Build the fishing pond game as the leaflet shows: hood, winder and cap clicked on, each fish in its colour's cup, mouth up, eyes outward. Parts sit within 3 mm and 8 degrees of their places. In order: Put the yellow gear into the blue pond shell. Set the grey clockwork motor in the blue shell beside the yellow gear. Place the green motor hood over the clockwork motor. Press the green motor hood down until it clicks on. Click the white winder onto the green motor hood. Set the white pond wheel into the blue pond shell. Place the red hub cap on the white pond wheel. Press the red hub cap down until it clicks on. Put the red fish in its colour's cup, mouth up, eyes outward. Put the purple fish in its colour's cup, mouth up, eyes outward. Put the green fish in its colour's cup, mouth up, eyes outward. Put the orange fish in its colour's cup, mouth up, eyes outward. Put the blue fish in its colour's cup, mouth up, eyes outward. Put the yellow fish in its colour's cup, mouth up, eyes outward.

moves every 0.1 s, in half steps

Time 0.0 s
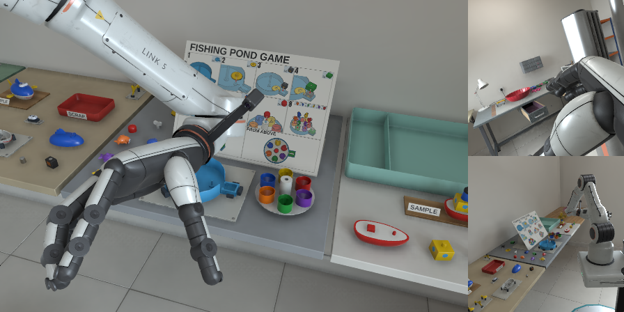C537 R475590316512539409414458471136t521485675i530648677m506649678r482650673l460647646e420517359

R497498500
Ri499500500m500498500
Ri497500500m500473498r500485502l500497502
Ri494500500m501437479r501441491l502469509
Ri493500499m502425446r502418458l509424494
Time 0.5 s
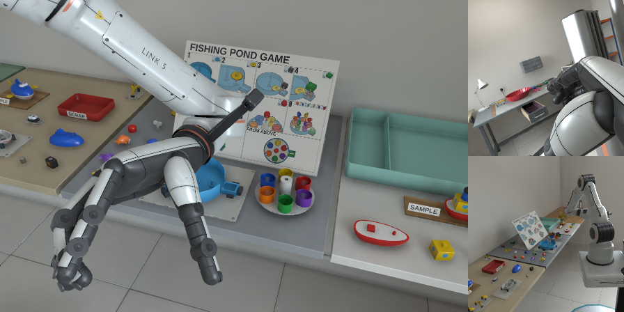C537 R475590315512539409414458471125t521485675i526649677m506612672r482622673l461635651e420517359

Rm503449441r503434425l510416453
Rm502481461r502473443l505453435
Rr501495474l502490452
Rm500499491r501500496l500501485
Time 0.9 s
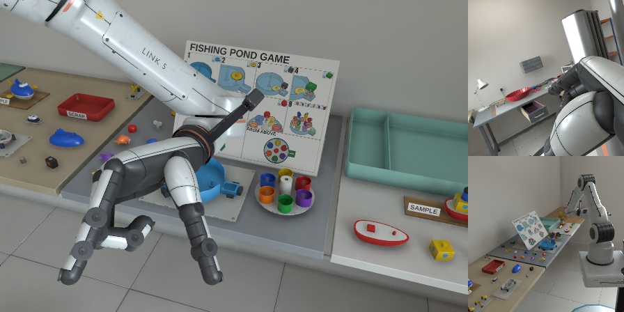C537 R475590316512539409414458471097t521484675i522643678m509562612r485557601l469555591e420517359

Ri500501500m500500493r501500493l501500494
R497490500t500506501i500496500r500501494
R497476500t500511501i500490500
R497474500t500513501i500488500
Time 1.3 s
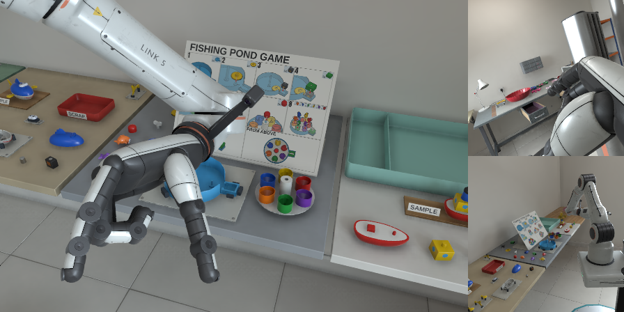C537 R475588315512540409414458471087t522491676i522637678m509562605r486557594l470555585e419516358

Rt500513500i500489500
Rt500512500i500488500
R498500501t500512500i500489500
Rt500512500i500489500
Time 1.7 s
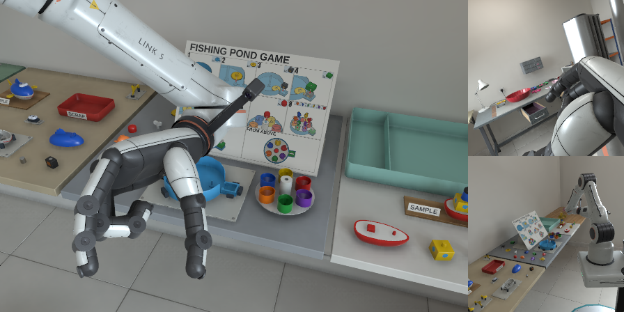C537 R475587316512540409414458471063t522508677i522621678m509562605r486557594l470555585e418515358

Rt500511500i500488500
Rt500510500i500488500
R497498500t500510500i500488500
R494496499t500510500i500489500
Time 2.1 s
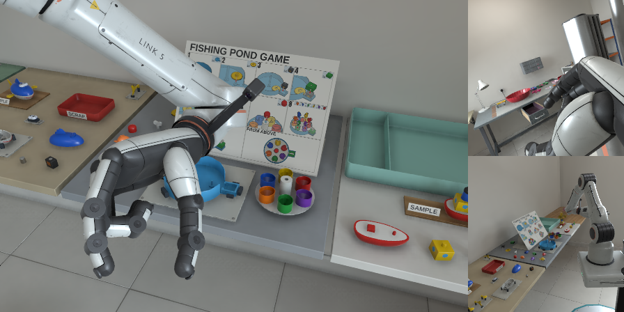C537 R476587316512539409414458471041t522522677i522606678m509562605r486557594l470555585e418515358

Rt500510500i500495500
Rt500510500i500496500
Rt500504499i500492498m500500499r500500499l500500499
Rt501518496i502476494m500500496r500500496l500501497
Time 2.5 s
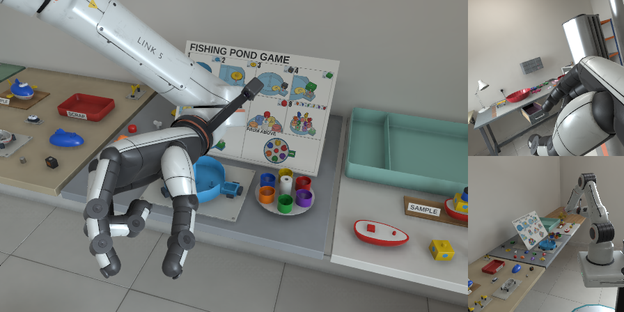C537 R475586315512540409414458471025t522533676i522597678m509562605r486557594l470555584e418515358

Rt500499500i499500500m500500501r500500499l500500501
R497488500t501511498i501494499m500500499r500501499l500500499e500488500
R497470500t499494502i498512503m500500503r500500502l500500502e500472500
R498456501e500460500
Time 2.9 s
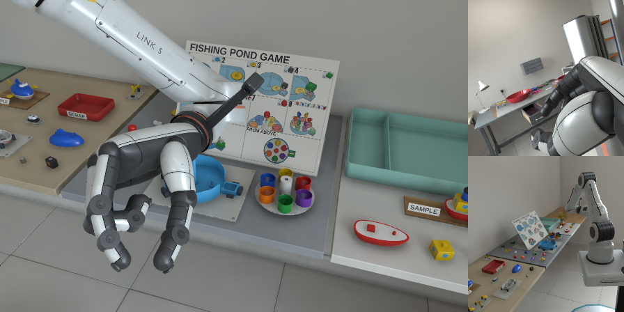C537 R475583315512539409414458471012t522542675i523589677m509562604r486557593l469556584e418512358

R498452501e497456500
R498456501e500458500
R497466500e504464502
R497484500
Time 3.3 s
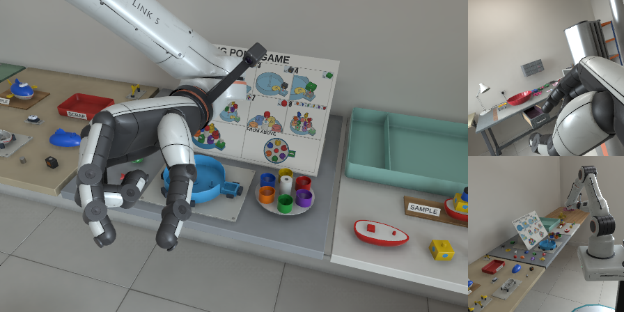C537 R475574316512540409414458471023t521535677i521597678m509562606r486557594l469556585e418503358

hold
hold
hold
hold
hold
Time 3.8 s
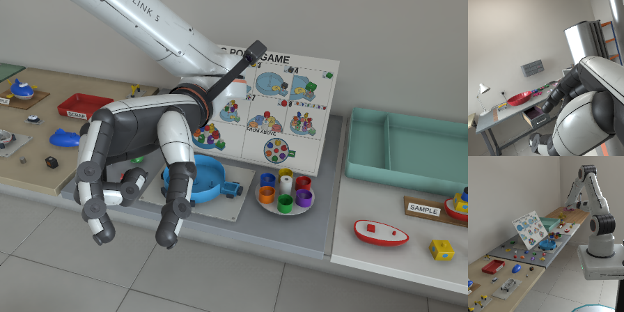C537 R475574316512540409414458471023t521535677i521597678m509562606r486557594l469556585e418503358

B499494494
B496483484
B492470472
B488458461
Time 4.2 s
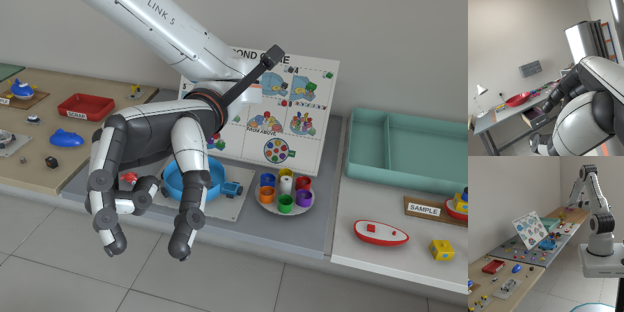C537 R481574310508539408413458474023t521535677i521597678m509562606r486557594l469556585e426502355

B486450452
B484444446
B483441443
B482440442
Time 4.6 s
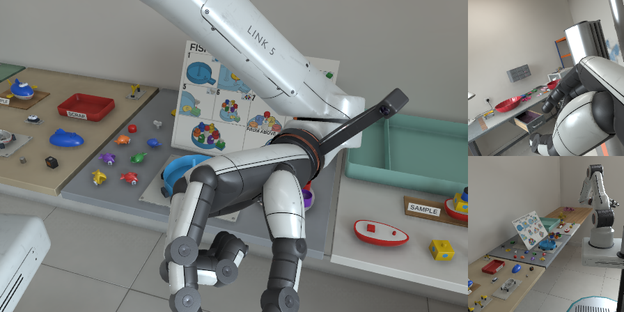C537 R502574287493539408410458489023t521535677i521597678m509562606r486557594l469556585e455502340

B483443445
B485448450
B488458459
B491468468
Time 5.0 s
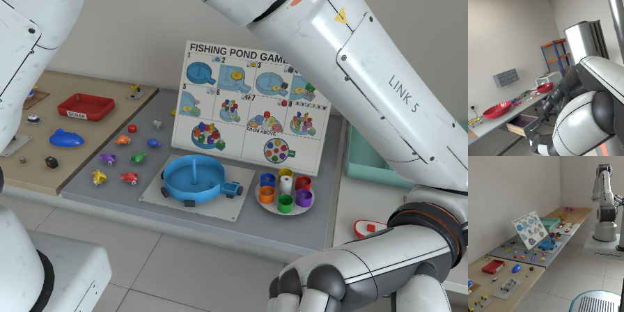C537 R518574261479540411409458503023t521535677i521597678m509562606r486557594l469556585e479502321

B495480480
B498492492
hold
hold
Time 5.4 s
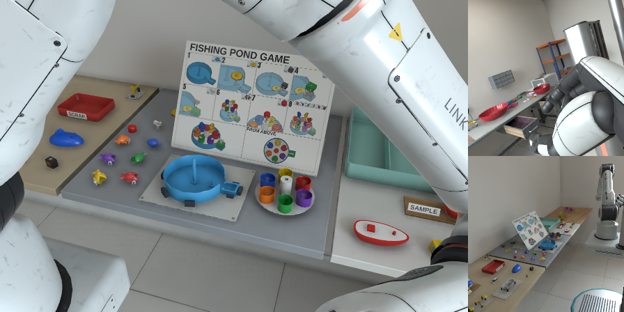C537 R520574255476540411409458506023t521535677i521597678m509562606r486557594l469556585e484502316

hold
hold
hold
hold
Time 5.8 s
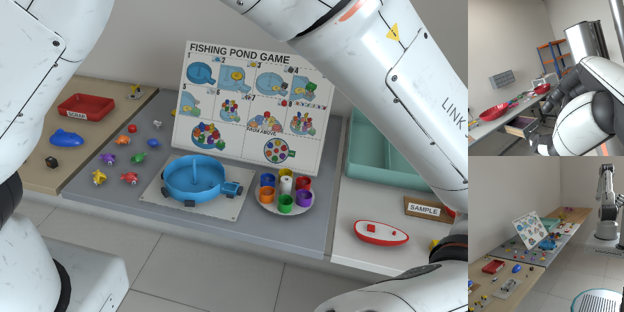C537 R521574255476539411409458506023t521535677i521597678m509562606r486557594l469556585e484503316

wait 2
R499498502
R501498503502498501500
R504500505504494505500
R505500507506492506500
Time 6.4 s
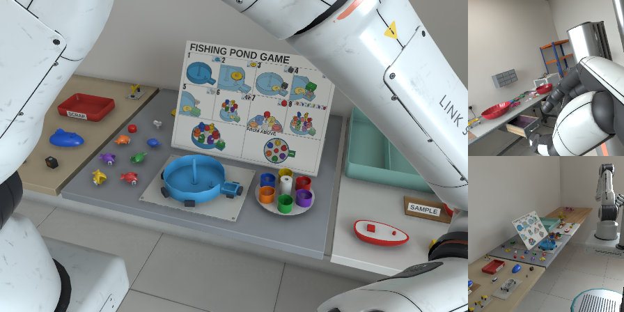C537 R522574256478541412410456502023t521535677i521597678m509562606r486557594l469556585e484502317

R506500510506492506500
R510500510508490507500
R512500511510488507500
R513500514511486508500
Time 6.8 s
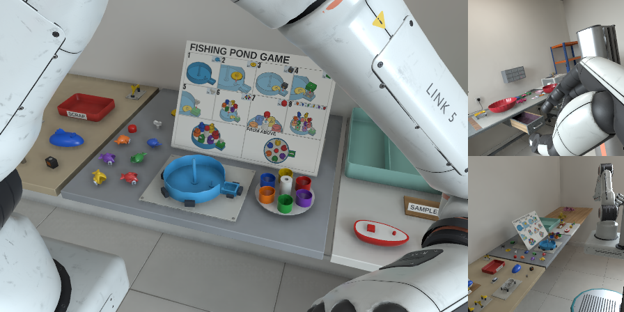C537 R525575258482545413413451492023t521535677i521597678m509562606r486557594l469556585e483501318

R516502518511484508500
R519506519512482511500
R523508521516480513500
R522508526517478514500
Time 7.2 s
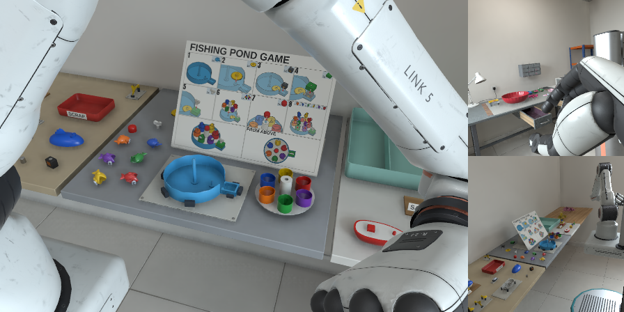C537 R530577262489553416420445475023t521535677i521597678m509562606r486557594l469556585e481500321

R523510528517478514500
R526514532517474514500
R528518536519472515500
R527520542521470516500
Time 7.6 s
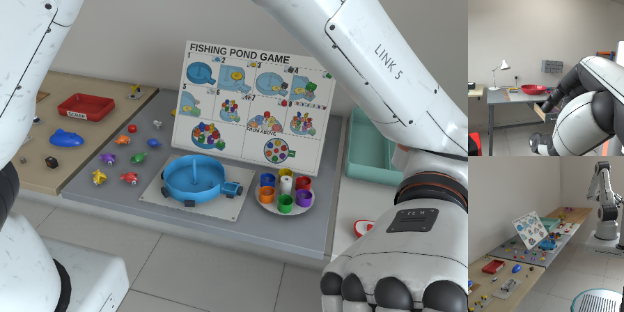C537 R537581269498563423434441453023t521535677i521597678m509562606r486557594l469556585e477498325

R529522547521468516500
R528526554522468519500
R529528559524466520500
R528532565524462518500
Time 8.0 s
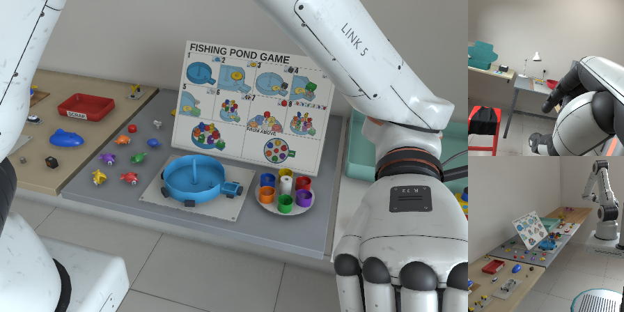C537 R544588282506575434457443430023t521535677i521597678m509562606r486557594l469556585e473495329

R524536572525462516500
R522538580527460517500
R520540586526458519500
R517540595527456517500
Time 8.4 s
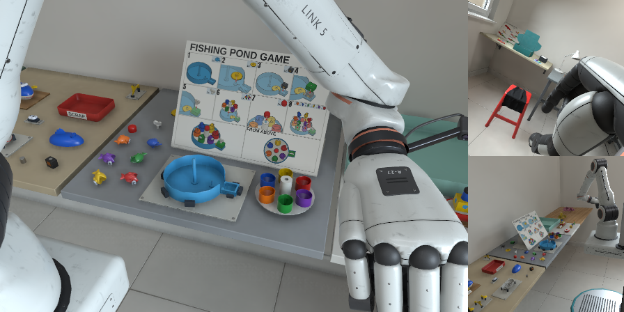C537 R549598300511587452488453413023t521535677i521597678m509562606r486557594l469556585e467493333

R512542604527454517500
R505542612529454518500
R498542617530454516500
R491538622531452514500
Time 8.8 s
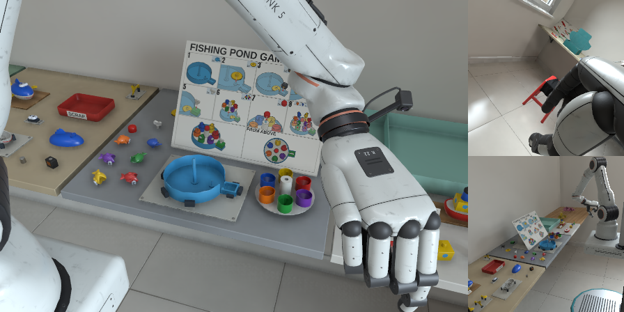C537 R550609326512596474525471407023t521535677i521597678m509562606r486557594l469556585e461490336

R486536627529450513500
R481532631529450513500
R478526634530448512500
R478518629527448508500
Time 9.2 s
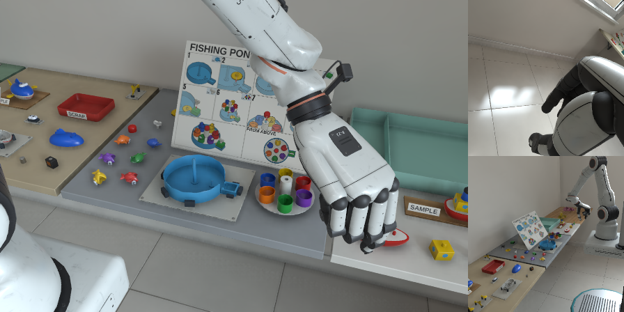C537 R545616356508600496560492420023t521535677i521597678m509562606r486557594l469556585e454488337

R478512625527446505500
R481504624526444503500
R483498616522444501500
R488490607520446497500
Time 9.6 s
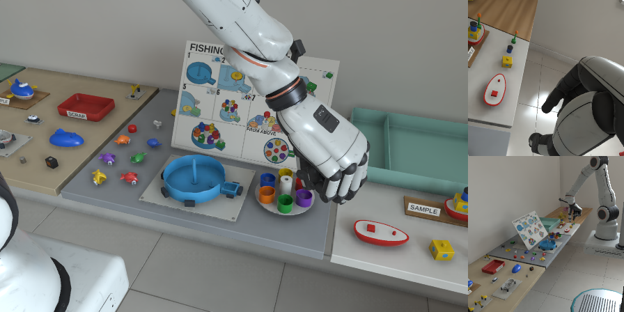C537 R541617383504599514587504450023t521535677i521597678m509562606r486557594l469556585e448486336

R492484603516444495500
R494480595514442491500
R496476587512442491500
R494476579510442490500
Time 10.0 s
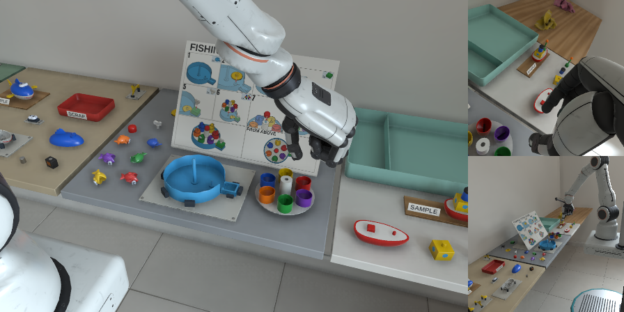C537 R540614404501597522600501492023t521535677i521597678m509562606r486557594l469556585e446486336

R493474576508440486500
R486478572506438485500
R478480570503436486500
R469482565501436485500
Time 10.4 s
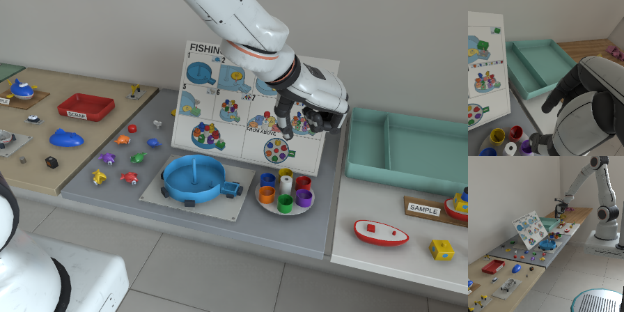C537 R535610420500597524592491538023t521535677i521597678m509562606r486557594l469556585e447486336

R464482562500436484500
R458486561498434483500
R452492558496432482500
R445498555493430483500
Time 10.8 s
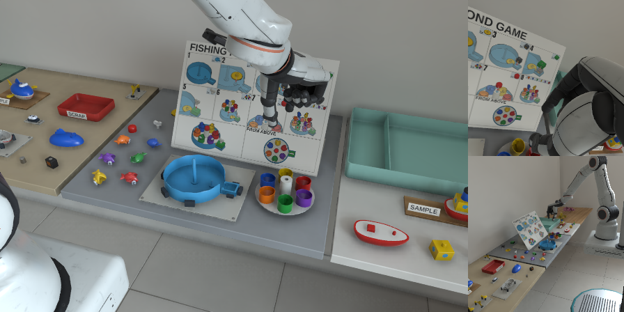C537 R525609434501598520560483578023t521535677i521597678m509562606r486557594l469556585e449487338

R442500553494430481500
R439506549495428479500
R439510542495428479500
R440514536495430479500
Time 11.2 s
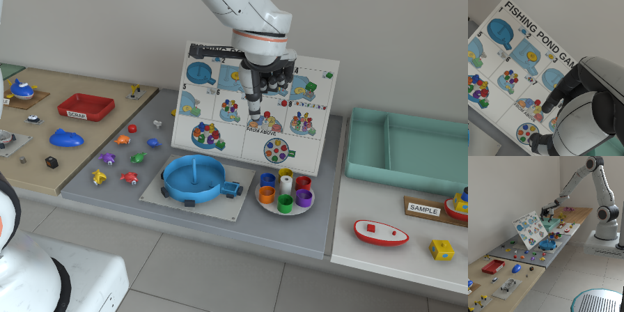C537 R512610444507598517509482598023t521535677i521597678m509562606r486557594l469556585e452489343

R440514531497432480500
R443516526497432480500
R446516521499436481500
R448518515500440484500
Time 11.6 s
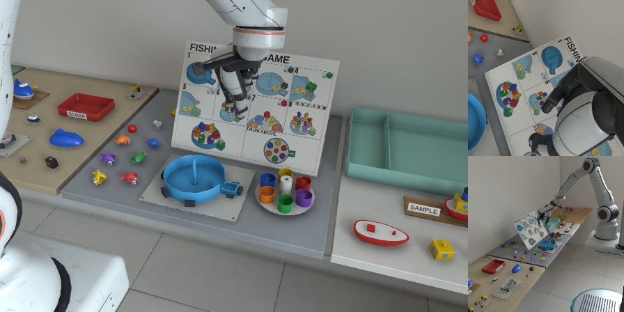C537 R500613450513597520458487590023t521535677i521597678m509562606r486557594l469556585e455491348

R453518511500442487500
R458516507500446487500
R461516504500450487500
R465514502501454489500
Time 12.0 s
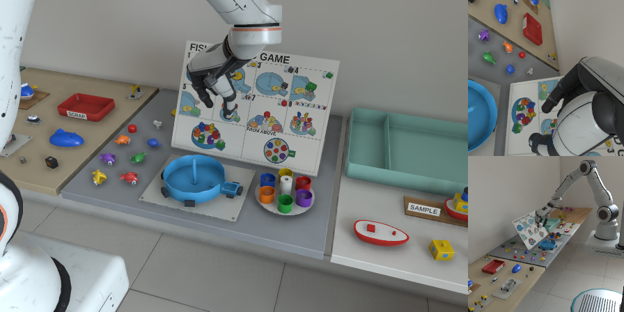C537 R490617452514595526425493566023t521535677i521597678m509562606r486557594l469556585e456494354

R470514497500458491500
R474512497501462494500
R477512497501466494500
R480510496501472494500
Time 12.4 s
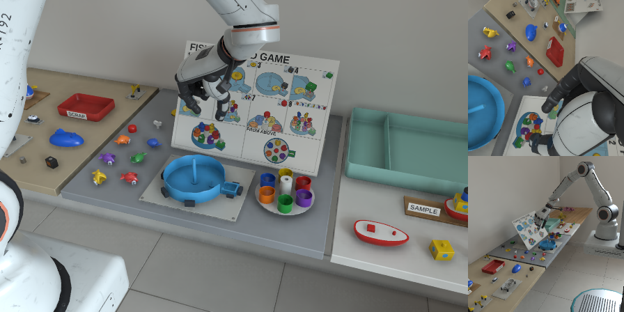C537 R485620452512594531410498543023t521535677i521597678m509562606r486557594l469556585e458497358

R482506495500478496500
R487504495499480497500
R490504497501484498500
R493502496501490498500
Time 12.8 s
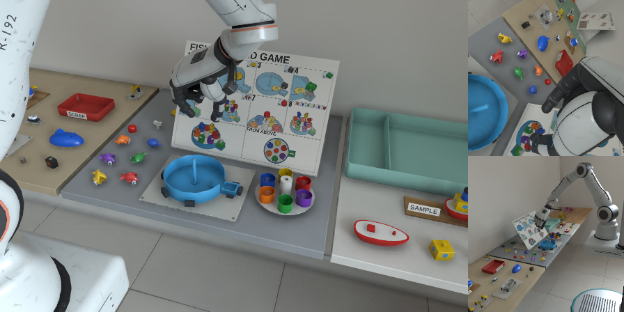C537 R482621452510594533405500530023t521535677i521597678m509562606r486557594l469556585e458498360

R495500497500494500500
hold
hold
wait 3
R500498496
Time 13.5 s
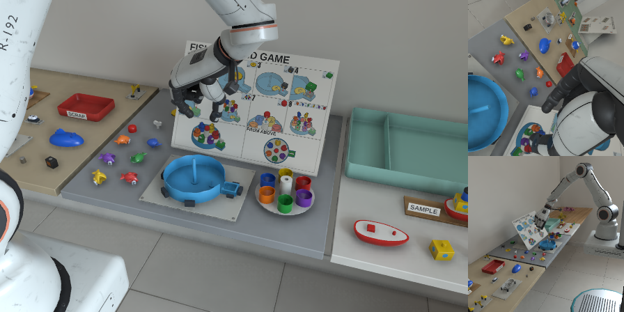C537 R481621452509594533404500528023t521535677i521597678m509562606r486557594l469556585e459498360

R501498494
hold
hold
hold
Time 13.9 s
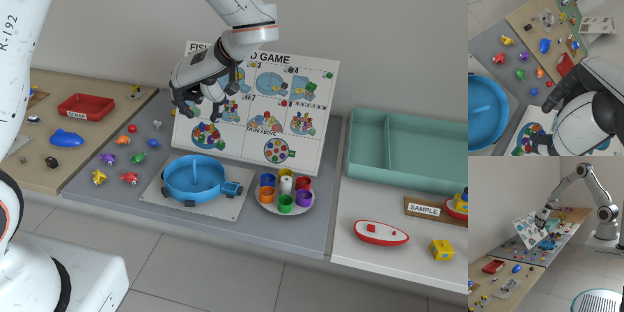C537 R481621451509594533404500528023t521535677i521597678m509562606r486557594l469556585e459498360

R486500501504504500500t500506500i500495500
R469502503508510502500t501512498i501489498m500500498r500500498l501500498
R443504508511520506500t500502500i500497500m500500499r500501500l501500500
R424506514515526506500t500505499i500494499r500501500l501500500
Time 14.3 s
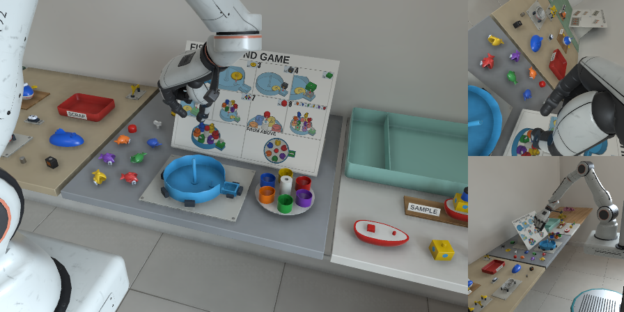C537 R473622453511592537408495538013t522542676i522591678m509562605r486557593l470556584e455496358

R415510518519530506500t501516496i502483495m500500497r500501497l500500497
R418510517519530506500t500499500i500502500m500500501r500499500l500499500
R424510518518530505500i499509502r500499501
R430508521518530505500t499490503r500500502l500500502
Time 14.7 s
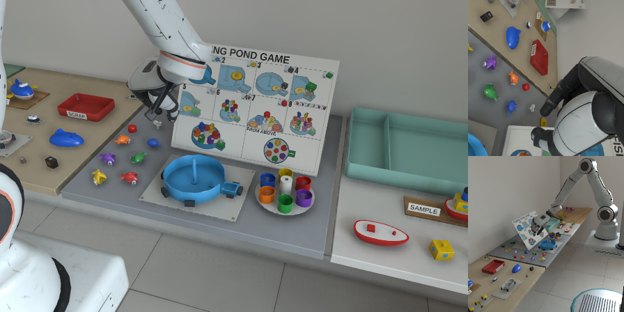C537 R456625458517588545419487557012t521543676i522591678m509562605r486557593l470555584e446492355

R436508522515530506500
R443508521512528504500
R446508523512528504500
R451508528510528503500
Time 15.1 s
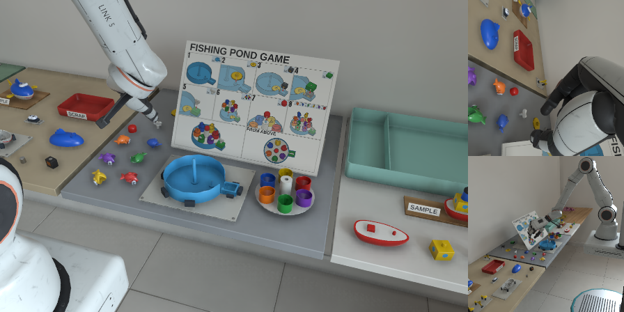C537 R445627463525585546434479572014t521541677i522592678m509562606r486557594l469555585e439491356

R453508529507528504500
R455508533507530504500
R458510536506532506500
R464510542503532506500
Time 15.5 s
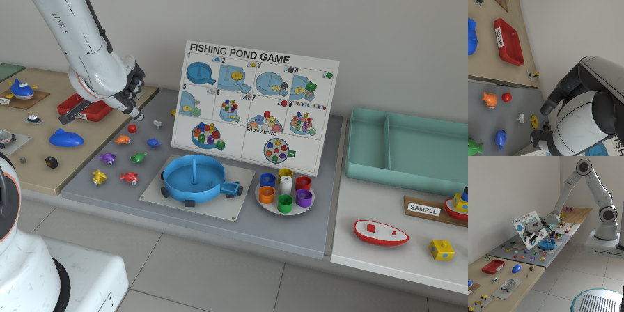C537 R436629470532585542453475585014t521541677i522592678m509562606r486557594l469555585e432493362

R468510546503534506500
R472510551502536508500
R481510556500538509500
R491510559499538511500
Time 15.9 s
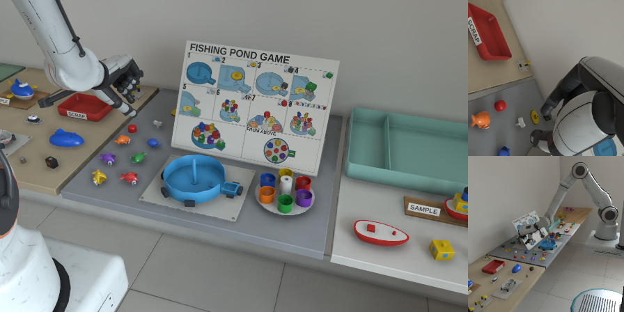C537 R431632482536588532480474594014t521541677i522592678m509562606r486557594l469555585e425498370

R497510560499536511500
R507510563499536511500
R515508565499536511500
R524508565499534511500
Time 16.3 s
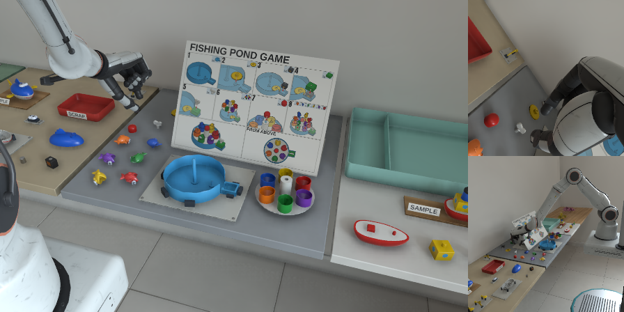C537 R433636495535592520508476597014t521541677i522592678m509562606r486557594l469555585e421505379

R533508565497534510500
R539508567495534509500
R543506567494534511500
R547506564493532512500
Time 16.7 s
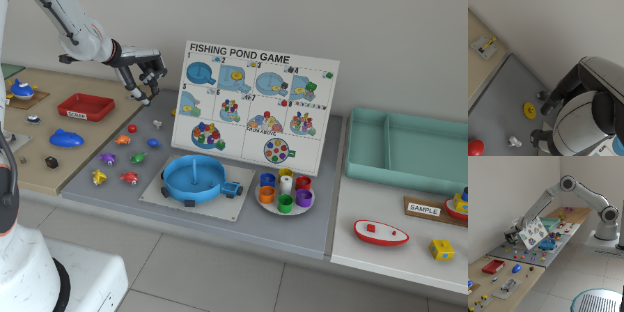C537 R440638509530595506534483592014t521541677i522592678m509562606r486557594l469555585e421517389

R553506563492530511500
R557506563491530513500
R552506555493526512500
R549504549494522511500
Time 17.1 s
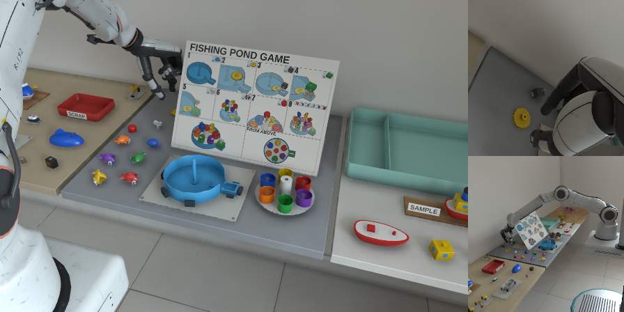C537 R450640521521598494554494584014t521541677i522592678m509562606r486557594l469555585e425533400

R543504542494518511500
R536502533497514510500
R531502523499512506500
R516498513
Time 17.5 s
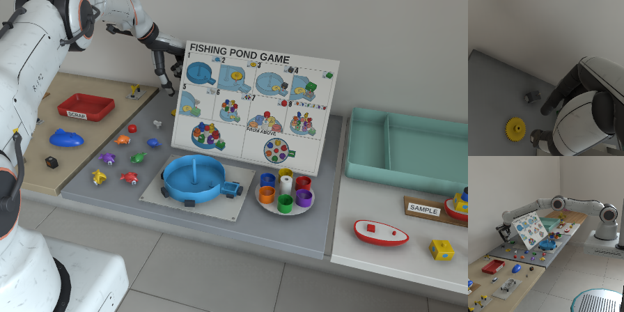C537 R457641528513598488563501578014t521541677i522592678m509562606r486557594l469555585e429551406

R507498504
R501496498
R502498496500500500500
hold
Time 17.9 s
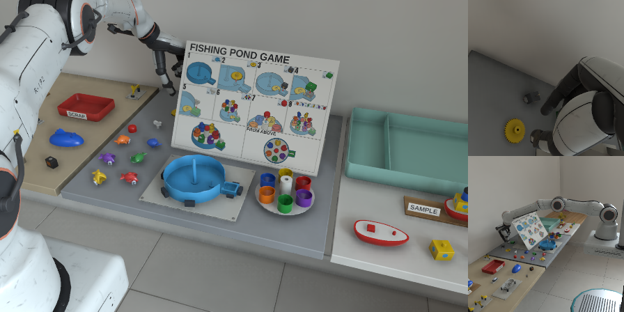C537 R457641529514598488563501578014t521541677i522592678m509562606r486557594l469555585e430553406

hold
hold
hold
R500510496504500502500
R500526496504500505500
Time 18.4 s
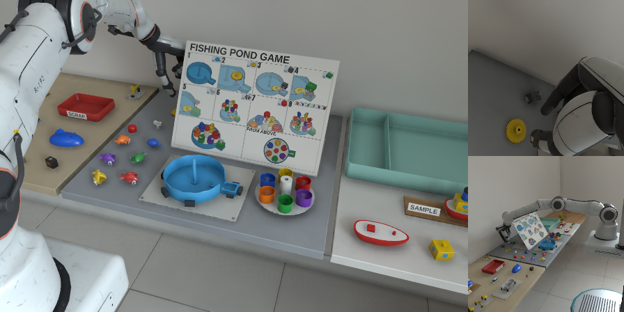C537 R457643528513599489563500578014t521541677i522592678m509562606r486557594l469555585e430552406

R499544493508500507500
R499554493509500509500
R499552493509500509500
R500546496508500507500
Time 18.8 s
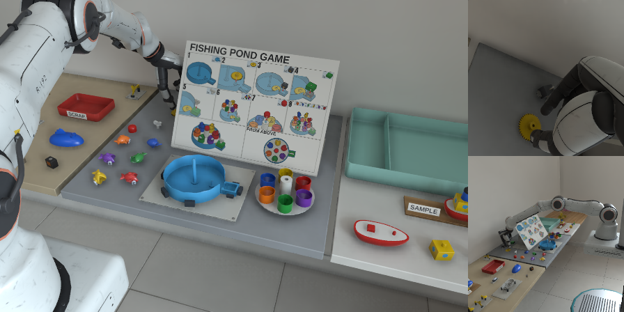C537 R457655528507600494563500578014t521541677i522592678m509562606r486557594l469555585e431552406

R500530496
R500516496
R501504498
hold
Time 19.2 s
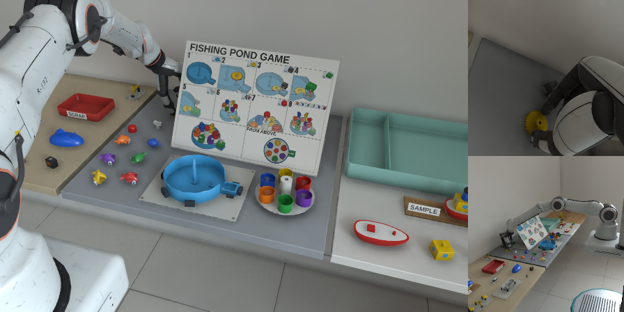C537 R456658528506600496563500578014t521541677i522592678m509562606r486557594l469555585e432553406

hold
hold
R502502496t500507500i500496500
R502506496501500503500
Rt500507500i500495500
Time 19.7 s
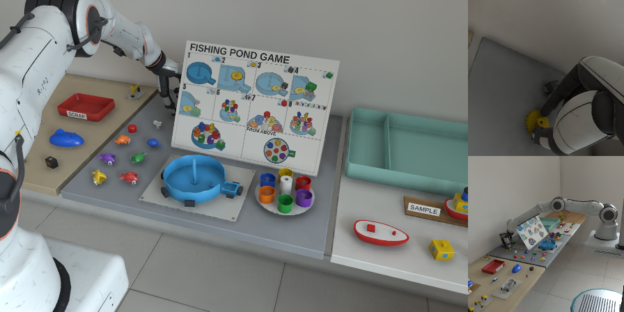C537 R456659528505600496563500578007t521547677i522588678m509562606r486557594l469555585e432554406

Rt500506499i500495500
Rt500505500i500498500
Rt500504499i500497499m500500499
Rt501507498i501493498m500500497r500500497l501500497
Rt502511496i502489496m500499495r500500496l501501496
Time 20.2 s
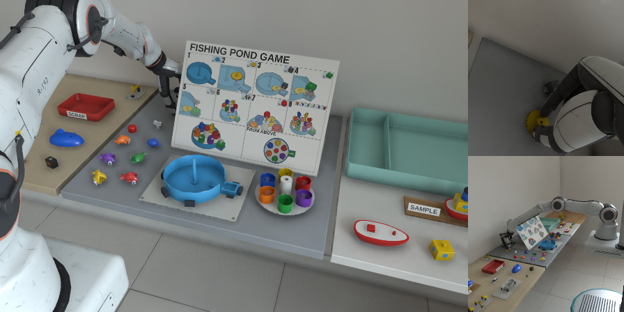C537 R456659528505600496563500578005t521549677i522588679m509562604r486557592l470556583e432553406

Ri502489497m500500495r500500496
Rt501511497m500500495r500500496l501501496
Rm500500495r500500496
R501494498m500500496r500501496l501501497
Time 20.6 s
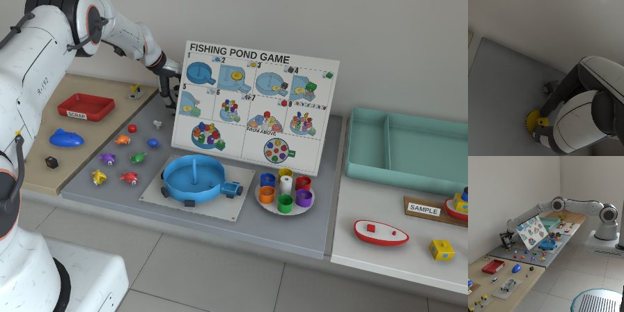C537 R457659528505600496563500578005t521548677i522588678m509562597r486557587l470557578e432553406

R499490497m500500496r500501496l500501497
R489484503502498496500m500500496r499501496l500501497
R473480508507496492500m500500496r499501496l500501497
R448482504513492489500m500501496l500501497
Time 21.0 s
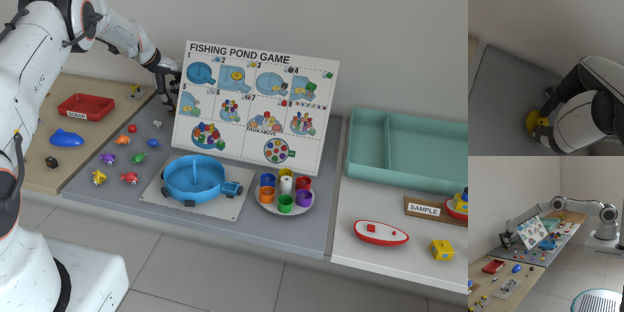C537 R453656529509600499561495579005t521548677i522588678m510562592r486558582l469559574e430552406

R432484491517488486500r500502498
R437482466516486488500m500502498r500502498
R450478446514486491500
R470476429511488497500
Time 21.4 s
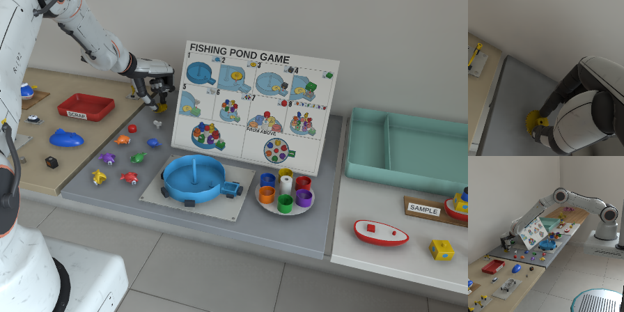C537 R440652521516598512552481583006t521548677i522588679m510564589r486560580l469559573e423536401

R486472413509490500500
R501470401505490503500
R515470397503492504500
R528470397502494505500
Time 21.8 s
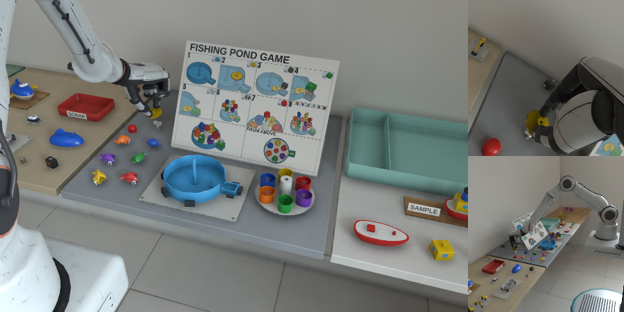C537 R440646501513597519546477586006t521548677i522588678m510564589r486560580l469559573e424517390

R537472402502494505500
R548474403500496504500
R553476406498496504500
R560478410499496502500
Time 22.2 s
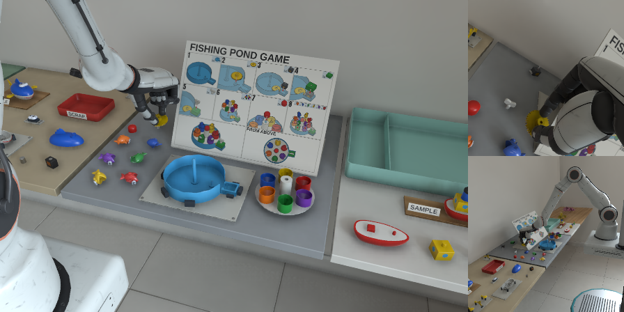C537 R450641481510597520543477587006t521548677i522588678m510564589r486560580l469559573e430503377

R567480414499496502500
R573484419499496502500
R579488425499498502500
R586494429499498502500
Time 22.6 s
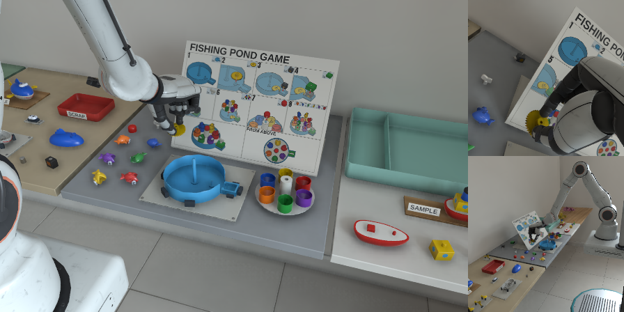C537 R465638464508597521541478588006t521548677i522588678m510564589r486560580l469559573e437496367

R588498434497496501500
R587506436494494499500
R583514438490494497500
R571524436485492499500
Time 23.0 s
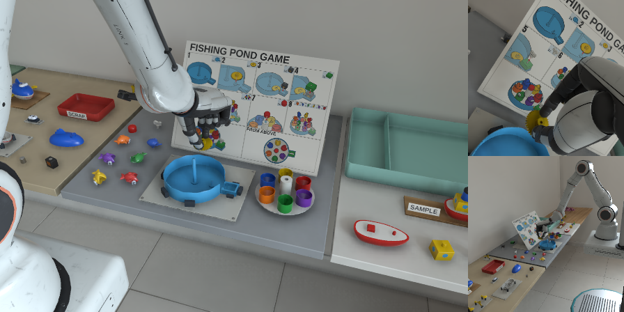C537 R483640450508598516537482591006t521548677i522588679m510564589r486560580l469559573e447495361

R552534428479490500500
R531536430477488501500
R511538438477490501500
R499532456484494500500
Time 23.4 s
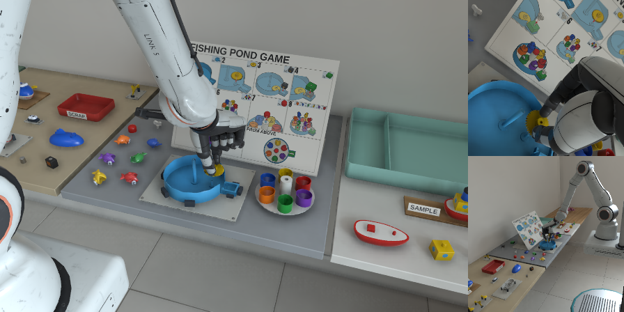C537 R489649435506600501530497595006t521548677i522588678m510564589r486560580l469559573e453495359

R495522477491496500500
R498510492496498500500
R499502497
hold
R498498499
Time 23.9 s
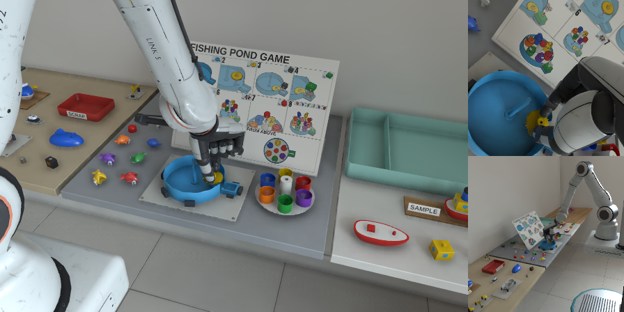C537 R488651433506600499529500596006t521548677i522588679m510564589r486560580l469559573e454496360

hold
R498500499
R496504498498500499500
R495506497496498498500
R495508497
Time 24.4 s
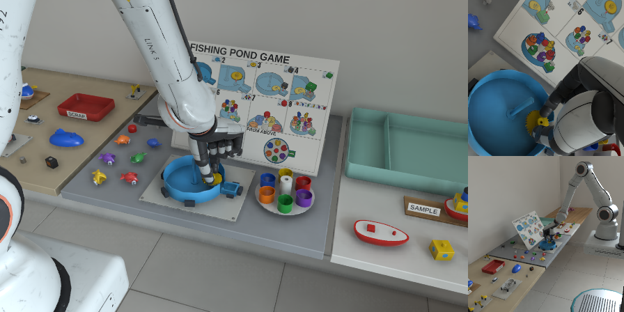C537 R488652433506600497528501596006t521548677i522588679m510564589r486560580l469559573e453497360

R497508496
R499508497
hold
R499502497
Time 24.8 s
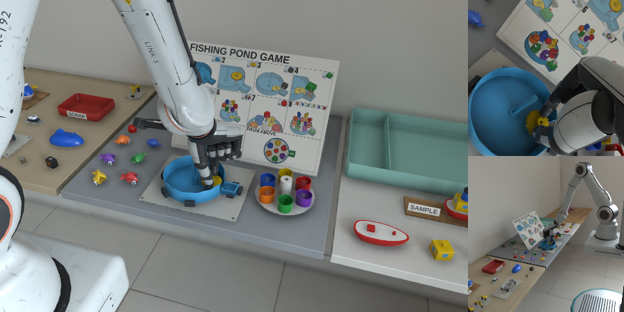C537 R487654433506600497528501596006t521548677i522588679m510564589r486560580l469559573e454497362

hold
hold
hold
R500506500
R500512500
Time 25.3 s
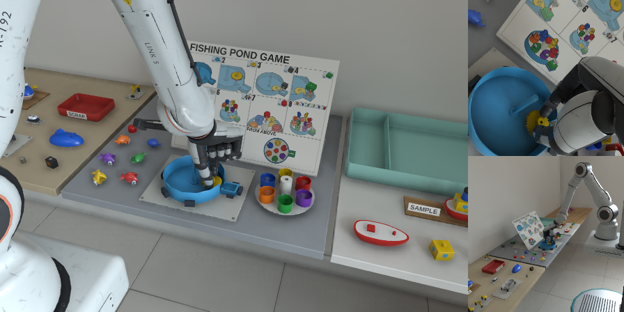C537 R487655433506600497528501596006t521549677i522588679m510564589r486560580l469559573e454498362

R500510500
R499506497
R499502497
hold
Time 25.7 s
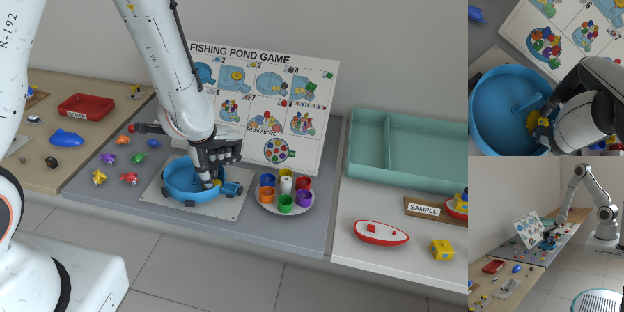C537 R487656433506600497528501596006t521549677i522588679m510564589r486560580l469559573e455499363

hold
Rt500497500i499502500r499501499
Rt501498499
hold
Rt500496500i500502500
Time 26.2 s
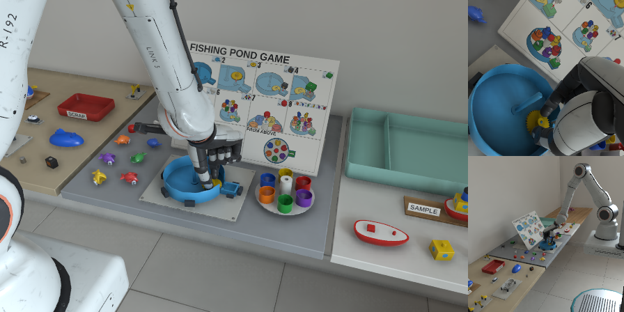C537 R487656433506600497528501596009t521547676i522589679m510564589r485561579l469559572e455499363

Rt499494501i500502500
Ri500502500
Rt499498500i499503500
Ri499503500
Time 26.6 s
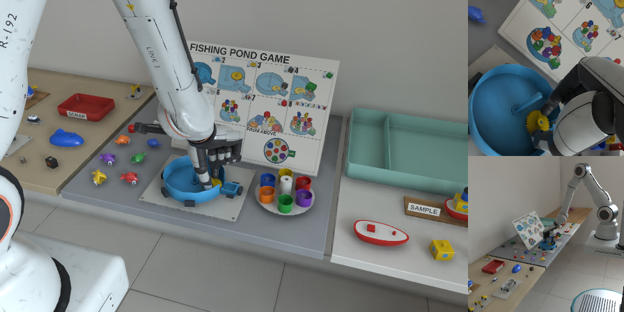C537 R487656433506600497528501596015t520542677i521592678m510564589r485561579l469559572e455499363

Ri501503500
Rt500501500i501502500
Ri501502500
Rt500501500i501502500
Rt501496500i499500500m499498512r500497510l501497509
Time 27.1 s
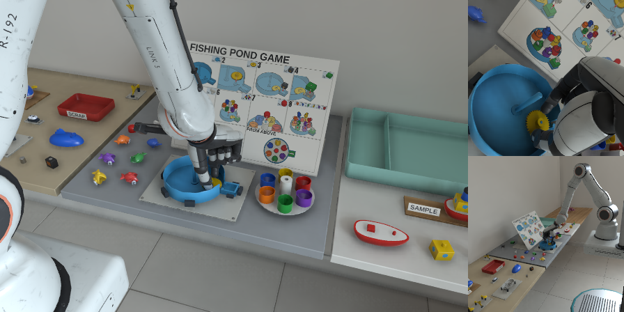C537 R487656433506600497528501596016t520543677i523596678m510564590r485560580l469559573e455499363

R500490500t501495500
R499480502499500497500m499500509
R499464511501498494500m500501505r500500503l500500502
R498452524505496491500r500500503l500500503
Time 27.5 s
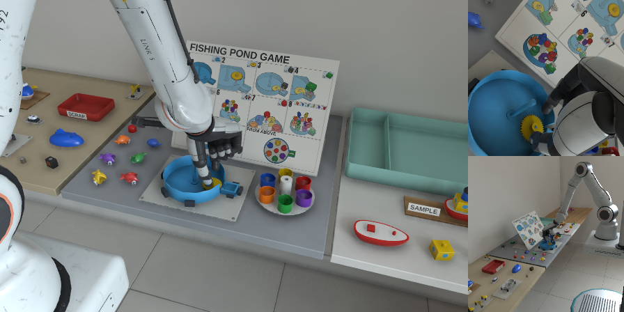C537 R487651435510600498527499596020t521538677i521596679m509563603r486558590l469556582e453497361

R492442544507494488500m500500503r500500503
R480440562507490483500r500500503l501500502
R465442572508486481500m500499502r500499502
R455448571507486483500
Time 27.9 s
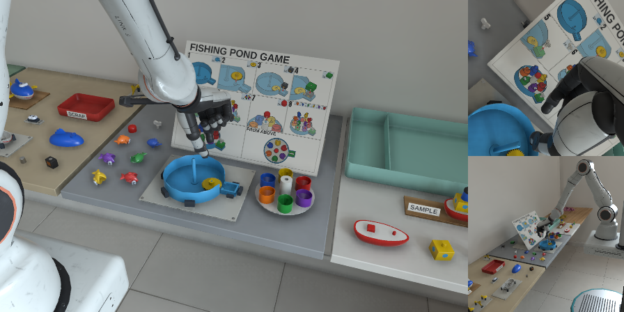C537 R483639449521598504518492598020t521538677i521596679m509562605r486557594l470556584e446493359

R444456570506486485500
R434462571505484487500
R432472568502484488500
R430474571502486488500
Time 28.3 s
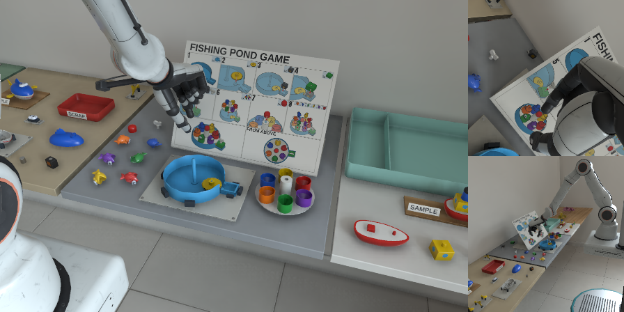C537 R469632465530595509506488599019t521538677i521596679m509561605r486557594l470556584e438493361

R431482572501486489500
R433486577501486489500
R442492582501486489500
R451496587499486488500
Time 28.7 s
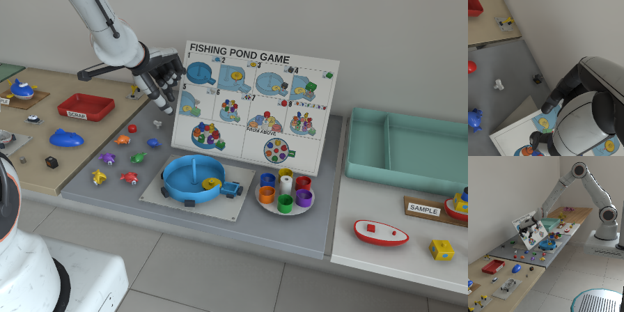C537 R456630482537592513495489599019t521538677i521596679m509561605r486557594l470556584e433497369

R467502591500486487500
R480506596501488485500
R498508597501490485500
R511510597502492483500
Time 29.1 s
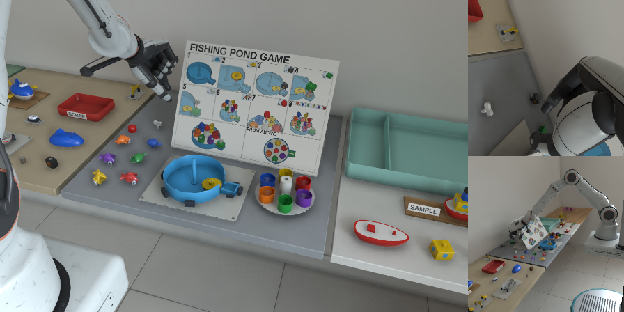C537 R453632504546587515485491599019t521538677i521596679m509561605r486557594l470556584e430508382

R526512594502494480500
R537512591500494479500
R546510584497494476500
R546510575497496476500
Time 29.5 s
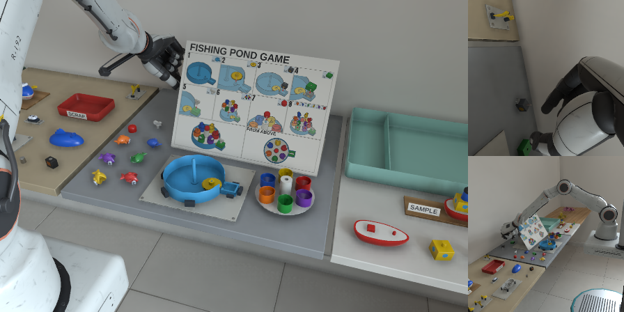C537 R460635523559579514480497598019t521538677i521596679m509561605r486557594l470556584e430523394

R537506554499498481500
R527500535499498486500
R516496516
hold
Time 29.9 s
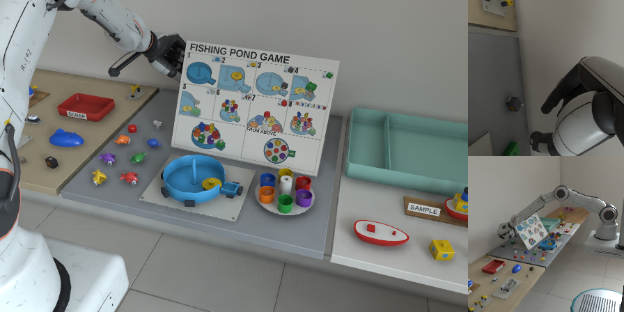C537 R464636530565574513479501598019t521538677i521596679m509561605r486557594l470556584e430533400

R505498498504500497500
hold
R502498496
hold
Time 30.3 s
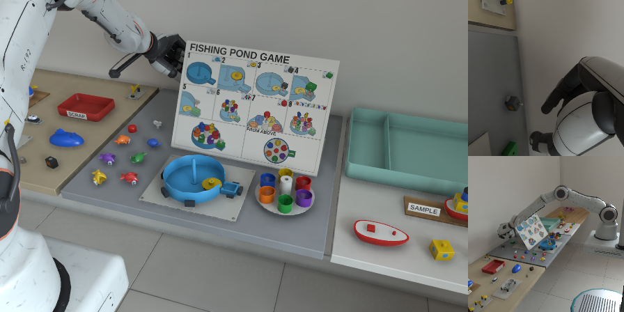C537 R465636530566574514479500598019t521538677i521596679m509561605r486557594l470556584e430533400

B501500500
B508500500
B517500500
B521500500
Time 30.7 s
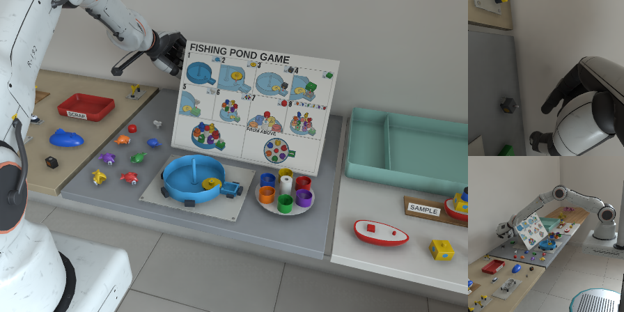C537 R466635534566574515479500598019t521538677i521596679m509561605r486557594l470556584e431533403

B514500500
hold
hold
hold
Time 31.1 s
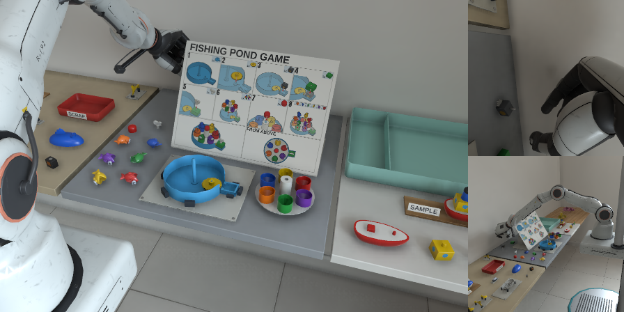C537 R467635536566574514479500598019t521538677i521596679m509561605r486557594l470556584e432532406

hold
hold
hold
hold
R505512507500500504500
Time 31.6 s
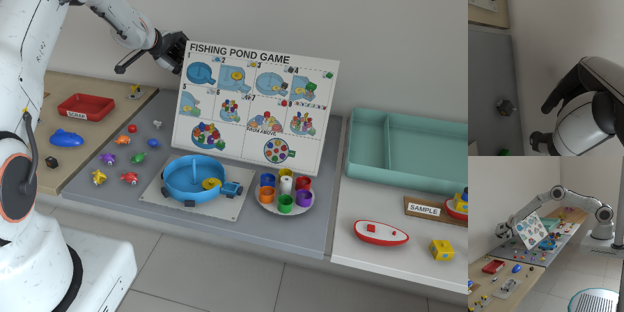C537 R467636536566574514479500598019t521538677i521596679m509561605r486557594l470556584e432533406

R509532516498500508500
R515552526498500512500
R514562533499498515500
R513566525499498511500
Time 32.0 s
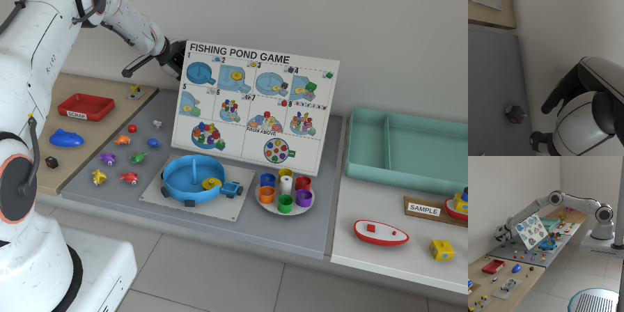C537 R469646542560579512479500598019t521538677i521596679m509561605r486557594l470556584e435545411

R507560513502498505500
R503542504
R502522501502500501500
R503506499
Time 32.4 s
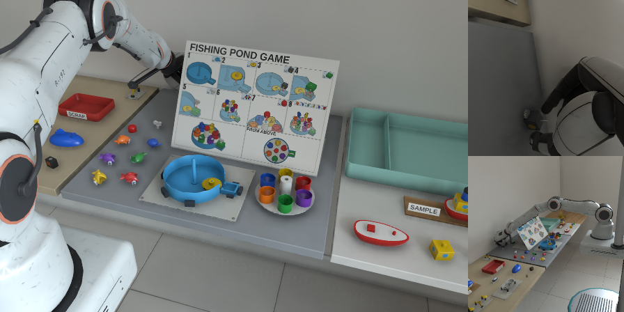C537 R469657544558581512479500598019t521538677i521596679m509561605r486557594l470556584e436554413

R501500498
hold
hold
R504502500
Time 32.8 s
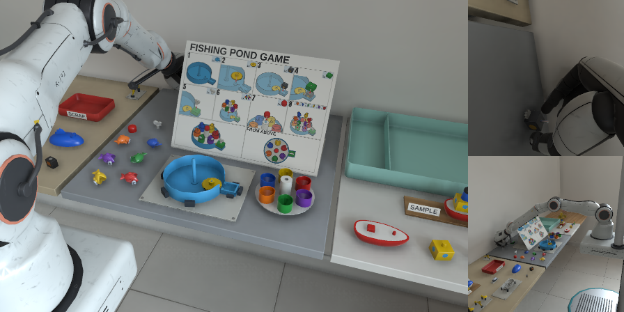C537 R469657544558581512479500598019t521538677i521596679m509561605r486557594l470556584e436554413

R507504504
hold
R503498499
hold
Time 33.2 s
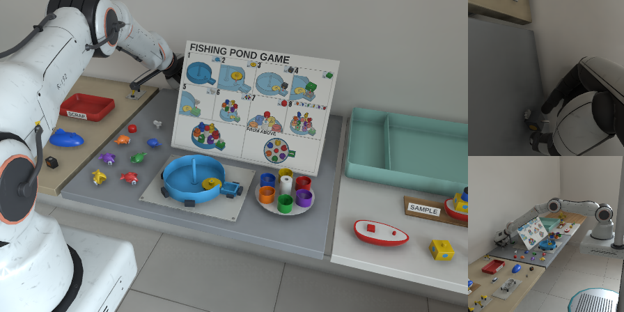C537 R470658545558581512479500598019t521538677i521596679m509561605r486557594l470556584e437556413

hold
hold
R501500498t500503500i500495500
Rt500505500i500493500
R499500497t500505500i500493500
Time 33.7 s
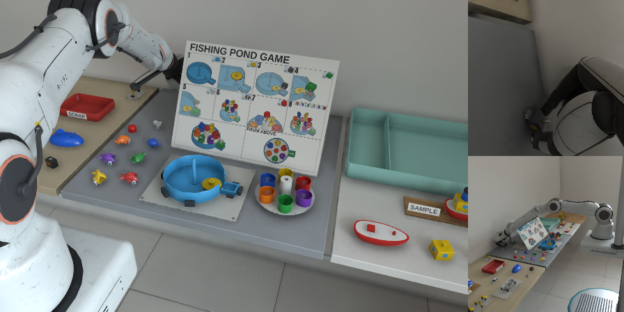C537 R470658545558581512479500598013t521542677i522590679m509561605r486557594l470556584e437557413

Rt500505500i500493500
Rt500504500i501493500
Rt500501500
Rt501507498i502492497m500500499r500500499l501500499
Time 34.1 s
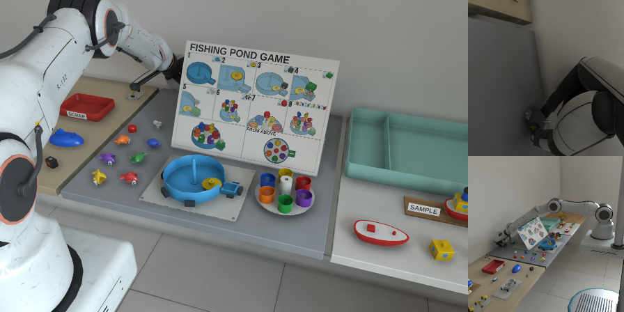C537 R470658545558581512479500598009t521543677i522585679m509561606r486557594l470556584e437557413

Rt501514496i502486495m500500495r500500496l501500496
Rt502520494i503482493r500500496
Rm500500495r500500496l501501496
Rt502520494i503481493m500500495r500500496l501501496
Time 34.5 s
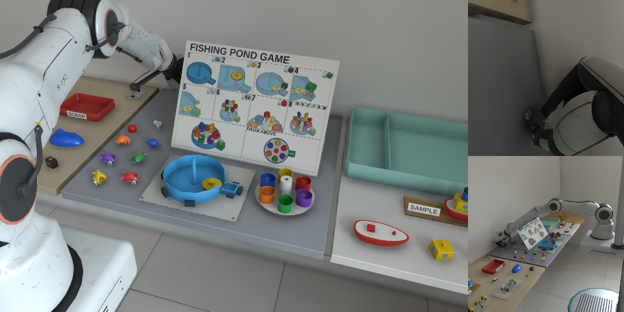C537 R470658545558581512479500598007t521545676i523584678m509562599r486557589l470557580e437557413

Rr500501496
Rm500500496r500501496l500501497
Ri503481494m500500496r500501496l500501497
hold
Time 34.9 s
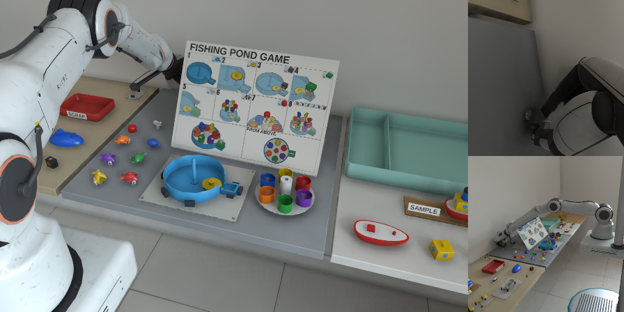C537 R470658545558581512479500598007t521545676i523584678m509562594r486557584l470558575e437557413

Rm500500496r500501497l500501497
R502498496
Rt503519494m500501497r499502498l500501498
hold
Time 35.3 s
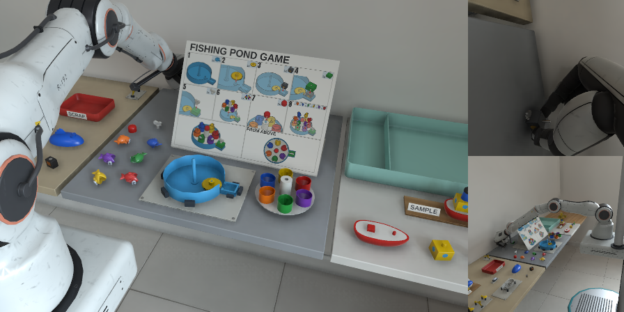C537 R470658545558581512479500598007t521545676i523584679m509563590r486559581l469559573e437557413

hold
R502490496m500501499r500502499
R499482493
R493470483501502503500
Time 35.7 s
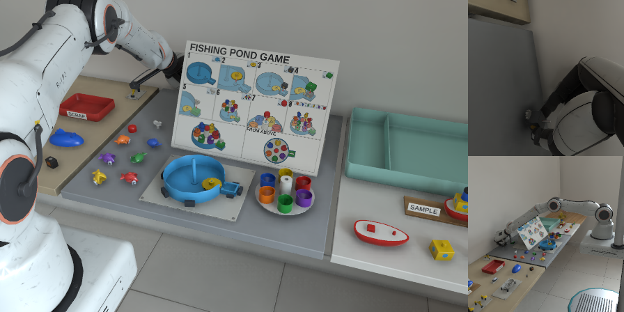C537 R470656544558581512479500598008t521545676i523584679m509564589r486561580l469559572e437555413

R484462466500504504500
R472460442499506506500
R462464423496508507500
R457468411495508509500
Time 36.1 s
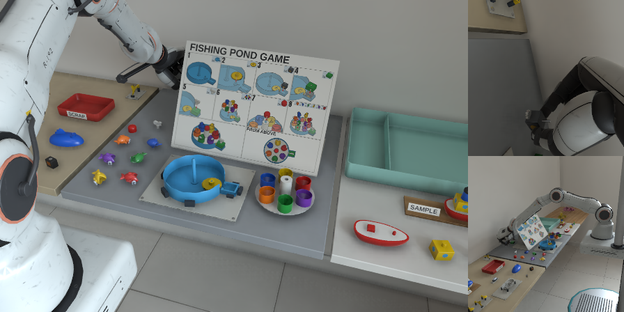C537 R463648531554584510483499599008t521545676i523584679m509564589r486561580l469559572e435537408

R456470405495508509500
R458474400497508510500
R462476398495506509500
R468480396496506507500
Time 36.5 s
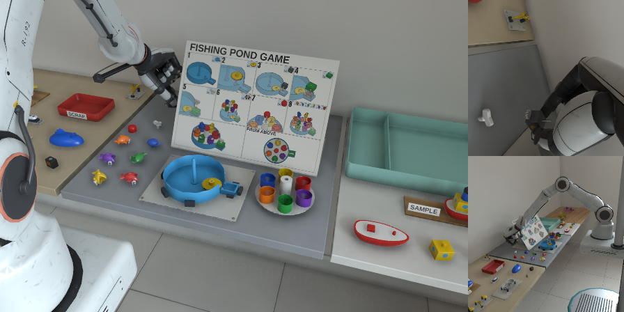C537 R454643510549587507487499599008t521545676i523584679m509564589r486561580l469559572e431518398

R475482395497506505500
R487486393
R500488391497504501500
R517492393499506502500
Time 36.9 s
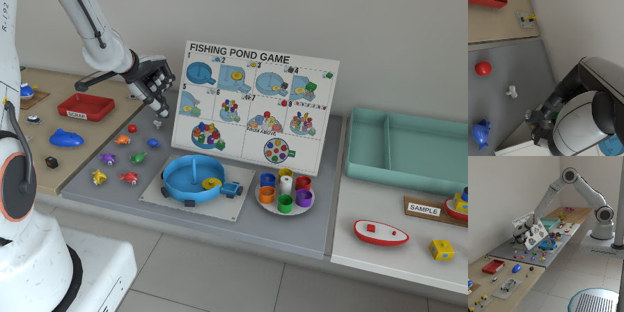C537 R452640488547588506490498599008t521545676i523584679m509564589r486561580l469559572e430505385

R532494395498508499500
R550498400498508499500
R561500408499510497500
R570502413497512496500
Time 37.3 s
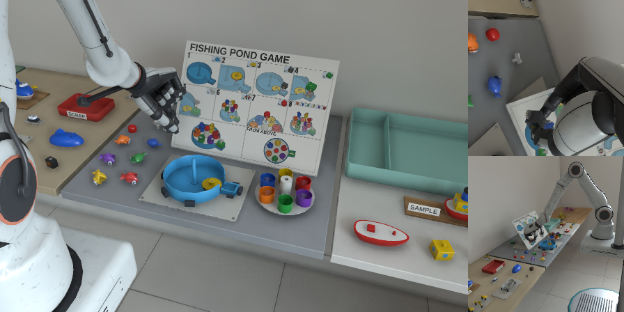C537 R463639467548587504496498600008t521545676i523584679m509564589r486561580l469559572e433497375

R573500416497512496500
R577502421497514496500t504519494
R580504423497518496500
R579508425497520496500
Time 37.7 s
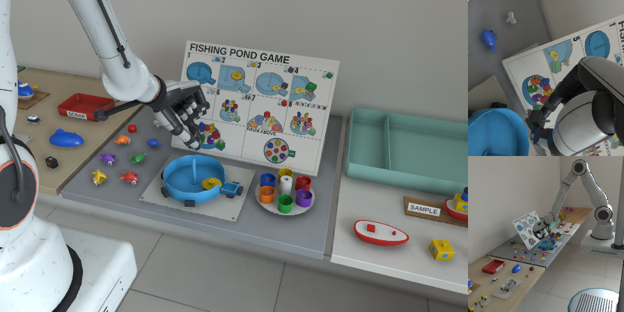C537 R479640450550587498506498600008t523545676i523585679m509564589r486561580l469559572e438493368

R578512424497520494500
R575522425496522491500
R569530428495524488500
R556540439493522487500
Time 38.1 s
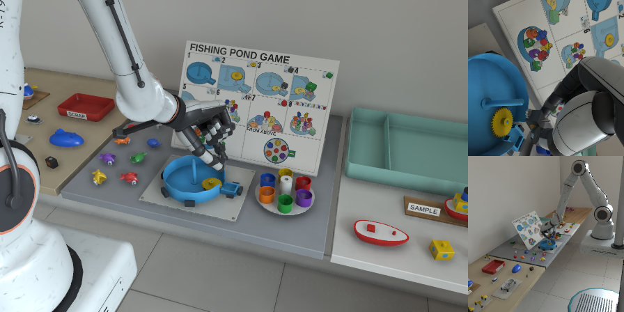C537 R494645435553584488522500598008t523545676i523585679m509564589r486561580l469559572e443494368

R538544455495518488500
R522536471496512491500
R509522487497506494500
R502510496
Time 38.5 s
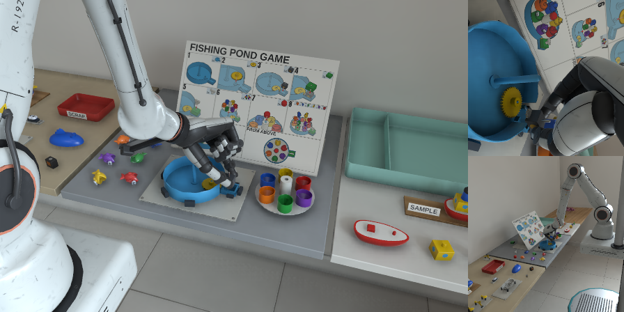C537 R499652429556581482529501596008t523545676i523585679m509564589r486561580l469559572e446499375

hold
hold
R501498498
Rt502518495
hold
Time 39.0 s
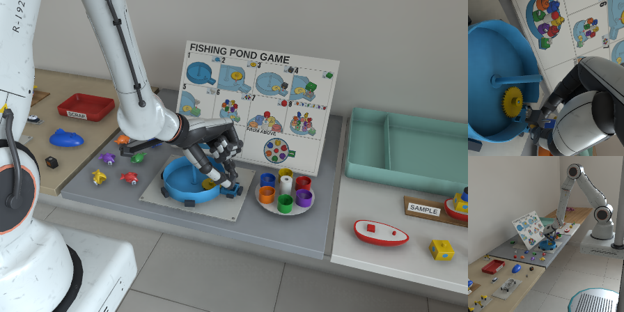C537 R499652429556581482529501596008t523545676i523585679m509564589r486561580l469559572e446499376

R500500500
hold
hold
hold
R501502498501500498500
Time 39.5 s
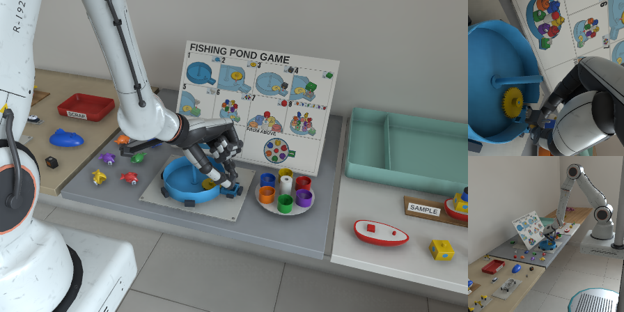C537 R499652430556581482529501596008t523545676i523584679m509564589r486561580l469559572e446500376

R503506499502500496500
R503508499
R501510498
R501508498
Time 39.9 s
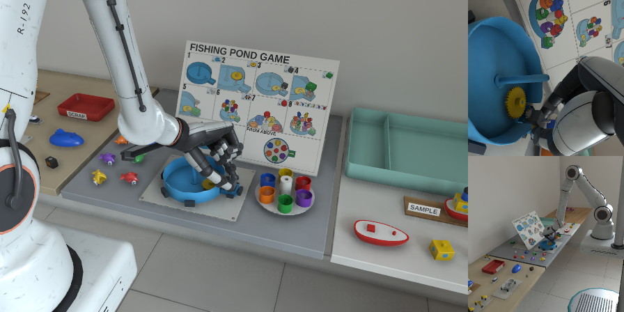C537 R499654430558580482529500596008t522545676i523584679m509564589r486561580l469559572e447501378

R500506500
R499504497
hold
hold
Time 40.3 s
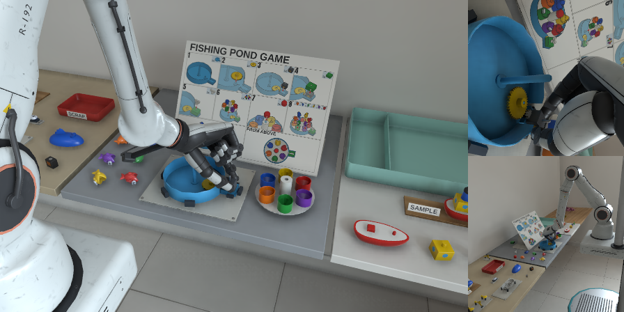C537 R499655430558580482529500596008t522545676i523585679m509564589r486561580l469559572e447502379

R499500497
hold
R499502497
R499504497
R499504497
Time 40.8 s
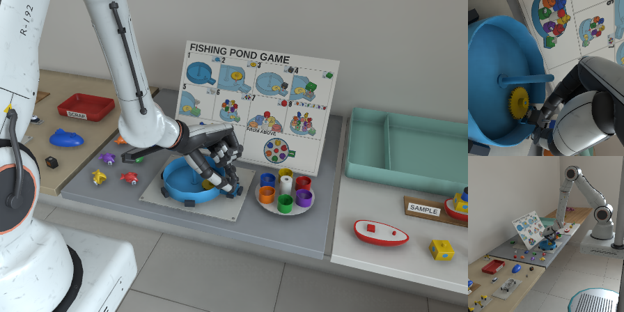C537 R499656430558580482529500596008t522545676i523585679m509564589r486561580l469559572e447503380

R499504497
hold
hold
hold
Rt499492500i499504500
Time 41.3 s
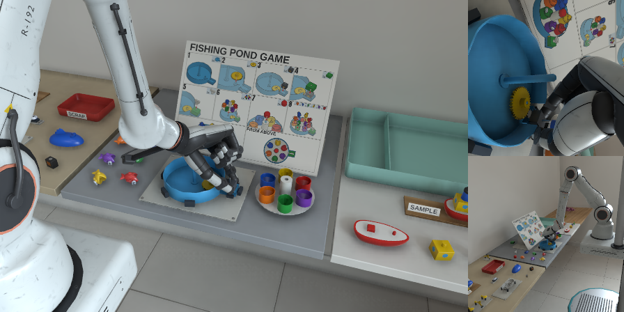C537 R499656430558580483529500596008t522545676i523585679m509564589r486561580l469559572e448503380

hold
Rt499492500
Ri499504500
Rt500501500
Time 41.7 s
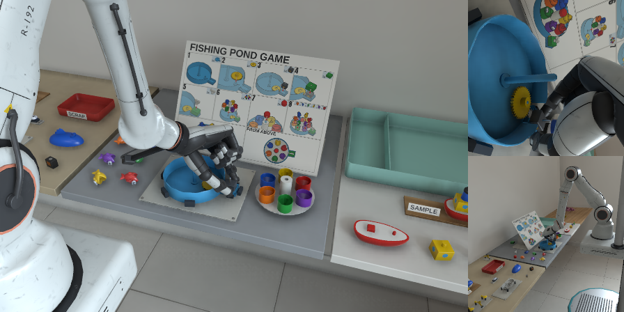C537 R499656430558580482529500596019t521537676i522590679m509564589r486561580l469559572e448503380

Rt500503500i502502500
Ri502502500
Ri502503500
Ri502503500
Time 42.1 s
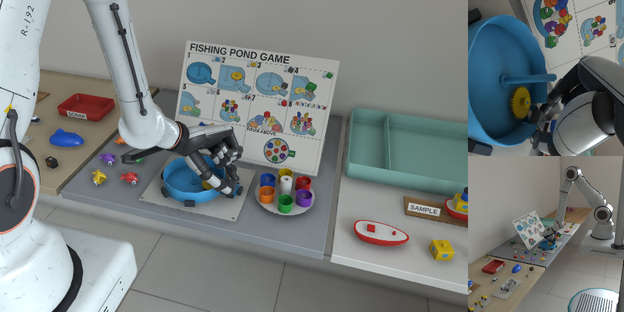C537 R499656430558580482529500596018t521540676i524593679m509564589r486561580l469559572e448503380

hold
Ri502500499
Ri502499499
Rt500496501i495503500m499498512r500497510l501497509
R500492500t500494500i495506500
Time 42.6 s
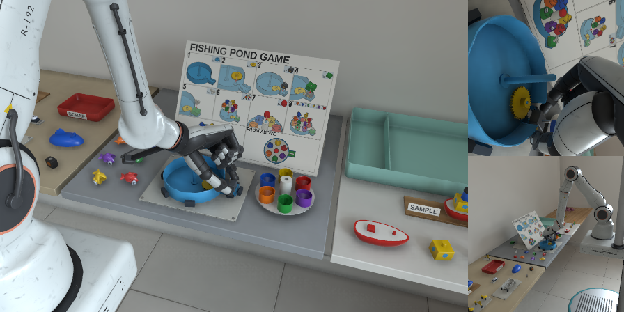C537 R499656430558580482529500596020t521538677i523596678m509562597r486558586l469557578e448503380

R497480501m500500509
R486464513i499502500m500500503r500500503l500500502
R474452527502498501500m500500503r500500503l500500503
R459446546m500500503r500500503
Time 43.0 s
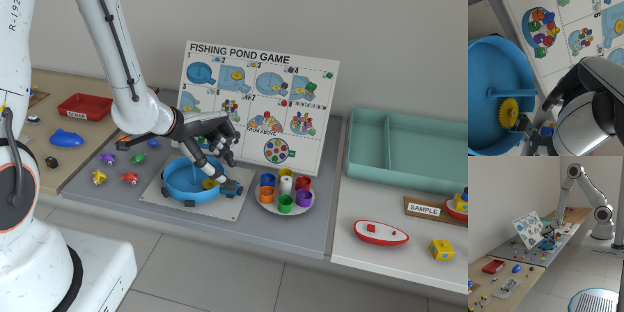C537 R495648434558580484528499596026t521534676i521600678m509562603r486558592l469556583e444499376

R447446560i500499500m500500503
R435448569r500499502l501499501
R431454569502498501500r500499501
R428460570
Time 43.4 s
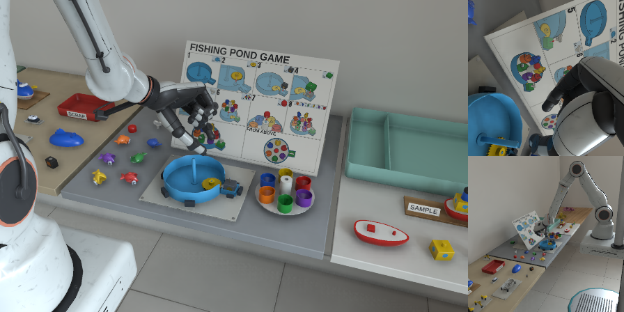C537 R481638449558580485528498596025t521534676i522600678m509561605r486557594l470555584e435495373

R425468571500498500500
R421476571500496500500
R422486569
R421494571
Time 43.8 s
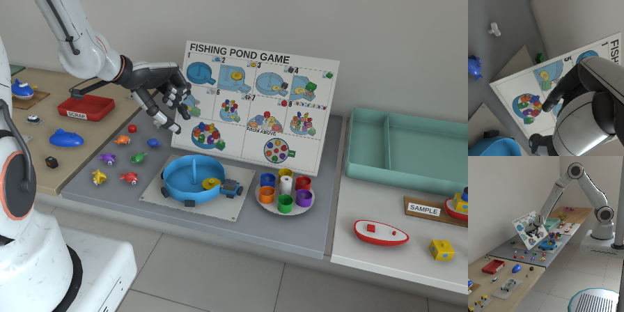C537 R464633465558580486526498597025t521534676i522600678m509561605r486557594l470555584e427498376

R423502574502498501500
R435506578
R451510587501498498500
R476512594499500497500
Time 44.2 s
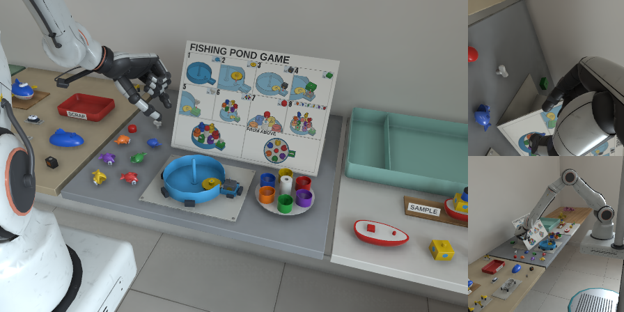C537 R451635484559579485526499597025t521534676i522600678m509561605r486557594l470555584e420507387

R500514598500498496500
R526514596501496494500
R545516593500496491500
R562518588499496490500
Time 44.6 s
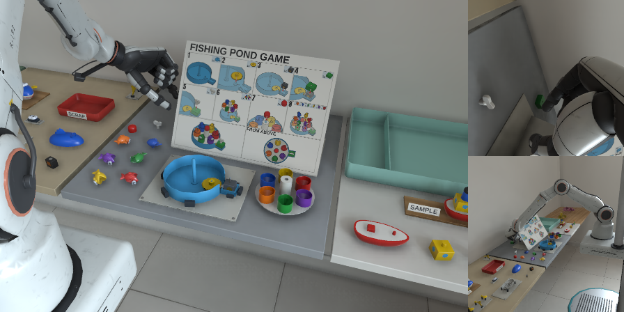C537 R456639505564575484525500597025t521534676i522600678m509561605r486557594l470555584e420522400

R569520583499494488500
R574520577500494487500
R577522571500494484500
R579522568500492484500
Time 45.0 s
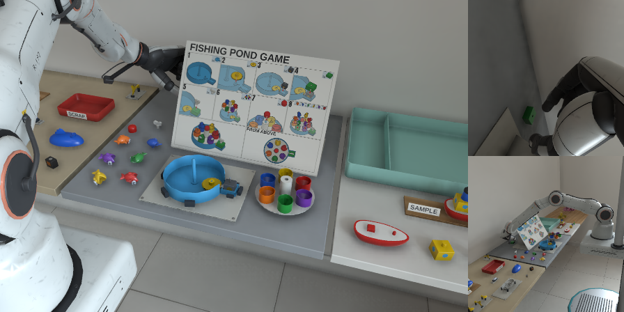C537 R471644522571568483522502598025t521534676i522600678m509561605r486557594l470555584e425541410

R576522562501492485500
R560516544502494488500
R539510525
R523502512
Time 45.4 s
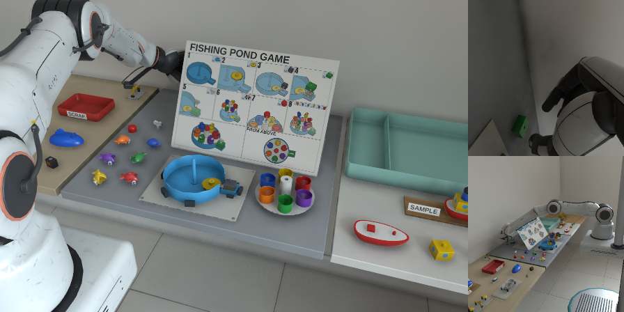C537 R482648531576563485519501598025t521534676i522600678m509561605r486557594l470555584e430558414

R512498502504498497500
hold
hold
hold
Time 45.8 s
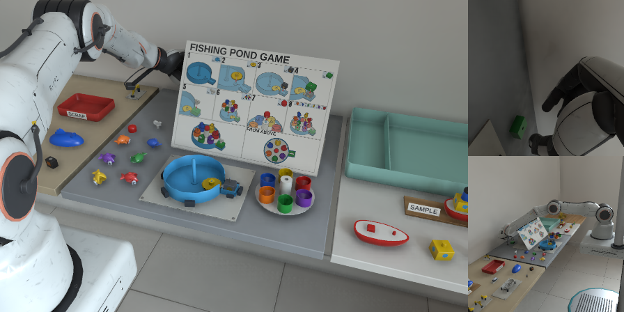C537 R483647532577563486518500598025t521534676i522600678m509561605r486557594l470555584e430559414

R501498498
R505504498
R514512496500498500500
R524526493
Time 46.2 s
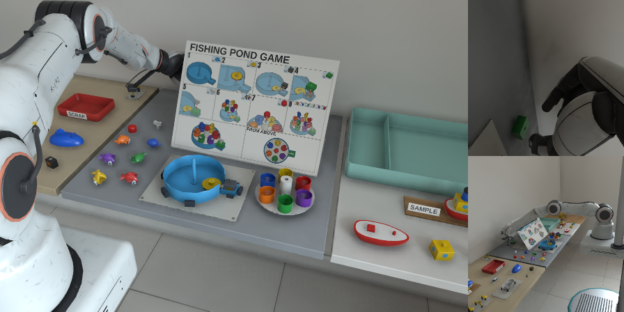C537 R484650532577563486518500598025t521534676i522600678m509561605r486557594l470555584e431560414

R534536491500498500500
R537538490
R533530493
R524524493
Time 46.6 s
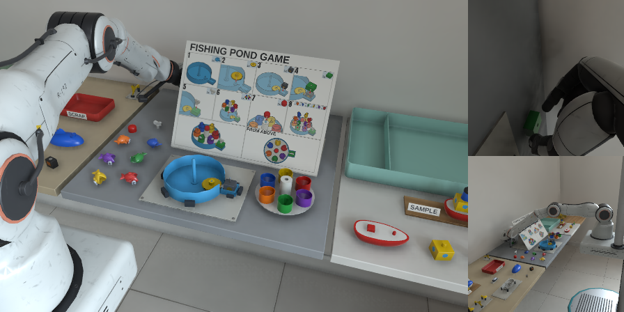C537 R491658530577563486517500598025t521534676i522600678m509561605r486557594l470555584e434564414

R519514494
R511506497
R504502497
hold
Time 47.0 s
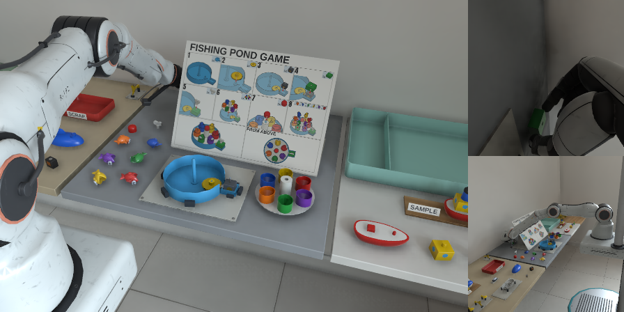C537 R493659530577563487517500599025t521534676i522600678m509561605r486557594l470555584e436566414

hold
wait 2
R502500496t501502501i500497500
R502502496t501504501i500494500
Rt500504500
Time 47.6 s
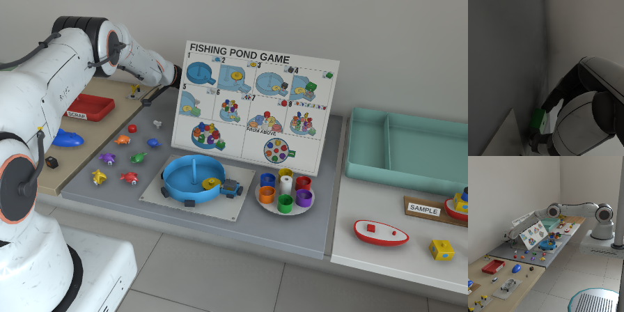C537 R493660530577563487517500599021t522537677i522596678m509561605r486557594l470555584e436566414

Rt500506500i500494500
R499498497t500505500i500494500
Rt500501500i500498500
Rt501508497i501491497m500500499r500500498l500501499
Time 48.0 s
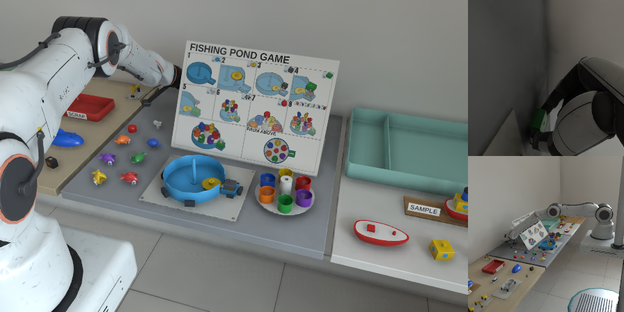C537 R493660530577563487517500599017t521539677i522593679m509561605r486557594l470555584e435566414

Rt501517495i502483494m500500496r500500496l501500496
Rt502523493i503478493m500500495r500500496l501501496
Rm500500495r500500496l501501496
Rm500500495r500500496l501501496
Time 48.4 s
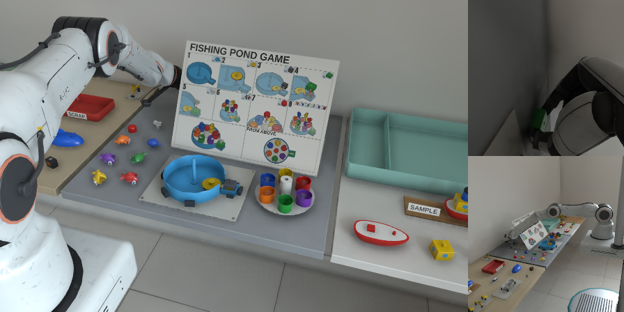C537 R493660530577563487517500599015t522541676i522592678m509562599r486557588l470557579e435566414

Rm500500496r500501496
Rm500500496r500501496l500501497
Rm500500496r500501496l500501497
R499494497m500500496r499501496l500501497
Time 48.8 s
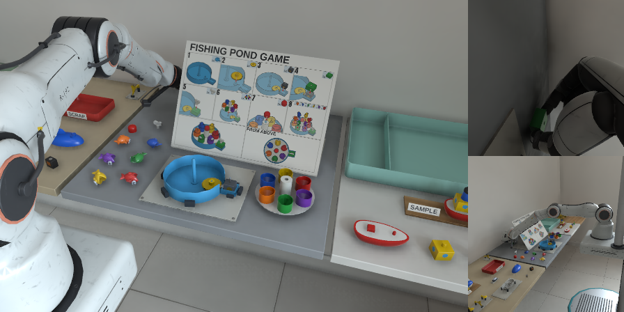C537 R493660530577563487517500599015t522541676i522592678m509562593r486558583l470558575e435566414

R496490498m500501496r499501497l500501497
R486484501502498501500
R470480502503492504500m500502498r500502498l500501499
R454476498504486505500
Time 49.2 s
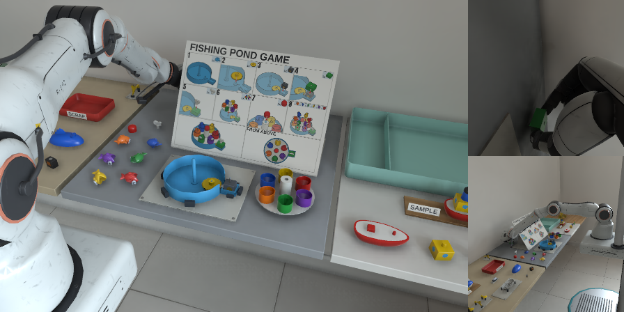C537 R488657531576564491513498599016t522541676i522592678m509564590r486559580l469559573e434562414

R443476487508480507500
R433480477509474509500
R427478463508472511500
R423476449506472515500
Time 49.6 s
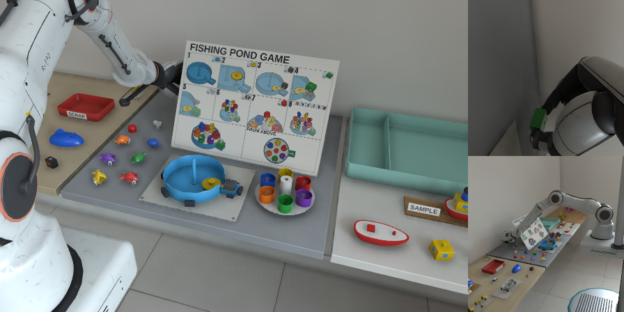C537 R472653526572568510493492599016t522541676i522592678m509564589r486560580l469559573e431541410

R426472435503474515500
R429472425501476514500
R434474416499476515500
R442474410497476514500
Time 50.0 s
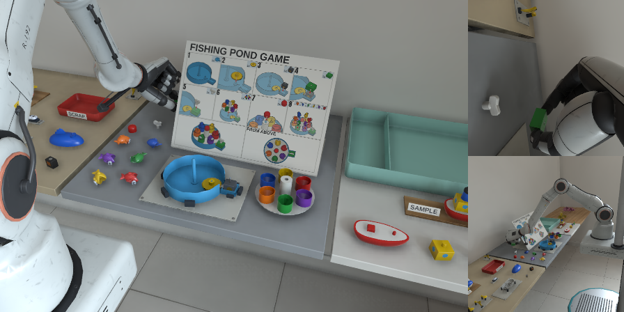C537 R456647510562575524475489596016t522541676i522592678m509564589r486560580l469559573e430521400

R452474404495478513500
R463476400496478512500
R481480396497476510500
R499482393497474505500
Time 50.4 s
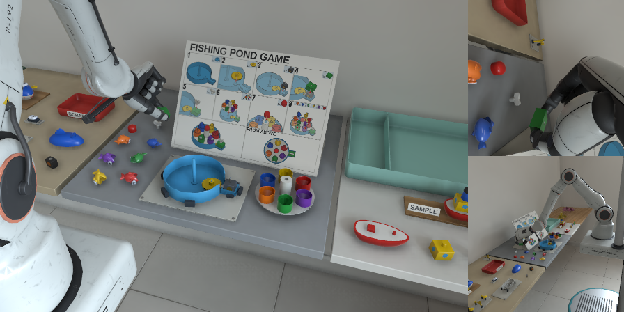C537 R449642488551579534458488590016t522541676i522592678m509564589r486560580l469559573e431506386

R524486392497474501500
R544490398498474499500
R564494407500472496500
R576496414503472490500
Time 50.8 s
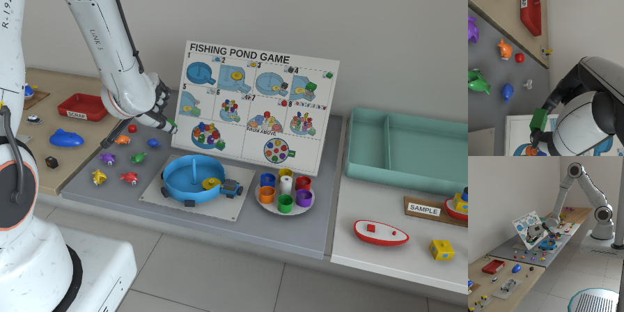C537 R458640468546577545440489579016t522541676i522592678m509564589r486560580l469559573e440498375

R586498417504472488500
R591500420507470488500
R594502423508470486500
R593506425508470486500
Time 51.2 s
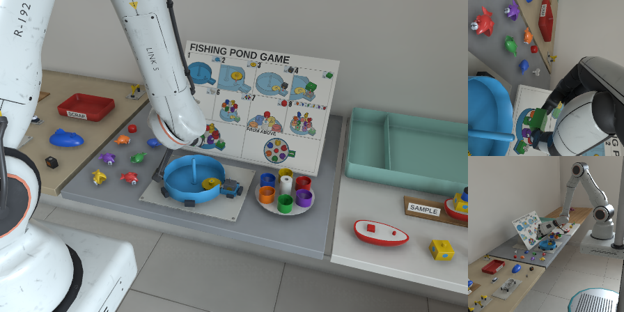C537 R476640452540569560423491563016t522541676i522592678m509564589r486560580l469559573e456497368

R592510422507470488500
R589512419505468487500
R580520416503468486500
R569526419501470489500
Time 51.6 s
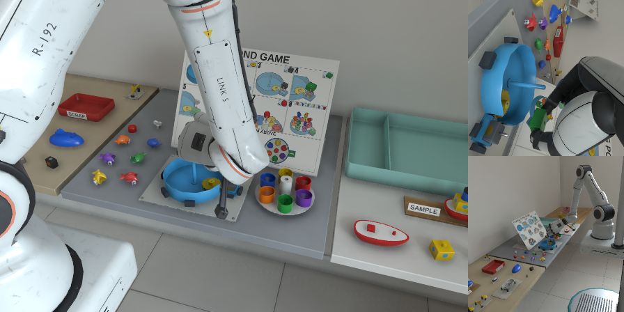C537 R493643435530563572409496541016t522541676i522592678m509564589r486560580l469559573e474502359

R548534437499476493500
R533538456498484495500
R517532477497492496500
R508520493
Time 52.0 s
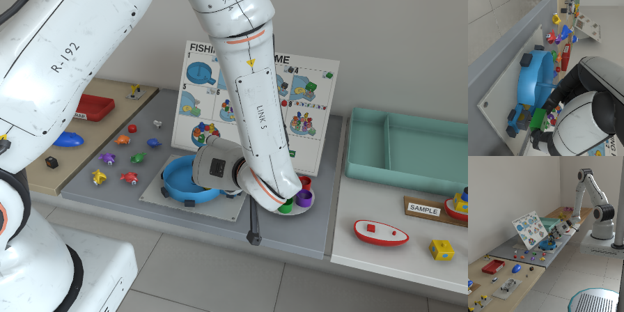C537 R498650427523562575405498530016t522541676i522592678m509564589r486560580l469559573e485509356

R502510501
hold
hold
hold
R500500500
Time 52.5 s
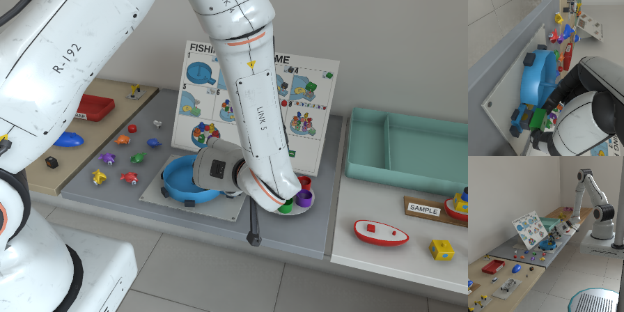C537 R498651428524563574405499531016t522541676i522592678m509564589r486560580l469559573e486510356

R501504503500502500500
R501506503
R499506502
R500506500t501521494r499501499
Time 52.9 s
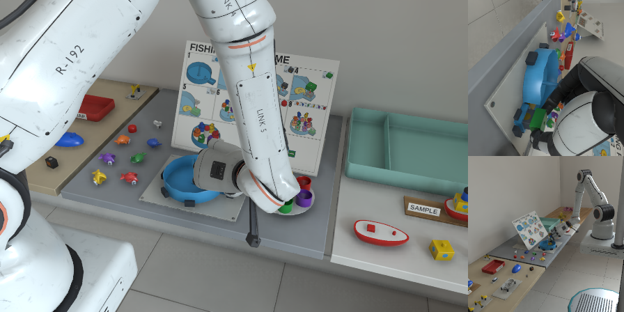C537 R499652428524563574405499532016t522541676i522592678m509564589r486560580l469559573e487511357

R500506500
hold
hold
hold
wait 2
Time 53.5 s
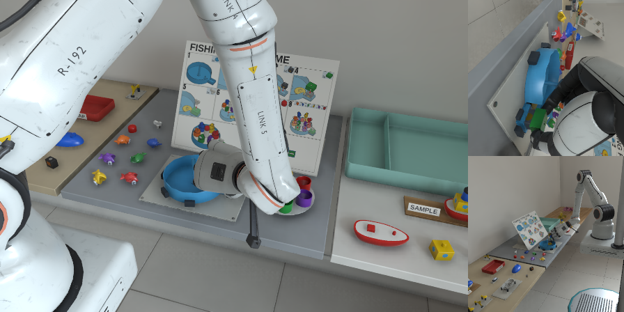C537 R499653428524563574405499532016t521541676i522592678m509564589r485561579l469559572e487511357

R496498498
hold
hold
hold
R498504499
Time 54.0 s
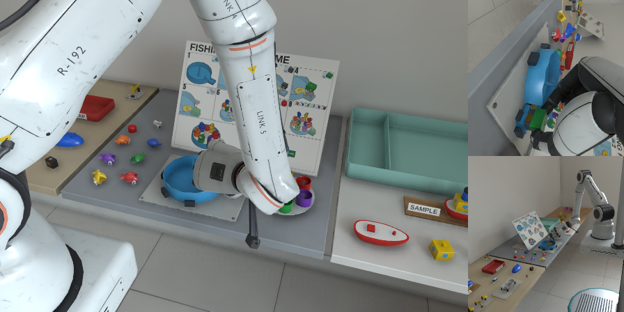C537 R498653428524563574405499532016t521541676i522592678m509564589r485561579l469559572e487511357

R498510499
R498510499
R498506499
R500502500
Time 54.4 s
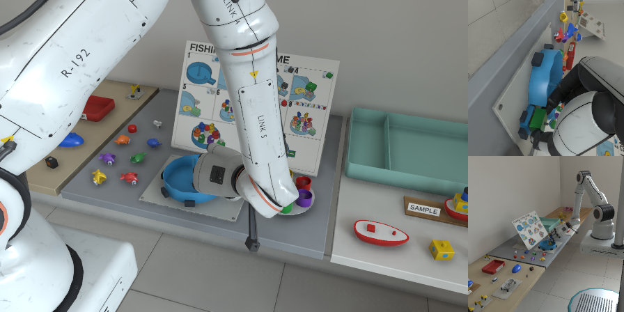C537 R498655428524563574405499532016t521541676i522592678m509564589r485561579l469559572e488513358

R500502500
hold
hold
hold
Rt501511497i502489497
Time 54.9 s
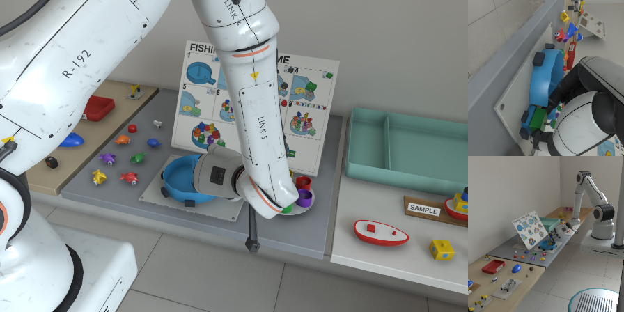C537 R498655428524563574405499532016t521541676i522592678m509564589r485561579l469559572e488513358

Rt499500500i500499500
Rt500499500i500501500
Rt500499500i500501500
Rt500499500i500502500
Rt500498500i500502500
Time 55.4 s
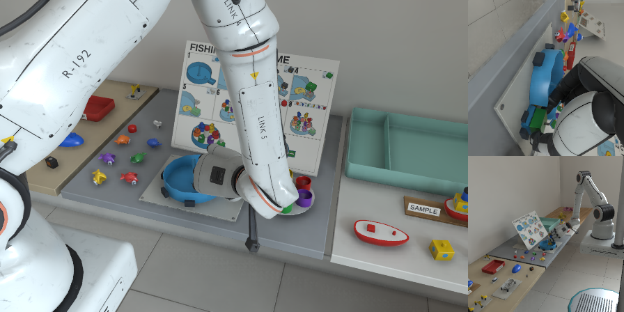C537 R498655428524563574405499532020t521538676i522594678m509564589r485561579l469559572e488513358

Rt500497500i500503500
Rm500499503r500499502l500499502
Ri500502500m500499508r500499505l501497504
Rm500499508r500499505l501497508
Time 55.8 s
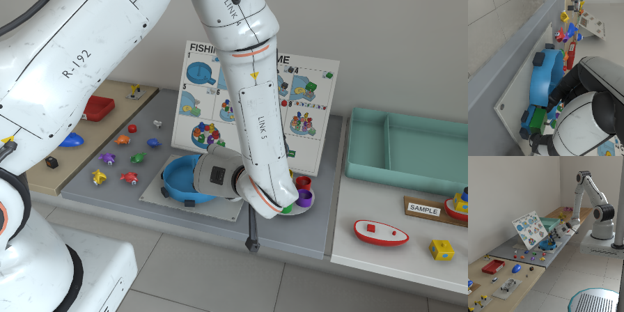C537 R498655428524563574405499532024t521535676i522597678m509563593r485559582l469558575e488513358

R498498499497500501500t501499500r500498509l500499505
R500496500492500502500m499500503l501500503
R499494502484500505500m499500503r500499506l501500502
R500494504476498507500m500500503l501500502
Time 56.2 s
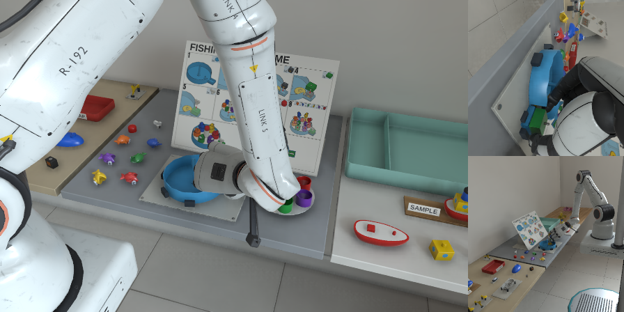C537 R498655428523568570405499532025t521535676i522599678m509563599r486557591l469556581e486511358

R501492507467498510500m500500503r500500502l500500502
R502490508463498510500m500500503l500500502
R502492508462498511500m500500503r500500501
R502492508464498512500m500500503l501499502
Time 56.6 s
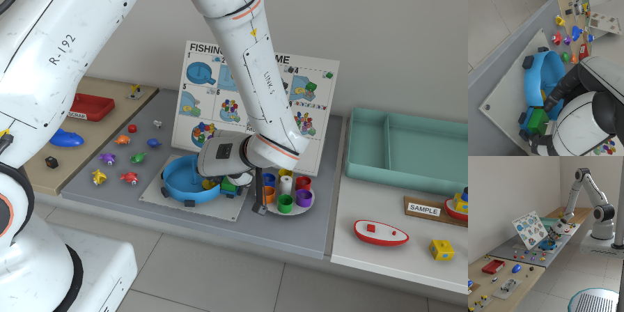C537 R498655429516585551405500530024t522535676i522599678m509562603r486557593l469556583e480508362

R501494507467498510500
R499496506474500506500
R499498502484500505500m500500501
R500498500
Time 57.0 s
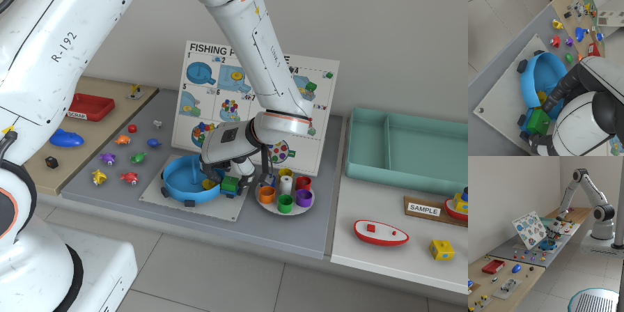C537 R499654430511594533404501529024t522535676i522599678m509562605r486557594l470555585e479508365

hold
R498498499500500500500
hold
hold
Rt500504500i500495500
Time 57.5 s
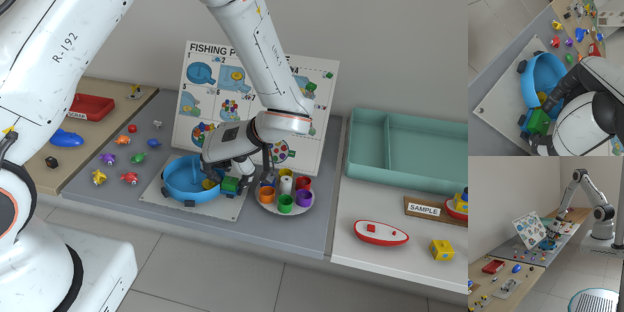C537 R499654430510594533404501529024t522535676i522598678m509562605r486557594l470555585e479509366

R501498498
Rt500504500i500495500
Rt500503500i500495500
Rt500499500i500498500
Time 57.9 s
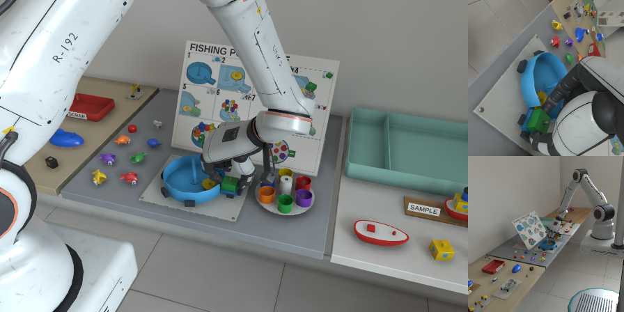C537 R499654430510594533404501529018t522538676i522593679m509562605r486557594l470555585e479509365

Rt501516496i502483495m500500498r500500498l501500498
Rt503534489i505466487m500499495r500500496l501501496
Rt505548480i508454478r500500496
R498504499m500500495r500500496l501501496
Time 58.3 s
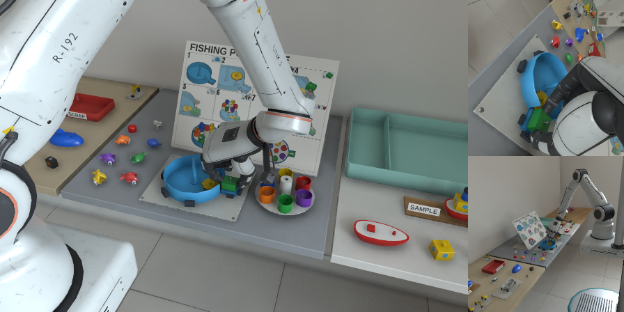C537 R499654430511594533404501529014t522541676i522591678m509561601r486557590l470556581e479509365

R500510500t505547480m500500495r500500496l501501497
R499514502i508454479m500500496r500501496l501501497
R499520502m500500496r500501496l500501497
R499522502m500500496r500501496l500501497
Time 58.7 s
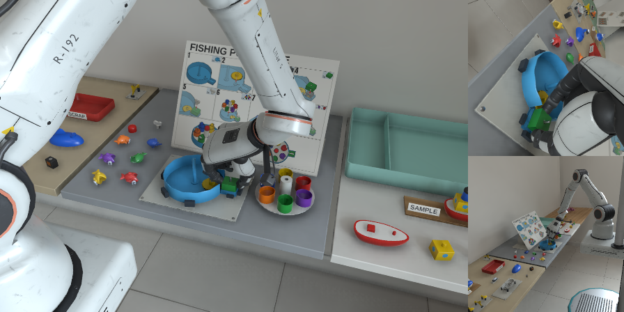C537 R499655430510594534404500529013t521542676i522591678m509562595r486558585l470558576e479509366

R500526504m500500496r500501496l500501497
R500526504m500501496r500501496l500501497
R498524504497500501500
R499516502i509453478m500502498r499502498
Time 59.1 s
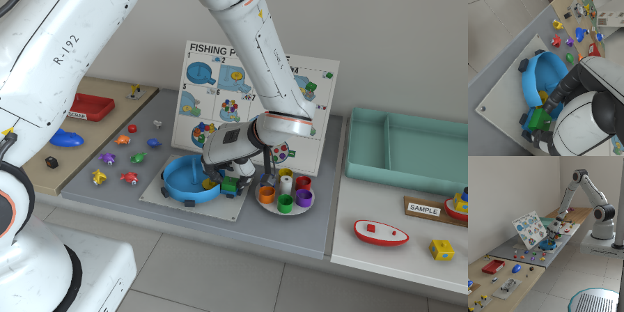C537 R499655430510594533404500529014t521542675i522591678m510563590r486559580l469559573e480510366

R497506501
R498498499
R498490499
R498490499
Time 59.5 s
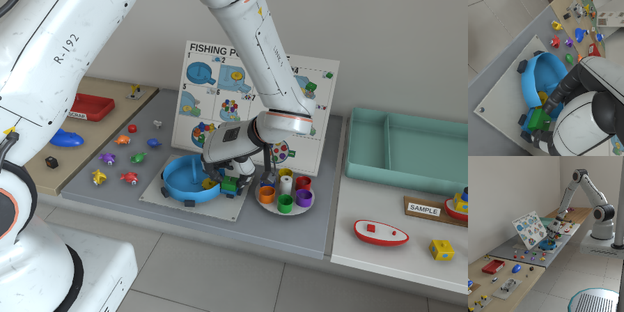C537 R499654430510594533404500529015t521542676i521591678m510564589r486560580l469559573e479509366

hold
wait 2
R498500499
R498504499
hold
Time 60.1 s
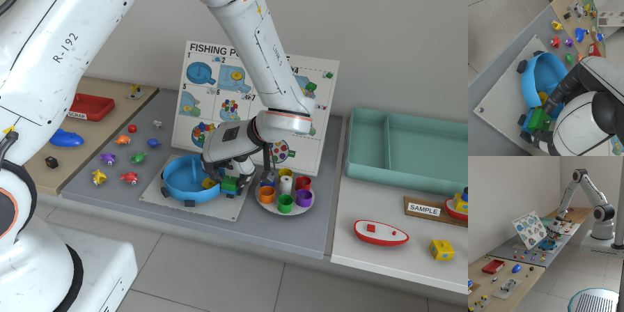C537 R499655430510594532404500529015t521541676i521591678m510564589r486560580l469559573e479509366

hold
hold
R499500497t496494500i499506500r500501499
Rt496491500i499510499
Rt496489500
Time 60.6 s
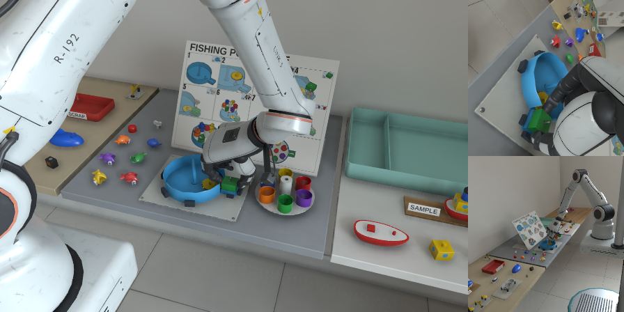C537 R499655430510594533404500529021t519538675i521595677m510564589r486561580l469559572e479509366

Rt498493500i499509499
Rt499501500i504502501
Ri506499501
Rt500504501i506496502
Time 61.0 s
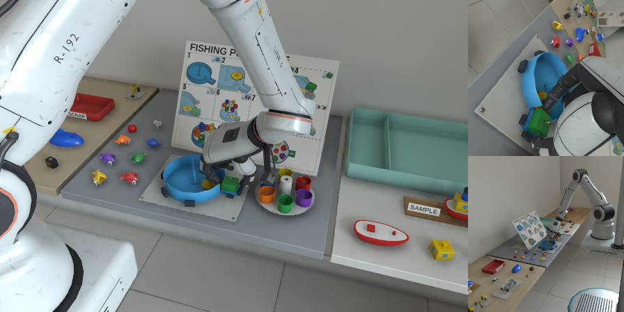C537 R499655429510594533404500529028t517533676i524602677m510564589r486561579l469559572e479509366

Ri506498501
Ri503499500
Ri501501500
Ri500501500
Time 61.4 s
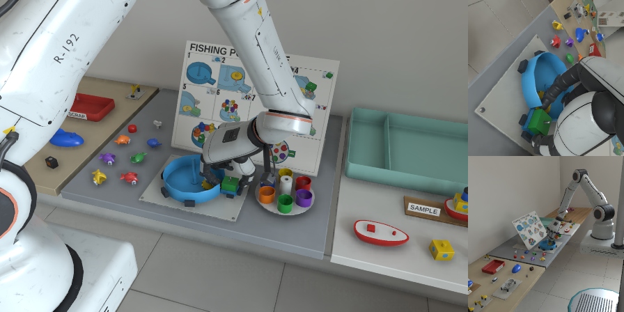C537 R499655429510594533404500529025t517535677i529600678m510564589r486561579l469559572e479509366

hold
R498498499
R498492499
R498482499
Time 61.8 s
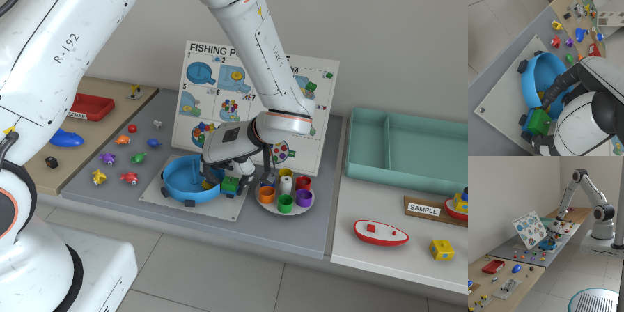C537 R499654430510594533404500529026t517535677i529600678m510564589r486561579l469559572e479509366

R492466502504504500500
R480450507506508501500
R463440514510516503500
R449440523514524503500
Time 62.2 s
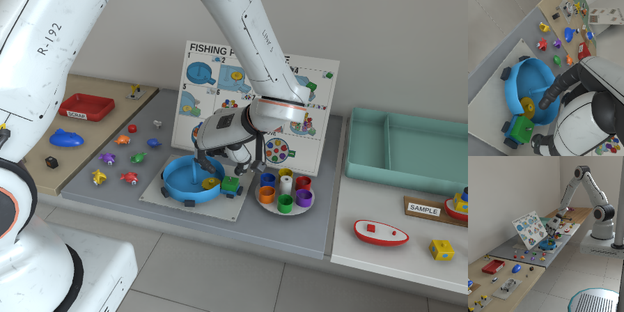C537 R495645432512593536406498535026t517535677i529600678m510564589r486561579l469559572e473502361

R443454530516528504500
R441468534517532502500
R439484537515532501500
R438494539515532501500
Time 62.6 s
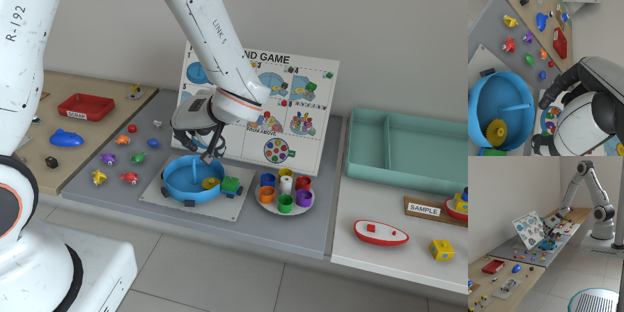C537 R483637439520589542417492556026t517535677i529600678m510564589r486561579l469559572e461494358

R440498543513534500500
R442500544512534499500
R442500548509534500500
R446500550506534501500
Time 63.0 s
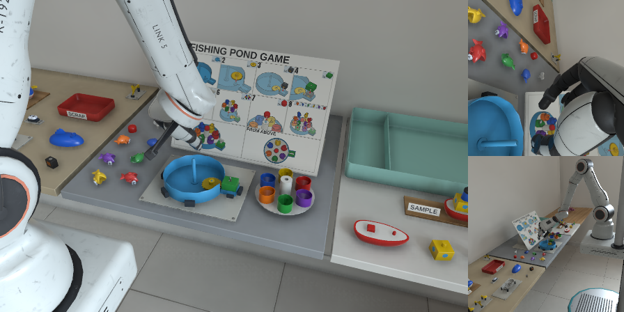C537 R471637449531586541434488574026t517535677i529600678m510564589r486561579l469559572e451492361

R448500554503536504500
R451500557500536504500
R454500559500534504500
R457500563499534506500
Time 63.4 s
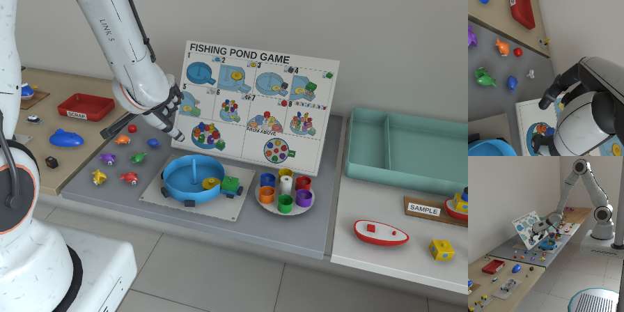C537 R461638461538587531457487589026t517535677i529600678m510564589r486561579l469559572e442493366

R460502562498532508500
R463500560498530508500
R470500556499528506500
R474500552497526505500
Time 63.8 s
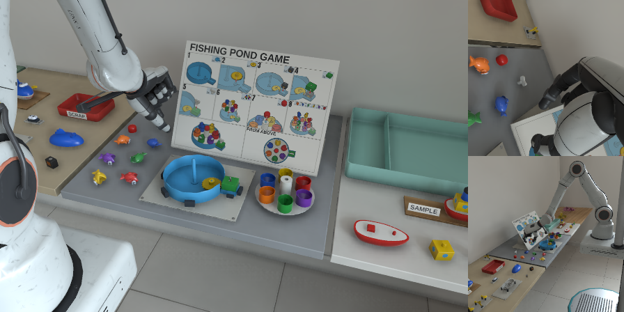C537 R453638473538590519480488597026t517535677i529600678m510564589r486561579l469559572e434496373

R478500549497526505500
R481498549498524504500
R483500548498522504500
R484500546496522503500
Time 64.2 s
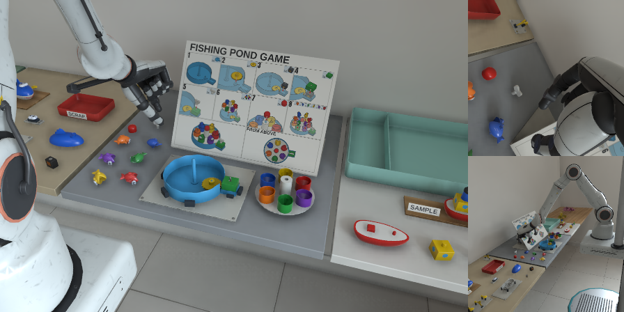C537 R448639483537592509499490600026t517535677i529600678m510564589r486561579l469559572e430500380

R487498545496522503500
R487498545496522503500
R488500543496522503500
R489500546494522503500
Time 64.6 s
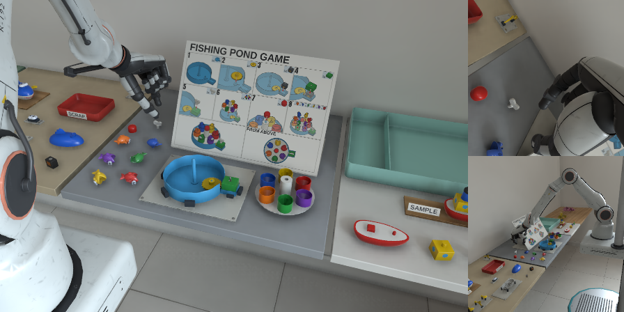C537 R445639493536593500516494599026t517535677i529600678m510564589r486561579l469559572e426506387

R489498553494524503500
R489500553494524503500
R492500541495518502500
R496498525497512501500
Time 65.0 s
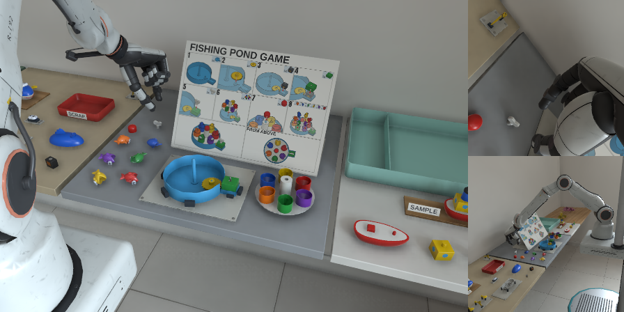C537 R443640504533594489532500595026t517535677i529600678m510564589r486561579l469559572e423516395

R499496511
hold
hold
R501498498502500501500
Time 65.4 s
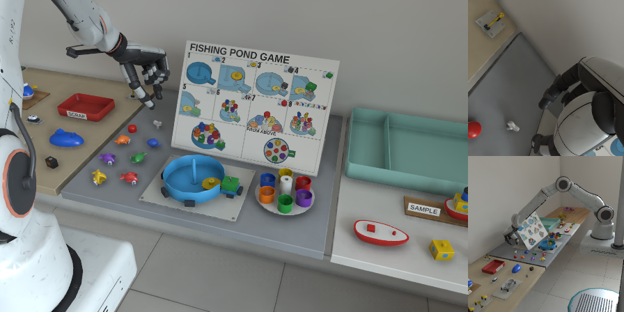C537 R443640505533594488534501594026t517535677i529600678m510564589r486561579l469559572e423517397

R501502498t505505500i492501500m499498516r500496514l501496512
R502514496502502501500t505506500i492495500
R500530496t503505500i494491500
R500546496502504501500t501504500i499488500
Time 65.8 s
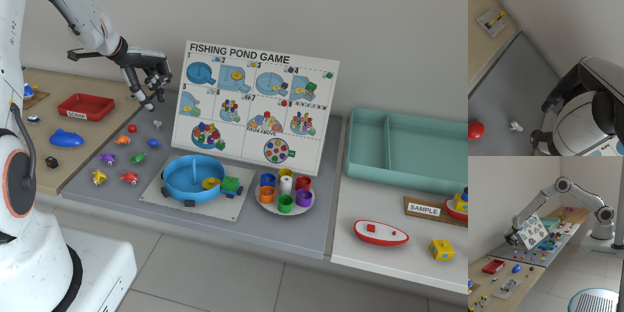C537 R442643505532594488535500594017t521541677i522596678m509562604r486557593l470555584e423519398

R500554496503506499500t500504500i500494500
R500552496i500495500
R500542496t500500499i500496499
R502528496500500500500t501508498i502488497m500500498r500501498l500501498
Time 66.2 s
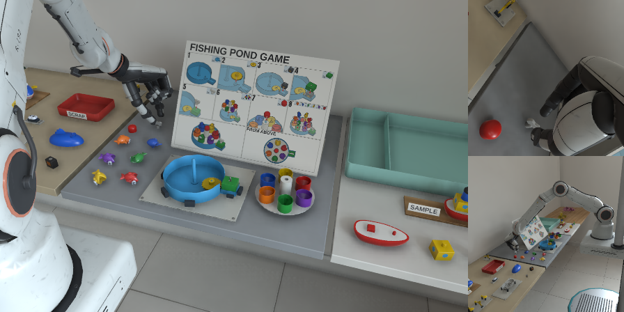C537 R442654505532594488538499593009t521544676i522588678m509562605r486557593l470555584e422525402

R501514498t500502500i500499500m500500501r500500501l500501500
R501504498t500505499i500495499m500500499r500500499l501500499
Rt499497501i499505501m500500501r500500501l501500501
hold
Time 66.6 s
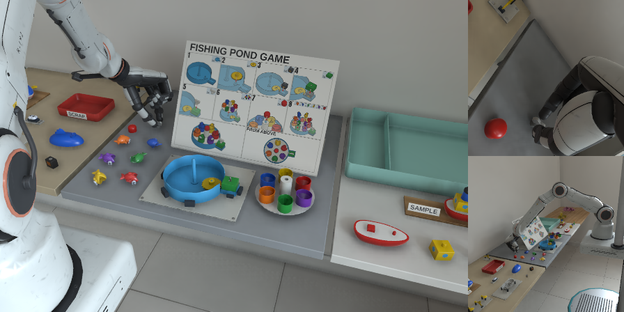C537 R442657505532594487538500593002t522549675i523582677m509562604r486557593l470556584e422527403

Rm500500501r500500501l500500501
hold
hold
R502496496
hold
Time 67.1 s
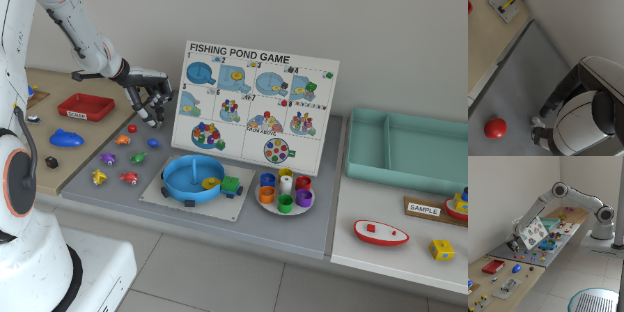C537 R442657505532594488538499593007t521546676i522586678m509562605r486557594l470556584e422527403

hold
hold
R501502498500502500500t500504500i500497500
R499506497t500505500i500496500
Ri500496500
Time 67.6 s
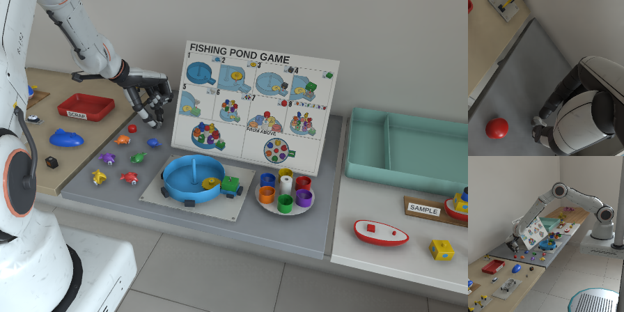C537 R442658504532594487538500592002t521550676i522583678m509562605r486557594l470556584e422527403

R501500498t500504500i500496500
Rt500504500i500496500
Rt500504500i501496500
Rt500504500i501495500
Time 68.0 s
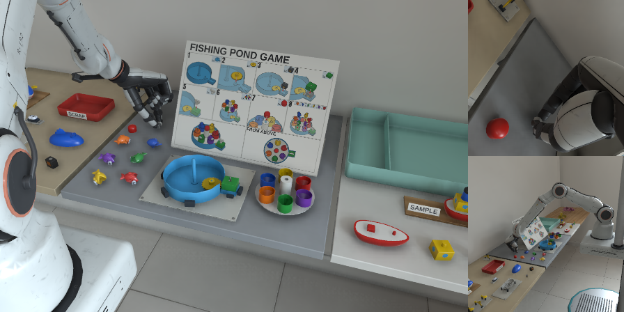C537 R442658505532594487538500592000t521554677i523579678m509562605r486557594l470556584e422527403

Rt500499500i500499500
Rt500503499i500497499m500500499r500500499l500500499
Rt501508497i501493497m500500496r500500496l501501497
Rt501510497i501491497m500499495l501501496
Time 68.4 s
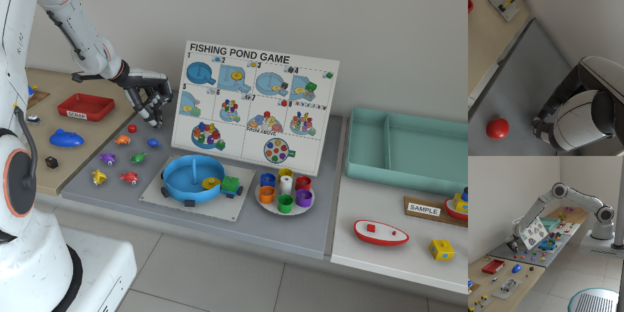C537 R442658505532594487538500592000t521555676i523577678m509562603r486557591l470556582e422527403

Rm500500495r500500496l501501496
Rt501509497m500500495r500500496l501501497
Rm500500496r500501496l501501497
R501496498m500500496r500501496l500501497
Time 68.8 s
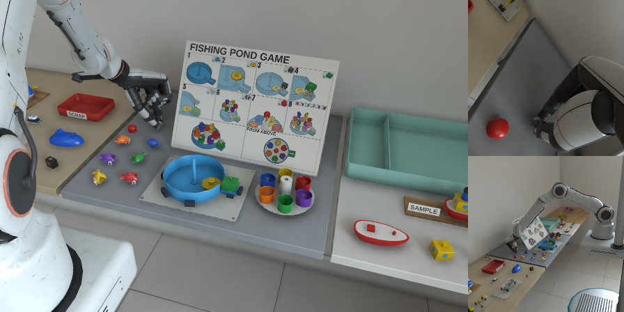C537 R442658505532594487538500592000t521555676i523577678m509562597r486558586l470558578e422527403

R502490496m500500496r500501496l500500497
R501482494m500500496r500501496l500501497
R502470476503500499500m500500496r500501496l500501497
R503460456504500500500
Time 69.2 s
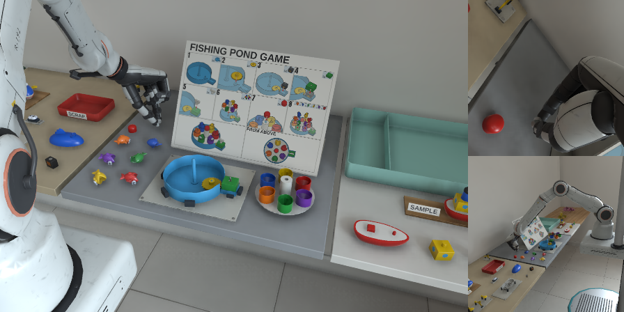C537 R442653501532594489538498592000t521555676i523577678m509562592r486559581l469559574e422524401

R511458429507498499500m500501497r499502498l500501498
R523462412509498500500
R539466403509498500500
R553470406507498499500
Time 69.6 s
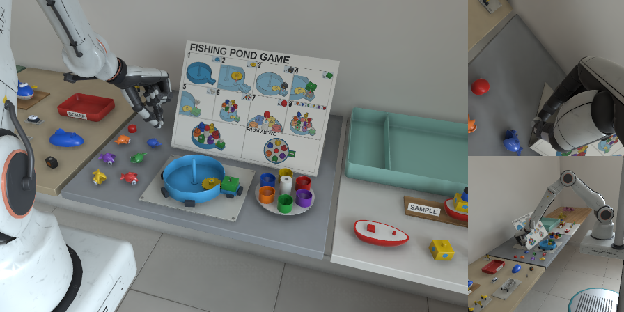C537 R448645483532595496536491593000t521555676i523577678m509563590r486560580l469560572e424508389

R566476411504498500500
R577482417502498501500
R582486419502500501500
R584490420
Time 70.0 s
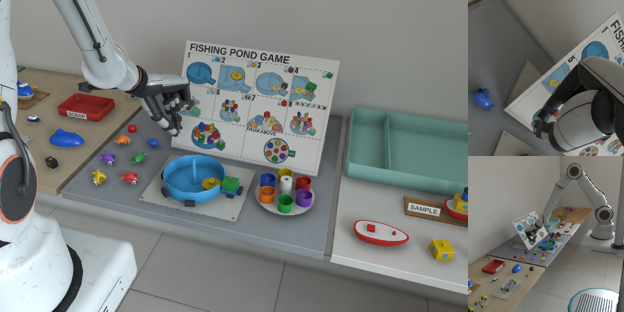C537 R465642466532595500535489593000t521555676i523577678m509563590r486560580l469560572e432498377

R583492422
R584494425
R583496422
R579498422
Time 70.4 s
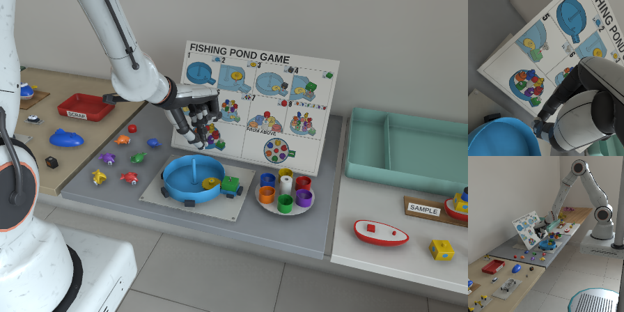C537 R482641450531595499536489593000t521555676i523577678m509563590r486560580l469560572e440493368

R576500418497500496500
R572502418
R560508428497502496500
R545512442
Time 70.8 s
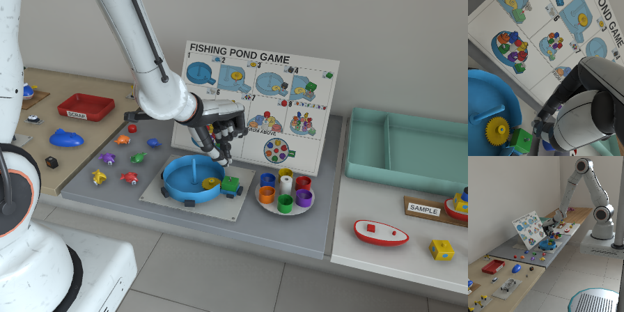C537 R497642434533594498536489593000t521555676i523577678m509563590r486560580l469560572e447491361

R526514464
R511512483
R503508495
R501502498499502497500
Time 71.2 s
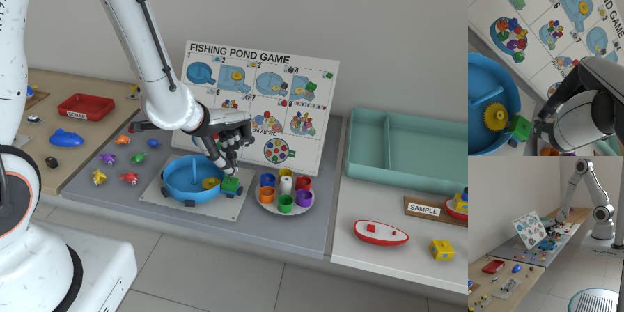C537 R499644431533594498536490593000t521555676i523577678m509563590r486560580l469560572e450492362

hold
R498498499498500499500
hold
hold
hold
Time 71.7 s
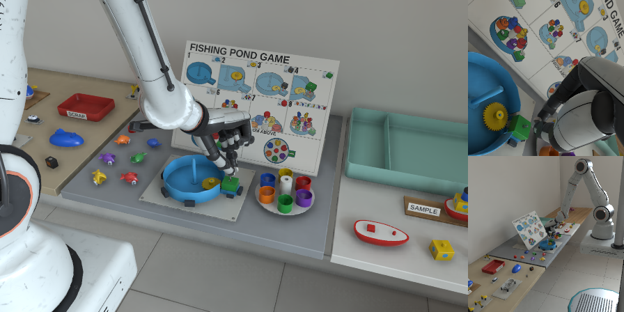C537 R499644431534594497536490593000t521555676i523577678m509563590r486560580l469560572e449492362

hold
R498500499
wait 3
R499502497
R497506496499498502500
R495510497
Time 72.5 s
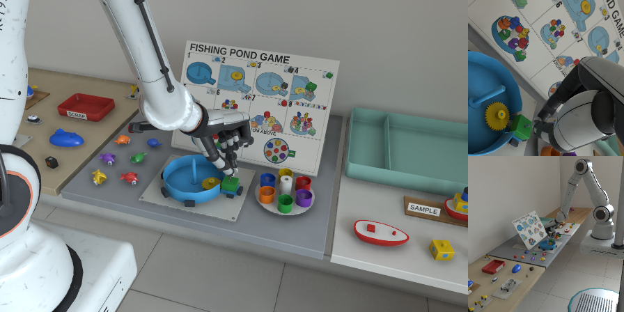C537 R499645430534594497536491593000t521555676i523577678m509563590r486560580l469560572e450492362

R496510498501498503500
R498510499
R499508497
Rt502508498i502490496m500501499r500501499
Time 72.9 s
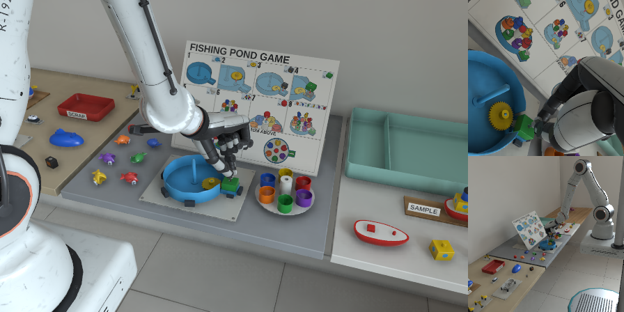C537 R498647431533594497535490593000t521556676i523578678m509563590r486560580l469560572e451493364

hold
R500506496
hold
hold
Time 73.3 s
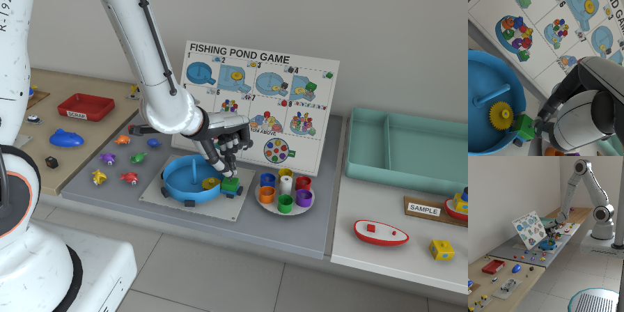C537 R498647430533594498535490593000t521556676i523578678m509564589r486561579l469560572e451493364

R499500497
R499496497
R499496497
hold
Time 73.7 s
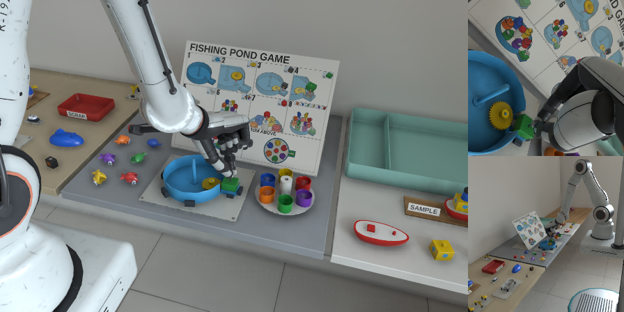C537 R498646430533595497535491593000t522555676i523578678m509564589r486561579l469560572e450493363

hold
hold
R501498498499500497500
R499498497498502495500
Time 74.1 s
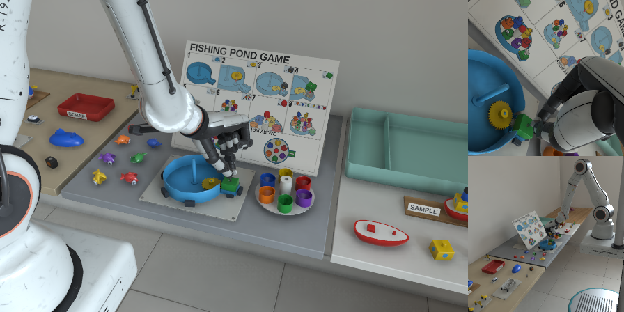C537 R498646430534594497535491593000t522555676i523578678m509564589r486561579l469560572e450493363

R499500497
hold
R501502498
hold
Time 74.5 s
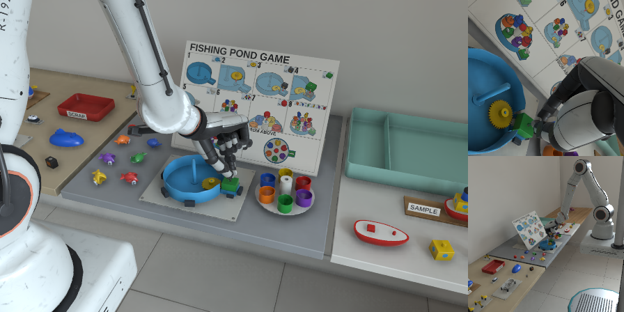C537 R498646430535594496536491593000t521555676i523578678m509564589r486561579l469560572e450493364

R498504499
hold
R499504497
hold
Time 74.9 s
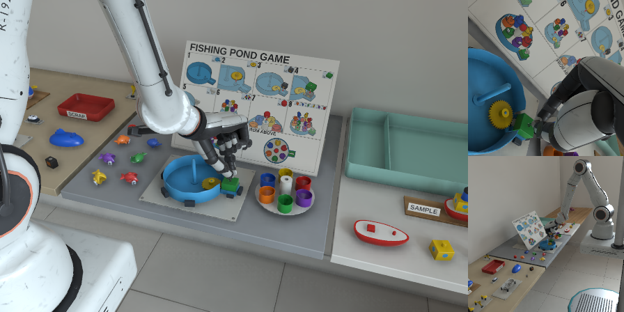C537 R498647430535594496535490593000t521555676i523578678m509564589r486561579l469560572e450493364

hold
R501498498t503508498i501491497
R499494497
R499494497
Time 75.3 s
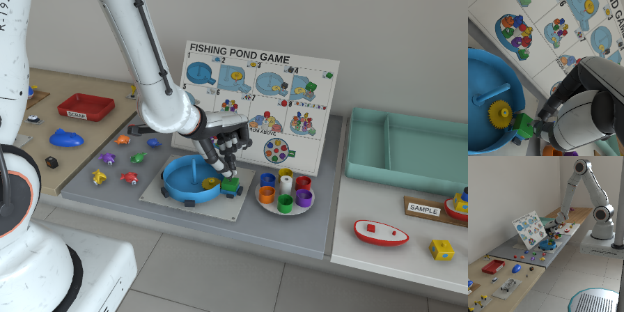C537 R498646430535594496536491593000t522555676i523578678m509564589r486561579l469560572e450493363

R498496499
hold
hold
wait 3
R499502497
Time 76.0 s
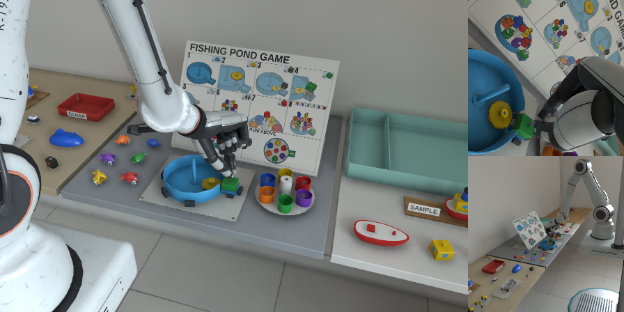C537 R498646430535594496536491593000t522555676i523578678m509564589r486561579l469560572e449493363

hold
R499502497
R500502500
R500504500
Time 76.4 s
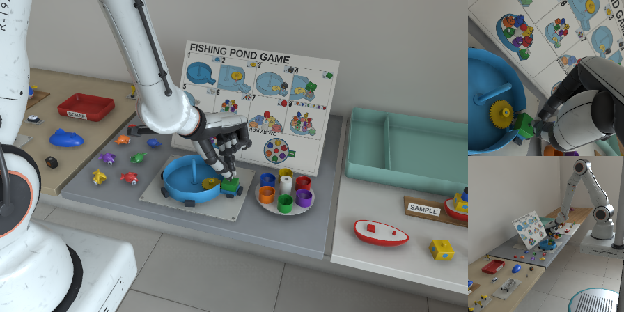C537 R498647430535594496536491593000t522555676i523578678m509564589r486561579l469560572e450493364

hold
R499500497
hold
hold
hold
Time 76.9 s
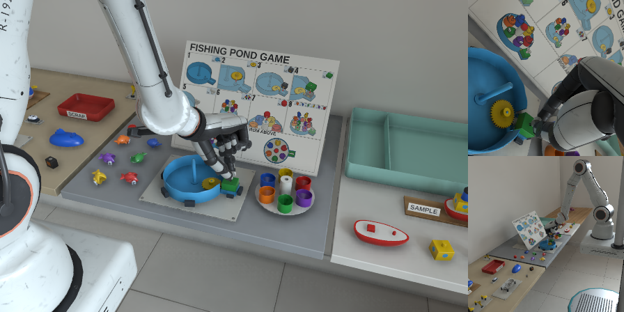C537 R498647430535594496536491593000t522555676i523578678m509564589r486561579l469560572e450493364

R499502497505506498500t503516494i503483494m500499502r500500501l501499501
R499504497509510496500t504527489i505473488r500500502l501499502
R499506497506506497500t504531487i506469486m500500501r499500501l500500501
R500506500r499501499
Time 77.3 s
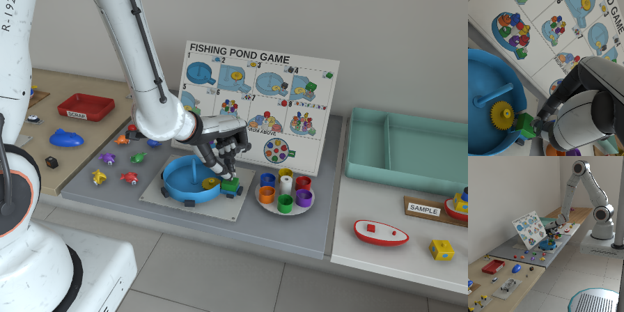C537 R498648430536593499540486591000t522556676i524577678m509563590r486560581l469559573e450494366

R500506500m500500499l500500499
R501508498t505530487m500500499
R501512498i506469485
R502514496
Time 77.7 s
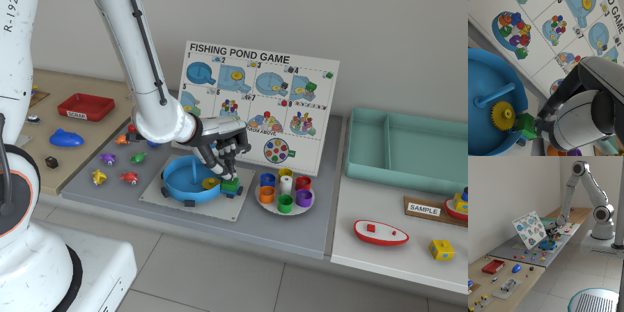C537 R498649430537593499539486591000t521557675i523577678m509564589r485561580l468559573e451495367

R502516496
R502520496
R502522496t504530487
R502524496
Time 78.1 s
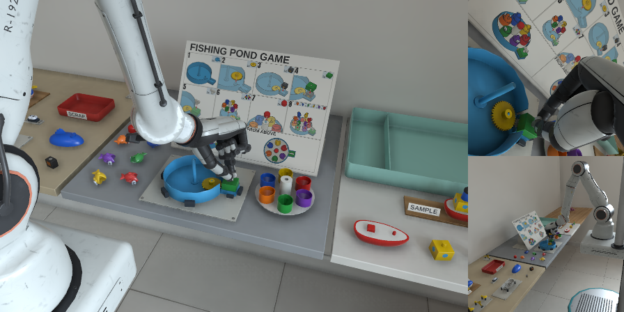C537 R498649430537593499539485591000t521557675i523577678m509564589r485561580l468559573e451495368

R504526497
R505526496
R505526496
R505524496
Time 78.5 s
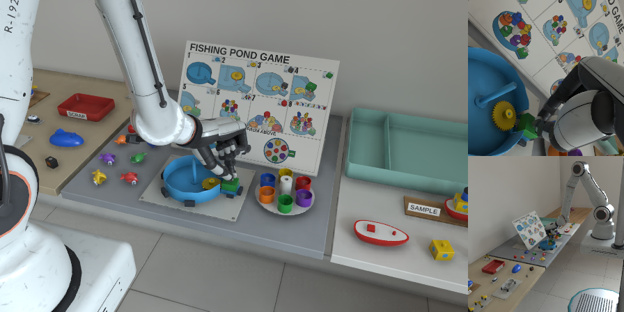C537 R498649430537593500539485591000t520557675i523577678m509564589r485561580l468559573e451496368

R502516496
R500506496
R499498497
R499492497
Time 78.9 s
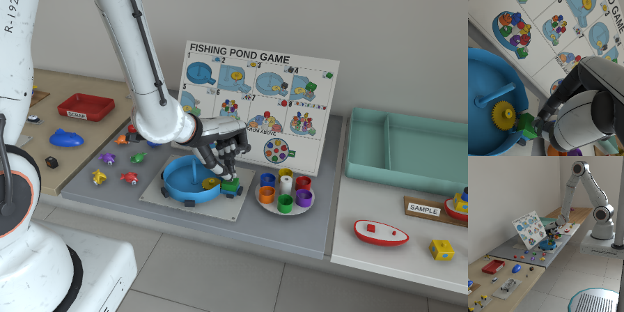C537 R498649430536593499540486591000t521557675i523577678m509564589r485561580l468559573e451495367

R499490497
hold
hold
hold
R500502500
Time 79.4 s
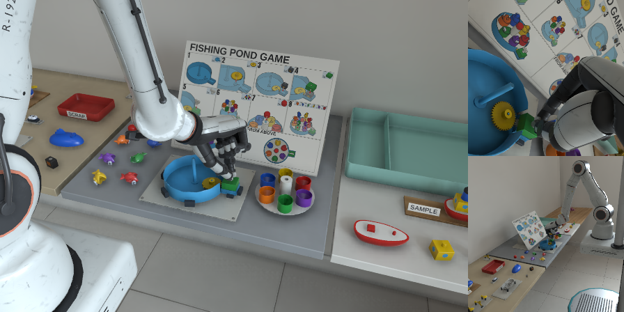C537 R498648430536593499539486591000t521557675i523577678m509564589r485561580l468559573e450494366

R500506500
hold
hold
hold
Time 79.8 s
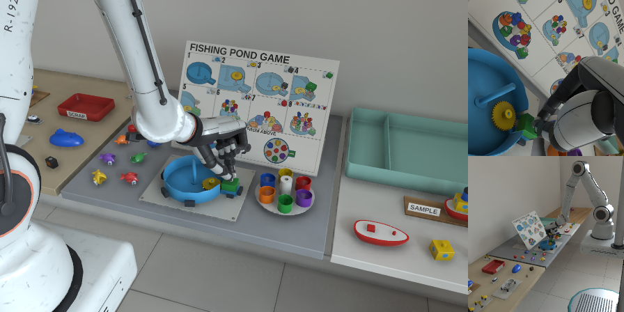C537 R498649430536593499539486591000t521557675i523577678m509564589r485561580l468559573e450495367

Rt499503497i501495497
Rt498490499i499506500
hold
Rt498487499i499506500
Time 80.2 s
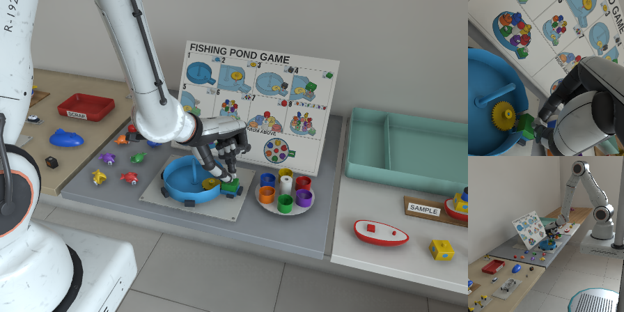C537 R498649430536593499539486591004t519548674i523582677m509564589r485561580l468559573e450495367

Rt499496501i501506500
Rt499501502i502507501
Ri503507501
Ri503505501
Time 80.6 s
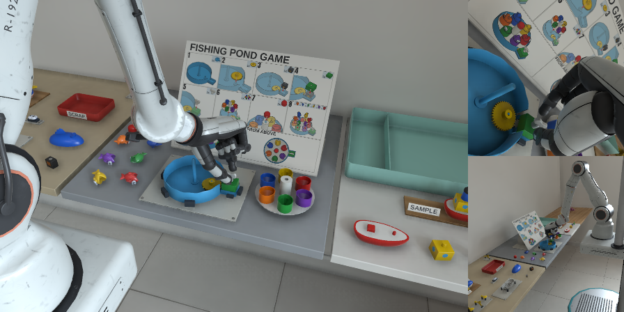C537 R498649430536593499539486591009t518546676i526590678m509564589r485561580l468559573e450495367

Ri503502500
Ri503501500
hold
Ri502500500
Rt503492501i495501500m500499512r501497510l501497508
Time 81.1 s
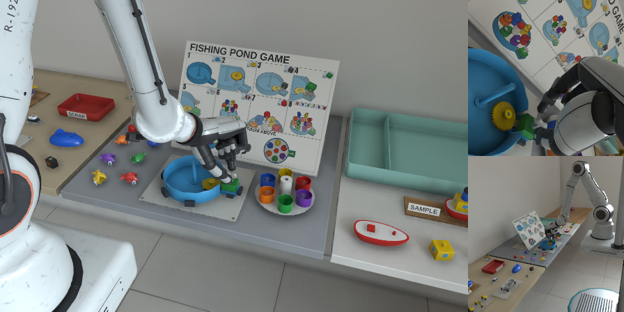C537 R498649430536593499539486591010t518547676i529592678m509564589r485561580l468559573e450495367

R499492497t503489500i494506500
R502484496502498501500r500498507l501498506
R511476497503494506500i497503500m499500506r500500503l501500502
R521474495505488512500r500500503l501500502
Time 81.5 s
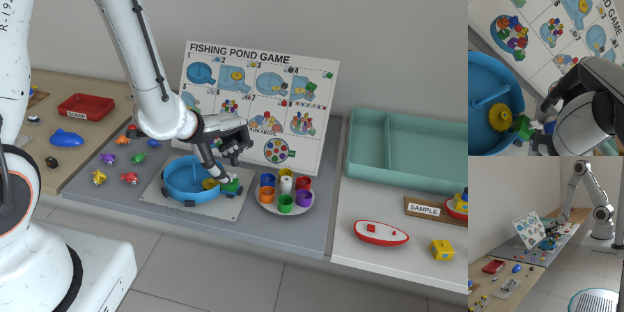C537 R499646430535594500538486592022t521536676i523597678m509562602r486558590l469556581e450493364

R527476492505486512500i498500500r500500503l501500502
R528484490505484512500m500500501l500500503
R527486492504484514500r500499502
R531488489503484511500
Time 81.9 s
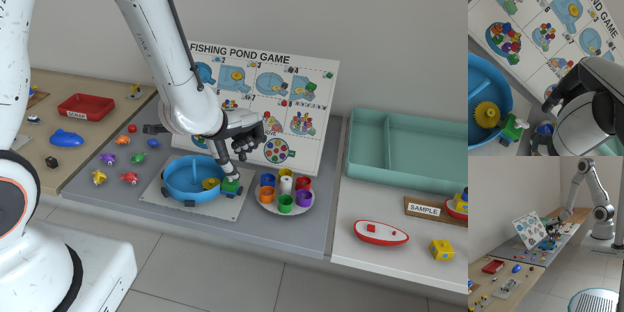C537 R504642429526596507528486595023t521536676i521598678m509562605r486558593l469556584e455491357

R535486490502482508500
R537484490502478505500
R541484488499476502500
R549480485497472496500
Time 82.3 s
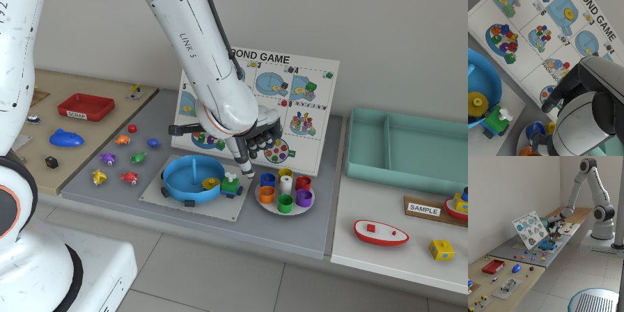C537 R512639428521597511513486598023t521536676i521598678m509562605r486557594l469556584e460492352

R553478486496470491500
R553476486493468487500
R549478490490470485500
R543480492486474483500
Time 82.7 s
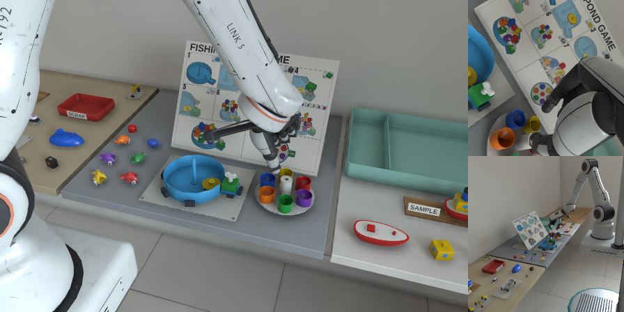C537 R524634425527596512490490599023t521536676i521598678m509562605r486557594l469556584e464493350

R536484492487478486500
R523488494490484490500
R514492496494492494500
hold
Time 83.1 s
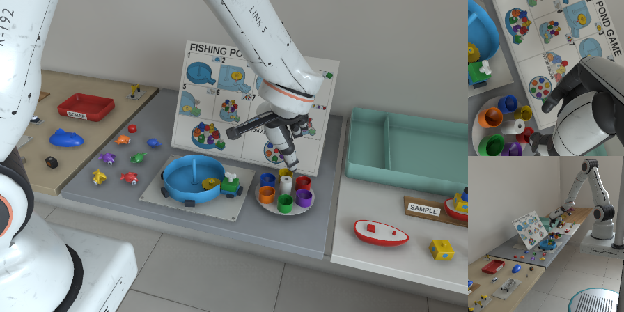C537 R531632424533594509477499597023t521536676i521598678m509562605r486557594l469556584e465493349

R498498499498500499500
hold
R498498499
hold
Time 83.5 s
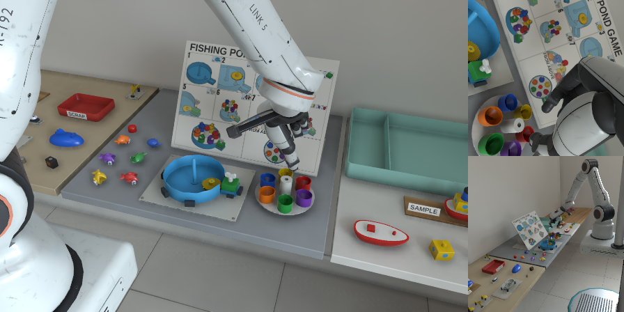C537 R531631424533594508477500597023t521536676i521598678m509562605r486557594l469556584e465493349

R498504499
R500518500
R500536500
R502554501
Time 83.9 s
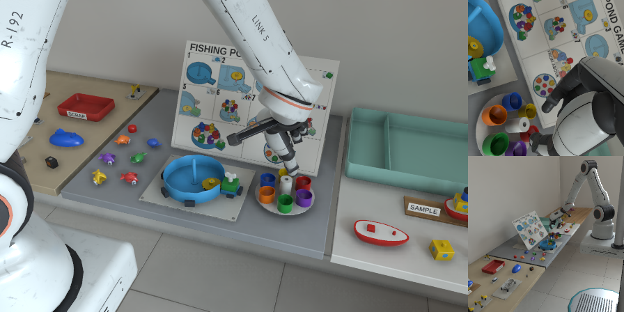C537 R531637424533594508477500597023t521536676i521598678m509562605r486557594l469556584e467495351

R502560501
R502554501
R500540500
R498528499
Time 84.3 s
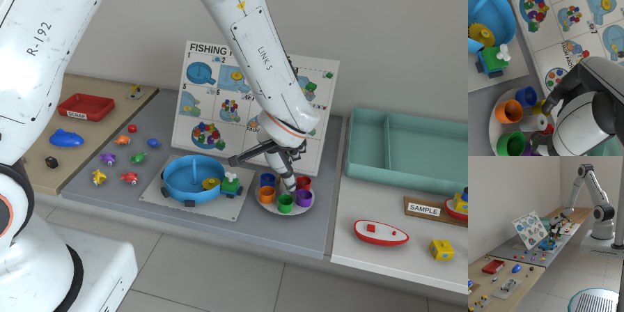C537 R531648425533594508477500597023t521536676i521598678m509562605r486557594l469556584e475500356

R498512499
R498502499
R498498499
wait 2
R498498499501498498500t500504501i500494500
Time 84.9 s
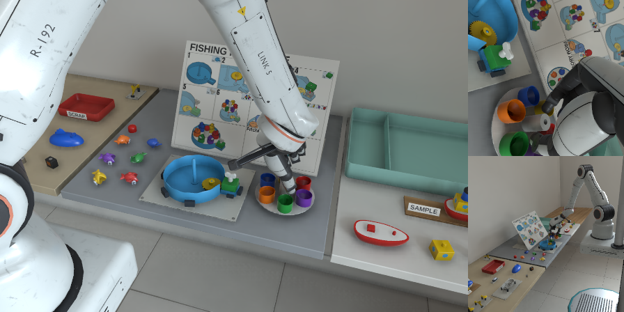C537 R531649425533594508477500597023t521536676i521598678m509562605r486557594l469556584e476502356

hold
Rt500504500i500494500
Rt500506500i501494500
R498500499i501493500
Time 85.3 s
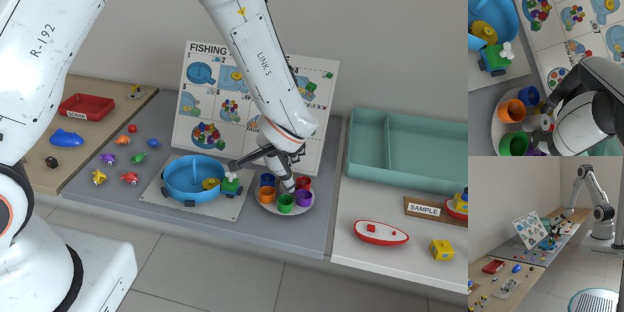C537 R531649425534594508476500597014t521541677i522590679m509562605r486557594l469556584e476501356

Rt500505500i501493500
Rt500501499i500497499
Rt501509497i501490496m500500498r500500498l501500499
Rt502518495i502483494m500500495r500500496l501501496
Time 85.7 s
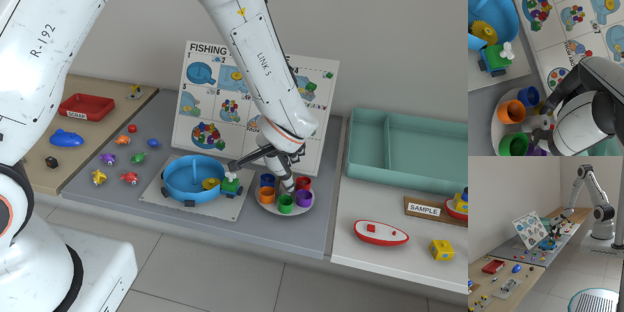C537 R531650425534594508476500597010t521543677i523586678m509562605r486557593l470556584e476502356

Rt502524493i503479493r500500496
Ri503479493m500500495r500500496l501501496
Rm500500496r500500496l501501497
Rm500500496r500500496l500501497
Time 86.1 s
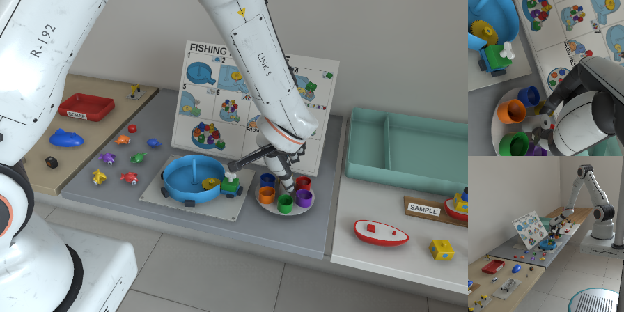C537 R531650425534594508476500597008t521545676i522586678m509563598r486557588l470557579e476502356

Rm500500496r500501496l500500497
R498496499m500500496r499501496l500501497
R498490499m500500496r499501496l500501497
R496480498500498500500m500500496l500501497
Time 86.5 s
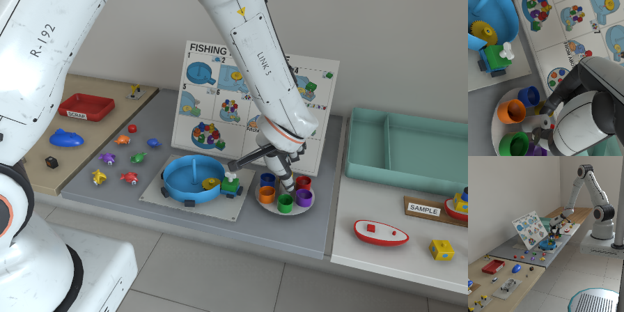C537 R531649425534594509476500597008t521545676i522586678m509563593r486558583l469559575e475501356

R490464497502492501500m500501496r500502498
R481452497504484502500
R470446497504476505500
R455446499503468506500m500500499r499502498l500500499
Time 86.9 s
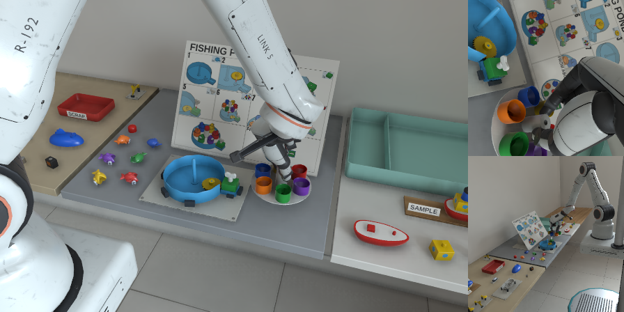C537 R527640425531594514465497594009t521545676i522586678m509564590r486559581l469559573e471497352

R443450501503464506500
R434460505502462505500
R423468513501462503500
R411474518499462502500
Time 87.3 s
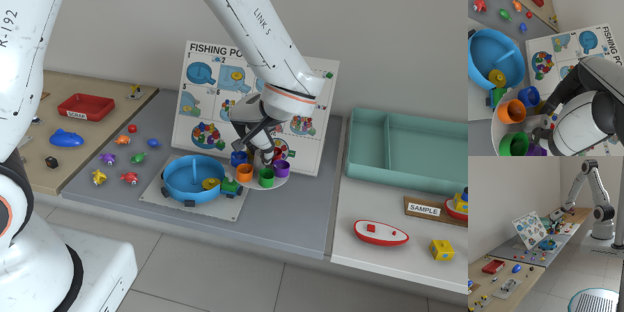C537 R513631427524594524441494581009t521545676i522586678m509564589r485561579l469559572e465493350

R403478520499460502500
R399482523500460500500
R397482526499462497500
R398484524498464495500
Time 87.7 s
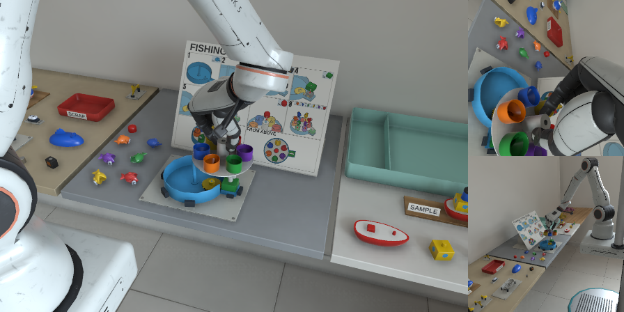C537 R491627432518594529421496561009t521545676i522586678m509564589r485561579l469559572e457490351

R412490520500468496500
R428500516502474496500
R456508510501484498500
R479508505502492501500
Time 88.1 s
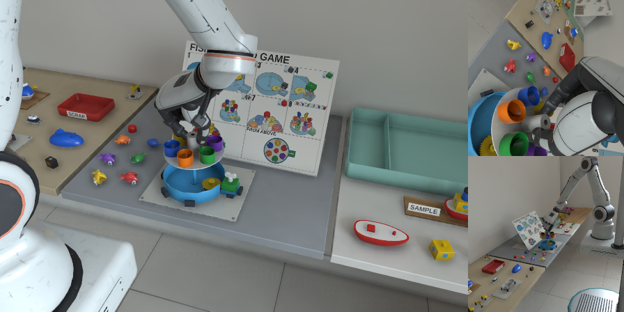C537 R476627435516593532411500545009t521545676i522586678m509564589r485561579l469559572e452489352

R495504502
hold
R501500498
hold
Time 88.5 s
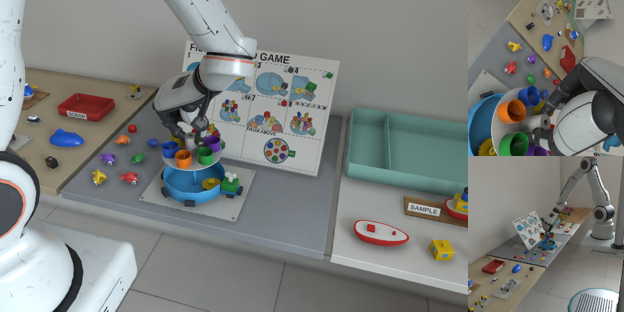C537 R475627436515593532410499544009t521545676i522586678m509564589r485561579l469559572e453489353

hold
R503500499499500502500
R504504500
R504506502
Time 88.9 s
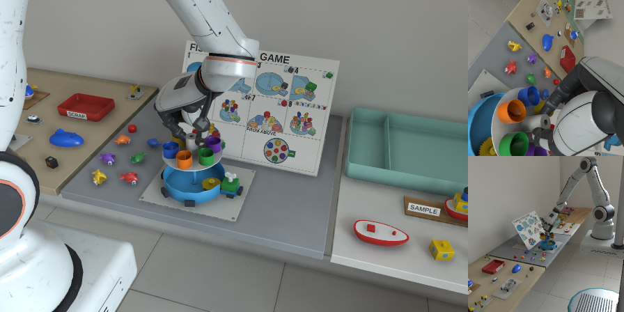C537 R476628436514594532410499544009t521545676i522586678m509564589r485561579l469559572e454490354

R500506500
R499504497
R499504497
R499506497
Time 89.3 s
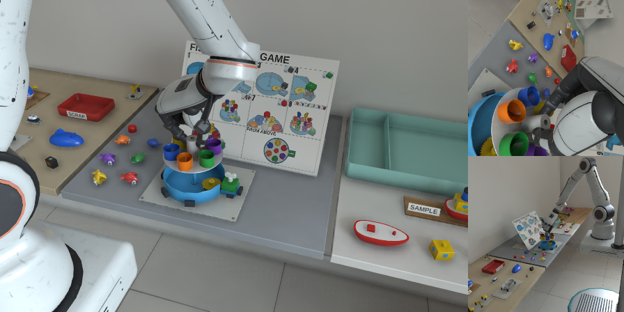C537 R476630436514594532410499544009t521545676i522586678m509564589r485561579l469559572e455491354

R498506499
R498504499
hold
R501498498
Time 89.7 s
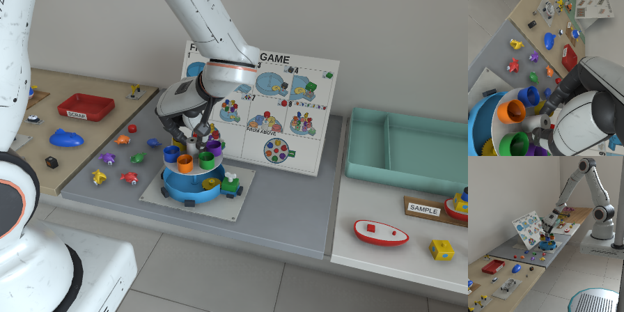C537 R476631436514594532410499544009t521545676i522586678m509564589r485561579l469559572e455491355

hold
hold
hold
R499508497
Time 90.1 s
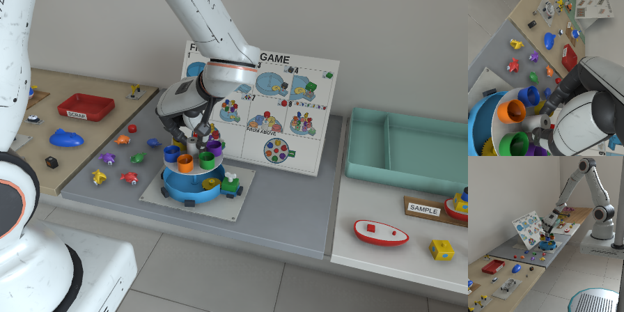C537 R476631436514594532410499544009t521545676i522586678m509564589r485561579l469559572e455491355

R499520497
R498528499
R500530500
R500530500
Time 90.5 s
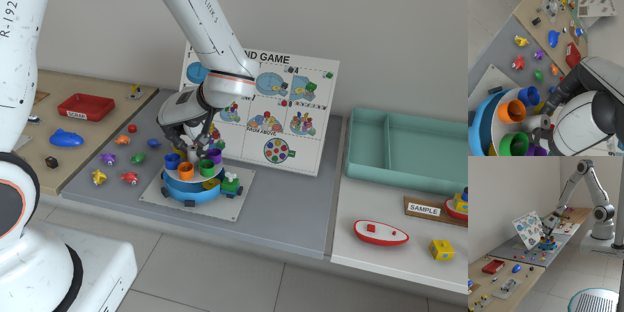C537 R476637436514594532410499544009t521545676i522586678m509564589r485561579l469559572e458493358

R499530497
R499528497
R499526497
R499524497
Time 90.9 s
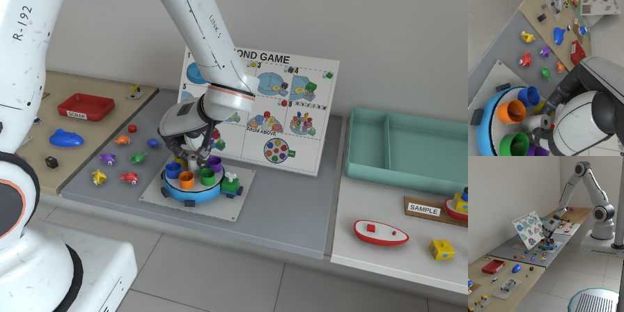C537 R476644436514594532410499544009t520545676i522586678m509564589r485561579l469559572e461496362

R498520499
R498514499
R499508497
hold
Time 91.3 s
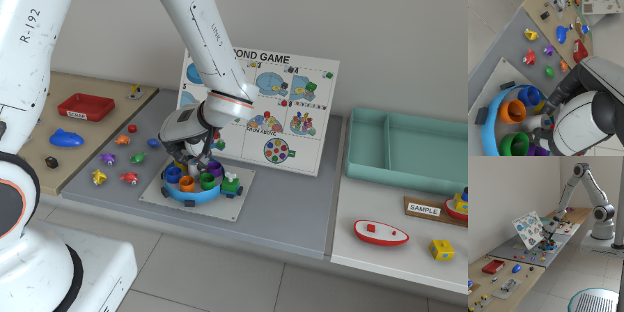C537 R476647436514594532410499544009t520545676i522586678m509564589r485561579l469559572e463498364

R499500497
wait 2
Rt498491500i499504500
Rt498490499
Rt499490499i500504500
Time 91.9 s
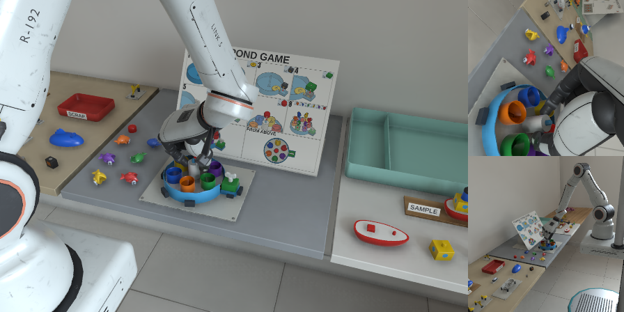C537 R476647436514594532410499544018t519537676i522589678m509564589r485561579l469559572e463498364

Rt499496500i499505500
R500498500t500502501i502504500
Rt500505501
Ri503501500
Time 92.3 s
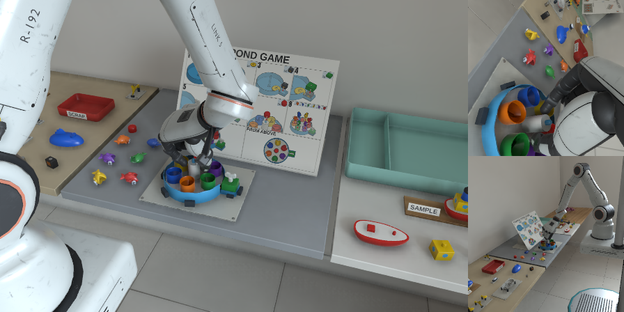C537 R476647436514594532410499544019t519538677i524593678m509564589r485561579l469559572e463498364

Ri502500500
Rt500501500i502500500
Ri502500500
Ri502500500
Ri502500500
Rt502497500i496502500m500498512r500497511l501497509
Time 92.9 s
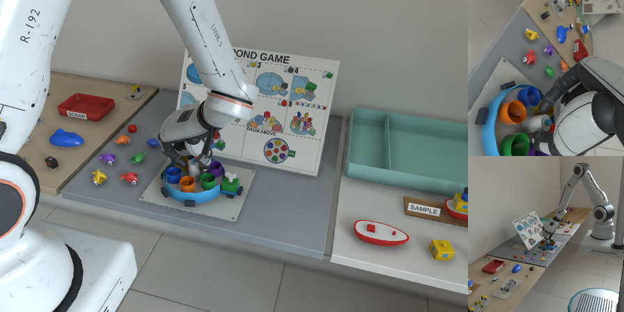C537 R476647436514594532410499544018t519540677i527593678m509564590r485560580l469559572e463498364

R501490498i495503500
R498480499t502498500i495502500m500500509
R493462505498500499500m500500503r500500503l501500502
R485448515497496501500m500500503r500500503l501500502
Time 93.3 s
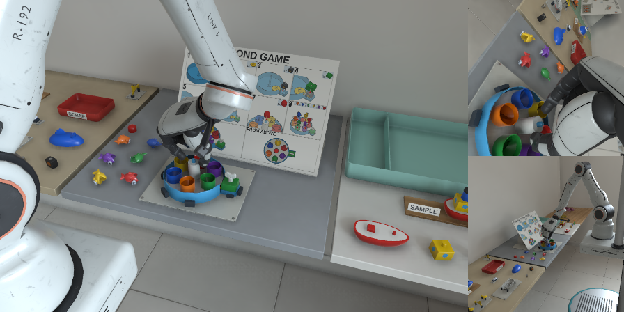C537 R475641437514594531410499544021t521537677i522596678m509562602r486558591l469556581e461496362

R473450533495492502500m500500503r500500503l501500502
R458464552495488502500m499500503l500500502
R445482568495486502500r500499501l500499502
R438498576495484502500
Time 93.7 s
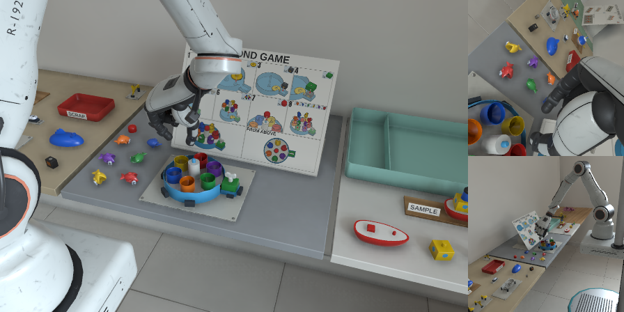C537 R465635449511595528406500535020t521537677i522596678m509561605r486557593l469555584e455495365

R435506578499482502500l501500501
R435508578502482501500
R434508576507482499500
R434510576510482499500
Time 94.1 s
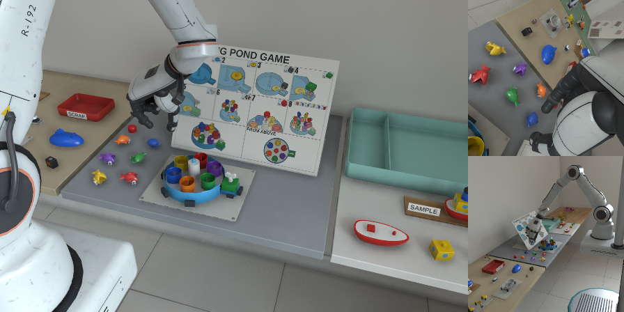C537 R451637466508595530402501522020t521537677i522596678m508561605r486557594l470555585e452501376

R434510576512482499500
R436508577511482501500
R435508578508482502500
R438510578506484501500
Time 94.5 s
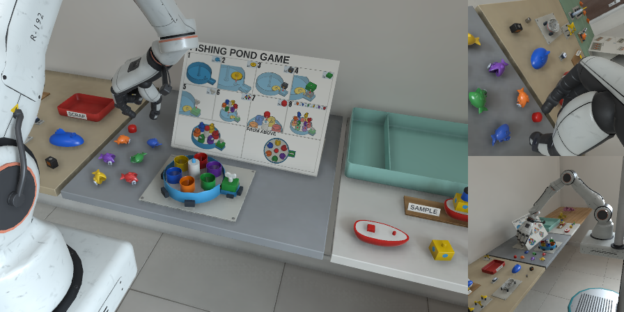C537 R436639484504594535400501509020t521537677i522596678m508561605r486557594l470555585e447509387

R438510576502484501500
R445508568499484502500
R459506551499488502500
R476504532500492500500
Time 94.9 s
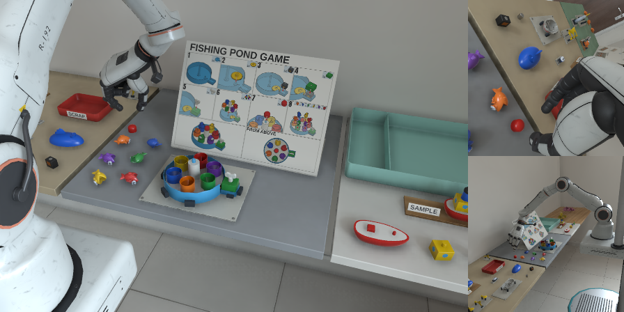C537 R425642497500594533400501498020t521537677i522596678m508561605r486557594l470555585e443520397

R490500515
hold
hold
Ri501500500
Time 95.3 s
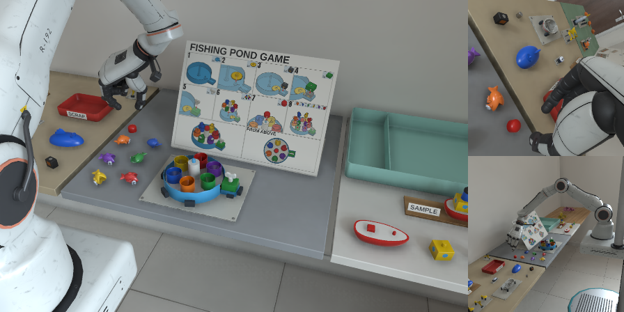C537 R424642499500594534400501497020t521537677i522596678m508561605r486557594l470555585e443521398

hold
hold
Ri499500500
R502498496
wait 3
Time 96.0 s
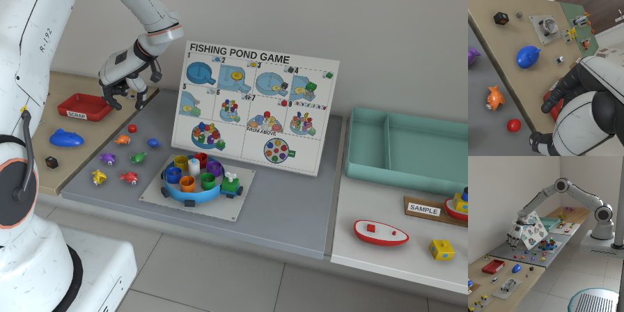C537 R425642498500594534400501498021t521537677i522597678m508561605r486557594l470555585e443521398

R501518498
R501540498
R500564500501500503500
R500570500
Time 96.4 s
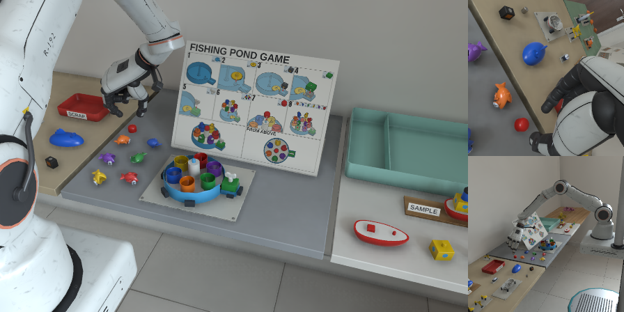C537 R424650499499594534400500497021t521537677i522597678m508561605r486557594l470555585e444526401

R501556498
R501530498
R501508498
R500500496
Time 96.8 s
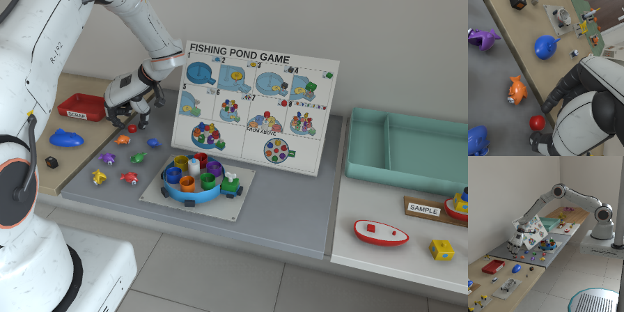C537 R425659499499594534400499498021t521537677i522597678m508561605r486557594l470555585e444531404

hold
R501498498
Rt500503500i500497500
R501502498t500505500i500495500
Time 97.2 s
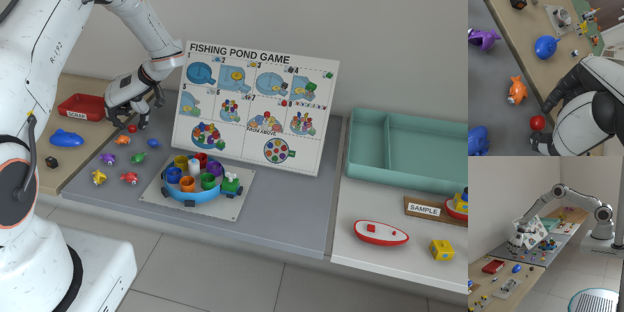C537 R425659499499594534400499498018t521539677i522595678m508561605r486557594l470555585e444531404

R500504500501500498500i500495500
R500504500t500504500i500495500
Rt500504500i500495500
Rt500504500i501494500
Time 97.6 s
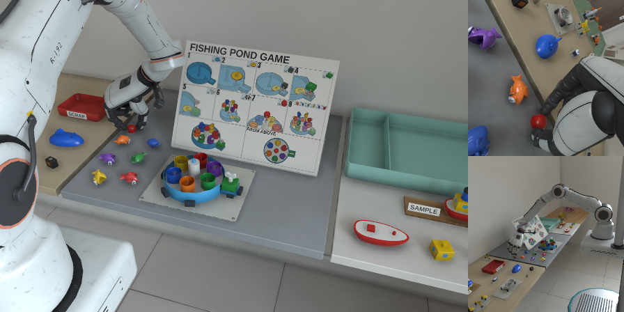C537 R424659499499594535400500497010t521544677i522590679m508561605r486557594l470555585e444532404

Rt500504500i501493500
Rt500501500i500497499
Rt500504499i500494498m500500499r500500499l500500499
Rt501508497i501491497m501500496r500500496l500500496
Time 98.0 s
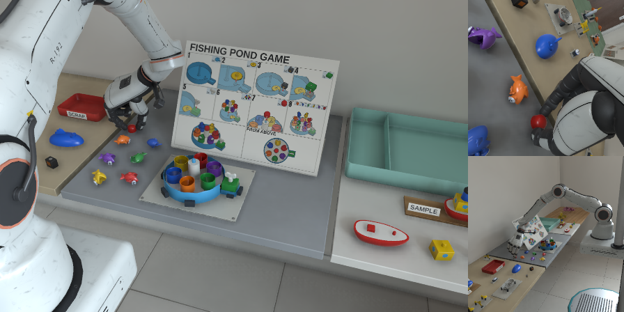C537 R424659499499594535400500497009t521545677i522588678m509562604r486557593l470556584e444532404

Rt501510497i501490497m501500495r500500496l501501496
Rm500500495r500500496l501501496
Rt501510498i501489497m500500495r500501496l501501496
Rm500500496r500501496
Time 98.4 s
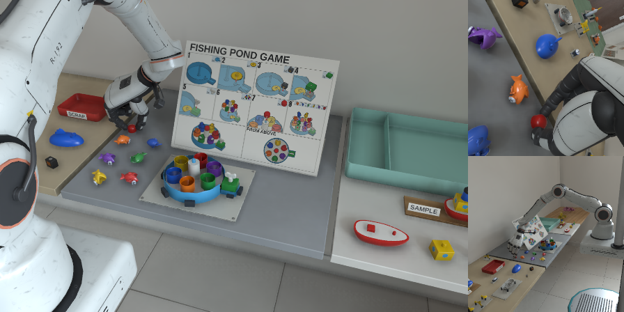C537 R424659499499594535400500497008t521545676i522587678m509562597r486557587l470557578e444532404

Rm500500496r500501496l500501497
R501498498m500500496r500501496l500501497
R501492498m500500496r500501496l500501497
R503484495t500508498i501491498m500500496r500501497l500501497
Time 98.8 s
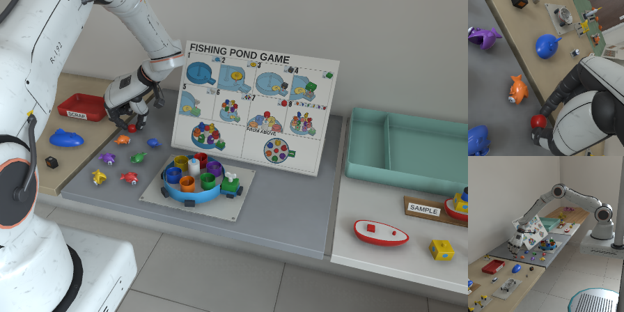C537 R425659499499594535400500498008t522545677i522587678m509562592r486558582l469558574e444531404

R512472482499500497500t500505499i501494499m500501497r500502498l500501498
R526466464499498497500i501495499m500501500r499502500l501500500
R543462446500498496500t500505499m500500502r499501502l501499502
R557466428498496495500t500506498i501494498
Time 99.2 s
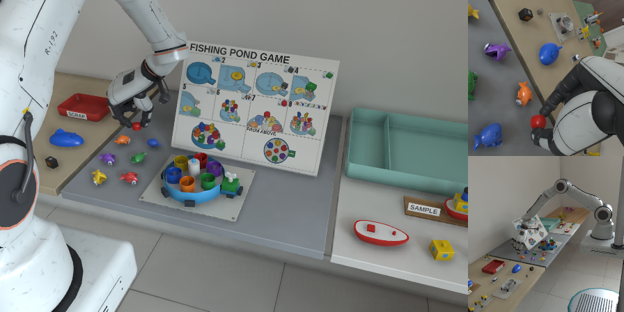C537 R432652490502594535400503496009t521545677i522588679m510563592r486560582l469558575e446523399

R563470421498496495500t501507498i501493498
R568472416498496495500t501508498i501492498m500501499r500501498l500501499
R568472416t500509498i501491498m500501498l500501498
R568472416497498496500t500510497i501490497r500501497
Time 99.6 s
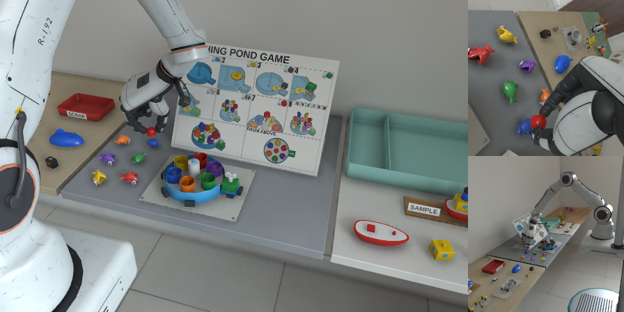C537 R446646473504593535400506494009t521546676i522588679m510564591r486560581l469559574e451512388

R568474416i501489497m500500498l500500499
R565474417496498498500
R568474416l501500499
R568474416496496498500
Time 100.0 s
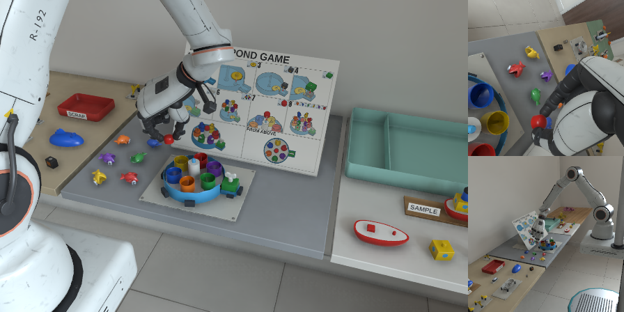C537 R461640455504593535401507493009t521545676i522587678m510563589r486561580l469559572e456504377

R570474417496490503500
R569478419497484505500
R563486430498482508500
R550496445498482508500
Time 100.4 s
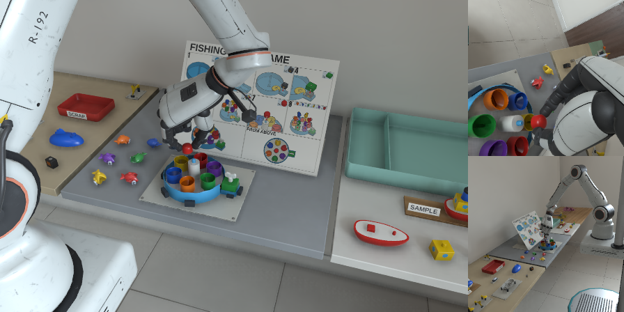C537 R474636439495593536402502481009t521545676i522587678m510563589r486561580l469559572e463501370

R531504467497488505500
R513510484496494503500
hold
Rt500507499i501493498
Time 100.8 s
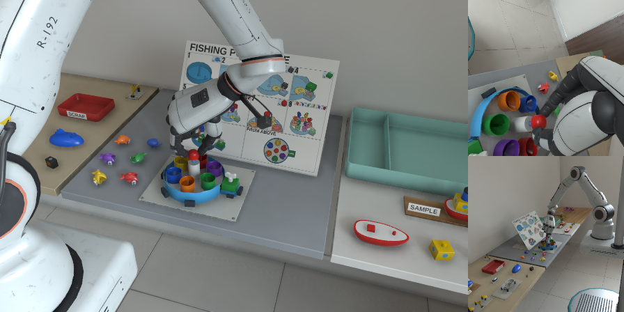C537 R477637436492594534403500477009t521545676i522587678m510563589r486561580l469559572e467504370

Rt501504499i501495498m499500501r500500501l501500501
Ri501495499m499500503r500499502l501499502
Rm500499504r500499503l501499503
Rt500505499r500499503
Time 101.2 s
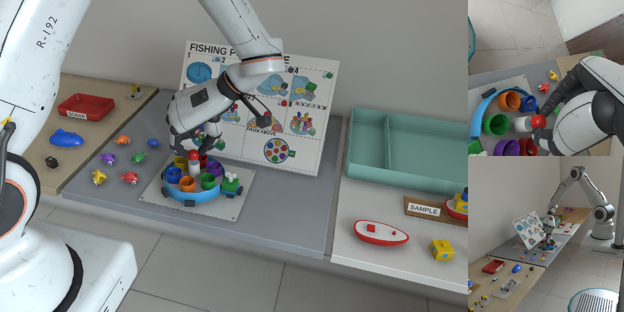C537 R477637436492594534403500477009t521545676i522588679m509563593r486560583l469558575e466504370

hold
R498500499
Rm500500502l500500501
hold
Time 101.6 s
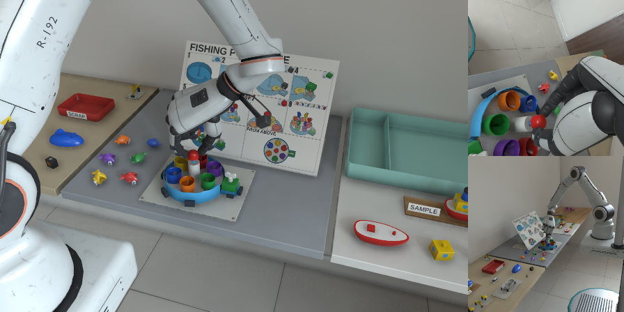C537 R477638437492594534403500477009t521545676i522588679m510562595r486559584l469558576e466504370

R499498497
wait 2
R501502498502498501500
R501504498
R501506498
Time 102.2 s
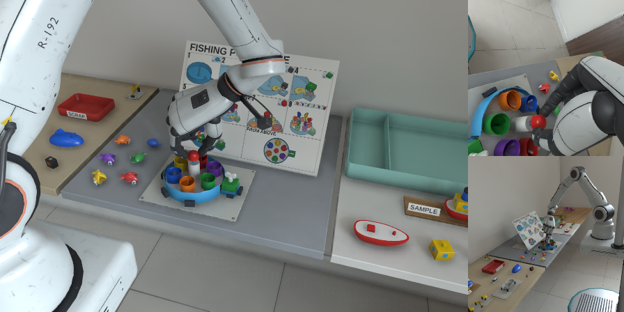C537 R477638436491593534403500476009t521545676i522588679m510562595r486559584l469558576e467504371

R500504500
R500502500
R499502497
R499502497
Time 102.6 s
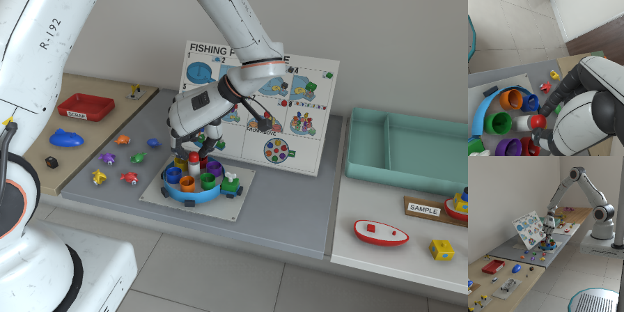C537 R477639437491594534403499476009t521545676i522588679m510562595r486559584l469558576e467505371

R499502497
hold
hold
hold
R498500499
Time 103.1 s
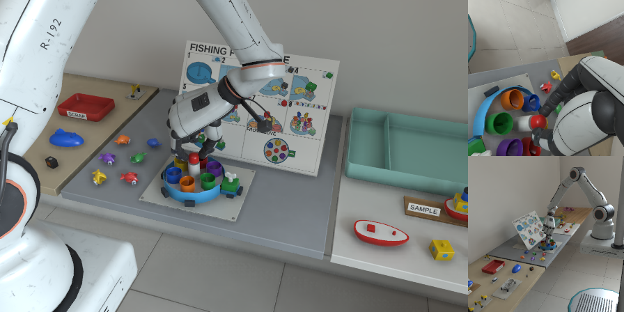C537 R477640436491594534403500476009t521545676i522588679m510562595r486559584l469558576e468505371

R498502499
hold
R501502498
hold
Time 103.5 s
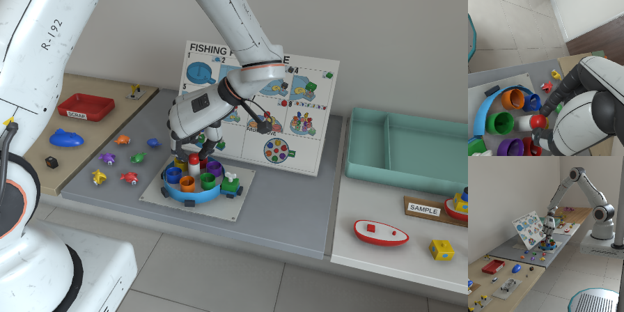C537 R477641437491594534403500476009t521545676i522588679m510562595r486559584l469558576e468505372

hold
Rt500506499
Rt500505499m499501499
Rt500504499i500496499m500500499
Rt500501500i500498500m500499500
Rt500499500i500501500m500499501
Rt500498500i500501500
R498500499t500498500i500502500
Rt501497500i500502500
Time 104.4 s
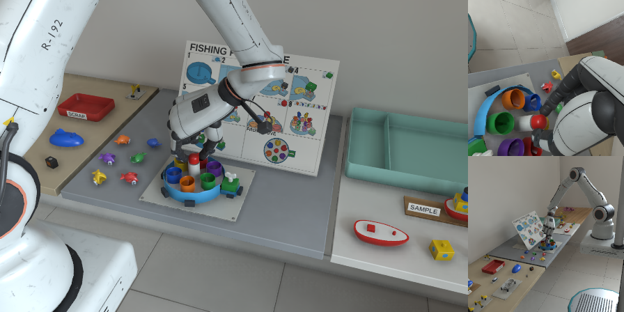C537 R477641437491594534403500476011t521543677i522590679m509562595r486559584l469558576e468505372

Rt500496500i499506500m500500502r500499502l500499501
Rt500497500i499504499m500500503r500498504l500499502
Rm500502505r500499507l500500504
Rm499502505r500499506l500501504
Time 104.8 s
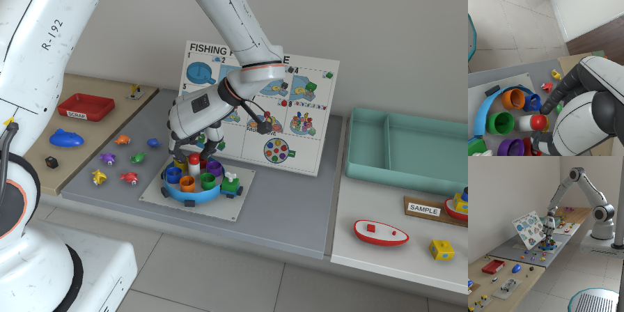C537 R477641437491594534403500476018t521539677i521594678m509562598r486557589l469557579e468505372

R499496497m499500503r500500503l501500502
R498492499492500498500i500499500m500500503r500500502l501500502
R498486499486502497500m500500503r500500502
R498478504481502494500m500500503l500499502
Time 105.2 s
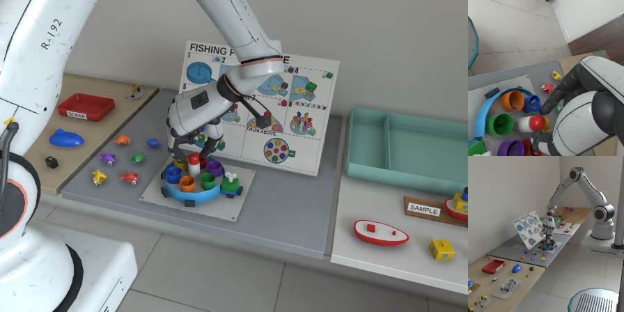C537 R477639436492595529403499477018t521539677i522594678m509563603r486557593l469557582e467505372

R499474502479500493500
R496478503481500494500m500499502l500499501
R496486503484500496500l501499501
R499492502490500497500l501499501
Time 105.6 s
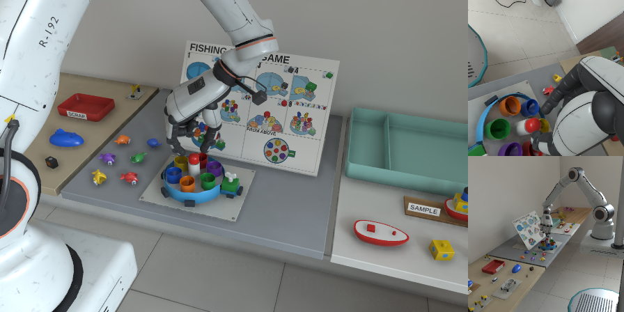C537 R477635437497599515403501477017t521539677i522594678m509562605r486557594l469556584e464505375

hold
hold
hold
Rt501503500i500497500
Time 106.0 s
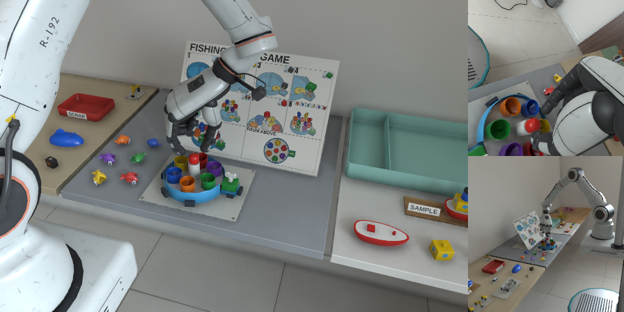C537 R477635437497599514403501477017t521539677i522594678m509561606r486557594l470555584e464506375

R500502500t500505500i500495500
Rt500505500i500495500
R499502497t500504500i500495500
Rt500504500i500495500
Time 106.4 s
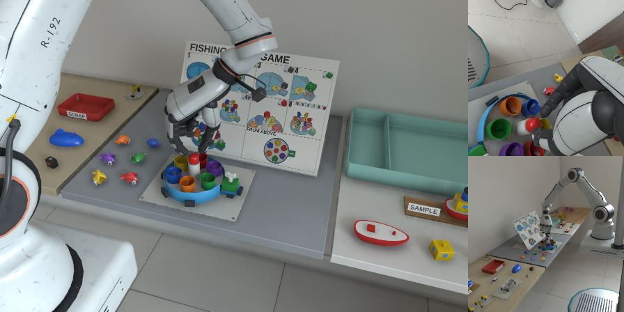C537 R477636437497599514403501477008t521545677i522588678m509561606r486557594l470555584e464506375

R499500497t500504500i500494500
R500500500t500504500i501494500
R500502500t500505500i501494500
R499504497t500505500i501494500
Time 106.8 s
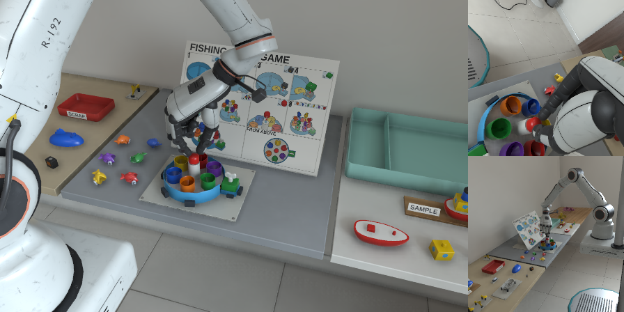C537 R477636437497599514403501477000t521551677i523580679m509562606r486557594l470555584e464506376

R499506497t500505500i501494500
R498510499t500505500i501494500
R498514499t500505500
R500518500t500506499
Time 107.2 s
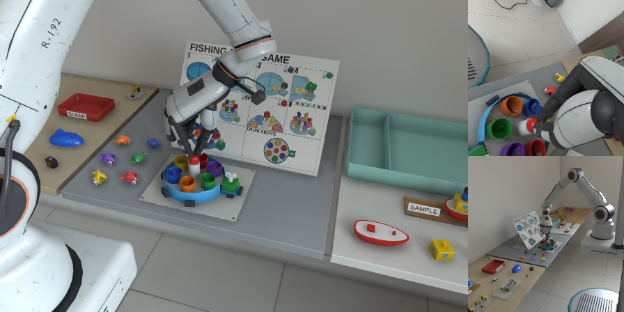C537 R477637437497599514403501477000t521554677i524576679m509562606r486557594l470555584e465507376

R500524500t500508497i501492497m500500499r500500499
R500526500t501511496i502488496m500500496r500500496l500501497
R500528500t502520493i504479492m500499495l501501496
Rm500500495r500500496l501501496
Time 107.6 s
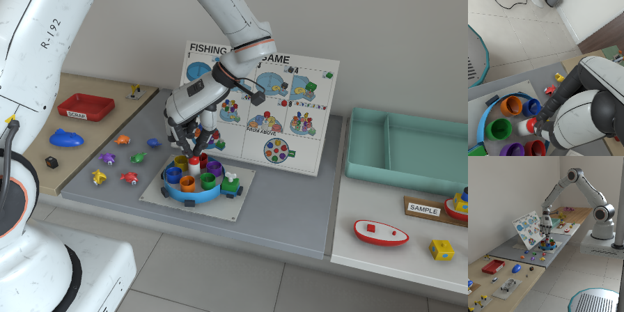C537 R476638437497599514403501477000t522556676i525574679m509561601r486557590l470556581e465507376

Rm500500495r500500496l501501497
R504520497t501514495i501484494m500500496r500500496l500501497
R502510496t500509497i500489496m500500496r500501496l500501497
R502500496t500507498i500491497m500501497
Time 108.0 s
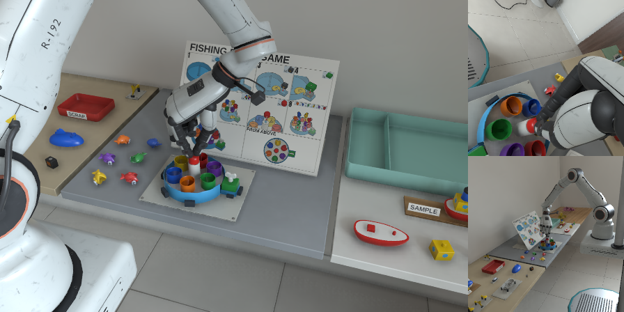C537 R477637437497599514403500477000t521557676i524574679m509562595r486558585l470558577e465507376

R504490497m500501500r499502500l500499500
R503488499i501492497m500500502r499501501l500499502
R501490498t501508498i501492497m500500502
R499494497t501509497i501491497l501500500
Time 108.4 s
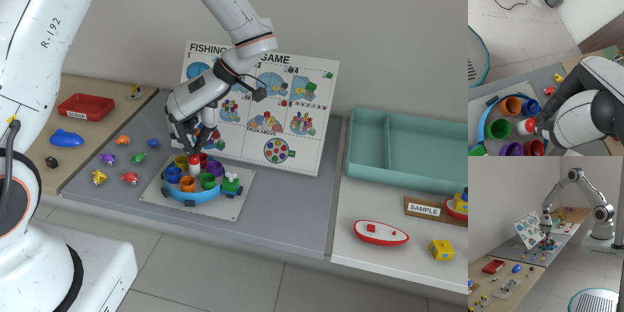C537 R477636437497599514403501477000t521557676i523574678m509562597r486559586l469557578e464506375

Rt502510497i502490497m500500499r500500499
Rt502510497i502489496m500500498r500501499l501501499
R498498499t502511497i502488496r500501498l500501499
Rt502513496i502487495m500501498r500501498l500501498
Rt501510497i501489497m500501496r500501496l500501497
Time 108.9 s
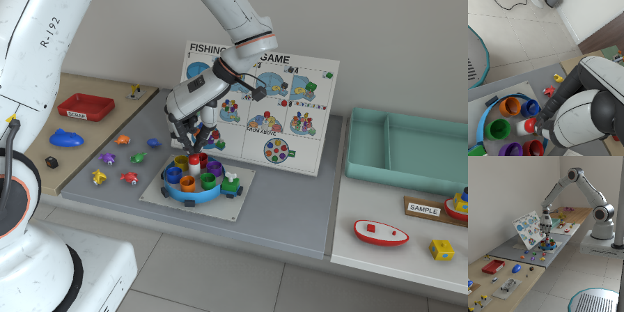C537 R477635437497599514403501477000t521558676i524573678m509563594r486559584l469558576e464506375

Rt501506497i501493497m500500498r500500498l500500498
R499500497t501496499i500504500m500500503r500499503l501498503
Rt500484500i498520501m500499509r500498510l500499505
Rt500481501i498522501m500499506l501498509
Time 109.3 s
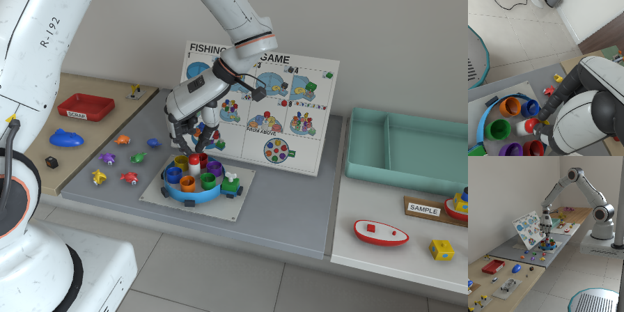C537 R477635437497599514403501477005t521547676i522586679m509562599r486558589l469557579e464506375

Ri498515500m500500503r500499506
Rt500494500m500500503r500500503
Rt500499500r500500502
Rm500500503
R499500497m499500503
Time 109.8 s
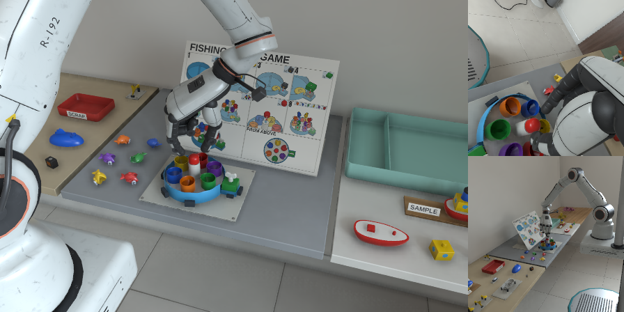C537 R477635437497599514403501477019t521538677i521595679m509562603r486557594l470555584e464506375

R499502497
R498506499m500500502
R500510500t500501500m500500501
R501512498
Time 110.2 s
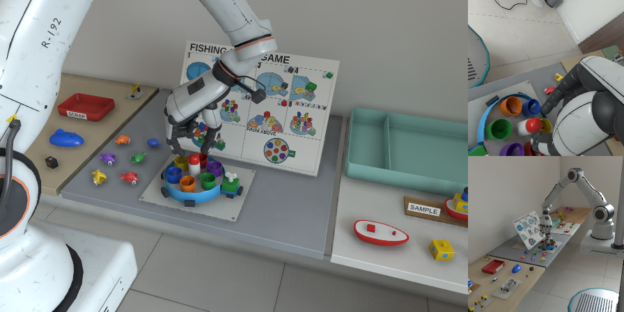C537 R477637437497599514403501477019t521538677i521596679m509561605r486557594l470556584e465507376

R499510497
R499510497
R499512497
R499510497
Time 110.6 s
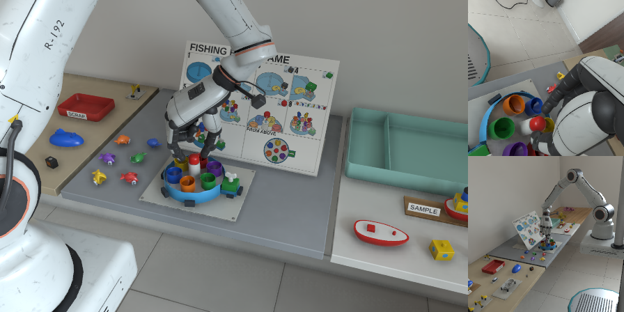C537 R477640437497599514403501477018t521539677i521596679m509561605r486557594l470556584e465508377

R498508499i501500500
hold
hold
R501498498
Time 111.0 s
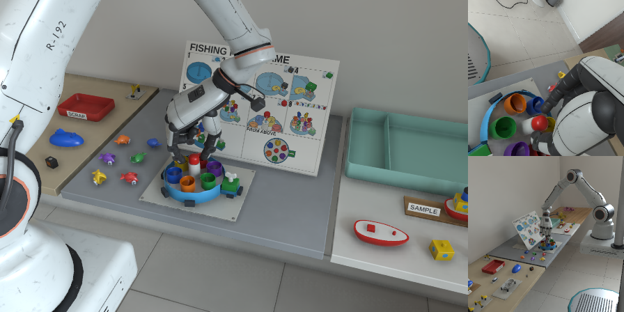C537 R477641437497599514403501477018t521539677i522596679m509562605r486557594l470556584e466508377

Ri499500500
hold
Rt500505500i499495500
Ri500494500
Rt500505500i500494500
Rt500504500i501494500
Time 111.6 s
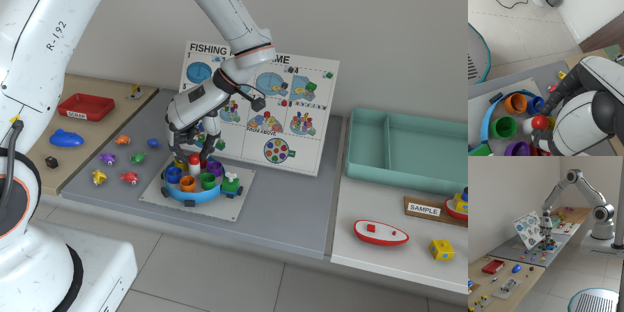C537 R477641437497599514403501477011t521543677i522590679m509562605r486557594l470556584e466508377

Rt500499500i501494500
Rt500501499i500497499
Rt501505499i501495498m500500499r500500499l500500499
Rt501510498i501492497m500500496r500500496l500500497
Rt501512497i501490497m500499495r500500496l501501496
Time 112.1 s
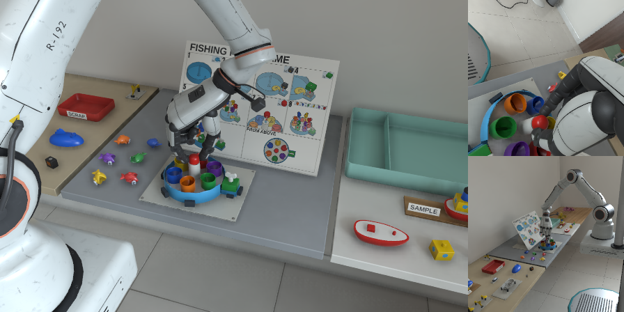C537 R477641437497599514403501477009t521544677i523587678m509562604r486557592l470556583e466508377

Rm500500495r500500496l501501496
Ri501489497m500500495r500500496l501501496
Rt501510498m500500496r500500496l501501497
Rm500500496r500501496l500501497
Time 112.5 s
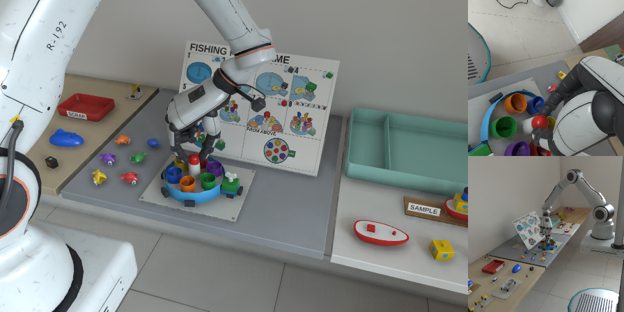C537 R477641437497599514403501477008t521545676i522587678m509562597r486557587l470557578e466508377

R499496497m500500496r500501496l500501497
R499494497t501510497m500500496r499501496l500501497
R498492499i501490497m500500496r499501496l500501497
Rm500501496
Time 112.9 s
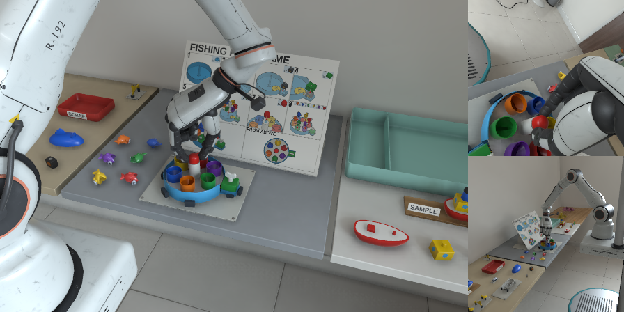C537 R477640437497599514403501477008t521545677i522587678m509562592r486558581l469559574e465508377

Rr500502498l500501498
Rm500502498
hold
hold
R501500498
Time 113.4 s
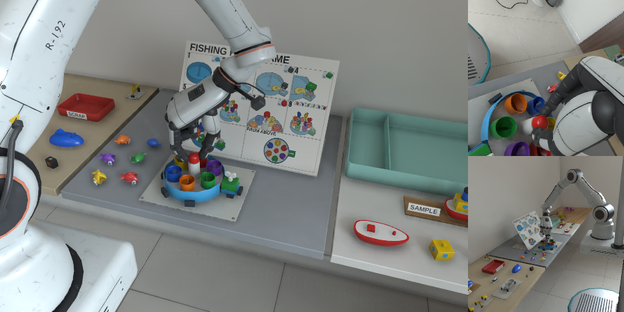C537 R477640437497599514403501477010t521545676i522587678m509564589r486560580l469560572e465508377

R499504497
R499504497
hold
hold
Rt500495500i500502500r499501499
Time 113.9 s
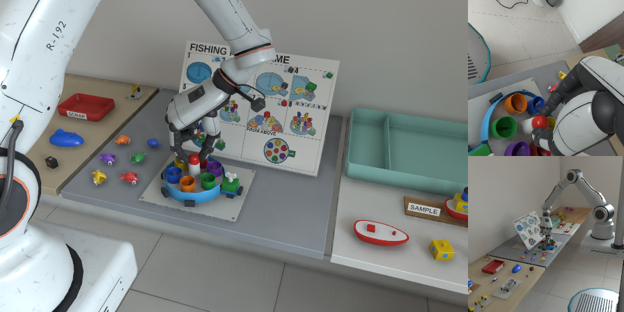C537 R477641437497599514403501477010t521545676i522587678m509564589r486560580l469560572e466508377

hold
Rt500495500
Rt499494500i499502500r500501500
Ri499502500
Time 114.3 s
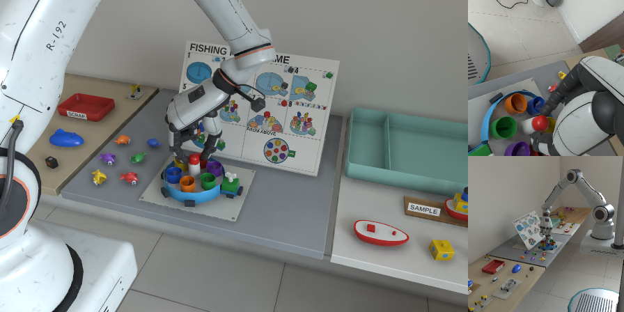C537 R477641437497599514403501477019t520537676i522590678m509564589r486561579l469560572e466508377

Ri500502500
Ri501502500
Rt500501500i501502500
Ri501502500
Ri501502500
Ri501502500
Ri501502500
Rt501499501i498504500m500498512r500497510l501497509
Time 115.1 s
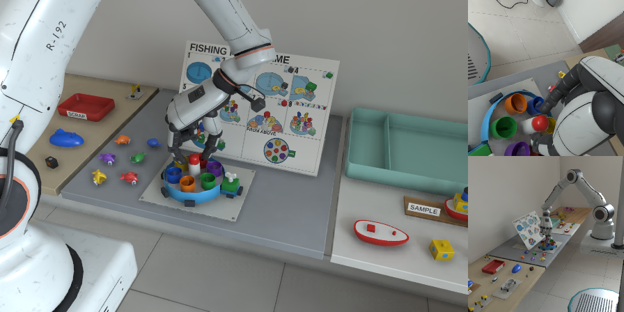C537 R477641437497599514403501477021t520537676i524594678m509564589r486561579l469560572e466508377

R498490499
R498480499500498500500t501499500m500501510l501498507
R494472499502492501500m500500503r500500503
R487468500503486499500m499500503r500500503l500500502
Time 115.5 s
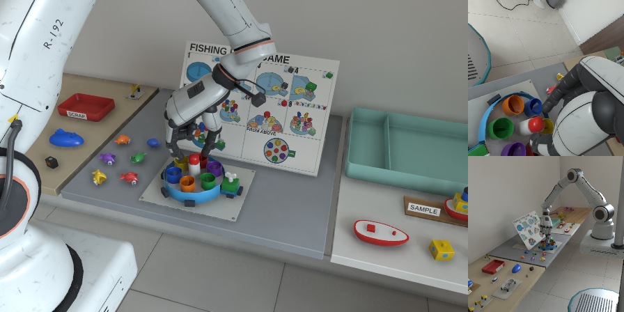C537 R476638437497599514403501474024t521536677i522598678m509563602r486558590l470556581e465507376

R476472498504476500500r500500503l500500503
R469480499507468499500m500500503
R466492500507464499500r500499502
R463498501507464499500l501499501
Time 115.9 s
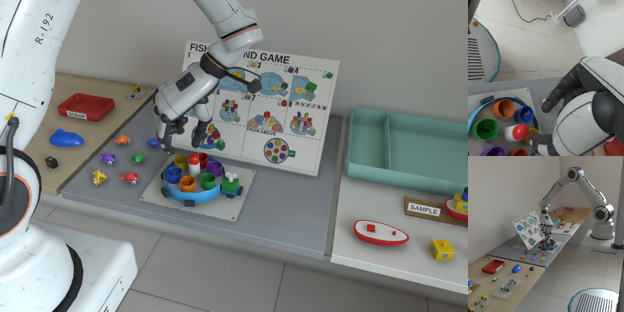C537 R470634437494598518411503454023t521535677i522598678m509562605r486558593l469556584e460504376

R463504501506464501500m500500501
R463506501506462501500
R464508499506462501500
R464508499508464502500
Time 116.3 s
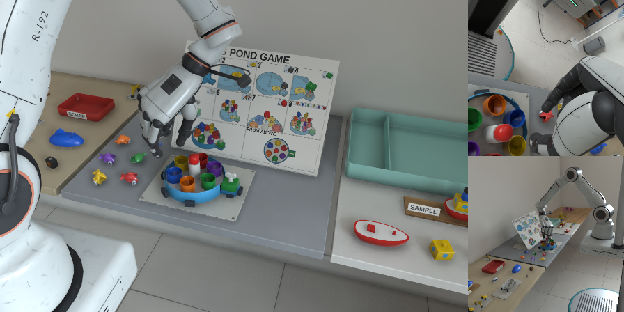C537 R462635437488597521428506431023t521535677i522598678m509562606r486557594l470555585e455505379

R466506500507464504500
R465506502507462504500
R468508501505462503500
R466508500505464503500
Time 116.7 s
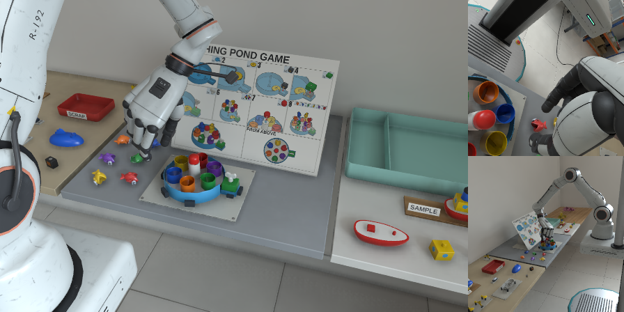C537 R454637438479596521450508414023t521535677i522598678m509562606r486557594l470555585e451505382

R465508502507464504500
R465508502506464506500
R467508503504464505500
R467508503504464505500
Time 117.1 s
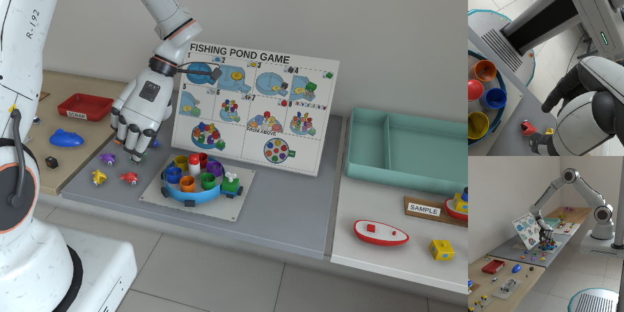C537 R446639438470594518475511404023t521535677i522598678m509562606r486557594l470555585e447507385

R468508501504464505500
R470506502503468506500
R478504502503476504500
R487502500503484504500
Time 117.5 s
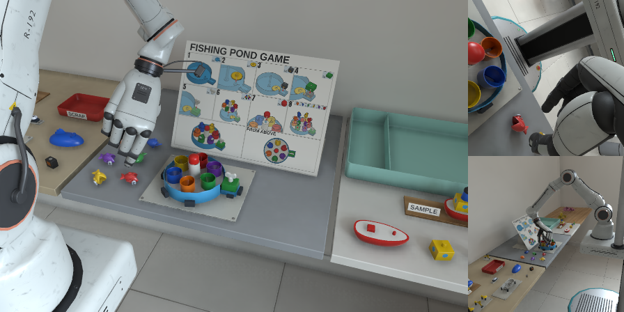C537 R440641439463592512498513401023t521535677i522598678m509562606r486557594l470555585e443508387

R494500499
hold
hold
hold
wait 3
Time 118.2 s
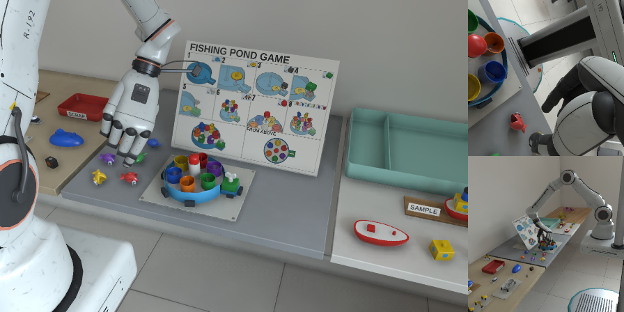C537 R439641439462592512501513401023t521535677i522598678m509562606r486557594l470555585e442508387

R504508497500498504500
R505518498500498513500
R507530499499498522500
R507536499501496528500
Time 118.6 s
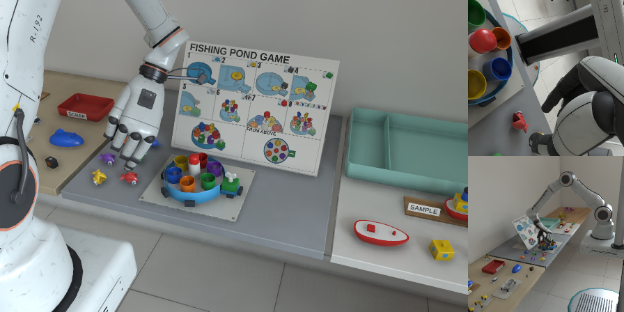C537 R439644439454588511501513401023t521535677i522598678m509562606r486557594l470555585e446512391

R506542497501496528500
R506546497500496525500
R504550497500498516500
R501550498502498508500
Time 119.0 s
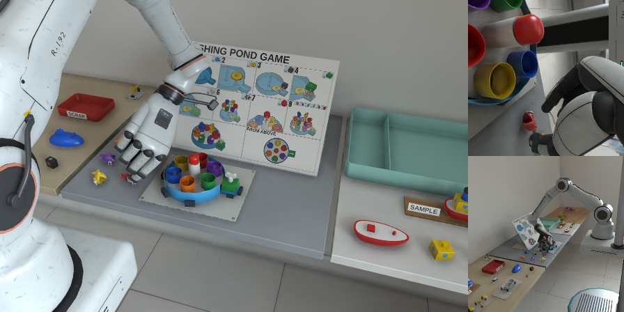C537 R440654439438578509502512401023t521535677i522598678m509562606r486557594l470555585e452523397

R498536499
R501520498
R501508498
hold
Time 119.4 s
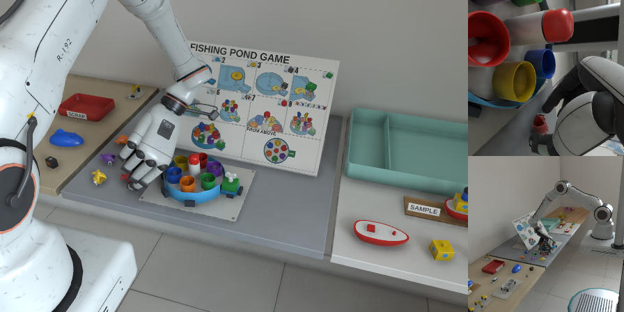C537 R439659439437577509502513401023t521535677i521597678m509562606r486557594l470555585e454527399

hold
R500500500t500505500i501495500
R501498498
R501498498t500505500i501494500
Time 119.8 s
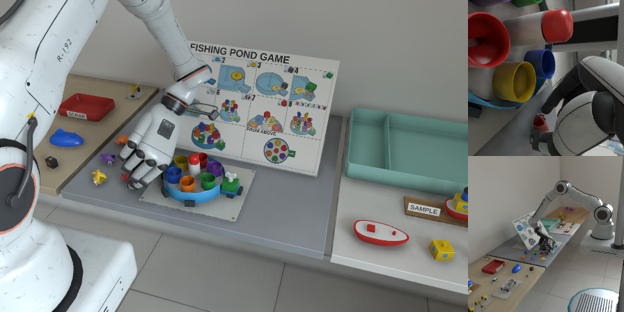C537 R440659439437577509502513401017t521540677i521595678m509562606r486557594l470555585e453527399

Rt500504500i501494500
R500498500t500504500i501494500
Rt500500499i500497499
Rt501504499i501494498m500500498r500500499l500500499
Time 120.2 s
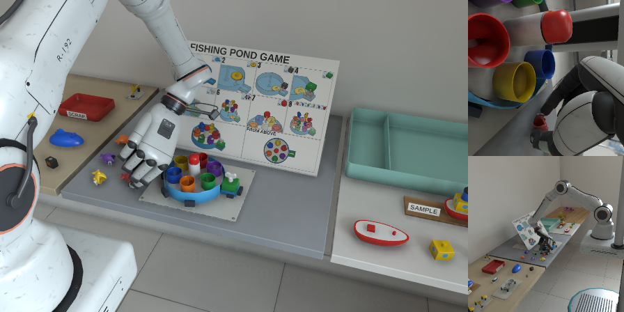C537 R440659439437577509502513401015t521540677i521592678m509562606r486557594l470555585e454526399

Rt501508498i501492498m500499495r500500496l501500496
Ri501494499
Rt500505499i500497499m500500495r500500496l501501496
Rm500500495r500500496l501501496
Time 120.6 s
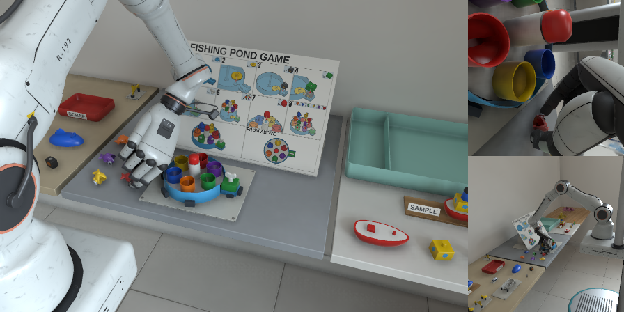C537 R440659439437577509502513401014t521541677i522591678m509562599r486557589l470556580e453526399

Rm500500496r500501496l500501497
Rm500501497r500501497l500501498
R501492498500502500500
R501486498499504497500t501505499r499502499
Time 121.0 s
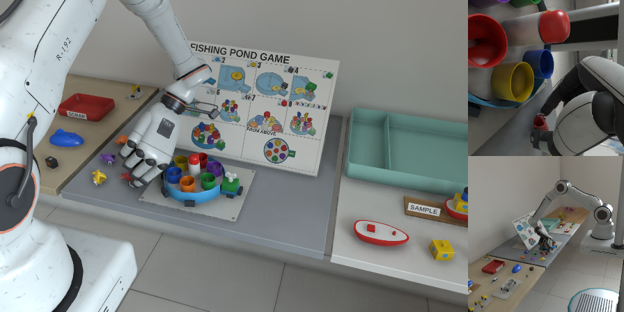C537 R440658439438578510501513401015t521541677i522591678m509563596r486558585l470557577e453526398

R504482497500512496500
R506482497499520493500
R511482497499526488500
R511484497499532486500
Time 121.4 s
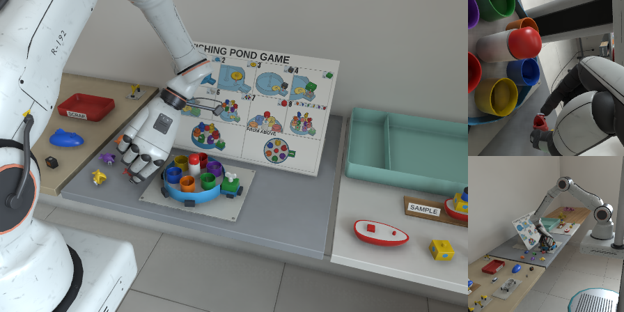C537 R442655439446582519486513402015t521541677i522591678m509563595r486559585l470557577e454520395

R511484497498534487500r500500499
R510486499498534487500l500500499
R510486499496534486500t501506498i501495499m500500498r500500498l500501499
R510486499495534488500t501507498i501494499m500500497r500501498l500501498
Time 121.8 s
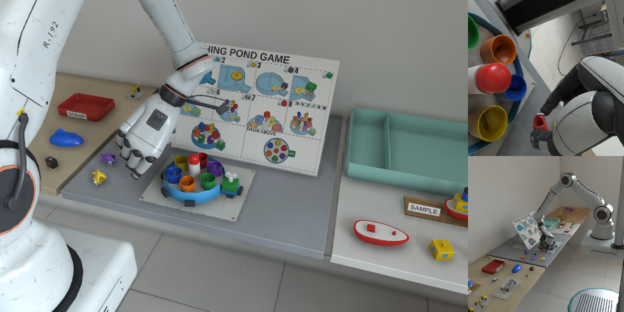C537 R445652440461588529462514408014t522541676i522591678m510563594r486559584l469558576e453513389

R511484501495536488500t501508498m500500496r500501497l501501497
R511486501494536490500t501509498i501492498m500501497r500501497
R509486500494534490500i501491498m500501497r500501497l500501498
R509486500494534490500t501509498
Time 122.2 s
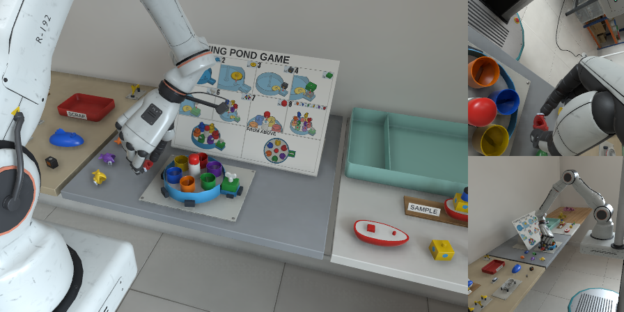C537 R448650441478592533440514421014t522542676i522591678m510564590r486560580l469559573e453509385

R511486501493534492500
R511486501492534493500t501510498r499501499
R511486501492536493500
R510486503492536493500
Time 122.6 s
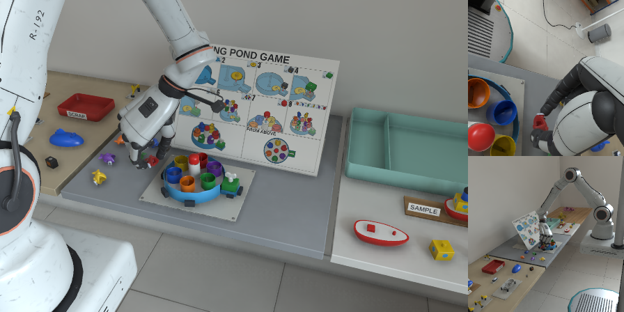C537 R451647441492595532422514439014t522542676i522591678m510564589r485561580l469559572e452505381

R512486502492536493500
R512486502491536495500
R512486502491534495500
R512486504491534495500
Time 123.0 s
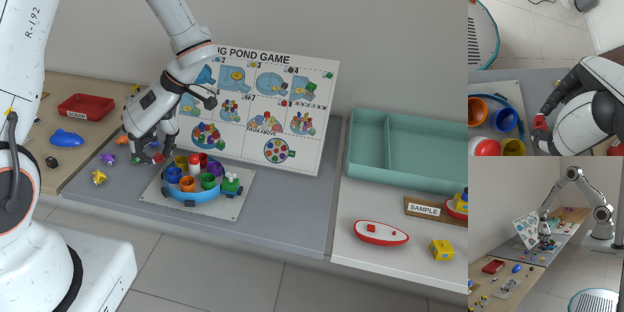C537 R454645442504597525409514461014t522542676i522591678m510564589r485561580l469559572e452503378

R511486506488536496500
R512488504488534498500
R513488505489534499500
R513488505489534499500
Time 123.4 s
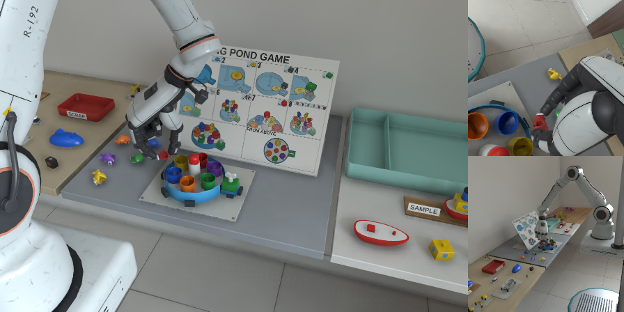C537 R457643443511598514402513486014t522542676i522591678m510564589r485561580l469559572e452502377

R513488505488534498500
R513490505487534500500
R515490506487534500500
R515490506487534500500
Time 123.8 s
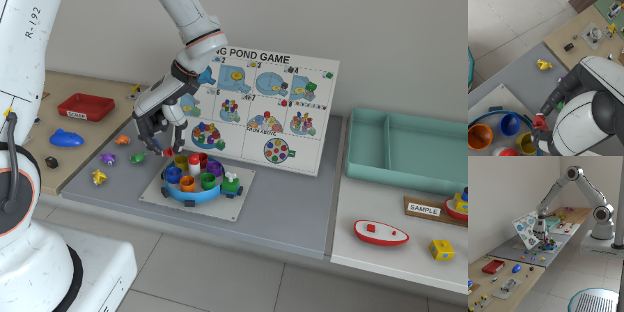C537 R460641444514599500402514510014t522542676i522591678m510564589r485561580l469559572e453502377

R515488506486534501500
R516488504486534504500
R516488504486534504500
R516490504486534504500
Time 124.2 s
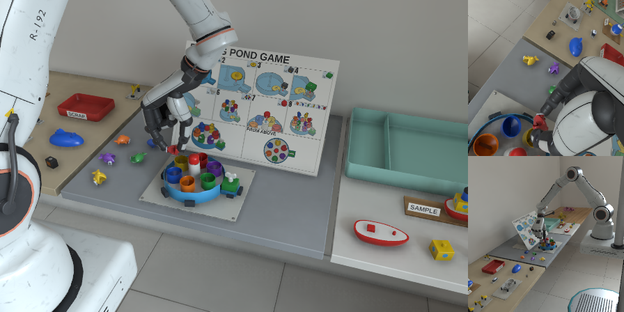C537 R464638445510598485407514534014t522542676i522591678m510564589r485561580l469559572e455504378

R517490507487534507500
R518490505487534507500
R518490505487534507500t501508498i501493498
R517490502489534508500t501507498
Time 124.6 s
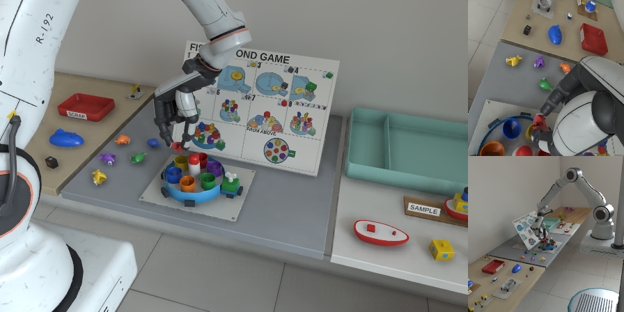C537 R467637446499597474418514556014t522542676i522591678m510564589r485561580l469559572e459506378

R519492503488534509500t501508498
R519494503488532509500t501509498i501492498
R519494503490534510500
R518494501492534511500
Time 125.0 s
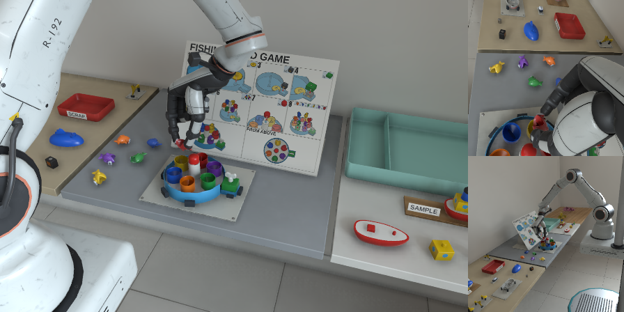C537 R470635447484593468434514574014t522542676i522591678m510564589r485561580l469559572e463507378

R518496501491534513500
R520500502491532513500
R520502502491532513500t501507499i500495499
R518502501492532514500t501506499i500496499m500500501r500500501
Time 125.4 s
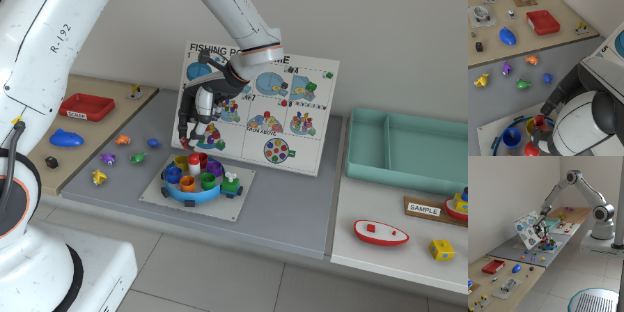C537 R473635447466588467453514587014t522542677i521591678m510564589r485561580l469559572e468510378

R519502499493532517500t501504499i500497499m499499502r500499502l501499502
R520504497495532518500m499499503r500499503
R517504498495532518500m500499503l501499503
R517506498495532518500m500500503r500500502
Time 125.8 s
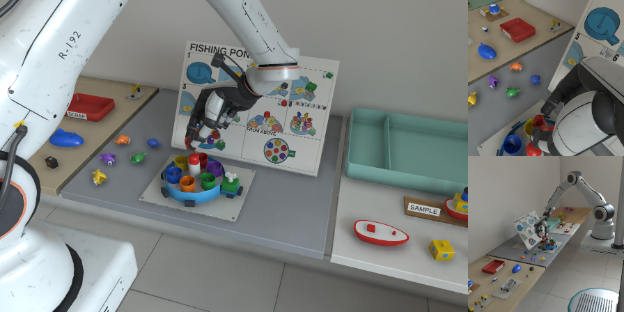C537 R476636448447581474473514595014t522542676i521592678m509562593r485560583l469558575e473512376

R517506498497532519500
R518506496498532520500
R516506495500530521500
R514506496502530522500
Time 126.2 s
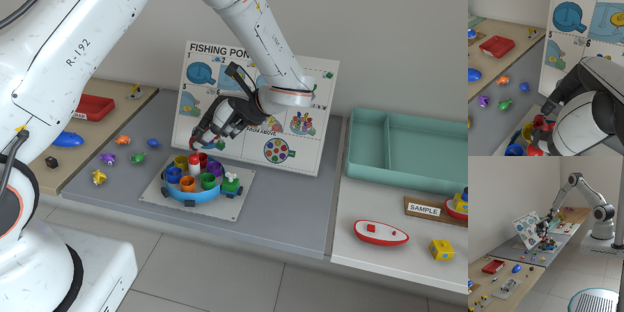C537 R479637448430571487495512599014t522542676i521592678m509563594r486560584l469558576e479515374

R515508497503530520500
R516508495505530521500
R513508493506530522500
R513508493506530522500
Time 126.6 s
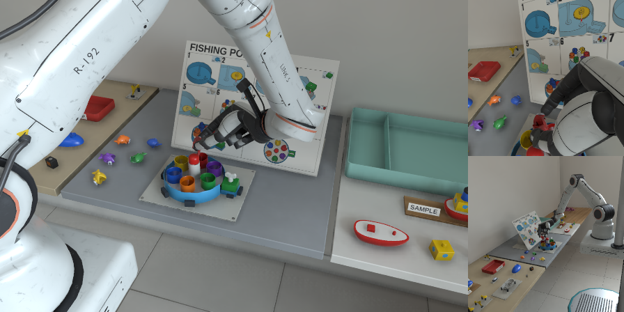C537 R482638449419559507515510598014t522542676i521592678m509563594r486560584l469558576e484518372

R512512495506528519500t500505499i501494499
R509516496507526517500t500506499i501493499m500500499r500500498l501500499
R506520497505518512500t500505499i501494499m500501498l501501498
R500524496503508506500t500506499i501494499m500501498r500501498
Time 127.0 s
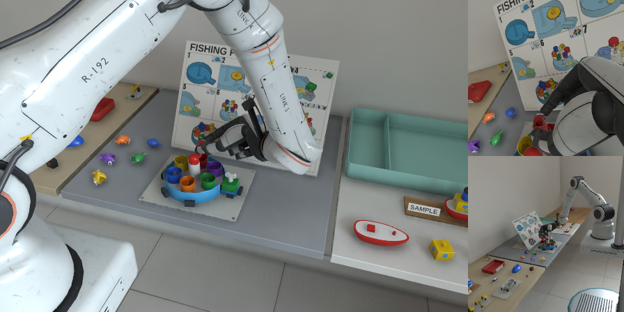C537 R484642449416549522530509595014t522542676i522591678m509563592r486560582l469559575e489522370

R499520497501504503500t500505499i500495499m500501498r500501498
R499516497t500504499i500496499m500499500r500500499
Ri500497499m500499501r500499501l500499501
R498500499m500499503r500499502
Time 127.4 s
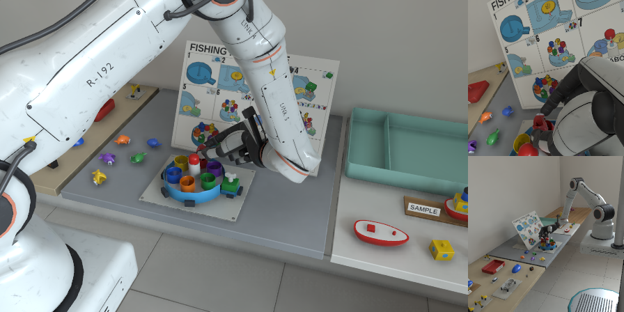C537 R484645449415548523531509595013t521542676i521591678m509563592r486560582l469558575e490525371

Rl501499502
Rr500500501
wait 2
R496498498
hold
R496498498
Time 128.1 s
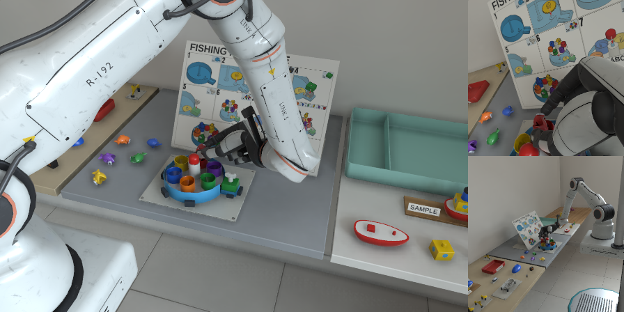C537 R484645449416548523531509595013t522542676i521592678m509562594r486559584l470558576e490525371

hold
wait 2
R500504500t500503499m500500502r500500501l500500501
R499508502500502500500
R499512502m500500502r500499501
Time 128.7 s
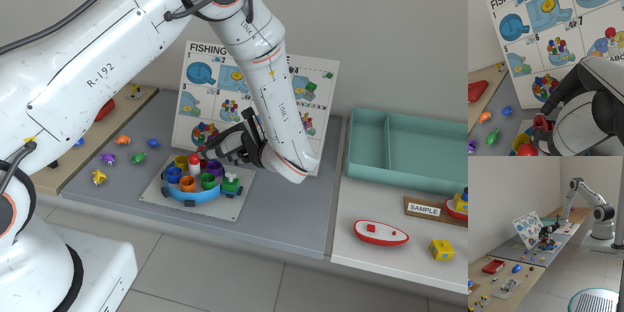C537 R484646449416548523531509594013t521542676i521591678m509562595r486559585l469558577e490526372

R498512499l501500501
R499510497
R499506497
hold
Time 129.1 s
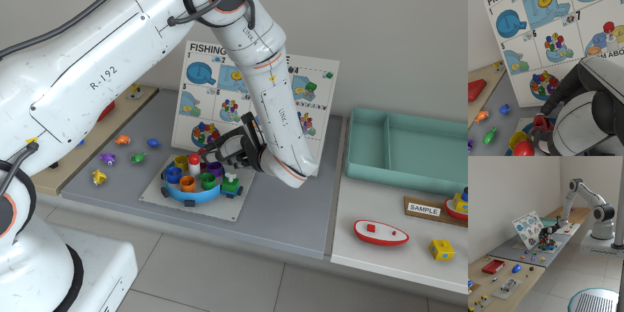C537 R484648449416548524532509594013t521542676i521591678m509562596r486559585l470557578e491528372

hold
hold
Rt501500500i500501500l501500500
Rt501500500
Rt500501500i500501500
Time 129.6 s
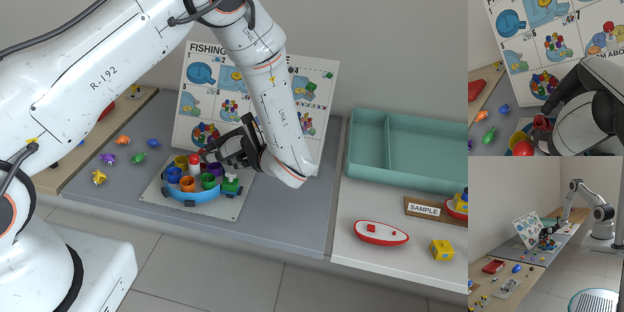C537 R484648449416548524532509594014t522542676i522593678m509562596r486559585l470557577e491528372

Rt499500500i499501500
hold
Ri500501500
Ri500501500
Ri500501500
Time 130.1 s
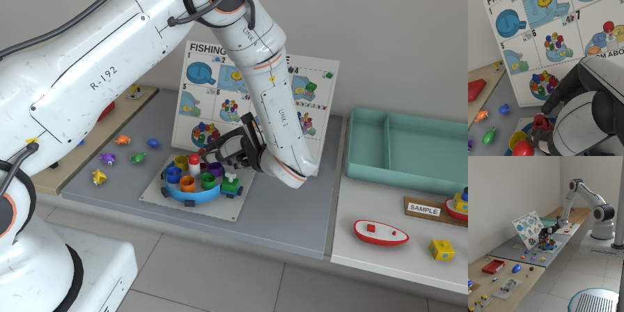C537 R484648449416548524532509594015t521542676i521595678m509562596r486559585l470557577e491528372

Ri499501500
hold
Ri500501500
Ri500501500
Ri500502500
hold
R497498496
hold
Ri502500500
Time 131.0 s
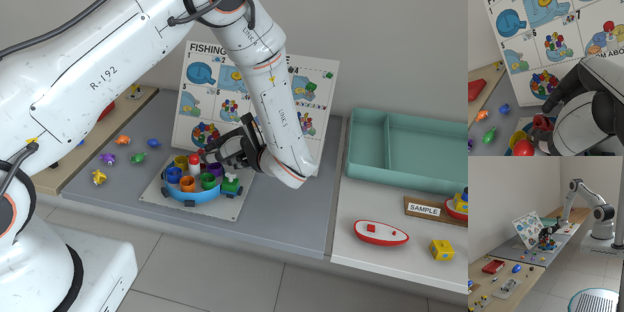C537 R484648449416548524532509594016t521542676i521597678m509562596r486559585l470557577e491528372

R498494499i505501500
R498490499i506501500
R498480499i505501500
R498470499501498498500i503501500
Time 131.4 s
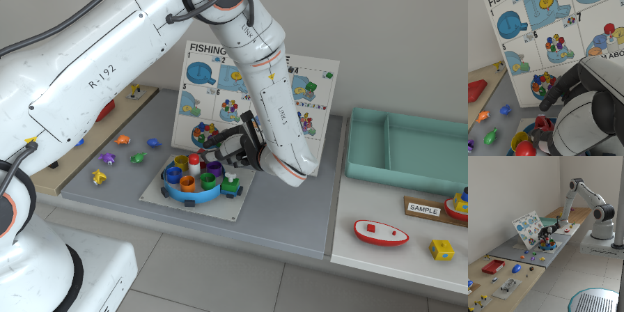C537 R484646449416548524532509594017t521542676i528598678m509562596r486559585l470557577e491526372

R495464502498492495500i502501500
R490468506496486491500
R485474508494478485500
R480480507493472480500
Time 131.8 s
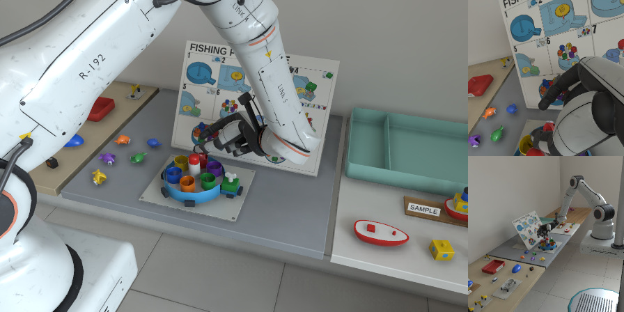C537 R482640450417555514523510597017t521542676i530599678m509562596r486559585l470557577e486520371

R477482508494470478500
R477482508496468478500
R476486507496468478500
R477490508498470478500
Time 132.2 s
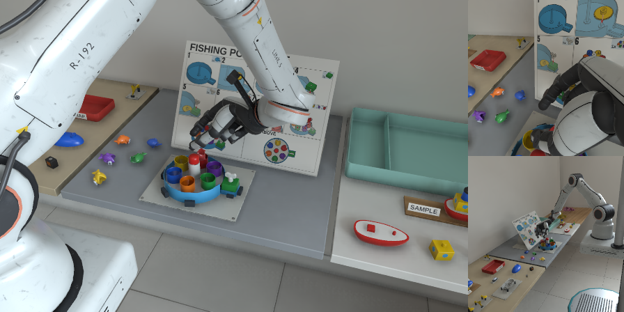C537 R478638451427568493502511599017t521542676i530599678m509562596r486559585l470557577e480516374

R476492507498470478500
R476494507500468479500
R475494505502468480500
R475496505503468481500
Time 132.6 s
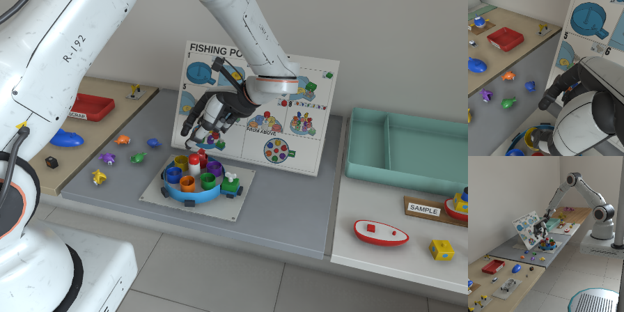C537 R473638451442578477480513597017t521542676i530599678m509562596r486559585l470557577e474514378

R475498505504468480500
R474498506506468481500
R472496505507468483500
R473496504507468483500
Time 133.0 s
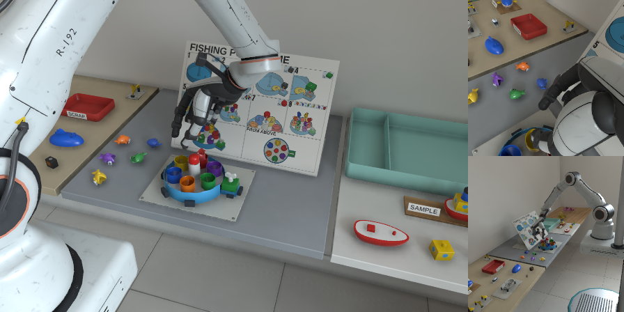C537 R469638452460586469459514590017t521542676i530599678m509562596r486559585l470557577e468513380

R474498502509468484500
R474498502509468487500
R472498501509466487500
R472498501509466487500
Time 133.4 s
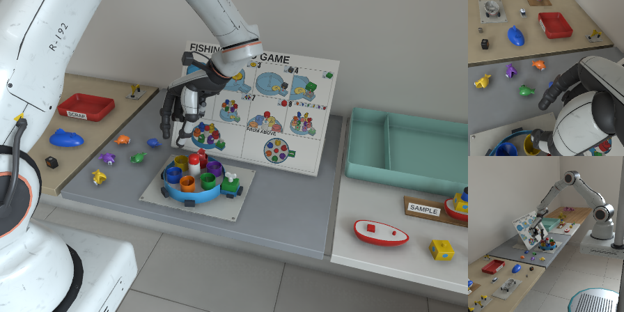C537 R464638453479592467439514578017t521542676i530599678m509562596r486559585l470557577e462511382

R472498501510466490500
R472498501510466490500
R473498499512466491500
R473498499512466491500
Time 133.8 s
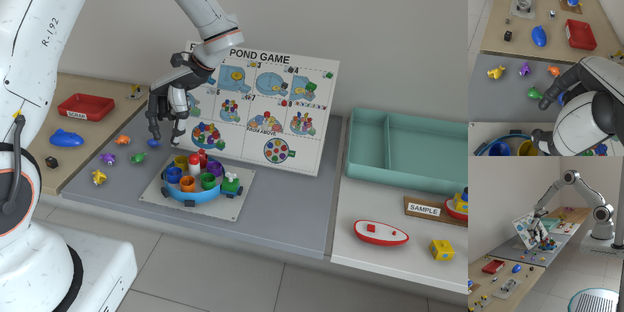C537 R459638453495596471422514561017t521542676i530599678m509562596r486559585l470557577e457509383

R476500498511466492500
R475498500513466493500
R476500498513468493500
R476498498515466494500
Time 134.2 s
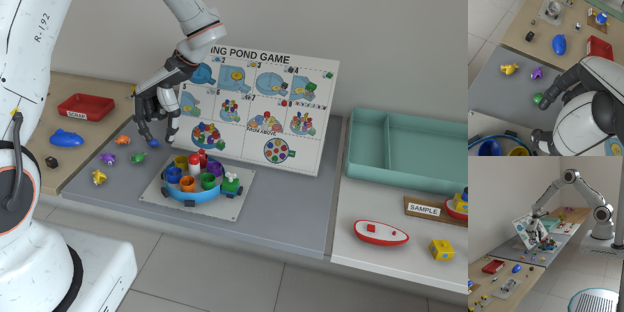C537 R455639454507598481410514540017t521542676i530599678m509562596r486559585l470557577e453507383

R476500498514466496500
R476498498514466496500
R477500497513466498500
R477500497514466499500
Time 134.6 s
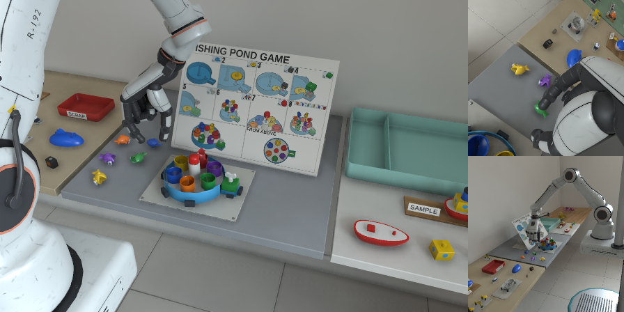C537 R450639454513599494402514517017t521542676i530599678m509562596r486559585l470557577e449505383

R479500498514466499500
R479498498513466500500
R479500498513466500500
R479500498512466502500
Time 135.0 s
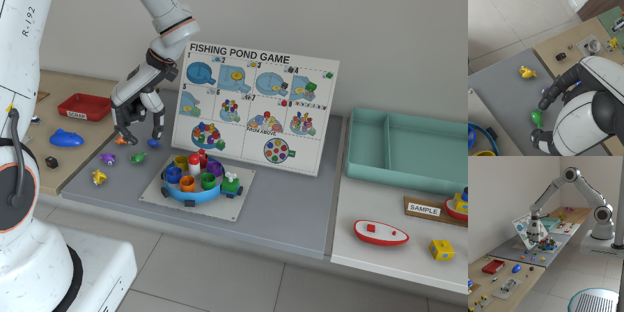C537 R445639455514599509401514492017t521542676i530599678m509562596r486559585l470557577e446504382

R479500498512466502500
R480500498512466504500
R480502498512466504500
R480502498510466503500
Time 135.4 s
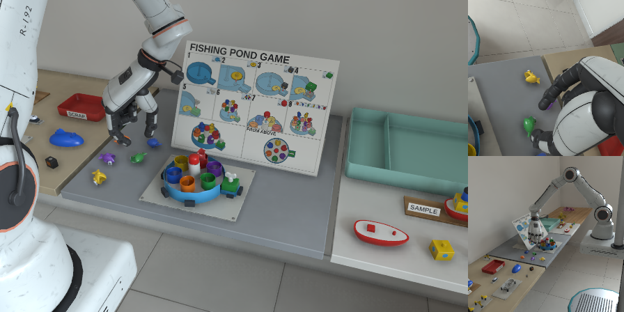C537 R440639456508598521406514468017t521542676i530599678m509562596r486559585l470557577e445504383

R480500498509464505500
R481500501509464505500
R481502501507464504500
R479500500504464505500
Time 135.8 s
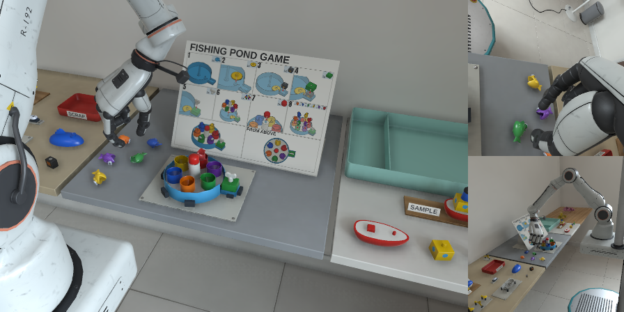C537 R435640456498596528418514444017t521542676i530599678m509562596r486559585l470557577e443506385

R479500500503464504500
R479502500503462504500
R478502502504462505500
R480500503504464505500
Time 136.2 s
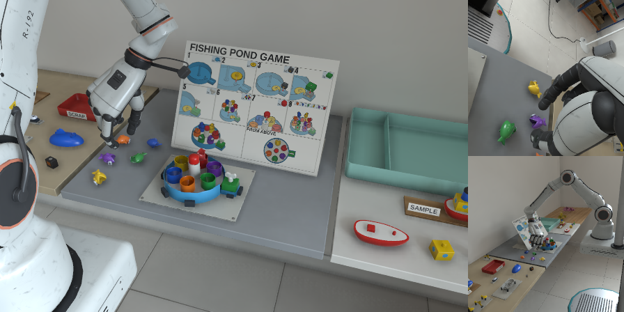C537 R430640457486595528437514424017t521542676i530599678m509562596r486559585l470557577e441509388

R480500503503464504500
R480500503503464504500
R478502502502464505500
R480500503502464505500
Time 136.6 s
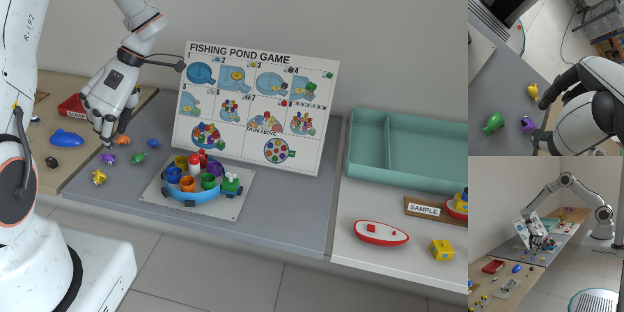C537 R425640458476594525460513409017t521542676i530599678m509562596r486559585l470557577e438512392

R482502504502466505500
R482500504501468507500
R487500502502476505500
R493500501503486504500
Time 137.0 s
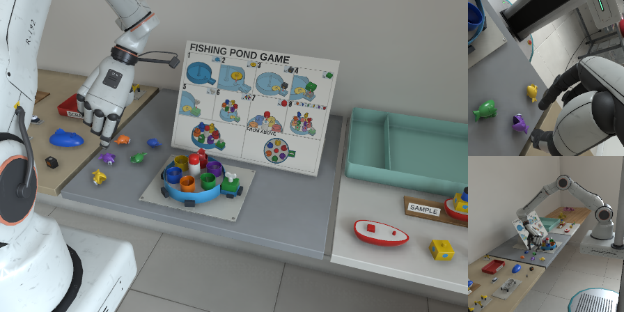C537 R420641459466592519481513403017t521542676i530599678m509562596r486559585l470557577e436516396

R496500498501494503500
R499498497500498500500
hold
hold
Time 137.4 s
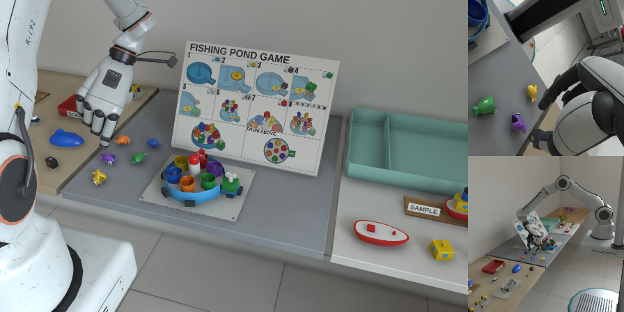C537 R420641459465592518484513402017t521542676i530599678m509562596r486559585l470557577e435517396

hold
hold
R503498499
R504498497
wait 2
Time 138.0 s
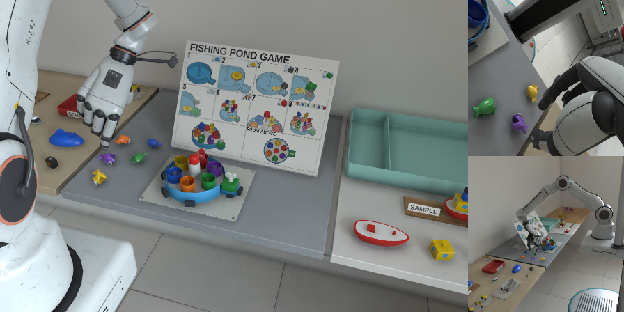C537 R420641459465592518484513402017t521542676i530599678m509562596r486559585l470557577e436516396

hold
Rt500493501i492500500m499500510r500499509l500498507
hold
R503504499500500504500t500495500i494499500
R503510499501498510500m500500501
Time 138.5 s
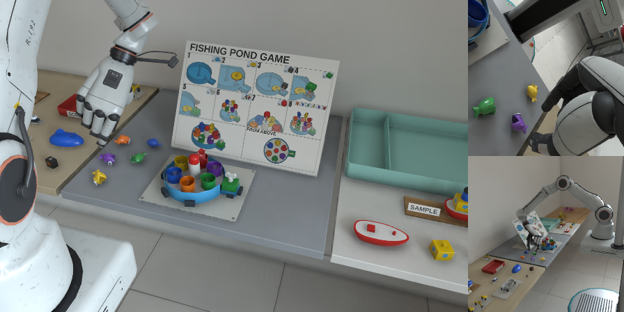C537 R420641459464592518484513402024t521536677i522599678m509562605r486557594l470555584e436517396

R505522498504496518500
R505530498506496523500
R506540497505496528500i500499500
R505542498505496528500
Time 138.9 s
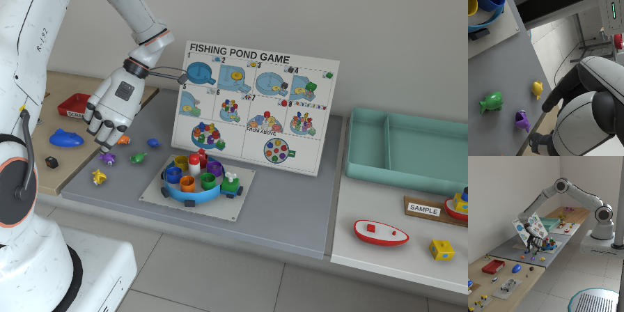C537 R420647459449584519485513402024t521535676i521599678m509561605r486558594l470555584e441523400

R505546498504498522500
R504550497502498513500
R502544496502500505500
R499528497
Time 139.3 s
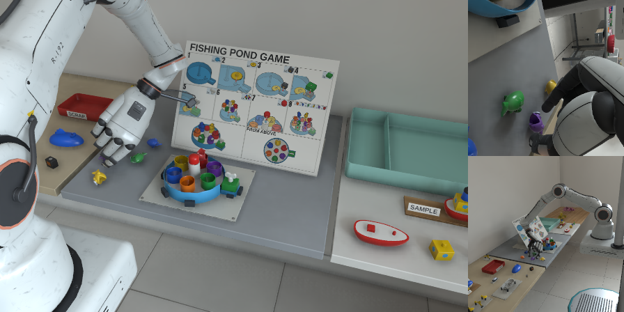C537 R420658459439577519485512402023t521535676i522599678m509561605r486558594l470555584e445532404

R499514497
hold
Ri500499500
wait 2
R501500498t500504500i500494500
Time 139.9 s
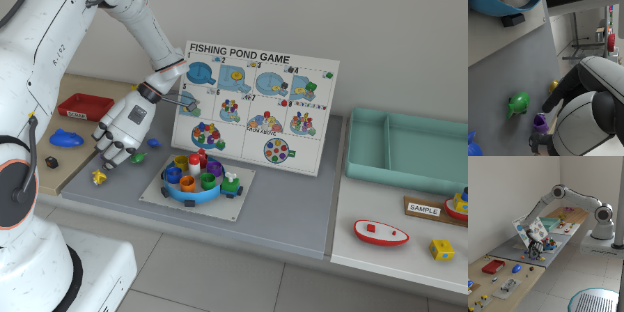C537 R420659459439577519484512402023t521535676i521598678m509561605r486558594l470555584e445533404

R501498498
Rt500504500i501493500
Rt500504500i501493500
Ri501494500
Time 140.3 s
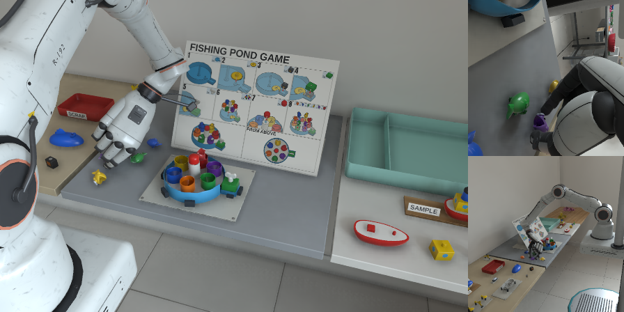C537 R420659459439577520484512402015t521540677i521592679m509561605r486558594l470555584e445533404

Rt500499500i500497499
R500498500t501503499i501495498m500500499r500500499
Rt501508498i501492498m500500496r500500496l501501497
Ri501494499m500500495l501501496
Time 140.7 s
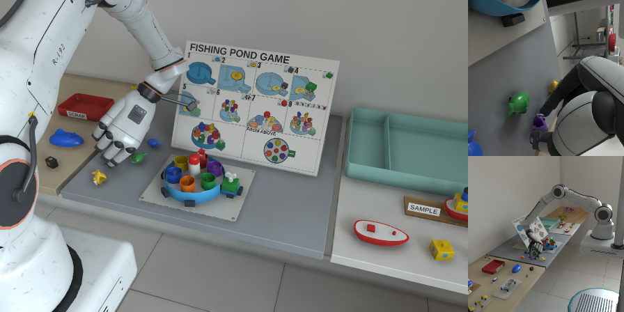C537 R420659459439577520484513402014t521540676i522589678m509562604r486558593l470556583e445533404

Rt501505499i500498499m500500495r500500496
Rm500500495r500500496l500500497
Ri500497499m500500496r500500496l500500497
Rt500505499m500501497r499501496l500501497
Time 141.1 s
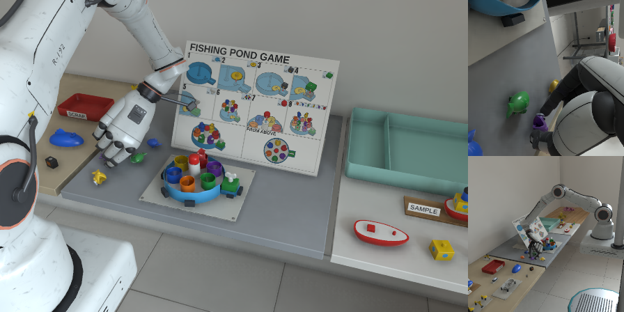C537 R420659459440577520484513402014t522540676i522589678m509562597r486557587l470556579e445532404

R502492496
R503486495501504498500
R507478495500512496500
R513474493499520493500
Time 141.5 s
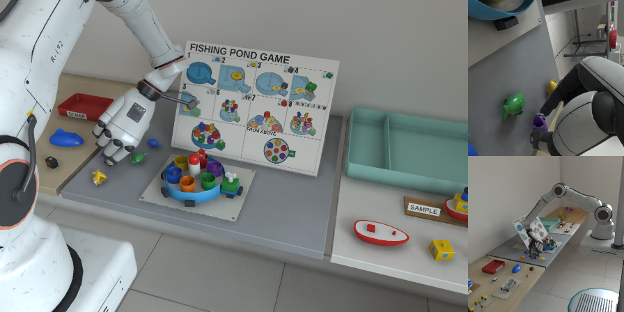C537 R421657459442578522480513403015t521540676i522590678m509563596r486558585l469557577e445529403

R517476489497528489500
R520478488496532486500m500500499r500501499
R520478488495534488500
R520476488495534488500t501506499i500495499m500500498l501500499
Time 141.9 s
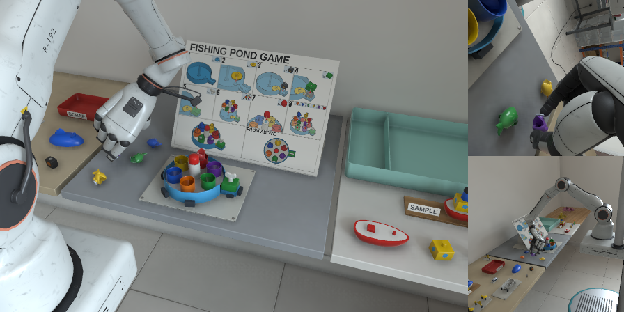C537 R426652457455583532460514409015t521540676i522589678m509563595r486559585l469557577e446519396

R522478489493534487500t501507499i501494499m500500498r500501498l500501498
R521478491492534489500t501508498i501493498m500500497r500501497l500501497
R518482492492534489500t501509498i501492498m500501497r500501497
R518484492491534488500i501491498m500501497r500501497l500501498
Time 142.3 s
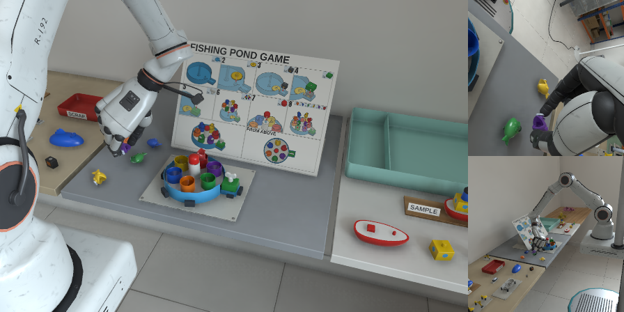C537 R431648456473589537439514422014t522541676i522589678m509563592r486560582l469559574e446512390

R521484491490534490500t501509498r499502498
R520486493490534490500
R520486493489534492500i501492498m500500499
R520486493489534492500
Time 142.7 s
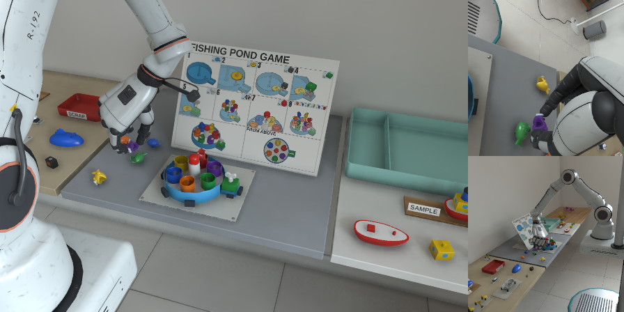C537 R436646455489593535422514440014t522541676i522589678m509564590r485561580l469559573e446507386

R522486494489536492500
R521486495488534493500
R520488493487532495500
R522488494487534495500
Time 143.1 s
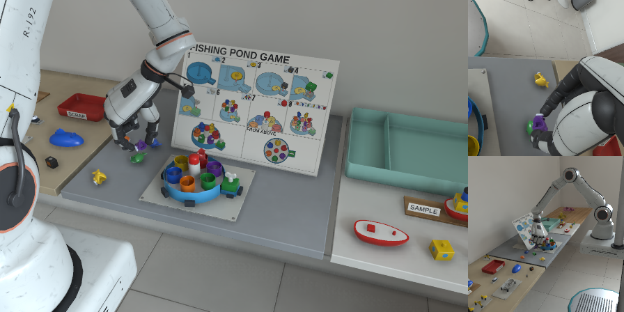C537 R441644453503596526409513461014t522541676i522589678m509564589r485561580l469559573e447505383

R522486494487534495500
R522486496487534495500
R522488496486534497500
R522488496486534497500
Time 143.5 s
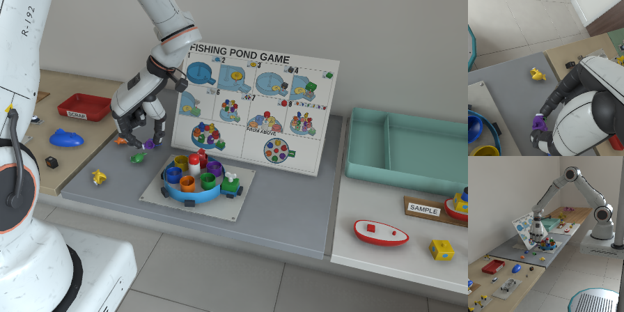C537 R447641452511598514402513484014t522541676i522589678m509564589r485561580l469559573e448504381

R523488494488534498500
R525486495487534500500
R525486495486534501500
R524488497486534501500
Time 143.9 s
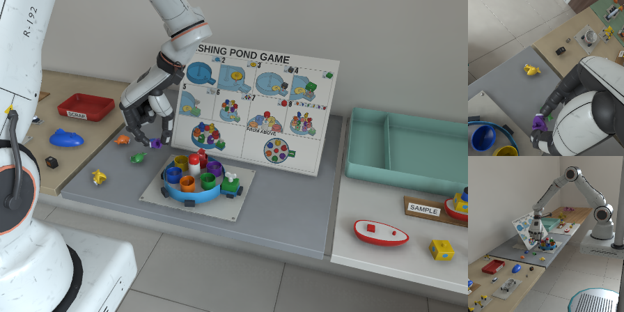C537 R452639451514599500401514509014t522541676i522589678m509564589r485561580l469559573e450503380

R525488495486534501500
R526488494487534502500
R527488496486534504500
R527488496486534504500
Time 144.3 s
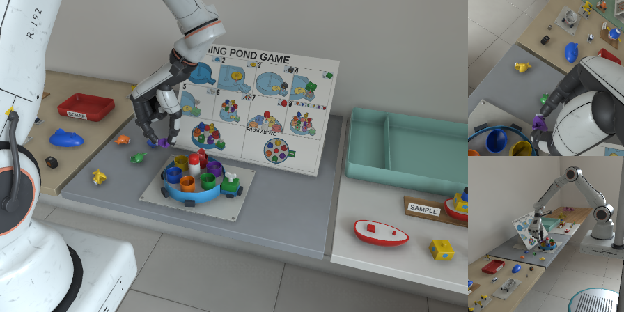C537 R457636449509599486406514533014t522541676i522589678m509564589r485561580l469559573e453504379

R528490495485534506500
R527490492487534507500
R528488495489534508500
R528488495489534508500
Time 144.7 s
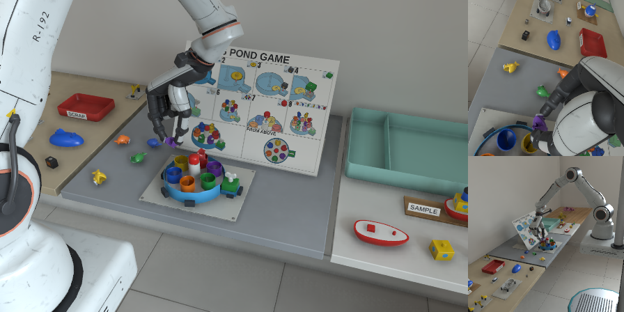C537 R463634448499597474417514555014t522541676i522589678m509564589r485561580l469559573e457505379

R529490493489534508500
R529490493488534509500
R529488493490534510500
R529490493492534511500t501508498i501494498r500500499l501500499
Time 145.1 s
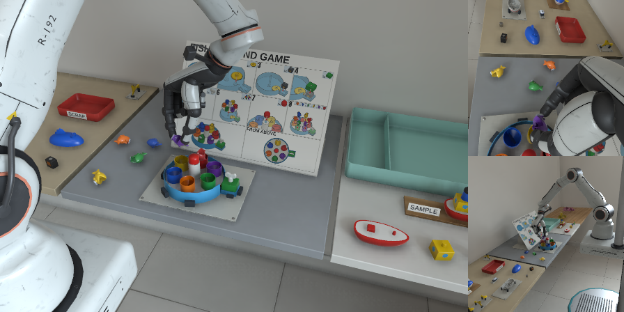C537 R468632447484594468433514573014t522541676i522589678m509564589r485561580l469559573e461506377

R530490491491534513500t501507498i500495498
R530490491491534513500t501506499i500496499
R528490490491532513500t500504499i500497499m500499502r500500502l501499502
R526492489492532514500m500499503r500499503l501499503
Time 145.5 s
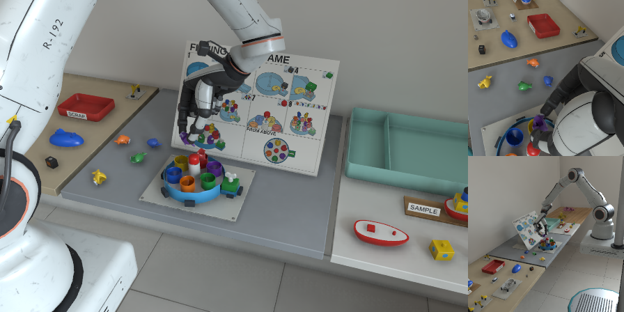C537 R474630445467589468452514587014t522541676i522590678m509564590r486561580l469559573e467507375

R528494490493532517500m500499503r500499503
R528496490495532518500m500500503r500499502l501499502
R528498490495532518500
R527504487497532519500m500500502r500500501
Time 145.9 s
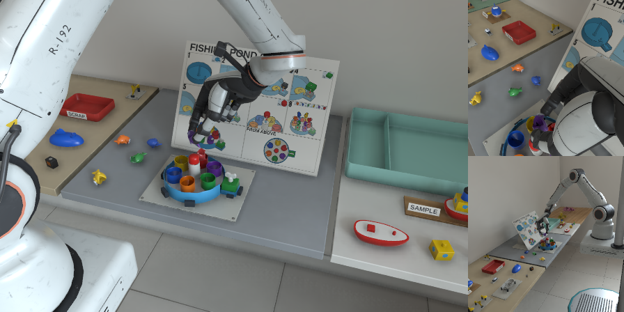C537 R479629444448582474473513595014t521541676i522590678m510563593r486559583l469558576e472508372

R527508487498532520500
R525510487498532520500
R523514487498532520500
R523518487501532519500
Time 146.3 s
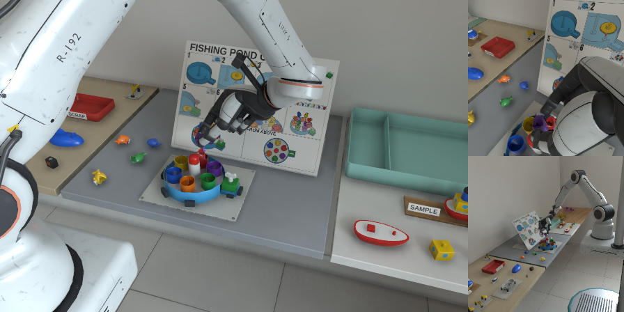C537 R484631442432572488495512599014t521541676i522590678m510562594r486560584l469558576e479511369

R525520487503530520500
R524522486505530521500
R521524486506530522500t500503499
R521526486507530520500
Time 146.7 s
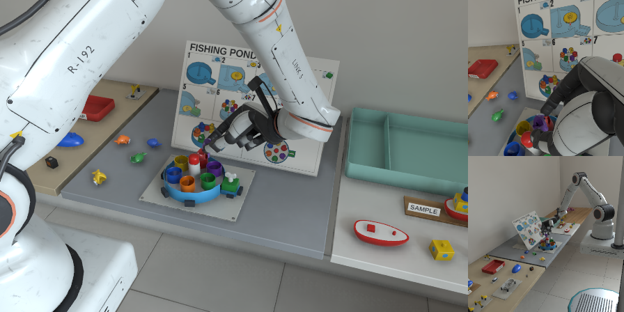C537 R489635441420560507516511598014t521541676i522590678m510562594r486560584l469558576e486516366

R519526485508528518500t501505499i501495499
R517528486508526515500t501506499i501494499m500500499r500500499
R509530491505518512500t501507499i501493499m500501498r500501498l500501498
R505530496503510506500t501508498i501492498m500501497r500501497
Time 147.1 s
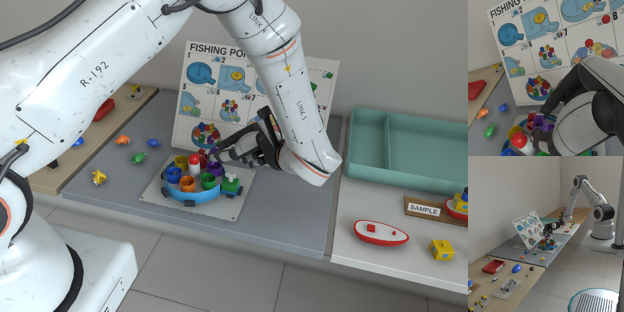C537 R492641440417550525533509594014t522541676i522590678m510563593r486560583l469558575e493522364

R501524498t500507499i500494499m500501497r499501497l500501498
R498514499t501508498i501493498l500501498
R497506501t501507499i501494499m500500498
R496502503t500503499i500497499m499500500l501500500
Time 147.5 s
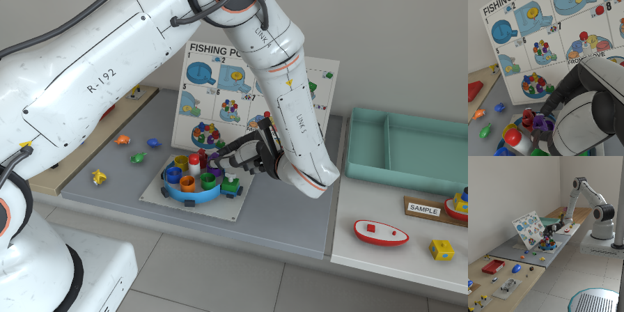C537 R493645440417549526534508594014t522542676i522589678m510564590r485561580l468559573e495525365

R498498504m499499503r500500502l501499502
R495498504m500499504r500499503l501499503
R495498504
R494498506
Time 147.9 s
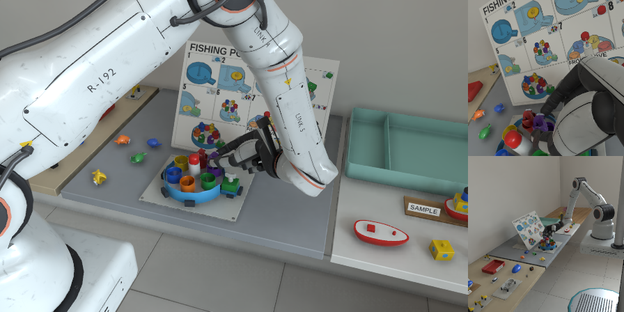C537 R492645441417549526534508594014t521541676i521590678m509562593r485560583l469558575e494525366

R493498510
R492498511i501495499m500500502r500500501l501499501
R491498513
R488498514
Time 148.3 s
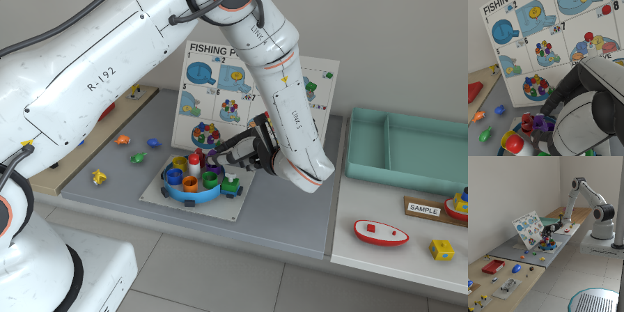C537 R491645444417549526534508594014t521541676i522590678m510562594r486559584l469558576e493525367

R491498509
hold
hold
hold
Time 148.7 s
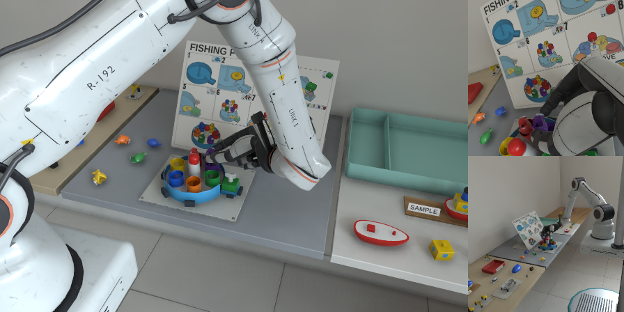C537 R490645445417549526534508594014t521541676i522590678m510562595r486559584l469557576e493525368

hold
R496498498
hold
hold
R498498499
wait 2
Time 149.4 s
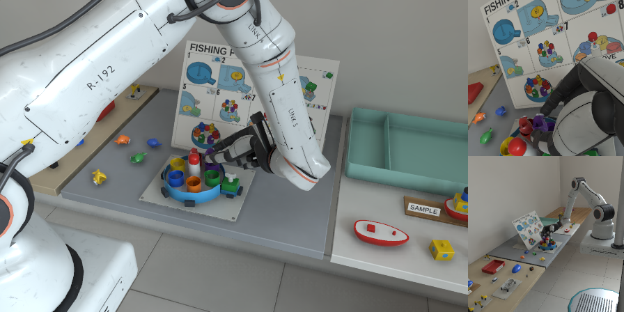C537 R490645445417549526534508594014t521541676i522590678m510562595r486559584l469557576e493525368

R489498508500496500500
R482498516500492500500
R478498520500484500500
R479498518500476500500
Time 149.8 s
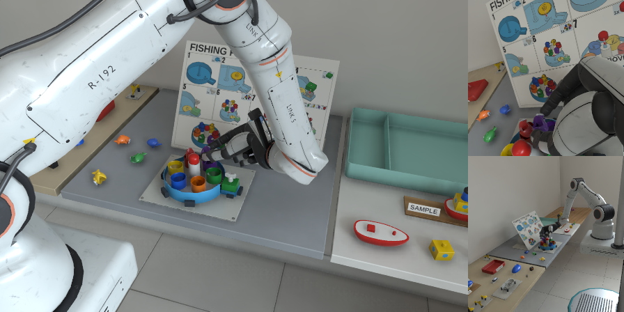C537 R486645448415549521528509596014t521541676i522590678m510562595r486559584l469557576e492527371

R478498515500474500500
R480498512500478500500
R485498508500482500500
R486498504500486500500
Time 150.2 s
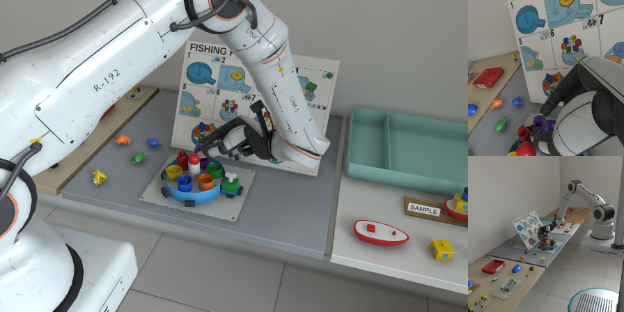C537 R482645450413549505511509599014t521541676i522590678m510562595r486559584l469557576e491531375

R489500503500490500500
R492498502
R499498497502506501500
R504498493502516501500
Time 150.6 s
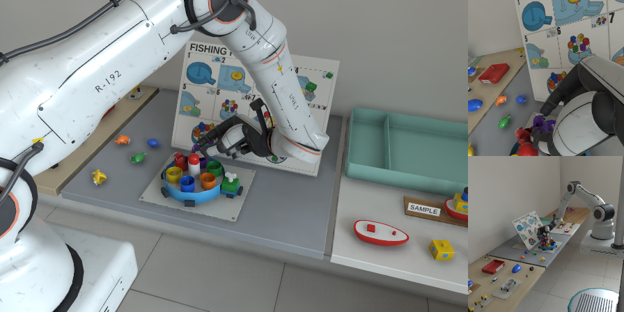C537 R481645450413548503508509599014t521541676i522590678m510562595r486559584l469557576e491532376

R507498490500522500500
R507498492500522500500
R507498490500522500500
R507498490500520500500
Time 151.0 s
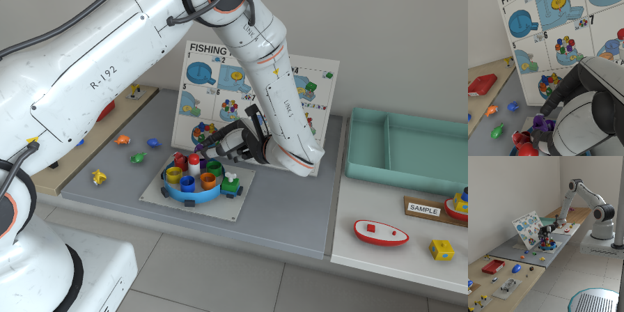C537 R483645449414548517524509597014t521541676i522590678m510562595r486559584l469557576e491527373

R503498495501512498500
R499498497
hold
hold
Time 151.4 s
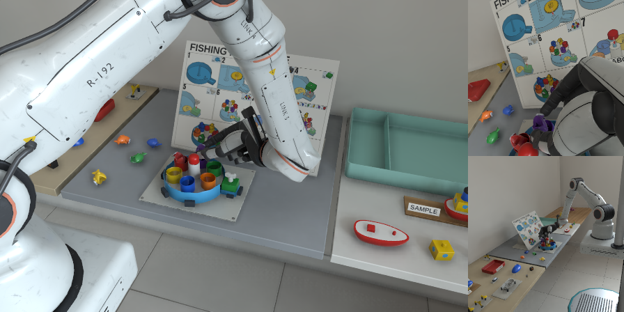C537 R484645449416549522529508595014t521541676i522590678m510562595r486559584l469557576e490526371

R498500499496502503500
R499502502494506503500i500497500m499500501r500499501l501500501
R499504502494506503500
R498508499495504502500m500500502
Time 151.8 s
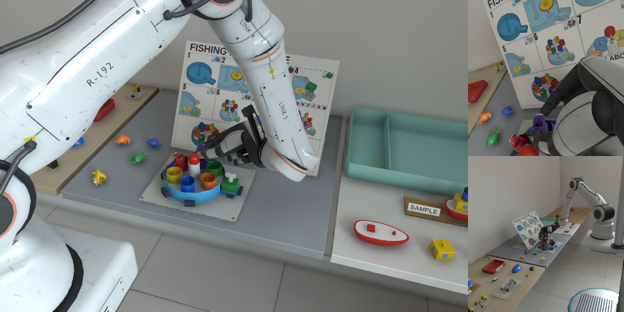C537 R484645450415548523532512594014t521541676i522590679m509562595r486559585l469557577e490525372

R498512499i500495499
R498512499
R498508499
R498504499
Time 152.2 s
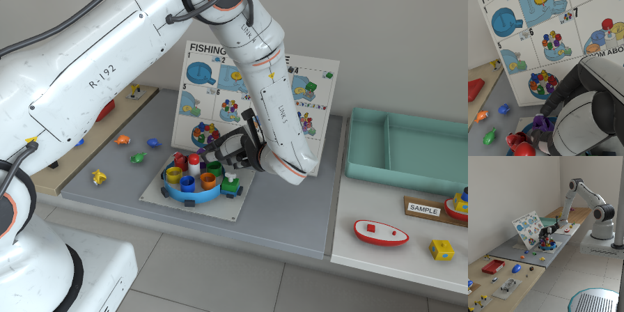C537 R484648450415548523533514594013t521541676i521590678m509562596r486559585l470557577e491527372

hold
hold
hold
Rt501500500i500501500l501500500
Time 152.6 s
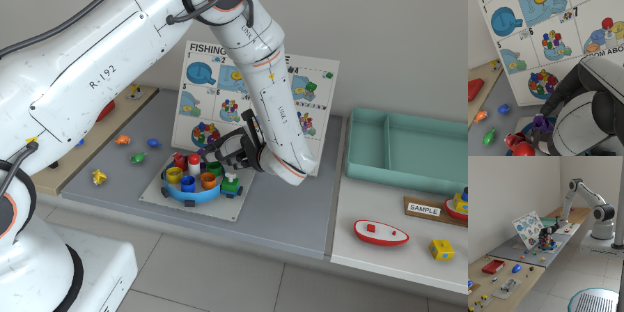C537 R484648450415548523533514594013t521541676i521590678m509562596r486559585l470557577e491527372

Rt501500500
Rt500501500i500501500
Rt499500500i499501500
hold
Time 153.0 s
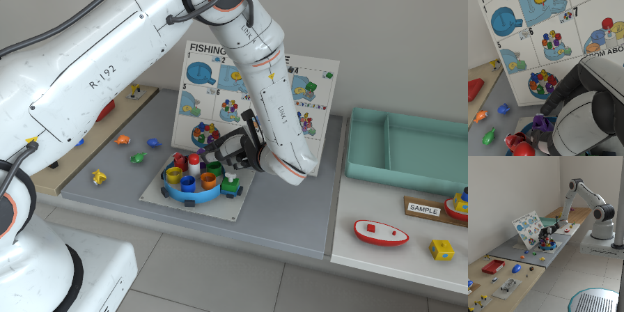C537 R484648450415548523533514594015t522541676i521591679m509562597r486559585l470557577e491527372

Ri500501500
Ri500501500
Ri500501500
hold
Ri499501500
hold
Ri500501500
Ri500502500
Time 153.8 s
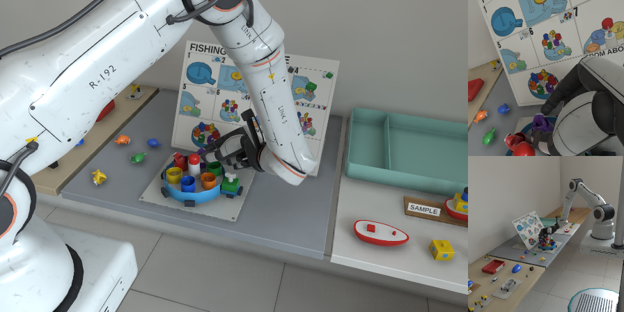C537 R484648450415548523533514594016t521541676i521593679m509562597r486559585l470557577e491527372

R499500497
R497500496
R497498496
Ri502501500
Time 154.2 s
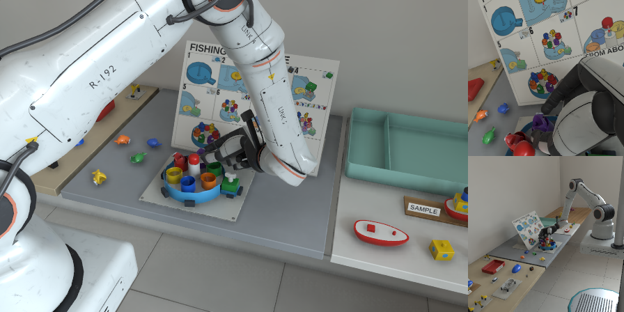C537 R484649449415548523533514594017t521541676i521595679m509562597r486559585l470557577e491527372

R499494497i505502500
R499488497i505502500
R498478499i505501500
R496470500501498498500
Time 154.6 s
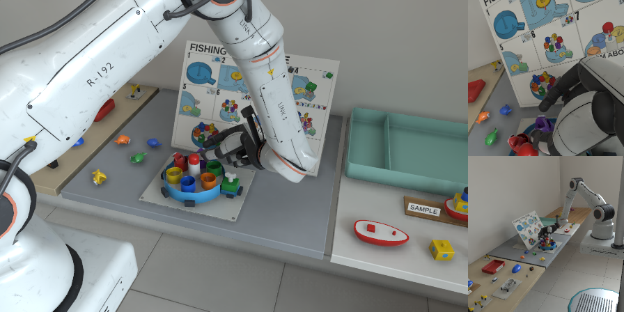C537 R484646449415548523533513594017t521541676i528596679m509562597r486559585l470557577e490525372

R492464502500494491500
R488464505500492484500i501500500
R481468506500488475500
R477474506500484470500
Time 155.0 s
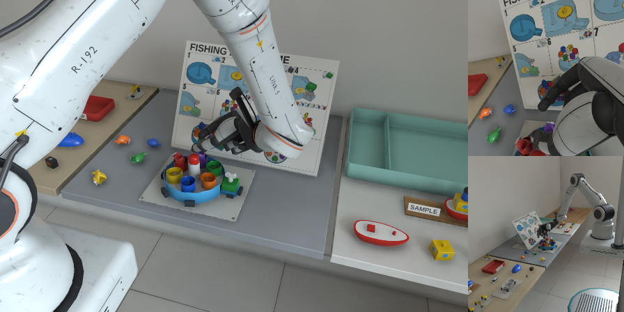C537 R481640450422560517527509596017t521541676i529596679m509562597r486559585l470557577e484517370

R473478508500482466500
R471484507502482467500i500501499
R470488504502482467500
R472492505505482466500
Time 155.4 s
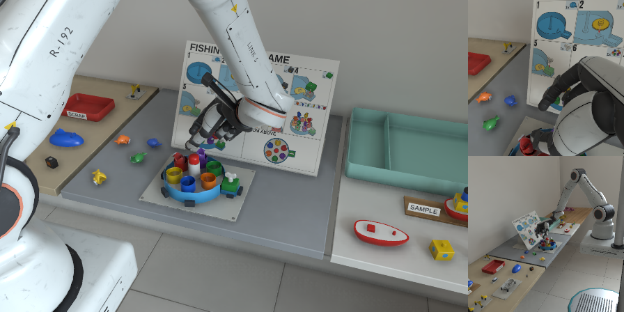C537 R476638451437578508516502599018t521541676i530597678m509562597r486559585l470557577e474508370

R469492506505482466500
R465492506506482467500
R466494504506482467500
R466494504508482468500
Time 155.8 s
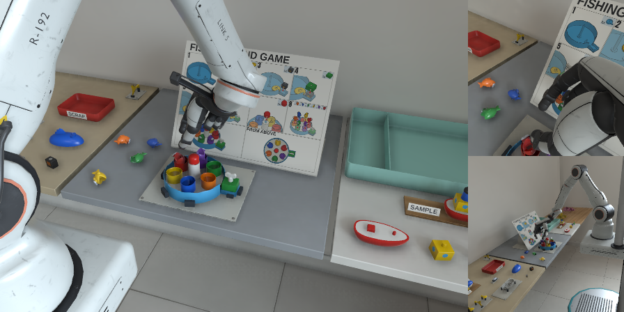C537 R470638452458591505501495600018t521540676i530597678m509562597r486559585l470557577e464501368

R463494505508482468500
R461496504508482468500
R461496504510480469500
R459498505509478471500
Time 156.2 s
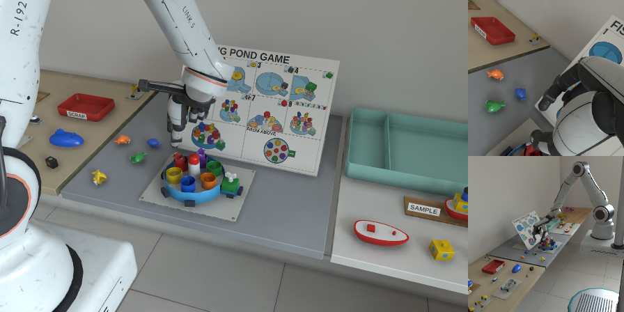C537 R463638454480598507485490598018t521541676i530597678m509562597r486559585l470557577e455496366

R459500505508478473500
R456500506508478473500
R454500505508476473500
R451502506507474474500
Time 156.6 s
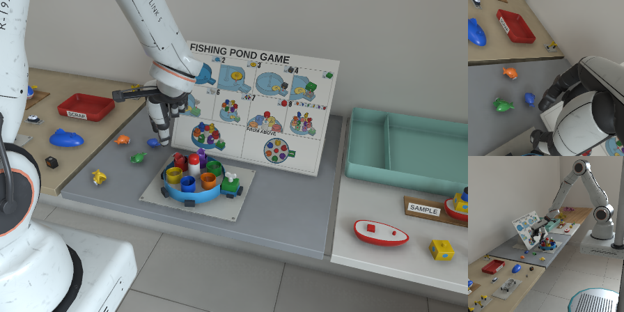C537 R454638455499599510465490593018t521541676i530597678m509562597r486559585l470557577e448493365

R453504507504472475500
R453504507504472475500
R453504507502472476500
R454504505501472478500
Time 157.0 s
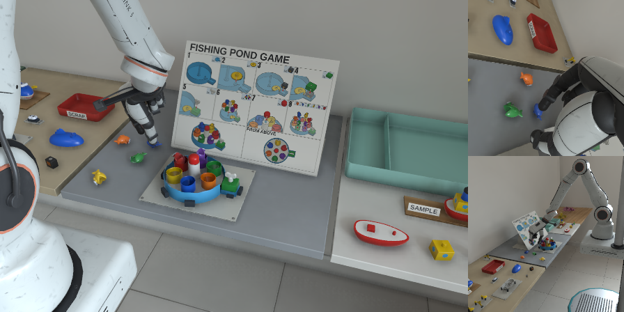C537 R445639457516598514445497583018t521541676i530597678m509562597r486559585l470557577e442493366

R454504505501472478500
R454504505499472477500
R456502506499472477500
R461502504500474479500
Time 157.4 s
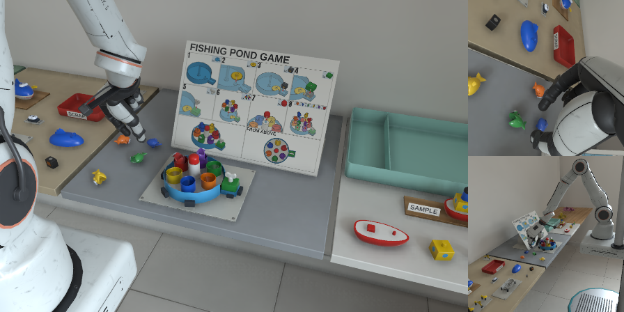C537 R437640459530594518429509570018t521540676i530597678m509562597r486559585l470557577e436492367

R471502503500480487500
R481500501500486491500
hold
hold
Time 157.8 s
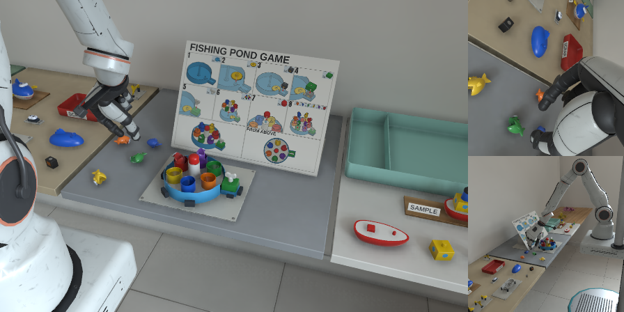C537 R433641459534592521424514564018t521540676i530597678m509562597r486559585l470557577e434492368

R501500498
hold
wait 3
R502498496
hold
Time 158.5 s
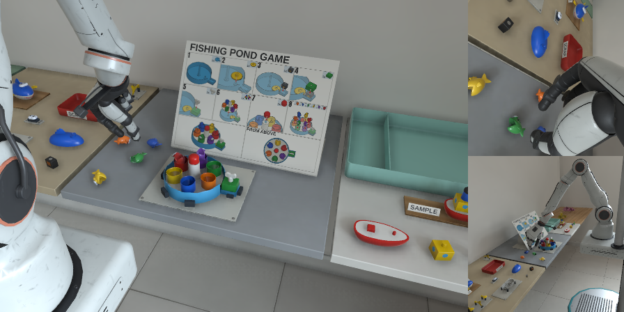C537 R433641459534592521424513564018t521541676i530597678m509562597r486559585l470557577e434493368

R504498497
hold
hold
hold
Rt500495500i492502500m499500509r500499509l500498507
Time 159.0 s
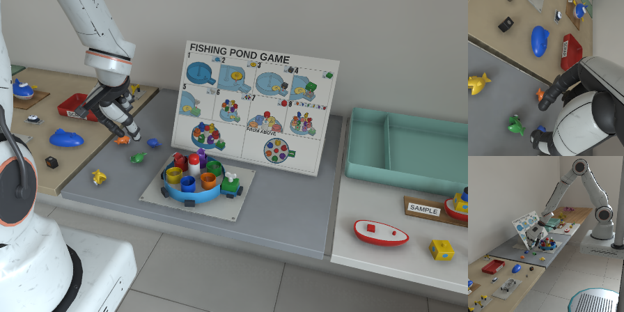C537 R434641459533592521424513564018t521541676i530597678m509562597r486559585l470557577e434493368

hold
R499504497503498499500i494500500r500499506
R500514496507498495500t501502500i499500500m500500501r500500501
R501522494510498494500t501507499i500495499m500500497r500500497l501501498
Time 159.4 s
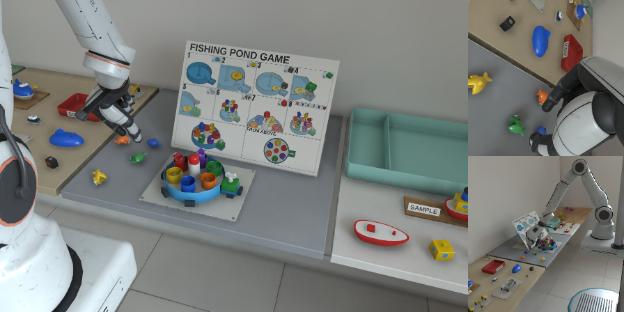C537 R434642459535591523424513563023t521536676i522599678m509562605r486557594l469555584e434493369

R502526492511498492500t500501500i500499500m501500500r500499500l501500500
R502528492512498491500t500496501m500500501r500500501
R502528492512496491500i499501501
R502530492510496490500l500500501
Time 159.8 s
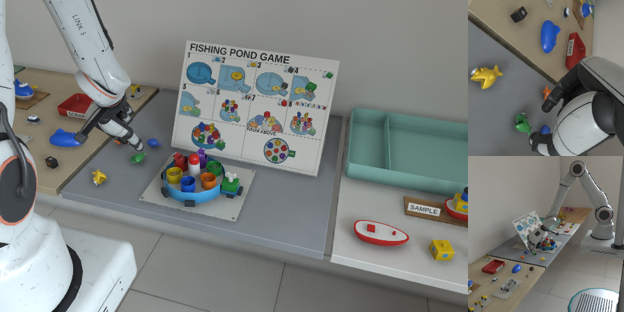C537 R434649458539587531423513563023t521536677i522599678m509562605r486557594l470555584e433495373

R503538495509498491500t500499500
R504552493507500495500
R503546495
R501526498
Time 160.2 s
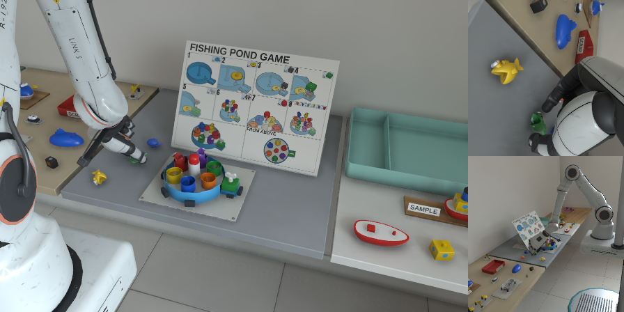C537 R435658457543583535423513563024t521535677i521599678m509562605r486557594l470555585e433501381

R500508500
R499502497
hold
hold
Rt500505500i500494500
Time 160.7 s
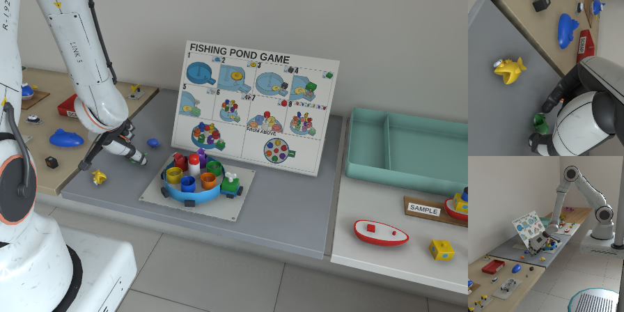C537 R434659458542583536423512563023t521535677i521598678m509562605r486557594l470555585e433502382

R499498497500498500500t500506500
Rt500505500i501493500
Rt500505500i501493500
Rt500501500i500498500
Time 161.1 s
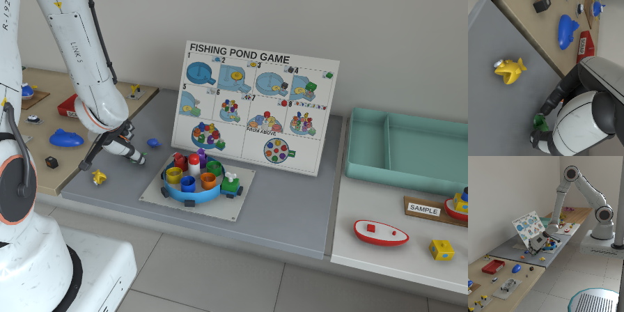C537 R434659458542583536423512562015t521541677i522591679m509562605r486557594l470555585e433502382

Rt500503499i500495499r500500499l500500499
Rt501507497i501492497m500500496r500500496l501501497
Rt500506498i500494498l501501496
Rt500505499i500497499m500500495r500500496l501501496
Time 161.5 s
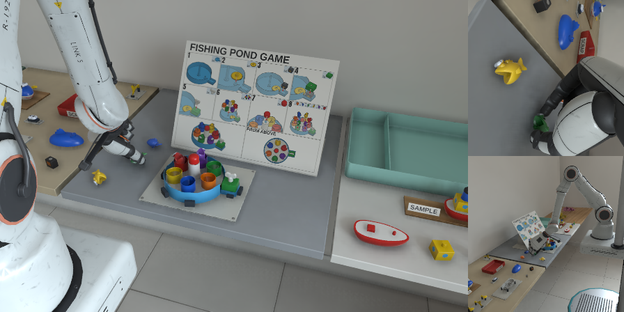C537 R434659458542583536423512562014t521540676i522590678m509562601r486557590l470556581e433502382

Rm500500495r500500496l500501497
Rt501505499r500501496l500501497
Rm500500496l500501497
Rr500502498
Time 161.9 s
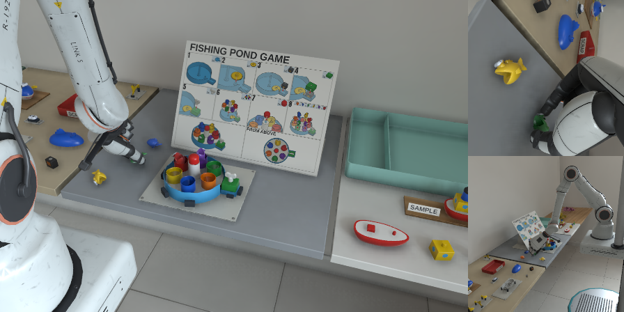C537 R434659458542583536423512562014t521541676i522590678m509562596r486558586l469558577e433502382

R501492498
R504486497499502502500
R514476496497508510500
R523468494496514516500
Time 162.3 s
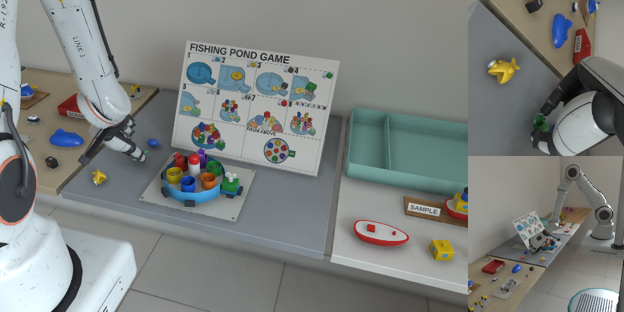C537 R436656457540586533425510565014t522541676i522590678m509562595r486559585l470558577e434500380

R532466492495518522500i500496499r499500499
R537466490495520527500
R540466490495522529500t501506499i501495499
R542464489495522529500i501494499m500501498r500501498l501500499
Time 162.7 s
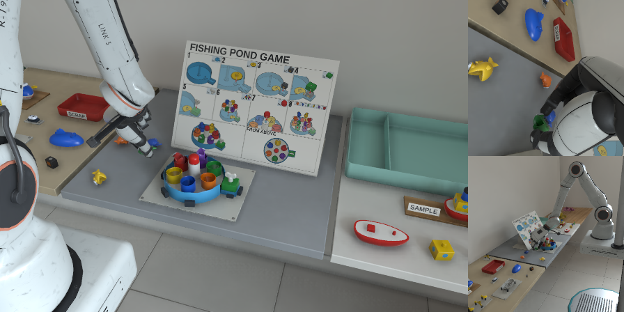C537 R443649455526593525435498576014t522541676i522590678m509562595r485559584l469558576e440496373

R545462488495524529500t501508498i501493498m500501497r500501497l500501498
R545462488495524527500i501492498m500501496r500501497l500501497
R546462486495524527500t501510498i501492498m500501497r500501497
R549462485493526526500i501491498m500501498
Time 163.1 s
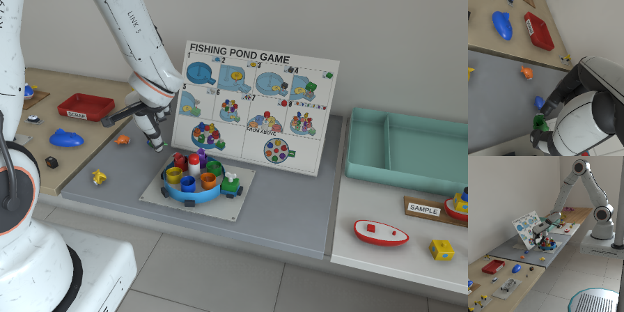C537 R452641452510598518451489586014t522541676i522590678m509564590r486560581l469559573e445493366

R549462485493526526500r500501498l500501499
R548464487493524526500m500500499
R550470488490524527500
R548478487490524527500
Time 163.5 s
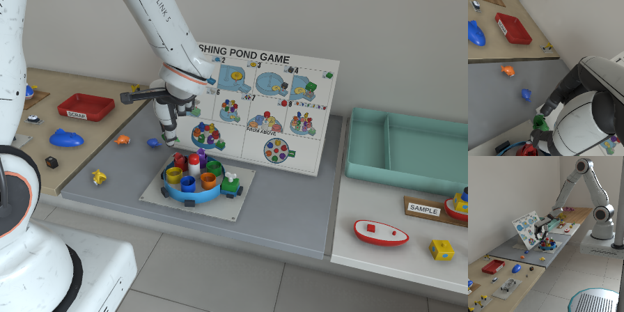C537 R461634450493599512470487595014t522541677i522590678m509564589r486561579l468560572e449492361

R546486486490522527500
R543488487489520528500t501507498i501494498
R542488489491520529500t500504499i500497499m500499501r500500501l501499501
R541490488491520529500m500499503r500499503l501498502
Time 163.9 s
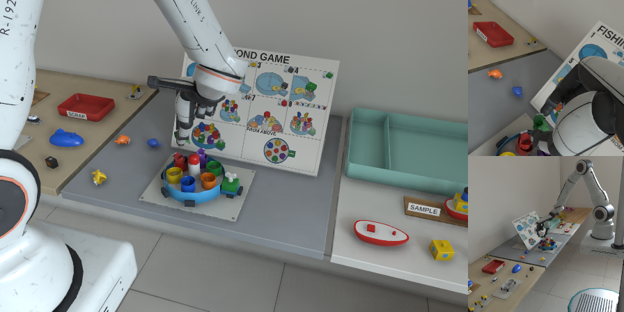C537 R470632447474596508488489599015t522541676i522590678m509563590r486561580l469559573e456493360

R539492487490518531500m500499504l501498503
R538492489492516532500r500499503
R536496488494516533500
R534500487495516531500
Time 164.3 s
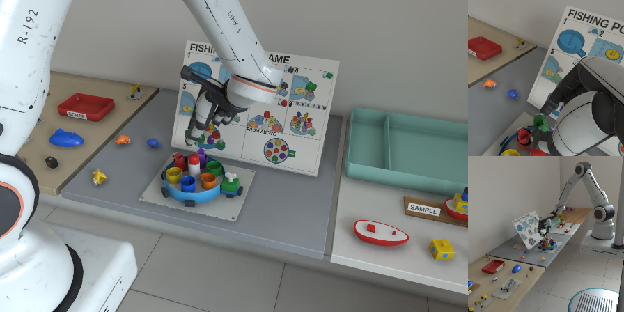C537 R477630445452587507503494600014t522541676i521591678m509563593r486559584l469558576e465498362

R533504489496516532500
R533508489496516532500m500500502l501500501
R532512488498516533500i501495499
R530514487499516531500i500496499m500500501
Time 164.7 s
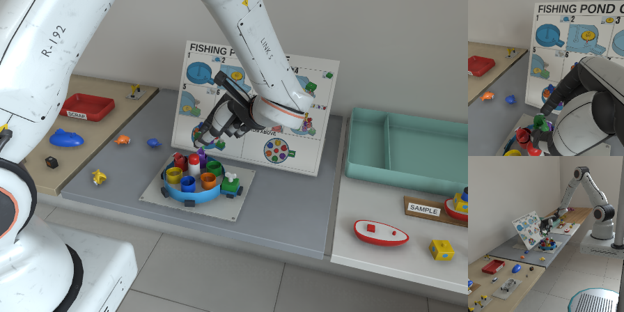C537 R483631443433573512516499599014t521541676i522591678m509562595r486559584l470557576e475505363

R530520487501516532500
R527524487501516532500
R525528487503516533500i501495499
R525528487503516531500i501496499
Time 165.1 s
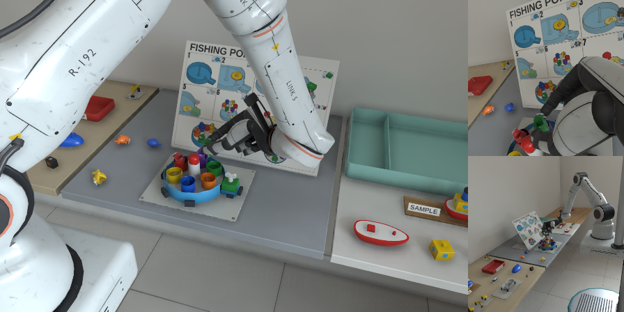C537 R489636441419555521527503596014t521541676i522591678m509562595r486559584l470557576e487515364

R523530487503516529500t501505499i501495499
R519530490503514524500t501506499i501494499m500501499r499500499l500501499
R510530494502508517500t500505499i500495499m500501498r499501498l500501498
R505530496501504510500t500506499i500494499
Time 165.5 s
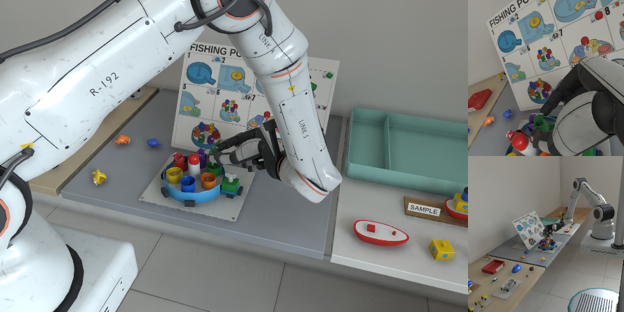C537 R492642440413540529534507594014t521541676i522590678m510563593r485560583l469558575e496527364

R499524497t500505499i500495499m500500498r500501498
R498516499500502500500t501504499i501496499m500500499r500500499
R497506501501502498500m500500501r500500501l501500501
R496502503r500499502l501499501
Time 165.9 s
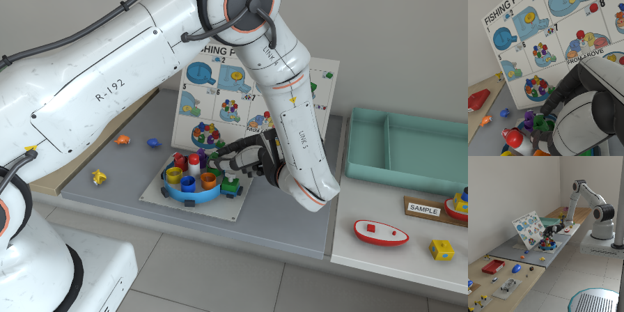C537 R492645440413540530535506593015t522541677i522590678m510563593r486560583l469558575e498530365

R496498503i500497499m499499502l501499502
R495498504
R495498504
R496498507
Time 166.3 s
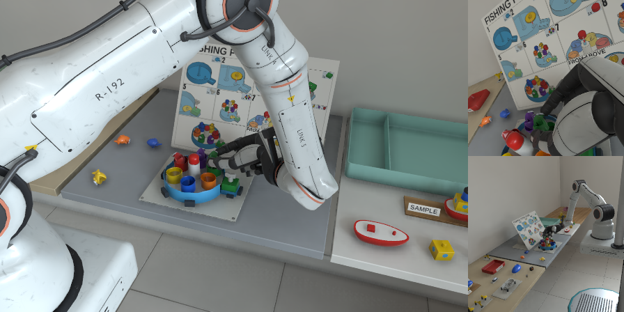C537 R492645442413540530535506593014t522541676i522591678m509562594r486559584l469557576e497530366

R495498509
R492498511
R489498512
R485498515
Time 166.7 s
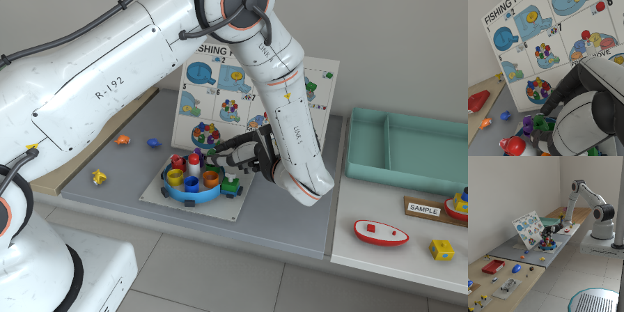C537 R490645445413540530535506593014t522541676i522591678m509562594r486559584l469557576e496531367

R482498517500496500500
R479498518500490500500
R479498518500482500500
R479498518500476500500
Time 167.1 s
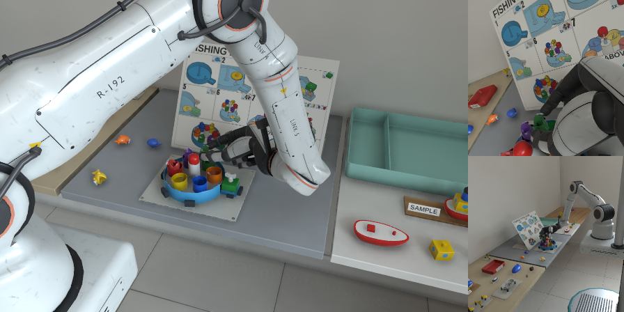C537 R486645448411540521525507596014t522541676i522591678m509562594r486559584l469557576e495532371

R481498515500476500500
R483498511500478500500
R485498508501484498500
R486498504500488500500
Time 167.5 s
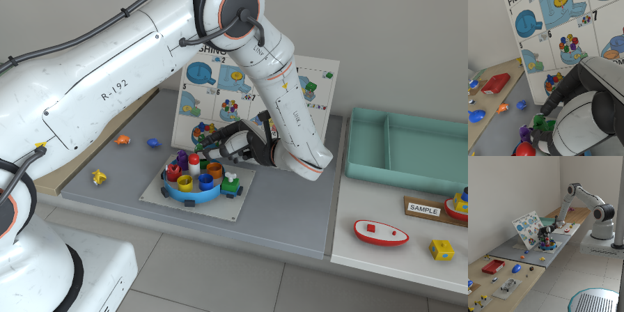C537 R482645450409540507511507599014t522541676i522591678m509562594r486559584l469557576e494536376

R489498503500490500500
R494498503500494500500
R499498497502504501500
R502498492502516501500
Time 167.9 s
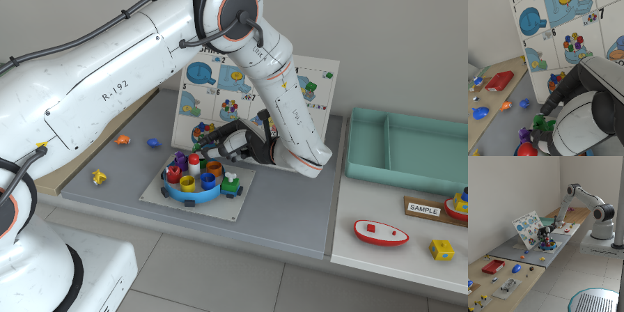C537 R481645450408539507510506599014t522541676i522591678m509562594r486559584l469557576e494537377

R506498489500522500500
R507498490500522500500
R507498492500522500500
R507498492500520500500
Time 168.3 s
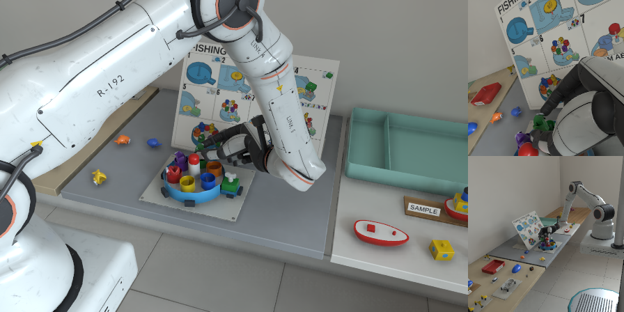C537 R483645449411539522527507596014t522541676i522591678m509562594r486559584l469557576e494532373

R504498493500512500500
hold
hold
hold
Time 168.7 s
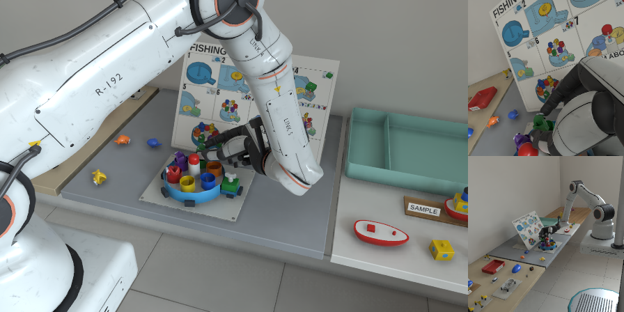C537 R484645449412539525530507595014t522541676i522591678m509562594r486559584l469557576e494531372

hold
R496498498
R496498500
hold
hold
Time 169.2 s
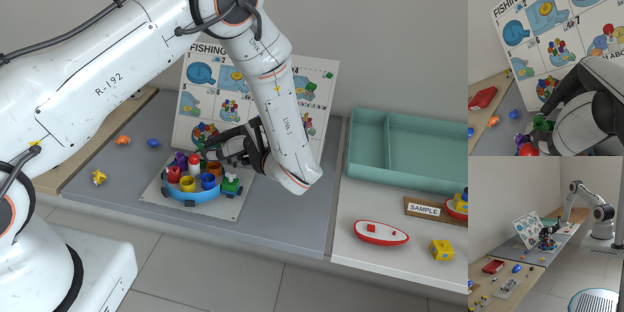C537 R483645449411539525530507595014t522541676i522591678m509562594r486559584l469557576e494531372

hold
R498502499498504499500m500500502r500500501
R499506502496506498500l501500501
R497510501
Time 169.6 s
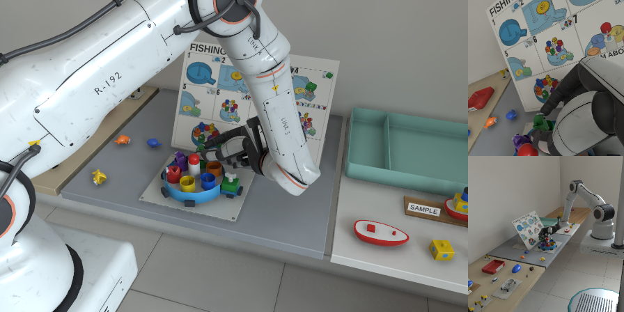C537 R483646450412540526532508594014t522541676i522591678m509562595r486559585l470557577e493531372

R498512499498500499500t500503499
R498512499
R498508499
hold
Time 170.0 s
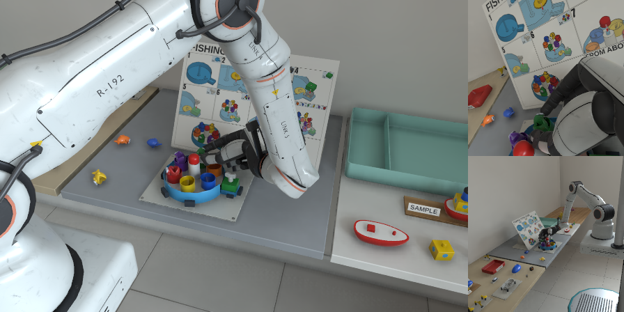C537 R483649450412541526532509594014t522541676i522591678m509562595r486559585l470557577e494532373

hold
hold
Rt501500500i499501500l501500500
Rt501500500
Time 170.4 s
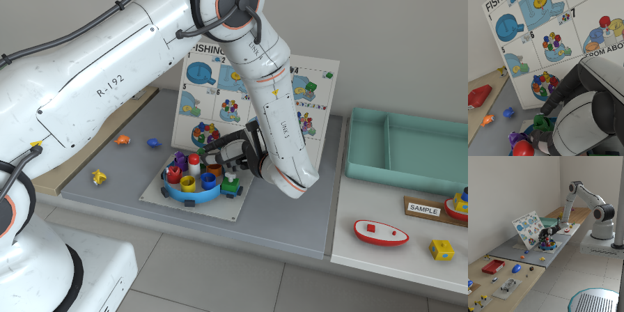C537 R483649450412541526532509594015t522541676i521592678m509562596r486559585l470557577e494532373

Rt500501500i500501500
Ri500501500
Ri500501500
Rt499500500
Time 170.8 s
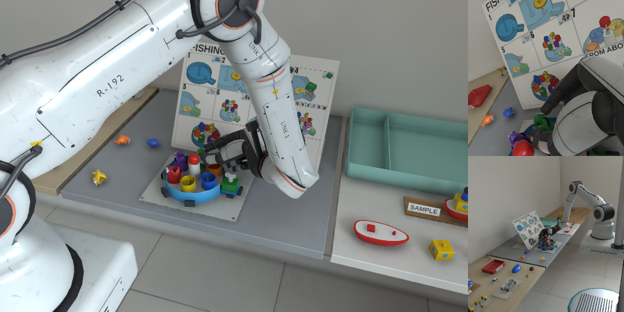C537 R483649450412541526532509594016t522541676i522593678m509562596r486559585l470557577e494532373

Ri500501500
hold
Ri499501500
Ri499501500
hold
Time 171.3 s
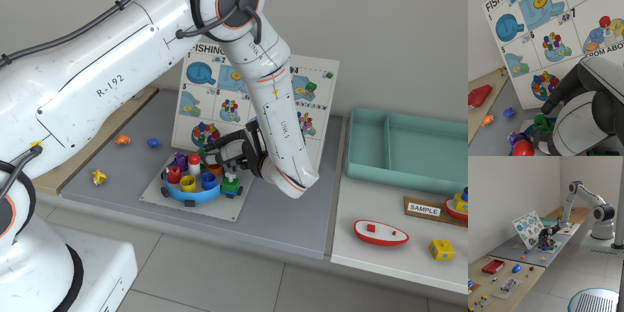C537 R483649450412541526532509594017t521541676i521595678m509562596r486559585l470557577e494532373

Ri500501500
Ri500501500
Ri500501500
hold
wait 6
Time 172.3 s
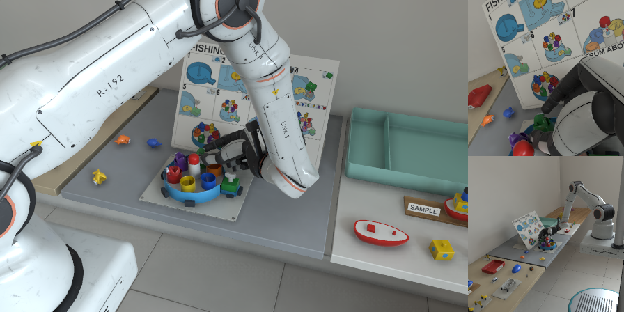C537 R483649450412541526532509594017t521541676i521596678m509562596r486559585l470557577e494532373

hold
hold
hold
hold
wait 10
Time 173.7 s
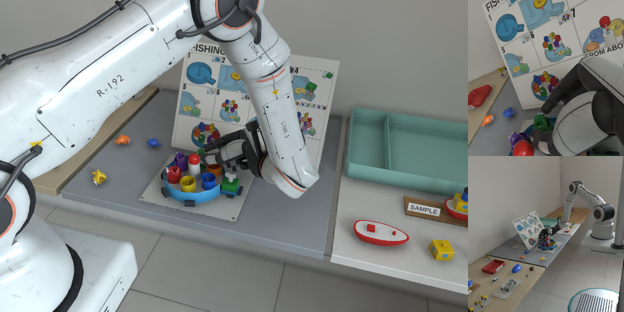C537 R483649450412541526532509594017t521541676i521596678m509562596r486559585l470557577e494532373

hold
hold
hold
hold
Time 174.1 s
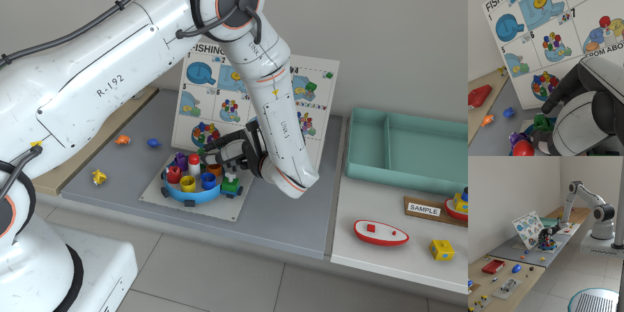C537 R483649450412541526532509594017t521541676i521596678m509562596r486559585l470557577e494532373

hold
hold
hold
hold
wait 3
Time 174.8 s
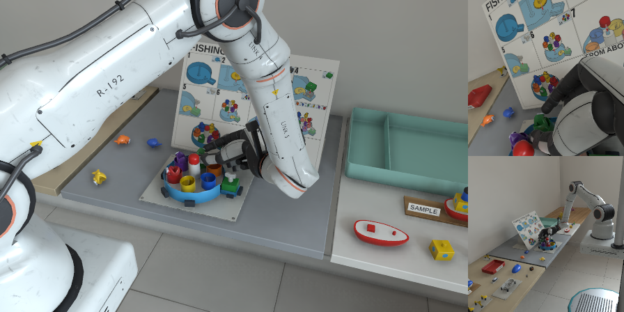C537 R483649450412541526532509594017t521541676i521596678m509562596r486559585l470557577e494532373

hold
hold
hold
hold
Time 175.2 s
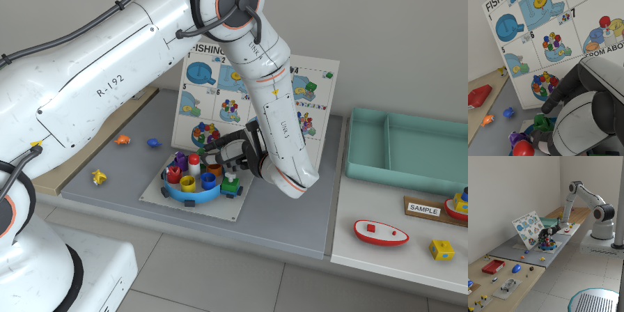C537 R483649450412541526532509594017t521541676i521596678m509562596r486559585l470557577e494532373

hold
R499498497
hold
R499498497
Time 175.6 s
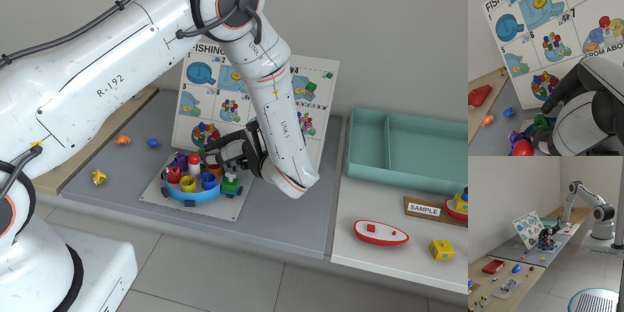C537 R483649450412541526532509594017t521541676i521596678m509562596r486559585l470557577e494532373

hold
R499494497
R499490497
R496480498i502501500
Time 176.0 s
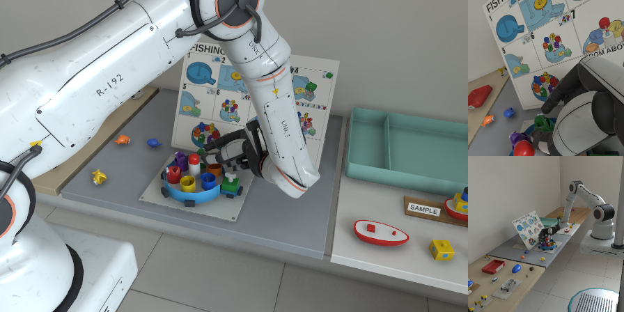C537 R484648449413541526532509594017t521541676i521596678m509562596r486559585l470557577e494532372

R496470500i505502500
R491466504499496493500i506502500
R485468510499490486500i505502500
R478472515499484477500i503501500
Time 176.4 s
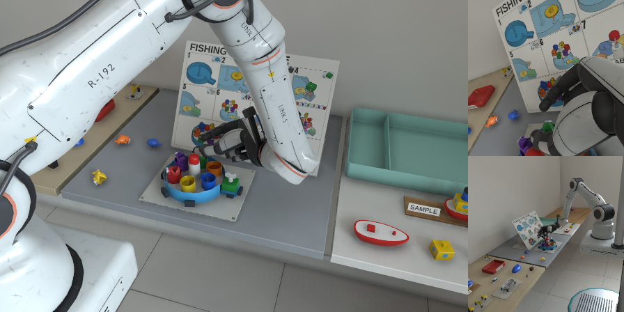C537 R482642450414545523530507595018t521541676i528598678m509562596r486559585l470557577e490525372

R473478517499482472500
R470480518501482469500i501500500
R468480517502482467500
R465482518504482468500
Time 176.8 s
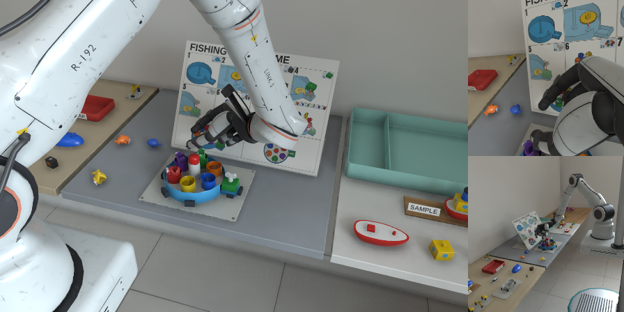C537 R476639454424564512517502598018t521541676i530598678m509562596r486559585l470557577e481516373

R465486518503482470500
R464490519505480469500
R463492518505480469500
R463494518507482470500
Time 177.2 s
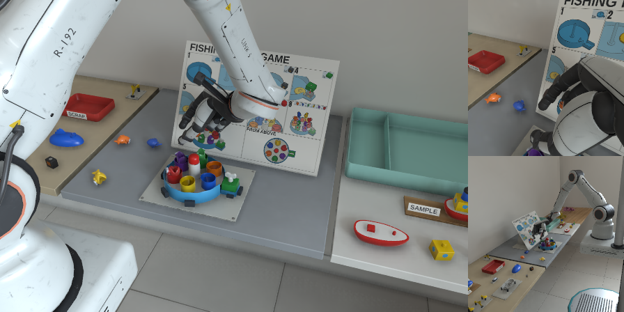C537 R470638458440580505502496600018t521541676i530598678m509562596r486559585l470557577e471509374

R461494518509482471500
R460496519509480471500
R457496520509480471500
R456498519511480472500
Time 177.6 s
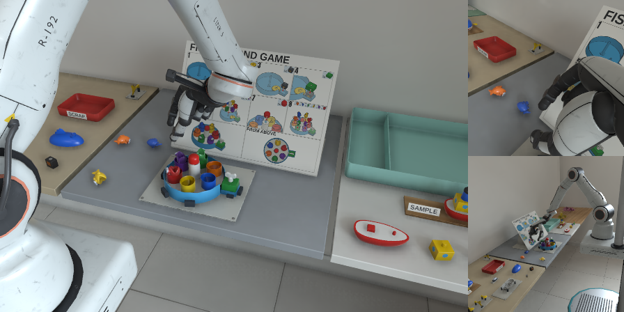C537 R462638462458591502486491599018t521541676i530598678m509562596r486559585l470557577e463505375

R456498519513478473500
R455498521512478474500
R452498522512476474500
R449500523513476475500
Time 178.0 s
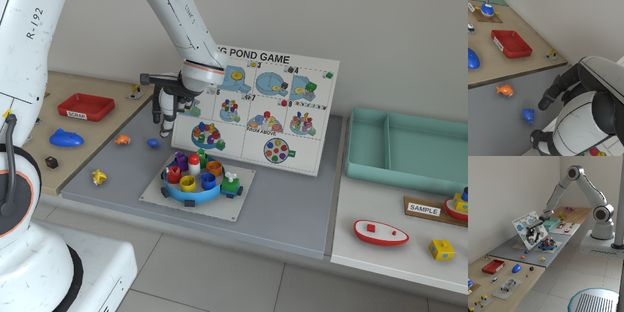C537 R453638467477597505467487593018t521541676i530598678m509562596r486559585l470557577e455502376

R451502523512474477500
R448502524510472481500
R447500526512472482500
R445500525513472484500
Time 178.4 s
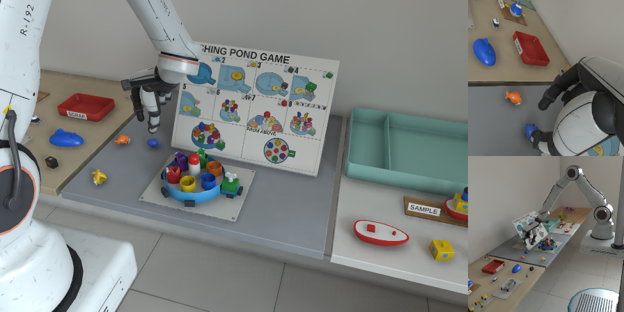C537 R443640473492599510446487583018t521541676i530598678m509562596r486559585l470557577e448502378

R445502525510470485500
R445504527509468487500
R446502528510468490500
R447500526510468490500
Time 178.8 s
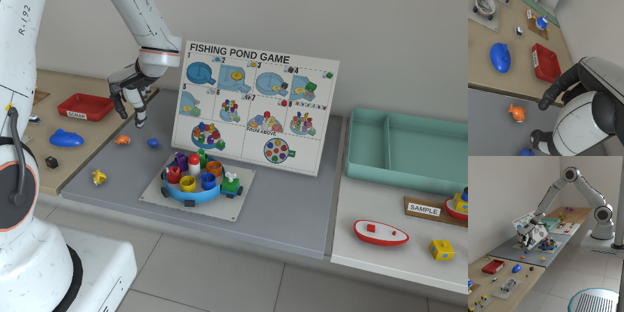C537 R431640479499599516427488567018t521541676i530598678m509562596r486559585l470557577e444504383

R451502523507470490500
R463502518506478494500
R478500511504486497500
R489498503503492499500
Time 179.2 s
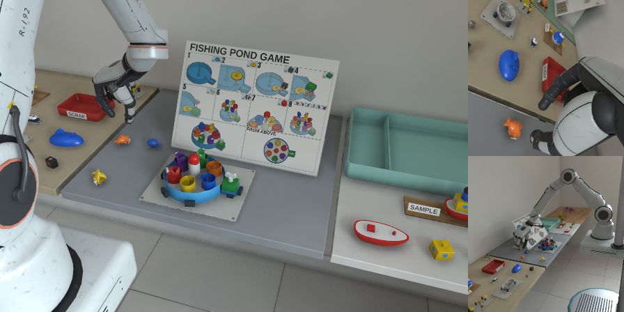C537 R423641484502598520416490553018t521541676i530598678m509562596r486559585l470557577e440507386

hold
hold
hold
hold
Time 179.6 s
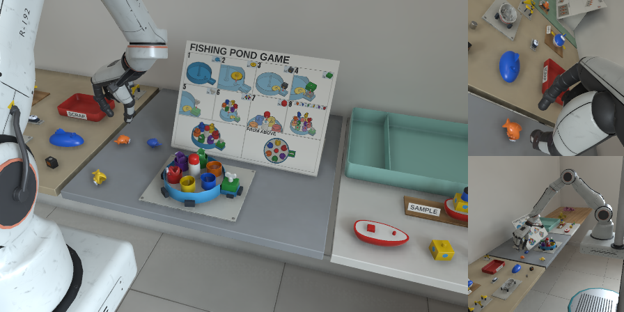C537 R422641484501598521415490552018t521541676i530598678m509562596r486559585l470557577e440507387

hold
R504498497
hold
hold
hold
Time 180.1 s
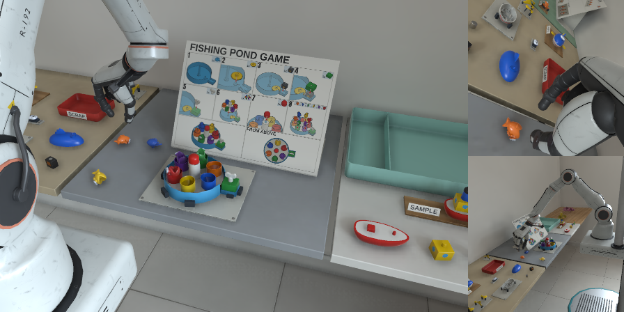C537 R423641484501598521415490552018t521541676i530598678m509562596r486559585l470557577e441507387

Rt500495500i491500500m500500510r500498509l500498508
hold
R502504496496500503500i494503500l500499505
R502516496492498507500i499499500
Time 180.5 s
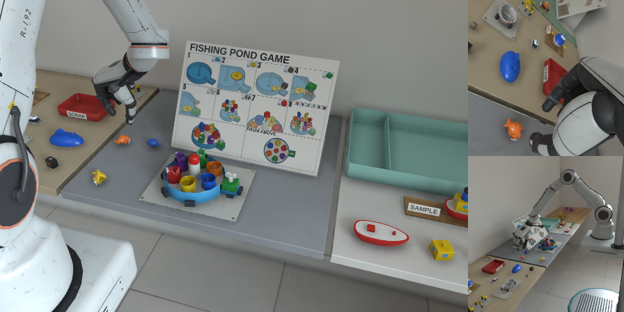C537 R423642483500598519415490552024t521536676i521601678m509562605r486557594l470555585e441507387

R503532499486498509500
R504548502480498512500
R503556499483498511500
R503560499490498506500
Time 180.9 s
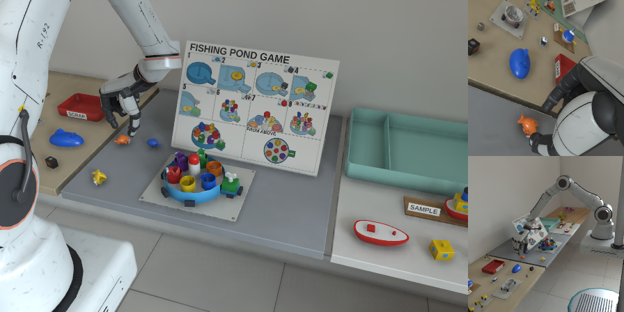C537 R423653483492600506415490551023t521536676i521599678m509562606r486557594l470555585e444517395

R501548498496500503500
R501530498499500502500
R502512496
R501502498
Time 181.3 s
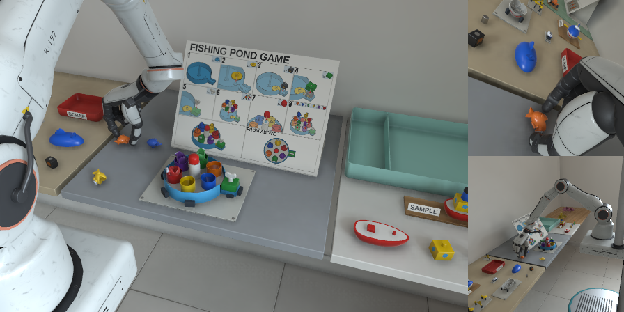C537 R423659483491600505415490551023t521536676i521599678m509562606r486557594l470555585e445523399

hold
Rt500498501
hold
R499500497t500504501i500494500
R498498499t500505500
Rt500506500i500493500
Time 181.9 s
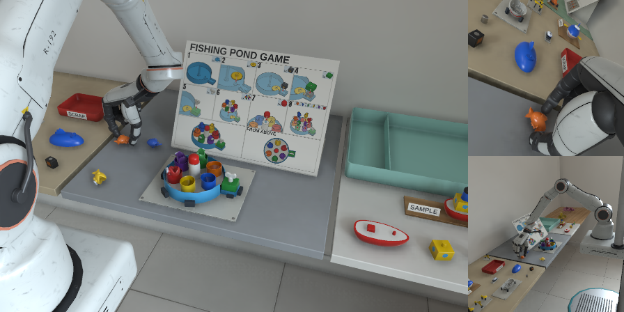C537 R423659483492600505415490551018t521539677i522594679m509562606r486557594l470555585e445523399

R500498500t500506500i500493500
Rt500500499i500496500
Rt500504498i500495498m500500499r500500499
Rt500508498i501492497m500500496r500500496l501501497
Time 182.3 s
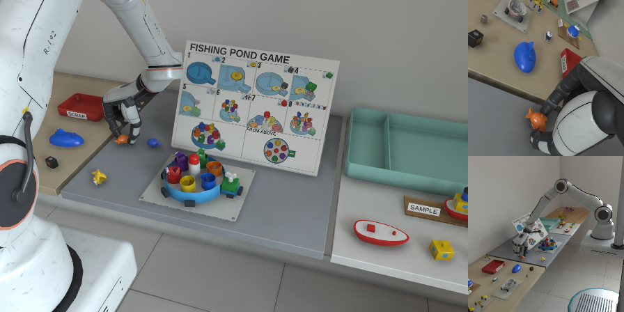C537 R423659484492600505415490551015t521540677i522591679m509562605r486557594l470555585e445523399

Rt501507499i501495498m500499495l501501496
Rt501505499i501497499m500500495r500500496l501501496
Ri500496499m500500495r500500496l500501496
Rm500500496r500501496
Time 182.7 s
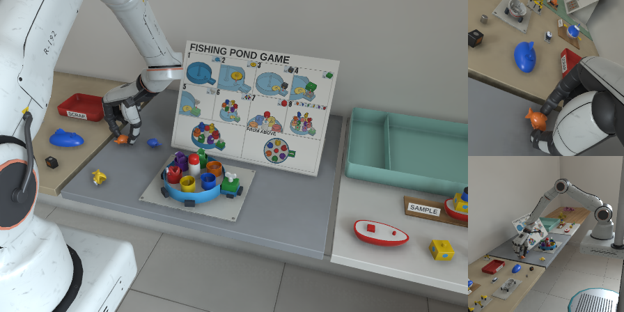C537 R423659484491600505415490551014t521541676i522591678m509562599r486557588l470557579e445523399

R501496498m500500496r500501497l500501497
R502492496502502501500
R503488495503508504500
R505486491504516505500
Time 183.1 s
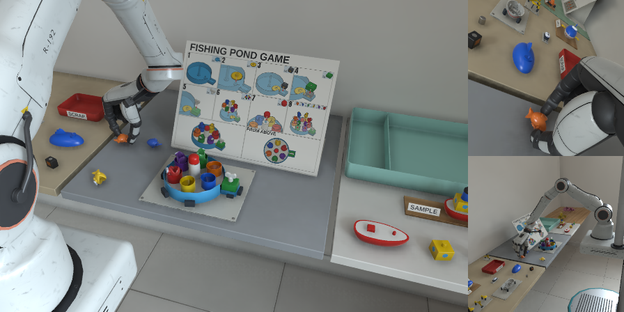C537 R423657483490599506416489553014t521541676i521591678m509562595r486558585l469558577e445521398

R506488485505524507500
R509492480508530511500r500501499
R511496479509534509500t501506499i501494499m500500499r499501498
R511498479510536507500t501507498i501493498m500501497r499501497l500500498
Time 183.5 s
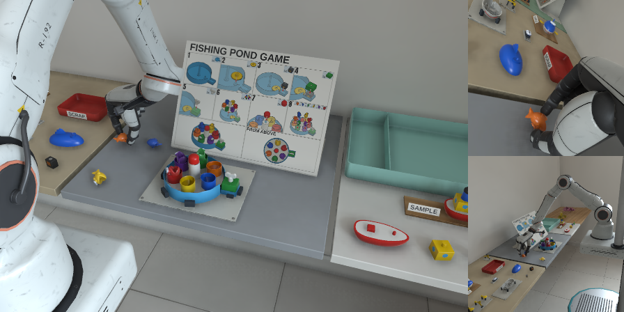C537 R424656480486598514431481569014t522541676i522591678m509562595r486559584l469558576e446516393

R509496480508536507500t501508498i501492498m500501496r500501497l500501497
R509496480506536506500t501509498i501491498r500501497
R509496480505536503500t500510498i501490498m500500497r500502498l501501498
R509496480504536500500r500502498
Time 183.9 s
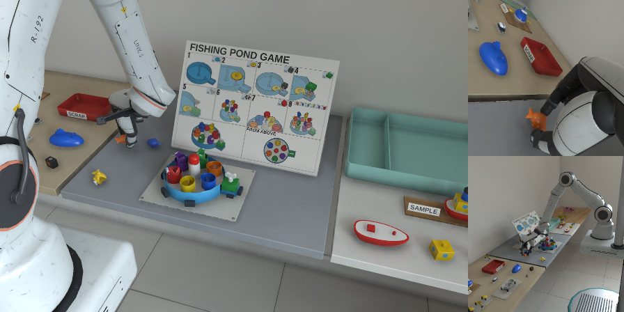C537 R427655476487597522453475584014t521542676i522591678m509563591r486560581l469559573e444511390

R509496480504538500500t501510498m500501499
R506496481502538501500l500500499
R506496481500536500500
R505496482498536499500
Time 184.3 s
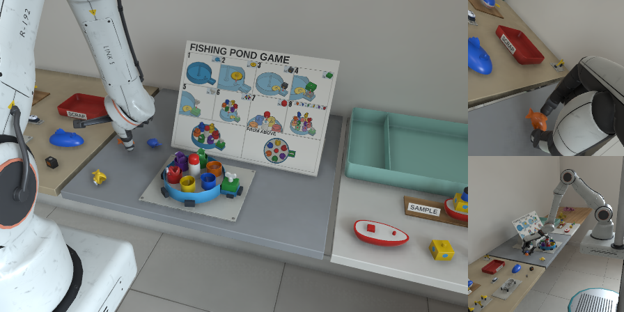C537 R429655472493596526478473594014t521542676i521591678m509564589r486561580l469559572e439507387

R507498483496538498500
R507500483495538497500
R507500483494538499500
R506500485494536499500
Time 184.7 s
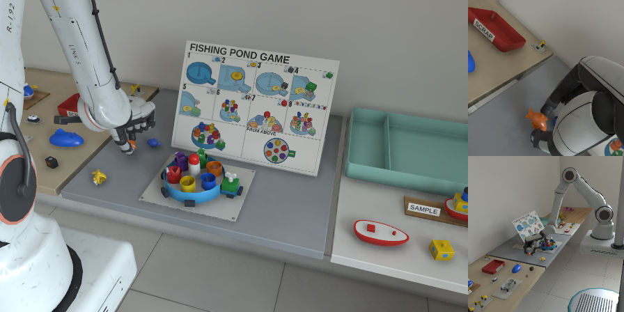C537 R431655468501597523505477597014t521542676i521591678m509564589r486561580l469559572e433504385

R506500485493536501500
R506500485493536501500
R508498486493538501500
R508498486492538502500
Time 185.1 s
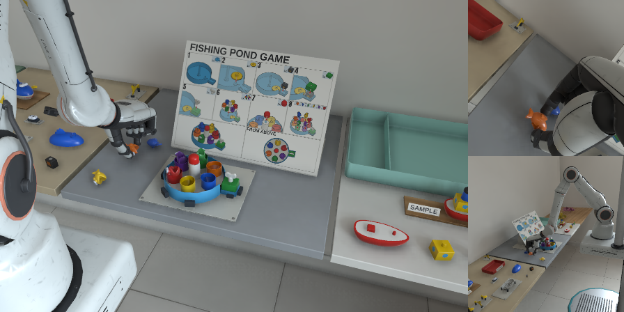C537 R433656465505598517532482593014t521542676i521591678m509564589r486561580l469559572e426503383

R508500486492536502500
R507500488492534502500
R506502489494528503500
R504506493496520503500
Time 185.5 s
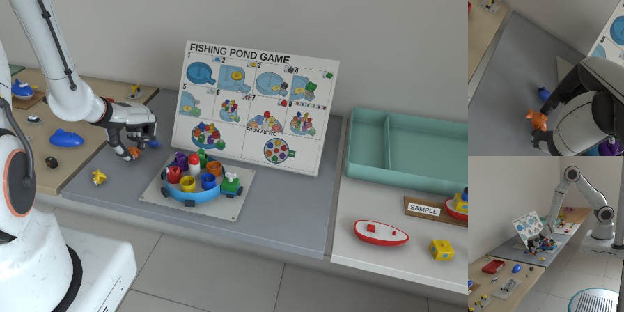C537 R435657461505599510555489583014t521542676i521591678m509564589r486561580l469559572e423503382

R502508496498510499500
R500506500
Rt501506499i501493498
R501500498500500500500t501503500i500495499m500499501r499499501l501500501
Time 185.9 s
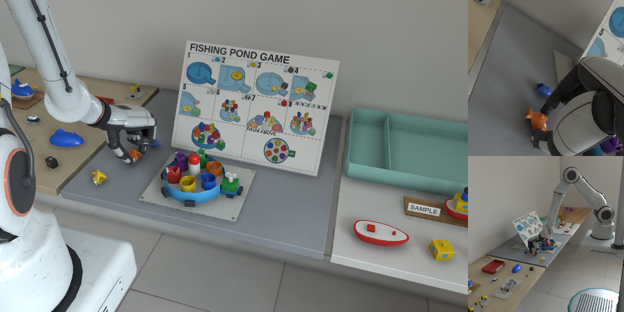C537 R435658461506599509558490581015t521542676i521591678m509564589r486561580l469559572e422504384

Rt501504499m500499503r499499502l501499503
Ri500496499m500499504r500499503l501499503
Rr500499503l501499503
Rt500493500i500502500
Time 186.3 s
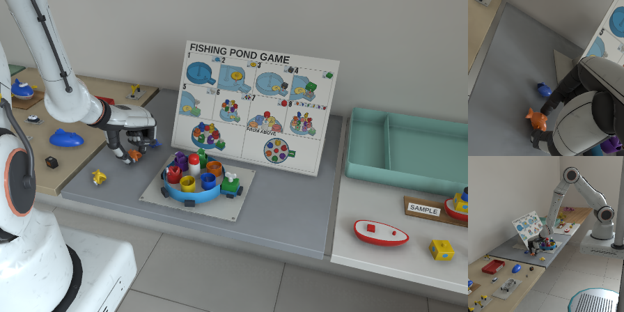C537 R435658461506599509558490580014t521541676i521591678m510563593r486560583l469558575e422504384

Ri500502500
Rt499491501i500502500
Rt499497500i501502500
Rt500501500i501502500
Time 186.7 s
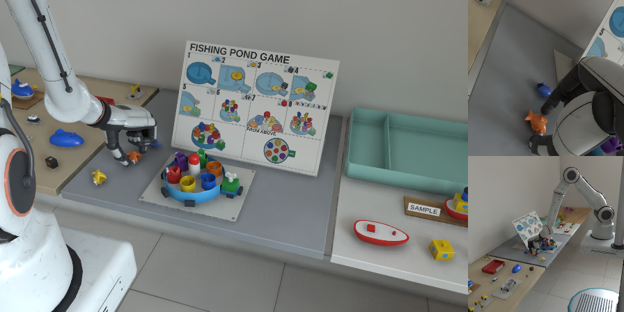C537 R435658461506599509558490581025t521532677i522594678m510563593r486559584l469558576e422504384

Rt500503500i501502500
Rt500503500i501502500
Ri501502500
Ri501502500
Ri501502500
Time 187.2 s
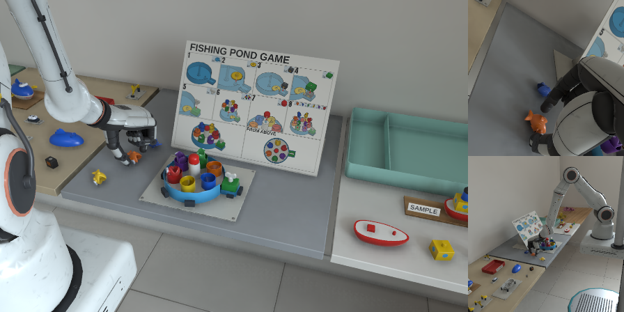C537 R435658461506599509558490581023t521536677i524597678m510563593r486559584l469558576e422504384

Ri501502500
Ri501502500
Ri502502500
R501494498i505500500
R501486498
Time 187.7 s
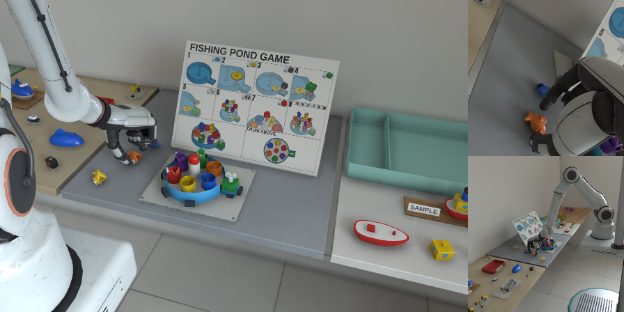C537 R435658461506599509558490581024t521536677i528599678m510563593r486559584l469558576e422504384

R501478498500498500500
R501472498500492500500
R501474498501482498500
R501480498502472496500
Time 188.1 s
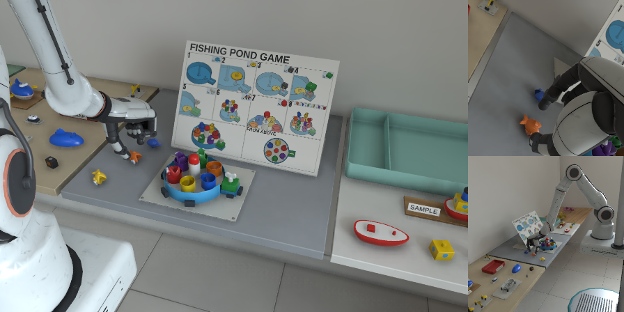C537 R435653461506599510550489586024t521536677i530599678m510563593r486559584l469558576e423500380

R502488496502466496500
R502492496501464498500
R502494496501464498500
R502494496502464496500
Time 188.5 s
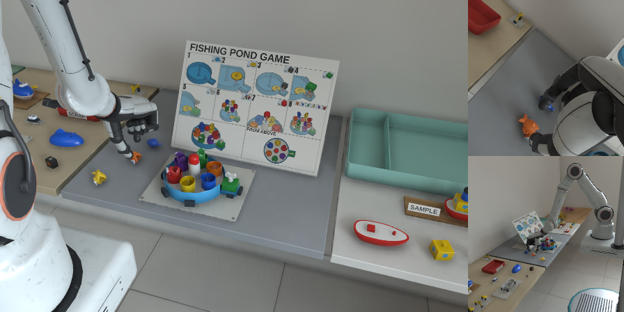C537 R435651461506599512525487596024t521536677i530599678m510563593r486559584l469558576e428498377

R501492498501464494500
R499492497501464494500
R500494496501464494500
R500494496501464494500
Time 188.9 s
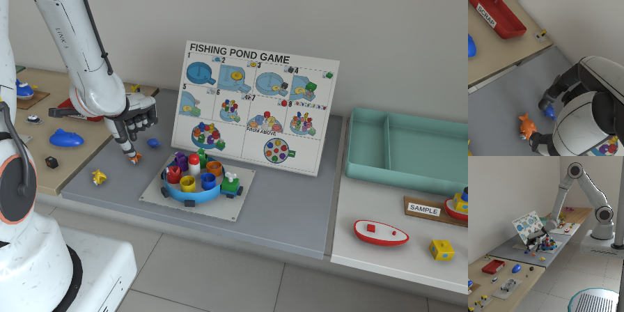C537 R435650460509599514497486599024t521536677i530599678m510563593r486559584l469558576e432497376

R500494496502466492500
R500494496500466491500
R500494496502464492500
R499494497503464490500
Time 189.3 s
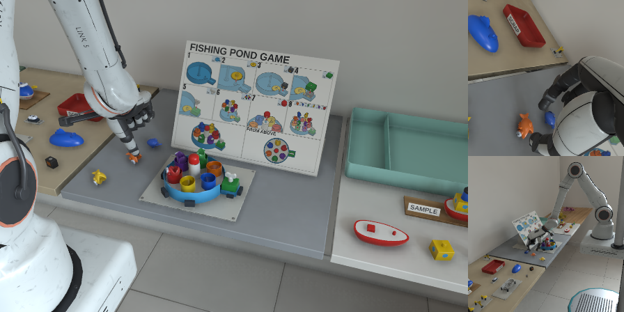C537 R435649460512598518470486594024t521536677i530599678m510563593r486559584l469558576e436497375

R500496496503464490500
R500494496504464493500
R500494496503464495500
R502494496503466495500
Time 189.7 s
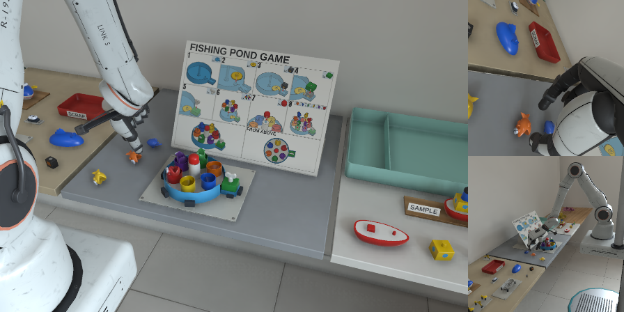C537 R435648460513596524445487582024t521536677i530599678m510563593r486559584l469558576e439497375

R502494496502466496500
R502494496501464498500
R503496495499462497500
R502494496497464496500
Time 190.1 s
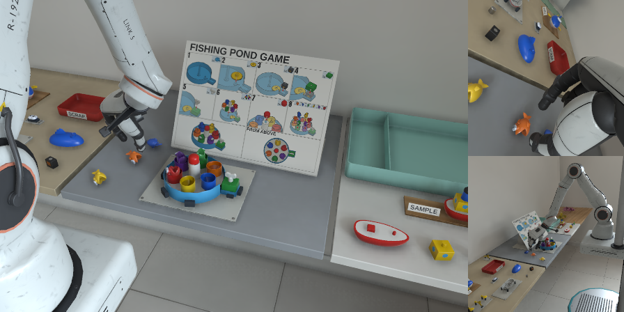C537 R435647460509596528424488564024t521536677i530599678m510563593r486559584l469558576e443498375

R502494496497464496500
R502494496497464496500
R504494497497464496500
R502494496497464494500
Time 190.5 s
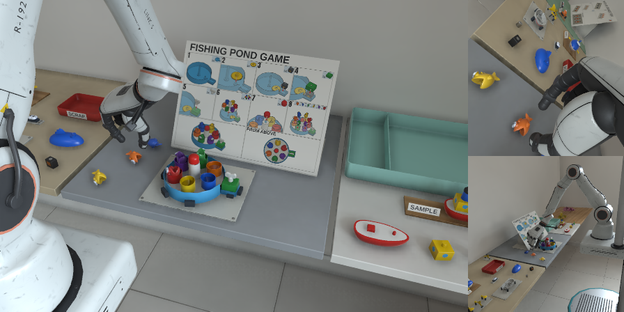C537 R435646460505596529409492541024t521536677i530599678m510563593r486559584l469558576e446500377

R502494496497464494500
R501494498497464494500
R501494498498466492500
R499494497498466492500
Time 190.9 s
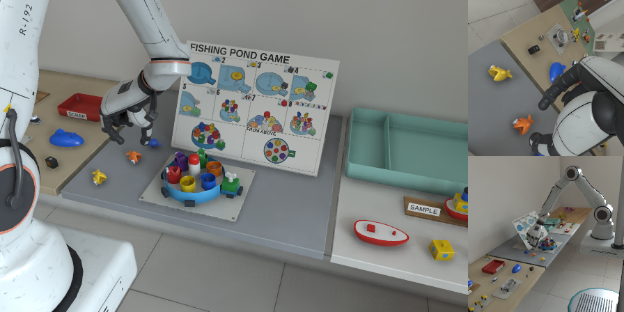C537 R435645459503596528401498515024t521536677i530599678m510563593r486559584l469558576e447502379

R499494497498464492500
R501494498499464493500
R501492498500466491500
R500492496500466491500
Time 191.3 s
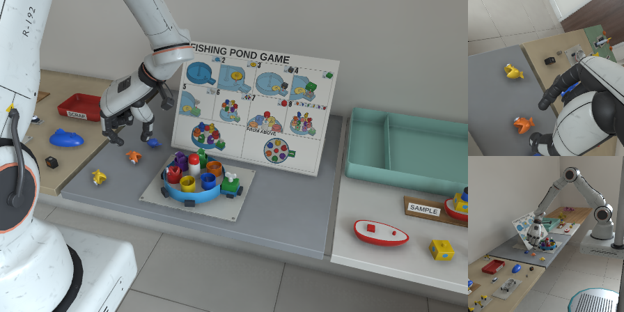C537 R435644459501596529401505488024t521536677i530599678m510563593r486559584l469558576e447504382

R500494496501464494500
R501494498501464494500
R501494498503464495500
R502494496505466496500
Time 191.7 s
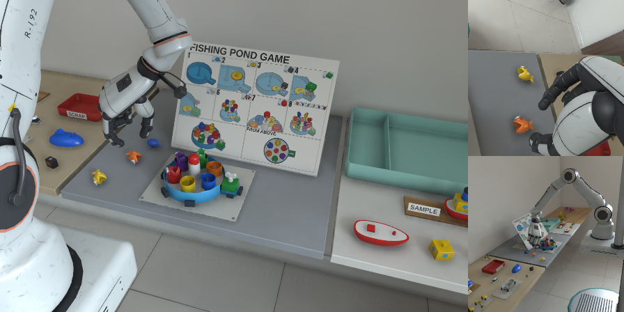C537 R435643459497595530408509462024t521536677i530599678m510563593r486559584l469558576e446506384

R502494496505466496500
R502494496505464498500
R504494497504464500500
R504494497506464501500
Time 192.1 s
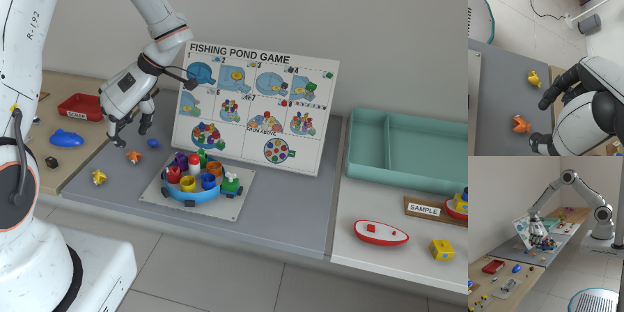C537 R435641459489594533422512439024t521536677i530599678m510563593r486559584l469558576e446508387

R504496497505464503500
R504496497505468503500
R504496497504474505500
R501496498503480504500
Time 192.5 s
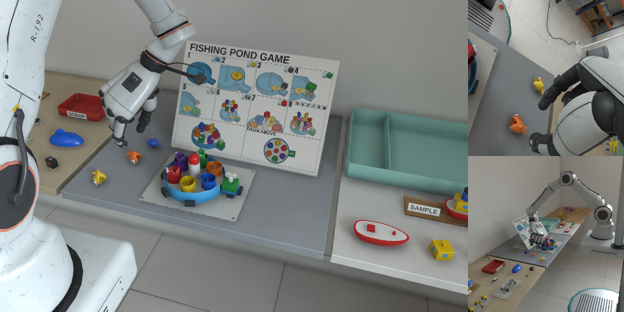C537 R435641459478592532437512423024t521536677i530599678m510563593r486559584l469558576e446510389

R501498498502488501500
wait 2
R501498498
hold
Rt501499500i492499500m499499512r500498510l501498509
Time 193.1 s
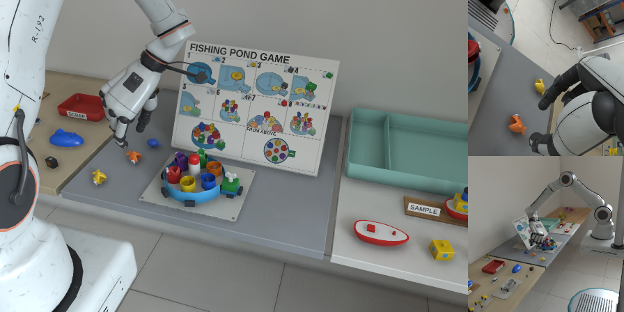C537 R435641459477592532440513421024t521536677i530599678m510563593r486559584l469558576e446511389

hold
Rt500501499i494501499
Rt500500499i499499500l500500501
R501502498503500504500t500499500
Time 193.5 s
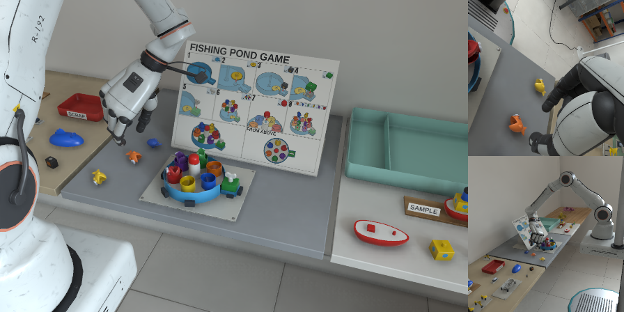C537 R435641459477592532440513421023t521536676i522599678m509562605r486557594l470555585e446511389

R504510497505500507500
R506524497511498513500
R506534497516498520500
R508540498517498523500
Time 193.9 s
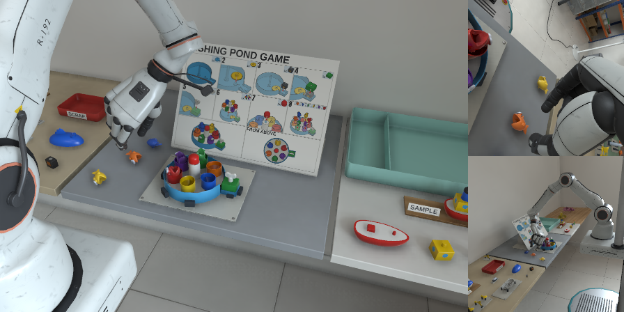C537 R436645459468587538440513421024t521535676i522598679m509562605r486557594l469555585e450514391

R508544498518498521500
R505548498514498517500
R502550496509498509500
R501544498
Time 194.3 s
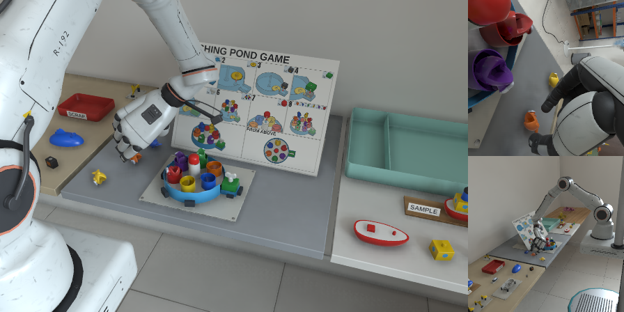C537 R436655460457578546439513421024t521535676i522598679m509562605r486557594l469555585e456521394

R501530498502500501500
R501512498
hold
hold
R502500496t500505500i500494500
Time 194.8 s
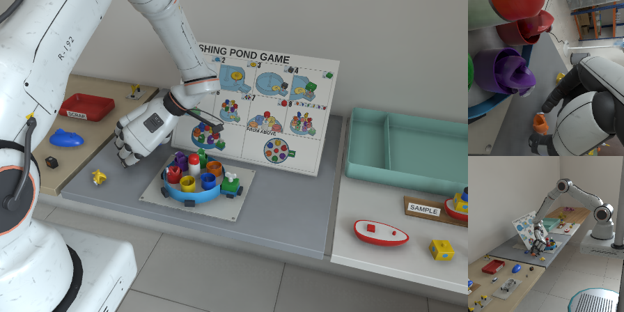C537 R436659460456577546439512422024t521535676i521598678m509562605r486557594l469555585e457524396

R505496496
Rt500504500i501492499
R501496498501498498500t500504500i501493499
Ri501494500
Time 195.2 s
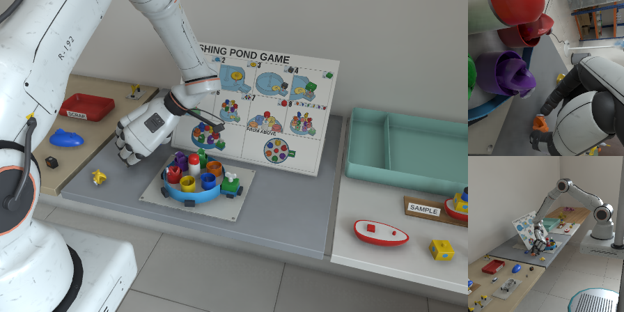C537 R437659459456577546440513421015t522540677i522590678m509562605r486557594l469555585e457523396

Rt500499500i499500500
Rt500503499i500497499m500500499r500500499l501500499
Rt500508498i500494498m500500496r500500496l501500496
Rt501511498i501490498m500500495r500500496
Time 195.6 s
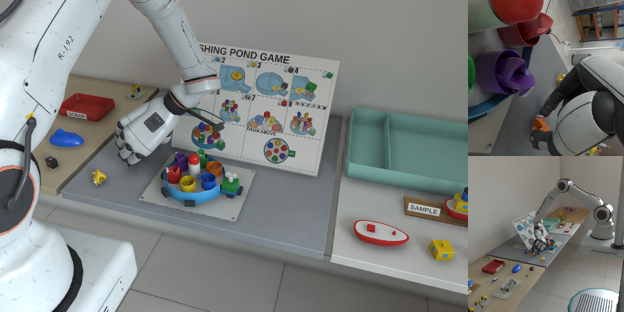C537 R437659459456577546440513421011t521542676i522587678m509562604r486557592l470555583e457523396

Ri501492498m500500495r500500496l501501496
Rt501505499i501495499m500500496r500500496l501501496
Rt500501500i500500501m500500496r500501496
Rt498493502i500505501m500500496r500501497l501500497
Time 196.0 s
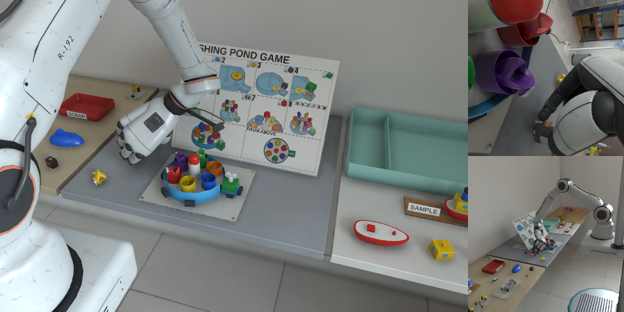C537 R437659459456577546440513421000t522551675i523579676m509562597r486557586l470557578e457523396

Rt499493502i501503501
Rt499494501i501503500
Ri501504501
hold
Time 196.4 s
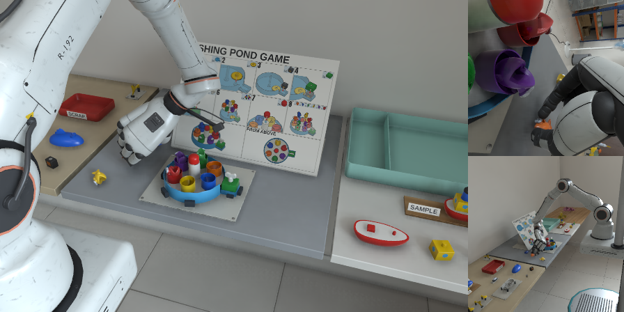C537 R437659459456577546440513421008t521543676i525584677m509562595r486558585l470556576e457523396

Ri501503501
Ri501501500
hold
Ri501500500
Ri501501500
hold
Ri501501501
Ri501499500
Rt501497500i495507500m500500509r500500503l501498505
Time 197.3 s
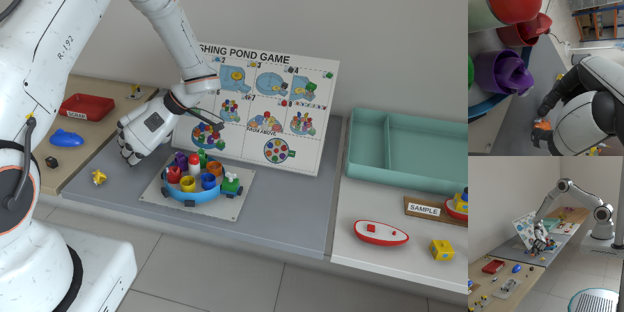C537 R437658459456577546440513421010t521543676i527586678m509562595r486558585l470556577e457523395

R501494498t500492500i495514500
R501484498i494514500m500500508r500500503
R498468499497500496500i498505500r499500503l500500502
R498458499495502493500l500500502
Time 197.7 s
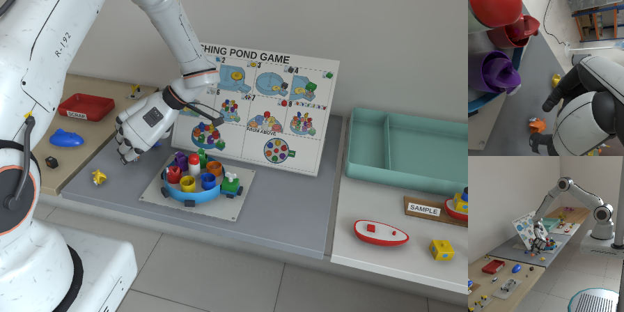C537 R437654459458579545440513421024t521536676i521599678m509562605r486558590l470554582e456521394

R497450501489504487500i500498500r500500503l500500502
R496450500485504481500r500500503l500501502
R494450503483502477500
R495454502482502479500i500499500r500500502
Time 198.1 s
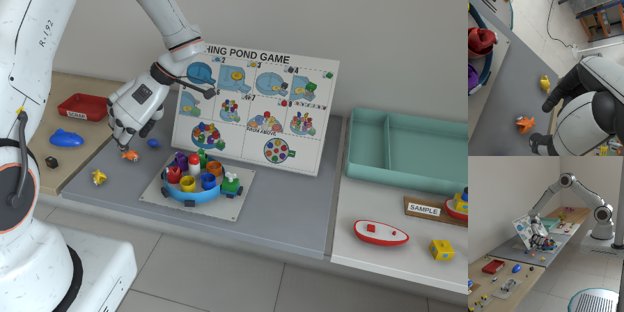C537 R437644459471588537440513421024t521535676i521599678m509562605r486558593l470555584e450514390

R496466503486502483500
R497478501492502489500
hold
R501494498
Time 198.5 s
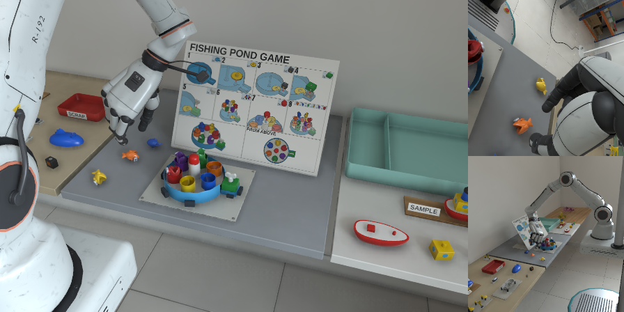C537 R437641460478592532440513421024t521535676i521599678m509562605r486557594l470555584e446511390

hold
R501498498
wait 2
R499500497
hold
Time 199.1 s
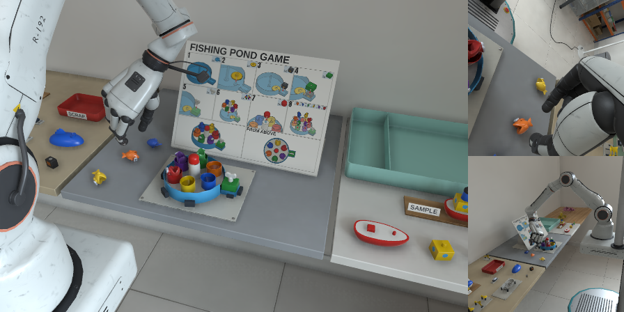C537 R437641460478592532440513421024t521535676i521598678m509562605r486557594l470555584e446511390

hold
hold
R500498500498494499500
R500498500496488498500
R498498504495480497500
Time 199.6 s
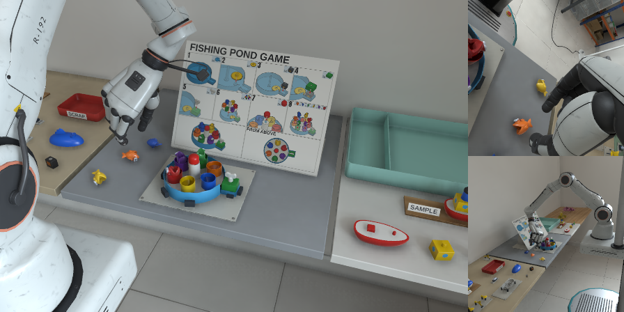C537 R436641460477592530443513419024t521535676i521598678m509562605r486557594l470555584e446512391

R497500505496472495500
R496498507495466493500
R495498504495466493500
R496498507495466493500
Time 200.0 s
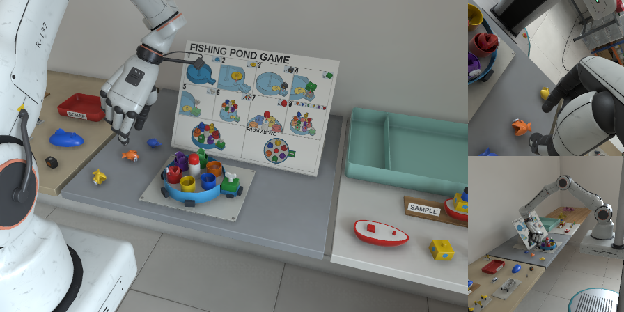C537 R435640461474594521465511407024t521535676i521598678m509562605r486557594l470555584e443517396

R496500507495464493500
R494500506496464491500
R494498506496464491500
R494498506498466492500
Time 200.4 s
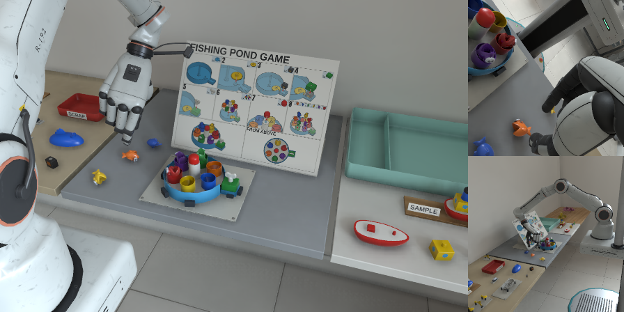C537 R434641462475596510492508401024t521535676i521598678m509562605r486557594l470555584e438523400

R494498506499466490500
R495498504499466490500
R495498504499470493500
R496500503501478494500
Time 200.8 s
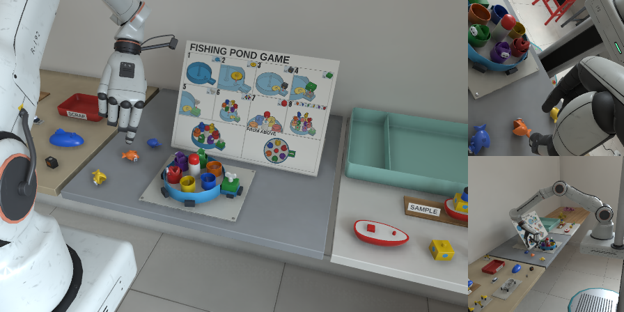C537 R434641463479598503517507402024t521535676i521598678m509562605r486557594l470555584e433525402

R497500501500484496500
R498498499499492497500
hold
hold
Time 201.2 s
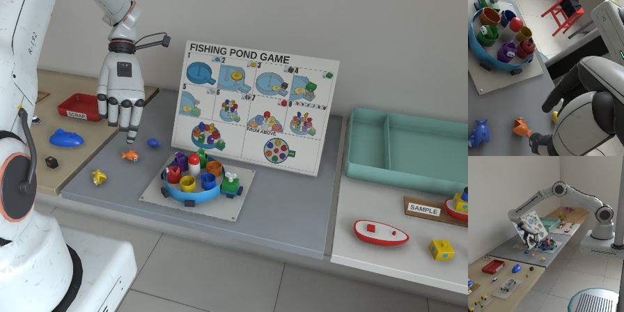C537 R433641463481598501525506403024t521535676i521598678m509562605r486557594l470555584e431526403

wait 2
R504496497
hold
R502498496
hold
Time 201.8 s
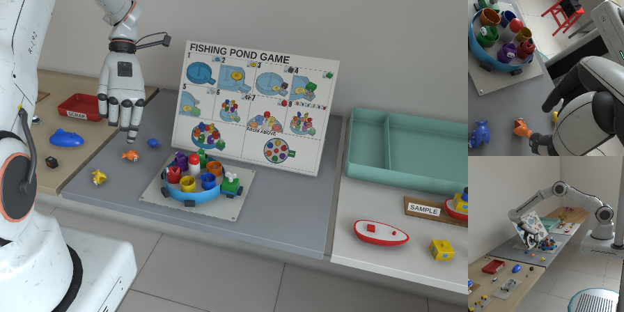C537 R433641463481598501525506403024t521535676i521598678m509562605r486557594l470555584e431526402

hold
R501512498503500495500
R498530499503498490500
R495550497503498486500
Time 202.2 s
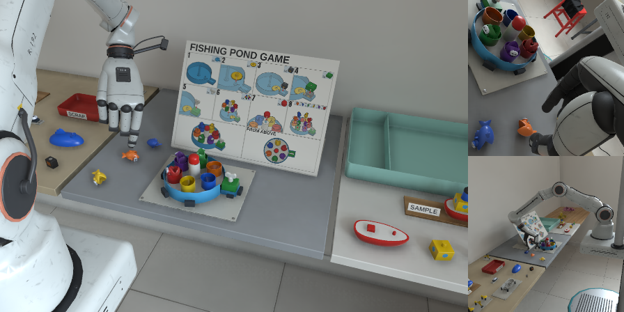C537 R433645463486599502526506404024t521535676i521598678m509562605r486557594l470555584e430527403

R496560498507498483500
R497560496505500487500
R498550499503500495500
R501534498
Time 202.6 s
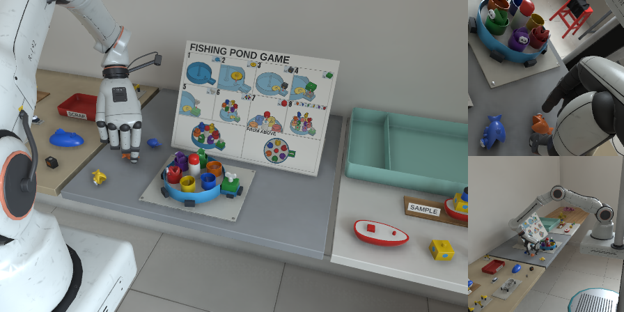C537 R433658464493600505527506404024t521535676i521598678m509562605r486557594l470555584e427532406

R501518498
R501506498
hold
hold
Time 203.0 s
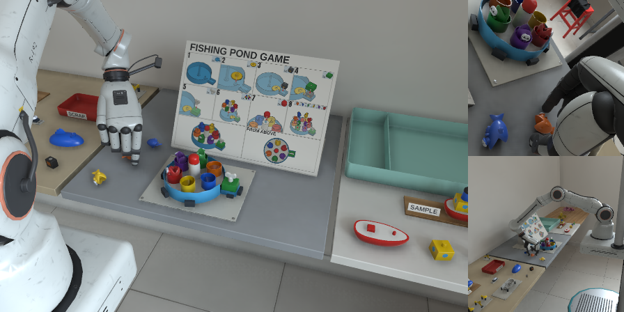C537 R433659464494600504527506404024t521535676i521598678m509562605r486557594l470555584e427534407

R501500498t500504500i500496500
R503496499502502501500
Ri500496500
Rt500503500i500496500
Ri500496500
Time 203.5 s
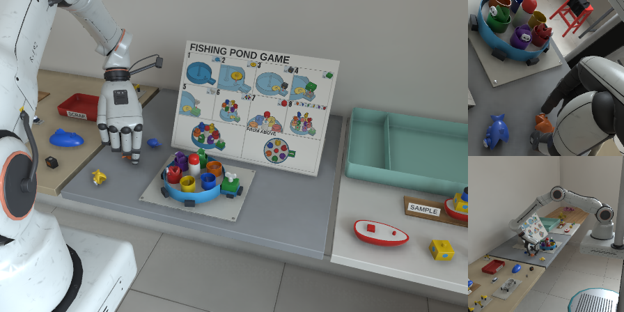C537 R434659464494600505526507404017t521539676i521594678m509562605r486557594l470555584e427534406

Rt500503500i500495500
Rt500499500i500499500
Rt500503499i500497499m500500499r500500499l500500499
Rt501507498i501493498m500500496r500500496l501501496
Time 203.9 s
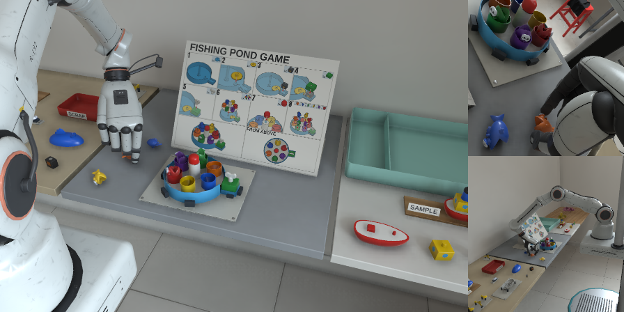C537 R434659464493600505526507404016t521540676i522592678m509562605r486557594l470555584e427533406

Rt501510498i501491498m500499495r500500496
Ri501492498m500500495r500500496l501501496
R501494498i501492498m500500495r500500496l501501497
R501490498502504501500t501509498m500500496r500500496l501501497
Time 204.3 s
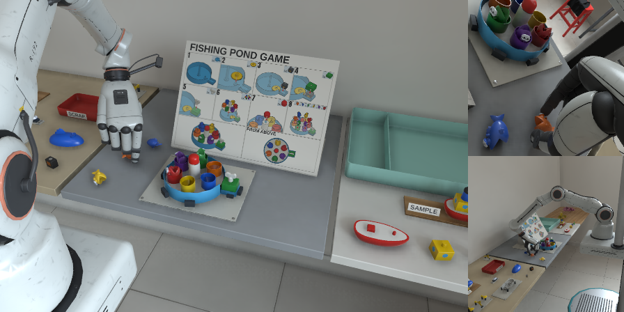C537 R434658464493600505526507404014t521541676i522591678m509562598r486557588l470557579e427533406

R500488496503512504500m500500496r500501496l500501497
R501490494503518506500m500500496r500501496l500500497
R503494495503526506500m500500496r499501496l500501497
R504496493505532507500m500500496r499501496l500501497
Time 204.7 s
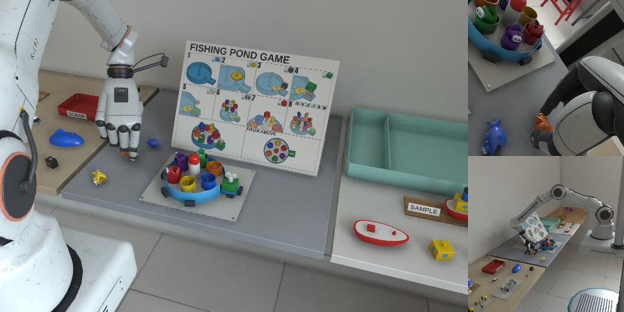C537 R433657464491599509513510401014t521541676i522591678m509562593r486558583l470558575e430531405

R502498492505534507500
R499498493505536507500m500502498r500502498l500501498
R499498493503536506500
R499498493503536504500
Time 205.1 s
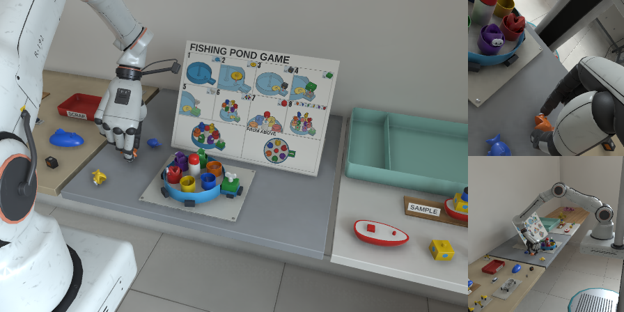C537 R433657463490598515485513402014t521541676i522591678m509563590r486560580l469559572e434528403

R499498493503536504500
R498498495503534504500
R498498495502534501500
R498498495500536500500
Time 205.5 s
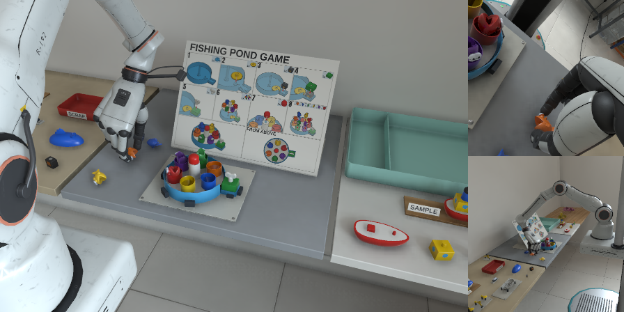C537 R433657462494598518459514410015t521541676i522591678m509564590r486560580l469559572e437525401

R498498495497536501500
R498498495497534501500
R498498495497534501500
R497496496496534500500
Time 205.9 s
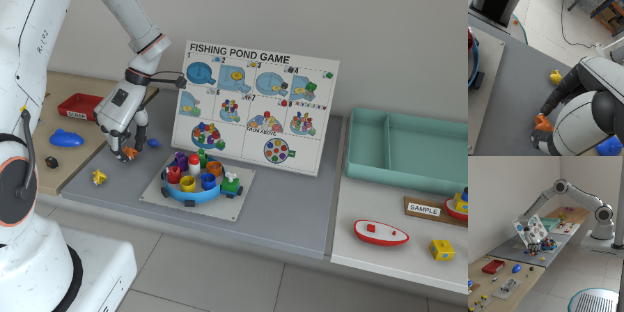C537 R433657461499598517437513424015t521541676i522591678m510564590r486560580l469559572e440523400

R497498496493536501500
R499498497493534501500
R499500497493532501500
R499500497493530501500
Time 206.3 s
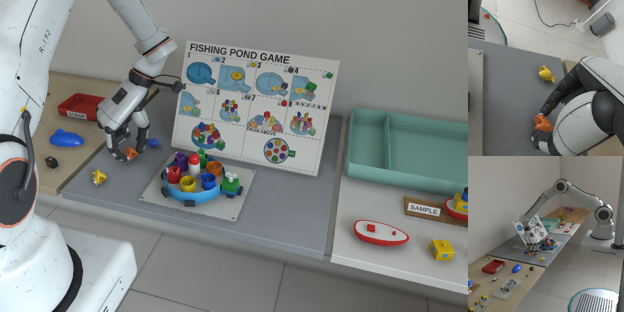C537 R432657461504599511419509442015t521541676i522591678m509564590r486560580l469559572e441523400

R499504497495522502500
R501506498496512503500
R501506498499506502500
R501504498
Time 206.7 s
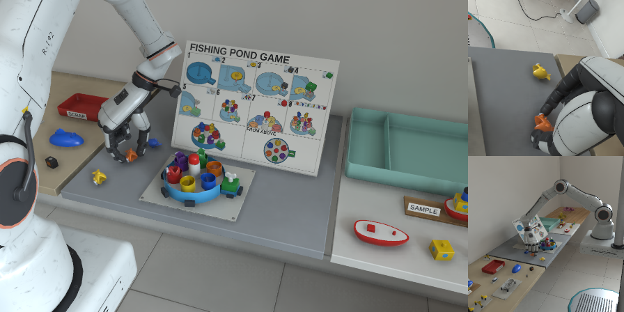C537 R432658460504600507413507452015t521541676i522591678m509564590r486560580l469559572e443524400

hold
hold
hold
Rt499494500i499502500m500501499r499501499
hold
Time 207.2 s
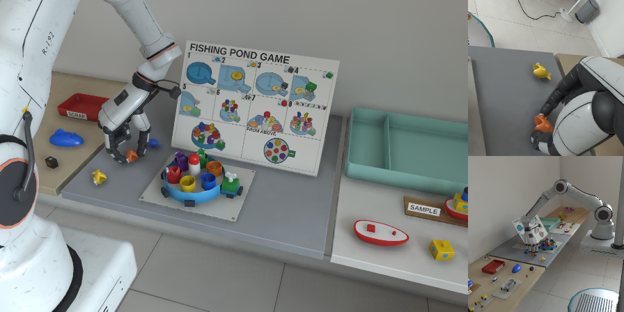C537 R432658461504600508413507452018t521538676i521592678m510564589r485561579l469559572e443524400

Rt499494500
Rt500498500i501502500
Rt500501500i501502500
Ri501502500
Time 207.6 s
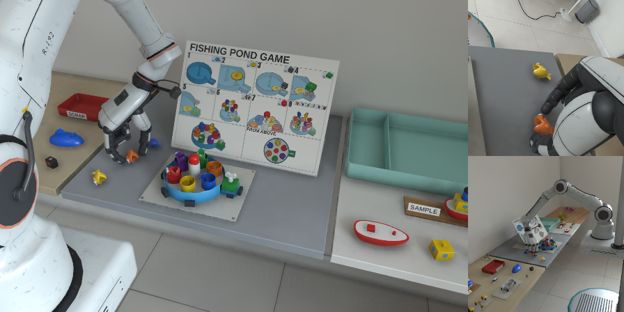C537 R432658461504600508413507452022t520536676i522594678m510565589r485561579l469560572e443524400

Ri501502500
Ri501502500
Ri501502500
Ri501501500
Ri501501500
Ri501500500
Ri506500500
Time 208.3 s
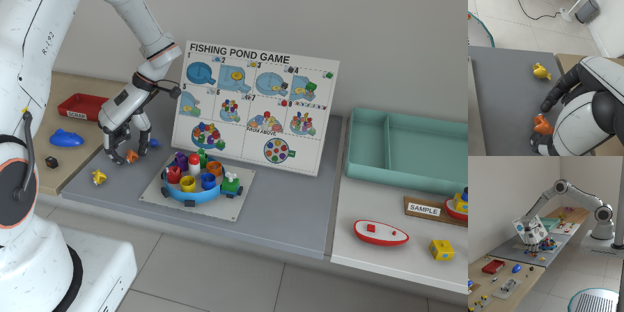C537 R432658461504600508413507452023t520536676i525597678m510565589r485561579l469560572e443524400

R501492498
R502482496
R502468496505498503500
R501458494512496504500
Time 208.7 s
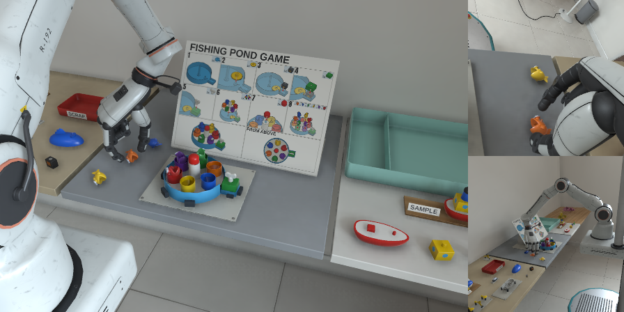C537 R432654460503599510413507451023t520536676i530597678m510565589r485561579l469560572e443521398

R504452493521494507500
R506454489527492510500
R506456489528492511500
R506460489528492511500
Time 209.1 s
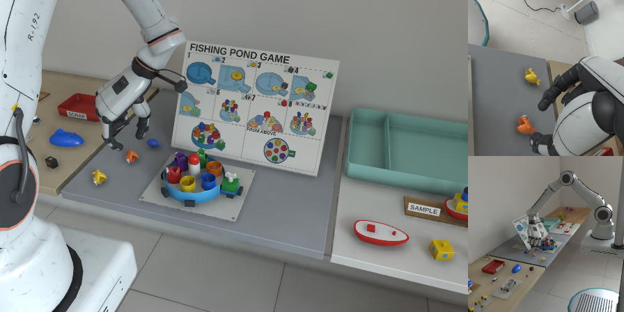C537 R433644460495595530415512448023t520536676i530597678m510565589r485561579l469560572e444510389

R505470491520492509500
R505482496513494505500
R501490498
hold
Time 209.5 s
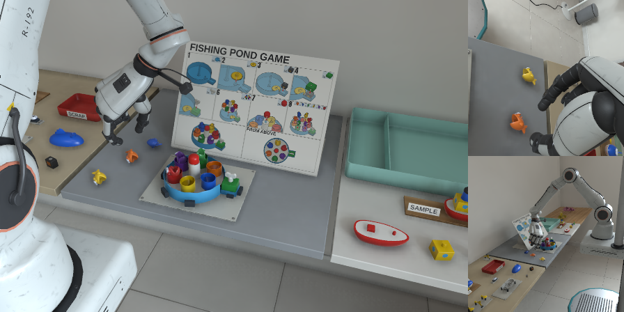C537 R433641460491592538417514447023t520536676i530597678m510565589r485561579l469560572e445505384

hold
hold
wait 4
Rt501499500i491501500m499497517r501496515l501496513
hold
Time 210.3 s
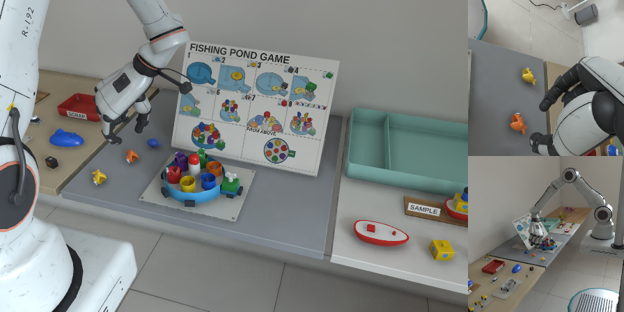C537 R433641459491592538417513446022t521536676i524598678m509561599r486557588l469556580e445505384

Ri494504500l501498509
Rt501505499i500498499m500501501r500500501l501500501
R499504497503500504500t500500501i500498500m500501501r499500500l501500500
R499512497510500507500t500505499i500494499m500500499r500500499l500500499
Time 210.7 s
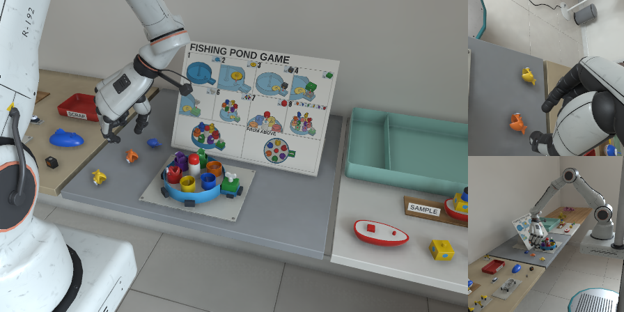C537 R433641460489591539416513447021t521537676i522598678m509562605r486557593l470555584e445505384

R503522495517500511500t501512497i501487497m500500496r500500496l500501497
R506532494522500514500t500497500i499501500m500500501r500500501l500500501
R504540493525500516500r500500502
R504544493526502514500i499507502
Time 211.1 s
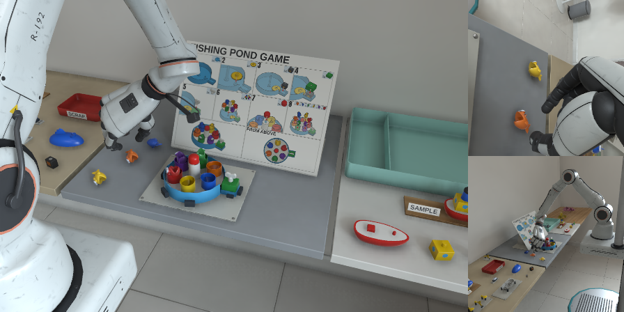C537 R433649460480582553415512449022t521536676i522597677m509562605r486557594l470555585e449508385

R504546493521502511500
R503552495512500507500
R501546498505500503500
R501530498
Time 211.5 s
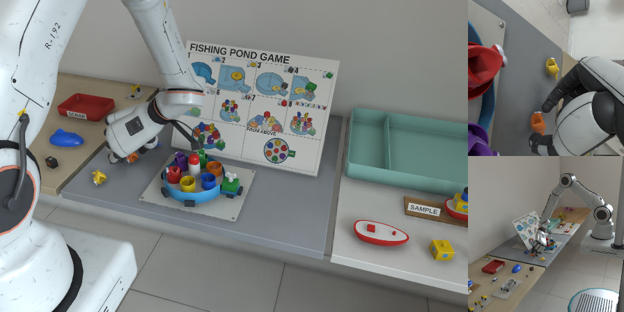C537 R433659460477577560414513450024t521535676i522598678m509562606r486557594l470555585e454514390

R499512497
R499504497
hold
hold
R499500497t500504500i500496500
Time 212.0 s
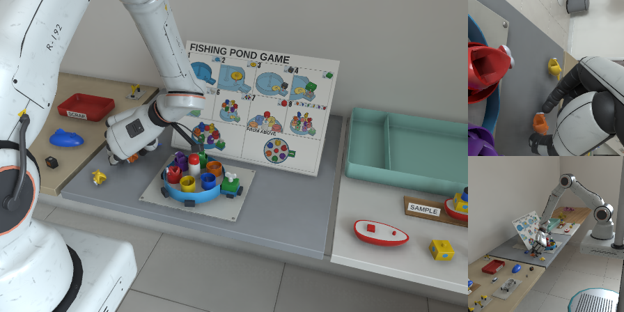C537 R433659459476577560414512450023t521535676i521597678m509562606r486557594l470555585e455515390

R499498497
Rt500504500i500495500
Rt500503500i501495500
Rt500503500i501495500
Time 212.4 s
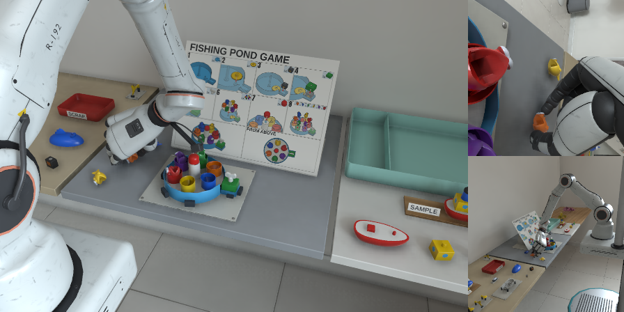C537 R433659459477577560414512450016t521540676i521593678m509562605r486557594l470555585e454515390

Rt500503500i501494500
Rt500499500i500499499
Rt500502499i500496498m500500499r500500499l500500499
Rt501507498i501493498m500500496r500500496l501500496
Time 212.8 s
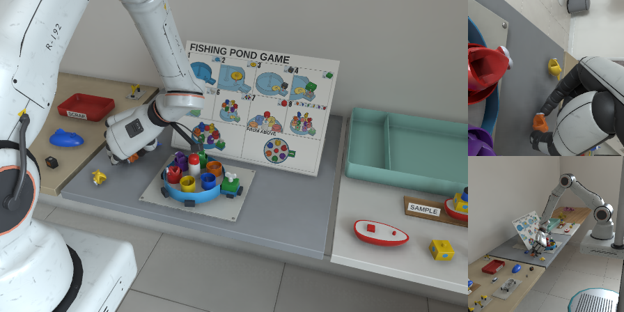C537 R433659459477577560414513450015t521540676i522590677m509562605r486557593l470555584e454515390

Ri501495499m500499495
Rt500504499i500498500m500500495r500500496l501501496
Rm500500495r500500496l501501496
R501498498m500500496r500501496l500501497
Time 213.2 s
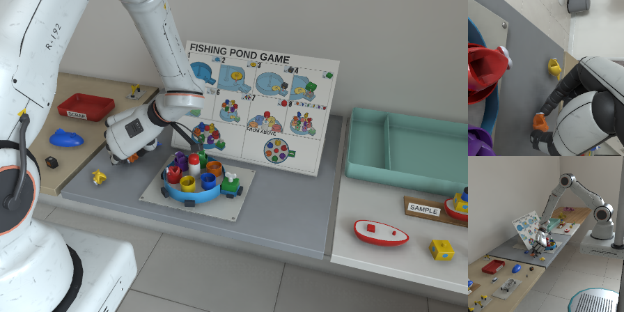C537 R433659459477577560414513450014t521541676i522591678m509562598r486557587l470556578e454515390

R501492498m500500496l500501498
R504486497498504499500r499502498
R506480497494510499500
R509476496487516500500
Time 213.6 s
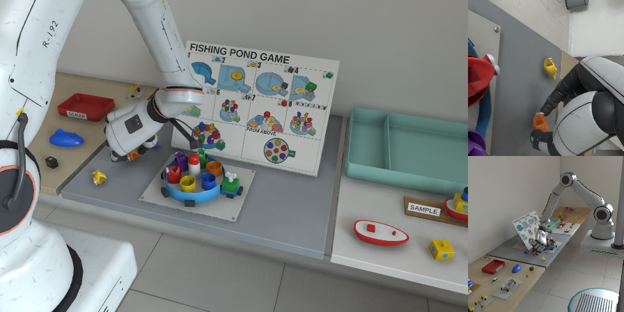C537 R434656459480579558412511455014t521541676i522591678m509562595r486558585l470557577e454513388

R516476495482524499500i500496499m500501500r500501499l500500499
R519478494480528498500t501505499m500501499r500501498
R520478493479530500500t501504500
R520478493481530501500t501505499i501495499m500500499l501500499
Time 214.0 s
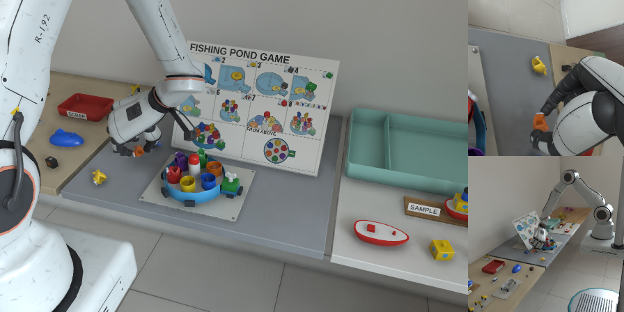C537 R439652457492587548404506473015t522541676i521591678m509563594r486559584l469557576e453508385

R523478494481532501500t501506499i501494499m500500498r500501498l501501498
R523478494480532503500t501507498m500501497r500501497l500501498
R523478494480532503500t501508498i501493498m500501497l500501498
R524478493483532502500t500509498i501492498m500501497r499501498l500501498
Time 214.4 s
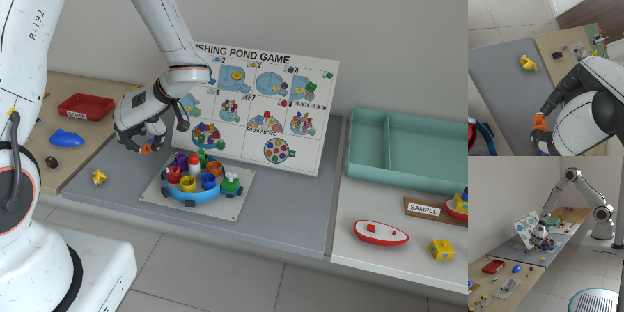C537 R444648456501593536400502496014t522541676i522590678m509564591r486560581l469559574e452505381

R524478493485532503500
R526478494484532505500i501491498
R526478494484532505500t501509498r500501499
R527476492485532503500
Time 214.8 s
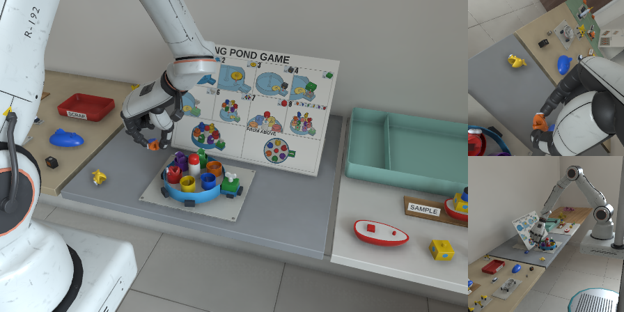C537 R450644454505597523402500521014t521541676i522590678m509564589r485561580l469559573e453502377

R527478492484532505500
R527478492485534506500
R529478493485534506500
R527478492485532506500
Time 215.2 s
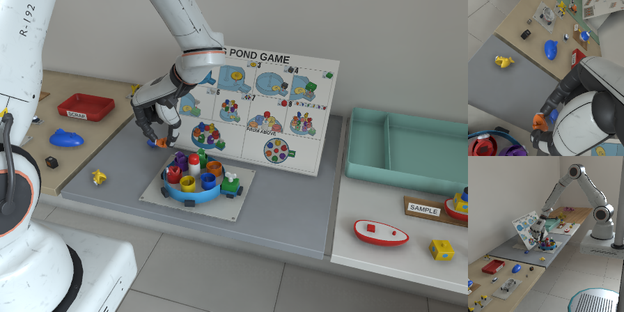C537 R456639452505599510411500545014t521541676i522590678m509564589r486561580l469559572e454500373

R529478493487532507500
R529480493486532509500
R530482491486532509500
R528486490488532509500
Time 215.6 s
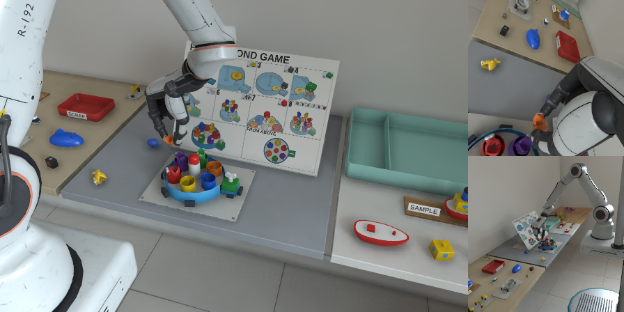C537 R462636450499600499424500565014t521541676i522590678m509564589r486561580l469559572e455499371

R530488491489532512500
R530490491488532514500
R530490491487530516500
R530492491487530516500t501508498i501493498
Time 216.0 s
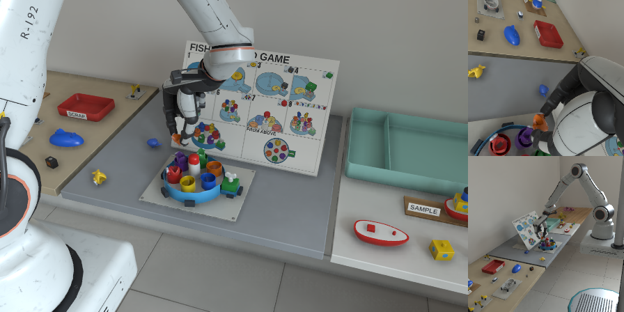C537 R468634448487599491442500582014t521541676i522590678m509564589r486561580l469559572e458499369

R530492491489530517500i501494498
R530492491490530518500t501506499i501495499
R530492491490530518500t501505499
R528494490491528520500t501504499i500497499m500499502r500499502l501499502
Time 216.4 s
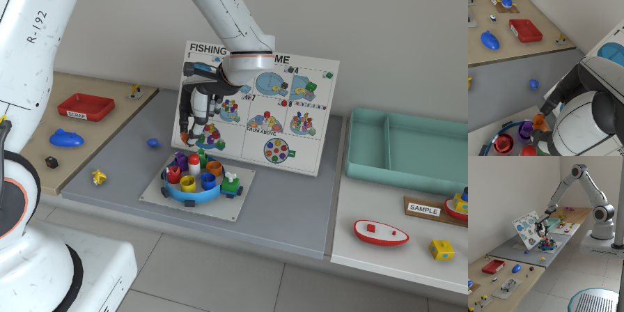C537 R474632447471595488462500593015t522541676i522590678m509564589r486561580l469559572e463500368

R528494490493528521500m500499504r500499503l501499503
R529494488492528523500r500499503l501499503
R529496488492528523500m500500503l501499502
R527500487494528524500
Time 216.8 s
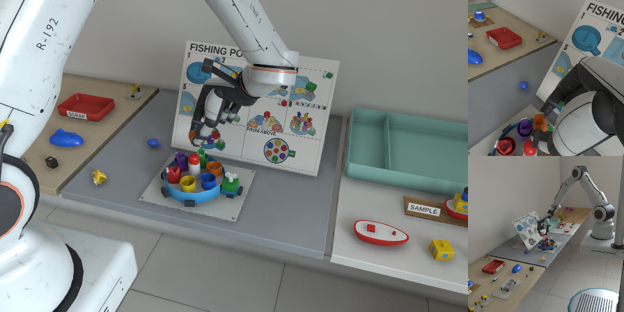C537 R479631445452587491483501599014t522541676i521591678m510563594r486560583l469558576e469503367

R525502487497526523500
R525504487497526523500
R525510488497526526500
R525516488499526527500
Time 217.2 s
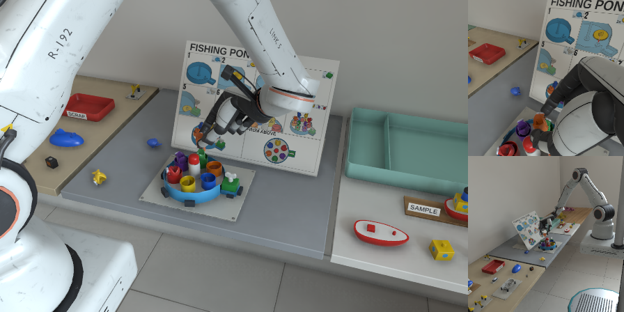C537 R484632443435576500503502600014t522542676i521591678m510563594r486560583l469558576e476507366

R525520487500526525500t500504499i501495499r500500501
R524522486500526525500t500503500
R524524486502526526500
R523524487503526524500
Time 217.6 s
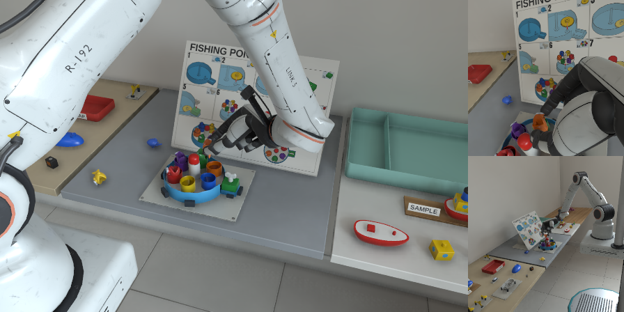C537 R489636442423562515522504597015t522541677i522590678m510563594r486559584l469558576e485514365

R520524488503524524500
R516526488505520521500
R509530491504514514500t500505499
R503530495502508508500
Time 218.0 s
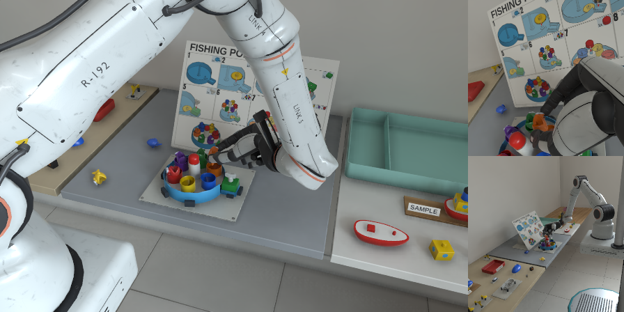C537 R492642441418551527534505594014t522541677i522590678m510563594r486559584l469558576e492522364

R499522497501504503500i500497500
R499514497
R497506501
R496502503i500494499
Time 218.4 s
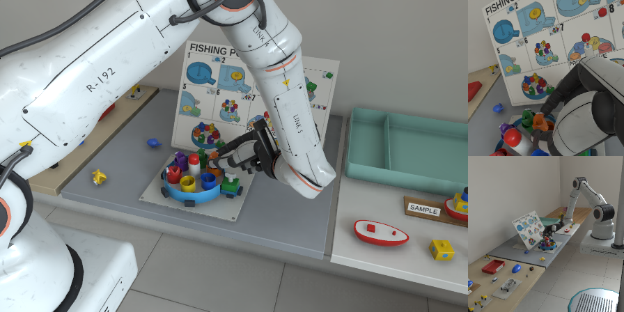C537 R492645441418550528535505594014t522541677i522591678m510563594r486559584l469558576e494525365

R497498505
R497498505
R495498504
R494498506
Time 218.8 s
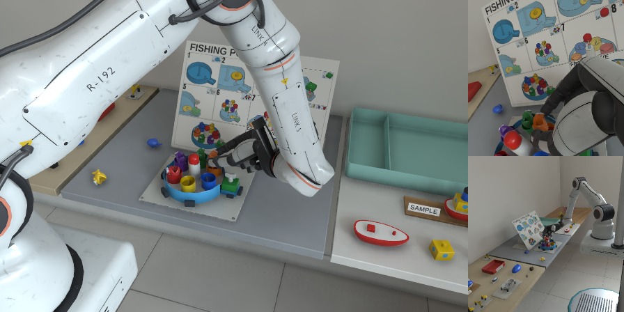C537 R491645442418551527535506594014t522541677i521591678m510563594r486559584l469558576e494525366

R493498508
R492498511
R489498512
R486498513
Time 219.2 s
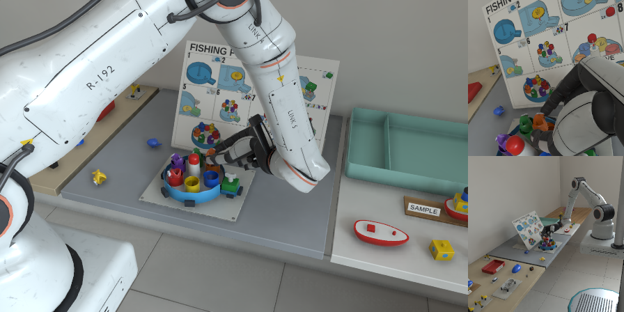C537 R490645445418551527535506594014t522541677i521591678m510563594r486559584l469558576e493525367

R482498516500496500500
R481498519500490500500
R479498518500482500500
R478498515500476500500
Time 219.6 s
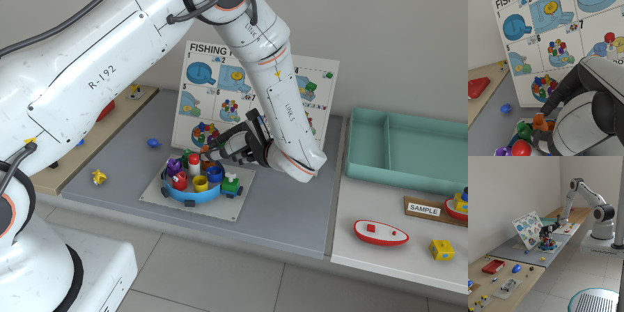C537 R485645448416550519525506597014t522541677i521591678m510563594r486559584l469558576e491526371

R481498515500476500500
R483498511500480500500
R485498508500484500500
R486498504500488500500
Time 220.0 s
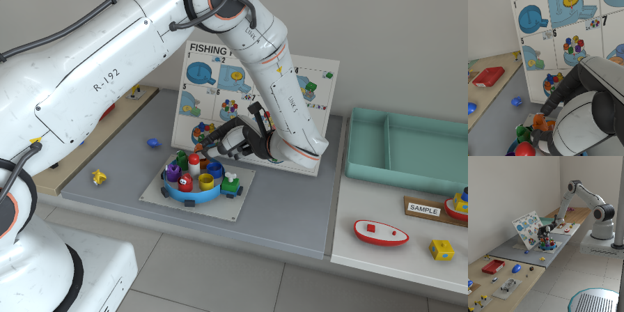C537 R482645450414551506511506599014t522541677i521591678m510563594r486559584l469558576e491530375

R489498503500490500500
R493498501502494501500
R499498497502504501500
R504498493500514500500
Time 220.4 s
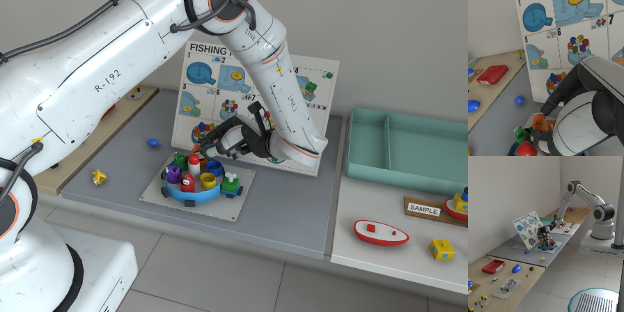C537 R481645450414550506510506599014t521541677i521591678m510563594r486559584l469558576e491531376

R503498495500512500500
hold
hold
hold
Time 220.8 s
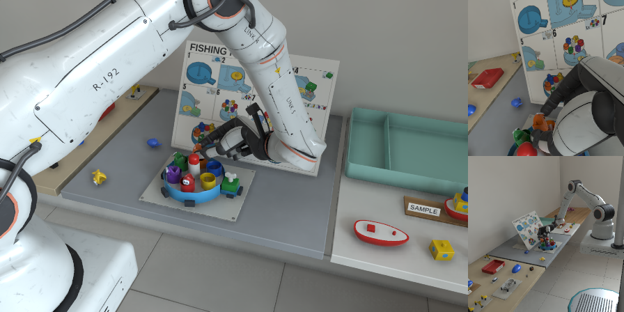C537 R482645450414550509513506599014t522541677i521591678m510563594r486559584l469558576e491530375

hold
hold
R502498496500510500500
R504498493500518500500
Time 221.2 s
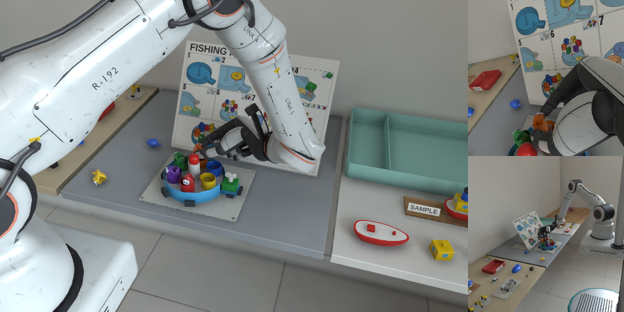C537 R482645450414550513518506598014t521541677i521591678m510563594r486559584l469558576e491529374

R506496489501522498500
R507498490501522498500
R504498493500514500500
hold
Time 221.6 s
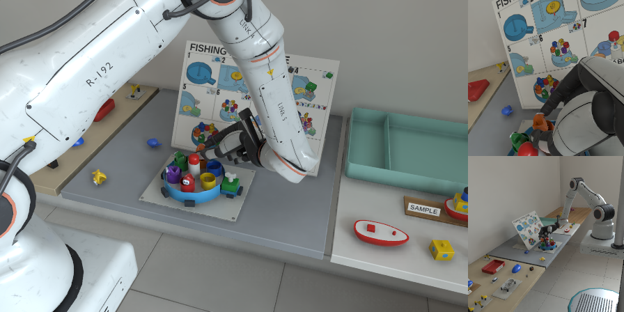C537 R483645449417550523530506595014t522541677i521591678m510563594r486559584l469558576e490525371

hold
hold
hold
R498498499
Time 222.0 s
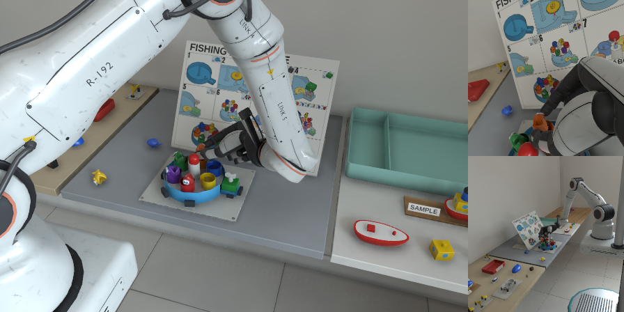C537 R483645449417550523530506595014t522541677i521591678m510563594r486559584l469558576e490525371

hold
hold
R498498499
hold
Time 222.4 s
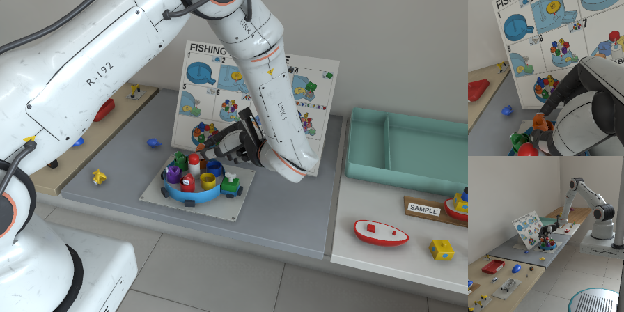C537 R483645449417550523530506595014t522541677i521591678m510563594r486559584l469558576e490525372

R497500501498500499500t500504499i501496499m499499501l501500501
R497502501496500500500m499499502r500499501
R497506501495502502500
R498512499
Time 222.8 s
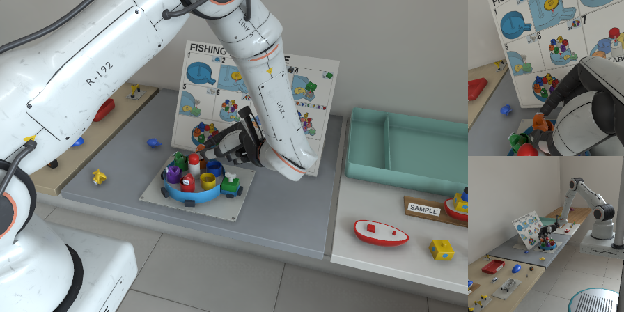C537 R483646450417550522531509595014t521541677i522591678m509562596r486559585l470557577e490525372

R496512498
R498508499
R498504499
hold
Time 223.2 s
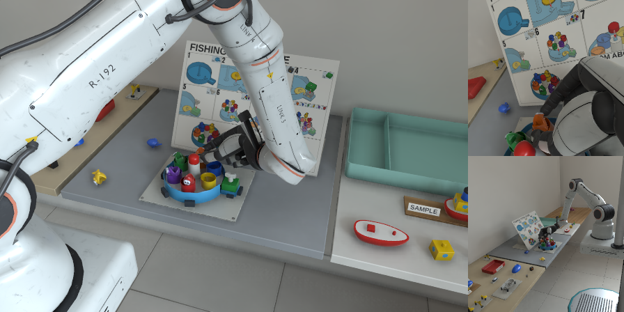C537 R483648450417550522531509595014t521541677i522591678m509562596r486559585l470557577e490527373

hold
hold
R499498497500502500500
R498498495500504500500
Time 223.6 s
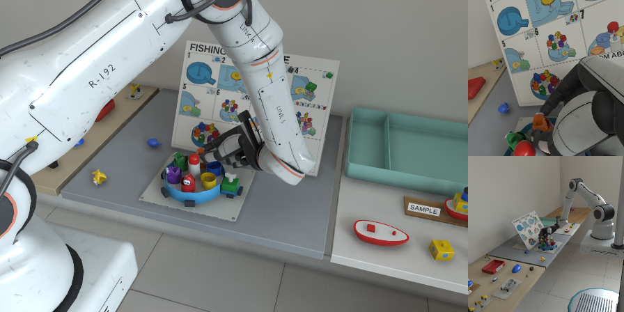C537 R483648450417550523532509594014t521541677i522591678m509562596r486559585l470557577e490527373

hold
hold
hold
Rt500501500i499501500l501500500
Rt500501500
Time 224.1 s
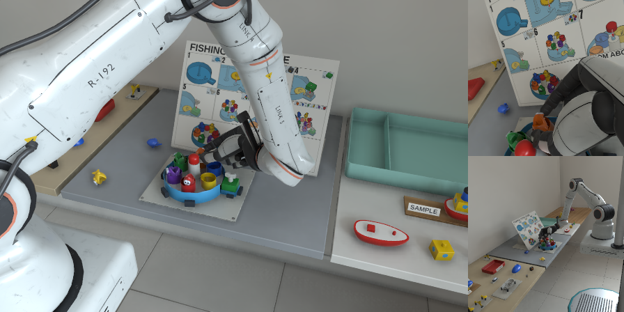C537 R483648449417550524532509594014t521541677i522591678m509562596r486559585l470557577e490526372

Rt500501500i499501500
Rt500501500i500501500
Ri500501500
Ri500501500
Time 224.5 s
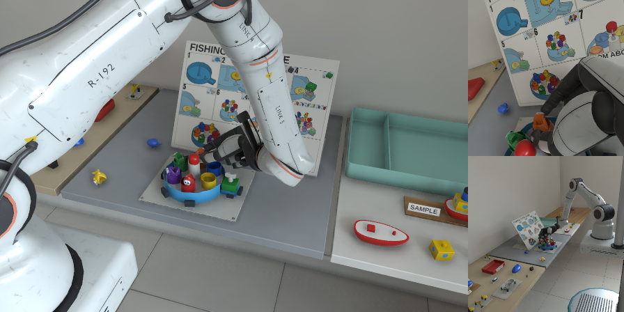C537 R483648449417550524532509594015t521541677i522593679m509562596r486559585l470557577e490526372

Rt500500499i500501500
Rt500500499i500501500
Rt500499500i500501500
Rt500500501
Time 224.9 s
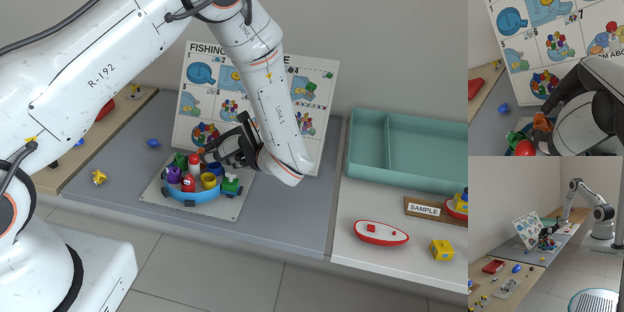C537 R483648449417550524532509594016t521541676i522594679m509562596r486559585l470557577e490526372

Ri499501500
Ri499501500
hold
Ri500501500
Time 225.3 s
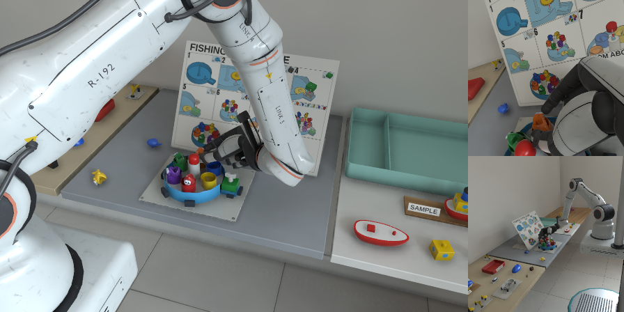C537 R483648449417550524532509594016t521541677i521595679m509562596r486559585l470557577e490526372

hold
hold
hold
R497498496
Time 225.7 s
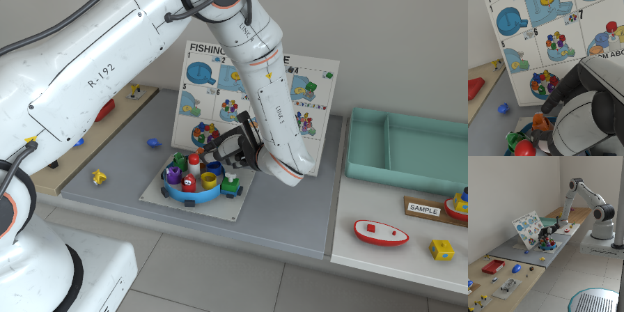C537 R483648449417550524532509594016t521541677i521596679m509562596r486559585l470557577e490526372

hold
hold
R499494497
R498490499
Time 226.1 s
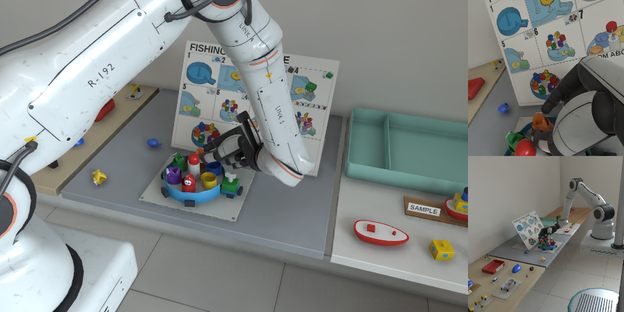C537 R483648449417550524532509594016t521542677i521596679m509562596r486559585l470557577e490526372

R496478498501500498500
R493470501502502496500i502501500
R485466510505504491500i505502500
R472466521508506486500i505502500
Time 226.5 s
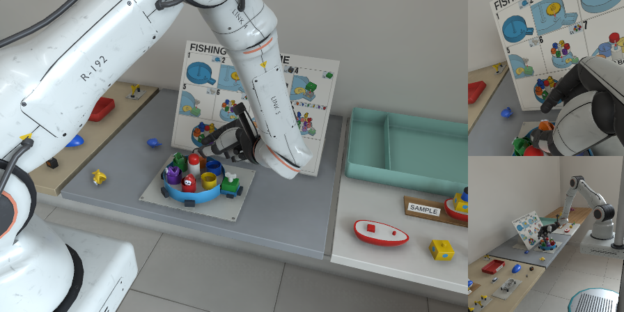C537 R482643450419553526534506594016t521542677i524597679m509562596r486559585l470557577e487521371

R457472529510508478500i504501500
R451482532510512469500i503501500
R449488531509512466500i502501499
R451492528506512464500
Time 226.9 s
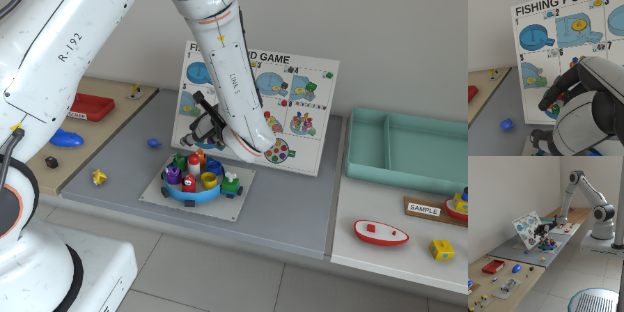C537 R473639458434566535541492591017t521542677i529598678m509562596r486559585l470557577e475510372

R456494526503514465500
R459496526498514465500
R459496526496514466500
R462496525493514467500i501500500
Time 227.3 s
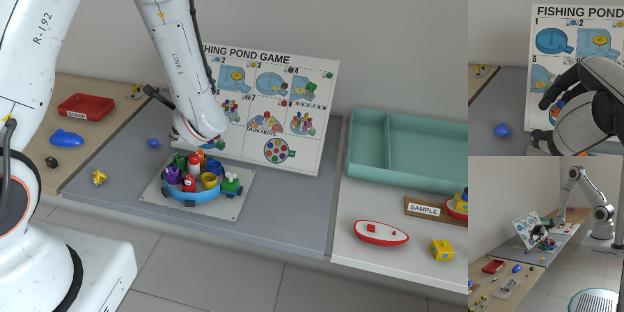C537 R465640464457581540546481587018t521542677i529599678m509562596r486559585l470557577e460502373

R464496524490516467500
R464494524485516469500
R467496523483514473500
R471496521484512475500
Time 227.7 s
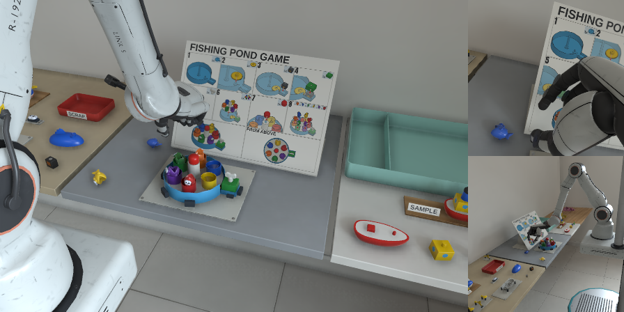C537 R459640468481592535551479584018t521542677i530599678m509562596r486559585l470557577e445497373

R476498519486510479500
R479496518484508482500
R482496516485508485500
R483496514485508485500
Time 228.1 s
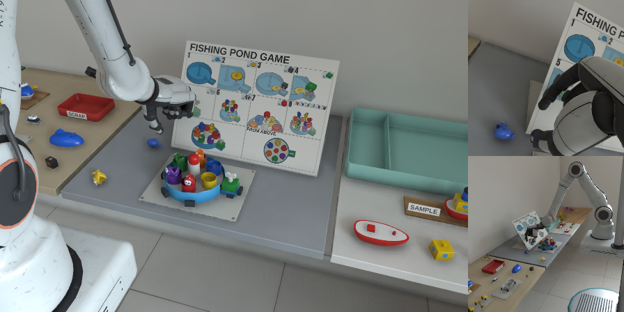C537 R455640471495597525554482582018t521542677i530599678m509562596r486559585l470557577e437496374

R483498514484508487500
R485498515483506489500
R486500513483506489500
R485500510483506489500
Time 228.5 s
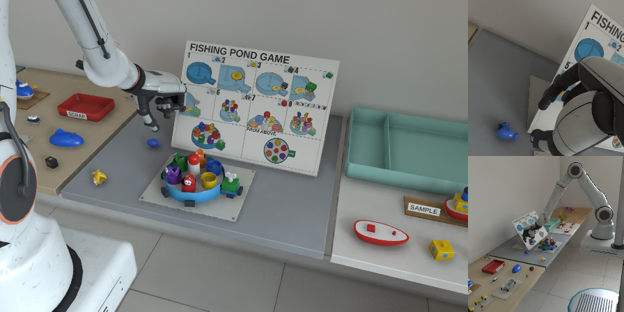C537 R452640474504599513556487581018t521542677i530599678m509562596r486559585l470557577e432497376

R484500512482506490500
R484498512481506490500
R484500512481506490500
R483500514478506490500
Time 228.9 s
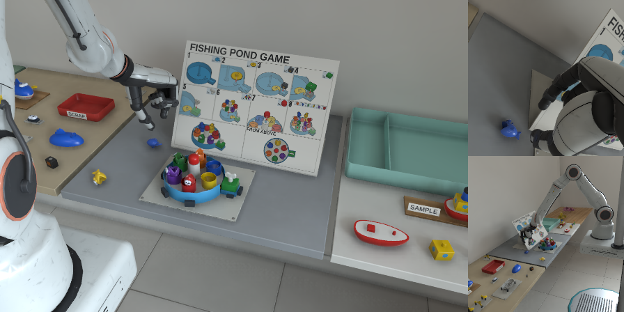C537 R449641477512599499559493580018t521542677i530599678m509562596r486559585l470557577e428500380

R482500517473506492500
R481500519469504490500
R478502520467504489500
R480502516471504491500
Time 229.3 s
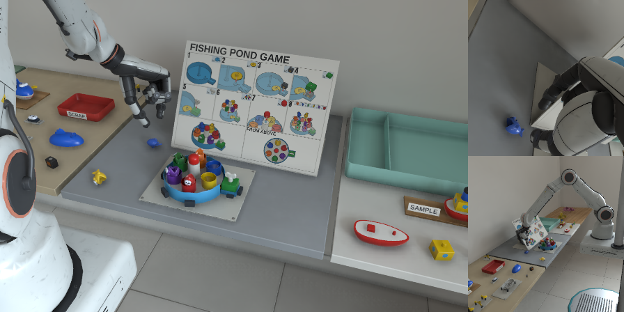C537 R445641480520595478562506578018t521542677i530599678m509562596r486559585l470557577e423508389

R483502511478502495500
R491500504488500498500
R497498501
hold
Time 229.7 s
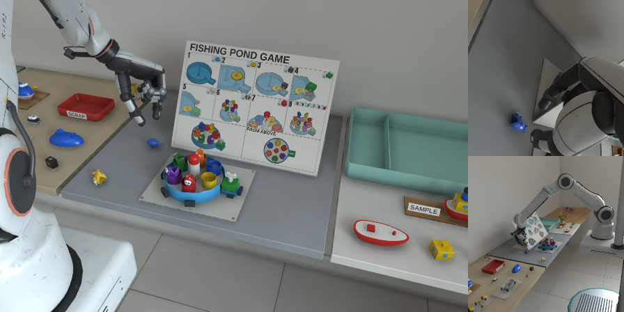C537 R442641482522592467563513576018t521542677i530599678m509562596r486559585l470557577e421513393

R503498499500500500500
hold
R501498498
Rt500494500i492499501m500500509r500499507l500498507
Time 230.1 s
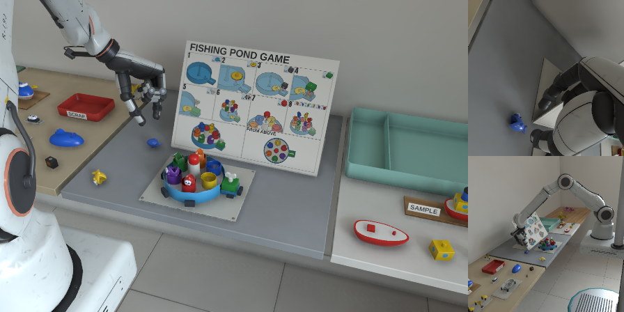C537 R442641482522592467563513576018t521541677i530599678m509562596r486558586l470557578e421513393

hold
R501502498498500499500i494499500m500500507r500499506
R499508497494498494500
R496520498491498488500
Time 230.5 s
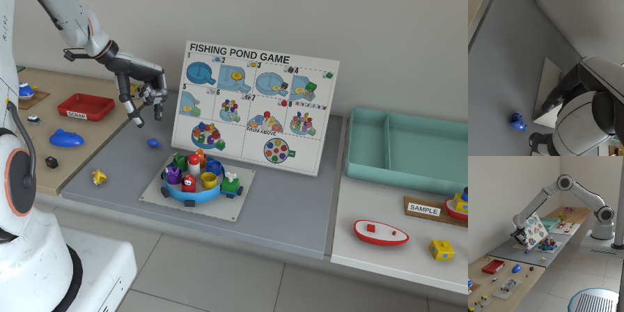C537 R442643482525590464563513577023t521536677i522598678m509561605r486557593l470555584e421515394

R496530500487496482500
R496538500482496479500
R496542500482496479500
R496546500484496482500
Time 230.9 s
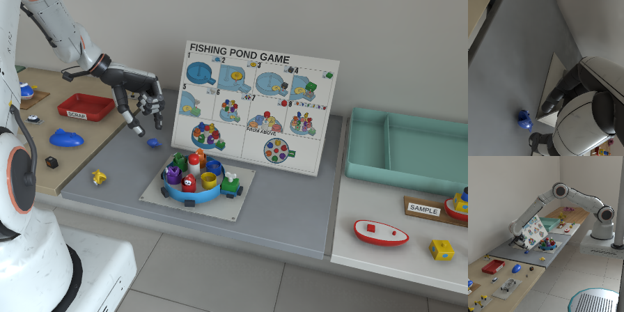C537 R442651482539580454563513577023t521536677i522598678m509561605r486557593l470555584e415527402

R498548499492498489500
R501546498498498495500
R501532498
R501516498
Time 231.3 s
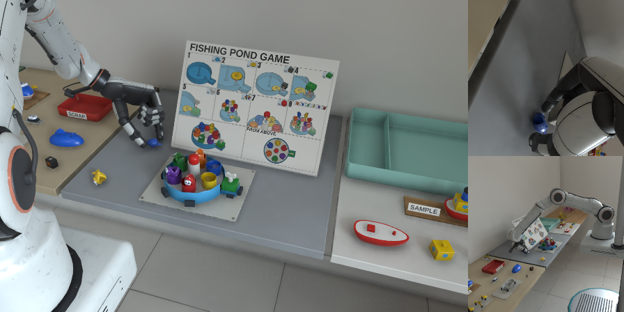C537 R442659482543577453563513577023t521536677i522598678m509561605r486557593l470555584e413536406

R501504498
hold
hold
R501500498t500506500i500496500
R501496498t500507500i500495500
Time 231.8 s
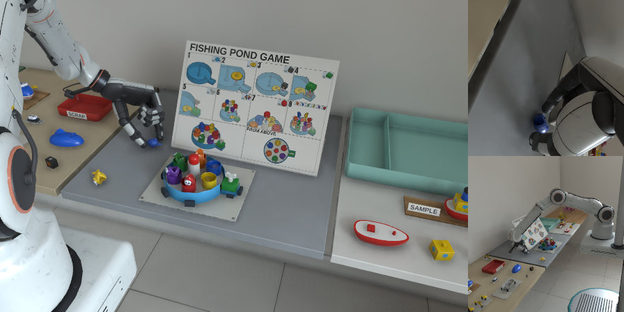C537 R442659482543577453563512577019t521539677i521596678m509561605r486557593l470555584e413537406

Rt500506500i500495500
Rt500505500i500494500
Rt500501499i500498499
Rt500505498i500495498m500500499r500500499l500500499
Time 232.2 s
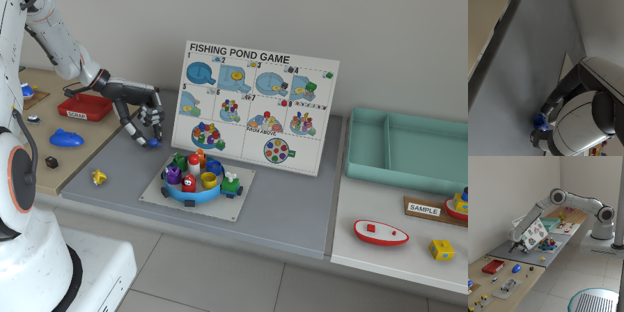C537 R442659482543577453563513577014t521542677i522593678m509562605r486557593l470555584e413536406

Rt501509498i501492498m500500495r500500496l501501496
Rt501511497i501491498r500500496
Rm500500495r500500496l501501496
Ri501491498m500500495r500500496l501501497
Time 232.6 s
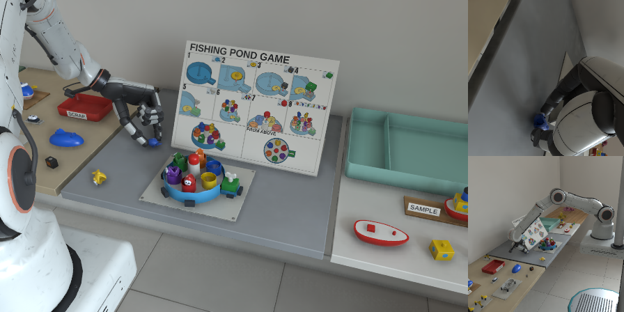C537 R442659482542577453563513577012t521543676i522592678m509562599r486557588l470557579e413536406

Rr500501496l501501497
Rt501510498m500500496r500501496l500501497
Rm500500496r499501496l500501497
hold
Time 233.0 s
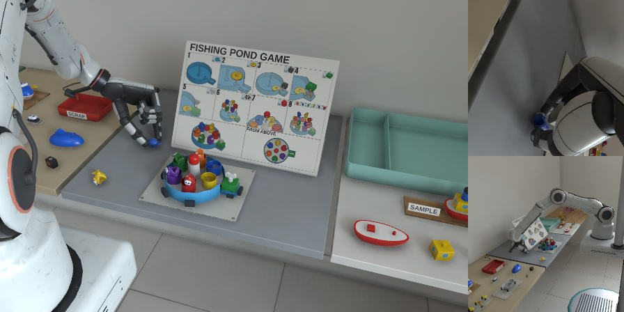C537 R442659482542577453563513577012t521543677i522592678m509562594r486558583l470558575e413536406

R504498497m500500496r499501497l500501497
hold
R504498497m500501497r500502498l500501498
hold
hold
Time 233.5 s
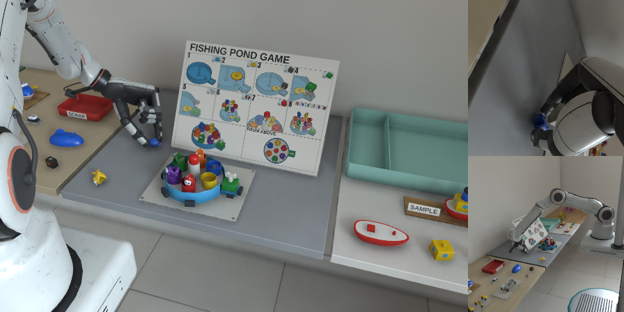C537 R442659482542577453563513577013t521543677i521592678m509563589r486560580l469560572e413536406

Rm500501499r499502499
R501494498
R502488496502500501500
R507480492507500504500
R513470489516500509500
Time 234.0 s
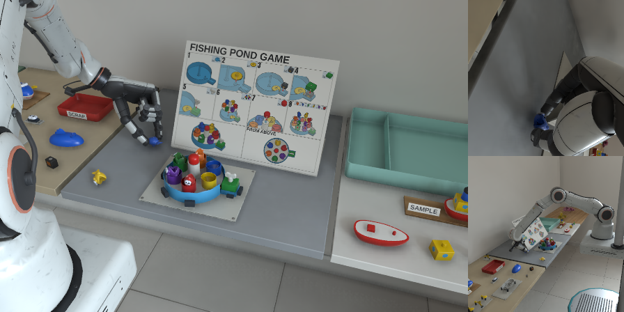C537 R443657481542579455562512577013t521543677i521592678m509564589r485561580l469560572e414533405

R518462484523500512500
R520460479530500516500
R525462475533498518500
R526462473533498518500
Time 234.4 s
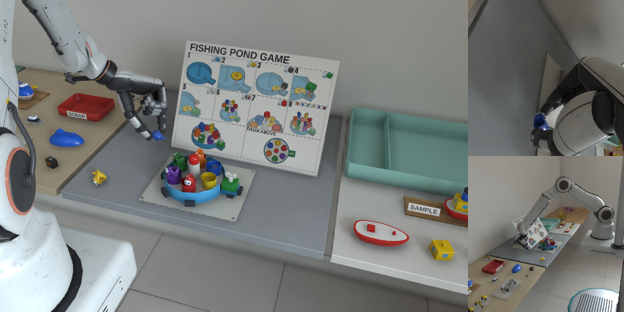C537 R446650479532591473561502579013t521543677i521592678m509564589r485561580l469560572e420516395

R525466475532496520500
R527470476532496520500
R527478476529496518500
R521484477524494515500
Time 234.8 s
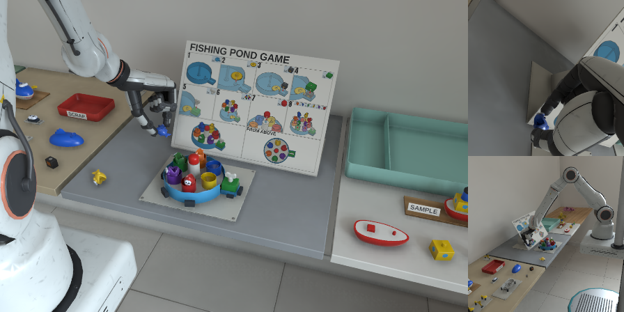C537 R451644475519598496559492580013t521543677i521592678m509564589r485561580l469560572e427503383

R520488479522494514500
R521490482522494514500
R520492484520494513500
R518490483518494512500
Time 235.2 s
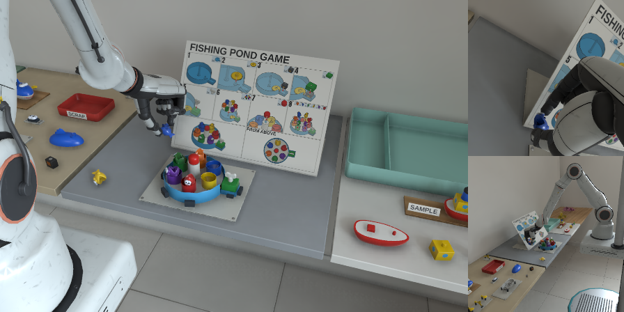C537 R454643472508599512556486581013t521543677i521592678m509564589r485561580l469560572e432498377

R518490483518494512500
R518490484517494514500
R518492483517494514500
R518492483517492514500
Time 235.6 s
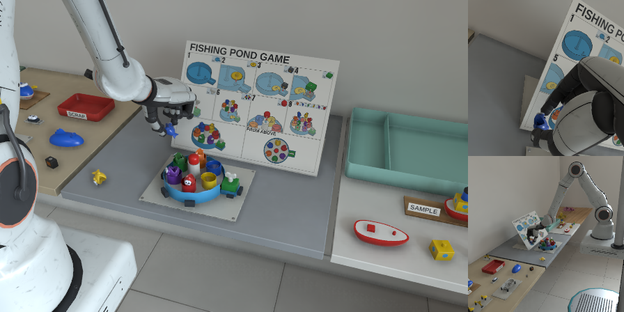C537 R458641469498597524554481582013t521543677i521592678m509564589r485561580l469560572e437496374

R522492480518492517500
R526490478519490519500
R527488476520488522500
R531488471522486526500
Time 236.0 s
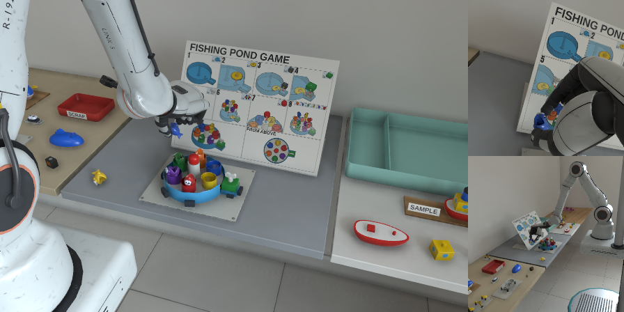C537 R462639465483592536551477583013t521543677i521592678m509564589r485561580l469560572e446496371

R538488468523486528500
R541488466520484531500
R543486467517484532500
R547486464514484533500
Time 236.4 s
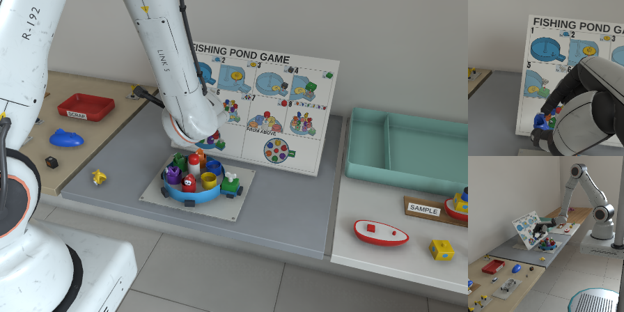C537 R469635459460579546548475584013t521543677i521592678m509564589r485561580l469560572e461500369

R550484461511482533500
R556486460506482535500
R559494459500484534500
R561504455494486533500
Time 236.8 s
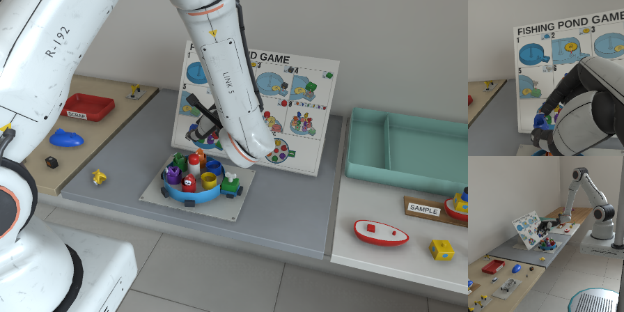C537 R480632451436564543543483589013t521543677i521592678m509564589r485561580l469560572e477507365

R558518456488486530500
R556532460483488527500
R546542466483492523500
R528542479489496512500
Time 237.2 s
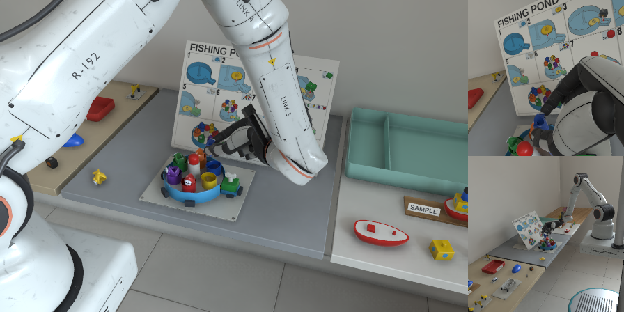C537 R491638442421552531537501593013t521543677i521592678m509564589r485561580l469560572e490518363

R512536491495496504500
R504524497497498501500
R500514500
hold
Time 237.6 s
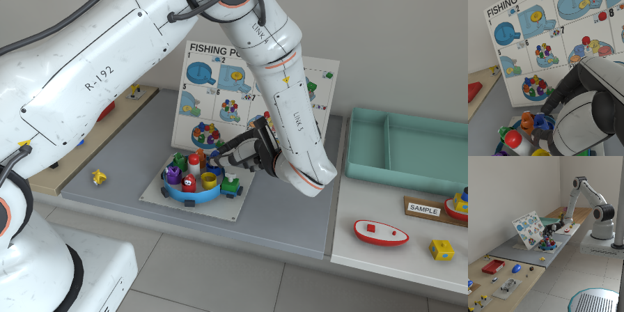C537 R492644441419551528535505594013t521543677i521592678m509564589r485561580l469560572e494524365

R496500503
R495498504
R495498504
R495498504
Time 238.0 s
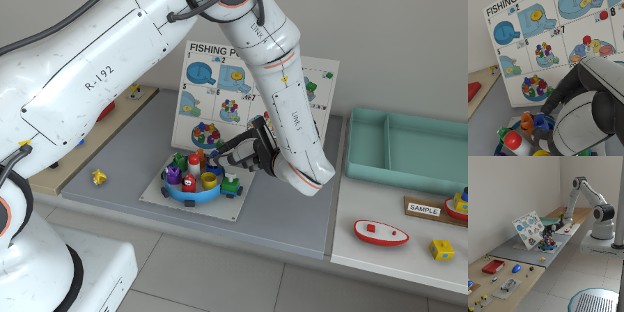C537 R492644442419551528535505594013t521543677i521592678m509564589r485561580l469560572e493524365

R494498506
R493498510
R490498510
R489498512
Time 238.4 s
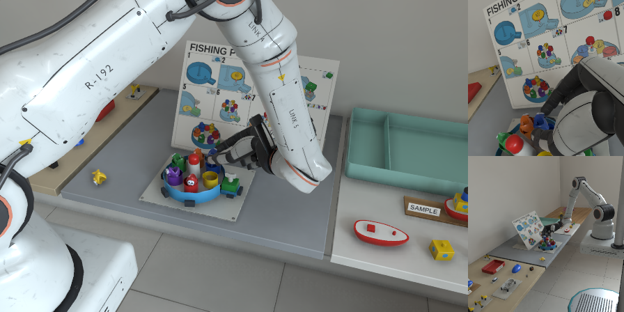C537 R491644444419551528535505594013t521543677i521592678m509564589r485561580l469560572e493524366

R486498513
R482498516500494500500
R479498518500486500500
R481498519500478500500
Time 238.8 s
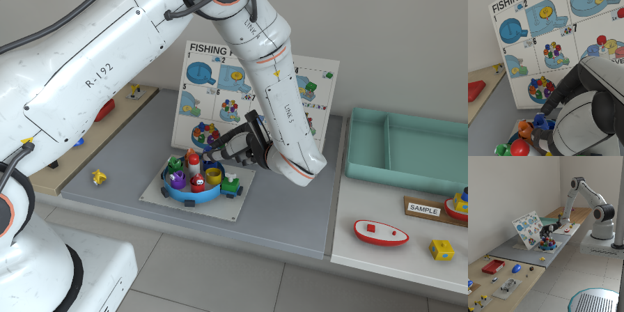C537 R487644447418551524530505595013t521543677i521592678m509564589r485561580l469560572e491525369

R481498515501476498500
R483498511502478501500
R484498509502482501500
R485498506500484500500
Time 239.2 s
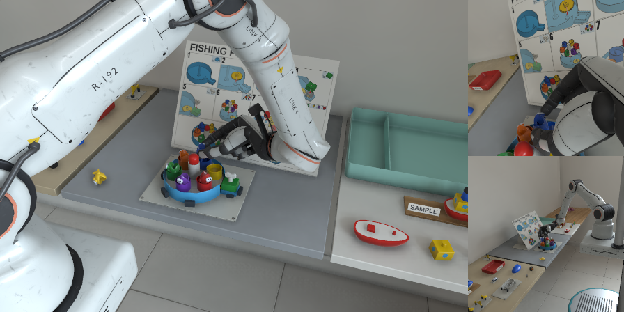C537 R483644450415551510514504599013t521543677i521592678m509564589r485561580l469560572e491529374

R487498502500488500500
R492498502500492500500
R494498499500498500500
R499498497500508500500
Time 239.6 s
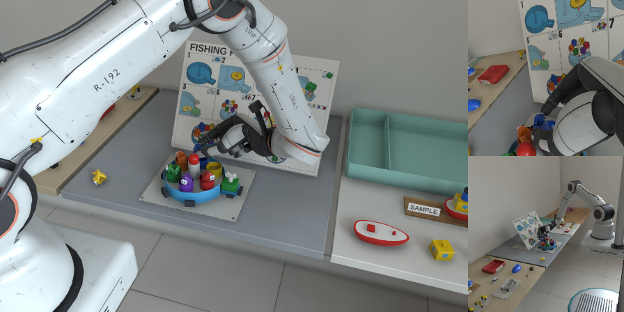C537 R482644450414551504507505600013t521543677i521592678m509564589r485561580l469560572e491531375

R504498493500518500500
R505498491500522500500
R507498490503522499500
R507498490501522498500
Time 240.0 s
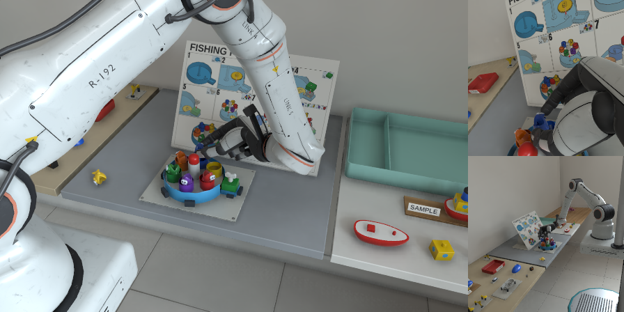C537 R483644449416551517522504598013t521543677i521592678m509564589r485561580l469560572e490527372

R507498492500520500500
hold
hold
hold
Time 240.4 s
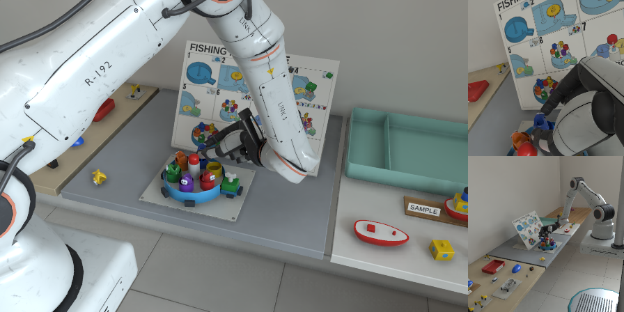C537 R484644449418551524530504595013t521543677i521592678m509564589r485561580l469560572e490524371

hold
hold
hold
R496498498
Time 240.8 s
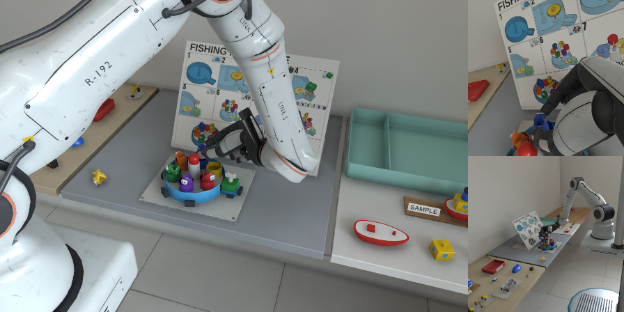C537 R484644449417551524530504595013t521543677i521592678m509564589r485561580l469560572e490524371

R496498500
hold
hold
hold
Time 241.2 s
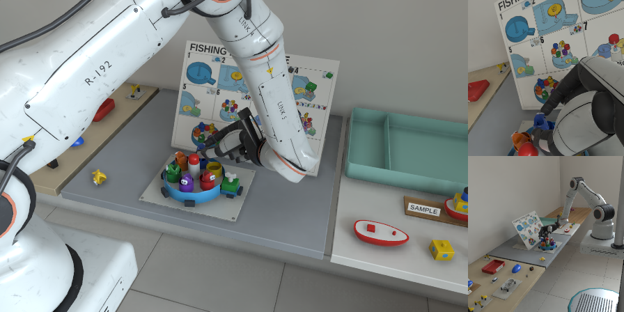C537 R484644449417551524530504595013t521543677i521592678m509564589r485561580l469560572e490524371

R499498497498504499500t500509498
R500500496497510501500t500507498i501493498
R500500496496512503500t500506499i501494499
R500502496495512502500i501495499m500500501l501499501
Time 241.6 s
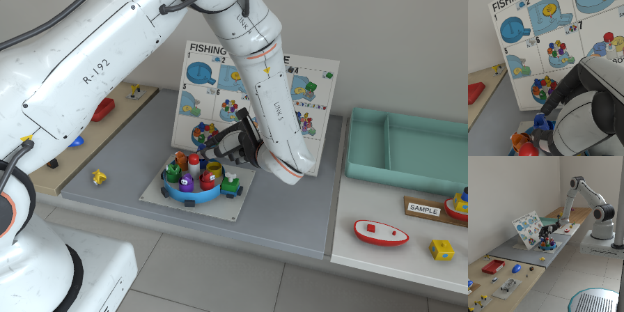C537 R484644449419551528536506593014t521543677i522592678m509564589r485561580l469560572e489523370

R500504496495510502500t501506499m500500502r500499501
R499506497497508501500t501505499m500500503r500499502l501499502
R499510497i500496499m500499503r500499502
R498512499m500499503r500500502l501499502
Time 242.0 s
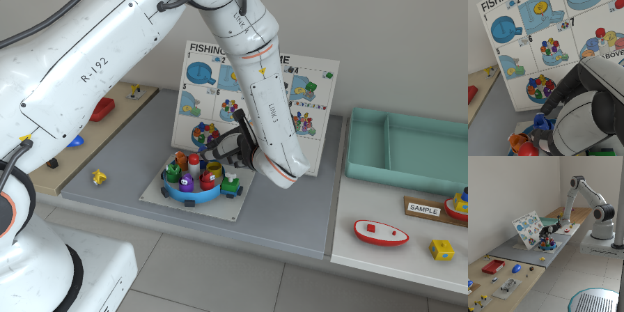C537 R484646448420551531541509591014t521543677i522592678m509563592r485560582l469558574e489522370

R500510500
R498506499m500500502r500500501
hold
Rr500499501l501500501
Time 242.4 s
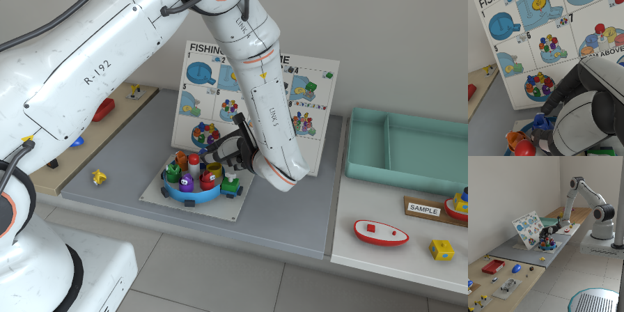C537 R484648449420551531541509591013t521543677i521592678m509562594r486560583l469558575e490524371

R499498497
Rm500500501
hold
R498498499502504501500
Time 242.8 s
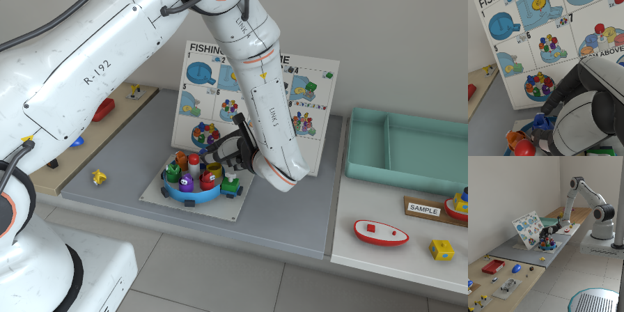C537 R484648448420551531541509591013t521543677i521592678m510562594r486559584l470558576e490524370

R497498496502508501500
R497498496500508500500
hold
hold
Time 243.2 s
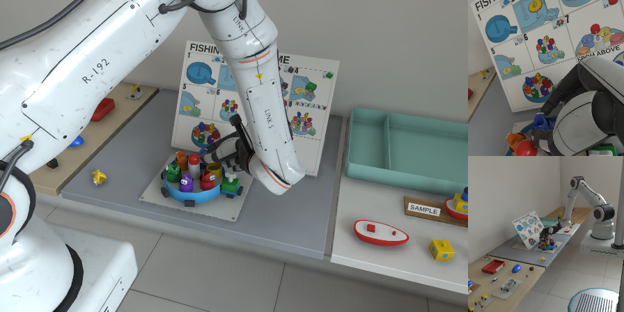C537 R484648448421551535545509589013t521543677i521592678m510562594r486559584l470558576e489523370

hold
hold
Rt500499500i500501500l502500500
Rt501500500
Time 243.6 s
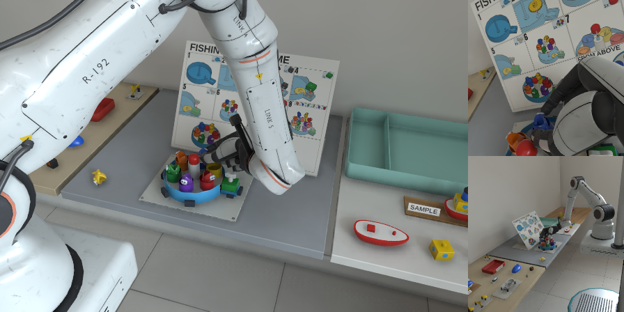C537 R484648448421551535545509589014t521543677i521593678m510562595r486559584l470557576e489523370

Rt500501500i500501500
Rt500501500i500501500
hold
Ri499501500
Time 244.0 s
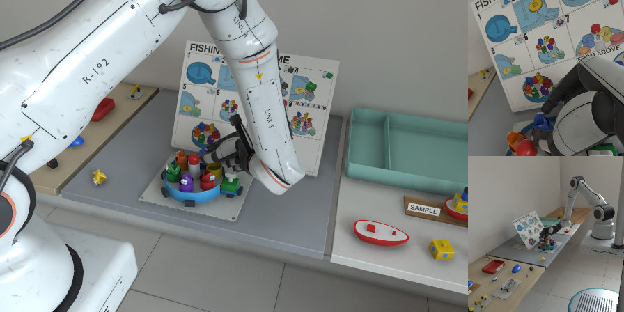C537 R484648448421551535545509589015t521542677i521595678m509562595r486559584l471557576e489523370

Ri499501500
hold
hold
hold
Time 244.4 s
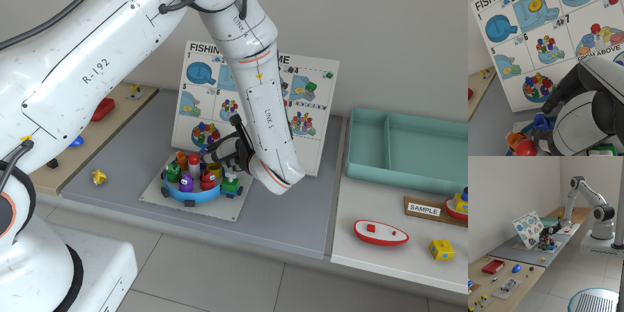C537 R484648448421551535545509589015t521542677i521596678m510562595r486559584l471557576e489523370

hold
hold
R497498496
hold
hold
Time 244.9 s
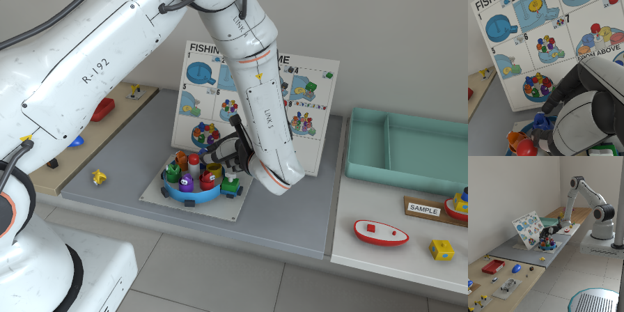C537 R484648448421551535545509589015t521543677i521596678m510562595r486559584l471557576e489523370

hold
R499494497
R499488497
R498478499
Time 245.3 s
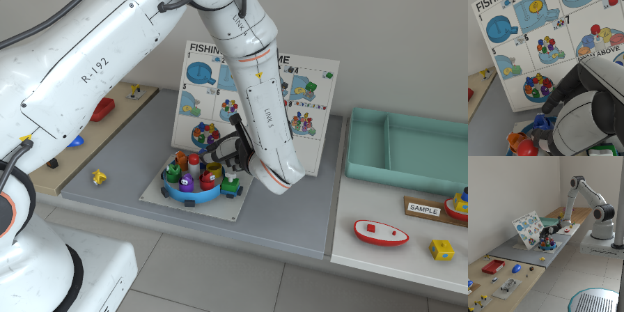C537 R484647448421551535545509589015t521543677i521596678m510562595r486559584l471557576e489522370

R496470500499498497500
R493466501499492493500i502501500
R488466501498486487500i505502500
R481474501494480481500
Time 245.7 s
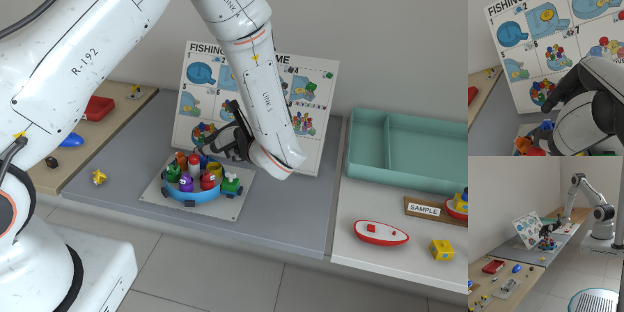C537 R483641448422555530541507591015t521543677i523597678m509562595r486559584l471557576e485516368

R477478501495474477500i504502500
R474482502496472473500i504501500
R474484502498472474500
R473486499498472474500
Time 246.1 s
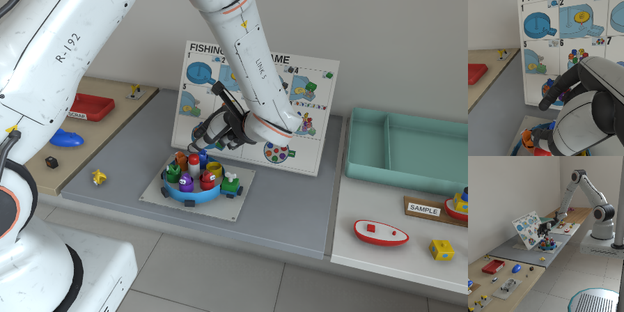C537 R478638448430570514523504597016t521543677i529598678m509562595r486559584l471557576e477509368

R473488499498472474500
R471492498500472475500
R470496497502470476500
R470496497502470476500i501500500
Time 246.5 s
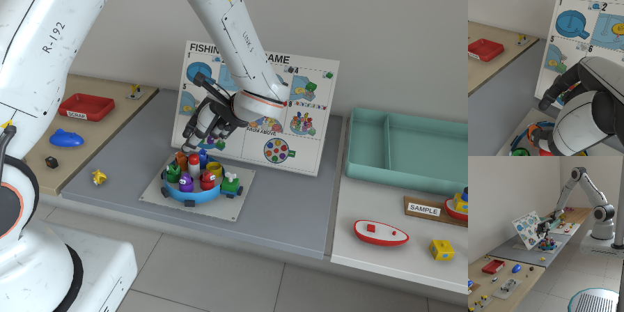C537 R473637447443582500502502600016t521543677i529598678m509562595r486559584l471557576e471505369

R469494499503470477500
R467494498505470478500
R468496496505470478500
R468496496506468481500
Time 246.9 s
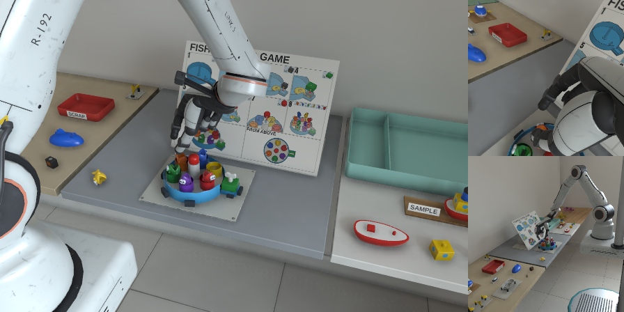C537 R467637446460591491479500598016t521543677i530598678m509562595r486559584l471557576e464501369

R468496496506468481500
R469496495508468481500
R465498493509468484500
R465498493508466486500
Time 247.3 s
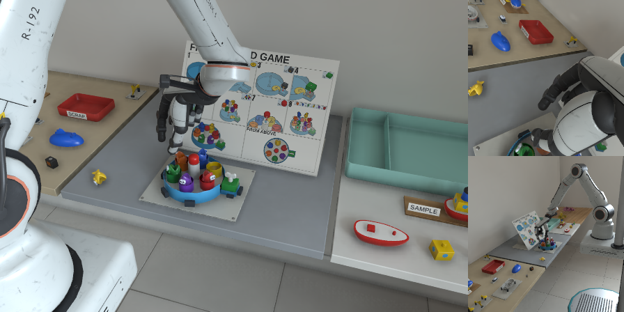C537 R461637445475596488456499590016t521543677i530598678m509562595r486559584l471557576e459499369

R466498495508466486500
R467500494509466487500
R468500492511466488500
R468500492511466488500
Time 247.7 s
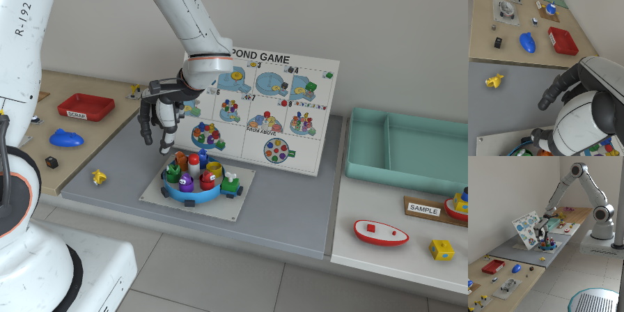C537 R455638444489599491434500575016t521543677i530598678m509562595r486559584l471557576e454497369

R466500491510466490500
R466502491512466491500
R469502490514466491500
R469500490513466493500
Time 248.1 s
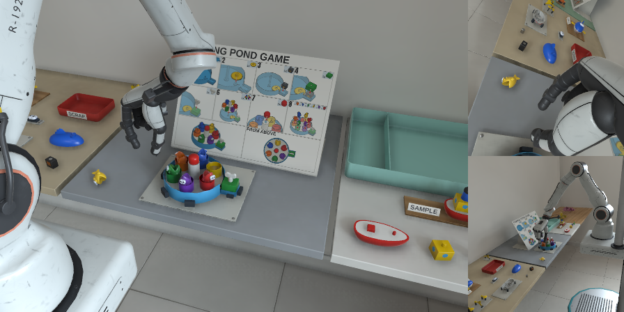C537 R448638442499600498417500555016t521543677i530598678m509562595r486559584l471557576e450496369

R469500490513466493500
R469500490513466493500
R469502490513466493500
R469502490512466495500
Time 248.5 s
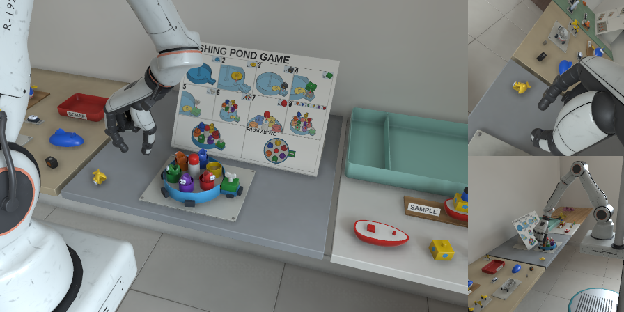C537 R442639441504600509405501531016t521543677i530598678m509562595r486559584l471557576e447495369

R469502490512466495500
R471502491512464495500
R472502489511464497500
R472500489511464497500
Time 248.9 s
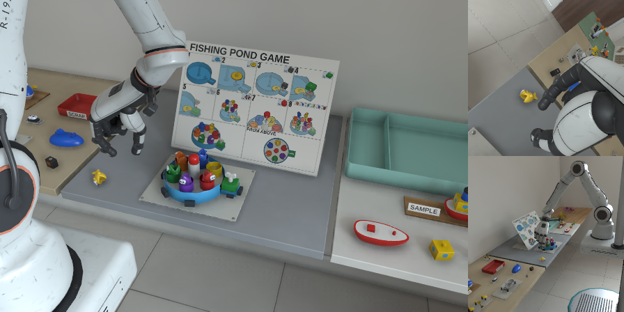C537 R435639440504598519400503505016t521543677i530598678m509562595r486559584l471557576e445495370

R471502491511464497500
R471502491511466497500
R471502491511464497500
R473500490510464499500
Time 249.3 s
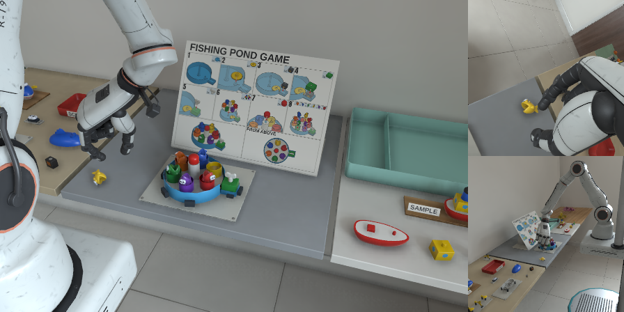C537 R428640439500596528403507478016t521543677i530598678m509562595r486559584l471557576e442495370

R471502491510464499500
R473502492510464499500
R473502492509464500500
R474502493509466500500
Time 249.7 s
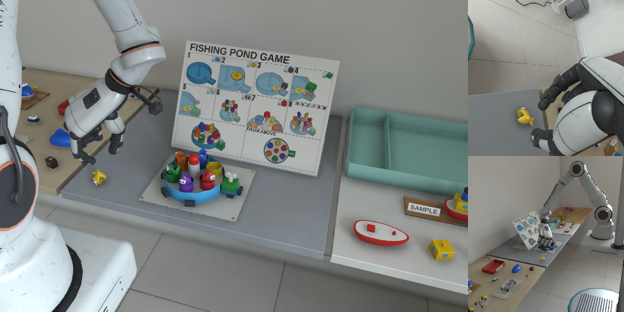C537 R422640437492594534412510453016t521543677i530598678m509562595r486559584l471557576e440495372

R477502492509468500500
R483502493506476501500
R488500496502484501500
hold
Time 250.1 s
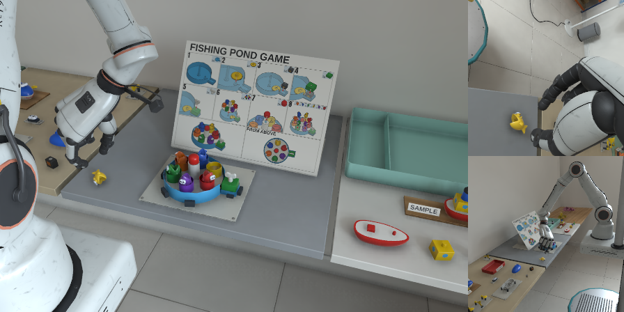C537 R417641437485592537423513438016t521543677i530598678m509562595r486559584l471557576e438496373

R499498497
hold
R501498498502500501500
hold
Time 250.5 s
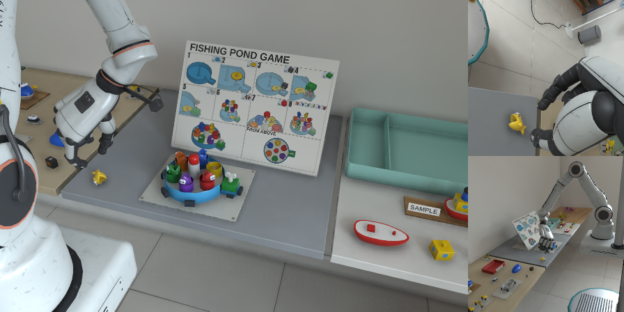C537 R417641437485592537423513437016t521543677i530598678m509562595r486559584l471557576e438496373

hold
hold
hold
R502500496
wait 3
Rt500492500i492499500m499500509r500500506l499499505
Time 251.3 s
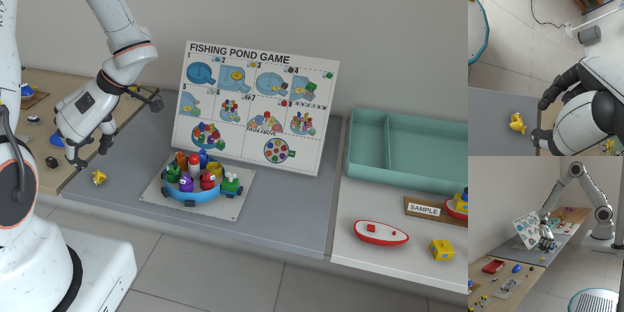C537 R417641436485592537423513437016t521543677i530598678m509562595r486559585l470557576e438496373

hold
R502502496504500502500m500500508r500500505l500500505
R505510496508500507500i498500500m500500503r500500503l500500502
R505522496514502512500l500500502
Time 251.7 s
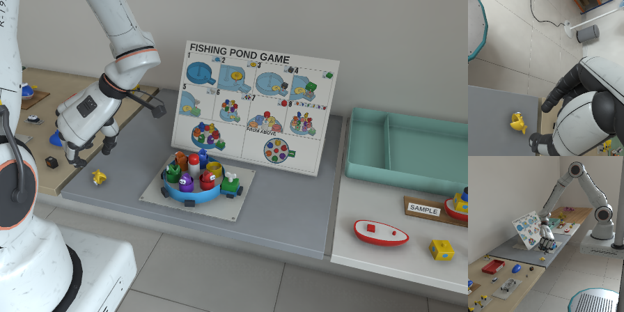C537 R418643436482590540423513438023t521535677i522598678m509562605r486559591l469556582e439496374

R506532494519502515500r500499502
R505540491523502517500l501499502
R506542494524502515500r500499501
R506546494518502512500r500499501
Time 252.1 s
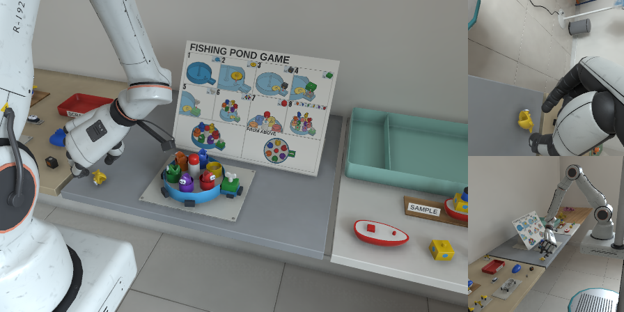C537 R418651436473580554420513441023t521535677i522598678m509562605r486557593l470555584e445501378

R503548495510502507500
R502542496
R501528498503500499500
R499512497
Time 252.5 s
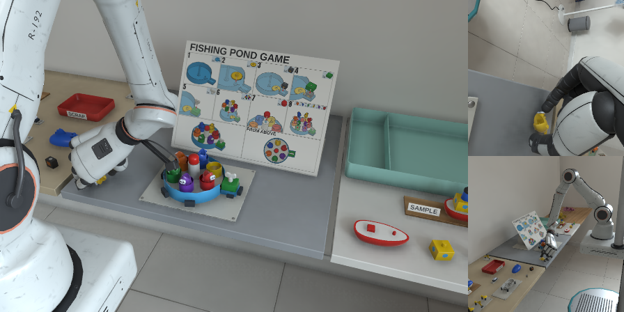C537 R418659436471577557420513442023t521535677i521598678m509562605r486557594l470555585e449507384

hold
R499502497
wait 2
R499500497t500506500i500495500
R499498497
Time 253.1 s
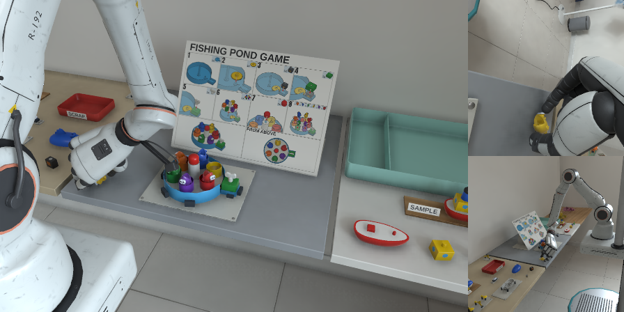C537 R418659436471577557420513442019t521538677i521596678m509562605r486557594l470555585e449507384

Rt500506500i500494500
Rt500505500i500494500
Rt500500499i500494500
Rt501503499i501496499
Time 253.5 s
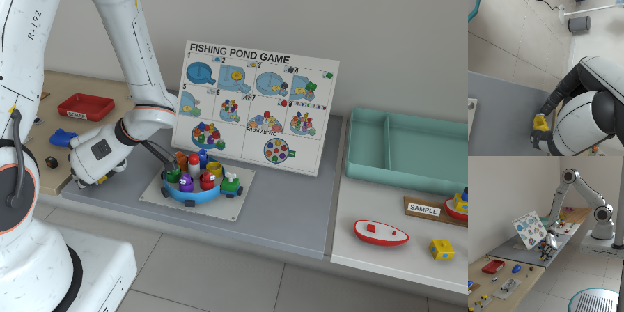C537 R418659436472577557420513442015t521540677i521591679m509562605r486557594l470555585e448507384

Rt501508498i501494498m500500496r500500496l500501497
Rt501506499i501498499l501500496
Ri500498499m500500495r500500496l501501496
Ri500497499m500500495r500500496l501501496
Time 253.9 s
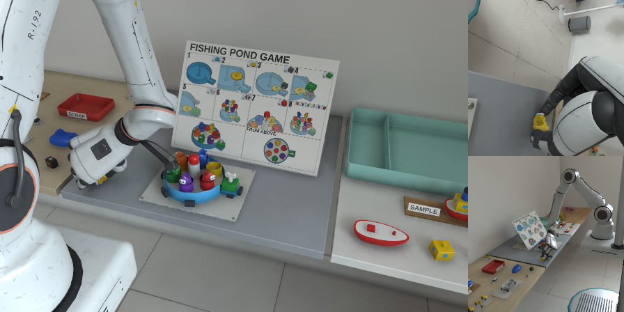C537 R418659436472577557420513442014t521542677i522591678m509562600r486557589l470556580e448507384

Rr500501496
Rm500500496l500501497
Rr499502498
R501492498500502500500
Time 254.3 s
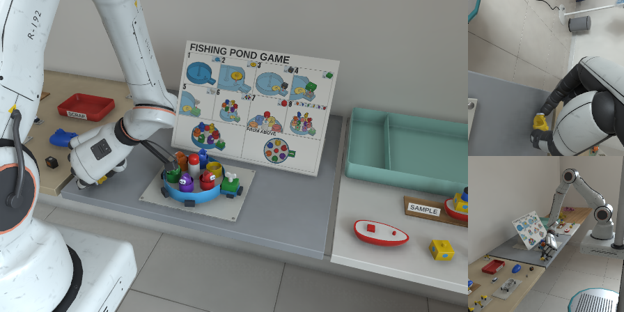C537 R418659436472577557420513442014t521542677i522591678m509562595r486558585l470558577e448507384

R503486499497504501500
R510480499493510501500
R516478500491518500500
R522476501488526501500
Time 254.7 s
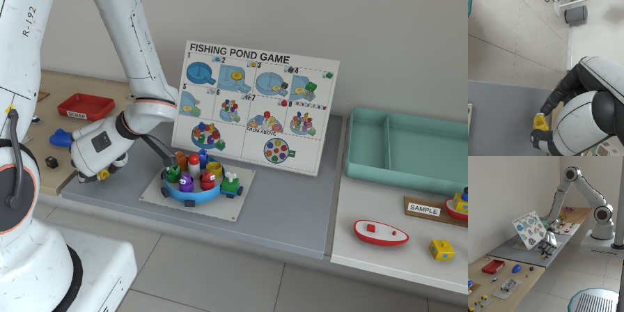C537 R421655436478580555414510450014t521542677i522591678m509562595r486559585l469558577e448504381

R527478501486530501500i500496499
R529480502485532503500t501506499i501495499m500500499r500501498
R529480502485532503500t501507498i501494498m500501497r500501497l500501498
R529480502484532500500t501508498i501493498m500501496r500501497l500501497
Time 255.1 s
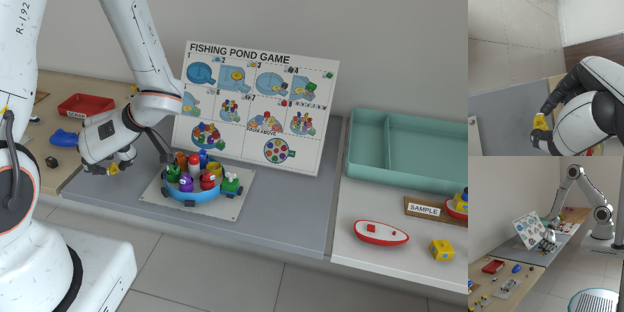C537 R428651436489586549404504471014t522542676i522591678m509563593r486560583l469558575e449500376

R531480501484534500500t501509498i501492498r500501497
R530480503486534501500t501510498m500501498r500501497l500501498
R529480502485532503500m500501498r500501498
R530478503485532503500i501491498
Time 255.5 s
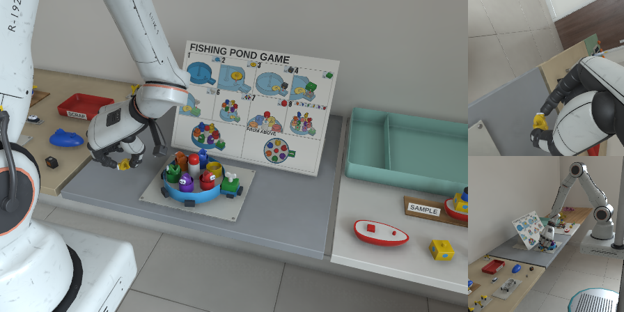C537 R435647437499592539400501496014t522543677i522591678m509564590r486561580l469560573e449497371

R530480503486532501500
R530480503486532501500
R533480502483532502500
R532478504485532503500
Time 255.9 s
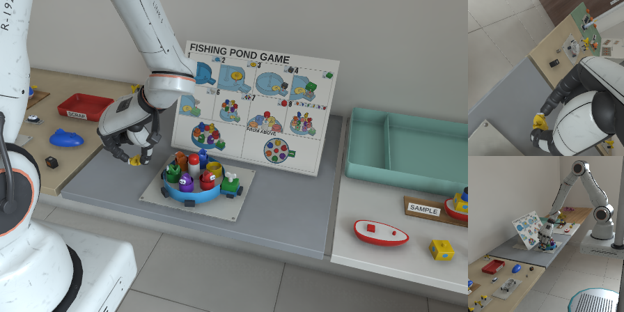C537 R442643437506596527402500521014t522543677i522591678m509564589r486561580l469560573e448494367

R532480504485534503500
R532480504486532504500
R534480505485532506500
R535480503485532506500
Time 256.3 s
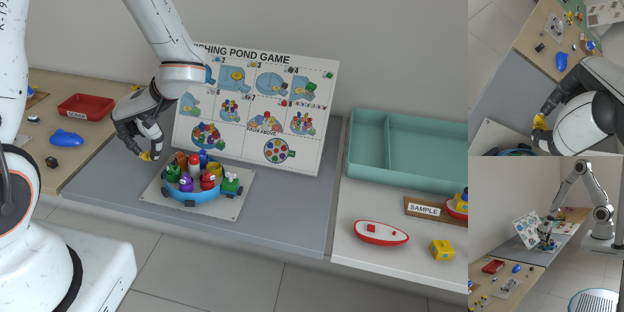C537 R449639438507599514411500545014t522543677i522591678m509564589r486561580l469560573e449493364

R535482503485532508500
R533482502486532509500
R535482503486532509500
R535480503488532509500t501508498i501493498
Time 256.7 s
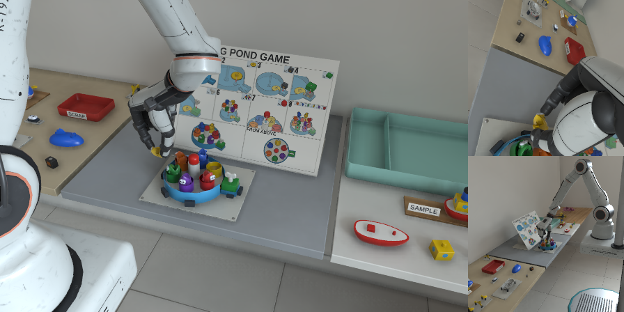C537 R456636438502600502424500565014t522543677i522591678m509564589r486561580l469560573e450492362

R536480501487532511500t501509498i501492498
R534482500486530513500
R536482501488530514500
R536484501490530515500t501508498i501493499
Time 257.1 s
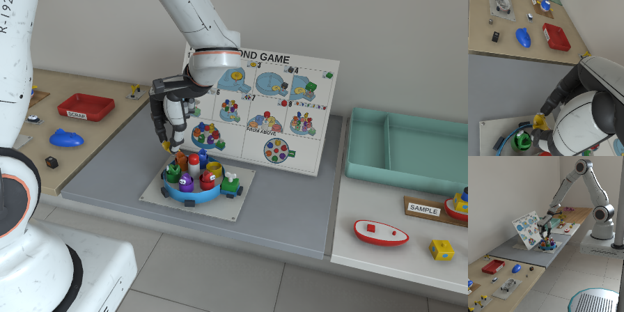C537 R464632438491599494442500581014t522543677i522591678m509564589r486561580l469560573e453493361

R534484500489530517500t501505499i500496500
R534484500489528517500t501504499i500497499m500499502r500500501l501499502
R534484500490528519500m500499504r500499503
R534490500491528520500m500499504l501499503
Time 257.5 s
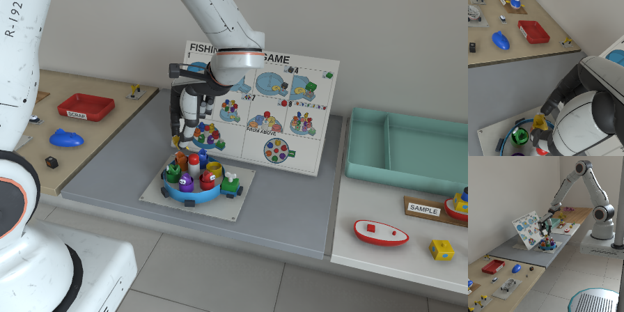C537 R470629439474596489461500592013t522543677i522592678m509563592r486560582l469559574e458494361

R534494500491528520500t500503499r500499502l501499502
R533498497492528523500m500500502
R531502497494526524500
R531504497495526522500
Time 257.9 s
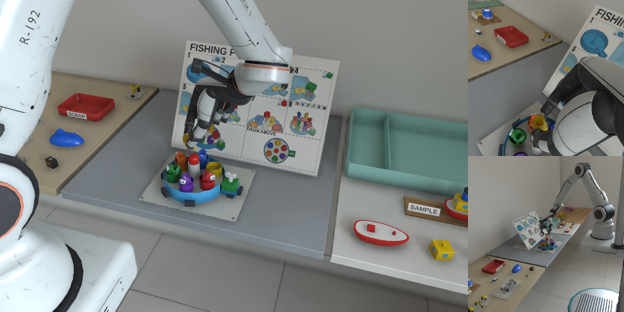C537 R476628439456589491480500598014t522542676i522592678m509563594r486559584l469558576e465498362

R530504498495526522500
R530506496496526525500
R531508497497526526500
R530510496497526526500
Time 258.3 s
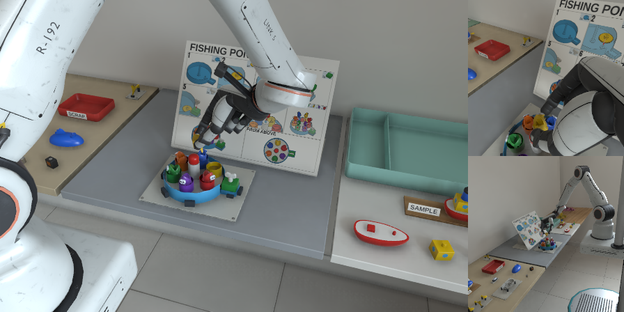C537 R482629439438579498500502600014t522542676i522592678m509563594r486559584l469558576e473503363

R528512495499524527500
R526516494502524526500
R526524494502524526500
R526528494502524526500
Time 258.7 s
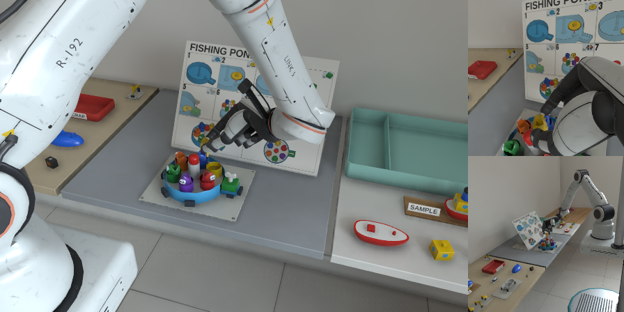C537 R488633439425565511518504598014t522542676i522592678m509563594r486559584l469558576e482510363

R525532495502524526500
R522534494503522524500
R517534493505520521500
R511534497504514514500t500505499i501495499
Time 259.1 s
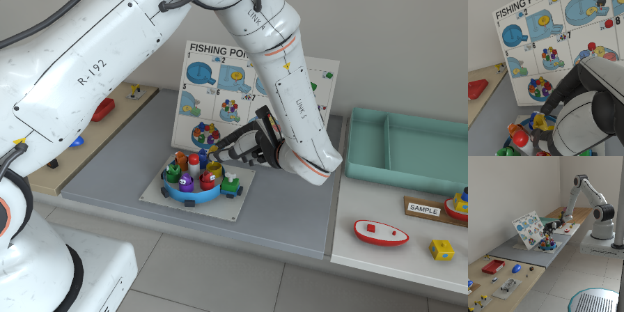C537 R492640439417551525532506595014t522542676i522592678m509563594r486559584l469558576e492520363

R504532497501508507500t500506499i501494499m500500499r499501499l500500499
R501524498501504503500t500507499i501493499m500501498r499501498l500501498
R498516499t500505499i500494499m500501497r500501497
R497506501t500503499i500497499m500500499r500500499
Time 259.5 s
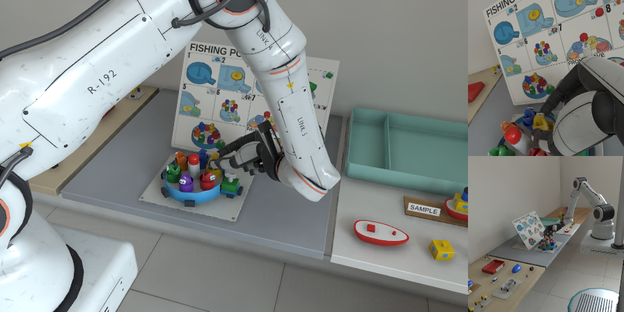C537 R493645439417548527534506594014t521542677i522591678m509564592r486560581l469559574e495525364

R498500504498500499500m500499501r500500501l501499501
R498498504t500504499m500499502r500499502l501499502
R495498504m500500502
R495498504
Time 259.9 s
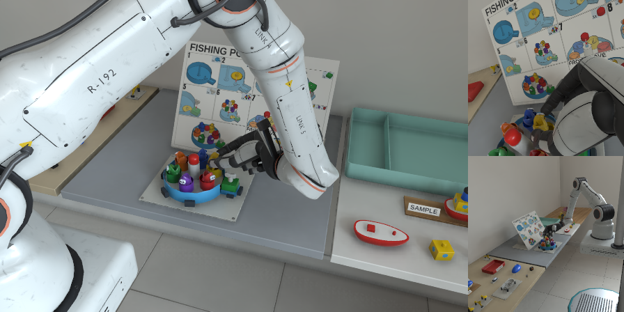C537 R492645440417549527534507594013t521542676i522591678m510563593r486559583l469558576e495525365

R496498507
R495498509
R492498511
R489498512
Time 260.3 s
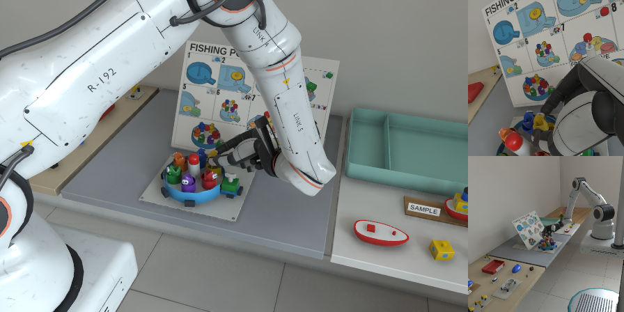C537 R491645443417549527534507594014t521542676i522591678m510563594r486559583l469558576e494525366

R488498514
R484498516
R482498517500498500500
R479498518500488500500
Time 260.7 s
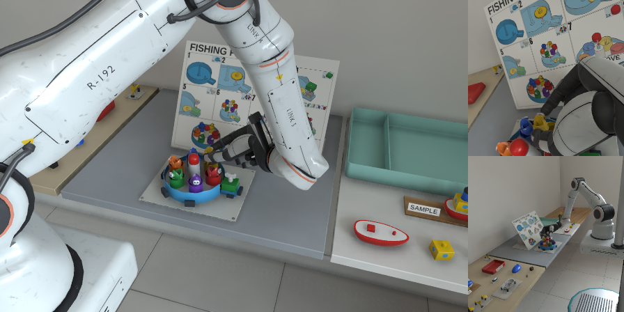C537 R488644446416549525532507594014t521542676i522591678m510563594r486559583l469558576e492525368

R479498518500478500500
R482500517500476500500
R483498514501478498500
R485498508503482499500
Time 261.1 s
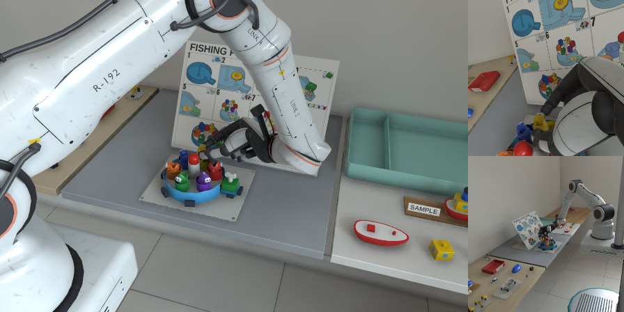C537 R484645449414549510516507599013t521542676i522591678m510563594r486559583l469558576e492530373

R486498504502488501500
R489498503500492500500
R492498502500492500500
hold
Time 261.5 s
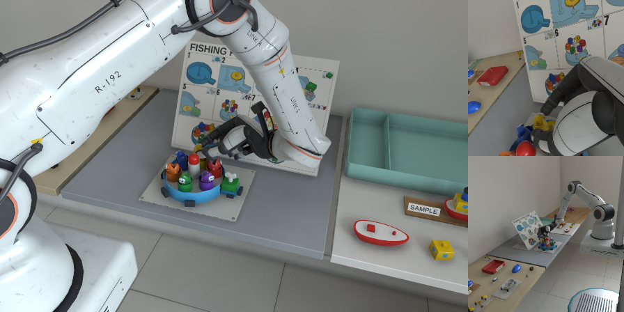C537 R482645450413549504508506599013t521542676i522591678m510563594r486559583l469558576e491532375

hold
hold
hold
hold
R496498498
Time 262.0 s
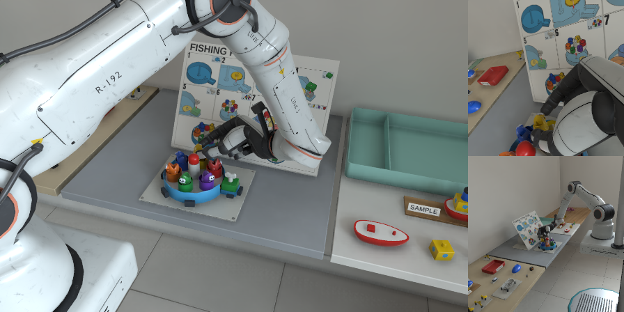C537 R482645450413549504508506599013t521542676i522591678m510563594r486559583l469558576e492532376

hold
hold
hold
R497498501500498500500i500497500m499500502r500500501l501500501
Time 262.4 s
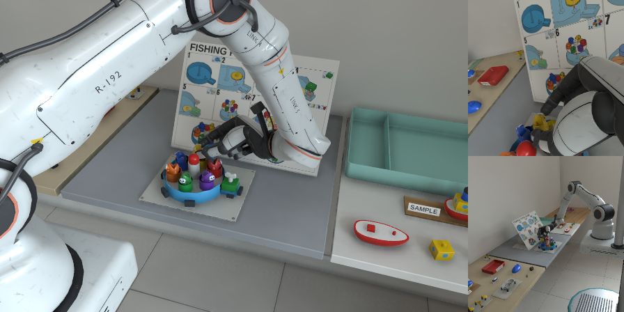C537 R482645450413549504508506599013t521542676i522591678m510563594r486559584l469558576e491532376

R497498501500496500500r500500502l501500502
R497498501500494500500t501503499
R497498501500494500500m500500501
R496498500500494500500
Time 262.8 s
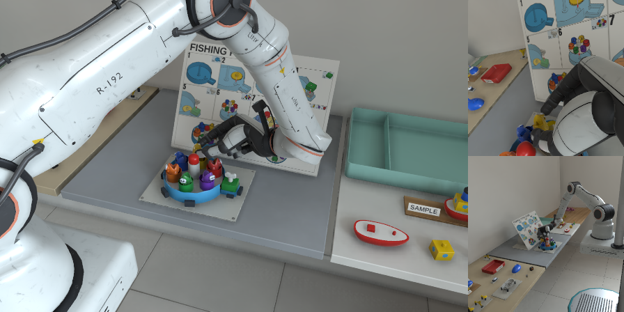C537 R481644450413549501504507600013t522543676i521592678m509562595r486559585l470558578e491533376

R496498500500496500500
hold
R498498499500502500500
R500498496498510499500
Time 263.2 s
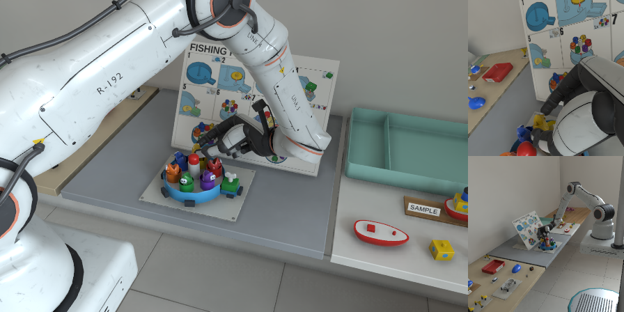C537 R481645450413549501504507600013t522543676i521592678m509562595r486559586l470558578e491533377

R503498495498516499500
R503498495500516500500
R505500496498516499500
R503500495498518499500
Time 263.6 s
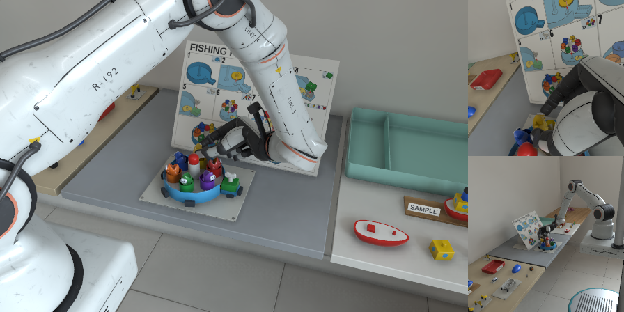C537 R482645450414549511517508598013t522543676i521592678m509562595r486559586l470558578e491529374

R503498495498518499500
R503498495498516499500
R503498495498516499500
R503500495498516499500
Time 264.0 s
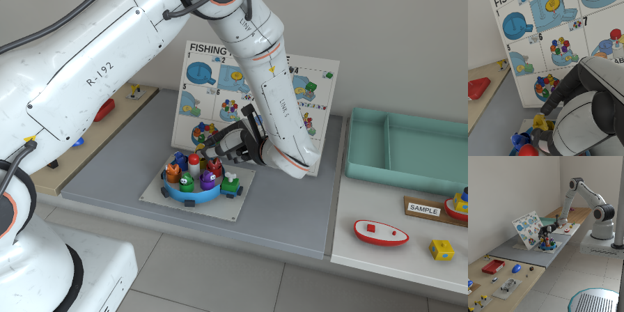C537 R483645449416550521530509595013t522543676i521592678m509562595r486559586l470558578e490525372

R501502494500512500500
R499508497500508500500t500503500i501495499m500500501
R498514499
R498512499
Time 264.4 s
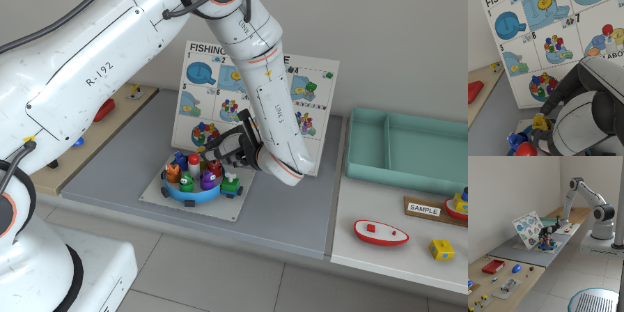C537 R484647449417550526535510593013t522542677i522591678m509562596r486559586l470558578e490525372

R499508497
R499504497
hold
hold
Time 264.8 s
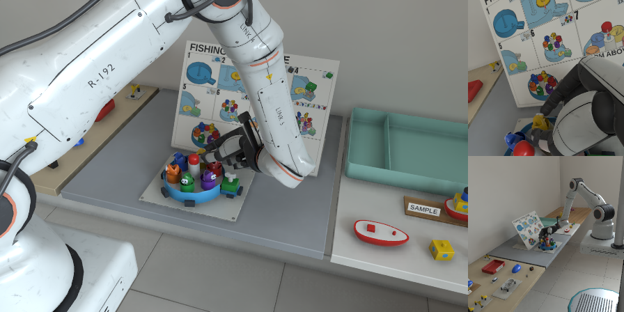C537 R484648449417550525534510593012t522543677i522590678m509562596r486559586l470558578e491526372

hold
R497498496500504500500
R496498495500508500500
hold
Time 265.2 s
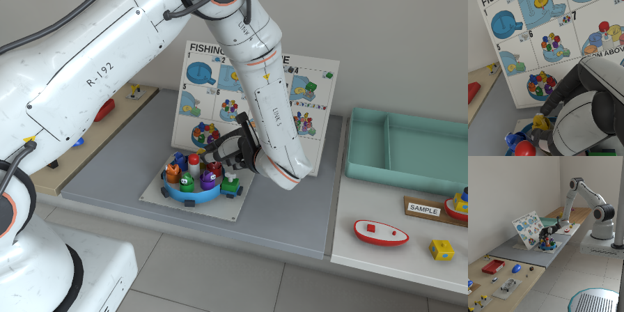C537 R484648449418550528538510592012t521543677i522591678m509562596r486559586l470558578e490525371

hold
hold
Rt499500500i500501500l501500500
Rt499500500i499501500
Rt501500500i499501500
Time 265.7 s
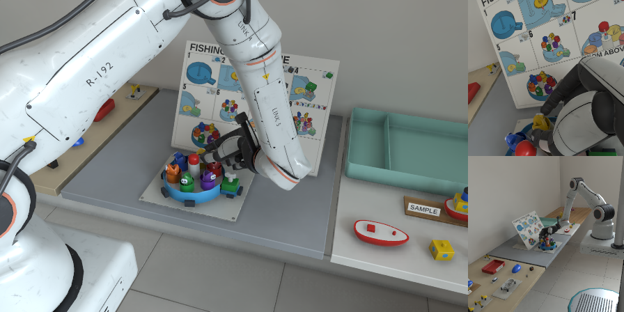C537 R484648449418550528538510592013t521543677i522592678m509562596r486559586l470557578e490525371

Ri499501500
hold
Rt500501500i500501500
Rt499500500i500501500
hold
Ri500501500
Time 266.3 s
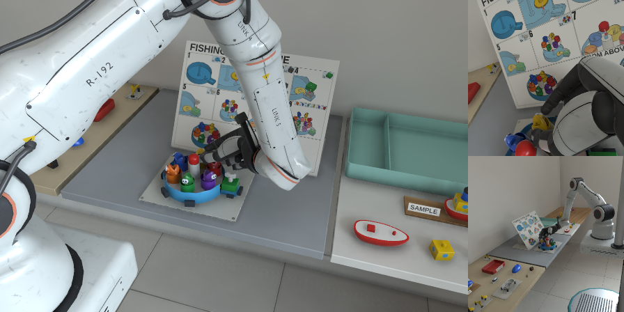C537 R483648449418550528538510592014t521543677i522594678m509562596r486559586l470557578e490525371

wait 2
R497498496
hold
Ri501501500
R499496497
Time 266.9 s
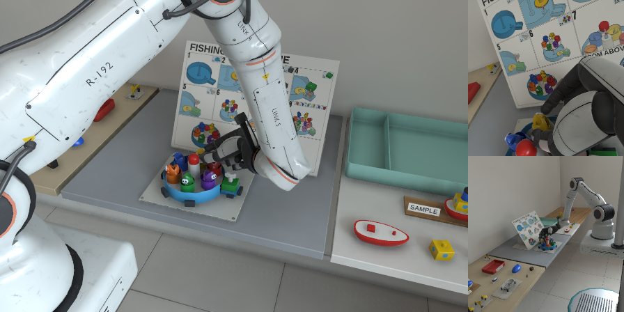C537 R483648449418550528538510592014t521543677i522594678m509562596r486559586l470557578e490525371

R499494497i501501500
R498488499i501501500
R498478499i501501500
R499470497499500497500i501501500
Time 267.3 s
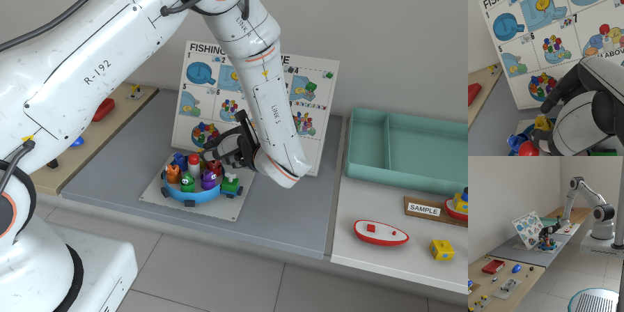C537 R483646449418550528538510592015t521543677i524595678m509562596r486559586l470557578e489523371

R503464495496500491500i501501500
R507464492491498484500i501501500
R509468487486496476500i501501500
R512472482482494470500i501501500
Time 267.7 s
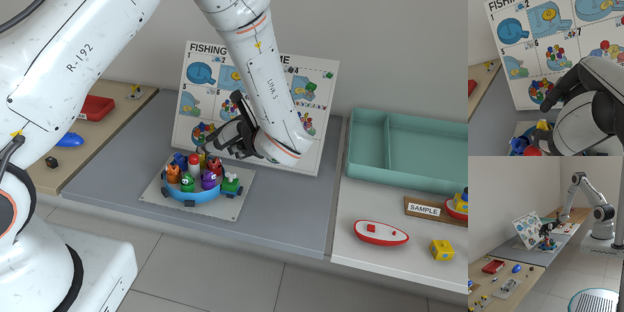C537 R485640447424560524538512592016t521543677i525597678m509562596r486559586l470557578e483513367

R513472480483494468500i501501500
R514472478484494466500
R519472474482494465500i501500500
R522468468483494464500
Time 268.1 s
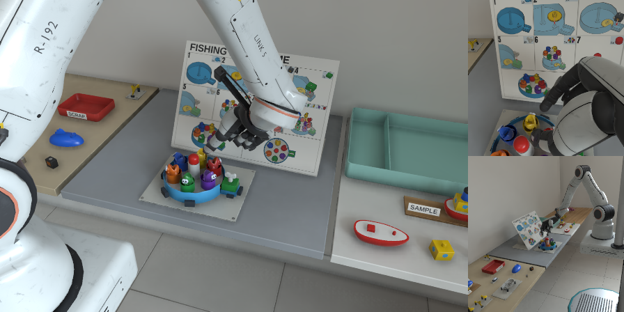C537 R490635441440579513538514592016t521543677i526597678m509562596r486559586l470557578e472501361

R525464461488494468500i501500500
R531462455492494473500
R531468460497496480500i501500500
R521478470499498488500
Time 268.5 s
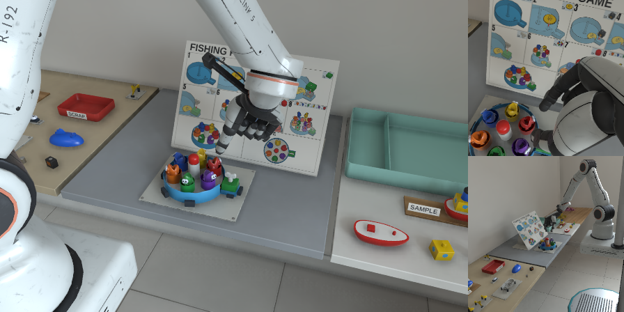C537 R497628433457590507538511592016t521542677i527597678m509562596r486559586l470557578e463493352

R510490485
Ri501500500
hold
hold
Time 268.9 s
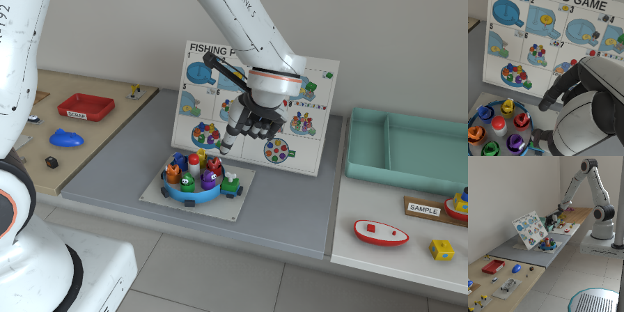C537 R499627431459591507538510592016t521542677i528597678m509562596r486559586l470557578e462492351

R496500500500496496500t500497500i494501500m500500509r500498508l500498507
R495500502500492491500i493499500
R490502506502486483500i495498500
R485506510503480477500i498499500
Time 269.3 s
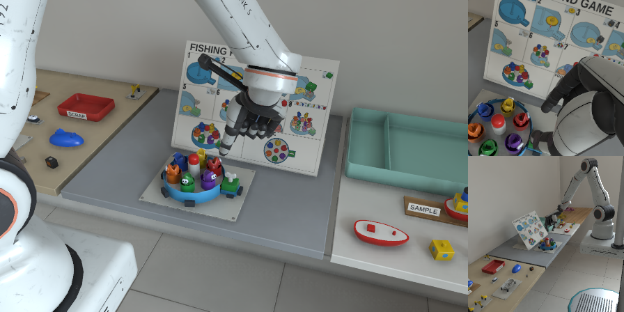C537 R498628432465594505533507594018t521540677i522597678m509562605r486557593l470555584e461492351

R482508513503476474500t501504499i500496499m500500499r500500499l500500499
R482510513502472476500t501500500i500497500m500500501r500500501l501500500
R481510515502470480500t501503499i500496499m499500500r499500500
R480512516503468486500t500505499i500494499m500500496r500501496l500501497
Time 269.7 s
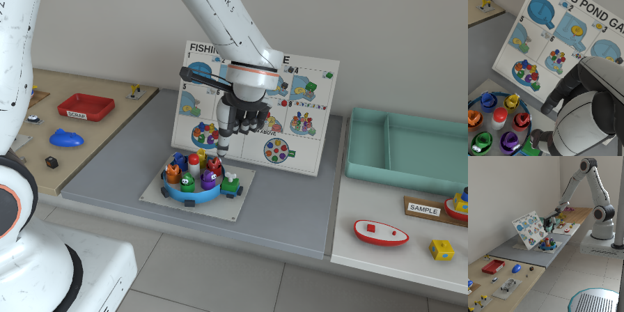C537 R495631434481598501513502599015t522542676i522594678m509562605r486557594l470555584e458491353

R482514517503466490500t500498500i499500500m500500501r500500501l500500501
R482516517502464496500m500500502r500500502l500500501
R483514518502464501500
R485514515500468504500
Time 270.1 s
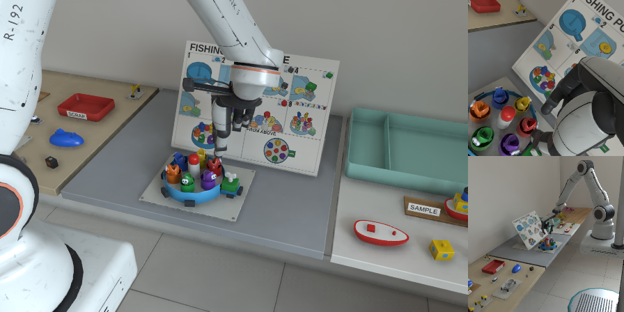C537 R491634439486599498486500599016t521540676i521594678m509562605r486557594l470556584e462495359

R490510510500476504500
R494506506500484504500
R496502503
hold
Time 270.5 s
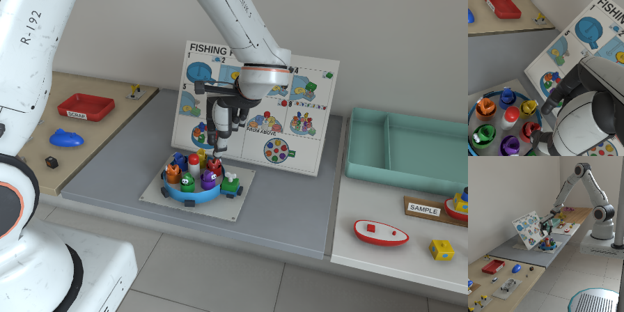C537 R490636440484599495473500596017t521540676i521594678m509562605r486557594l470556584e465498362

hold
R499498497500500500500
hold
Ri501499500m499500500
hold
R499506497
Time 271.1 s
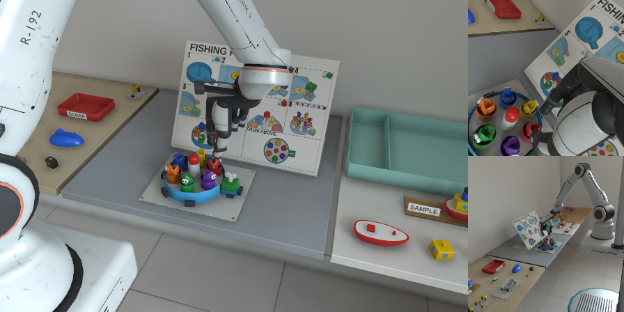C537 R490636440484599495473500596017t521540676i523593678m508562605r486557594l470556584e465498362

R501516498
R501528498
R500532500
R498528499503500499500
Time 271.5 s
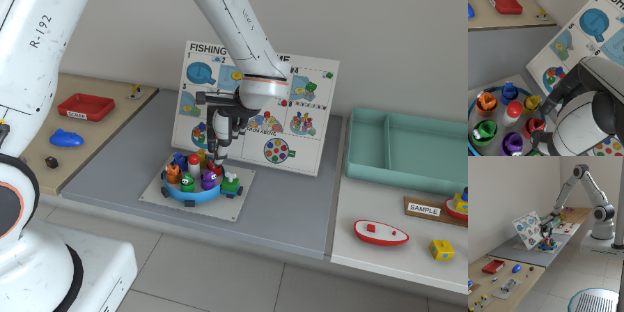C537 R490642440483598495473500596017t521540676i523593678m508562605r486557594l470556584e468501365

R499524497
R499516497
R498510499
hold
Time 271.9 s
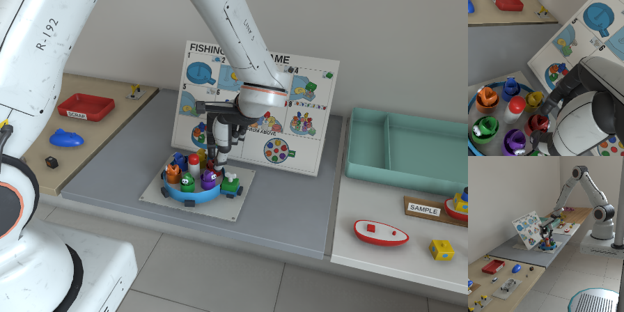C537 R490646440484599496473500596017t521540676i523593678m508562605r486557594l470556584e470503367

Rm499500500
R499498497
hold
Rm499500500
Ri501500500
Rt500504500i501496500
Ri501496500
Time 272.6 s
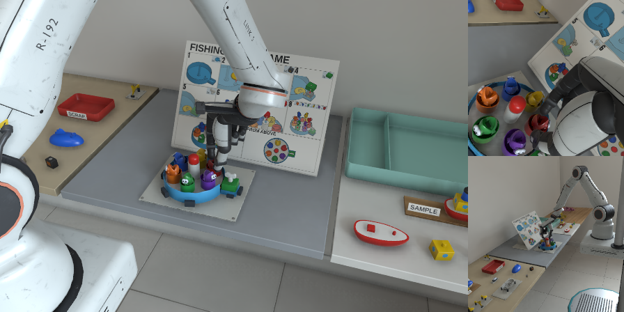C537 R490646440484599496473500596013t522542676i524591678m507562605r486557594l470556584e470503367

Ri501496500
Rt500503501i501497500m499500501
Rt500501500i500498499m499500500
Rt500505499i501494498m499500497r500500497l500500497
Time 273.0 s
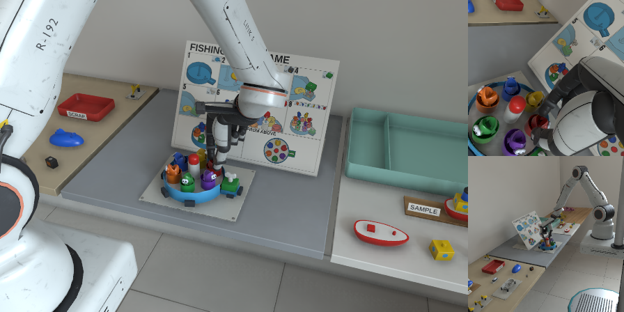C537 R490646440484599496473500596008t522545676i525587678m506562605r486557594l470556584e470503367

Rt500501500i500499500m499500500r500499500l501500500
Rt500504499i500498499m499500499r500500499l501500499
Rt500504499i500498499m501500496r500500496l501501497
Rt499499501i498502501m501500501r500500501l500500501
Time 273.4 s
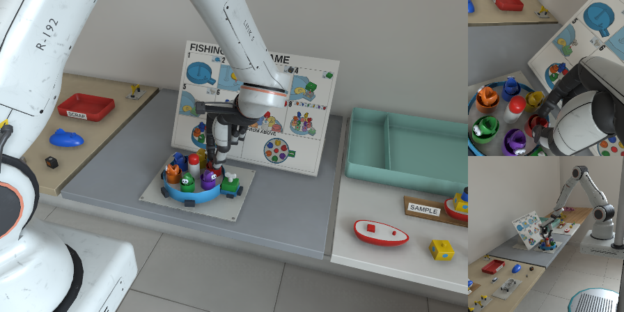C537 R490646440484599496473500596003t522549676i526584677m506562602r486557590l470556581e470503367

Rt500500501i498503501m501500502r500500502
Rt500501500i498500500m501500499r500501499l500500499
Rt500499500i500500501m500501502r500500501l500500501
Rt500498500i500501501
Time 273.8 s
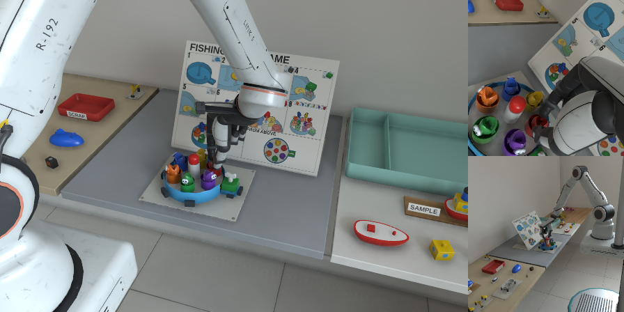C537 R490646440484599496473500596006t521547676i524587678m507562604r486557593l470556583e470503367

Ri499501500m500500503
Rt500496500i502502500
Rt500496500i501502500m501500500
Rt500496500
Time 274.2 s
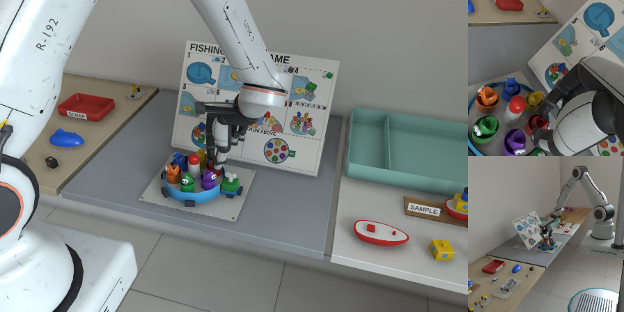C537 R490646440484599496473500596011t521543677i526589678m508562606r486557594l469556585e470503367

Ri501502500
hold
Ri501502500
Ri501502500
hold
Ri501502500
hold
Ri501502500
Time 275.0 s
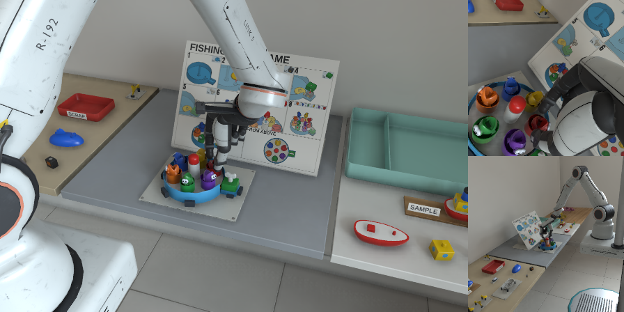C537 R490646440484599496473500596015t521542676i528593678m508562606r486557594l469556585e470503367

hold
Ri501502500
hold
R500494500i501501500
R500488500
R499480497
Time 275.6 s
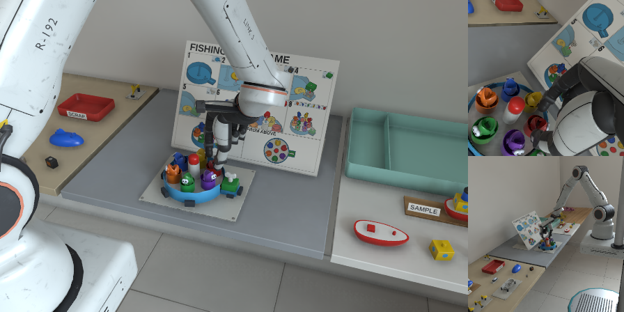C537 R490645441484599496473500596016t521541677i529595678m508562606r486557594l469556585e469503366

R494472494
R481464492
R465460490500500496500
R441464484
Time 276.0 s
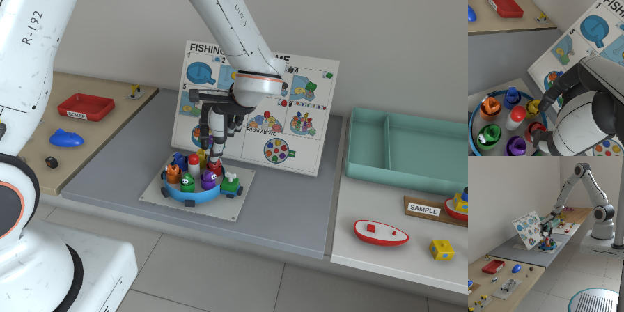C537 R486638439485599496473500596016t521541677i530595678m508562606r486557594l469556585e464497362

R423472479501500498500
R417488478
R423500479499500502500
R442504485497500505500
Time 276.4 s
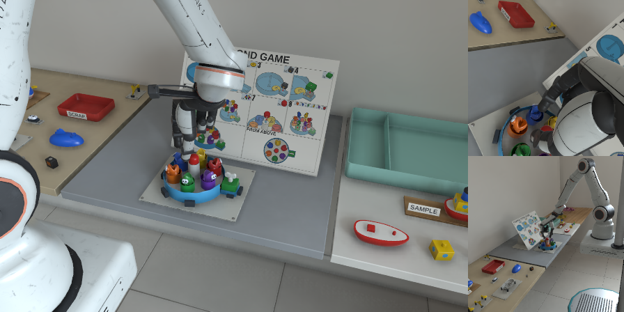C537 R470635435486599496473500596016t521541677i530595678m508562606r486557594l469556585e454491357

R465504490499498506500
R485502494
hold
hold
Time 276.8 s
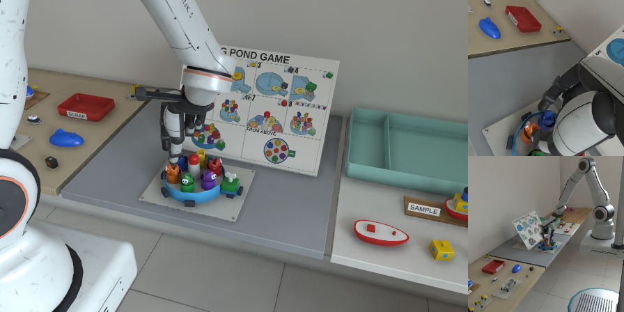C537 R465636433484599496473500596016t521541677i530595678m508562606r486557594l469556585e452491356

hold
hold
Rt500498500i493501500m501500500
Ri492499500
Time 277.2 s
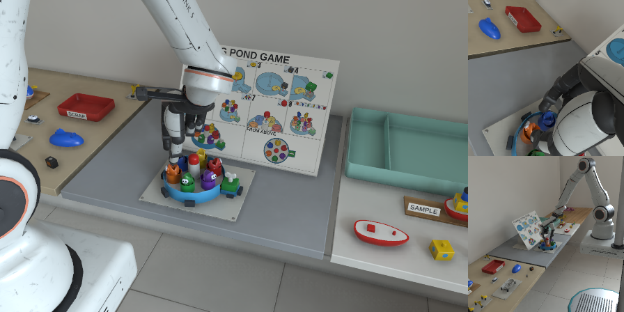C537 R465636433484599496473500596017t521540677i525596678m509562606r486557594l469556585e453491357

Ri494498500
Rt500503499i498498499m500500499r500500499
R499502497t501500500i499498499m499500500r500501500
R499510497t500499500m499500500
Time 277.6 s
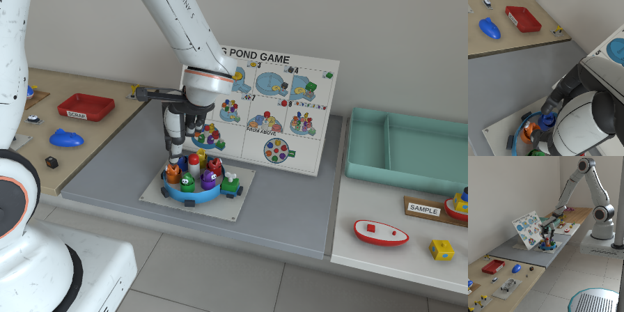C537 R465636433484599496473500596016t521541676i522593678m508562605r486557594l470556585e453491357

R499518497500502500500m500500501
R501528498
R499534497
R501530498
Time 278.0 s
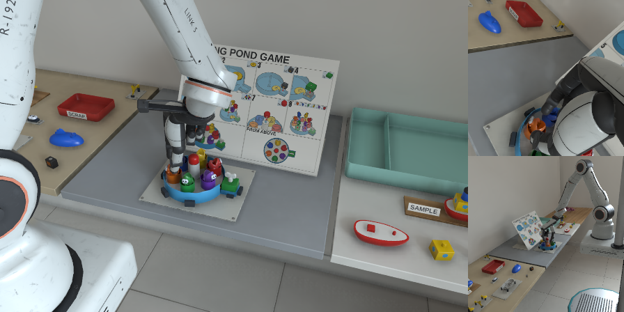C537 R465643433483599495473500596017t521539676i521593678m509562606r486558594l470556585e456493360

R499524497i500500501m499500500
R498516499
R498510499i501499500
hold
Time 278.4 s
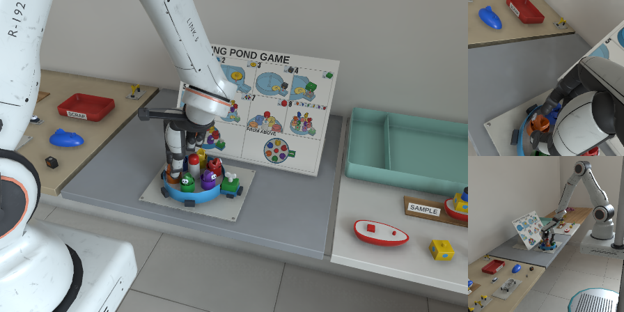C537 R465646433484599495473500596017t521540676i522593678m508562606r486558594l470556585e458495363

R501500498
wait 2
Rt500502500i500498500m499500500
Rt500504500i500496500
Ri501496500
Rt500504500i501496500
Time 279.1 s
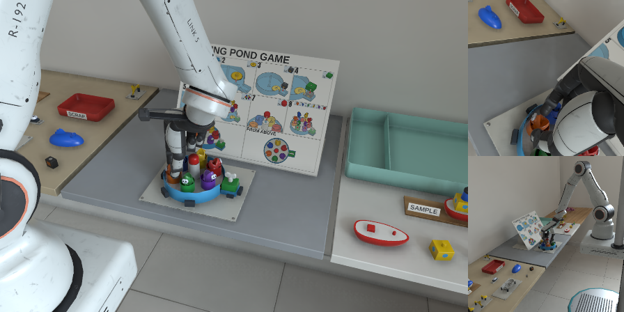C537 R465646433484599496473500596012t521543676i523590678m507561606r486558594l470556585e458495363

Rt500499500i500499499
Rt500503499i500495498m499500498r500500498l501500498
Rt500501500i500499500m499500500r500499500l501500500
Rt500501500m499500500
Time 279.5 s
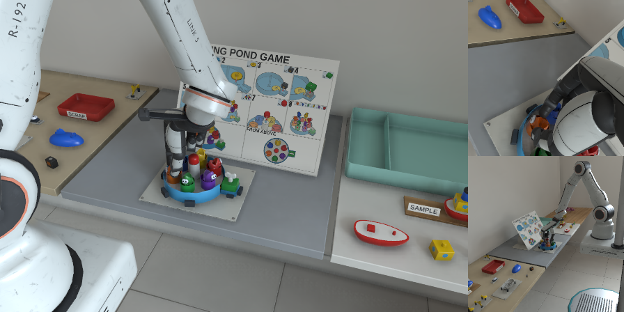C537 R465646433484599496473500596007t521545676i524586677m507561605r486557593l470556584e458495363

Rt500504499i501498499m499500496r500500497l500500498
Rt500505499i501496499r500500496l501500496
Ri501497499m499500495r500500496
Ri500498500m500500496r500500496l501501496
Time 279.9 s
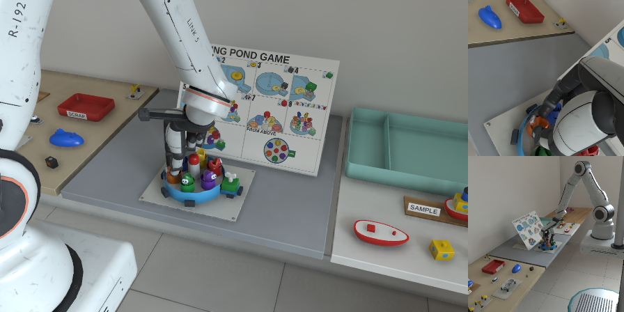C537 R465646433484599496473500596004t521548676i526584677m506562600r486557590l470556581e458495363

Rm501500496r500500496
Ri499498499m502500496r500501496l500501497
Rt501503499i499497499m501500496r500501496l500501497
Ri499497499m501500496l500501497
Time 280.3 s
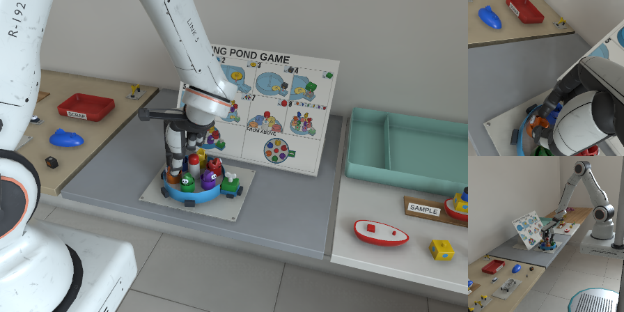C537 R465646433484599496473500596004t521548676i525584677m508562595r486557584l470557576e458495363

Rm501501497r499502498l500501498
Rt499497500i500502500m501501498
hold
Rt500496500
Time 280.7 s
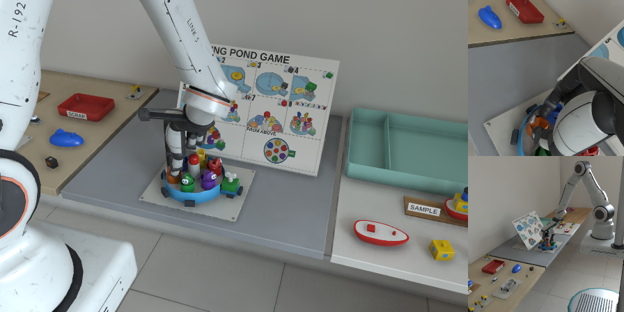C537 R465646433484599496473500596007t521546675i524585677m509563592r486559582l469558575e458495363

Ri500502500
Rt500498501i501502500
hold
Ri501503501
Rt500499500i501503501
hold
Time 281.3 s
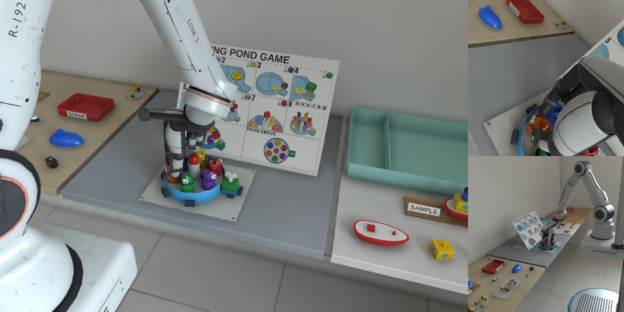C537 R465646433484599496473500596013t521542676i526590678m509563592r486559582l469558575e458495363

Ri501502500
hold
Ri501501500
hold
Ri501500500
R498494499
R499488497i501500500
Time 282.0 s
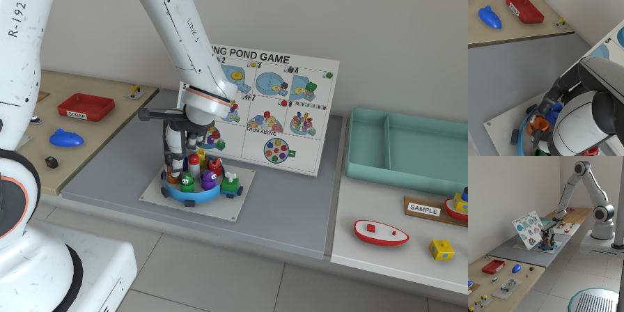C537 R465646433484599496473500596014t521542676i528592678m509563592r486559582l469558575e458495363

R499478497
R501470498501498498500i501500500
R504470497501490494500
R506476494503482490500i501500500
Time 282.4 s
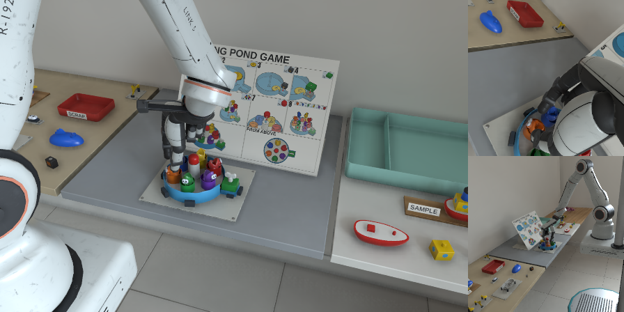C537 R465641433486599496470500596014t521542676i529591678m509563592r486559582l469558575e455493359

R508486493505476487500
R512492491506472485500
R513496489507468483500
R511496488509466484500
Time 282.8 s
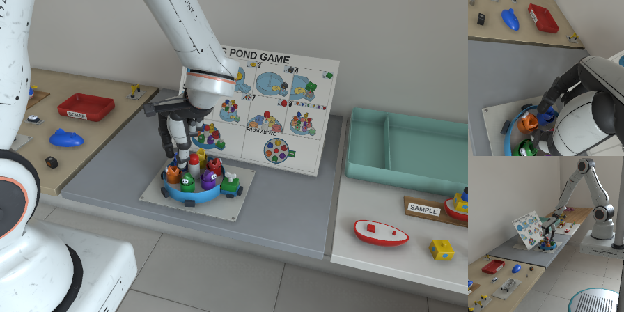C537 R468639431498600499451500587014t521542676i530591678m509563592r486559582l469558575e454491357

R511498488510468485500
R514498487510468485500
R514498487509468487500
R516498488510466490500
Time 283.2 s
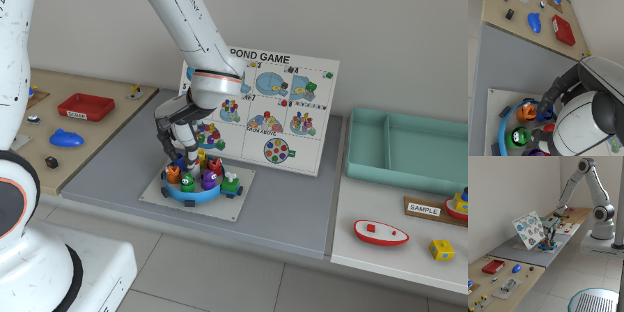C537 R472638430508599508431500572014t521542676i530591678m509563592r486559582l469558575e455491356

R517498486509466491500
R517498486509466491500
R518498487508466493500
R518500487507464495500
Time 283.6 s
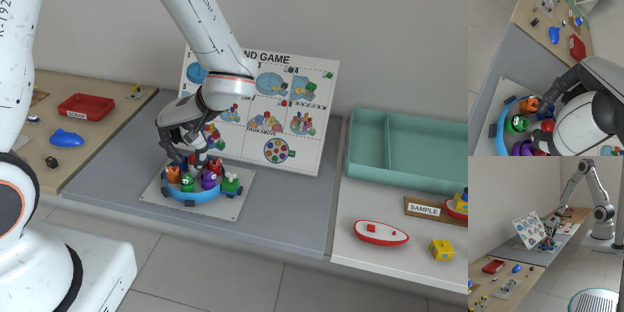C537 R476638428511598518415500552014t521542676i530591678m509563592r486559582l469558575e458492357

R518500487507464495500
R518500487506464497500
R520500488505464498500
R521502486503464499500
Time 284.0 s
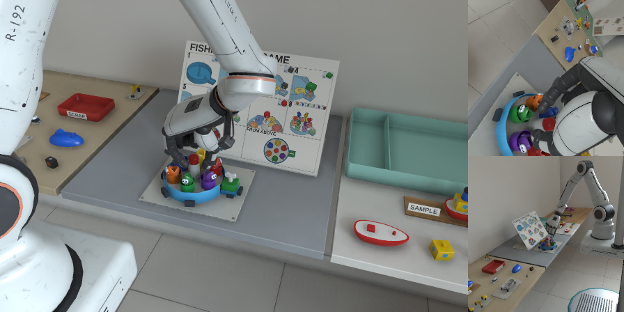C537 R480638426507596527403500526014t521542676i530591678m509563592r486559582l469558575e463495359

R520500488503464499500
R520500488503464499500
R522502489504462500500
R522504489504462500500
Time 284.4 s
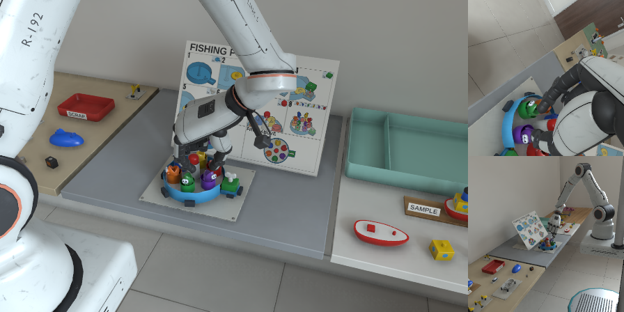C537 R484638424499595531400499498014t521542676i530591678m509563592r486559582l469558575e468499362

R519506490504466500500
R516508491504470500500
R513506493503478499500
R507504495501484498500
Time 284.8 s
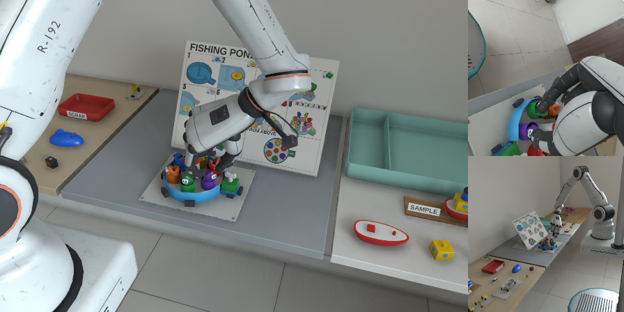C537 R487639422491594533403499475014t521542676i530591678m509563592r486559582l469558575e472504365

R502502496
hold
hold
Rt500498500i499501500m500499504r500499503l501499502
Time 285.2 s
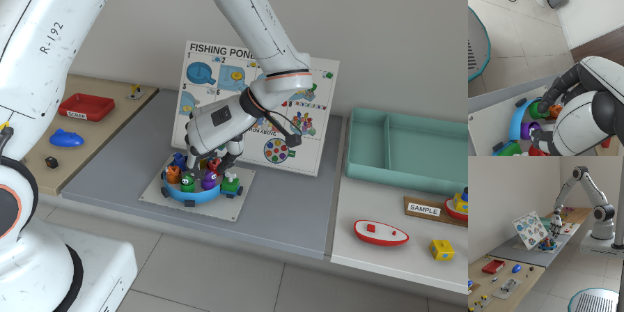C537 R488640422490594533404500472014t521542676i530591678m509563592r486559583l469558575e472504366

Rt500499500i492505500m500499514r500498511l501497510
Rt501503499i493501499m500499511r500499509l501498508
R498504499t501499500i495502500m500500507r500500507l500499506
R498512499t500501500r500500502
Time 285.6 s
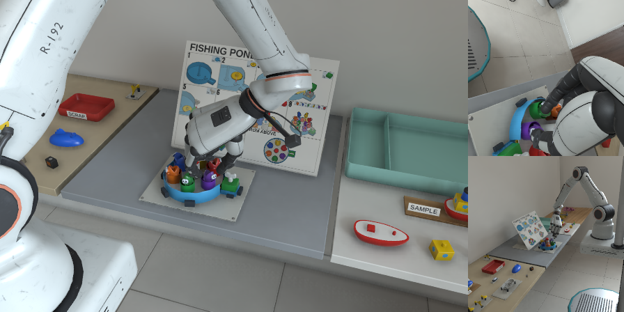C537 R488641422490594533404500472015t522541676i522595678m509561604r486557593l470555584e472504366

R499522502t500504500i500497500m500501498r500500498l500500498
R498528504t500505499m500500495r500500496l501501496
R497530501i500495499r500500496
R498526499501502498500t500496501i499501500m500500504r500500503l500500503
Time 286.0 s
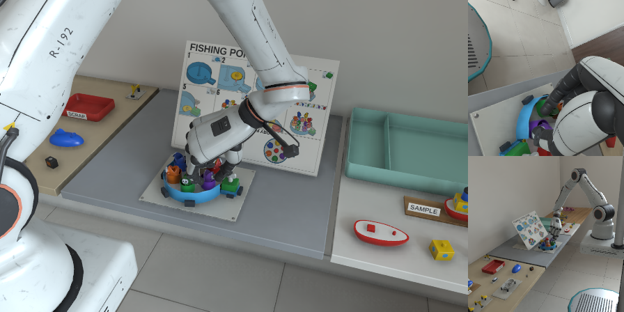C537 R488647423490594533404500472009t522546675i522591677m509561600r486557590l470556581e475508368

R498518499t500494502i499502501m500500503r500500503l500500503
R499512497t500495501m500500503r500500503
R499506497m500501502l501500501
hold
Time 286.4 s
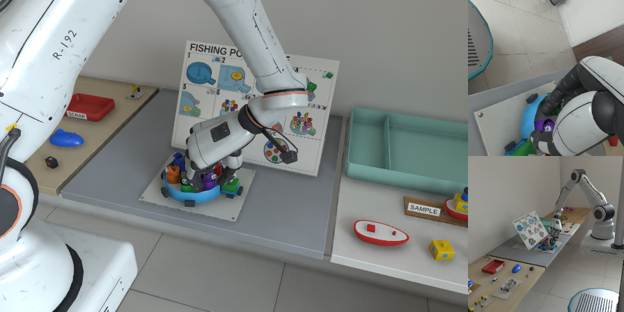C537 R488650423491594533404500473016t521540677i522594678m509562605r486557593l470556584e476509369

hold
hold
hold
hold
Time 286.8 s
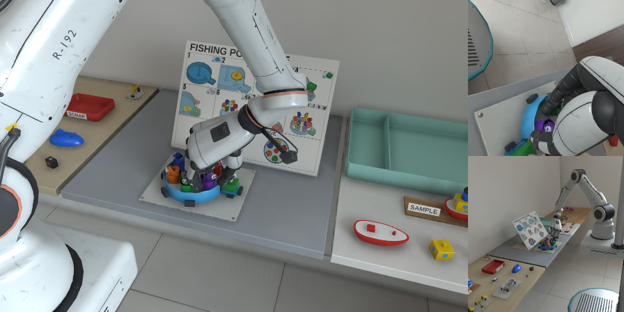C537 R488650422491594533404500473016t521540677i522594678m509562605r486557594l470556584e476509369

hold
hold
R496498498500504500500
R494498494500508500500
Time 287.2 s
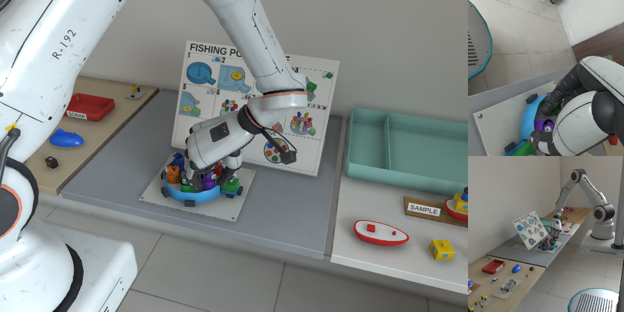C537 R487650422492594533403500475017t521540677i522594678m509562605r486557594l470556584e476509369

R492498493500510500500
R492498493500510500500
R493500496500508500500
R495498497502508501500
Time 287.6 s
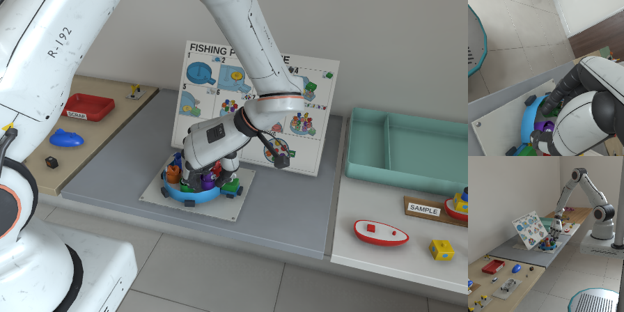C537 R486650422494594534402500482016t521540677i522594678m509562605r486557594l470556584e475507368

R496498495502506501500
R496498495500506500500
R496498498500506500500
R495498497500504500500
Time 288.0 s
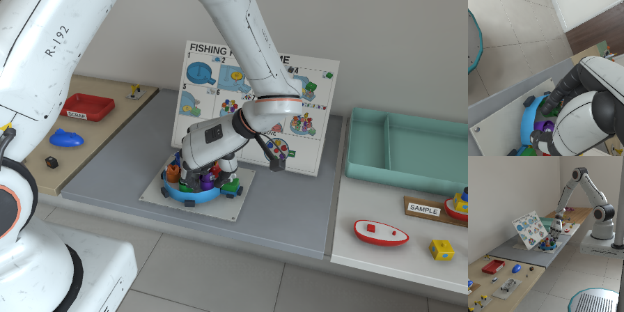C537 R486650421495594534401500486016t521540677i522594678m509562605r486557594l470556584e474506366

R496498495500504500500
R496500498500504500500
R496500498500504500500
hold
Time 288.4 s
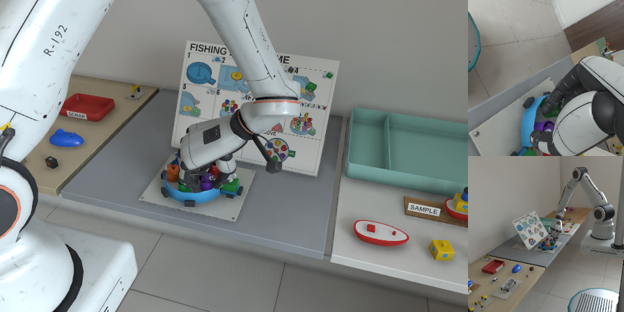C537 R485650421496594534401500489016t521540677i522594678m509562605r486557594l470556584e474505366

hold
hold
R503498499500496500500
R506498501500492500500
R508498502500488500500
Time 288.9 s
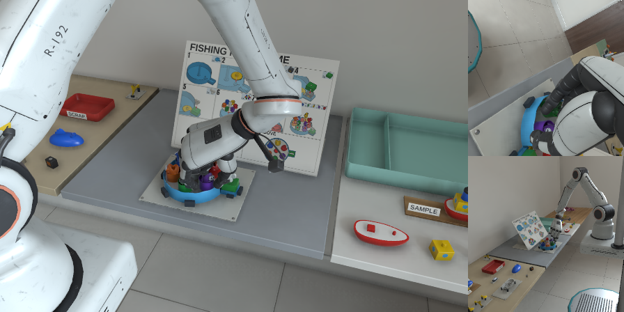C537 R486650421495594534401500486016t521540677i522594678m509562605r486557594l470556584e474506366

R505498503500488500500
R504498502500490500500
R504498502501492498500
R504500502501494498500
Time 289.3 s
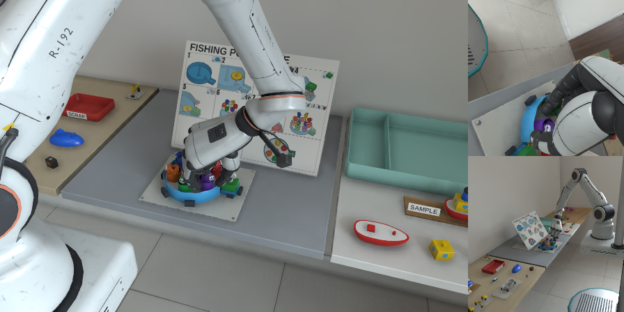C537 R487649422493594534402500478016t521540677i522594678m509562605r486557594l470556584e475507368

R502500501500494500500
R502498501
R502498501500496500500
R502498501500494500500
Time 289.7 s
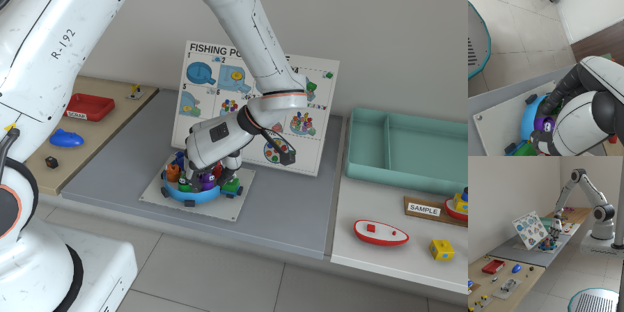C537 R487649422491594533403500475016t521540677i522594678m509562605r486557594l470556584e476508369

R502498501500494500500
R503498499500496500500
R501500498500496500500
hold
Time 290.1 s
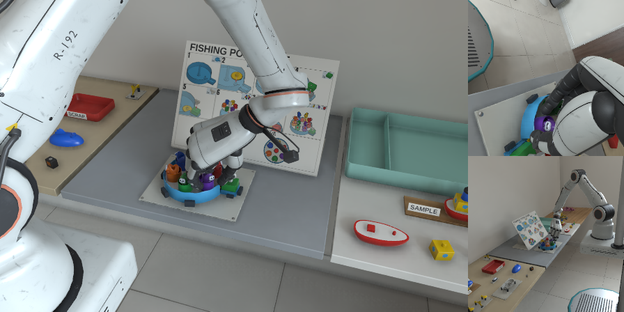C537 R488650422490594533404500471016t521540677i522594678m509562605r486557594l470556584e476509370

R500498500
hold
hold
R501500498501502498500
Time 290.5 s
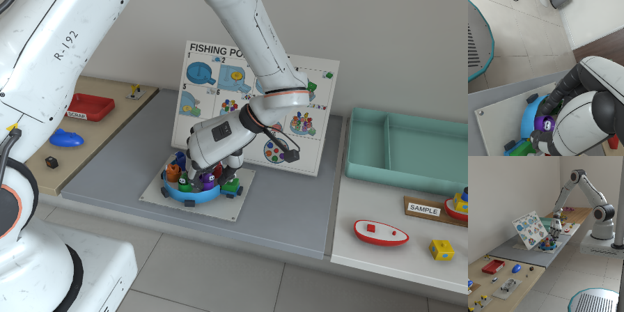C537 R488650423490594533404500471016t521540677i522594678m509562605r486557594l470556584e476510370

R501500498500504500500
R501498498500504500500
R501498498
R501498498500502500500
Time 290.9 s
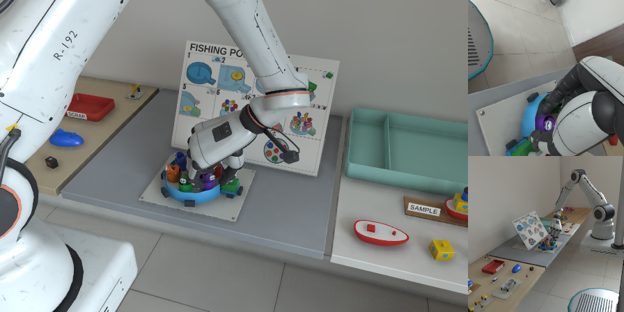C537 R489650423491594533404500473016t521540677i522594678m509562605r486557594l470556584e476509369

R501500498500504500500
R503500499
R501498498500502500500
R501498498500502500500
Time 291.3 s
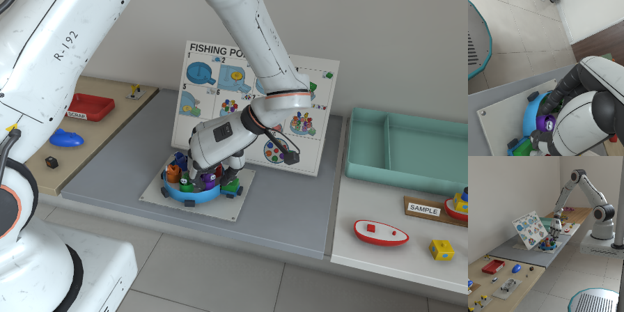C537 R489650423492594533403500475016t521540677i522594678m509562605r486557594l470556584e477509369

R501498498500504500500
hold
R501498498
hold
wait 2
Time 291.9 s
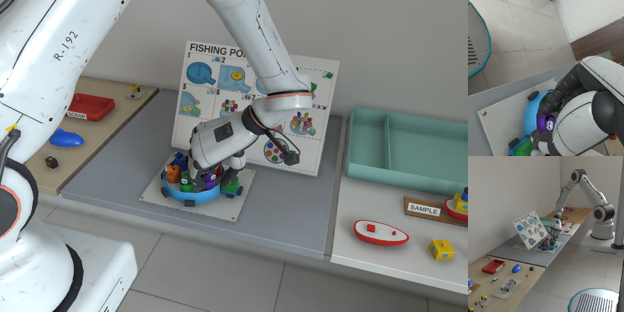C537 R490650423492594533403500477016t521540677i522594678m509562605r486557594l470556584e477509369

R496498498500502500500
R493498496
R493494496
R496490498
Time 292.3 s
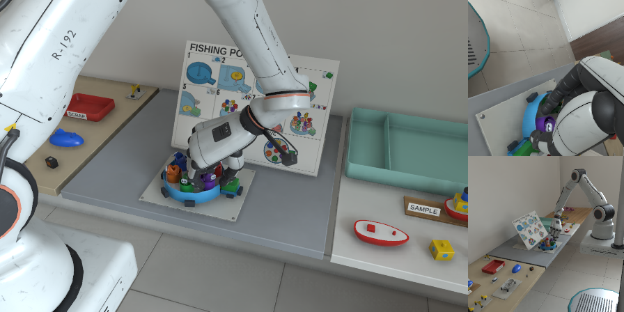C537 R489649422492594533403500478016t521540677i522594678m509562605r486557594l470556584e476509368

R500480500
R500472500
R502462501500496500500
R504460502498492499500
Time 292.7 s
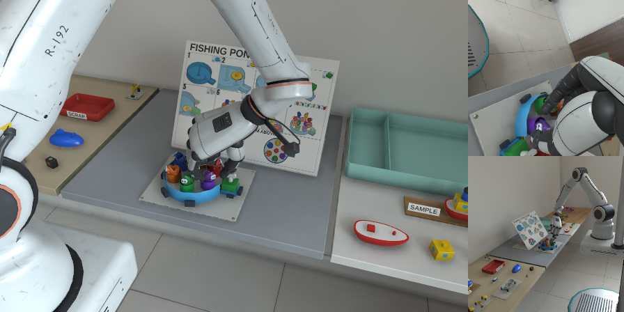C537 R489643423492594533403500476016t521540677i522594678m509562605r486557594l470556584e474506367

R502466505496486498500
R495476509492478498500
R492484511490472497500
R492490511490468497500
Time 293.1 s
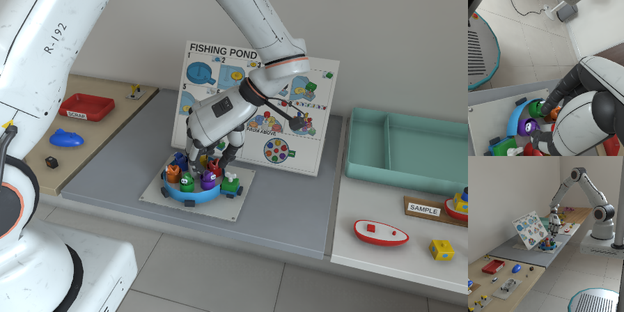C537 R488638424489596526409500459016t521540677i522594678m509562605r486557594l470556584e472506369

R490492510489466494500
R489490512489468494500
R489490512492470493500
R491492509492470493500
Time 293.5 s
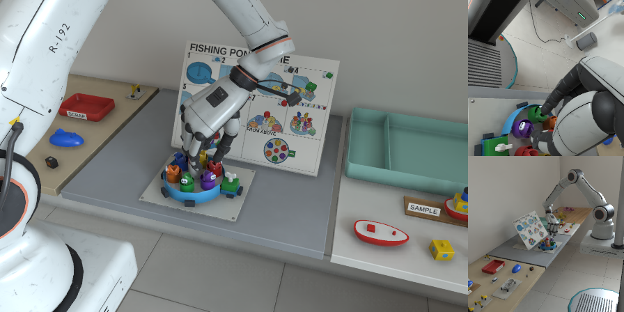C537 R486636427488598517421500438017t521540677i522594678m509562605r486557594l470556584e469509376

R493492505494478494500
R495494504496486498500
R497498501498494499500
R498500499
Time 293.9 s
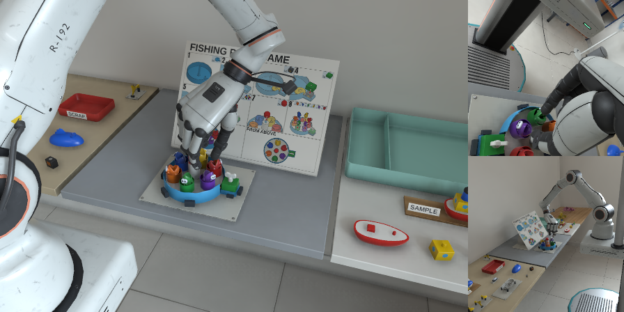C537 R485636427488598513427500431017t521540677i522594678m509562605r486557594l470556584e467510378

hold
hold
R499506497
R499516497
R500528496
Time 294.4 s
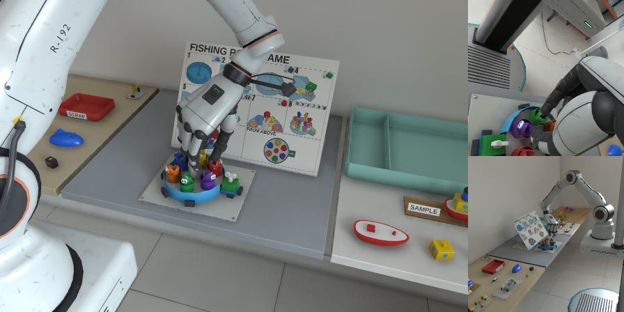C537 R485638427488598513427500431017t521540677i522594678m509562605r486557594l470556584e467511379

R501534498
R501530498
R499522497
R499514497
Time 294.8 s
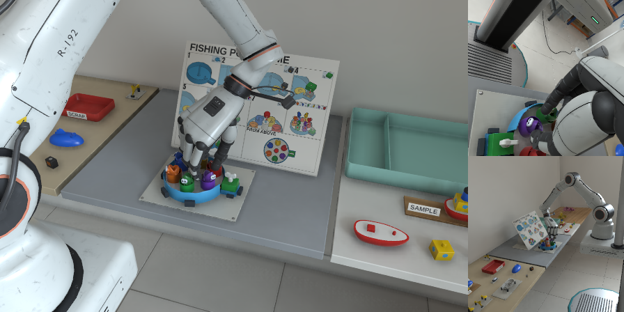C537 R486644427488598513427500431017t521540677i522594678m509562605r486557594l470556584e469514381

R499510497
hold
R500500500
hold
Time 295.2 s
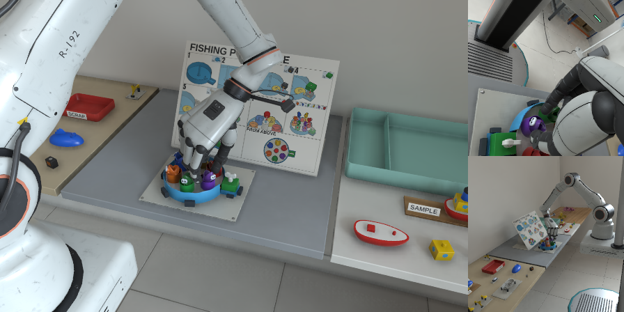C537 R486646427488598513427500431017t521540677i522594678m509562605r486557594l470556584e469515382

hold
Rt500503500i500496500
Rt500505500i500494500
Ri500494500
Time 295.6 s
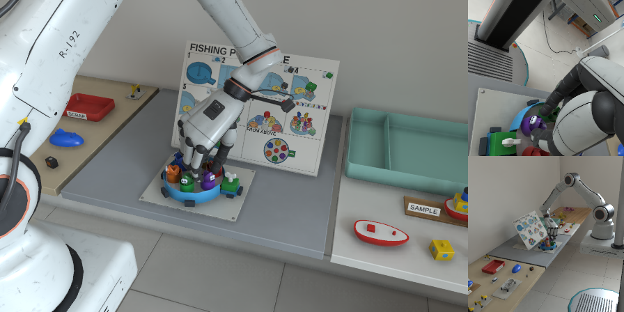C537 R486646427488598513427500431011t522544677i522589679m509562605r486557594l470556584e469515382

Rt500502500i500497499
R499498497500498500500t500505499i501493498m500500496r500500497l500500497
Rt499500500i500499500m500499500r499500500l500499500
Rt500503499i500497499m500499499r500500499l500500499
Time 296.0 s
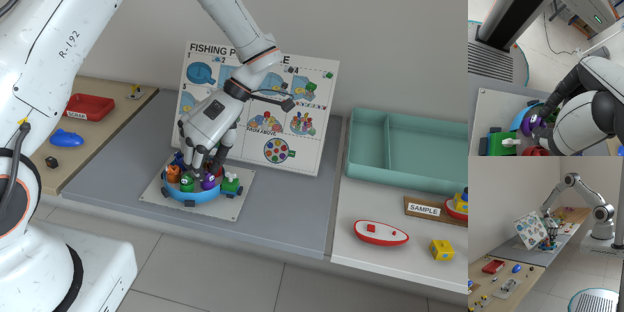C537 R486646427488598513428500431006t521546676i522585678m509562604r486557593l470555584e469515382

Ri500497499m500500496r500501496l500501497
Rt500502500m500500495r500500496l501501496
Rt500496500i500502500r500500497
Ri500502500
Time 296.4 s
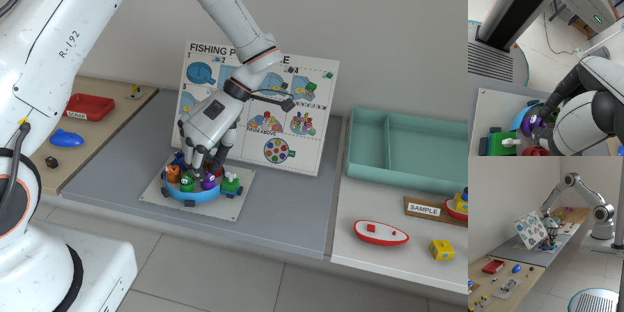C537 R486646427488598513428500431007t521545676i523584677m509562600r486557588l470556580e469515382

hold
Rt500498500i501502500
hold
hold
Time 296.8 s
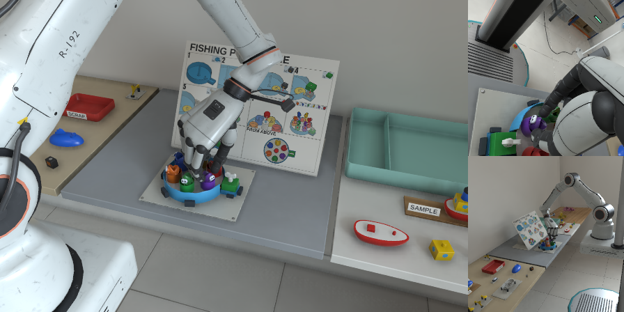C537 R486646427488598513428500431010t521542676i524586677m509562600r486557588l470556580e469515382

Ri501502500
Ri501502500
Ri501503501
Ri501503501
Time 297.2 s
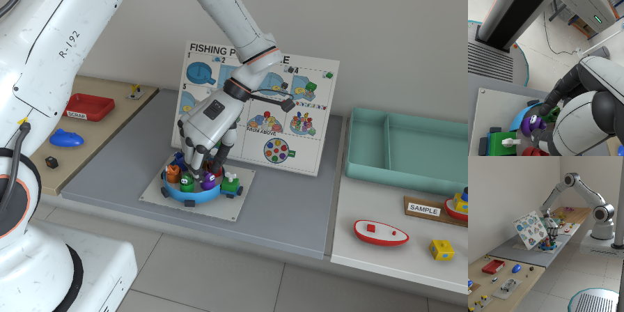C537 R486646427488598513428500431012t521542676i525589677m509561600r486557588l470556580e469515382

Ri501503501
Ri501502500
hold
Ri501501500
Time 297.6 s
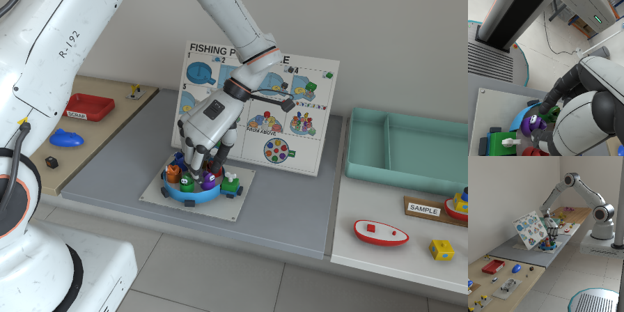C537 R486646427488598513428500431013t521542676i526591678m509561599r486557588l470556580e469515382

hold
R498494499i501500500
R498490499i501500500
R498480499
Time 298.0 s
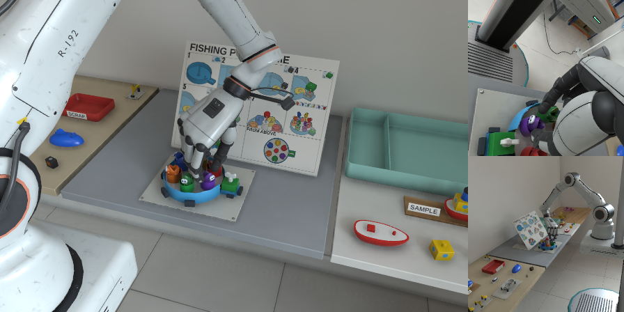C537 R485644427488598513428500431013t521542676i527591678m509561599r486557588l470556580e469514382

R496472503499500497500i501500500
R485462515496500495500
R470460529490500490500i501500500
R454466548482500483500
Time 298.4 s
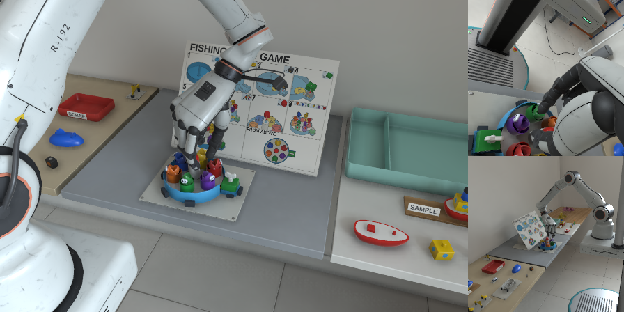C537 R482637432494600507428501431013t521542676i529591678m509561599r486557588l470556580e464511382

R442476562477500479500i501500500
R437490566477500479500
R442502562479500480500i501500500
R457508545485500485500
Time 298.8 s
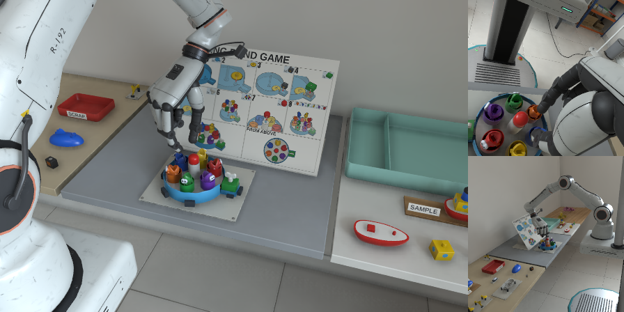C537 R470635444510599491428501431013t521542676i530591678m509561599r486557588l470556580e455518392

R471506528491500491500
R487502511
R497500501500500500500
R501498498
hold
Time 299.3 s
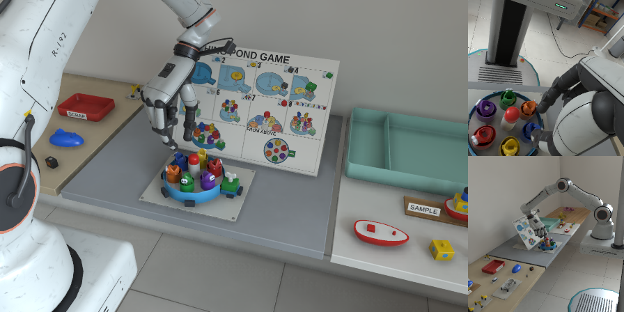C537 R468636447512598488428500430013t521542676i530591678m509561599r486557588l470556580e452522396

Rt500498500i493503500m500500506r500500506l500499505
Rt501500500i492504500r500500505
R501500498t500505499i494499499m500501500r500501500l500500501
R501508498t500499500i498502500m500501501r500500501l500500501
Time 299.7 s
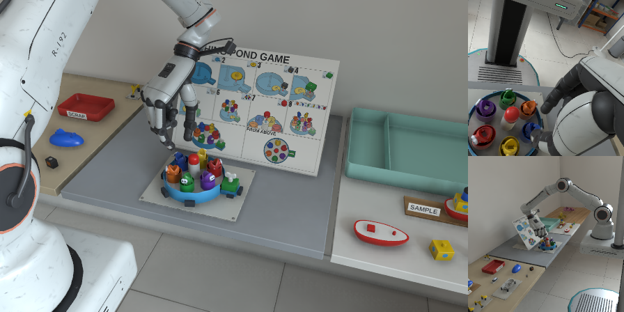C537 R468636447512599488428500430014t522543676i522594678m509562604r486557592l470555584e453522396

R501518498t500502500i499498500m499500500r499500500l501500500
R501528498t500496501i499500501m499500502r500500502l500500501
R501532498t500501500i500498500
R501528498t500497501i500499500r500500501l500500501
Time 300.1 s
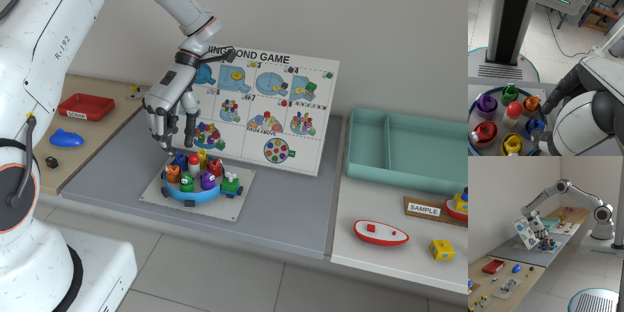C537 R468642447512598488428500431015t521542676i522594678m509562604r486557593l469555584e453525398

R501522498m500500501
R499516497
R499510497
hold
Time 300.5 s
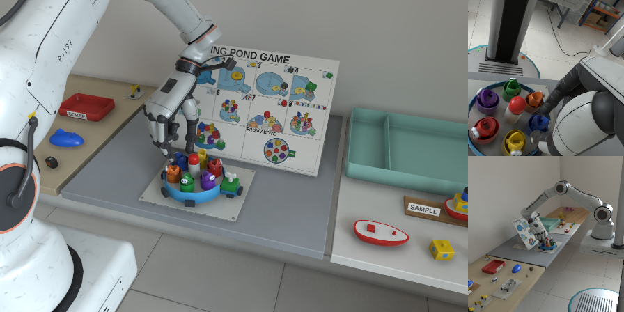C537 R468646447512598488428500431016t521540677i522593678m509561605r486557594l469555585e454527399

hold
Rt500502500
R500498500t500506500i500495500
Rm499500500
Ri501495500
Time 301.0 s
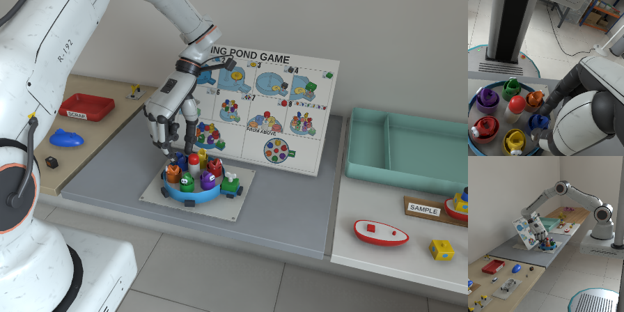C537 R468646447512599488428500430010t521544677i522590678m508561605r486557594l469555585e454527399

Rt500504499i501496499m499500499r500500499l501500499
Rt500501500i500499500m500500501r500500501l501500500
Rm500500501r500500501
Rt500499500
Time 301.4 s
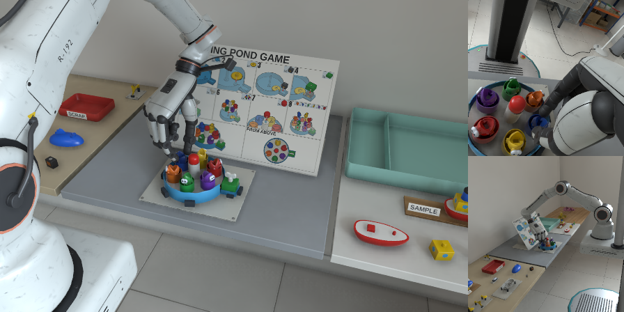C537 R468646447512599488428500430007t521546677i523588678m508561605r486557594l470555585e454527399

Ri500499500
Rt500497500i501501500
Ri502502500
Rt500496500
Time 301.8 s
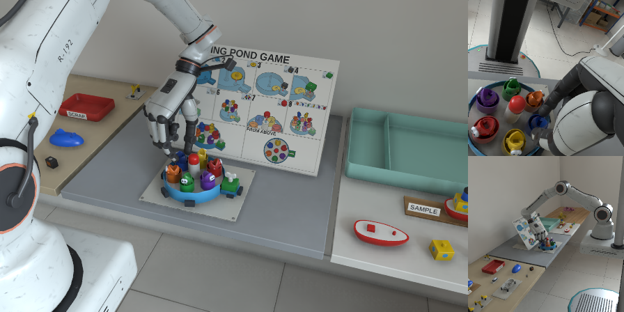C537 R468646447512599488428500430010t521544677i524588678m508561606r486557594l470555585e454527399

hold
Ri501502500m501500500
hold
Ri501502500
Ri501502500
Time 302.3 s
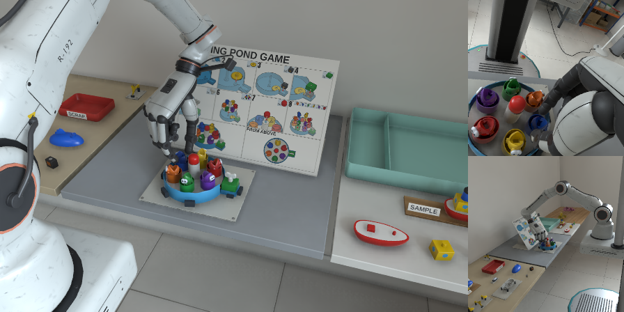C537 R468646447512599488428500430014t521542677i526591678m509562606r486557594l470555585e454527399

hold
Ri501502500
hold
Ri501502500
hold
Ri501502500
R499496497i501501500
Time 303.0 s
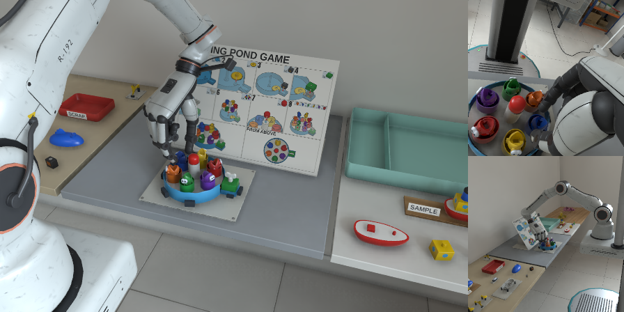C537 R468646447512599488428500430016t521542677i528595678m509562606r486557594l470555585e454527399

R499492497
R501484498499502502500i501500500
R501474498
R504470497502506501500
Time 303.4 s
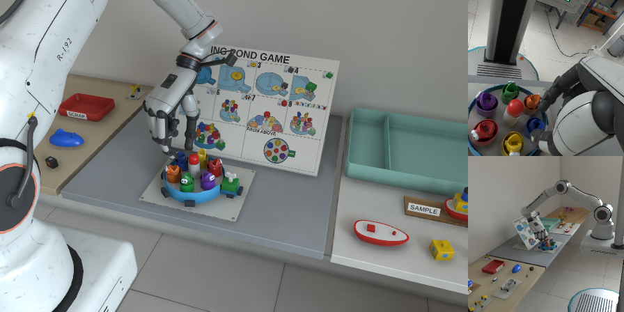C537 R468642447511599488427500431016t521541677i529595678m509562606r486557594l470555585e454526398

R505472498502512501500i501500500
R510480499502522501500
R515488501502530501500
R515494501503534504500
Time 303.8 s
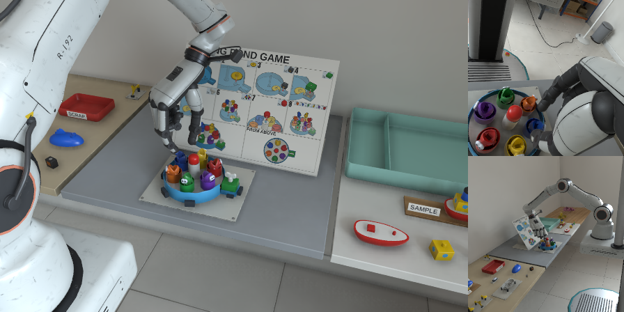C537 R470638447509599487416500446016t521541677i530595678m509562606r486557594l470555585e456523396

R515496501503534504500
R513496500502536501500
R513496500502536501500
R515496501502536501500
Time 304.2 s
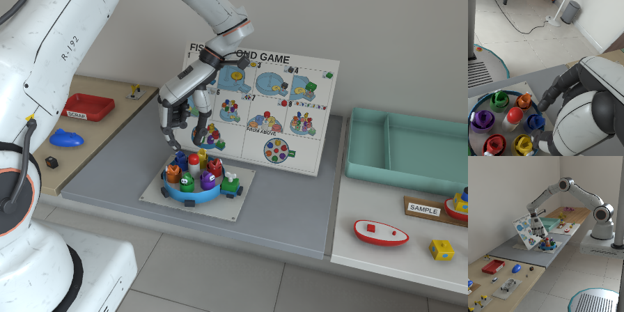C537 R473638448504599486405500470016t521541677i530595678m509562606r486557594l470555585e461522393

R515494501503536499500
R515494501501534498500
R513494500500534500500
R513496500499536502500
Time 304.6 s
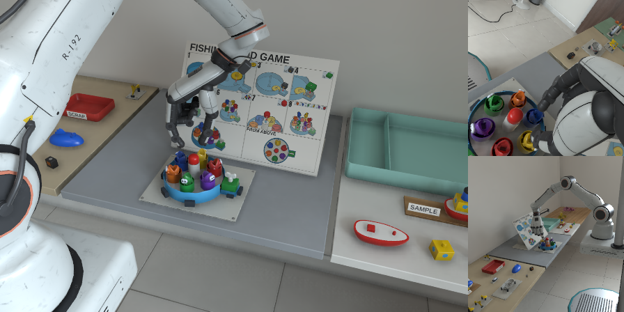C537 R476637449500599485400500497016t521541677i530595678m509562606r486557594l470555585e465520389

R514496503500536500500
R514496503498534499500
R512494502497534501500
R515494501496534503500
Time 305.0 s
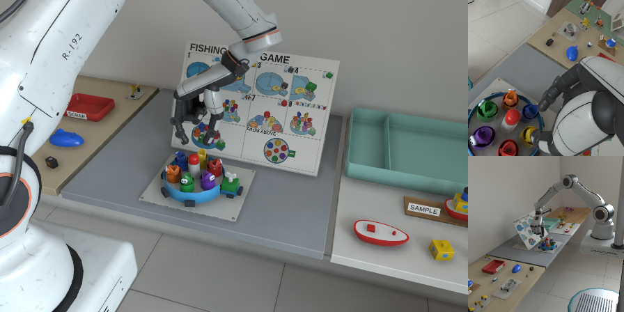C537 R479636450496599483403500524016t521541677i530595678m509562606r486557594l470555585e468518385

R513496500495532502500
R511496501496526500500
R506496501497518501500
R503498499500510500500
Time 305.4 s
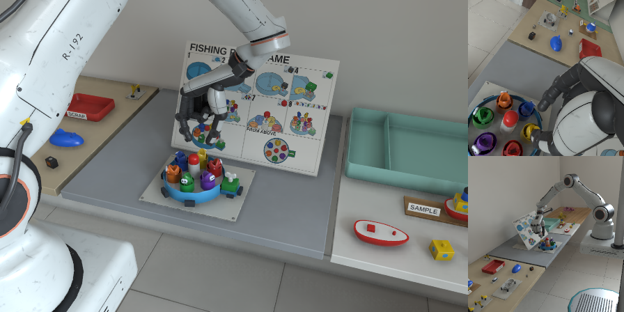C537 R481636450492598481409500541016t521541677i530595678m509562606r486557594l470555585e470517383

R501500498500504500500
hold
hold
Rt500498500i498501500
Ri491500500
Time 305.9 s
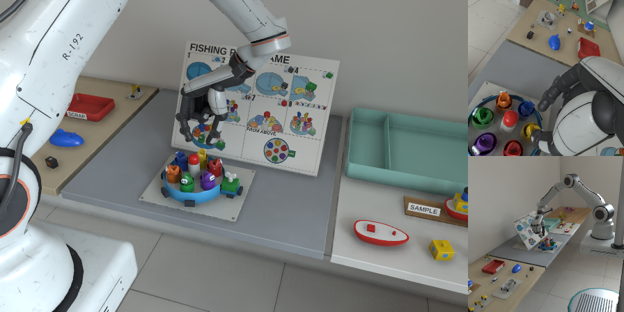C537 R481636450492598481409500541016t521541677i530596678m509562606r486557594l470555585e470516383

hold
Ri495497500
Rt501503499i500497499m500500499r500500499l500500499
R498504499t501500500i500498500m500501500l500500499
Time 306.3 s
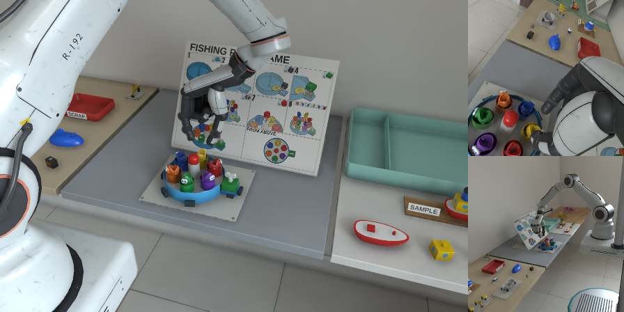C537 R481636450492598481409500541016t521540676i522594678m509561605r486557594l470555585e470516383

R498512499t500499500l501500500
R498522499i499500500l500500501
R498530499
R499532497
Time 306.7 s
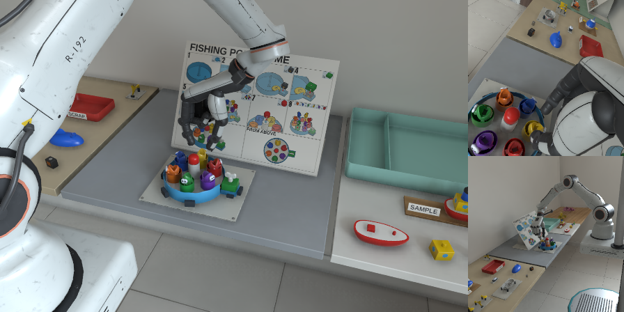C537 R481641450492598481409500541017t521540676i521594678m509562606r486557593l470555585e471519385

R499526497
R499516497
R498512499
R498506499
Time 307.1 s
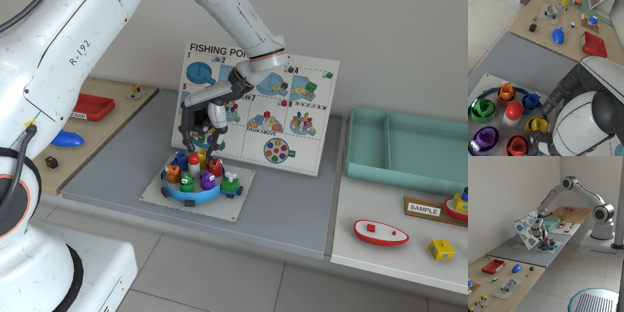C537 R480645450492598481409500541017t521539676i521594678m509562606r486557593l469555585e472521386

R499502497
hold
hold
hold
Rt500505500i500495500
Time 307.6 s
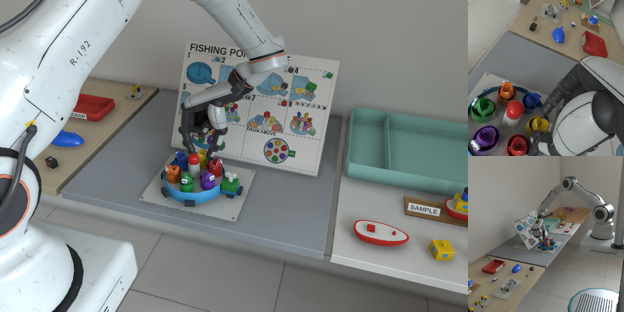C537 R480646450492598481409500541017t521539676i521594678m509562606r486557593l469555585e472521386

Rt500510500
Rt500504500i500495500
Rt500503500i501495500
Rt500499500i500499500l501500500
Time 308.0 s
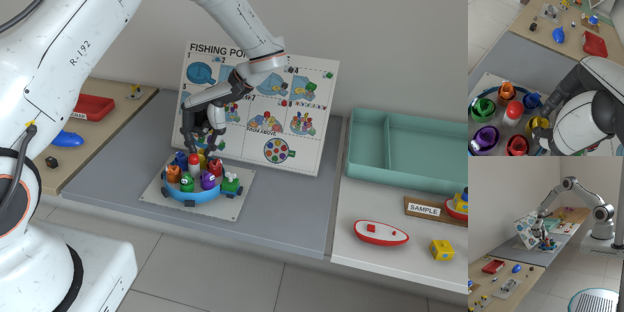C537 R480646450492598481409500541007t521546676i522587678m509562606r486557593l469555585e472521386

Rt500504499i500496499m500500498r500500499l501500498
Rt500501500i500497500m500499500r500500501l501500500
Ri500498500r500500501
Rt500503499i500496499m500500497r500501497l500501498
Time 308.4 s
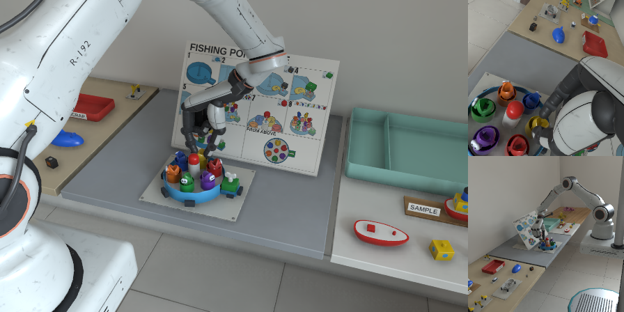C537 R480646450492598481409500541005t521547676i522585678m509561605r486557594l470555585e472521386

Rt500503499i500498499m500499495r500500496l500500496
Rt500504499i500497499m500500495r500500496l500500496
Rm500500496r500501496l500501497
Rm500501497l500501497
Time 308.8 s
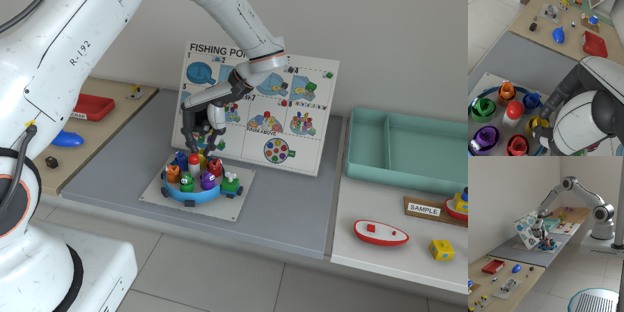C537 R480646450492598481409500541003t521548676i522583678m509562600r486558589l470556580e472521386

Rm500500497r499501498
hold
hold
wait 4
R498496499502498501500
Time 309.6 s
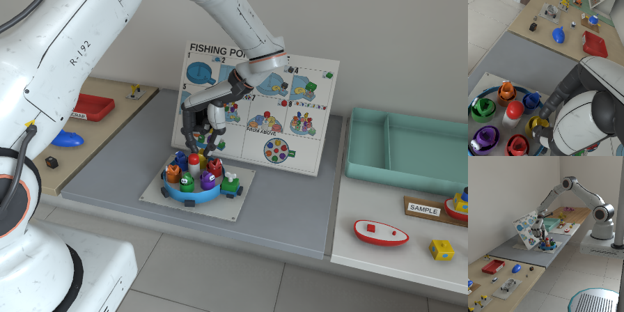C537 R480646450492598481409500541003t521548676i522583678m509562597r485558587l469557578e472521386

R499496497502492501500
R499498497500486500500
R499500497500484500500i500499500r500500499
R499498497500486500500t501502500
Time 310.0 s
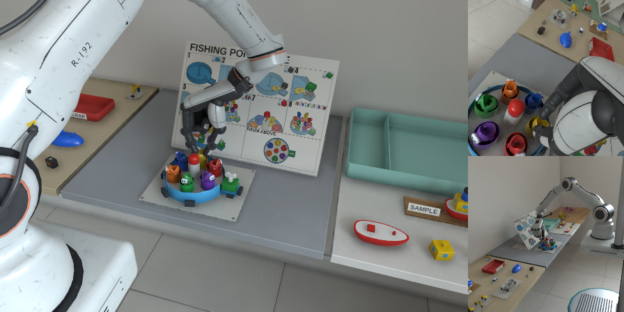C537 R480645450493598481405500532001t521550676i522583678m509562597r486558586l469557578e472523387

R499500497i500498500r500501499l501500499
Rt500503499m500501499r500501499
Ri500497499r500501499l501501499
R499502497t500504500i500496499m500500499r500501499
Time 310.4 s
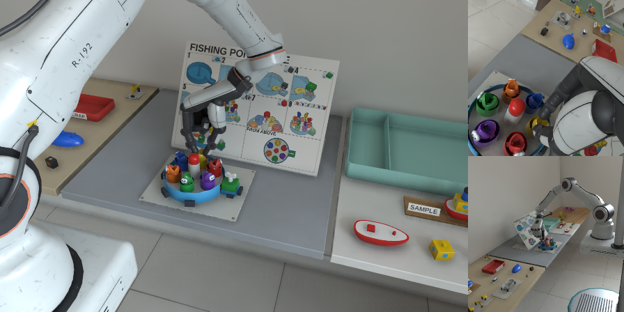C537 R480646450493598481405500530001t522550676i522582678m509563596r486559585l470557577e471523388

Rt500503500m500500499r500501498l500500499
Rl500500499
Rm500500499
hold
Rt500498500i500501500
Rt501499499
Rt501499499
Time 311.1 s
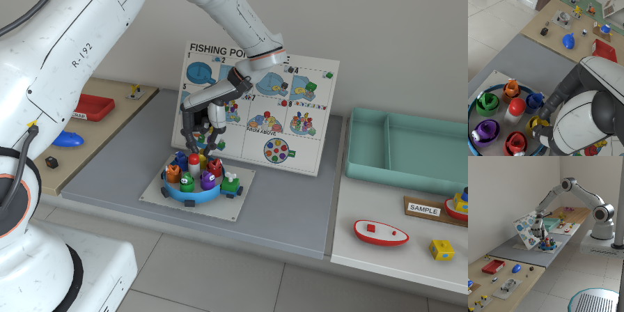C537 R481646450493598481405500530002t522549676i523582678m510563595r486560584l469558576e472523388

Rt501497500i500501500
Rt500495501
Rt500494501i500501500
Rt499495501i500501500
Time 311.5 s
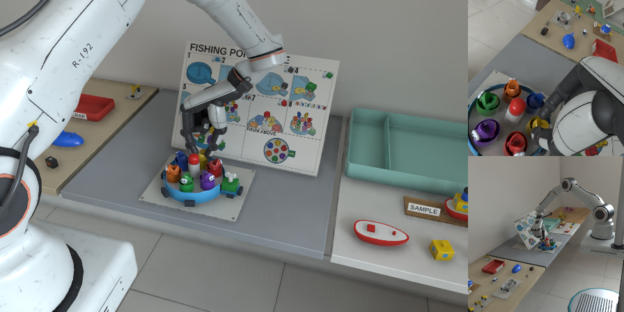C537 R480646450493598481405500530007t522544676i523583678m510563595r486560584l469558576e472523388

Rt499498500
Rt499500500
Rt499500500i501502500
hold
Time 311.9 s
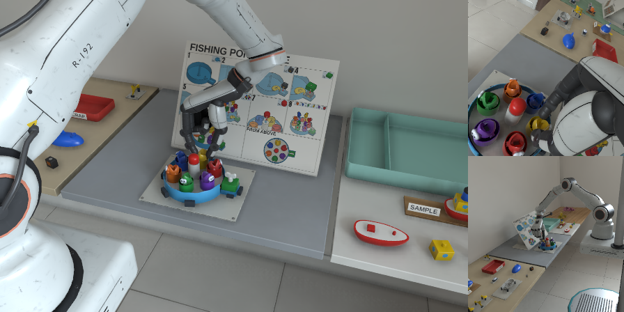C537 R480646450493598481405500530010t521542677i524584678m510563595r486560584l469558576e472523388

hold
Ri501502500
hold
R498496499
Ri501502500
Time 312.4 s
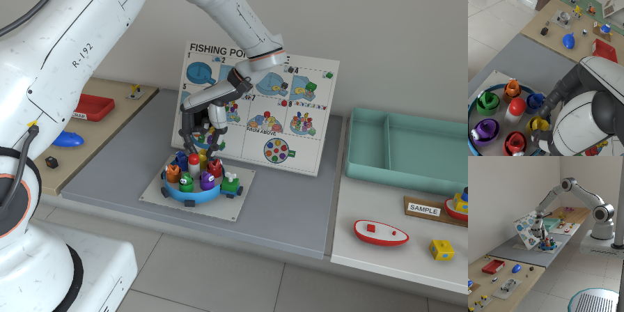C537 R480646450493598481405500530011t521542677i525586678m510562594r486560584l469558576e472523388

R499492497
R499488497
R499480497501498498500i501502500
R499472497
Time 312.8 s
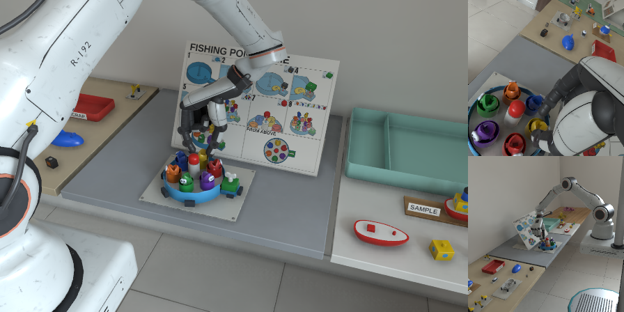C537 R480644449494598481405500530012t521542677i526588678m510562594r486560584l469558576e471522387

R501466494505498498500
R500466487511496497500i501502500
R503468477518490496500
R505472469524486493500i501502500
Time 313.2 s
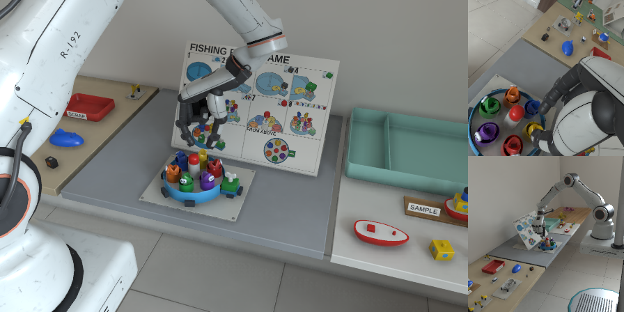C537 R481637447497599489403500526014t521542677i527591678m510562594r486560584l469558576e469514382

R506480464529486493500i501502501
R506484460531484494500
R508488456530480496500i501501500
R511494454527478496500i501501500
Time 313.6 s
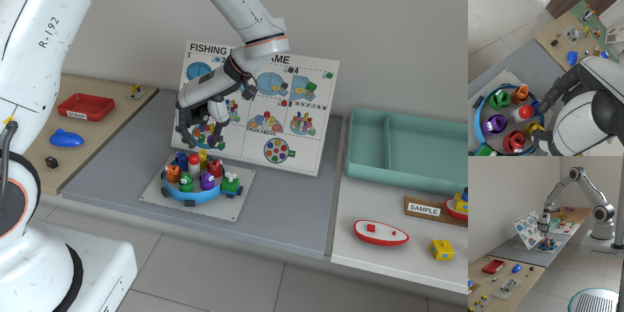C537 R483633440502599512401500514015t521542677i528593678m510562594r486560584l469558576e466504371

R513502450523476499500
R516508445521474500500i501500500
R516514441518472501500
R517520443513470500500
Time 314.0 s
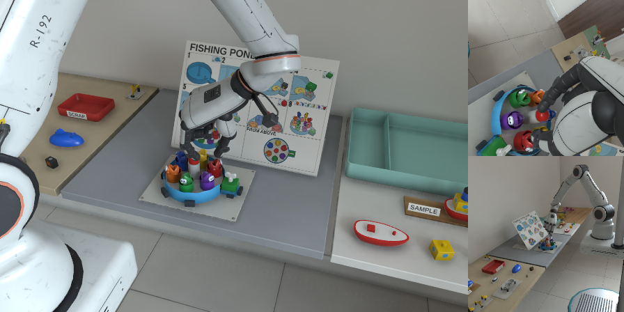C537 R486635430498596529400500494015t521542677i530593678m510562594r486560584l469558576e468501365

R515524451509474500500
R510522465506482501500
R505514478502488501500
R501506489500494500500
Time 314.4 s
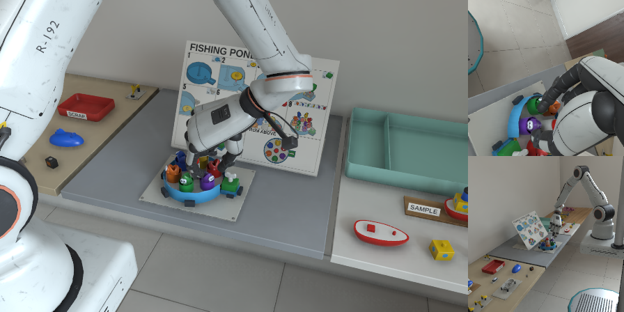C537 R488639422492594534402500479015t521542677i530593678m510562594r486560584l469558576e472503364

hold
hold
hold
Rt501498500i492500500m499499511r500497510l501498509
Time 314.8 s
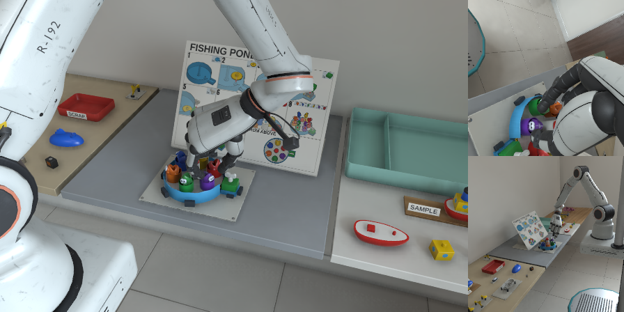C537 R488639422492594534402500479015t521542677i529593678m509562595r486559584l469557577e472503364

Rt501501499i492502499m499499510r500498509l501498508
R498502499t500498500i496500500m500500508r500499507l501499506
R498510499i499499500m500501502
R499520497498502499500i499499500
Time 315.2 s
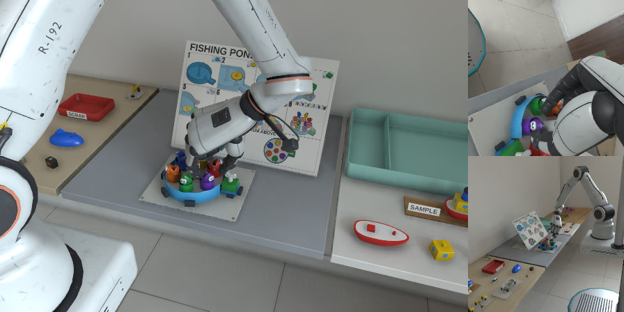C537 R488641422493594534402500479016t521540677i522594678m509562605r486557593l470555585e473504365

R499530497
R498532499
R500528500501500498500
R499520497
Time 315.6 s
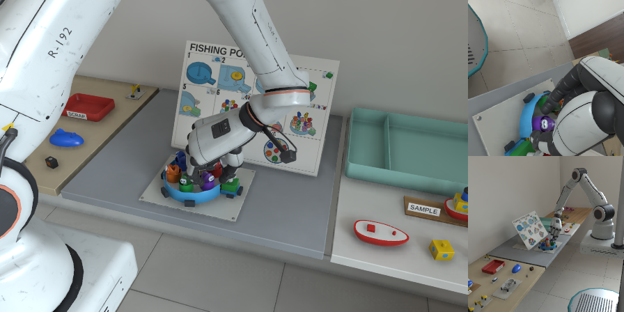C537 R489648422493594533402500480017t521540677i522594678m509562605r486557593l470555585e475507367

R499514497
R498508499
R498502499
hold
hold
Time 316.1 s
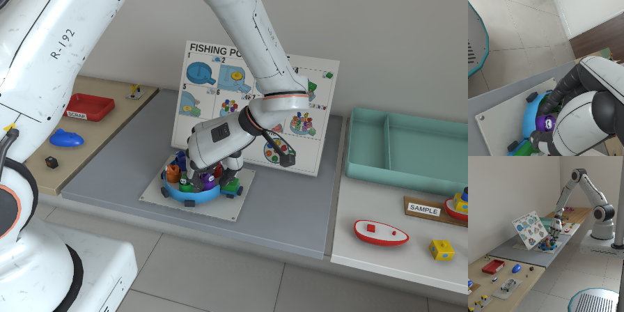C537 R488649422493594534402501480017t521540677i522594678m509562605r486557593l470555585e476508368

R501498498
R503498499
R504498500
hold
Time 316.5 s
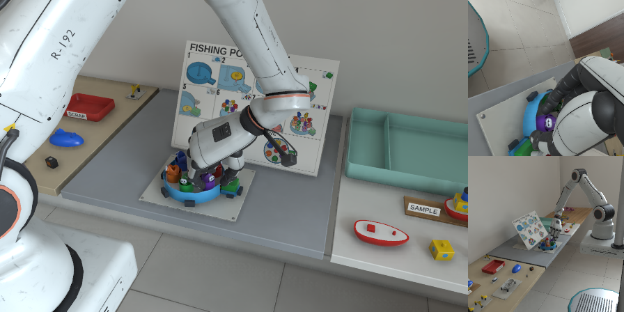C537 R489649422493594534402500480017t521540677i522594678m509562605r486557593l470555585e476508368

R503498499
hold
hold
R500500500
R503500499
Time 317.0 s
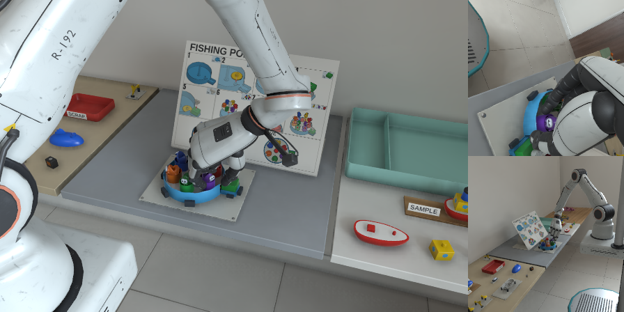C537 R490650422493594534402500480017t521540677i522594678m509562605r486557593l470555585e476509368

hold
hold
hold
R496498498
R492496498
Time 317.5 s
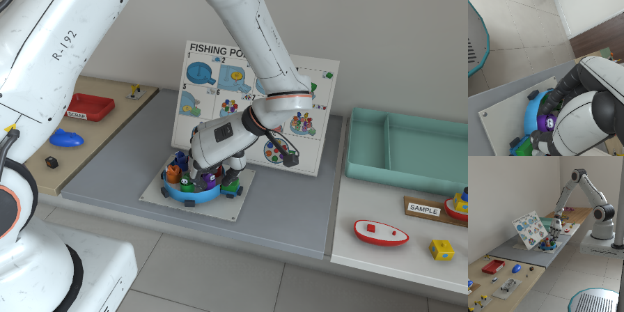C537 R490650422493594534402500480017t521540677i522594678m509562605r486557593l470555585e477509368

R494494499
R496490498
R499480497
R498468499
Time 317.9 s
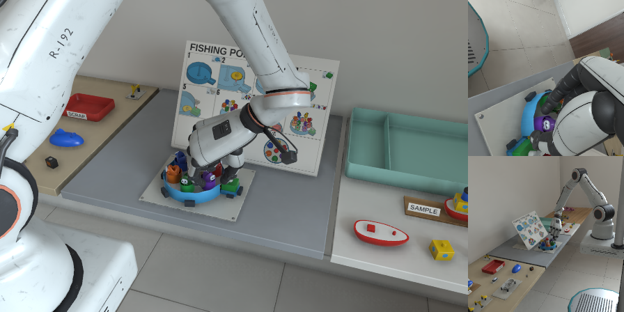C537 R489647422494594534402501480017t521540677i522594678m509562605r486557593l470555585e475507367

R498458508498504499500
R494450519496506500500
R481448540493512501500
R468452563491520500500
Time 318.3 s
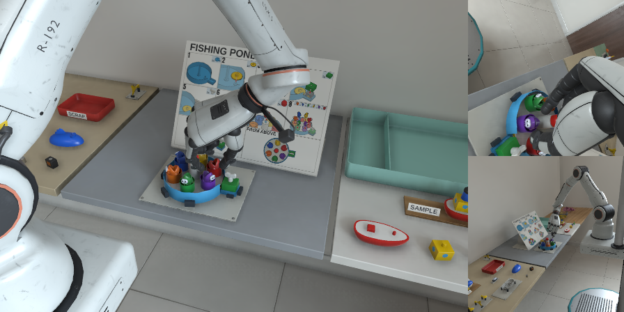C537 R488638427496595531401500485017t521540677i522594678m509562605r486557593l470555585e470503366

R459460580491526500500
R453472586491526500500
R453480586491526500500
R457484579490526501500
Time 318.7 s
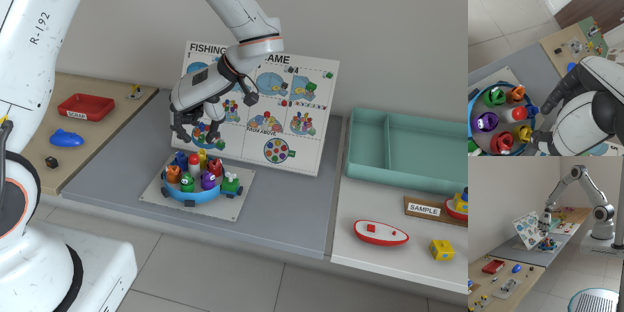C537 R479631445502597523400501504017t521540677i522594678m509562605r486557593l470555585e463502370

R470490556490520501500
R481494535493512501500
R491496516
hold
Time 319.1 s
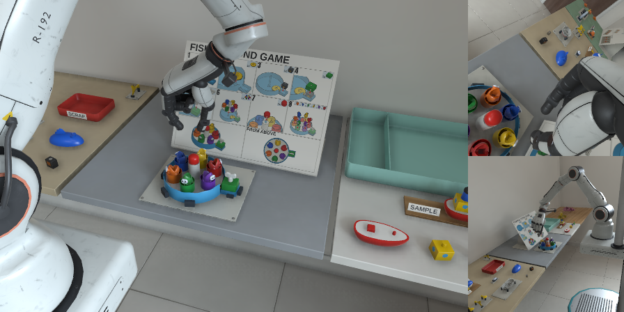C537 R474630454504599516401502515017t521540677i522594678m509562605r486557593l470555585e461503374

R499500497502500501500
hold
R502498496t500497500i499503500
R508490489504500500500t500491500i499508500
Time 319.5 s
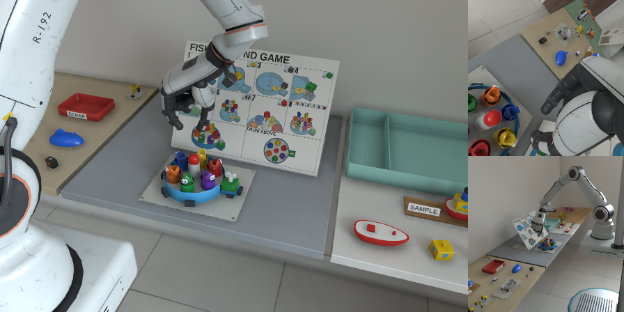C537 R474630453504599516401501515018t521539677i522594678m509562605r486557593l470555585e461503374

R518482480510500499500t500487500i499513500
R532468465513500498500i500510500
R545456454512500499500
R552448451502500501500
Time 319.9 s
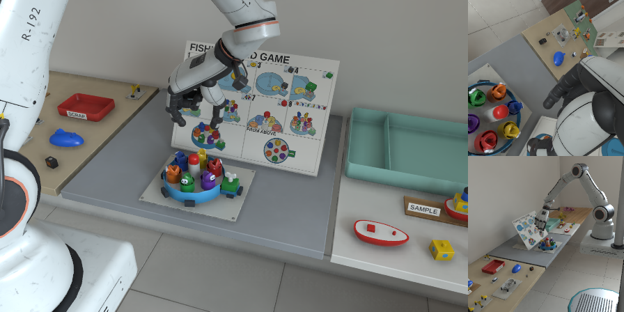C537 R481623447504597525401501515037t521527677i521607678m509562605r486557593l470555585e461498366

R550452454490500501500
R539464466486500501500
R525476479487500500500
R509490491
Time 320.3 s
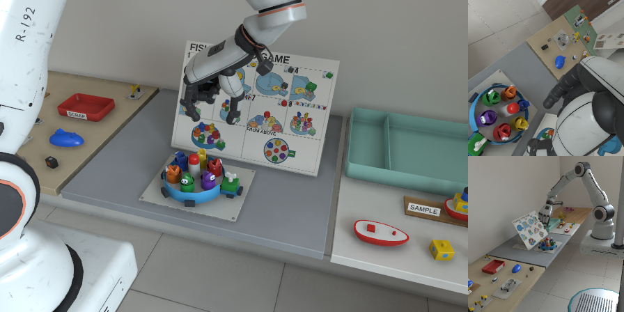C537 R489615440504598518401501515037t521526677i521607678m509562605r486557593l470555585e462497363

R502498496
hold
hold
hold
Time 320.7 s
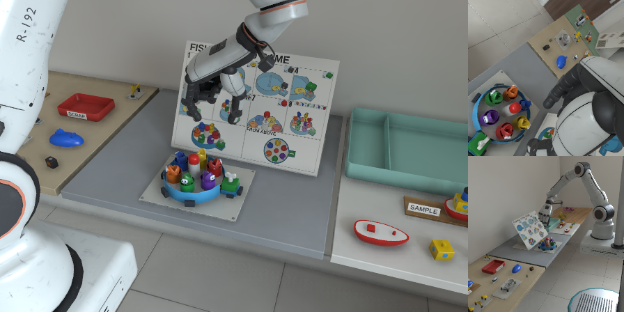C537 R490615439504598517401501515037t521526677i521607678m509562605r486557593l470555585e463497363

hold
hold
hold
hold
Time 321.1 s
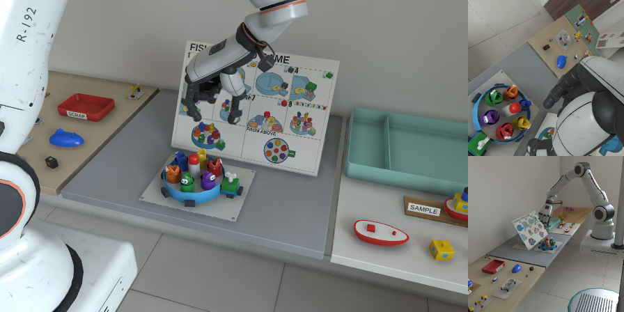C537 R490615439504599517401501515037t521526677i521607678m509562605r486557593l470555585e462497363

hold
hold
hold
hold
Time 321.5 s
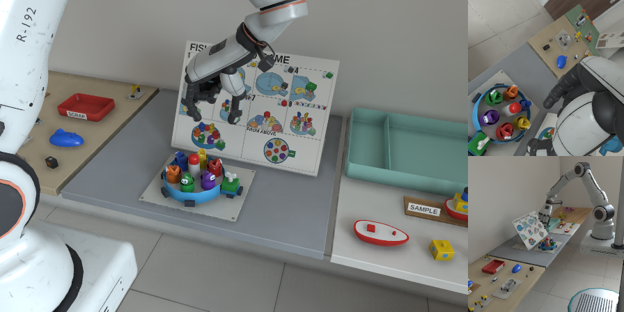C537 R490615439504599517401501515037t521526677i521607678m509562605r486557593l470555585e462497363

done
